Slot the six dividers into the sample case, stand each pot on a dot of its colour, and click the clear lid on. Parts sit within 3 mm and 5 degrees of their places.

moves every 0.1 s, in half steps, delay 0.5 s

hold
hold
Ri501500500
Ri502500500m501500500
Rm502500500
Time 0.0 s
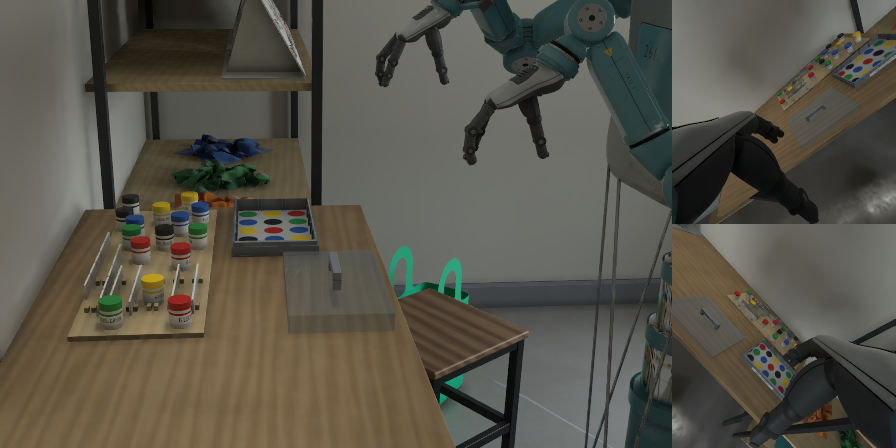C519 R541567656500600500402500481096t515488623i524605624m506606625e604559707 L568580567500600500598500519096t515512623i521394624m504394625e632585544

Rm502500500
hold
Ri501500500
hold
hold
R500494500 L500494500
R500478500e500474504 L500478500e496480493
R500464500e505454509 L500464500e498460488
R500460500e507446508 L502460499e503452485
R502470499e506458506 L502472499e503464485
R500486500e503476505 Le500482491
L498498501
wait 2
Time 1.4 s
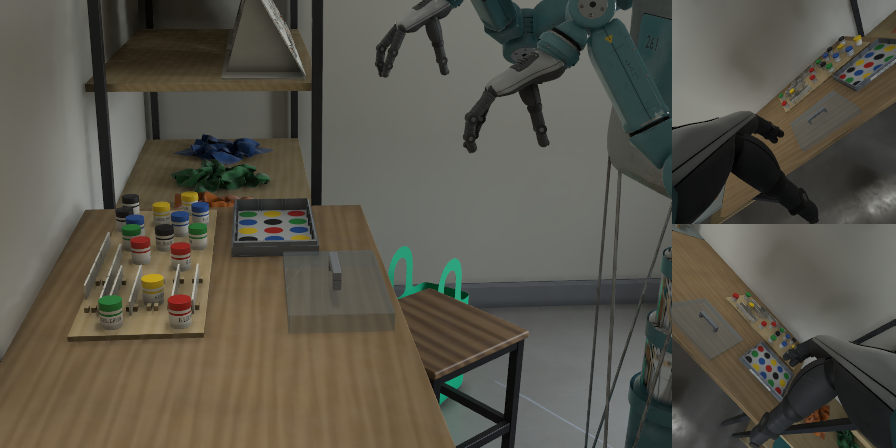C519 R541561656500600500402500481096t515488623i524605624m506606625e604551708 L568573567500600500598500519096t515512623i521394624m504394625e631578542

hold
R496508505500502500500t500502501i500495501m500498500 L502500487
R490520515500506500500t500507501i500489501m500492500 L506500474
R481538527500510500500t500512501i500486501m500488500 L511500450
R473554538500514500500t500513501i500488500m500488500 L513500430
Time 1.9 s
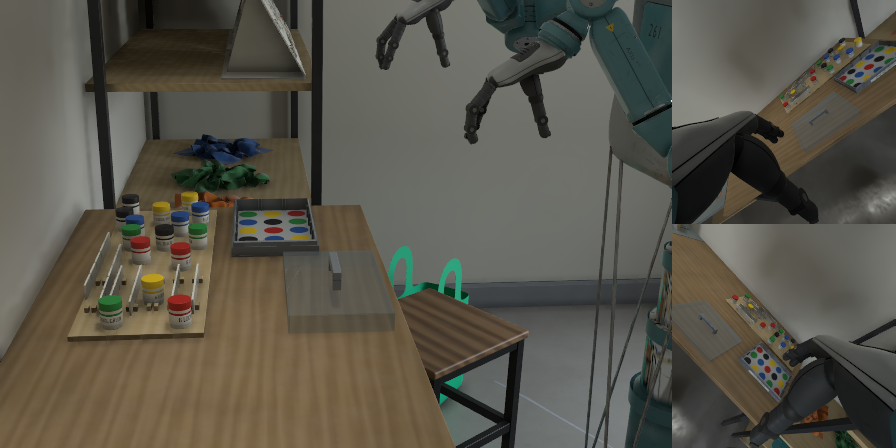C519 R541559656500600500402500481096t515488623i524605624m506606625e605548709 L568572568500600500598500519096t515512623i521394624m504394625e631576541

R467568547500518500500t500510501i500489500m500488500 L517500412e526506440
R463576553500522500500i500489500m500488500 L520500401e527498406
R463580556501524502500t500503498i500489500m500488500 L522500396e533492396
R462580554501522502500t500507499i500489500m500488500 L522500396e539492414
R462580554501522502500t500509500i500488500m500488500 L522500398
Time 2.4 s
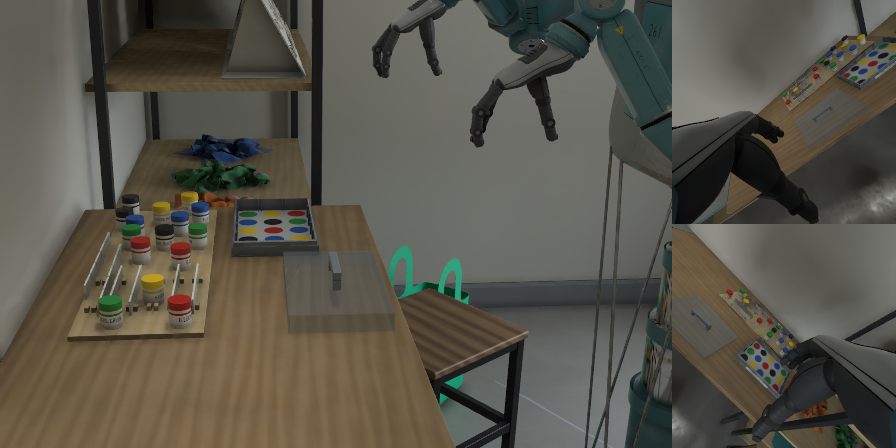C519 R538565660500600500401500487085t515495624i524593626m506597625e607549710 L569572560500600500598500519096t515512623i521394624m504394625e633576538

R464582555500522500500t500511500i500488500m500488500 L522500400
R465584552500522500500t500511500i500488500m500488500 L518500407
R466586549501520502500t500510500i500494500m500489500 L516500419
R467588544501518502500t500511500i500495500m500495500 L512500445
R472590539501516502500t500511500m500496500 L507500468
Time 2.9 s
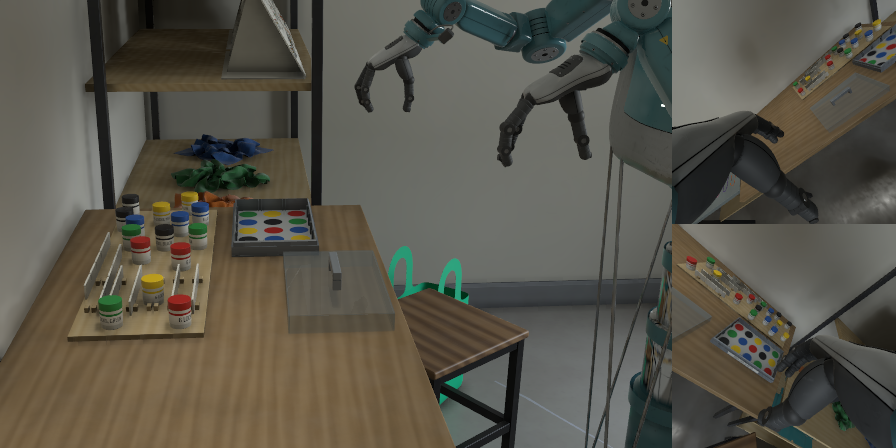C519 R527588675500600500400500508052t515509625i524574626m506577625e613555710 L575572531500600500598500519096t515512623i521394624m504394625e643576513

R479586528501512502500t500503499i500497499m500498499 L503500485
R485576518501508502500t501513496i499493497m500492497
R491554508t500504500i500501500m500499500
R497532502t500509498i499498499m500497499
R500514500t501514496i499495499m500495498
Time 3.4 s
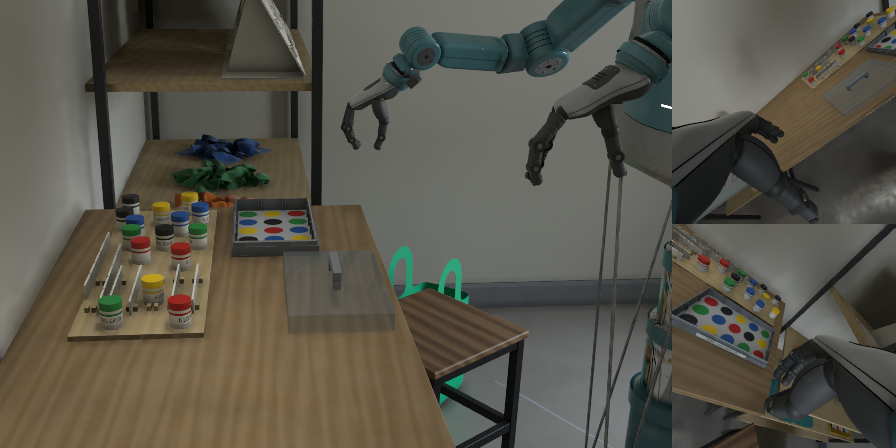C519 R519611688501600500403501526024t515525625i524563626m506564626e613561703 L579571513500600500598500518096t515512623i521394624m504394625e652574505

Rt500498501i500502501m500502501
Rt500502500i500499500m500499500
R499500498t499491503i501506501m500506502
hold
B505500503
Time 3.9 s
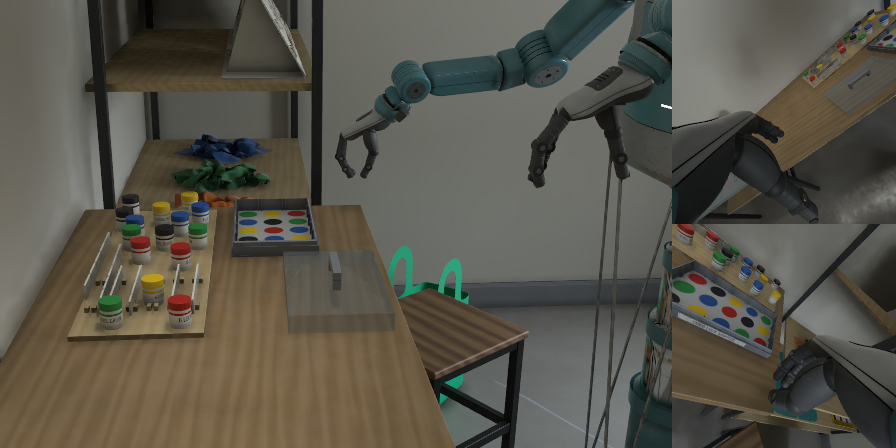C519 R517624691500600500404500529007t516536622i523558624m506558624e611564698 L579572512500600500598500519096t515512623i521394624m504394625e652574504

Ri500501501 B514499508
B525498514
B535498519
B543498524
B550497528
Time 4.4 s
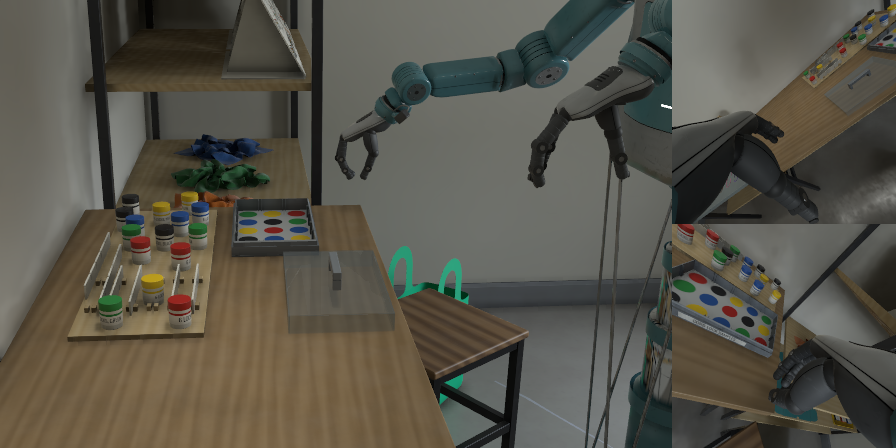C519 R517624691500600500404500529014t515532624i524562625m506562625e611564698 L579571512500600500598500519096t515512623i521394624m504394625e652574504

B556497532
B561497535
L497502499 B564497536
B566497537
B566497537
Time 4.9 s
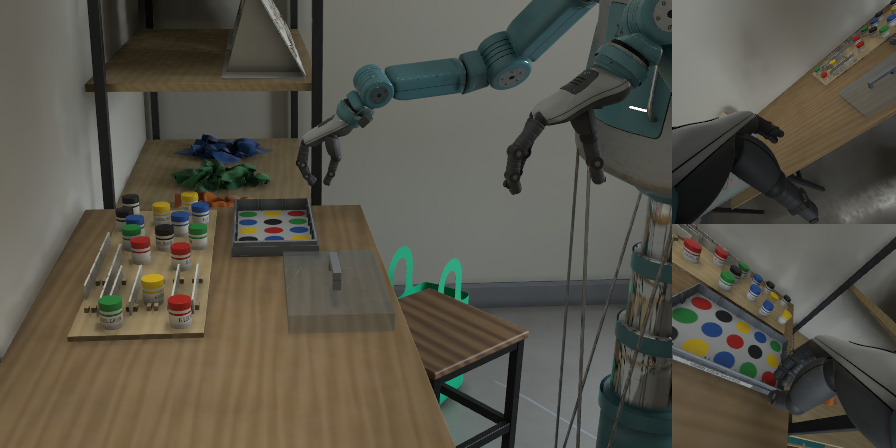C519 R489623675500600500402500521016t515531624i524562626m506563625e583564690 L566571502500600500596500527096t515512623i521394624m504394625e639574501

B564497536
B561497535
B556498532
B550498528
B543498524
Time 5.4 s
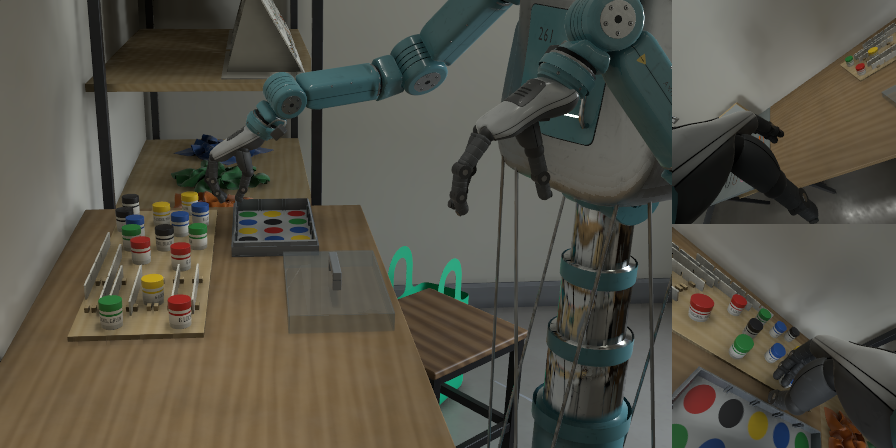C519 R445624643500600500400500507016t515531624i524562626m506563625e536564671 L545572483500600500592500540096t515512623i521394624m504394625e618574492

B535498520
B526498515
B516498509
hold
hold
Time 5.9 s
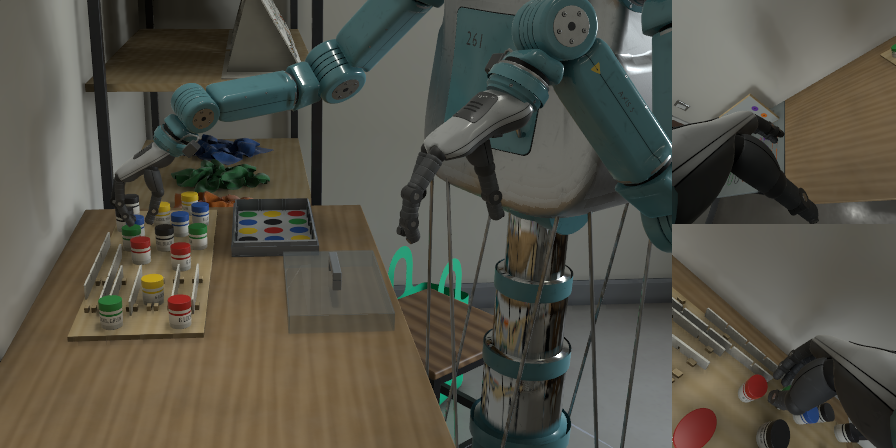C519 R412624612500600500400500495016t515531624i524562626m506563625e499564650 L530572464500600500586500551096t515512623i521394624m504394625e602574482

hold
hold
hold
hold
hold
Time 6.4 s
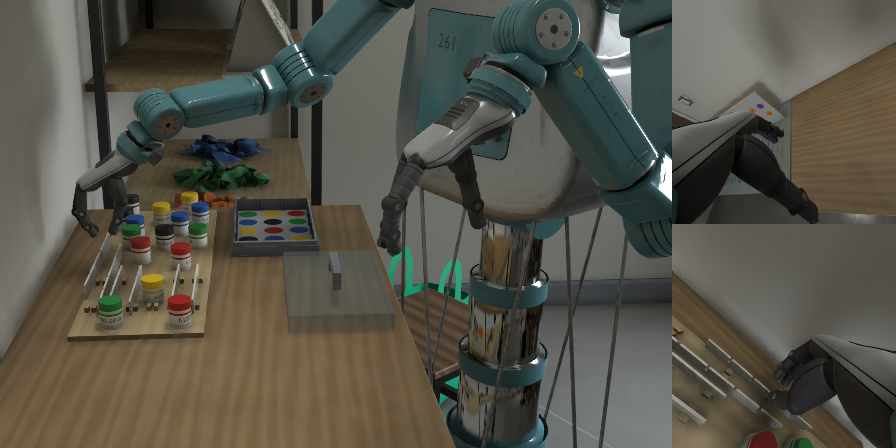C519 R404624604500600500400500492016t515531624i524562626m506563625e489564644 L527572460500600500585500553096t515512623i521394624m504394625e598574479

hold
Re510514485
Re520528470
Re524532461
Re523530459
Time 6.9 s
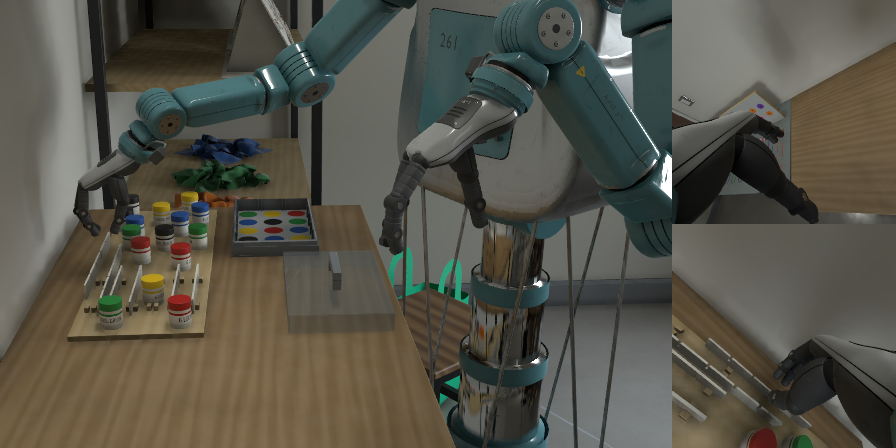C519 R404624604500600500400500492016t515531624i524562626m506563625e490564645 L527572460500600500585500553096t515512623i521394624m504394625e598574479

Re522528453
Re520524450
Re516518454
hold
hold
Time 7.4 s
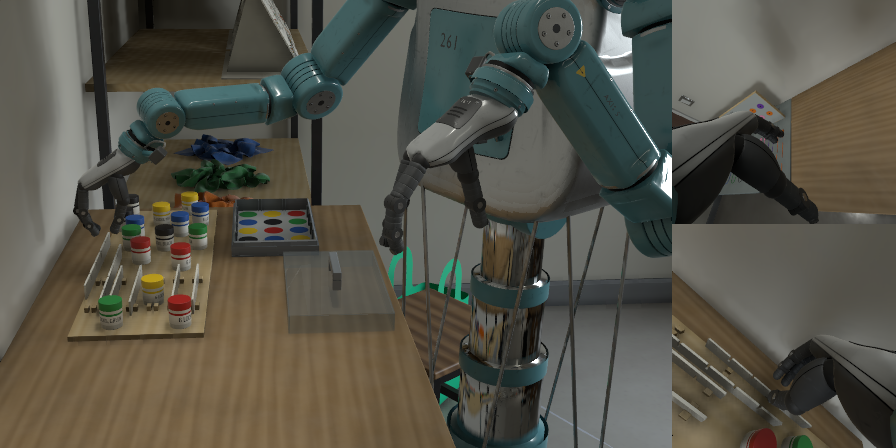C519 R404623604500600500400500492016t515531624i524562626m506563625e494570637 L527572460500600500585500553096t515512623i521394624m504394625e598574479

hold
R496504498
R492508493
R485516490
R480524489
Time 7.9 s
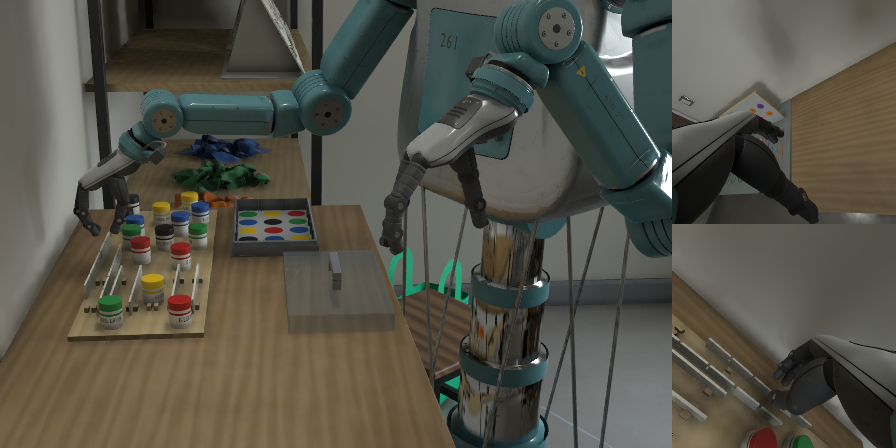C519 R404624604500600500400500492016t515531624i524562626m506563625e497574629 L527572460500600500585500553096t515512623i521394624m504394625e598574479

R483532491
R492536493500502500500
R496538498
R499536498
R500528500
R500518500
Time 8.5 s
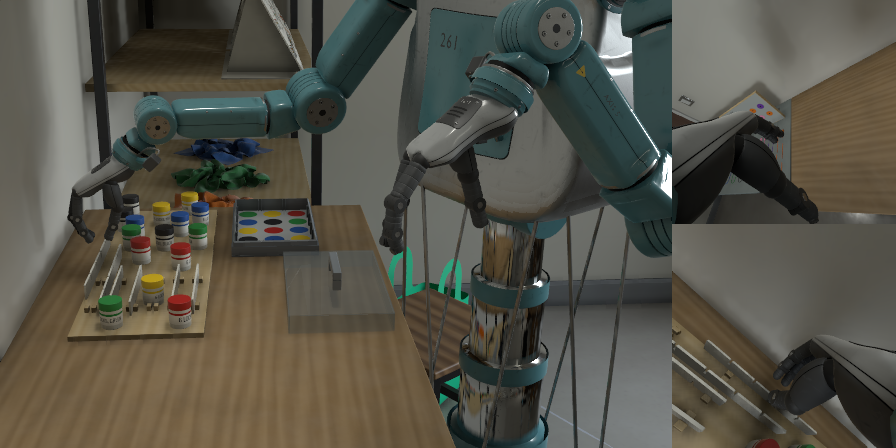C519 R401628602500600500400500492016t515531624i524562626m506563625e493572625 L527572460500600500585500553096t515512623i521394624m504394625e598574479

hold
R500502500
hold
hold
hold
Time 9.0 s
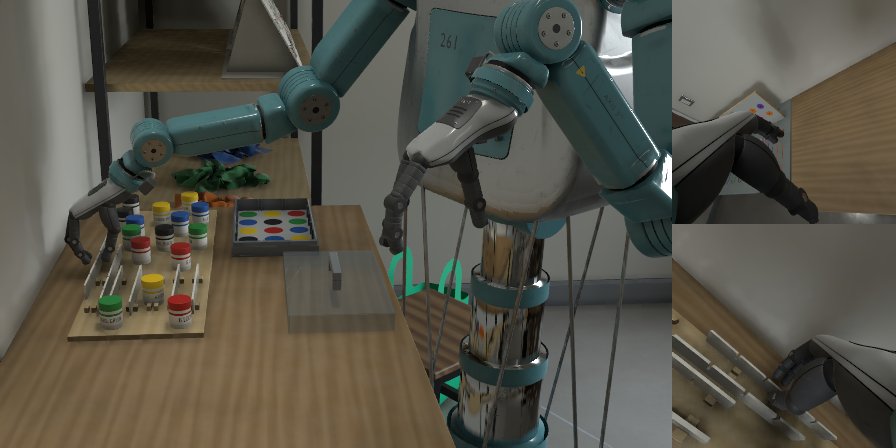C519 R400637601500600500400500493016t515531624i524562626m506563625e491571623 L527572460500600500585500553096t515512623i521394624m504394625e598574479

Rt500503500i500496500m500498500
Rt500505500i500494500m500496500
Rm500496500
Rt500504500i500494499m500495500
Rt500504500i500494499m500495500
Rt500504500i500494500m500495500
Rt500504500m500495500
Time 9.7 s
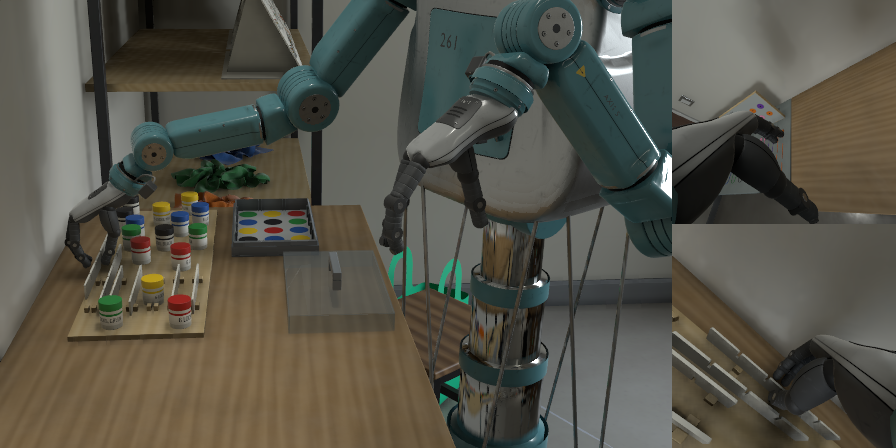C519 R400637601500600500400500493012t515533624i524559626m506561625e491571623 L527572460500600500585500553096t515512623i521394624m504394625e598574479

Rt500499500i500501500m500495500
Rt500504498i499497498m500500499
Rt501508497i499496498m500499498
R500498500t501513496i499494498m500498498
R500488500t501511497
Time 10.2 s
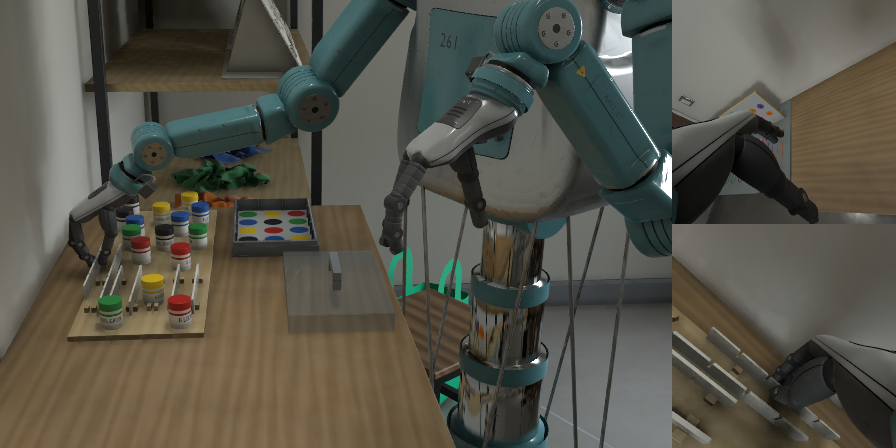C519 R400637601500600500400500493001t515538625i524553626m506554625e491571623 L527572460500600500585500553096t515512623i521394624m504394625e598574479

R500472500m500496498
R500448500t501509497
R506430503
R530432524
R557446548498500501500
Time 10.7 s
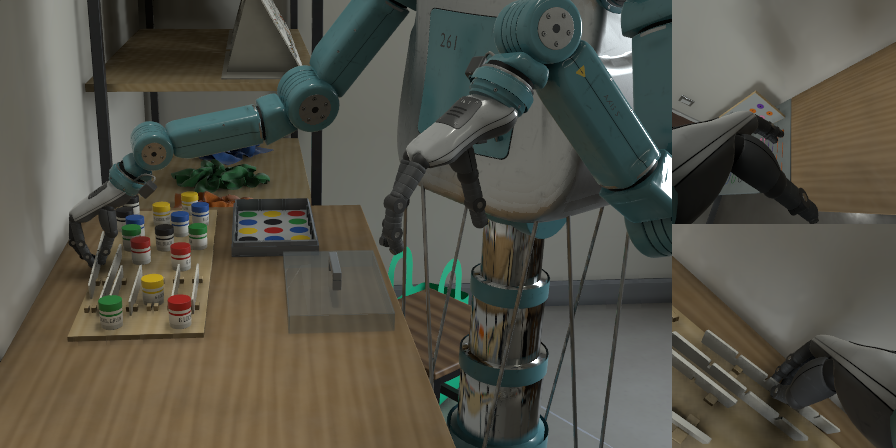C519 R400636601500600500400500493000t515539624i524552626m506554625e492571623 L527572460500600500585500553096t515512623i521394624m504394625e598574479

R577468562
R584488567498498501500
R586498571
R586500571498500501500
R586502571e593502555
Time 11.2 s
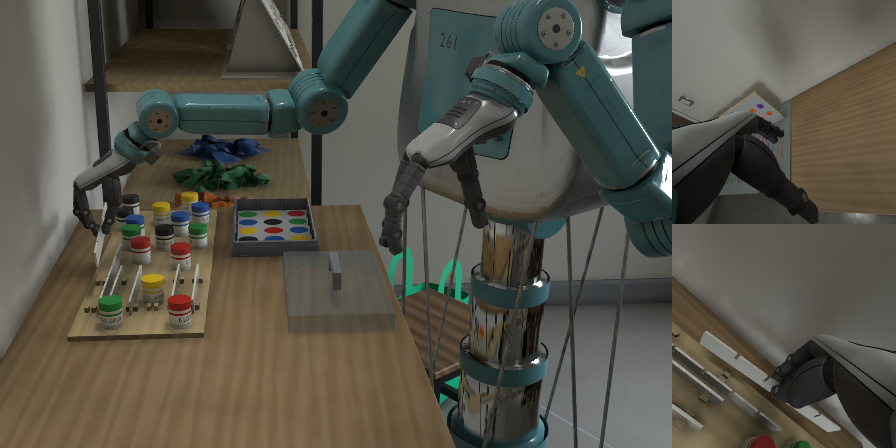C519 R406621606499600500400499493000t515539624i524552626m507554625e499575632 L527572460500600500585500553096t515512623i521394624m504394625e598574479

R588502570498500501500
R586502571
R586502571498500501500
R585502569
R587500568498500501500
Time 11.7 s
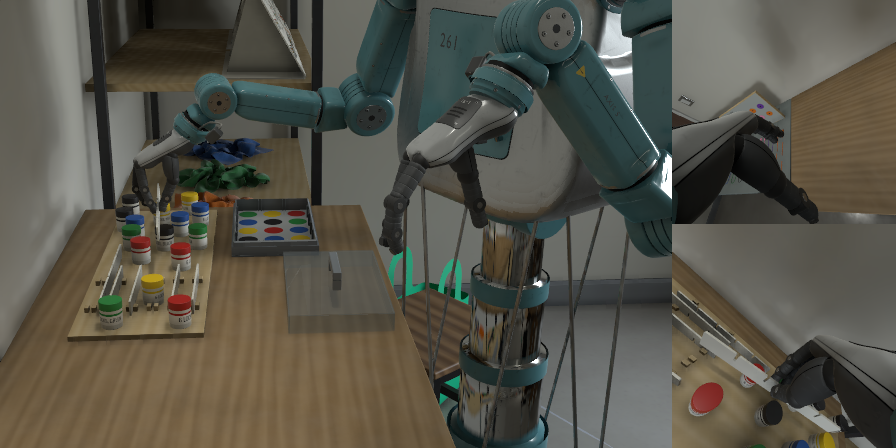C519 R429619624497600498400497493000t515539624i524552626m507554625e523578649 L527572460500600500585500553096t515512623i521394624m504394625e598574479

R587504568
R582512568498500501500
R568528556
R551540542
R527538524
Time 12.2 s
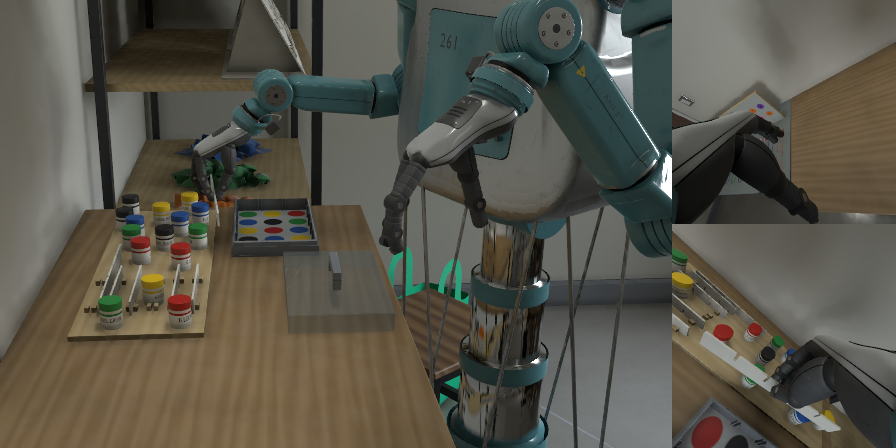C519 R450619641496600497400495493000t515539624i524552626m507554625e544573659 L527572460500600500585500553096t515512623i521394624m504394625e598574479

R508530507
R502518499
hold
R500500500
hold
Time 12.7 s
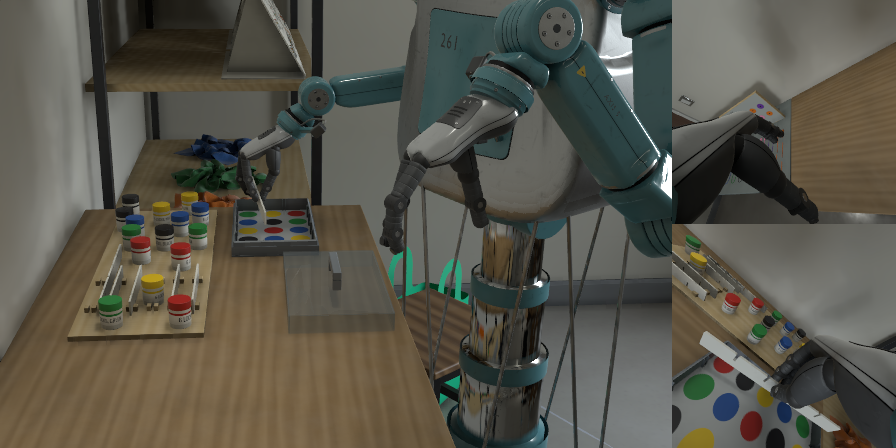C519 R468626655495600496400495493000t515539624i524552626m507554625e564562666 L527572460500600500585500553096t515512623i521394624m504394625e598574479

hold
R498502504498508504500
R498506508496516505500
R500508509496516505500t502509497
R499508507e501502497
R499508507e495496507
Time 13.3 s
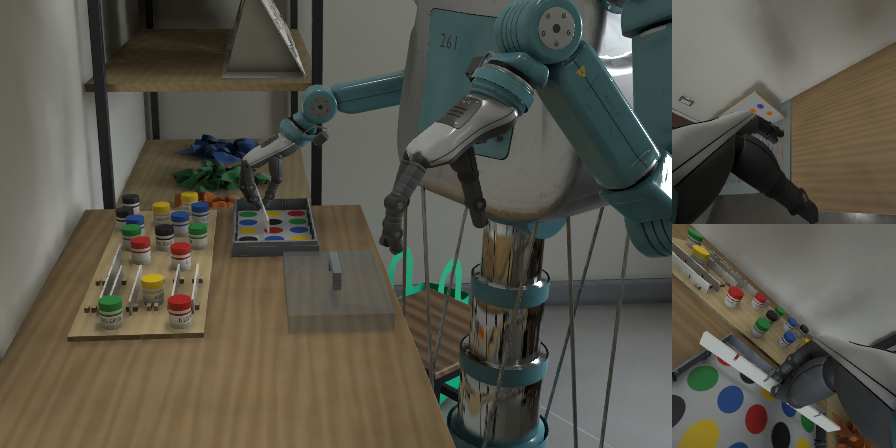C519 R468628655495600496400495493000t515539624i524552626m507554625e564562665 L527572460500600500585500553096t515512623i521394624m504394625e598574479

R498510505
R499510503
R500508500
R500508500503500501500
R500508500504500500500e498504497
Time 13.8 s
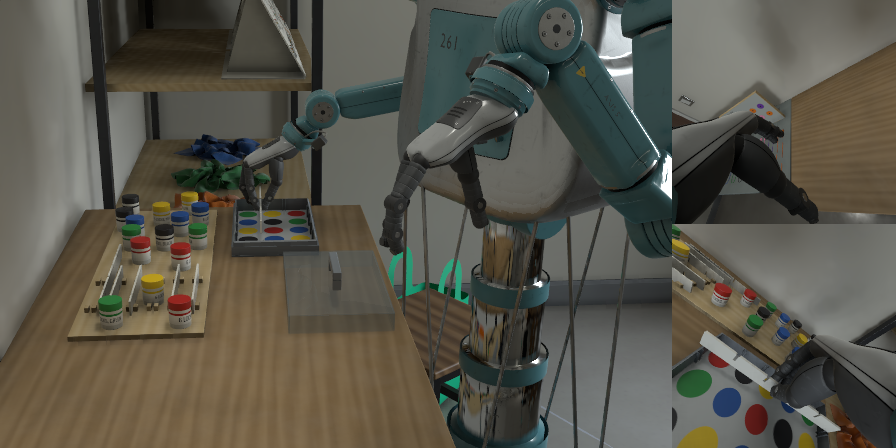C519 R468630657492599494400492502000t516539624i524552626m507554625e565564663 L527572460500600500585500553096t515512623i521394624m504394625e598574479

R499508498504500500500e497502499
R499508498504500500500
R502508499
R502510499
R499512498
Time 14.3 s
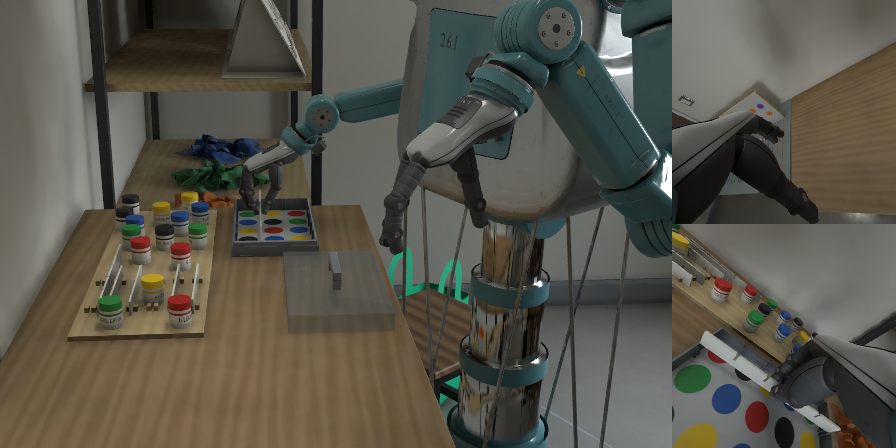C519 R467632657491600495400491502000t516539624i524552626m507554625e564565662 L527572460500600500585500553096t515512623i521394624m504394625e598574479

R499512498
R500512500503500501500
R500510500
R500510500500500500500
R500512500
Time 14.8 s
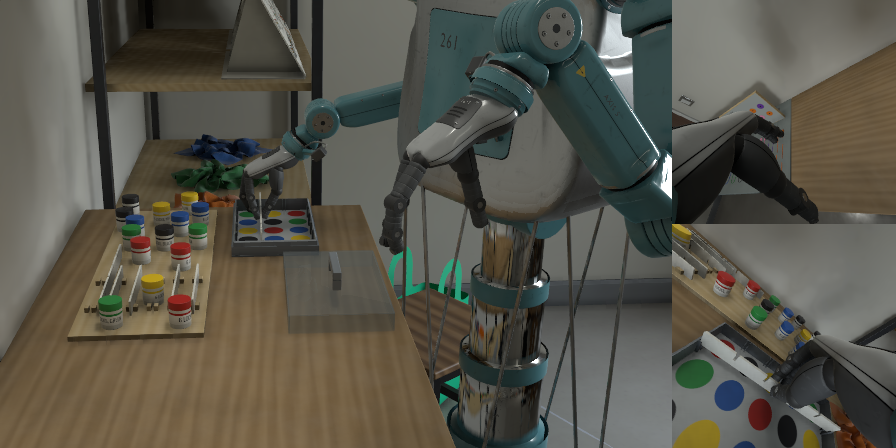C519 R467635657492600497400492501000t516539624i524552626m507554625e564565661 L527572460500600500585500553096t515512623i521394624m504394625e598574479

R500510500
hold
hold
R500504500t501505498i499497499m500498499
Rt500501500i500499500m500499500
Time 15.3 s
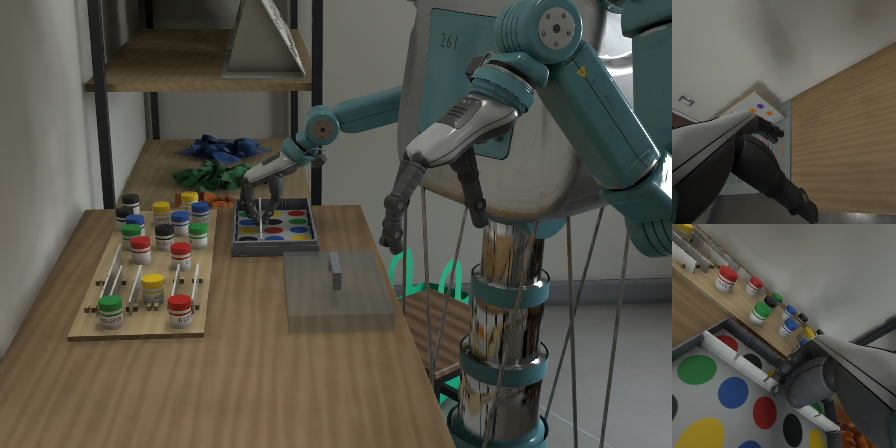C519 R467638657491600498400492501000t516539624i524552625m507554625e563567660 L527572460500600500585500553096t515512623i521394624m504394625e598574479

Rt500499500i500501500m500501500
R500502500t500498500i500502500m500502500
R500500500t500498500i500503500m500503500
R500496500t500497500i500503500m500503500
R500486500t500494500i500509500m500506500
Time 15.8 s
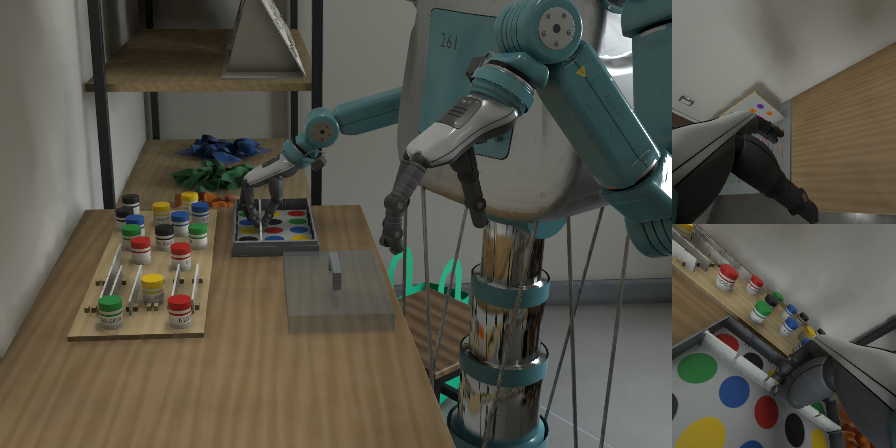C519 R467639657491600498400491501000t516539624i524552626m507554625e563567660 L527572460500600500585500553096t515512623i521394624m504394625e598574479

R500472500t500496500
R494450494t500497500
R484434484i499502500m500502501
R461444460501498497500
R436464435
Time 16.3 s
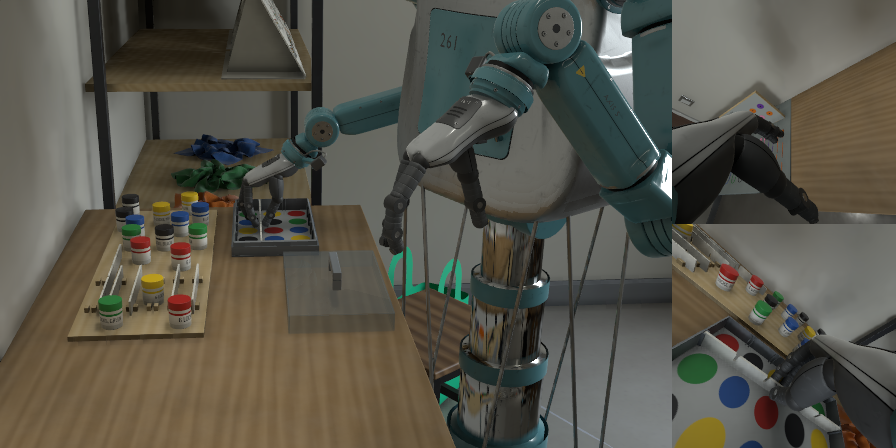C519 R467638657492600498400492501008t515535624i525556626m507558625e563567660 L527572460500600500585500553096t515512623i521394624m504394625e598574479

R423484422501498497500
R421494418501498497500
R421498418501500497500
R420498419501500497500
R421500418501498497500
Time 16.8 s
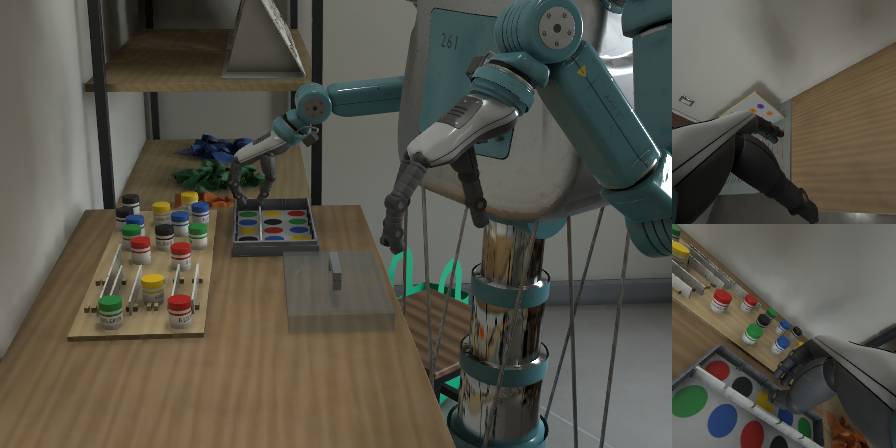C519 R460625649493600498400493501015t515532624i524562626m507562626e558569659 L527572460500600500585500553096t515512623i521394624m504394625e598574479

R422500420502498496500
R422500420501498497500
R421498418501498497500
R421500418501498497500
R422502420501498497500
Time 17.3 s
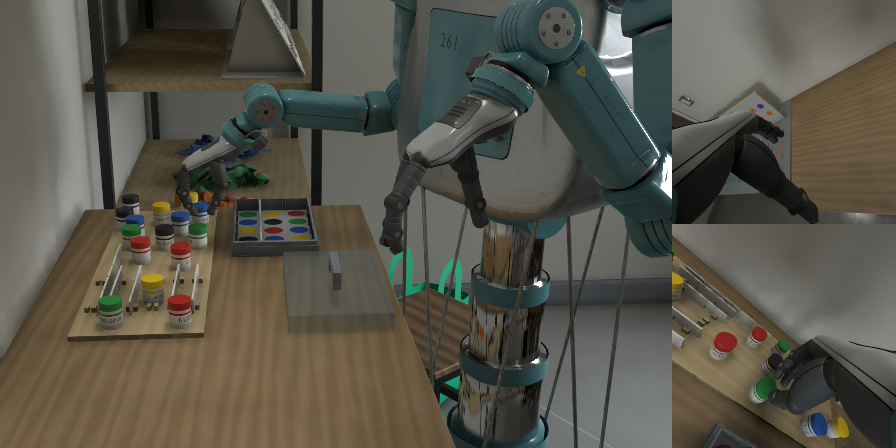C519 R438624627496600499400496499016t515532624i524562626m507562626e535580646 L527572460500600500585500553096t515512623i521394624m504394625e598574479

R432504428
R442508438500498500500
R463512459
R480514477500500500500
R492510491
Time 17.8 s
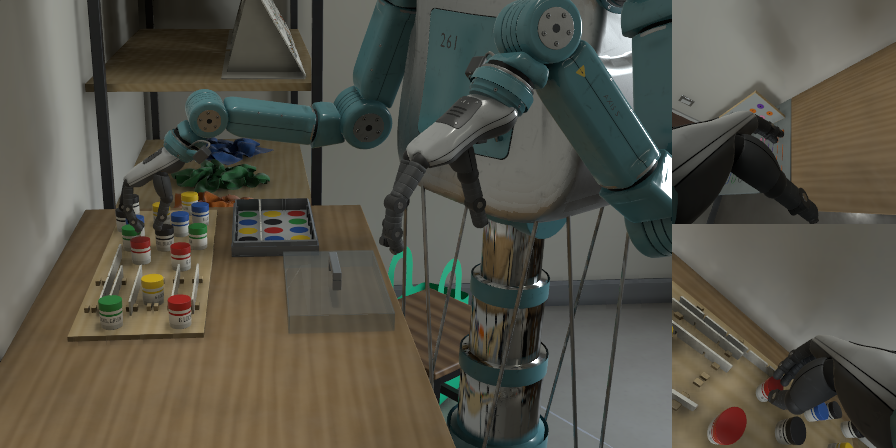C519 R417624606499600500400499498016t515532624i524562626m507562626e511580630 L527572460500600500585500553096t515512623i521394624m504394625e598574479

hold
hold
hold
hold
R500504500
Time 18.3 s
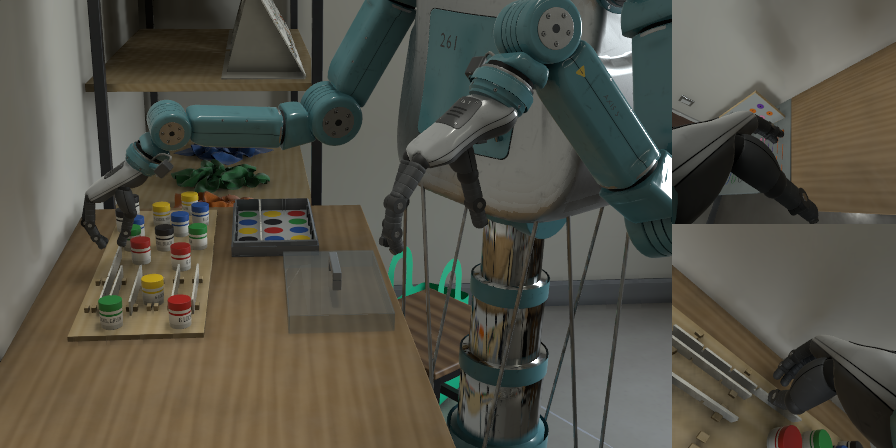C519 R408627596500600501400500497016t515532624i524562626m507562626e502577621 L527572460500600500585500553096t515512623i521394624m504394625e598574479

R500512500
R500522500499500498500
R500530500
R500534500
R500534500
R500526500
R500516500
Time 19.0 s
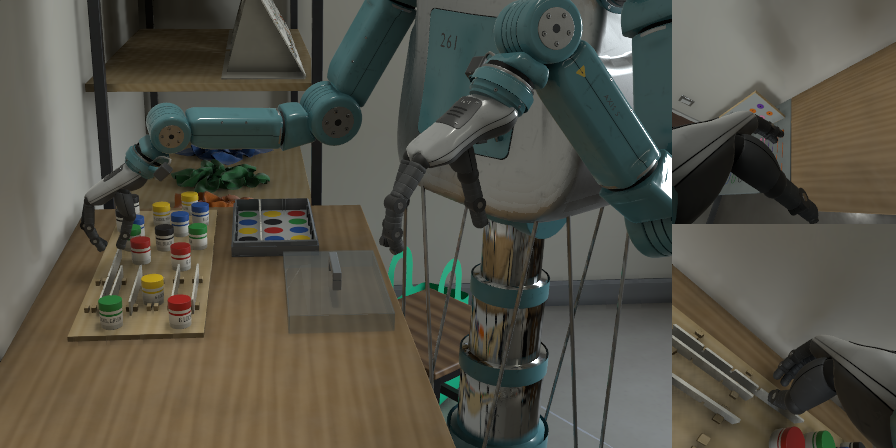C519 R408629596500600500400500497016t515532624i524562626m507562626e501577621 L527572460500600500585500553096t515512623i521394624m504394625e598574479

hold
hold
hold
Rt500505500i500494500m500494500
hold
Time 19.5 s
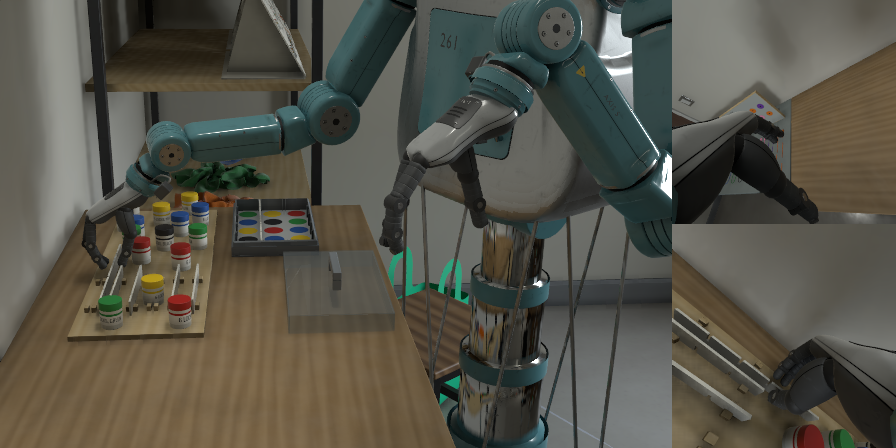C519 R408636596501600500400501497016t515532624i524562626m507562626e500576620 L527572460500600500585500553096t515512623i521394624m504394625e598574479

Rt500505500i500494500m499494500
Rt500505500i500494500m499494500
Rt500504500i500494500m500494500
Rt500504500i500495499
R500494500t500502499i500498499m500498499
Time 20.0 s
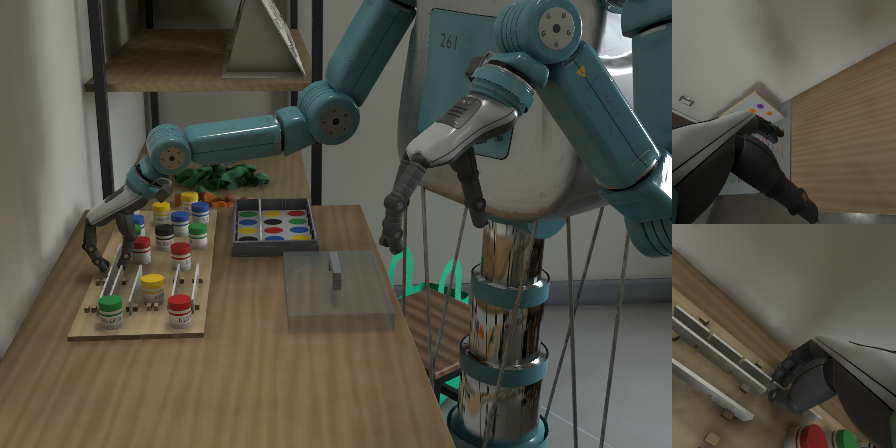C519 R408637596501600500400501497009t515535624i524558626m507558626e500576620 L527572460500600500585500553096t515512623i521394624m504394625e598574479

R501482502t500507497i499498498m499497497
R501462502t501511496i499496498m499496497
R501436502t501511496
R516428516
R542438543498500501500i499495498
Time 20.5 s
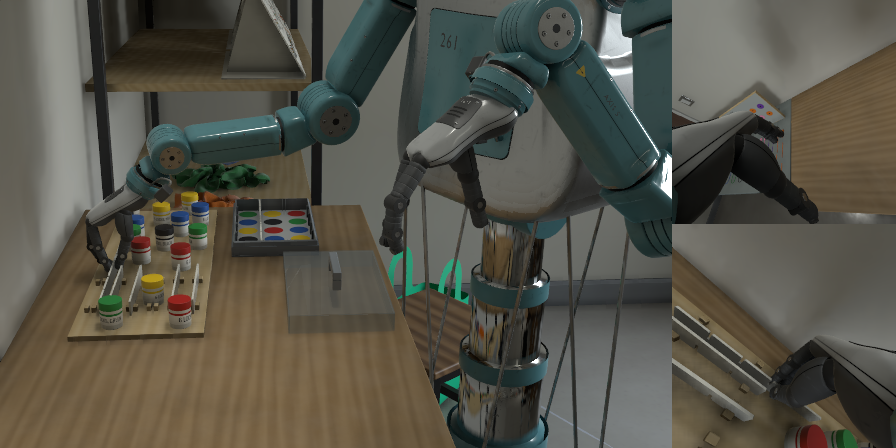C519 R408637596501600500400501497000t515537625i524552626m507553626e500576620 L527572460500600500585500553096t515512623i521394624m504394625e598574479

R564458565498498501500t501509497
R576480574498498501500
R579496579498498501500
R580502581
R580502581498498501500
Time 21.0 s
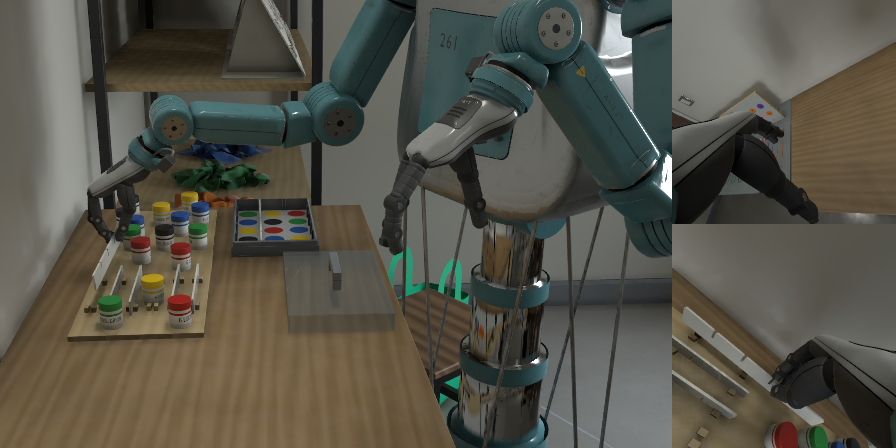C519 R412622600500600500400500497000t516539624i524553625m506553625e505578625 L527572460500600500585500553096t515512623i521394624m504394625e598574479

R579502579
R581502578498498501500
R581502578
R580500581498500501500
R578500580
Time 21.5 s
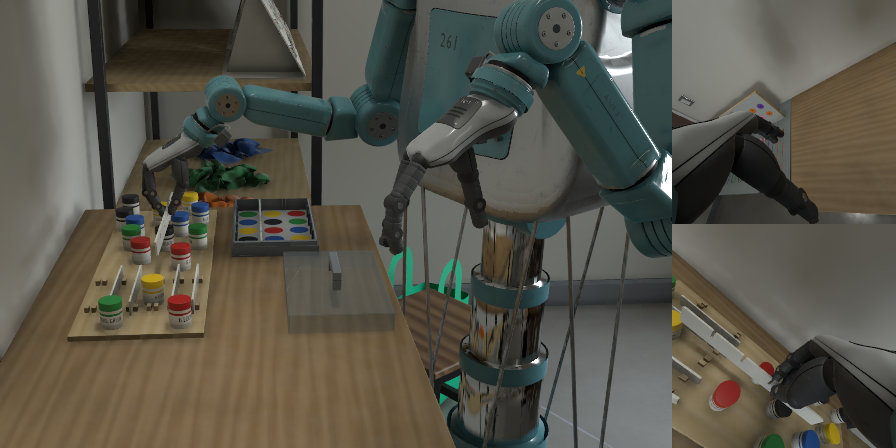C519 R431619619498600498400498496000t516539624i524553625m506553625e523581639 L527572460500600500585500553096t515512623i521394624m504394625e598574479

R579502579498498501500
R579502579499498503500
R579504579499498503500
R579508579
R572520570498498501500
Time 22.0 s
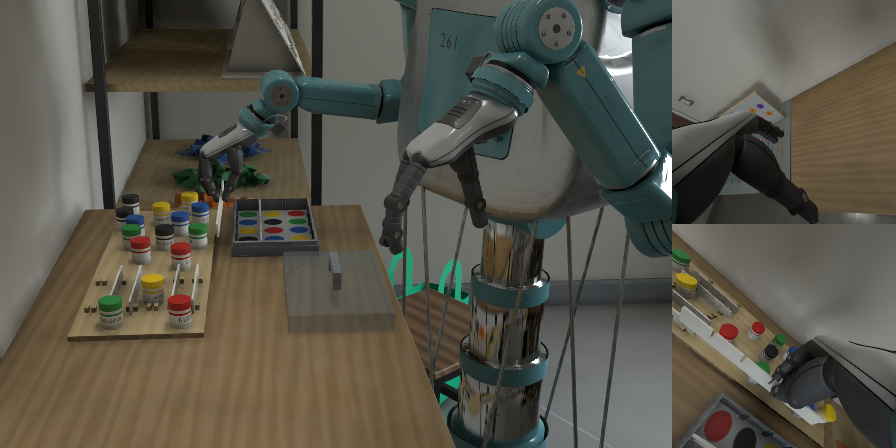C519 R453619640496600497400496495000t516539624i524553625m506553625e547575655 L527572460500600500585500553096t515512623i521394624m504394625e598574479

R557538555
R534544536
R513538515
R504524502
hold
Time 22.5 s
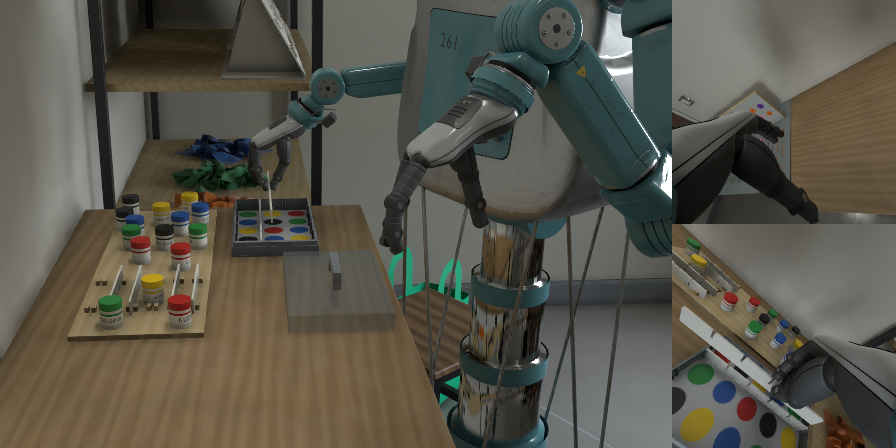C519 R475621662494600496400494493000t516539624i524553625m506553625e571555667 L527572460500600500585500553096t515512623i521394624m504394625e598574479

hold
hold
R498502501498500501500
R496504505493502504500
R496506509493502504500
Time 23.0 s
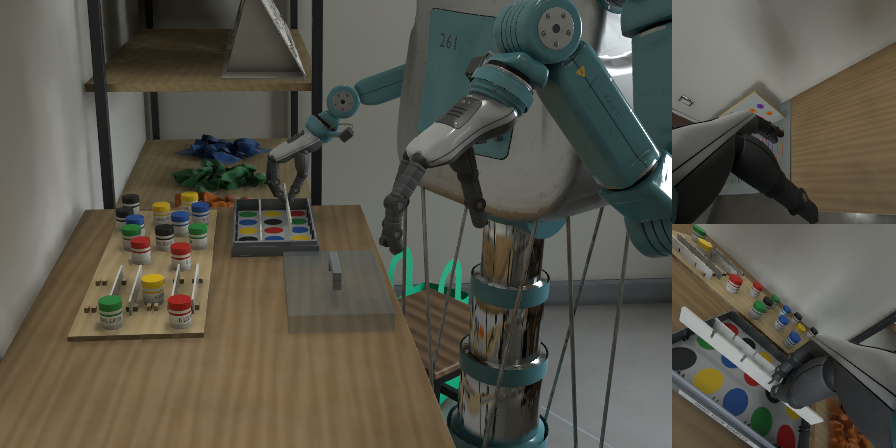C519 R480629667494600495400494492000t516539624i524553625m506553625e572553669 L527572460500600500585500553096t515512623i521394624m504394625e598574479

R499506510497502502500
R500508509
R500510504498500501500
R499510503
R499508503503500501500
R500506500
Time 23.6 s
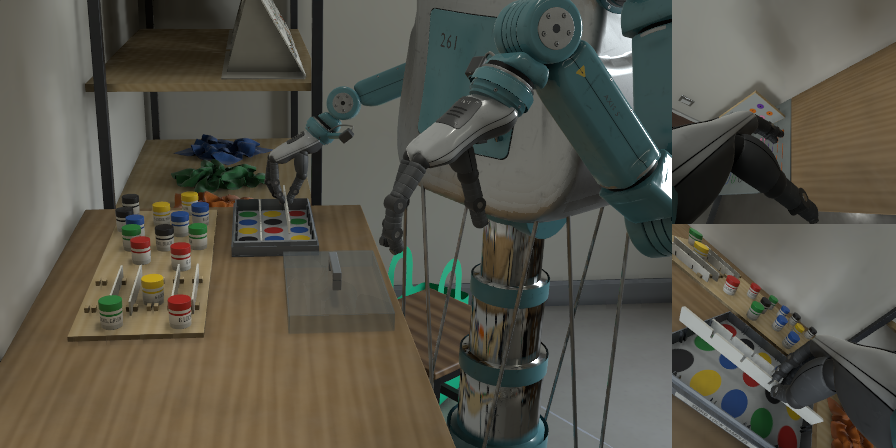C519 R479630668492599492401492494000t516539624i524553625m506553625e570552671 L527572460500600500585500553096t515512623i521394624m504394625e598574479

R500506500504500500500
R500506500504500500500
R500506500
R502508499503500501500
R501510497
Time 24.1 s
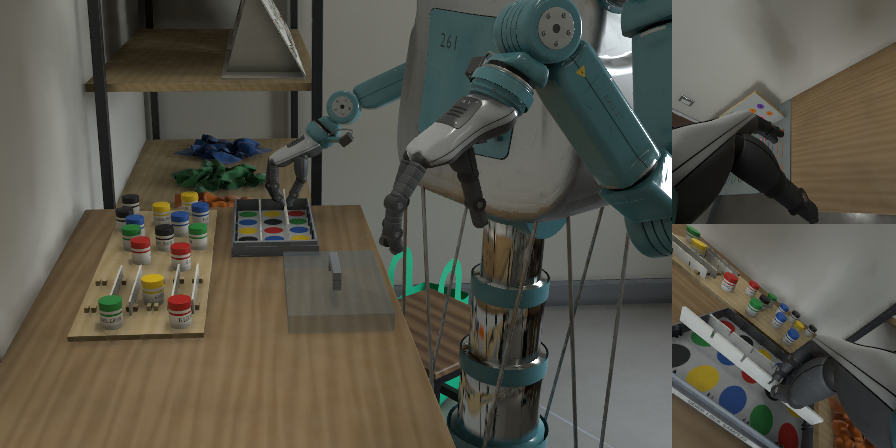C519 R479632669492599492401491494000t516539624i524553625m506553625e570552672 L527572460500600500585500553096t515512623i521394624m504394625e598574479

R499510498
R500510500
R500512500
R500512500
R500512500
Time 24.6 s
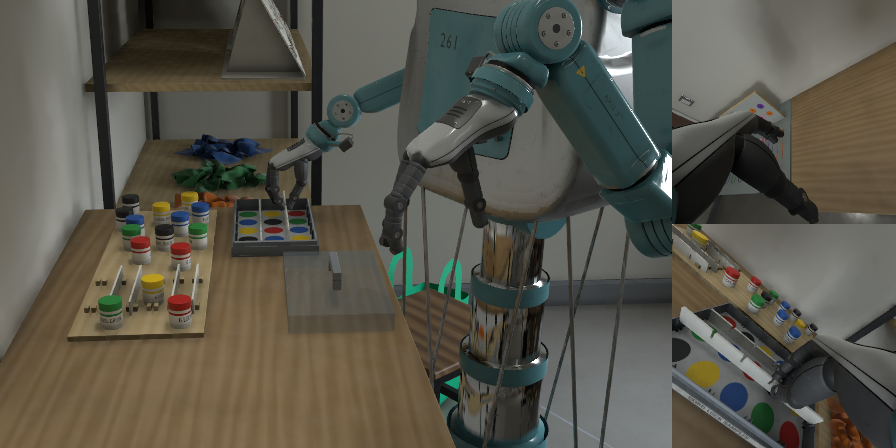C519 R479634669491600495401491494000t516539624i524553625m506553625e570554670 L527572460500600500585500553096t515512623i521394624m504394625e598574479

R500510500
R500508500
R500506500502500499500
hold
hold
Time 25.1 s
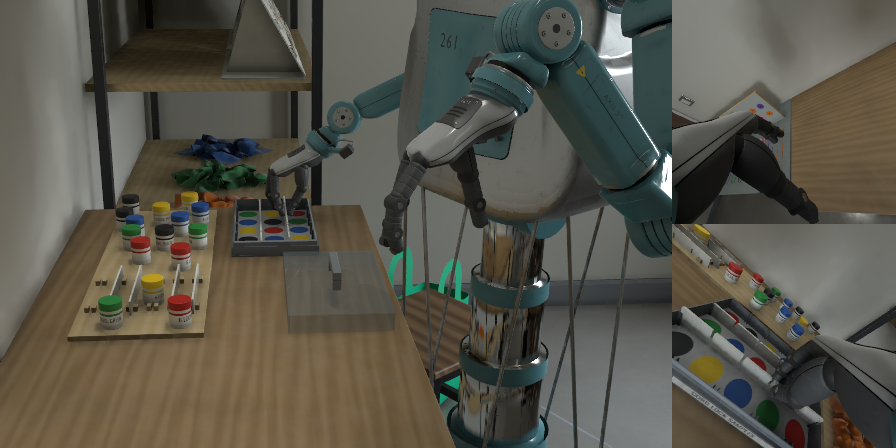C519 R479637669491600495401491494000t516539624i524553625m506553625e569555670 L527572460500600500585500553096t515512623i521394624m504394625e598574479

hold
Rt501506498i499497499m500497498
R500504500t500501500i500499500m500499500
Rt500499500i500501500m500501500
R500502500t500498500i500502500m500502500
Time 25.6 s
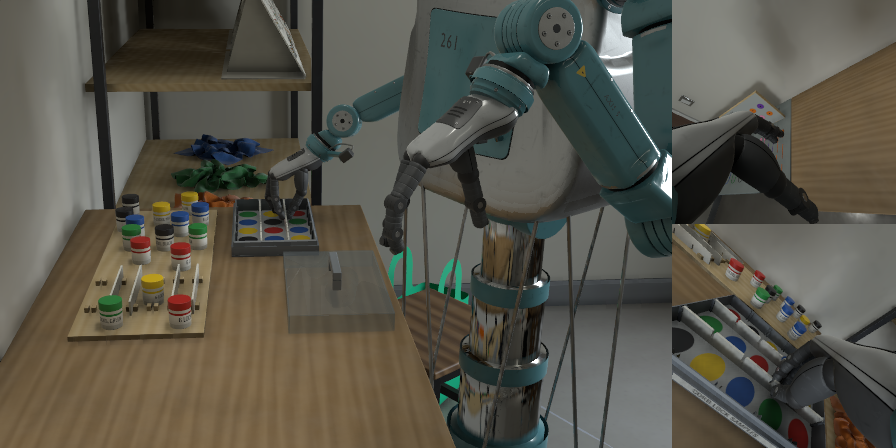C519 R479639669491600496401491494000t516539624i524553625m506553625e568556669 L527572460500600500585500553096t515512623i521394624m504394625e598574479

R502500499t500498500i500503500m500503500
R500496500t500498500i500503500m500503500
R501486502t500494500i500507500m500507500
R500474500t500495500e513496495
R497452495m500505500e520494491
R489436485
R471444457
R452462428
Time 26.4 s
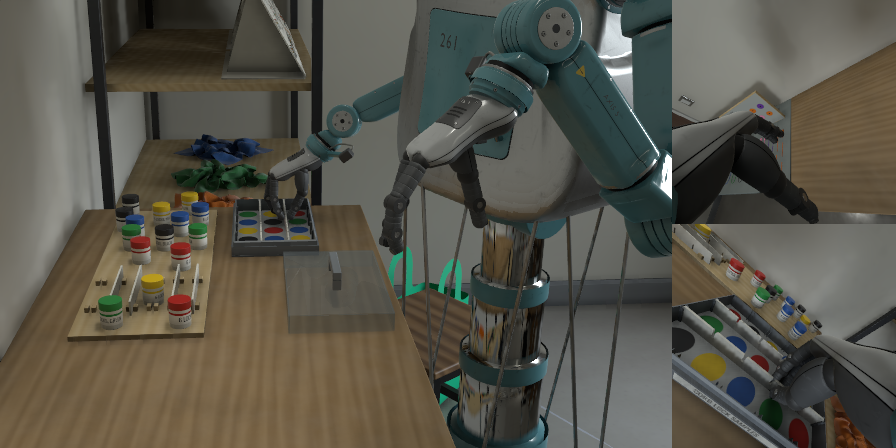C519 R479638669492600496401491494005t515536624i524556625m506557625e569555669 L527572460500600500585500553096t515512623i521394624m504394625e598574479

R440480414501500497500i499501500e463558463
R438492411e447546484
R438498411501500497500e439542486
R441500412e438548468
R440500410502500499500
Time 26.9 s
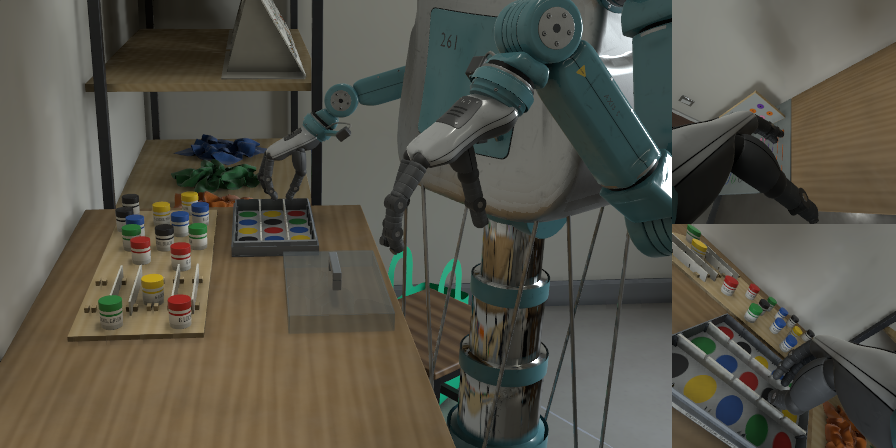C519 R477627664492600496401491494015t515532624i524562625m506562625e572556666 L527572460500600500585500553096t515512623i521394624m504394625e598574479

R440500410
R440498410501498497500
R440498410501498497500e420528465
R438500411501500497500e418522464
R438500411501500497500
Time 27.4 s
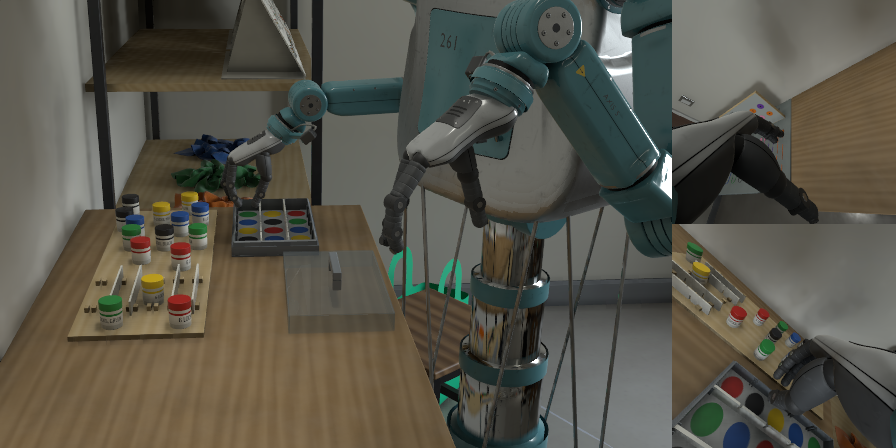C519 R459624639494600497400494494016t515531624i523562625m506562625e555573655 L527572460500600500585500553096t515512623i521394624m504394625e598574479

R440498410
R442498409502500499500
R440498410502500499500e419500450
R440500410501500497500e416492453
R439500413e422486443
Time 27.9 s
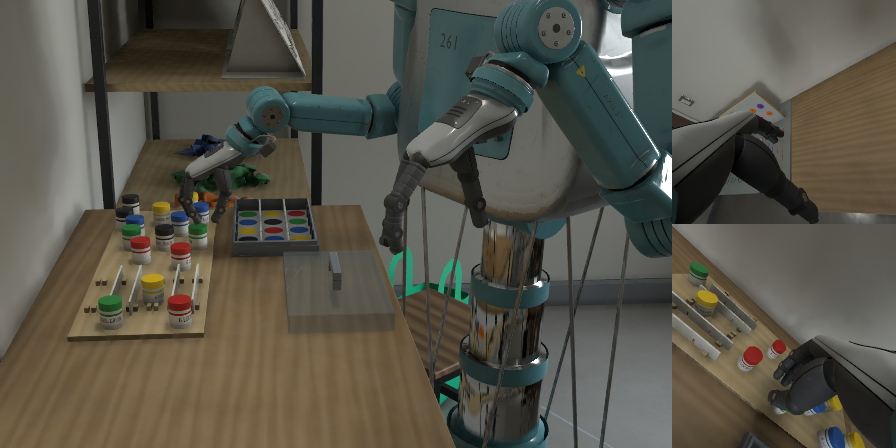C519 R444624617496600498400496493016t515531624i523562625m506562625e538580646 L527572460500600500585500553096t515512623i521394624m504394625e598574479

R441500412499498498500e423480445
R447504419e432476449
R456508435502500499500e446478450
R470512455e463482463
R483514475e479490484
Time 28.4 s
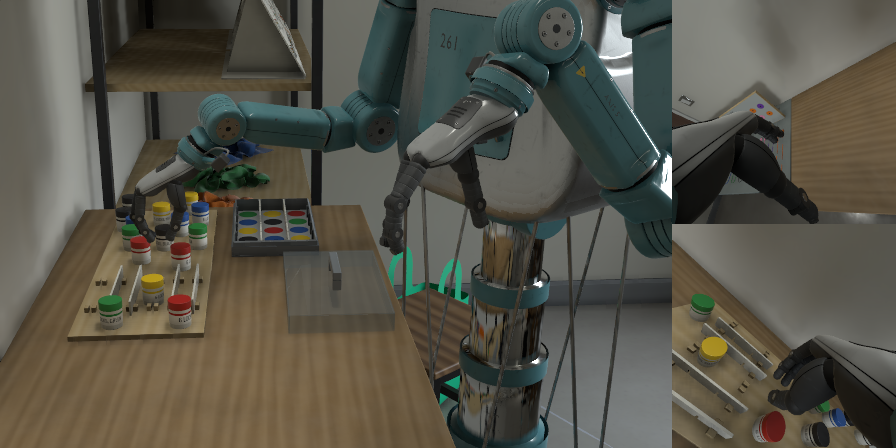C519 R426624591499600499400499493016t515531624i523562625m506562625e513581626 L527572460500600500585500553096t515512623i521394624m504394625e598574479

Re492496498
R499504498
R500500500
hold
R500500500
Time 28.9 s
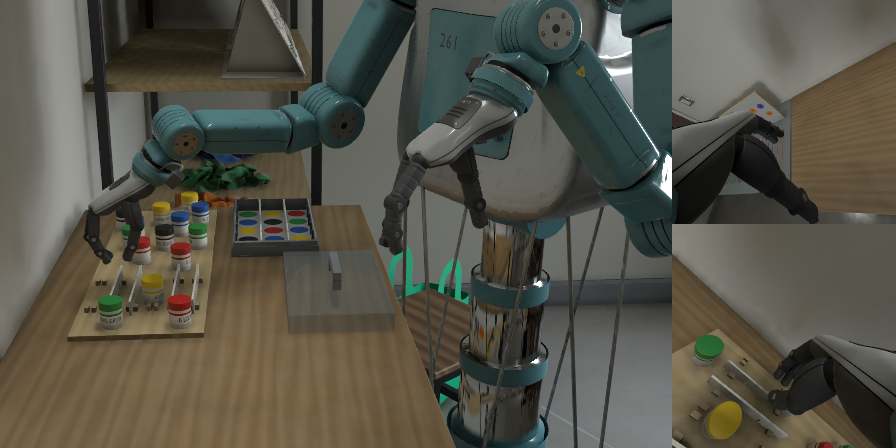C519 R415626575500600501400500493016t515531624i523562625m506562625e501576616 L527572460500600500585500553096t515512623i521394624m504394625e598574479

R500506500
R502512499
R502522496
R502532499
R502536499
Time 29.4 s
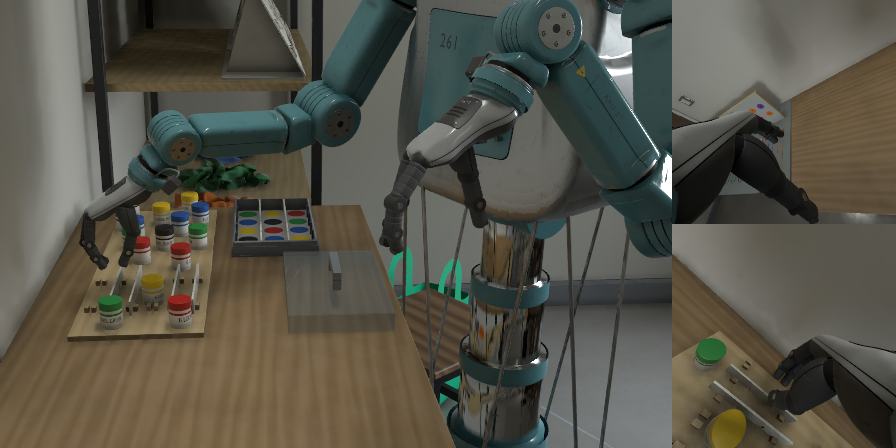C519 R414627574500600500400500493016t515531624i523562625m506562625e500576616 L527572460500600500585500553096t515512623i521394624m504394625e598574479

R500534500e493496504
R500524500e489494509
R498516501e491496508
R502508499497498499500e498498504
R500502500e499500503
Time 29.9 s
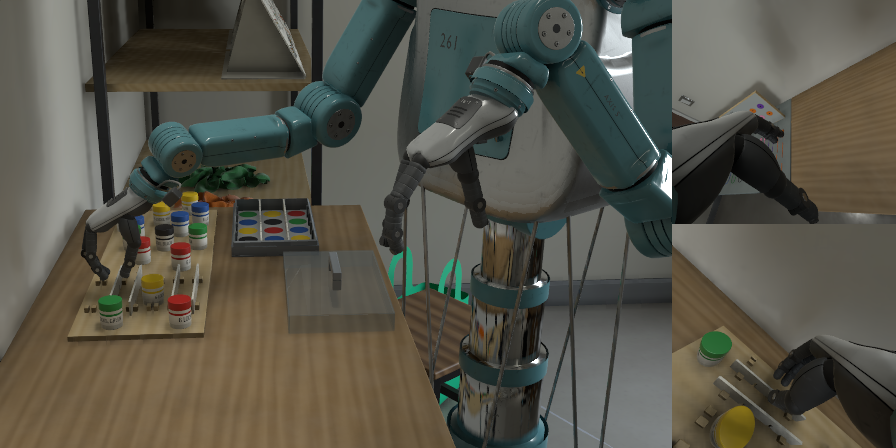C519 R415633573500600500400500493016t515531624i523562625m506562625e500576615 L527572460500600500585500553096t515512623i521394624m504394625e598574479

R501500502500500500500
hold
R500500500
Rt500502500i500498500m500497500
Rt500504500i500496500m500495500
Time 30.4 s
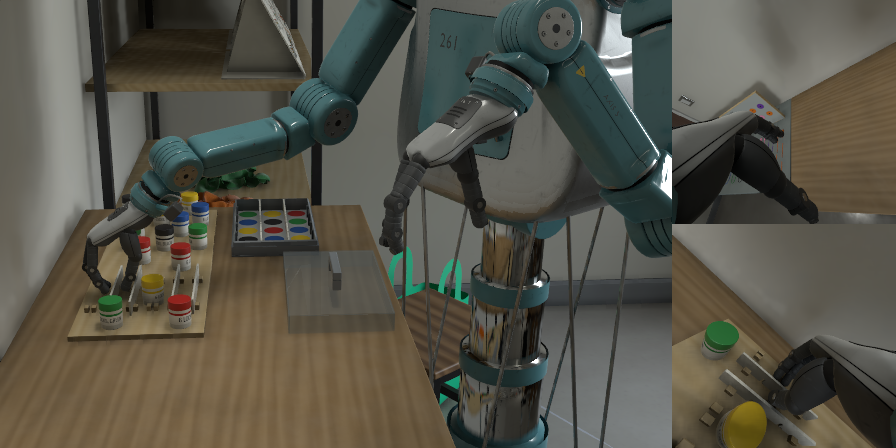C519 R414637573500600499400500492016t515531624i523562625m506562625e498575616 L527572460500600500585500553096t515512623i521394624m504394625e598574479

Rt500504500i500496500m500495500
Rt500504500i500495500m500495500
Rt500504500i500495500m500495500
Rt500504500i500495500m500495500
Rt500504500i500495500m500495500
Rt500502500i500495500m500499500
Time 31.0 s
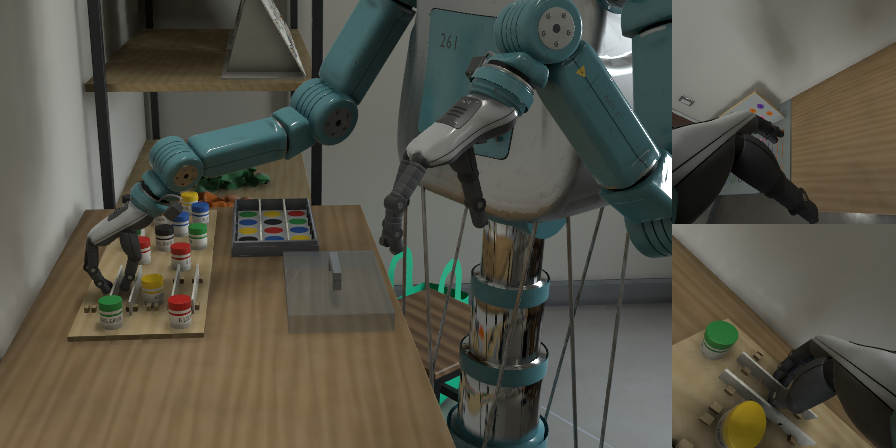C519 R415637573500600500400500492009t515534624i523559625m506558625e498575616 L527572460500600500585500553096t515512623i521394624m504394625e598574479

Rt500503499i500499499m500498498
Rt500507497i499498498m500496497
R500500500t501510496i499497498m499495497
R500488500
R500474500t501509497i499495499m499495498
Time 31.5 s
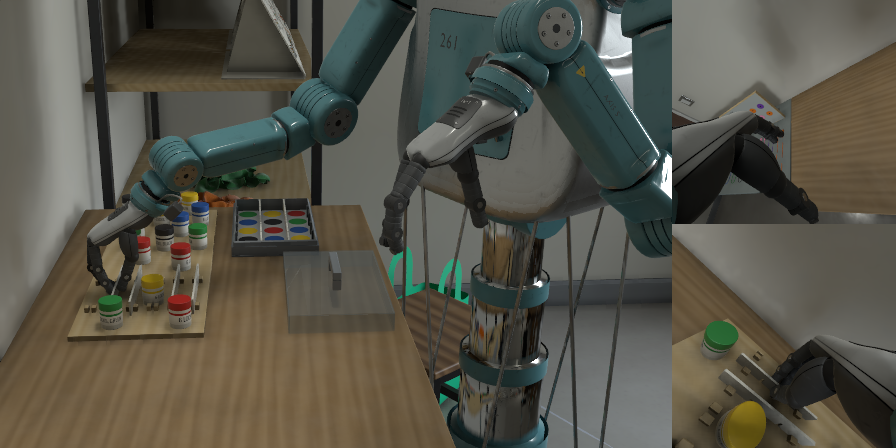C519 R414637573500600500400500492001t515538625i524553626m506553626e498575616 L527572460500600500585500553096t515512623i521394624m504394625e598574479

R500450500i499495498
R503430505500502500500
R517430530500514500500
R531444558500526500500
R539468577501532502500
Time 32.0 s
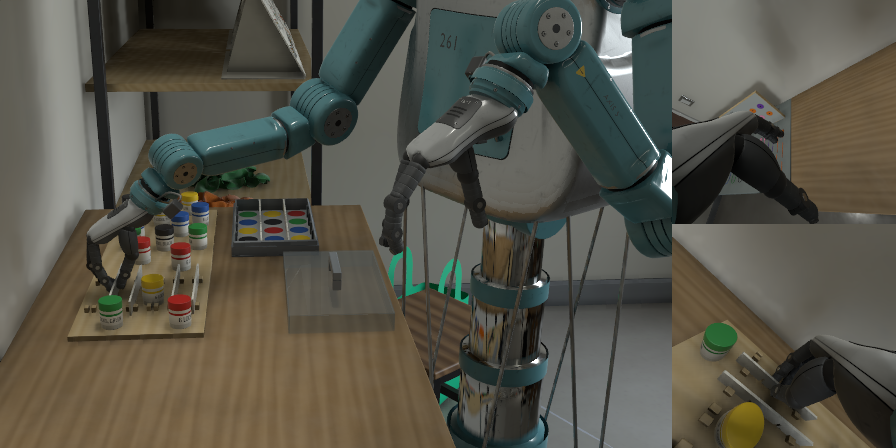C519 R414635573500600500400500492000t515540624i524554625m506553625e498575616 L527572460500600500585500553096t515512623i521394624m504394625e598574479

R543486584501536502500
R545498587501538502500
R545502587501538502500
R547502586501538502500e552510535
R547502586500538500500
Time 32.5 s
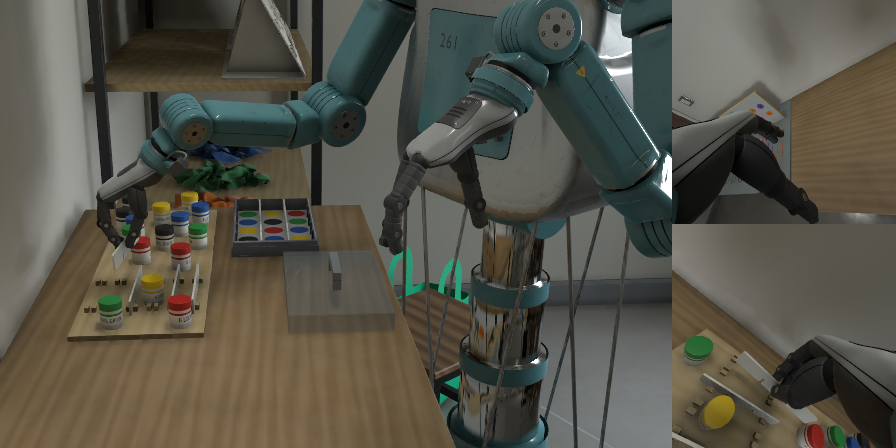C519 R420619584499600499400499508000t515539624i524553625m506553625e505578624 L527572460500600500585500553096t515512623i521394624m504394625e598574479

R544502586501538502500
R544502586501538502500
R546500585501536502500
R546500585501536502500
R545500587501538502500e542496529
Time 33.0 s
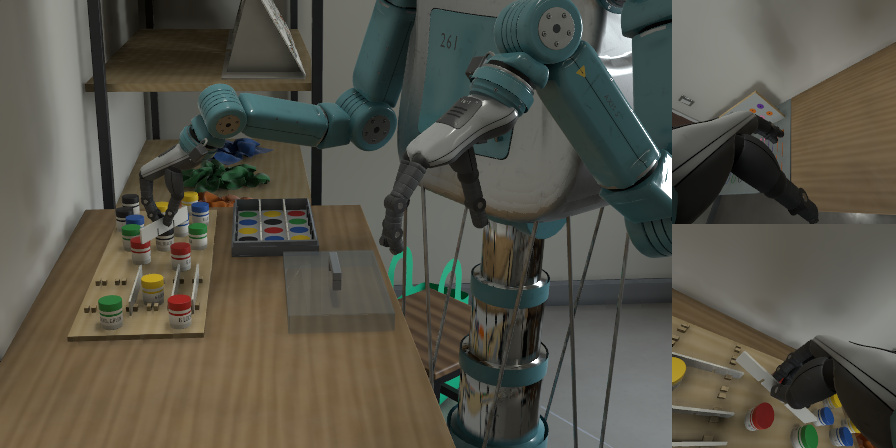C519 R431619604497600500408497538000t515539624i524553625m506553625e517581632 L527572460500600500585500553096t515512623i521394624m504394625e598574479

R544502586501538502500e534490543
R544500586501536502500e532488537
R546500585500536500500e537492520
R546500585498538501500e536494512
R546502585501538502500e530490524
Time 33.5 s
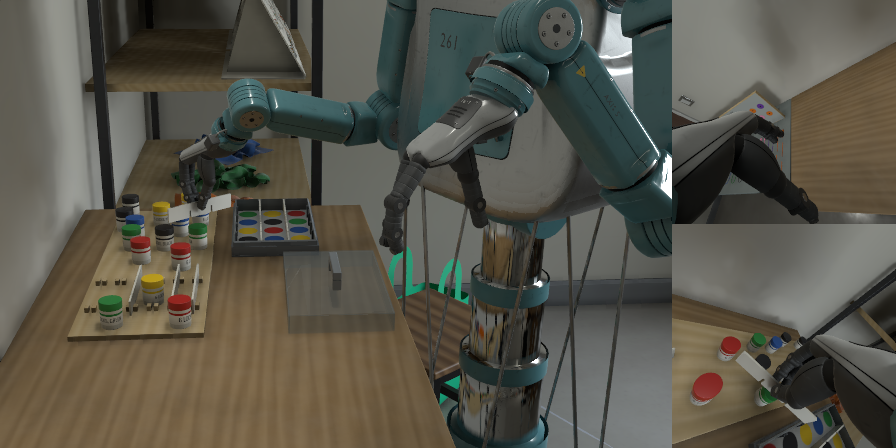C519 R444619629495600501428496570000t515539624i524553625m506553625e533582639 L527572460500600500585500553096t515512623i521394624m504394625e598574479

R544502586501536502500e527484535
R542500586501536502500e525486527
R544502586501538502500e525492511
R544510581501536502500e522494506
R537526569501530502500e517488518
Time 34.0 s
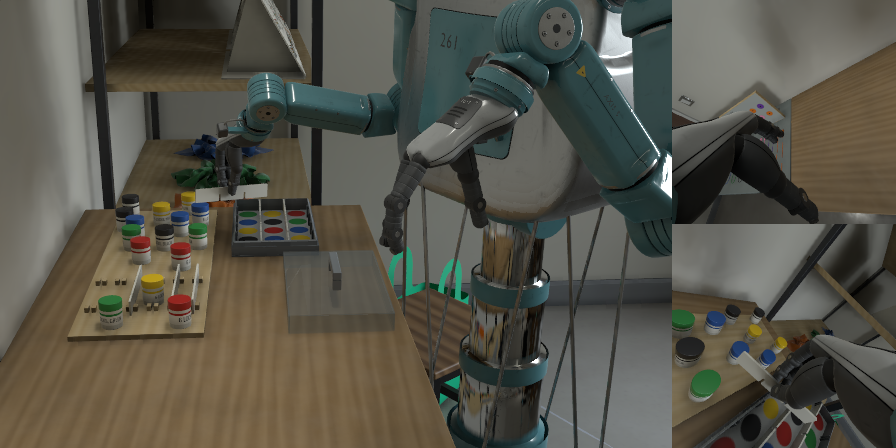C519 R457619652494600502456495590000t515539624i524553625m506553625e542579647 L527572460500600500585500553096t515512623i521394624m504394625e598574479

R528540553500522500500e509488520
R515538531500512500500e503496510
R505530509e502502499
R502516499e498502497
Re499500498
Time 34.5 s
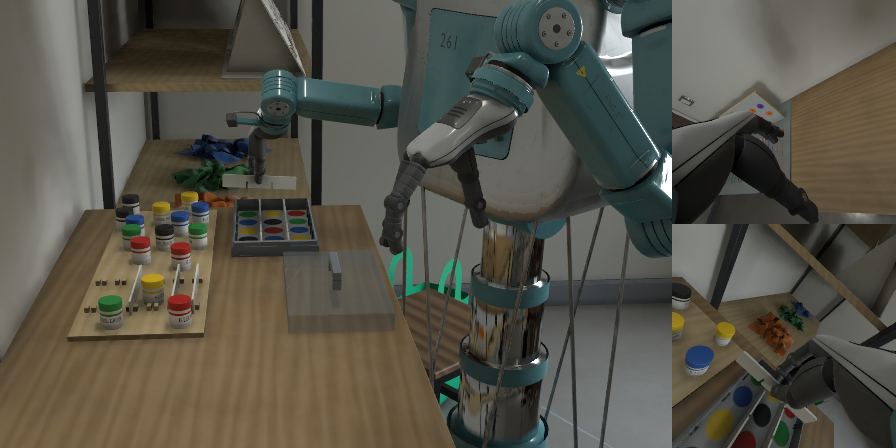C519 R468622674493600504487495599000t515539624i524553625m506553625e548576652 L527572460500600500585500553096t515512623i521394624m504394625e598574479

hold
hold
R502502499503500501500
R503504498506498499500
R506508499508496498500
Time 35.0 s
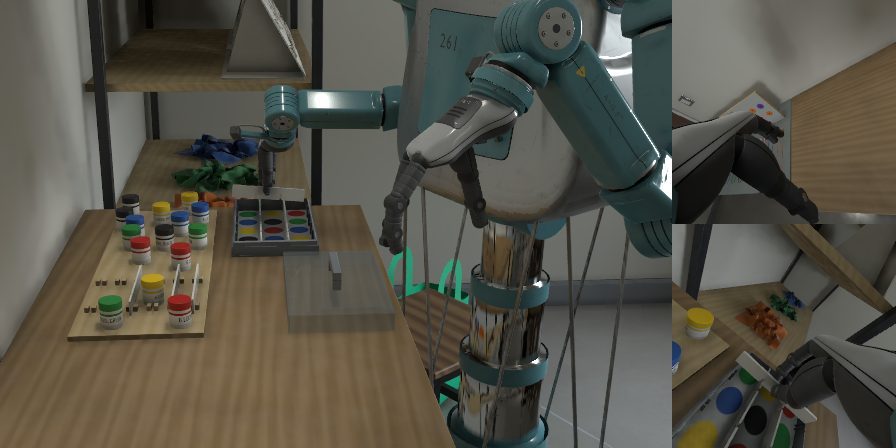C519 R470628678493600505492495600000t515539624i524553625m506553625e549576653 L527572460500600500585500553096t515512623i521394624m504394625e598574479

R506508499
R507508501
R505510502501502502500
R503510501
R502508499499500498500
R502508499499498494500
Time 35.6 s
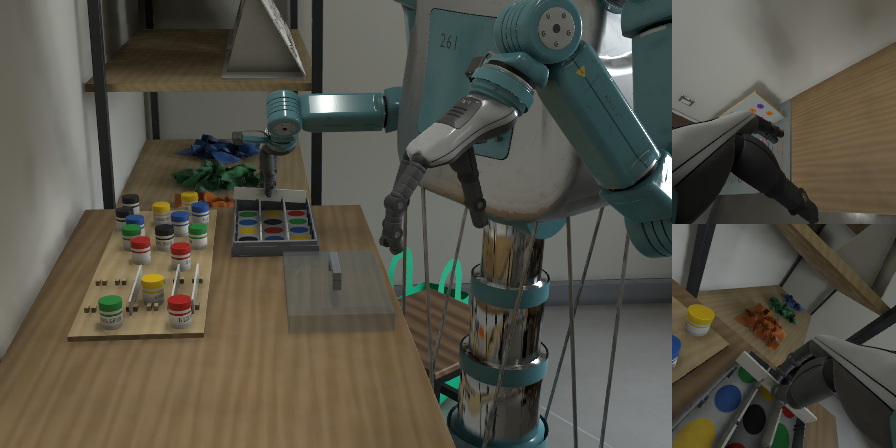C519 R471629677494599509490491599000t515539624i524553625m506553625e550576652 L527572460500600500585500553096t515512623i521394624m504394625e598574479

R498508501501500493500
R497508502501502493500
R497508499502500495500
R499508498502498495500
R499510498
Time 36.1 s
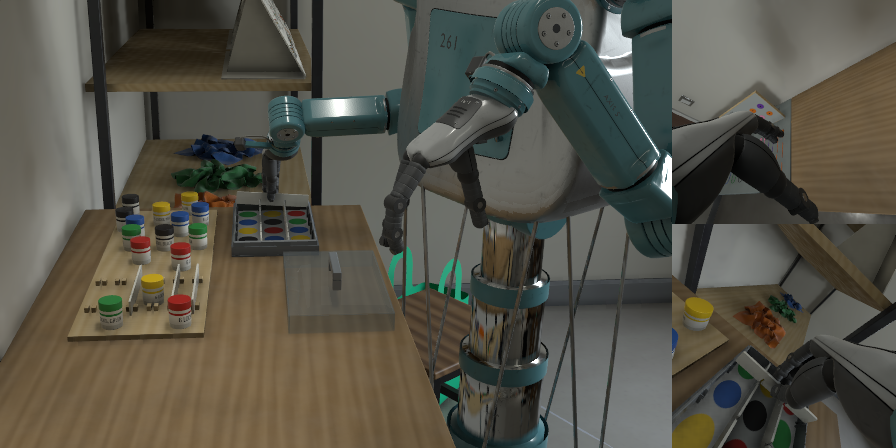C519 R472632677494599509491491599000t515539624i524553625m506553625e550576652 L527572460500600500585500553096t515512623i521394624m504394625e598574479

R500510500
R498512501499500498500
R498512501
R500512500
R500510500
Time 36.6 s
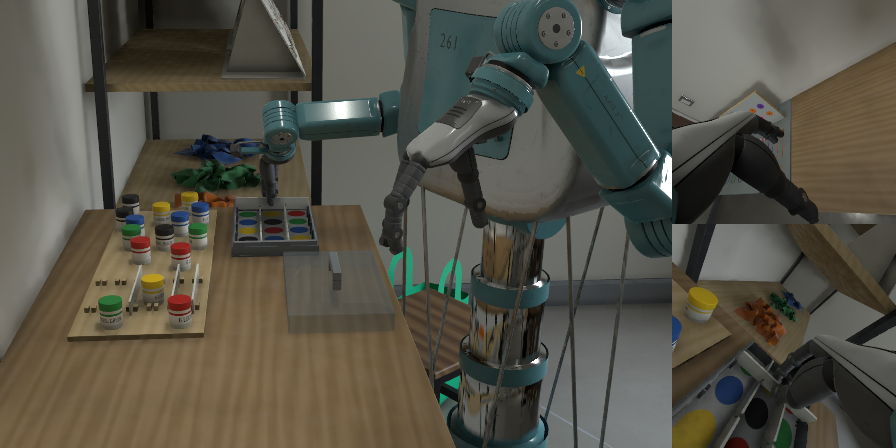C519 R472634677500600510490490599000t515539624i524553625m506553625e547577651 L527572460500600500585500553096t515512623i521394624m504394625e598574479

R500510500
R500510500
R500508500
hold
hold
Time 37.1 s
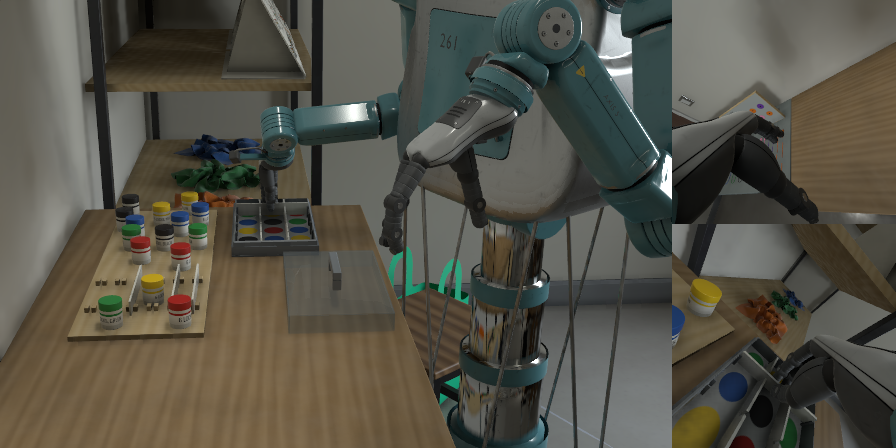C519 R471637677501600509490491599000t515539624i524553625m506553625e546577651 L527572460500600500585500553096t515512623i521394624m504394625e598574479

Rt500504499i499497499m500497499
R500504500t500501500i500499500m500499500
Rt500499500i500501500m500501500
R500502500t500498500i500502500m500502500
R500500500t500498500i500503500m500503500
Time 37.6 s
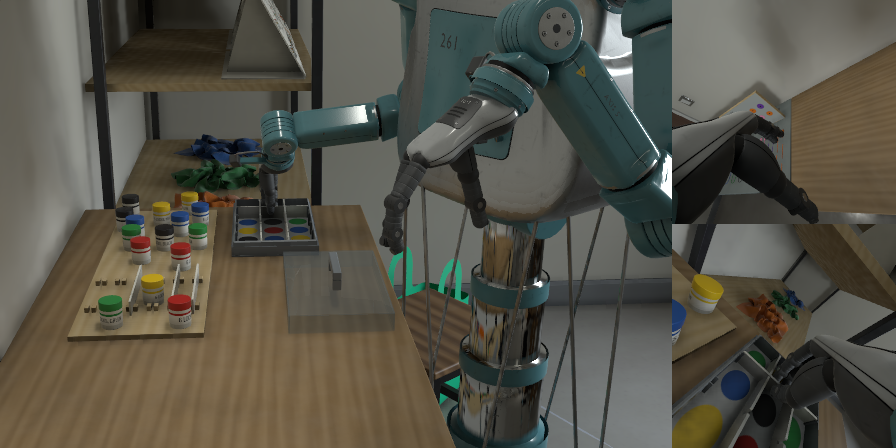C519 R471639678501600509490491599000t515540624i524553625m506553625e546578650 L527572460500600500585500553096t515512623i521394624m504394625e598574479

R500496500t500497500i500503500m500503500
R500486500t500494500i500506500m500507500
R499472498t500496500i500506500e503494510
R497450495500498500500t500497500e504492516
R491436484500494500500e503492514
R480444456499482498500t500499500e496496509
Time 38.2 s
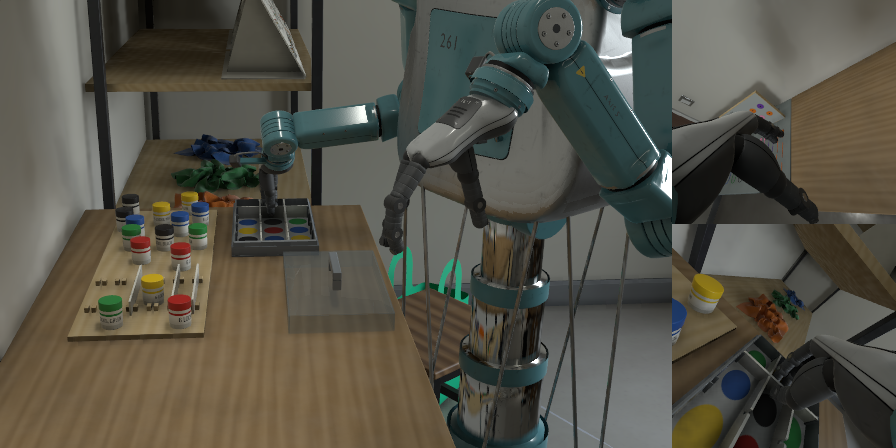C519 R471639678501600509490491599004t515537624i524556625m506555625e546578650 L527572460500600500585500553096t515512623i521394624m504394625e598574479

R467462429499470498500
R460482417498464497500
R458494414498462497500
R459500415497462499500
R459500415497462499500e470504496
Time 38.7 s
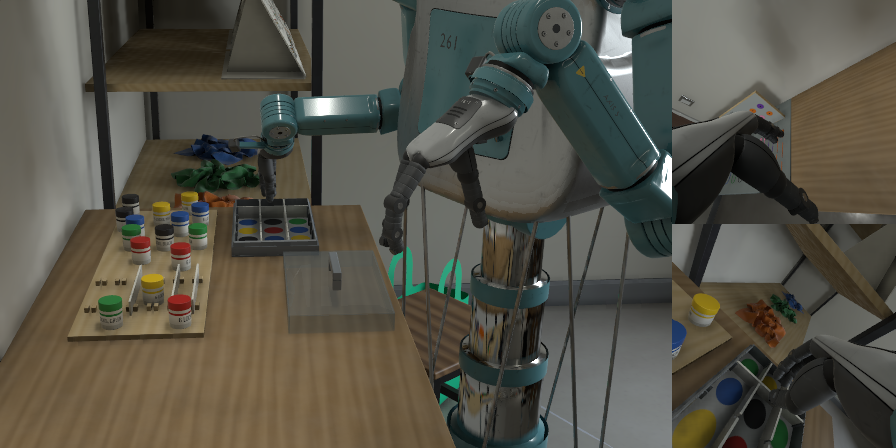C519 R470627675500600509486491599014t515532624i524562625m506562625e546576653 L527572460500600500585500553096t515512623i521394624m504394625e598574479

R459500415497462499500e466504496
R458500414497462499500e463506491
R460502413496462498500e463506487
R459500415496462498500e460504486
R459500415496462498500e459504484
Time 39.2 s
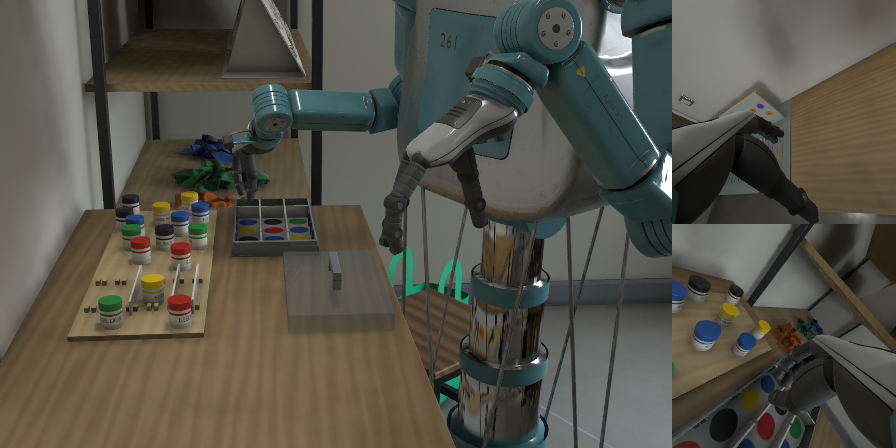C519 R459624653499600508454493589015t515532624i524562625m506562625e540578651 L527572460500600500585500553096t515512623i521394624m504394625e598574479

R461500414497464499500e457504481
R459500415497464499500
R459500415496462498500
R459500415496462498500
R459500415497462499500
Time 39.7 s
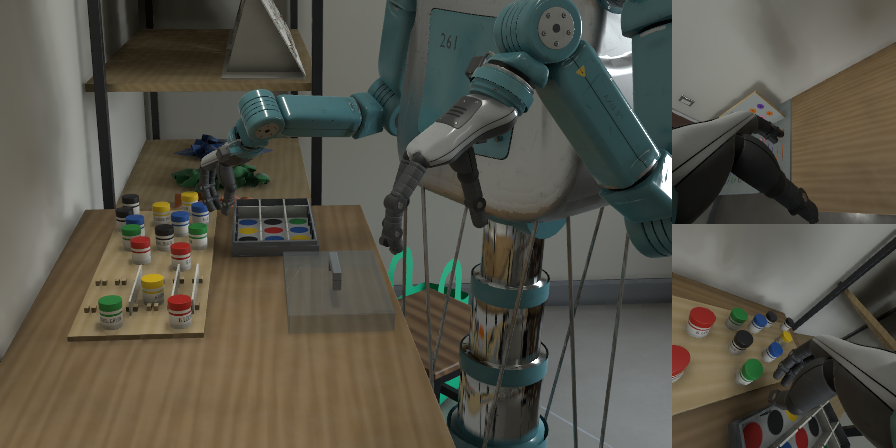C519 R449624632499600506429495570015t515532624i524562625m506562625e531579649 L527572460500600500585500553096t515512623i521394624m504394625e598574479

R459500415497462499500
R461500414497462499500
R461500414495464498500
R459500415495464498500
R464504424497466499500
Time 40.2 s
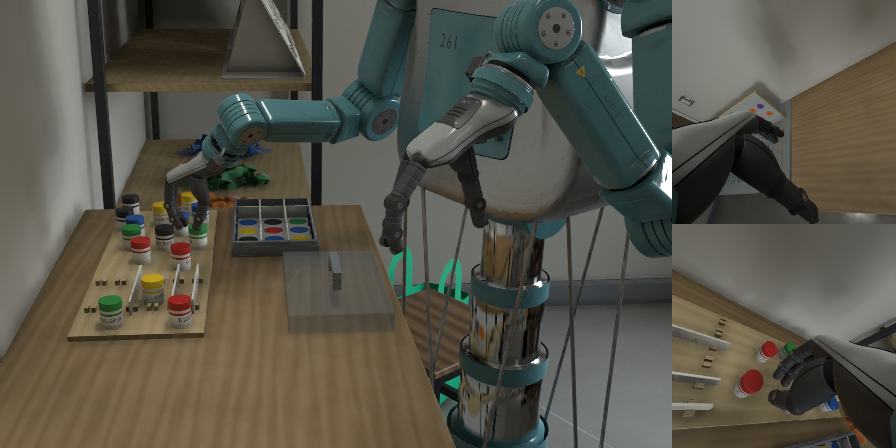C519 R437624607499600504408498539015t515532624i524562625m506562625e516579641 L527572460500600500585500553096t515512623i521394624m504394625e598574479

R470508434497472499500
R480514456497480499500
R489514476
R495510491498496501500
hold
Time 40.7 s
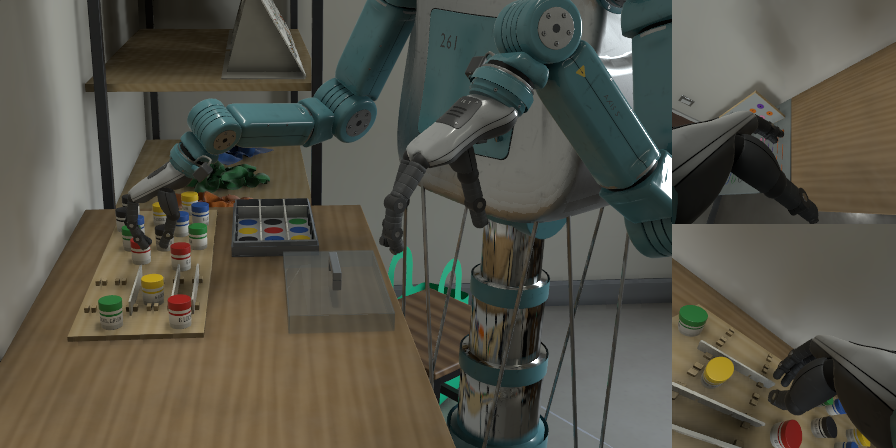C519 R426624584500600501400500505015t515532624i524562625m506562625e504577631 L527572460500600500585500553096t515512623i521394624m504394625e598574479

hold
R501500502500500500500
hold
R500500500
R500502500
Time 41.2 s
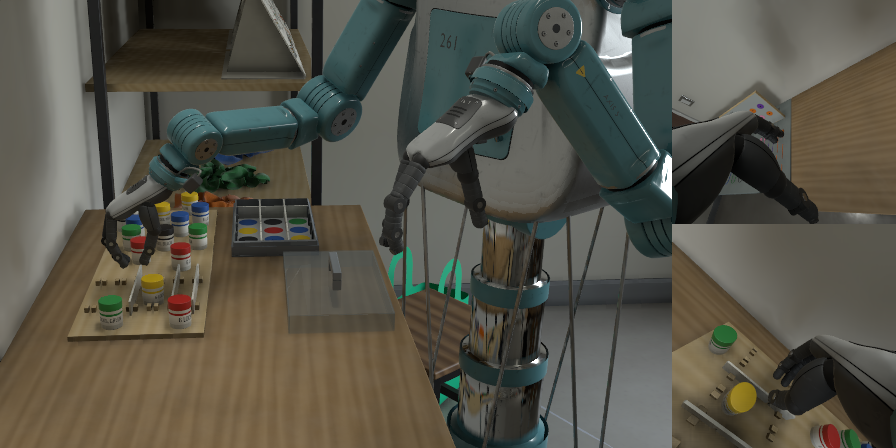C519 R422627576500600500400500493015t515532624i524562625m506562625e501576627 L527572460500600500585500553096t515512623i521394624m504394625e598574479

R502508499
R502516499
R502526499
R500534500e498498497
R500534500
R500528500
R502520499
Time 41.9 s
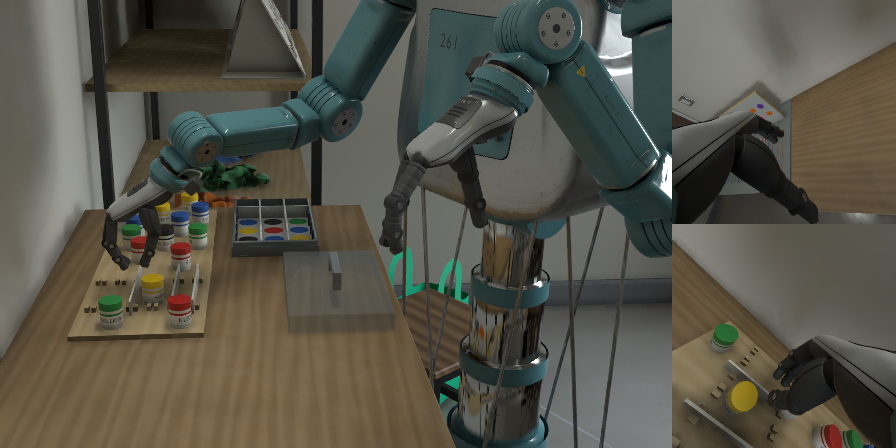C519 R422629576500600500400500493015t515532624i524562625m506562625e501576627 L527572460500600500585500553096t515512623i521394624m504394625e598574479

R500512500
hold
hold
hold
Rt500504500i500496500m500495500
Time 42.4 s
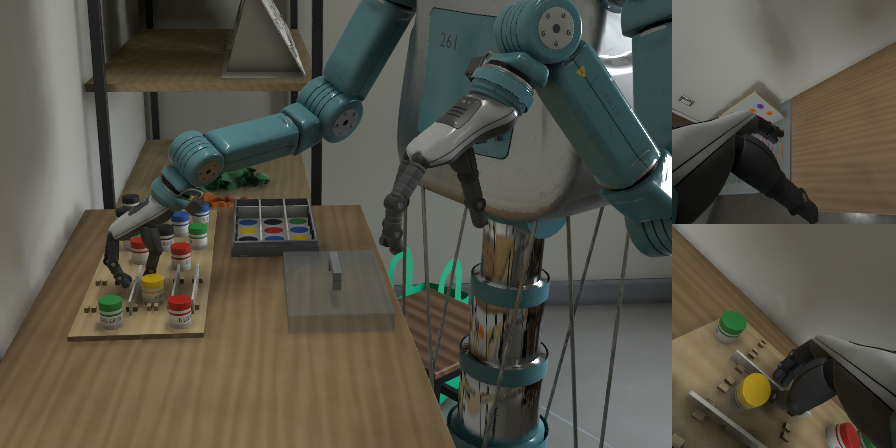C519 R422636576500600500400500493015t515532624i524562625m506562625e501576626 L527572460500600500585500553096t515512623i521394624m504394625e598574479

hold
Ri500495500m500495500
Rt500503500i500495500m500494499
Rt500503500i500495500m500495500
Rt500503500i500495500m500495500
Rt500503500i500495500m501500500
Rt500501500i500499500m500499499
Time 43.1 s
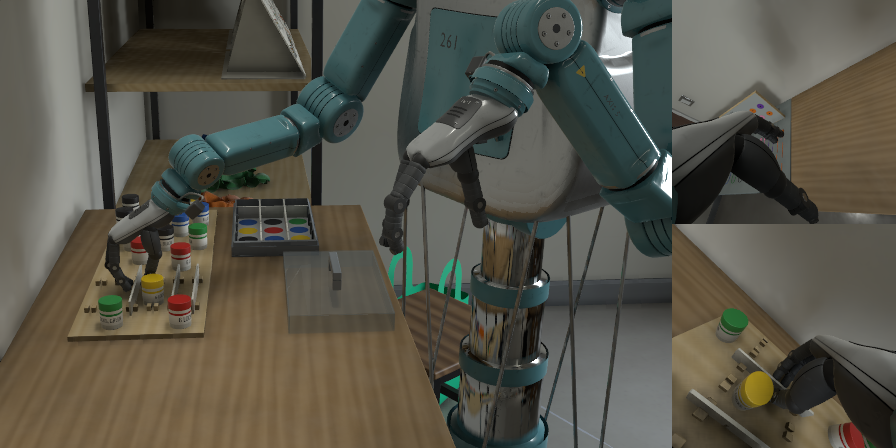C519 R422637576500600500400500493010t515534624i524560625m506559626e501576626 L527572460500600500585500553096t515512623i521394624m504394625e598574479

Rt500504499i499498499m500497498
Rt501508497i498497498m499495498
R502494499t501510497i499496498m499494498
R502482499t501510497i499495498
R500462500t501509497m500494497
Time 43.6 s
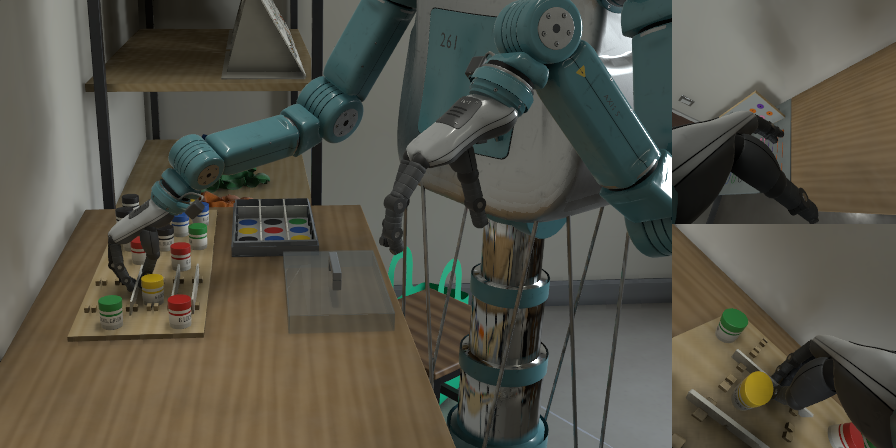C519 R422637576500600500400500493001t515537624i524553626m507554626e501576626 L527572460500600500585500553096t515512623i521394624m504394625e598574479

R500438500
R506428515500508500500
R521436541500520500500
R534456559501530502500
R539478570501534502500
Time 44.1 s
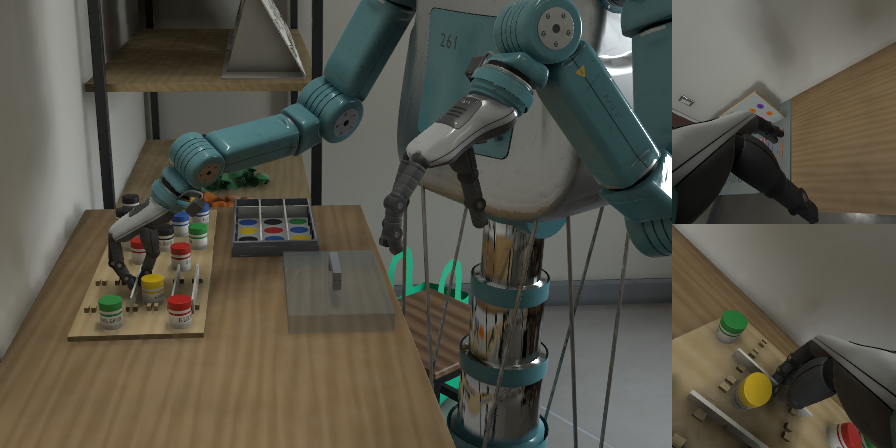C519 R422634576500600500400500493000t515539624i524553625m506553626e501576627 L527572460500600500585500553096t515512623i521394624m504394625e598574479

R541492573501536502500
R540500574501538502500e544510533
R540502574501538502500e545508530
R541502573501538502500e547506526
R540500571499538503500
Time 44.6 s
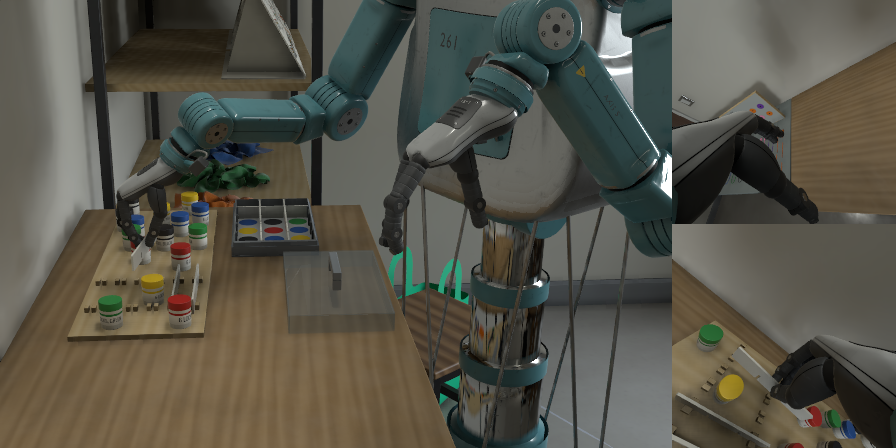C519 R428619585499600500400499508000t515539624i524553625m507552625e507578634 L527572460500600500585500553096t515512623i521394624m504394625e598574479

R540500571501538502500
R541502573501536502500
R541502573501536502500
R541500573501538502500
R540500571501538502500e538498515
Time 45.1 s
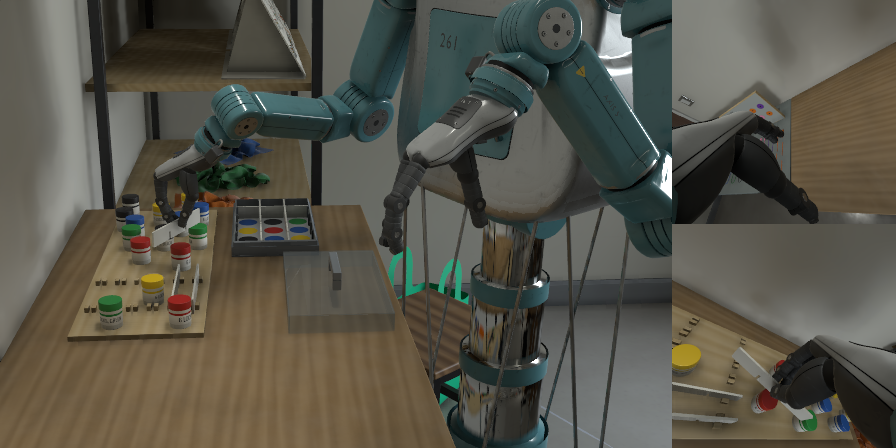C519 R438619604497600500409497542000t515539624i524553625m507552625e520580642 L527572460500600500585500553096t515512623i521394624m504394625e598574479

R539500572501536502500
R540500574501536502500
R541500573500538500500
R540500571501538502500
R540500571501536502500
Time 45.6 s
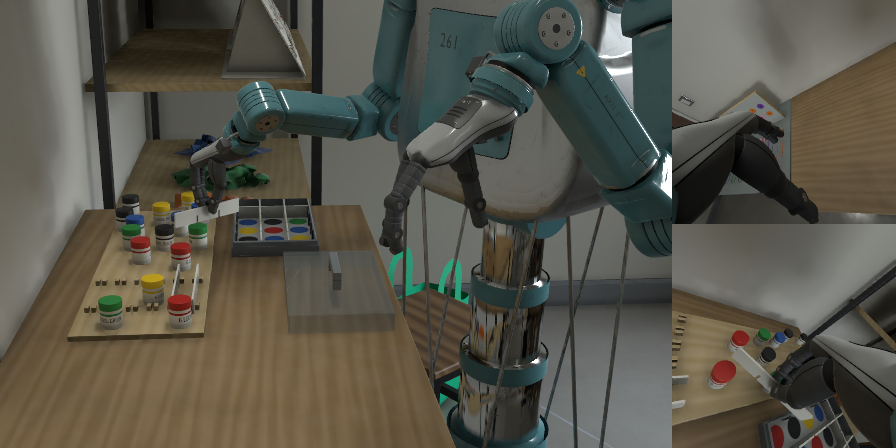C519 R448619622495600501426496567000t515539624i524553625m507552625e530580645 L527572460500600500585500553096t515512623i521394624m504394625e598574479

R540500571501536502500e533492509
R541504573499538503500
R541506573499538503500e527492508
R536518564501532502500e519488521
R530536552503526501500e513490518
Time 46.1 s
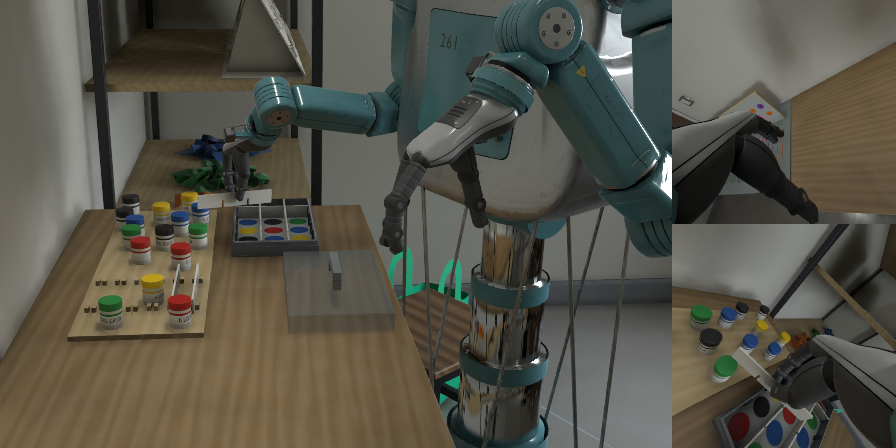C519 R460619643494600503456495590000t515539624i524553625m507552625e543579648 L527572460500600500585500553096t515512623i521394624m504394625e598574479

R518542536500518500500e507496505
R509534516500508500500
R504522502
hold
hold
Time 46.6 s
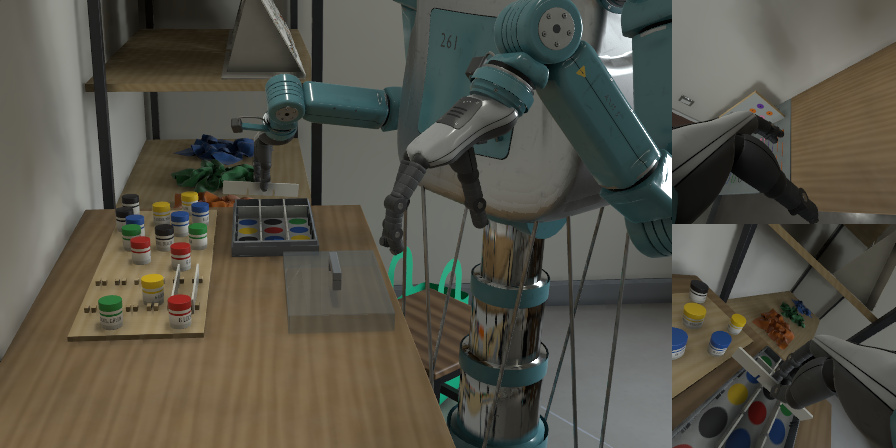C519 R471622661493600505487494599000t515539624i524553625m507552625e550576652 L527572460500600500585500553096t515512623i521394624m504394625e598574479

hold
R501502502500498500500
R504504502499494498500
R506506503499494498500
R506508503
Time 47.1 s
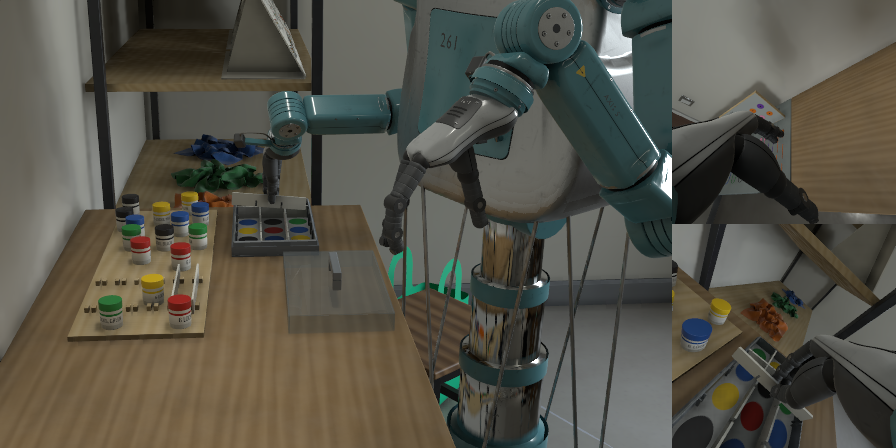C519 R473628665493600505493494600000t515539624i524553625m507552625e550576651 L527572460500600500585500553096t515512623i521394624m504394625e598574479

R507510501
R504510500e503494510
R503510501e499492514
R503508501501498497500
R502508499501500493500
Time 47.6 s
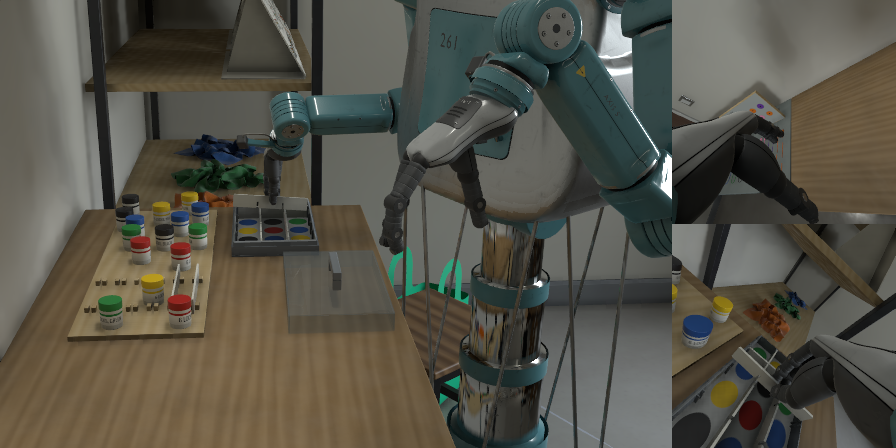C519 R474629665494600505489495599000t515539624i524553625m507552625e552576652 L527572460500600500585500553096t515512623i521394624m504394625e598574479

R498506501501500493500
R496506500501500493500
R498508501
R499508498500500496500
R499510498
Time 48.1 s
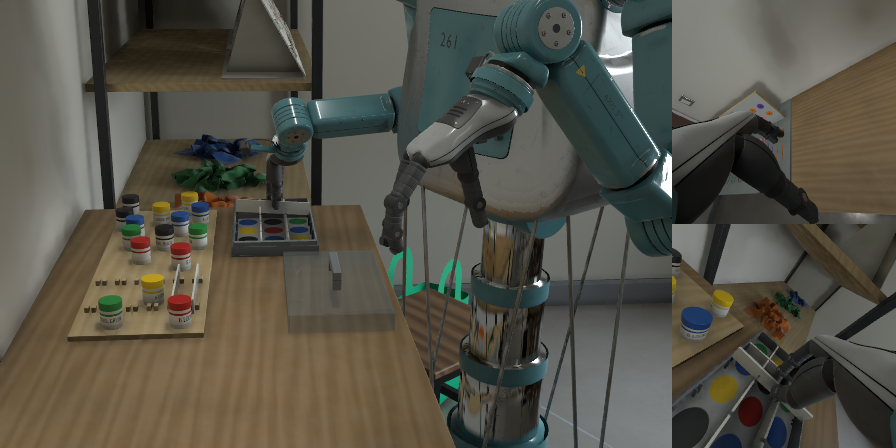C519 R475632665496600505489495599000t515539624i524553625m507552625e551575653 L527572460500600500585500553096t515512623i521394624m504394625e598574479

R498512501501500497500
R497512499
R497512499
R500512500
R500512500
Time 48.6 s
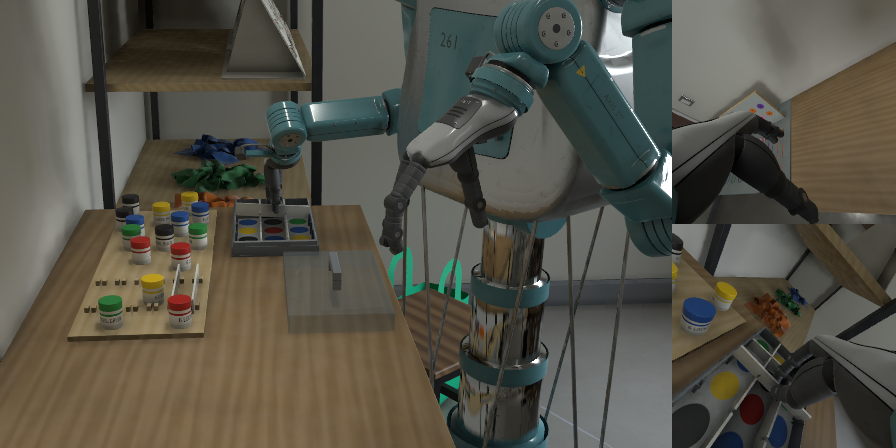C519 R475634665501600505489495599000t515539624i524553625m507552625e548576653 L527572460500600500585500553096t515512623i521394624m504394625e598574479

R499512498
R500510500
hold
R500502500
hold
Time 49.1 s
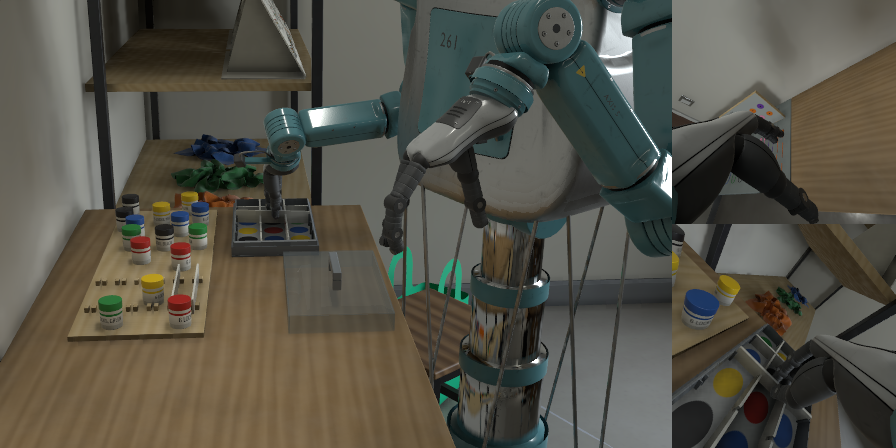C519 R474637665501600505489495599000t515539624i524553625m507552625e548576652 L527572460500600500585500553096t515512623i521394624m504394625e598574479

hold
R500502500t501506498i500498499m499497499
Rt500501500i500499500m500499500
Rt500499500i500501500m500501500
R500500500t500498500i500501500m500501500
Rt500498500i500502500m500502500
R500496500t500498500i500503500m500503500
R500486500t500494500i500507500m500509500
R500474500t500495500i500507500m500508500
R498452497500498500500e500494516
R493434488500492500500e497492520
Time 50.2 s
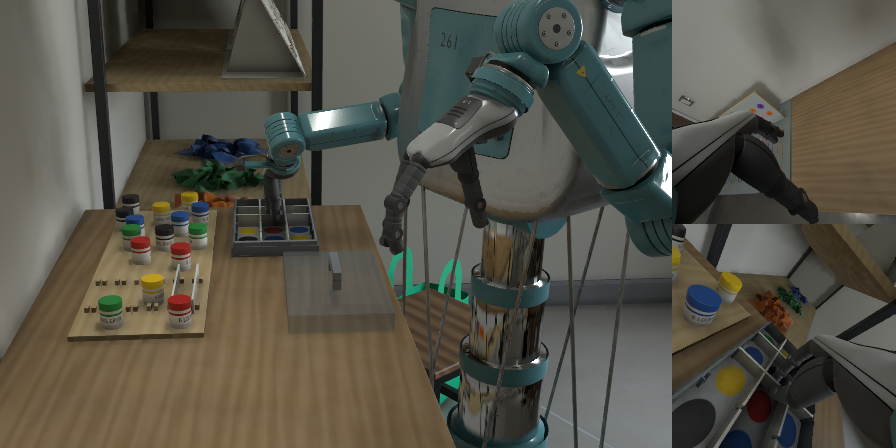C519 R474638665501600505489495599002t515537624i524554625m507554625e547576651 L527572460500600500585500553096t515512623i521394624m504394625e598574479

R483444466499480498500e493494516
R474464446499470498500e484496509
R471482436499464498500e481500506
R470494434499462498500e479502503
R468500435497462499500e478502501
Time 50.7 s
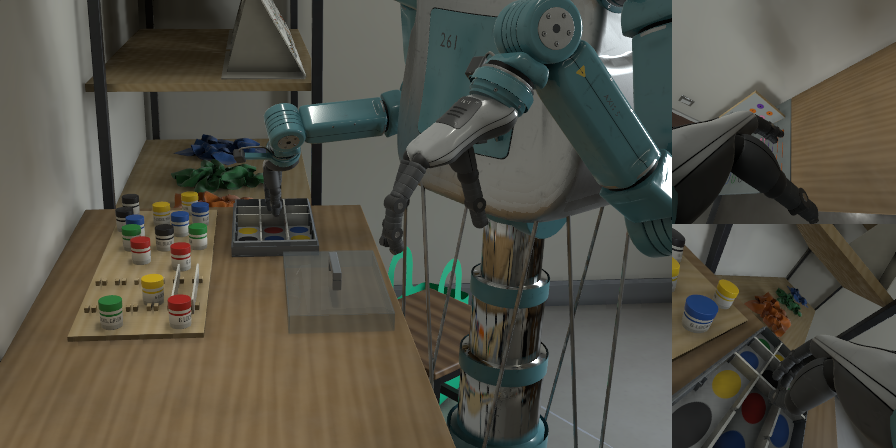C519 R474633665501600505488495599015t515532624i524561625m507562625e548576653 L527572460500600500585500553096t515512623i521394624m504394625e598574479

R468500435497464499500e475502500
R470500434497464499500e473502501
R470500434497462499500
R470500434497462499500
R470500434497464499500
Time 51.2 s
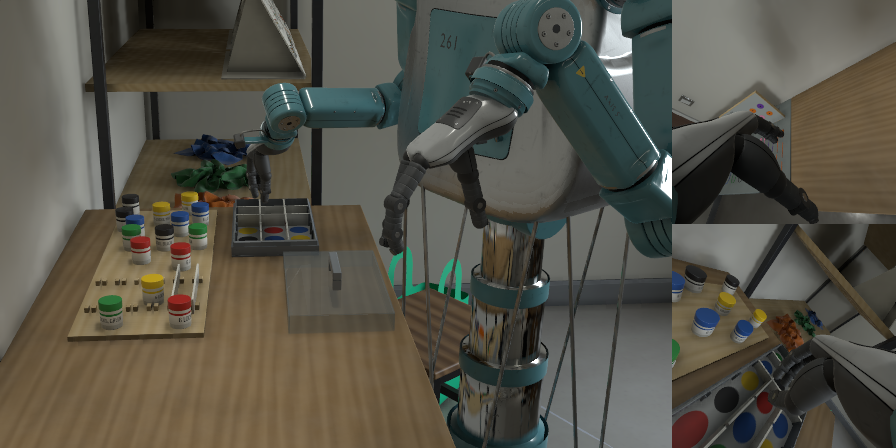C519 R467624650501600505459496591016t515531624i524562625m507562625e543575656 L527572460500600500585500553096t515512623i521394624m504394625e598574479

R469500437497464499500
R469500437497462499500
R470500434497462499500
R470500434498464501500e460498495
R470500434497464499500
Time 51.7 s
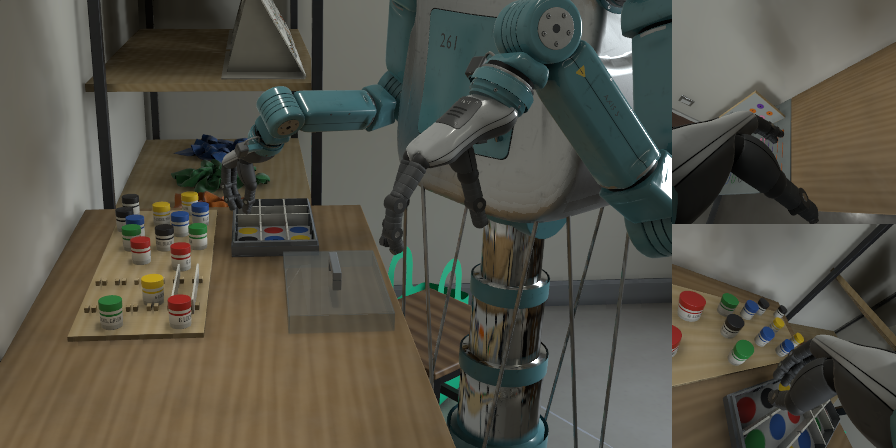C519 R459624634500600504433497574016t515531624i524562625m507563625e537576655 L527572460500600500585500553096t515512623i521394624m504394625e598574479

R470500434497462499500
R471500436497462499500
R469500437497464499500
R468500435497464499500
R471502436497464499500
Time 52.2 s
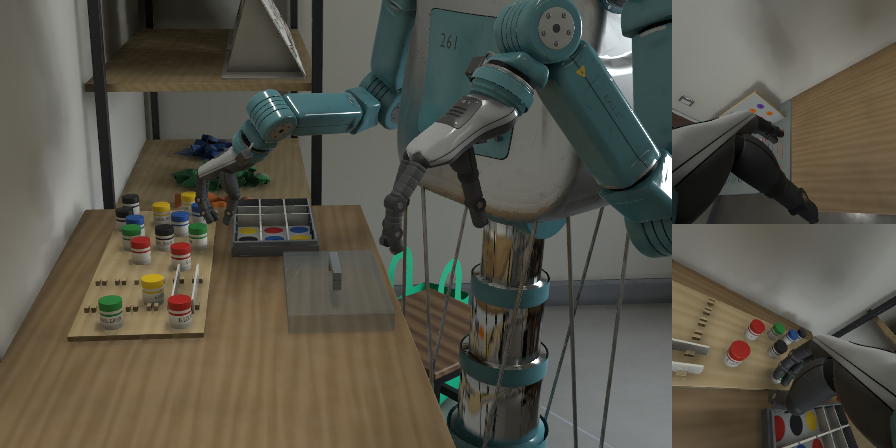C519 R450624615500600503410499544016t515531624i524562625m507563625e525576653 L527572460500600500585500553096t515512623i521394624m504394625e598574479

R474504441497466499500
R477508451498472501500
R484512468498480501500
R492514482498490501500
R496510493498496501500
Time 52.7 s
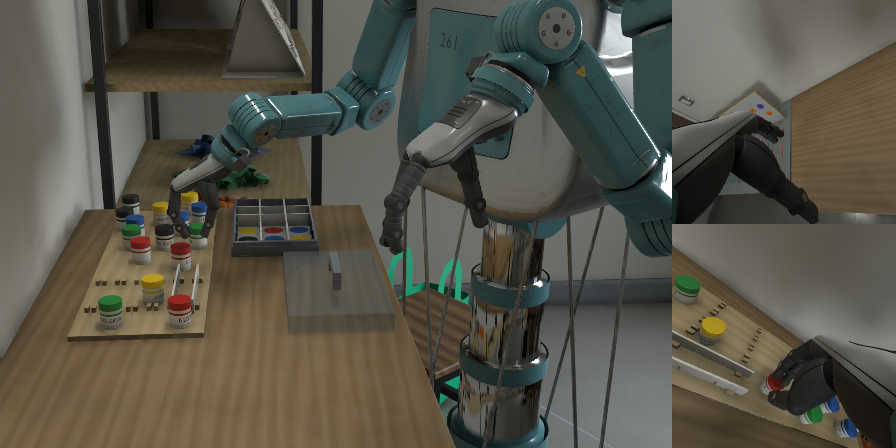C519 R442624597500600501401500512016t515531624i524562625m507563625e514576649 L527572460500600500585500553096t515512623i521394624m504394625e598574479

hold
hold
hold
R500504500
R502512499
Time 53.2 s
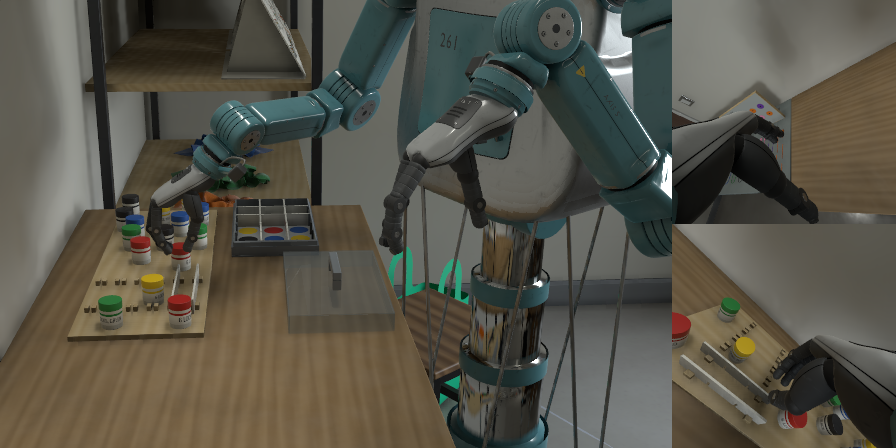C519 R437627588500600500400500493016t515531624i524562625m507563625e510575646 L527572460500600500585500553096t515512623i521394624m504394625e598574479

R501524497
R501532497501500497500
R502534499
R500532500e499502498
R501526502
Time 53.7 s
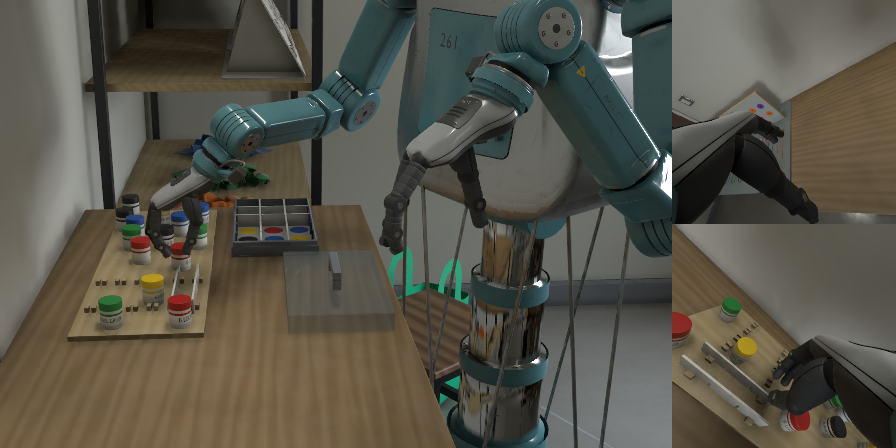C519 R437627588500600500400500493016t515531624i524562625m507563625e510575646 L527572460500600500585500553096t515512623i521394624m504394625e598574479

R498516501
hold
hold
hold
Rt500505500i500495500m500495500
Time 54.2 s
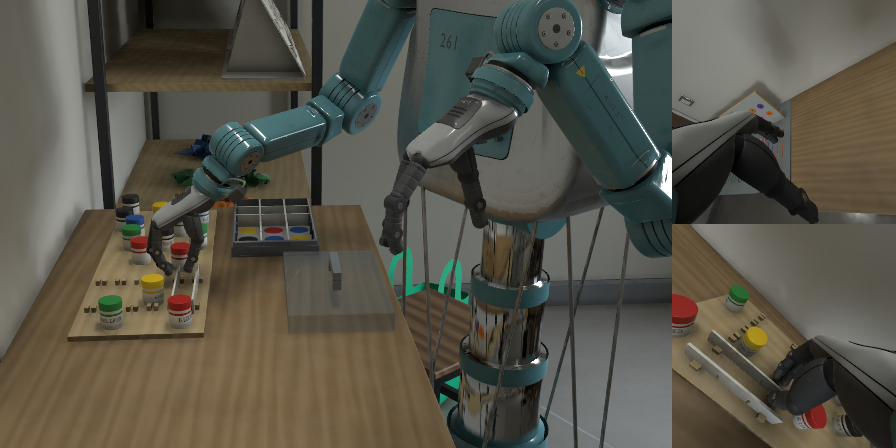C519 R437636588501600500400501493016t515531624i524562625m507563625e510577644 L527572460500600500585500553096t515512623i521394624m504394625e598574479

hold
Ri500494500m500494500
Rt500504500i500494500m500494500
Rt500504500i500494500m500494500
Ri499494500m500494500
Rt500501500i499497499m500498499
Rt500504498i499497498m499498498
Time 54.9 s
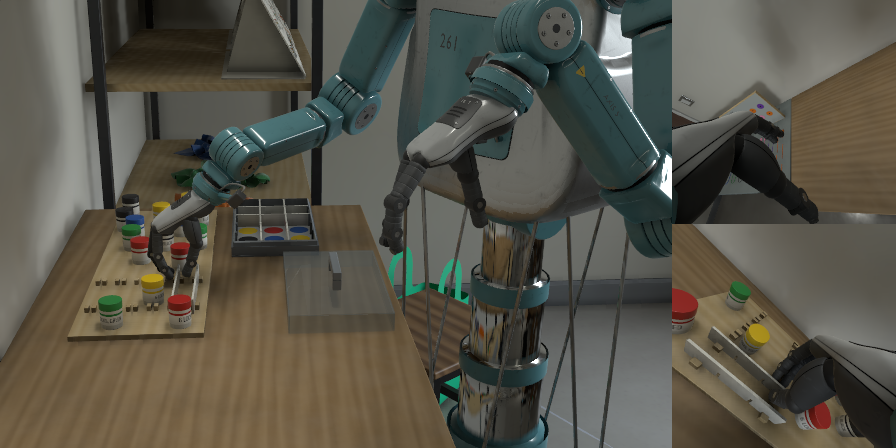C519 R437637588501600500400501493008t515535624i524558626m507558626e510577643 L527572460500600500585500553096t515512623i521394624m504394625e598574479

Rt501508497i499496497m499497497
R503502501t501511496i499497498m499496498
R503494501
R502482499t501510497i498494498m500495499
R500462500m500495498
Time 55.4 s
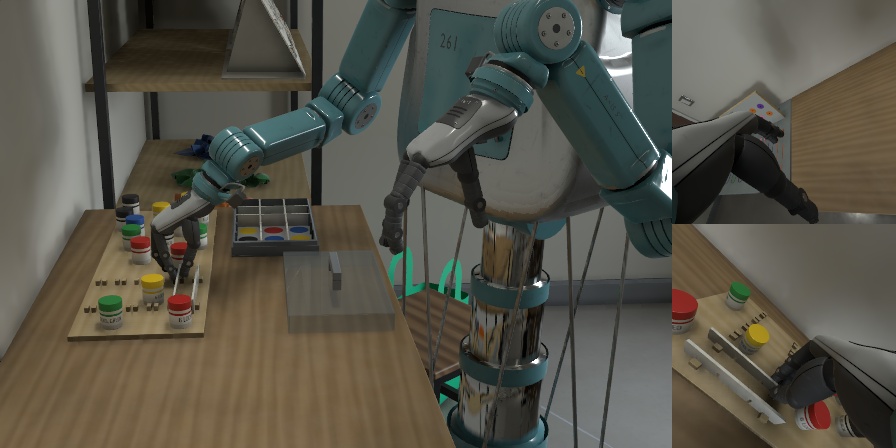C519 R437637588501600500400501493001t515537625i524553627m507553626e510577643 L527572460500600500585500553096t515512623i521394624m504394625e598574479

R500438500
R509428511498506501500
R521436529499520503500
R530456545501530502500
R536478551501536502500
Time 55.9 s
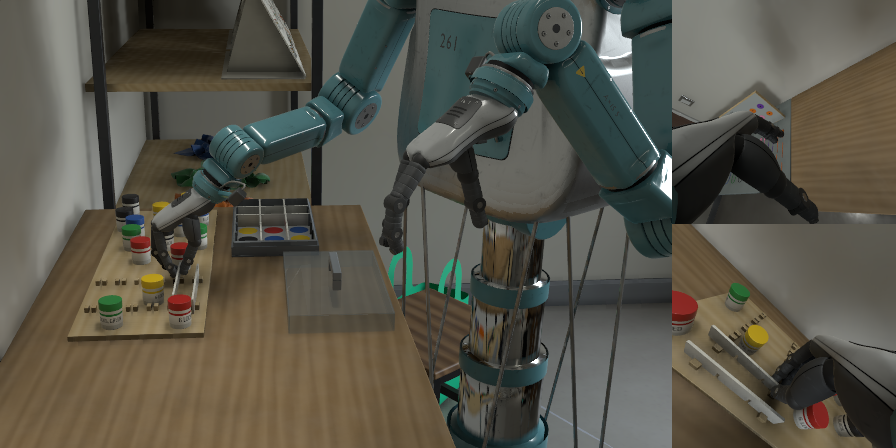C519 R438634588501600500400501493000t515539624i524553626m506553626e510576645 L527572460500600500585500553096t515512623i521394624m504394625e598574479

R538494554501538502500
R539500553499538503500e546502516
R538502552499536503500
R538502554501536502500
R538502554501538502500
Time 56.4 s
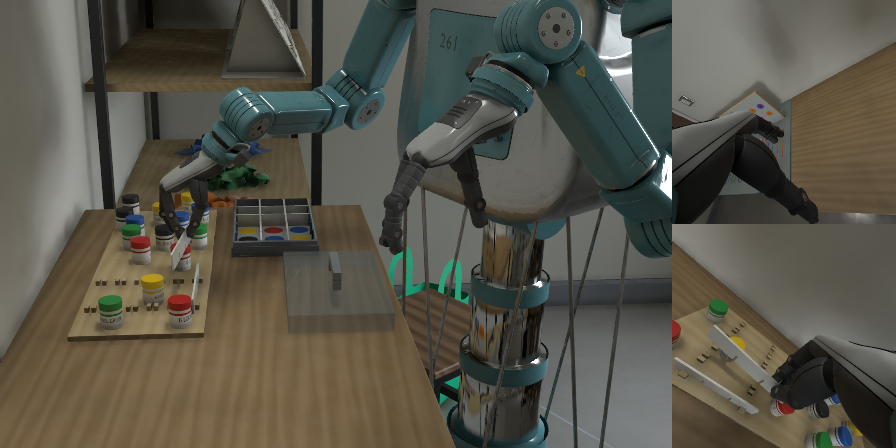C519 R442619595499600500400499508000t515539624i523552626m506552625e516576650 L527572460500600500585500553096t515512623i521394624m504394625e598574479

R537500553501538502500
R538500552501538502500
R539500553501536502500
R538502554501536502500e540498505
R537502553501536502500e537496504
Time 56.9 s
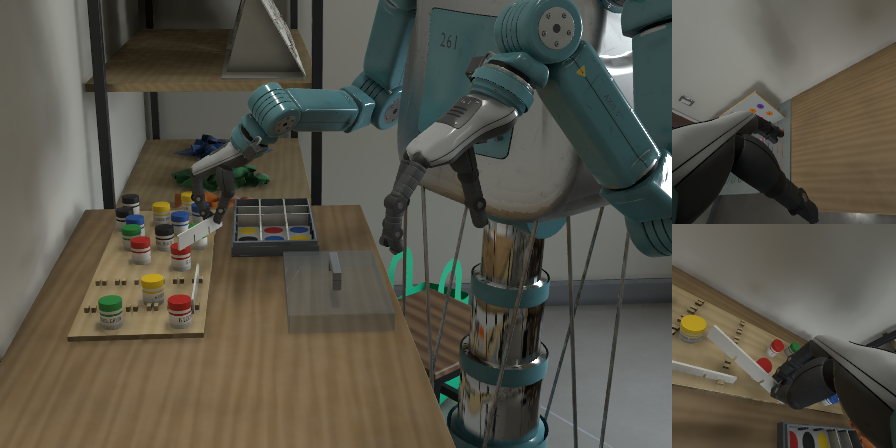C519 R453619609497600500409497541000t515539624i523552626m506552625e528577653 L527572460500600500585500553096t515512623i521394624m504394625e598574479

R537502553499538503500e539498501
R538500554499538503500
R539500553501536502500
R538500552501536502500
R537502553501538502500
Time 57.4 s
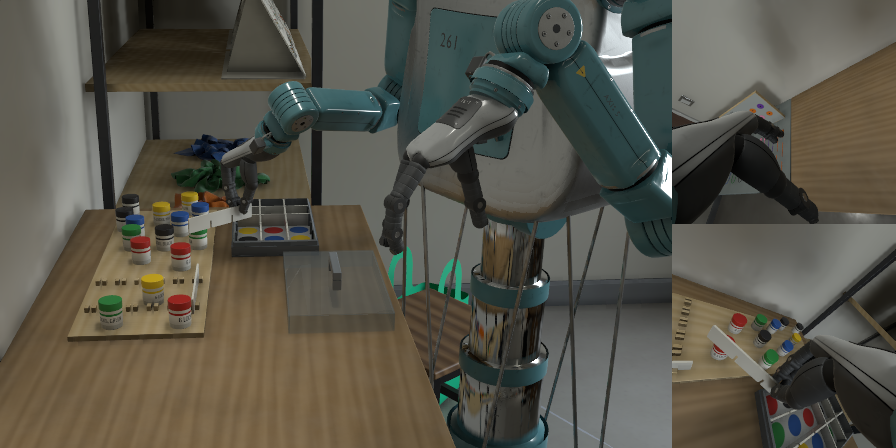C519 R463619623495600501428496570000t515539624i523552626m506552625e540576654 L527572460500600500585500553096t515512623i521394624m504394625e598574479

R537502553501538502500e531494494
R537502553501536502500e530494497
R538506552499536503500e531494494
R536522547498532501500e522494499
R528540537500526500500e507488517
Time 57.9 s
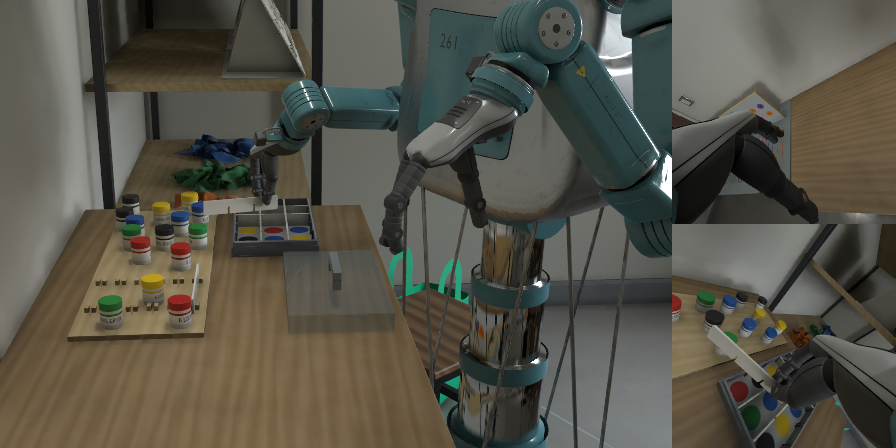C519 R472619636493600502453495588000t515539624i523552626m506552625e549576653 L527572460500600500585500553096t515512623i521394624m504394625e598574479

R517546525503518501500e496490521
R506538510e494496510
R501522502t500509497
R499508498
hold
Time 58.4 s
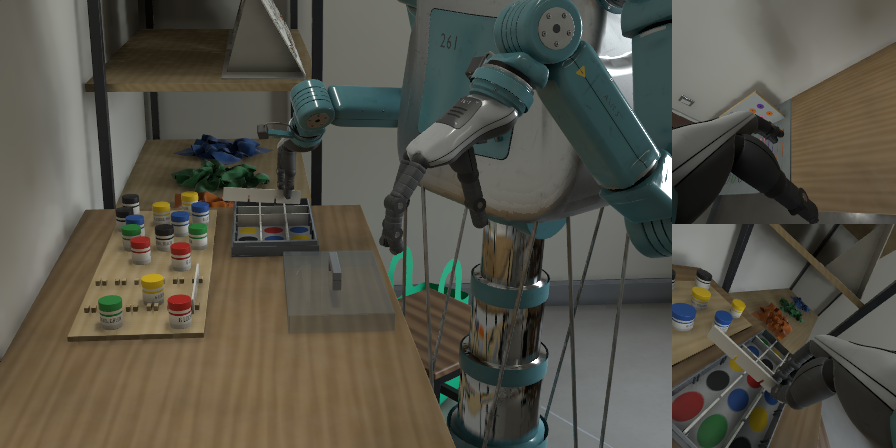C519 R483623651493600503487496599000t515539624i523552626m506552625e557573653 L527572460500600500585500553096t515512623i521394624m504394625e598574479

hold
hold
R503500501501500497500
R507502501506500494500
R507504501509502495500
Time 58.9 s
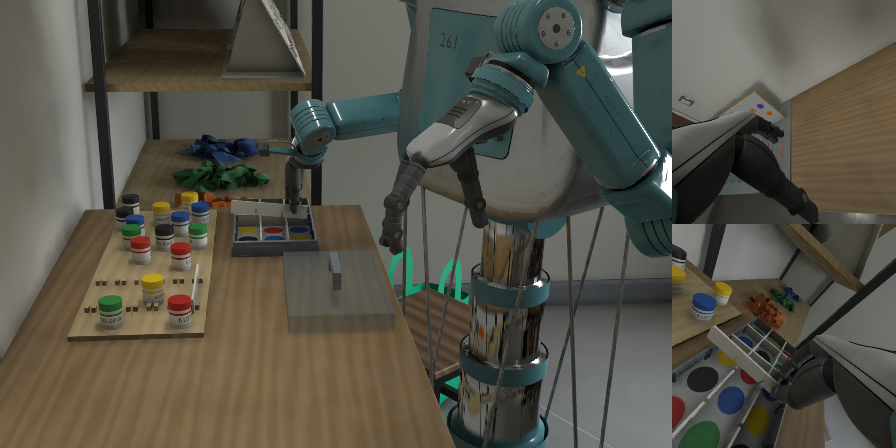C519 R484629653492600505492494600000t515539624i523552626m506552625e556573654 L527572460500600500585500553096t515512623i521394624m504394625e598574479

R509506500
R506508499500500500500
R504510500
R503510501
R503508501501500497500
R500506500502500495500
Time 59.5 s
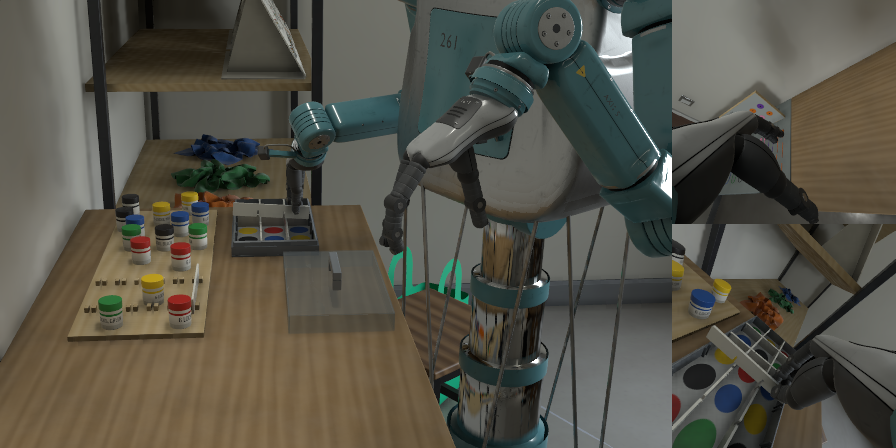C519 R485630653495599509493491599000t515539624i523552626m506552625e556574653 L527572460500600500585500553096t515512623i521394624m504394625e598574479

R498504501501500493500
R498504501499500494500
R497504499500500496500
R497506499502500495500
R499510498
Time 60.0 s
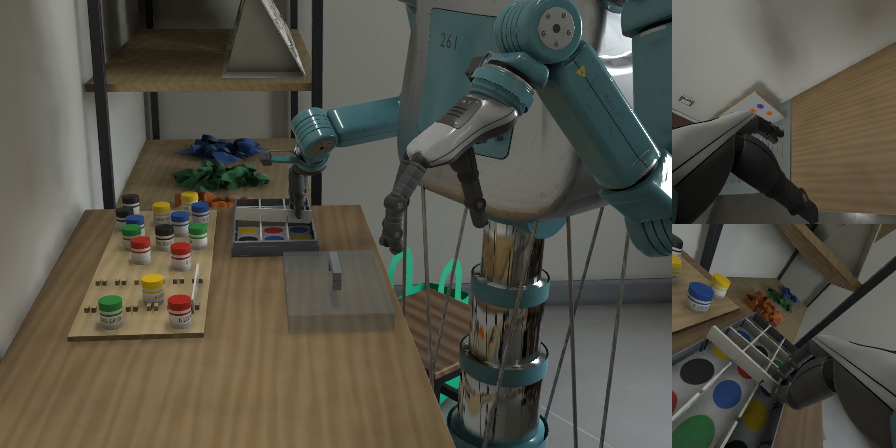C519 R487632653497600509493491599000t515539624i523552626m506552625e556574652 L527572460500600500585500553096t515512623i521394624m504394625e598574479

R500512500
R500512500499500498500
R497510499
R498510501
R500512500
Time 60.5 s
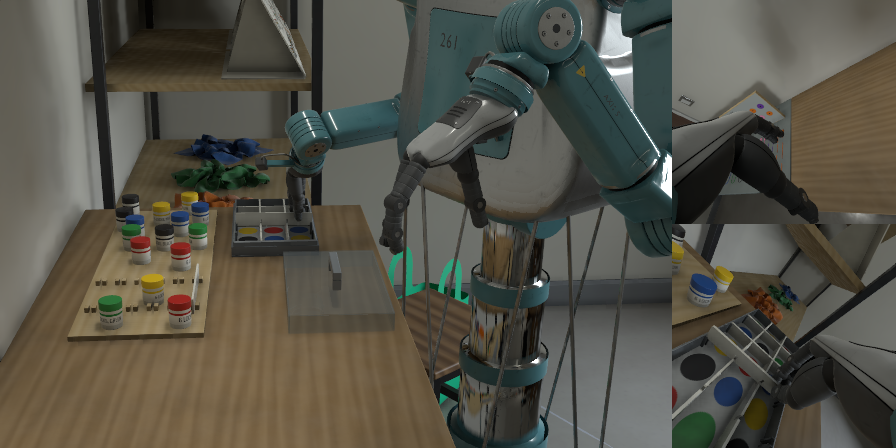C519 R486634653501600509492491599000t515539624i523552626m506552625e554575652 L527572460500600500585500553096t515512623i521394624m504394625e598574479

R502512499
R500508500
R500504500
hold
hold
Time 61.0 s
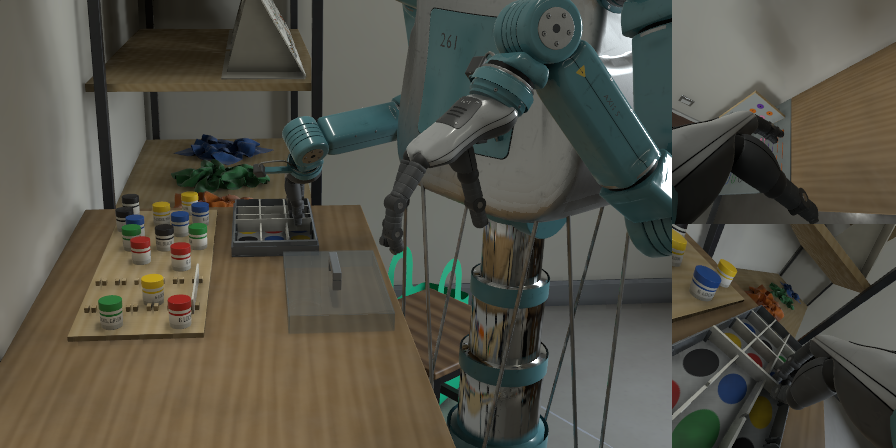C519 R486637653503600509492491599000t515539624i523552626m506552625e553575651 L527572460500600500585500553096t515512623i521394624m504394625e598574479

R500502500t500505499i500497499m500497499
R500504500t500501500i500499500m500499500
R500502500t500499500i500501500m500501500
Rt500498500i499502500m500502500
R500500500t500498500i500503500m500503500
R500496500t500497500i500503500m500503500
R500486500t500493500i500509500m500508500
R499472498t501495500
R497450495500496500500t501497500i500506499e498494517
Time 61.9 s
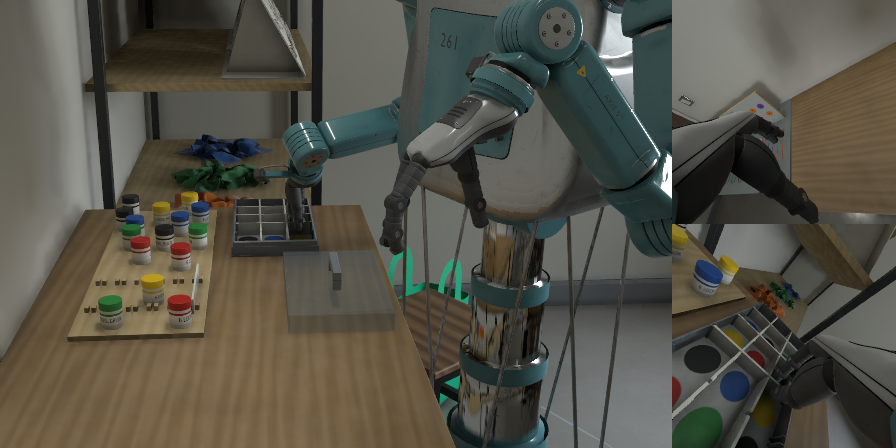C519 R486638653503600509492491599000t514538624i524553626m507553626e553576651 L527572460500600500585500553096t515512623i521394624m504394625e598574479

R492434486500490500500e494492522
R482446464499480498500e485496513
R473466444499470498500e475502505
R468484435499464498500e470506501
R468494435497462499500i500499500e469506502
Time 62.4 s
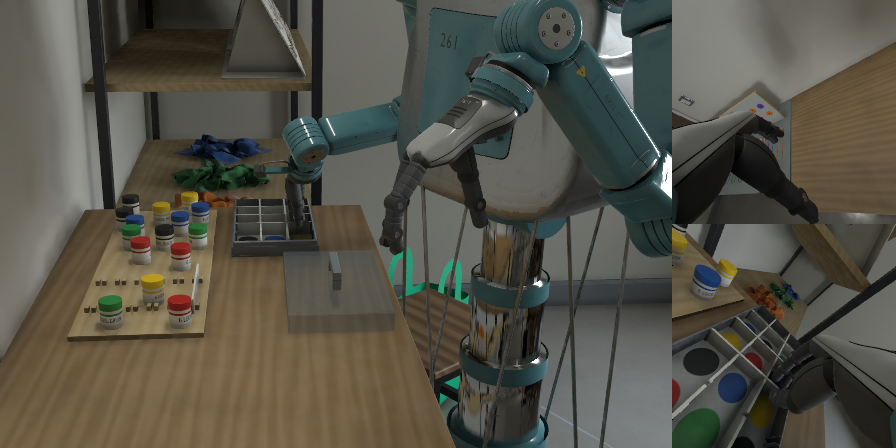C519 R486634653503600509492491599015t515531624i523562626m507561626e553575652 L527572460500600500585500553096t515512623i521394624m504394625e598574479

R468500435497462499500
R466502436496462498500
R465502435496462498500
R468500435497462499500
R468500435497462499500
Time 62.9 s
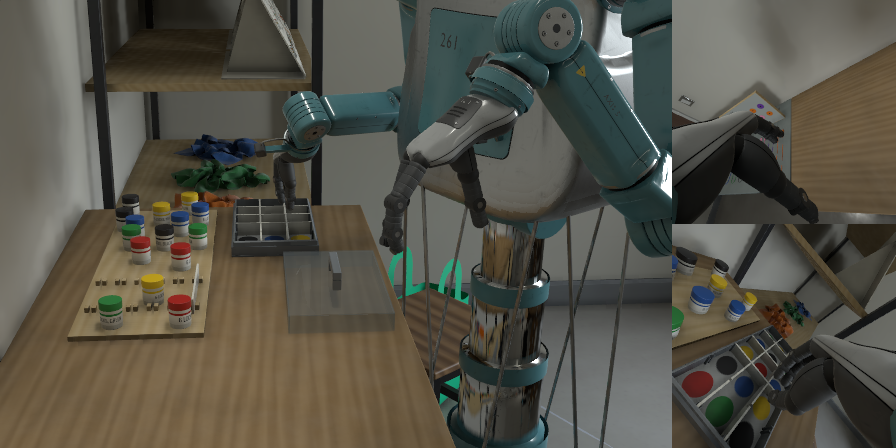C519 R481624643501600509471492595016t515531624i523563625m507562626e549575654 L527572460500600500585500553096t515512623i521394624m504394625e598574479

R468500435497462499500e460502495
R468500435497462499500
R468500435496462498500
R466500436496462498500
R466500436496462500500
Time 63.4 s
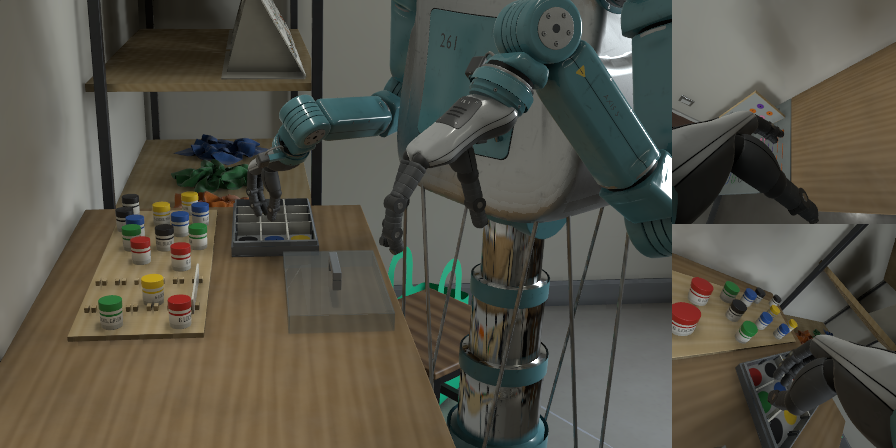C519 R472624625500600507440494580016t515531624i523562625m507562626e540577653 L527572460500600500585500553096t515512623i521394624m504394625e598574479

R468500435496462500500
R468500435496462498500
R465498435497462499500e454498487
R465500435497464499500
R468500435496464498500
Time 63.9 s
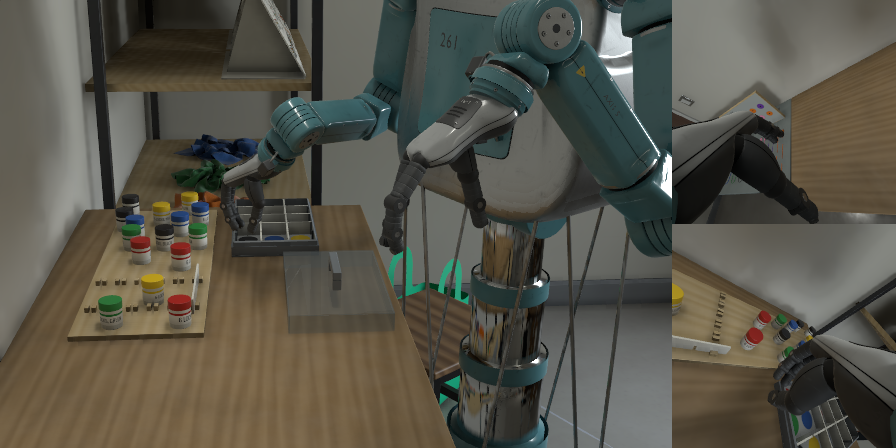C519 R462624606499600505414497551016t515531624i523562625m507562626e527578649 L527572460500600500585500553096t515512623i521394624m504394625e598574479

R469502437496462498500
R470504443497466499500
R475508452497472499500
R483512466497480499500
R492514482497488499500
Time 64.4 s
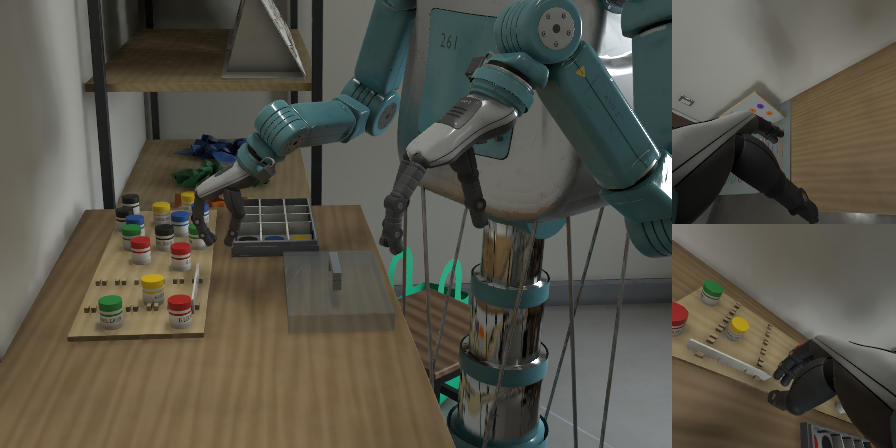C519 R453624589499600503402499519016t515531624i523562625m507562626e516578645 L527572460500600500585500553096t515512623i521394624m504394625e598574479

R498510492
hold
hold
hold
R500504500
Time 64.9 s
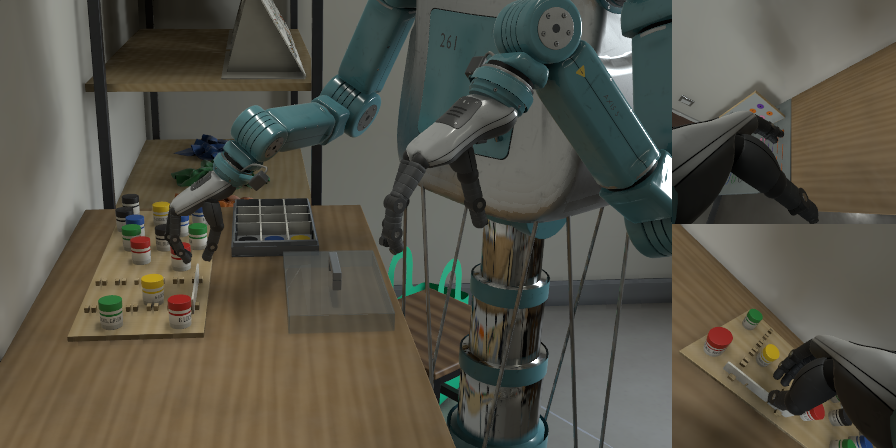C519 R447626576500600501400500493016t515531624i523562625m507562626e509577640 L527572460500600500585500553096t515512623i521394624m504394625e598574479

R498512501498500501500
R500522500
R501530502
R501534502
R500534500
R500526500
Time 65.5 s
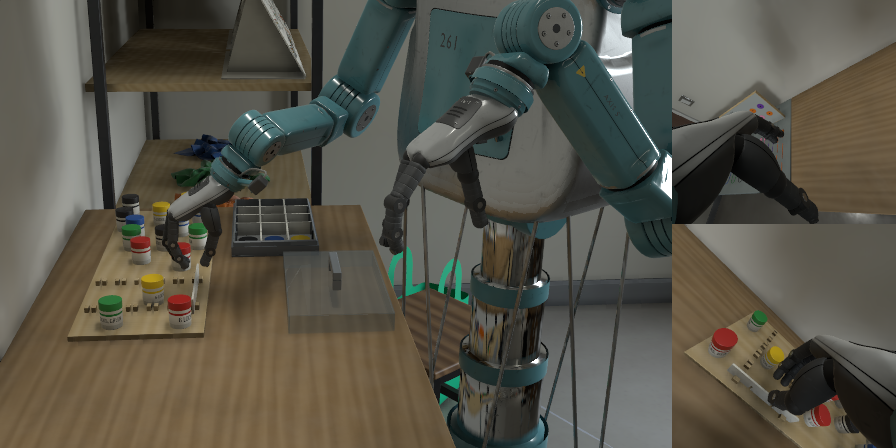C519 R446628576500600500400500492016t515531624i523562625m507562626e510577640 L527572460500600500585500553096t515512623i521394624m504394625e598574479

R500514500
R500506500
hold
hold
hold
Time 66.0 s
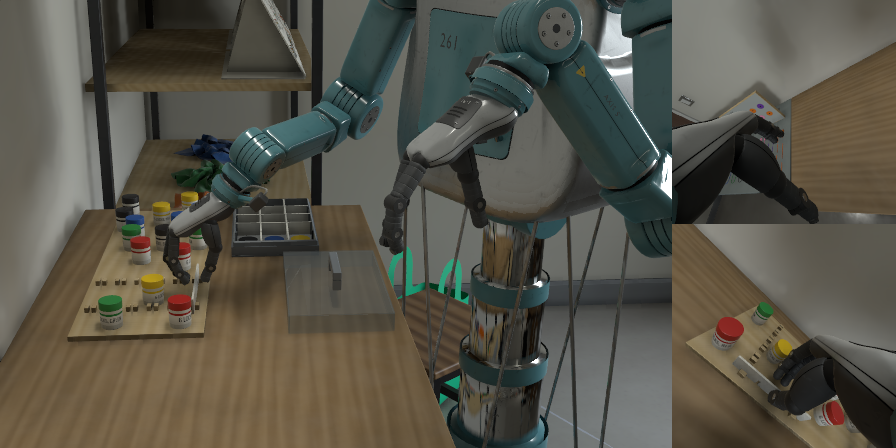C519 R446636576500600500400500492016t515531624i523562625m507562626e511578639 L527572460500600500585500553096t515512623i521394624m504394625e598574479

Rt500504500i500496500m500494499
hold
Rt500504500i500496500m500494500
Rt500504500i500496500m500495500
Rt500504500i500496500m500495500
Rt500504500i500496500m500495500
Rt500504500i500495500
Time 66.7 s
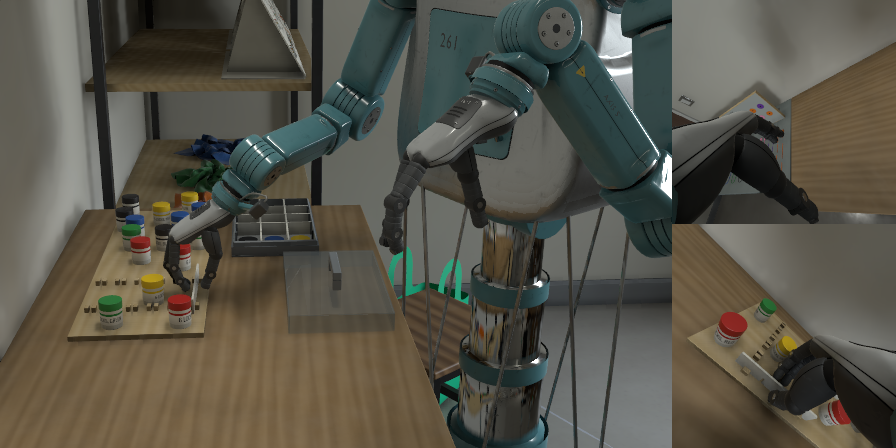C519 R446637576500600500400500492015t515532624i523561625m507562626e511578639 L527572460500600500585500553096t515512623i521394624m504394625e598574479

Rt500499500i500495500m499500500
Rt500504498i500499499m499498498
Rt500508497i499499498m499496497
Rt501512496i499498498m500494497
Rt501510497
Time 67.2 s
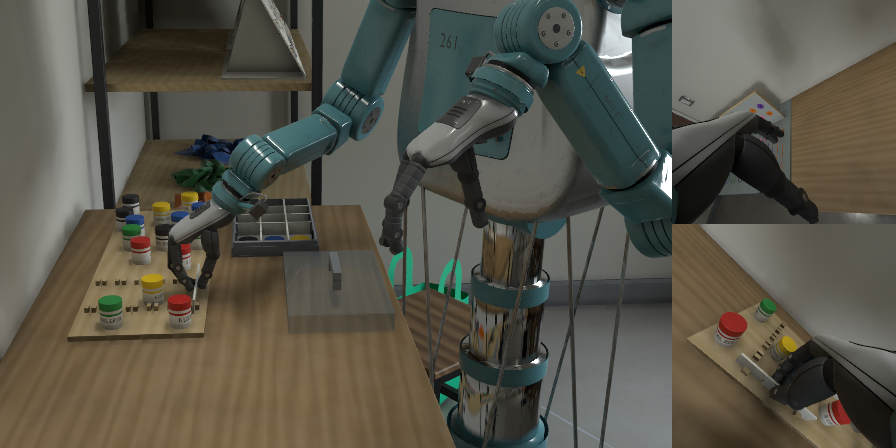C519 R446637576500600500400500492002t515537624i524555625m507553626e511578639 L527572460500600500585500553096t515512623i521394624m504394625e598574479

R500494500e494496506
R500484500i499496499
R500462500
R501438502
R504428511500508500500
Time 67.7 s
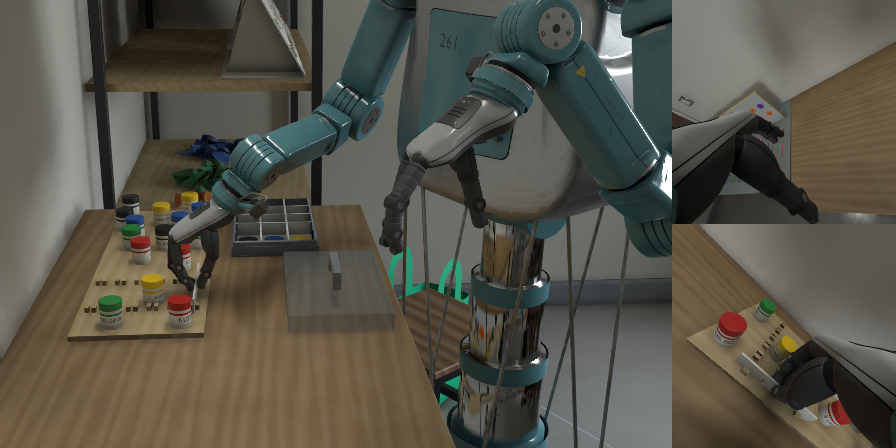C519 R446637576500600500400500492000t515539624i524553625m506553625e511578639 L527572460500600500585500553096t515512623i521394624m504394625e598574479

R511436528501520502500
R517456543499530503500
R520478548499536503500
R521494550501538502500e527504512
R521500553501538502500
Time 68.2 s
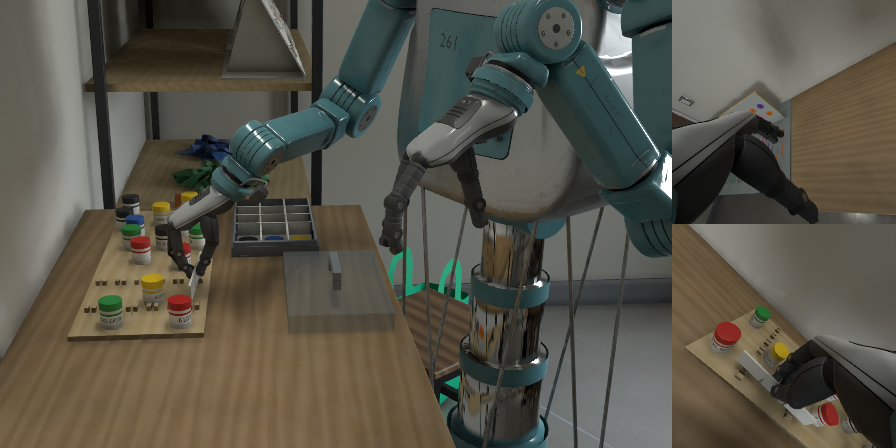C519 R446627576500600500400500493000t516539624i524554625m507552625e510577641 L527572460500600500585500553096t515512623i521394624m504394625e598574479

R521500553501536502500
R522500552500536500500
R521500550501536502500
R521502550499538503500
R520502551499538503500
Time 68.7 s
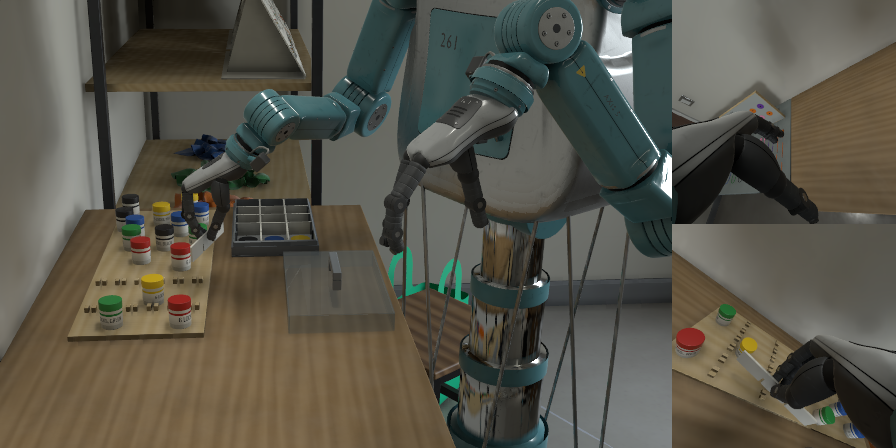C519 R451619586498600499402498519000t516539624i524554625m507552625e515578644 L527572460500600500585500553096t515512623i521394624m504394625e598574479

R521500553501536502500
R521500550501536502500
R521500550501536502500e523502503
R521502550501536502500
R520500551501536502500
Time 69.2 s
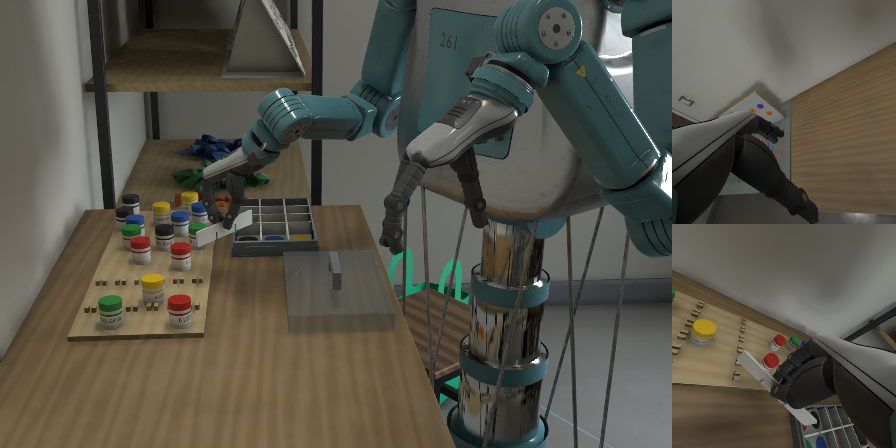C519 R457619602496600500416497554000t516539624i524554625m507552625e526579647 L527572460500600500585500553096t515512623i521394624m504394625e598574479

R522500552501538502500
R522500552501538502500
R521500553501536502500
R520500551499536503500
R521504550501536502500
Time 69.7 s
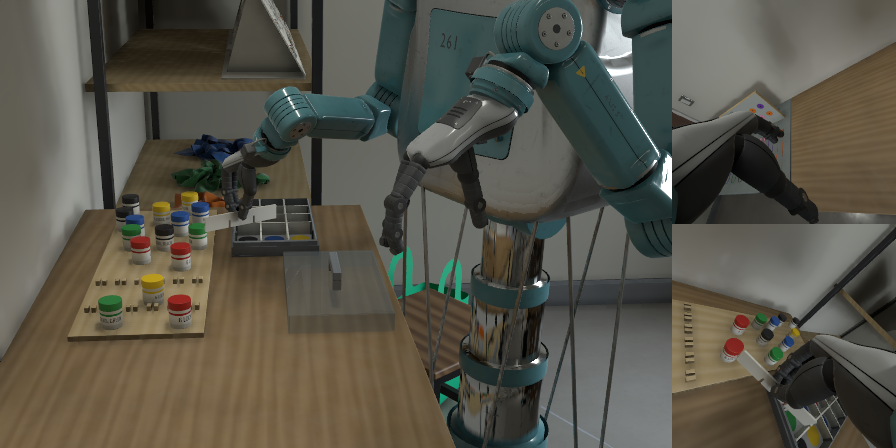C519 R462619614494600501436495576000t516539624i524554625m507552625e532580647 L527572460500600500585500553096t515512623i521394624m504394625e598574479

R521506550501536502500
R518518547501534502500
R515536540501528502500
R510542526500518500500
R504534511500508500500
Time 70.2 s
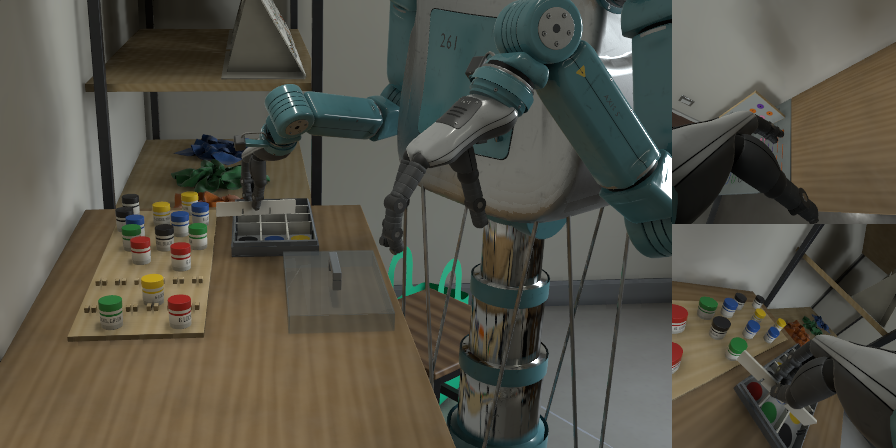C519 R468619629493600503469495595000t516539624i524554625m507552625e540580646 L527572460500600500585500553096t515512623i521394624m504394625e598574479

R501520502
hold
R500502500
hold
hold
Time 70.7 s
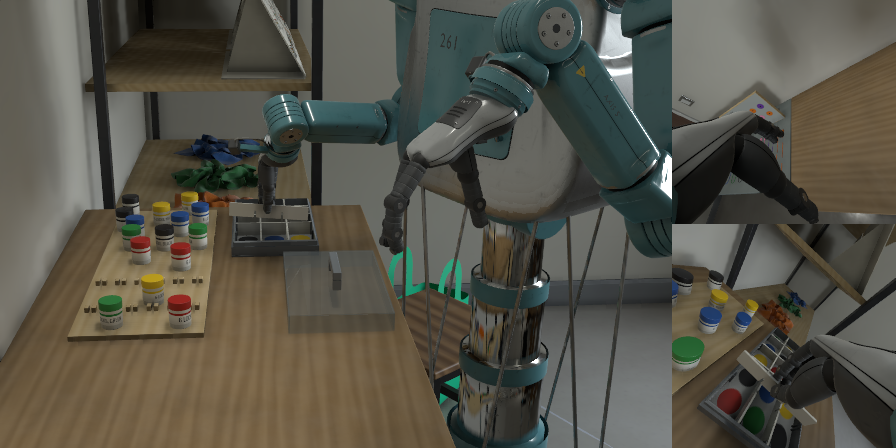C519 R473627639493600505492495600000t516539624i524554625m507552625e544581643 L527572460500600500585500553096t515512623i521394624m504394625e598574479

R502502499500496500500t500508497i499496498
R506504499503490501500
R509506500504488500500
R510506501
R507508501501498502500
R504510500
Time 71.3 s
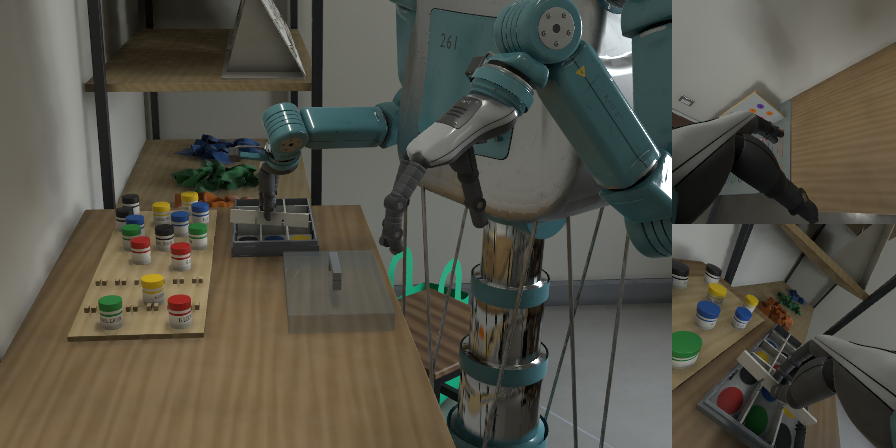C519 R473628639493600505492495600000t516539624i524554625m507552625e544580643 L527572460500600500585500553096t515512623i521394624m504394625e598574479

R503510501
R503508501501500497500
R503508501502500495500
R500508500501500493500
R497508499501500493500
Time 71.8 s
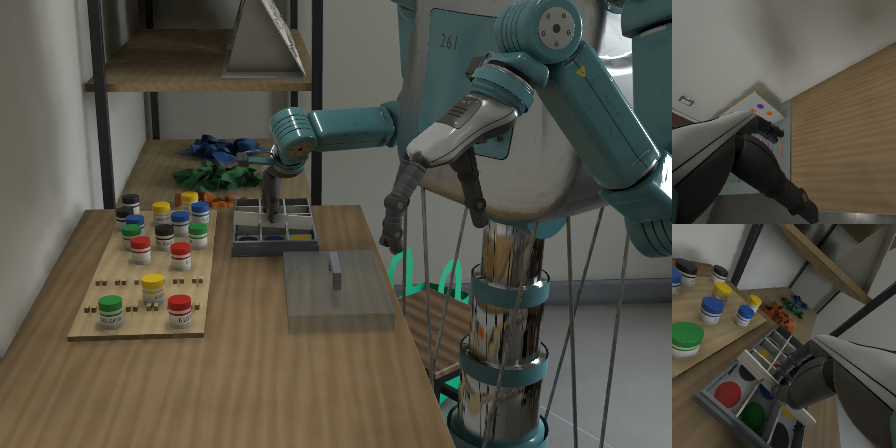C519 R475630639492599507486492599000t516539624i523553625m507552625e547580645 L527572460500600500585500553096t515512623i521394624m504394625e598574479

R497508499499500494500
R497508499500500496500
R498508501
R498510501501500497500
R499512498
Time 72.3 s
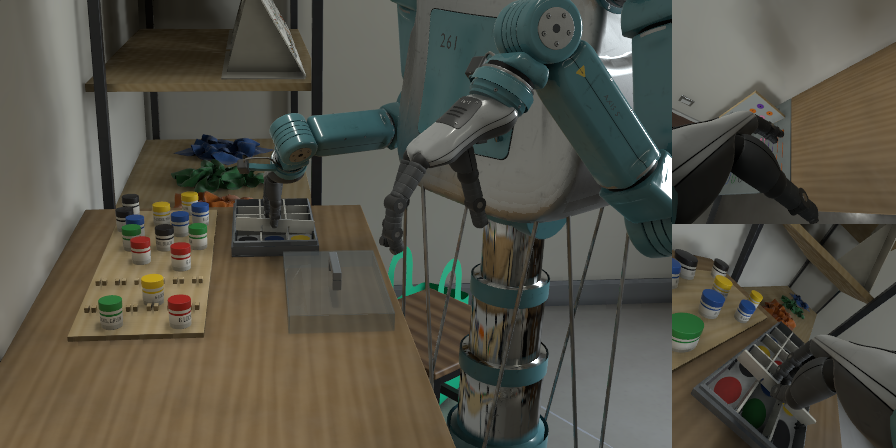C519 R475633639496600507486492599000t516539624i523553625m507552625e546580644 L527572460500600500585500553096t515512623i521394624m504394625e598574479

R499512498
R500512500
R500512500
R500512500
R500510500
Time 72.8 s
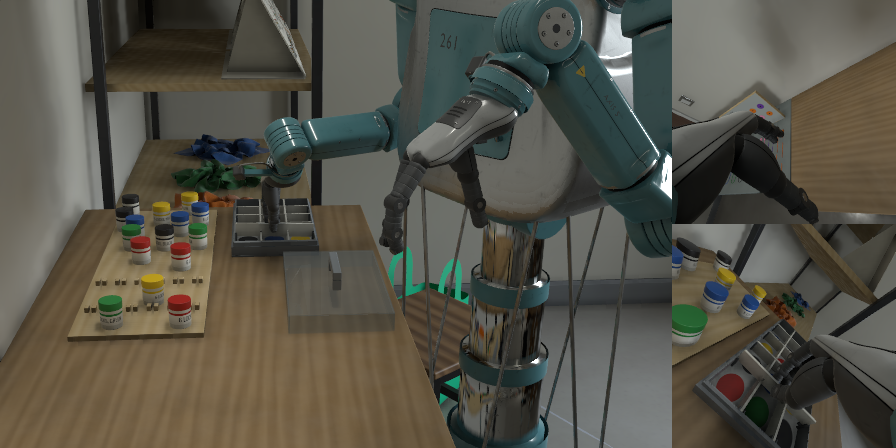C519 R475635640499600507486493599000t516539624i523553625m507552625e544581643 L527572460500600500585500553096t515512623i521394624m504394625e598574479

hold
R500502500
hold
hold
Rt499506498i500498499m499497498
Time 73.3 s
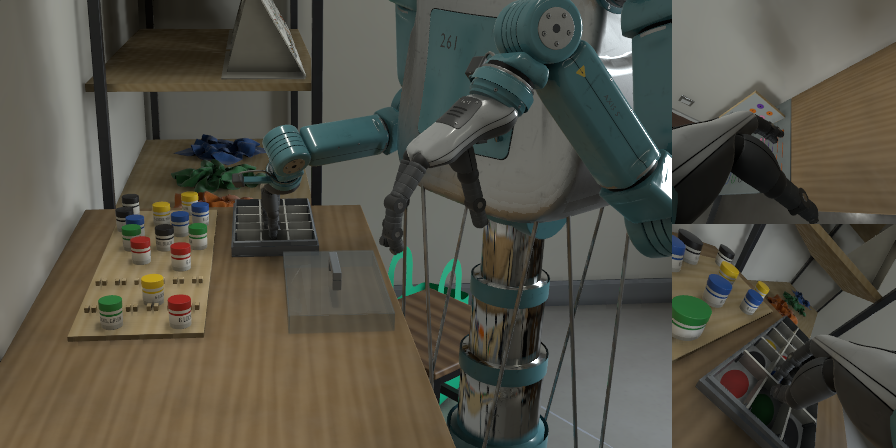C519 R475638639499600507486493599000t516539624i523553625m507552625e544581642 L527572460500600500585500553096t515512623i521394624m504394625e598574479

R500504500t500502500i500499500m500499500
Rt500499500i500501500m500501500
R500502500t500498500i500501500m500501500
R500500500t500498500i500502500m500502500
R500496500t500498500i500503500m500503500
R500486500t500494500i500507500m500509500
R500472500t500488500i500512500m500514500
R495452498500498500500t500483500i500516500m500518500e492496514
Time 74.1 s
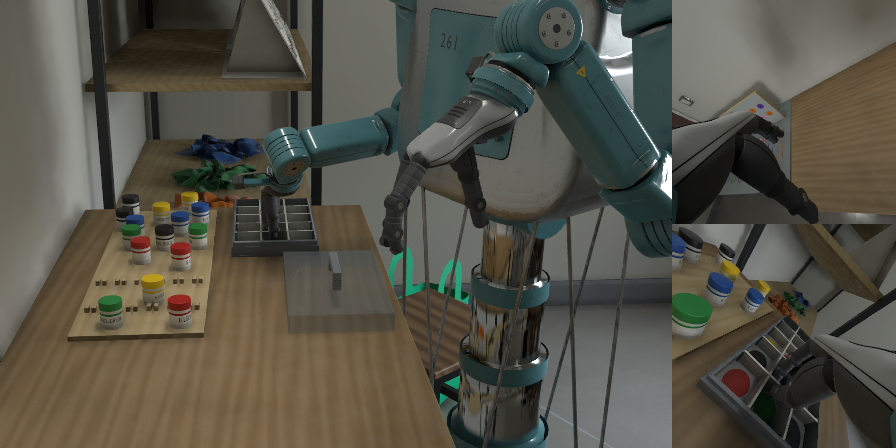C519 R475639639499600507486493599001t515538624i524555625m507553625e544581642 L527572460500600500585500553096t515512623i521394624m504394625e598574479

R482436496499492498500t500484500i500516500m500516500
R453444490499482498500
R425464485497470499500
R411482481496464498500
R409494481496464498500
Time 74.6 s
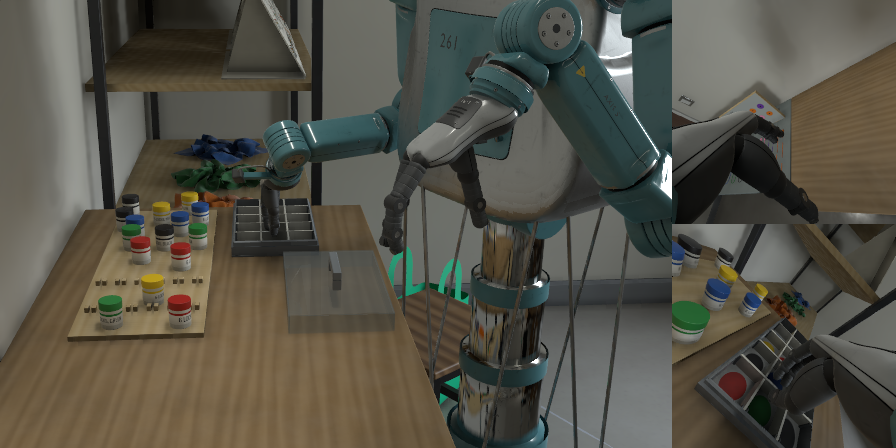C519 R474633639499600507485493599025t515527624i524566625m507567625e544580644 L527572460500600500585500553096t515512623i521394624m504394625e598574479

R409498481496464498500e432490511
R410500480496464500500e435486511
R409500481496464500500
R411502481496464500500
R419504484496466500500
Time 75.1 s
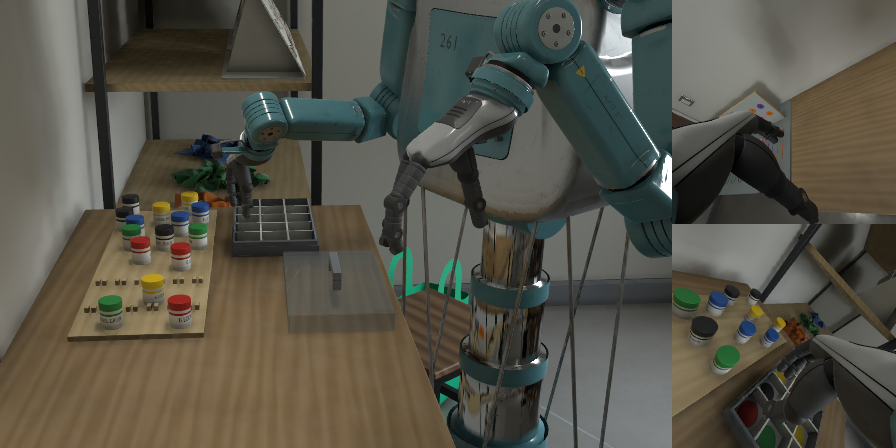C519 R455624635499600505460496592046t515516624i524577625m507577625e530580646 L527572460500600500585500553096t515512623i521394624m504394625e598574479

R432508486497472499500
R455512489497480499500
R474514494498488501500
R490510499
R497504499
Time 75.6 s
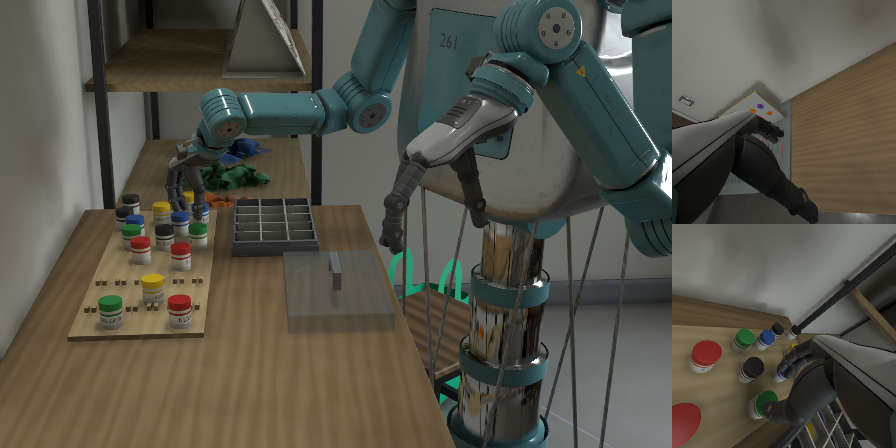C519 R432624630500600501433499574046t515516624i524577625m507577625e513576647 L527572460500600500585500553096t515512623i521394624m504394625e598574479

hold
hold
R502504499
R501510497
R499520498
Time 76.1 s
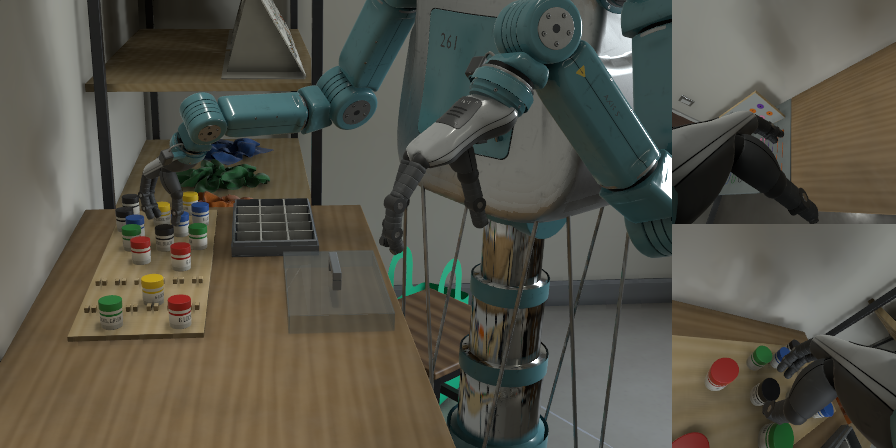C519 R425627629500600500426500567046t515516624i524577625m507577625e509575646 L527572460500600500585500553096t515512623i521394624m504394625e598574479

R499524498498500501500
R500522500
R501514502
R500506500
R500502500
hold
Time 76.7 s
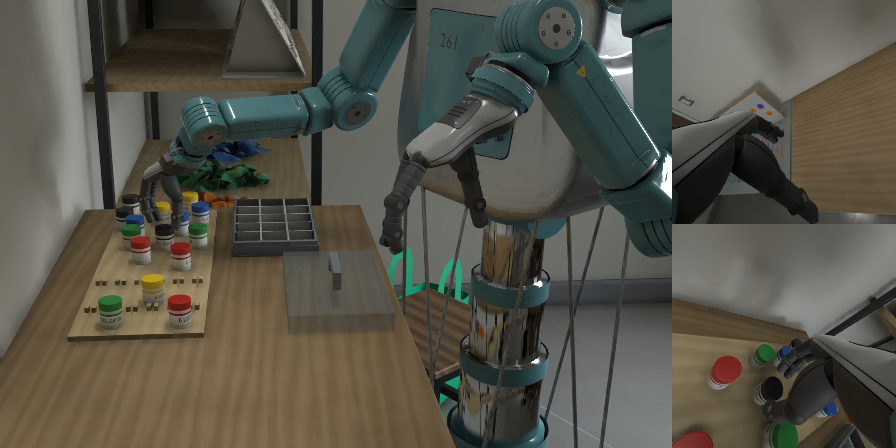C519 R425630629500600500426500567046t515516624i524577625m507577625e509575645 L527572460500600500585500553096t515512623i521394624m504394625e598574479

hold
hold
Rt500503500i500498500m500497500
Rt500505500i500496500m500495500
hold
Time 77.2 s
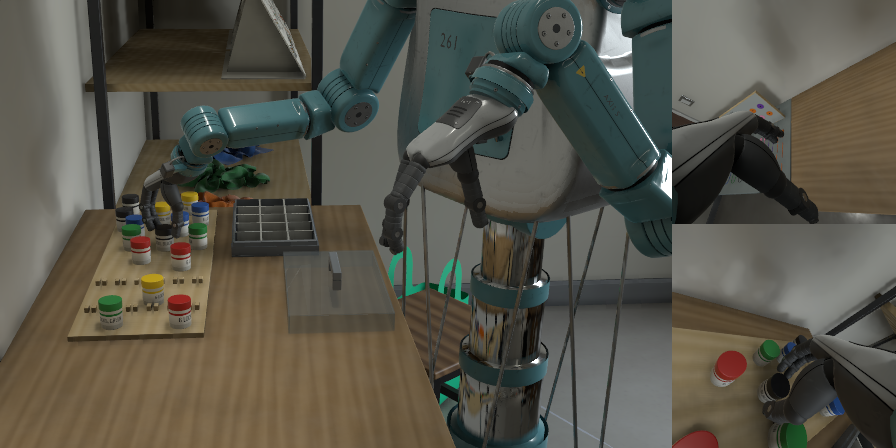C519 R425632629500600500426500567046t515516624i524577625m507577625e509576645 L527572460500600500585500553096t515512623i521394624m504394625e598574479

Rt500504500i500496500m500495500
Rt500503500i500497500m500495500
Rt500503500i500497500m500495500
Rt500503500i500497500m500495500
Rt500503500i500497500m500495500
Rt500498500i500497500m500501500
Ri500497500
Ri500497500
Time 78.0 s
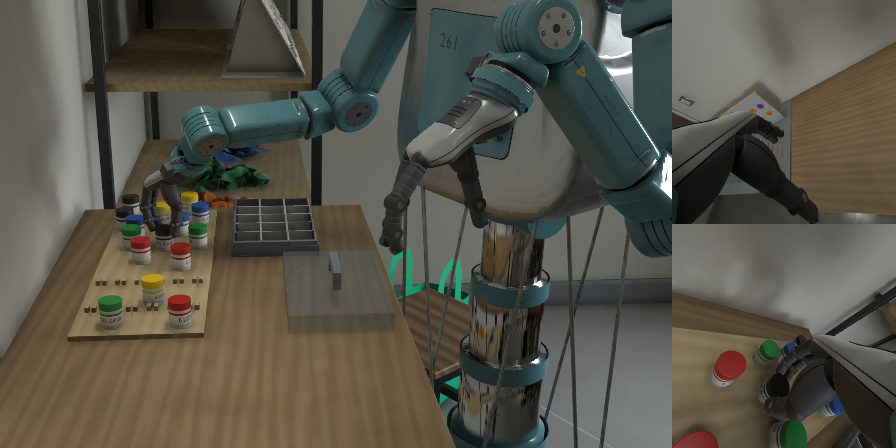C519 R425632629500600500426500567034t515522624i524572625m507570625e510576645 L527572460500600500585500553096t515512623i521394624m504394625e598574479

Ri500497501
Ri500497500
Rt500503500i500501500m500499500
Rt500507499i500499499m500497499
hold
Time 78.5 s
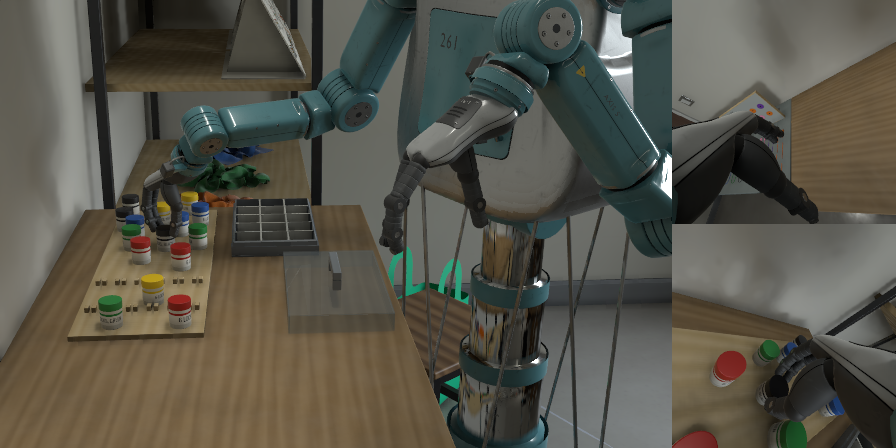C519 R425632629500600500426500567033t515520624i524567625m507569625e509576645 L527572460500600500585500553096t515512623i521394624m504394625e598574479

Ri500497499m500497499
R500490500i499496499
R500474500t501506499m499496499
R503452501t501507499i499496499
R510436501499502498500e498490522
R541438504499508498500t501508499m500497499
R575454506502512499500t501509499i500495499
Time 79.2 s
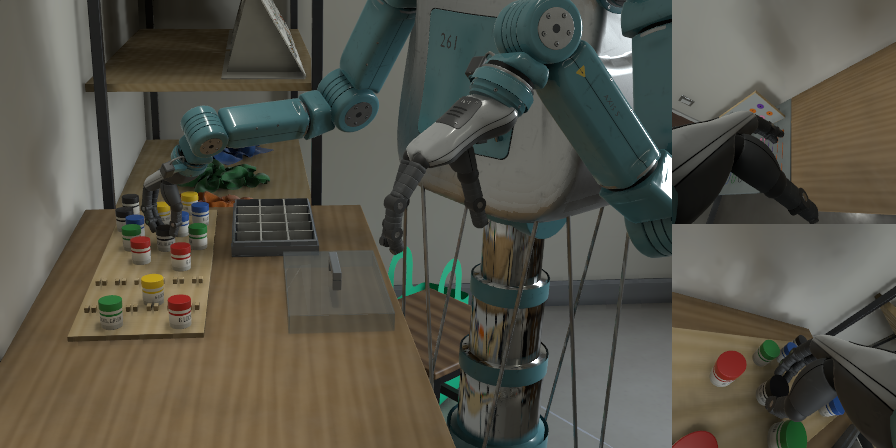C519 R425632629500600500426500567029t515523624i524567625m507568625e510576645 L527572460500600500585500553096t515512623i521394624m504394625e598574479

R594476509502516499500t501510498m500496499
R602490509500518500500t501511498i499494499
R603498508499518498500i499493499m500494499e574506518
R604502510501518497500e575502515
R604502510501518497500e578500511
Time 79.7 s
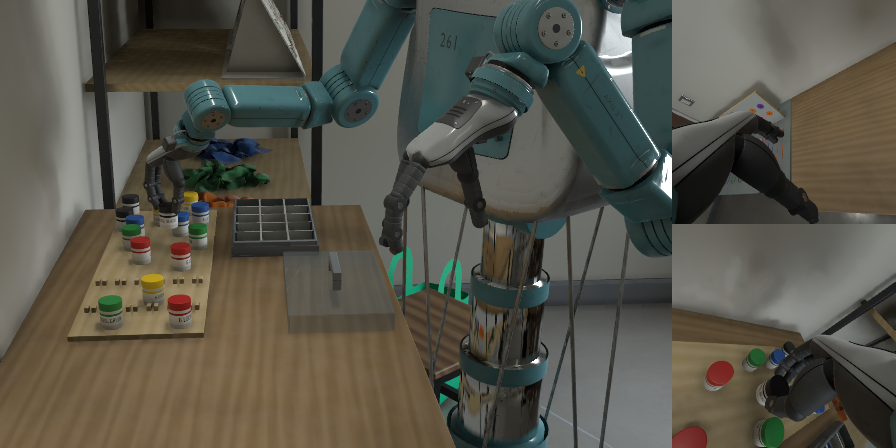C519 R431619629500600499428500570028t515523624i524566625m506567625e514575650 L527572460500600500585500553096t515512623i521394624m504394625e598574479

R604502510502518499500e581496509
R602502509502518499500e582490507
R599504508499518498500e583486504
R590510509499516498500e577484502
R576518508502514499500e564484500
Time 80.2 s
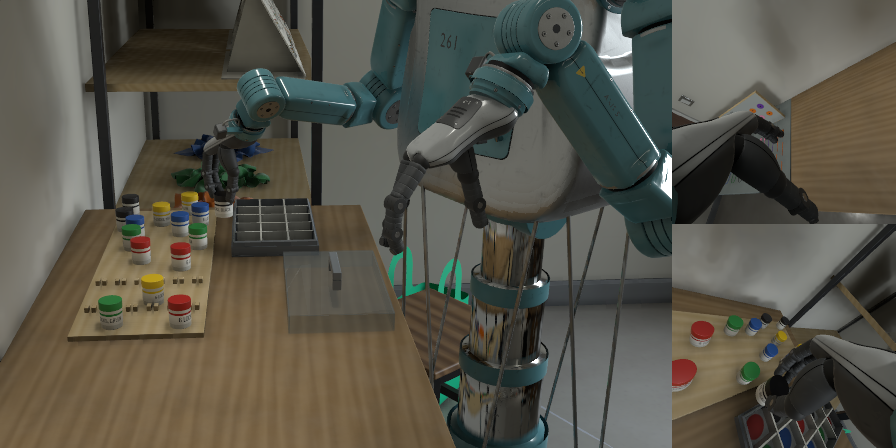C519 R458617631500600500440500580028t515523624i524566625m506566625e535576655 L527572460500600500585500553096t515512623i521394624m504394625e598574479

R549520505
R523520501500504500500
R509514500499502498500
hold
hold
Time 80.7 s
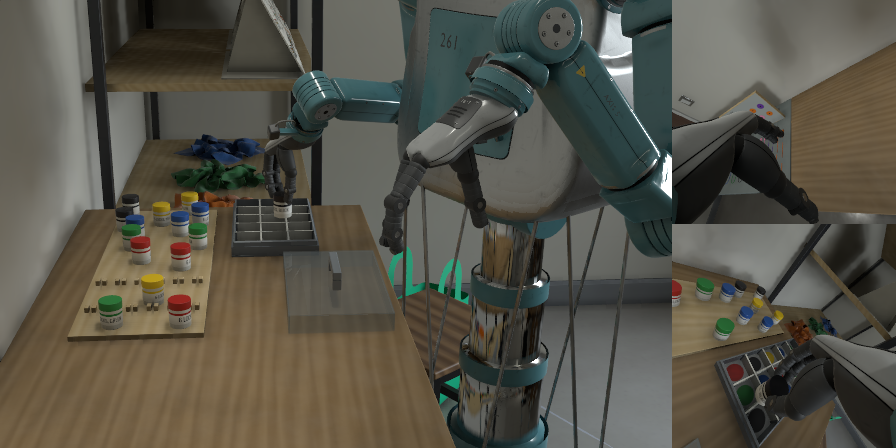C519 R484618634500600500453500588028t515523624i524566625m506566625e555572656 L527572460500600500585500553096t515512623i521394624m504394625e598574479

hold
R498504501
R498510504501500502500
R498520504
R499528503501500502500
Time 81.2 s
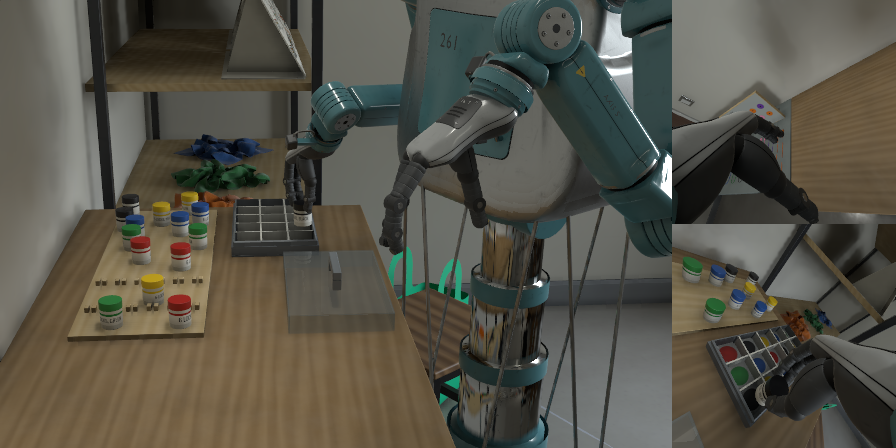C519 R489621634501600500455501590028t515523624i524566625m506566625e558572655 L527572460500600500585500553096t515512623i521394624m504394625e598574479

R498532501
R500534500
R500534500
R500530500e497500502
R500522500
R500514500
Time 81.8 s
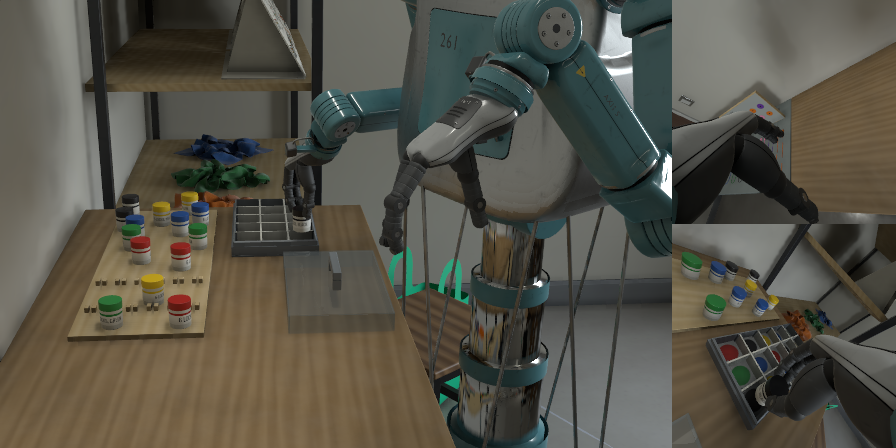C519 R488625635500600500456499590028t515523624i524566625m506566625e559572655 L527572460500600500585500553096t515512623i521394624m504394625e598574479

R500506500
R502504499
hold
hold
Rt500509498i499495498m500496498
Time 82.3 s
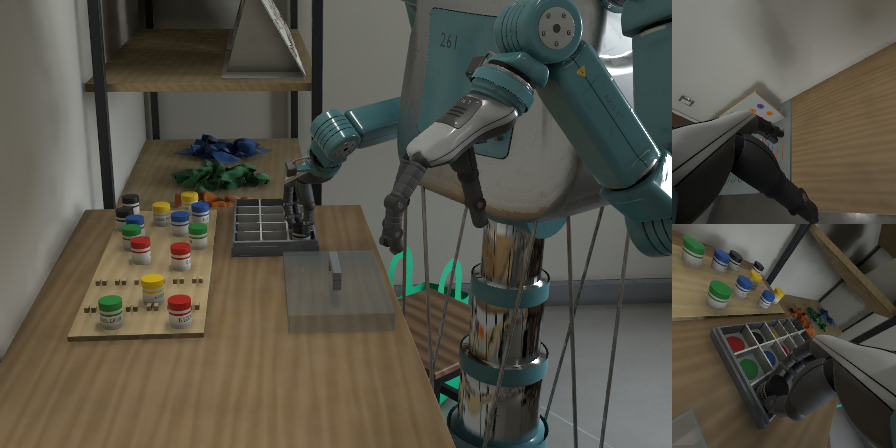C519 R488634635499600501456499590028t515523624i524566625m506566625e558572654 L527572460500600500585500553096t515512623i521394624m504394625e598574479

Rt500503500i500498500m500499500
Rt500499500i500501500m500501500
Rt500499500i500501500m500501500
R501502502t500498500i500502500m500502500
R501498502t500498500i500503500m500502500
R500486500t500494500i500508500m500507500
R497474499500498500500t500493500i500510500m500509500
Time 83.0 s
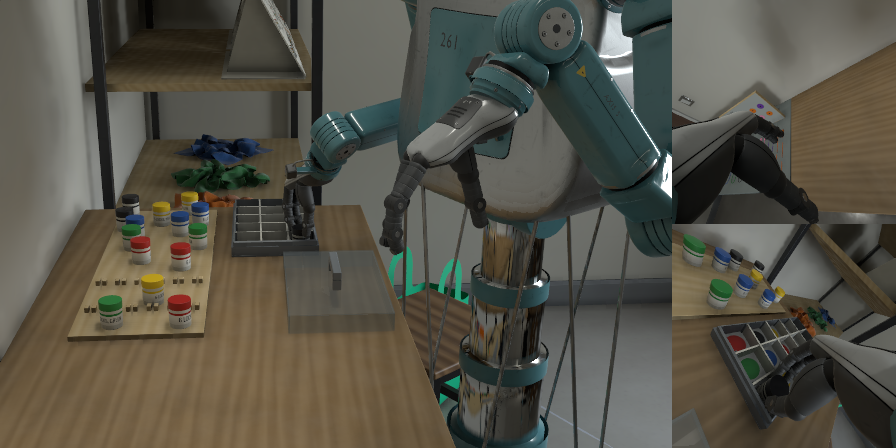C519 R488634634499600500456499590028t515523624i524566625m506566625e558572654 L527572460500600500585500553096t515512623i521394624m504394625e598574479

R480462497500492500500t500496500i500507500
R457456497500484500500t500499500
R428466495500476500500
R408480492500468500500e423506523
R400492490500466500500e416502522
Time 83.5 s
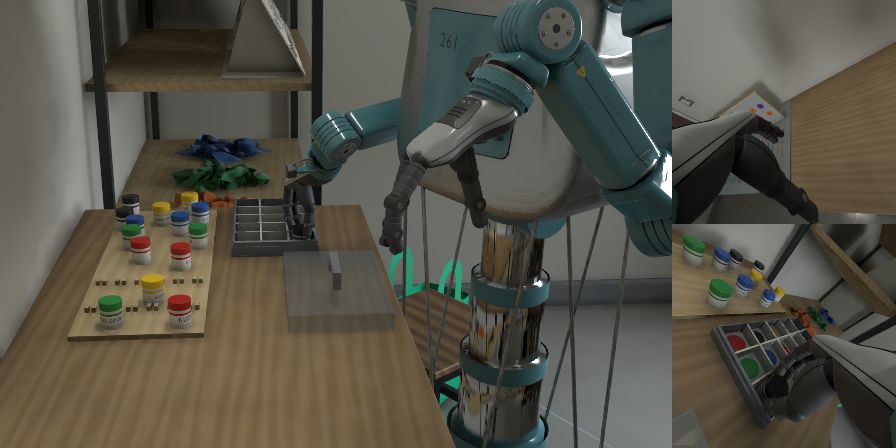C519 R488632634499600500455499590039t515518624i524572626m506572625e558572654 L527572460500600500585500553096t515512623i521394624m504394625e598574479

R398496491500464500500
R398498491497464499500
R401502492498466501500
R410506491500468500500
R424508492500474500500
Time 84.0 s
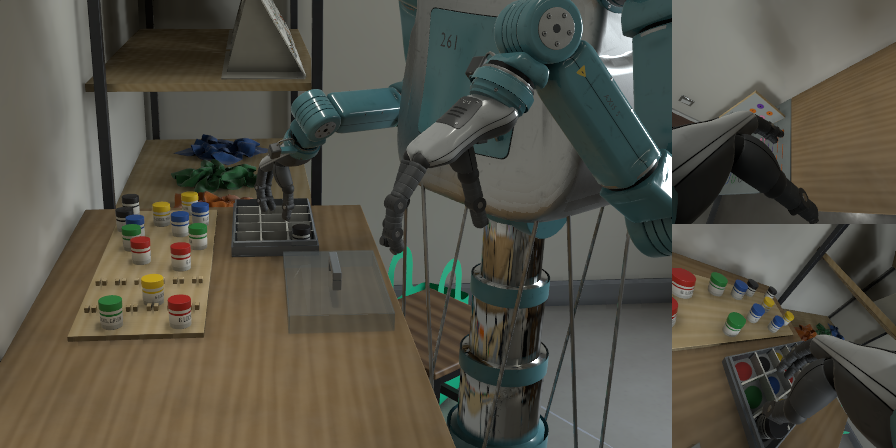C519 R474624633499600500441499581046t515516624i524577626m506578626e548573658 L527572460500600500585500553096t515512623i521394624m504394625e598574479

R449510495498482501500e461492504
R473512497498490501500
R490510499
hold
hold
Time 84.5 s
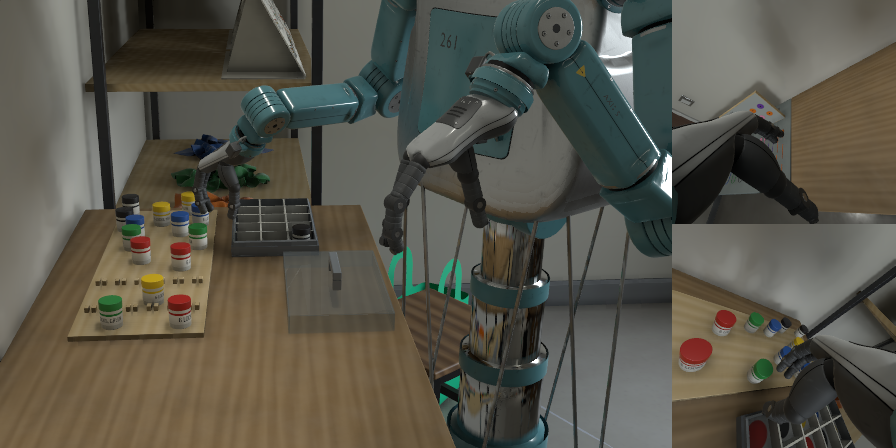C519 R446625631501600500417500556046t515516624i524577626m506578626e524572661 L527572460500600500585500553096t515512623i521394624m504394625e598574479

hold
hold
R501504502
R499510503
R499520503
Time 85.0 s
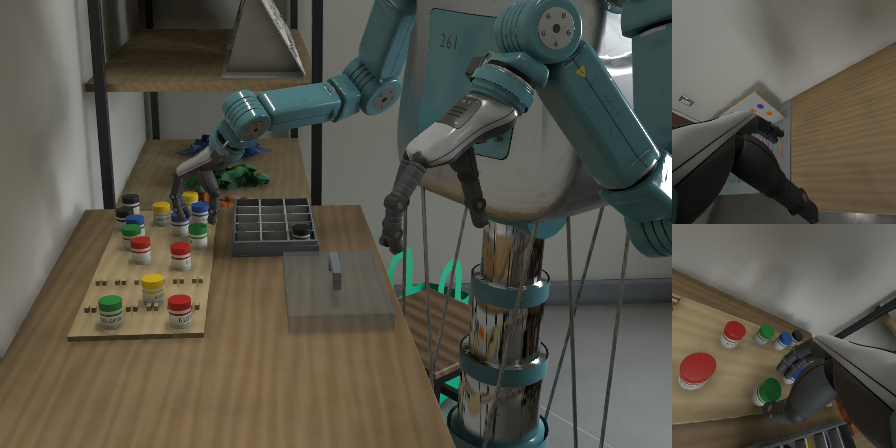C519 R440627630500600500414500551046t515516624i524577626m506578626e521571661 L527572460500600500585500553096t515512623i521394624m504394625e598574479

R500526500
R500520500501500502500
R500512500
R500506500
R500504500
hold
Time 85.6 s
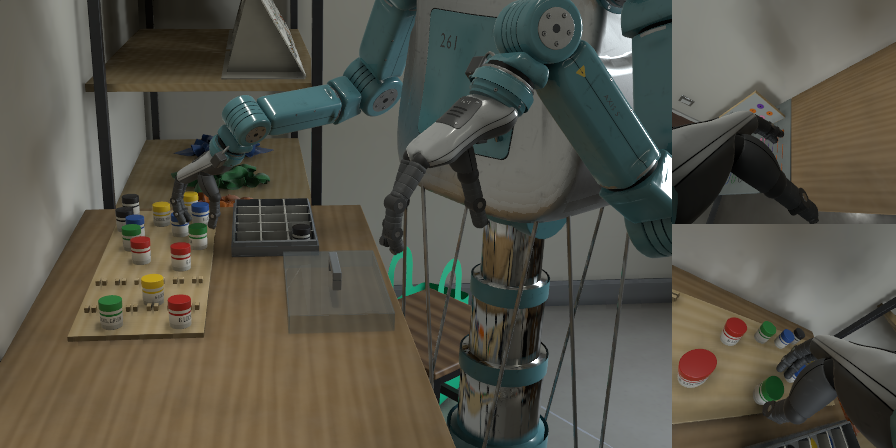C519 R440631631500600500414500551046t515516624i524577626m506578626e522572660 L527572460500600500585500553096t515512623i521394624m504394625e598574479

hold
Rt500504500i500497500m500497500
Rt500506500i500494500m500495500
Rm500495500
Rt500505500i500494500m500495500
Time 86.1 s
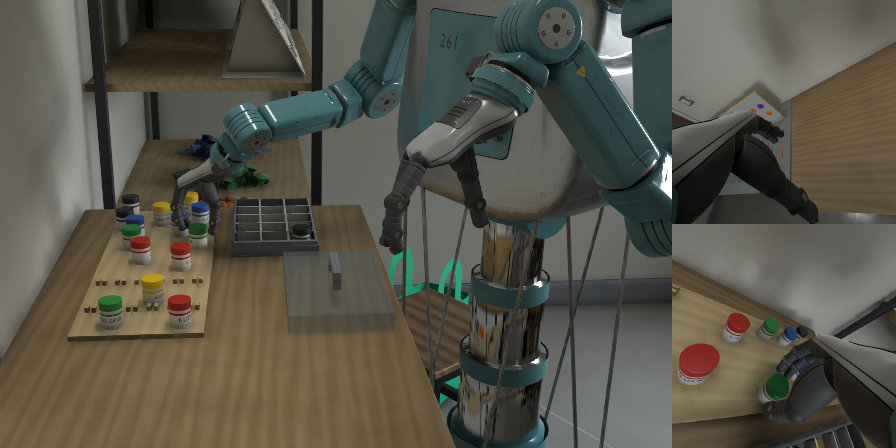C519 R440633631500600500414500551046t515516624i524577626m506578626e522572659 L527572460500600500585500553096t515512623i521394624m504394625e598574479

Rt500504500i499494500m500495500
Rt500504500i500494500m500495500
Rt500504500i500494500m500495500
Rt500499500i500499500m500494500
Rt501503499i499497499m500499499
Rt501509498i499496498m500498498
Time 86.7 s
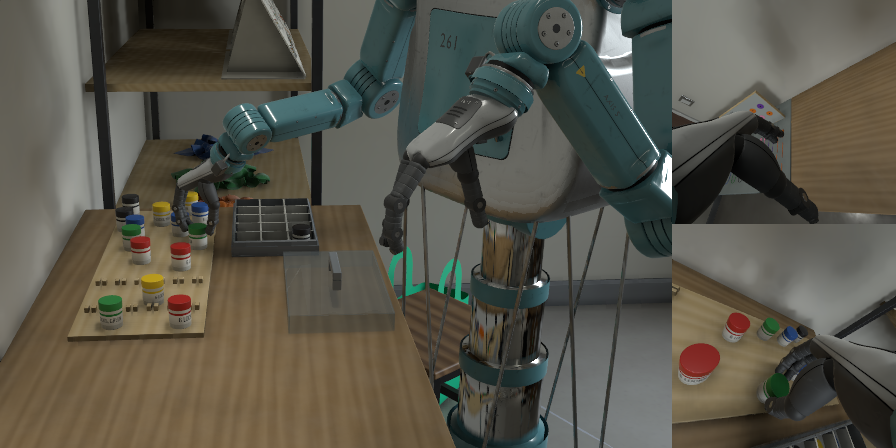C519 R440633631500600500414500551032t515523624i524569626m506571626e522572659 L527572460500600500585500553096t515512623i521394624m504394625e598574479

R500500500t501514497i499495498m500497498
Rt501510498i499496499m500497499
R500498500i499495499
R500488500
R500472500t501509498m500496499
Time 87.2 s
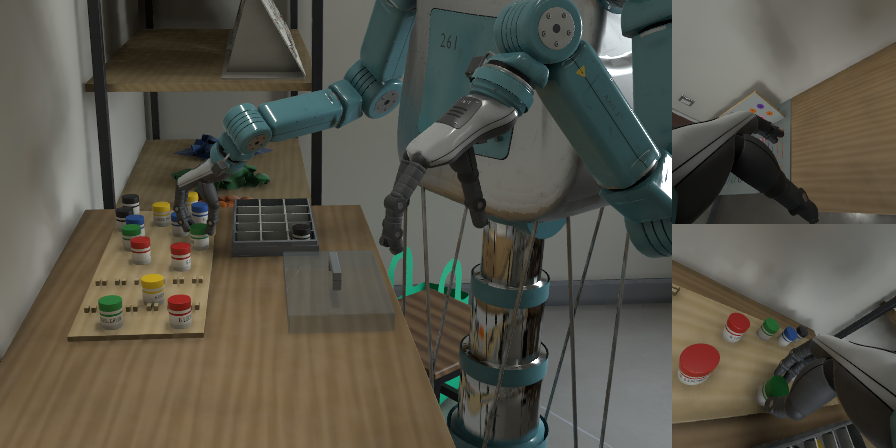C519 R440633631500600500414500551029t515522624i524566625m506567625e522572659 L527572460500600500585500553096t515512623i521394624m504394625e598574479

R504448500
R517430502t501510498i499494499e503482526
R553438504502504499500e528482533
R588460505499506498500t501512497i499493498m500495498
R610482507499506498500
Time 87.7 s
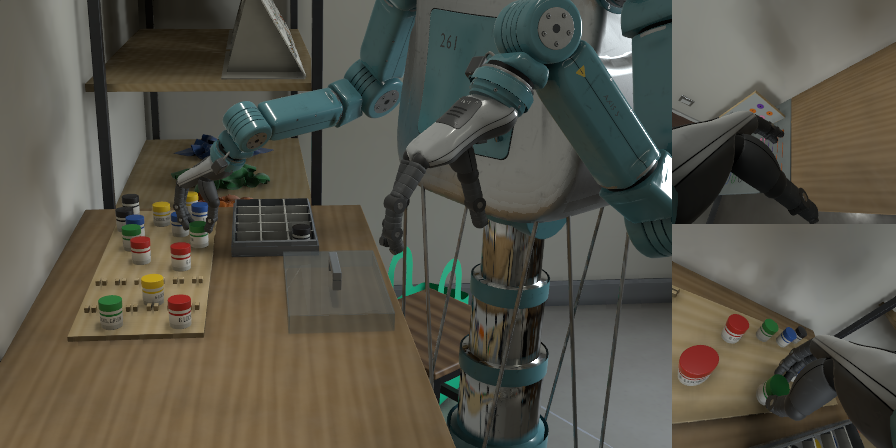C519 R440631631500600500414500551028t515524624i524567625m506568625e522572660 L527572460500600500585500553096t515512623i521394624m504394625e598574479

R612496508500508500500
R602508506502508499500t501512498e581484514
R584516506501506497500
R555522503
R529522502
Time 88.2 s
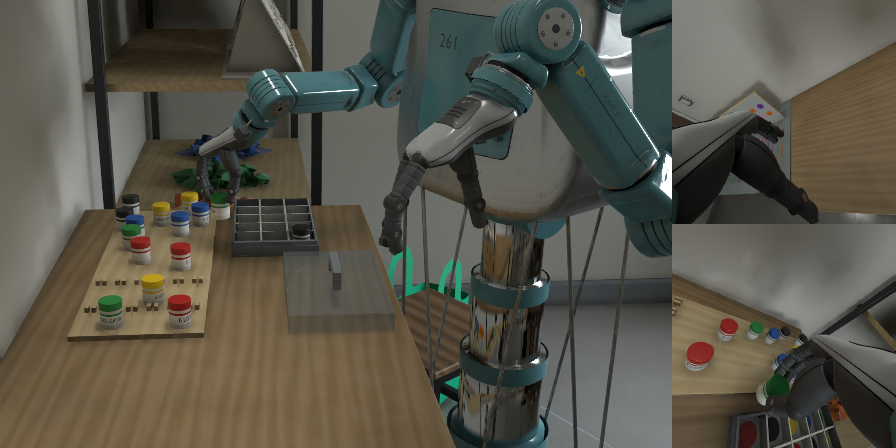C519 R454617631500600500415500553028t515524624i524567625m506567625e529568666 L527572460500600500585500553096t515512623i521394624m504394625e598574479

hold
R502504499
hold
hold
R501506502
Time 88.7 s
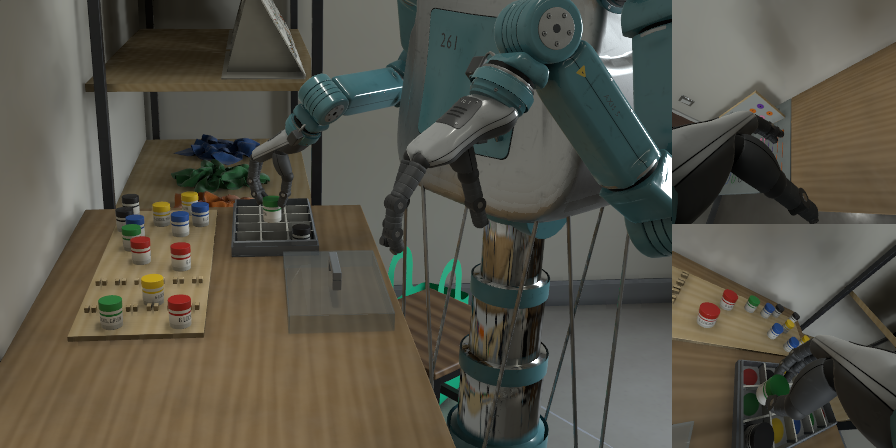C519 R475620633500600500418500557028t515524624i524566625m507567625e548565669 L527572460500600500585500553096t515512623i521394624m504394625e598574479

R499512503498502501500
R499520503497502502500
R499528503497500502500
R500532500
R500534500
R500534500e497506495
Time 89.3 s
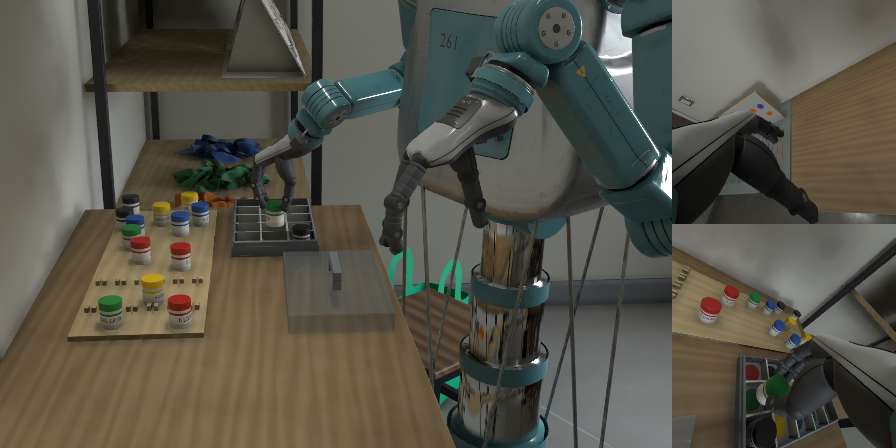C519 R476622633500600500418500557028t515524624i524566625m507567625e550565669 L527572460500600500585500553096t515512623i521394624m504394625e598574479

R500532500e497504495
R500522500e498504497
R500514500
R500506500
hold
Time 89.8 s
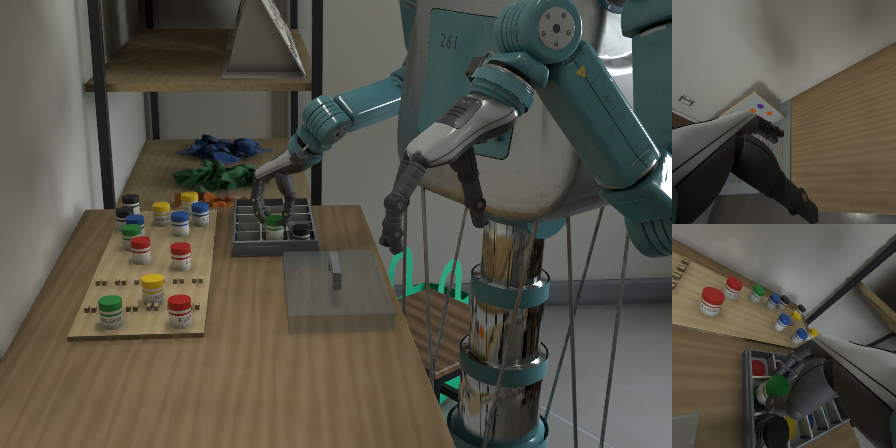C519 R476631633500600498418501557028t515524624i524566625m507567625e551566667 L527572460500600500585500553096t515512623i521394624m504394625e598574479

hold
R500504500t500506499i500497500m500498500
Rt500501500i500500501m500499500
Rt500499500i500501500m500501500
R500502500t500498500i500502500m500502500
Rt500498500i500502499m500503500
R500496500t500498500i500503500m500503500
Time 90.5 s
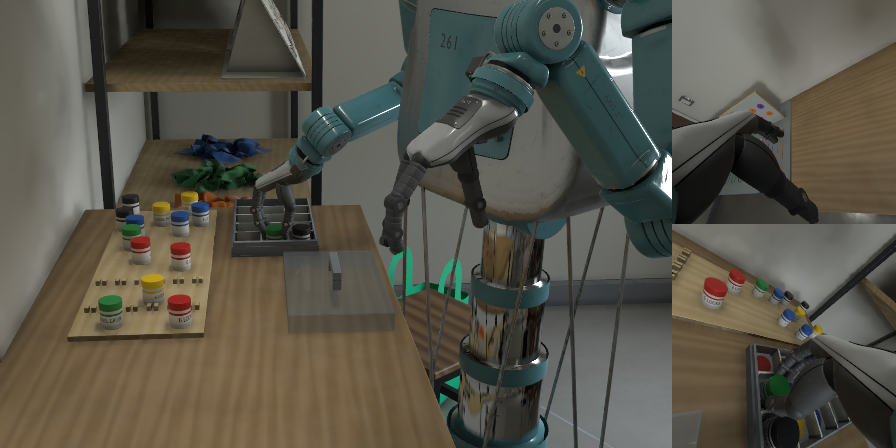C519 R476634633499600498418500557029t514523624i524567626m507567625e550567667 L527572460500600500585500553096t515512623i521394624m504394625e598574479

R500486500t500493500i500508500m500507500
R499474498t501495500i500508500m500507500
R484462488500496500500
R465456474500490500500
R441464457500482500500e438514496
R426478446502476499500e419520486
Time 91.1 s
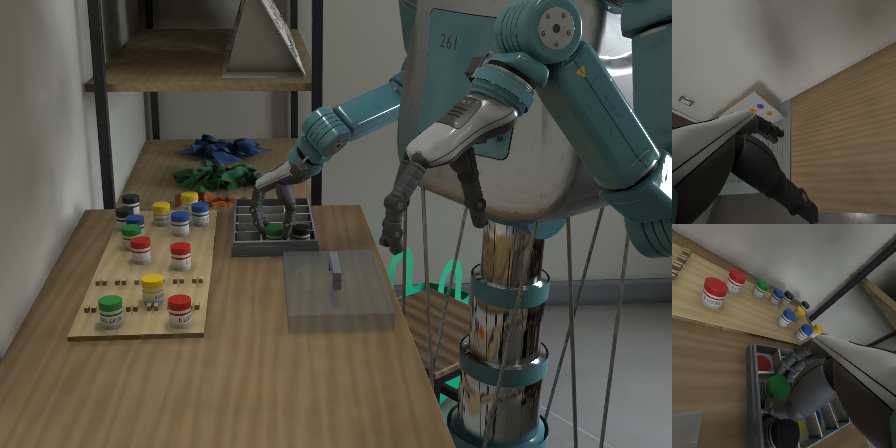C519 R476633633499600498418501557037t514520625i524571625m507572625e550566667 L527572460500600500585500553096t515512623i521394624m504394625e598574479

R416490442502474499500e413522476
R415498440502474499500e416518469
R417500439500474500500e419514466
R418500441501476502500e422510464
R426504446501478502500
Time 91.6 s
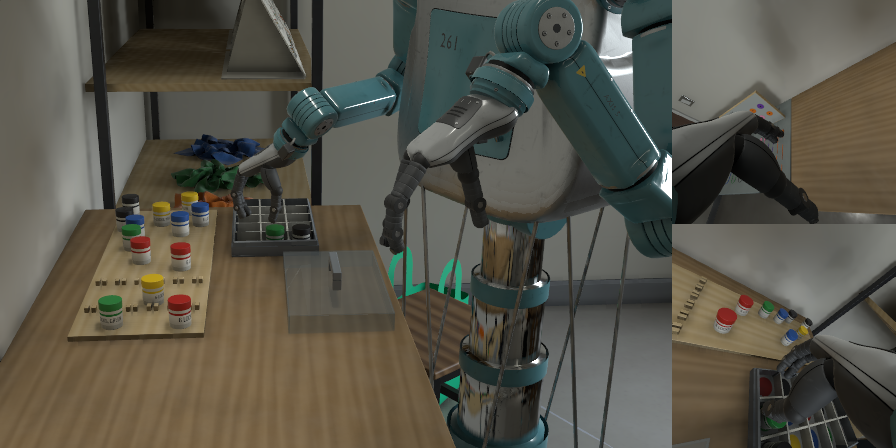C519 R464624625500600498412500547046t515516625i524577625m507577625e539569666 L527572460500600500585500553096t515512623i521394624m504394625e598574479

R437508453500480500500
R459512468498486501500
R477512483498494501500
R493510495
hold
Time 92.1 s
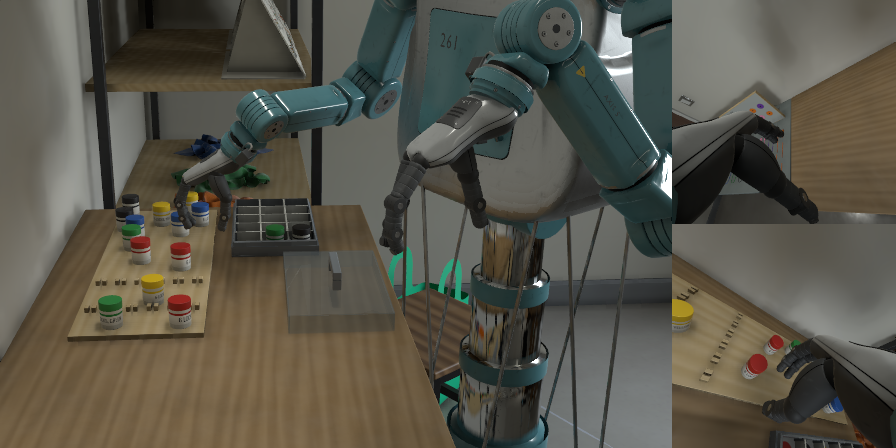C519 R442624609500600500403500526046t515516625i524577625m507577625e517573656 L527572460500600500585500553096t515512623i521394624m504394625e598574479

hold
hold
R500504500500498500500
R500510500
R500520500
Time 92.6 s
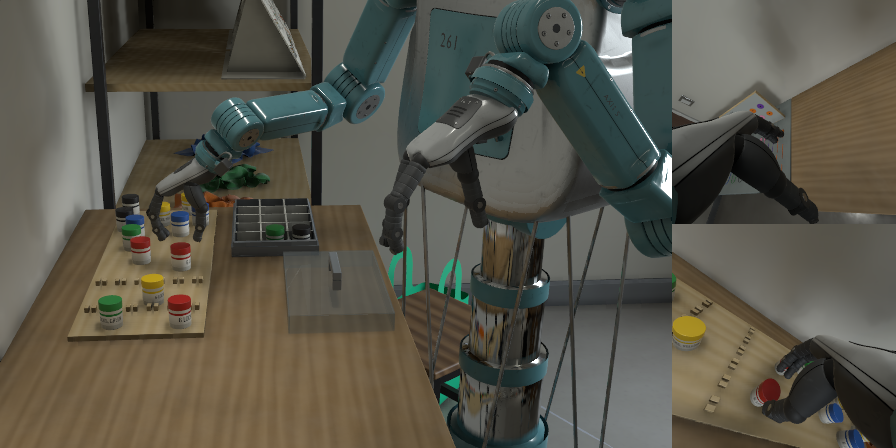C519 R436627605500600500402500520046t515516625i524577625m507577625e512573652 L527572460500600500585500553096t515512623i521394624m504394625e598574479

R502524499
R502520499
R500514500
hold
hold
R500500500
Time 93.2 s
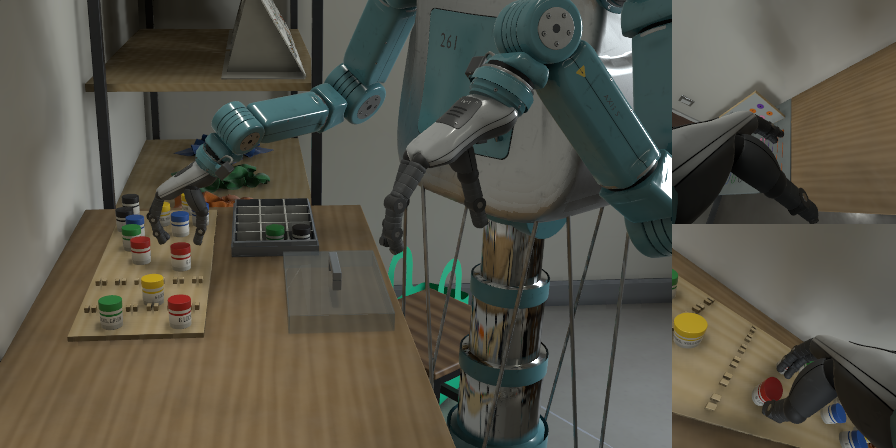C519 R436630605500600500402500519046t515516625i524577625m507577625e513574652 L527572460500600500585500553096t515512623i521394624m504394625e598574479

hold
Rt500505500i500497500m500497500
Rt500507500i500495500m500495500
hold
Rt500505500i500495500m500495500
Rt500505500i500495500m500495500
Ri500495500m500495500
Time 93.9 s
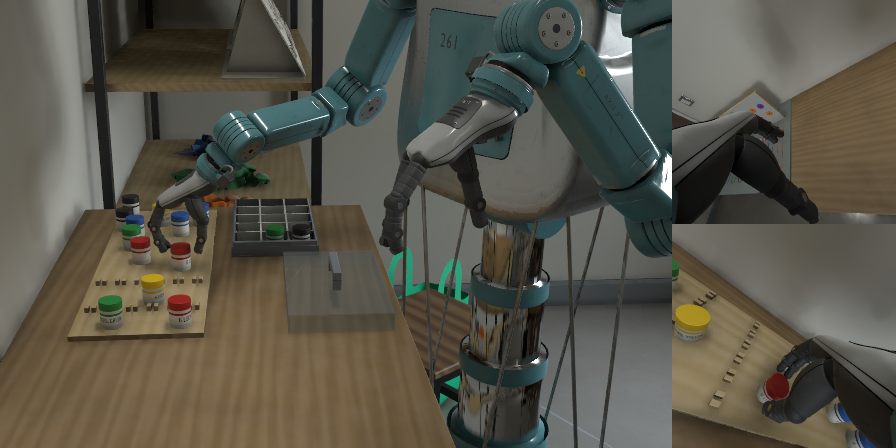C519 R436632605500600500402500519045t515517625i524577625m507577625e513574651 L527572460500600500585500553096t515512623i521394624m504394625e598574479

Rt500501500i500495500m500495500
Rt500503499i500499500m500499500
Rt500508498i499498499m500498499
Rt501514497i499497499m500497498
Ri499495499m500495498
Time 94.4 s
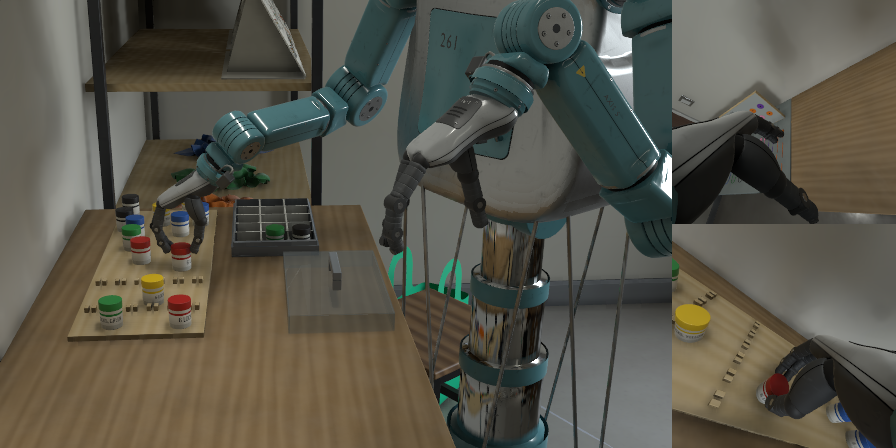C519 R436632605500600500402500519030t515524625i524569626m507569625e513574651 L527572460500600500585500553096t515512623i521394624m504394625e598574479

R500490500i499494499
R500476500m499494498
R500454500
R506440506500502500500
R525442525500512500500
R547454547500520500500e532488540
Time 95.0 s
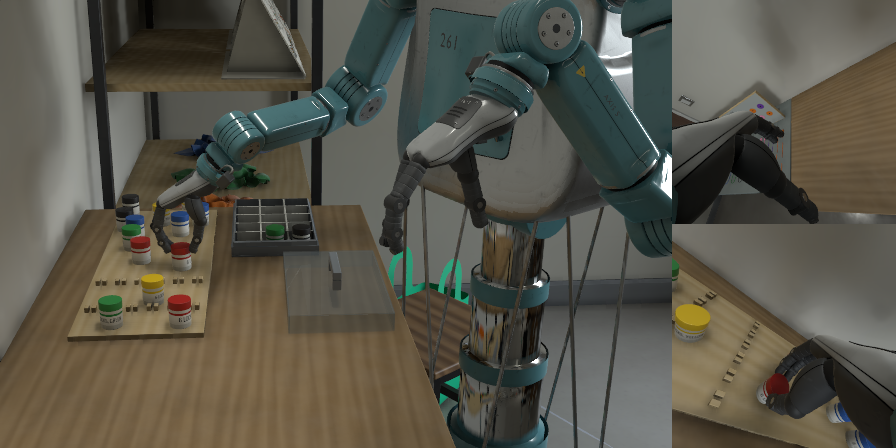C519 R436632605500600500402500519028t515526624i524569626m507569625e513574651 L527572460500600500585500553096t515512623i521394624m504394625e598574479

R561472562500526500500e548488544
R565488566500530500500e559490540
R568500567500532500500e567490533
R566506568502530499500
R560512561502526499500
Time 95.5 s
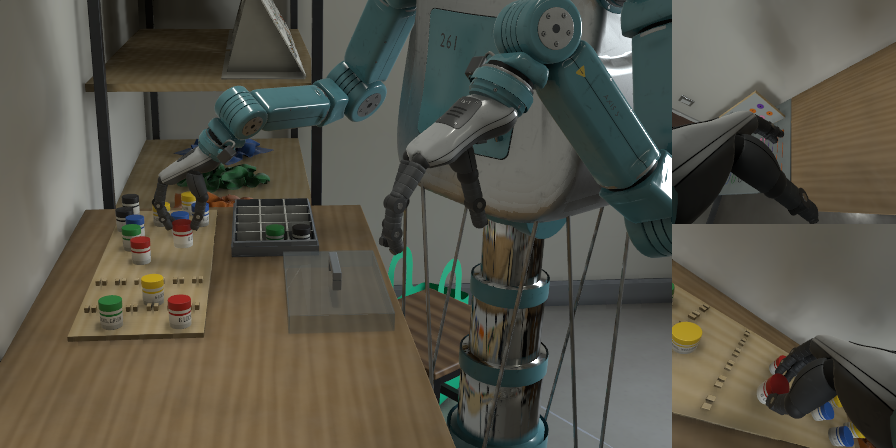C519 R440619608500600500403500524028t515526624i524569626m506569625e516572658 L527572460500600500585500553096t515512623i521394624m504394625e598574479

R549518550502522499500
R532520532502516499500
R515518514
R505512504500502500500
hold
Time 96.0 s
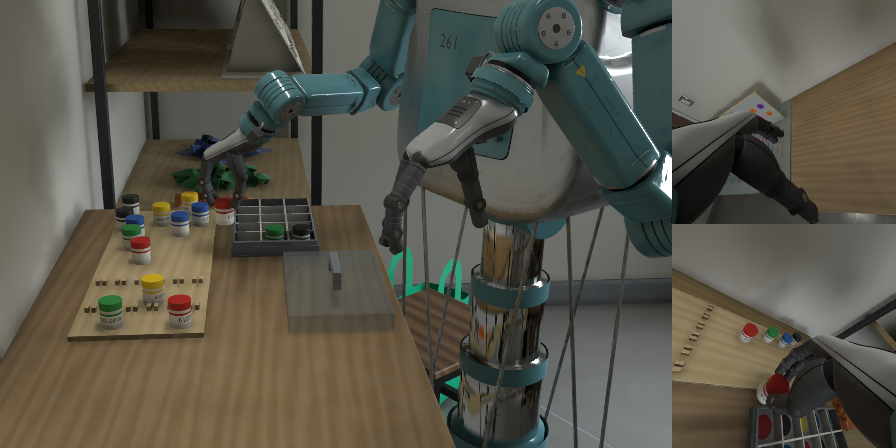C519 R457617626499600500413499549028t515526624i524569626m506569625e534569666 L527572460500600500585500553096t515512623i521394624m504394625e598574479

hold
R500500500
hold
R500506500
R500516500498500501500
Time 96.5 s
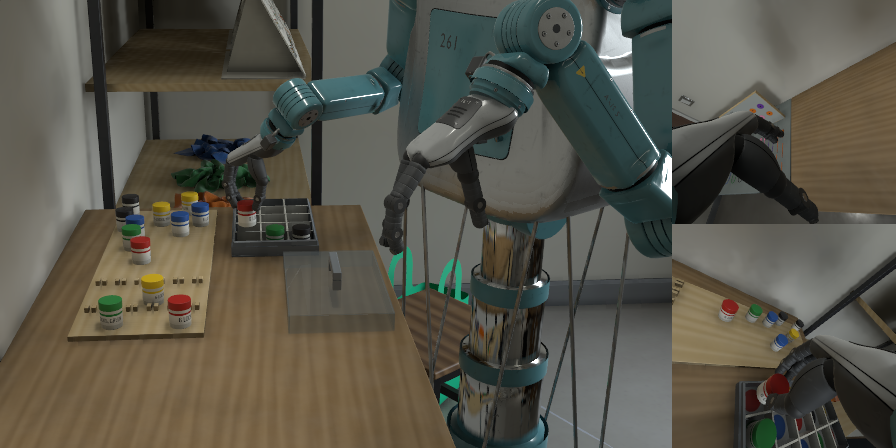C519 R463621632499600500418500557028t515526624i524569626m506569625e539568667 L527572460500600500585500553096t515512623i521394624m504394625e598574479

R502528499
R503538501498500501500
R500542500e502504495
R500540500
R500530500
R501520502
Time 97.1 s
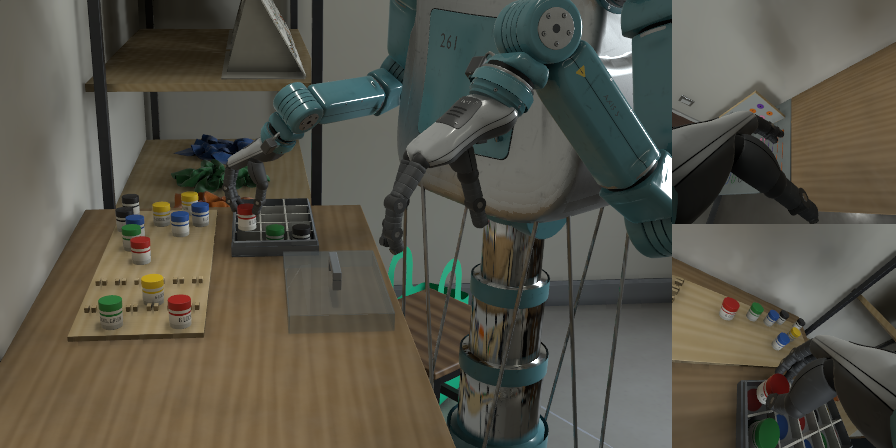C519 R463625632499600499418500557028t515526624i524569626m506569625e540569666 L527572460500600500585500553096t515512623i521394624m504394625e598574479

Rt500511497
hold
hold
R500504500t500508498i500495499m500496499
Rt500503500i500498500m500499500
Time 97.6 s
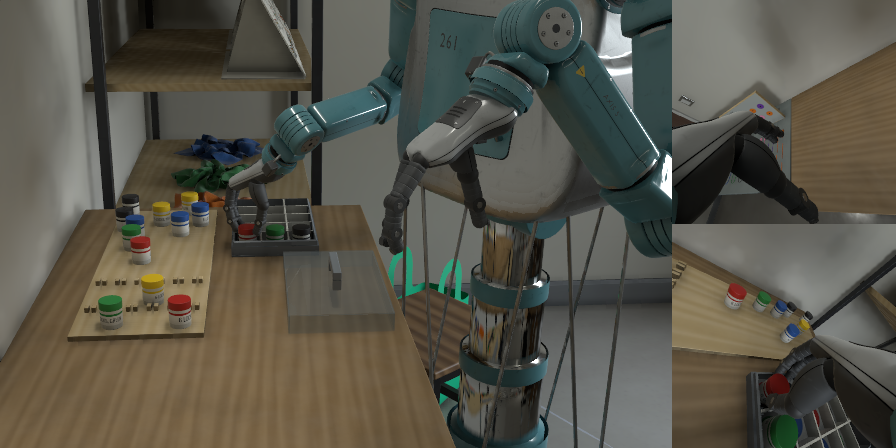C519 R463634632499600499418500557028t515526624i524569625m506569625e541570664 L527572460500600500585500553096t515512623i521394624m504394625e598574479

Rt500499500i500501500m500501500
R502502499i500502500m500502500
R502500499t500498500i500503500m500502500
R500496500t500498500i500503500m500503500
R500488500t500494500i500505500m500506500
R499476503500502500500t500493500i500506500m500506500
R491462512500510500500
R480454525500518500500i500502500
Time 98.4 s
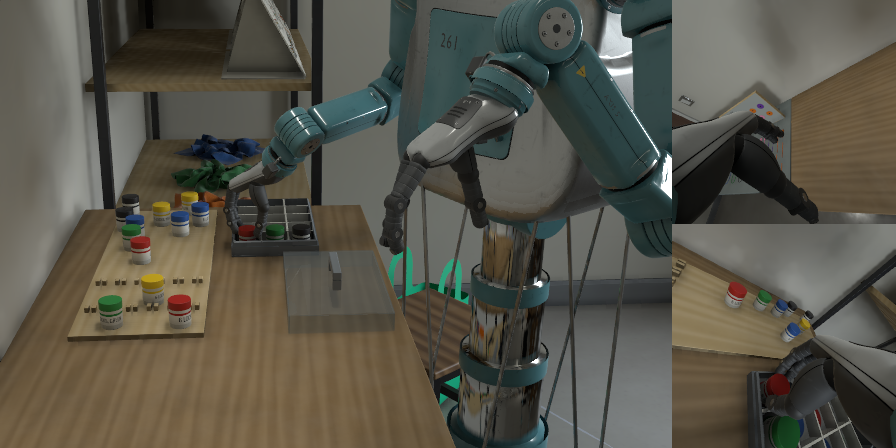C519 R463634632499600499418500557031t515524624i524570626m506571625e541570664 L527572460500600500585500553096t515512623i521394624m504394625e598574479

R472464539500524500500e478500501
R466480549500530500500e474504494
R462494554499534498500e472510486
R462500551501536497500e469512481
R462500551502536499500e465512483
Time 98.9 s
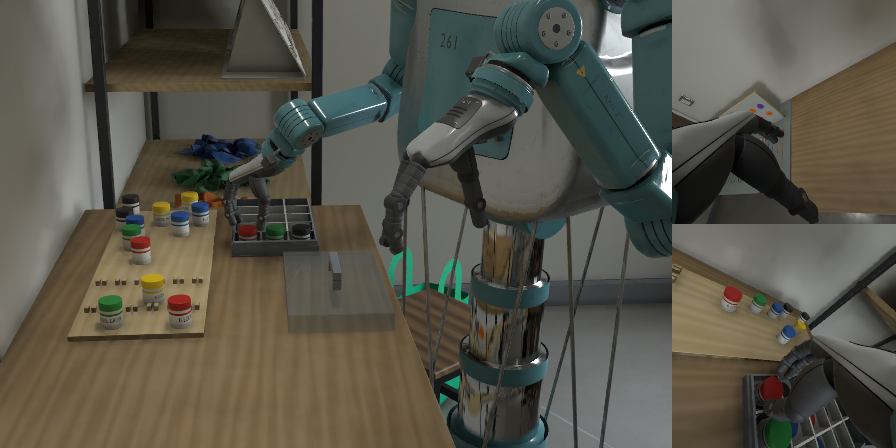C519 R462628634498600499421500561045t515517624i524577626m506577625e540570665 L527572460500600500585500553096t515512623i521394624m504394625e598574479

R463498553502536499500
R464500555502534499500
R462500554500534500500
R463500553500536500500
R462500551502536499500
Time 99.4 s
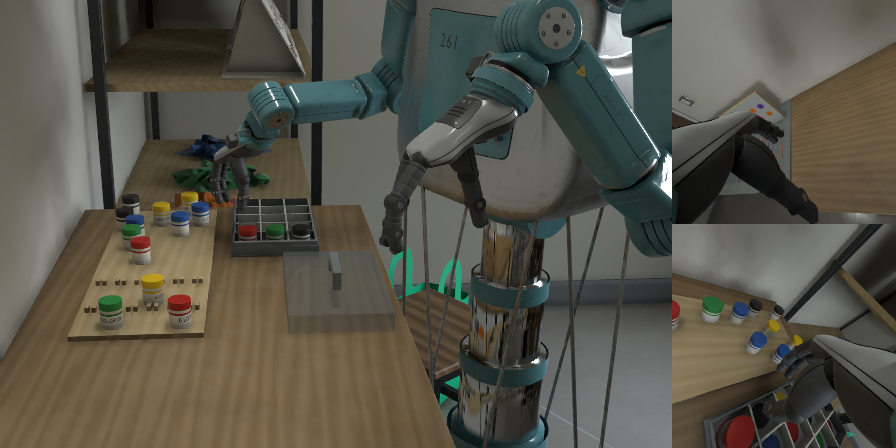C519 R453624647499600499442501581046t515517624i524577626m506578625e532572662 L527572460500600500585500553096t515512623i521394624m504394625e598574479

R462500551503534501500
R462500554503534501500
R463500553500534500500e441484490
R462500551500534500500
R465504547502532499500
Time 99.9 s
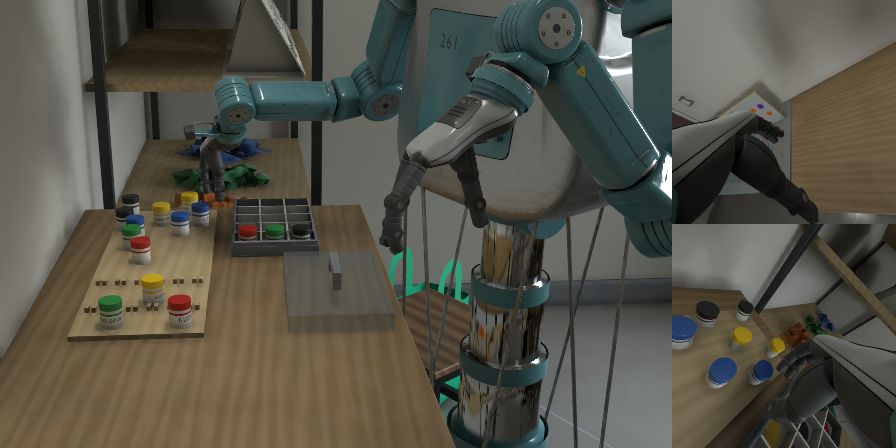C519 R443624661500600498471501596046t515517624i524577626m506578625e520573657 L527572460500600500585500553096t515512623i521394624m504394625e598574479

R472510539502526499500
R481512527501518502500
R491512517501510502500
R497508506
hold
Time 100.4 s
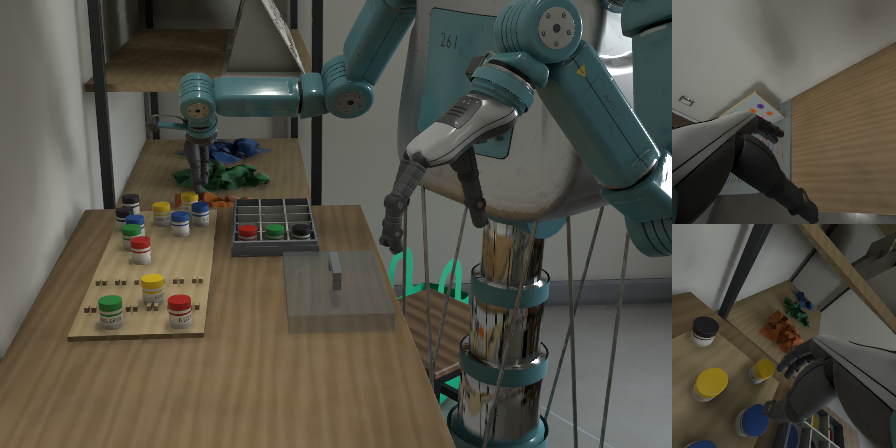C519 R434624674500600499500501600046t515517624i524577626m506578625e508571654 L527572460500600500585500553096t515512623i521394624m504394625e598574479

hold
hold
R497504499
R497510499
R496518498
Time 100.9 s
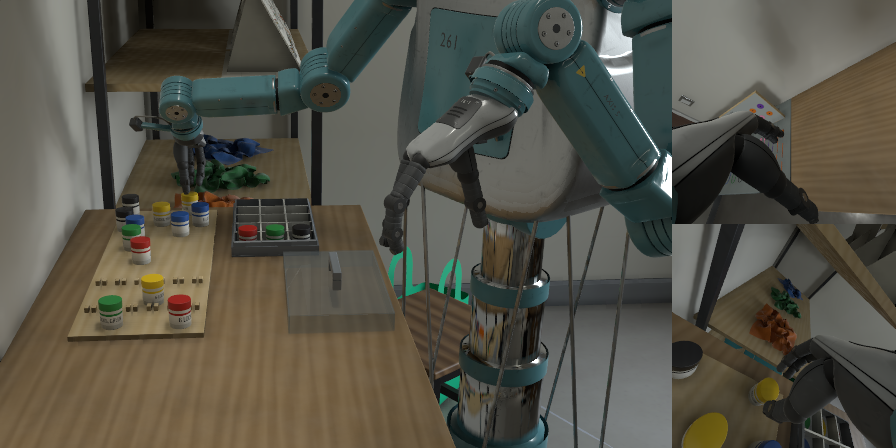C519 R430627680500600499515501599046t515517624i524577626m506578625e499568651 L527572460500600500585500553096t515512623i521394624m504394625e598574479

R497524499502498499500
R497520499
R500514500
hold
hold
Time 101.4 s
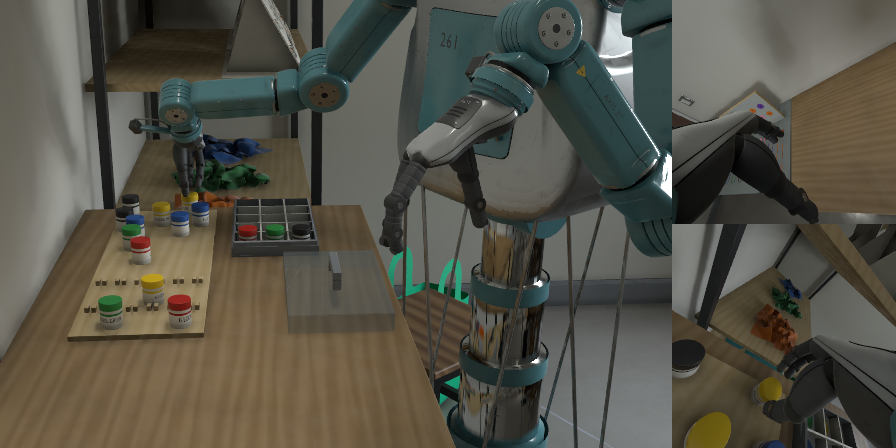C519 R429629680500600500515500599046t515517624i524577626m506578625e498568650 L527572460500600500585500553096t515512623i521394624m504394625e598574479

hold
Rt501506500i500494500m501495500
hold
Ri500494500
Rt500504500i500494500m500495500
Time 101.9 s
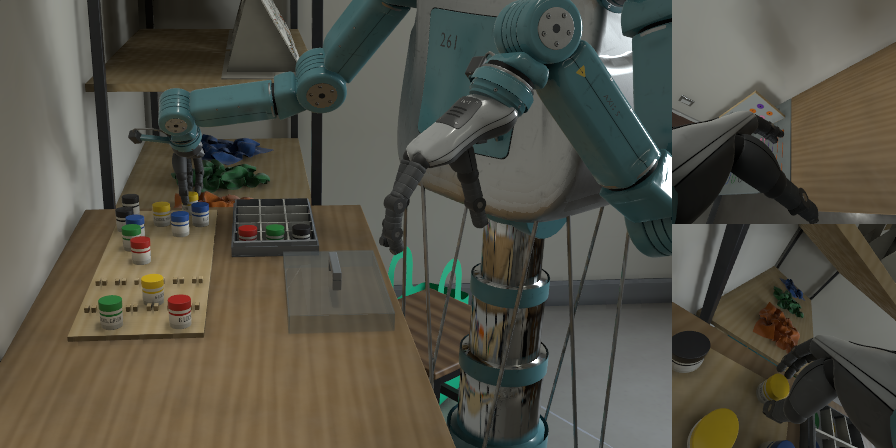C519 R429632680500600500514500599046t515517624i524577626m506578625e497568649 L527572460500600500585500553096t515512623i521394624m504394625e598574479

Rt500504500i500494500m500495500
Ri500494500m500495500
Rt500499500i500499500m500495500
Rt500503499i500497499m500499500
Rt500508498i499496498m500498499
Rt501514497i499494498m499497498
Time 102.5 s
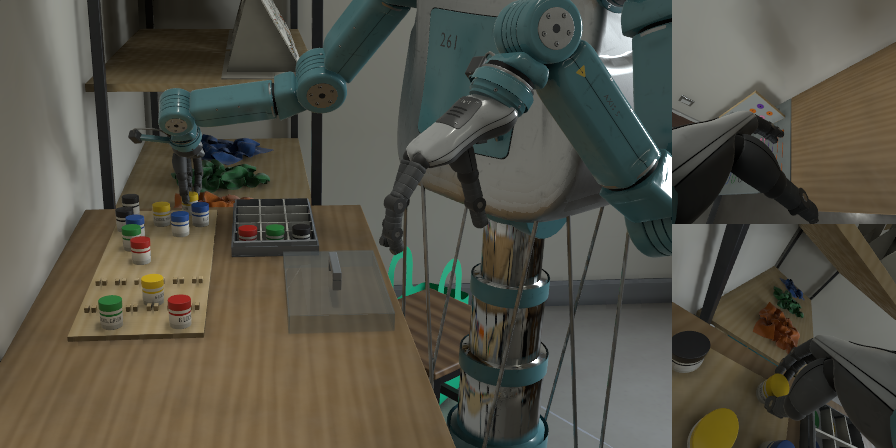C519 R429632680500600500514500599032t515523624i524569626m507571625e497568649 L527572460500600500585500553096t515512623i521394624m504394625e598574479

R500494500
R500482500i499494499m500496499
R502462499i499493499m500496499
R505440497
R523434487500490500500
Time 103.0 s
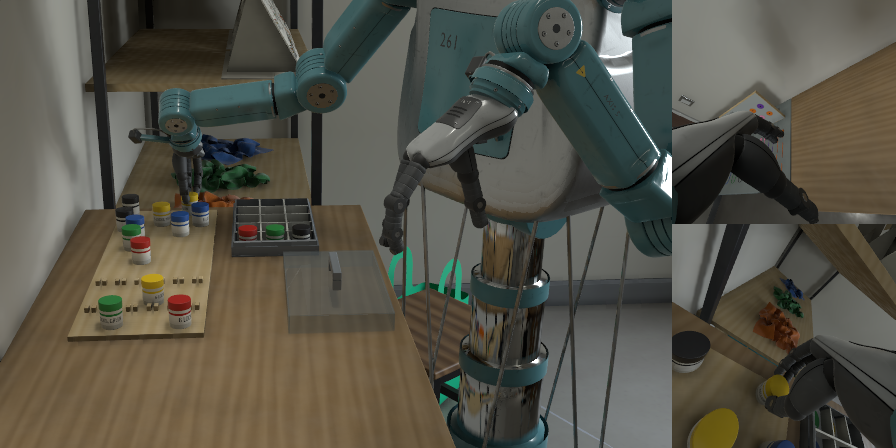C519 R429632680500600500514500599029t515524624i524567625m507568625e497568649 L527572460500600500585500553096t515512623i521394624m504394625e598574479

R556448468500478500500
R582468454499468498500e603524540
R595486449499464498500e610518536
R596498446499464498500e611510529
R596502446499464498500e608500524
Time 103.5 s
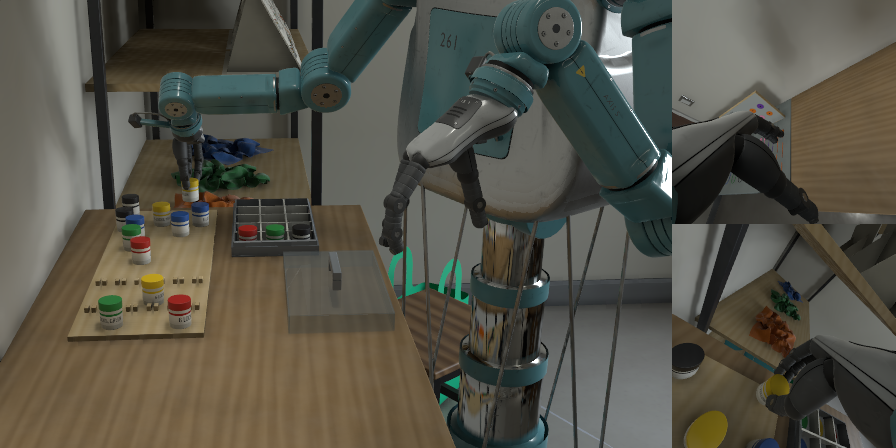C519 R430623679500600500513500599028t515525624i524567626m506568625e499568651 L527572460500600500585500553096t515512623i521394624m504394625e598574479

R596502446499462498500e605492523
R596502446499462498500e602482522
R596502446499464498500e599474520
R594504447499464498500e594466520
R589508450497466499500e586462518
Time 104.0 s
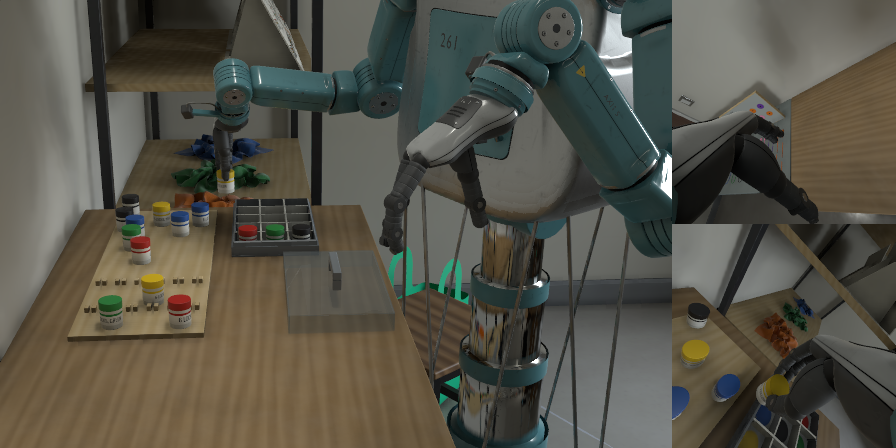C519 R454616665499600501480499598028t515525624i524567626m506568625e530572661 L527572460500600500585500553096t515512623i521394624m504394625e598574479

R578514456497470499500e572462514
R557518467500478500500e549472509
R530522481500488500500e526486501
R511518491499494498500
hold
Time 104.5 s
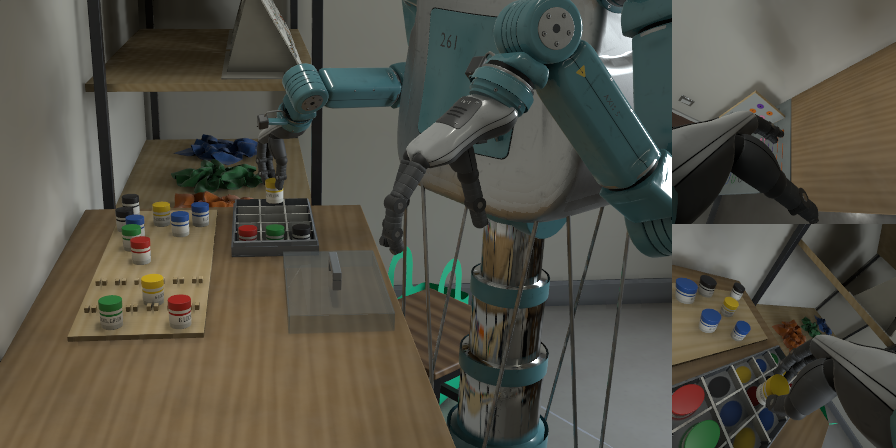C519 R479617651500600500448500586028t515525624i524567626m506568625e556565666 L527572460500600500585500553096t515512623i521394624m504394625e598574479

R503502501
hold
hold
R498504501498500501500
R499510503499500503500
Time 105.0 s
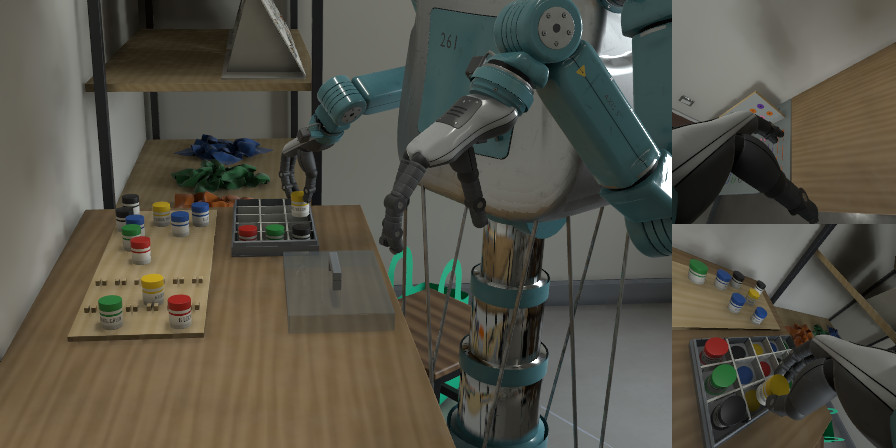C519 R487621646500600500439500579028t515525624i524567626m506568625e563561667 L527572460500600500585500553096t515512623i521394624m504394625e598574479

R500520504
R499528503499500503500
R498532501
R500534500
R500534500
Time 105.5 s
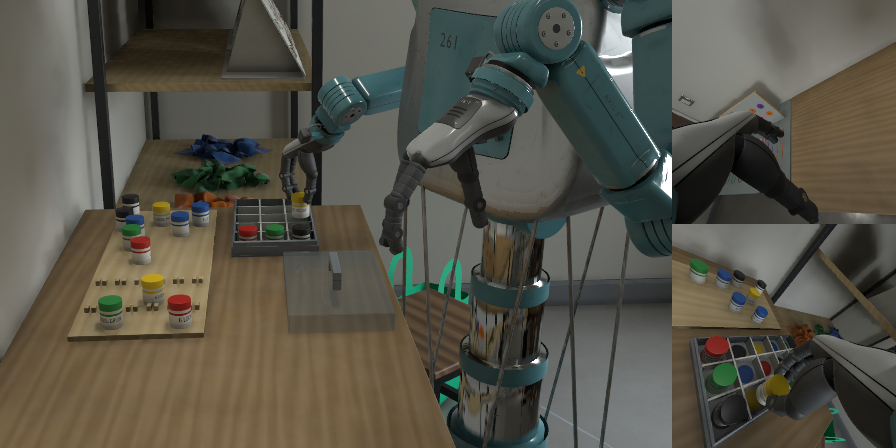C519 R487622646499600500439500579028t515525624i524567626m506568625e564561667 L527572460500600500585500553096t515512623i521394624m504394625e598574479

R500530500
R500522500
R500514500e494502501
hold
hold
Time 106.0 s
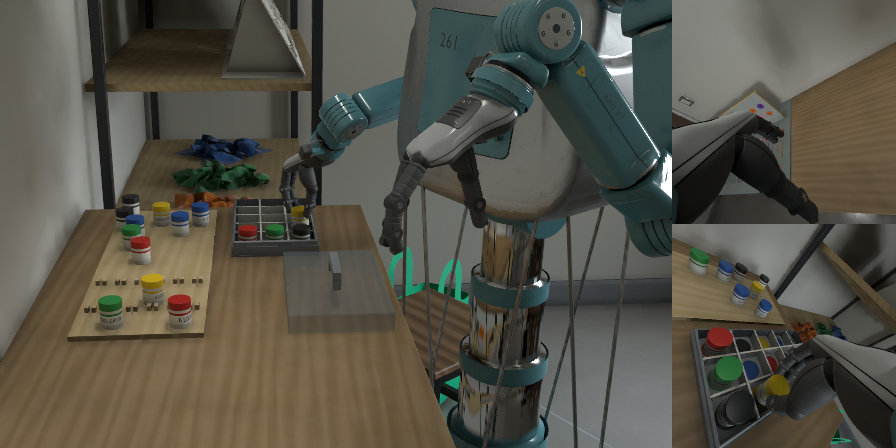C519 R487630647498600499439500579028t515525624i524567626m506568625e564562665 L527572460500600500585500553096t515512623i521394624m504394625e598574479

R500504500t501508499i499495499m500497499
Rt500503500i500498500m500499500
Rt500499500i500501500m500501500
R503502501t500499500m500502500
Rt500498500i500502500m500502500
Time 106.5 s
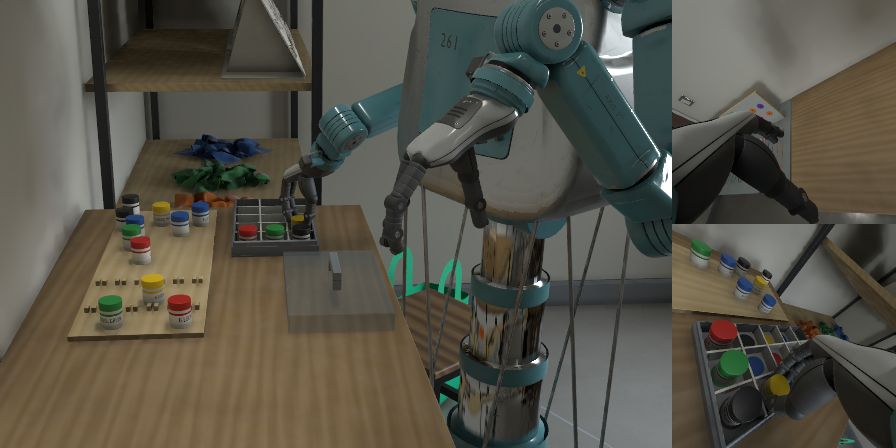C519 R487634647498600499439499579029t515524624i524567626m506568625e563563664 L527572460500600500585500553096t515512623i521394624m504394625e598574479

R500496500t500498500i500503500m500503500
R500486500t500494500i500508500m500506500
R497474502t500494500i500509499m500506500
R476462507502496499500t500496500m500505500
R451454514502492499500i500503500
R423466523500486500500e439496534
R405482531500482500500e422494537
R394492532501482497500i500499500e414496530
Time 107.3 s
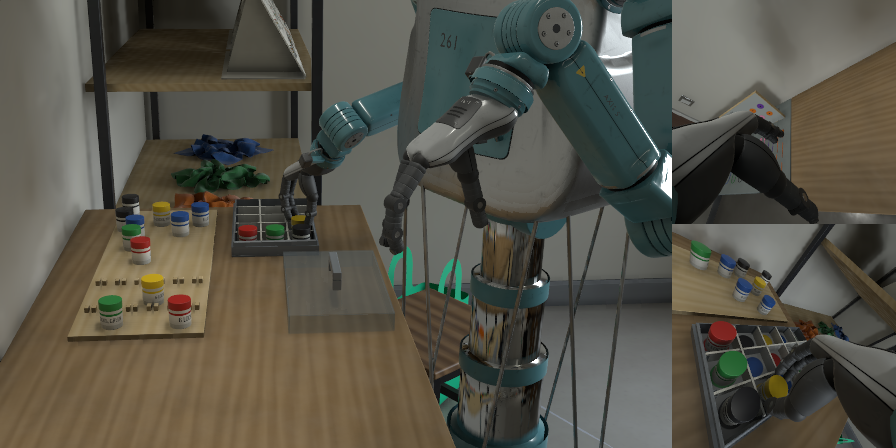C519 R487632647498600499439500579039t515519624i524573626m506574625e563563665 L527572460500600500585500553096t515512623i521394624m504394625e598574479

R392496533501482497500e414494523
R392498533500480500500e416490518
R396500531500480500500e420488513
R407504530500484500500e426490507
R421510526500486500500e437492503
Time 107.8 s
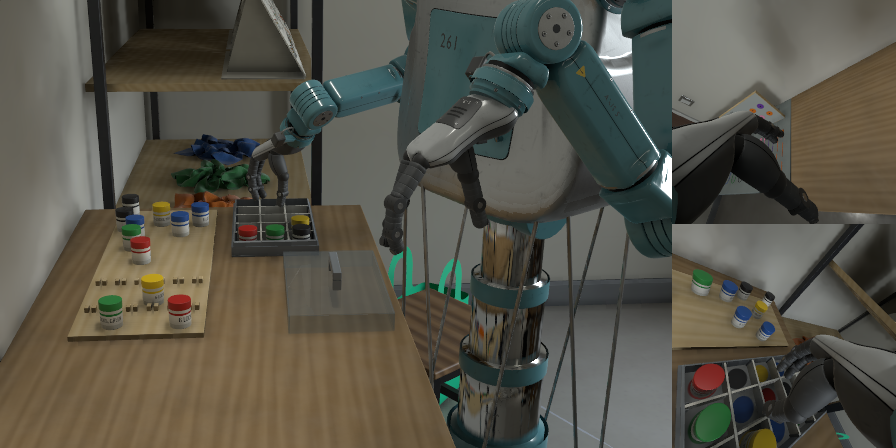C519 R470624652499600500430499572046t515517624i524578626m506577625e552562672 L527572460500600500585500553096t515512623i521394624m504394625e598574479

R447512516501490502500e460496498
R471512510
R490508503
hold
hold
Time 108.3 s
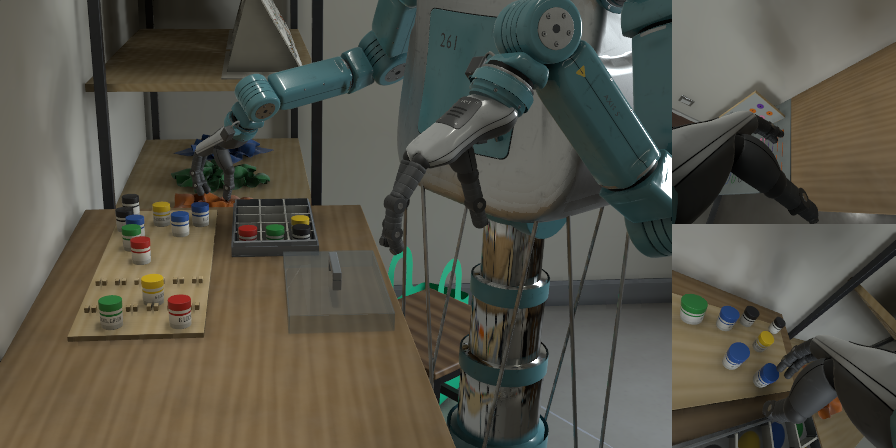C519 R443625661501600500420501559046t515517624i524577626m506577625e530559676 L527572460500600500585500553096t515512623i521394624m504394625e598574479

hold
hold
R502502499
hold
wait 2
R500504500500498500500
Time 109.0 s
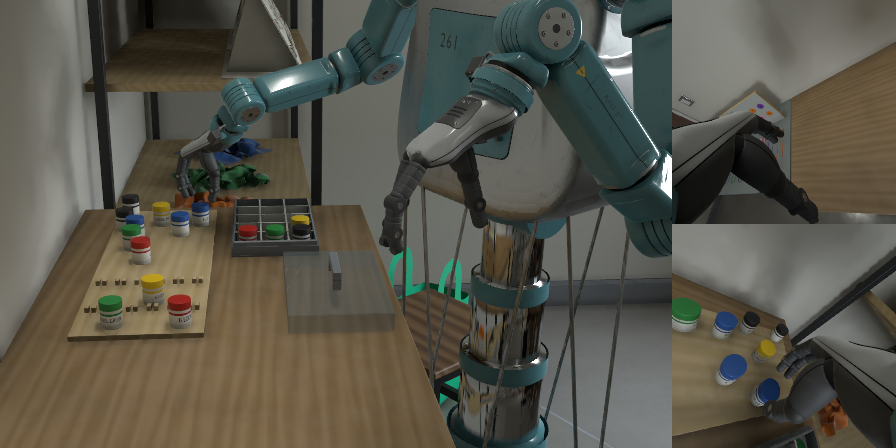C519 R437627663500600500418500557046t515517624i524577626m506577625e524559675 L527572460500600500585500553096t515512623i521394624m504394625e598574479

R498512501
R500520500
R500524500
R500520500
R500512500
R500506500
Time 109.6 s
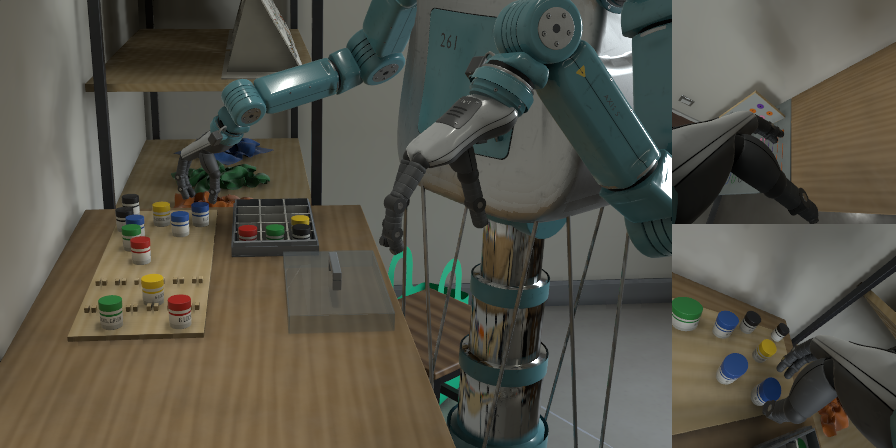C519 R437628663500600500417500556046t515517624i524577626m506577625e524560675 L527572460500600500585500553096t515512623i521394624m504394625e598574479

hold
hold
hold
Rt500505500i500494500m500495500
hold
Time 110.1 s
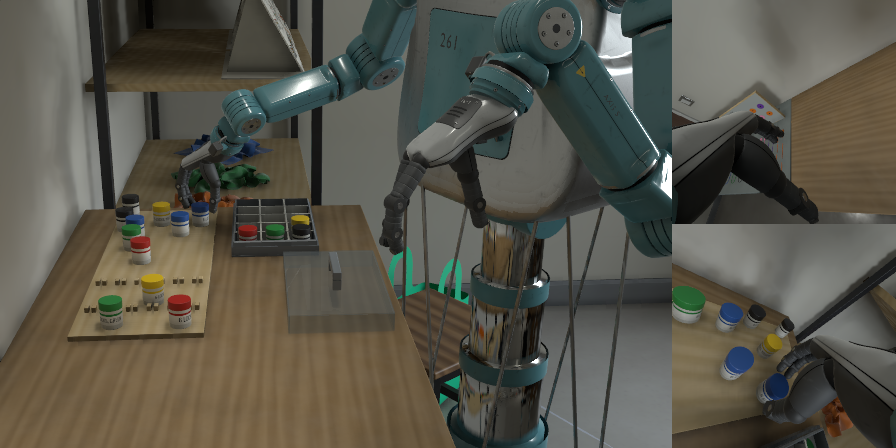C519 R437632663500600500417500556046t515517624i524577626m506577625e524561673 L527572460500600500585500553096t515512623i521394624m504394625e598574479

Rt500505500i500494500
Rt500504500i500494500m500496500
Rt500504500i500494500m500496500
Rt500504500i500494500m500496500
Rt501500500i500498500m500496500
Rm500496500
Rt500502499i499497499m500501500
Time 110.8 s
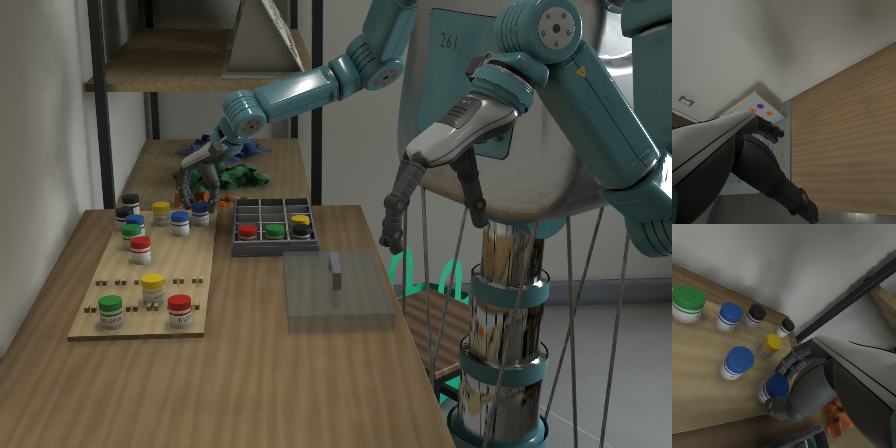C519 R437632663500600500417500556035t515521624i524571626m506572625e524561673 L527572460500600500585500553096t515512623i521394624m504394625e598574479

Rt500508499i499495499m500500499
Rt500512498i499494499m500498499
Rt501514497i499492498m500495498
R500494500
R500484500i499491498m500495499
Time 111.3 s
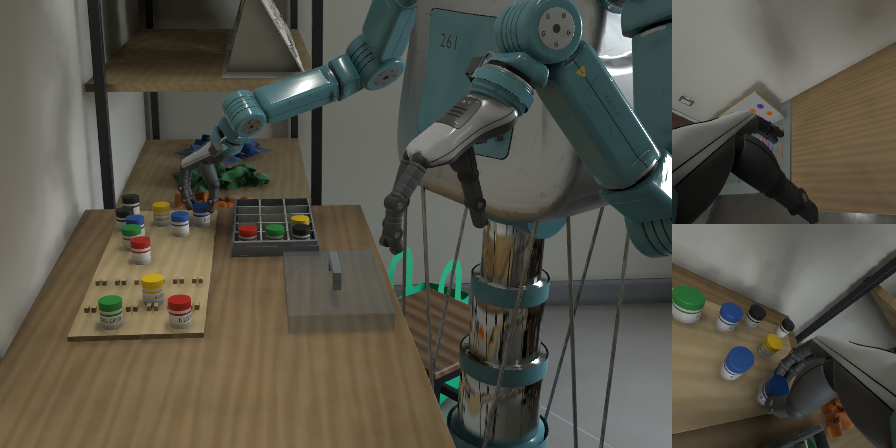C519 R437632663500600500417500556030t515522625i524567626m506568625e524561673 L527572460500600500585500553096t515512623i521394624m504394625e598574479

R500464500
R504442500
R522436490
R553446477499500498500e539478524
R579466465e556486517
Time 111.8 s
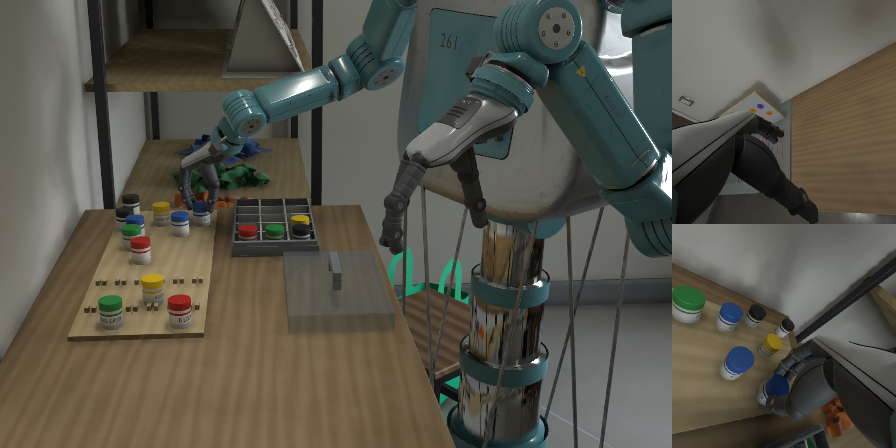C519 R437632663500600500417500556028t514524624i524566626m506568625e524561674 L527572460500600500585500553096t515512623i521394624m504394625e598574479

R590484460e566496506
R594496458500502500500e571502499
R594502458
R587506460
R577514466
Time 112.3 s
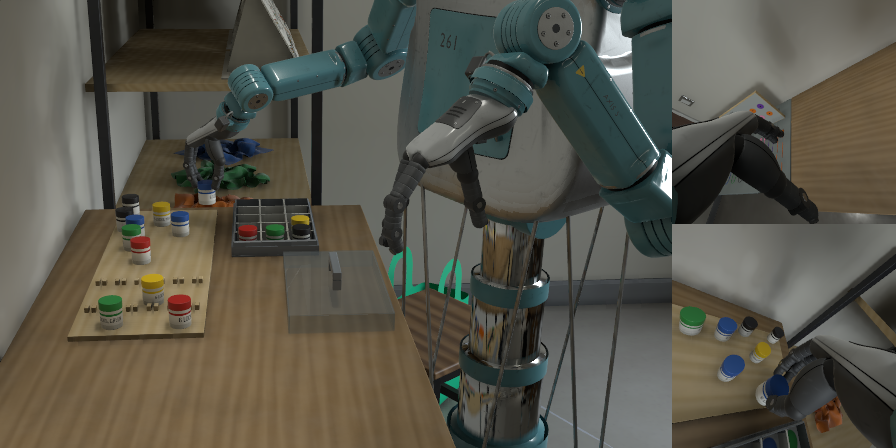C519 R445618659500600500417500556028t514524624i525566626m506568625e532556679 L527572460500600500585500553096t515512623i521394624m504394625e598574479

R557520475497500499500
R532520484
R512516493
hold
R500502500
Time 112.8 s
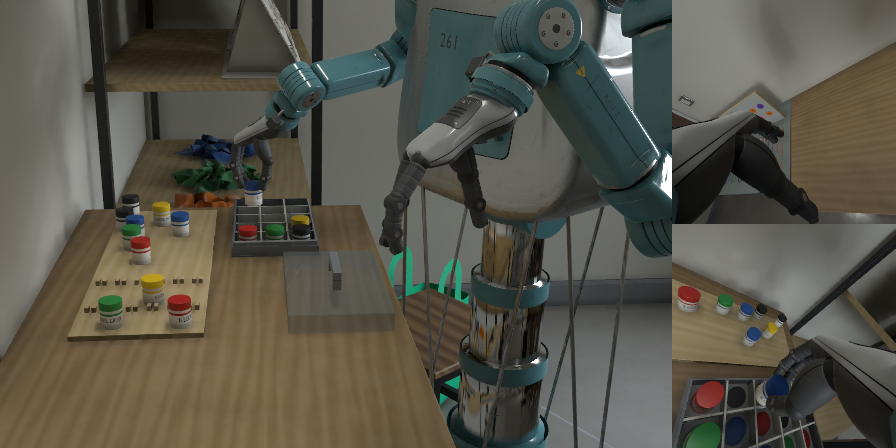C519 R469617648500600500418500557027t514524624i525566626m506568625e550557677 L527572460500600500585500553096t515512623i521394624m504394625e598574479

hold
hold
hold
hold
R498500501
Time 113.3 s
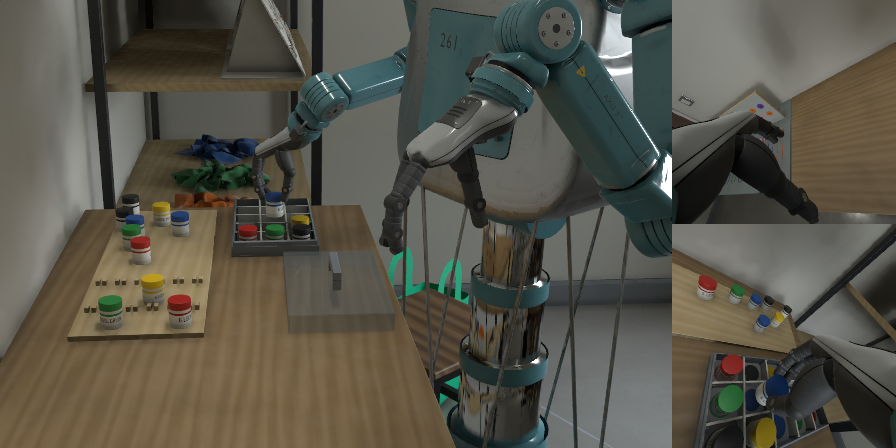C519 R475621646500600499418500557027t514524624i525566626m506568625e554557675 L527572460500600500585500553096t515512623i521394624m504394625e598574479

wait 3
R500504500e497500502
R500510500503500501500t503512498m500495498e497502499
R501520502504502502500e501506493
R500528500
R500532500
R500534500
R500534500
R500530500
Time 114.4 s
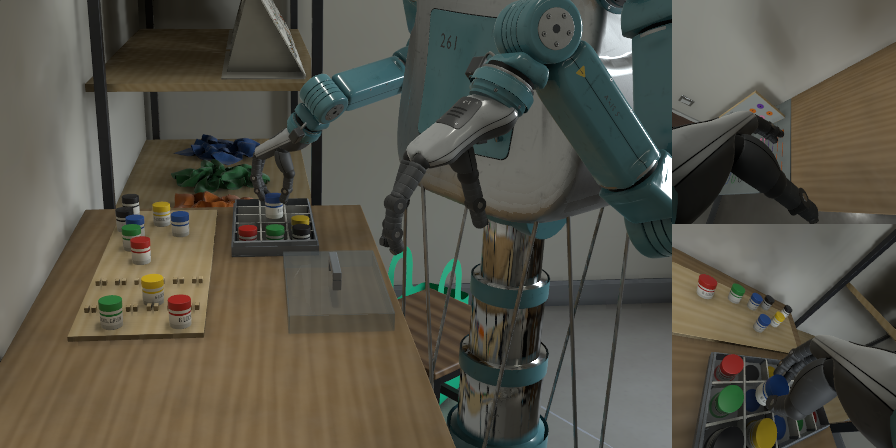C519 R475623646500600500418500557028t515524624i525566626m507567625e553558674 L527572460500600500585500553096t515512623i521394624m504394625e598574479

R500522500
R500514500t501513497
R500508500
hold
hold
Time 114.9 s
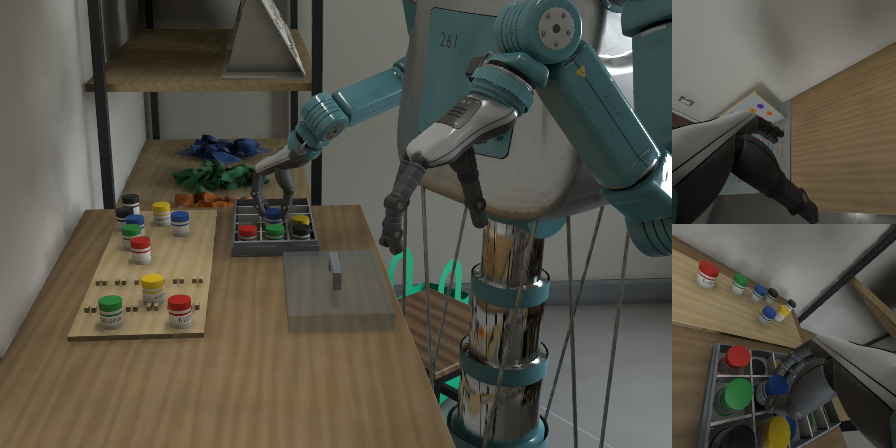C519 R475631646499600501418499558028t516524625i525566626m507567625e553561671 L527572460500600500585500553096t515512623i521394624m504394625e598574479

Rt501506499i499496499m500498499
R500504500t501500500i500499500m500499500
Rt500499500i500501500m500501500
R502502499t500499500i500502500m500502500
R502500499t500498500i500503500m500503500
R500496500t500497500i500503500m500503500
R500486500t500492500i500511499m500509500
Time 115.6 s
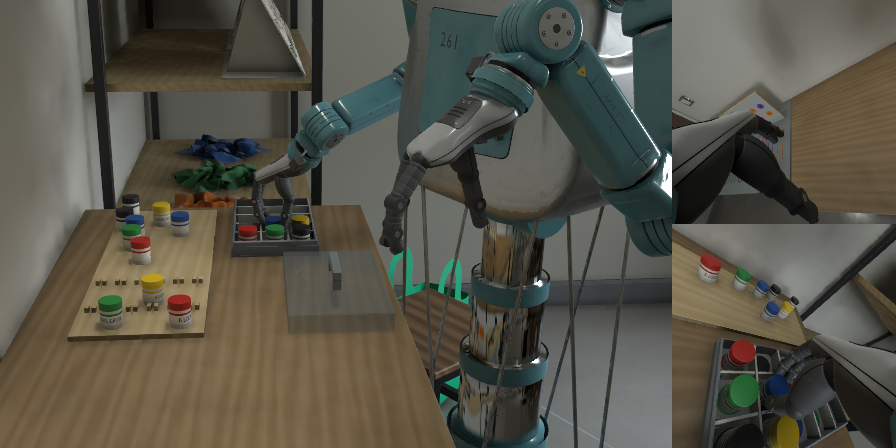C519 R475634646499600501418499558028t515524624i524566626m507567625e553562671 L527572460500600500585500553096t515512623i521394624m504394625e598574479

R497474502t500495500i499509499m500507500
R477462504500498500500e480490518
R455456505500496500500i499501500e458490524
R424466508500494500500e435498519
R404480509500494500500e419506507
R393490510500494500500e410506500
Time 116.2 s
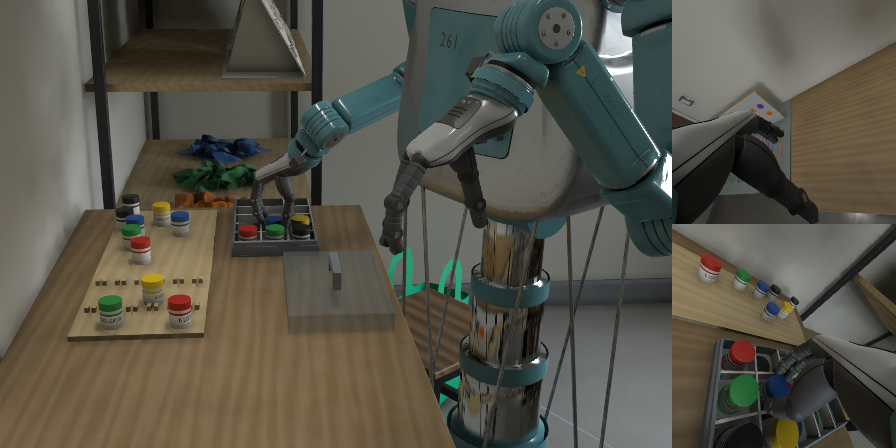C519 R475632646499600501418499557042t515517625i525574626m507574625e553561671 L527572460500600500585500553096t515512623i521394624m504394625e598574479

R393496510500492500500
R394500512500492500500
R394500512500492500500
R391498511500492500500
R393498510500492500500
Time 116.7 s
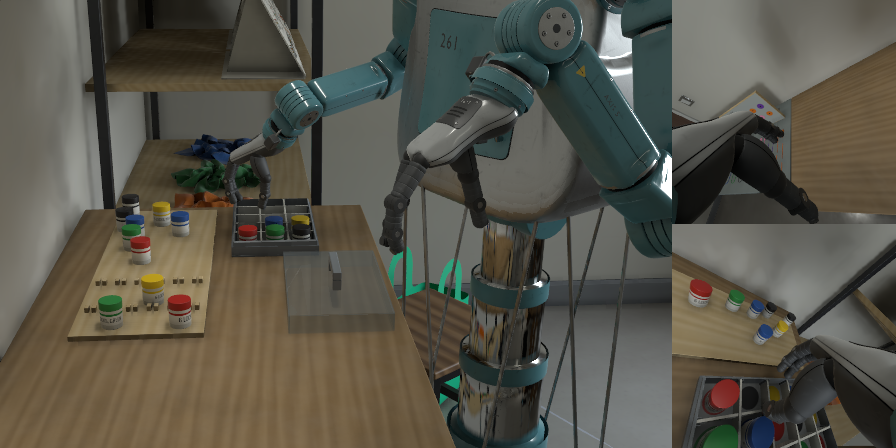C519 R457624648499600501416499554046t515516625i524577625m507577625e536561675 L527571460500600500585500553096t515512623i521394624m504394625e598574479

R394500512498494501500
R396502511498494501500
R405504510500494500500
R422508508501494502500
R447512505501496502500
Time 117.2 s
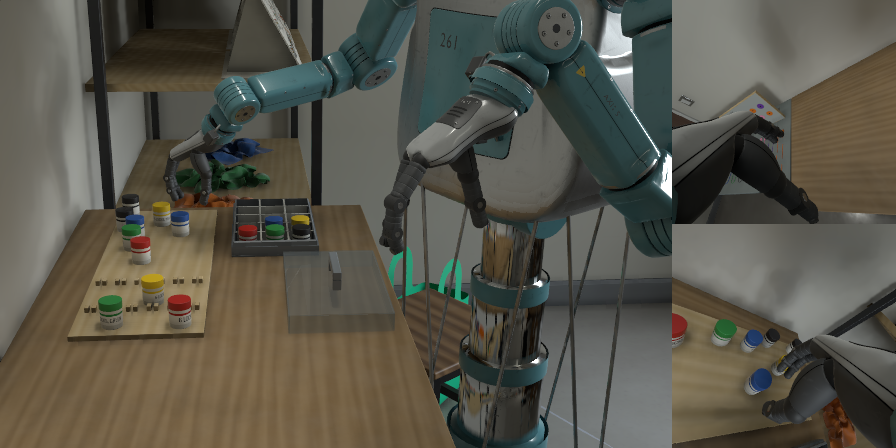C519 R428624651500600501412500548046t515516625i524577625m507577625e513561670 L527572460500600500585500553096t515512623i521394624m504394625e598574479

R472514500
R490512499500498500500
hold
hold
hold
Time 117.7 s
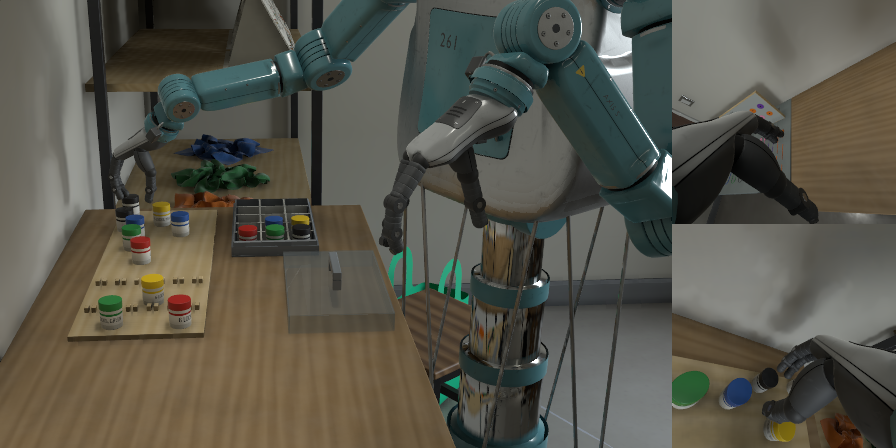C519 R405625654500600500410500543046t515516625i524577625m507577625e497560661 L527572460500600500585500553096t515512623i521394624m504394625e598574479

R500506500
R500512500499500503500
R500520500
R500524500
R499522498
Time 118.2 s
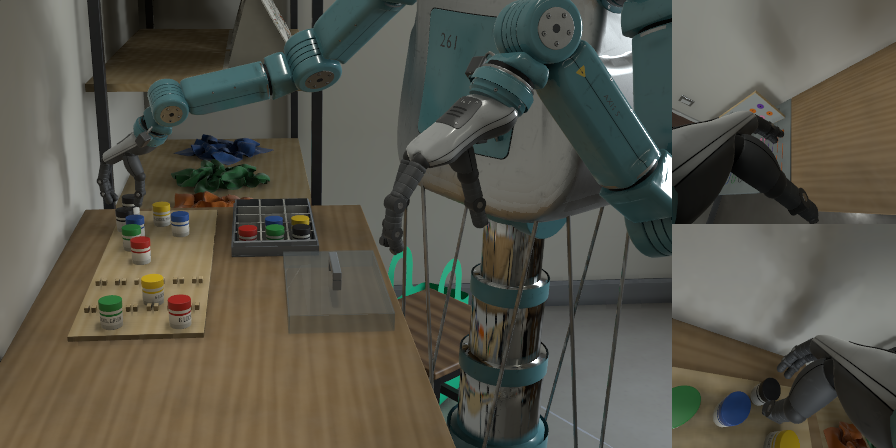C519 R402627654500600500409500542046t515516625i524577625m507577625e493560657 L527572460500600500585500553096t515512623i521394624m504394625e598574479

R499514498
R501506502
hold
hold
hold
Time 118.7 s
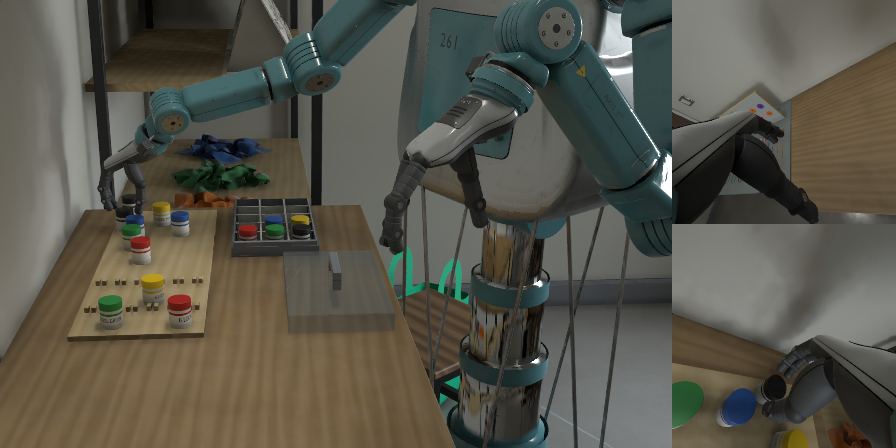C519 R401631654499600500409499542046t515516625i524577625m507577625e493561655 L527572460500600500585500553096t515512623i521394624m504394625e598574479

Rt500506500i500495500m500496501
hold
Rt500506500i500495500m500495500
Rt500505500i500495500m500494500
Rt500505500i500495500m500494500
Rt500505500i500495500m500495500
Rt500501500i500495500
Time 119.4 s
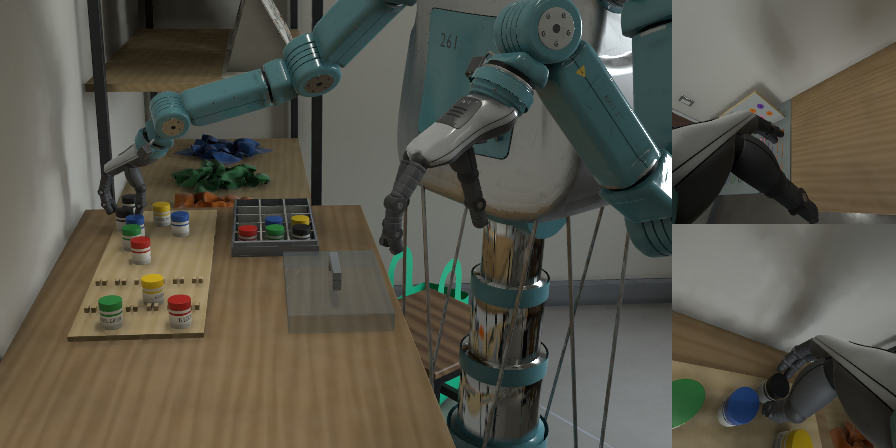C519 R401632654499600500409499542042t515518625i524575626m507576625e493561654 L527572460500600500585500553096t515512623i521394624m504394625e598574479

Rt500504499i500498499
Rt501509498i500497499m500496499
Rt501514497i499496499m499495498
R499496498t501513497i499495499
R499484498t501513497i499493499m499493498
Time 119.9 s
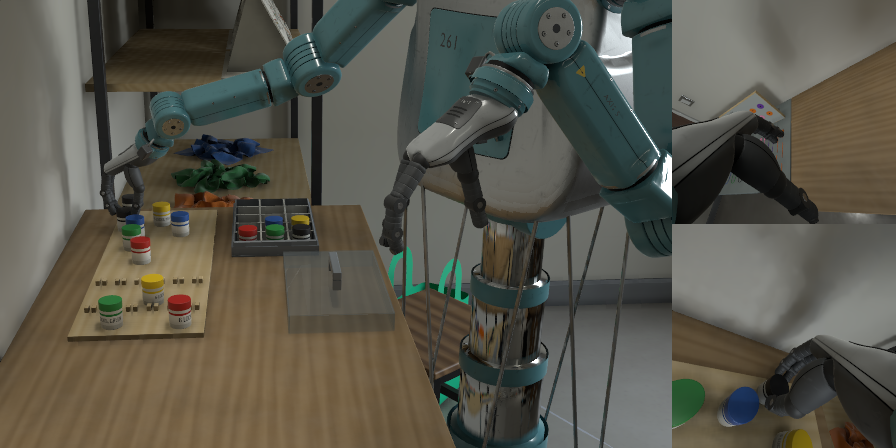C519 R401632654499600500409499542030t515524625i524569626m507569626e493561654 L527572460500600500585500553096t515512623i521394624m504394625e598574479

R500464500m500493498
R503442501
R521436497500502500500e520480548
R555446492499506498500
R583466488499506498500
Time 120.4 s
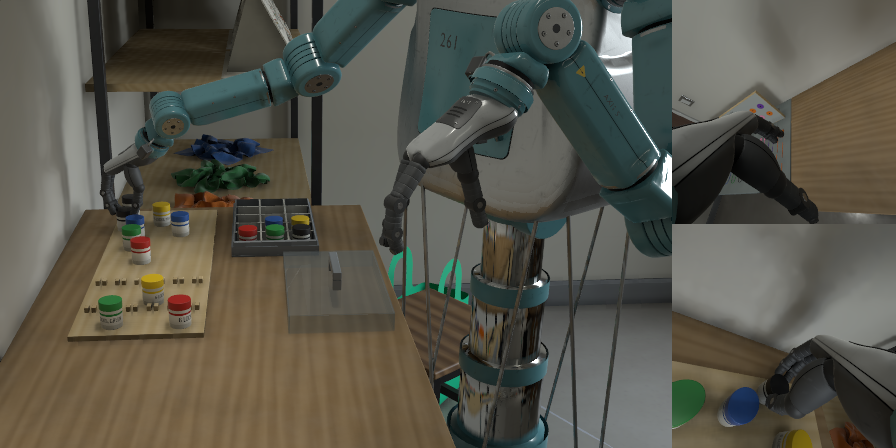C519 R401632654499600500409499542028t515525624i524568626m506568626e493561655 L527572460500600500585500553096t515512623i521394624m504394625e598574479

R596482487499508498500
R600494485501508497500
R600500485501508497500
R600502485499508498500
R600502485499508498500
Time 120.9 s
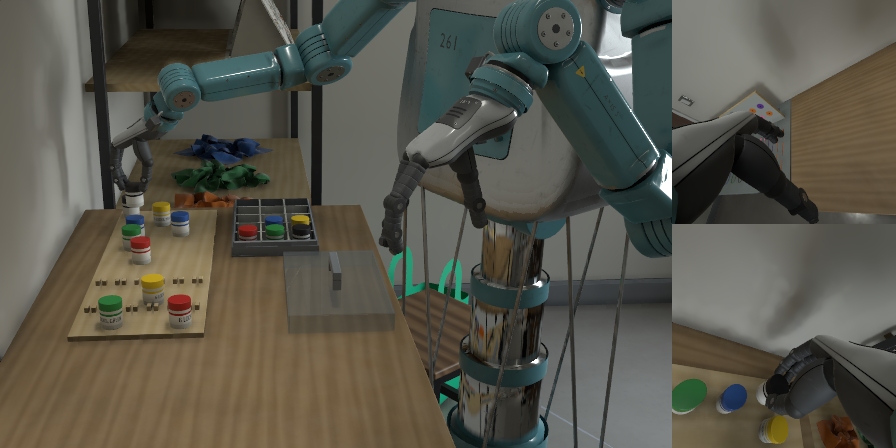C519 R412617652499600500411499545028t515525624i524568626m506568626e502558668 L527572460500600500585500553096t515512623i521394624m504394625e598574479

R600502485499510498500
R600504485501510497500e572502510
R593508486502508499500e567500508
R583516488500506500500
R560520492499504498500
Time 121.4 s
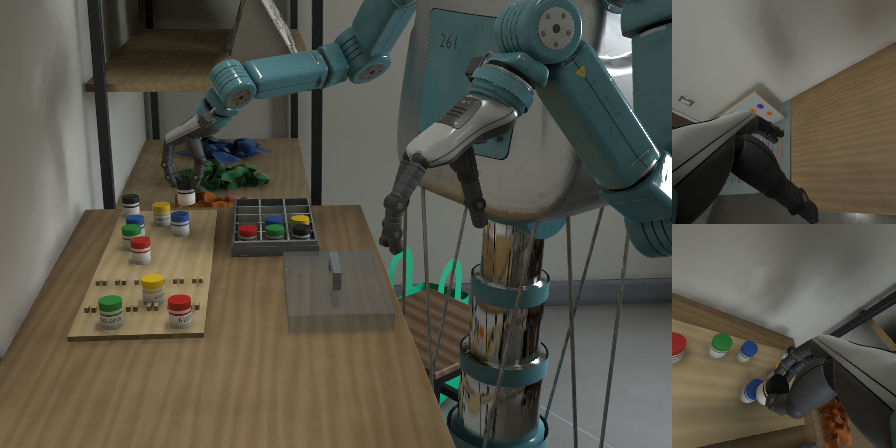C519 R438616648499600500414500551027t515525624i524568626m506568626e521559675 L527572460500600500585500553096t515512623i521394624m504394625e598574479

R534520495
R514516497
hold
R500502500500502500500
hold
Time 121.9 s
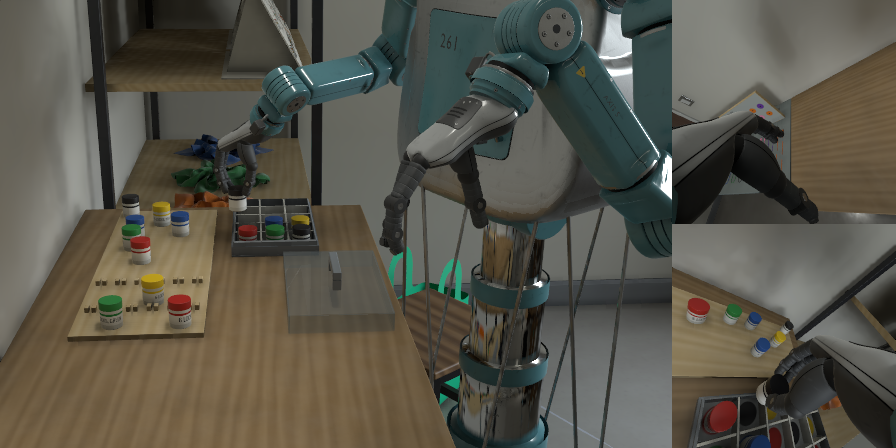C519 R460619645500600500418500557027t515525624i524568626m506568626e538560676 L527572460500600500585500553096t515512623i521394624m504394625e598574479

hold
R498508501
R499516503
R501528502
R500536500
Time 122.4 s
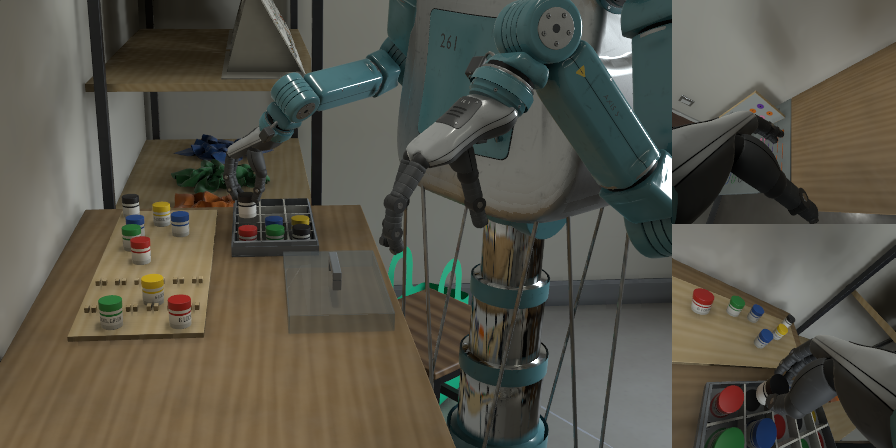C519 R462621644500600500418500557027t515525624i524568626m506568626e540560675 L527572460500600500585500553096t515512623i521394624m504394625e598574479

R500542500
R500540500t500512497i499493498e500508491
R500530500e499504494
R500520500e500504496
hold
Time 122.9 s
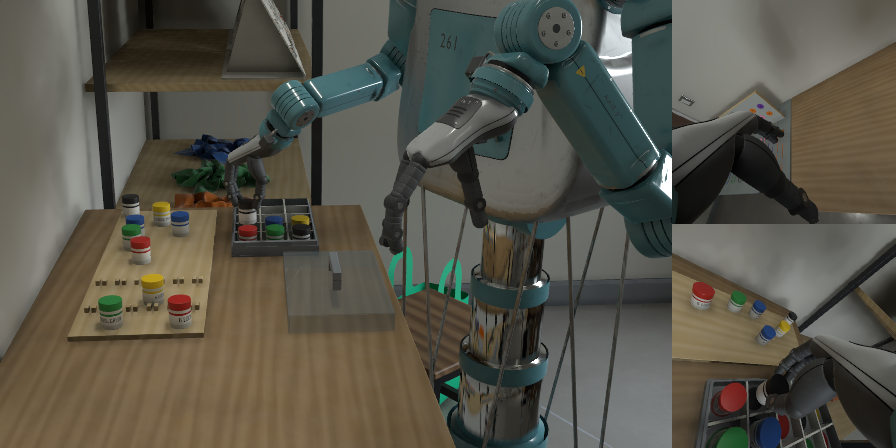C519 R462627645500600500418500557027t515525624i524568626m506568626e540562673 L527572460500600500585500553096t515512623i521394624m504394625e598574479

hold
hold
R500502500t500510498i499496499m500496499
Rt500503500i500499500m500498500
Rt500499500i500501500m500501500
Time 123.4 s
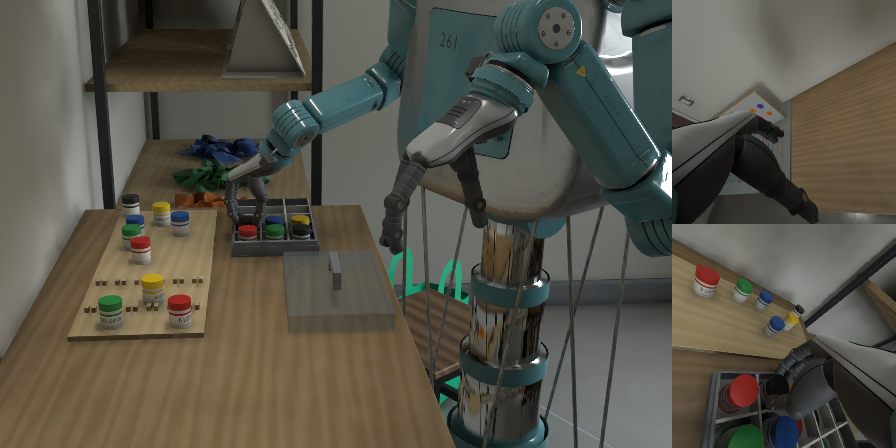C519 R462634645500600500418500557028t515525624i524567625m506568626e540564672 L527572460500600500585500553096t515512623i521394624m504394625e598574479

Rt500499500i500501500m500501500
R500500500t500498500i500502500m500502500
R500496500t500498500i500503500m500503500
R500488500t500495500i500506500m500507500
R498478501t501494500i500508500m500508500
R483464503500506500500
R463456503500512500500
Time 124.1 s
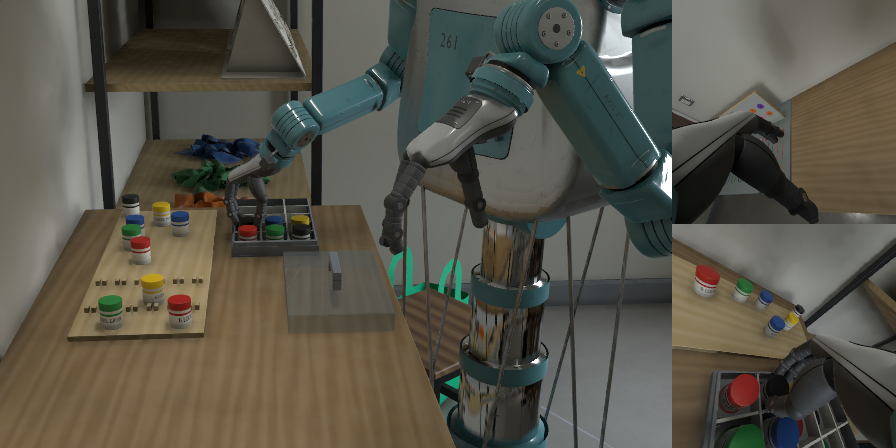C519 R462634645500600500418500557031t514522625i524569626m506569626e540564671 L527572460500600500585500553096t515512623i521394624m504394625e598574479

R437464506500520500500
R419478507500526500500e428524470
R408490508500530500500e416526458
R408498508500530500500e415522452
R419504507500528500500
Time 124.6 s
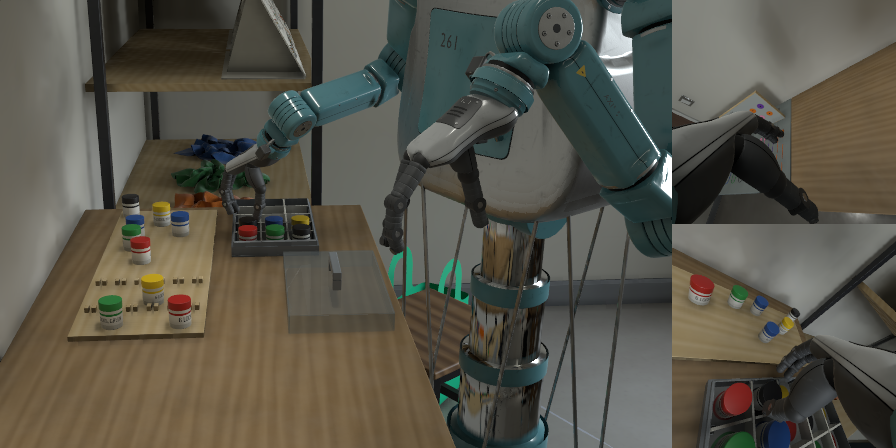C519 R458627645500600500421500561046t515516625i524577626m506578626e537564672 L527572460500600500585500553096t515512623i521394624m504394625e598574479

R432508506501522502500
R455512502501514502500
R476512502501508502500
R490508503
R498504501
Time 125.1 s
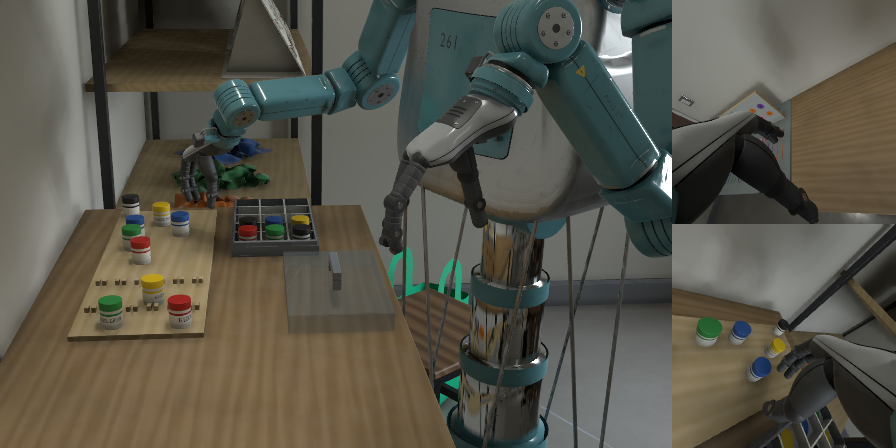C519 R436624647500600499439501579046t515516625i524577626m506578626e517570661 L527572460500600500585500553096t515512623i521394624m504394625e598574479

hold
hold
R499506498
R499512498501500497500
R499520498
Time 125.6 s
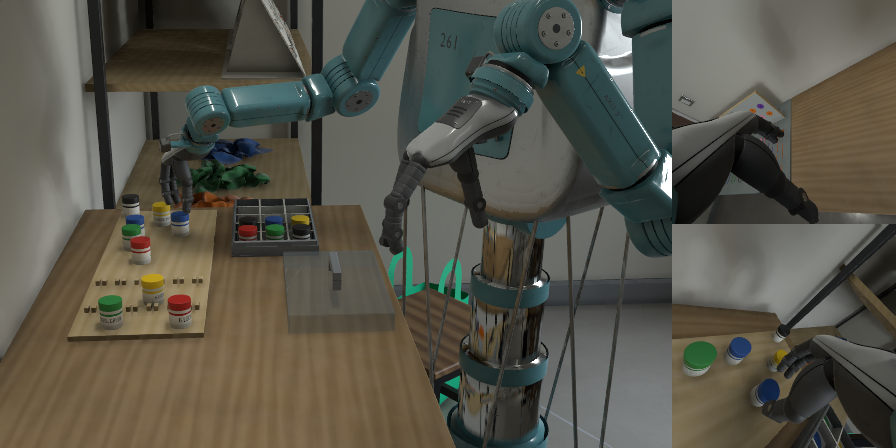C519 R429627648500600500445500584046t515516625i524577626m506578626e511571656 L527572460500600500585500553096t515512623i521394624m504394625e598574479

R500524500
R500522500
R500514500
R500506500
hold
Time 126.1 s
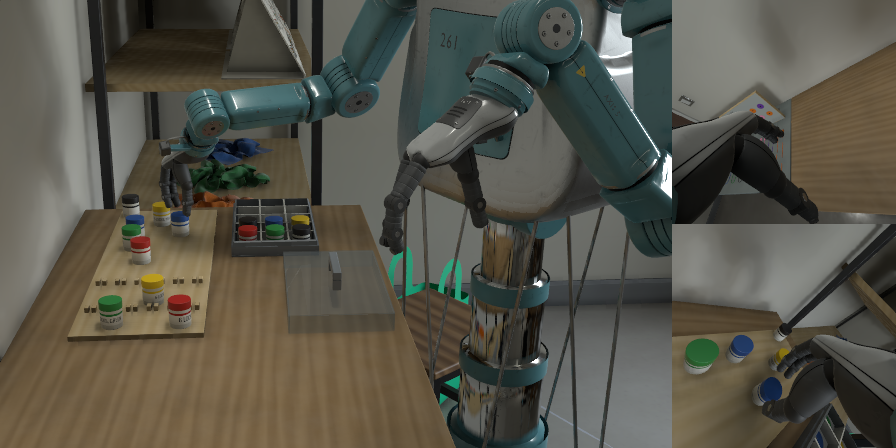C519 R429629648501600500445500583046t515516625i524577626m506578626e510571655 L527572460500600500585500553096t515512623i521394624m504394625e598574479

hold
Rt500505500i500497500m500496500
Rt500507500i500495500m500494500
Rt500507500i500495500
Rt500506500i500494500m500494500
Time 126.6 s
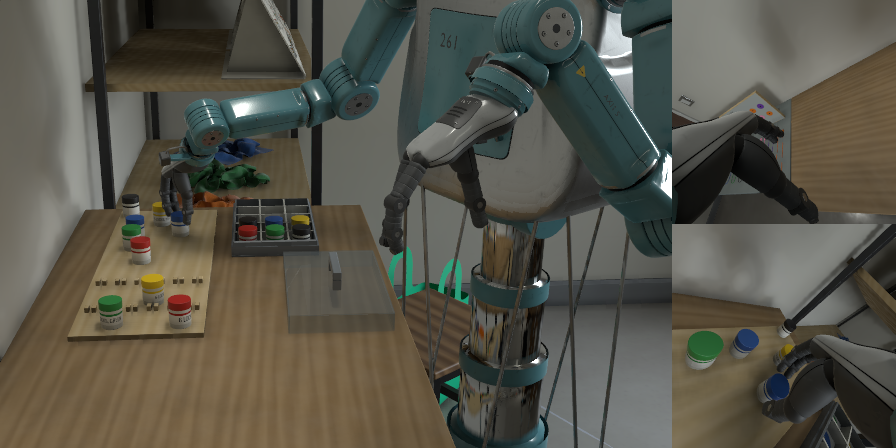C519 R429632648501600500445500583046t515516625i524577626m506578626e510572654 L527572460500600500585500553096t515512623i521394624m504394625e598574479

Rt500505500i500494500m500494500
Rt500505500i500494500m500494500
Rt500500499i500494500m500499500
Rt500504499i500498500m500497499
R500502500t500510498i499497499m500496498
Rt501515496i499496498m500494497
R500498500t501514497
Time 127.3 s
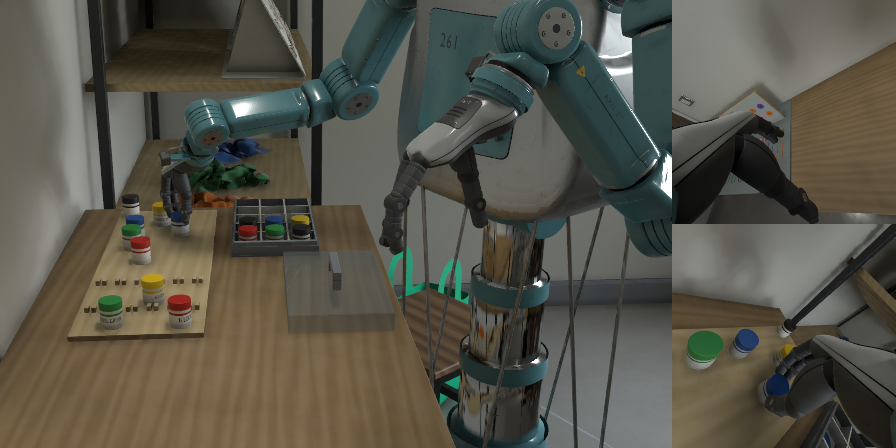C519 R429632648501600500445500583030t515524625i524569626m506570626e510572654 L527572460500600500585500553096t515512623i521394624m504394625e598574479

R500488500t501514497i499494499m500493498
R501474502i499493499
R505450502
R515430503
R549438509500496500500e538484547
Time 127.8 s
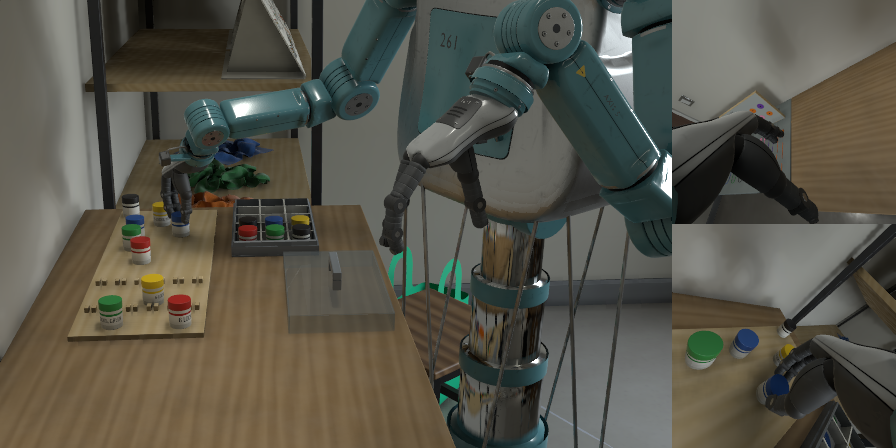C519 R429632648501600500445500583028t515525624i524568625m506569625e510572654 L527572460500600500585500553096t515512623i521394624m504394625e598574479

R584460519500492500500e571482561
R605480523500490500500e595482559
R611492522500490500500e604478549
R611500522500490500500e607470543
R610502523499492498500e608462536
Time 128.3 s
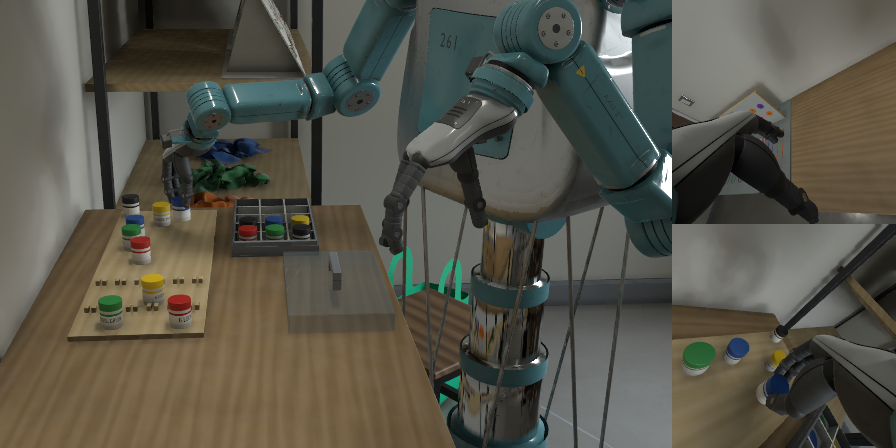C519 R432621648500600500445500583028t515525624i524568626m506569626e514570660 L527572460500600500585500553096t515512623i521394624m504394625e598574479

R611504522499492498500e608456528
R609504521500490500500e609448521
R597510521500490500500e597446514
R581516516e578454504
R553520512502496499500
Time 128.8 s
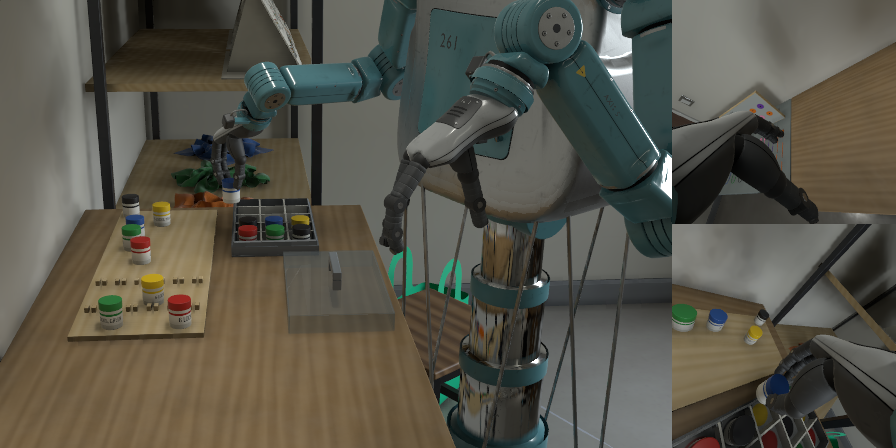C519 R457617653499600500438499578028t515525624i524568626m506569626e536565671 L527572460500600500585500553096t515512623i521394624m504394625e598574479

R526520506
R510516501
hold
hold
hold
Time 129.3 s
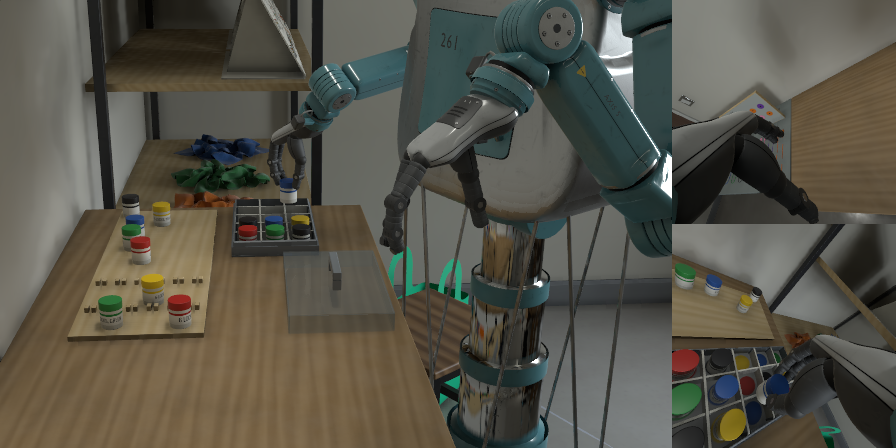C519 R485619659499600500432500573028t515525624i524568626m506569626e565551676 L527572460500600500585500553096t515512623i521394624m504394625e598574479

R498506501497500499500
R498514501
R498526501
R498538501
R500542500
R500540500
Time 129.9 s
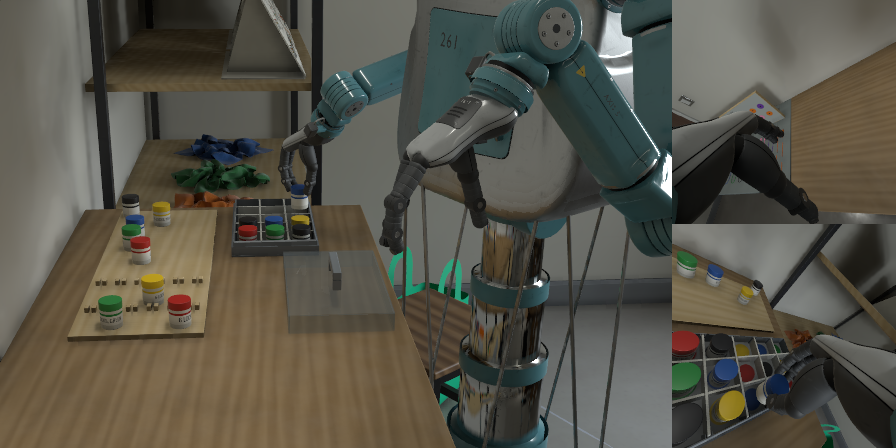C519 R487622659500600500431500573028t515525624i524568626m506569626e565551675 L527572460500600500585500553096t515512623i521394624m504394625e598574479

R500530500
R500520500e496504500
hold
hold
hold
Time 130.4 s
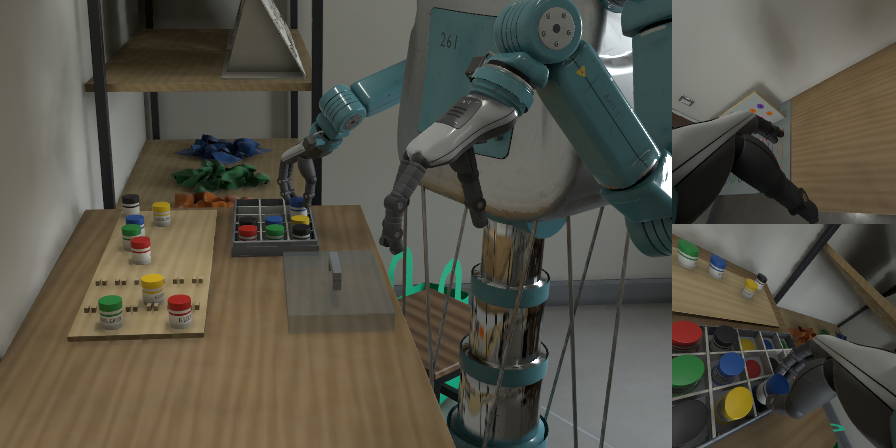C519 R487630659500600499431501573028t515525624i524568626m506569626e565555672 L527572460500600500585500553096t515512623i521394624m504394625e598574479

R500504500t501510498i499495499m500495499
Rt500503500i500498500m500498500
Rt500499500i500501500m500501500
R500502500t500499500i500502500m500501500
R500500500t500499500i500502500m500502500
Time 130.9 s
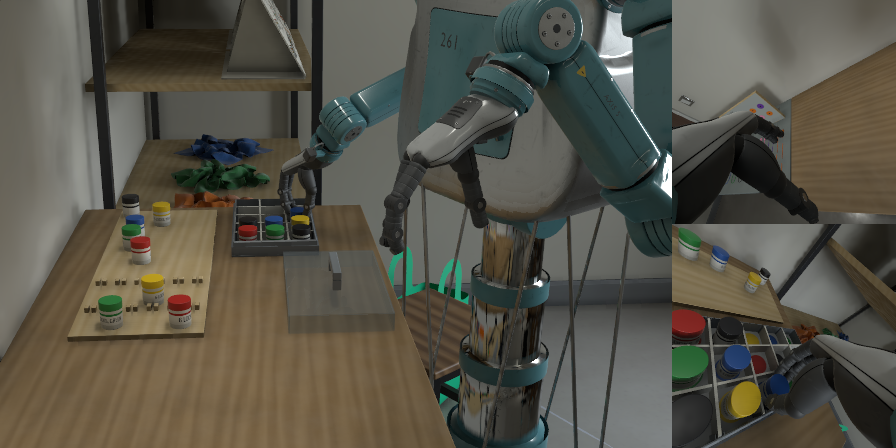C519 R486634659500600499431500573028t515525625i524568626m506568626e564555672 L527572460500600500585500553096t515512623i521394624m504394625e598574479

R500496500t500498500i500503500m500503500
R500486500t500495500i500506500m500506500
R499476498t500492499i500508499m500507499
R481462488500496500500t500494499
R460456474500492500500t500497500i500503500
R439466457500488500500e441520510
R421480446500486500500e420534501
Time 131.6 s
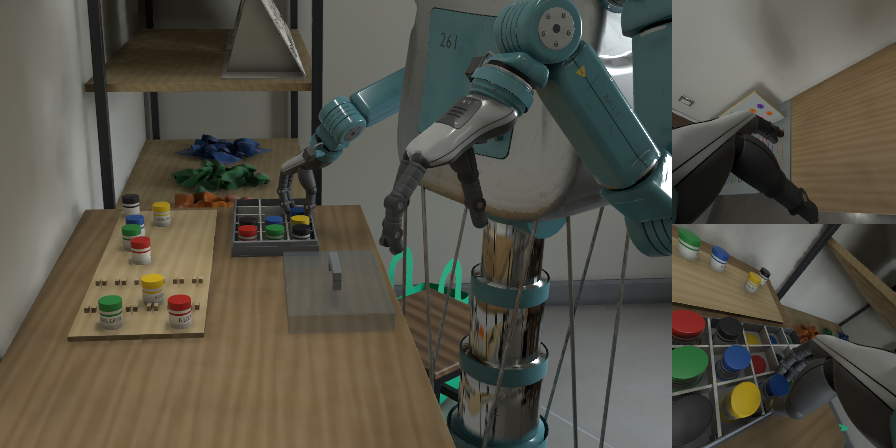C519 R486633659500600499431501573035t515522625i524572626m506573626e564555672 L527572460500600500585500553096t515512623i521394624m504394625e598574479

R414492441500484500500e412540490
R414498441500482500500e412538483
R414500441500482500500e411534477
R413500439500484500500e413532471
R413498439500484500500e414526466
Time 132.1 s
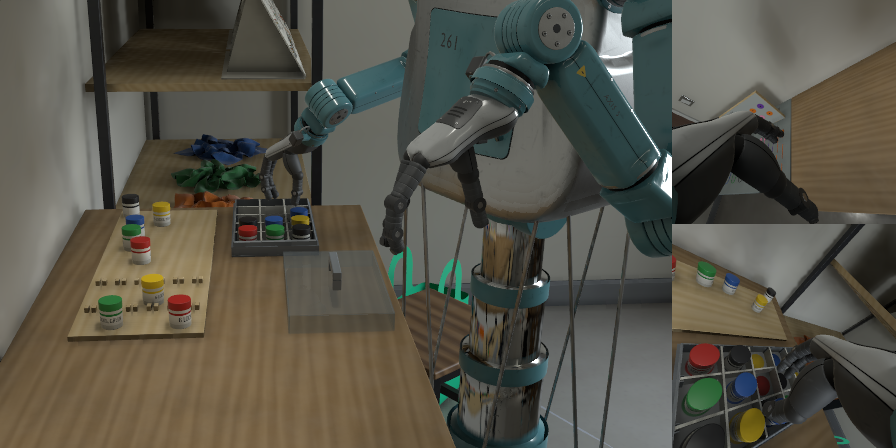C519 R474624651500600499426500567047t515516625i524578626m506578625e553559674 L527572460500600500585500553096t515512623i521394624m504394625e598574479

R413498439498484501500
R414498441498484501500
R414500441500482500500
R413500439500482500500
R415502440498484501500
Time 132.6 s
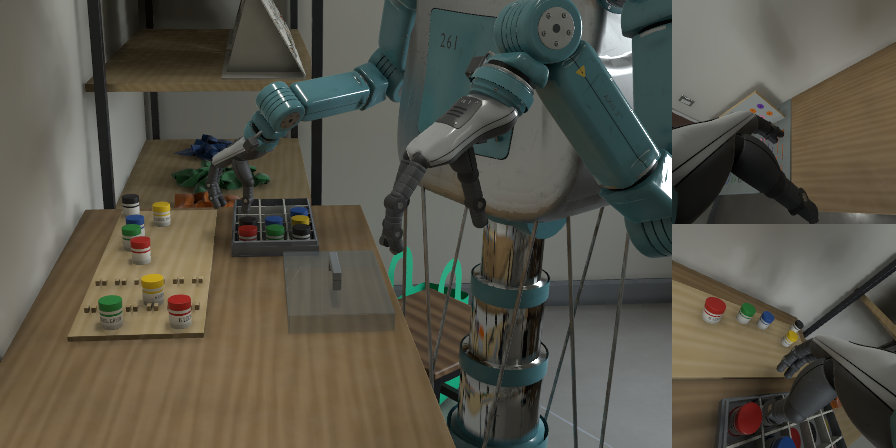C519 R451624635500600500416500555047t515516625i524578626m506578625e529568667 L527572460500600500585500553096t515512623i521394624m504394625e598574479

R424504447498486501500
R436508456499488503500
R457512469499492503500e464496470
R478514482500496500500
R492508493500498500500
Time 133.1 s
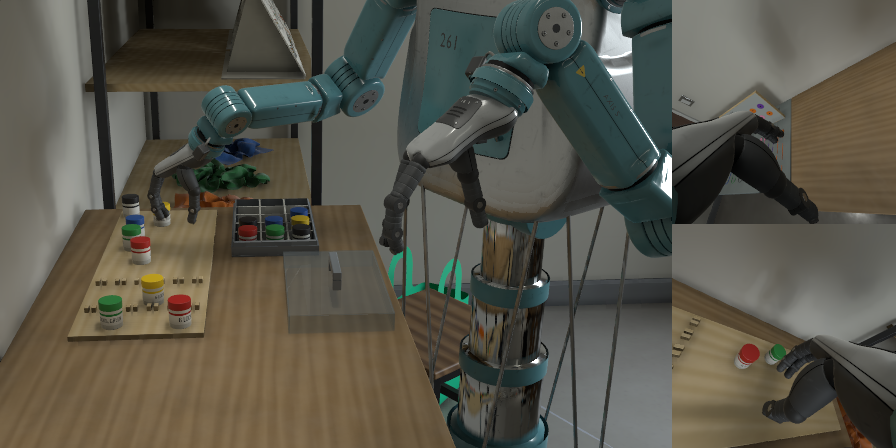C519 R428624619501600500409501541047t515516625i524578626m506578625e509571654 L527572460500600500585500553096t515512623i521394624m504394625e598574479

hold
hold
R499506503
R499512503
R500520500
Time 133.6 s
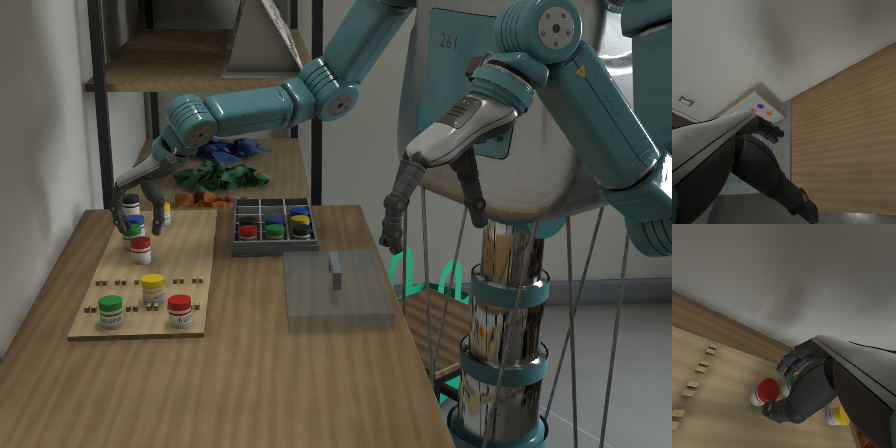C519 R417627612501600500406501535047t515516625i524578626m506578625e500571646 L527572460500600500585500553096t515512623i521394624m504394625e598574479

R500524500499500503500
R500520500
R501514502
R500508500
hold
hold
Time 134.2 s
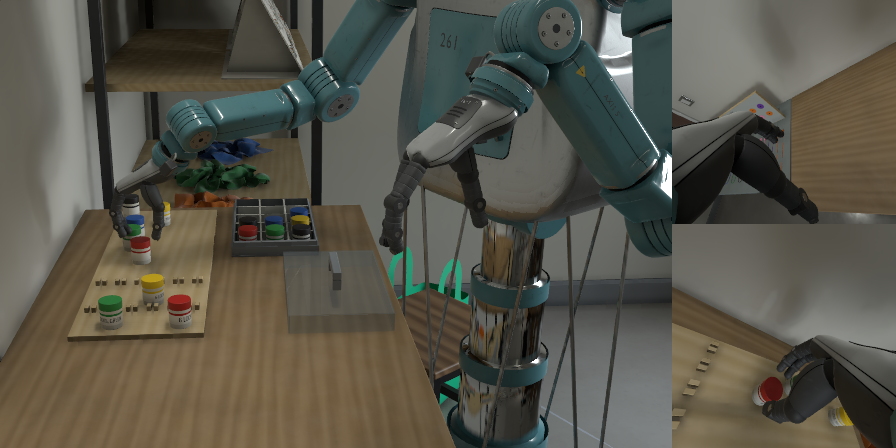C519 R417630612500600500406500535047t515516625i524578626m506578625e501572645 L527572460500600500585500553096t515512623i521394624m504394625e598574479

hold
Rt500506500i500494500m500495500
hold
Rt500506500i500494500
Rt500505500i500494500m500495501
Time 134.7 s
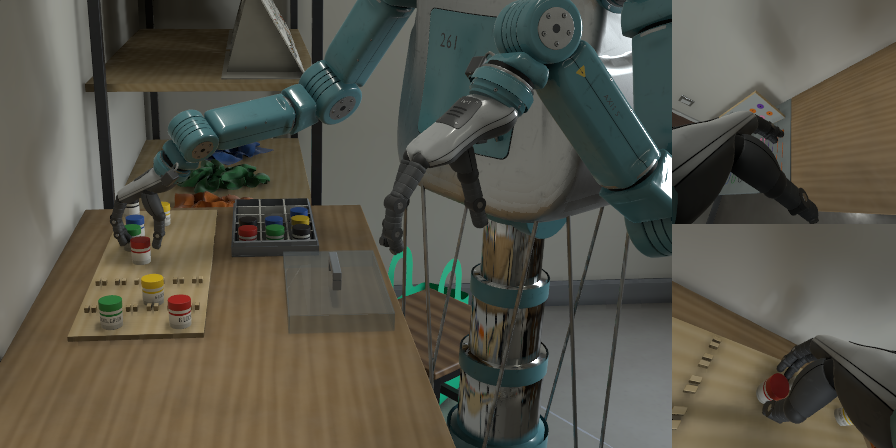C519 R417633612499600500406499535047t515516625i524578626m506578625e501572644 L527572460500600500585500553096t515512623i521394624m504394625e598574479

Rt500505500i500494500m500496501
Rt500505500i500494500m500495500
Rt500500499i500498499m500494499
Rt500502499i500497499m500498499
Rt501507498i499495499m500498499
Rt501513498i499494499m500497499
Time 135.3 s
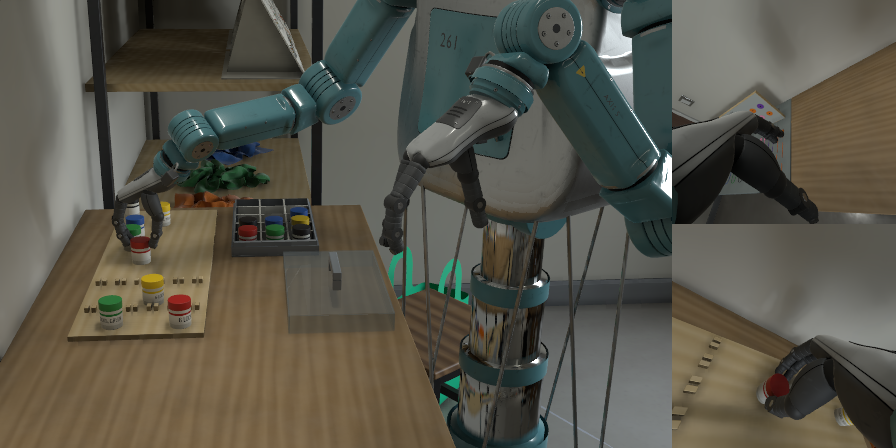C519 R417632612499600499406499535031t515524625i524569626m506571626e501572644 L527572460500600500585500553096t515512623i521394624m504394625e598574479

R500494500t501512498
R500484500m500496499
R501464502
R504442502
R518436515500502500500
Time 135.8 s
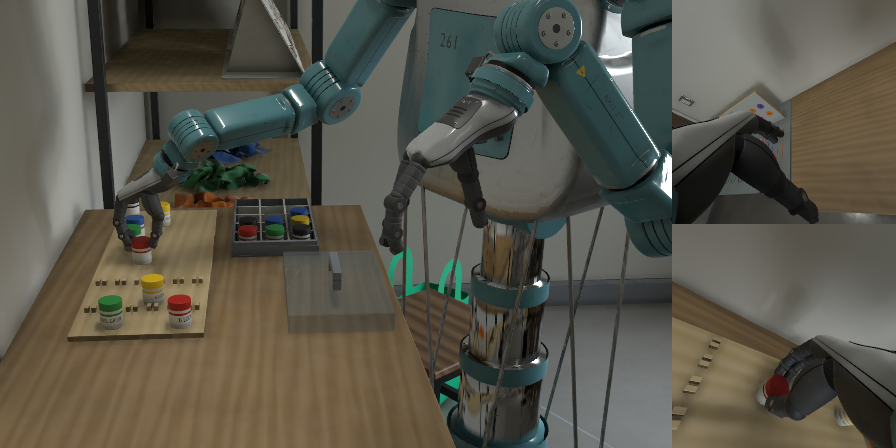C519 R417632612499600500406499535029t515524624i524567626m506568625e501572645 L527572460500600500585500553096t515512623i521394624m504394625e598574479

R543446535501506497500t501511498
R565466553501508497500t501512497i499493498m500495498
R574484562500508500500t501513497i499492498m500494498e557486569
R578494564500510500500e563482567
R579498566501510497500
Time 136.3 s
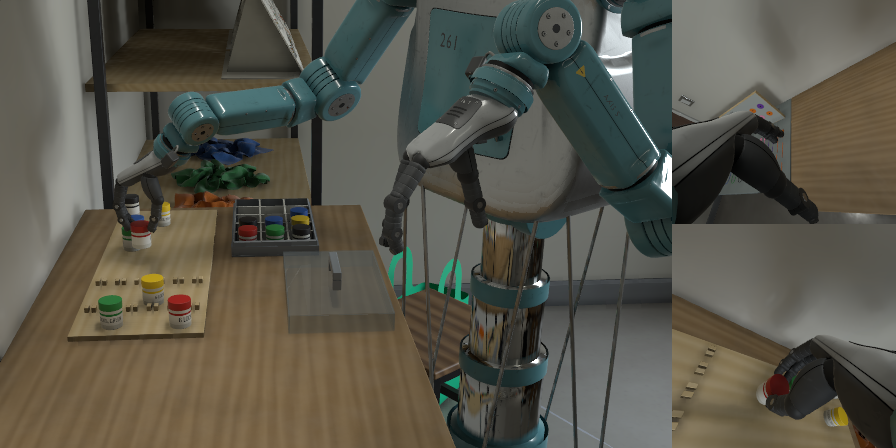C519 R419622614499600499406499535028t515525624i524567626m506568626e502570649 L527572460500600500585500553096t515512623i521394624m504394625e598574479

R579500566501510497500
R578502564502510499500
R578502564500512500500
R578500564500512500500e582468539
R578500564502510499500
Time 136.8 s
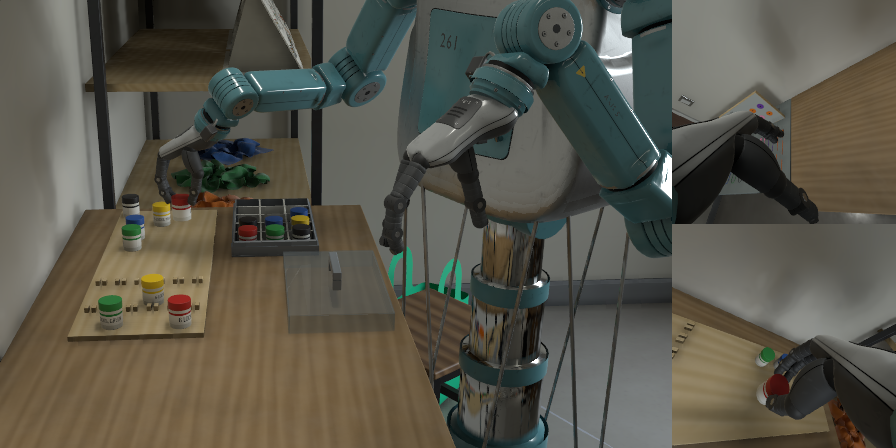C519 R438616629500600499410500543028t515525624i524567626m507568625e518566666 L527572460500600500585500553096t515512623i521394624m504394625e598574479

R576502565502510499500
R571508561502510499500
R564514551502508499500e569466509
R547518538500506500500t502511498i499493499m500496499
R526520522t502510498i499494499
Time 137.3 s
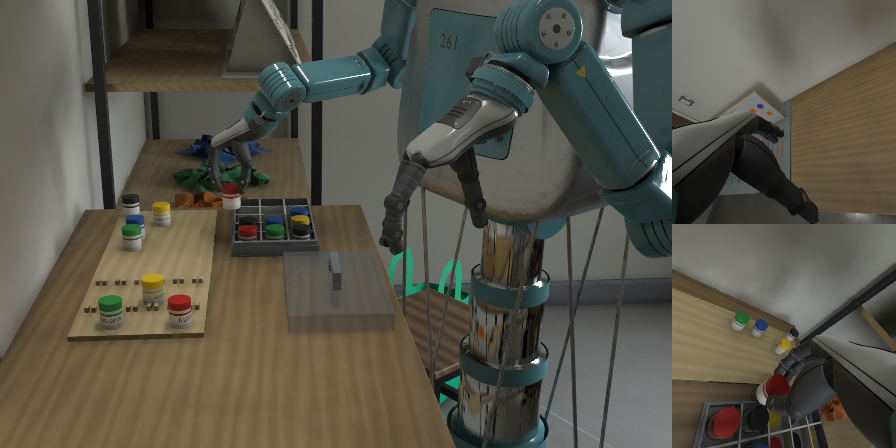C519 R459617646500600500414500551028t515525624i524567626m507568625e540559677 L527572460500600500585500553096t515512623i521394624m504394625e598574479

R512518509
hold
Rt501510498
hold
hold
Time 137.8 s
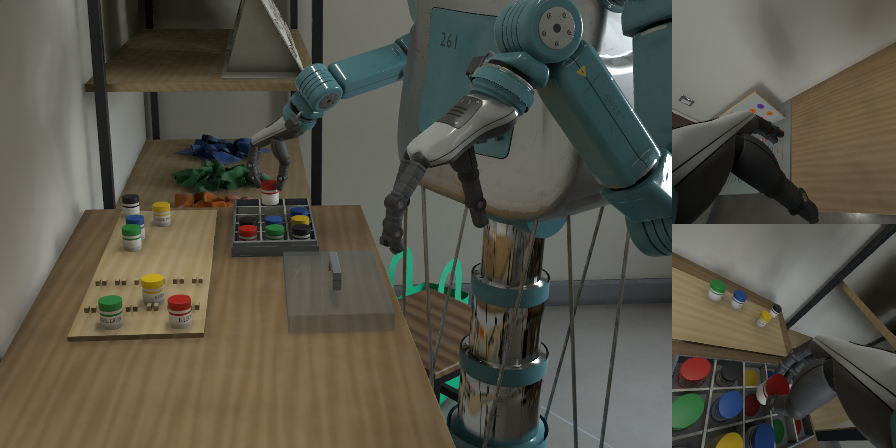C519 R473620658500600500418500557028t515525624i524567626m507568625e556552679 L527572460500600500585500553096t515512623i521394624m504394625e598574479

R498504501
R498512501498502501500
R500520500497502502500
R502528499497500502500
R500532500497500502500
R500534500
R501534502
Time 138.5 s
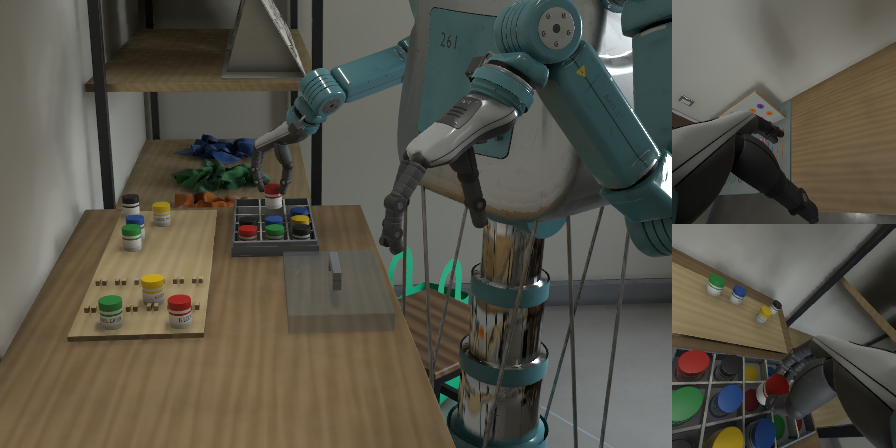C519 R474621658500600500418500557028t515524624i524567626m507568625e557552678 L527572460500600500585500553096t515512623i521394624m504394625e598574479

R500532500e494512494
R500522500
R500514500
hold
hold
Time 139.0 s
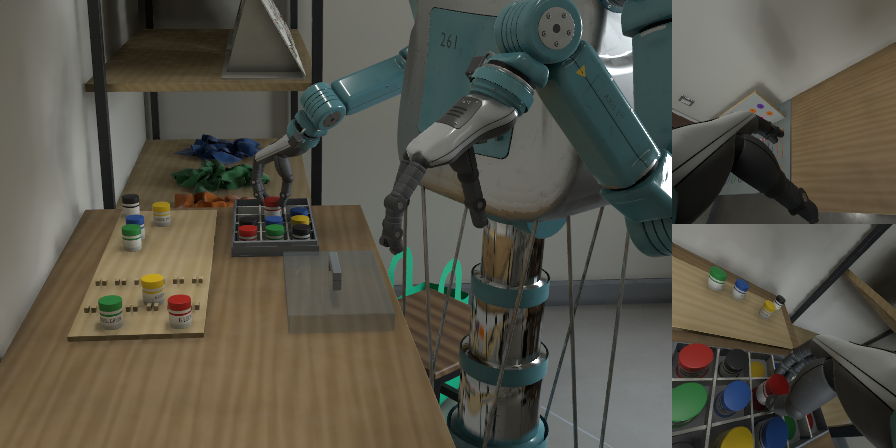C519 R474630658498600497418500557028t515524624i524567626m507568625e557556675 L527572460500600500585500553096t515512623i521394624m504394625e598574479

Rt501512498i499493498
Rt501513497
Rt501511498i499494499
R500504500t500504500i500498500m500499500
Rt500499500i500501500m500501500
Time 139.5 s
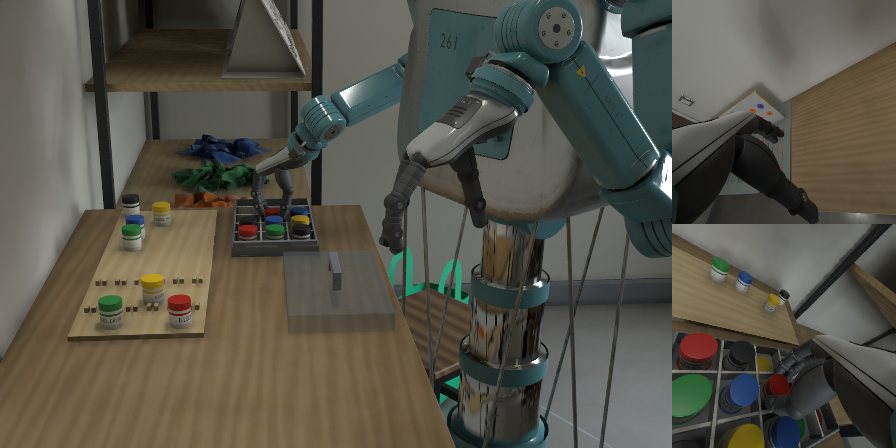C519 R474634658498600497418500557028t515524624i524567626m507568625e557557674 L527572460500600500585500553096t515512623i521394624m504394625e598574479

Rt500499500i500502500m500502500
Rt500498500i500502500m500502500
R500498500t501498500i500503500m500503500
R500494500t501494500i500507500m500505500
R500486500t500493500i499509500m500507500
R498478501t500495500
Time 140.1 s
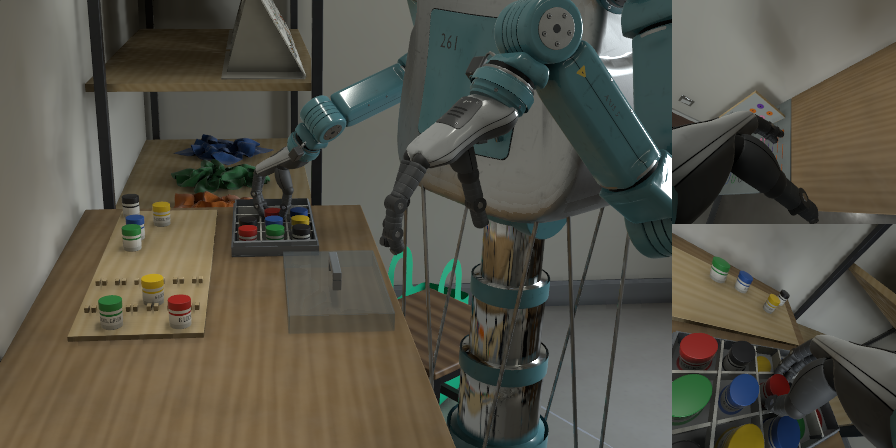C519 R474634658498600497418500557029t515523625i525567626m507568625e557557674 L527572460500600500585500553096t515512623i521394624m504394625e598574479

R482464501
R460456502502500499500i500500499
R433464503
R413478505e417508512
R403490507502500499500t500501500e407510507
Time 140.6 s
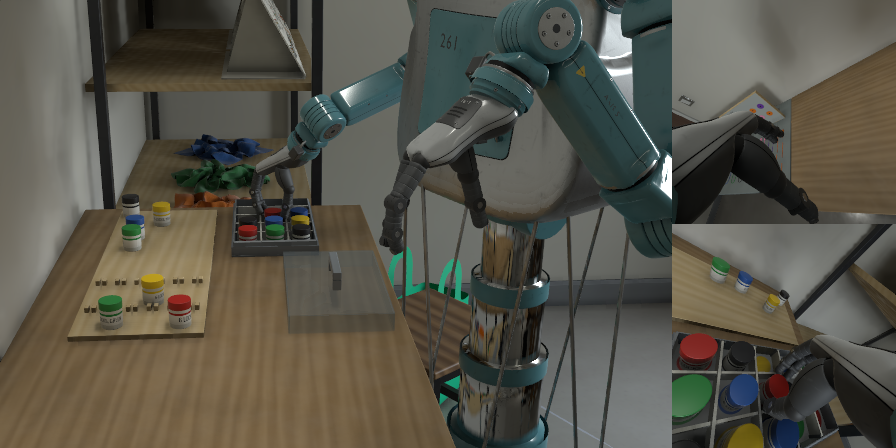C519 R474633658498600497418500557041t515518625i524575626m507574626e557557674 L527572460500600500585500553096t515512623i521394624m504394625e598574479

R401496508e407512495
R401498508502500499500e411512488
R403500507e412508483
R402500505e414506478
R403502507e415504472
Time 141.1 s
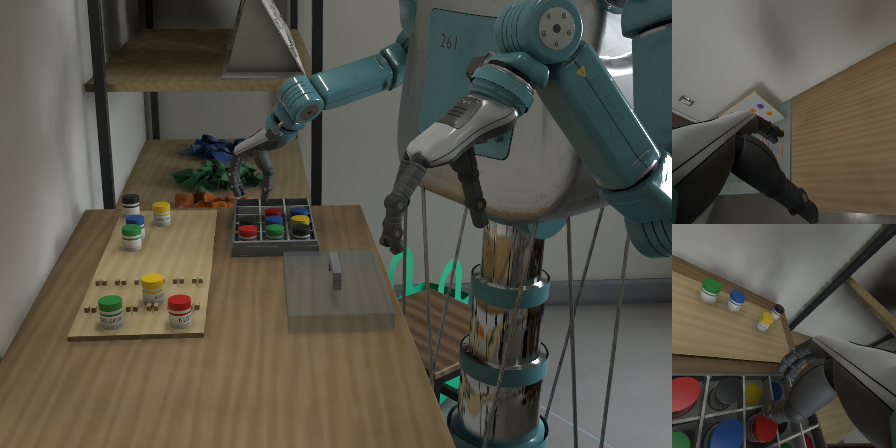C519 R458624660499600498418500557047t515516625i524577625m507577626e540557678 L527572460500600500585500553096t515512623i521394624m504394625e598574479

R413506505503500501500
R427508505
R451510503
R475512500500500500500
R493510499
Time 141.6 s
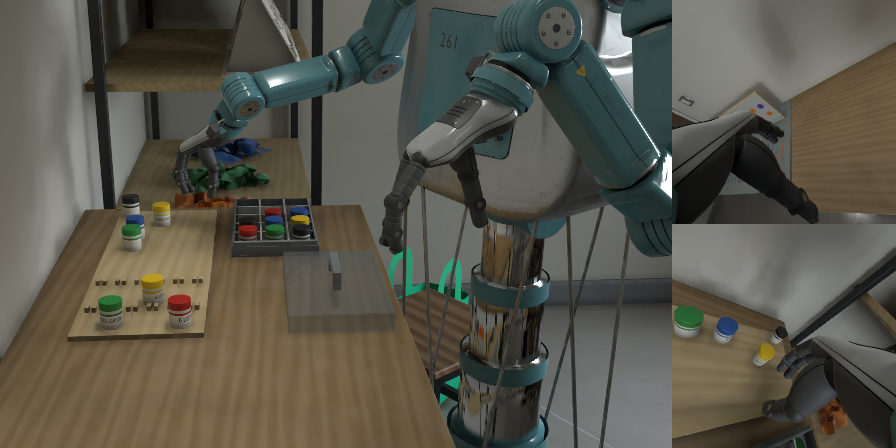C519 R432624662500600499418500557046t515516625i524577625m507577626e517559673 L527572460500600500585500553096t515512623i521394624m504394625e598574479

hold
hold
R500500500
hold
R500506500
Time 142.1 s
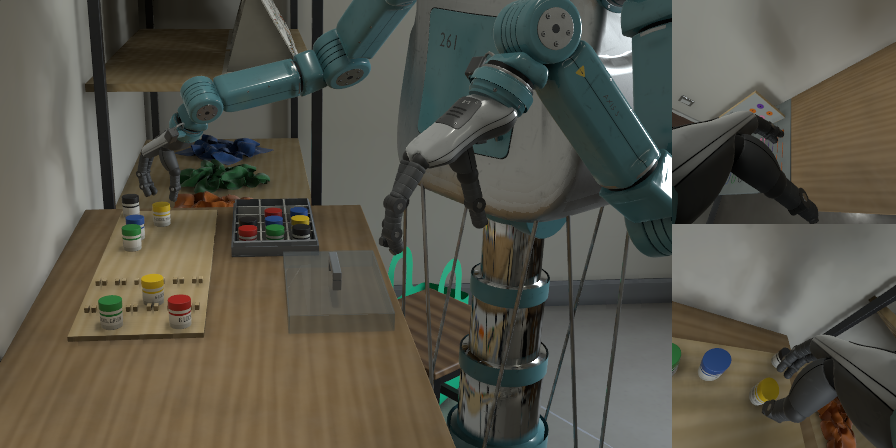C519 R418627663501600500418500558046t515516625i524577625m507577626e507560667 L527572460500600500585500553096t515512623i521394624m504394625e598574479

R500512500
R500518500
R500522500
R500520500
R500514500
R500508500
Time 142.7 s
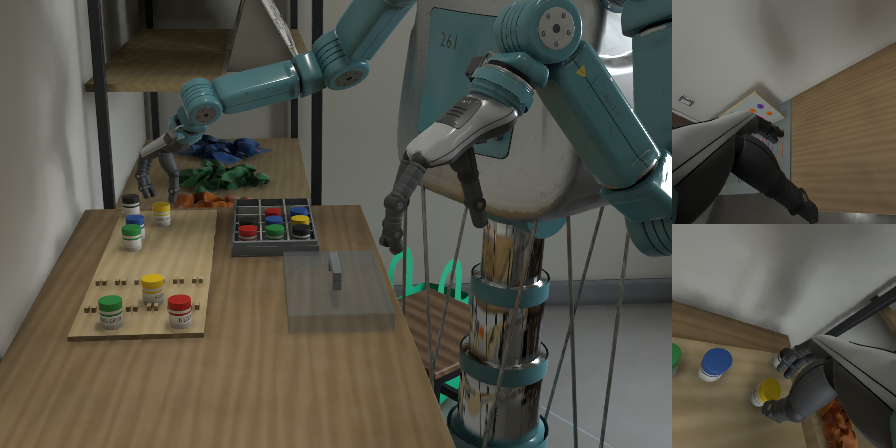C519 R418628663500600500418500558046t515516625i524577625m507577626e507561667 L527572460500600500585500553096t515512623i521394624m504394625e598574479

hold
hold
hold
Rt500506500i500495501m500494500
Ri500495501
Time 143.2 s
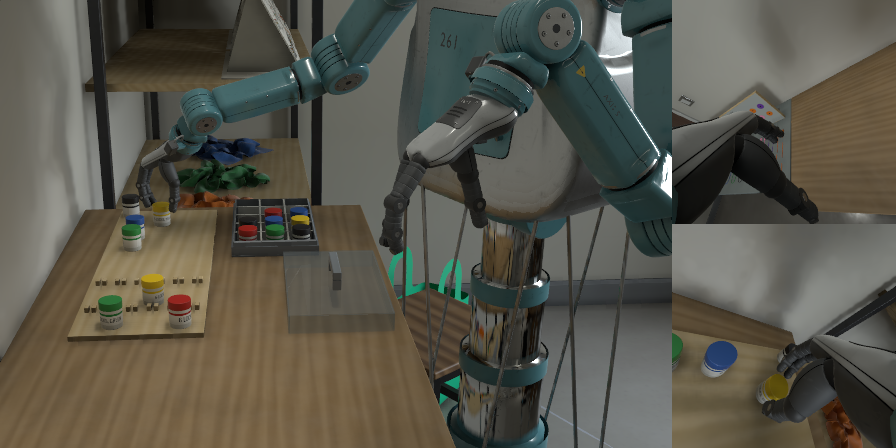C519 R418632663500600500418500558046t515516625i524577625m507577626e506562665 L527572460500600500585500553096t515512623i521394624m504394625e598574479

Rt500506500i500495500
Rt500505500i500493500m500494500
Rt500505500i500493500m500494500
Rt500505500i500494500m500494500
Rt500502499i500498499m500499499
Rt500508498i499497499m499498499
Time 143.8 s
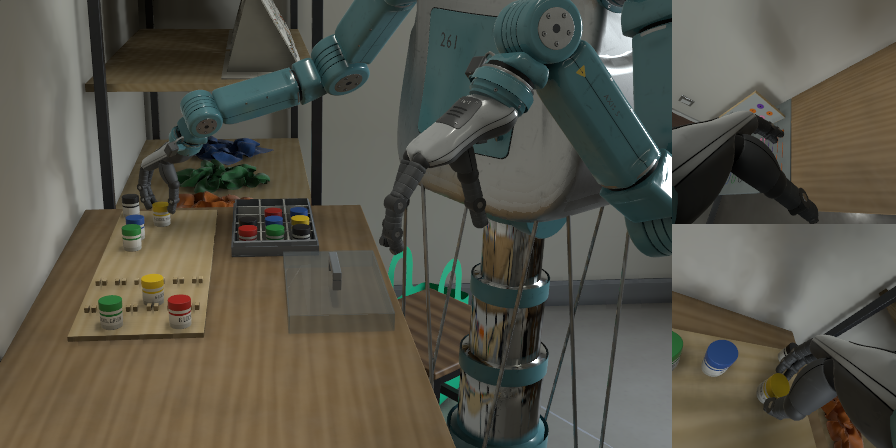C519 R418633663500600500418500558035t515522625i524572626m507572626e506563665 L527572460500600500585500553096t515512623i521394624m504394625e598574479

R500500500t501512497i499495498m499496498
Rt501514497i499494499m499494498
R500494500i499493498m500494498
R500482500
R502462499
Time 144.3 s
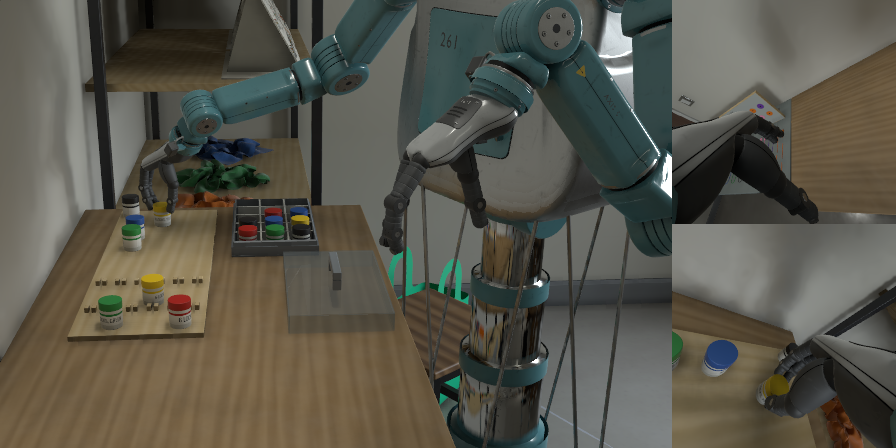C519 R418633663500600500418500558029t515523625i524568626m507568625e506563665 L527572460500600500585500553096t515512623i521394624m504394625e598574479

R506440499
R529434498
R562448492498500501500
R593468489e574484545
R606486488e583488538
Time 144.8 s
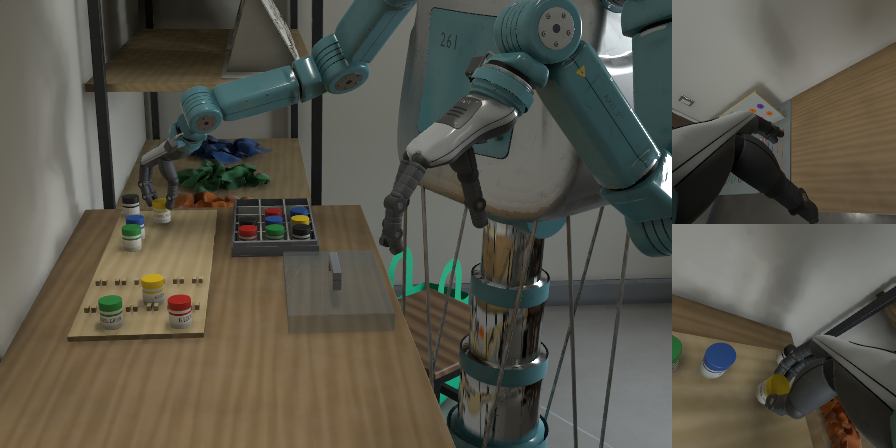C519 R418629663500600500418500558028t515525625i524567625m506568625e507561666 L527572460500600500585500553096t515512623i521394624m504394625e598574479

R608498487
R608504487
R601510487
R588514489
R565520493e553494500
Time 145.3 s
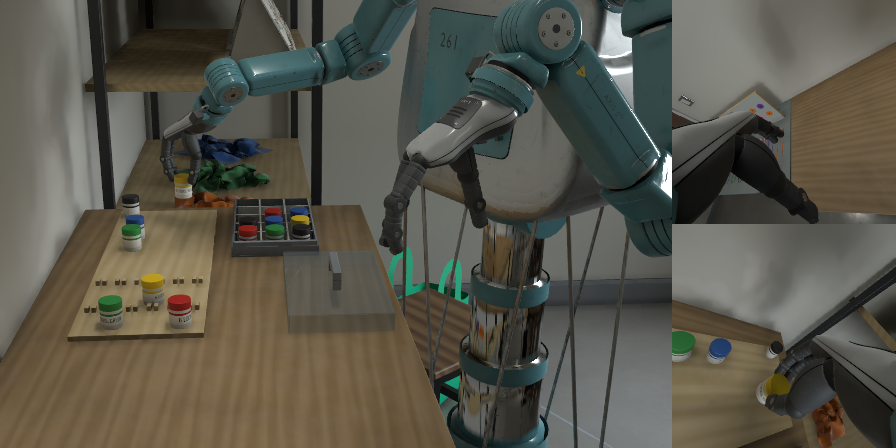C519 R435617660499600500418499558028t515525625i524567625m506568625e522557677 L527572460500600500585500553096t515512623i521394624m504394625e598574479

R536522495
R514518497
R504510500
hold
hold
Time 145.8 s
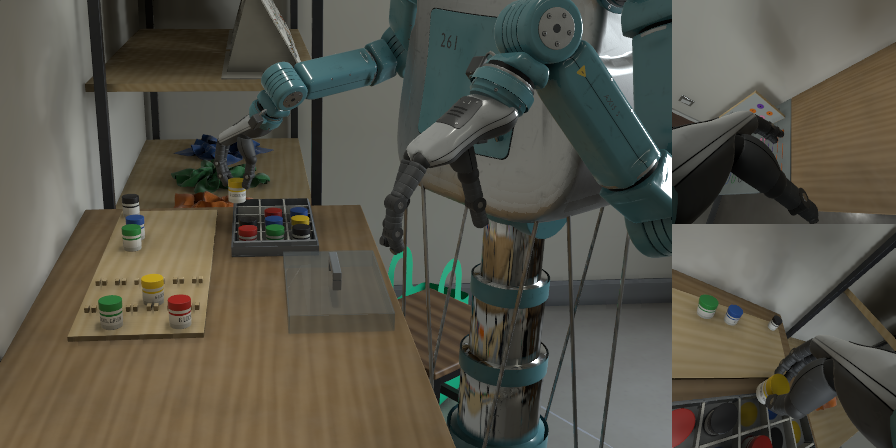C519 R458619657499600500418499558028t515525625i524567625m506568625e541556679 L527572460500600500585500553096t515512623i521394624m504394625e598574479

hold
R500504500
R499510503502500499500
R499520503
R498528501502498499500
R500532500
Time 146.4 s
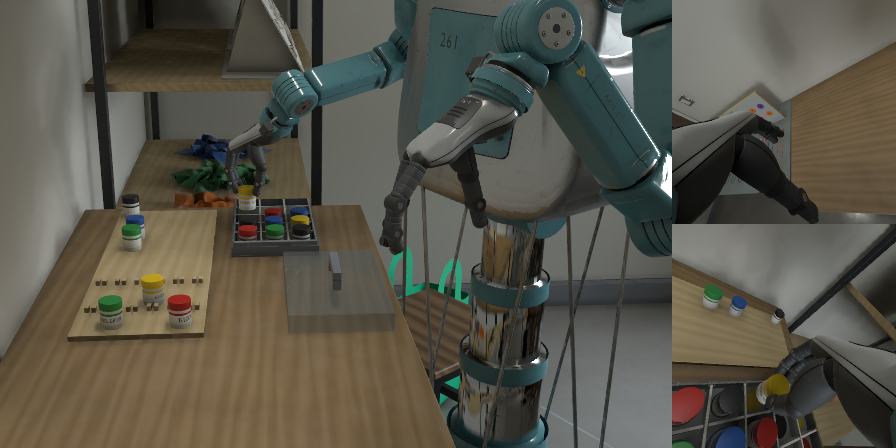C519 R461622657500600500418500558028t515525625i524567625m506568625e544556678 L527572460500600500585500553096t515512623i521394624m504394625e598574479

R500532500
R500532500
R500530500
R501522502
R500512500
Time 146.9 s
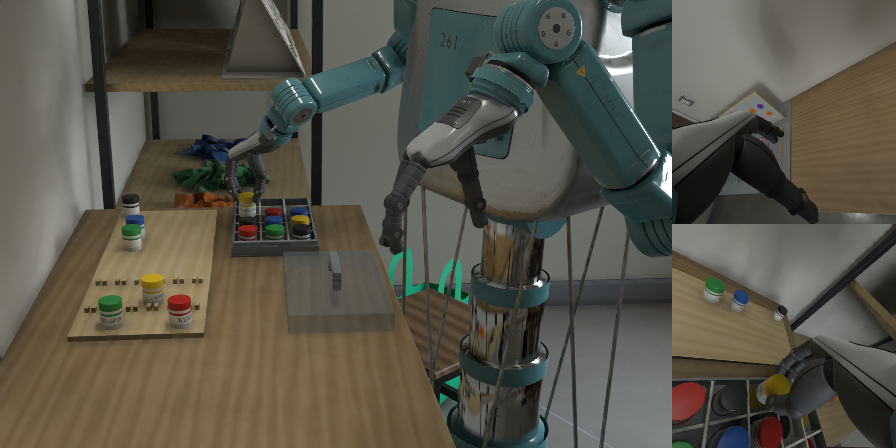C519 R461627657500600501418500557028t515525625i524567625m506568625e544558677 L527572460500600500585500553096t515512623i521394624m504394625e598574479

R500506500
hold
hold
R500504500t500506498i500497499m500497499
Rt499500500i500500501m500499500
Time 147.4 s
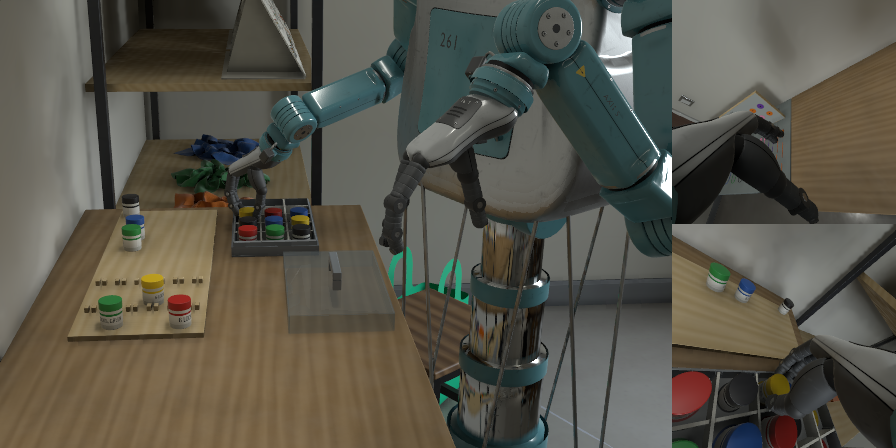C519 R461634658500600501418500557028t515525625i524567625m506568625e544561674 L527572460500600500585500553096t515512623i521394624m504394625e598574479

Rt500499500i500501500m500501500
R502502499t500499500i500502500m500502500
R502500499t500498500i500502499m500503500
R500496500t500497500i500503500m500503500
R500492500t500493500i500508500m500508500e496492509
R500486500m500506500
R500478500
R500472500
R500476500t501500500
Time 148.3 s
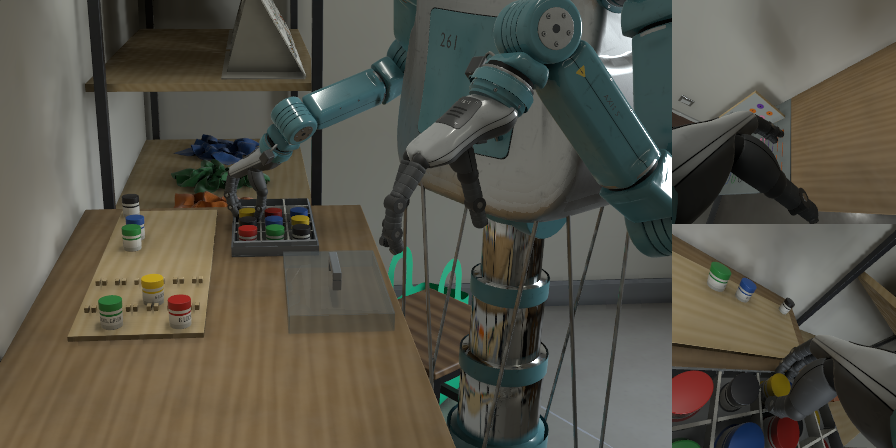C519 R461634657500600501418500557034t515522624i524570625m506571625e544561674 L527572460500600500585500553096t515512623i521394624m504394625e598574479

R498484501
hold
R500498500
hold
hold
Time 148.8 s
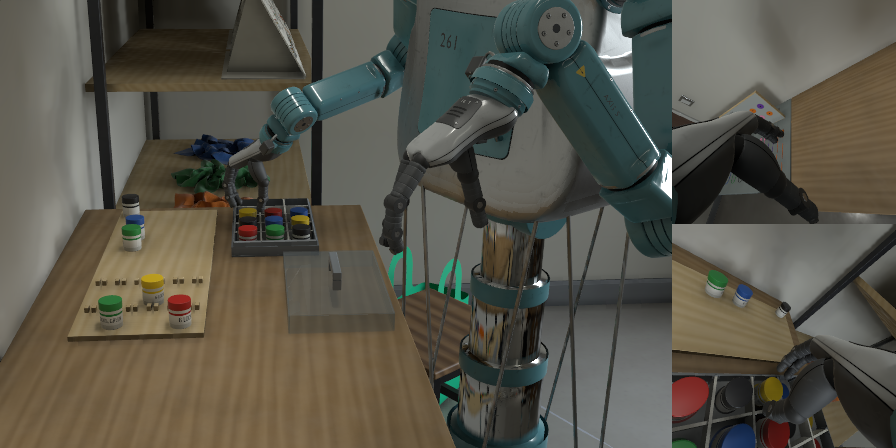C519 R461629657500600501418500557046t515516624i524577625m506577625e544559676 L527572460500600500585500553096t515512623i521394624m504394625e598574479

hold
Re512514484
Re525530467
R500500500e530538455
Re528540452
Re519528464
hold
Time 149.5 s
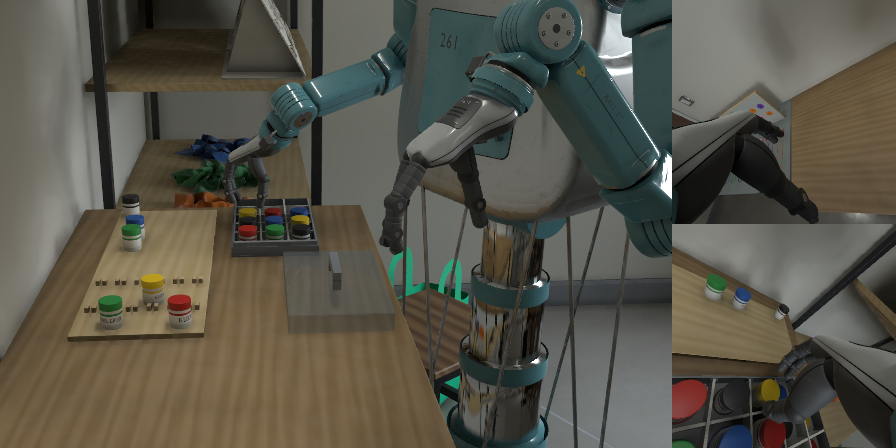C519 R461628657500600501418500557046t515516624i524577625m506577625e544558677 L527572460500600500585500553096t515512623i521394624m504394625e598574479

hold
hold
R494492497
R483482491
R459480477500498500500
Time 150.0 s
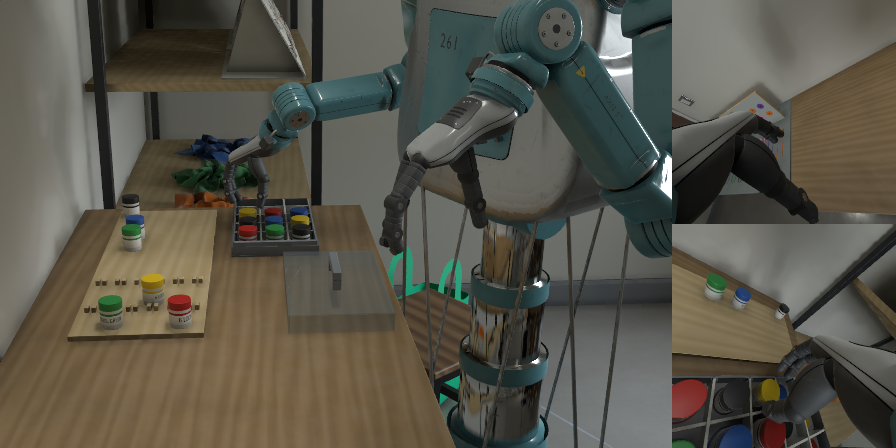C519 R461628657500600501418500557046t515516624i524577625m506577625e550567666 L527572460500600500585500553096t515512623i521394624m504394625e598574479

R435484463499496498500
R415492452499494498500
R405496446500494500500
R401498443499492503500
R401498443498492501500e403510458
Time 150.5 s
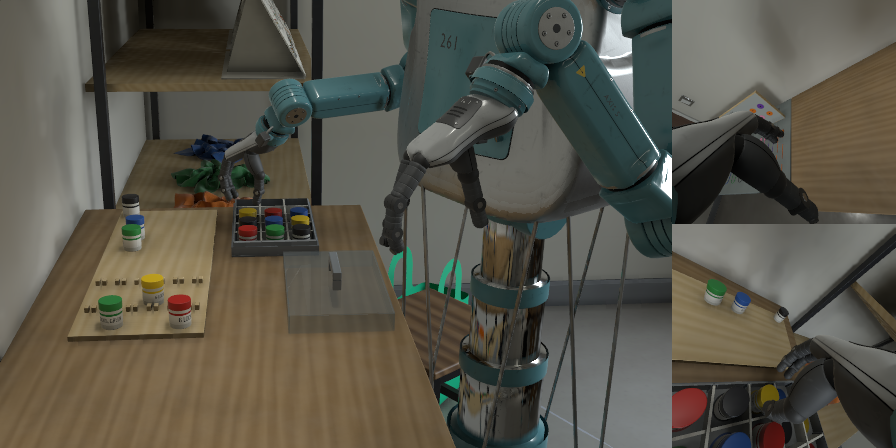C519 R459625656500600501418500557046t515516624i524577625m506577625e549567666 L527572460500600500585500553096t515512623i521394624m504394625e598574479

R401500443500494500500e403502454
R404500444500494500500
R413504448498494501500
R427508456499494503500
R451512470499496503500
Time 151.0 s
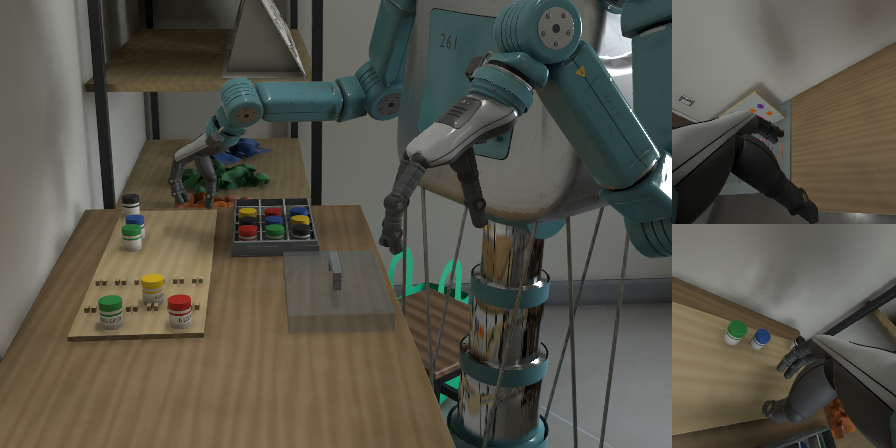C519 R432624641501600500414501551046t515516624i524577625m506577625e521573657 L527572460500600500585500553096t515512623i521394624m504394625e598574479

R474514483
R490512494
hold
R500500500
hold
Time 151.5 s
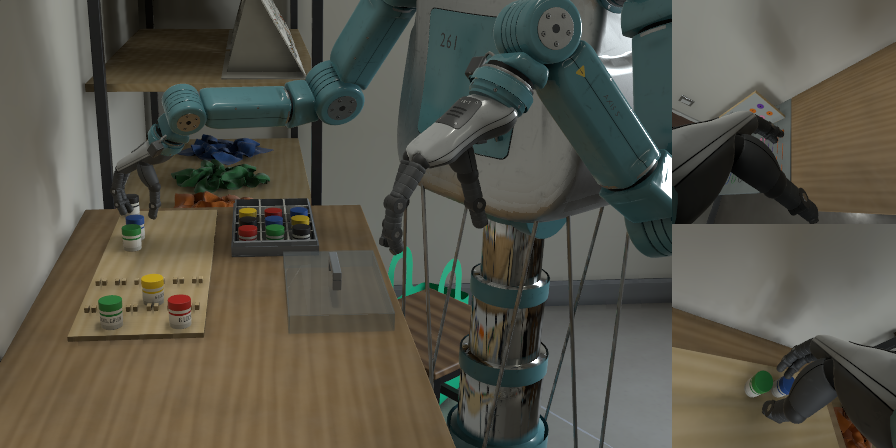C519 R411625629501600500412500547046t515516624i524577625m506577625e501572644 L527572460500600500585500553096t515512623i521394624m504394625e598574479

hold
R502506499
R502512499
R502520499
R500524500
R500522500
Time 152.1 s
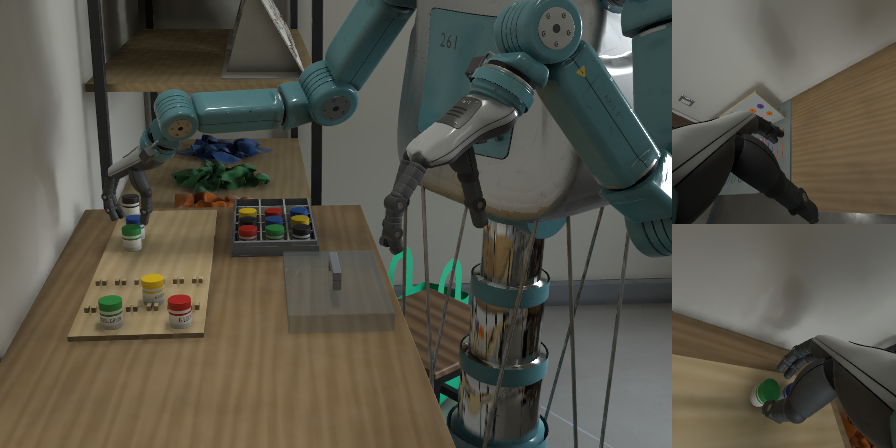C519 R410627628500600500412500547046t515516624i524577625m506577625e500572643 L527572460500600500585500553096t515512623i521394624m504394625e598574479

R500514500
R500506500
hold
hold
Rt500503500i500497500m500497500
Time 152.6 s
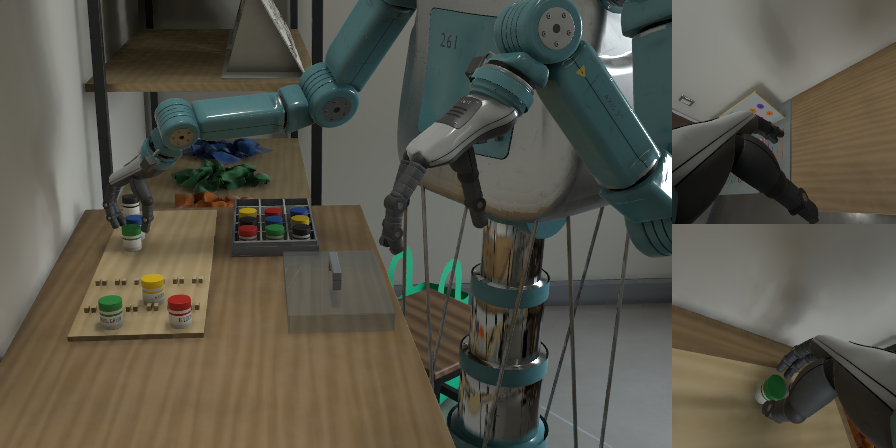C519 R410632628500600500412500547046t515516624i524577625m506577625e501573641 L527572460500600500585500553096t515512623i521394624m504394625e598574479

Rt500505500i500495500m500495500
Rt500505500i500495500m500495500
Rt500505500i500495500m500495500
Rt500504500i500495500m500495500
Rt500504500i500495500m500495500
Rt500504500i500495500m500495500
Rt499500500i500495500m500499500
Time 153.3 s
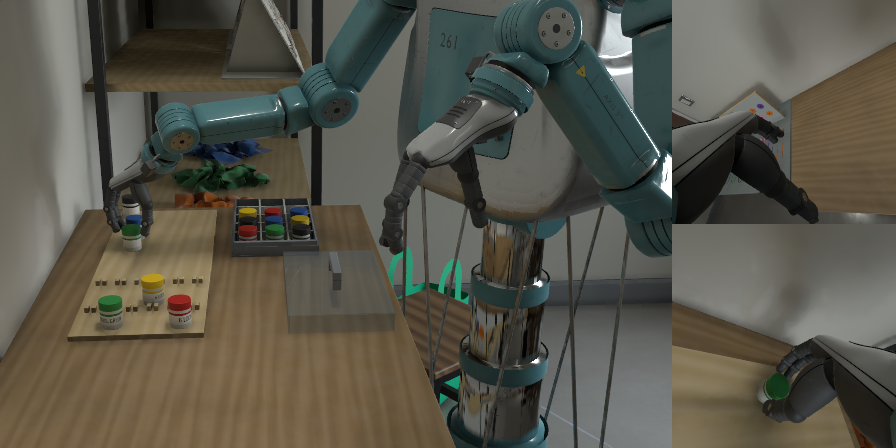C519 R410632628500600500412500547039t515519624i524574625m506574625e501573641 L527572460500600500585500553096t515512623i521394624m504394625e598574479

Rt500503499i500499499m500498499
Rt500508498i499498499m500497498
Rt501513497i499497499m500495498
Rt501509498m500497499
R500498500m500496499
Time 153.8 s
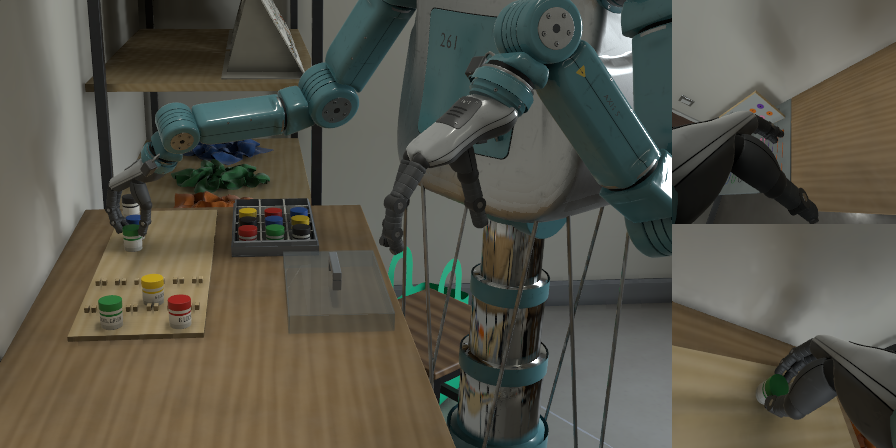C519 R410632628500600500412500547030t516523625i524568626m506568626e501573641 L527572460500600500585500553096t515512623i521394624m504394625e598574479

R500490500
R500476500
R503452501t500509499i499495499
R510434506
R538438522t500510498m500495498
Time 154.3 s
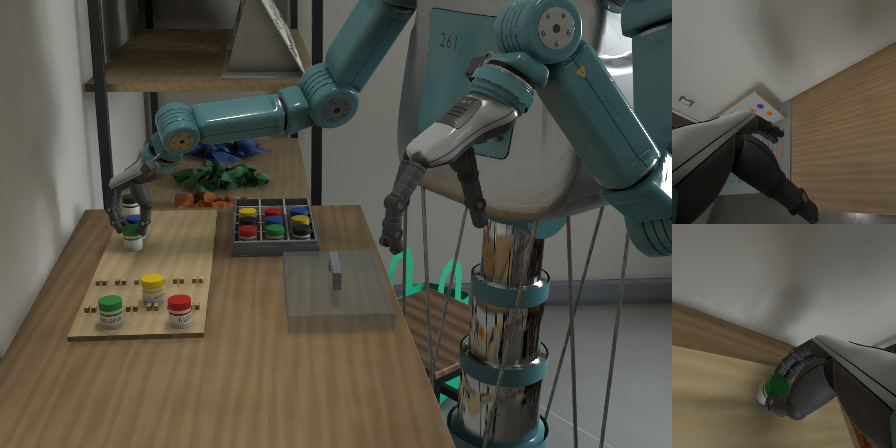C519 R410632628500600500412500547028t516524624i524568625m506568625e501573641 L527572460500600500585500553096t515512623i521394624m504394625e598574479

R567456540t501511497m500494498e554498566
R584476551i499494498
R588490554
R590498553
R592502553
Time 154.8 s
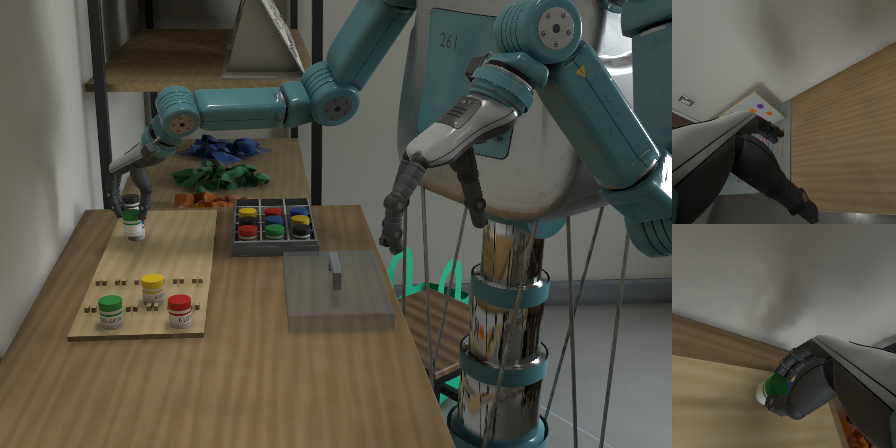C519 R412621629500600500412500547028t515524625i524568625m506568625e504572647 L527572460500600500585500553096t515512623i521394624m504394625e598574479

R591502554
R591502554
R590502553e594468536
R590500553e596462531
R590500553500502500500e595458522
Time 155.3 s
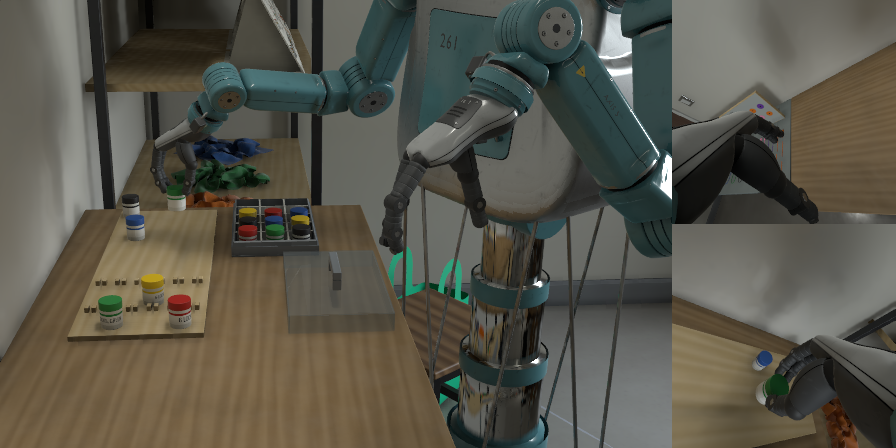C519 R434616642500600500412500547028t515524624i524567625m506567625e526571663 L527572460500600500585500553096t515512623i521394624m504394625e598574479

R591502554e596452515
R591502554
R587504552
R579510547e577460486
R566516539
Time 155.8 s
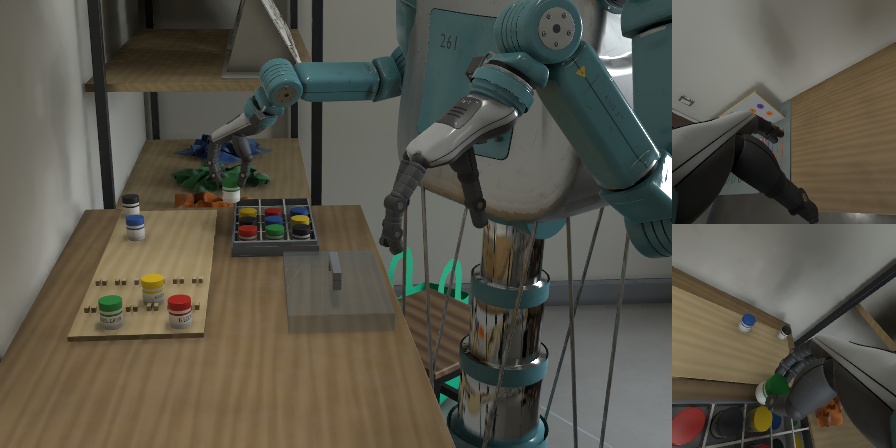C519 R459617657500600500412500547028t515524624i524567625m506567625e552562671 L527572460500600500585500553096t515512623i521394624m504394625e598574479

R542520525502502499500
R520520511
R506514503
hold
R500500500
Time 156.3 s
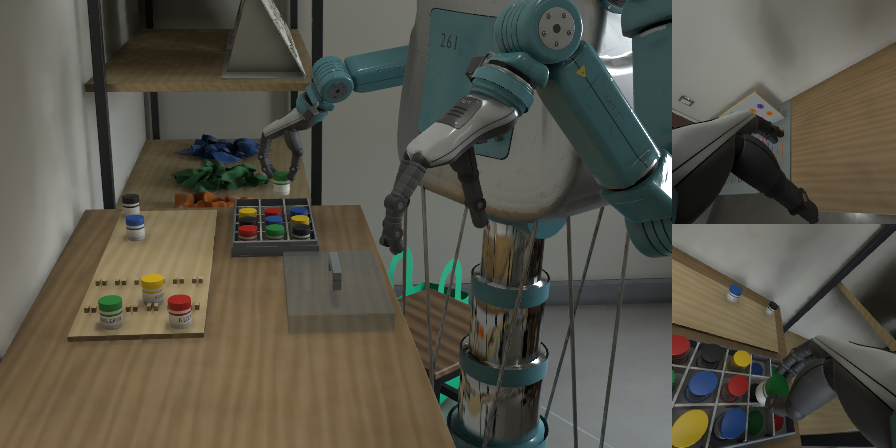C519 R481618670500600500412500548028t515524624i524567625m506567625e574550670 L527572460500600500585500553096t515512623i521394624m504394625e598574479

hold
R500500500
R500506500
R500512500499500498500
R502520499
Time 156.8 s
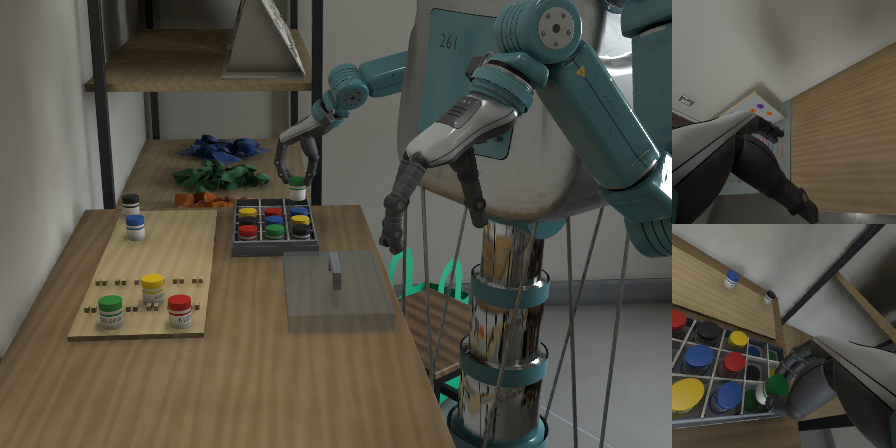C519 R486621672500600500413500549028t515524624i524567625m506567625e576550668 L527572460500600500585500553096t515512623i521394624m504394625e598574479

R502526499
R502532499
R499534498
R500532500
R500530500
R500522500
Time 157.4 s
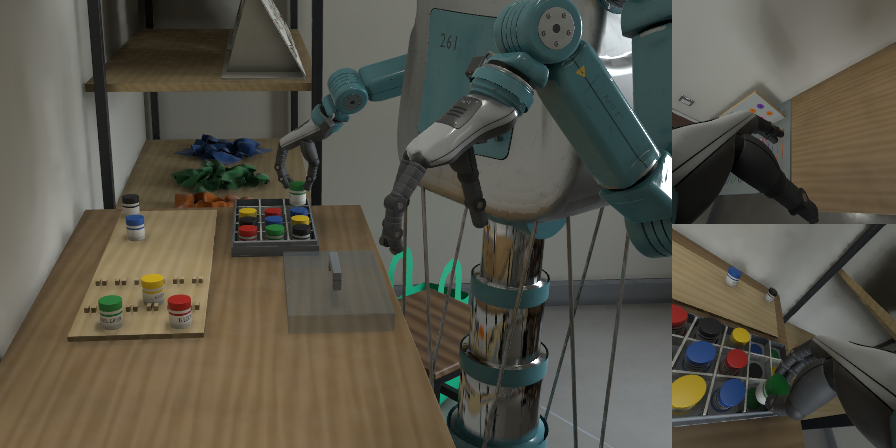C519 R486624672501600500413501548028t515524624i524567625m506567625e576551668 L527572460500600500585500553096t515512623i521394624m504394625e598574479

R500514500
R500506500
hold
Rt501512498
hold
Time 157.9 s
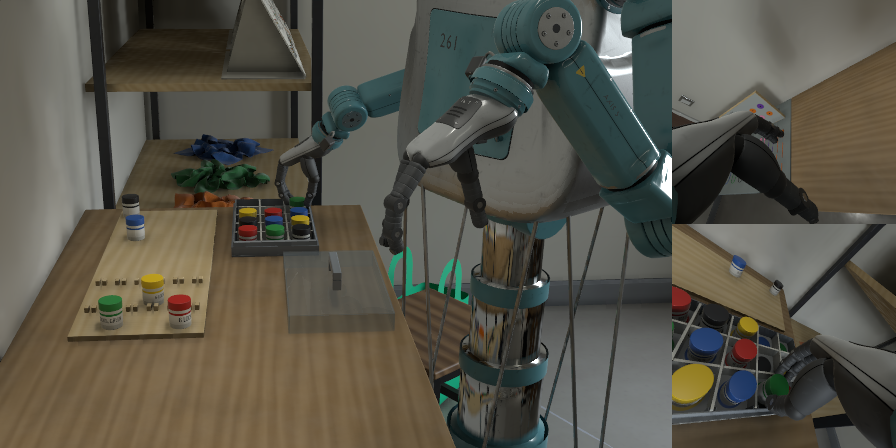C519 R486633672501600500413501549028t515524624i524567625m506567625e574556665 L527572460500600500585500553096t515512623i521394624m504394625e598574479

Rt500509498i500497499m500496499
R500504500t500503500i500499500m500499500
Rt500499500i500501500m500501500
Rt500498500m500501500
R500502500t500498500i500502500m500502500
R500498500t500498500i500502500m500503500
R500494500t500495500i500506500m500507500
R500486500t500495500i500507500m500507500
R496476500
R475462500m500503500
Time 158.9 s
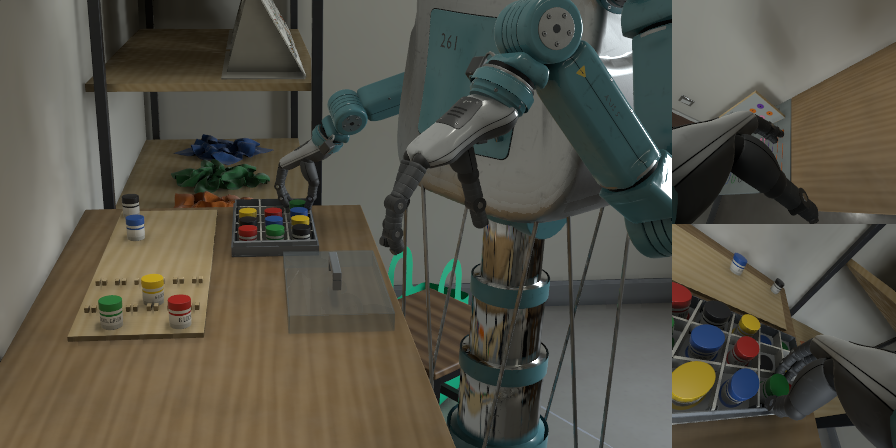C519 R486634672501600500413501549031t515522624i524569625m506569625e574557664 L527572460500600500585500553096t515512623i521394624m504394625e598574479

R453454502e464492534
R423464502
R402482505
R392492504
R391496502i500501500
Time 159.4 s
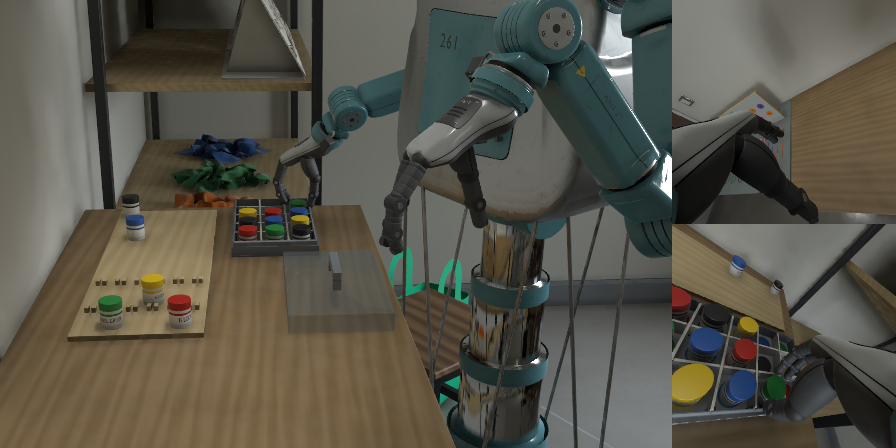C519 R485630672501600500413501549044t515517624i524576625m506576625e573555666 L527572460500600500585500553096t515512623i521394624m504394625e598574479

R392498504
R392500504
R392500504e394506500
R391500502
R392500504499498503500
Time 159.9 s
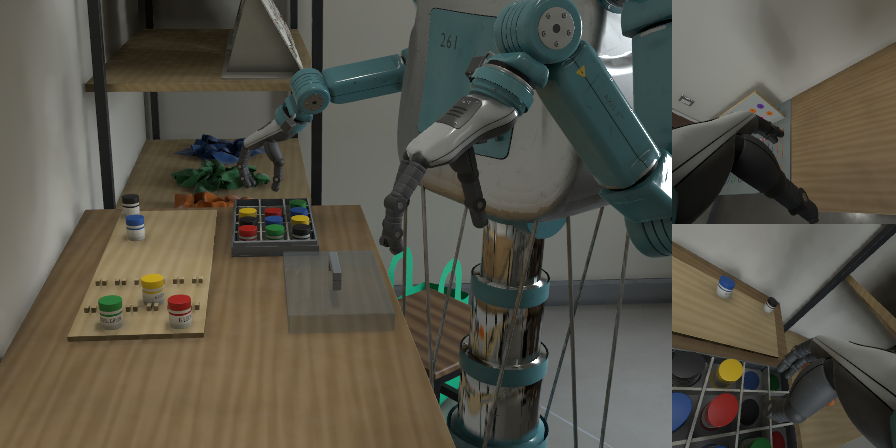C519 R465624673501600500413501549045t515517624i524577625m506577625e556559673 L527572460500600500585500553096t515512623i521394624m504394625e598574479

R392500504
R392500504
R394500503
R404504501
R419508502
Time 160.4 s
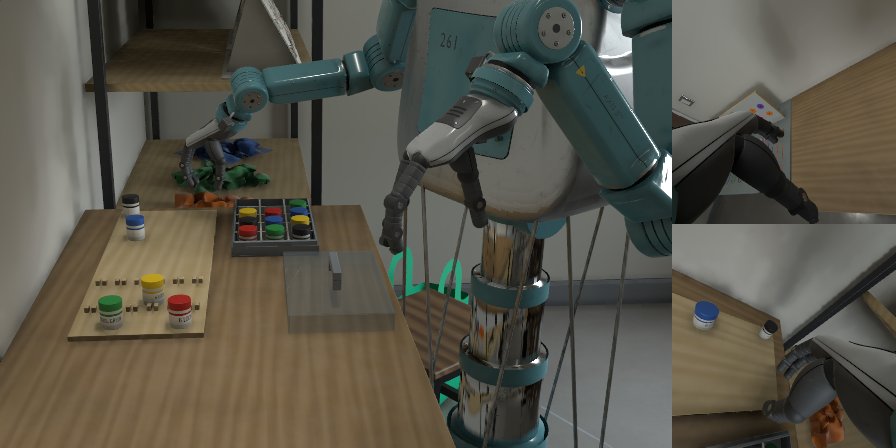C519 R433624674501600500413501548046t515517624i524577625m506577625e522562672 L527572460500600500585500553096t515512623i521394624m504394625e598574479

R445512501
R471516498
R489512497
hold
hold
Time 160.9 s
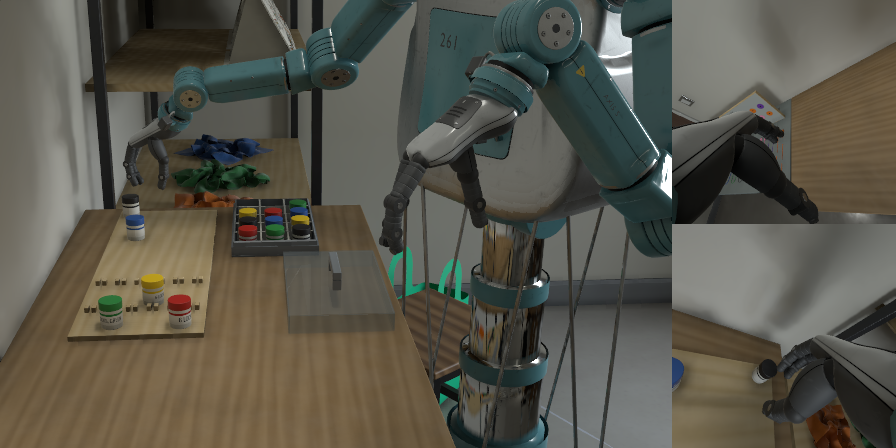C519 R405625675501600499412501548046t515517624i524577625m506577625e495559661 L527572460500600500585500553096t515512623i521394624m504394625e598574479

hold
hold
R502506499
R502512499502500499500
R502520499
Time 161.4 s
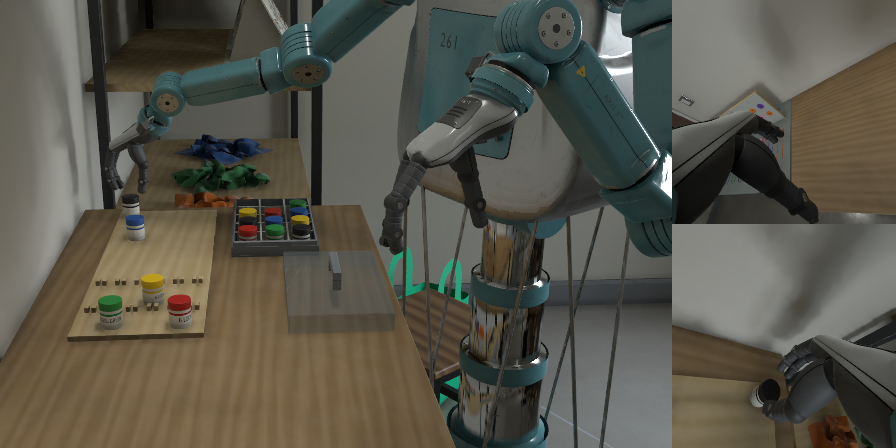C519 R400627676500600499412500548046t515517624i524577625m506577625e490557657 L527572460500600500585500553096t515512623i521394624m504394625e598574479

R500524500
R500522500
R500516500
hold
hold
hold
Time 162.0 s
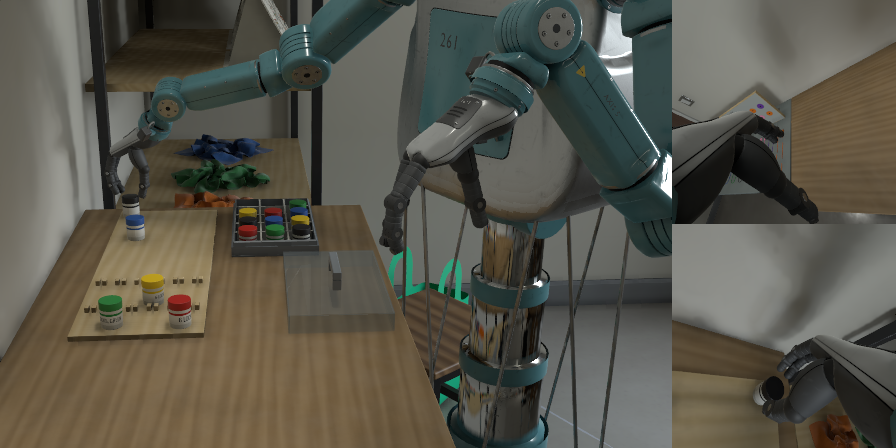C519 R400631676501600500412500548046t515517624i524577625m506577625e489558655 L527572460500600500585500553096t515512623i521394624m504394625e598574479

Rt500505500i500496500m500495500
hold
Rt500505500i500496500m500495500
Rt500504500i500496500m500495500
Rt500504500i500496500m500495500
Rt500504500i500496500m500495500
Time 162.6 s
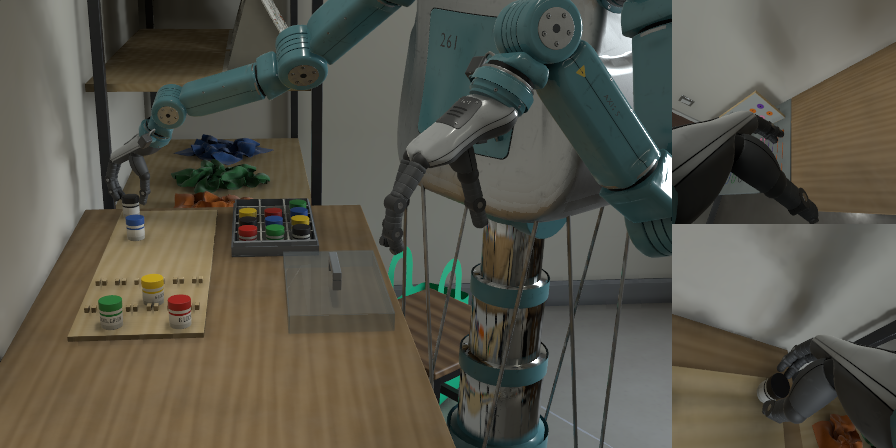C519 R400633676500600500412500548044t515517624i524577625m506577625e488558653 L527572460500600500585500553096t515512623i521394624m504394625e598574479

Rt500504500i500496500m500495500
Rt500499500i500496501m500501500
Rm500501500
Rt500504499i499500500m500498499
Rt500510498i499499499m500495499
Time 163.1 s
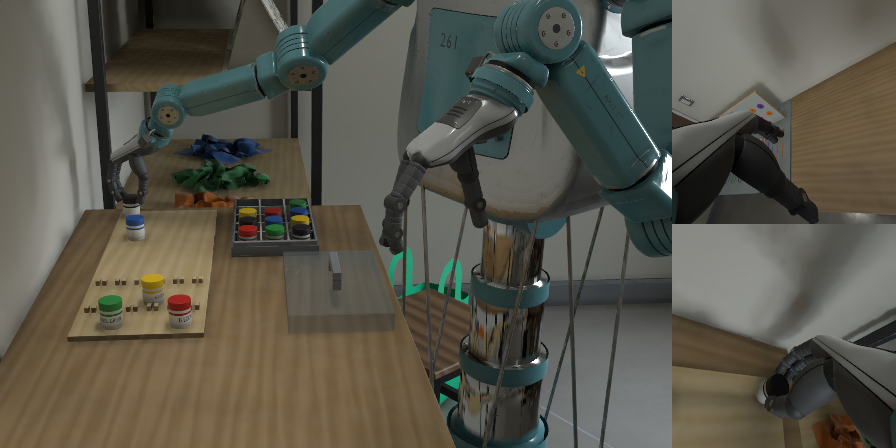C519 R400633676500600500412500548031t516524625i524570625m506569626e488558653 L527572460500600500585500553096t515512623i521394624m504394625e598574479

hold
R500496500t500509498i500497499m500495499
R500484500
R502464499t501509498m500494498
R504442500
R525436500500502500500i499496499
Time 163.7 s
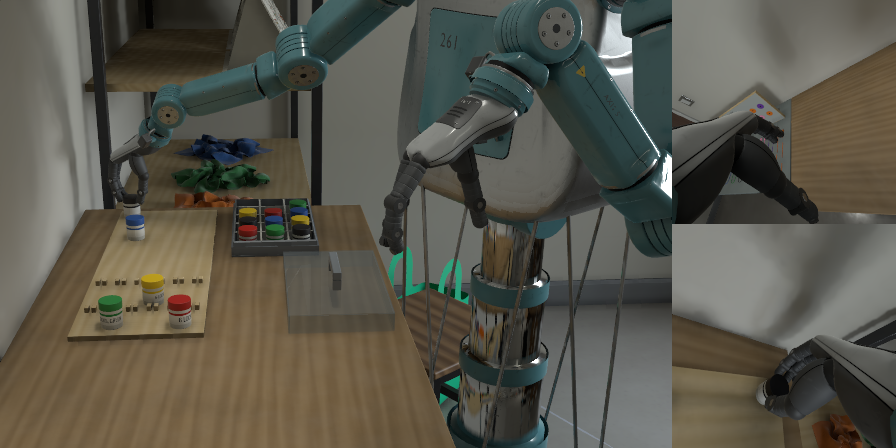C519 R400633676500600500412500548029t515524624i523569625m506568625e488558653 L527572460500600500585500553096t515512623i521394624m504394625e598574479

R558446497t500510498
R586468493500504500500t500512498i499495499m499493498
R597484493
R602496493499504498500
R603500495499506498500
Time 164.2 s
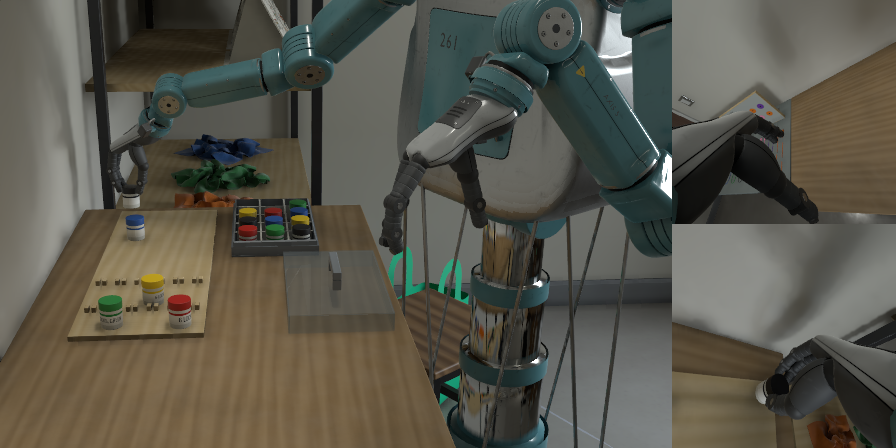C519 R401623676500600500412500548028t516525624i524569625m507568626e495558661 L527572460500600500585500553096t515512623i521394624m504394625e598574479

R603502495
R604502496500504500500
R603504495500506500500e597498509
R603504495499506498500
R603504495499504498500
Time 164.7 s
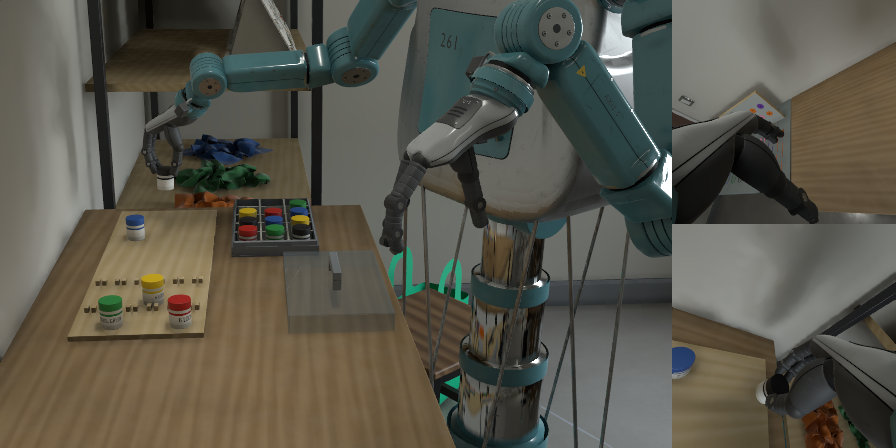C519 R424617674500600501414499551028t516525625i523568625m506568626e520561673 L527572460500600500585500553096t515512623i521394624m504394625e598574479

R603504495499504498500
R594508495500504500500
R580514496500504500500
R560520496
R535522496
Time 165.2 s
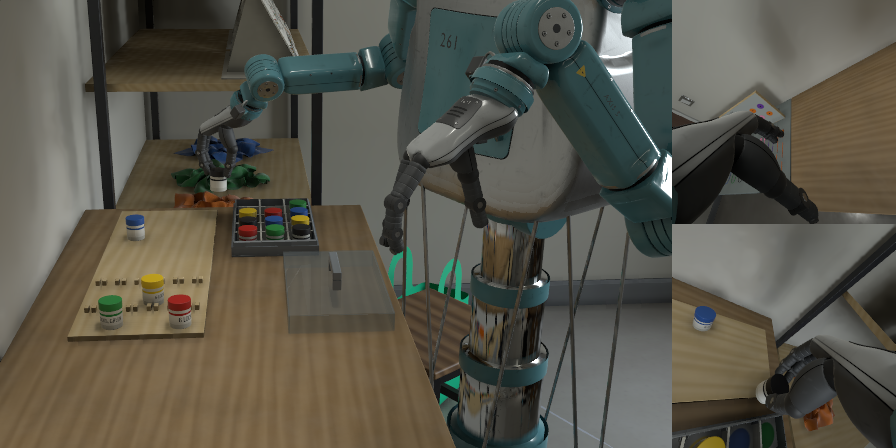C519 R451617672499600500416499555028t516525625i523568625m506568626e546560674 L527572460500600500585500553096t515512623i521394624m504394625e598574479

R515516498
R504508500
hold
hold
R498506501501502497500
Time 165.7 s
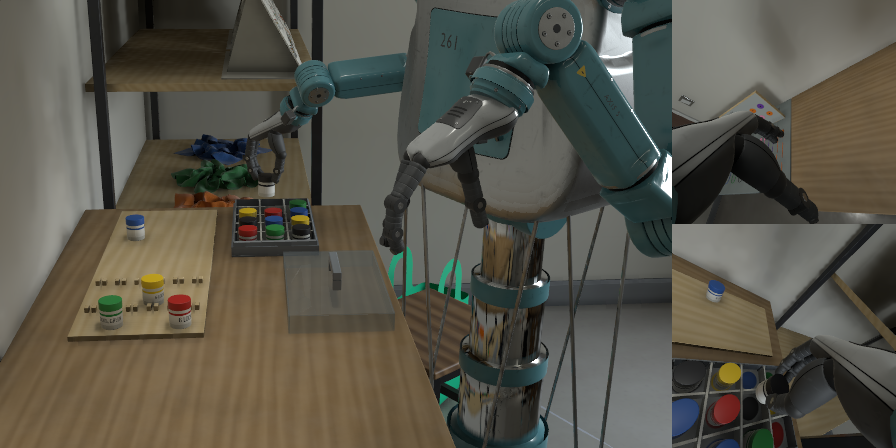C519 R472620671499600500418499557028t516525625i523568625m506568626e564558669 L527572460500600500585500553096t515512623i521394624m504394625e598574479

R498514501502502496500
R497526499503500498500
R499536498503500498500e492512493
R500538500t499511497i500495499
R500536500
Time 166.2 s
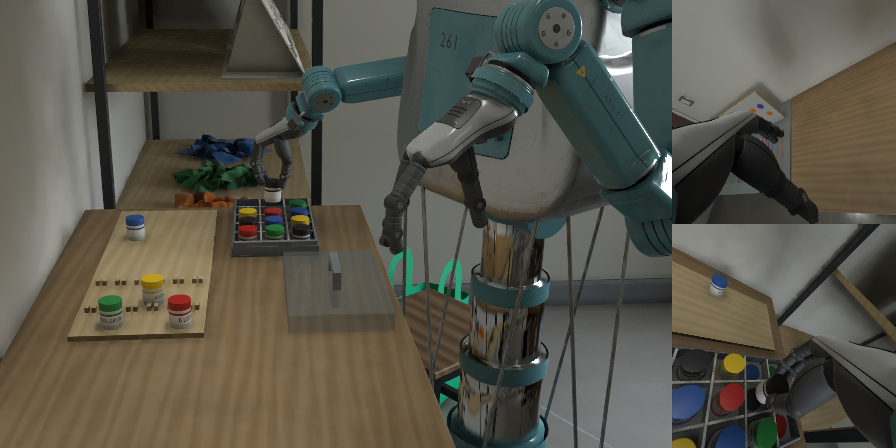C519 R473622671500600500418499557028t516525625i523568625m506568626e565558669 L527572460500600500585500553096t515512623i521394624m504394625e598574479

R500528500
R500520500
hold
hold
hold
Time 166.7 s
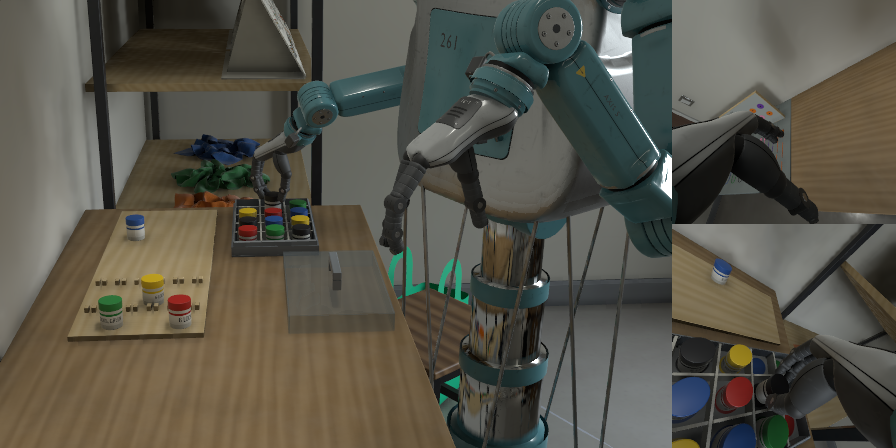C519 R473631671502600503418500558028t515525624i524568625m506568626e562562666 L527572460500600500585500553096t515512623i521394624m504394625e598574479

R500502500t500506499i500498500m500496499
Rt501500500i500499500m500499500
R500500500t500499500i500501500m500501500
Rt500499500i500502500m500502500
R500498500t500498500i500503500m500503500
R500494500t500498500i500503500m500503500
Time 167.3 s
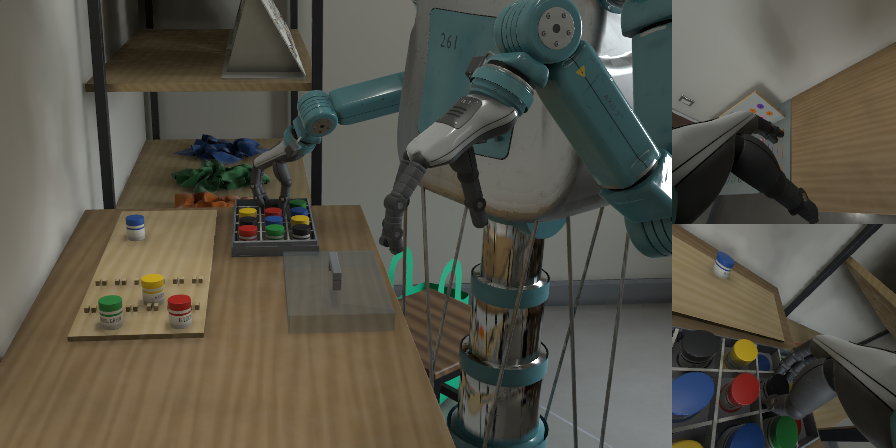C519 R473634671502600503418500558028t515525624i524568625m506568626e562563665 L527572460500600500585500553096t515512623i521394624m504394625e598574479

R500486500t500493500i500507500m500508500
R497476499
R482464492500498500500
R460456481498496501500
R432466469498494501500m500500499
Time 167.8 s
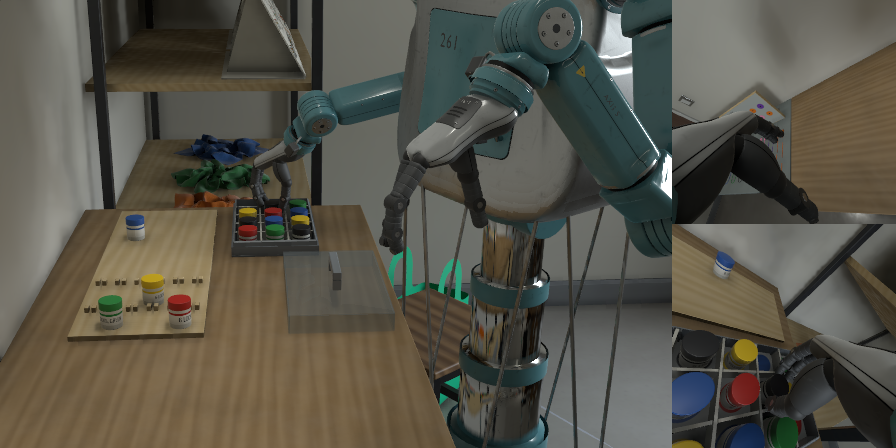C519 R473633671502600503418500558033t515522625i524571626m506571626e562563665 L527572460500600500585500553096t515512623i521394624m504394625e598574479

R417480462500494500500e419522507
R407492458500492500500
R407498458498492501500
R407500458498492501500
R406498456498492501500
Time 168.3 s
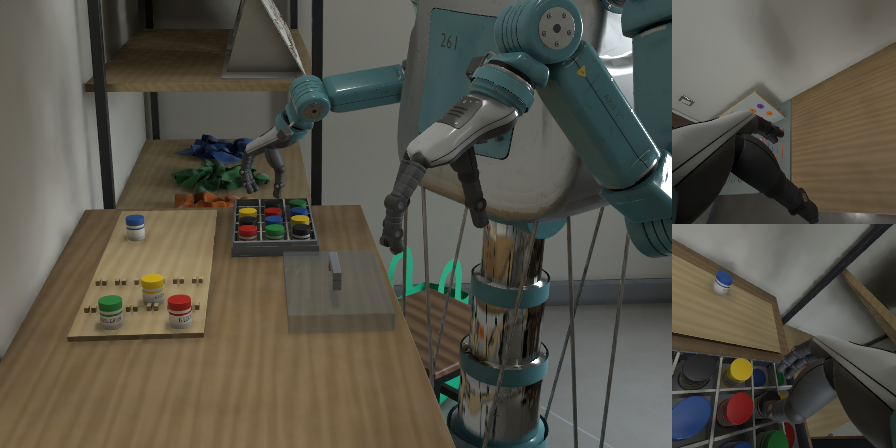C519 R465625667501600502417500556046t515516625i524577626m506578626e556564668 L527572460500600500585500553096t515512623i521394624m504394625e598574479

R406498456498492501500
R407500458498494501500e409504473
R407500458498494501500
R408500460499492503500
R418504461499492503500
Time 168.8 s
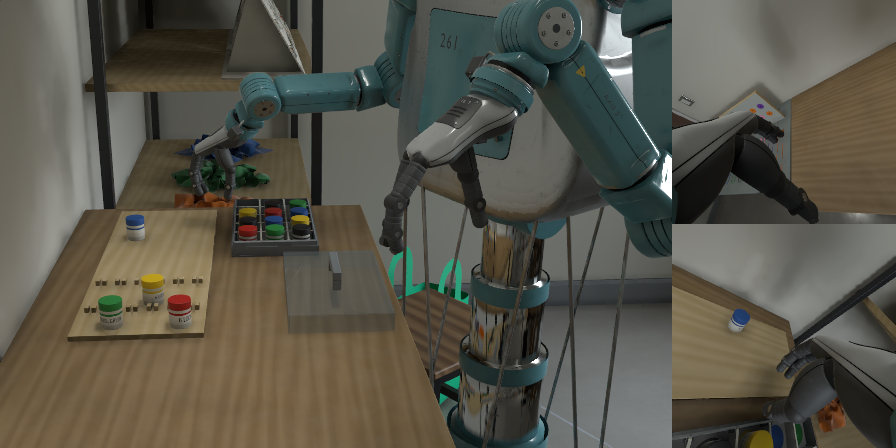C519 R440624656501600501413500550046t515516625i524577626m506577625e531570665 L527572460500600500585500553096t515512623i521394624m504394625e598574479

R431508468499494503500
R453512478
R475512489500498500500
R491508496
hold
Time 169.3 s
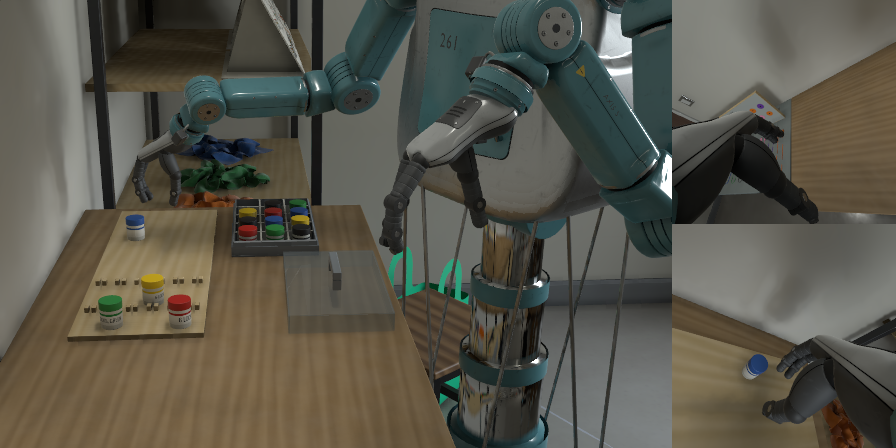C519 R416624645500600500410500544046t515516625i524577626m506577625e508570656 L527572460500600500585500553096t515512623i521394624m504394625e598574479

hold
hold
R500506500
R500512500498500501500
R499522498
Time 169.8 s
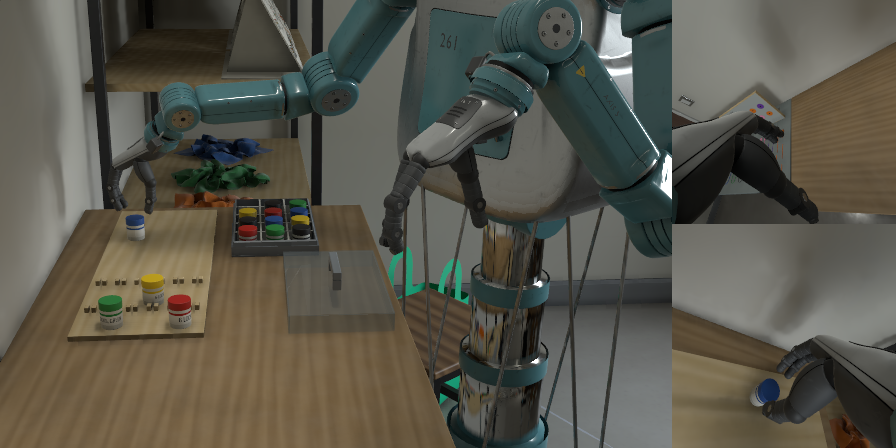C519 R409626642500600500409500543046t515516625i524577626m506577625e502569651 L527572460500600500585500553096t515512623i521394624m504394625e598574479

R502528499
R502524499
R500516500
hold
R500502500
hold
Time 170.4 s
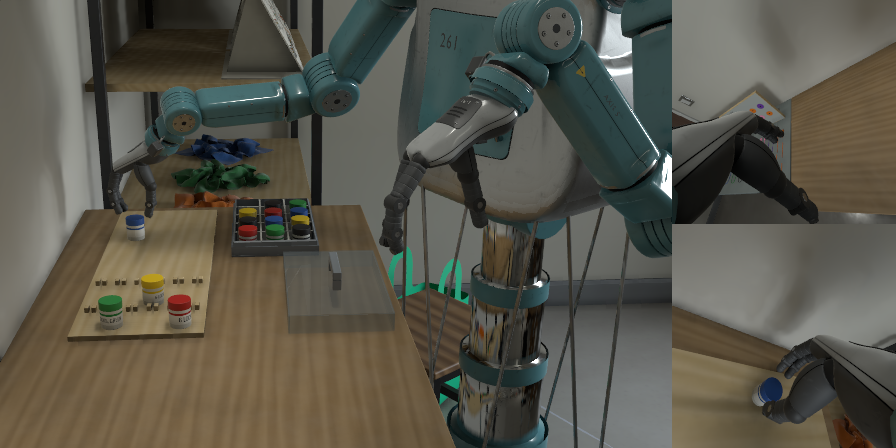C519 R409630642500600499409500542046t515516625i524577626m506577625e502570649 L527572460500600500585500553096t515512623i521394624m504394625e598574479

hold
Rt500506500i500495500m500496500
hold
Ri500494500m500496500
Rt500505500i500494500m501496500
Rt500505500i500494500m501496500
Ri500494500m500496500
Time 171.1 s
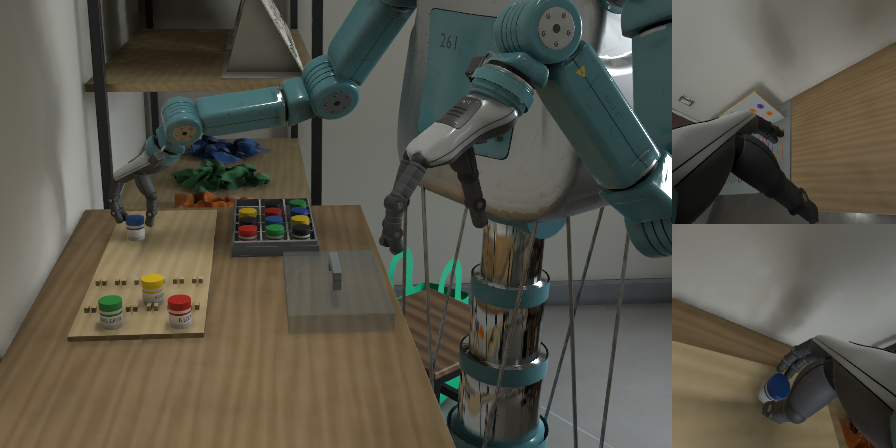C519 R409633642500600499409500542046t515516625i524577626m506577625e502570649 L527572460500600500585500553096t515512623i521394624m504394625e598574479

Rt500502500i500497500m500496501
Rt500500499i500499499m500495500
Rt500503499i499497499m500500499
Rt501509498i499495499m500499499
Rt501512498i499495499m500499499
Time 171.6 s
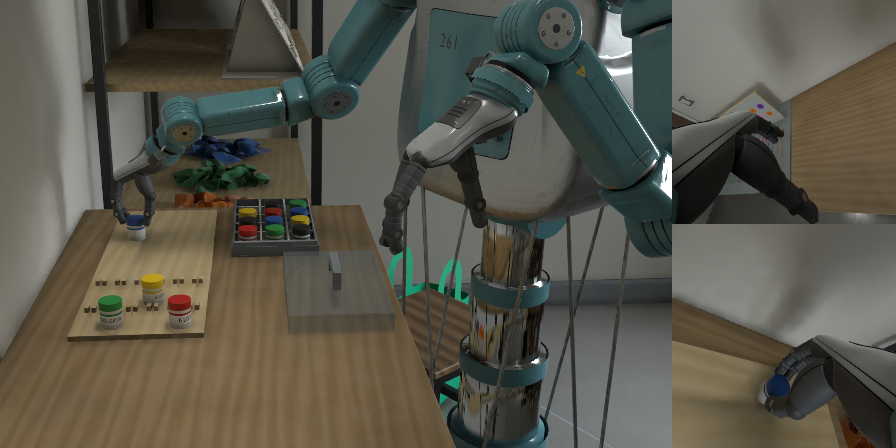C519 R409633642500600499409500542031t515524625i524568626m507571625e502570649 L527572460500600500585500553096t515512623i521394624m504394625e598574479

Rm500497499
R500494500i499494499
R500482500m500496499
R503460501
R506438503
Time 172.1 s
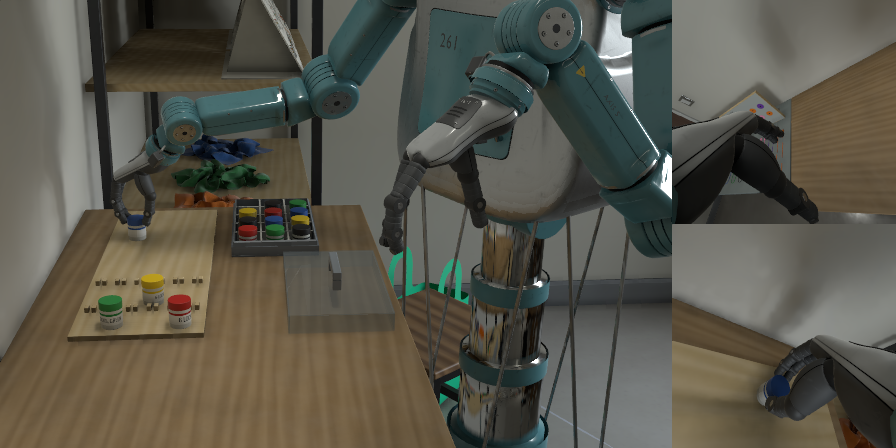C519 R409633642500600499409500542029t515524624i524567626m507569625e502570649 L527572460500600500585500553096t515512623i521394624m504394625e598574479

R528434516500502500500
R561448534500506500500t501511497i499493498m499495498
R587470547500508500500t502512497
R597486553502510499500e588494554
R600498554501510497500i499493498e591492547
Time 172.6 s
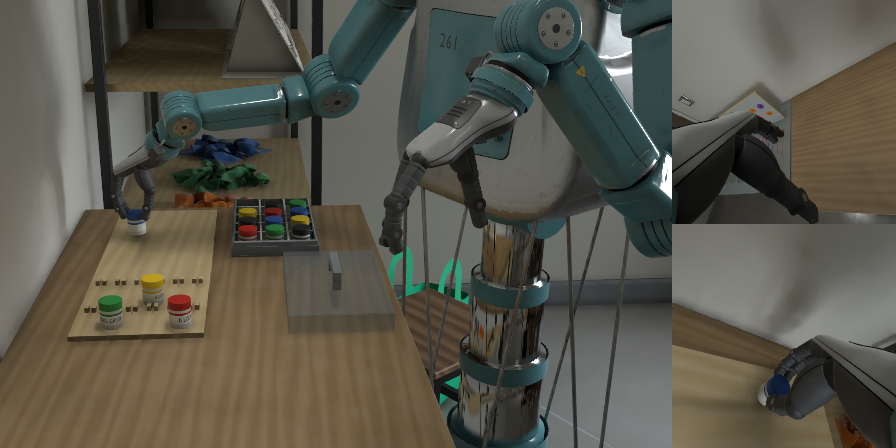C519 R409628642500600500410500543028t515525624i524567626m507569625e502570650 L527572460500600500585500553096t515512623i521394624m504394625e598574479

R600502554499510498500e595490538
R600502554499510498500
R600502554502510499500
R593508551502510499500
R581514546500508500500
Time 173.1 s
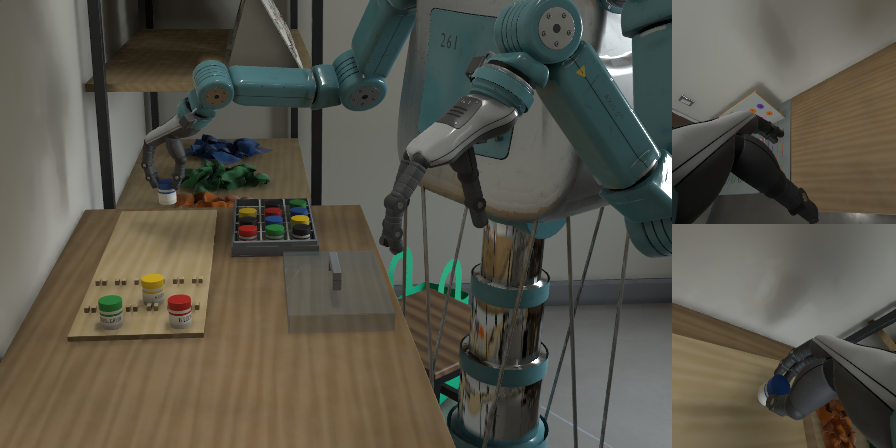C519 R426617651499600500412499547028t515525624i524566626m506569625e518569663 L527572460500600500585500553096t515512623i521394624m504394625e598574479

R558518534500506500500
R534522520
R514518508
hold
hold
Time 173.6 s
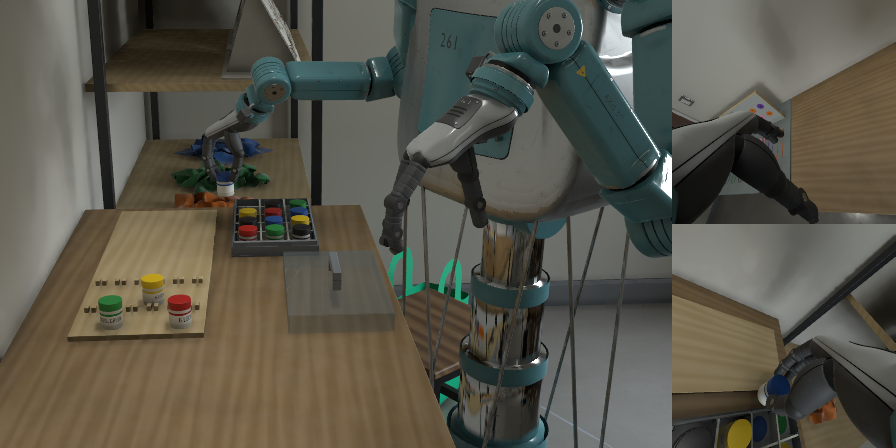C519 R452617665499600500416499555028t515525624i524566626m506569625e544566669 L527572460500600500585500553096t515512623i521394624m504394625e598574479

Rt500512498
hold
R500502500
R499508498498500501500
R499516498497500502500e500500500
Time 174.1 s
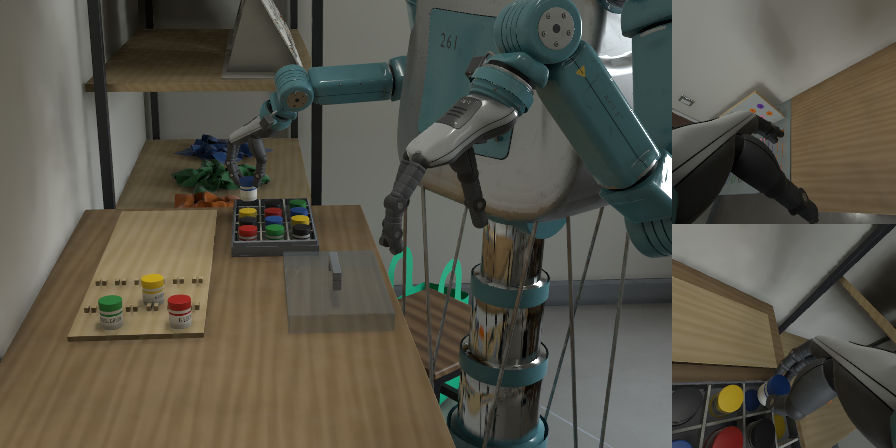C519 R460621670499600500418499557027t515525624i524566626m506569625e553564669 L527572460500600500585500553096t515512623i521394624m504394625e598574479

R500524500495500503500
R498530501495500503500
R500534500
R500534500
R500532500
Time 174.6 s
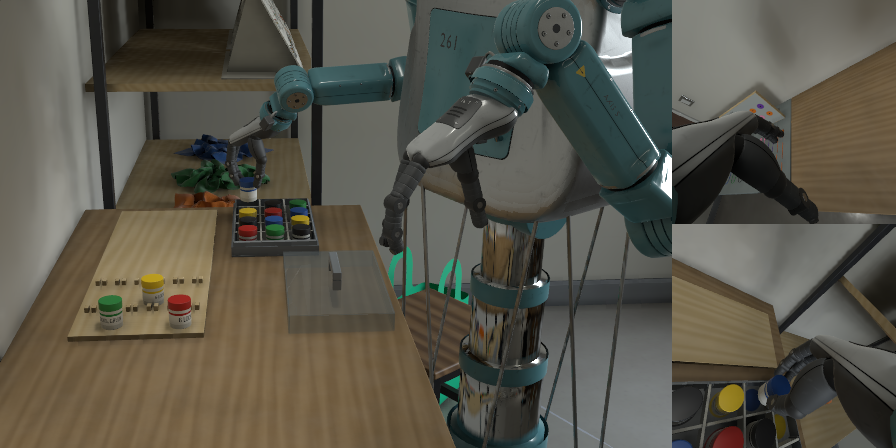C519 R460623670499600499418499557027t514525625i524566625m506569625e553564668 L527572460500600500585500553096t515512623i521394624m504394625e598574479

R500526500
R500518500t502513497
R500510500
hold
hold
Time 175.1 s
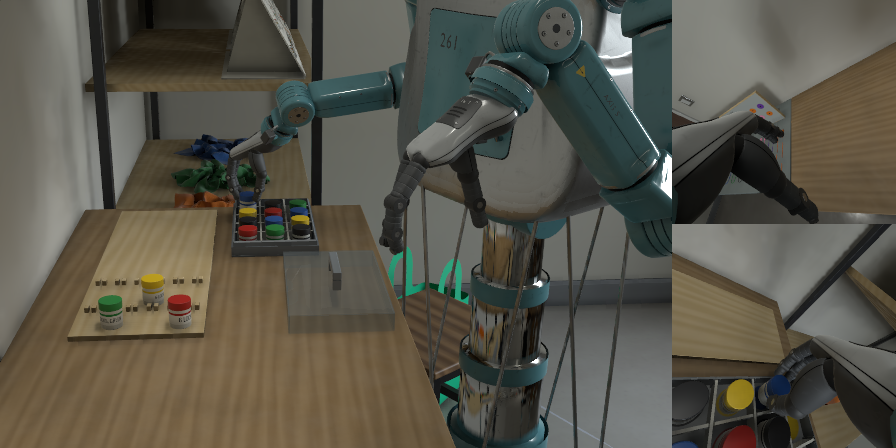C519 R460630670498600497418500557027t514525625i524566625m506569625e553566666 L527572460500600500585500553096t515512623i521394624m504394625e598574479

R500504500t501506499i500497500m500498500
R502506499t500499500i500499500m500499500
R502504499i500501500m500501500
Rt500498500i500502500m500502500
R502500499t500498500i500503500m500503500
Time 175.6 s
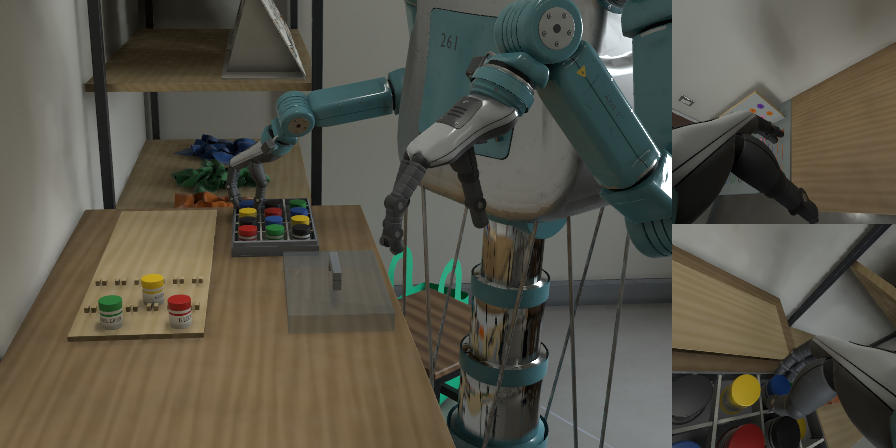C519 R460634670497600497418499557029t514524625i524566626m506569625e552567665 L527572460500600500585500553096t515512623i521394624m504394625e598574479

R500496500t500497500i500503500m500503500
R500486500t501493500i500509500m500508500
R500474496m500506500
R497460479500496500500t501496500m500503501
R492454454500488500500
R490464425502482499500e489500504
R489480403502478499500e481510495
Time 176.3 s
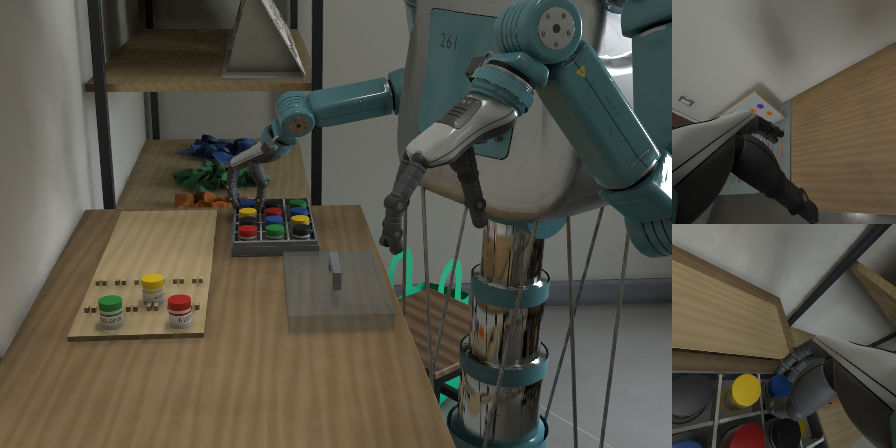C519 R460633670497600497418500557037t514520625i524571626m506574625e552567665 L527572460500600500585500553096t515512623i521394624m504394625e598574479

R486492393500474500500
R486498391500474500500
R486500391500474500500
R486502391500474500500
R486500391500474500500
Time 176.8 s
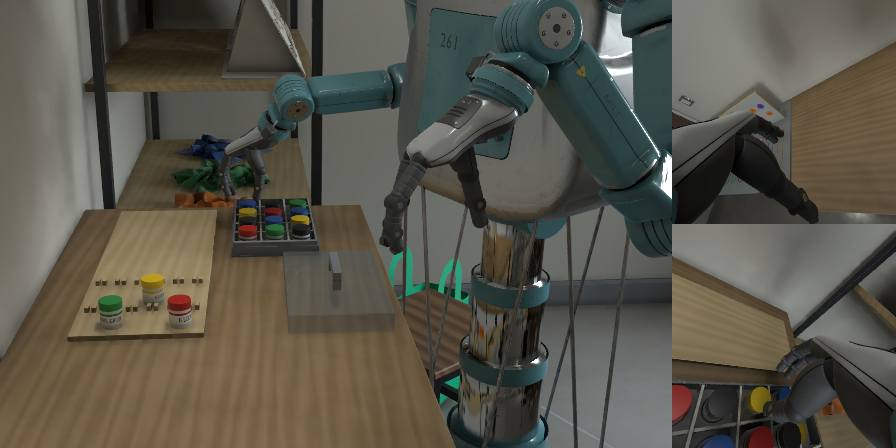C519 R459624658498600498413499549046t514516625i524577626m506577626e552566666 L527572460500600500585500553096t515512623i521394624m504394625e598574479

R486500391501474497500
R486500391501474497500e451522466
R486500391500474500500e452520463
R487500392500474500500
R487500392500474500500
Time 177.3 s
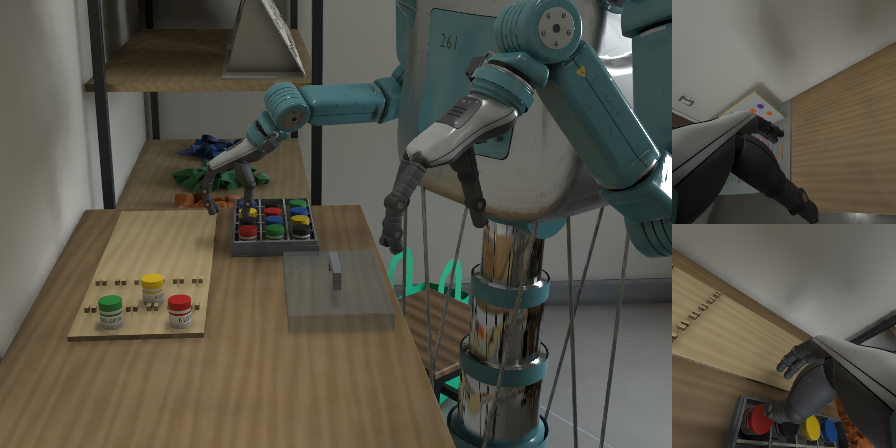C519 R454624626498600498403499525046t514516625i524577626m506577626e542574658 L527572460500600500585500553096t515512623i521394624m504394625e598574479

R487500392500474500500
R486500391500474500500
R486500391500474500500
R486500391500474500500
R487500392499474498500
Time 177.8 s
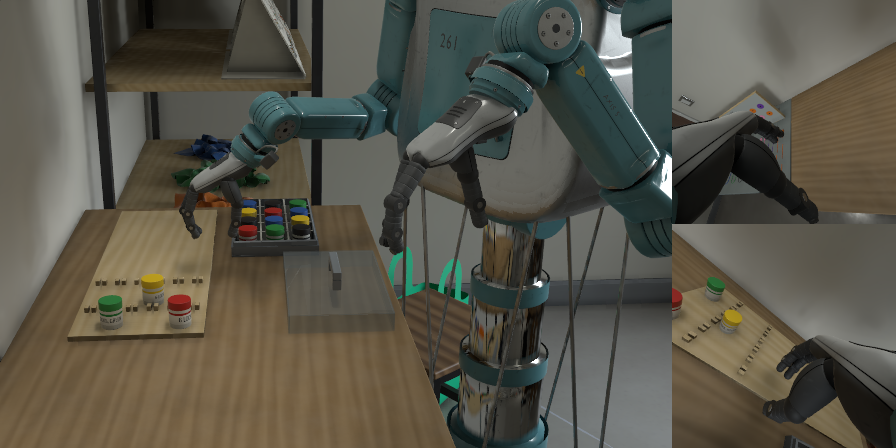C519 R451624599500600499400500503046t514516625i524577626m506577626e532579649 L527572460500600500585500553096t515512623i521394624m504394625e598574479

R488500394499474498500
R487504404500478500500
R490508418498480501500e459488456
R495512446498486501500e463488480
R496514472e475490493
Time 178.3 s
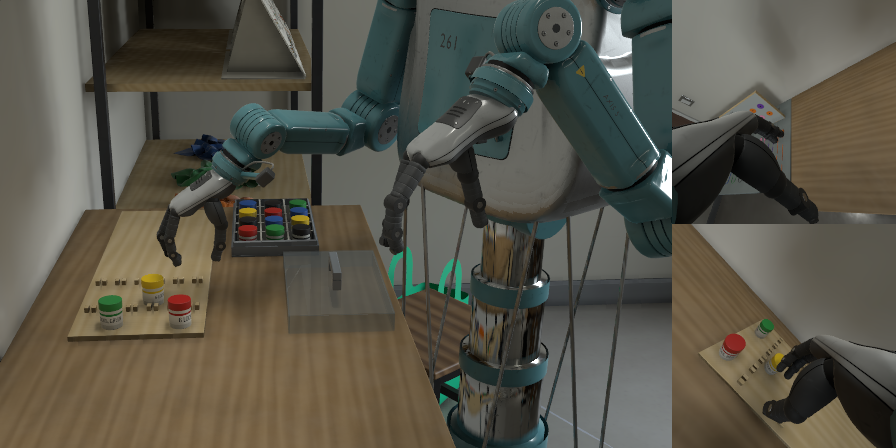C519 R447624570500600500402500479046t514516625i524577626m506577626e520582633 L527572460500600500585500553096t515512623i521394624m504394625e598574479

R499510489500498500500
hold
hold
R501504502498500501500
R499510503
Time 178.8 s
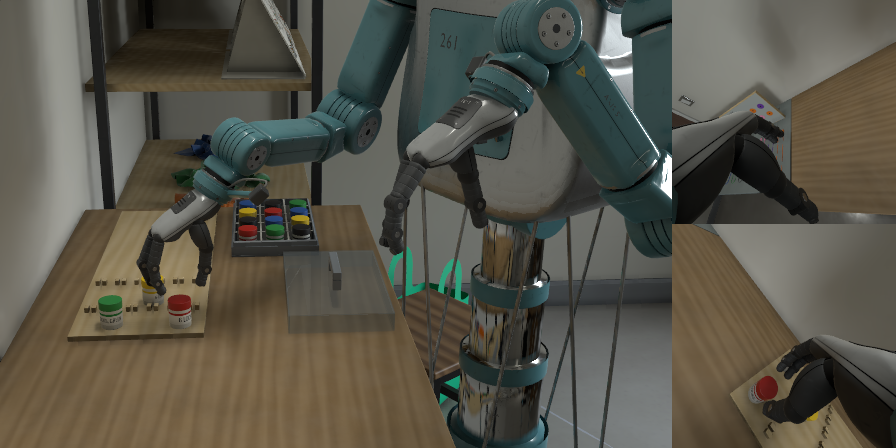C519 R445627549500600501407501463046t514516625i524577626m506577626e508580619 L527572460500600500585500553096t515512623i521394624m504394625e598574479

R500520504
R501524502
R502520499
R500514500
hold
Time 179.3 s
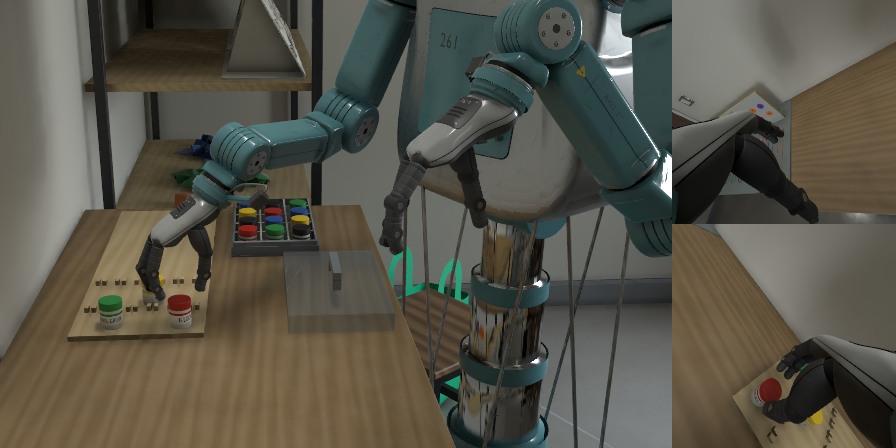C519 R444628549500600500407500462046t514516625i524577626m506577626e508580619 L527572460500600500585500553096t515512623i521394624m504394625e598574479

R500502500
hold
hold
hold
Rt501505500i500496500m501496500
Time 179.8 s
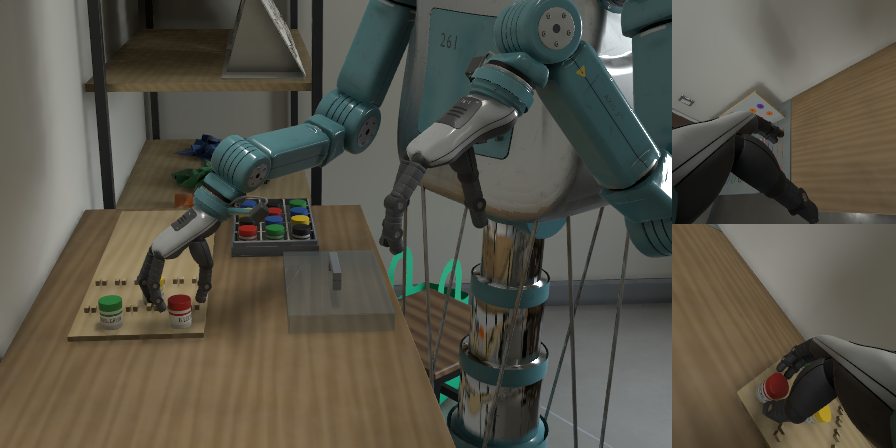C519 R444632549500600500407500462046t514516625i524577626m506577626e509580619 L527572460500600500585500553096t515512623i521394624m504394625e598574479

Rt501507500i500493500m501494500
Rm500494500
Rt500505500i500493500m500494500
Rt500504500i500493500m500494500
Rt500504500i500493500m500494500
Rt500501499i499498499m500498499
Rt500507498i499497498m500498498
Rt501512497i499496498m500496498
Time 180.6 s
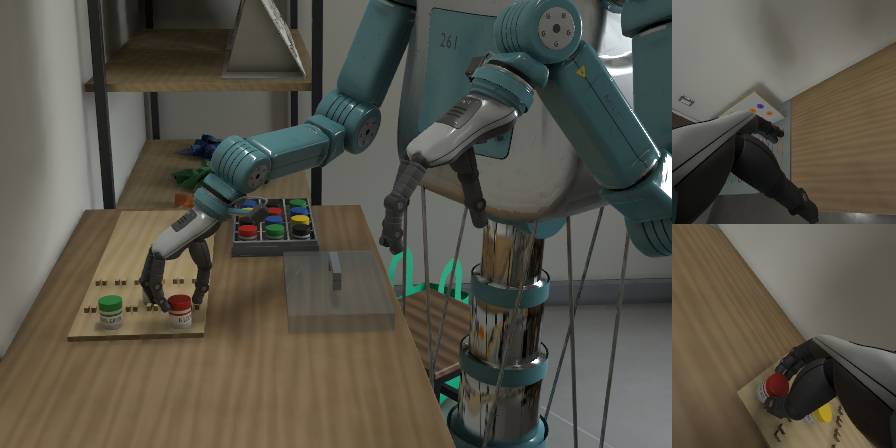C519 R444632549500600500407500462032t515523625i524570626m506570626e509580619 L527572460500600500585500553096t515512623i521394624m504394625e598574479

Rt501514497i499494499m500495498
R500498500i499494499
R500488500t501512498
R501474502i499493498
R502450503
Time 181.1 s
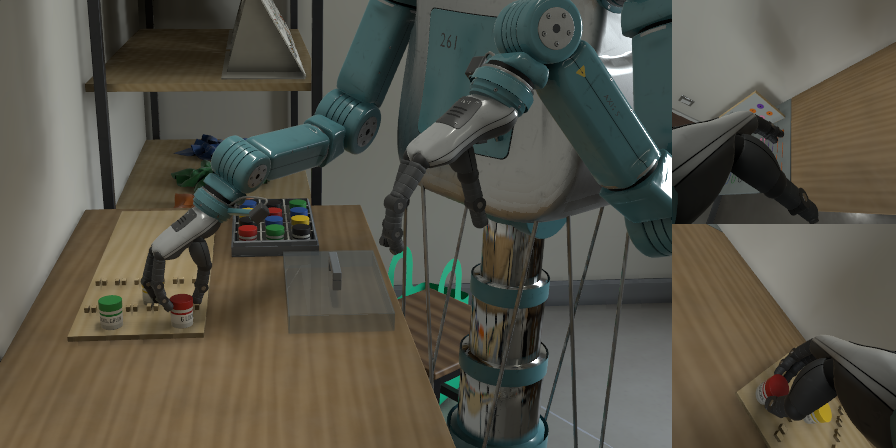C519 R444632549500600500407500462029t515524624i524567625m507568625e509580619 L527572460500600500585500553096t515512623i521394624m504394625e598574479

R503432514500504500500
R511438549500512500500
R524458583499522498500
R529480601499526498500
R531494607502528499500
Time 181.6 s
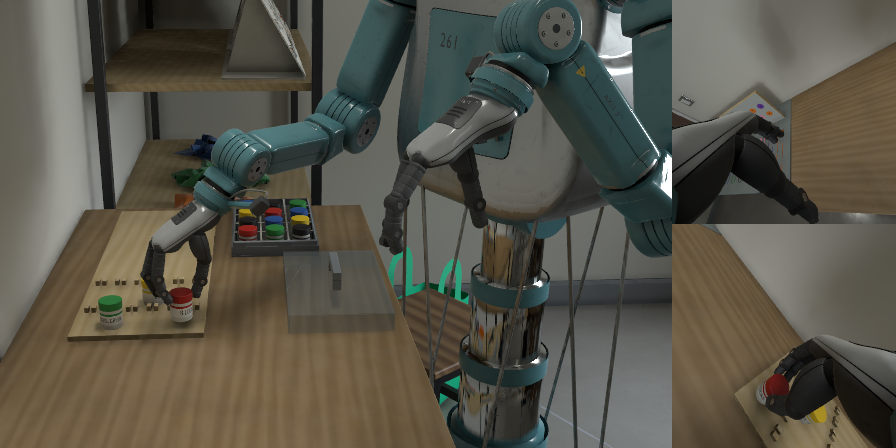C519 R445627549500600500407500462028t515524624i524567625m507567625e508580620 L527572460500600500585500553096t515512623i521394624m504394625e598574479

R530500610502530499500e549498574
R530502610502530499500
R530502610502528499500
R531502607500528500500
R531502607500528500500
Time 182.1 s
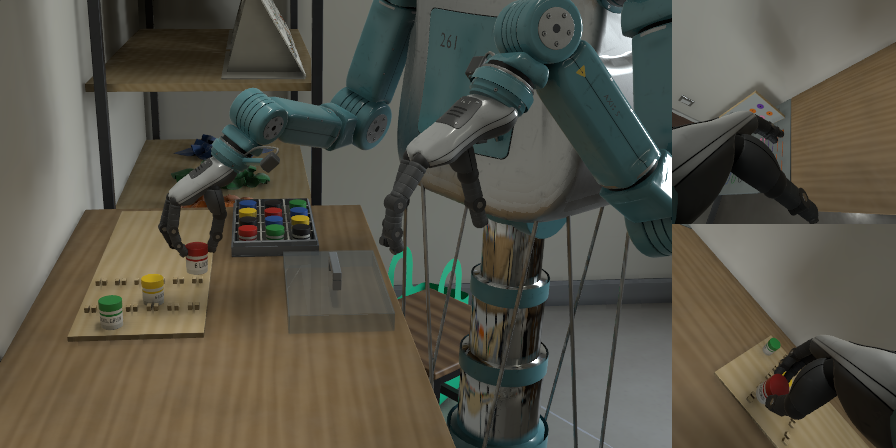C519 R451617570500600499402500480028t515524624i524567625m507567625e517581634 L527572460500600500585500553096t515512623i521394624m504394625e598574479

R531502607502528499500
R531502607502528499500
R531502607503528501500
R531500607503530501500e560462544
R531500607502530499500
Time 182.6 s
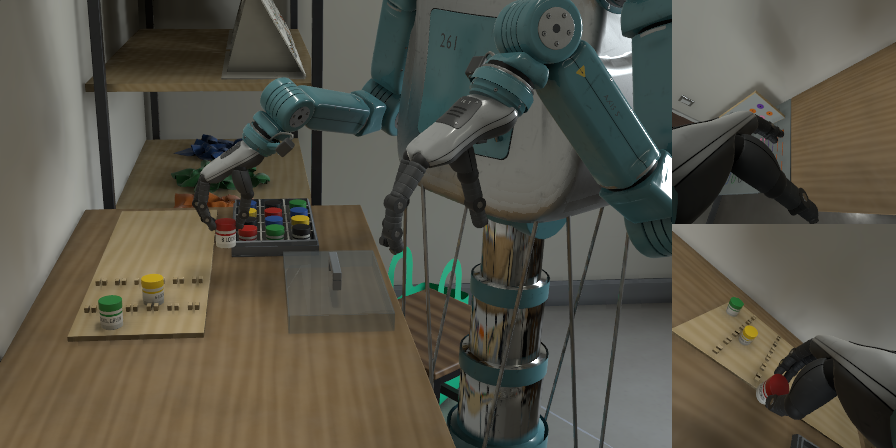C519 R459617599500600498400500506028t515524624i524567625m507567625e532577652 L527572460500600500585500553096t515512623i521394624m504394625e598574479

R531502607502528499500
R531502607500528500500
R531500607500528500500
R531500607502528499500
R531500607502528499500e543464515
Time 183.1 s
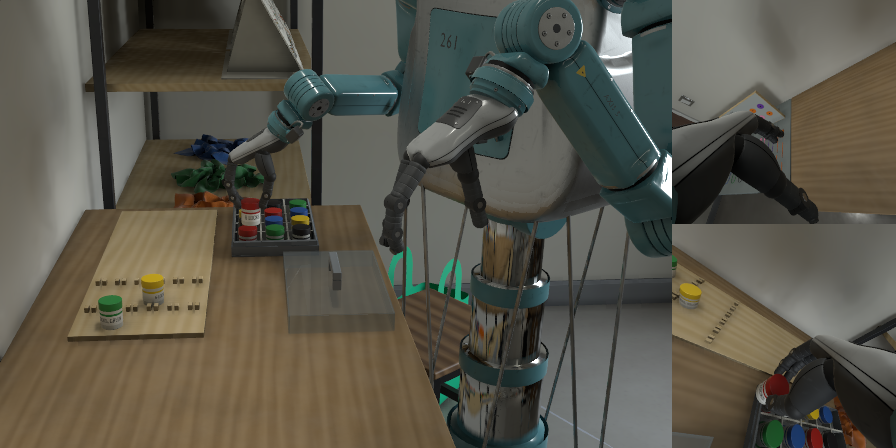C519 R467617627500600499405500533028t515524624i524567625m507567625e549568665 L527572460500600500585500553096t515512623i521394624m504394625e598574479

R531502607502528499500e540464514
R531502607503528501500e534468508
R529502603501528502500e533484493
R527510593500526500500e528502480
R524516578502522499500
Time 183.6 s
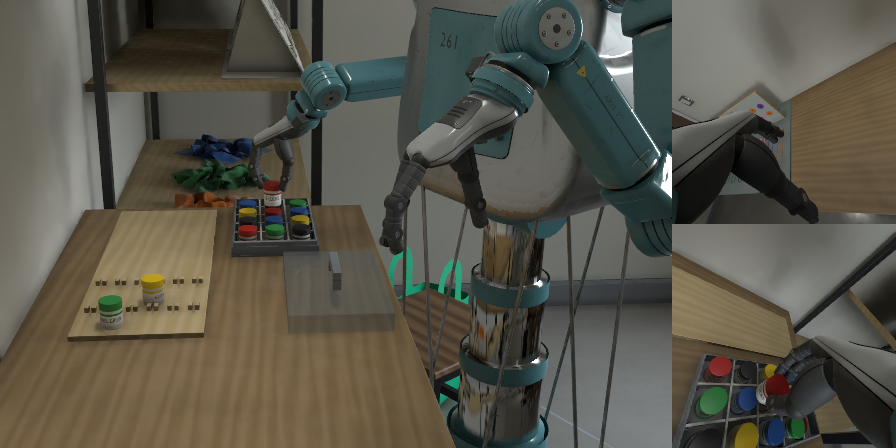C519 R476617656500600499417501556028t515524624i524567625m507567625e564558670 L527572460500600500585500553096t515512623i521394624m504394625e598574479

R514520549502514499500
R507520524
R502512508
hold
hold
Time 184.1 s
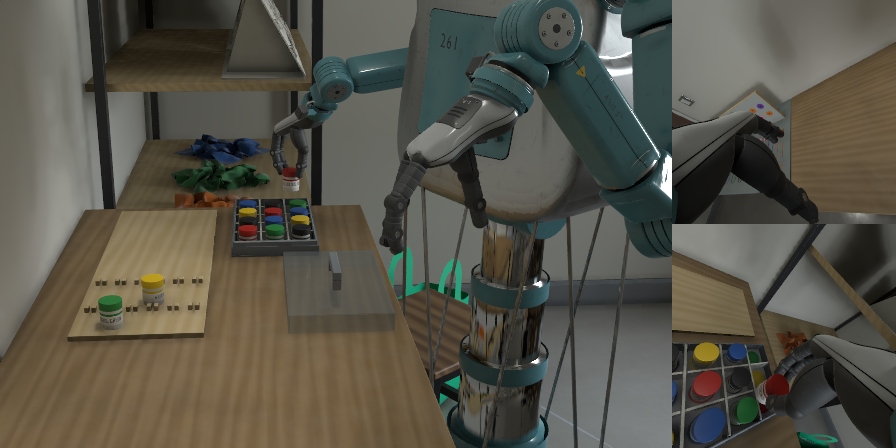C519 R483619681500600499432501574028t515524624i524567625m507567625e571554669 L527572460500600500585500553096t515512623i521394624m504394625e598574479

hold
hold
R500506500498502501500
R501516502
R501528502
R503538501500502500500
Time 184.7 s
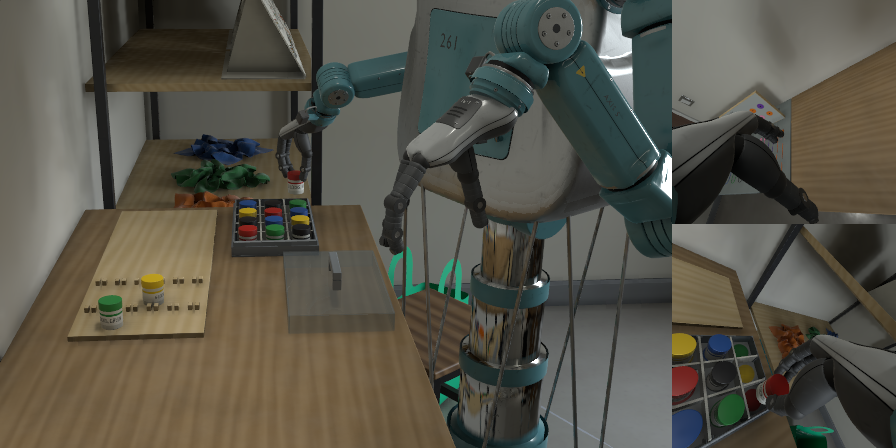C519 R484622685501600500434501575028t515524624i524567625m507567625e571554668 L527572460500600500585500553096t515512623i521394624m504394625e598574479

R503542501
R500540500t502512497i499494499m499495499
R500530500
R500518500
R500508500
hold
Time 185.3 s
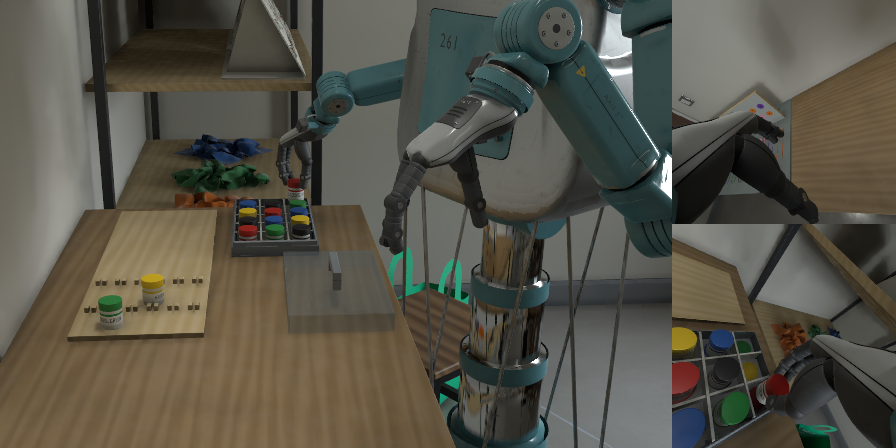C519 R484627685500600499435501576028t515524624i524567625m507567625e571557666 L527572460500600500585500553096t515512623i521394624m504394625e598574479

hold
R500504500t501509498i500495499m500496499
Rt500503500i500498500m500499500
Rt500499500i500501500m500501500
Rt500499500i500502500m500502500
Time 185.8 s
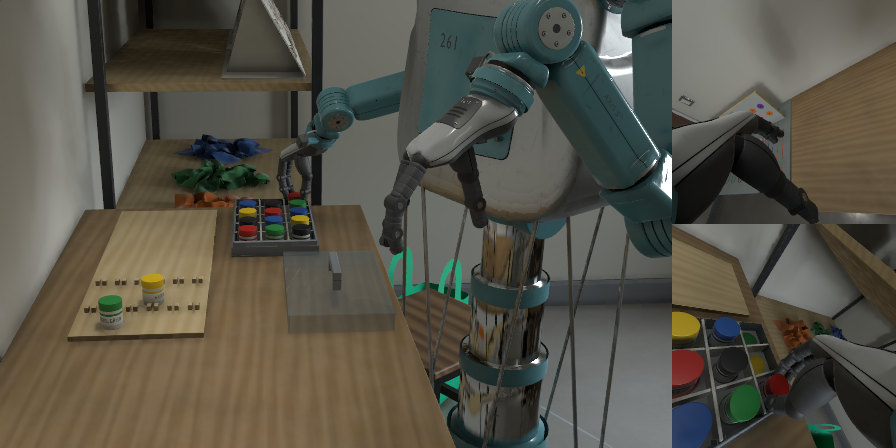C519 R485634685500600499435501576028t516525624i524567626m506567626e569560664 L527572460500600500585500553096t515512623i521394624m504394625e598574479

R500502500t500498500i500502500m500502500
R500496500t500498500i500503500m500503500
R500486500t500494500i499507500m500506500
R499474498t500494500i499508500m500508500
R490462483500494500500
R483454461500490500500t500498500e498486517
R470464434500484500500
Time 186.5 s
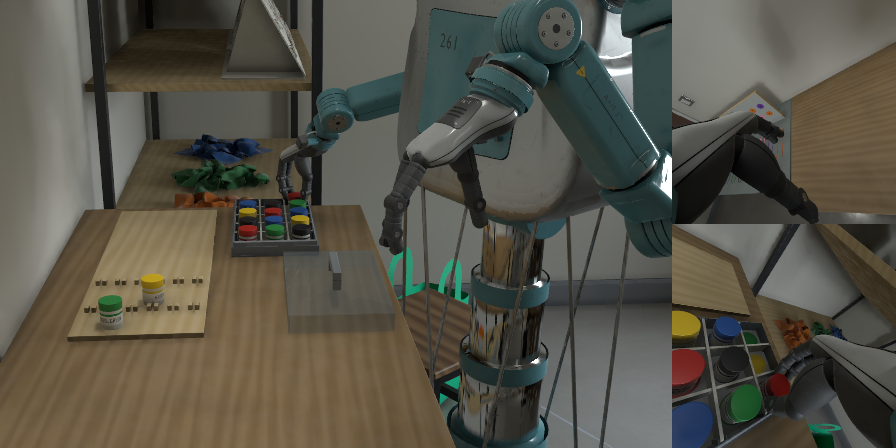C519 R484634685500600499435501576032t515522624i524569626m506569626e569560664 L527572460500600500585500553096t515512623i521394624m504394625e598574479

R461480414500480500500
R456490406498478501500
R455496404500478500500
R457500405499478498500e453530490
R457500405499476498500e450528489
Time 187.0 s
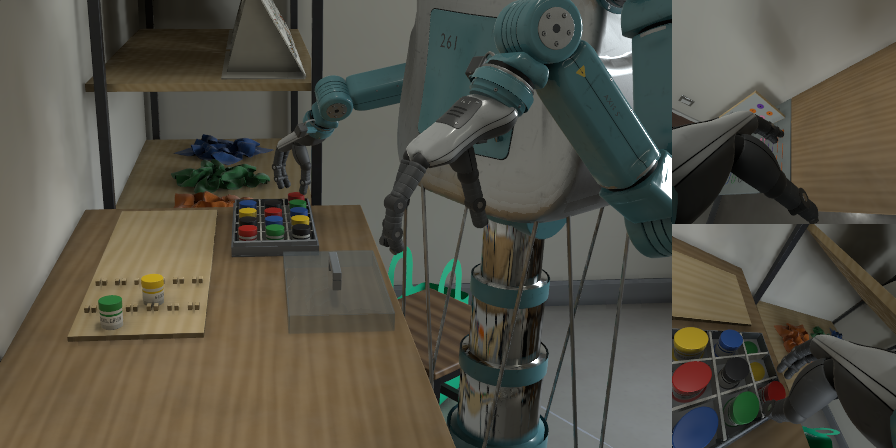C519 R482626679500600499432501573046t515516624i523578626m506578626e569558666 L527572460500600500585500553096t515512623i521394624m504394625e598574479

R456500406500476500500e448530486
R455500404498478501500e445534480
R456500403498478501500e443532477
R457498405500478500500
R456498406500476500500
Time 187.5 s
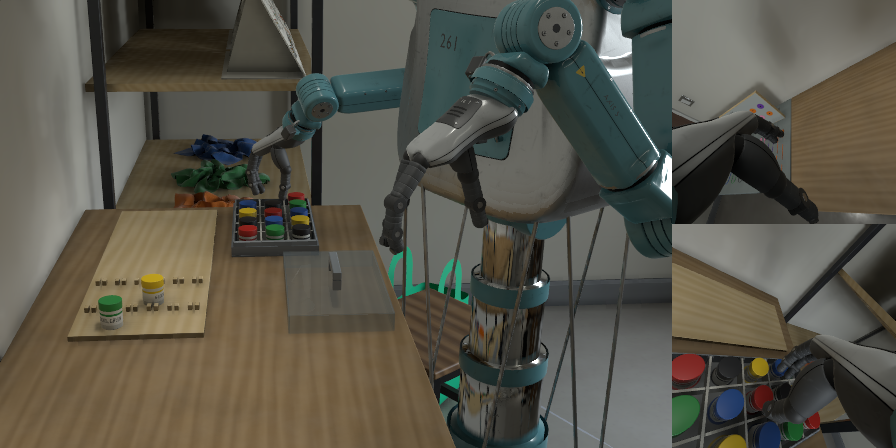C519 R470624654500600499418501558046t515516624i523578626m506578626e558566663 L527571460500600500585500553096t515512623i521394624m504394625e598574479

R457500405500476500500
R457500405498478501500
R457498405498478501500
R456498403498476501500
R455500404500476500500
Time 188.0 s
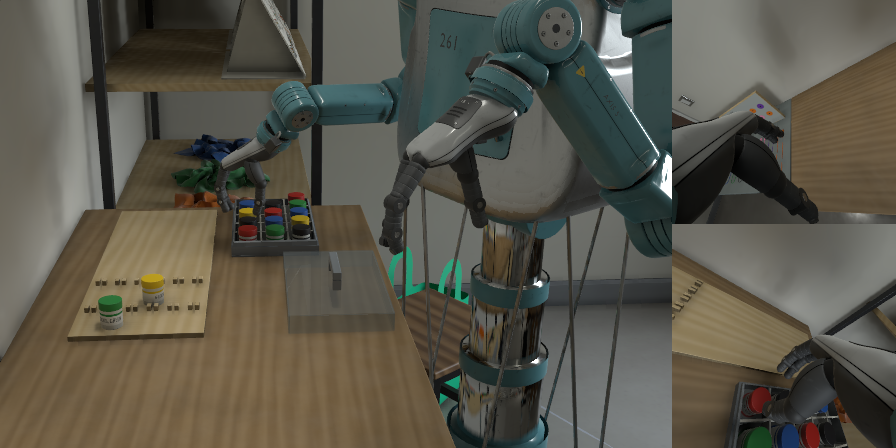C519 R458624629500600499408501540046t515516624i523578626m506578626e543575656 L527572460500600500585500553096t515512623i521394624m504394625e598574479

R456500406500478500500e435508450
R457498405498478501500
R457498405498478501500
R458500406498478501500
R462504416500480500500
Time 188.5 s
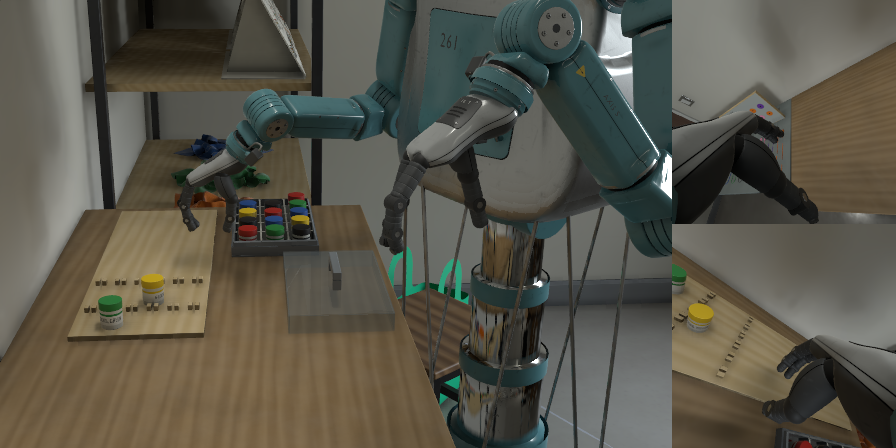C519 R446623603500600499402500519046t515516624i523578626m506578626e526580643 L527572460500600500585500553096t515512623i521394624m504394625e598574479

R467508429500482500500
R478512453498488501500
R490514474498494501500
R497510490
hold
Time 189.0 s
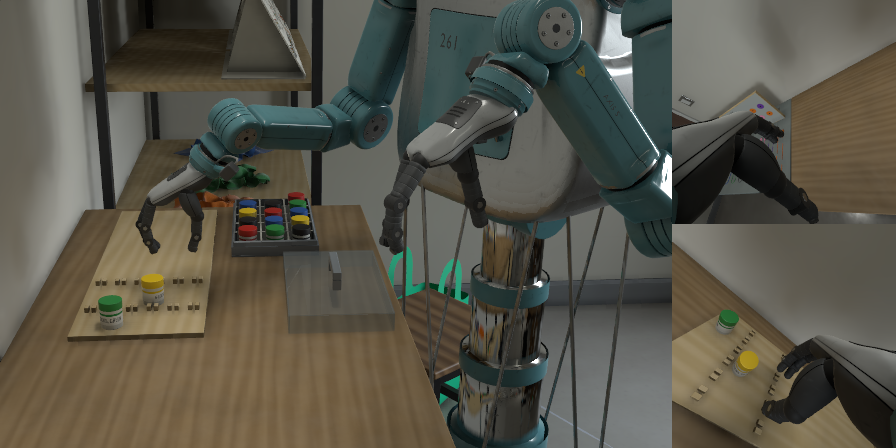C519 R436623580500600500400500501046t515516624i523578626m506578626e513581631 L527572460500600500585500553096t515512623i521394624m504394625e598574479

R500500500
hold
hold
R500506500
R500512500
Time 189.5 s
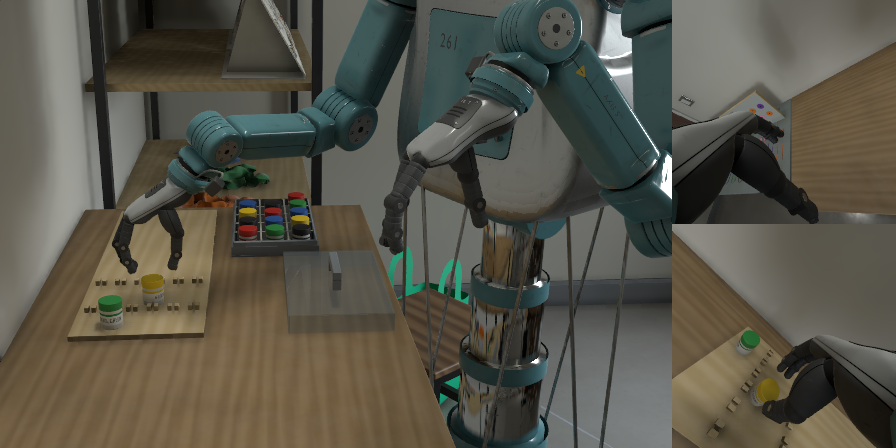C519 R431626569500600500400500491046t515516624i523578626m506578626e507579623 L527572460500600500585500553096t515512623i521394624m504394625e598574479

R502522499
R502528499
R500524500
R498514501
R500506500
hold
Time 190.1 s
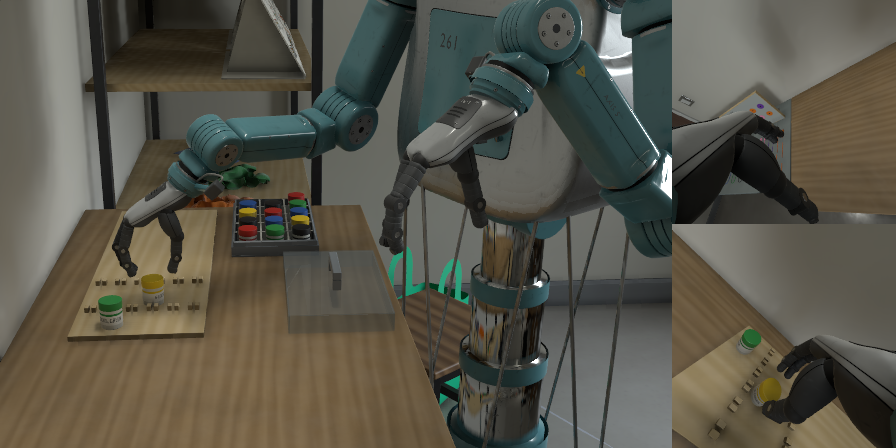C519 R431629569500600499400500491046t515516624i523578626m506578626e508580623 L527572460500600500585500553096t515512623i521394624m504394625e598574479

hold
hold
Rt500506500i500494499m500494499
hold
Ri500494500m500494500
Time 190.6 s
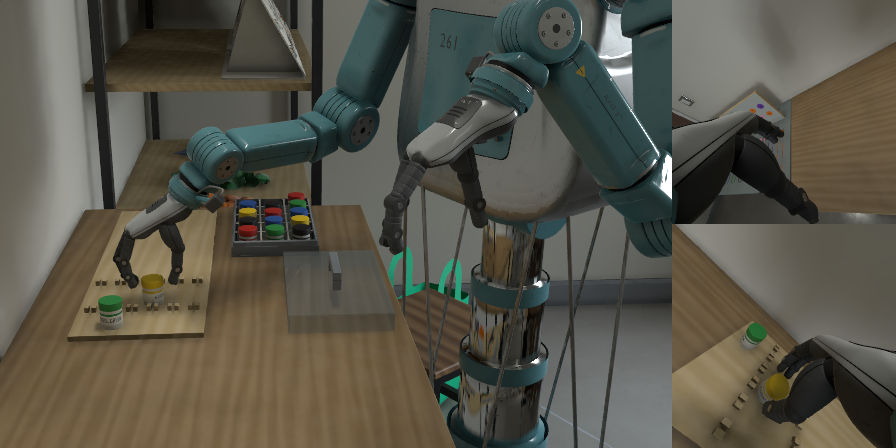C519 R431632569500600499400500491046t515516624i523578626m506578626e508580622 L527572460500600500585500553096t515512623i521394624m504394625e598574479

Rt500505500i500496500m500495500
Rt500504500i500496500m500495500
Rt500504500i500495500m500495500
Rt500499500i500495500m501500500
Rt500502500i501500500m500499500
Rt500507498i500499499m500498499
Rt501513497i500497499m500495498
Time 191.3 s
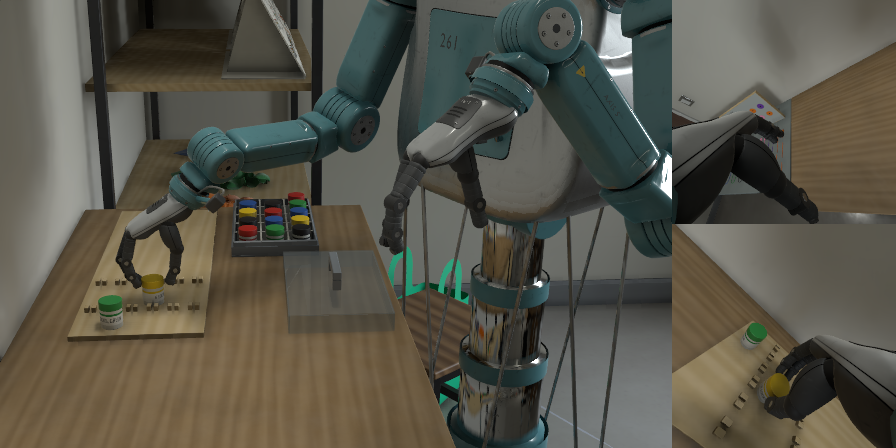C519 R431632569500600499400500491034t515522624i523571625m506571625e508580622 L527572460500600500585500553096t515512623i521394624m504394625e598574479

R500494500t501509498i499497499m500496498
R500484500i499496499m500495498
R499464503t500508499i499495499
R500440504m500495499
R509434525500504500500t500509498
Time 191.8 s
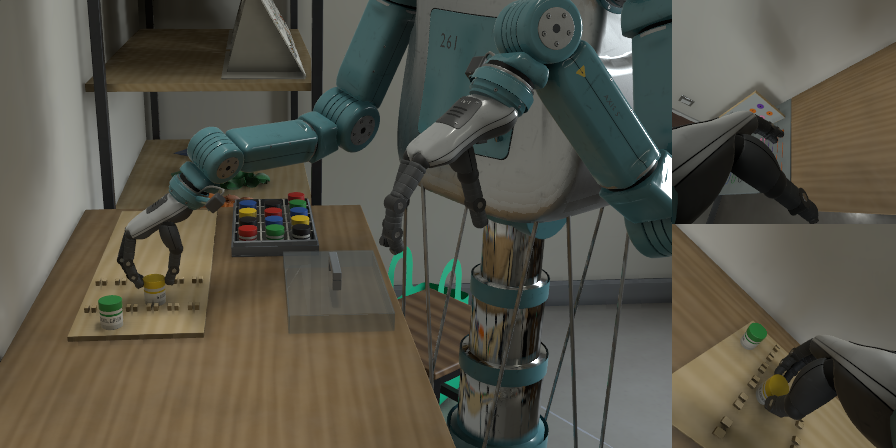C519 R431632569500600499400500491029t515524624i524569625m506569625e508580622 L527572460500600500585500553096t515512623i521394624m504394625e598574479

R521446557500512500500t501510498e515500547
R529466584500518500500t501511497m500495498
R534484596502520499500t501512497i499495499m500494498
R534496600502522499500
R534500600502522499500
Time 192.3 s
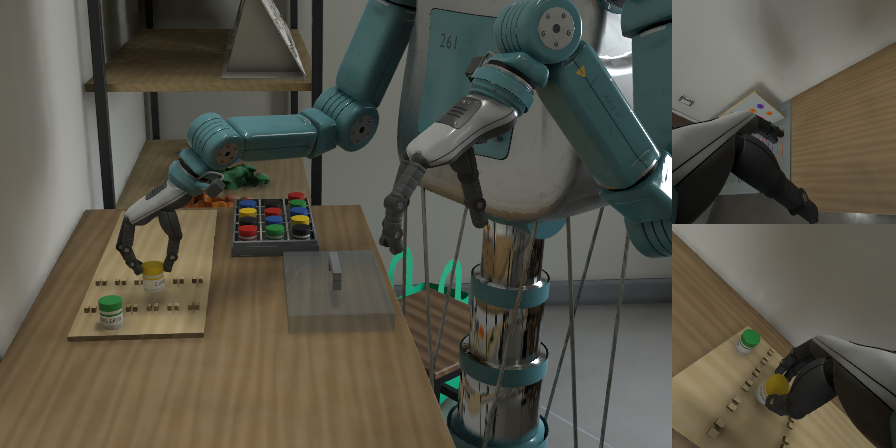C519 R431625569500600499400500492028t515525624i524568625m506568625e508580623 L527572460500600500585500553096t515512623i521394624m504394625e598574479

R536500599500522500500
R534500600500522500500
R534502600502520499500
R535502598502520499500
R535500598502522499500e554478550
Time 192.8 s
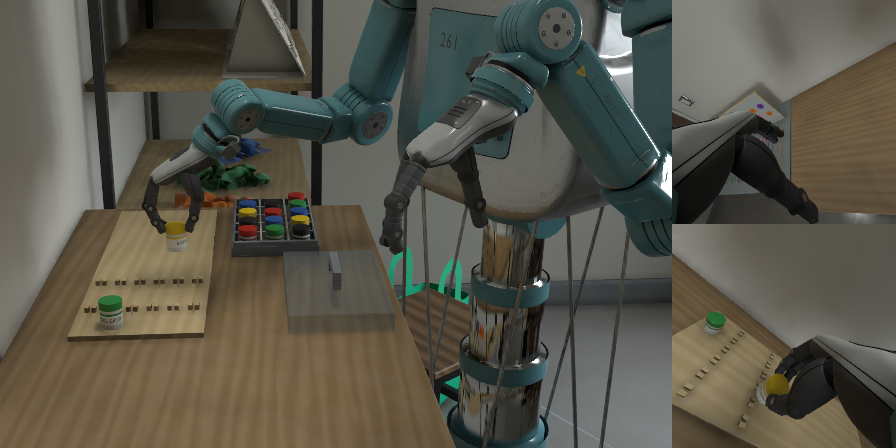C519 R439617593500600499400500509028t515525624i524568625m506568625e519580641 L527572460500600500585500553096t515512623i521394624m504394625e598574479

R536500599502522499500
R534500600500520500500
R534500600500522500500
R536500599502522499500
R535500598502522499500
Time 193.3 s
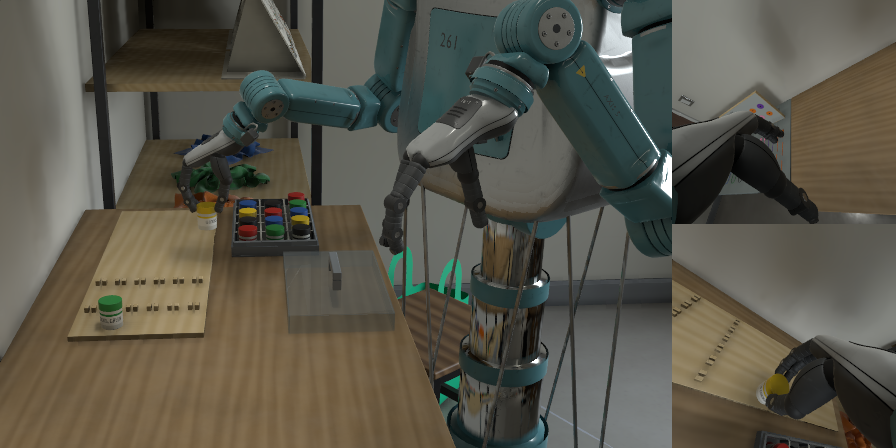C519 R449617619500600499404500528028t515525624i524568625m506568625e535576656 L527572460500600500585500553096t515512623i521394624m504394625e598574479

R535500598501522502500e549470525
R534500600501520502500
R534502600502520499500
R536502599502522499500
R533506591502520499500
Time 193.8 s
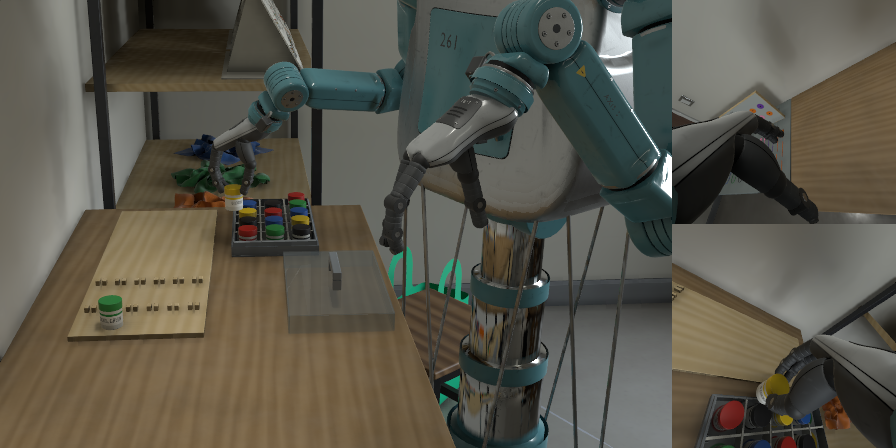C519 R457616644500600499411500545028t515525624i524568625m506568625e547570663 L527572460500600500585500553096t515512623i521394624m504394625e598574479

R527514581500518500500
R520518560500514500500
R513520534
R505516513
hold
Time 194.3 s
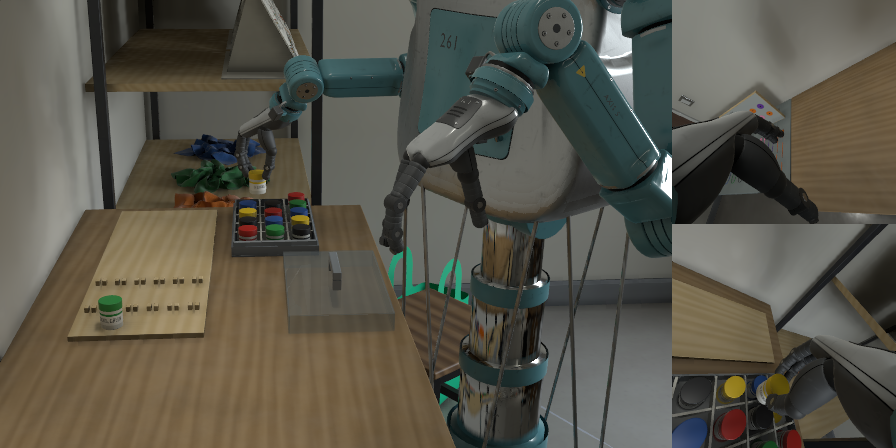C519 R468617673500600500422500563028t515525624i524568625m506568625e560561669 L527572460500600500585500553096t515512623i521394624m504394625e598574479

hold
R500500500
hold
R500502500500502500500
R500508500
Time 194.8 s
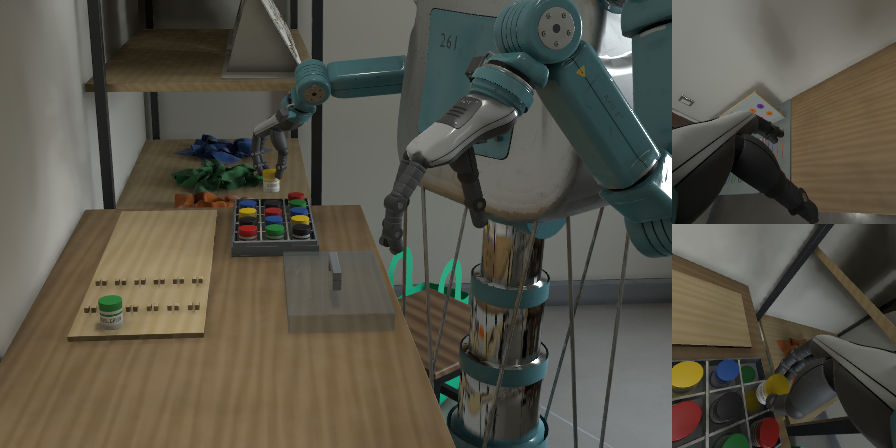C519 R472621684500600500427500569028t515525624i524568625m506568625e562560668 L527572460500600500585500553096t515512623i521394624m504394625e598574479

R503516501
R503524501499500503500
R503530501
R500534500e496508493
R500534500e493508495
R500532500
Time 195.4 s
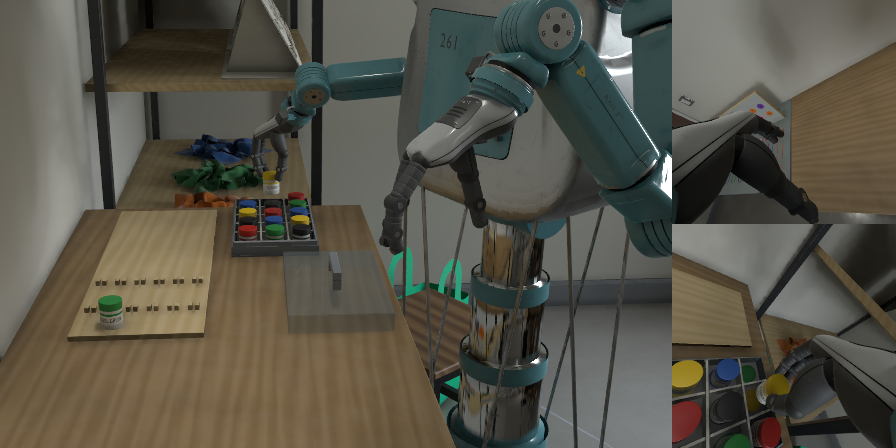C519 R472623684500600500428500569028t515525624i524568625m506568625e562561667 L527572460500600500585500553096t515512623i521394624m504394625e598574479

R500528500
R500518500
R500510500
hold
hold
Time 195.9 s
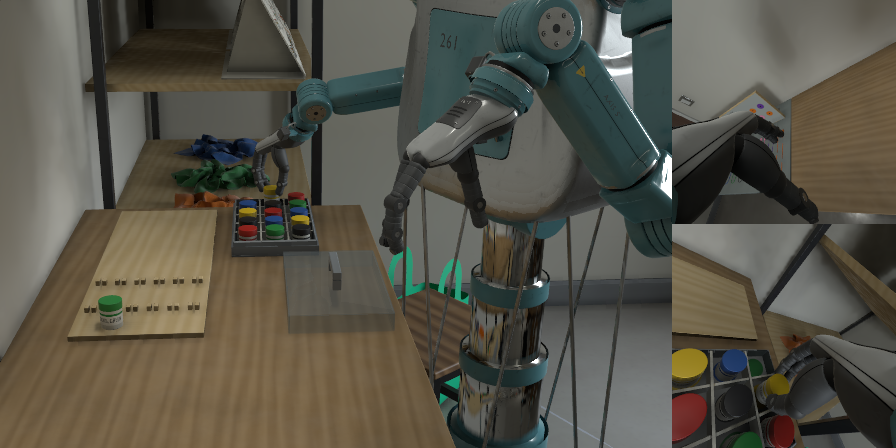C519 R472632684499600499428500569028t515525624i524568625m506568625e561564665 L527572460500600500585500553096t515512623i521394624m504394625e598574479

R500504500t501508498i500495499m500496499
Rt500503500i500498500m500498500
Rt500499500i500501500m500501500
Rt500499500i500502500m500502500
R500502500t500499500i500503500m500502500
R500496500t500498500i500503500m500503500
R500486500t500494500i500505500m500506500
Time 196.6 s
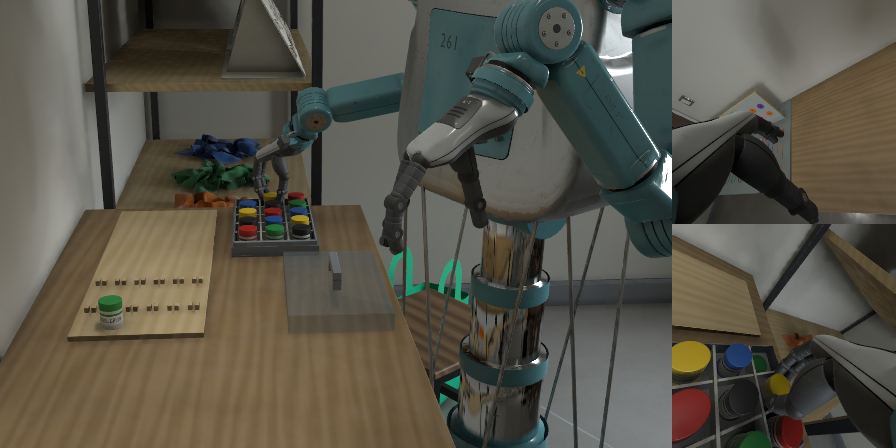C519 R472634684499600500428499569029t515524624i524568625m506568625e561565664 L527572460500600500585500553096t515512623i521394624m504394625e598574479

R498474497t500493500i500506500m500507500
R493462479500496500500m500505500
R482454455500490500500
R471464429500482500500t500499500
R464480408500478500500e474512499
R461492398500476500500
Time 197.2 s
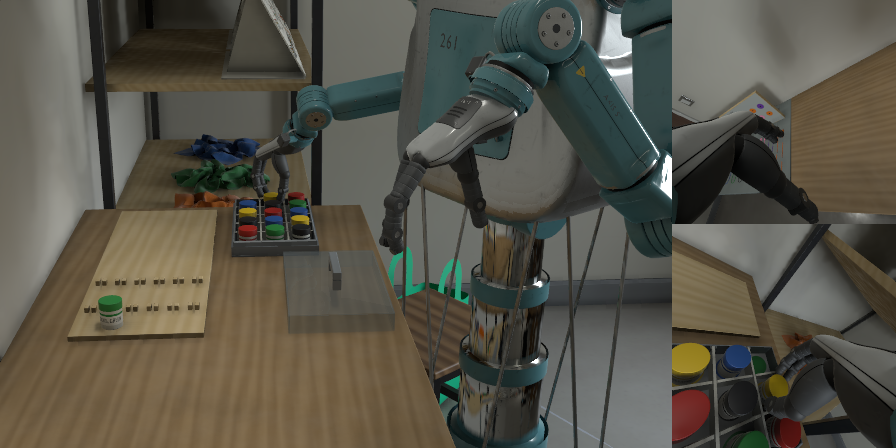C519 R472632684499600500428499569038t515520624i524573625m507574625e561564665 L527572460500600500585500553096t515512623i521394624m504394625e598574479

R460498396499474498500
R460500396499474498500
R461500398500476500500
R461500398500476500500
R461500398500474500500
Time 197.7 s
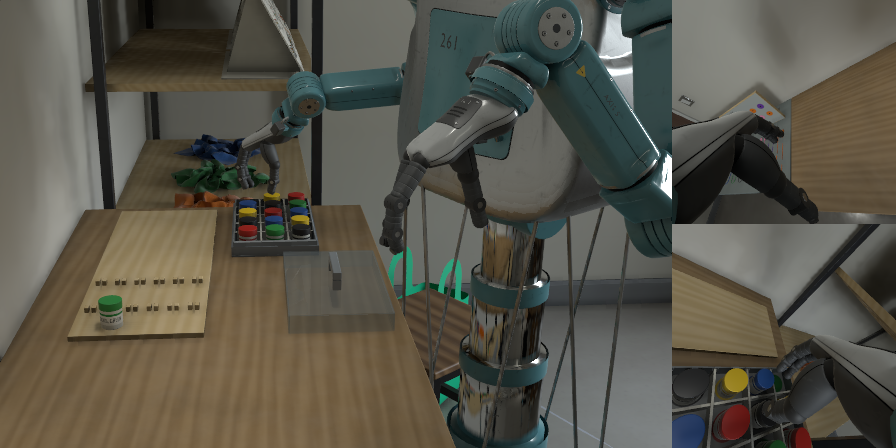C519 R464624664499600500418499557046t515516624i524577625m507577625e557566665 L527572460500600500585500553096t515512623i521394624m504394625e598574479

R461502398500474500500e441520476
R460500396497474499500
R459500399497476499500
R461500398500476500500
R461500398500474500500
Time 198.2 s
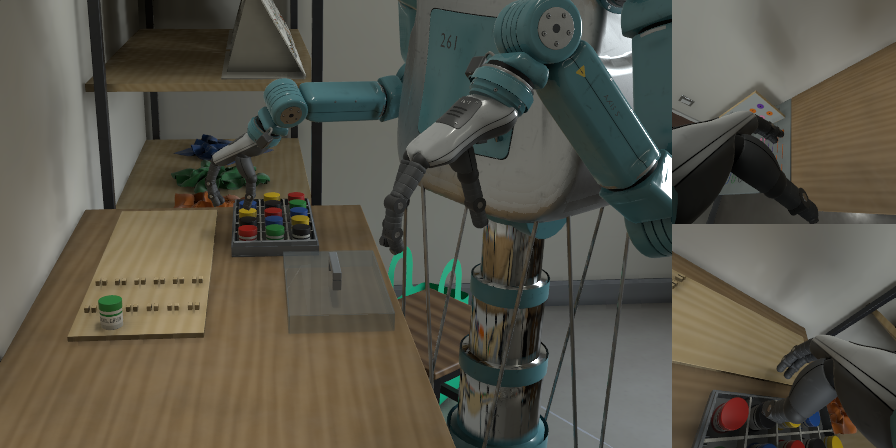C519 R453624637499600500407499536046t515516624i524577625m507577625e544574658 L527572460500600500585500553096t515512623i521394624m504394625e598574479

R461500398500474500500
R461500398498476501500
R460498396498476501500
R460498396500474500500
R461500398500474500500
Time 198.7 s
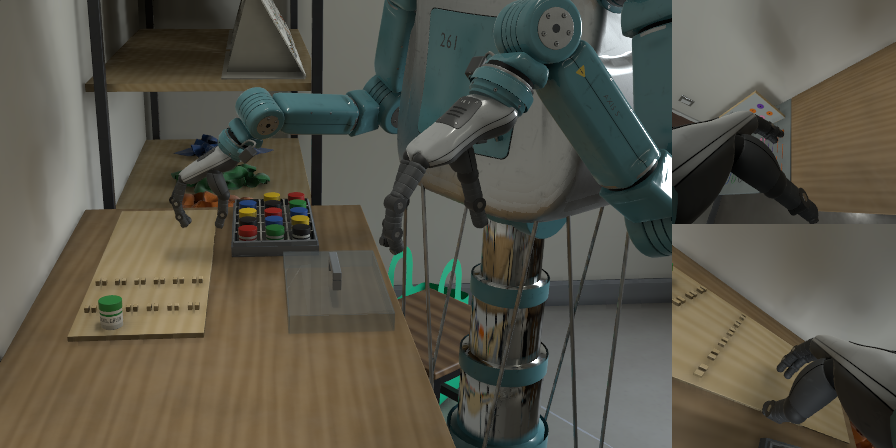C519 R442624609500600500401500514046t515516624i524577625m507577625e527579648 L527572460500600500585500553096t515512623i521394624m504394625e598574479

R461500398497476499500
R461498398497476499500
R461498398498474501500
R462502400500474500500
R467506409500478500500
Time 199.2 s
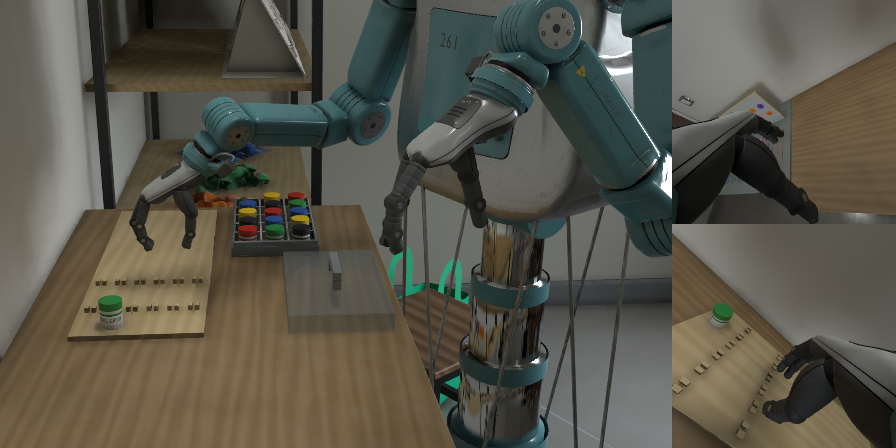C519 R433624585500600501400500493046t515516624i524577625m507577625e514580636 L527572460500600500585500553096t515512623i521394624m504394625e598574479

R471508424498482501500
R480512449498488501500e470478467
R489514472498494501500e478484485
hold
R499502498
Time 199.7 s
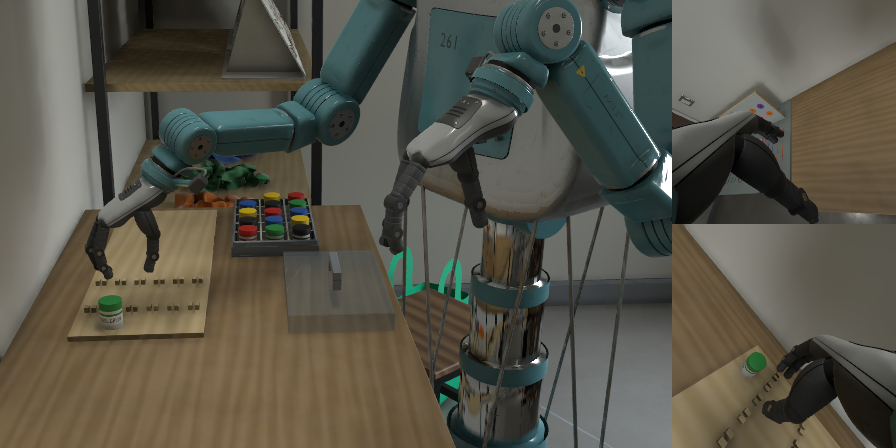C519 R421625556501600501405501469046t515516624i524577625m507577625e497574614 L527572460500600500585500553096t515512623i521394624m504394625e598574479

hold
hold
R502506499500498500500
R503512498
R503520498500498500500
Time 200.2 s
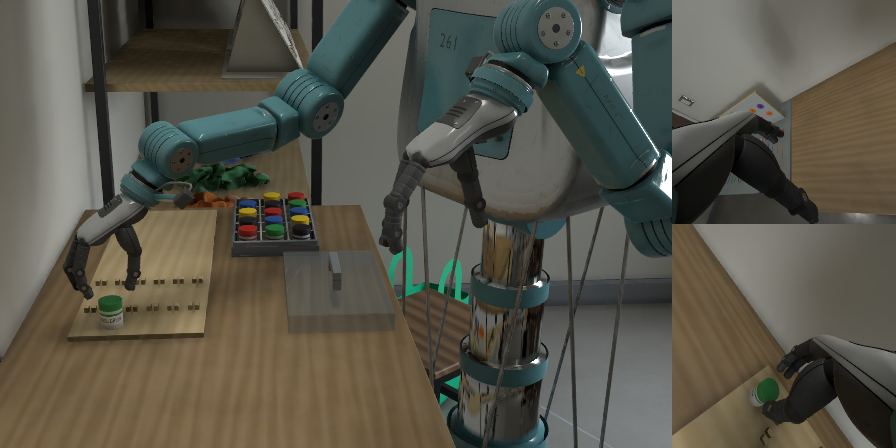C519 R418627548500600500407500463046t515516624i524577625m507577625e492570609 L527572460500600500585500553096t515512623i521394624m504394625e598574479

R503524498
R502522499
R500514500
hold
R500502500
hold
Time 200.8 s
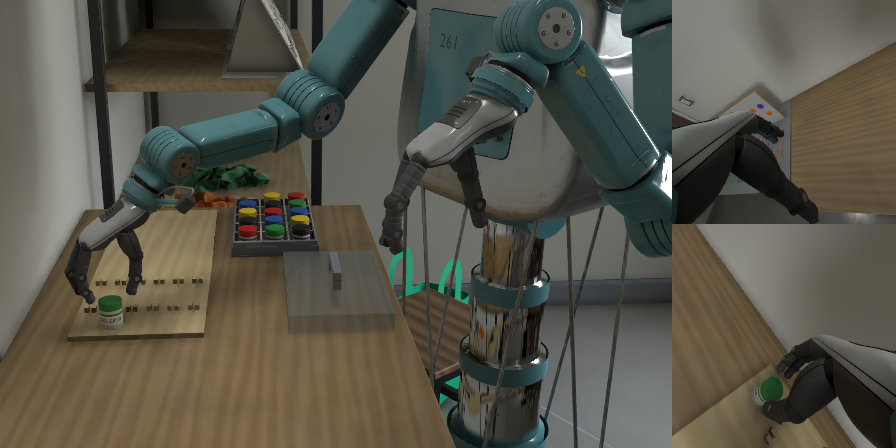C519 R419630548500600500408500462046t515516624i524577625m507577625e492571608 L527572460500600500585500553096t515512623i521394624m504394625e598574479

hold
Rt500503500i500497500m500497500
Rt500505500i500495500m500495500
Rt500505500i500495500m500495500
Rt500505500i500495500m500495500
Rt500504500i500495500m500495500
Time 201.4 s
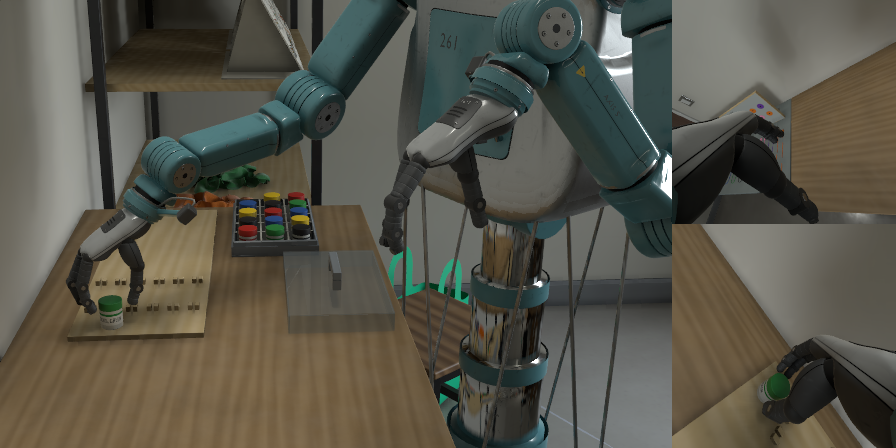C519 R419633548500600500408500462046t515516624i524577625m507577625e493570607 L527572460500600500585500553096t515512623i521394624m504394625e598574479

Rt500504500i500495500m500495500
Rt500504500i500495500m500495500
Rt500499500i500494500m500499500
Rt500504499i500498499m500498499
Rt500509498i499498499m500497498
R500498500t501511498
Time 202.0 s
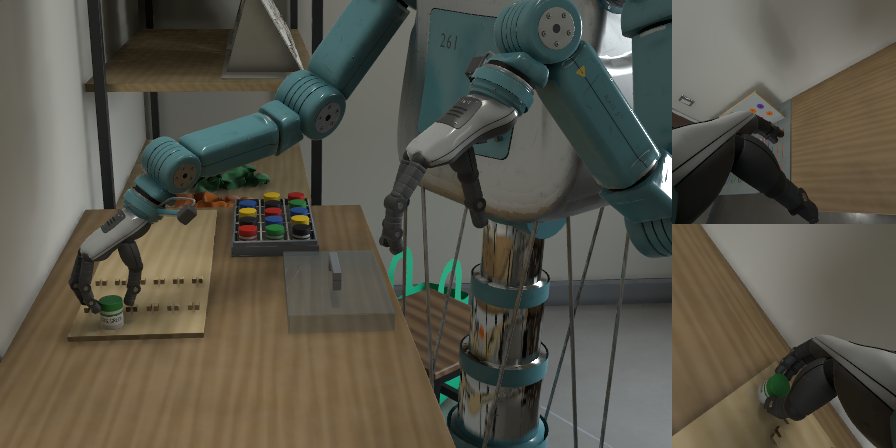C519 R419633548500600500408500462033t515522624i524570625m507570625e493570607 L527572460500600500585500553096t515512623i521394624m504394625e598574479

R500488500t501509498i499497499m500497499
R501472502i499496499m500495499
R501448506
R503432514500504500500
R512440546500510500500
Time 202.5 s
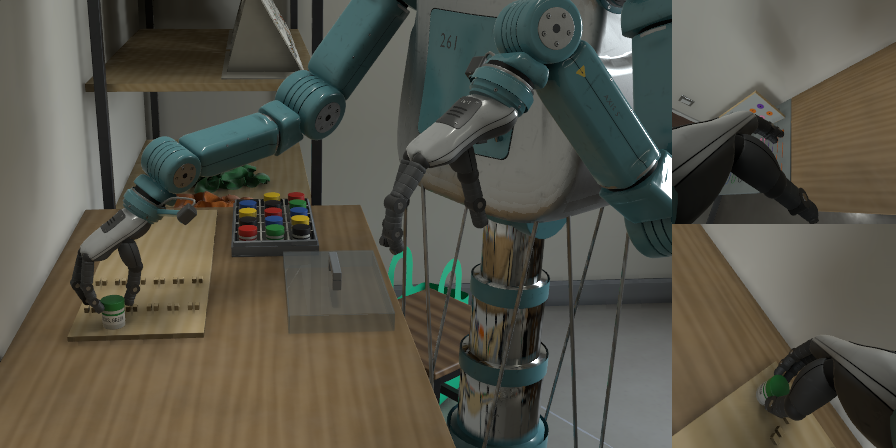C519 R419633548500600500408500462029t515523624i524567625m507568625e493570607 L527572460500600500585500553096t515512623i521394624m504394625e598574479

R523460581502518499500t501510498i500495499
R530480602502522499500t501511498i500494499m499494498
R532492606500524500500t501512498
R531500607500524500500
R531500607502524499500
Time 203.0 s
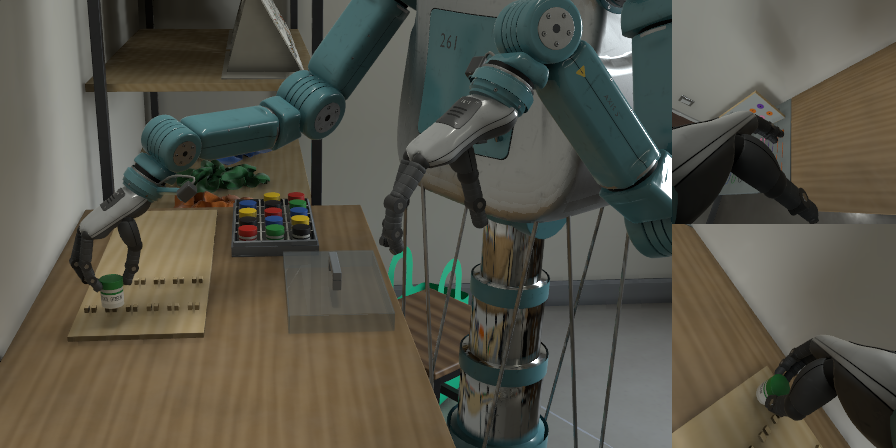C519 R420621550500600499407500464028t515524624i523567625m507568625e494572614 L527572460500600500585500553096t515512623i521394624m504394625e598574479

R532500609502524499500m500494498
R531502607500524500500
R531502607500524500500
R531500607502524499500e546490566
R531500607502524499500e547486563
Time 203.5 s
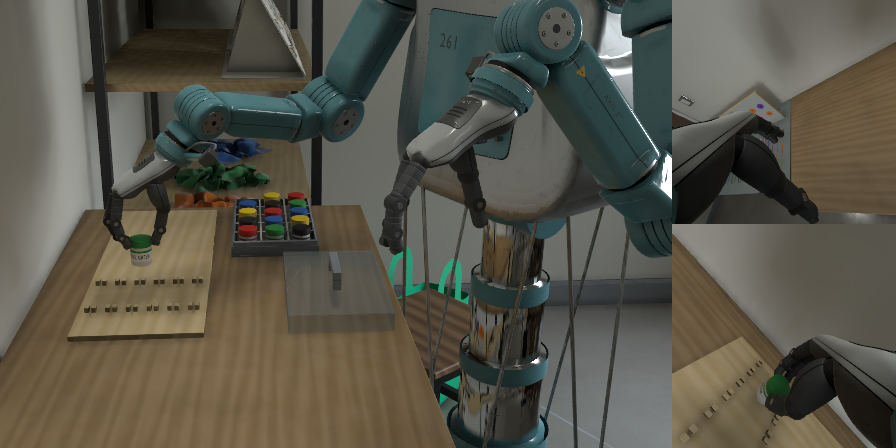C519 R428617577499600500401499483028t516524624i524567625m506568625e505577634 L527572460500600500585500553096t515512623i521394624m504394625e598574479

R531500607502524499500e552484556
R531500607502524499500e554482550
R531502604500524500500e555482545
R531502604500524500500e555480540
R531500607502526499500e553478537
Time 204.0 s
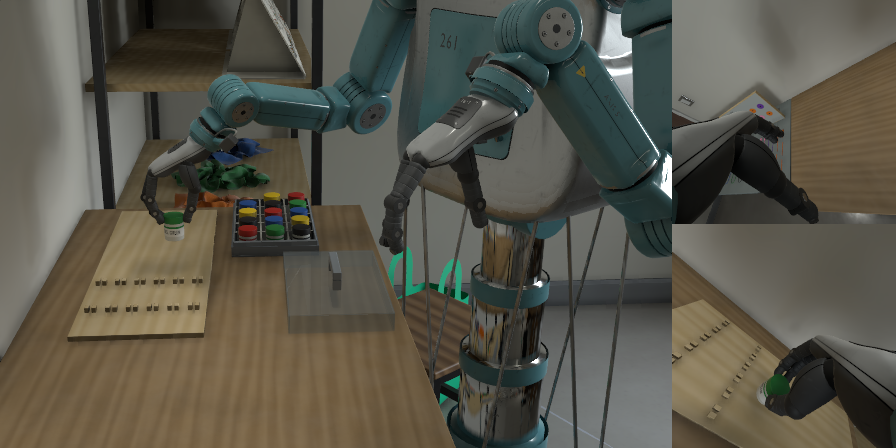C519 R436617606500600500400500505028t516524624i524567625m506568625e519576652 L527572460500600500585500553096t515512623i521394624m504394625e598574479

R531500607502524499500
R532500606500524500500
R531500607500524500500
R531500607502524499500
R531502604502524499500
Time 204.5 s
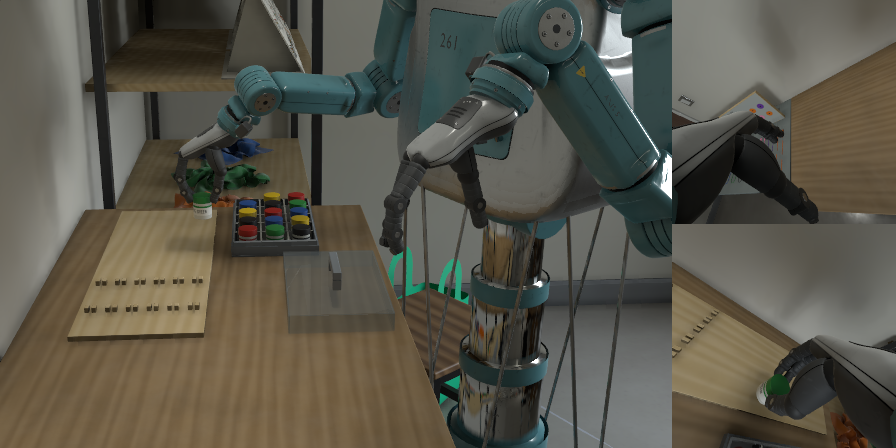C519 R445617634500600500404500527028t516524624i524567625m506568625e534570664 L527572460500600500585500553096t515512623i521394624m504394625e598574479

R531504604502524499500
R528510594501522502500
R523516577501518502500e520488507
R514520549502512499500
R507518524
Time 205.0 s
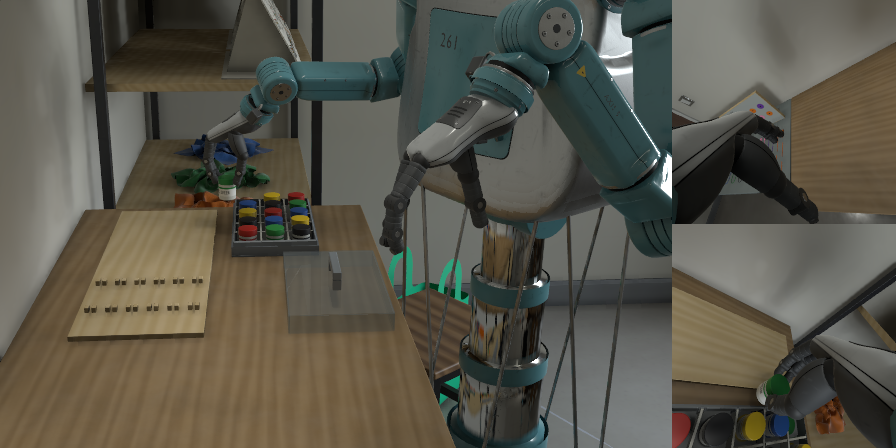C519 R452617660500600499411500546028t516524624i524567625m506568625e545566669 L527572460500600500585500553096t515512623i521394624m504394625e598574479

R500512509t500512497i499494498
hold
hold
hold
R499504498
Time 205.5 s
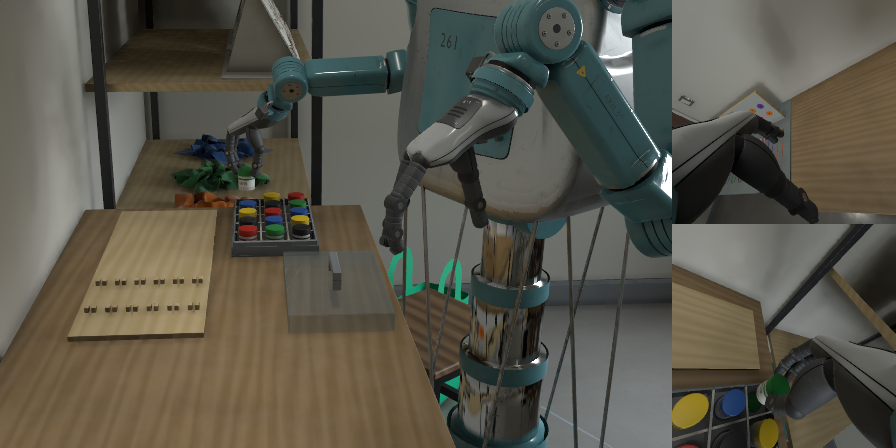C519 R459620682500600500421500561028t516524624i524567625m506568625e551562671 L527572460500600500585500553096t515512623i521394624m504394625e598574479

R499510498
R498520501500502500500
R498528501
R500534500
R500534500
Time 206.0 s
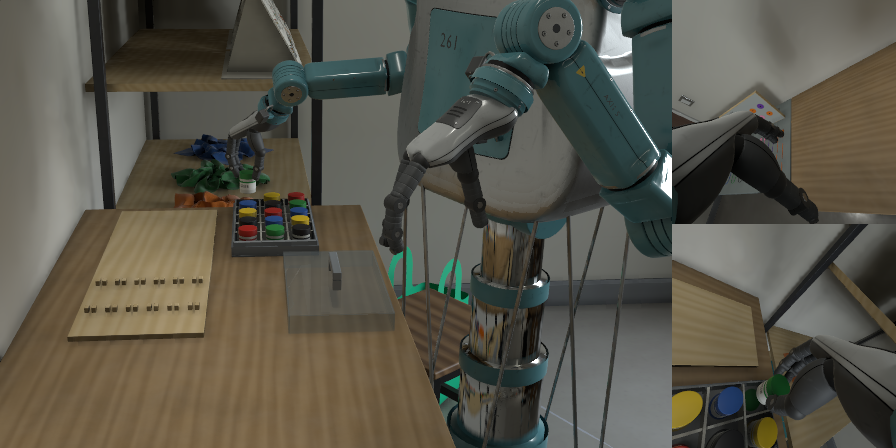C519 R459621683500600500421500561028t515524624i524566625m506568625e551562671 L527572460500600500585500553096t515512623i521394624m504394625e598574479

R500534500
R499530498
R500522500
R500514500
hold
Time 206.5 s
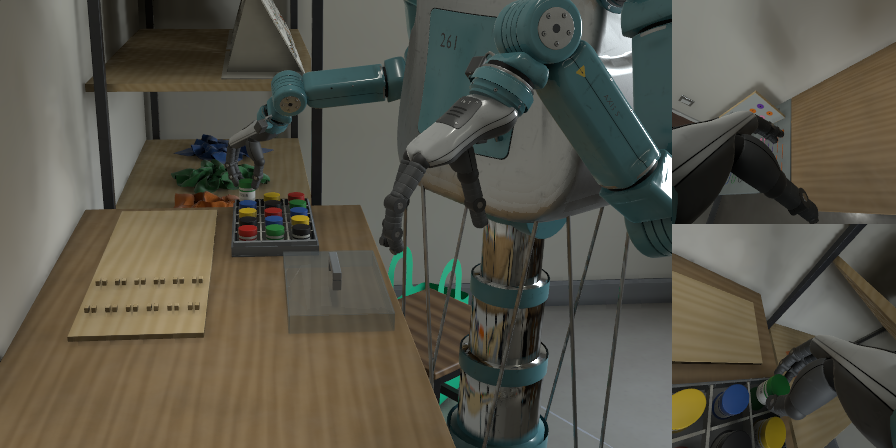C519 R459627683500600500421500562028t515524624i524566625m506568625e550564669 L527572460500600500585500553096t515512623i521394624m504394625e598574479

R500502500
hold
hold
R500502500t500506499i499497499m500497499
R500504500t500501500i500500501m500499500
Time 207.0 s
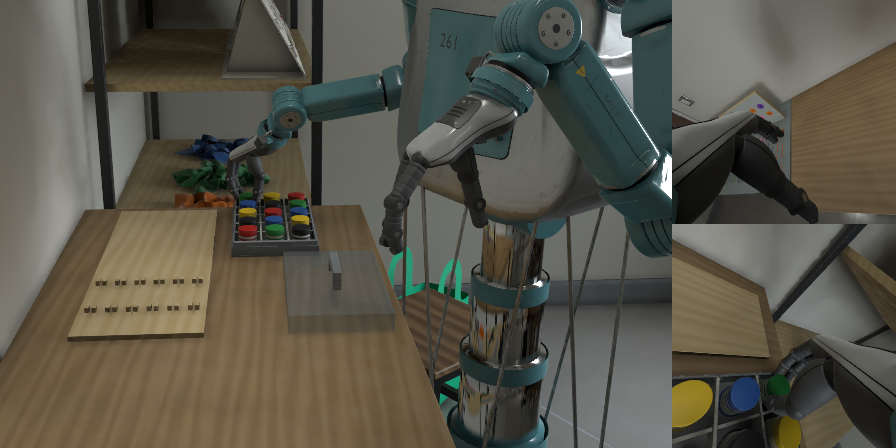C519 R459634683500600500421500562027t515524624i524566625m506568625e549567666 L527572460500600500585500553096t515512623i521394624m504394625e598574479

Rt500499500i500501500m500501500
R501500502t500499500i500502500m500502500
Rt500498500i500502500m500503500
R500496500t500497500i500503500m500503500
R500486500t500493500i500508500m500508500
R499474498t500494500
R500450496t500496500
R502434487500496500500
R505440456499488498500e515478519
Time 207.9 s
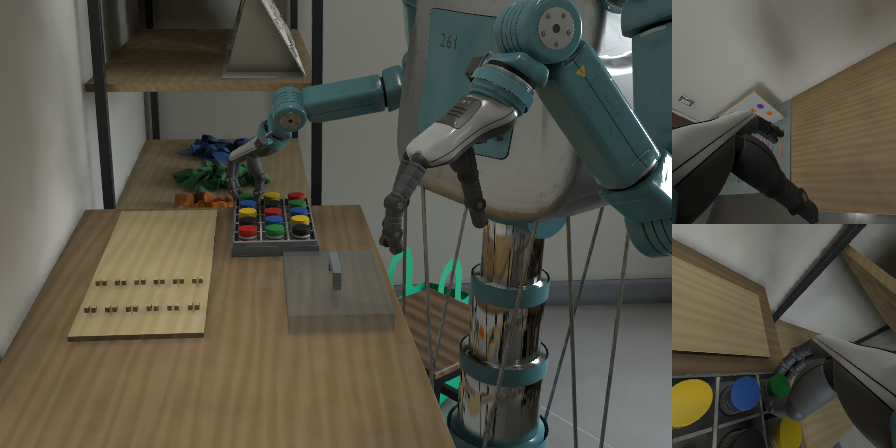C519 R459634683500600500421500562033t515521624i524569625m506571625e549567667 L527572460500600500585500553096t515512623i521394624m504394625e598574479

R509456423499482498500e514488508
R514476403500478500500e515502494
R514492395500476500500e513510486
R513498394498476501500e505512484
R513500394497476499500
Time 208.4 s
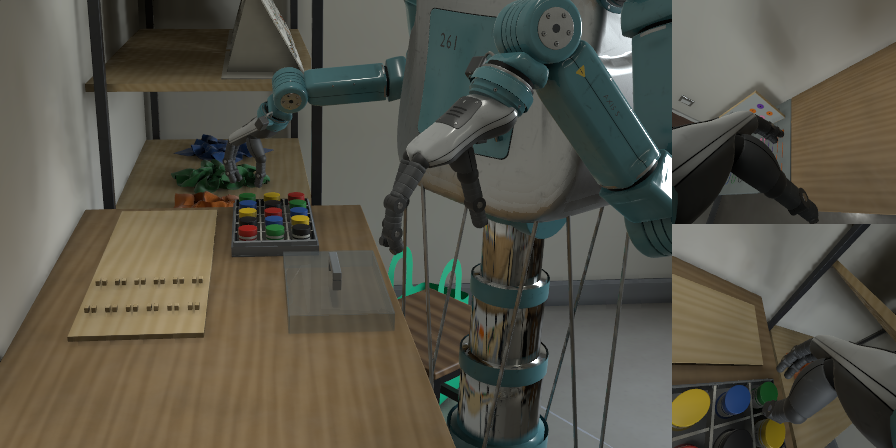C519 R459621678500600500419500559046t515516624i524577625m506578625e552563670 L527572460500600500585500553096t515512623i521394624m504394625e598574479

R513500394499474498500
R513500394500474500500
R513500394498476501500
R514500395497476499500
R514500395499474498500
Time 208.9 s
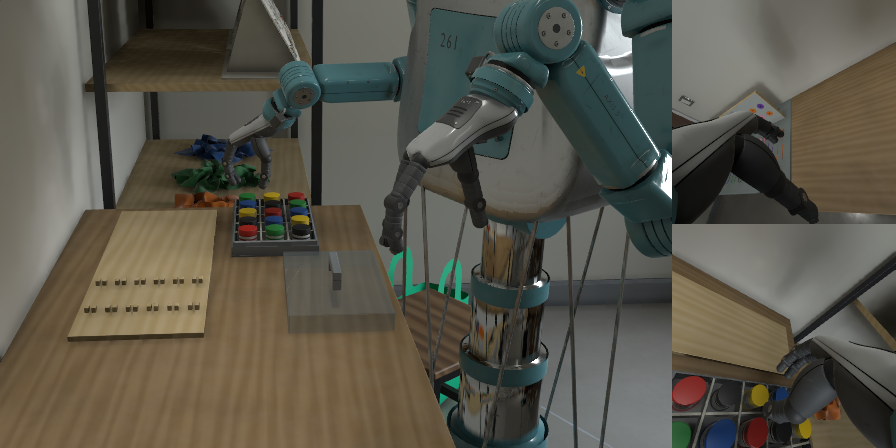C519 R463618651500600500409500540046t515516624i524577625m506578625e554565667 L527572460500600500585500553096t515512623i521394624m504394625e598574479

R513500394500474500500e475524473
R513500394500476500500
R512498395499476498500
R513500394497476499500
R514502398498476501500
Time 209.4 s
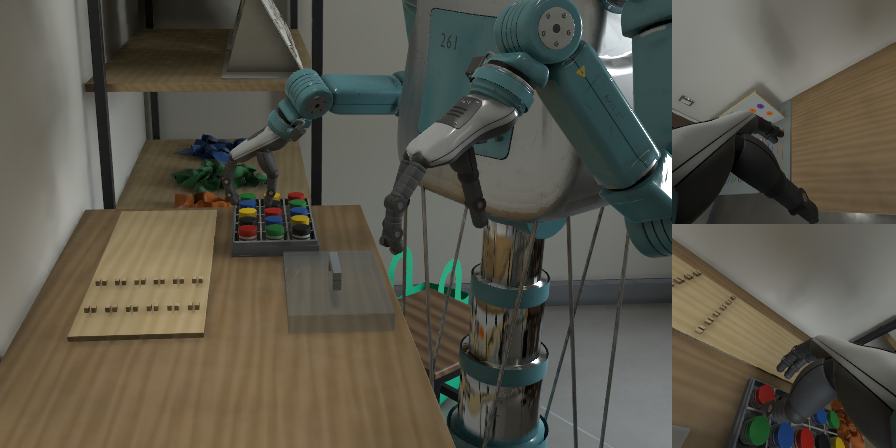C519 R466618623500600500402500518046t515516624i524577625m506578625e552571659 L527572460500600500585500553096t515512623i521394624m504394625e598574479

R512506408500478500500
R510508421500480500500
R506512446497486499500
R505512472
R503508489
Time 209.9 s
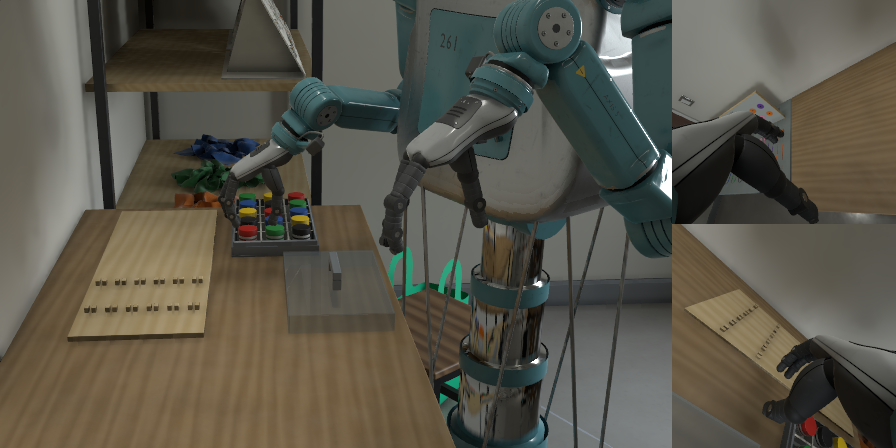C519 R470618595500600500400500496046t515516624i524577625m506578625e545579648 L527572460500600500585500553096t515512623i521394624m504394625e598574479

R501504497500498500500
hold
R500500500500500500500
hold
B499501500
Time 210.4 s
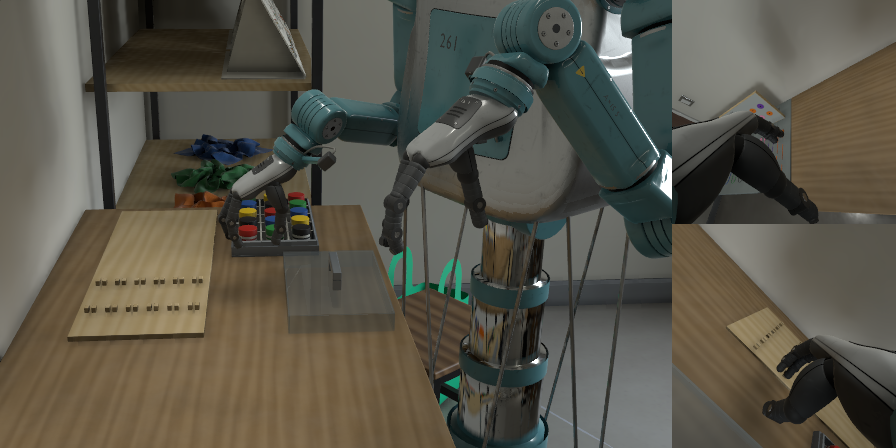C519 R471621582500600499401500486046t515516624i524577625m506578625e543581642 L527572460500600500585500553096t515512623i521394624m504394625e598574479

B494507497
B484517492
B474528487
B468536483
B465539482
B467536483
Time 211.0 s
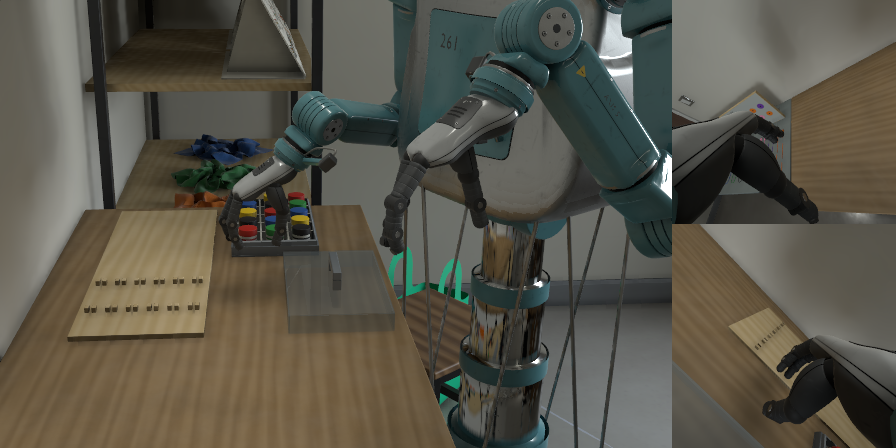C519 R472621582500600500401500485046t515516624i524577625m506578625e544581641 L527572460500600500585500553096t515512623i521394624m504394625e599574479

B473530486
B483520491
B493508496
hold
hold
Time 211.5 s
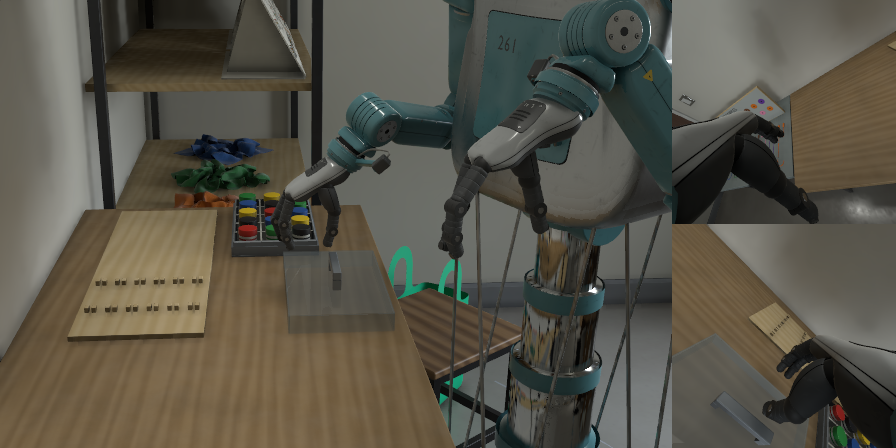C519 R498621581500600500400500491046t515516624i524577625m506578625e572581636 L545572455500600500588500548096t515512623i521394624m504394625e617574470

hold
hold
hold
hold
hold
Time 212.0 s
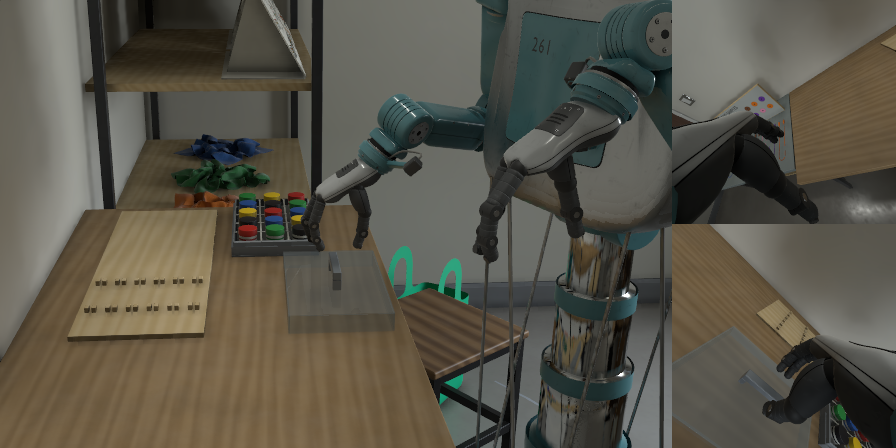C519 R504621580500600500400500493046t515516624i524577625m506578625e580581634 L549572454500600500589500546096t515512623i521394624m504394625e622574468

R500500500
hold
hold
R497504499t500507500i500495500m500495500
R496510498
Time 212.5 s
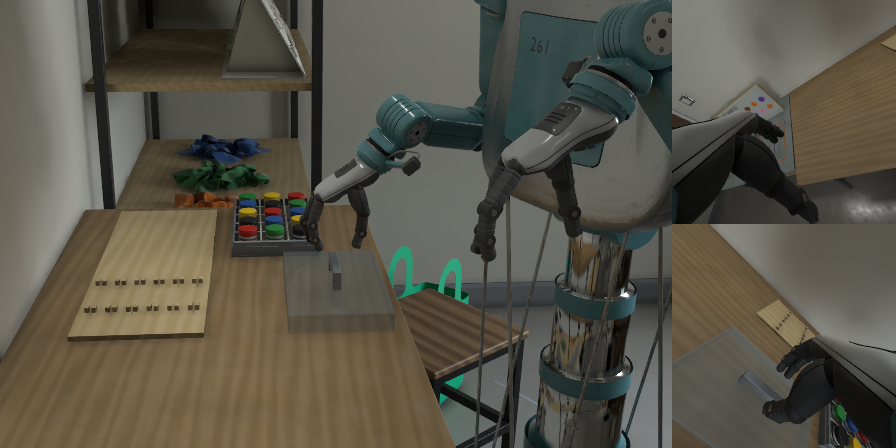C519 R504621580500600500400500493046t515516624i524577625m506578625e580581634 L550572454500600500589500546096t515512623i521394624m504394625e622574468

R496520498i500495500m500495500
R495528498t500504500i500496500m500495500
R497532499t501503500i499498500m500498500
R500530500t500501500i500498500m500498500
R501522502t500503500i500498500m500498500
R500514500t500500499i500499500m500499500
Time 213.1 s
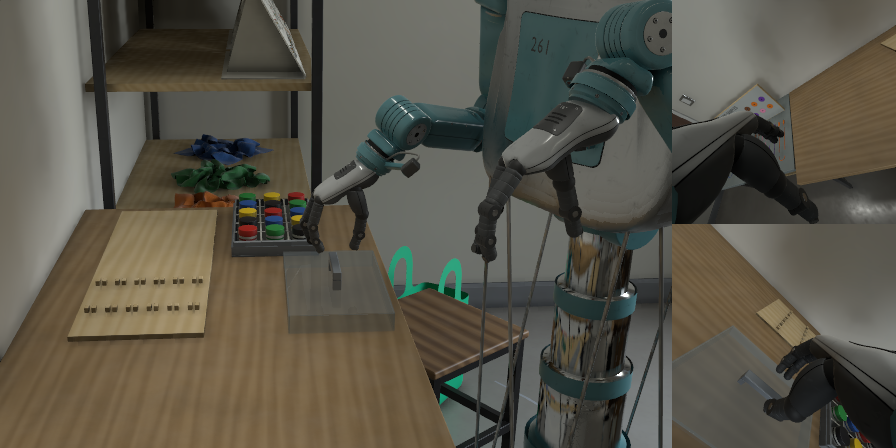C519 R504622580500600500400500493036t515521624i524573625m506573625e580581634 L550572454500600500589500546096t515512623i521394624m504394625e622574468

Rt500499500
R500502500t500499500
hold
hold
Rt500505500i500495500m500495500
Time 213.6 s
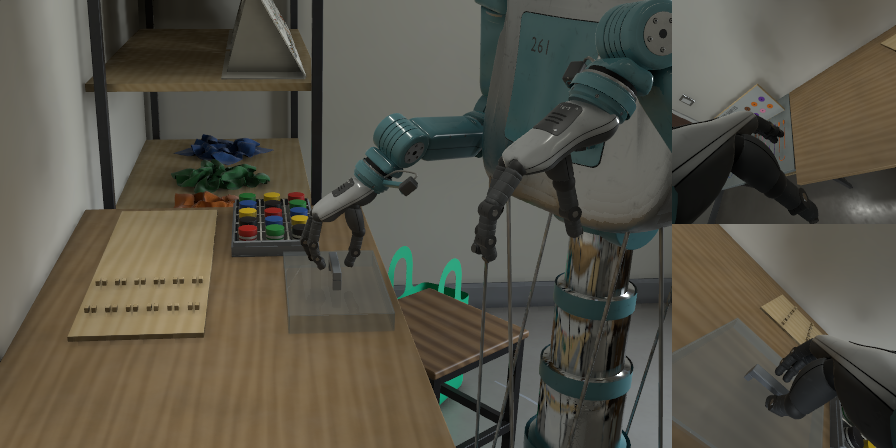C519 R503629580500600500400500493029t515525624i524569625m506569625e580581633 L550572454500600500589500546096t515512623i521394624m504394625e622574468

hold
Rt500505500i500495500m500495500
Rt500504500i500495500m500495500
Rt500504500i500495500m500495500
Rt500504500i500495500m500495500
Rt500504500i500495500m500495500
Rt500504500i500499500m500495500
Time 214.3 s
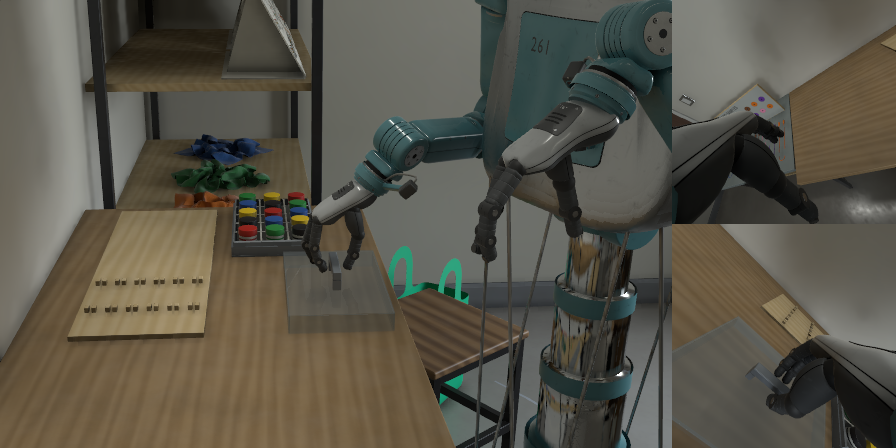C519 R503630580500600500400500493022t515528624i524565625m506565625e580581633 L550572454500600500589500546096t515512623i521394624m504394625e622574468

Rt500504499i500497499m500498499
Rt501514495i499493497m500494496
Rt502523491i498488495m500490494
Rt503525490i497487495m499488494
R500492500i497487495m499488494
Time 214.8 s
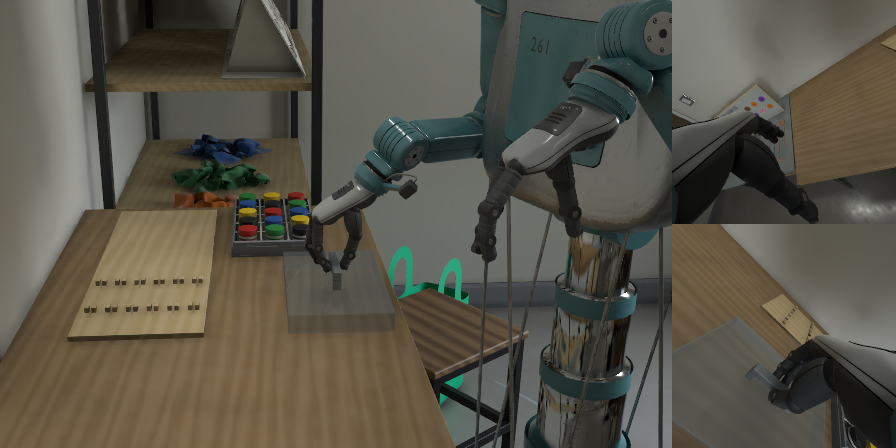C519 R503630580500600500400500493011t515533625i524559626m506559626e580581633 L550572454500600500589500546096t515512623i521394624m504394625e622574468

R500482500
R500464500
R500440500
R493428516
R482432542
R472452569
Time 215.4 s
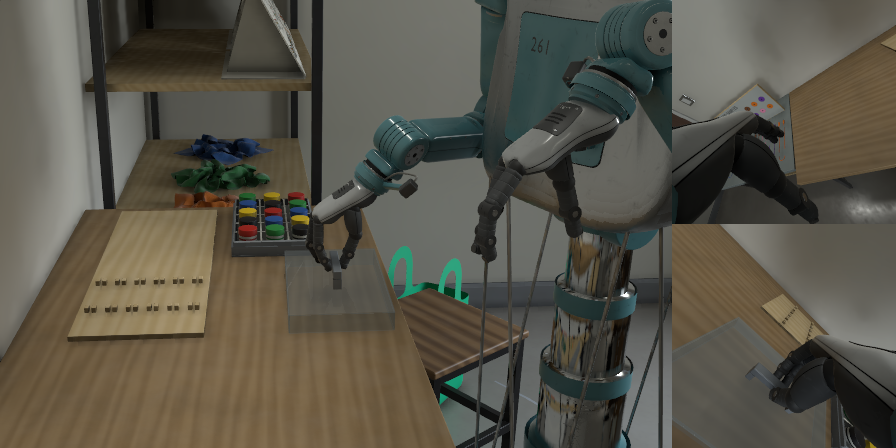C519 R503629580500600500400500493008t515535624i524558625m506558625e580581633 L550572454500600500589500546096t515512623i521394624m504394625e622574468

R466474586e483476567
R464490594501500502500e489468573
R465496596
R465498596
R465498596
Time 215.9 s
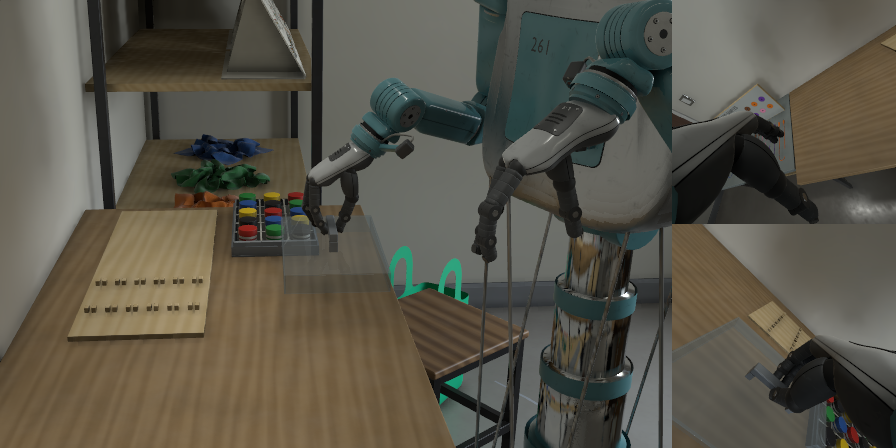C519 R500613588500600500400500493008t515535624i524558625m506558625e577580639 L550572454500600500589500546096t515512623i521394624m504394625e622574468

R463498597
R463500597501500502500
R465500596
R464498594
R464498594
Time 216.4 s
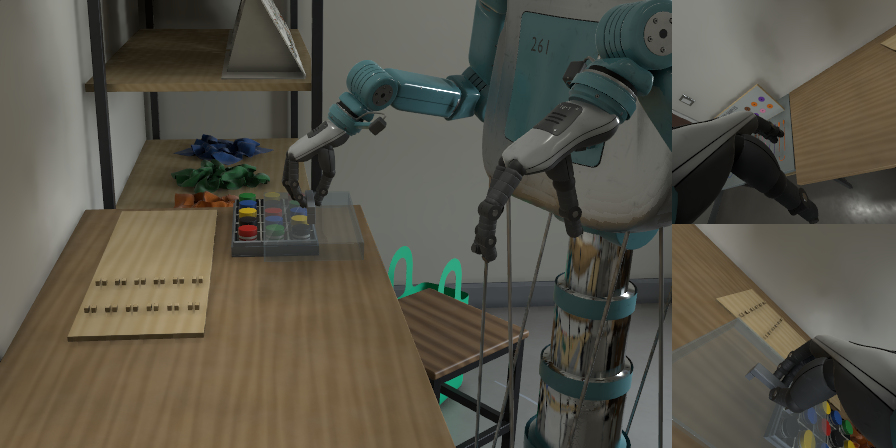C519 R491612614499600500400499493008t515535624i524558625m506558625e575571656 L550572454500600500589500546096t515512623i521394624m504394625e622574468

R465500596
R466502590501500502500
R469504580
R477510561
R487512537
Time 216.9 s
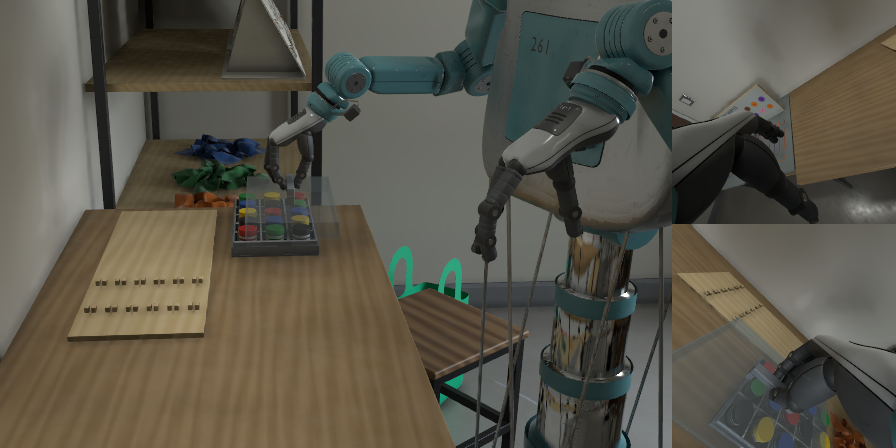C519 R481612639499600500400499493008t515535624i524558625m506558625e573561668 L550572454500600500589500546096t515512623i521394624m504394625e622574468

R495510516
hold
R500500500
hold
R500500500
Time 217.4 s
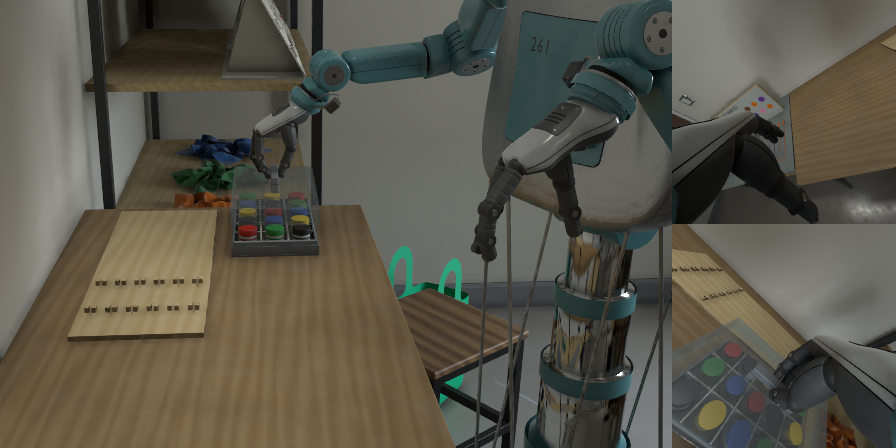C519 R474614658498600500400498493008t515535624i524558625m506558625e569554674 L550572454500600500589500546096t515512623i521394624m504394625e622574468

R500502500
R500506500499498498500
R499510498
R497510499499498498500
R498510501499498498500
R500510500
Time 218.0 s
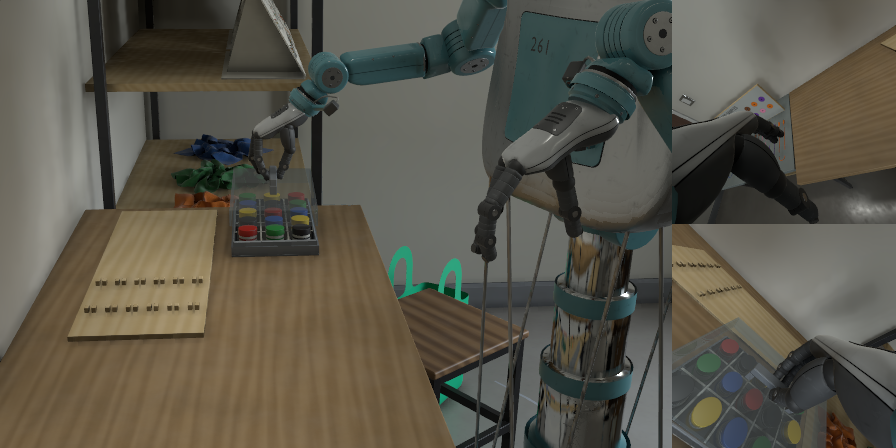C519 R474615658498600500400498493008t515535624i524558625m506558625e569554673 L550572454500600500589500546096t515512623i521394624m504394625e622574468

R500510500
R500510500
R500510500
R500512500
R500510500
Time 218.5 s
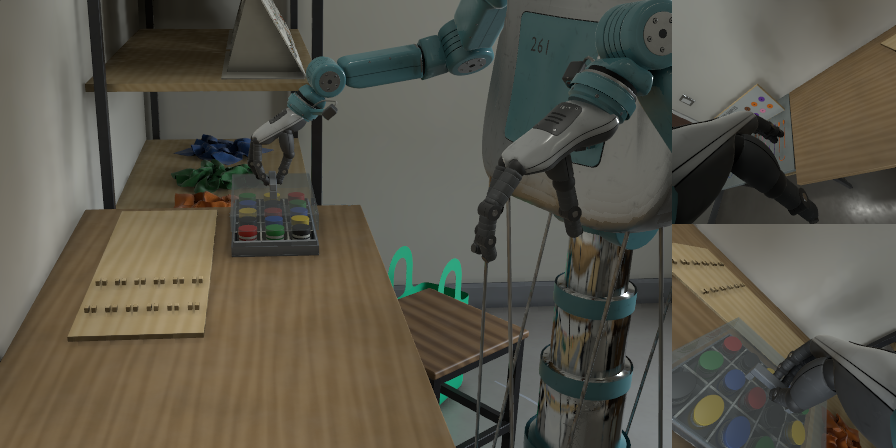C519 R474618658500600499400500491008t515535624i524558625m506558625e567554673 L550572454500600500589500546096t515512623i521394624m504394625e622574468

R500510500
R500510500
R500510500
R500510500
R500510500
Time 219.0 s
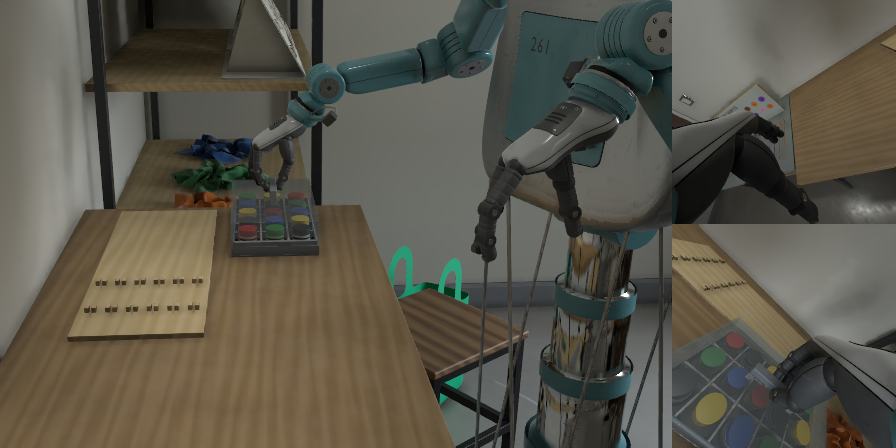C519 R474621658500600499400500491008t515535624i524558625m506558625e567556672 L550572454500600500589500546096t515512623i521394624m504394625e622574468

R500510500
R500512500
R500510500
R500498500t502525490m499490496
hold
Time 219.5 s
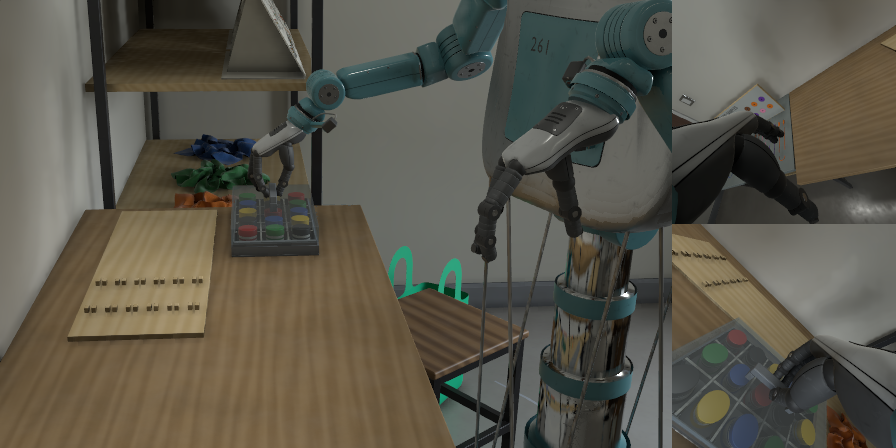C519 R474624658500600499400500491008t515535624i524558625m506558625e567556672 L550572454500600500589500546096t515512623i521394624m504394625e622574468

R500500500
hold
hold
hold
R500504500
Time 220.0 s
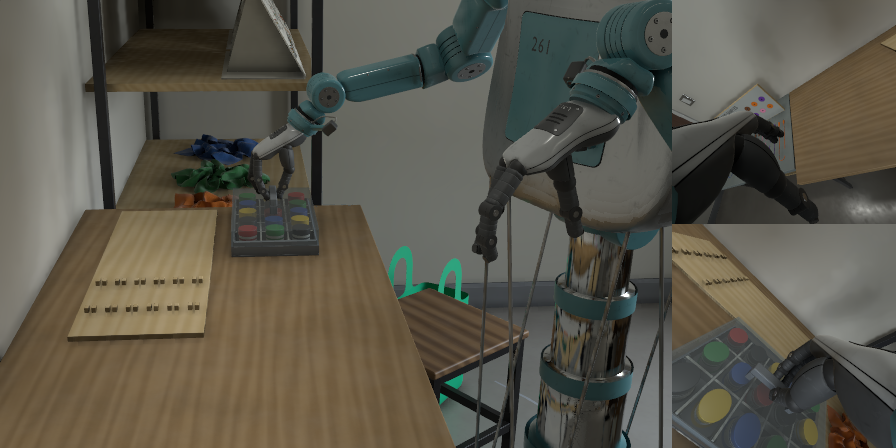C519 R473625658500600499400500491008t515535624i524558625m505558625e566557671 L550572454500600500589500546096t515512623i521394624m504394625e622574468

R500508500
R500512500
R500516500499500498500
R500520500
R502522499
R503524501t503525490m500489495
R503526501
hold
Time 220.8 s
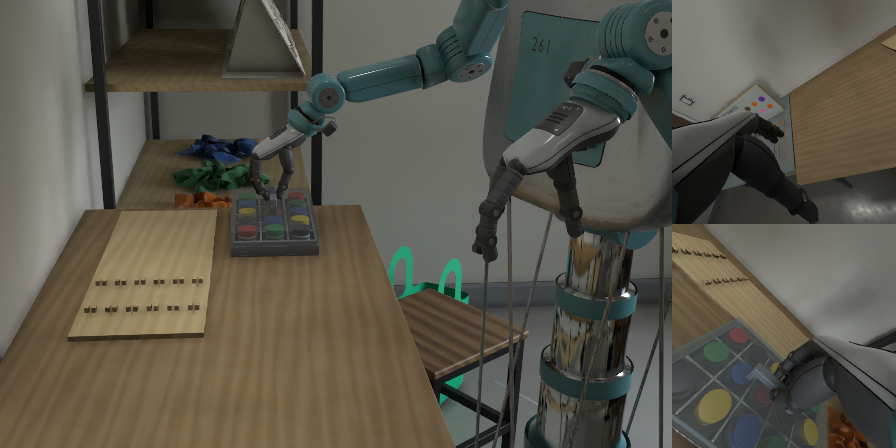C519 R473625658499600499400499491008t515535624i524558625m505558625e566557671 L550572454500600500589500546096t515512623i521394624m504394625e622574468

hold
R503516501
R503508501
R502502499
R502498499
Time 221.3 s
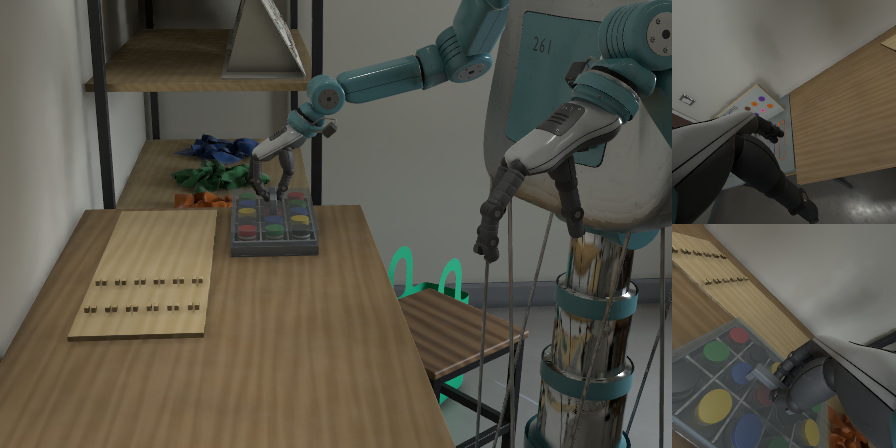C519 R473625658499600499400499491008t515534624i523557625m506557624e566557671 L550572454500600500589500546096t515512623i521394624m504394625e622574468

R500496500
R500494500
hold
hold
R500498500t502519493i498490496m500491495
R500502500t501506498i499497499m500497499
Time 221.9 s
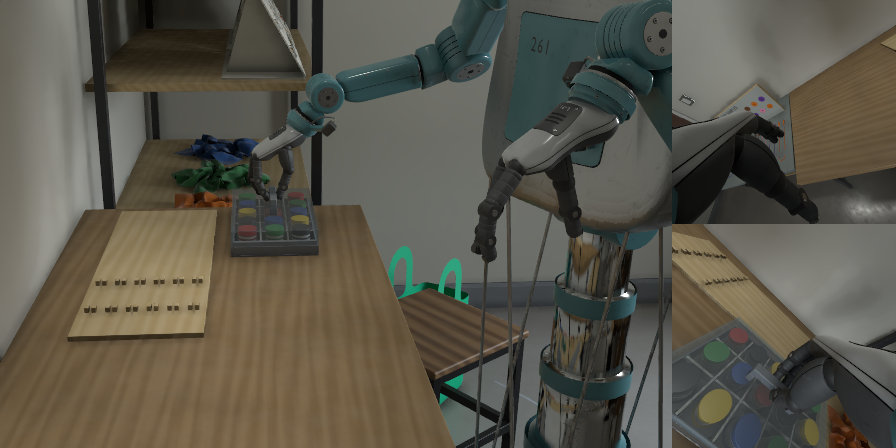C519 R473625658500600499400500491008t515534624i523557625m506557625e566557671 L550572454500600500589500546096t515512623i521394624m504394625e622574468

R502500499t500499500i500501500m500501500
Rt500499500i500502500
R500498500t500499500i500502500m500502500
R500496500t500498500i500502500m500502500
R500488500t500495500i500505500m500506500
R500476500t500489500i500511500m500511500
R500454500t500486500i500515500m500515500
R500434500
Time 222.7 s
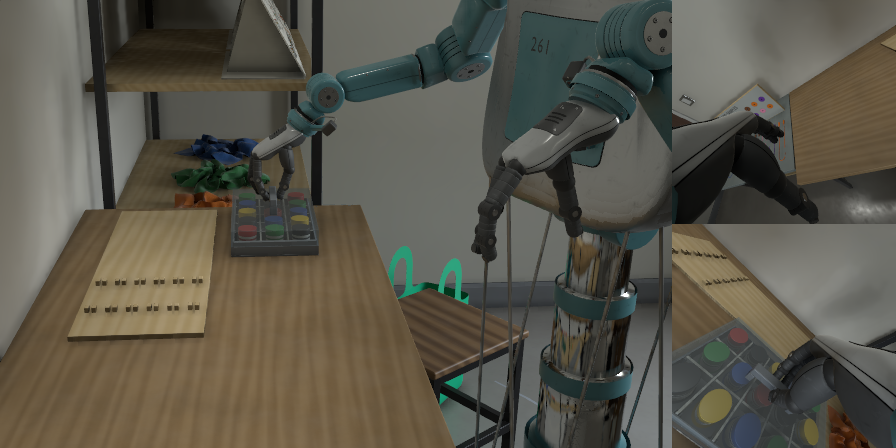C519 R473625658500600499400500491012t515532624i523560625m506559626e566557671 L550572454500600500589500546096t515512623i521394624m504394625e622574468

R503418501
R507414501
R533428502
R561450507
R576478508
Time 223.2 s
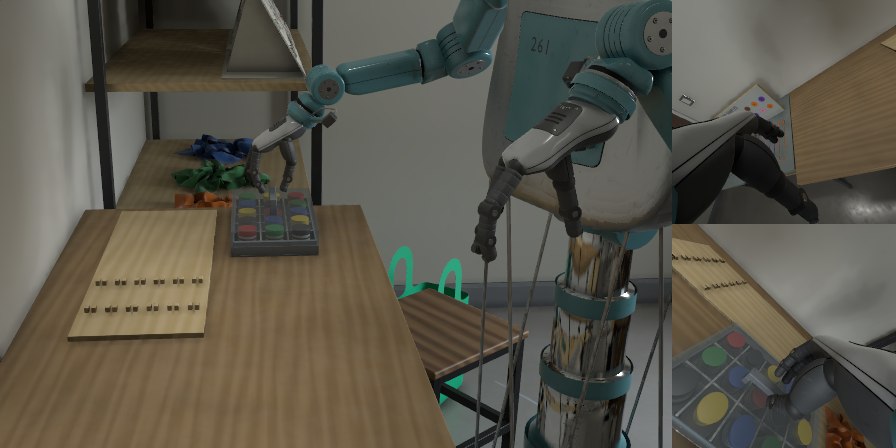C519 R473617658500600499400500491037t515520624i523572625m506572626e567553674 L550572454500600500589500546096t515512623i521394624m504394625e622574468

R570500506
R546514504
R522518502
R509512500
R503504501
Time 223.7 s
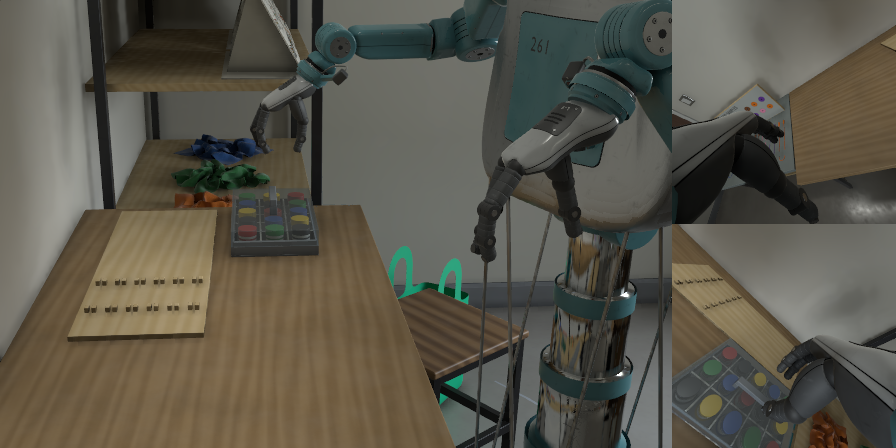C519 R482599659500600499400500491045t515516624i523576625m506576626e579548677 L550572454500600500589500546096t515512623i521394624m504394625e622574468

hold
hold
hold
hold
hold
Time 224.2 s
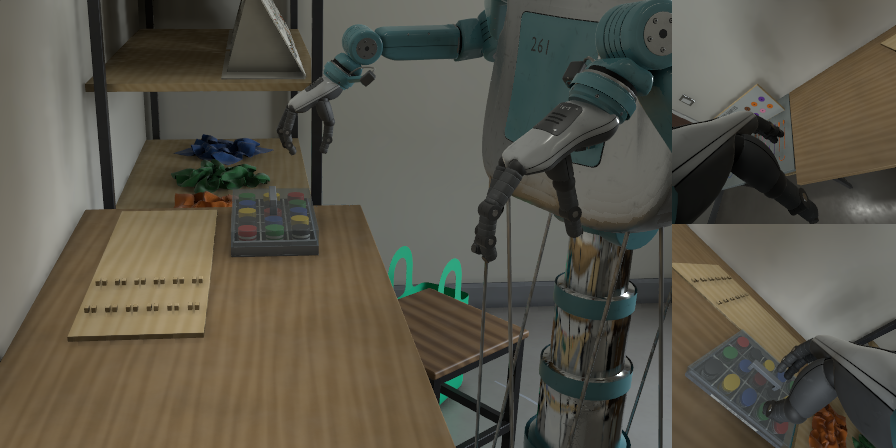C519 R491602660500600499400500491045t515516624i523576625m506576626e586548676 L550572454500600500589500546096t515512623i521394624m504394625e622574468

hold
hold
hold
hold
hold
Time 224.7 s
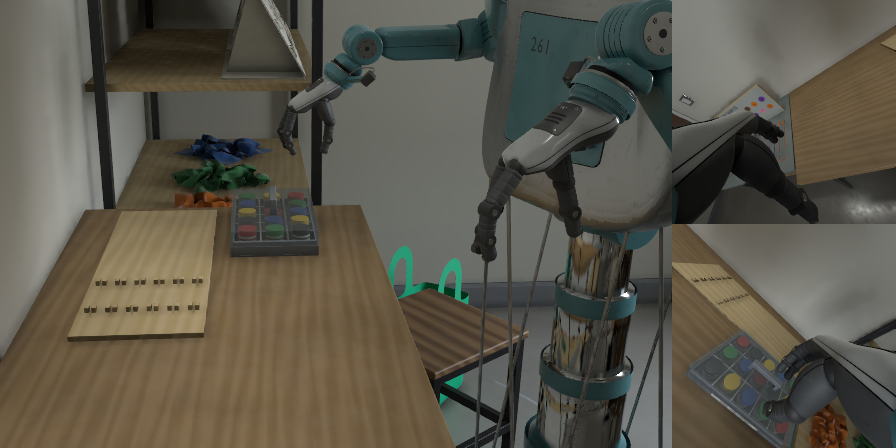C519 R491602660500600499400500491045t515516624i523576625m506576626e586548676 L550572454500600500589500546096t515512623i521394624m504394625e622574468

hold
hold
hold
hold
hold
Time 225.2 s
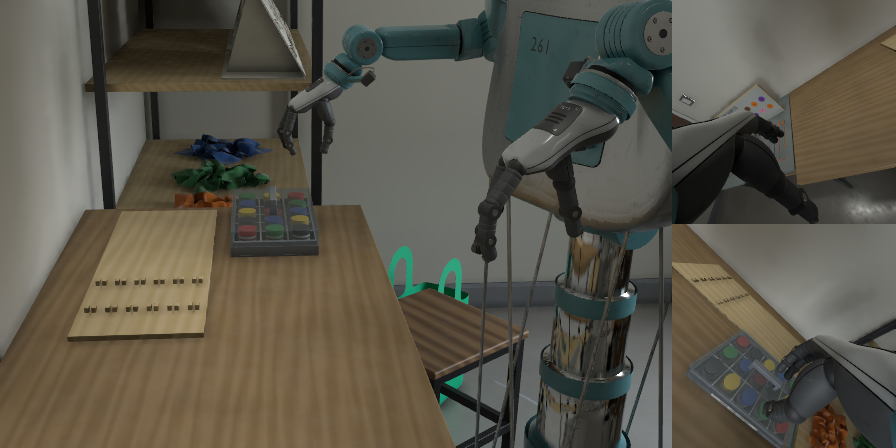C519 R491602660500600499400500491045t515516624i523576625m506576626e586548676 L550572454500600500589500546096t515512623i521394624m504394625e622574468

done
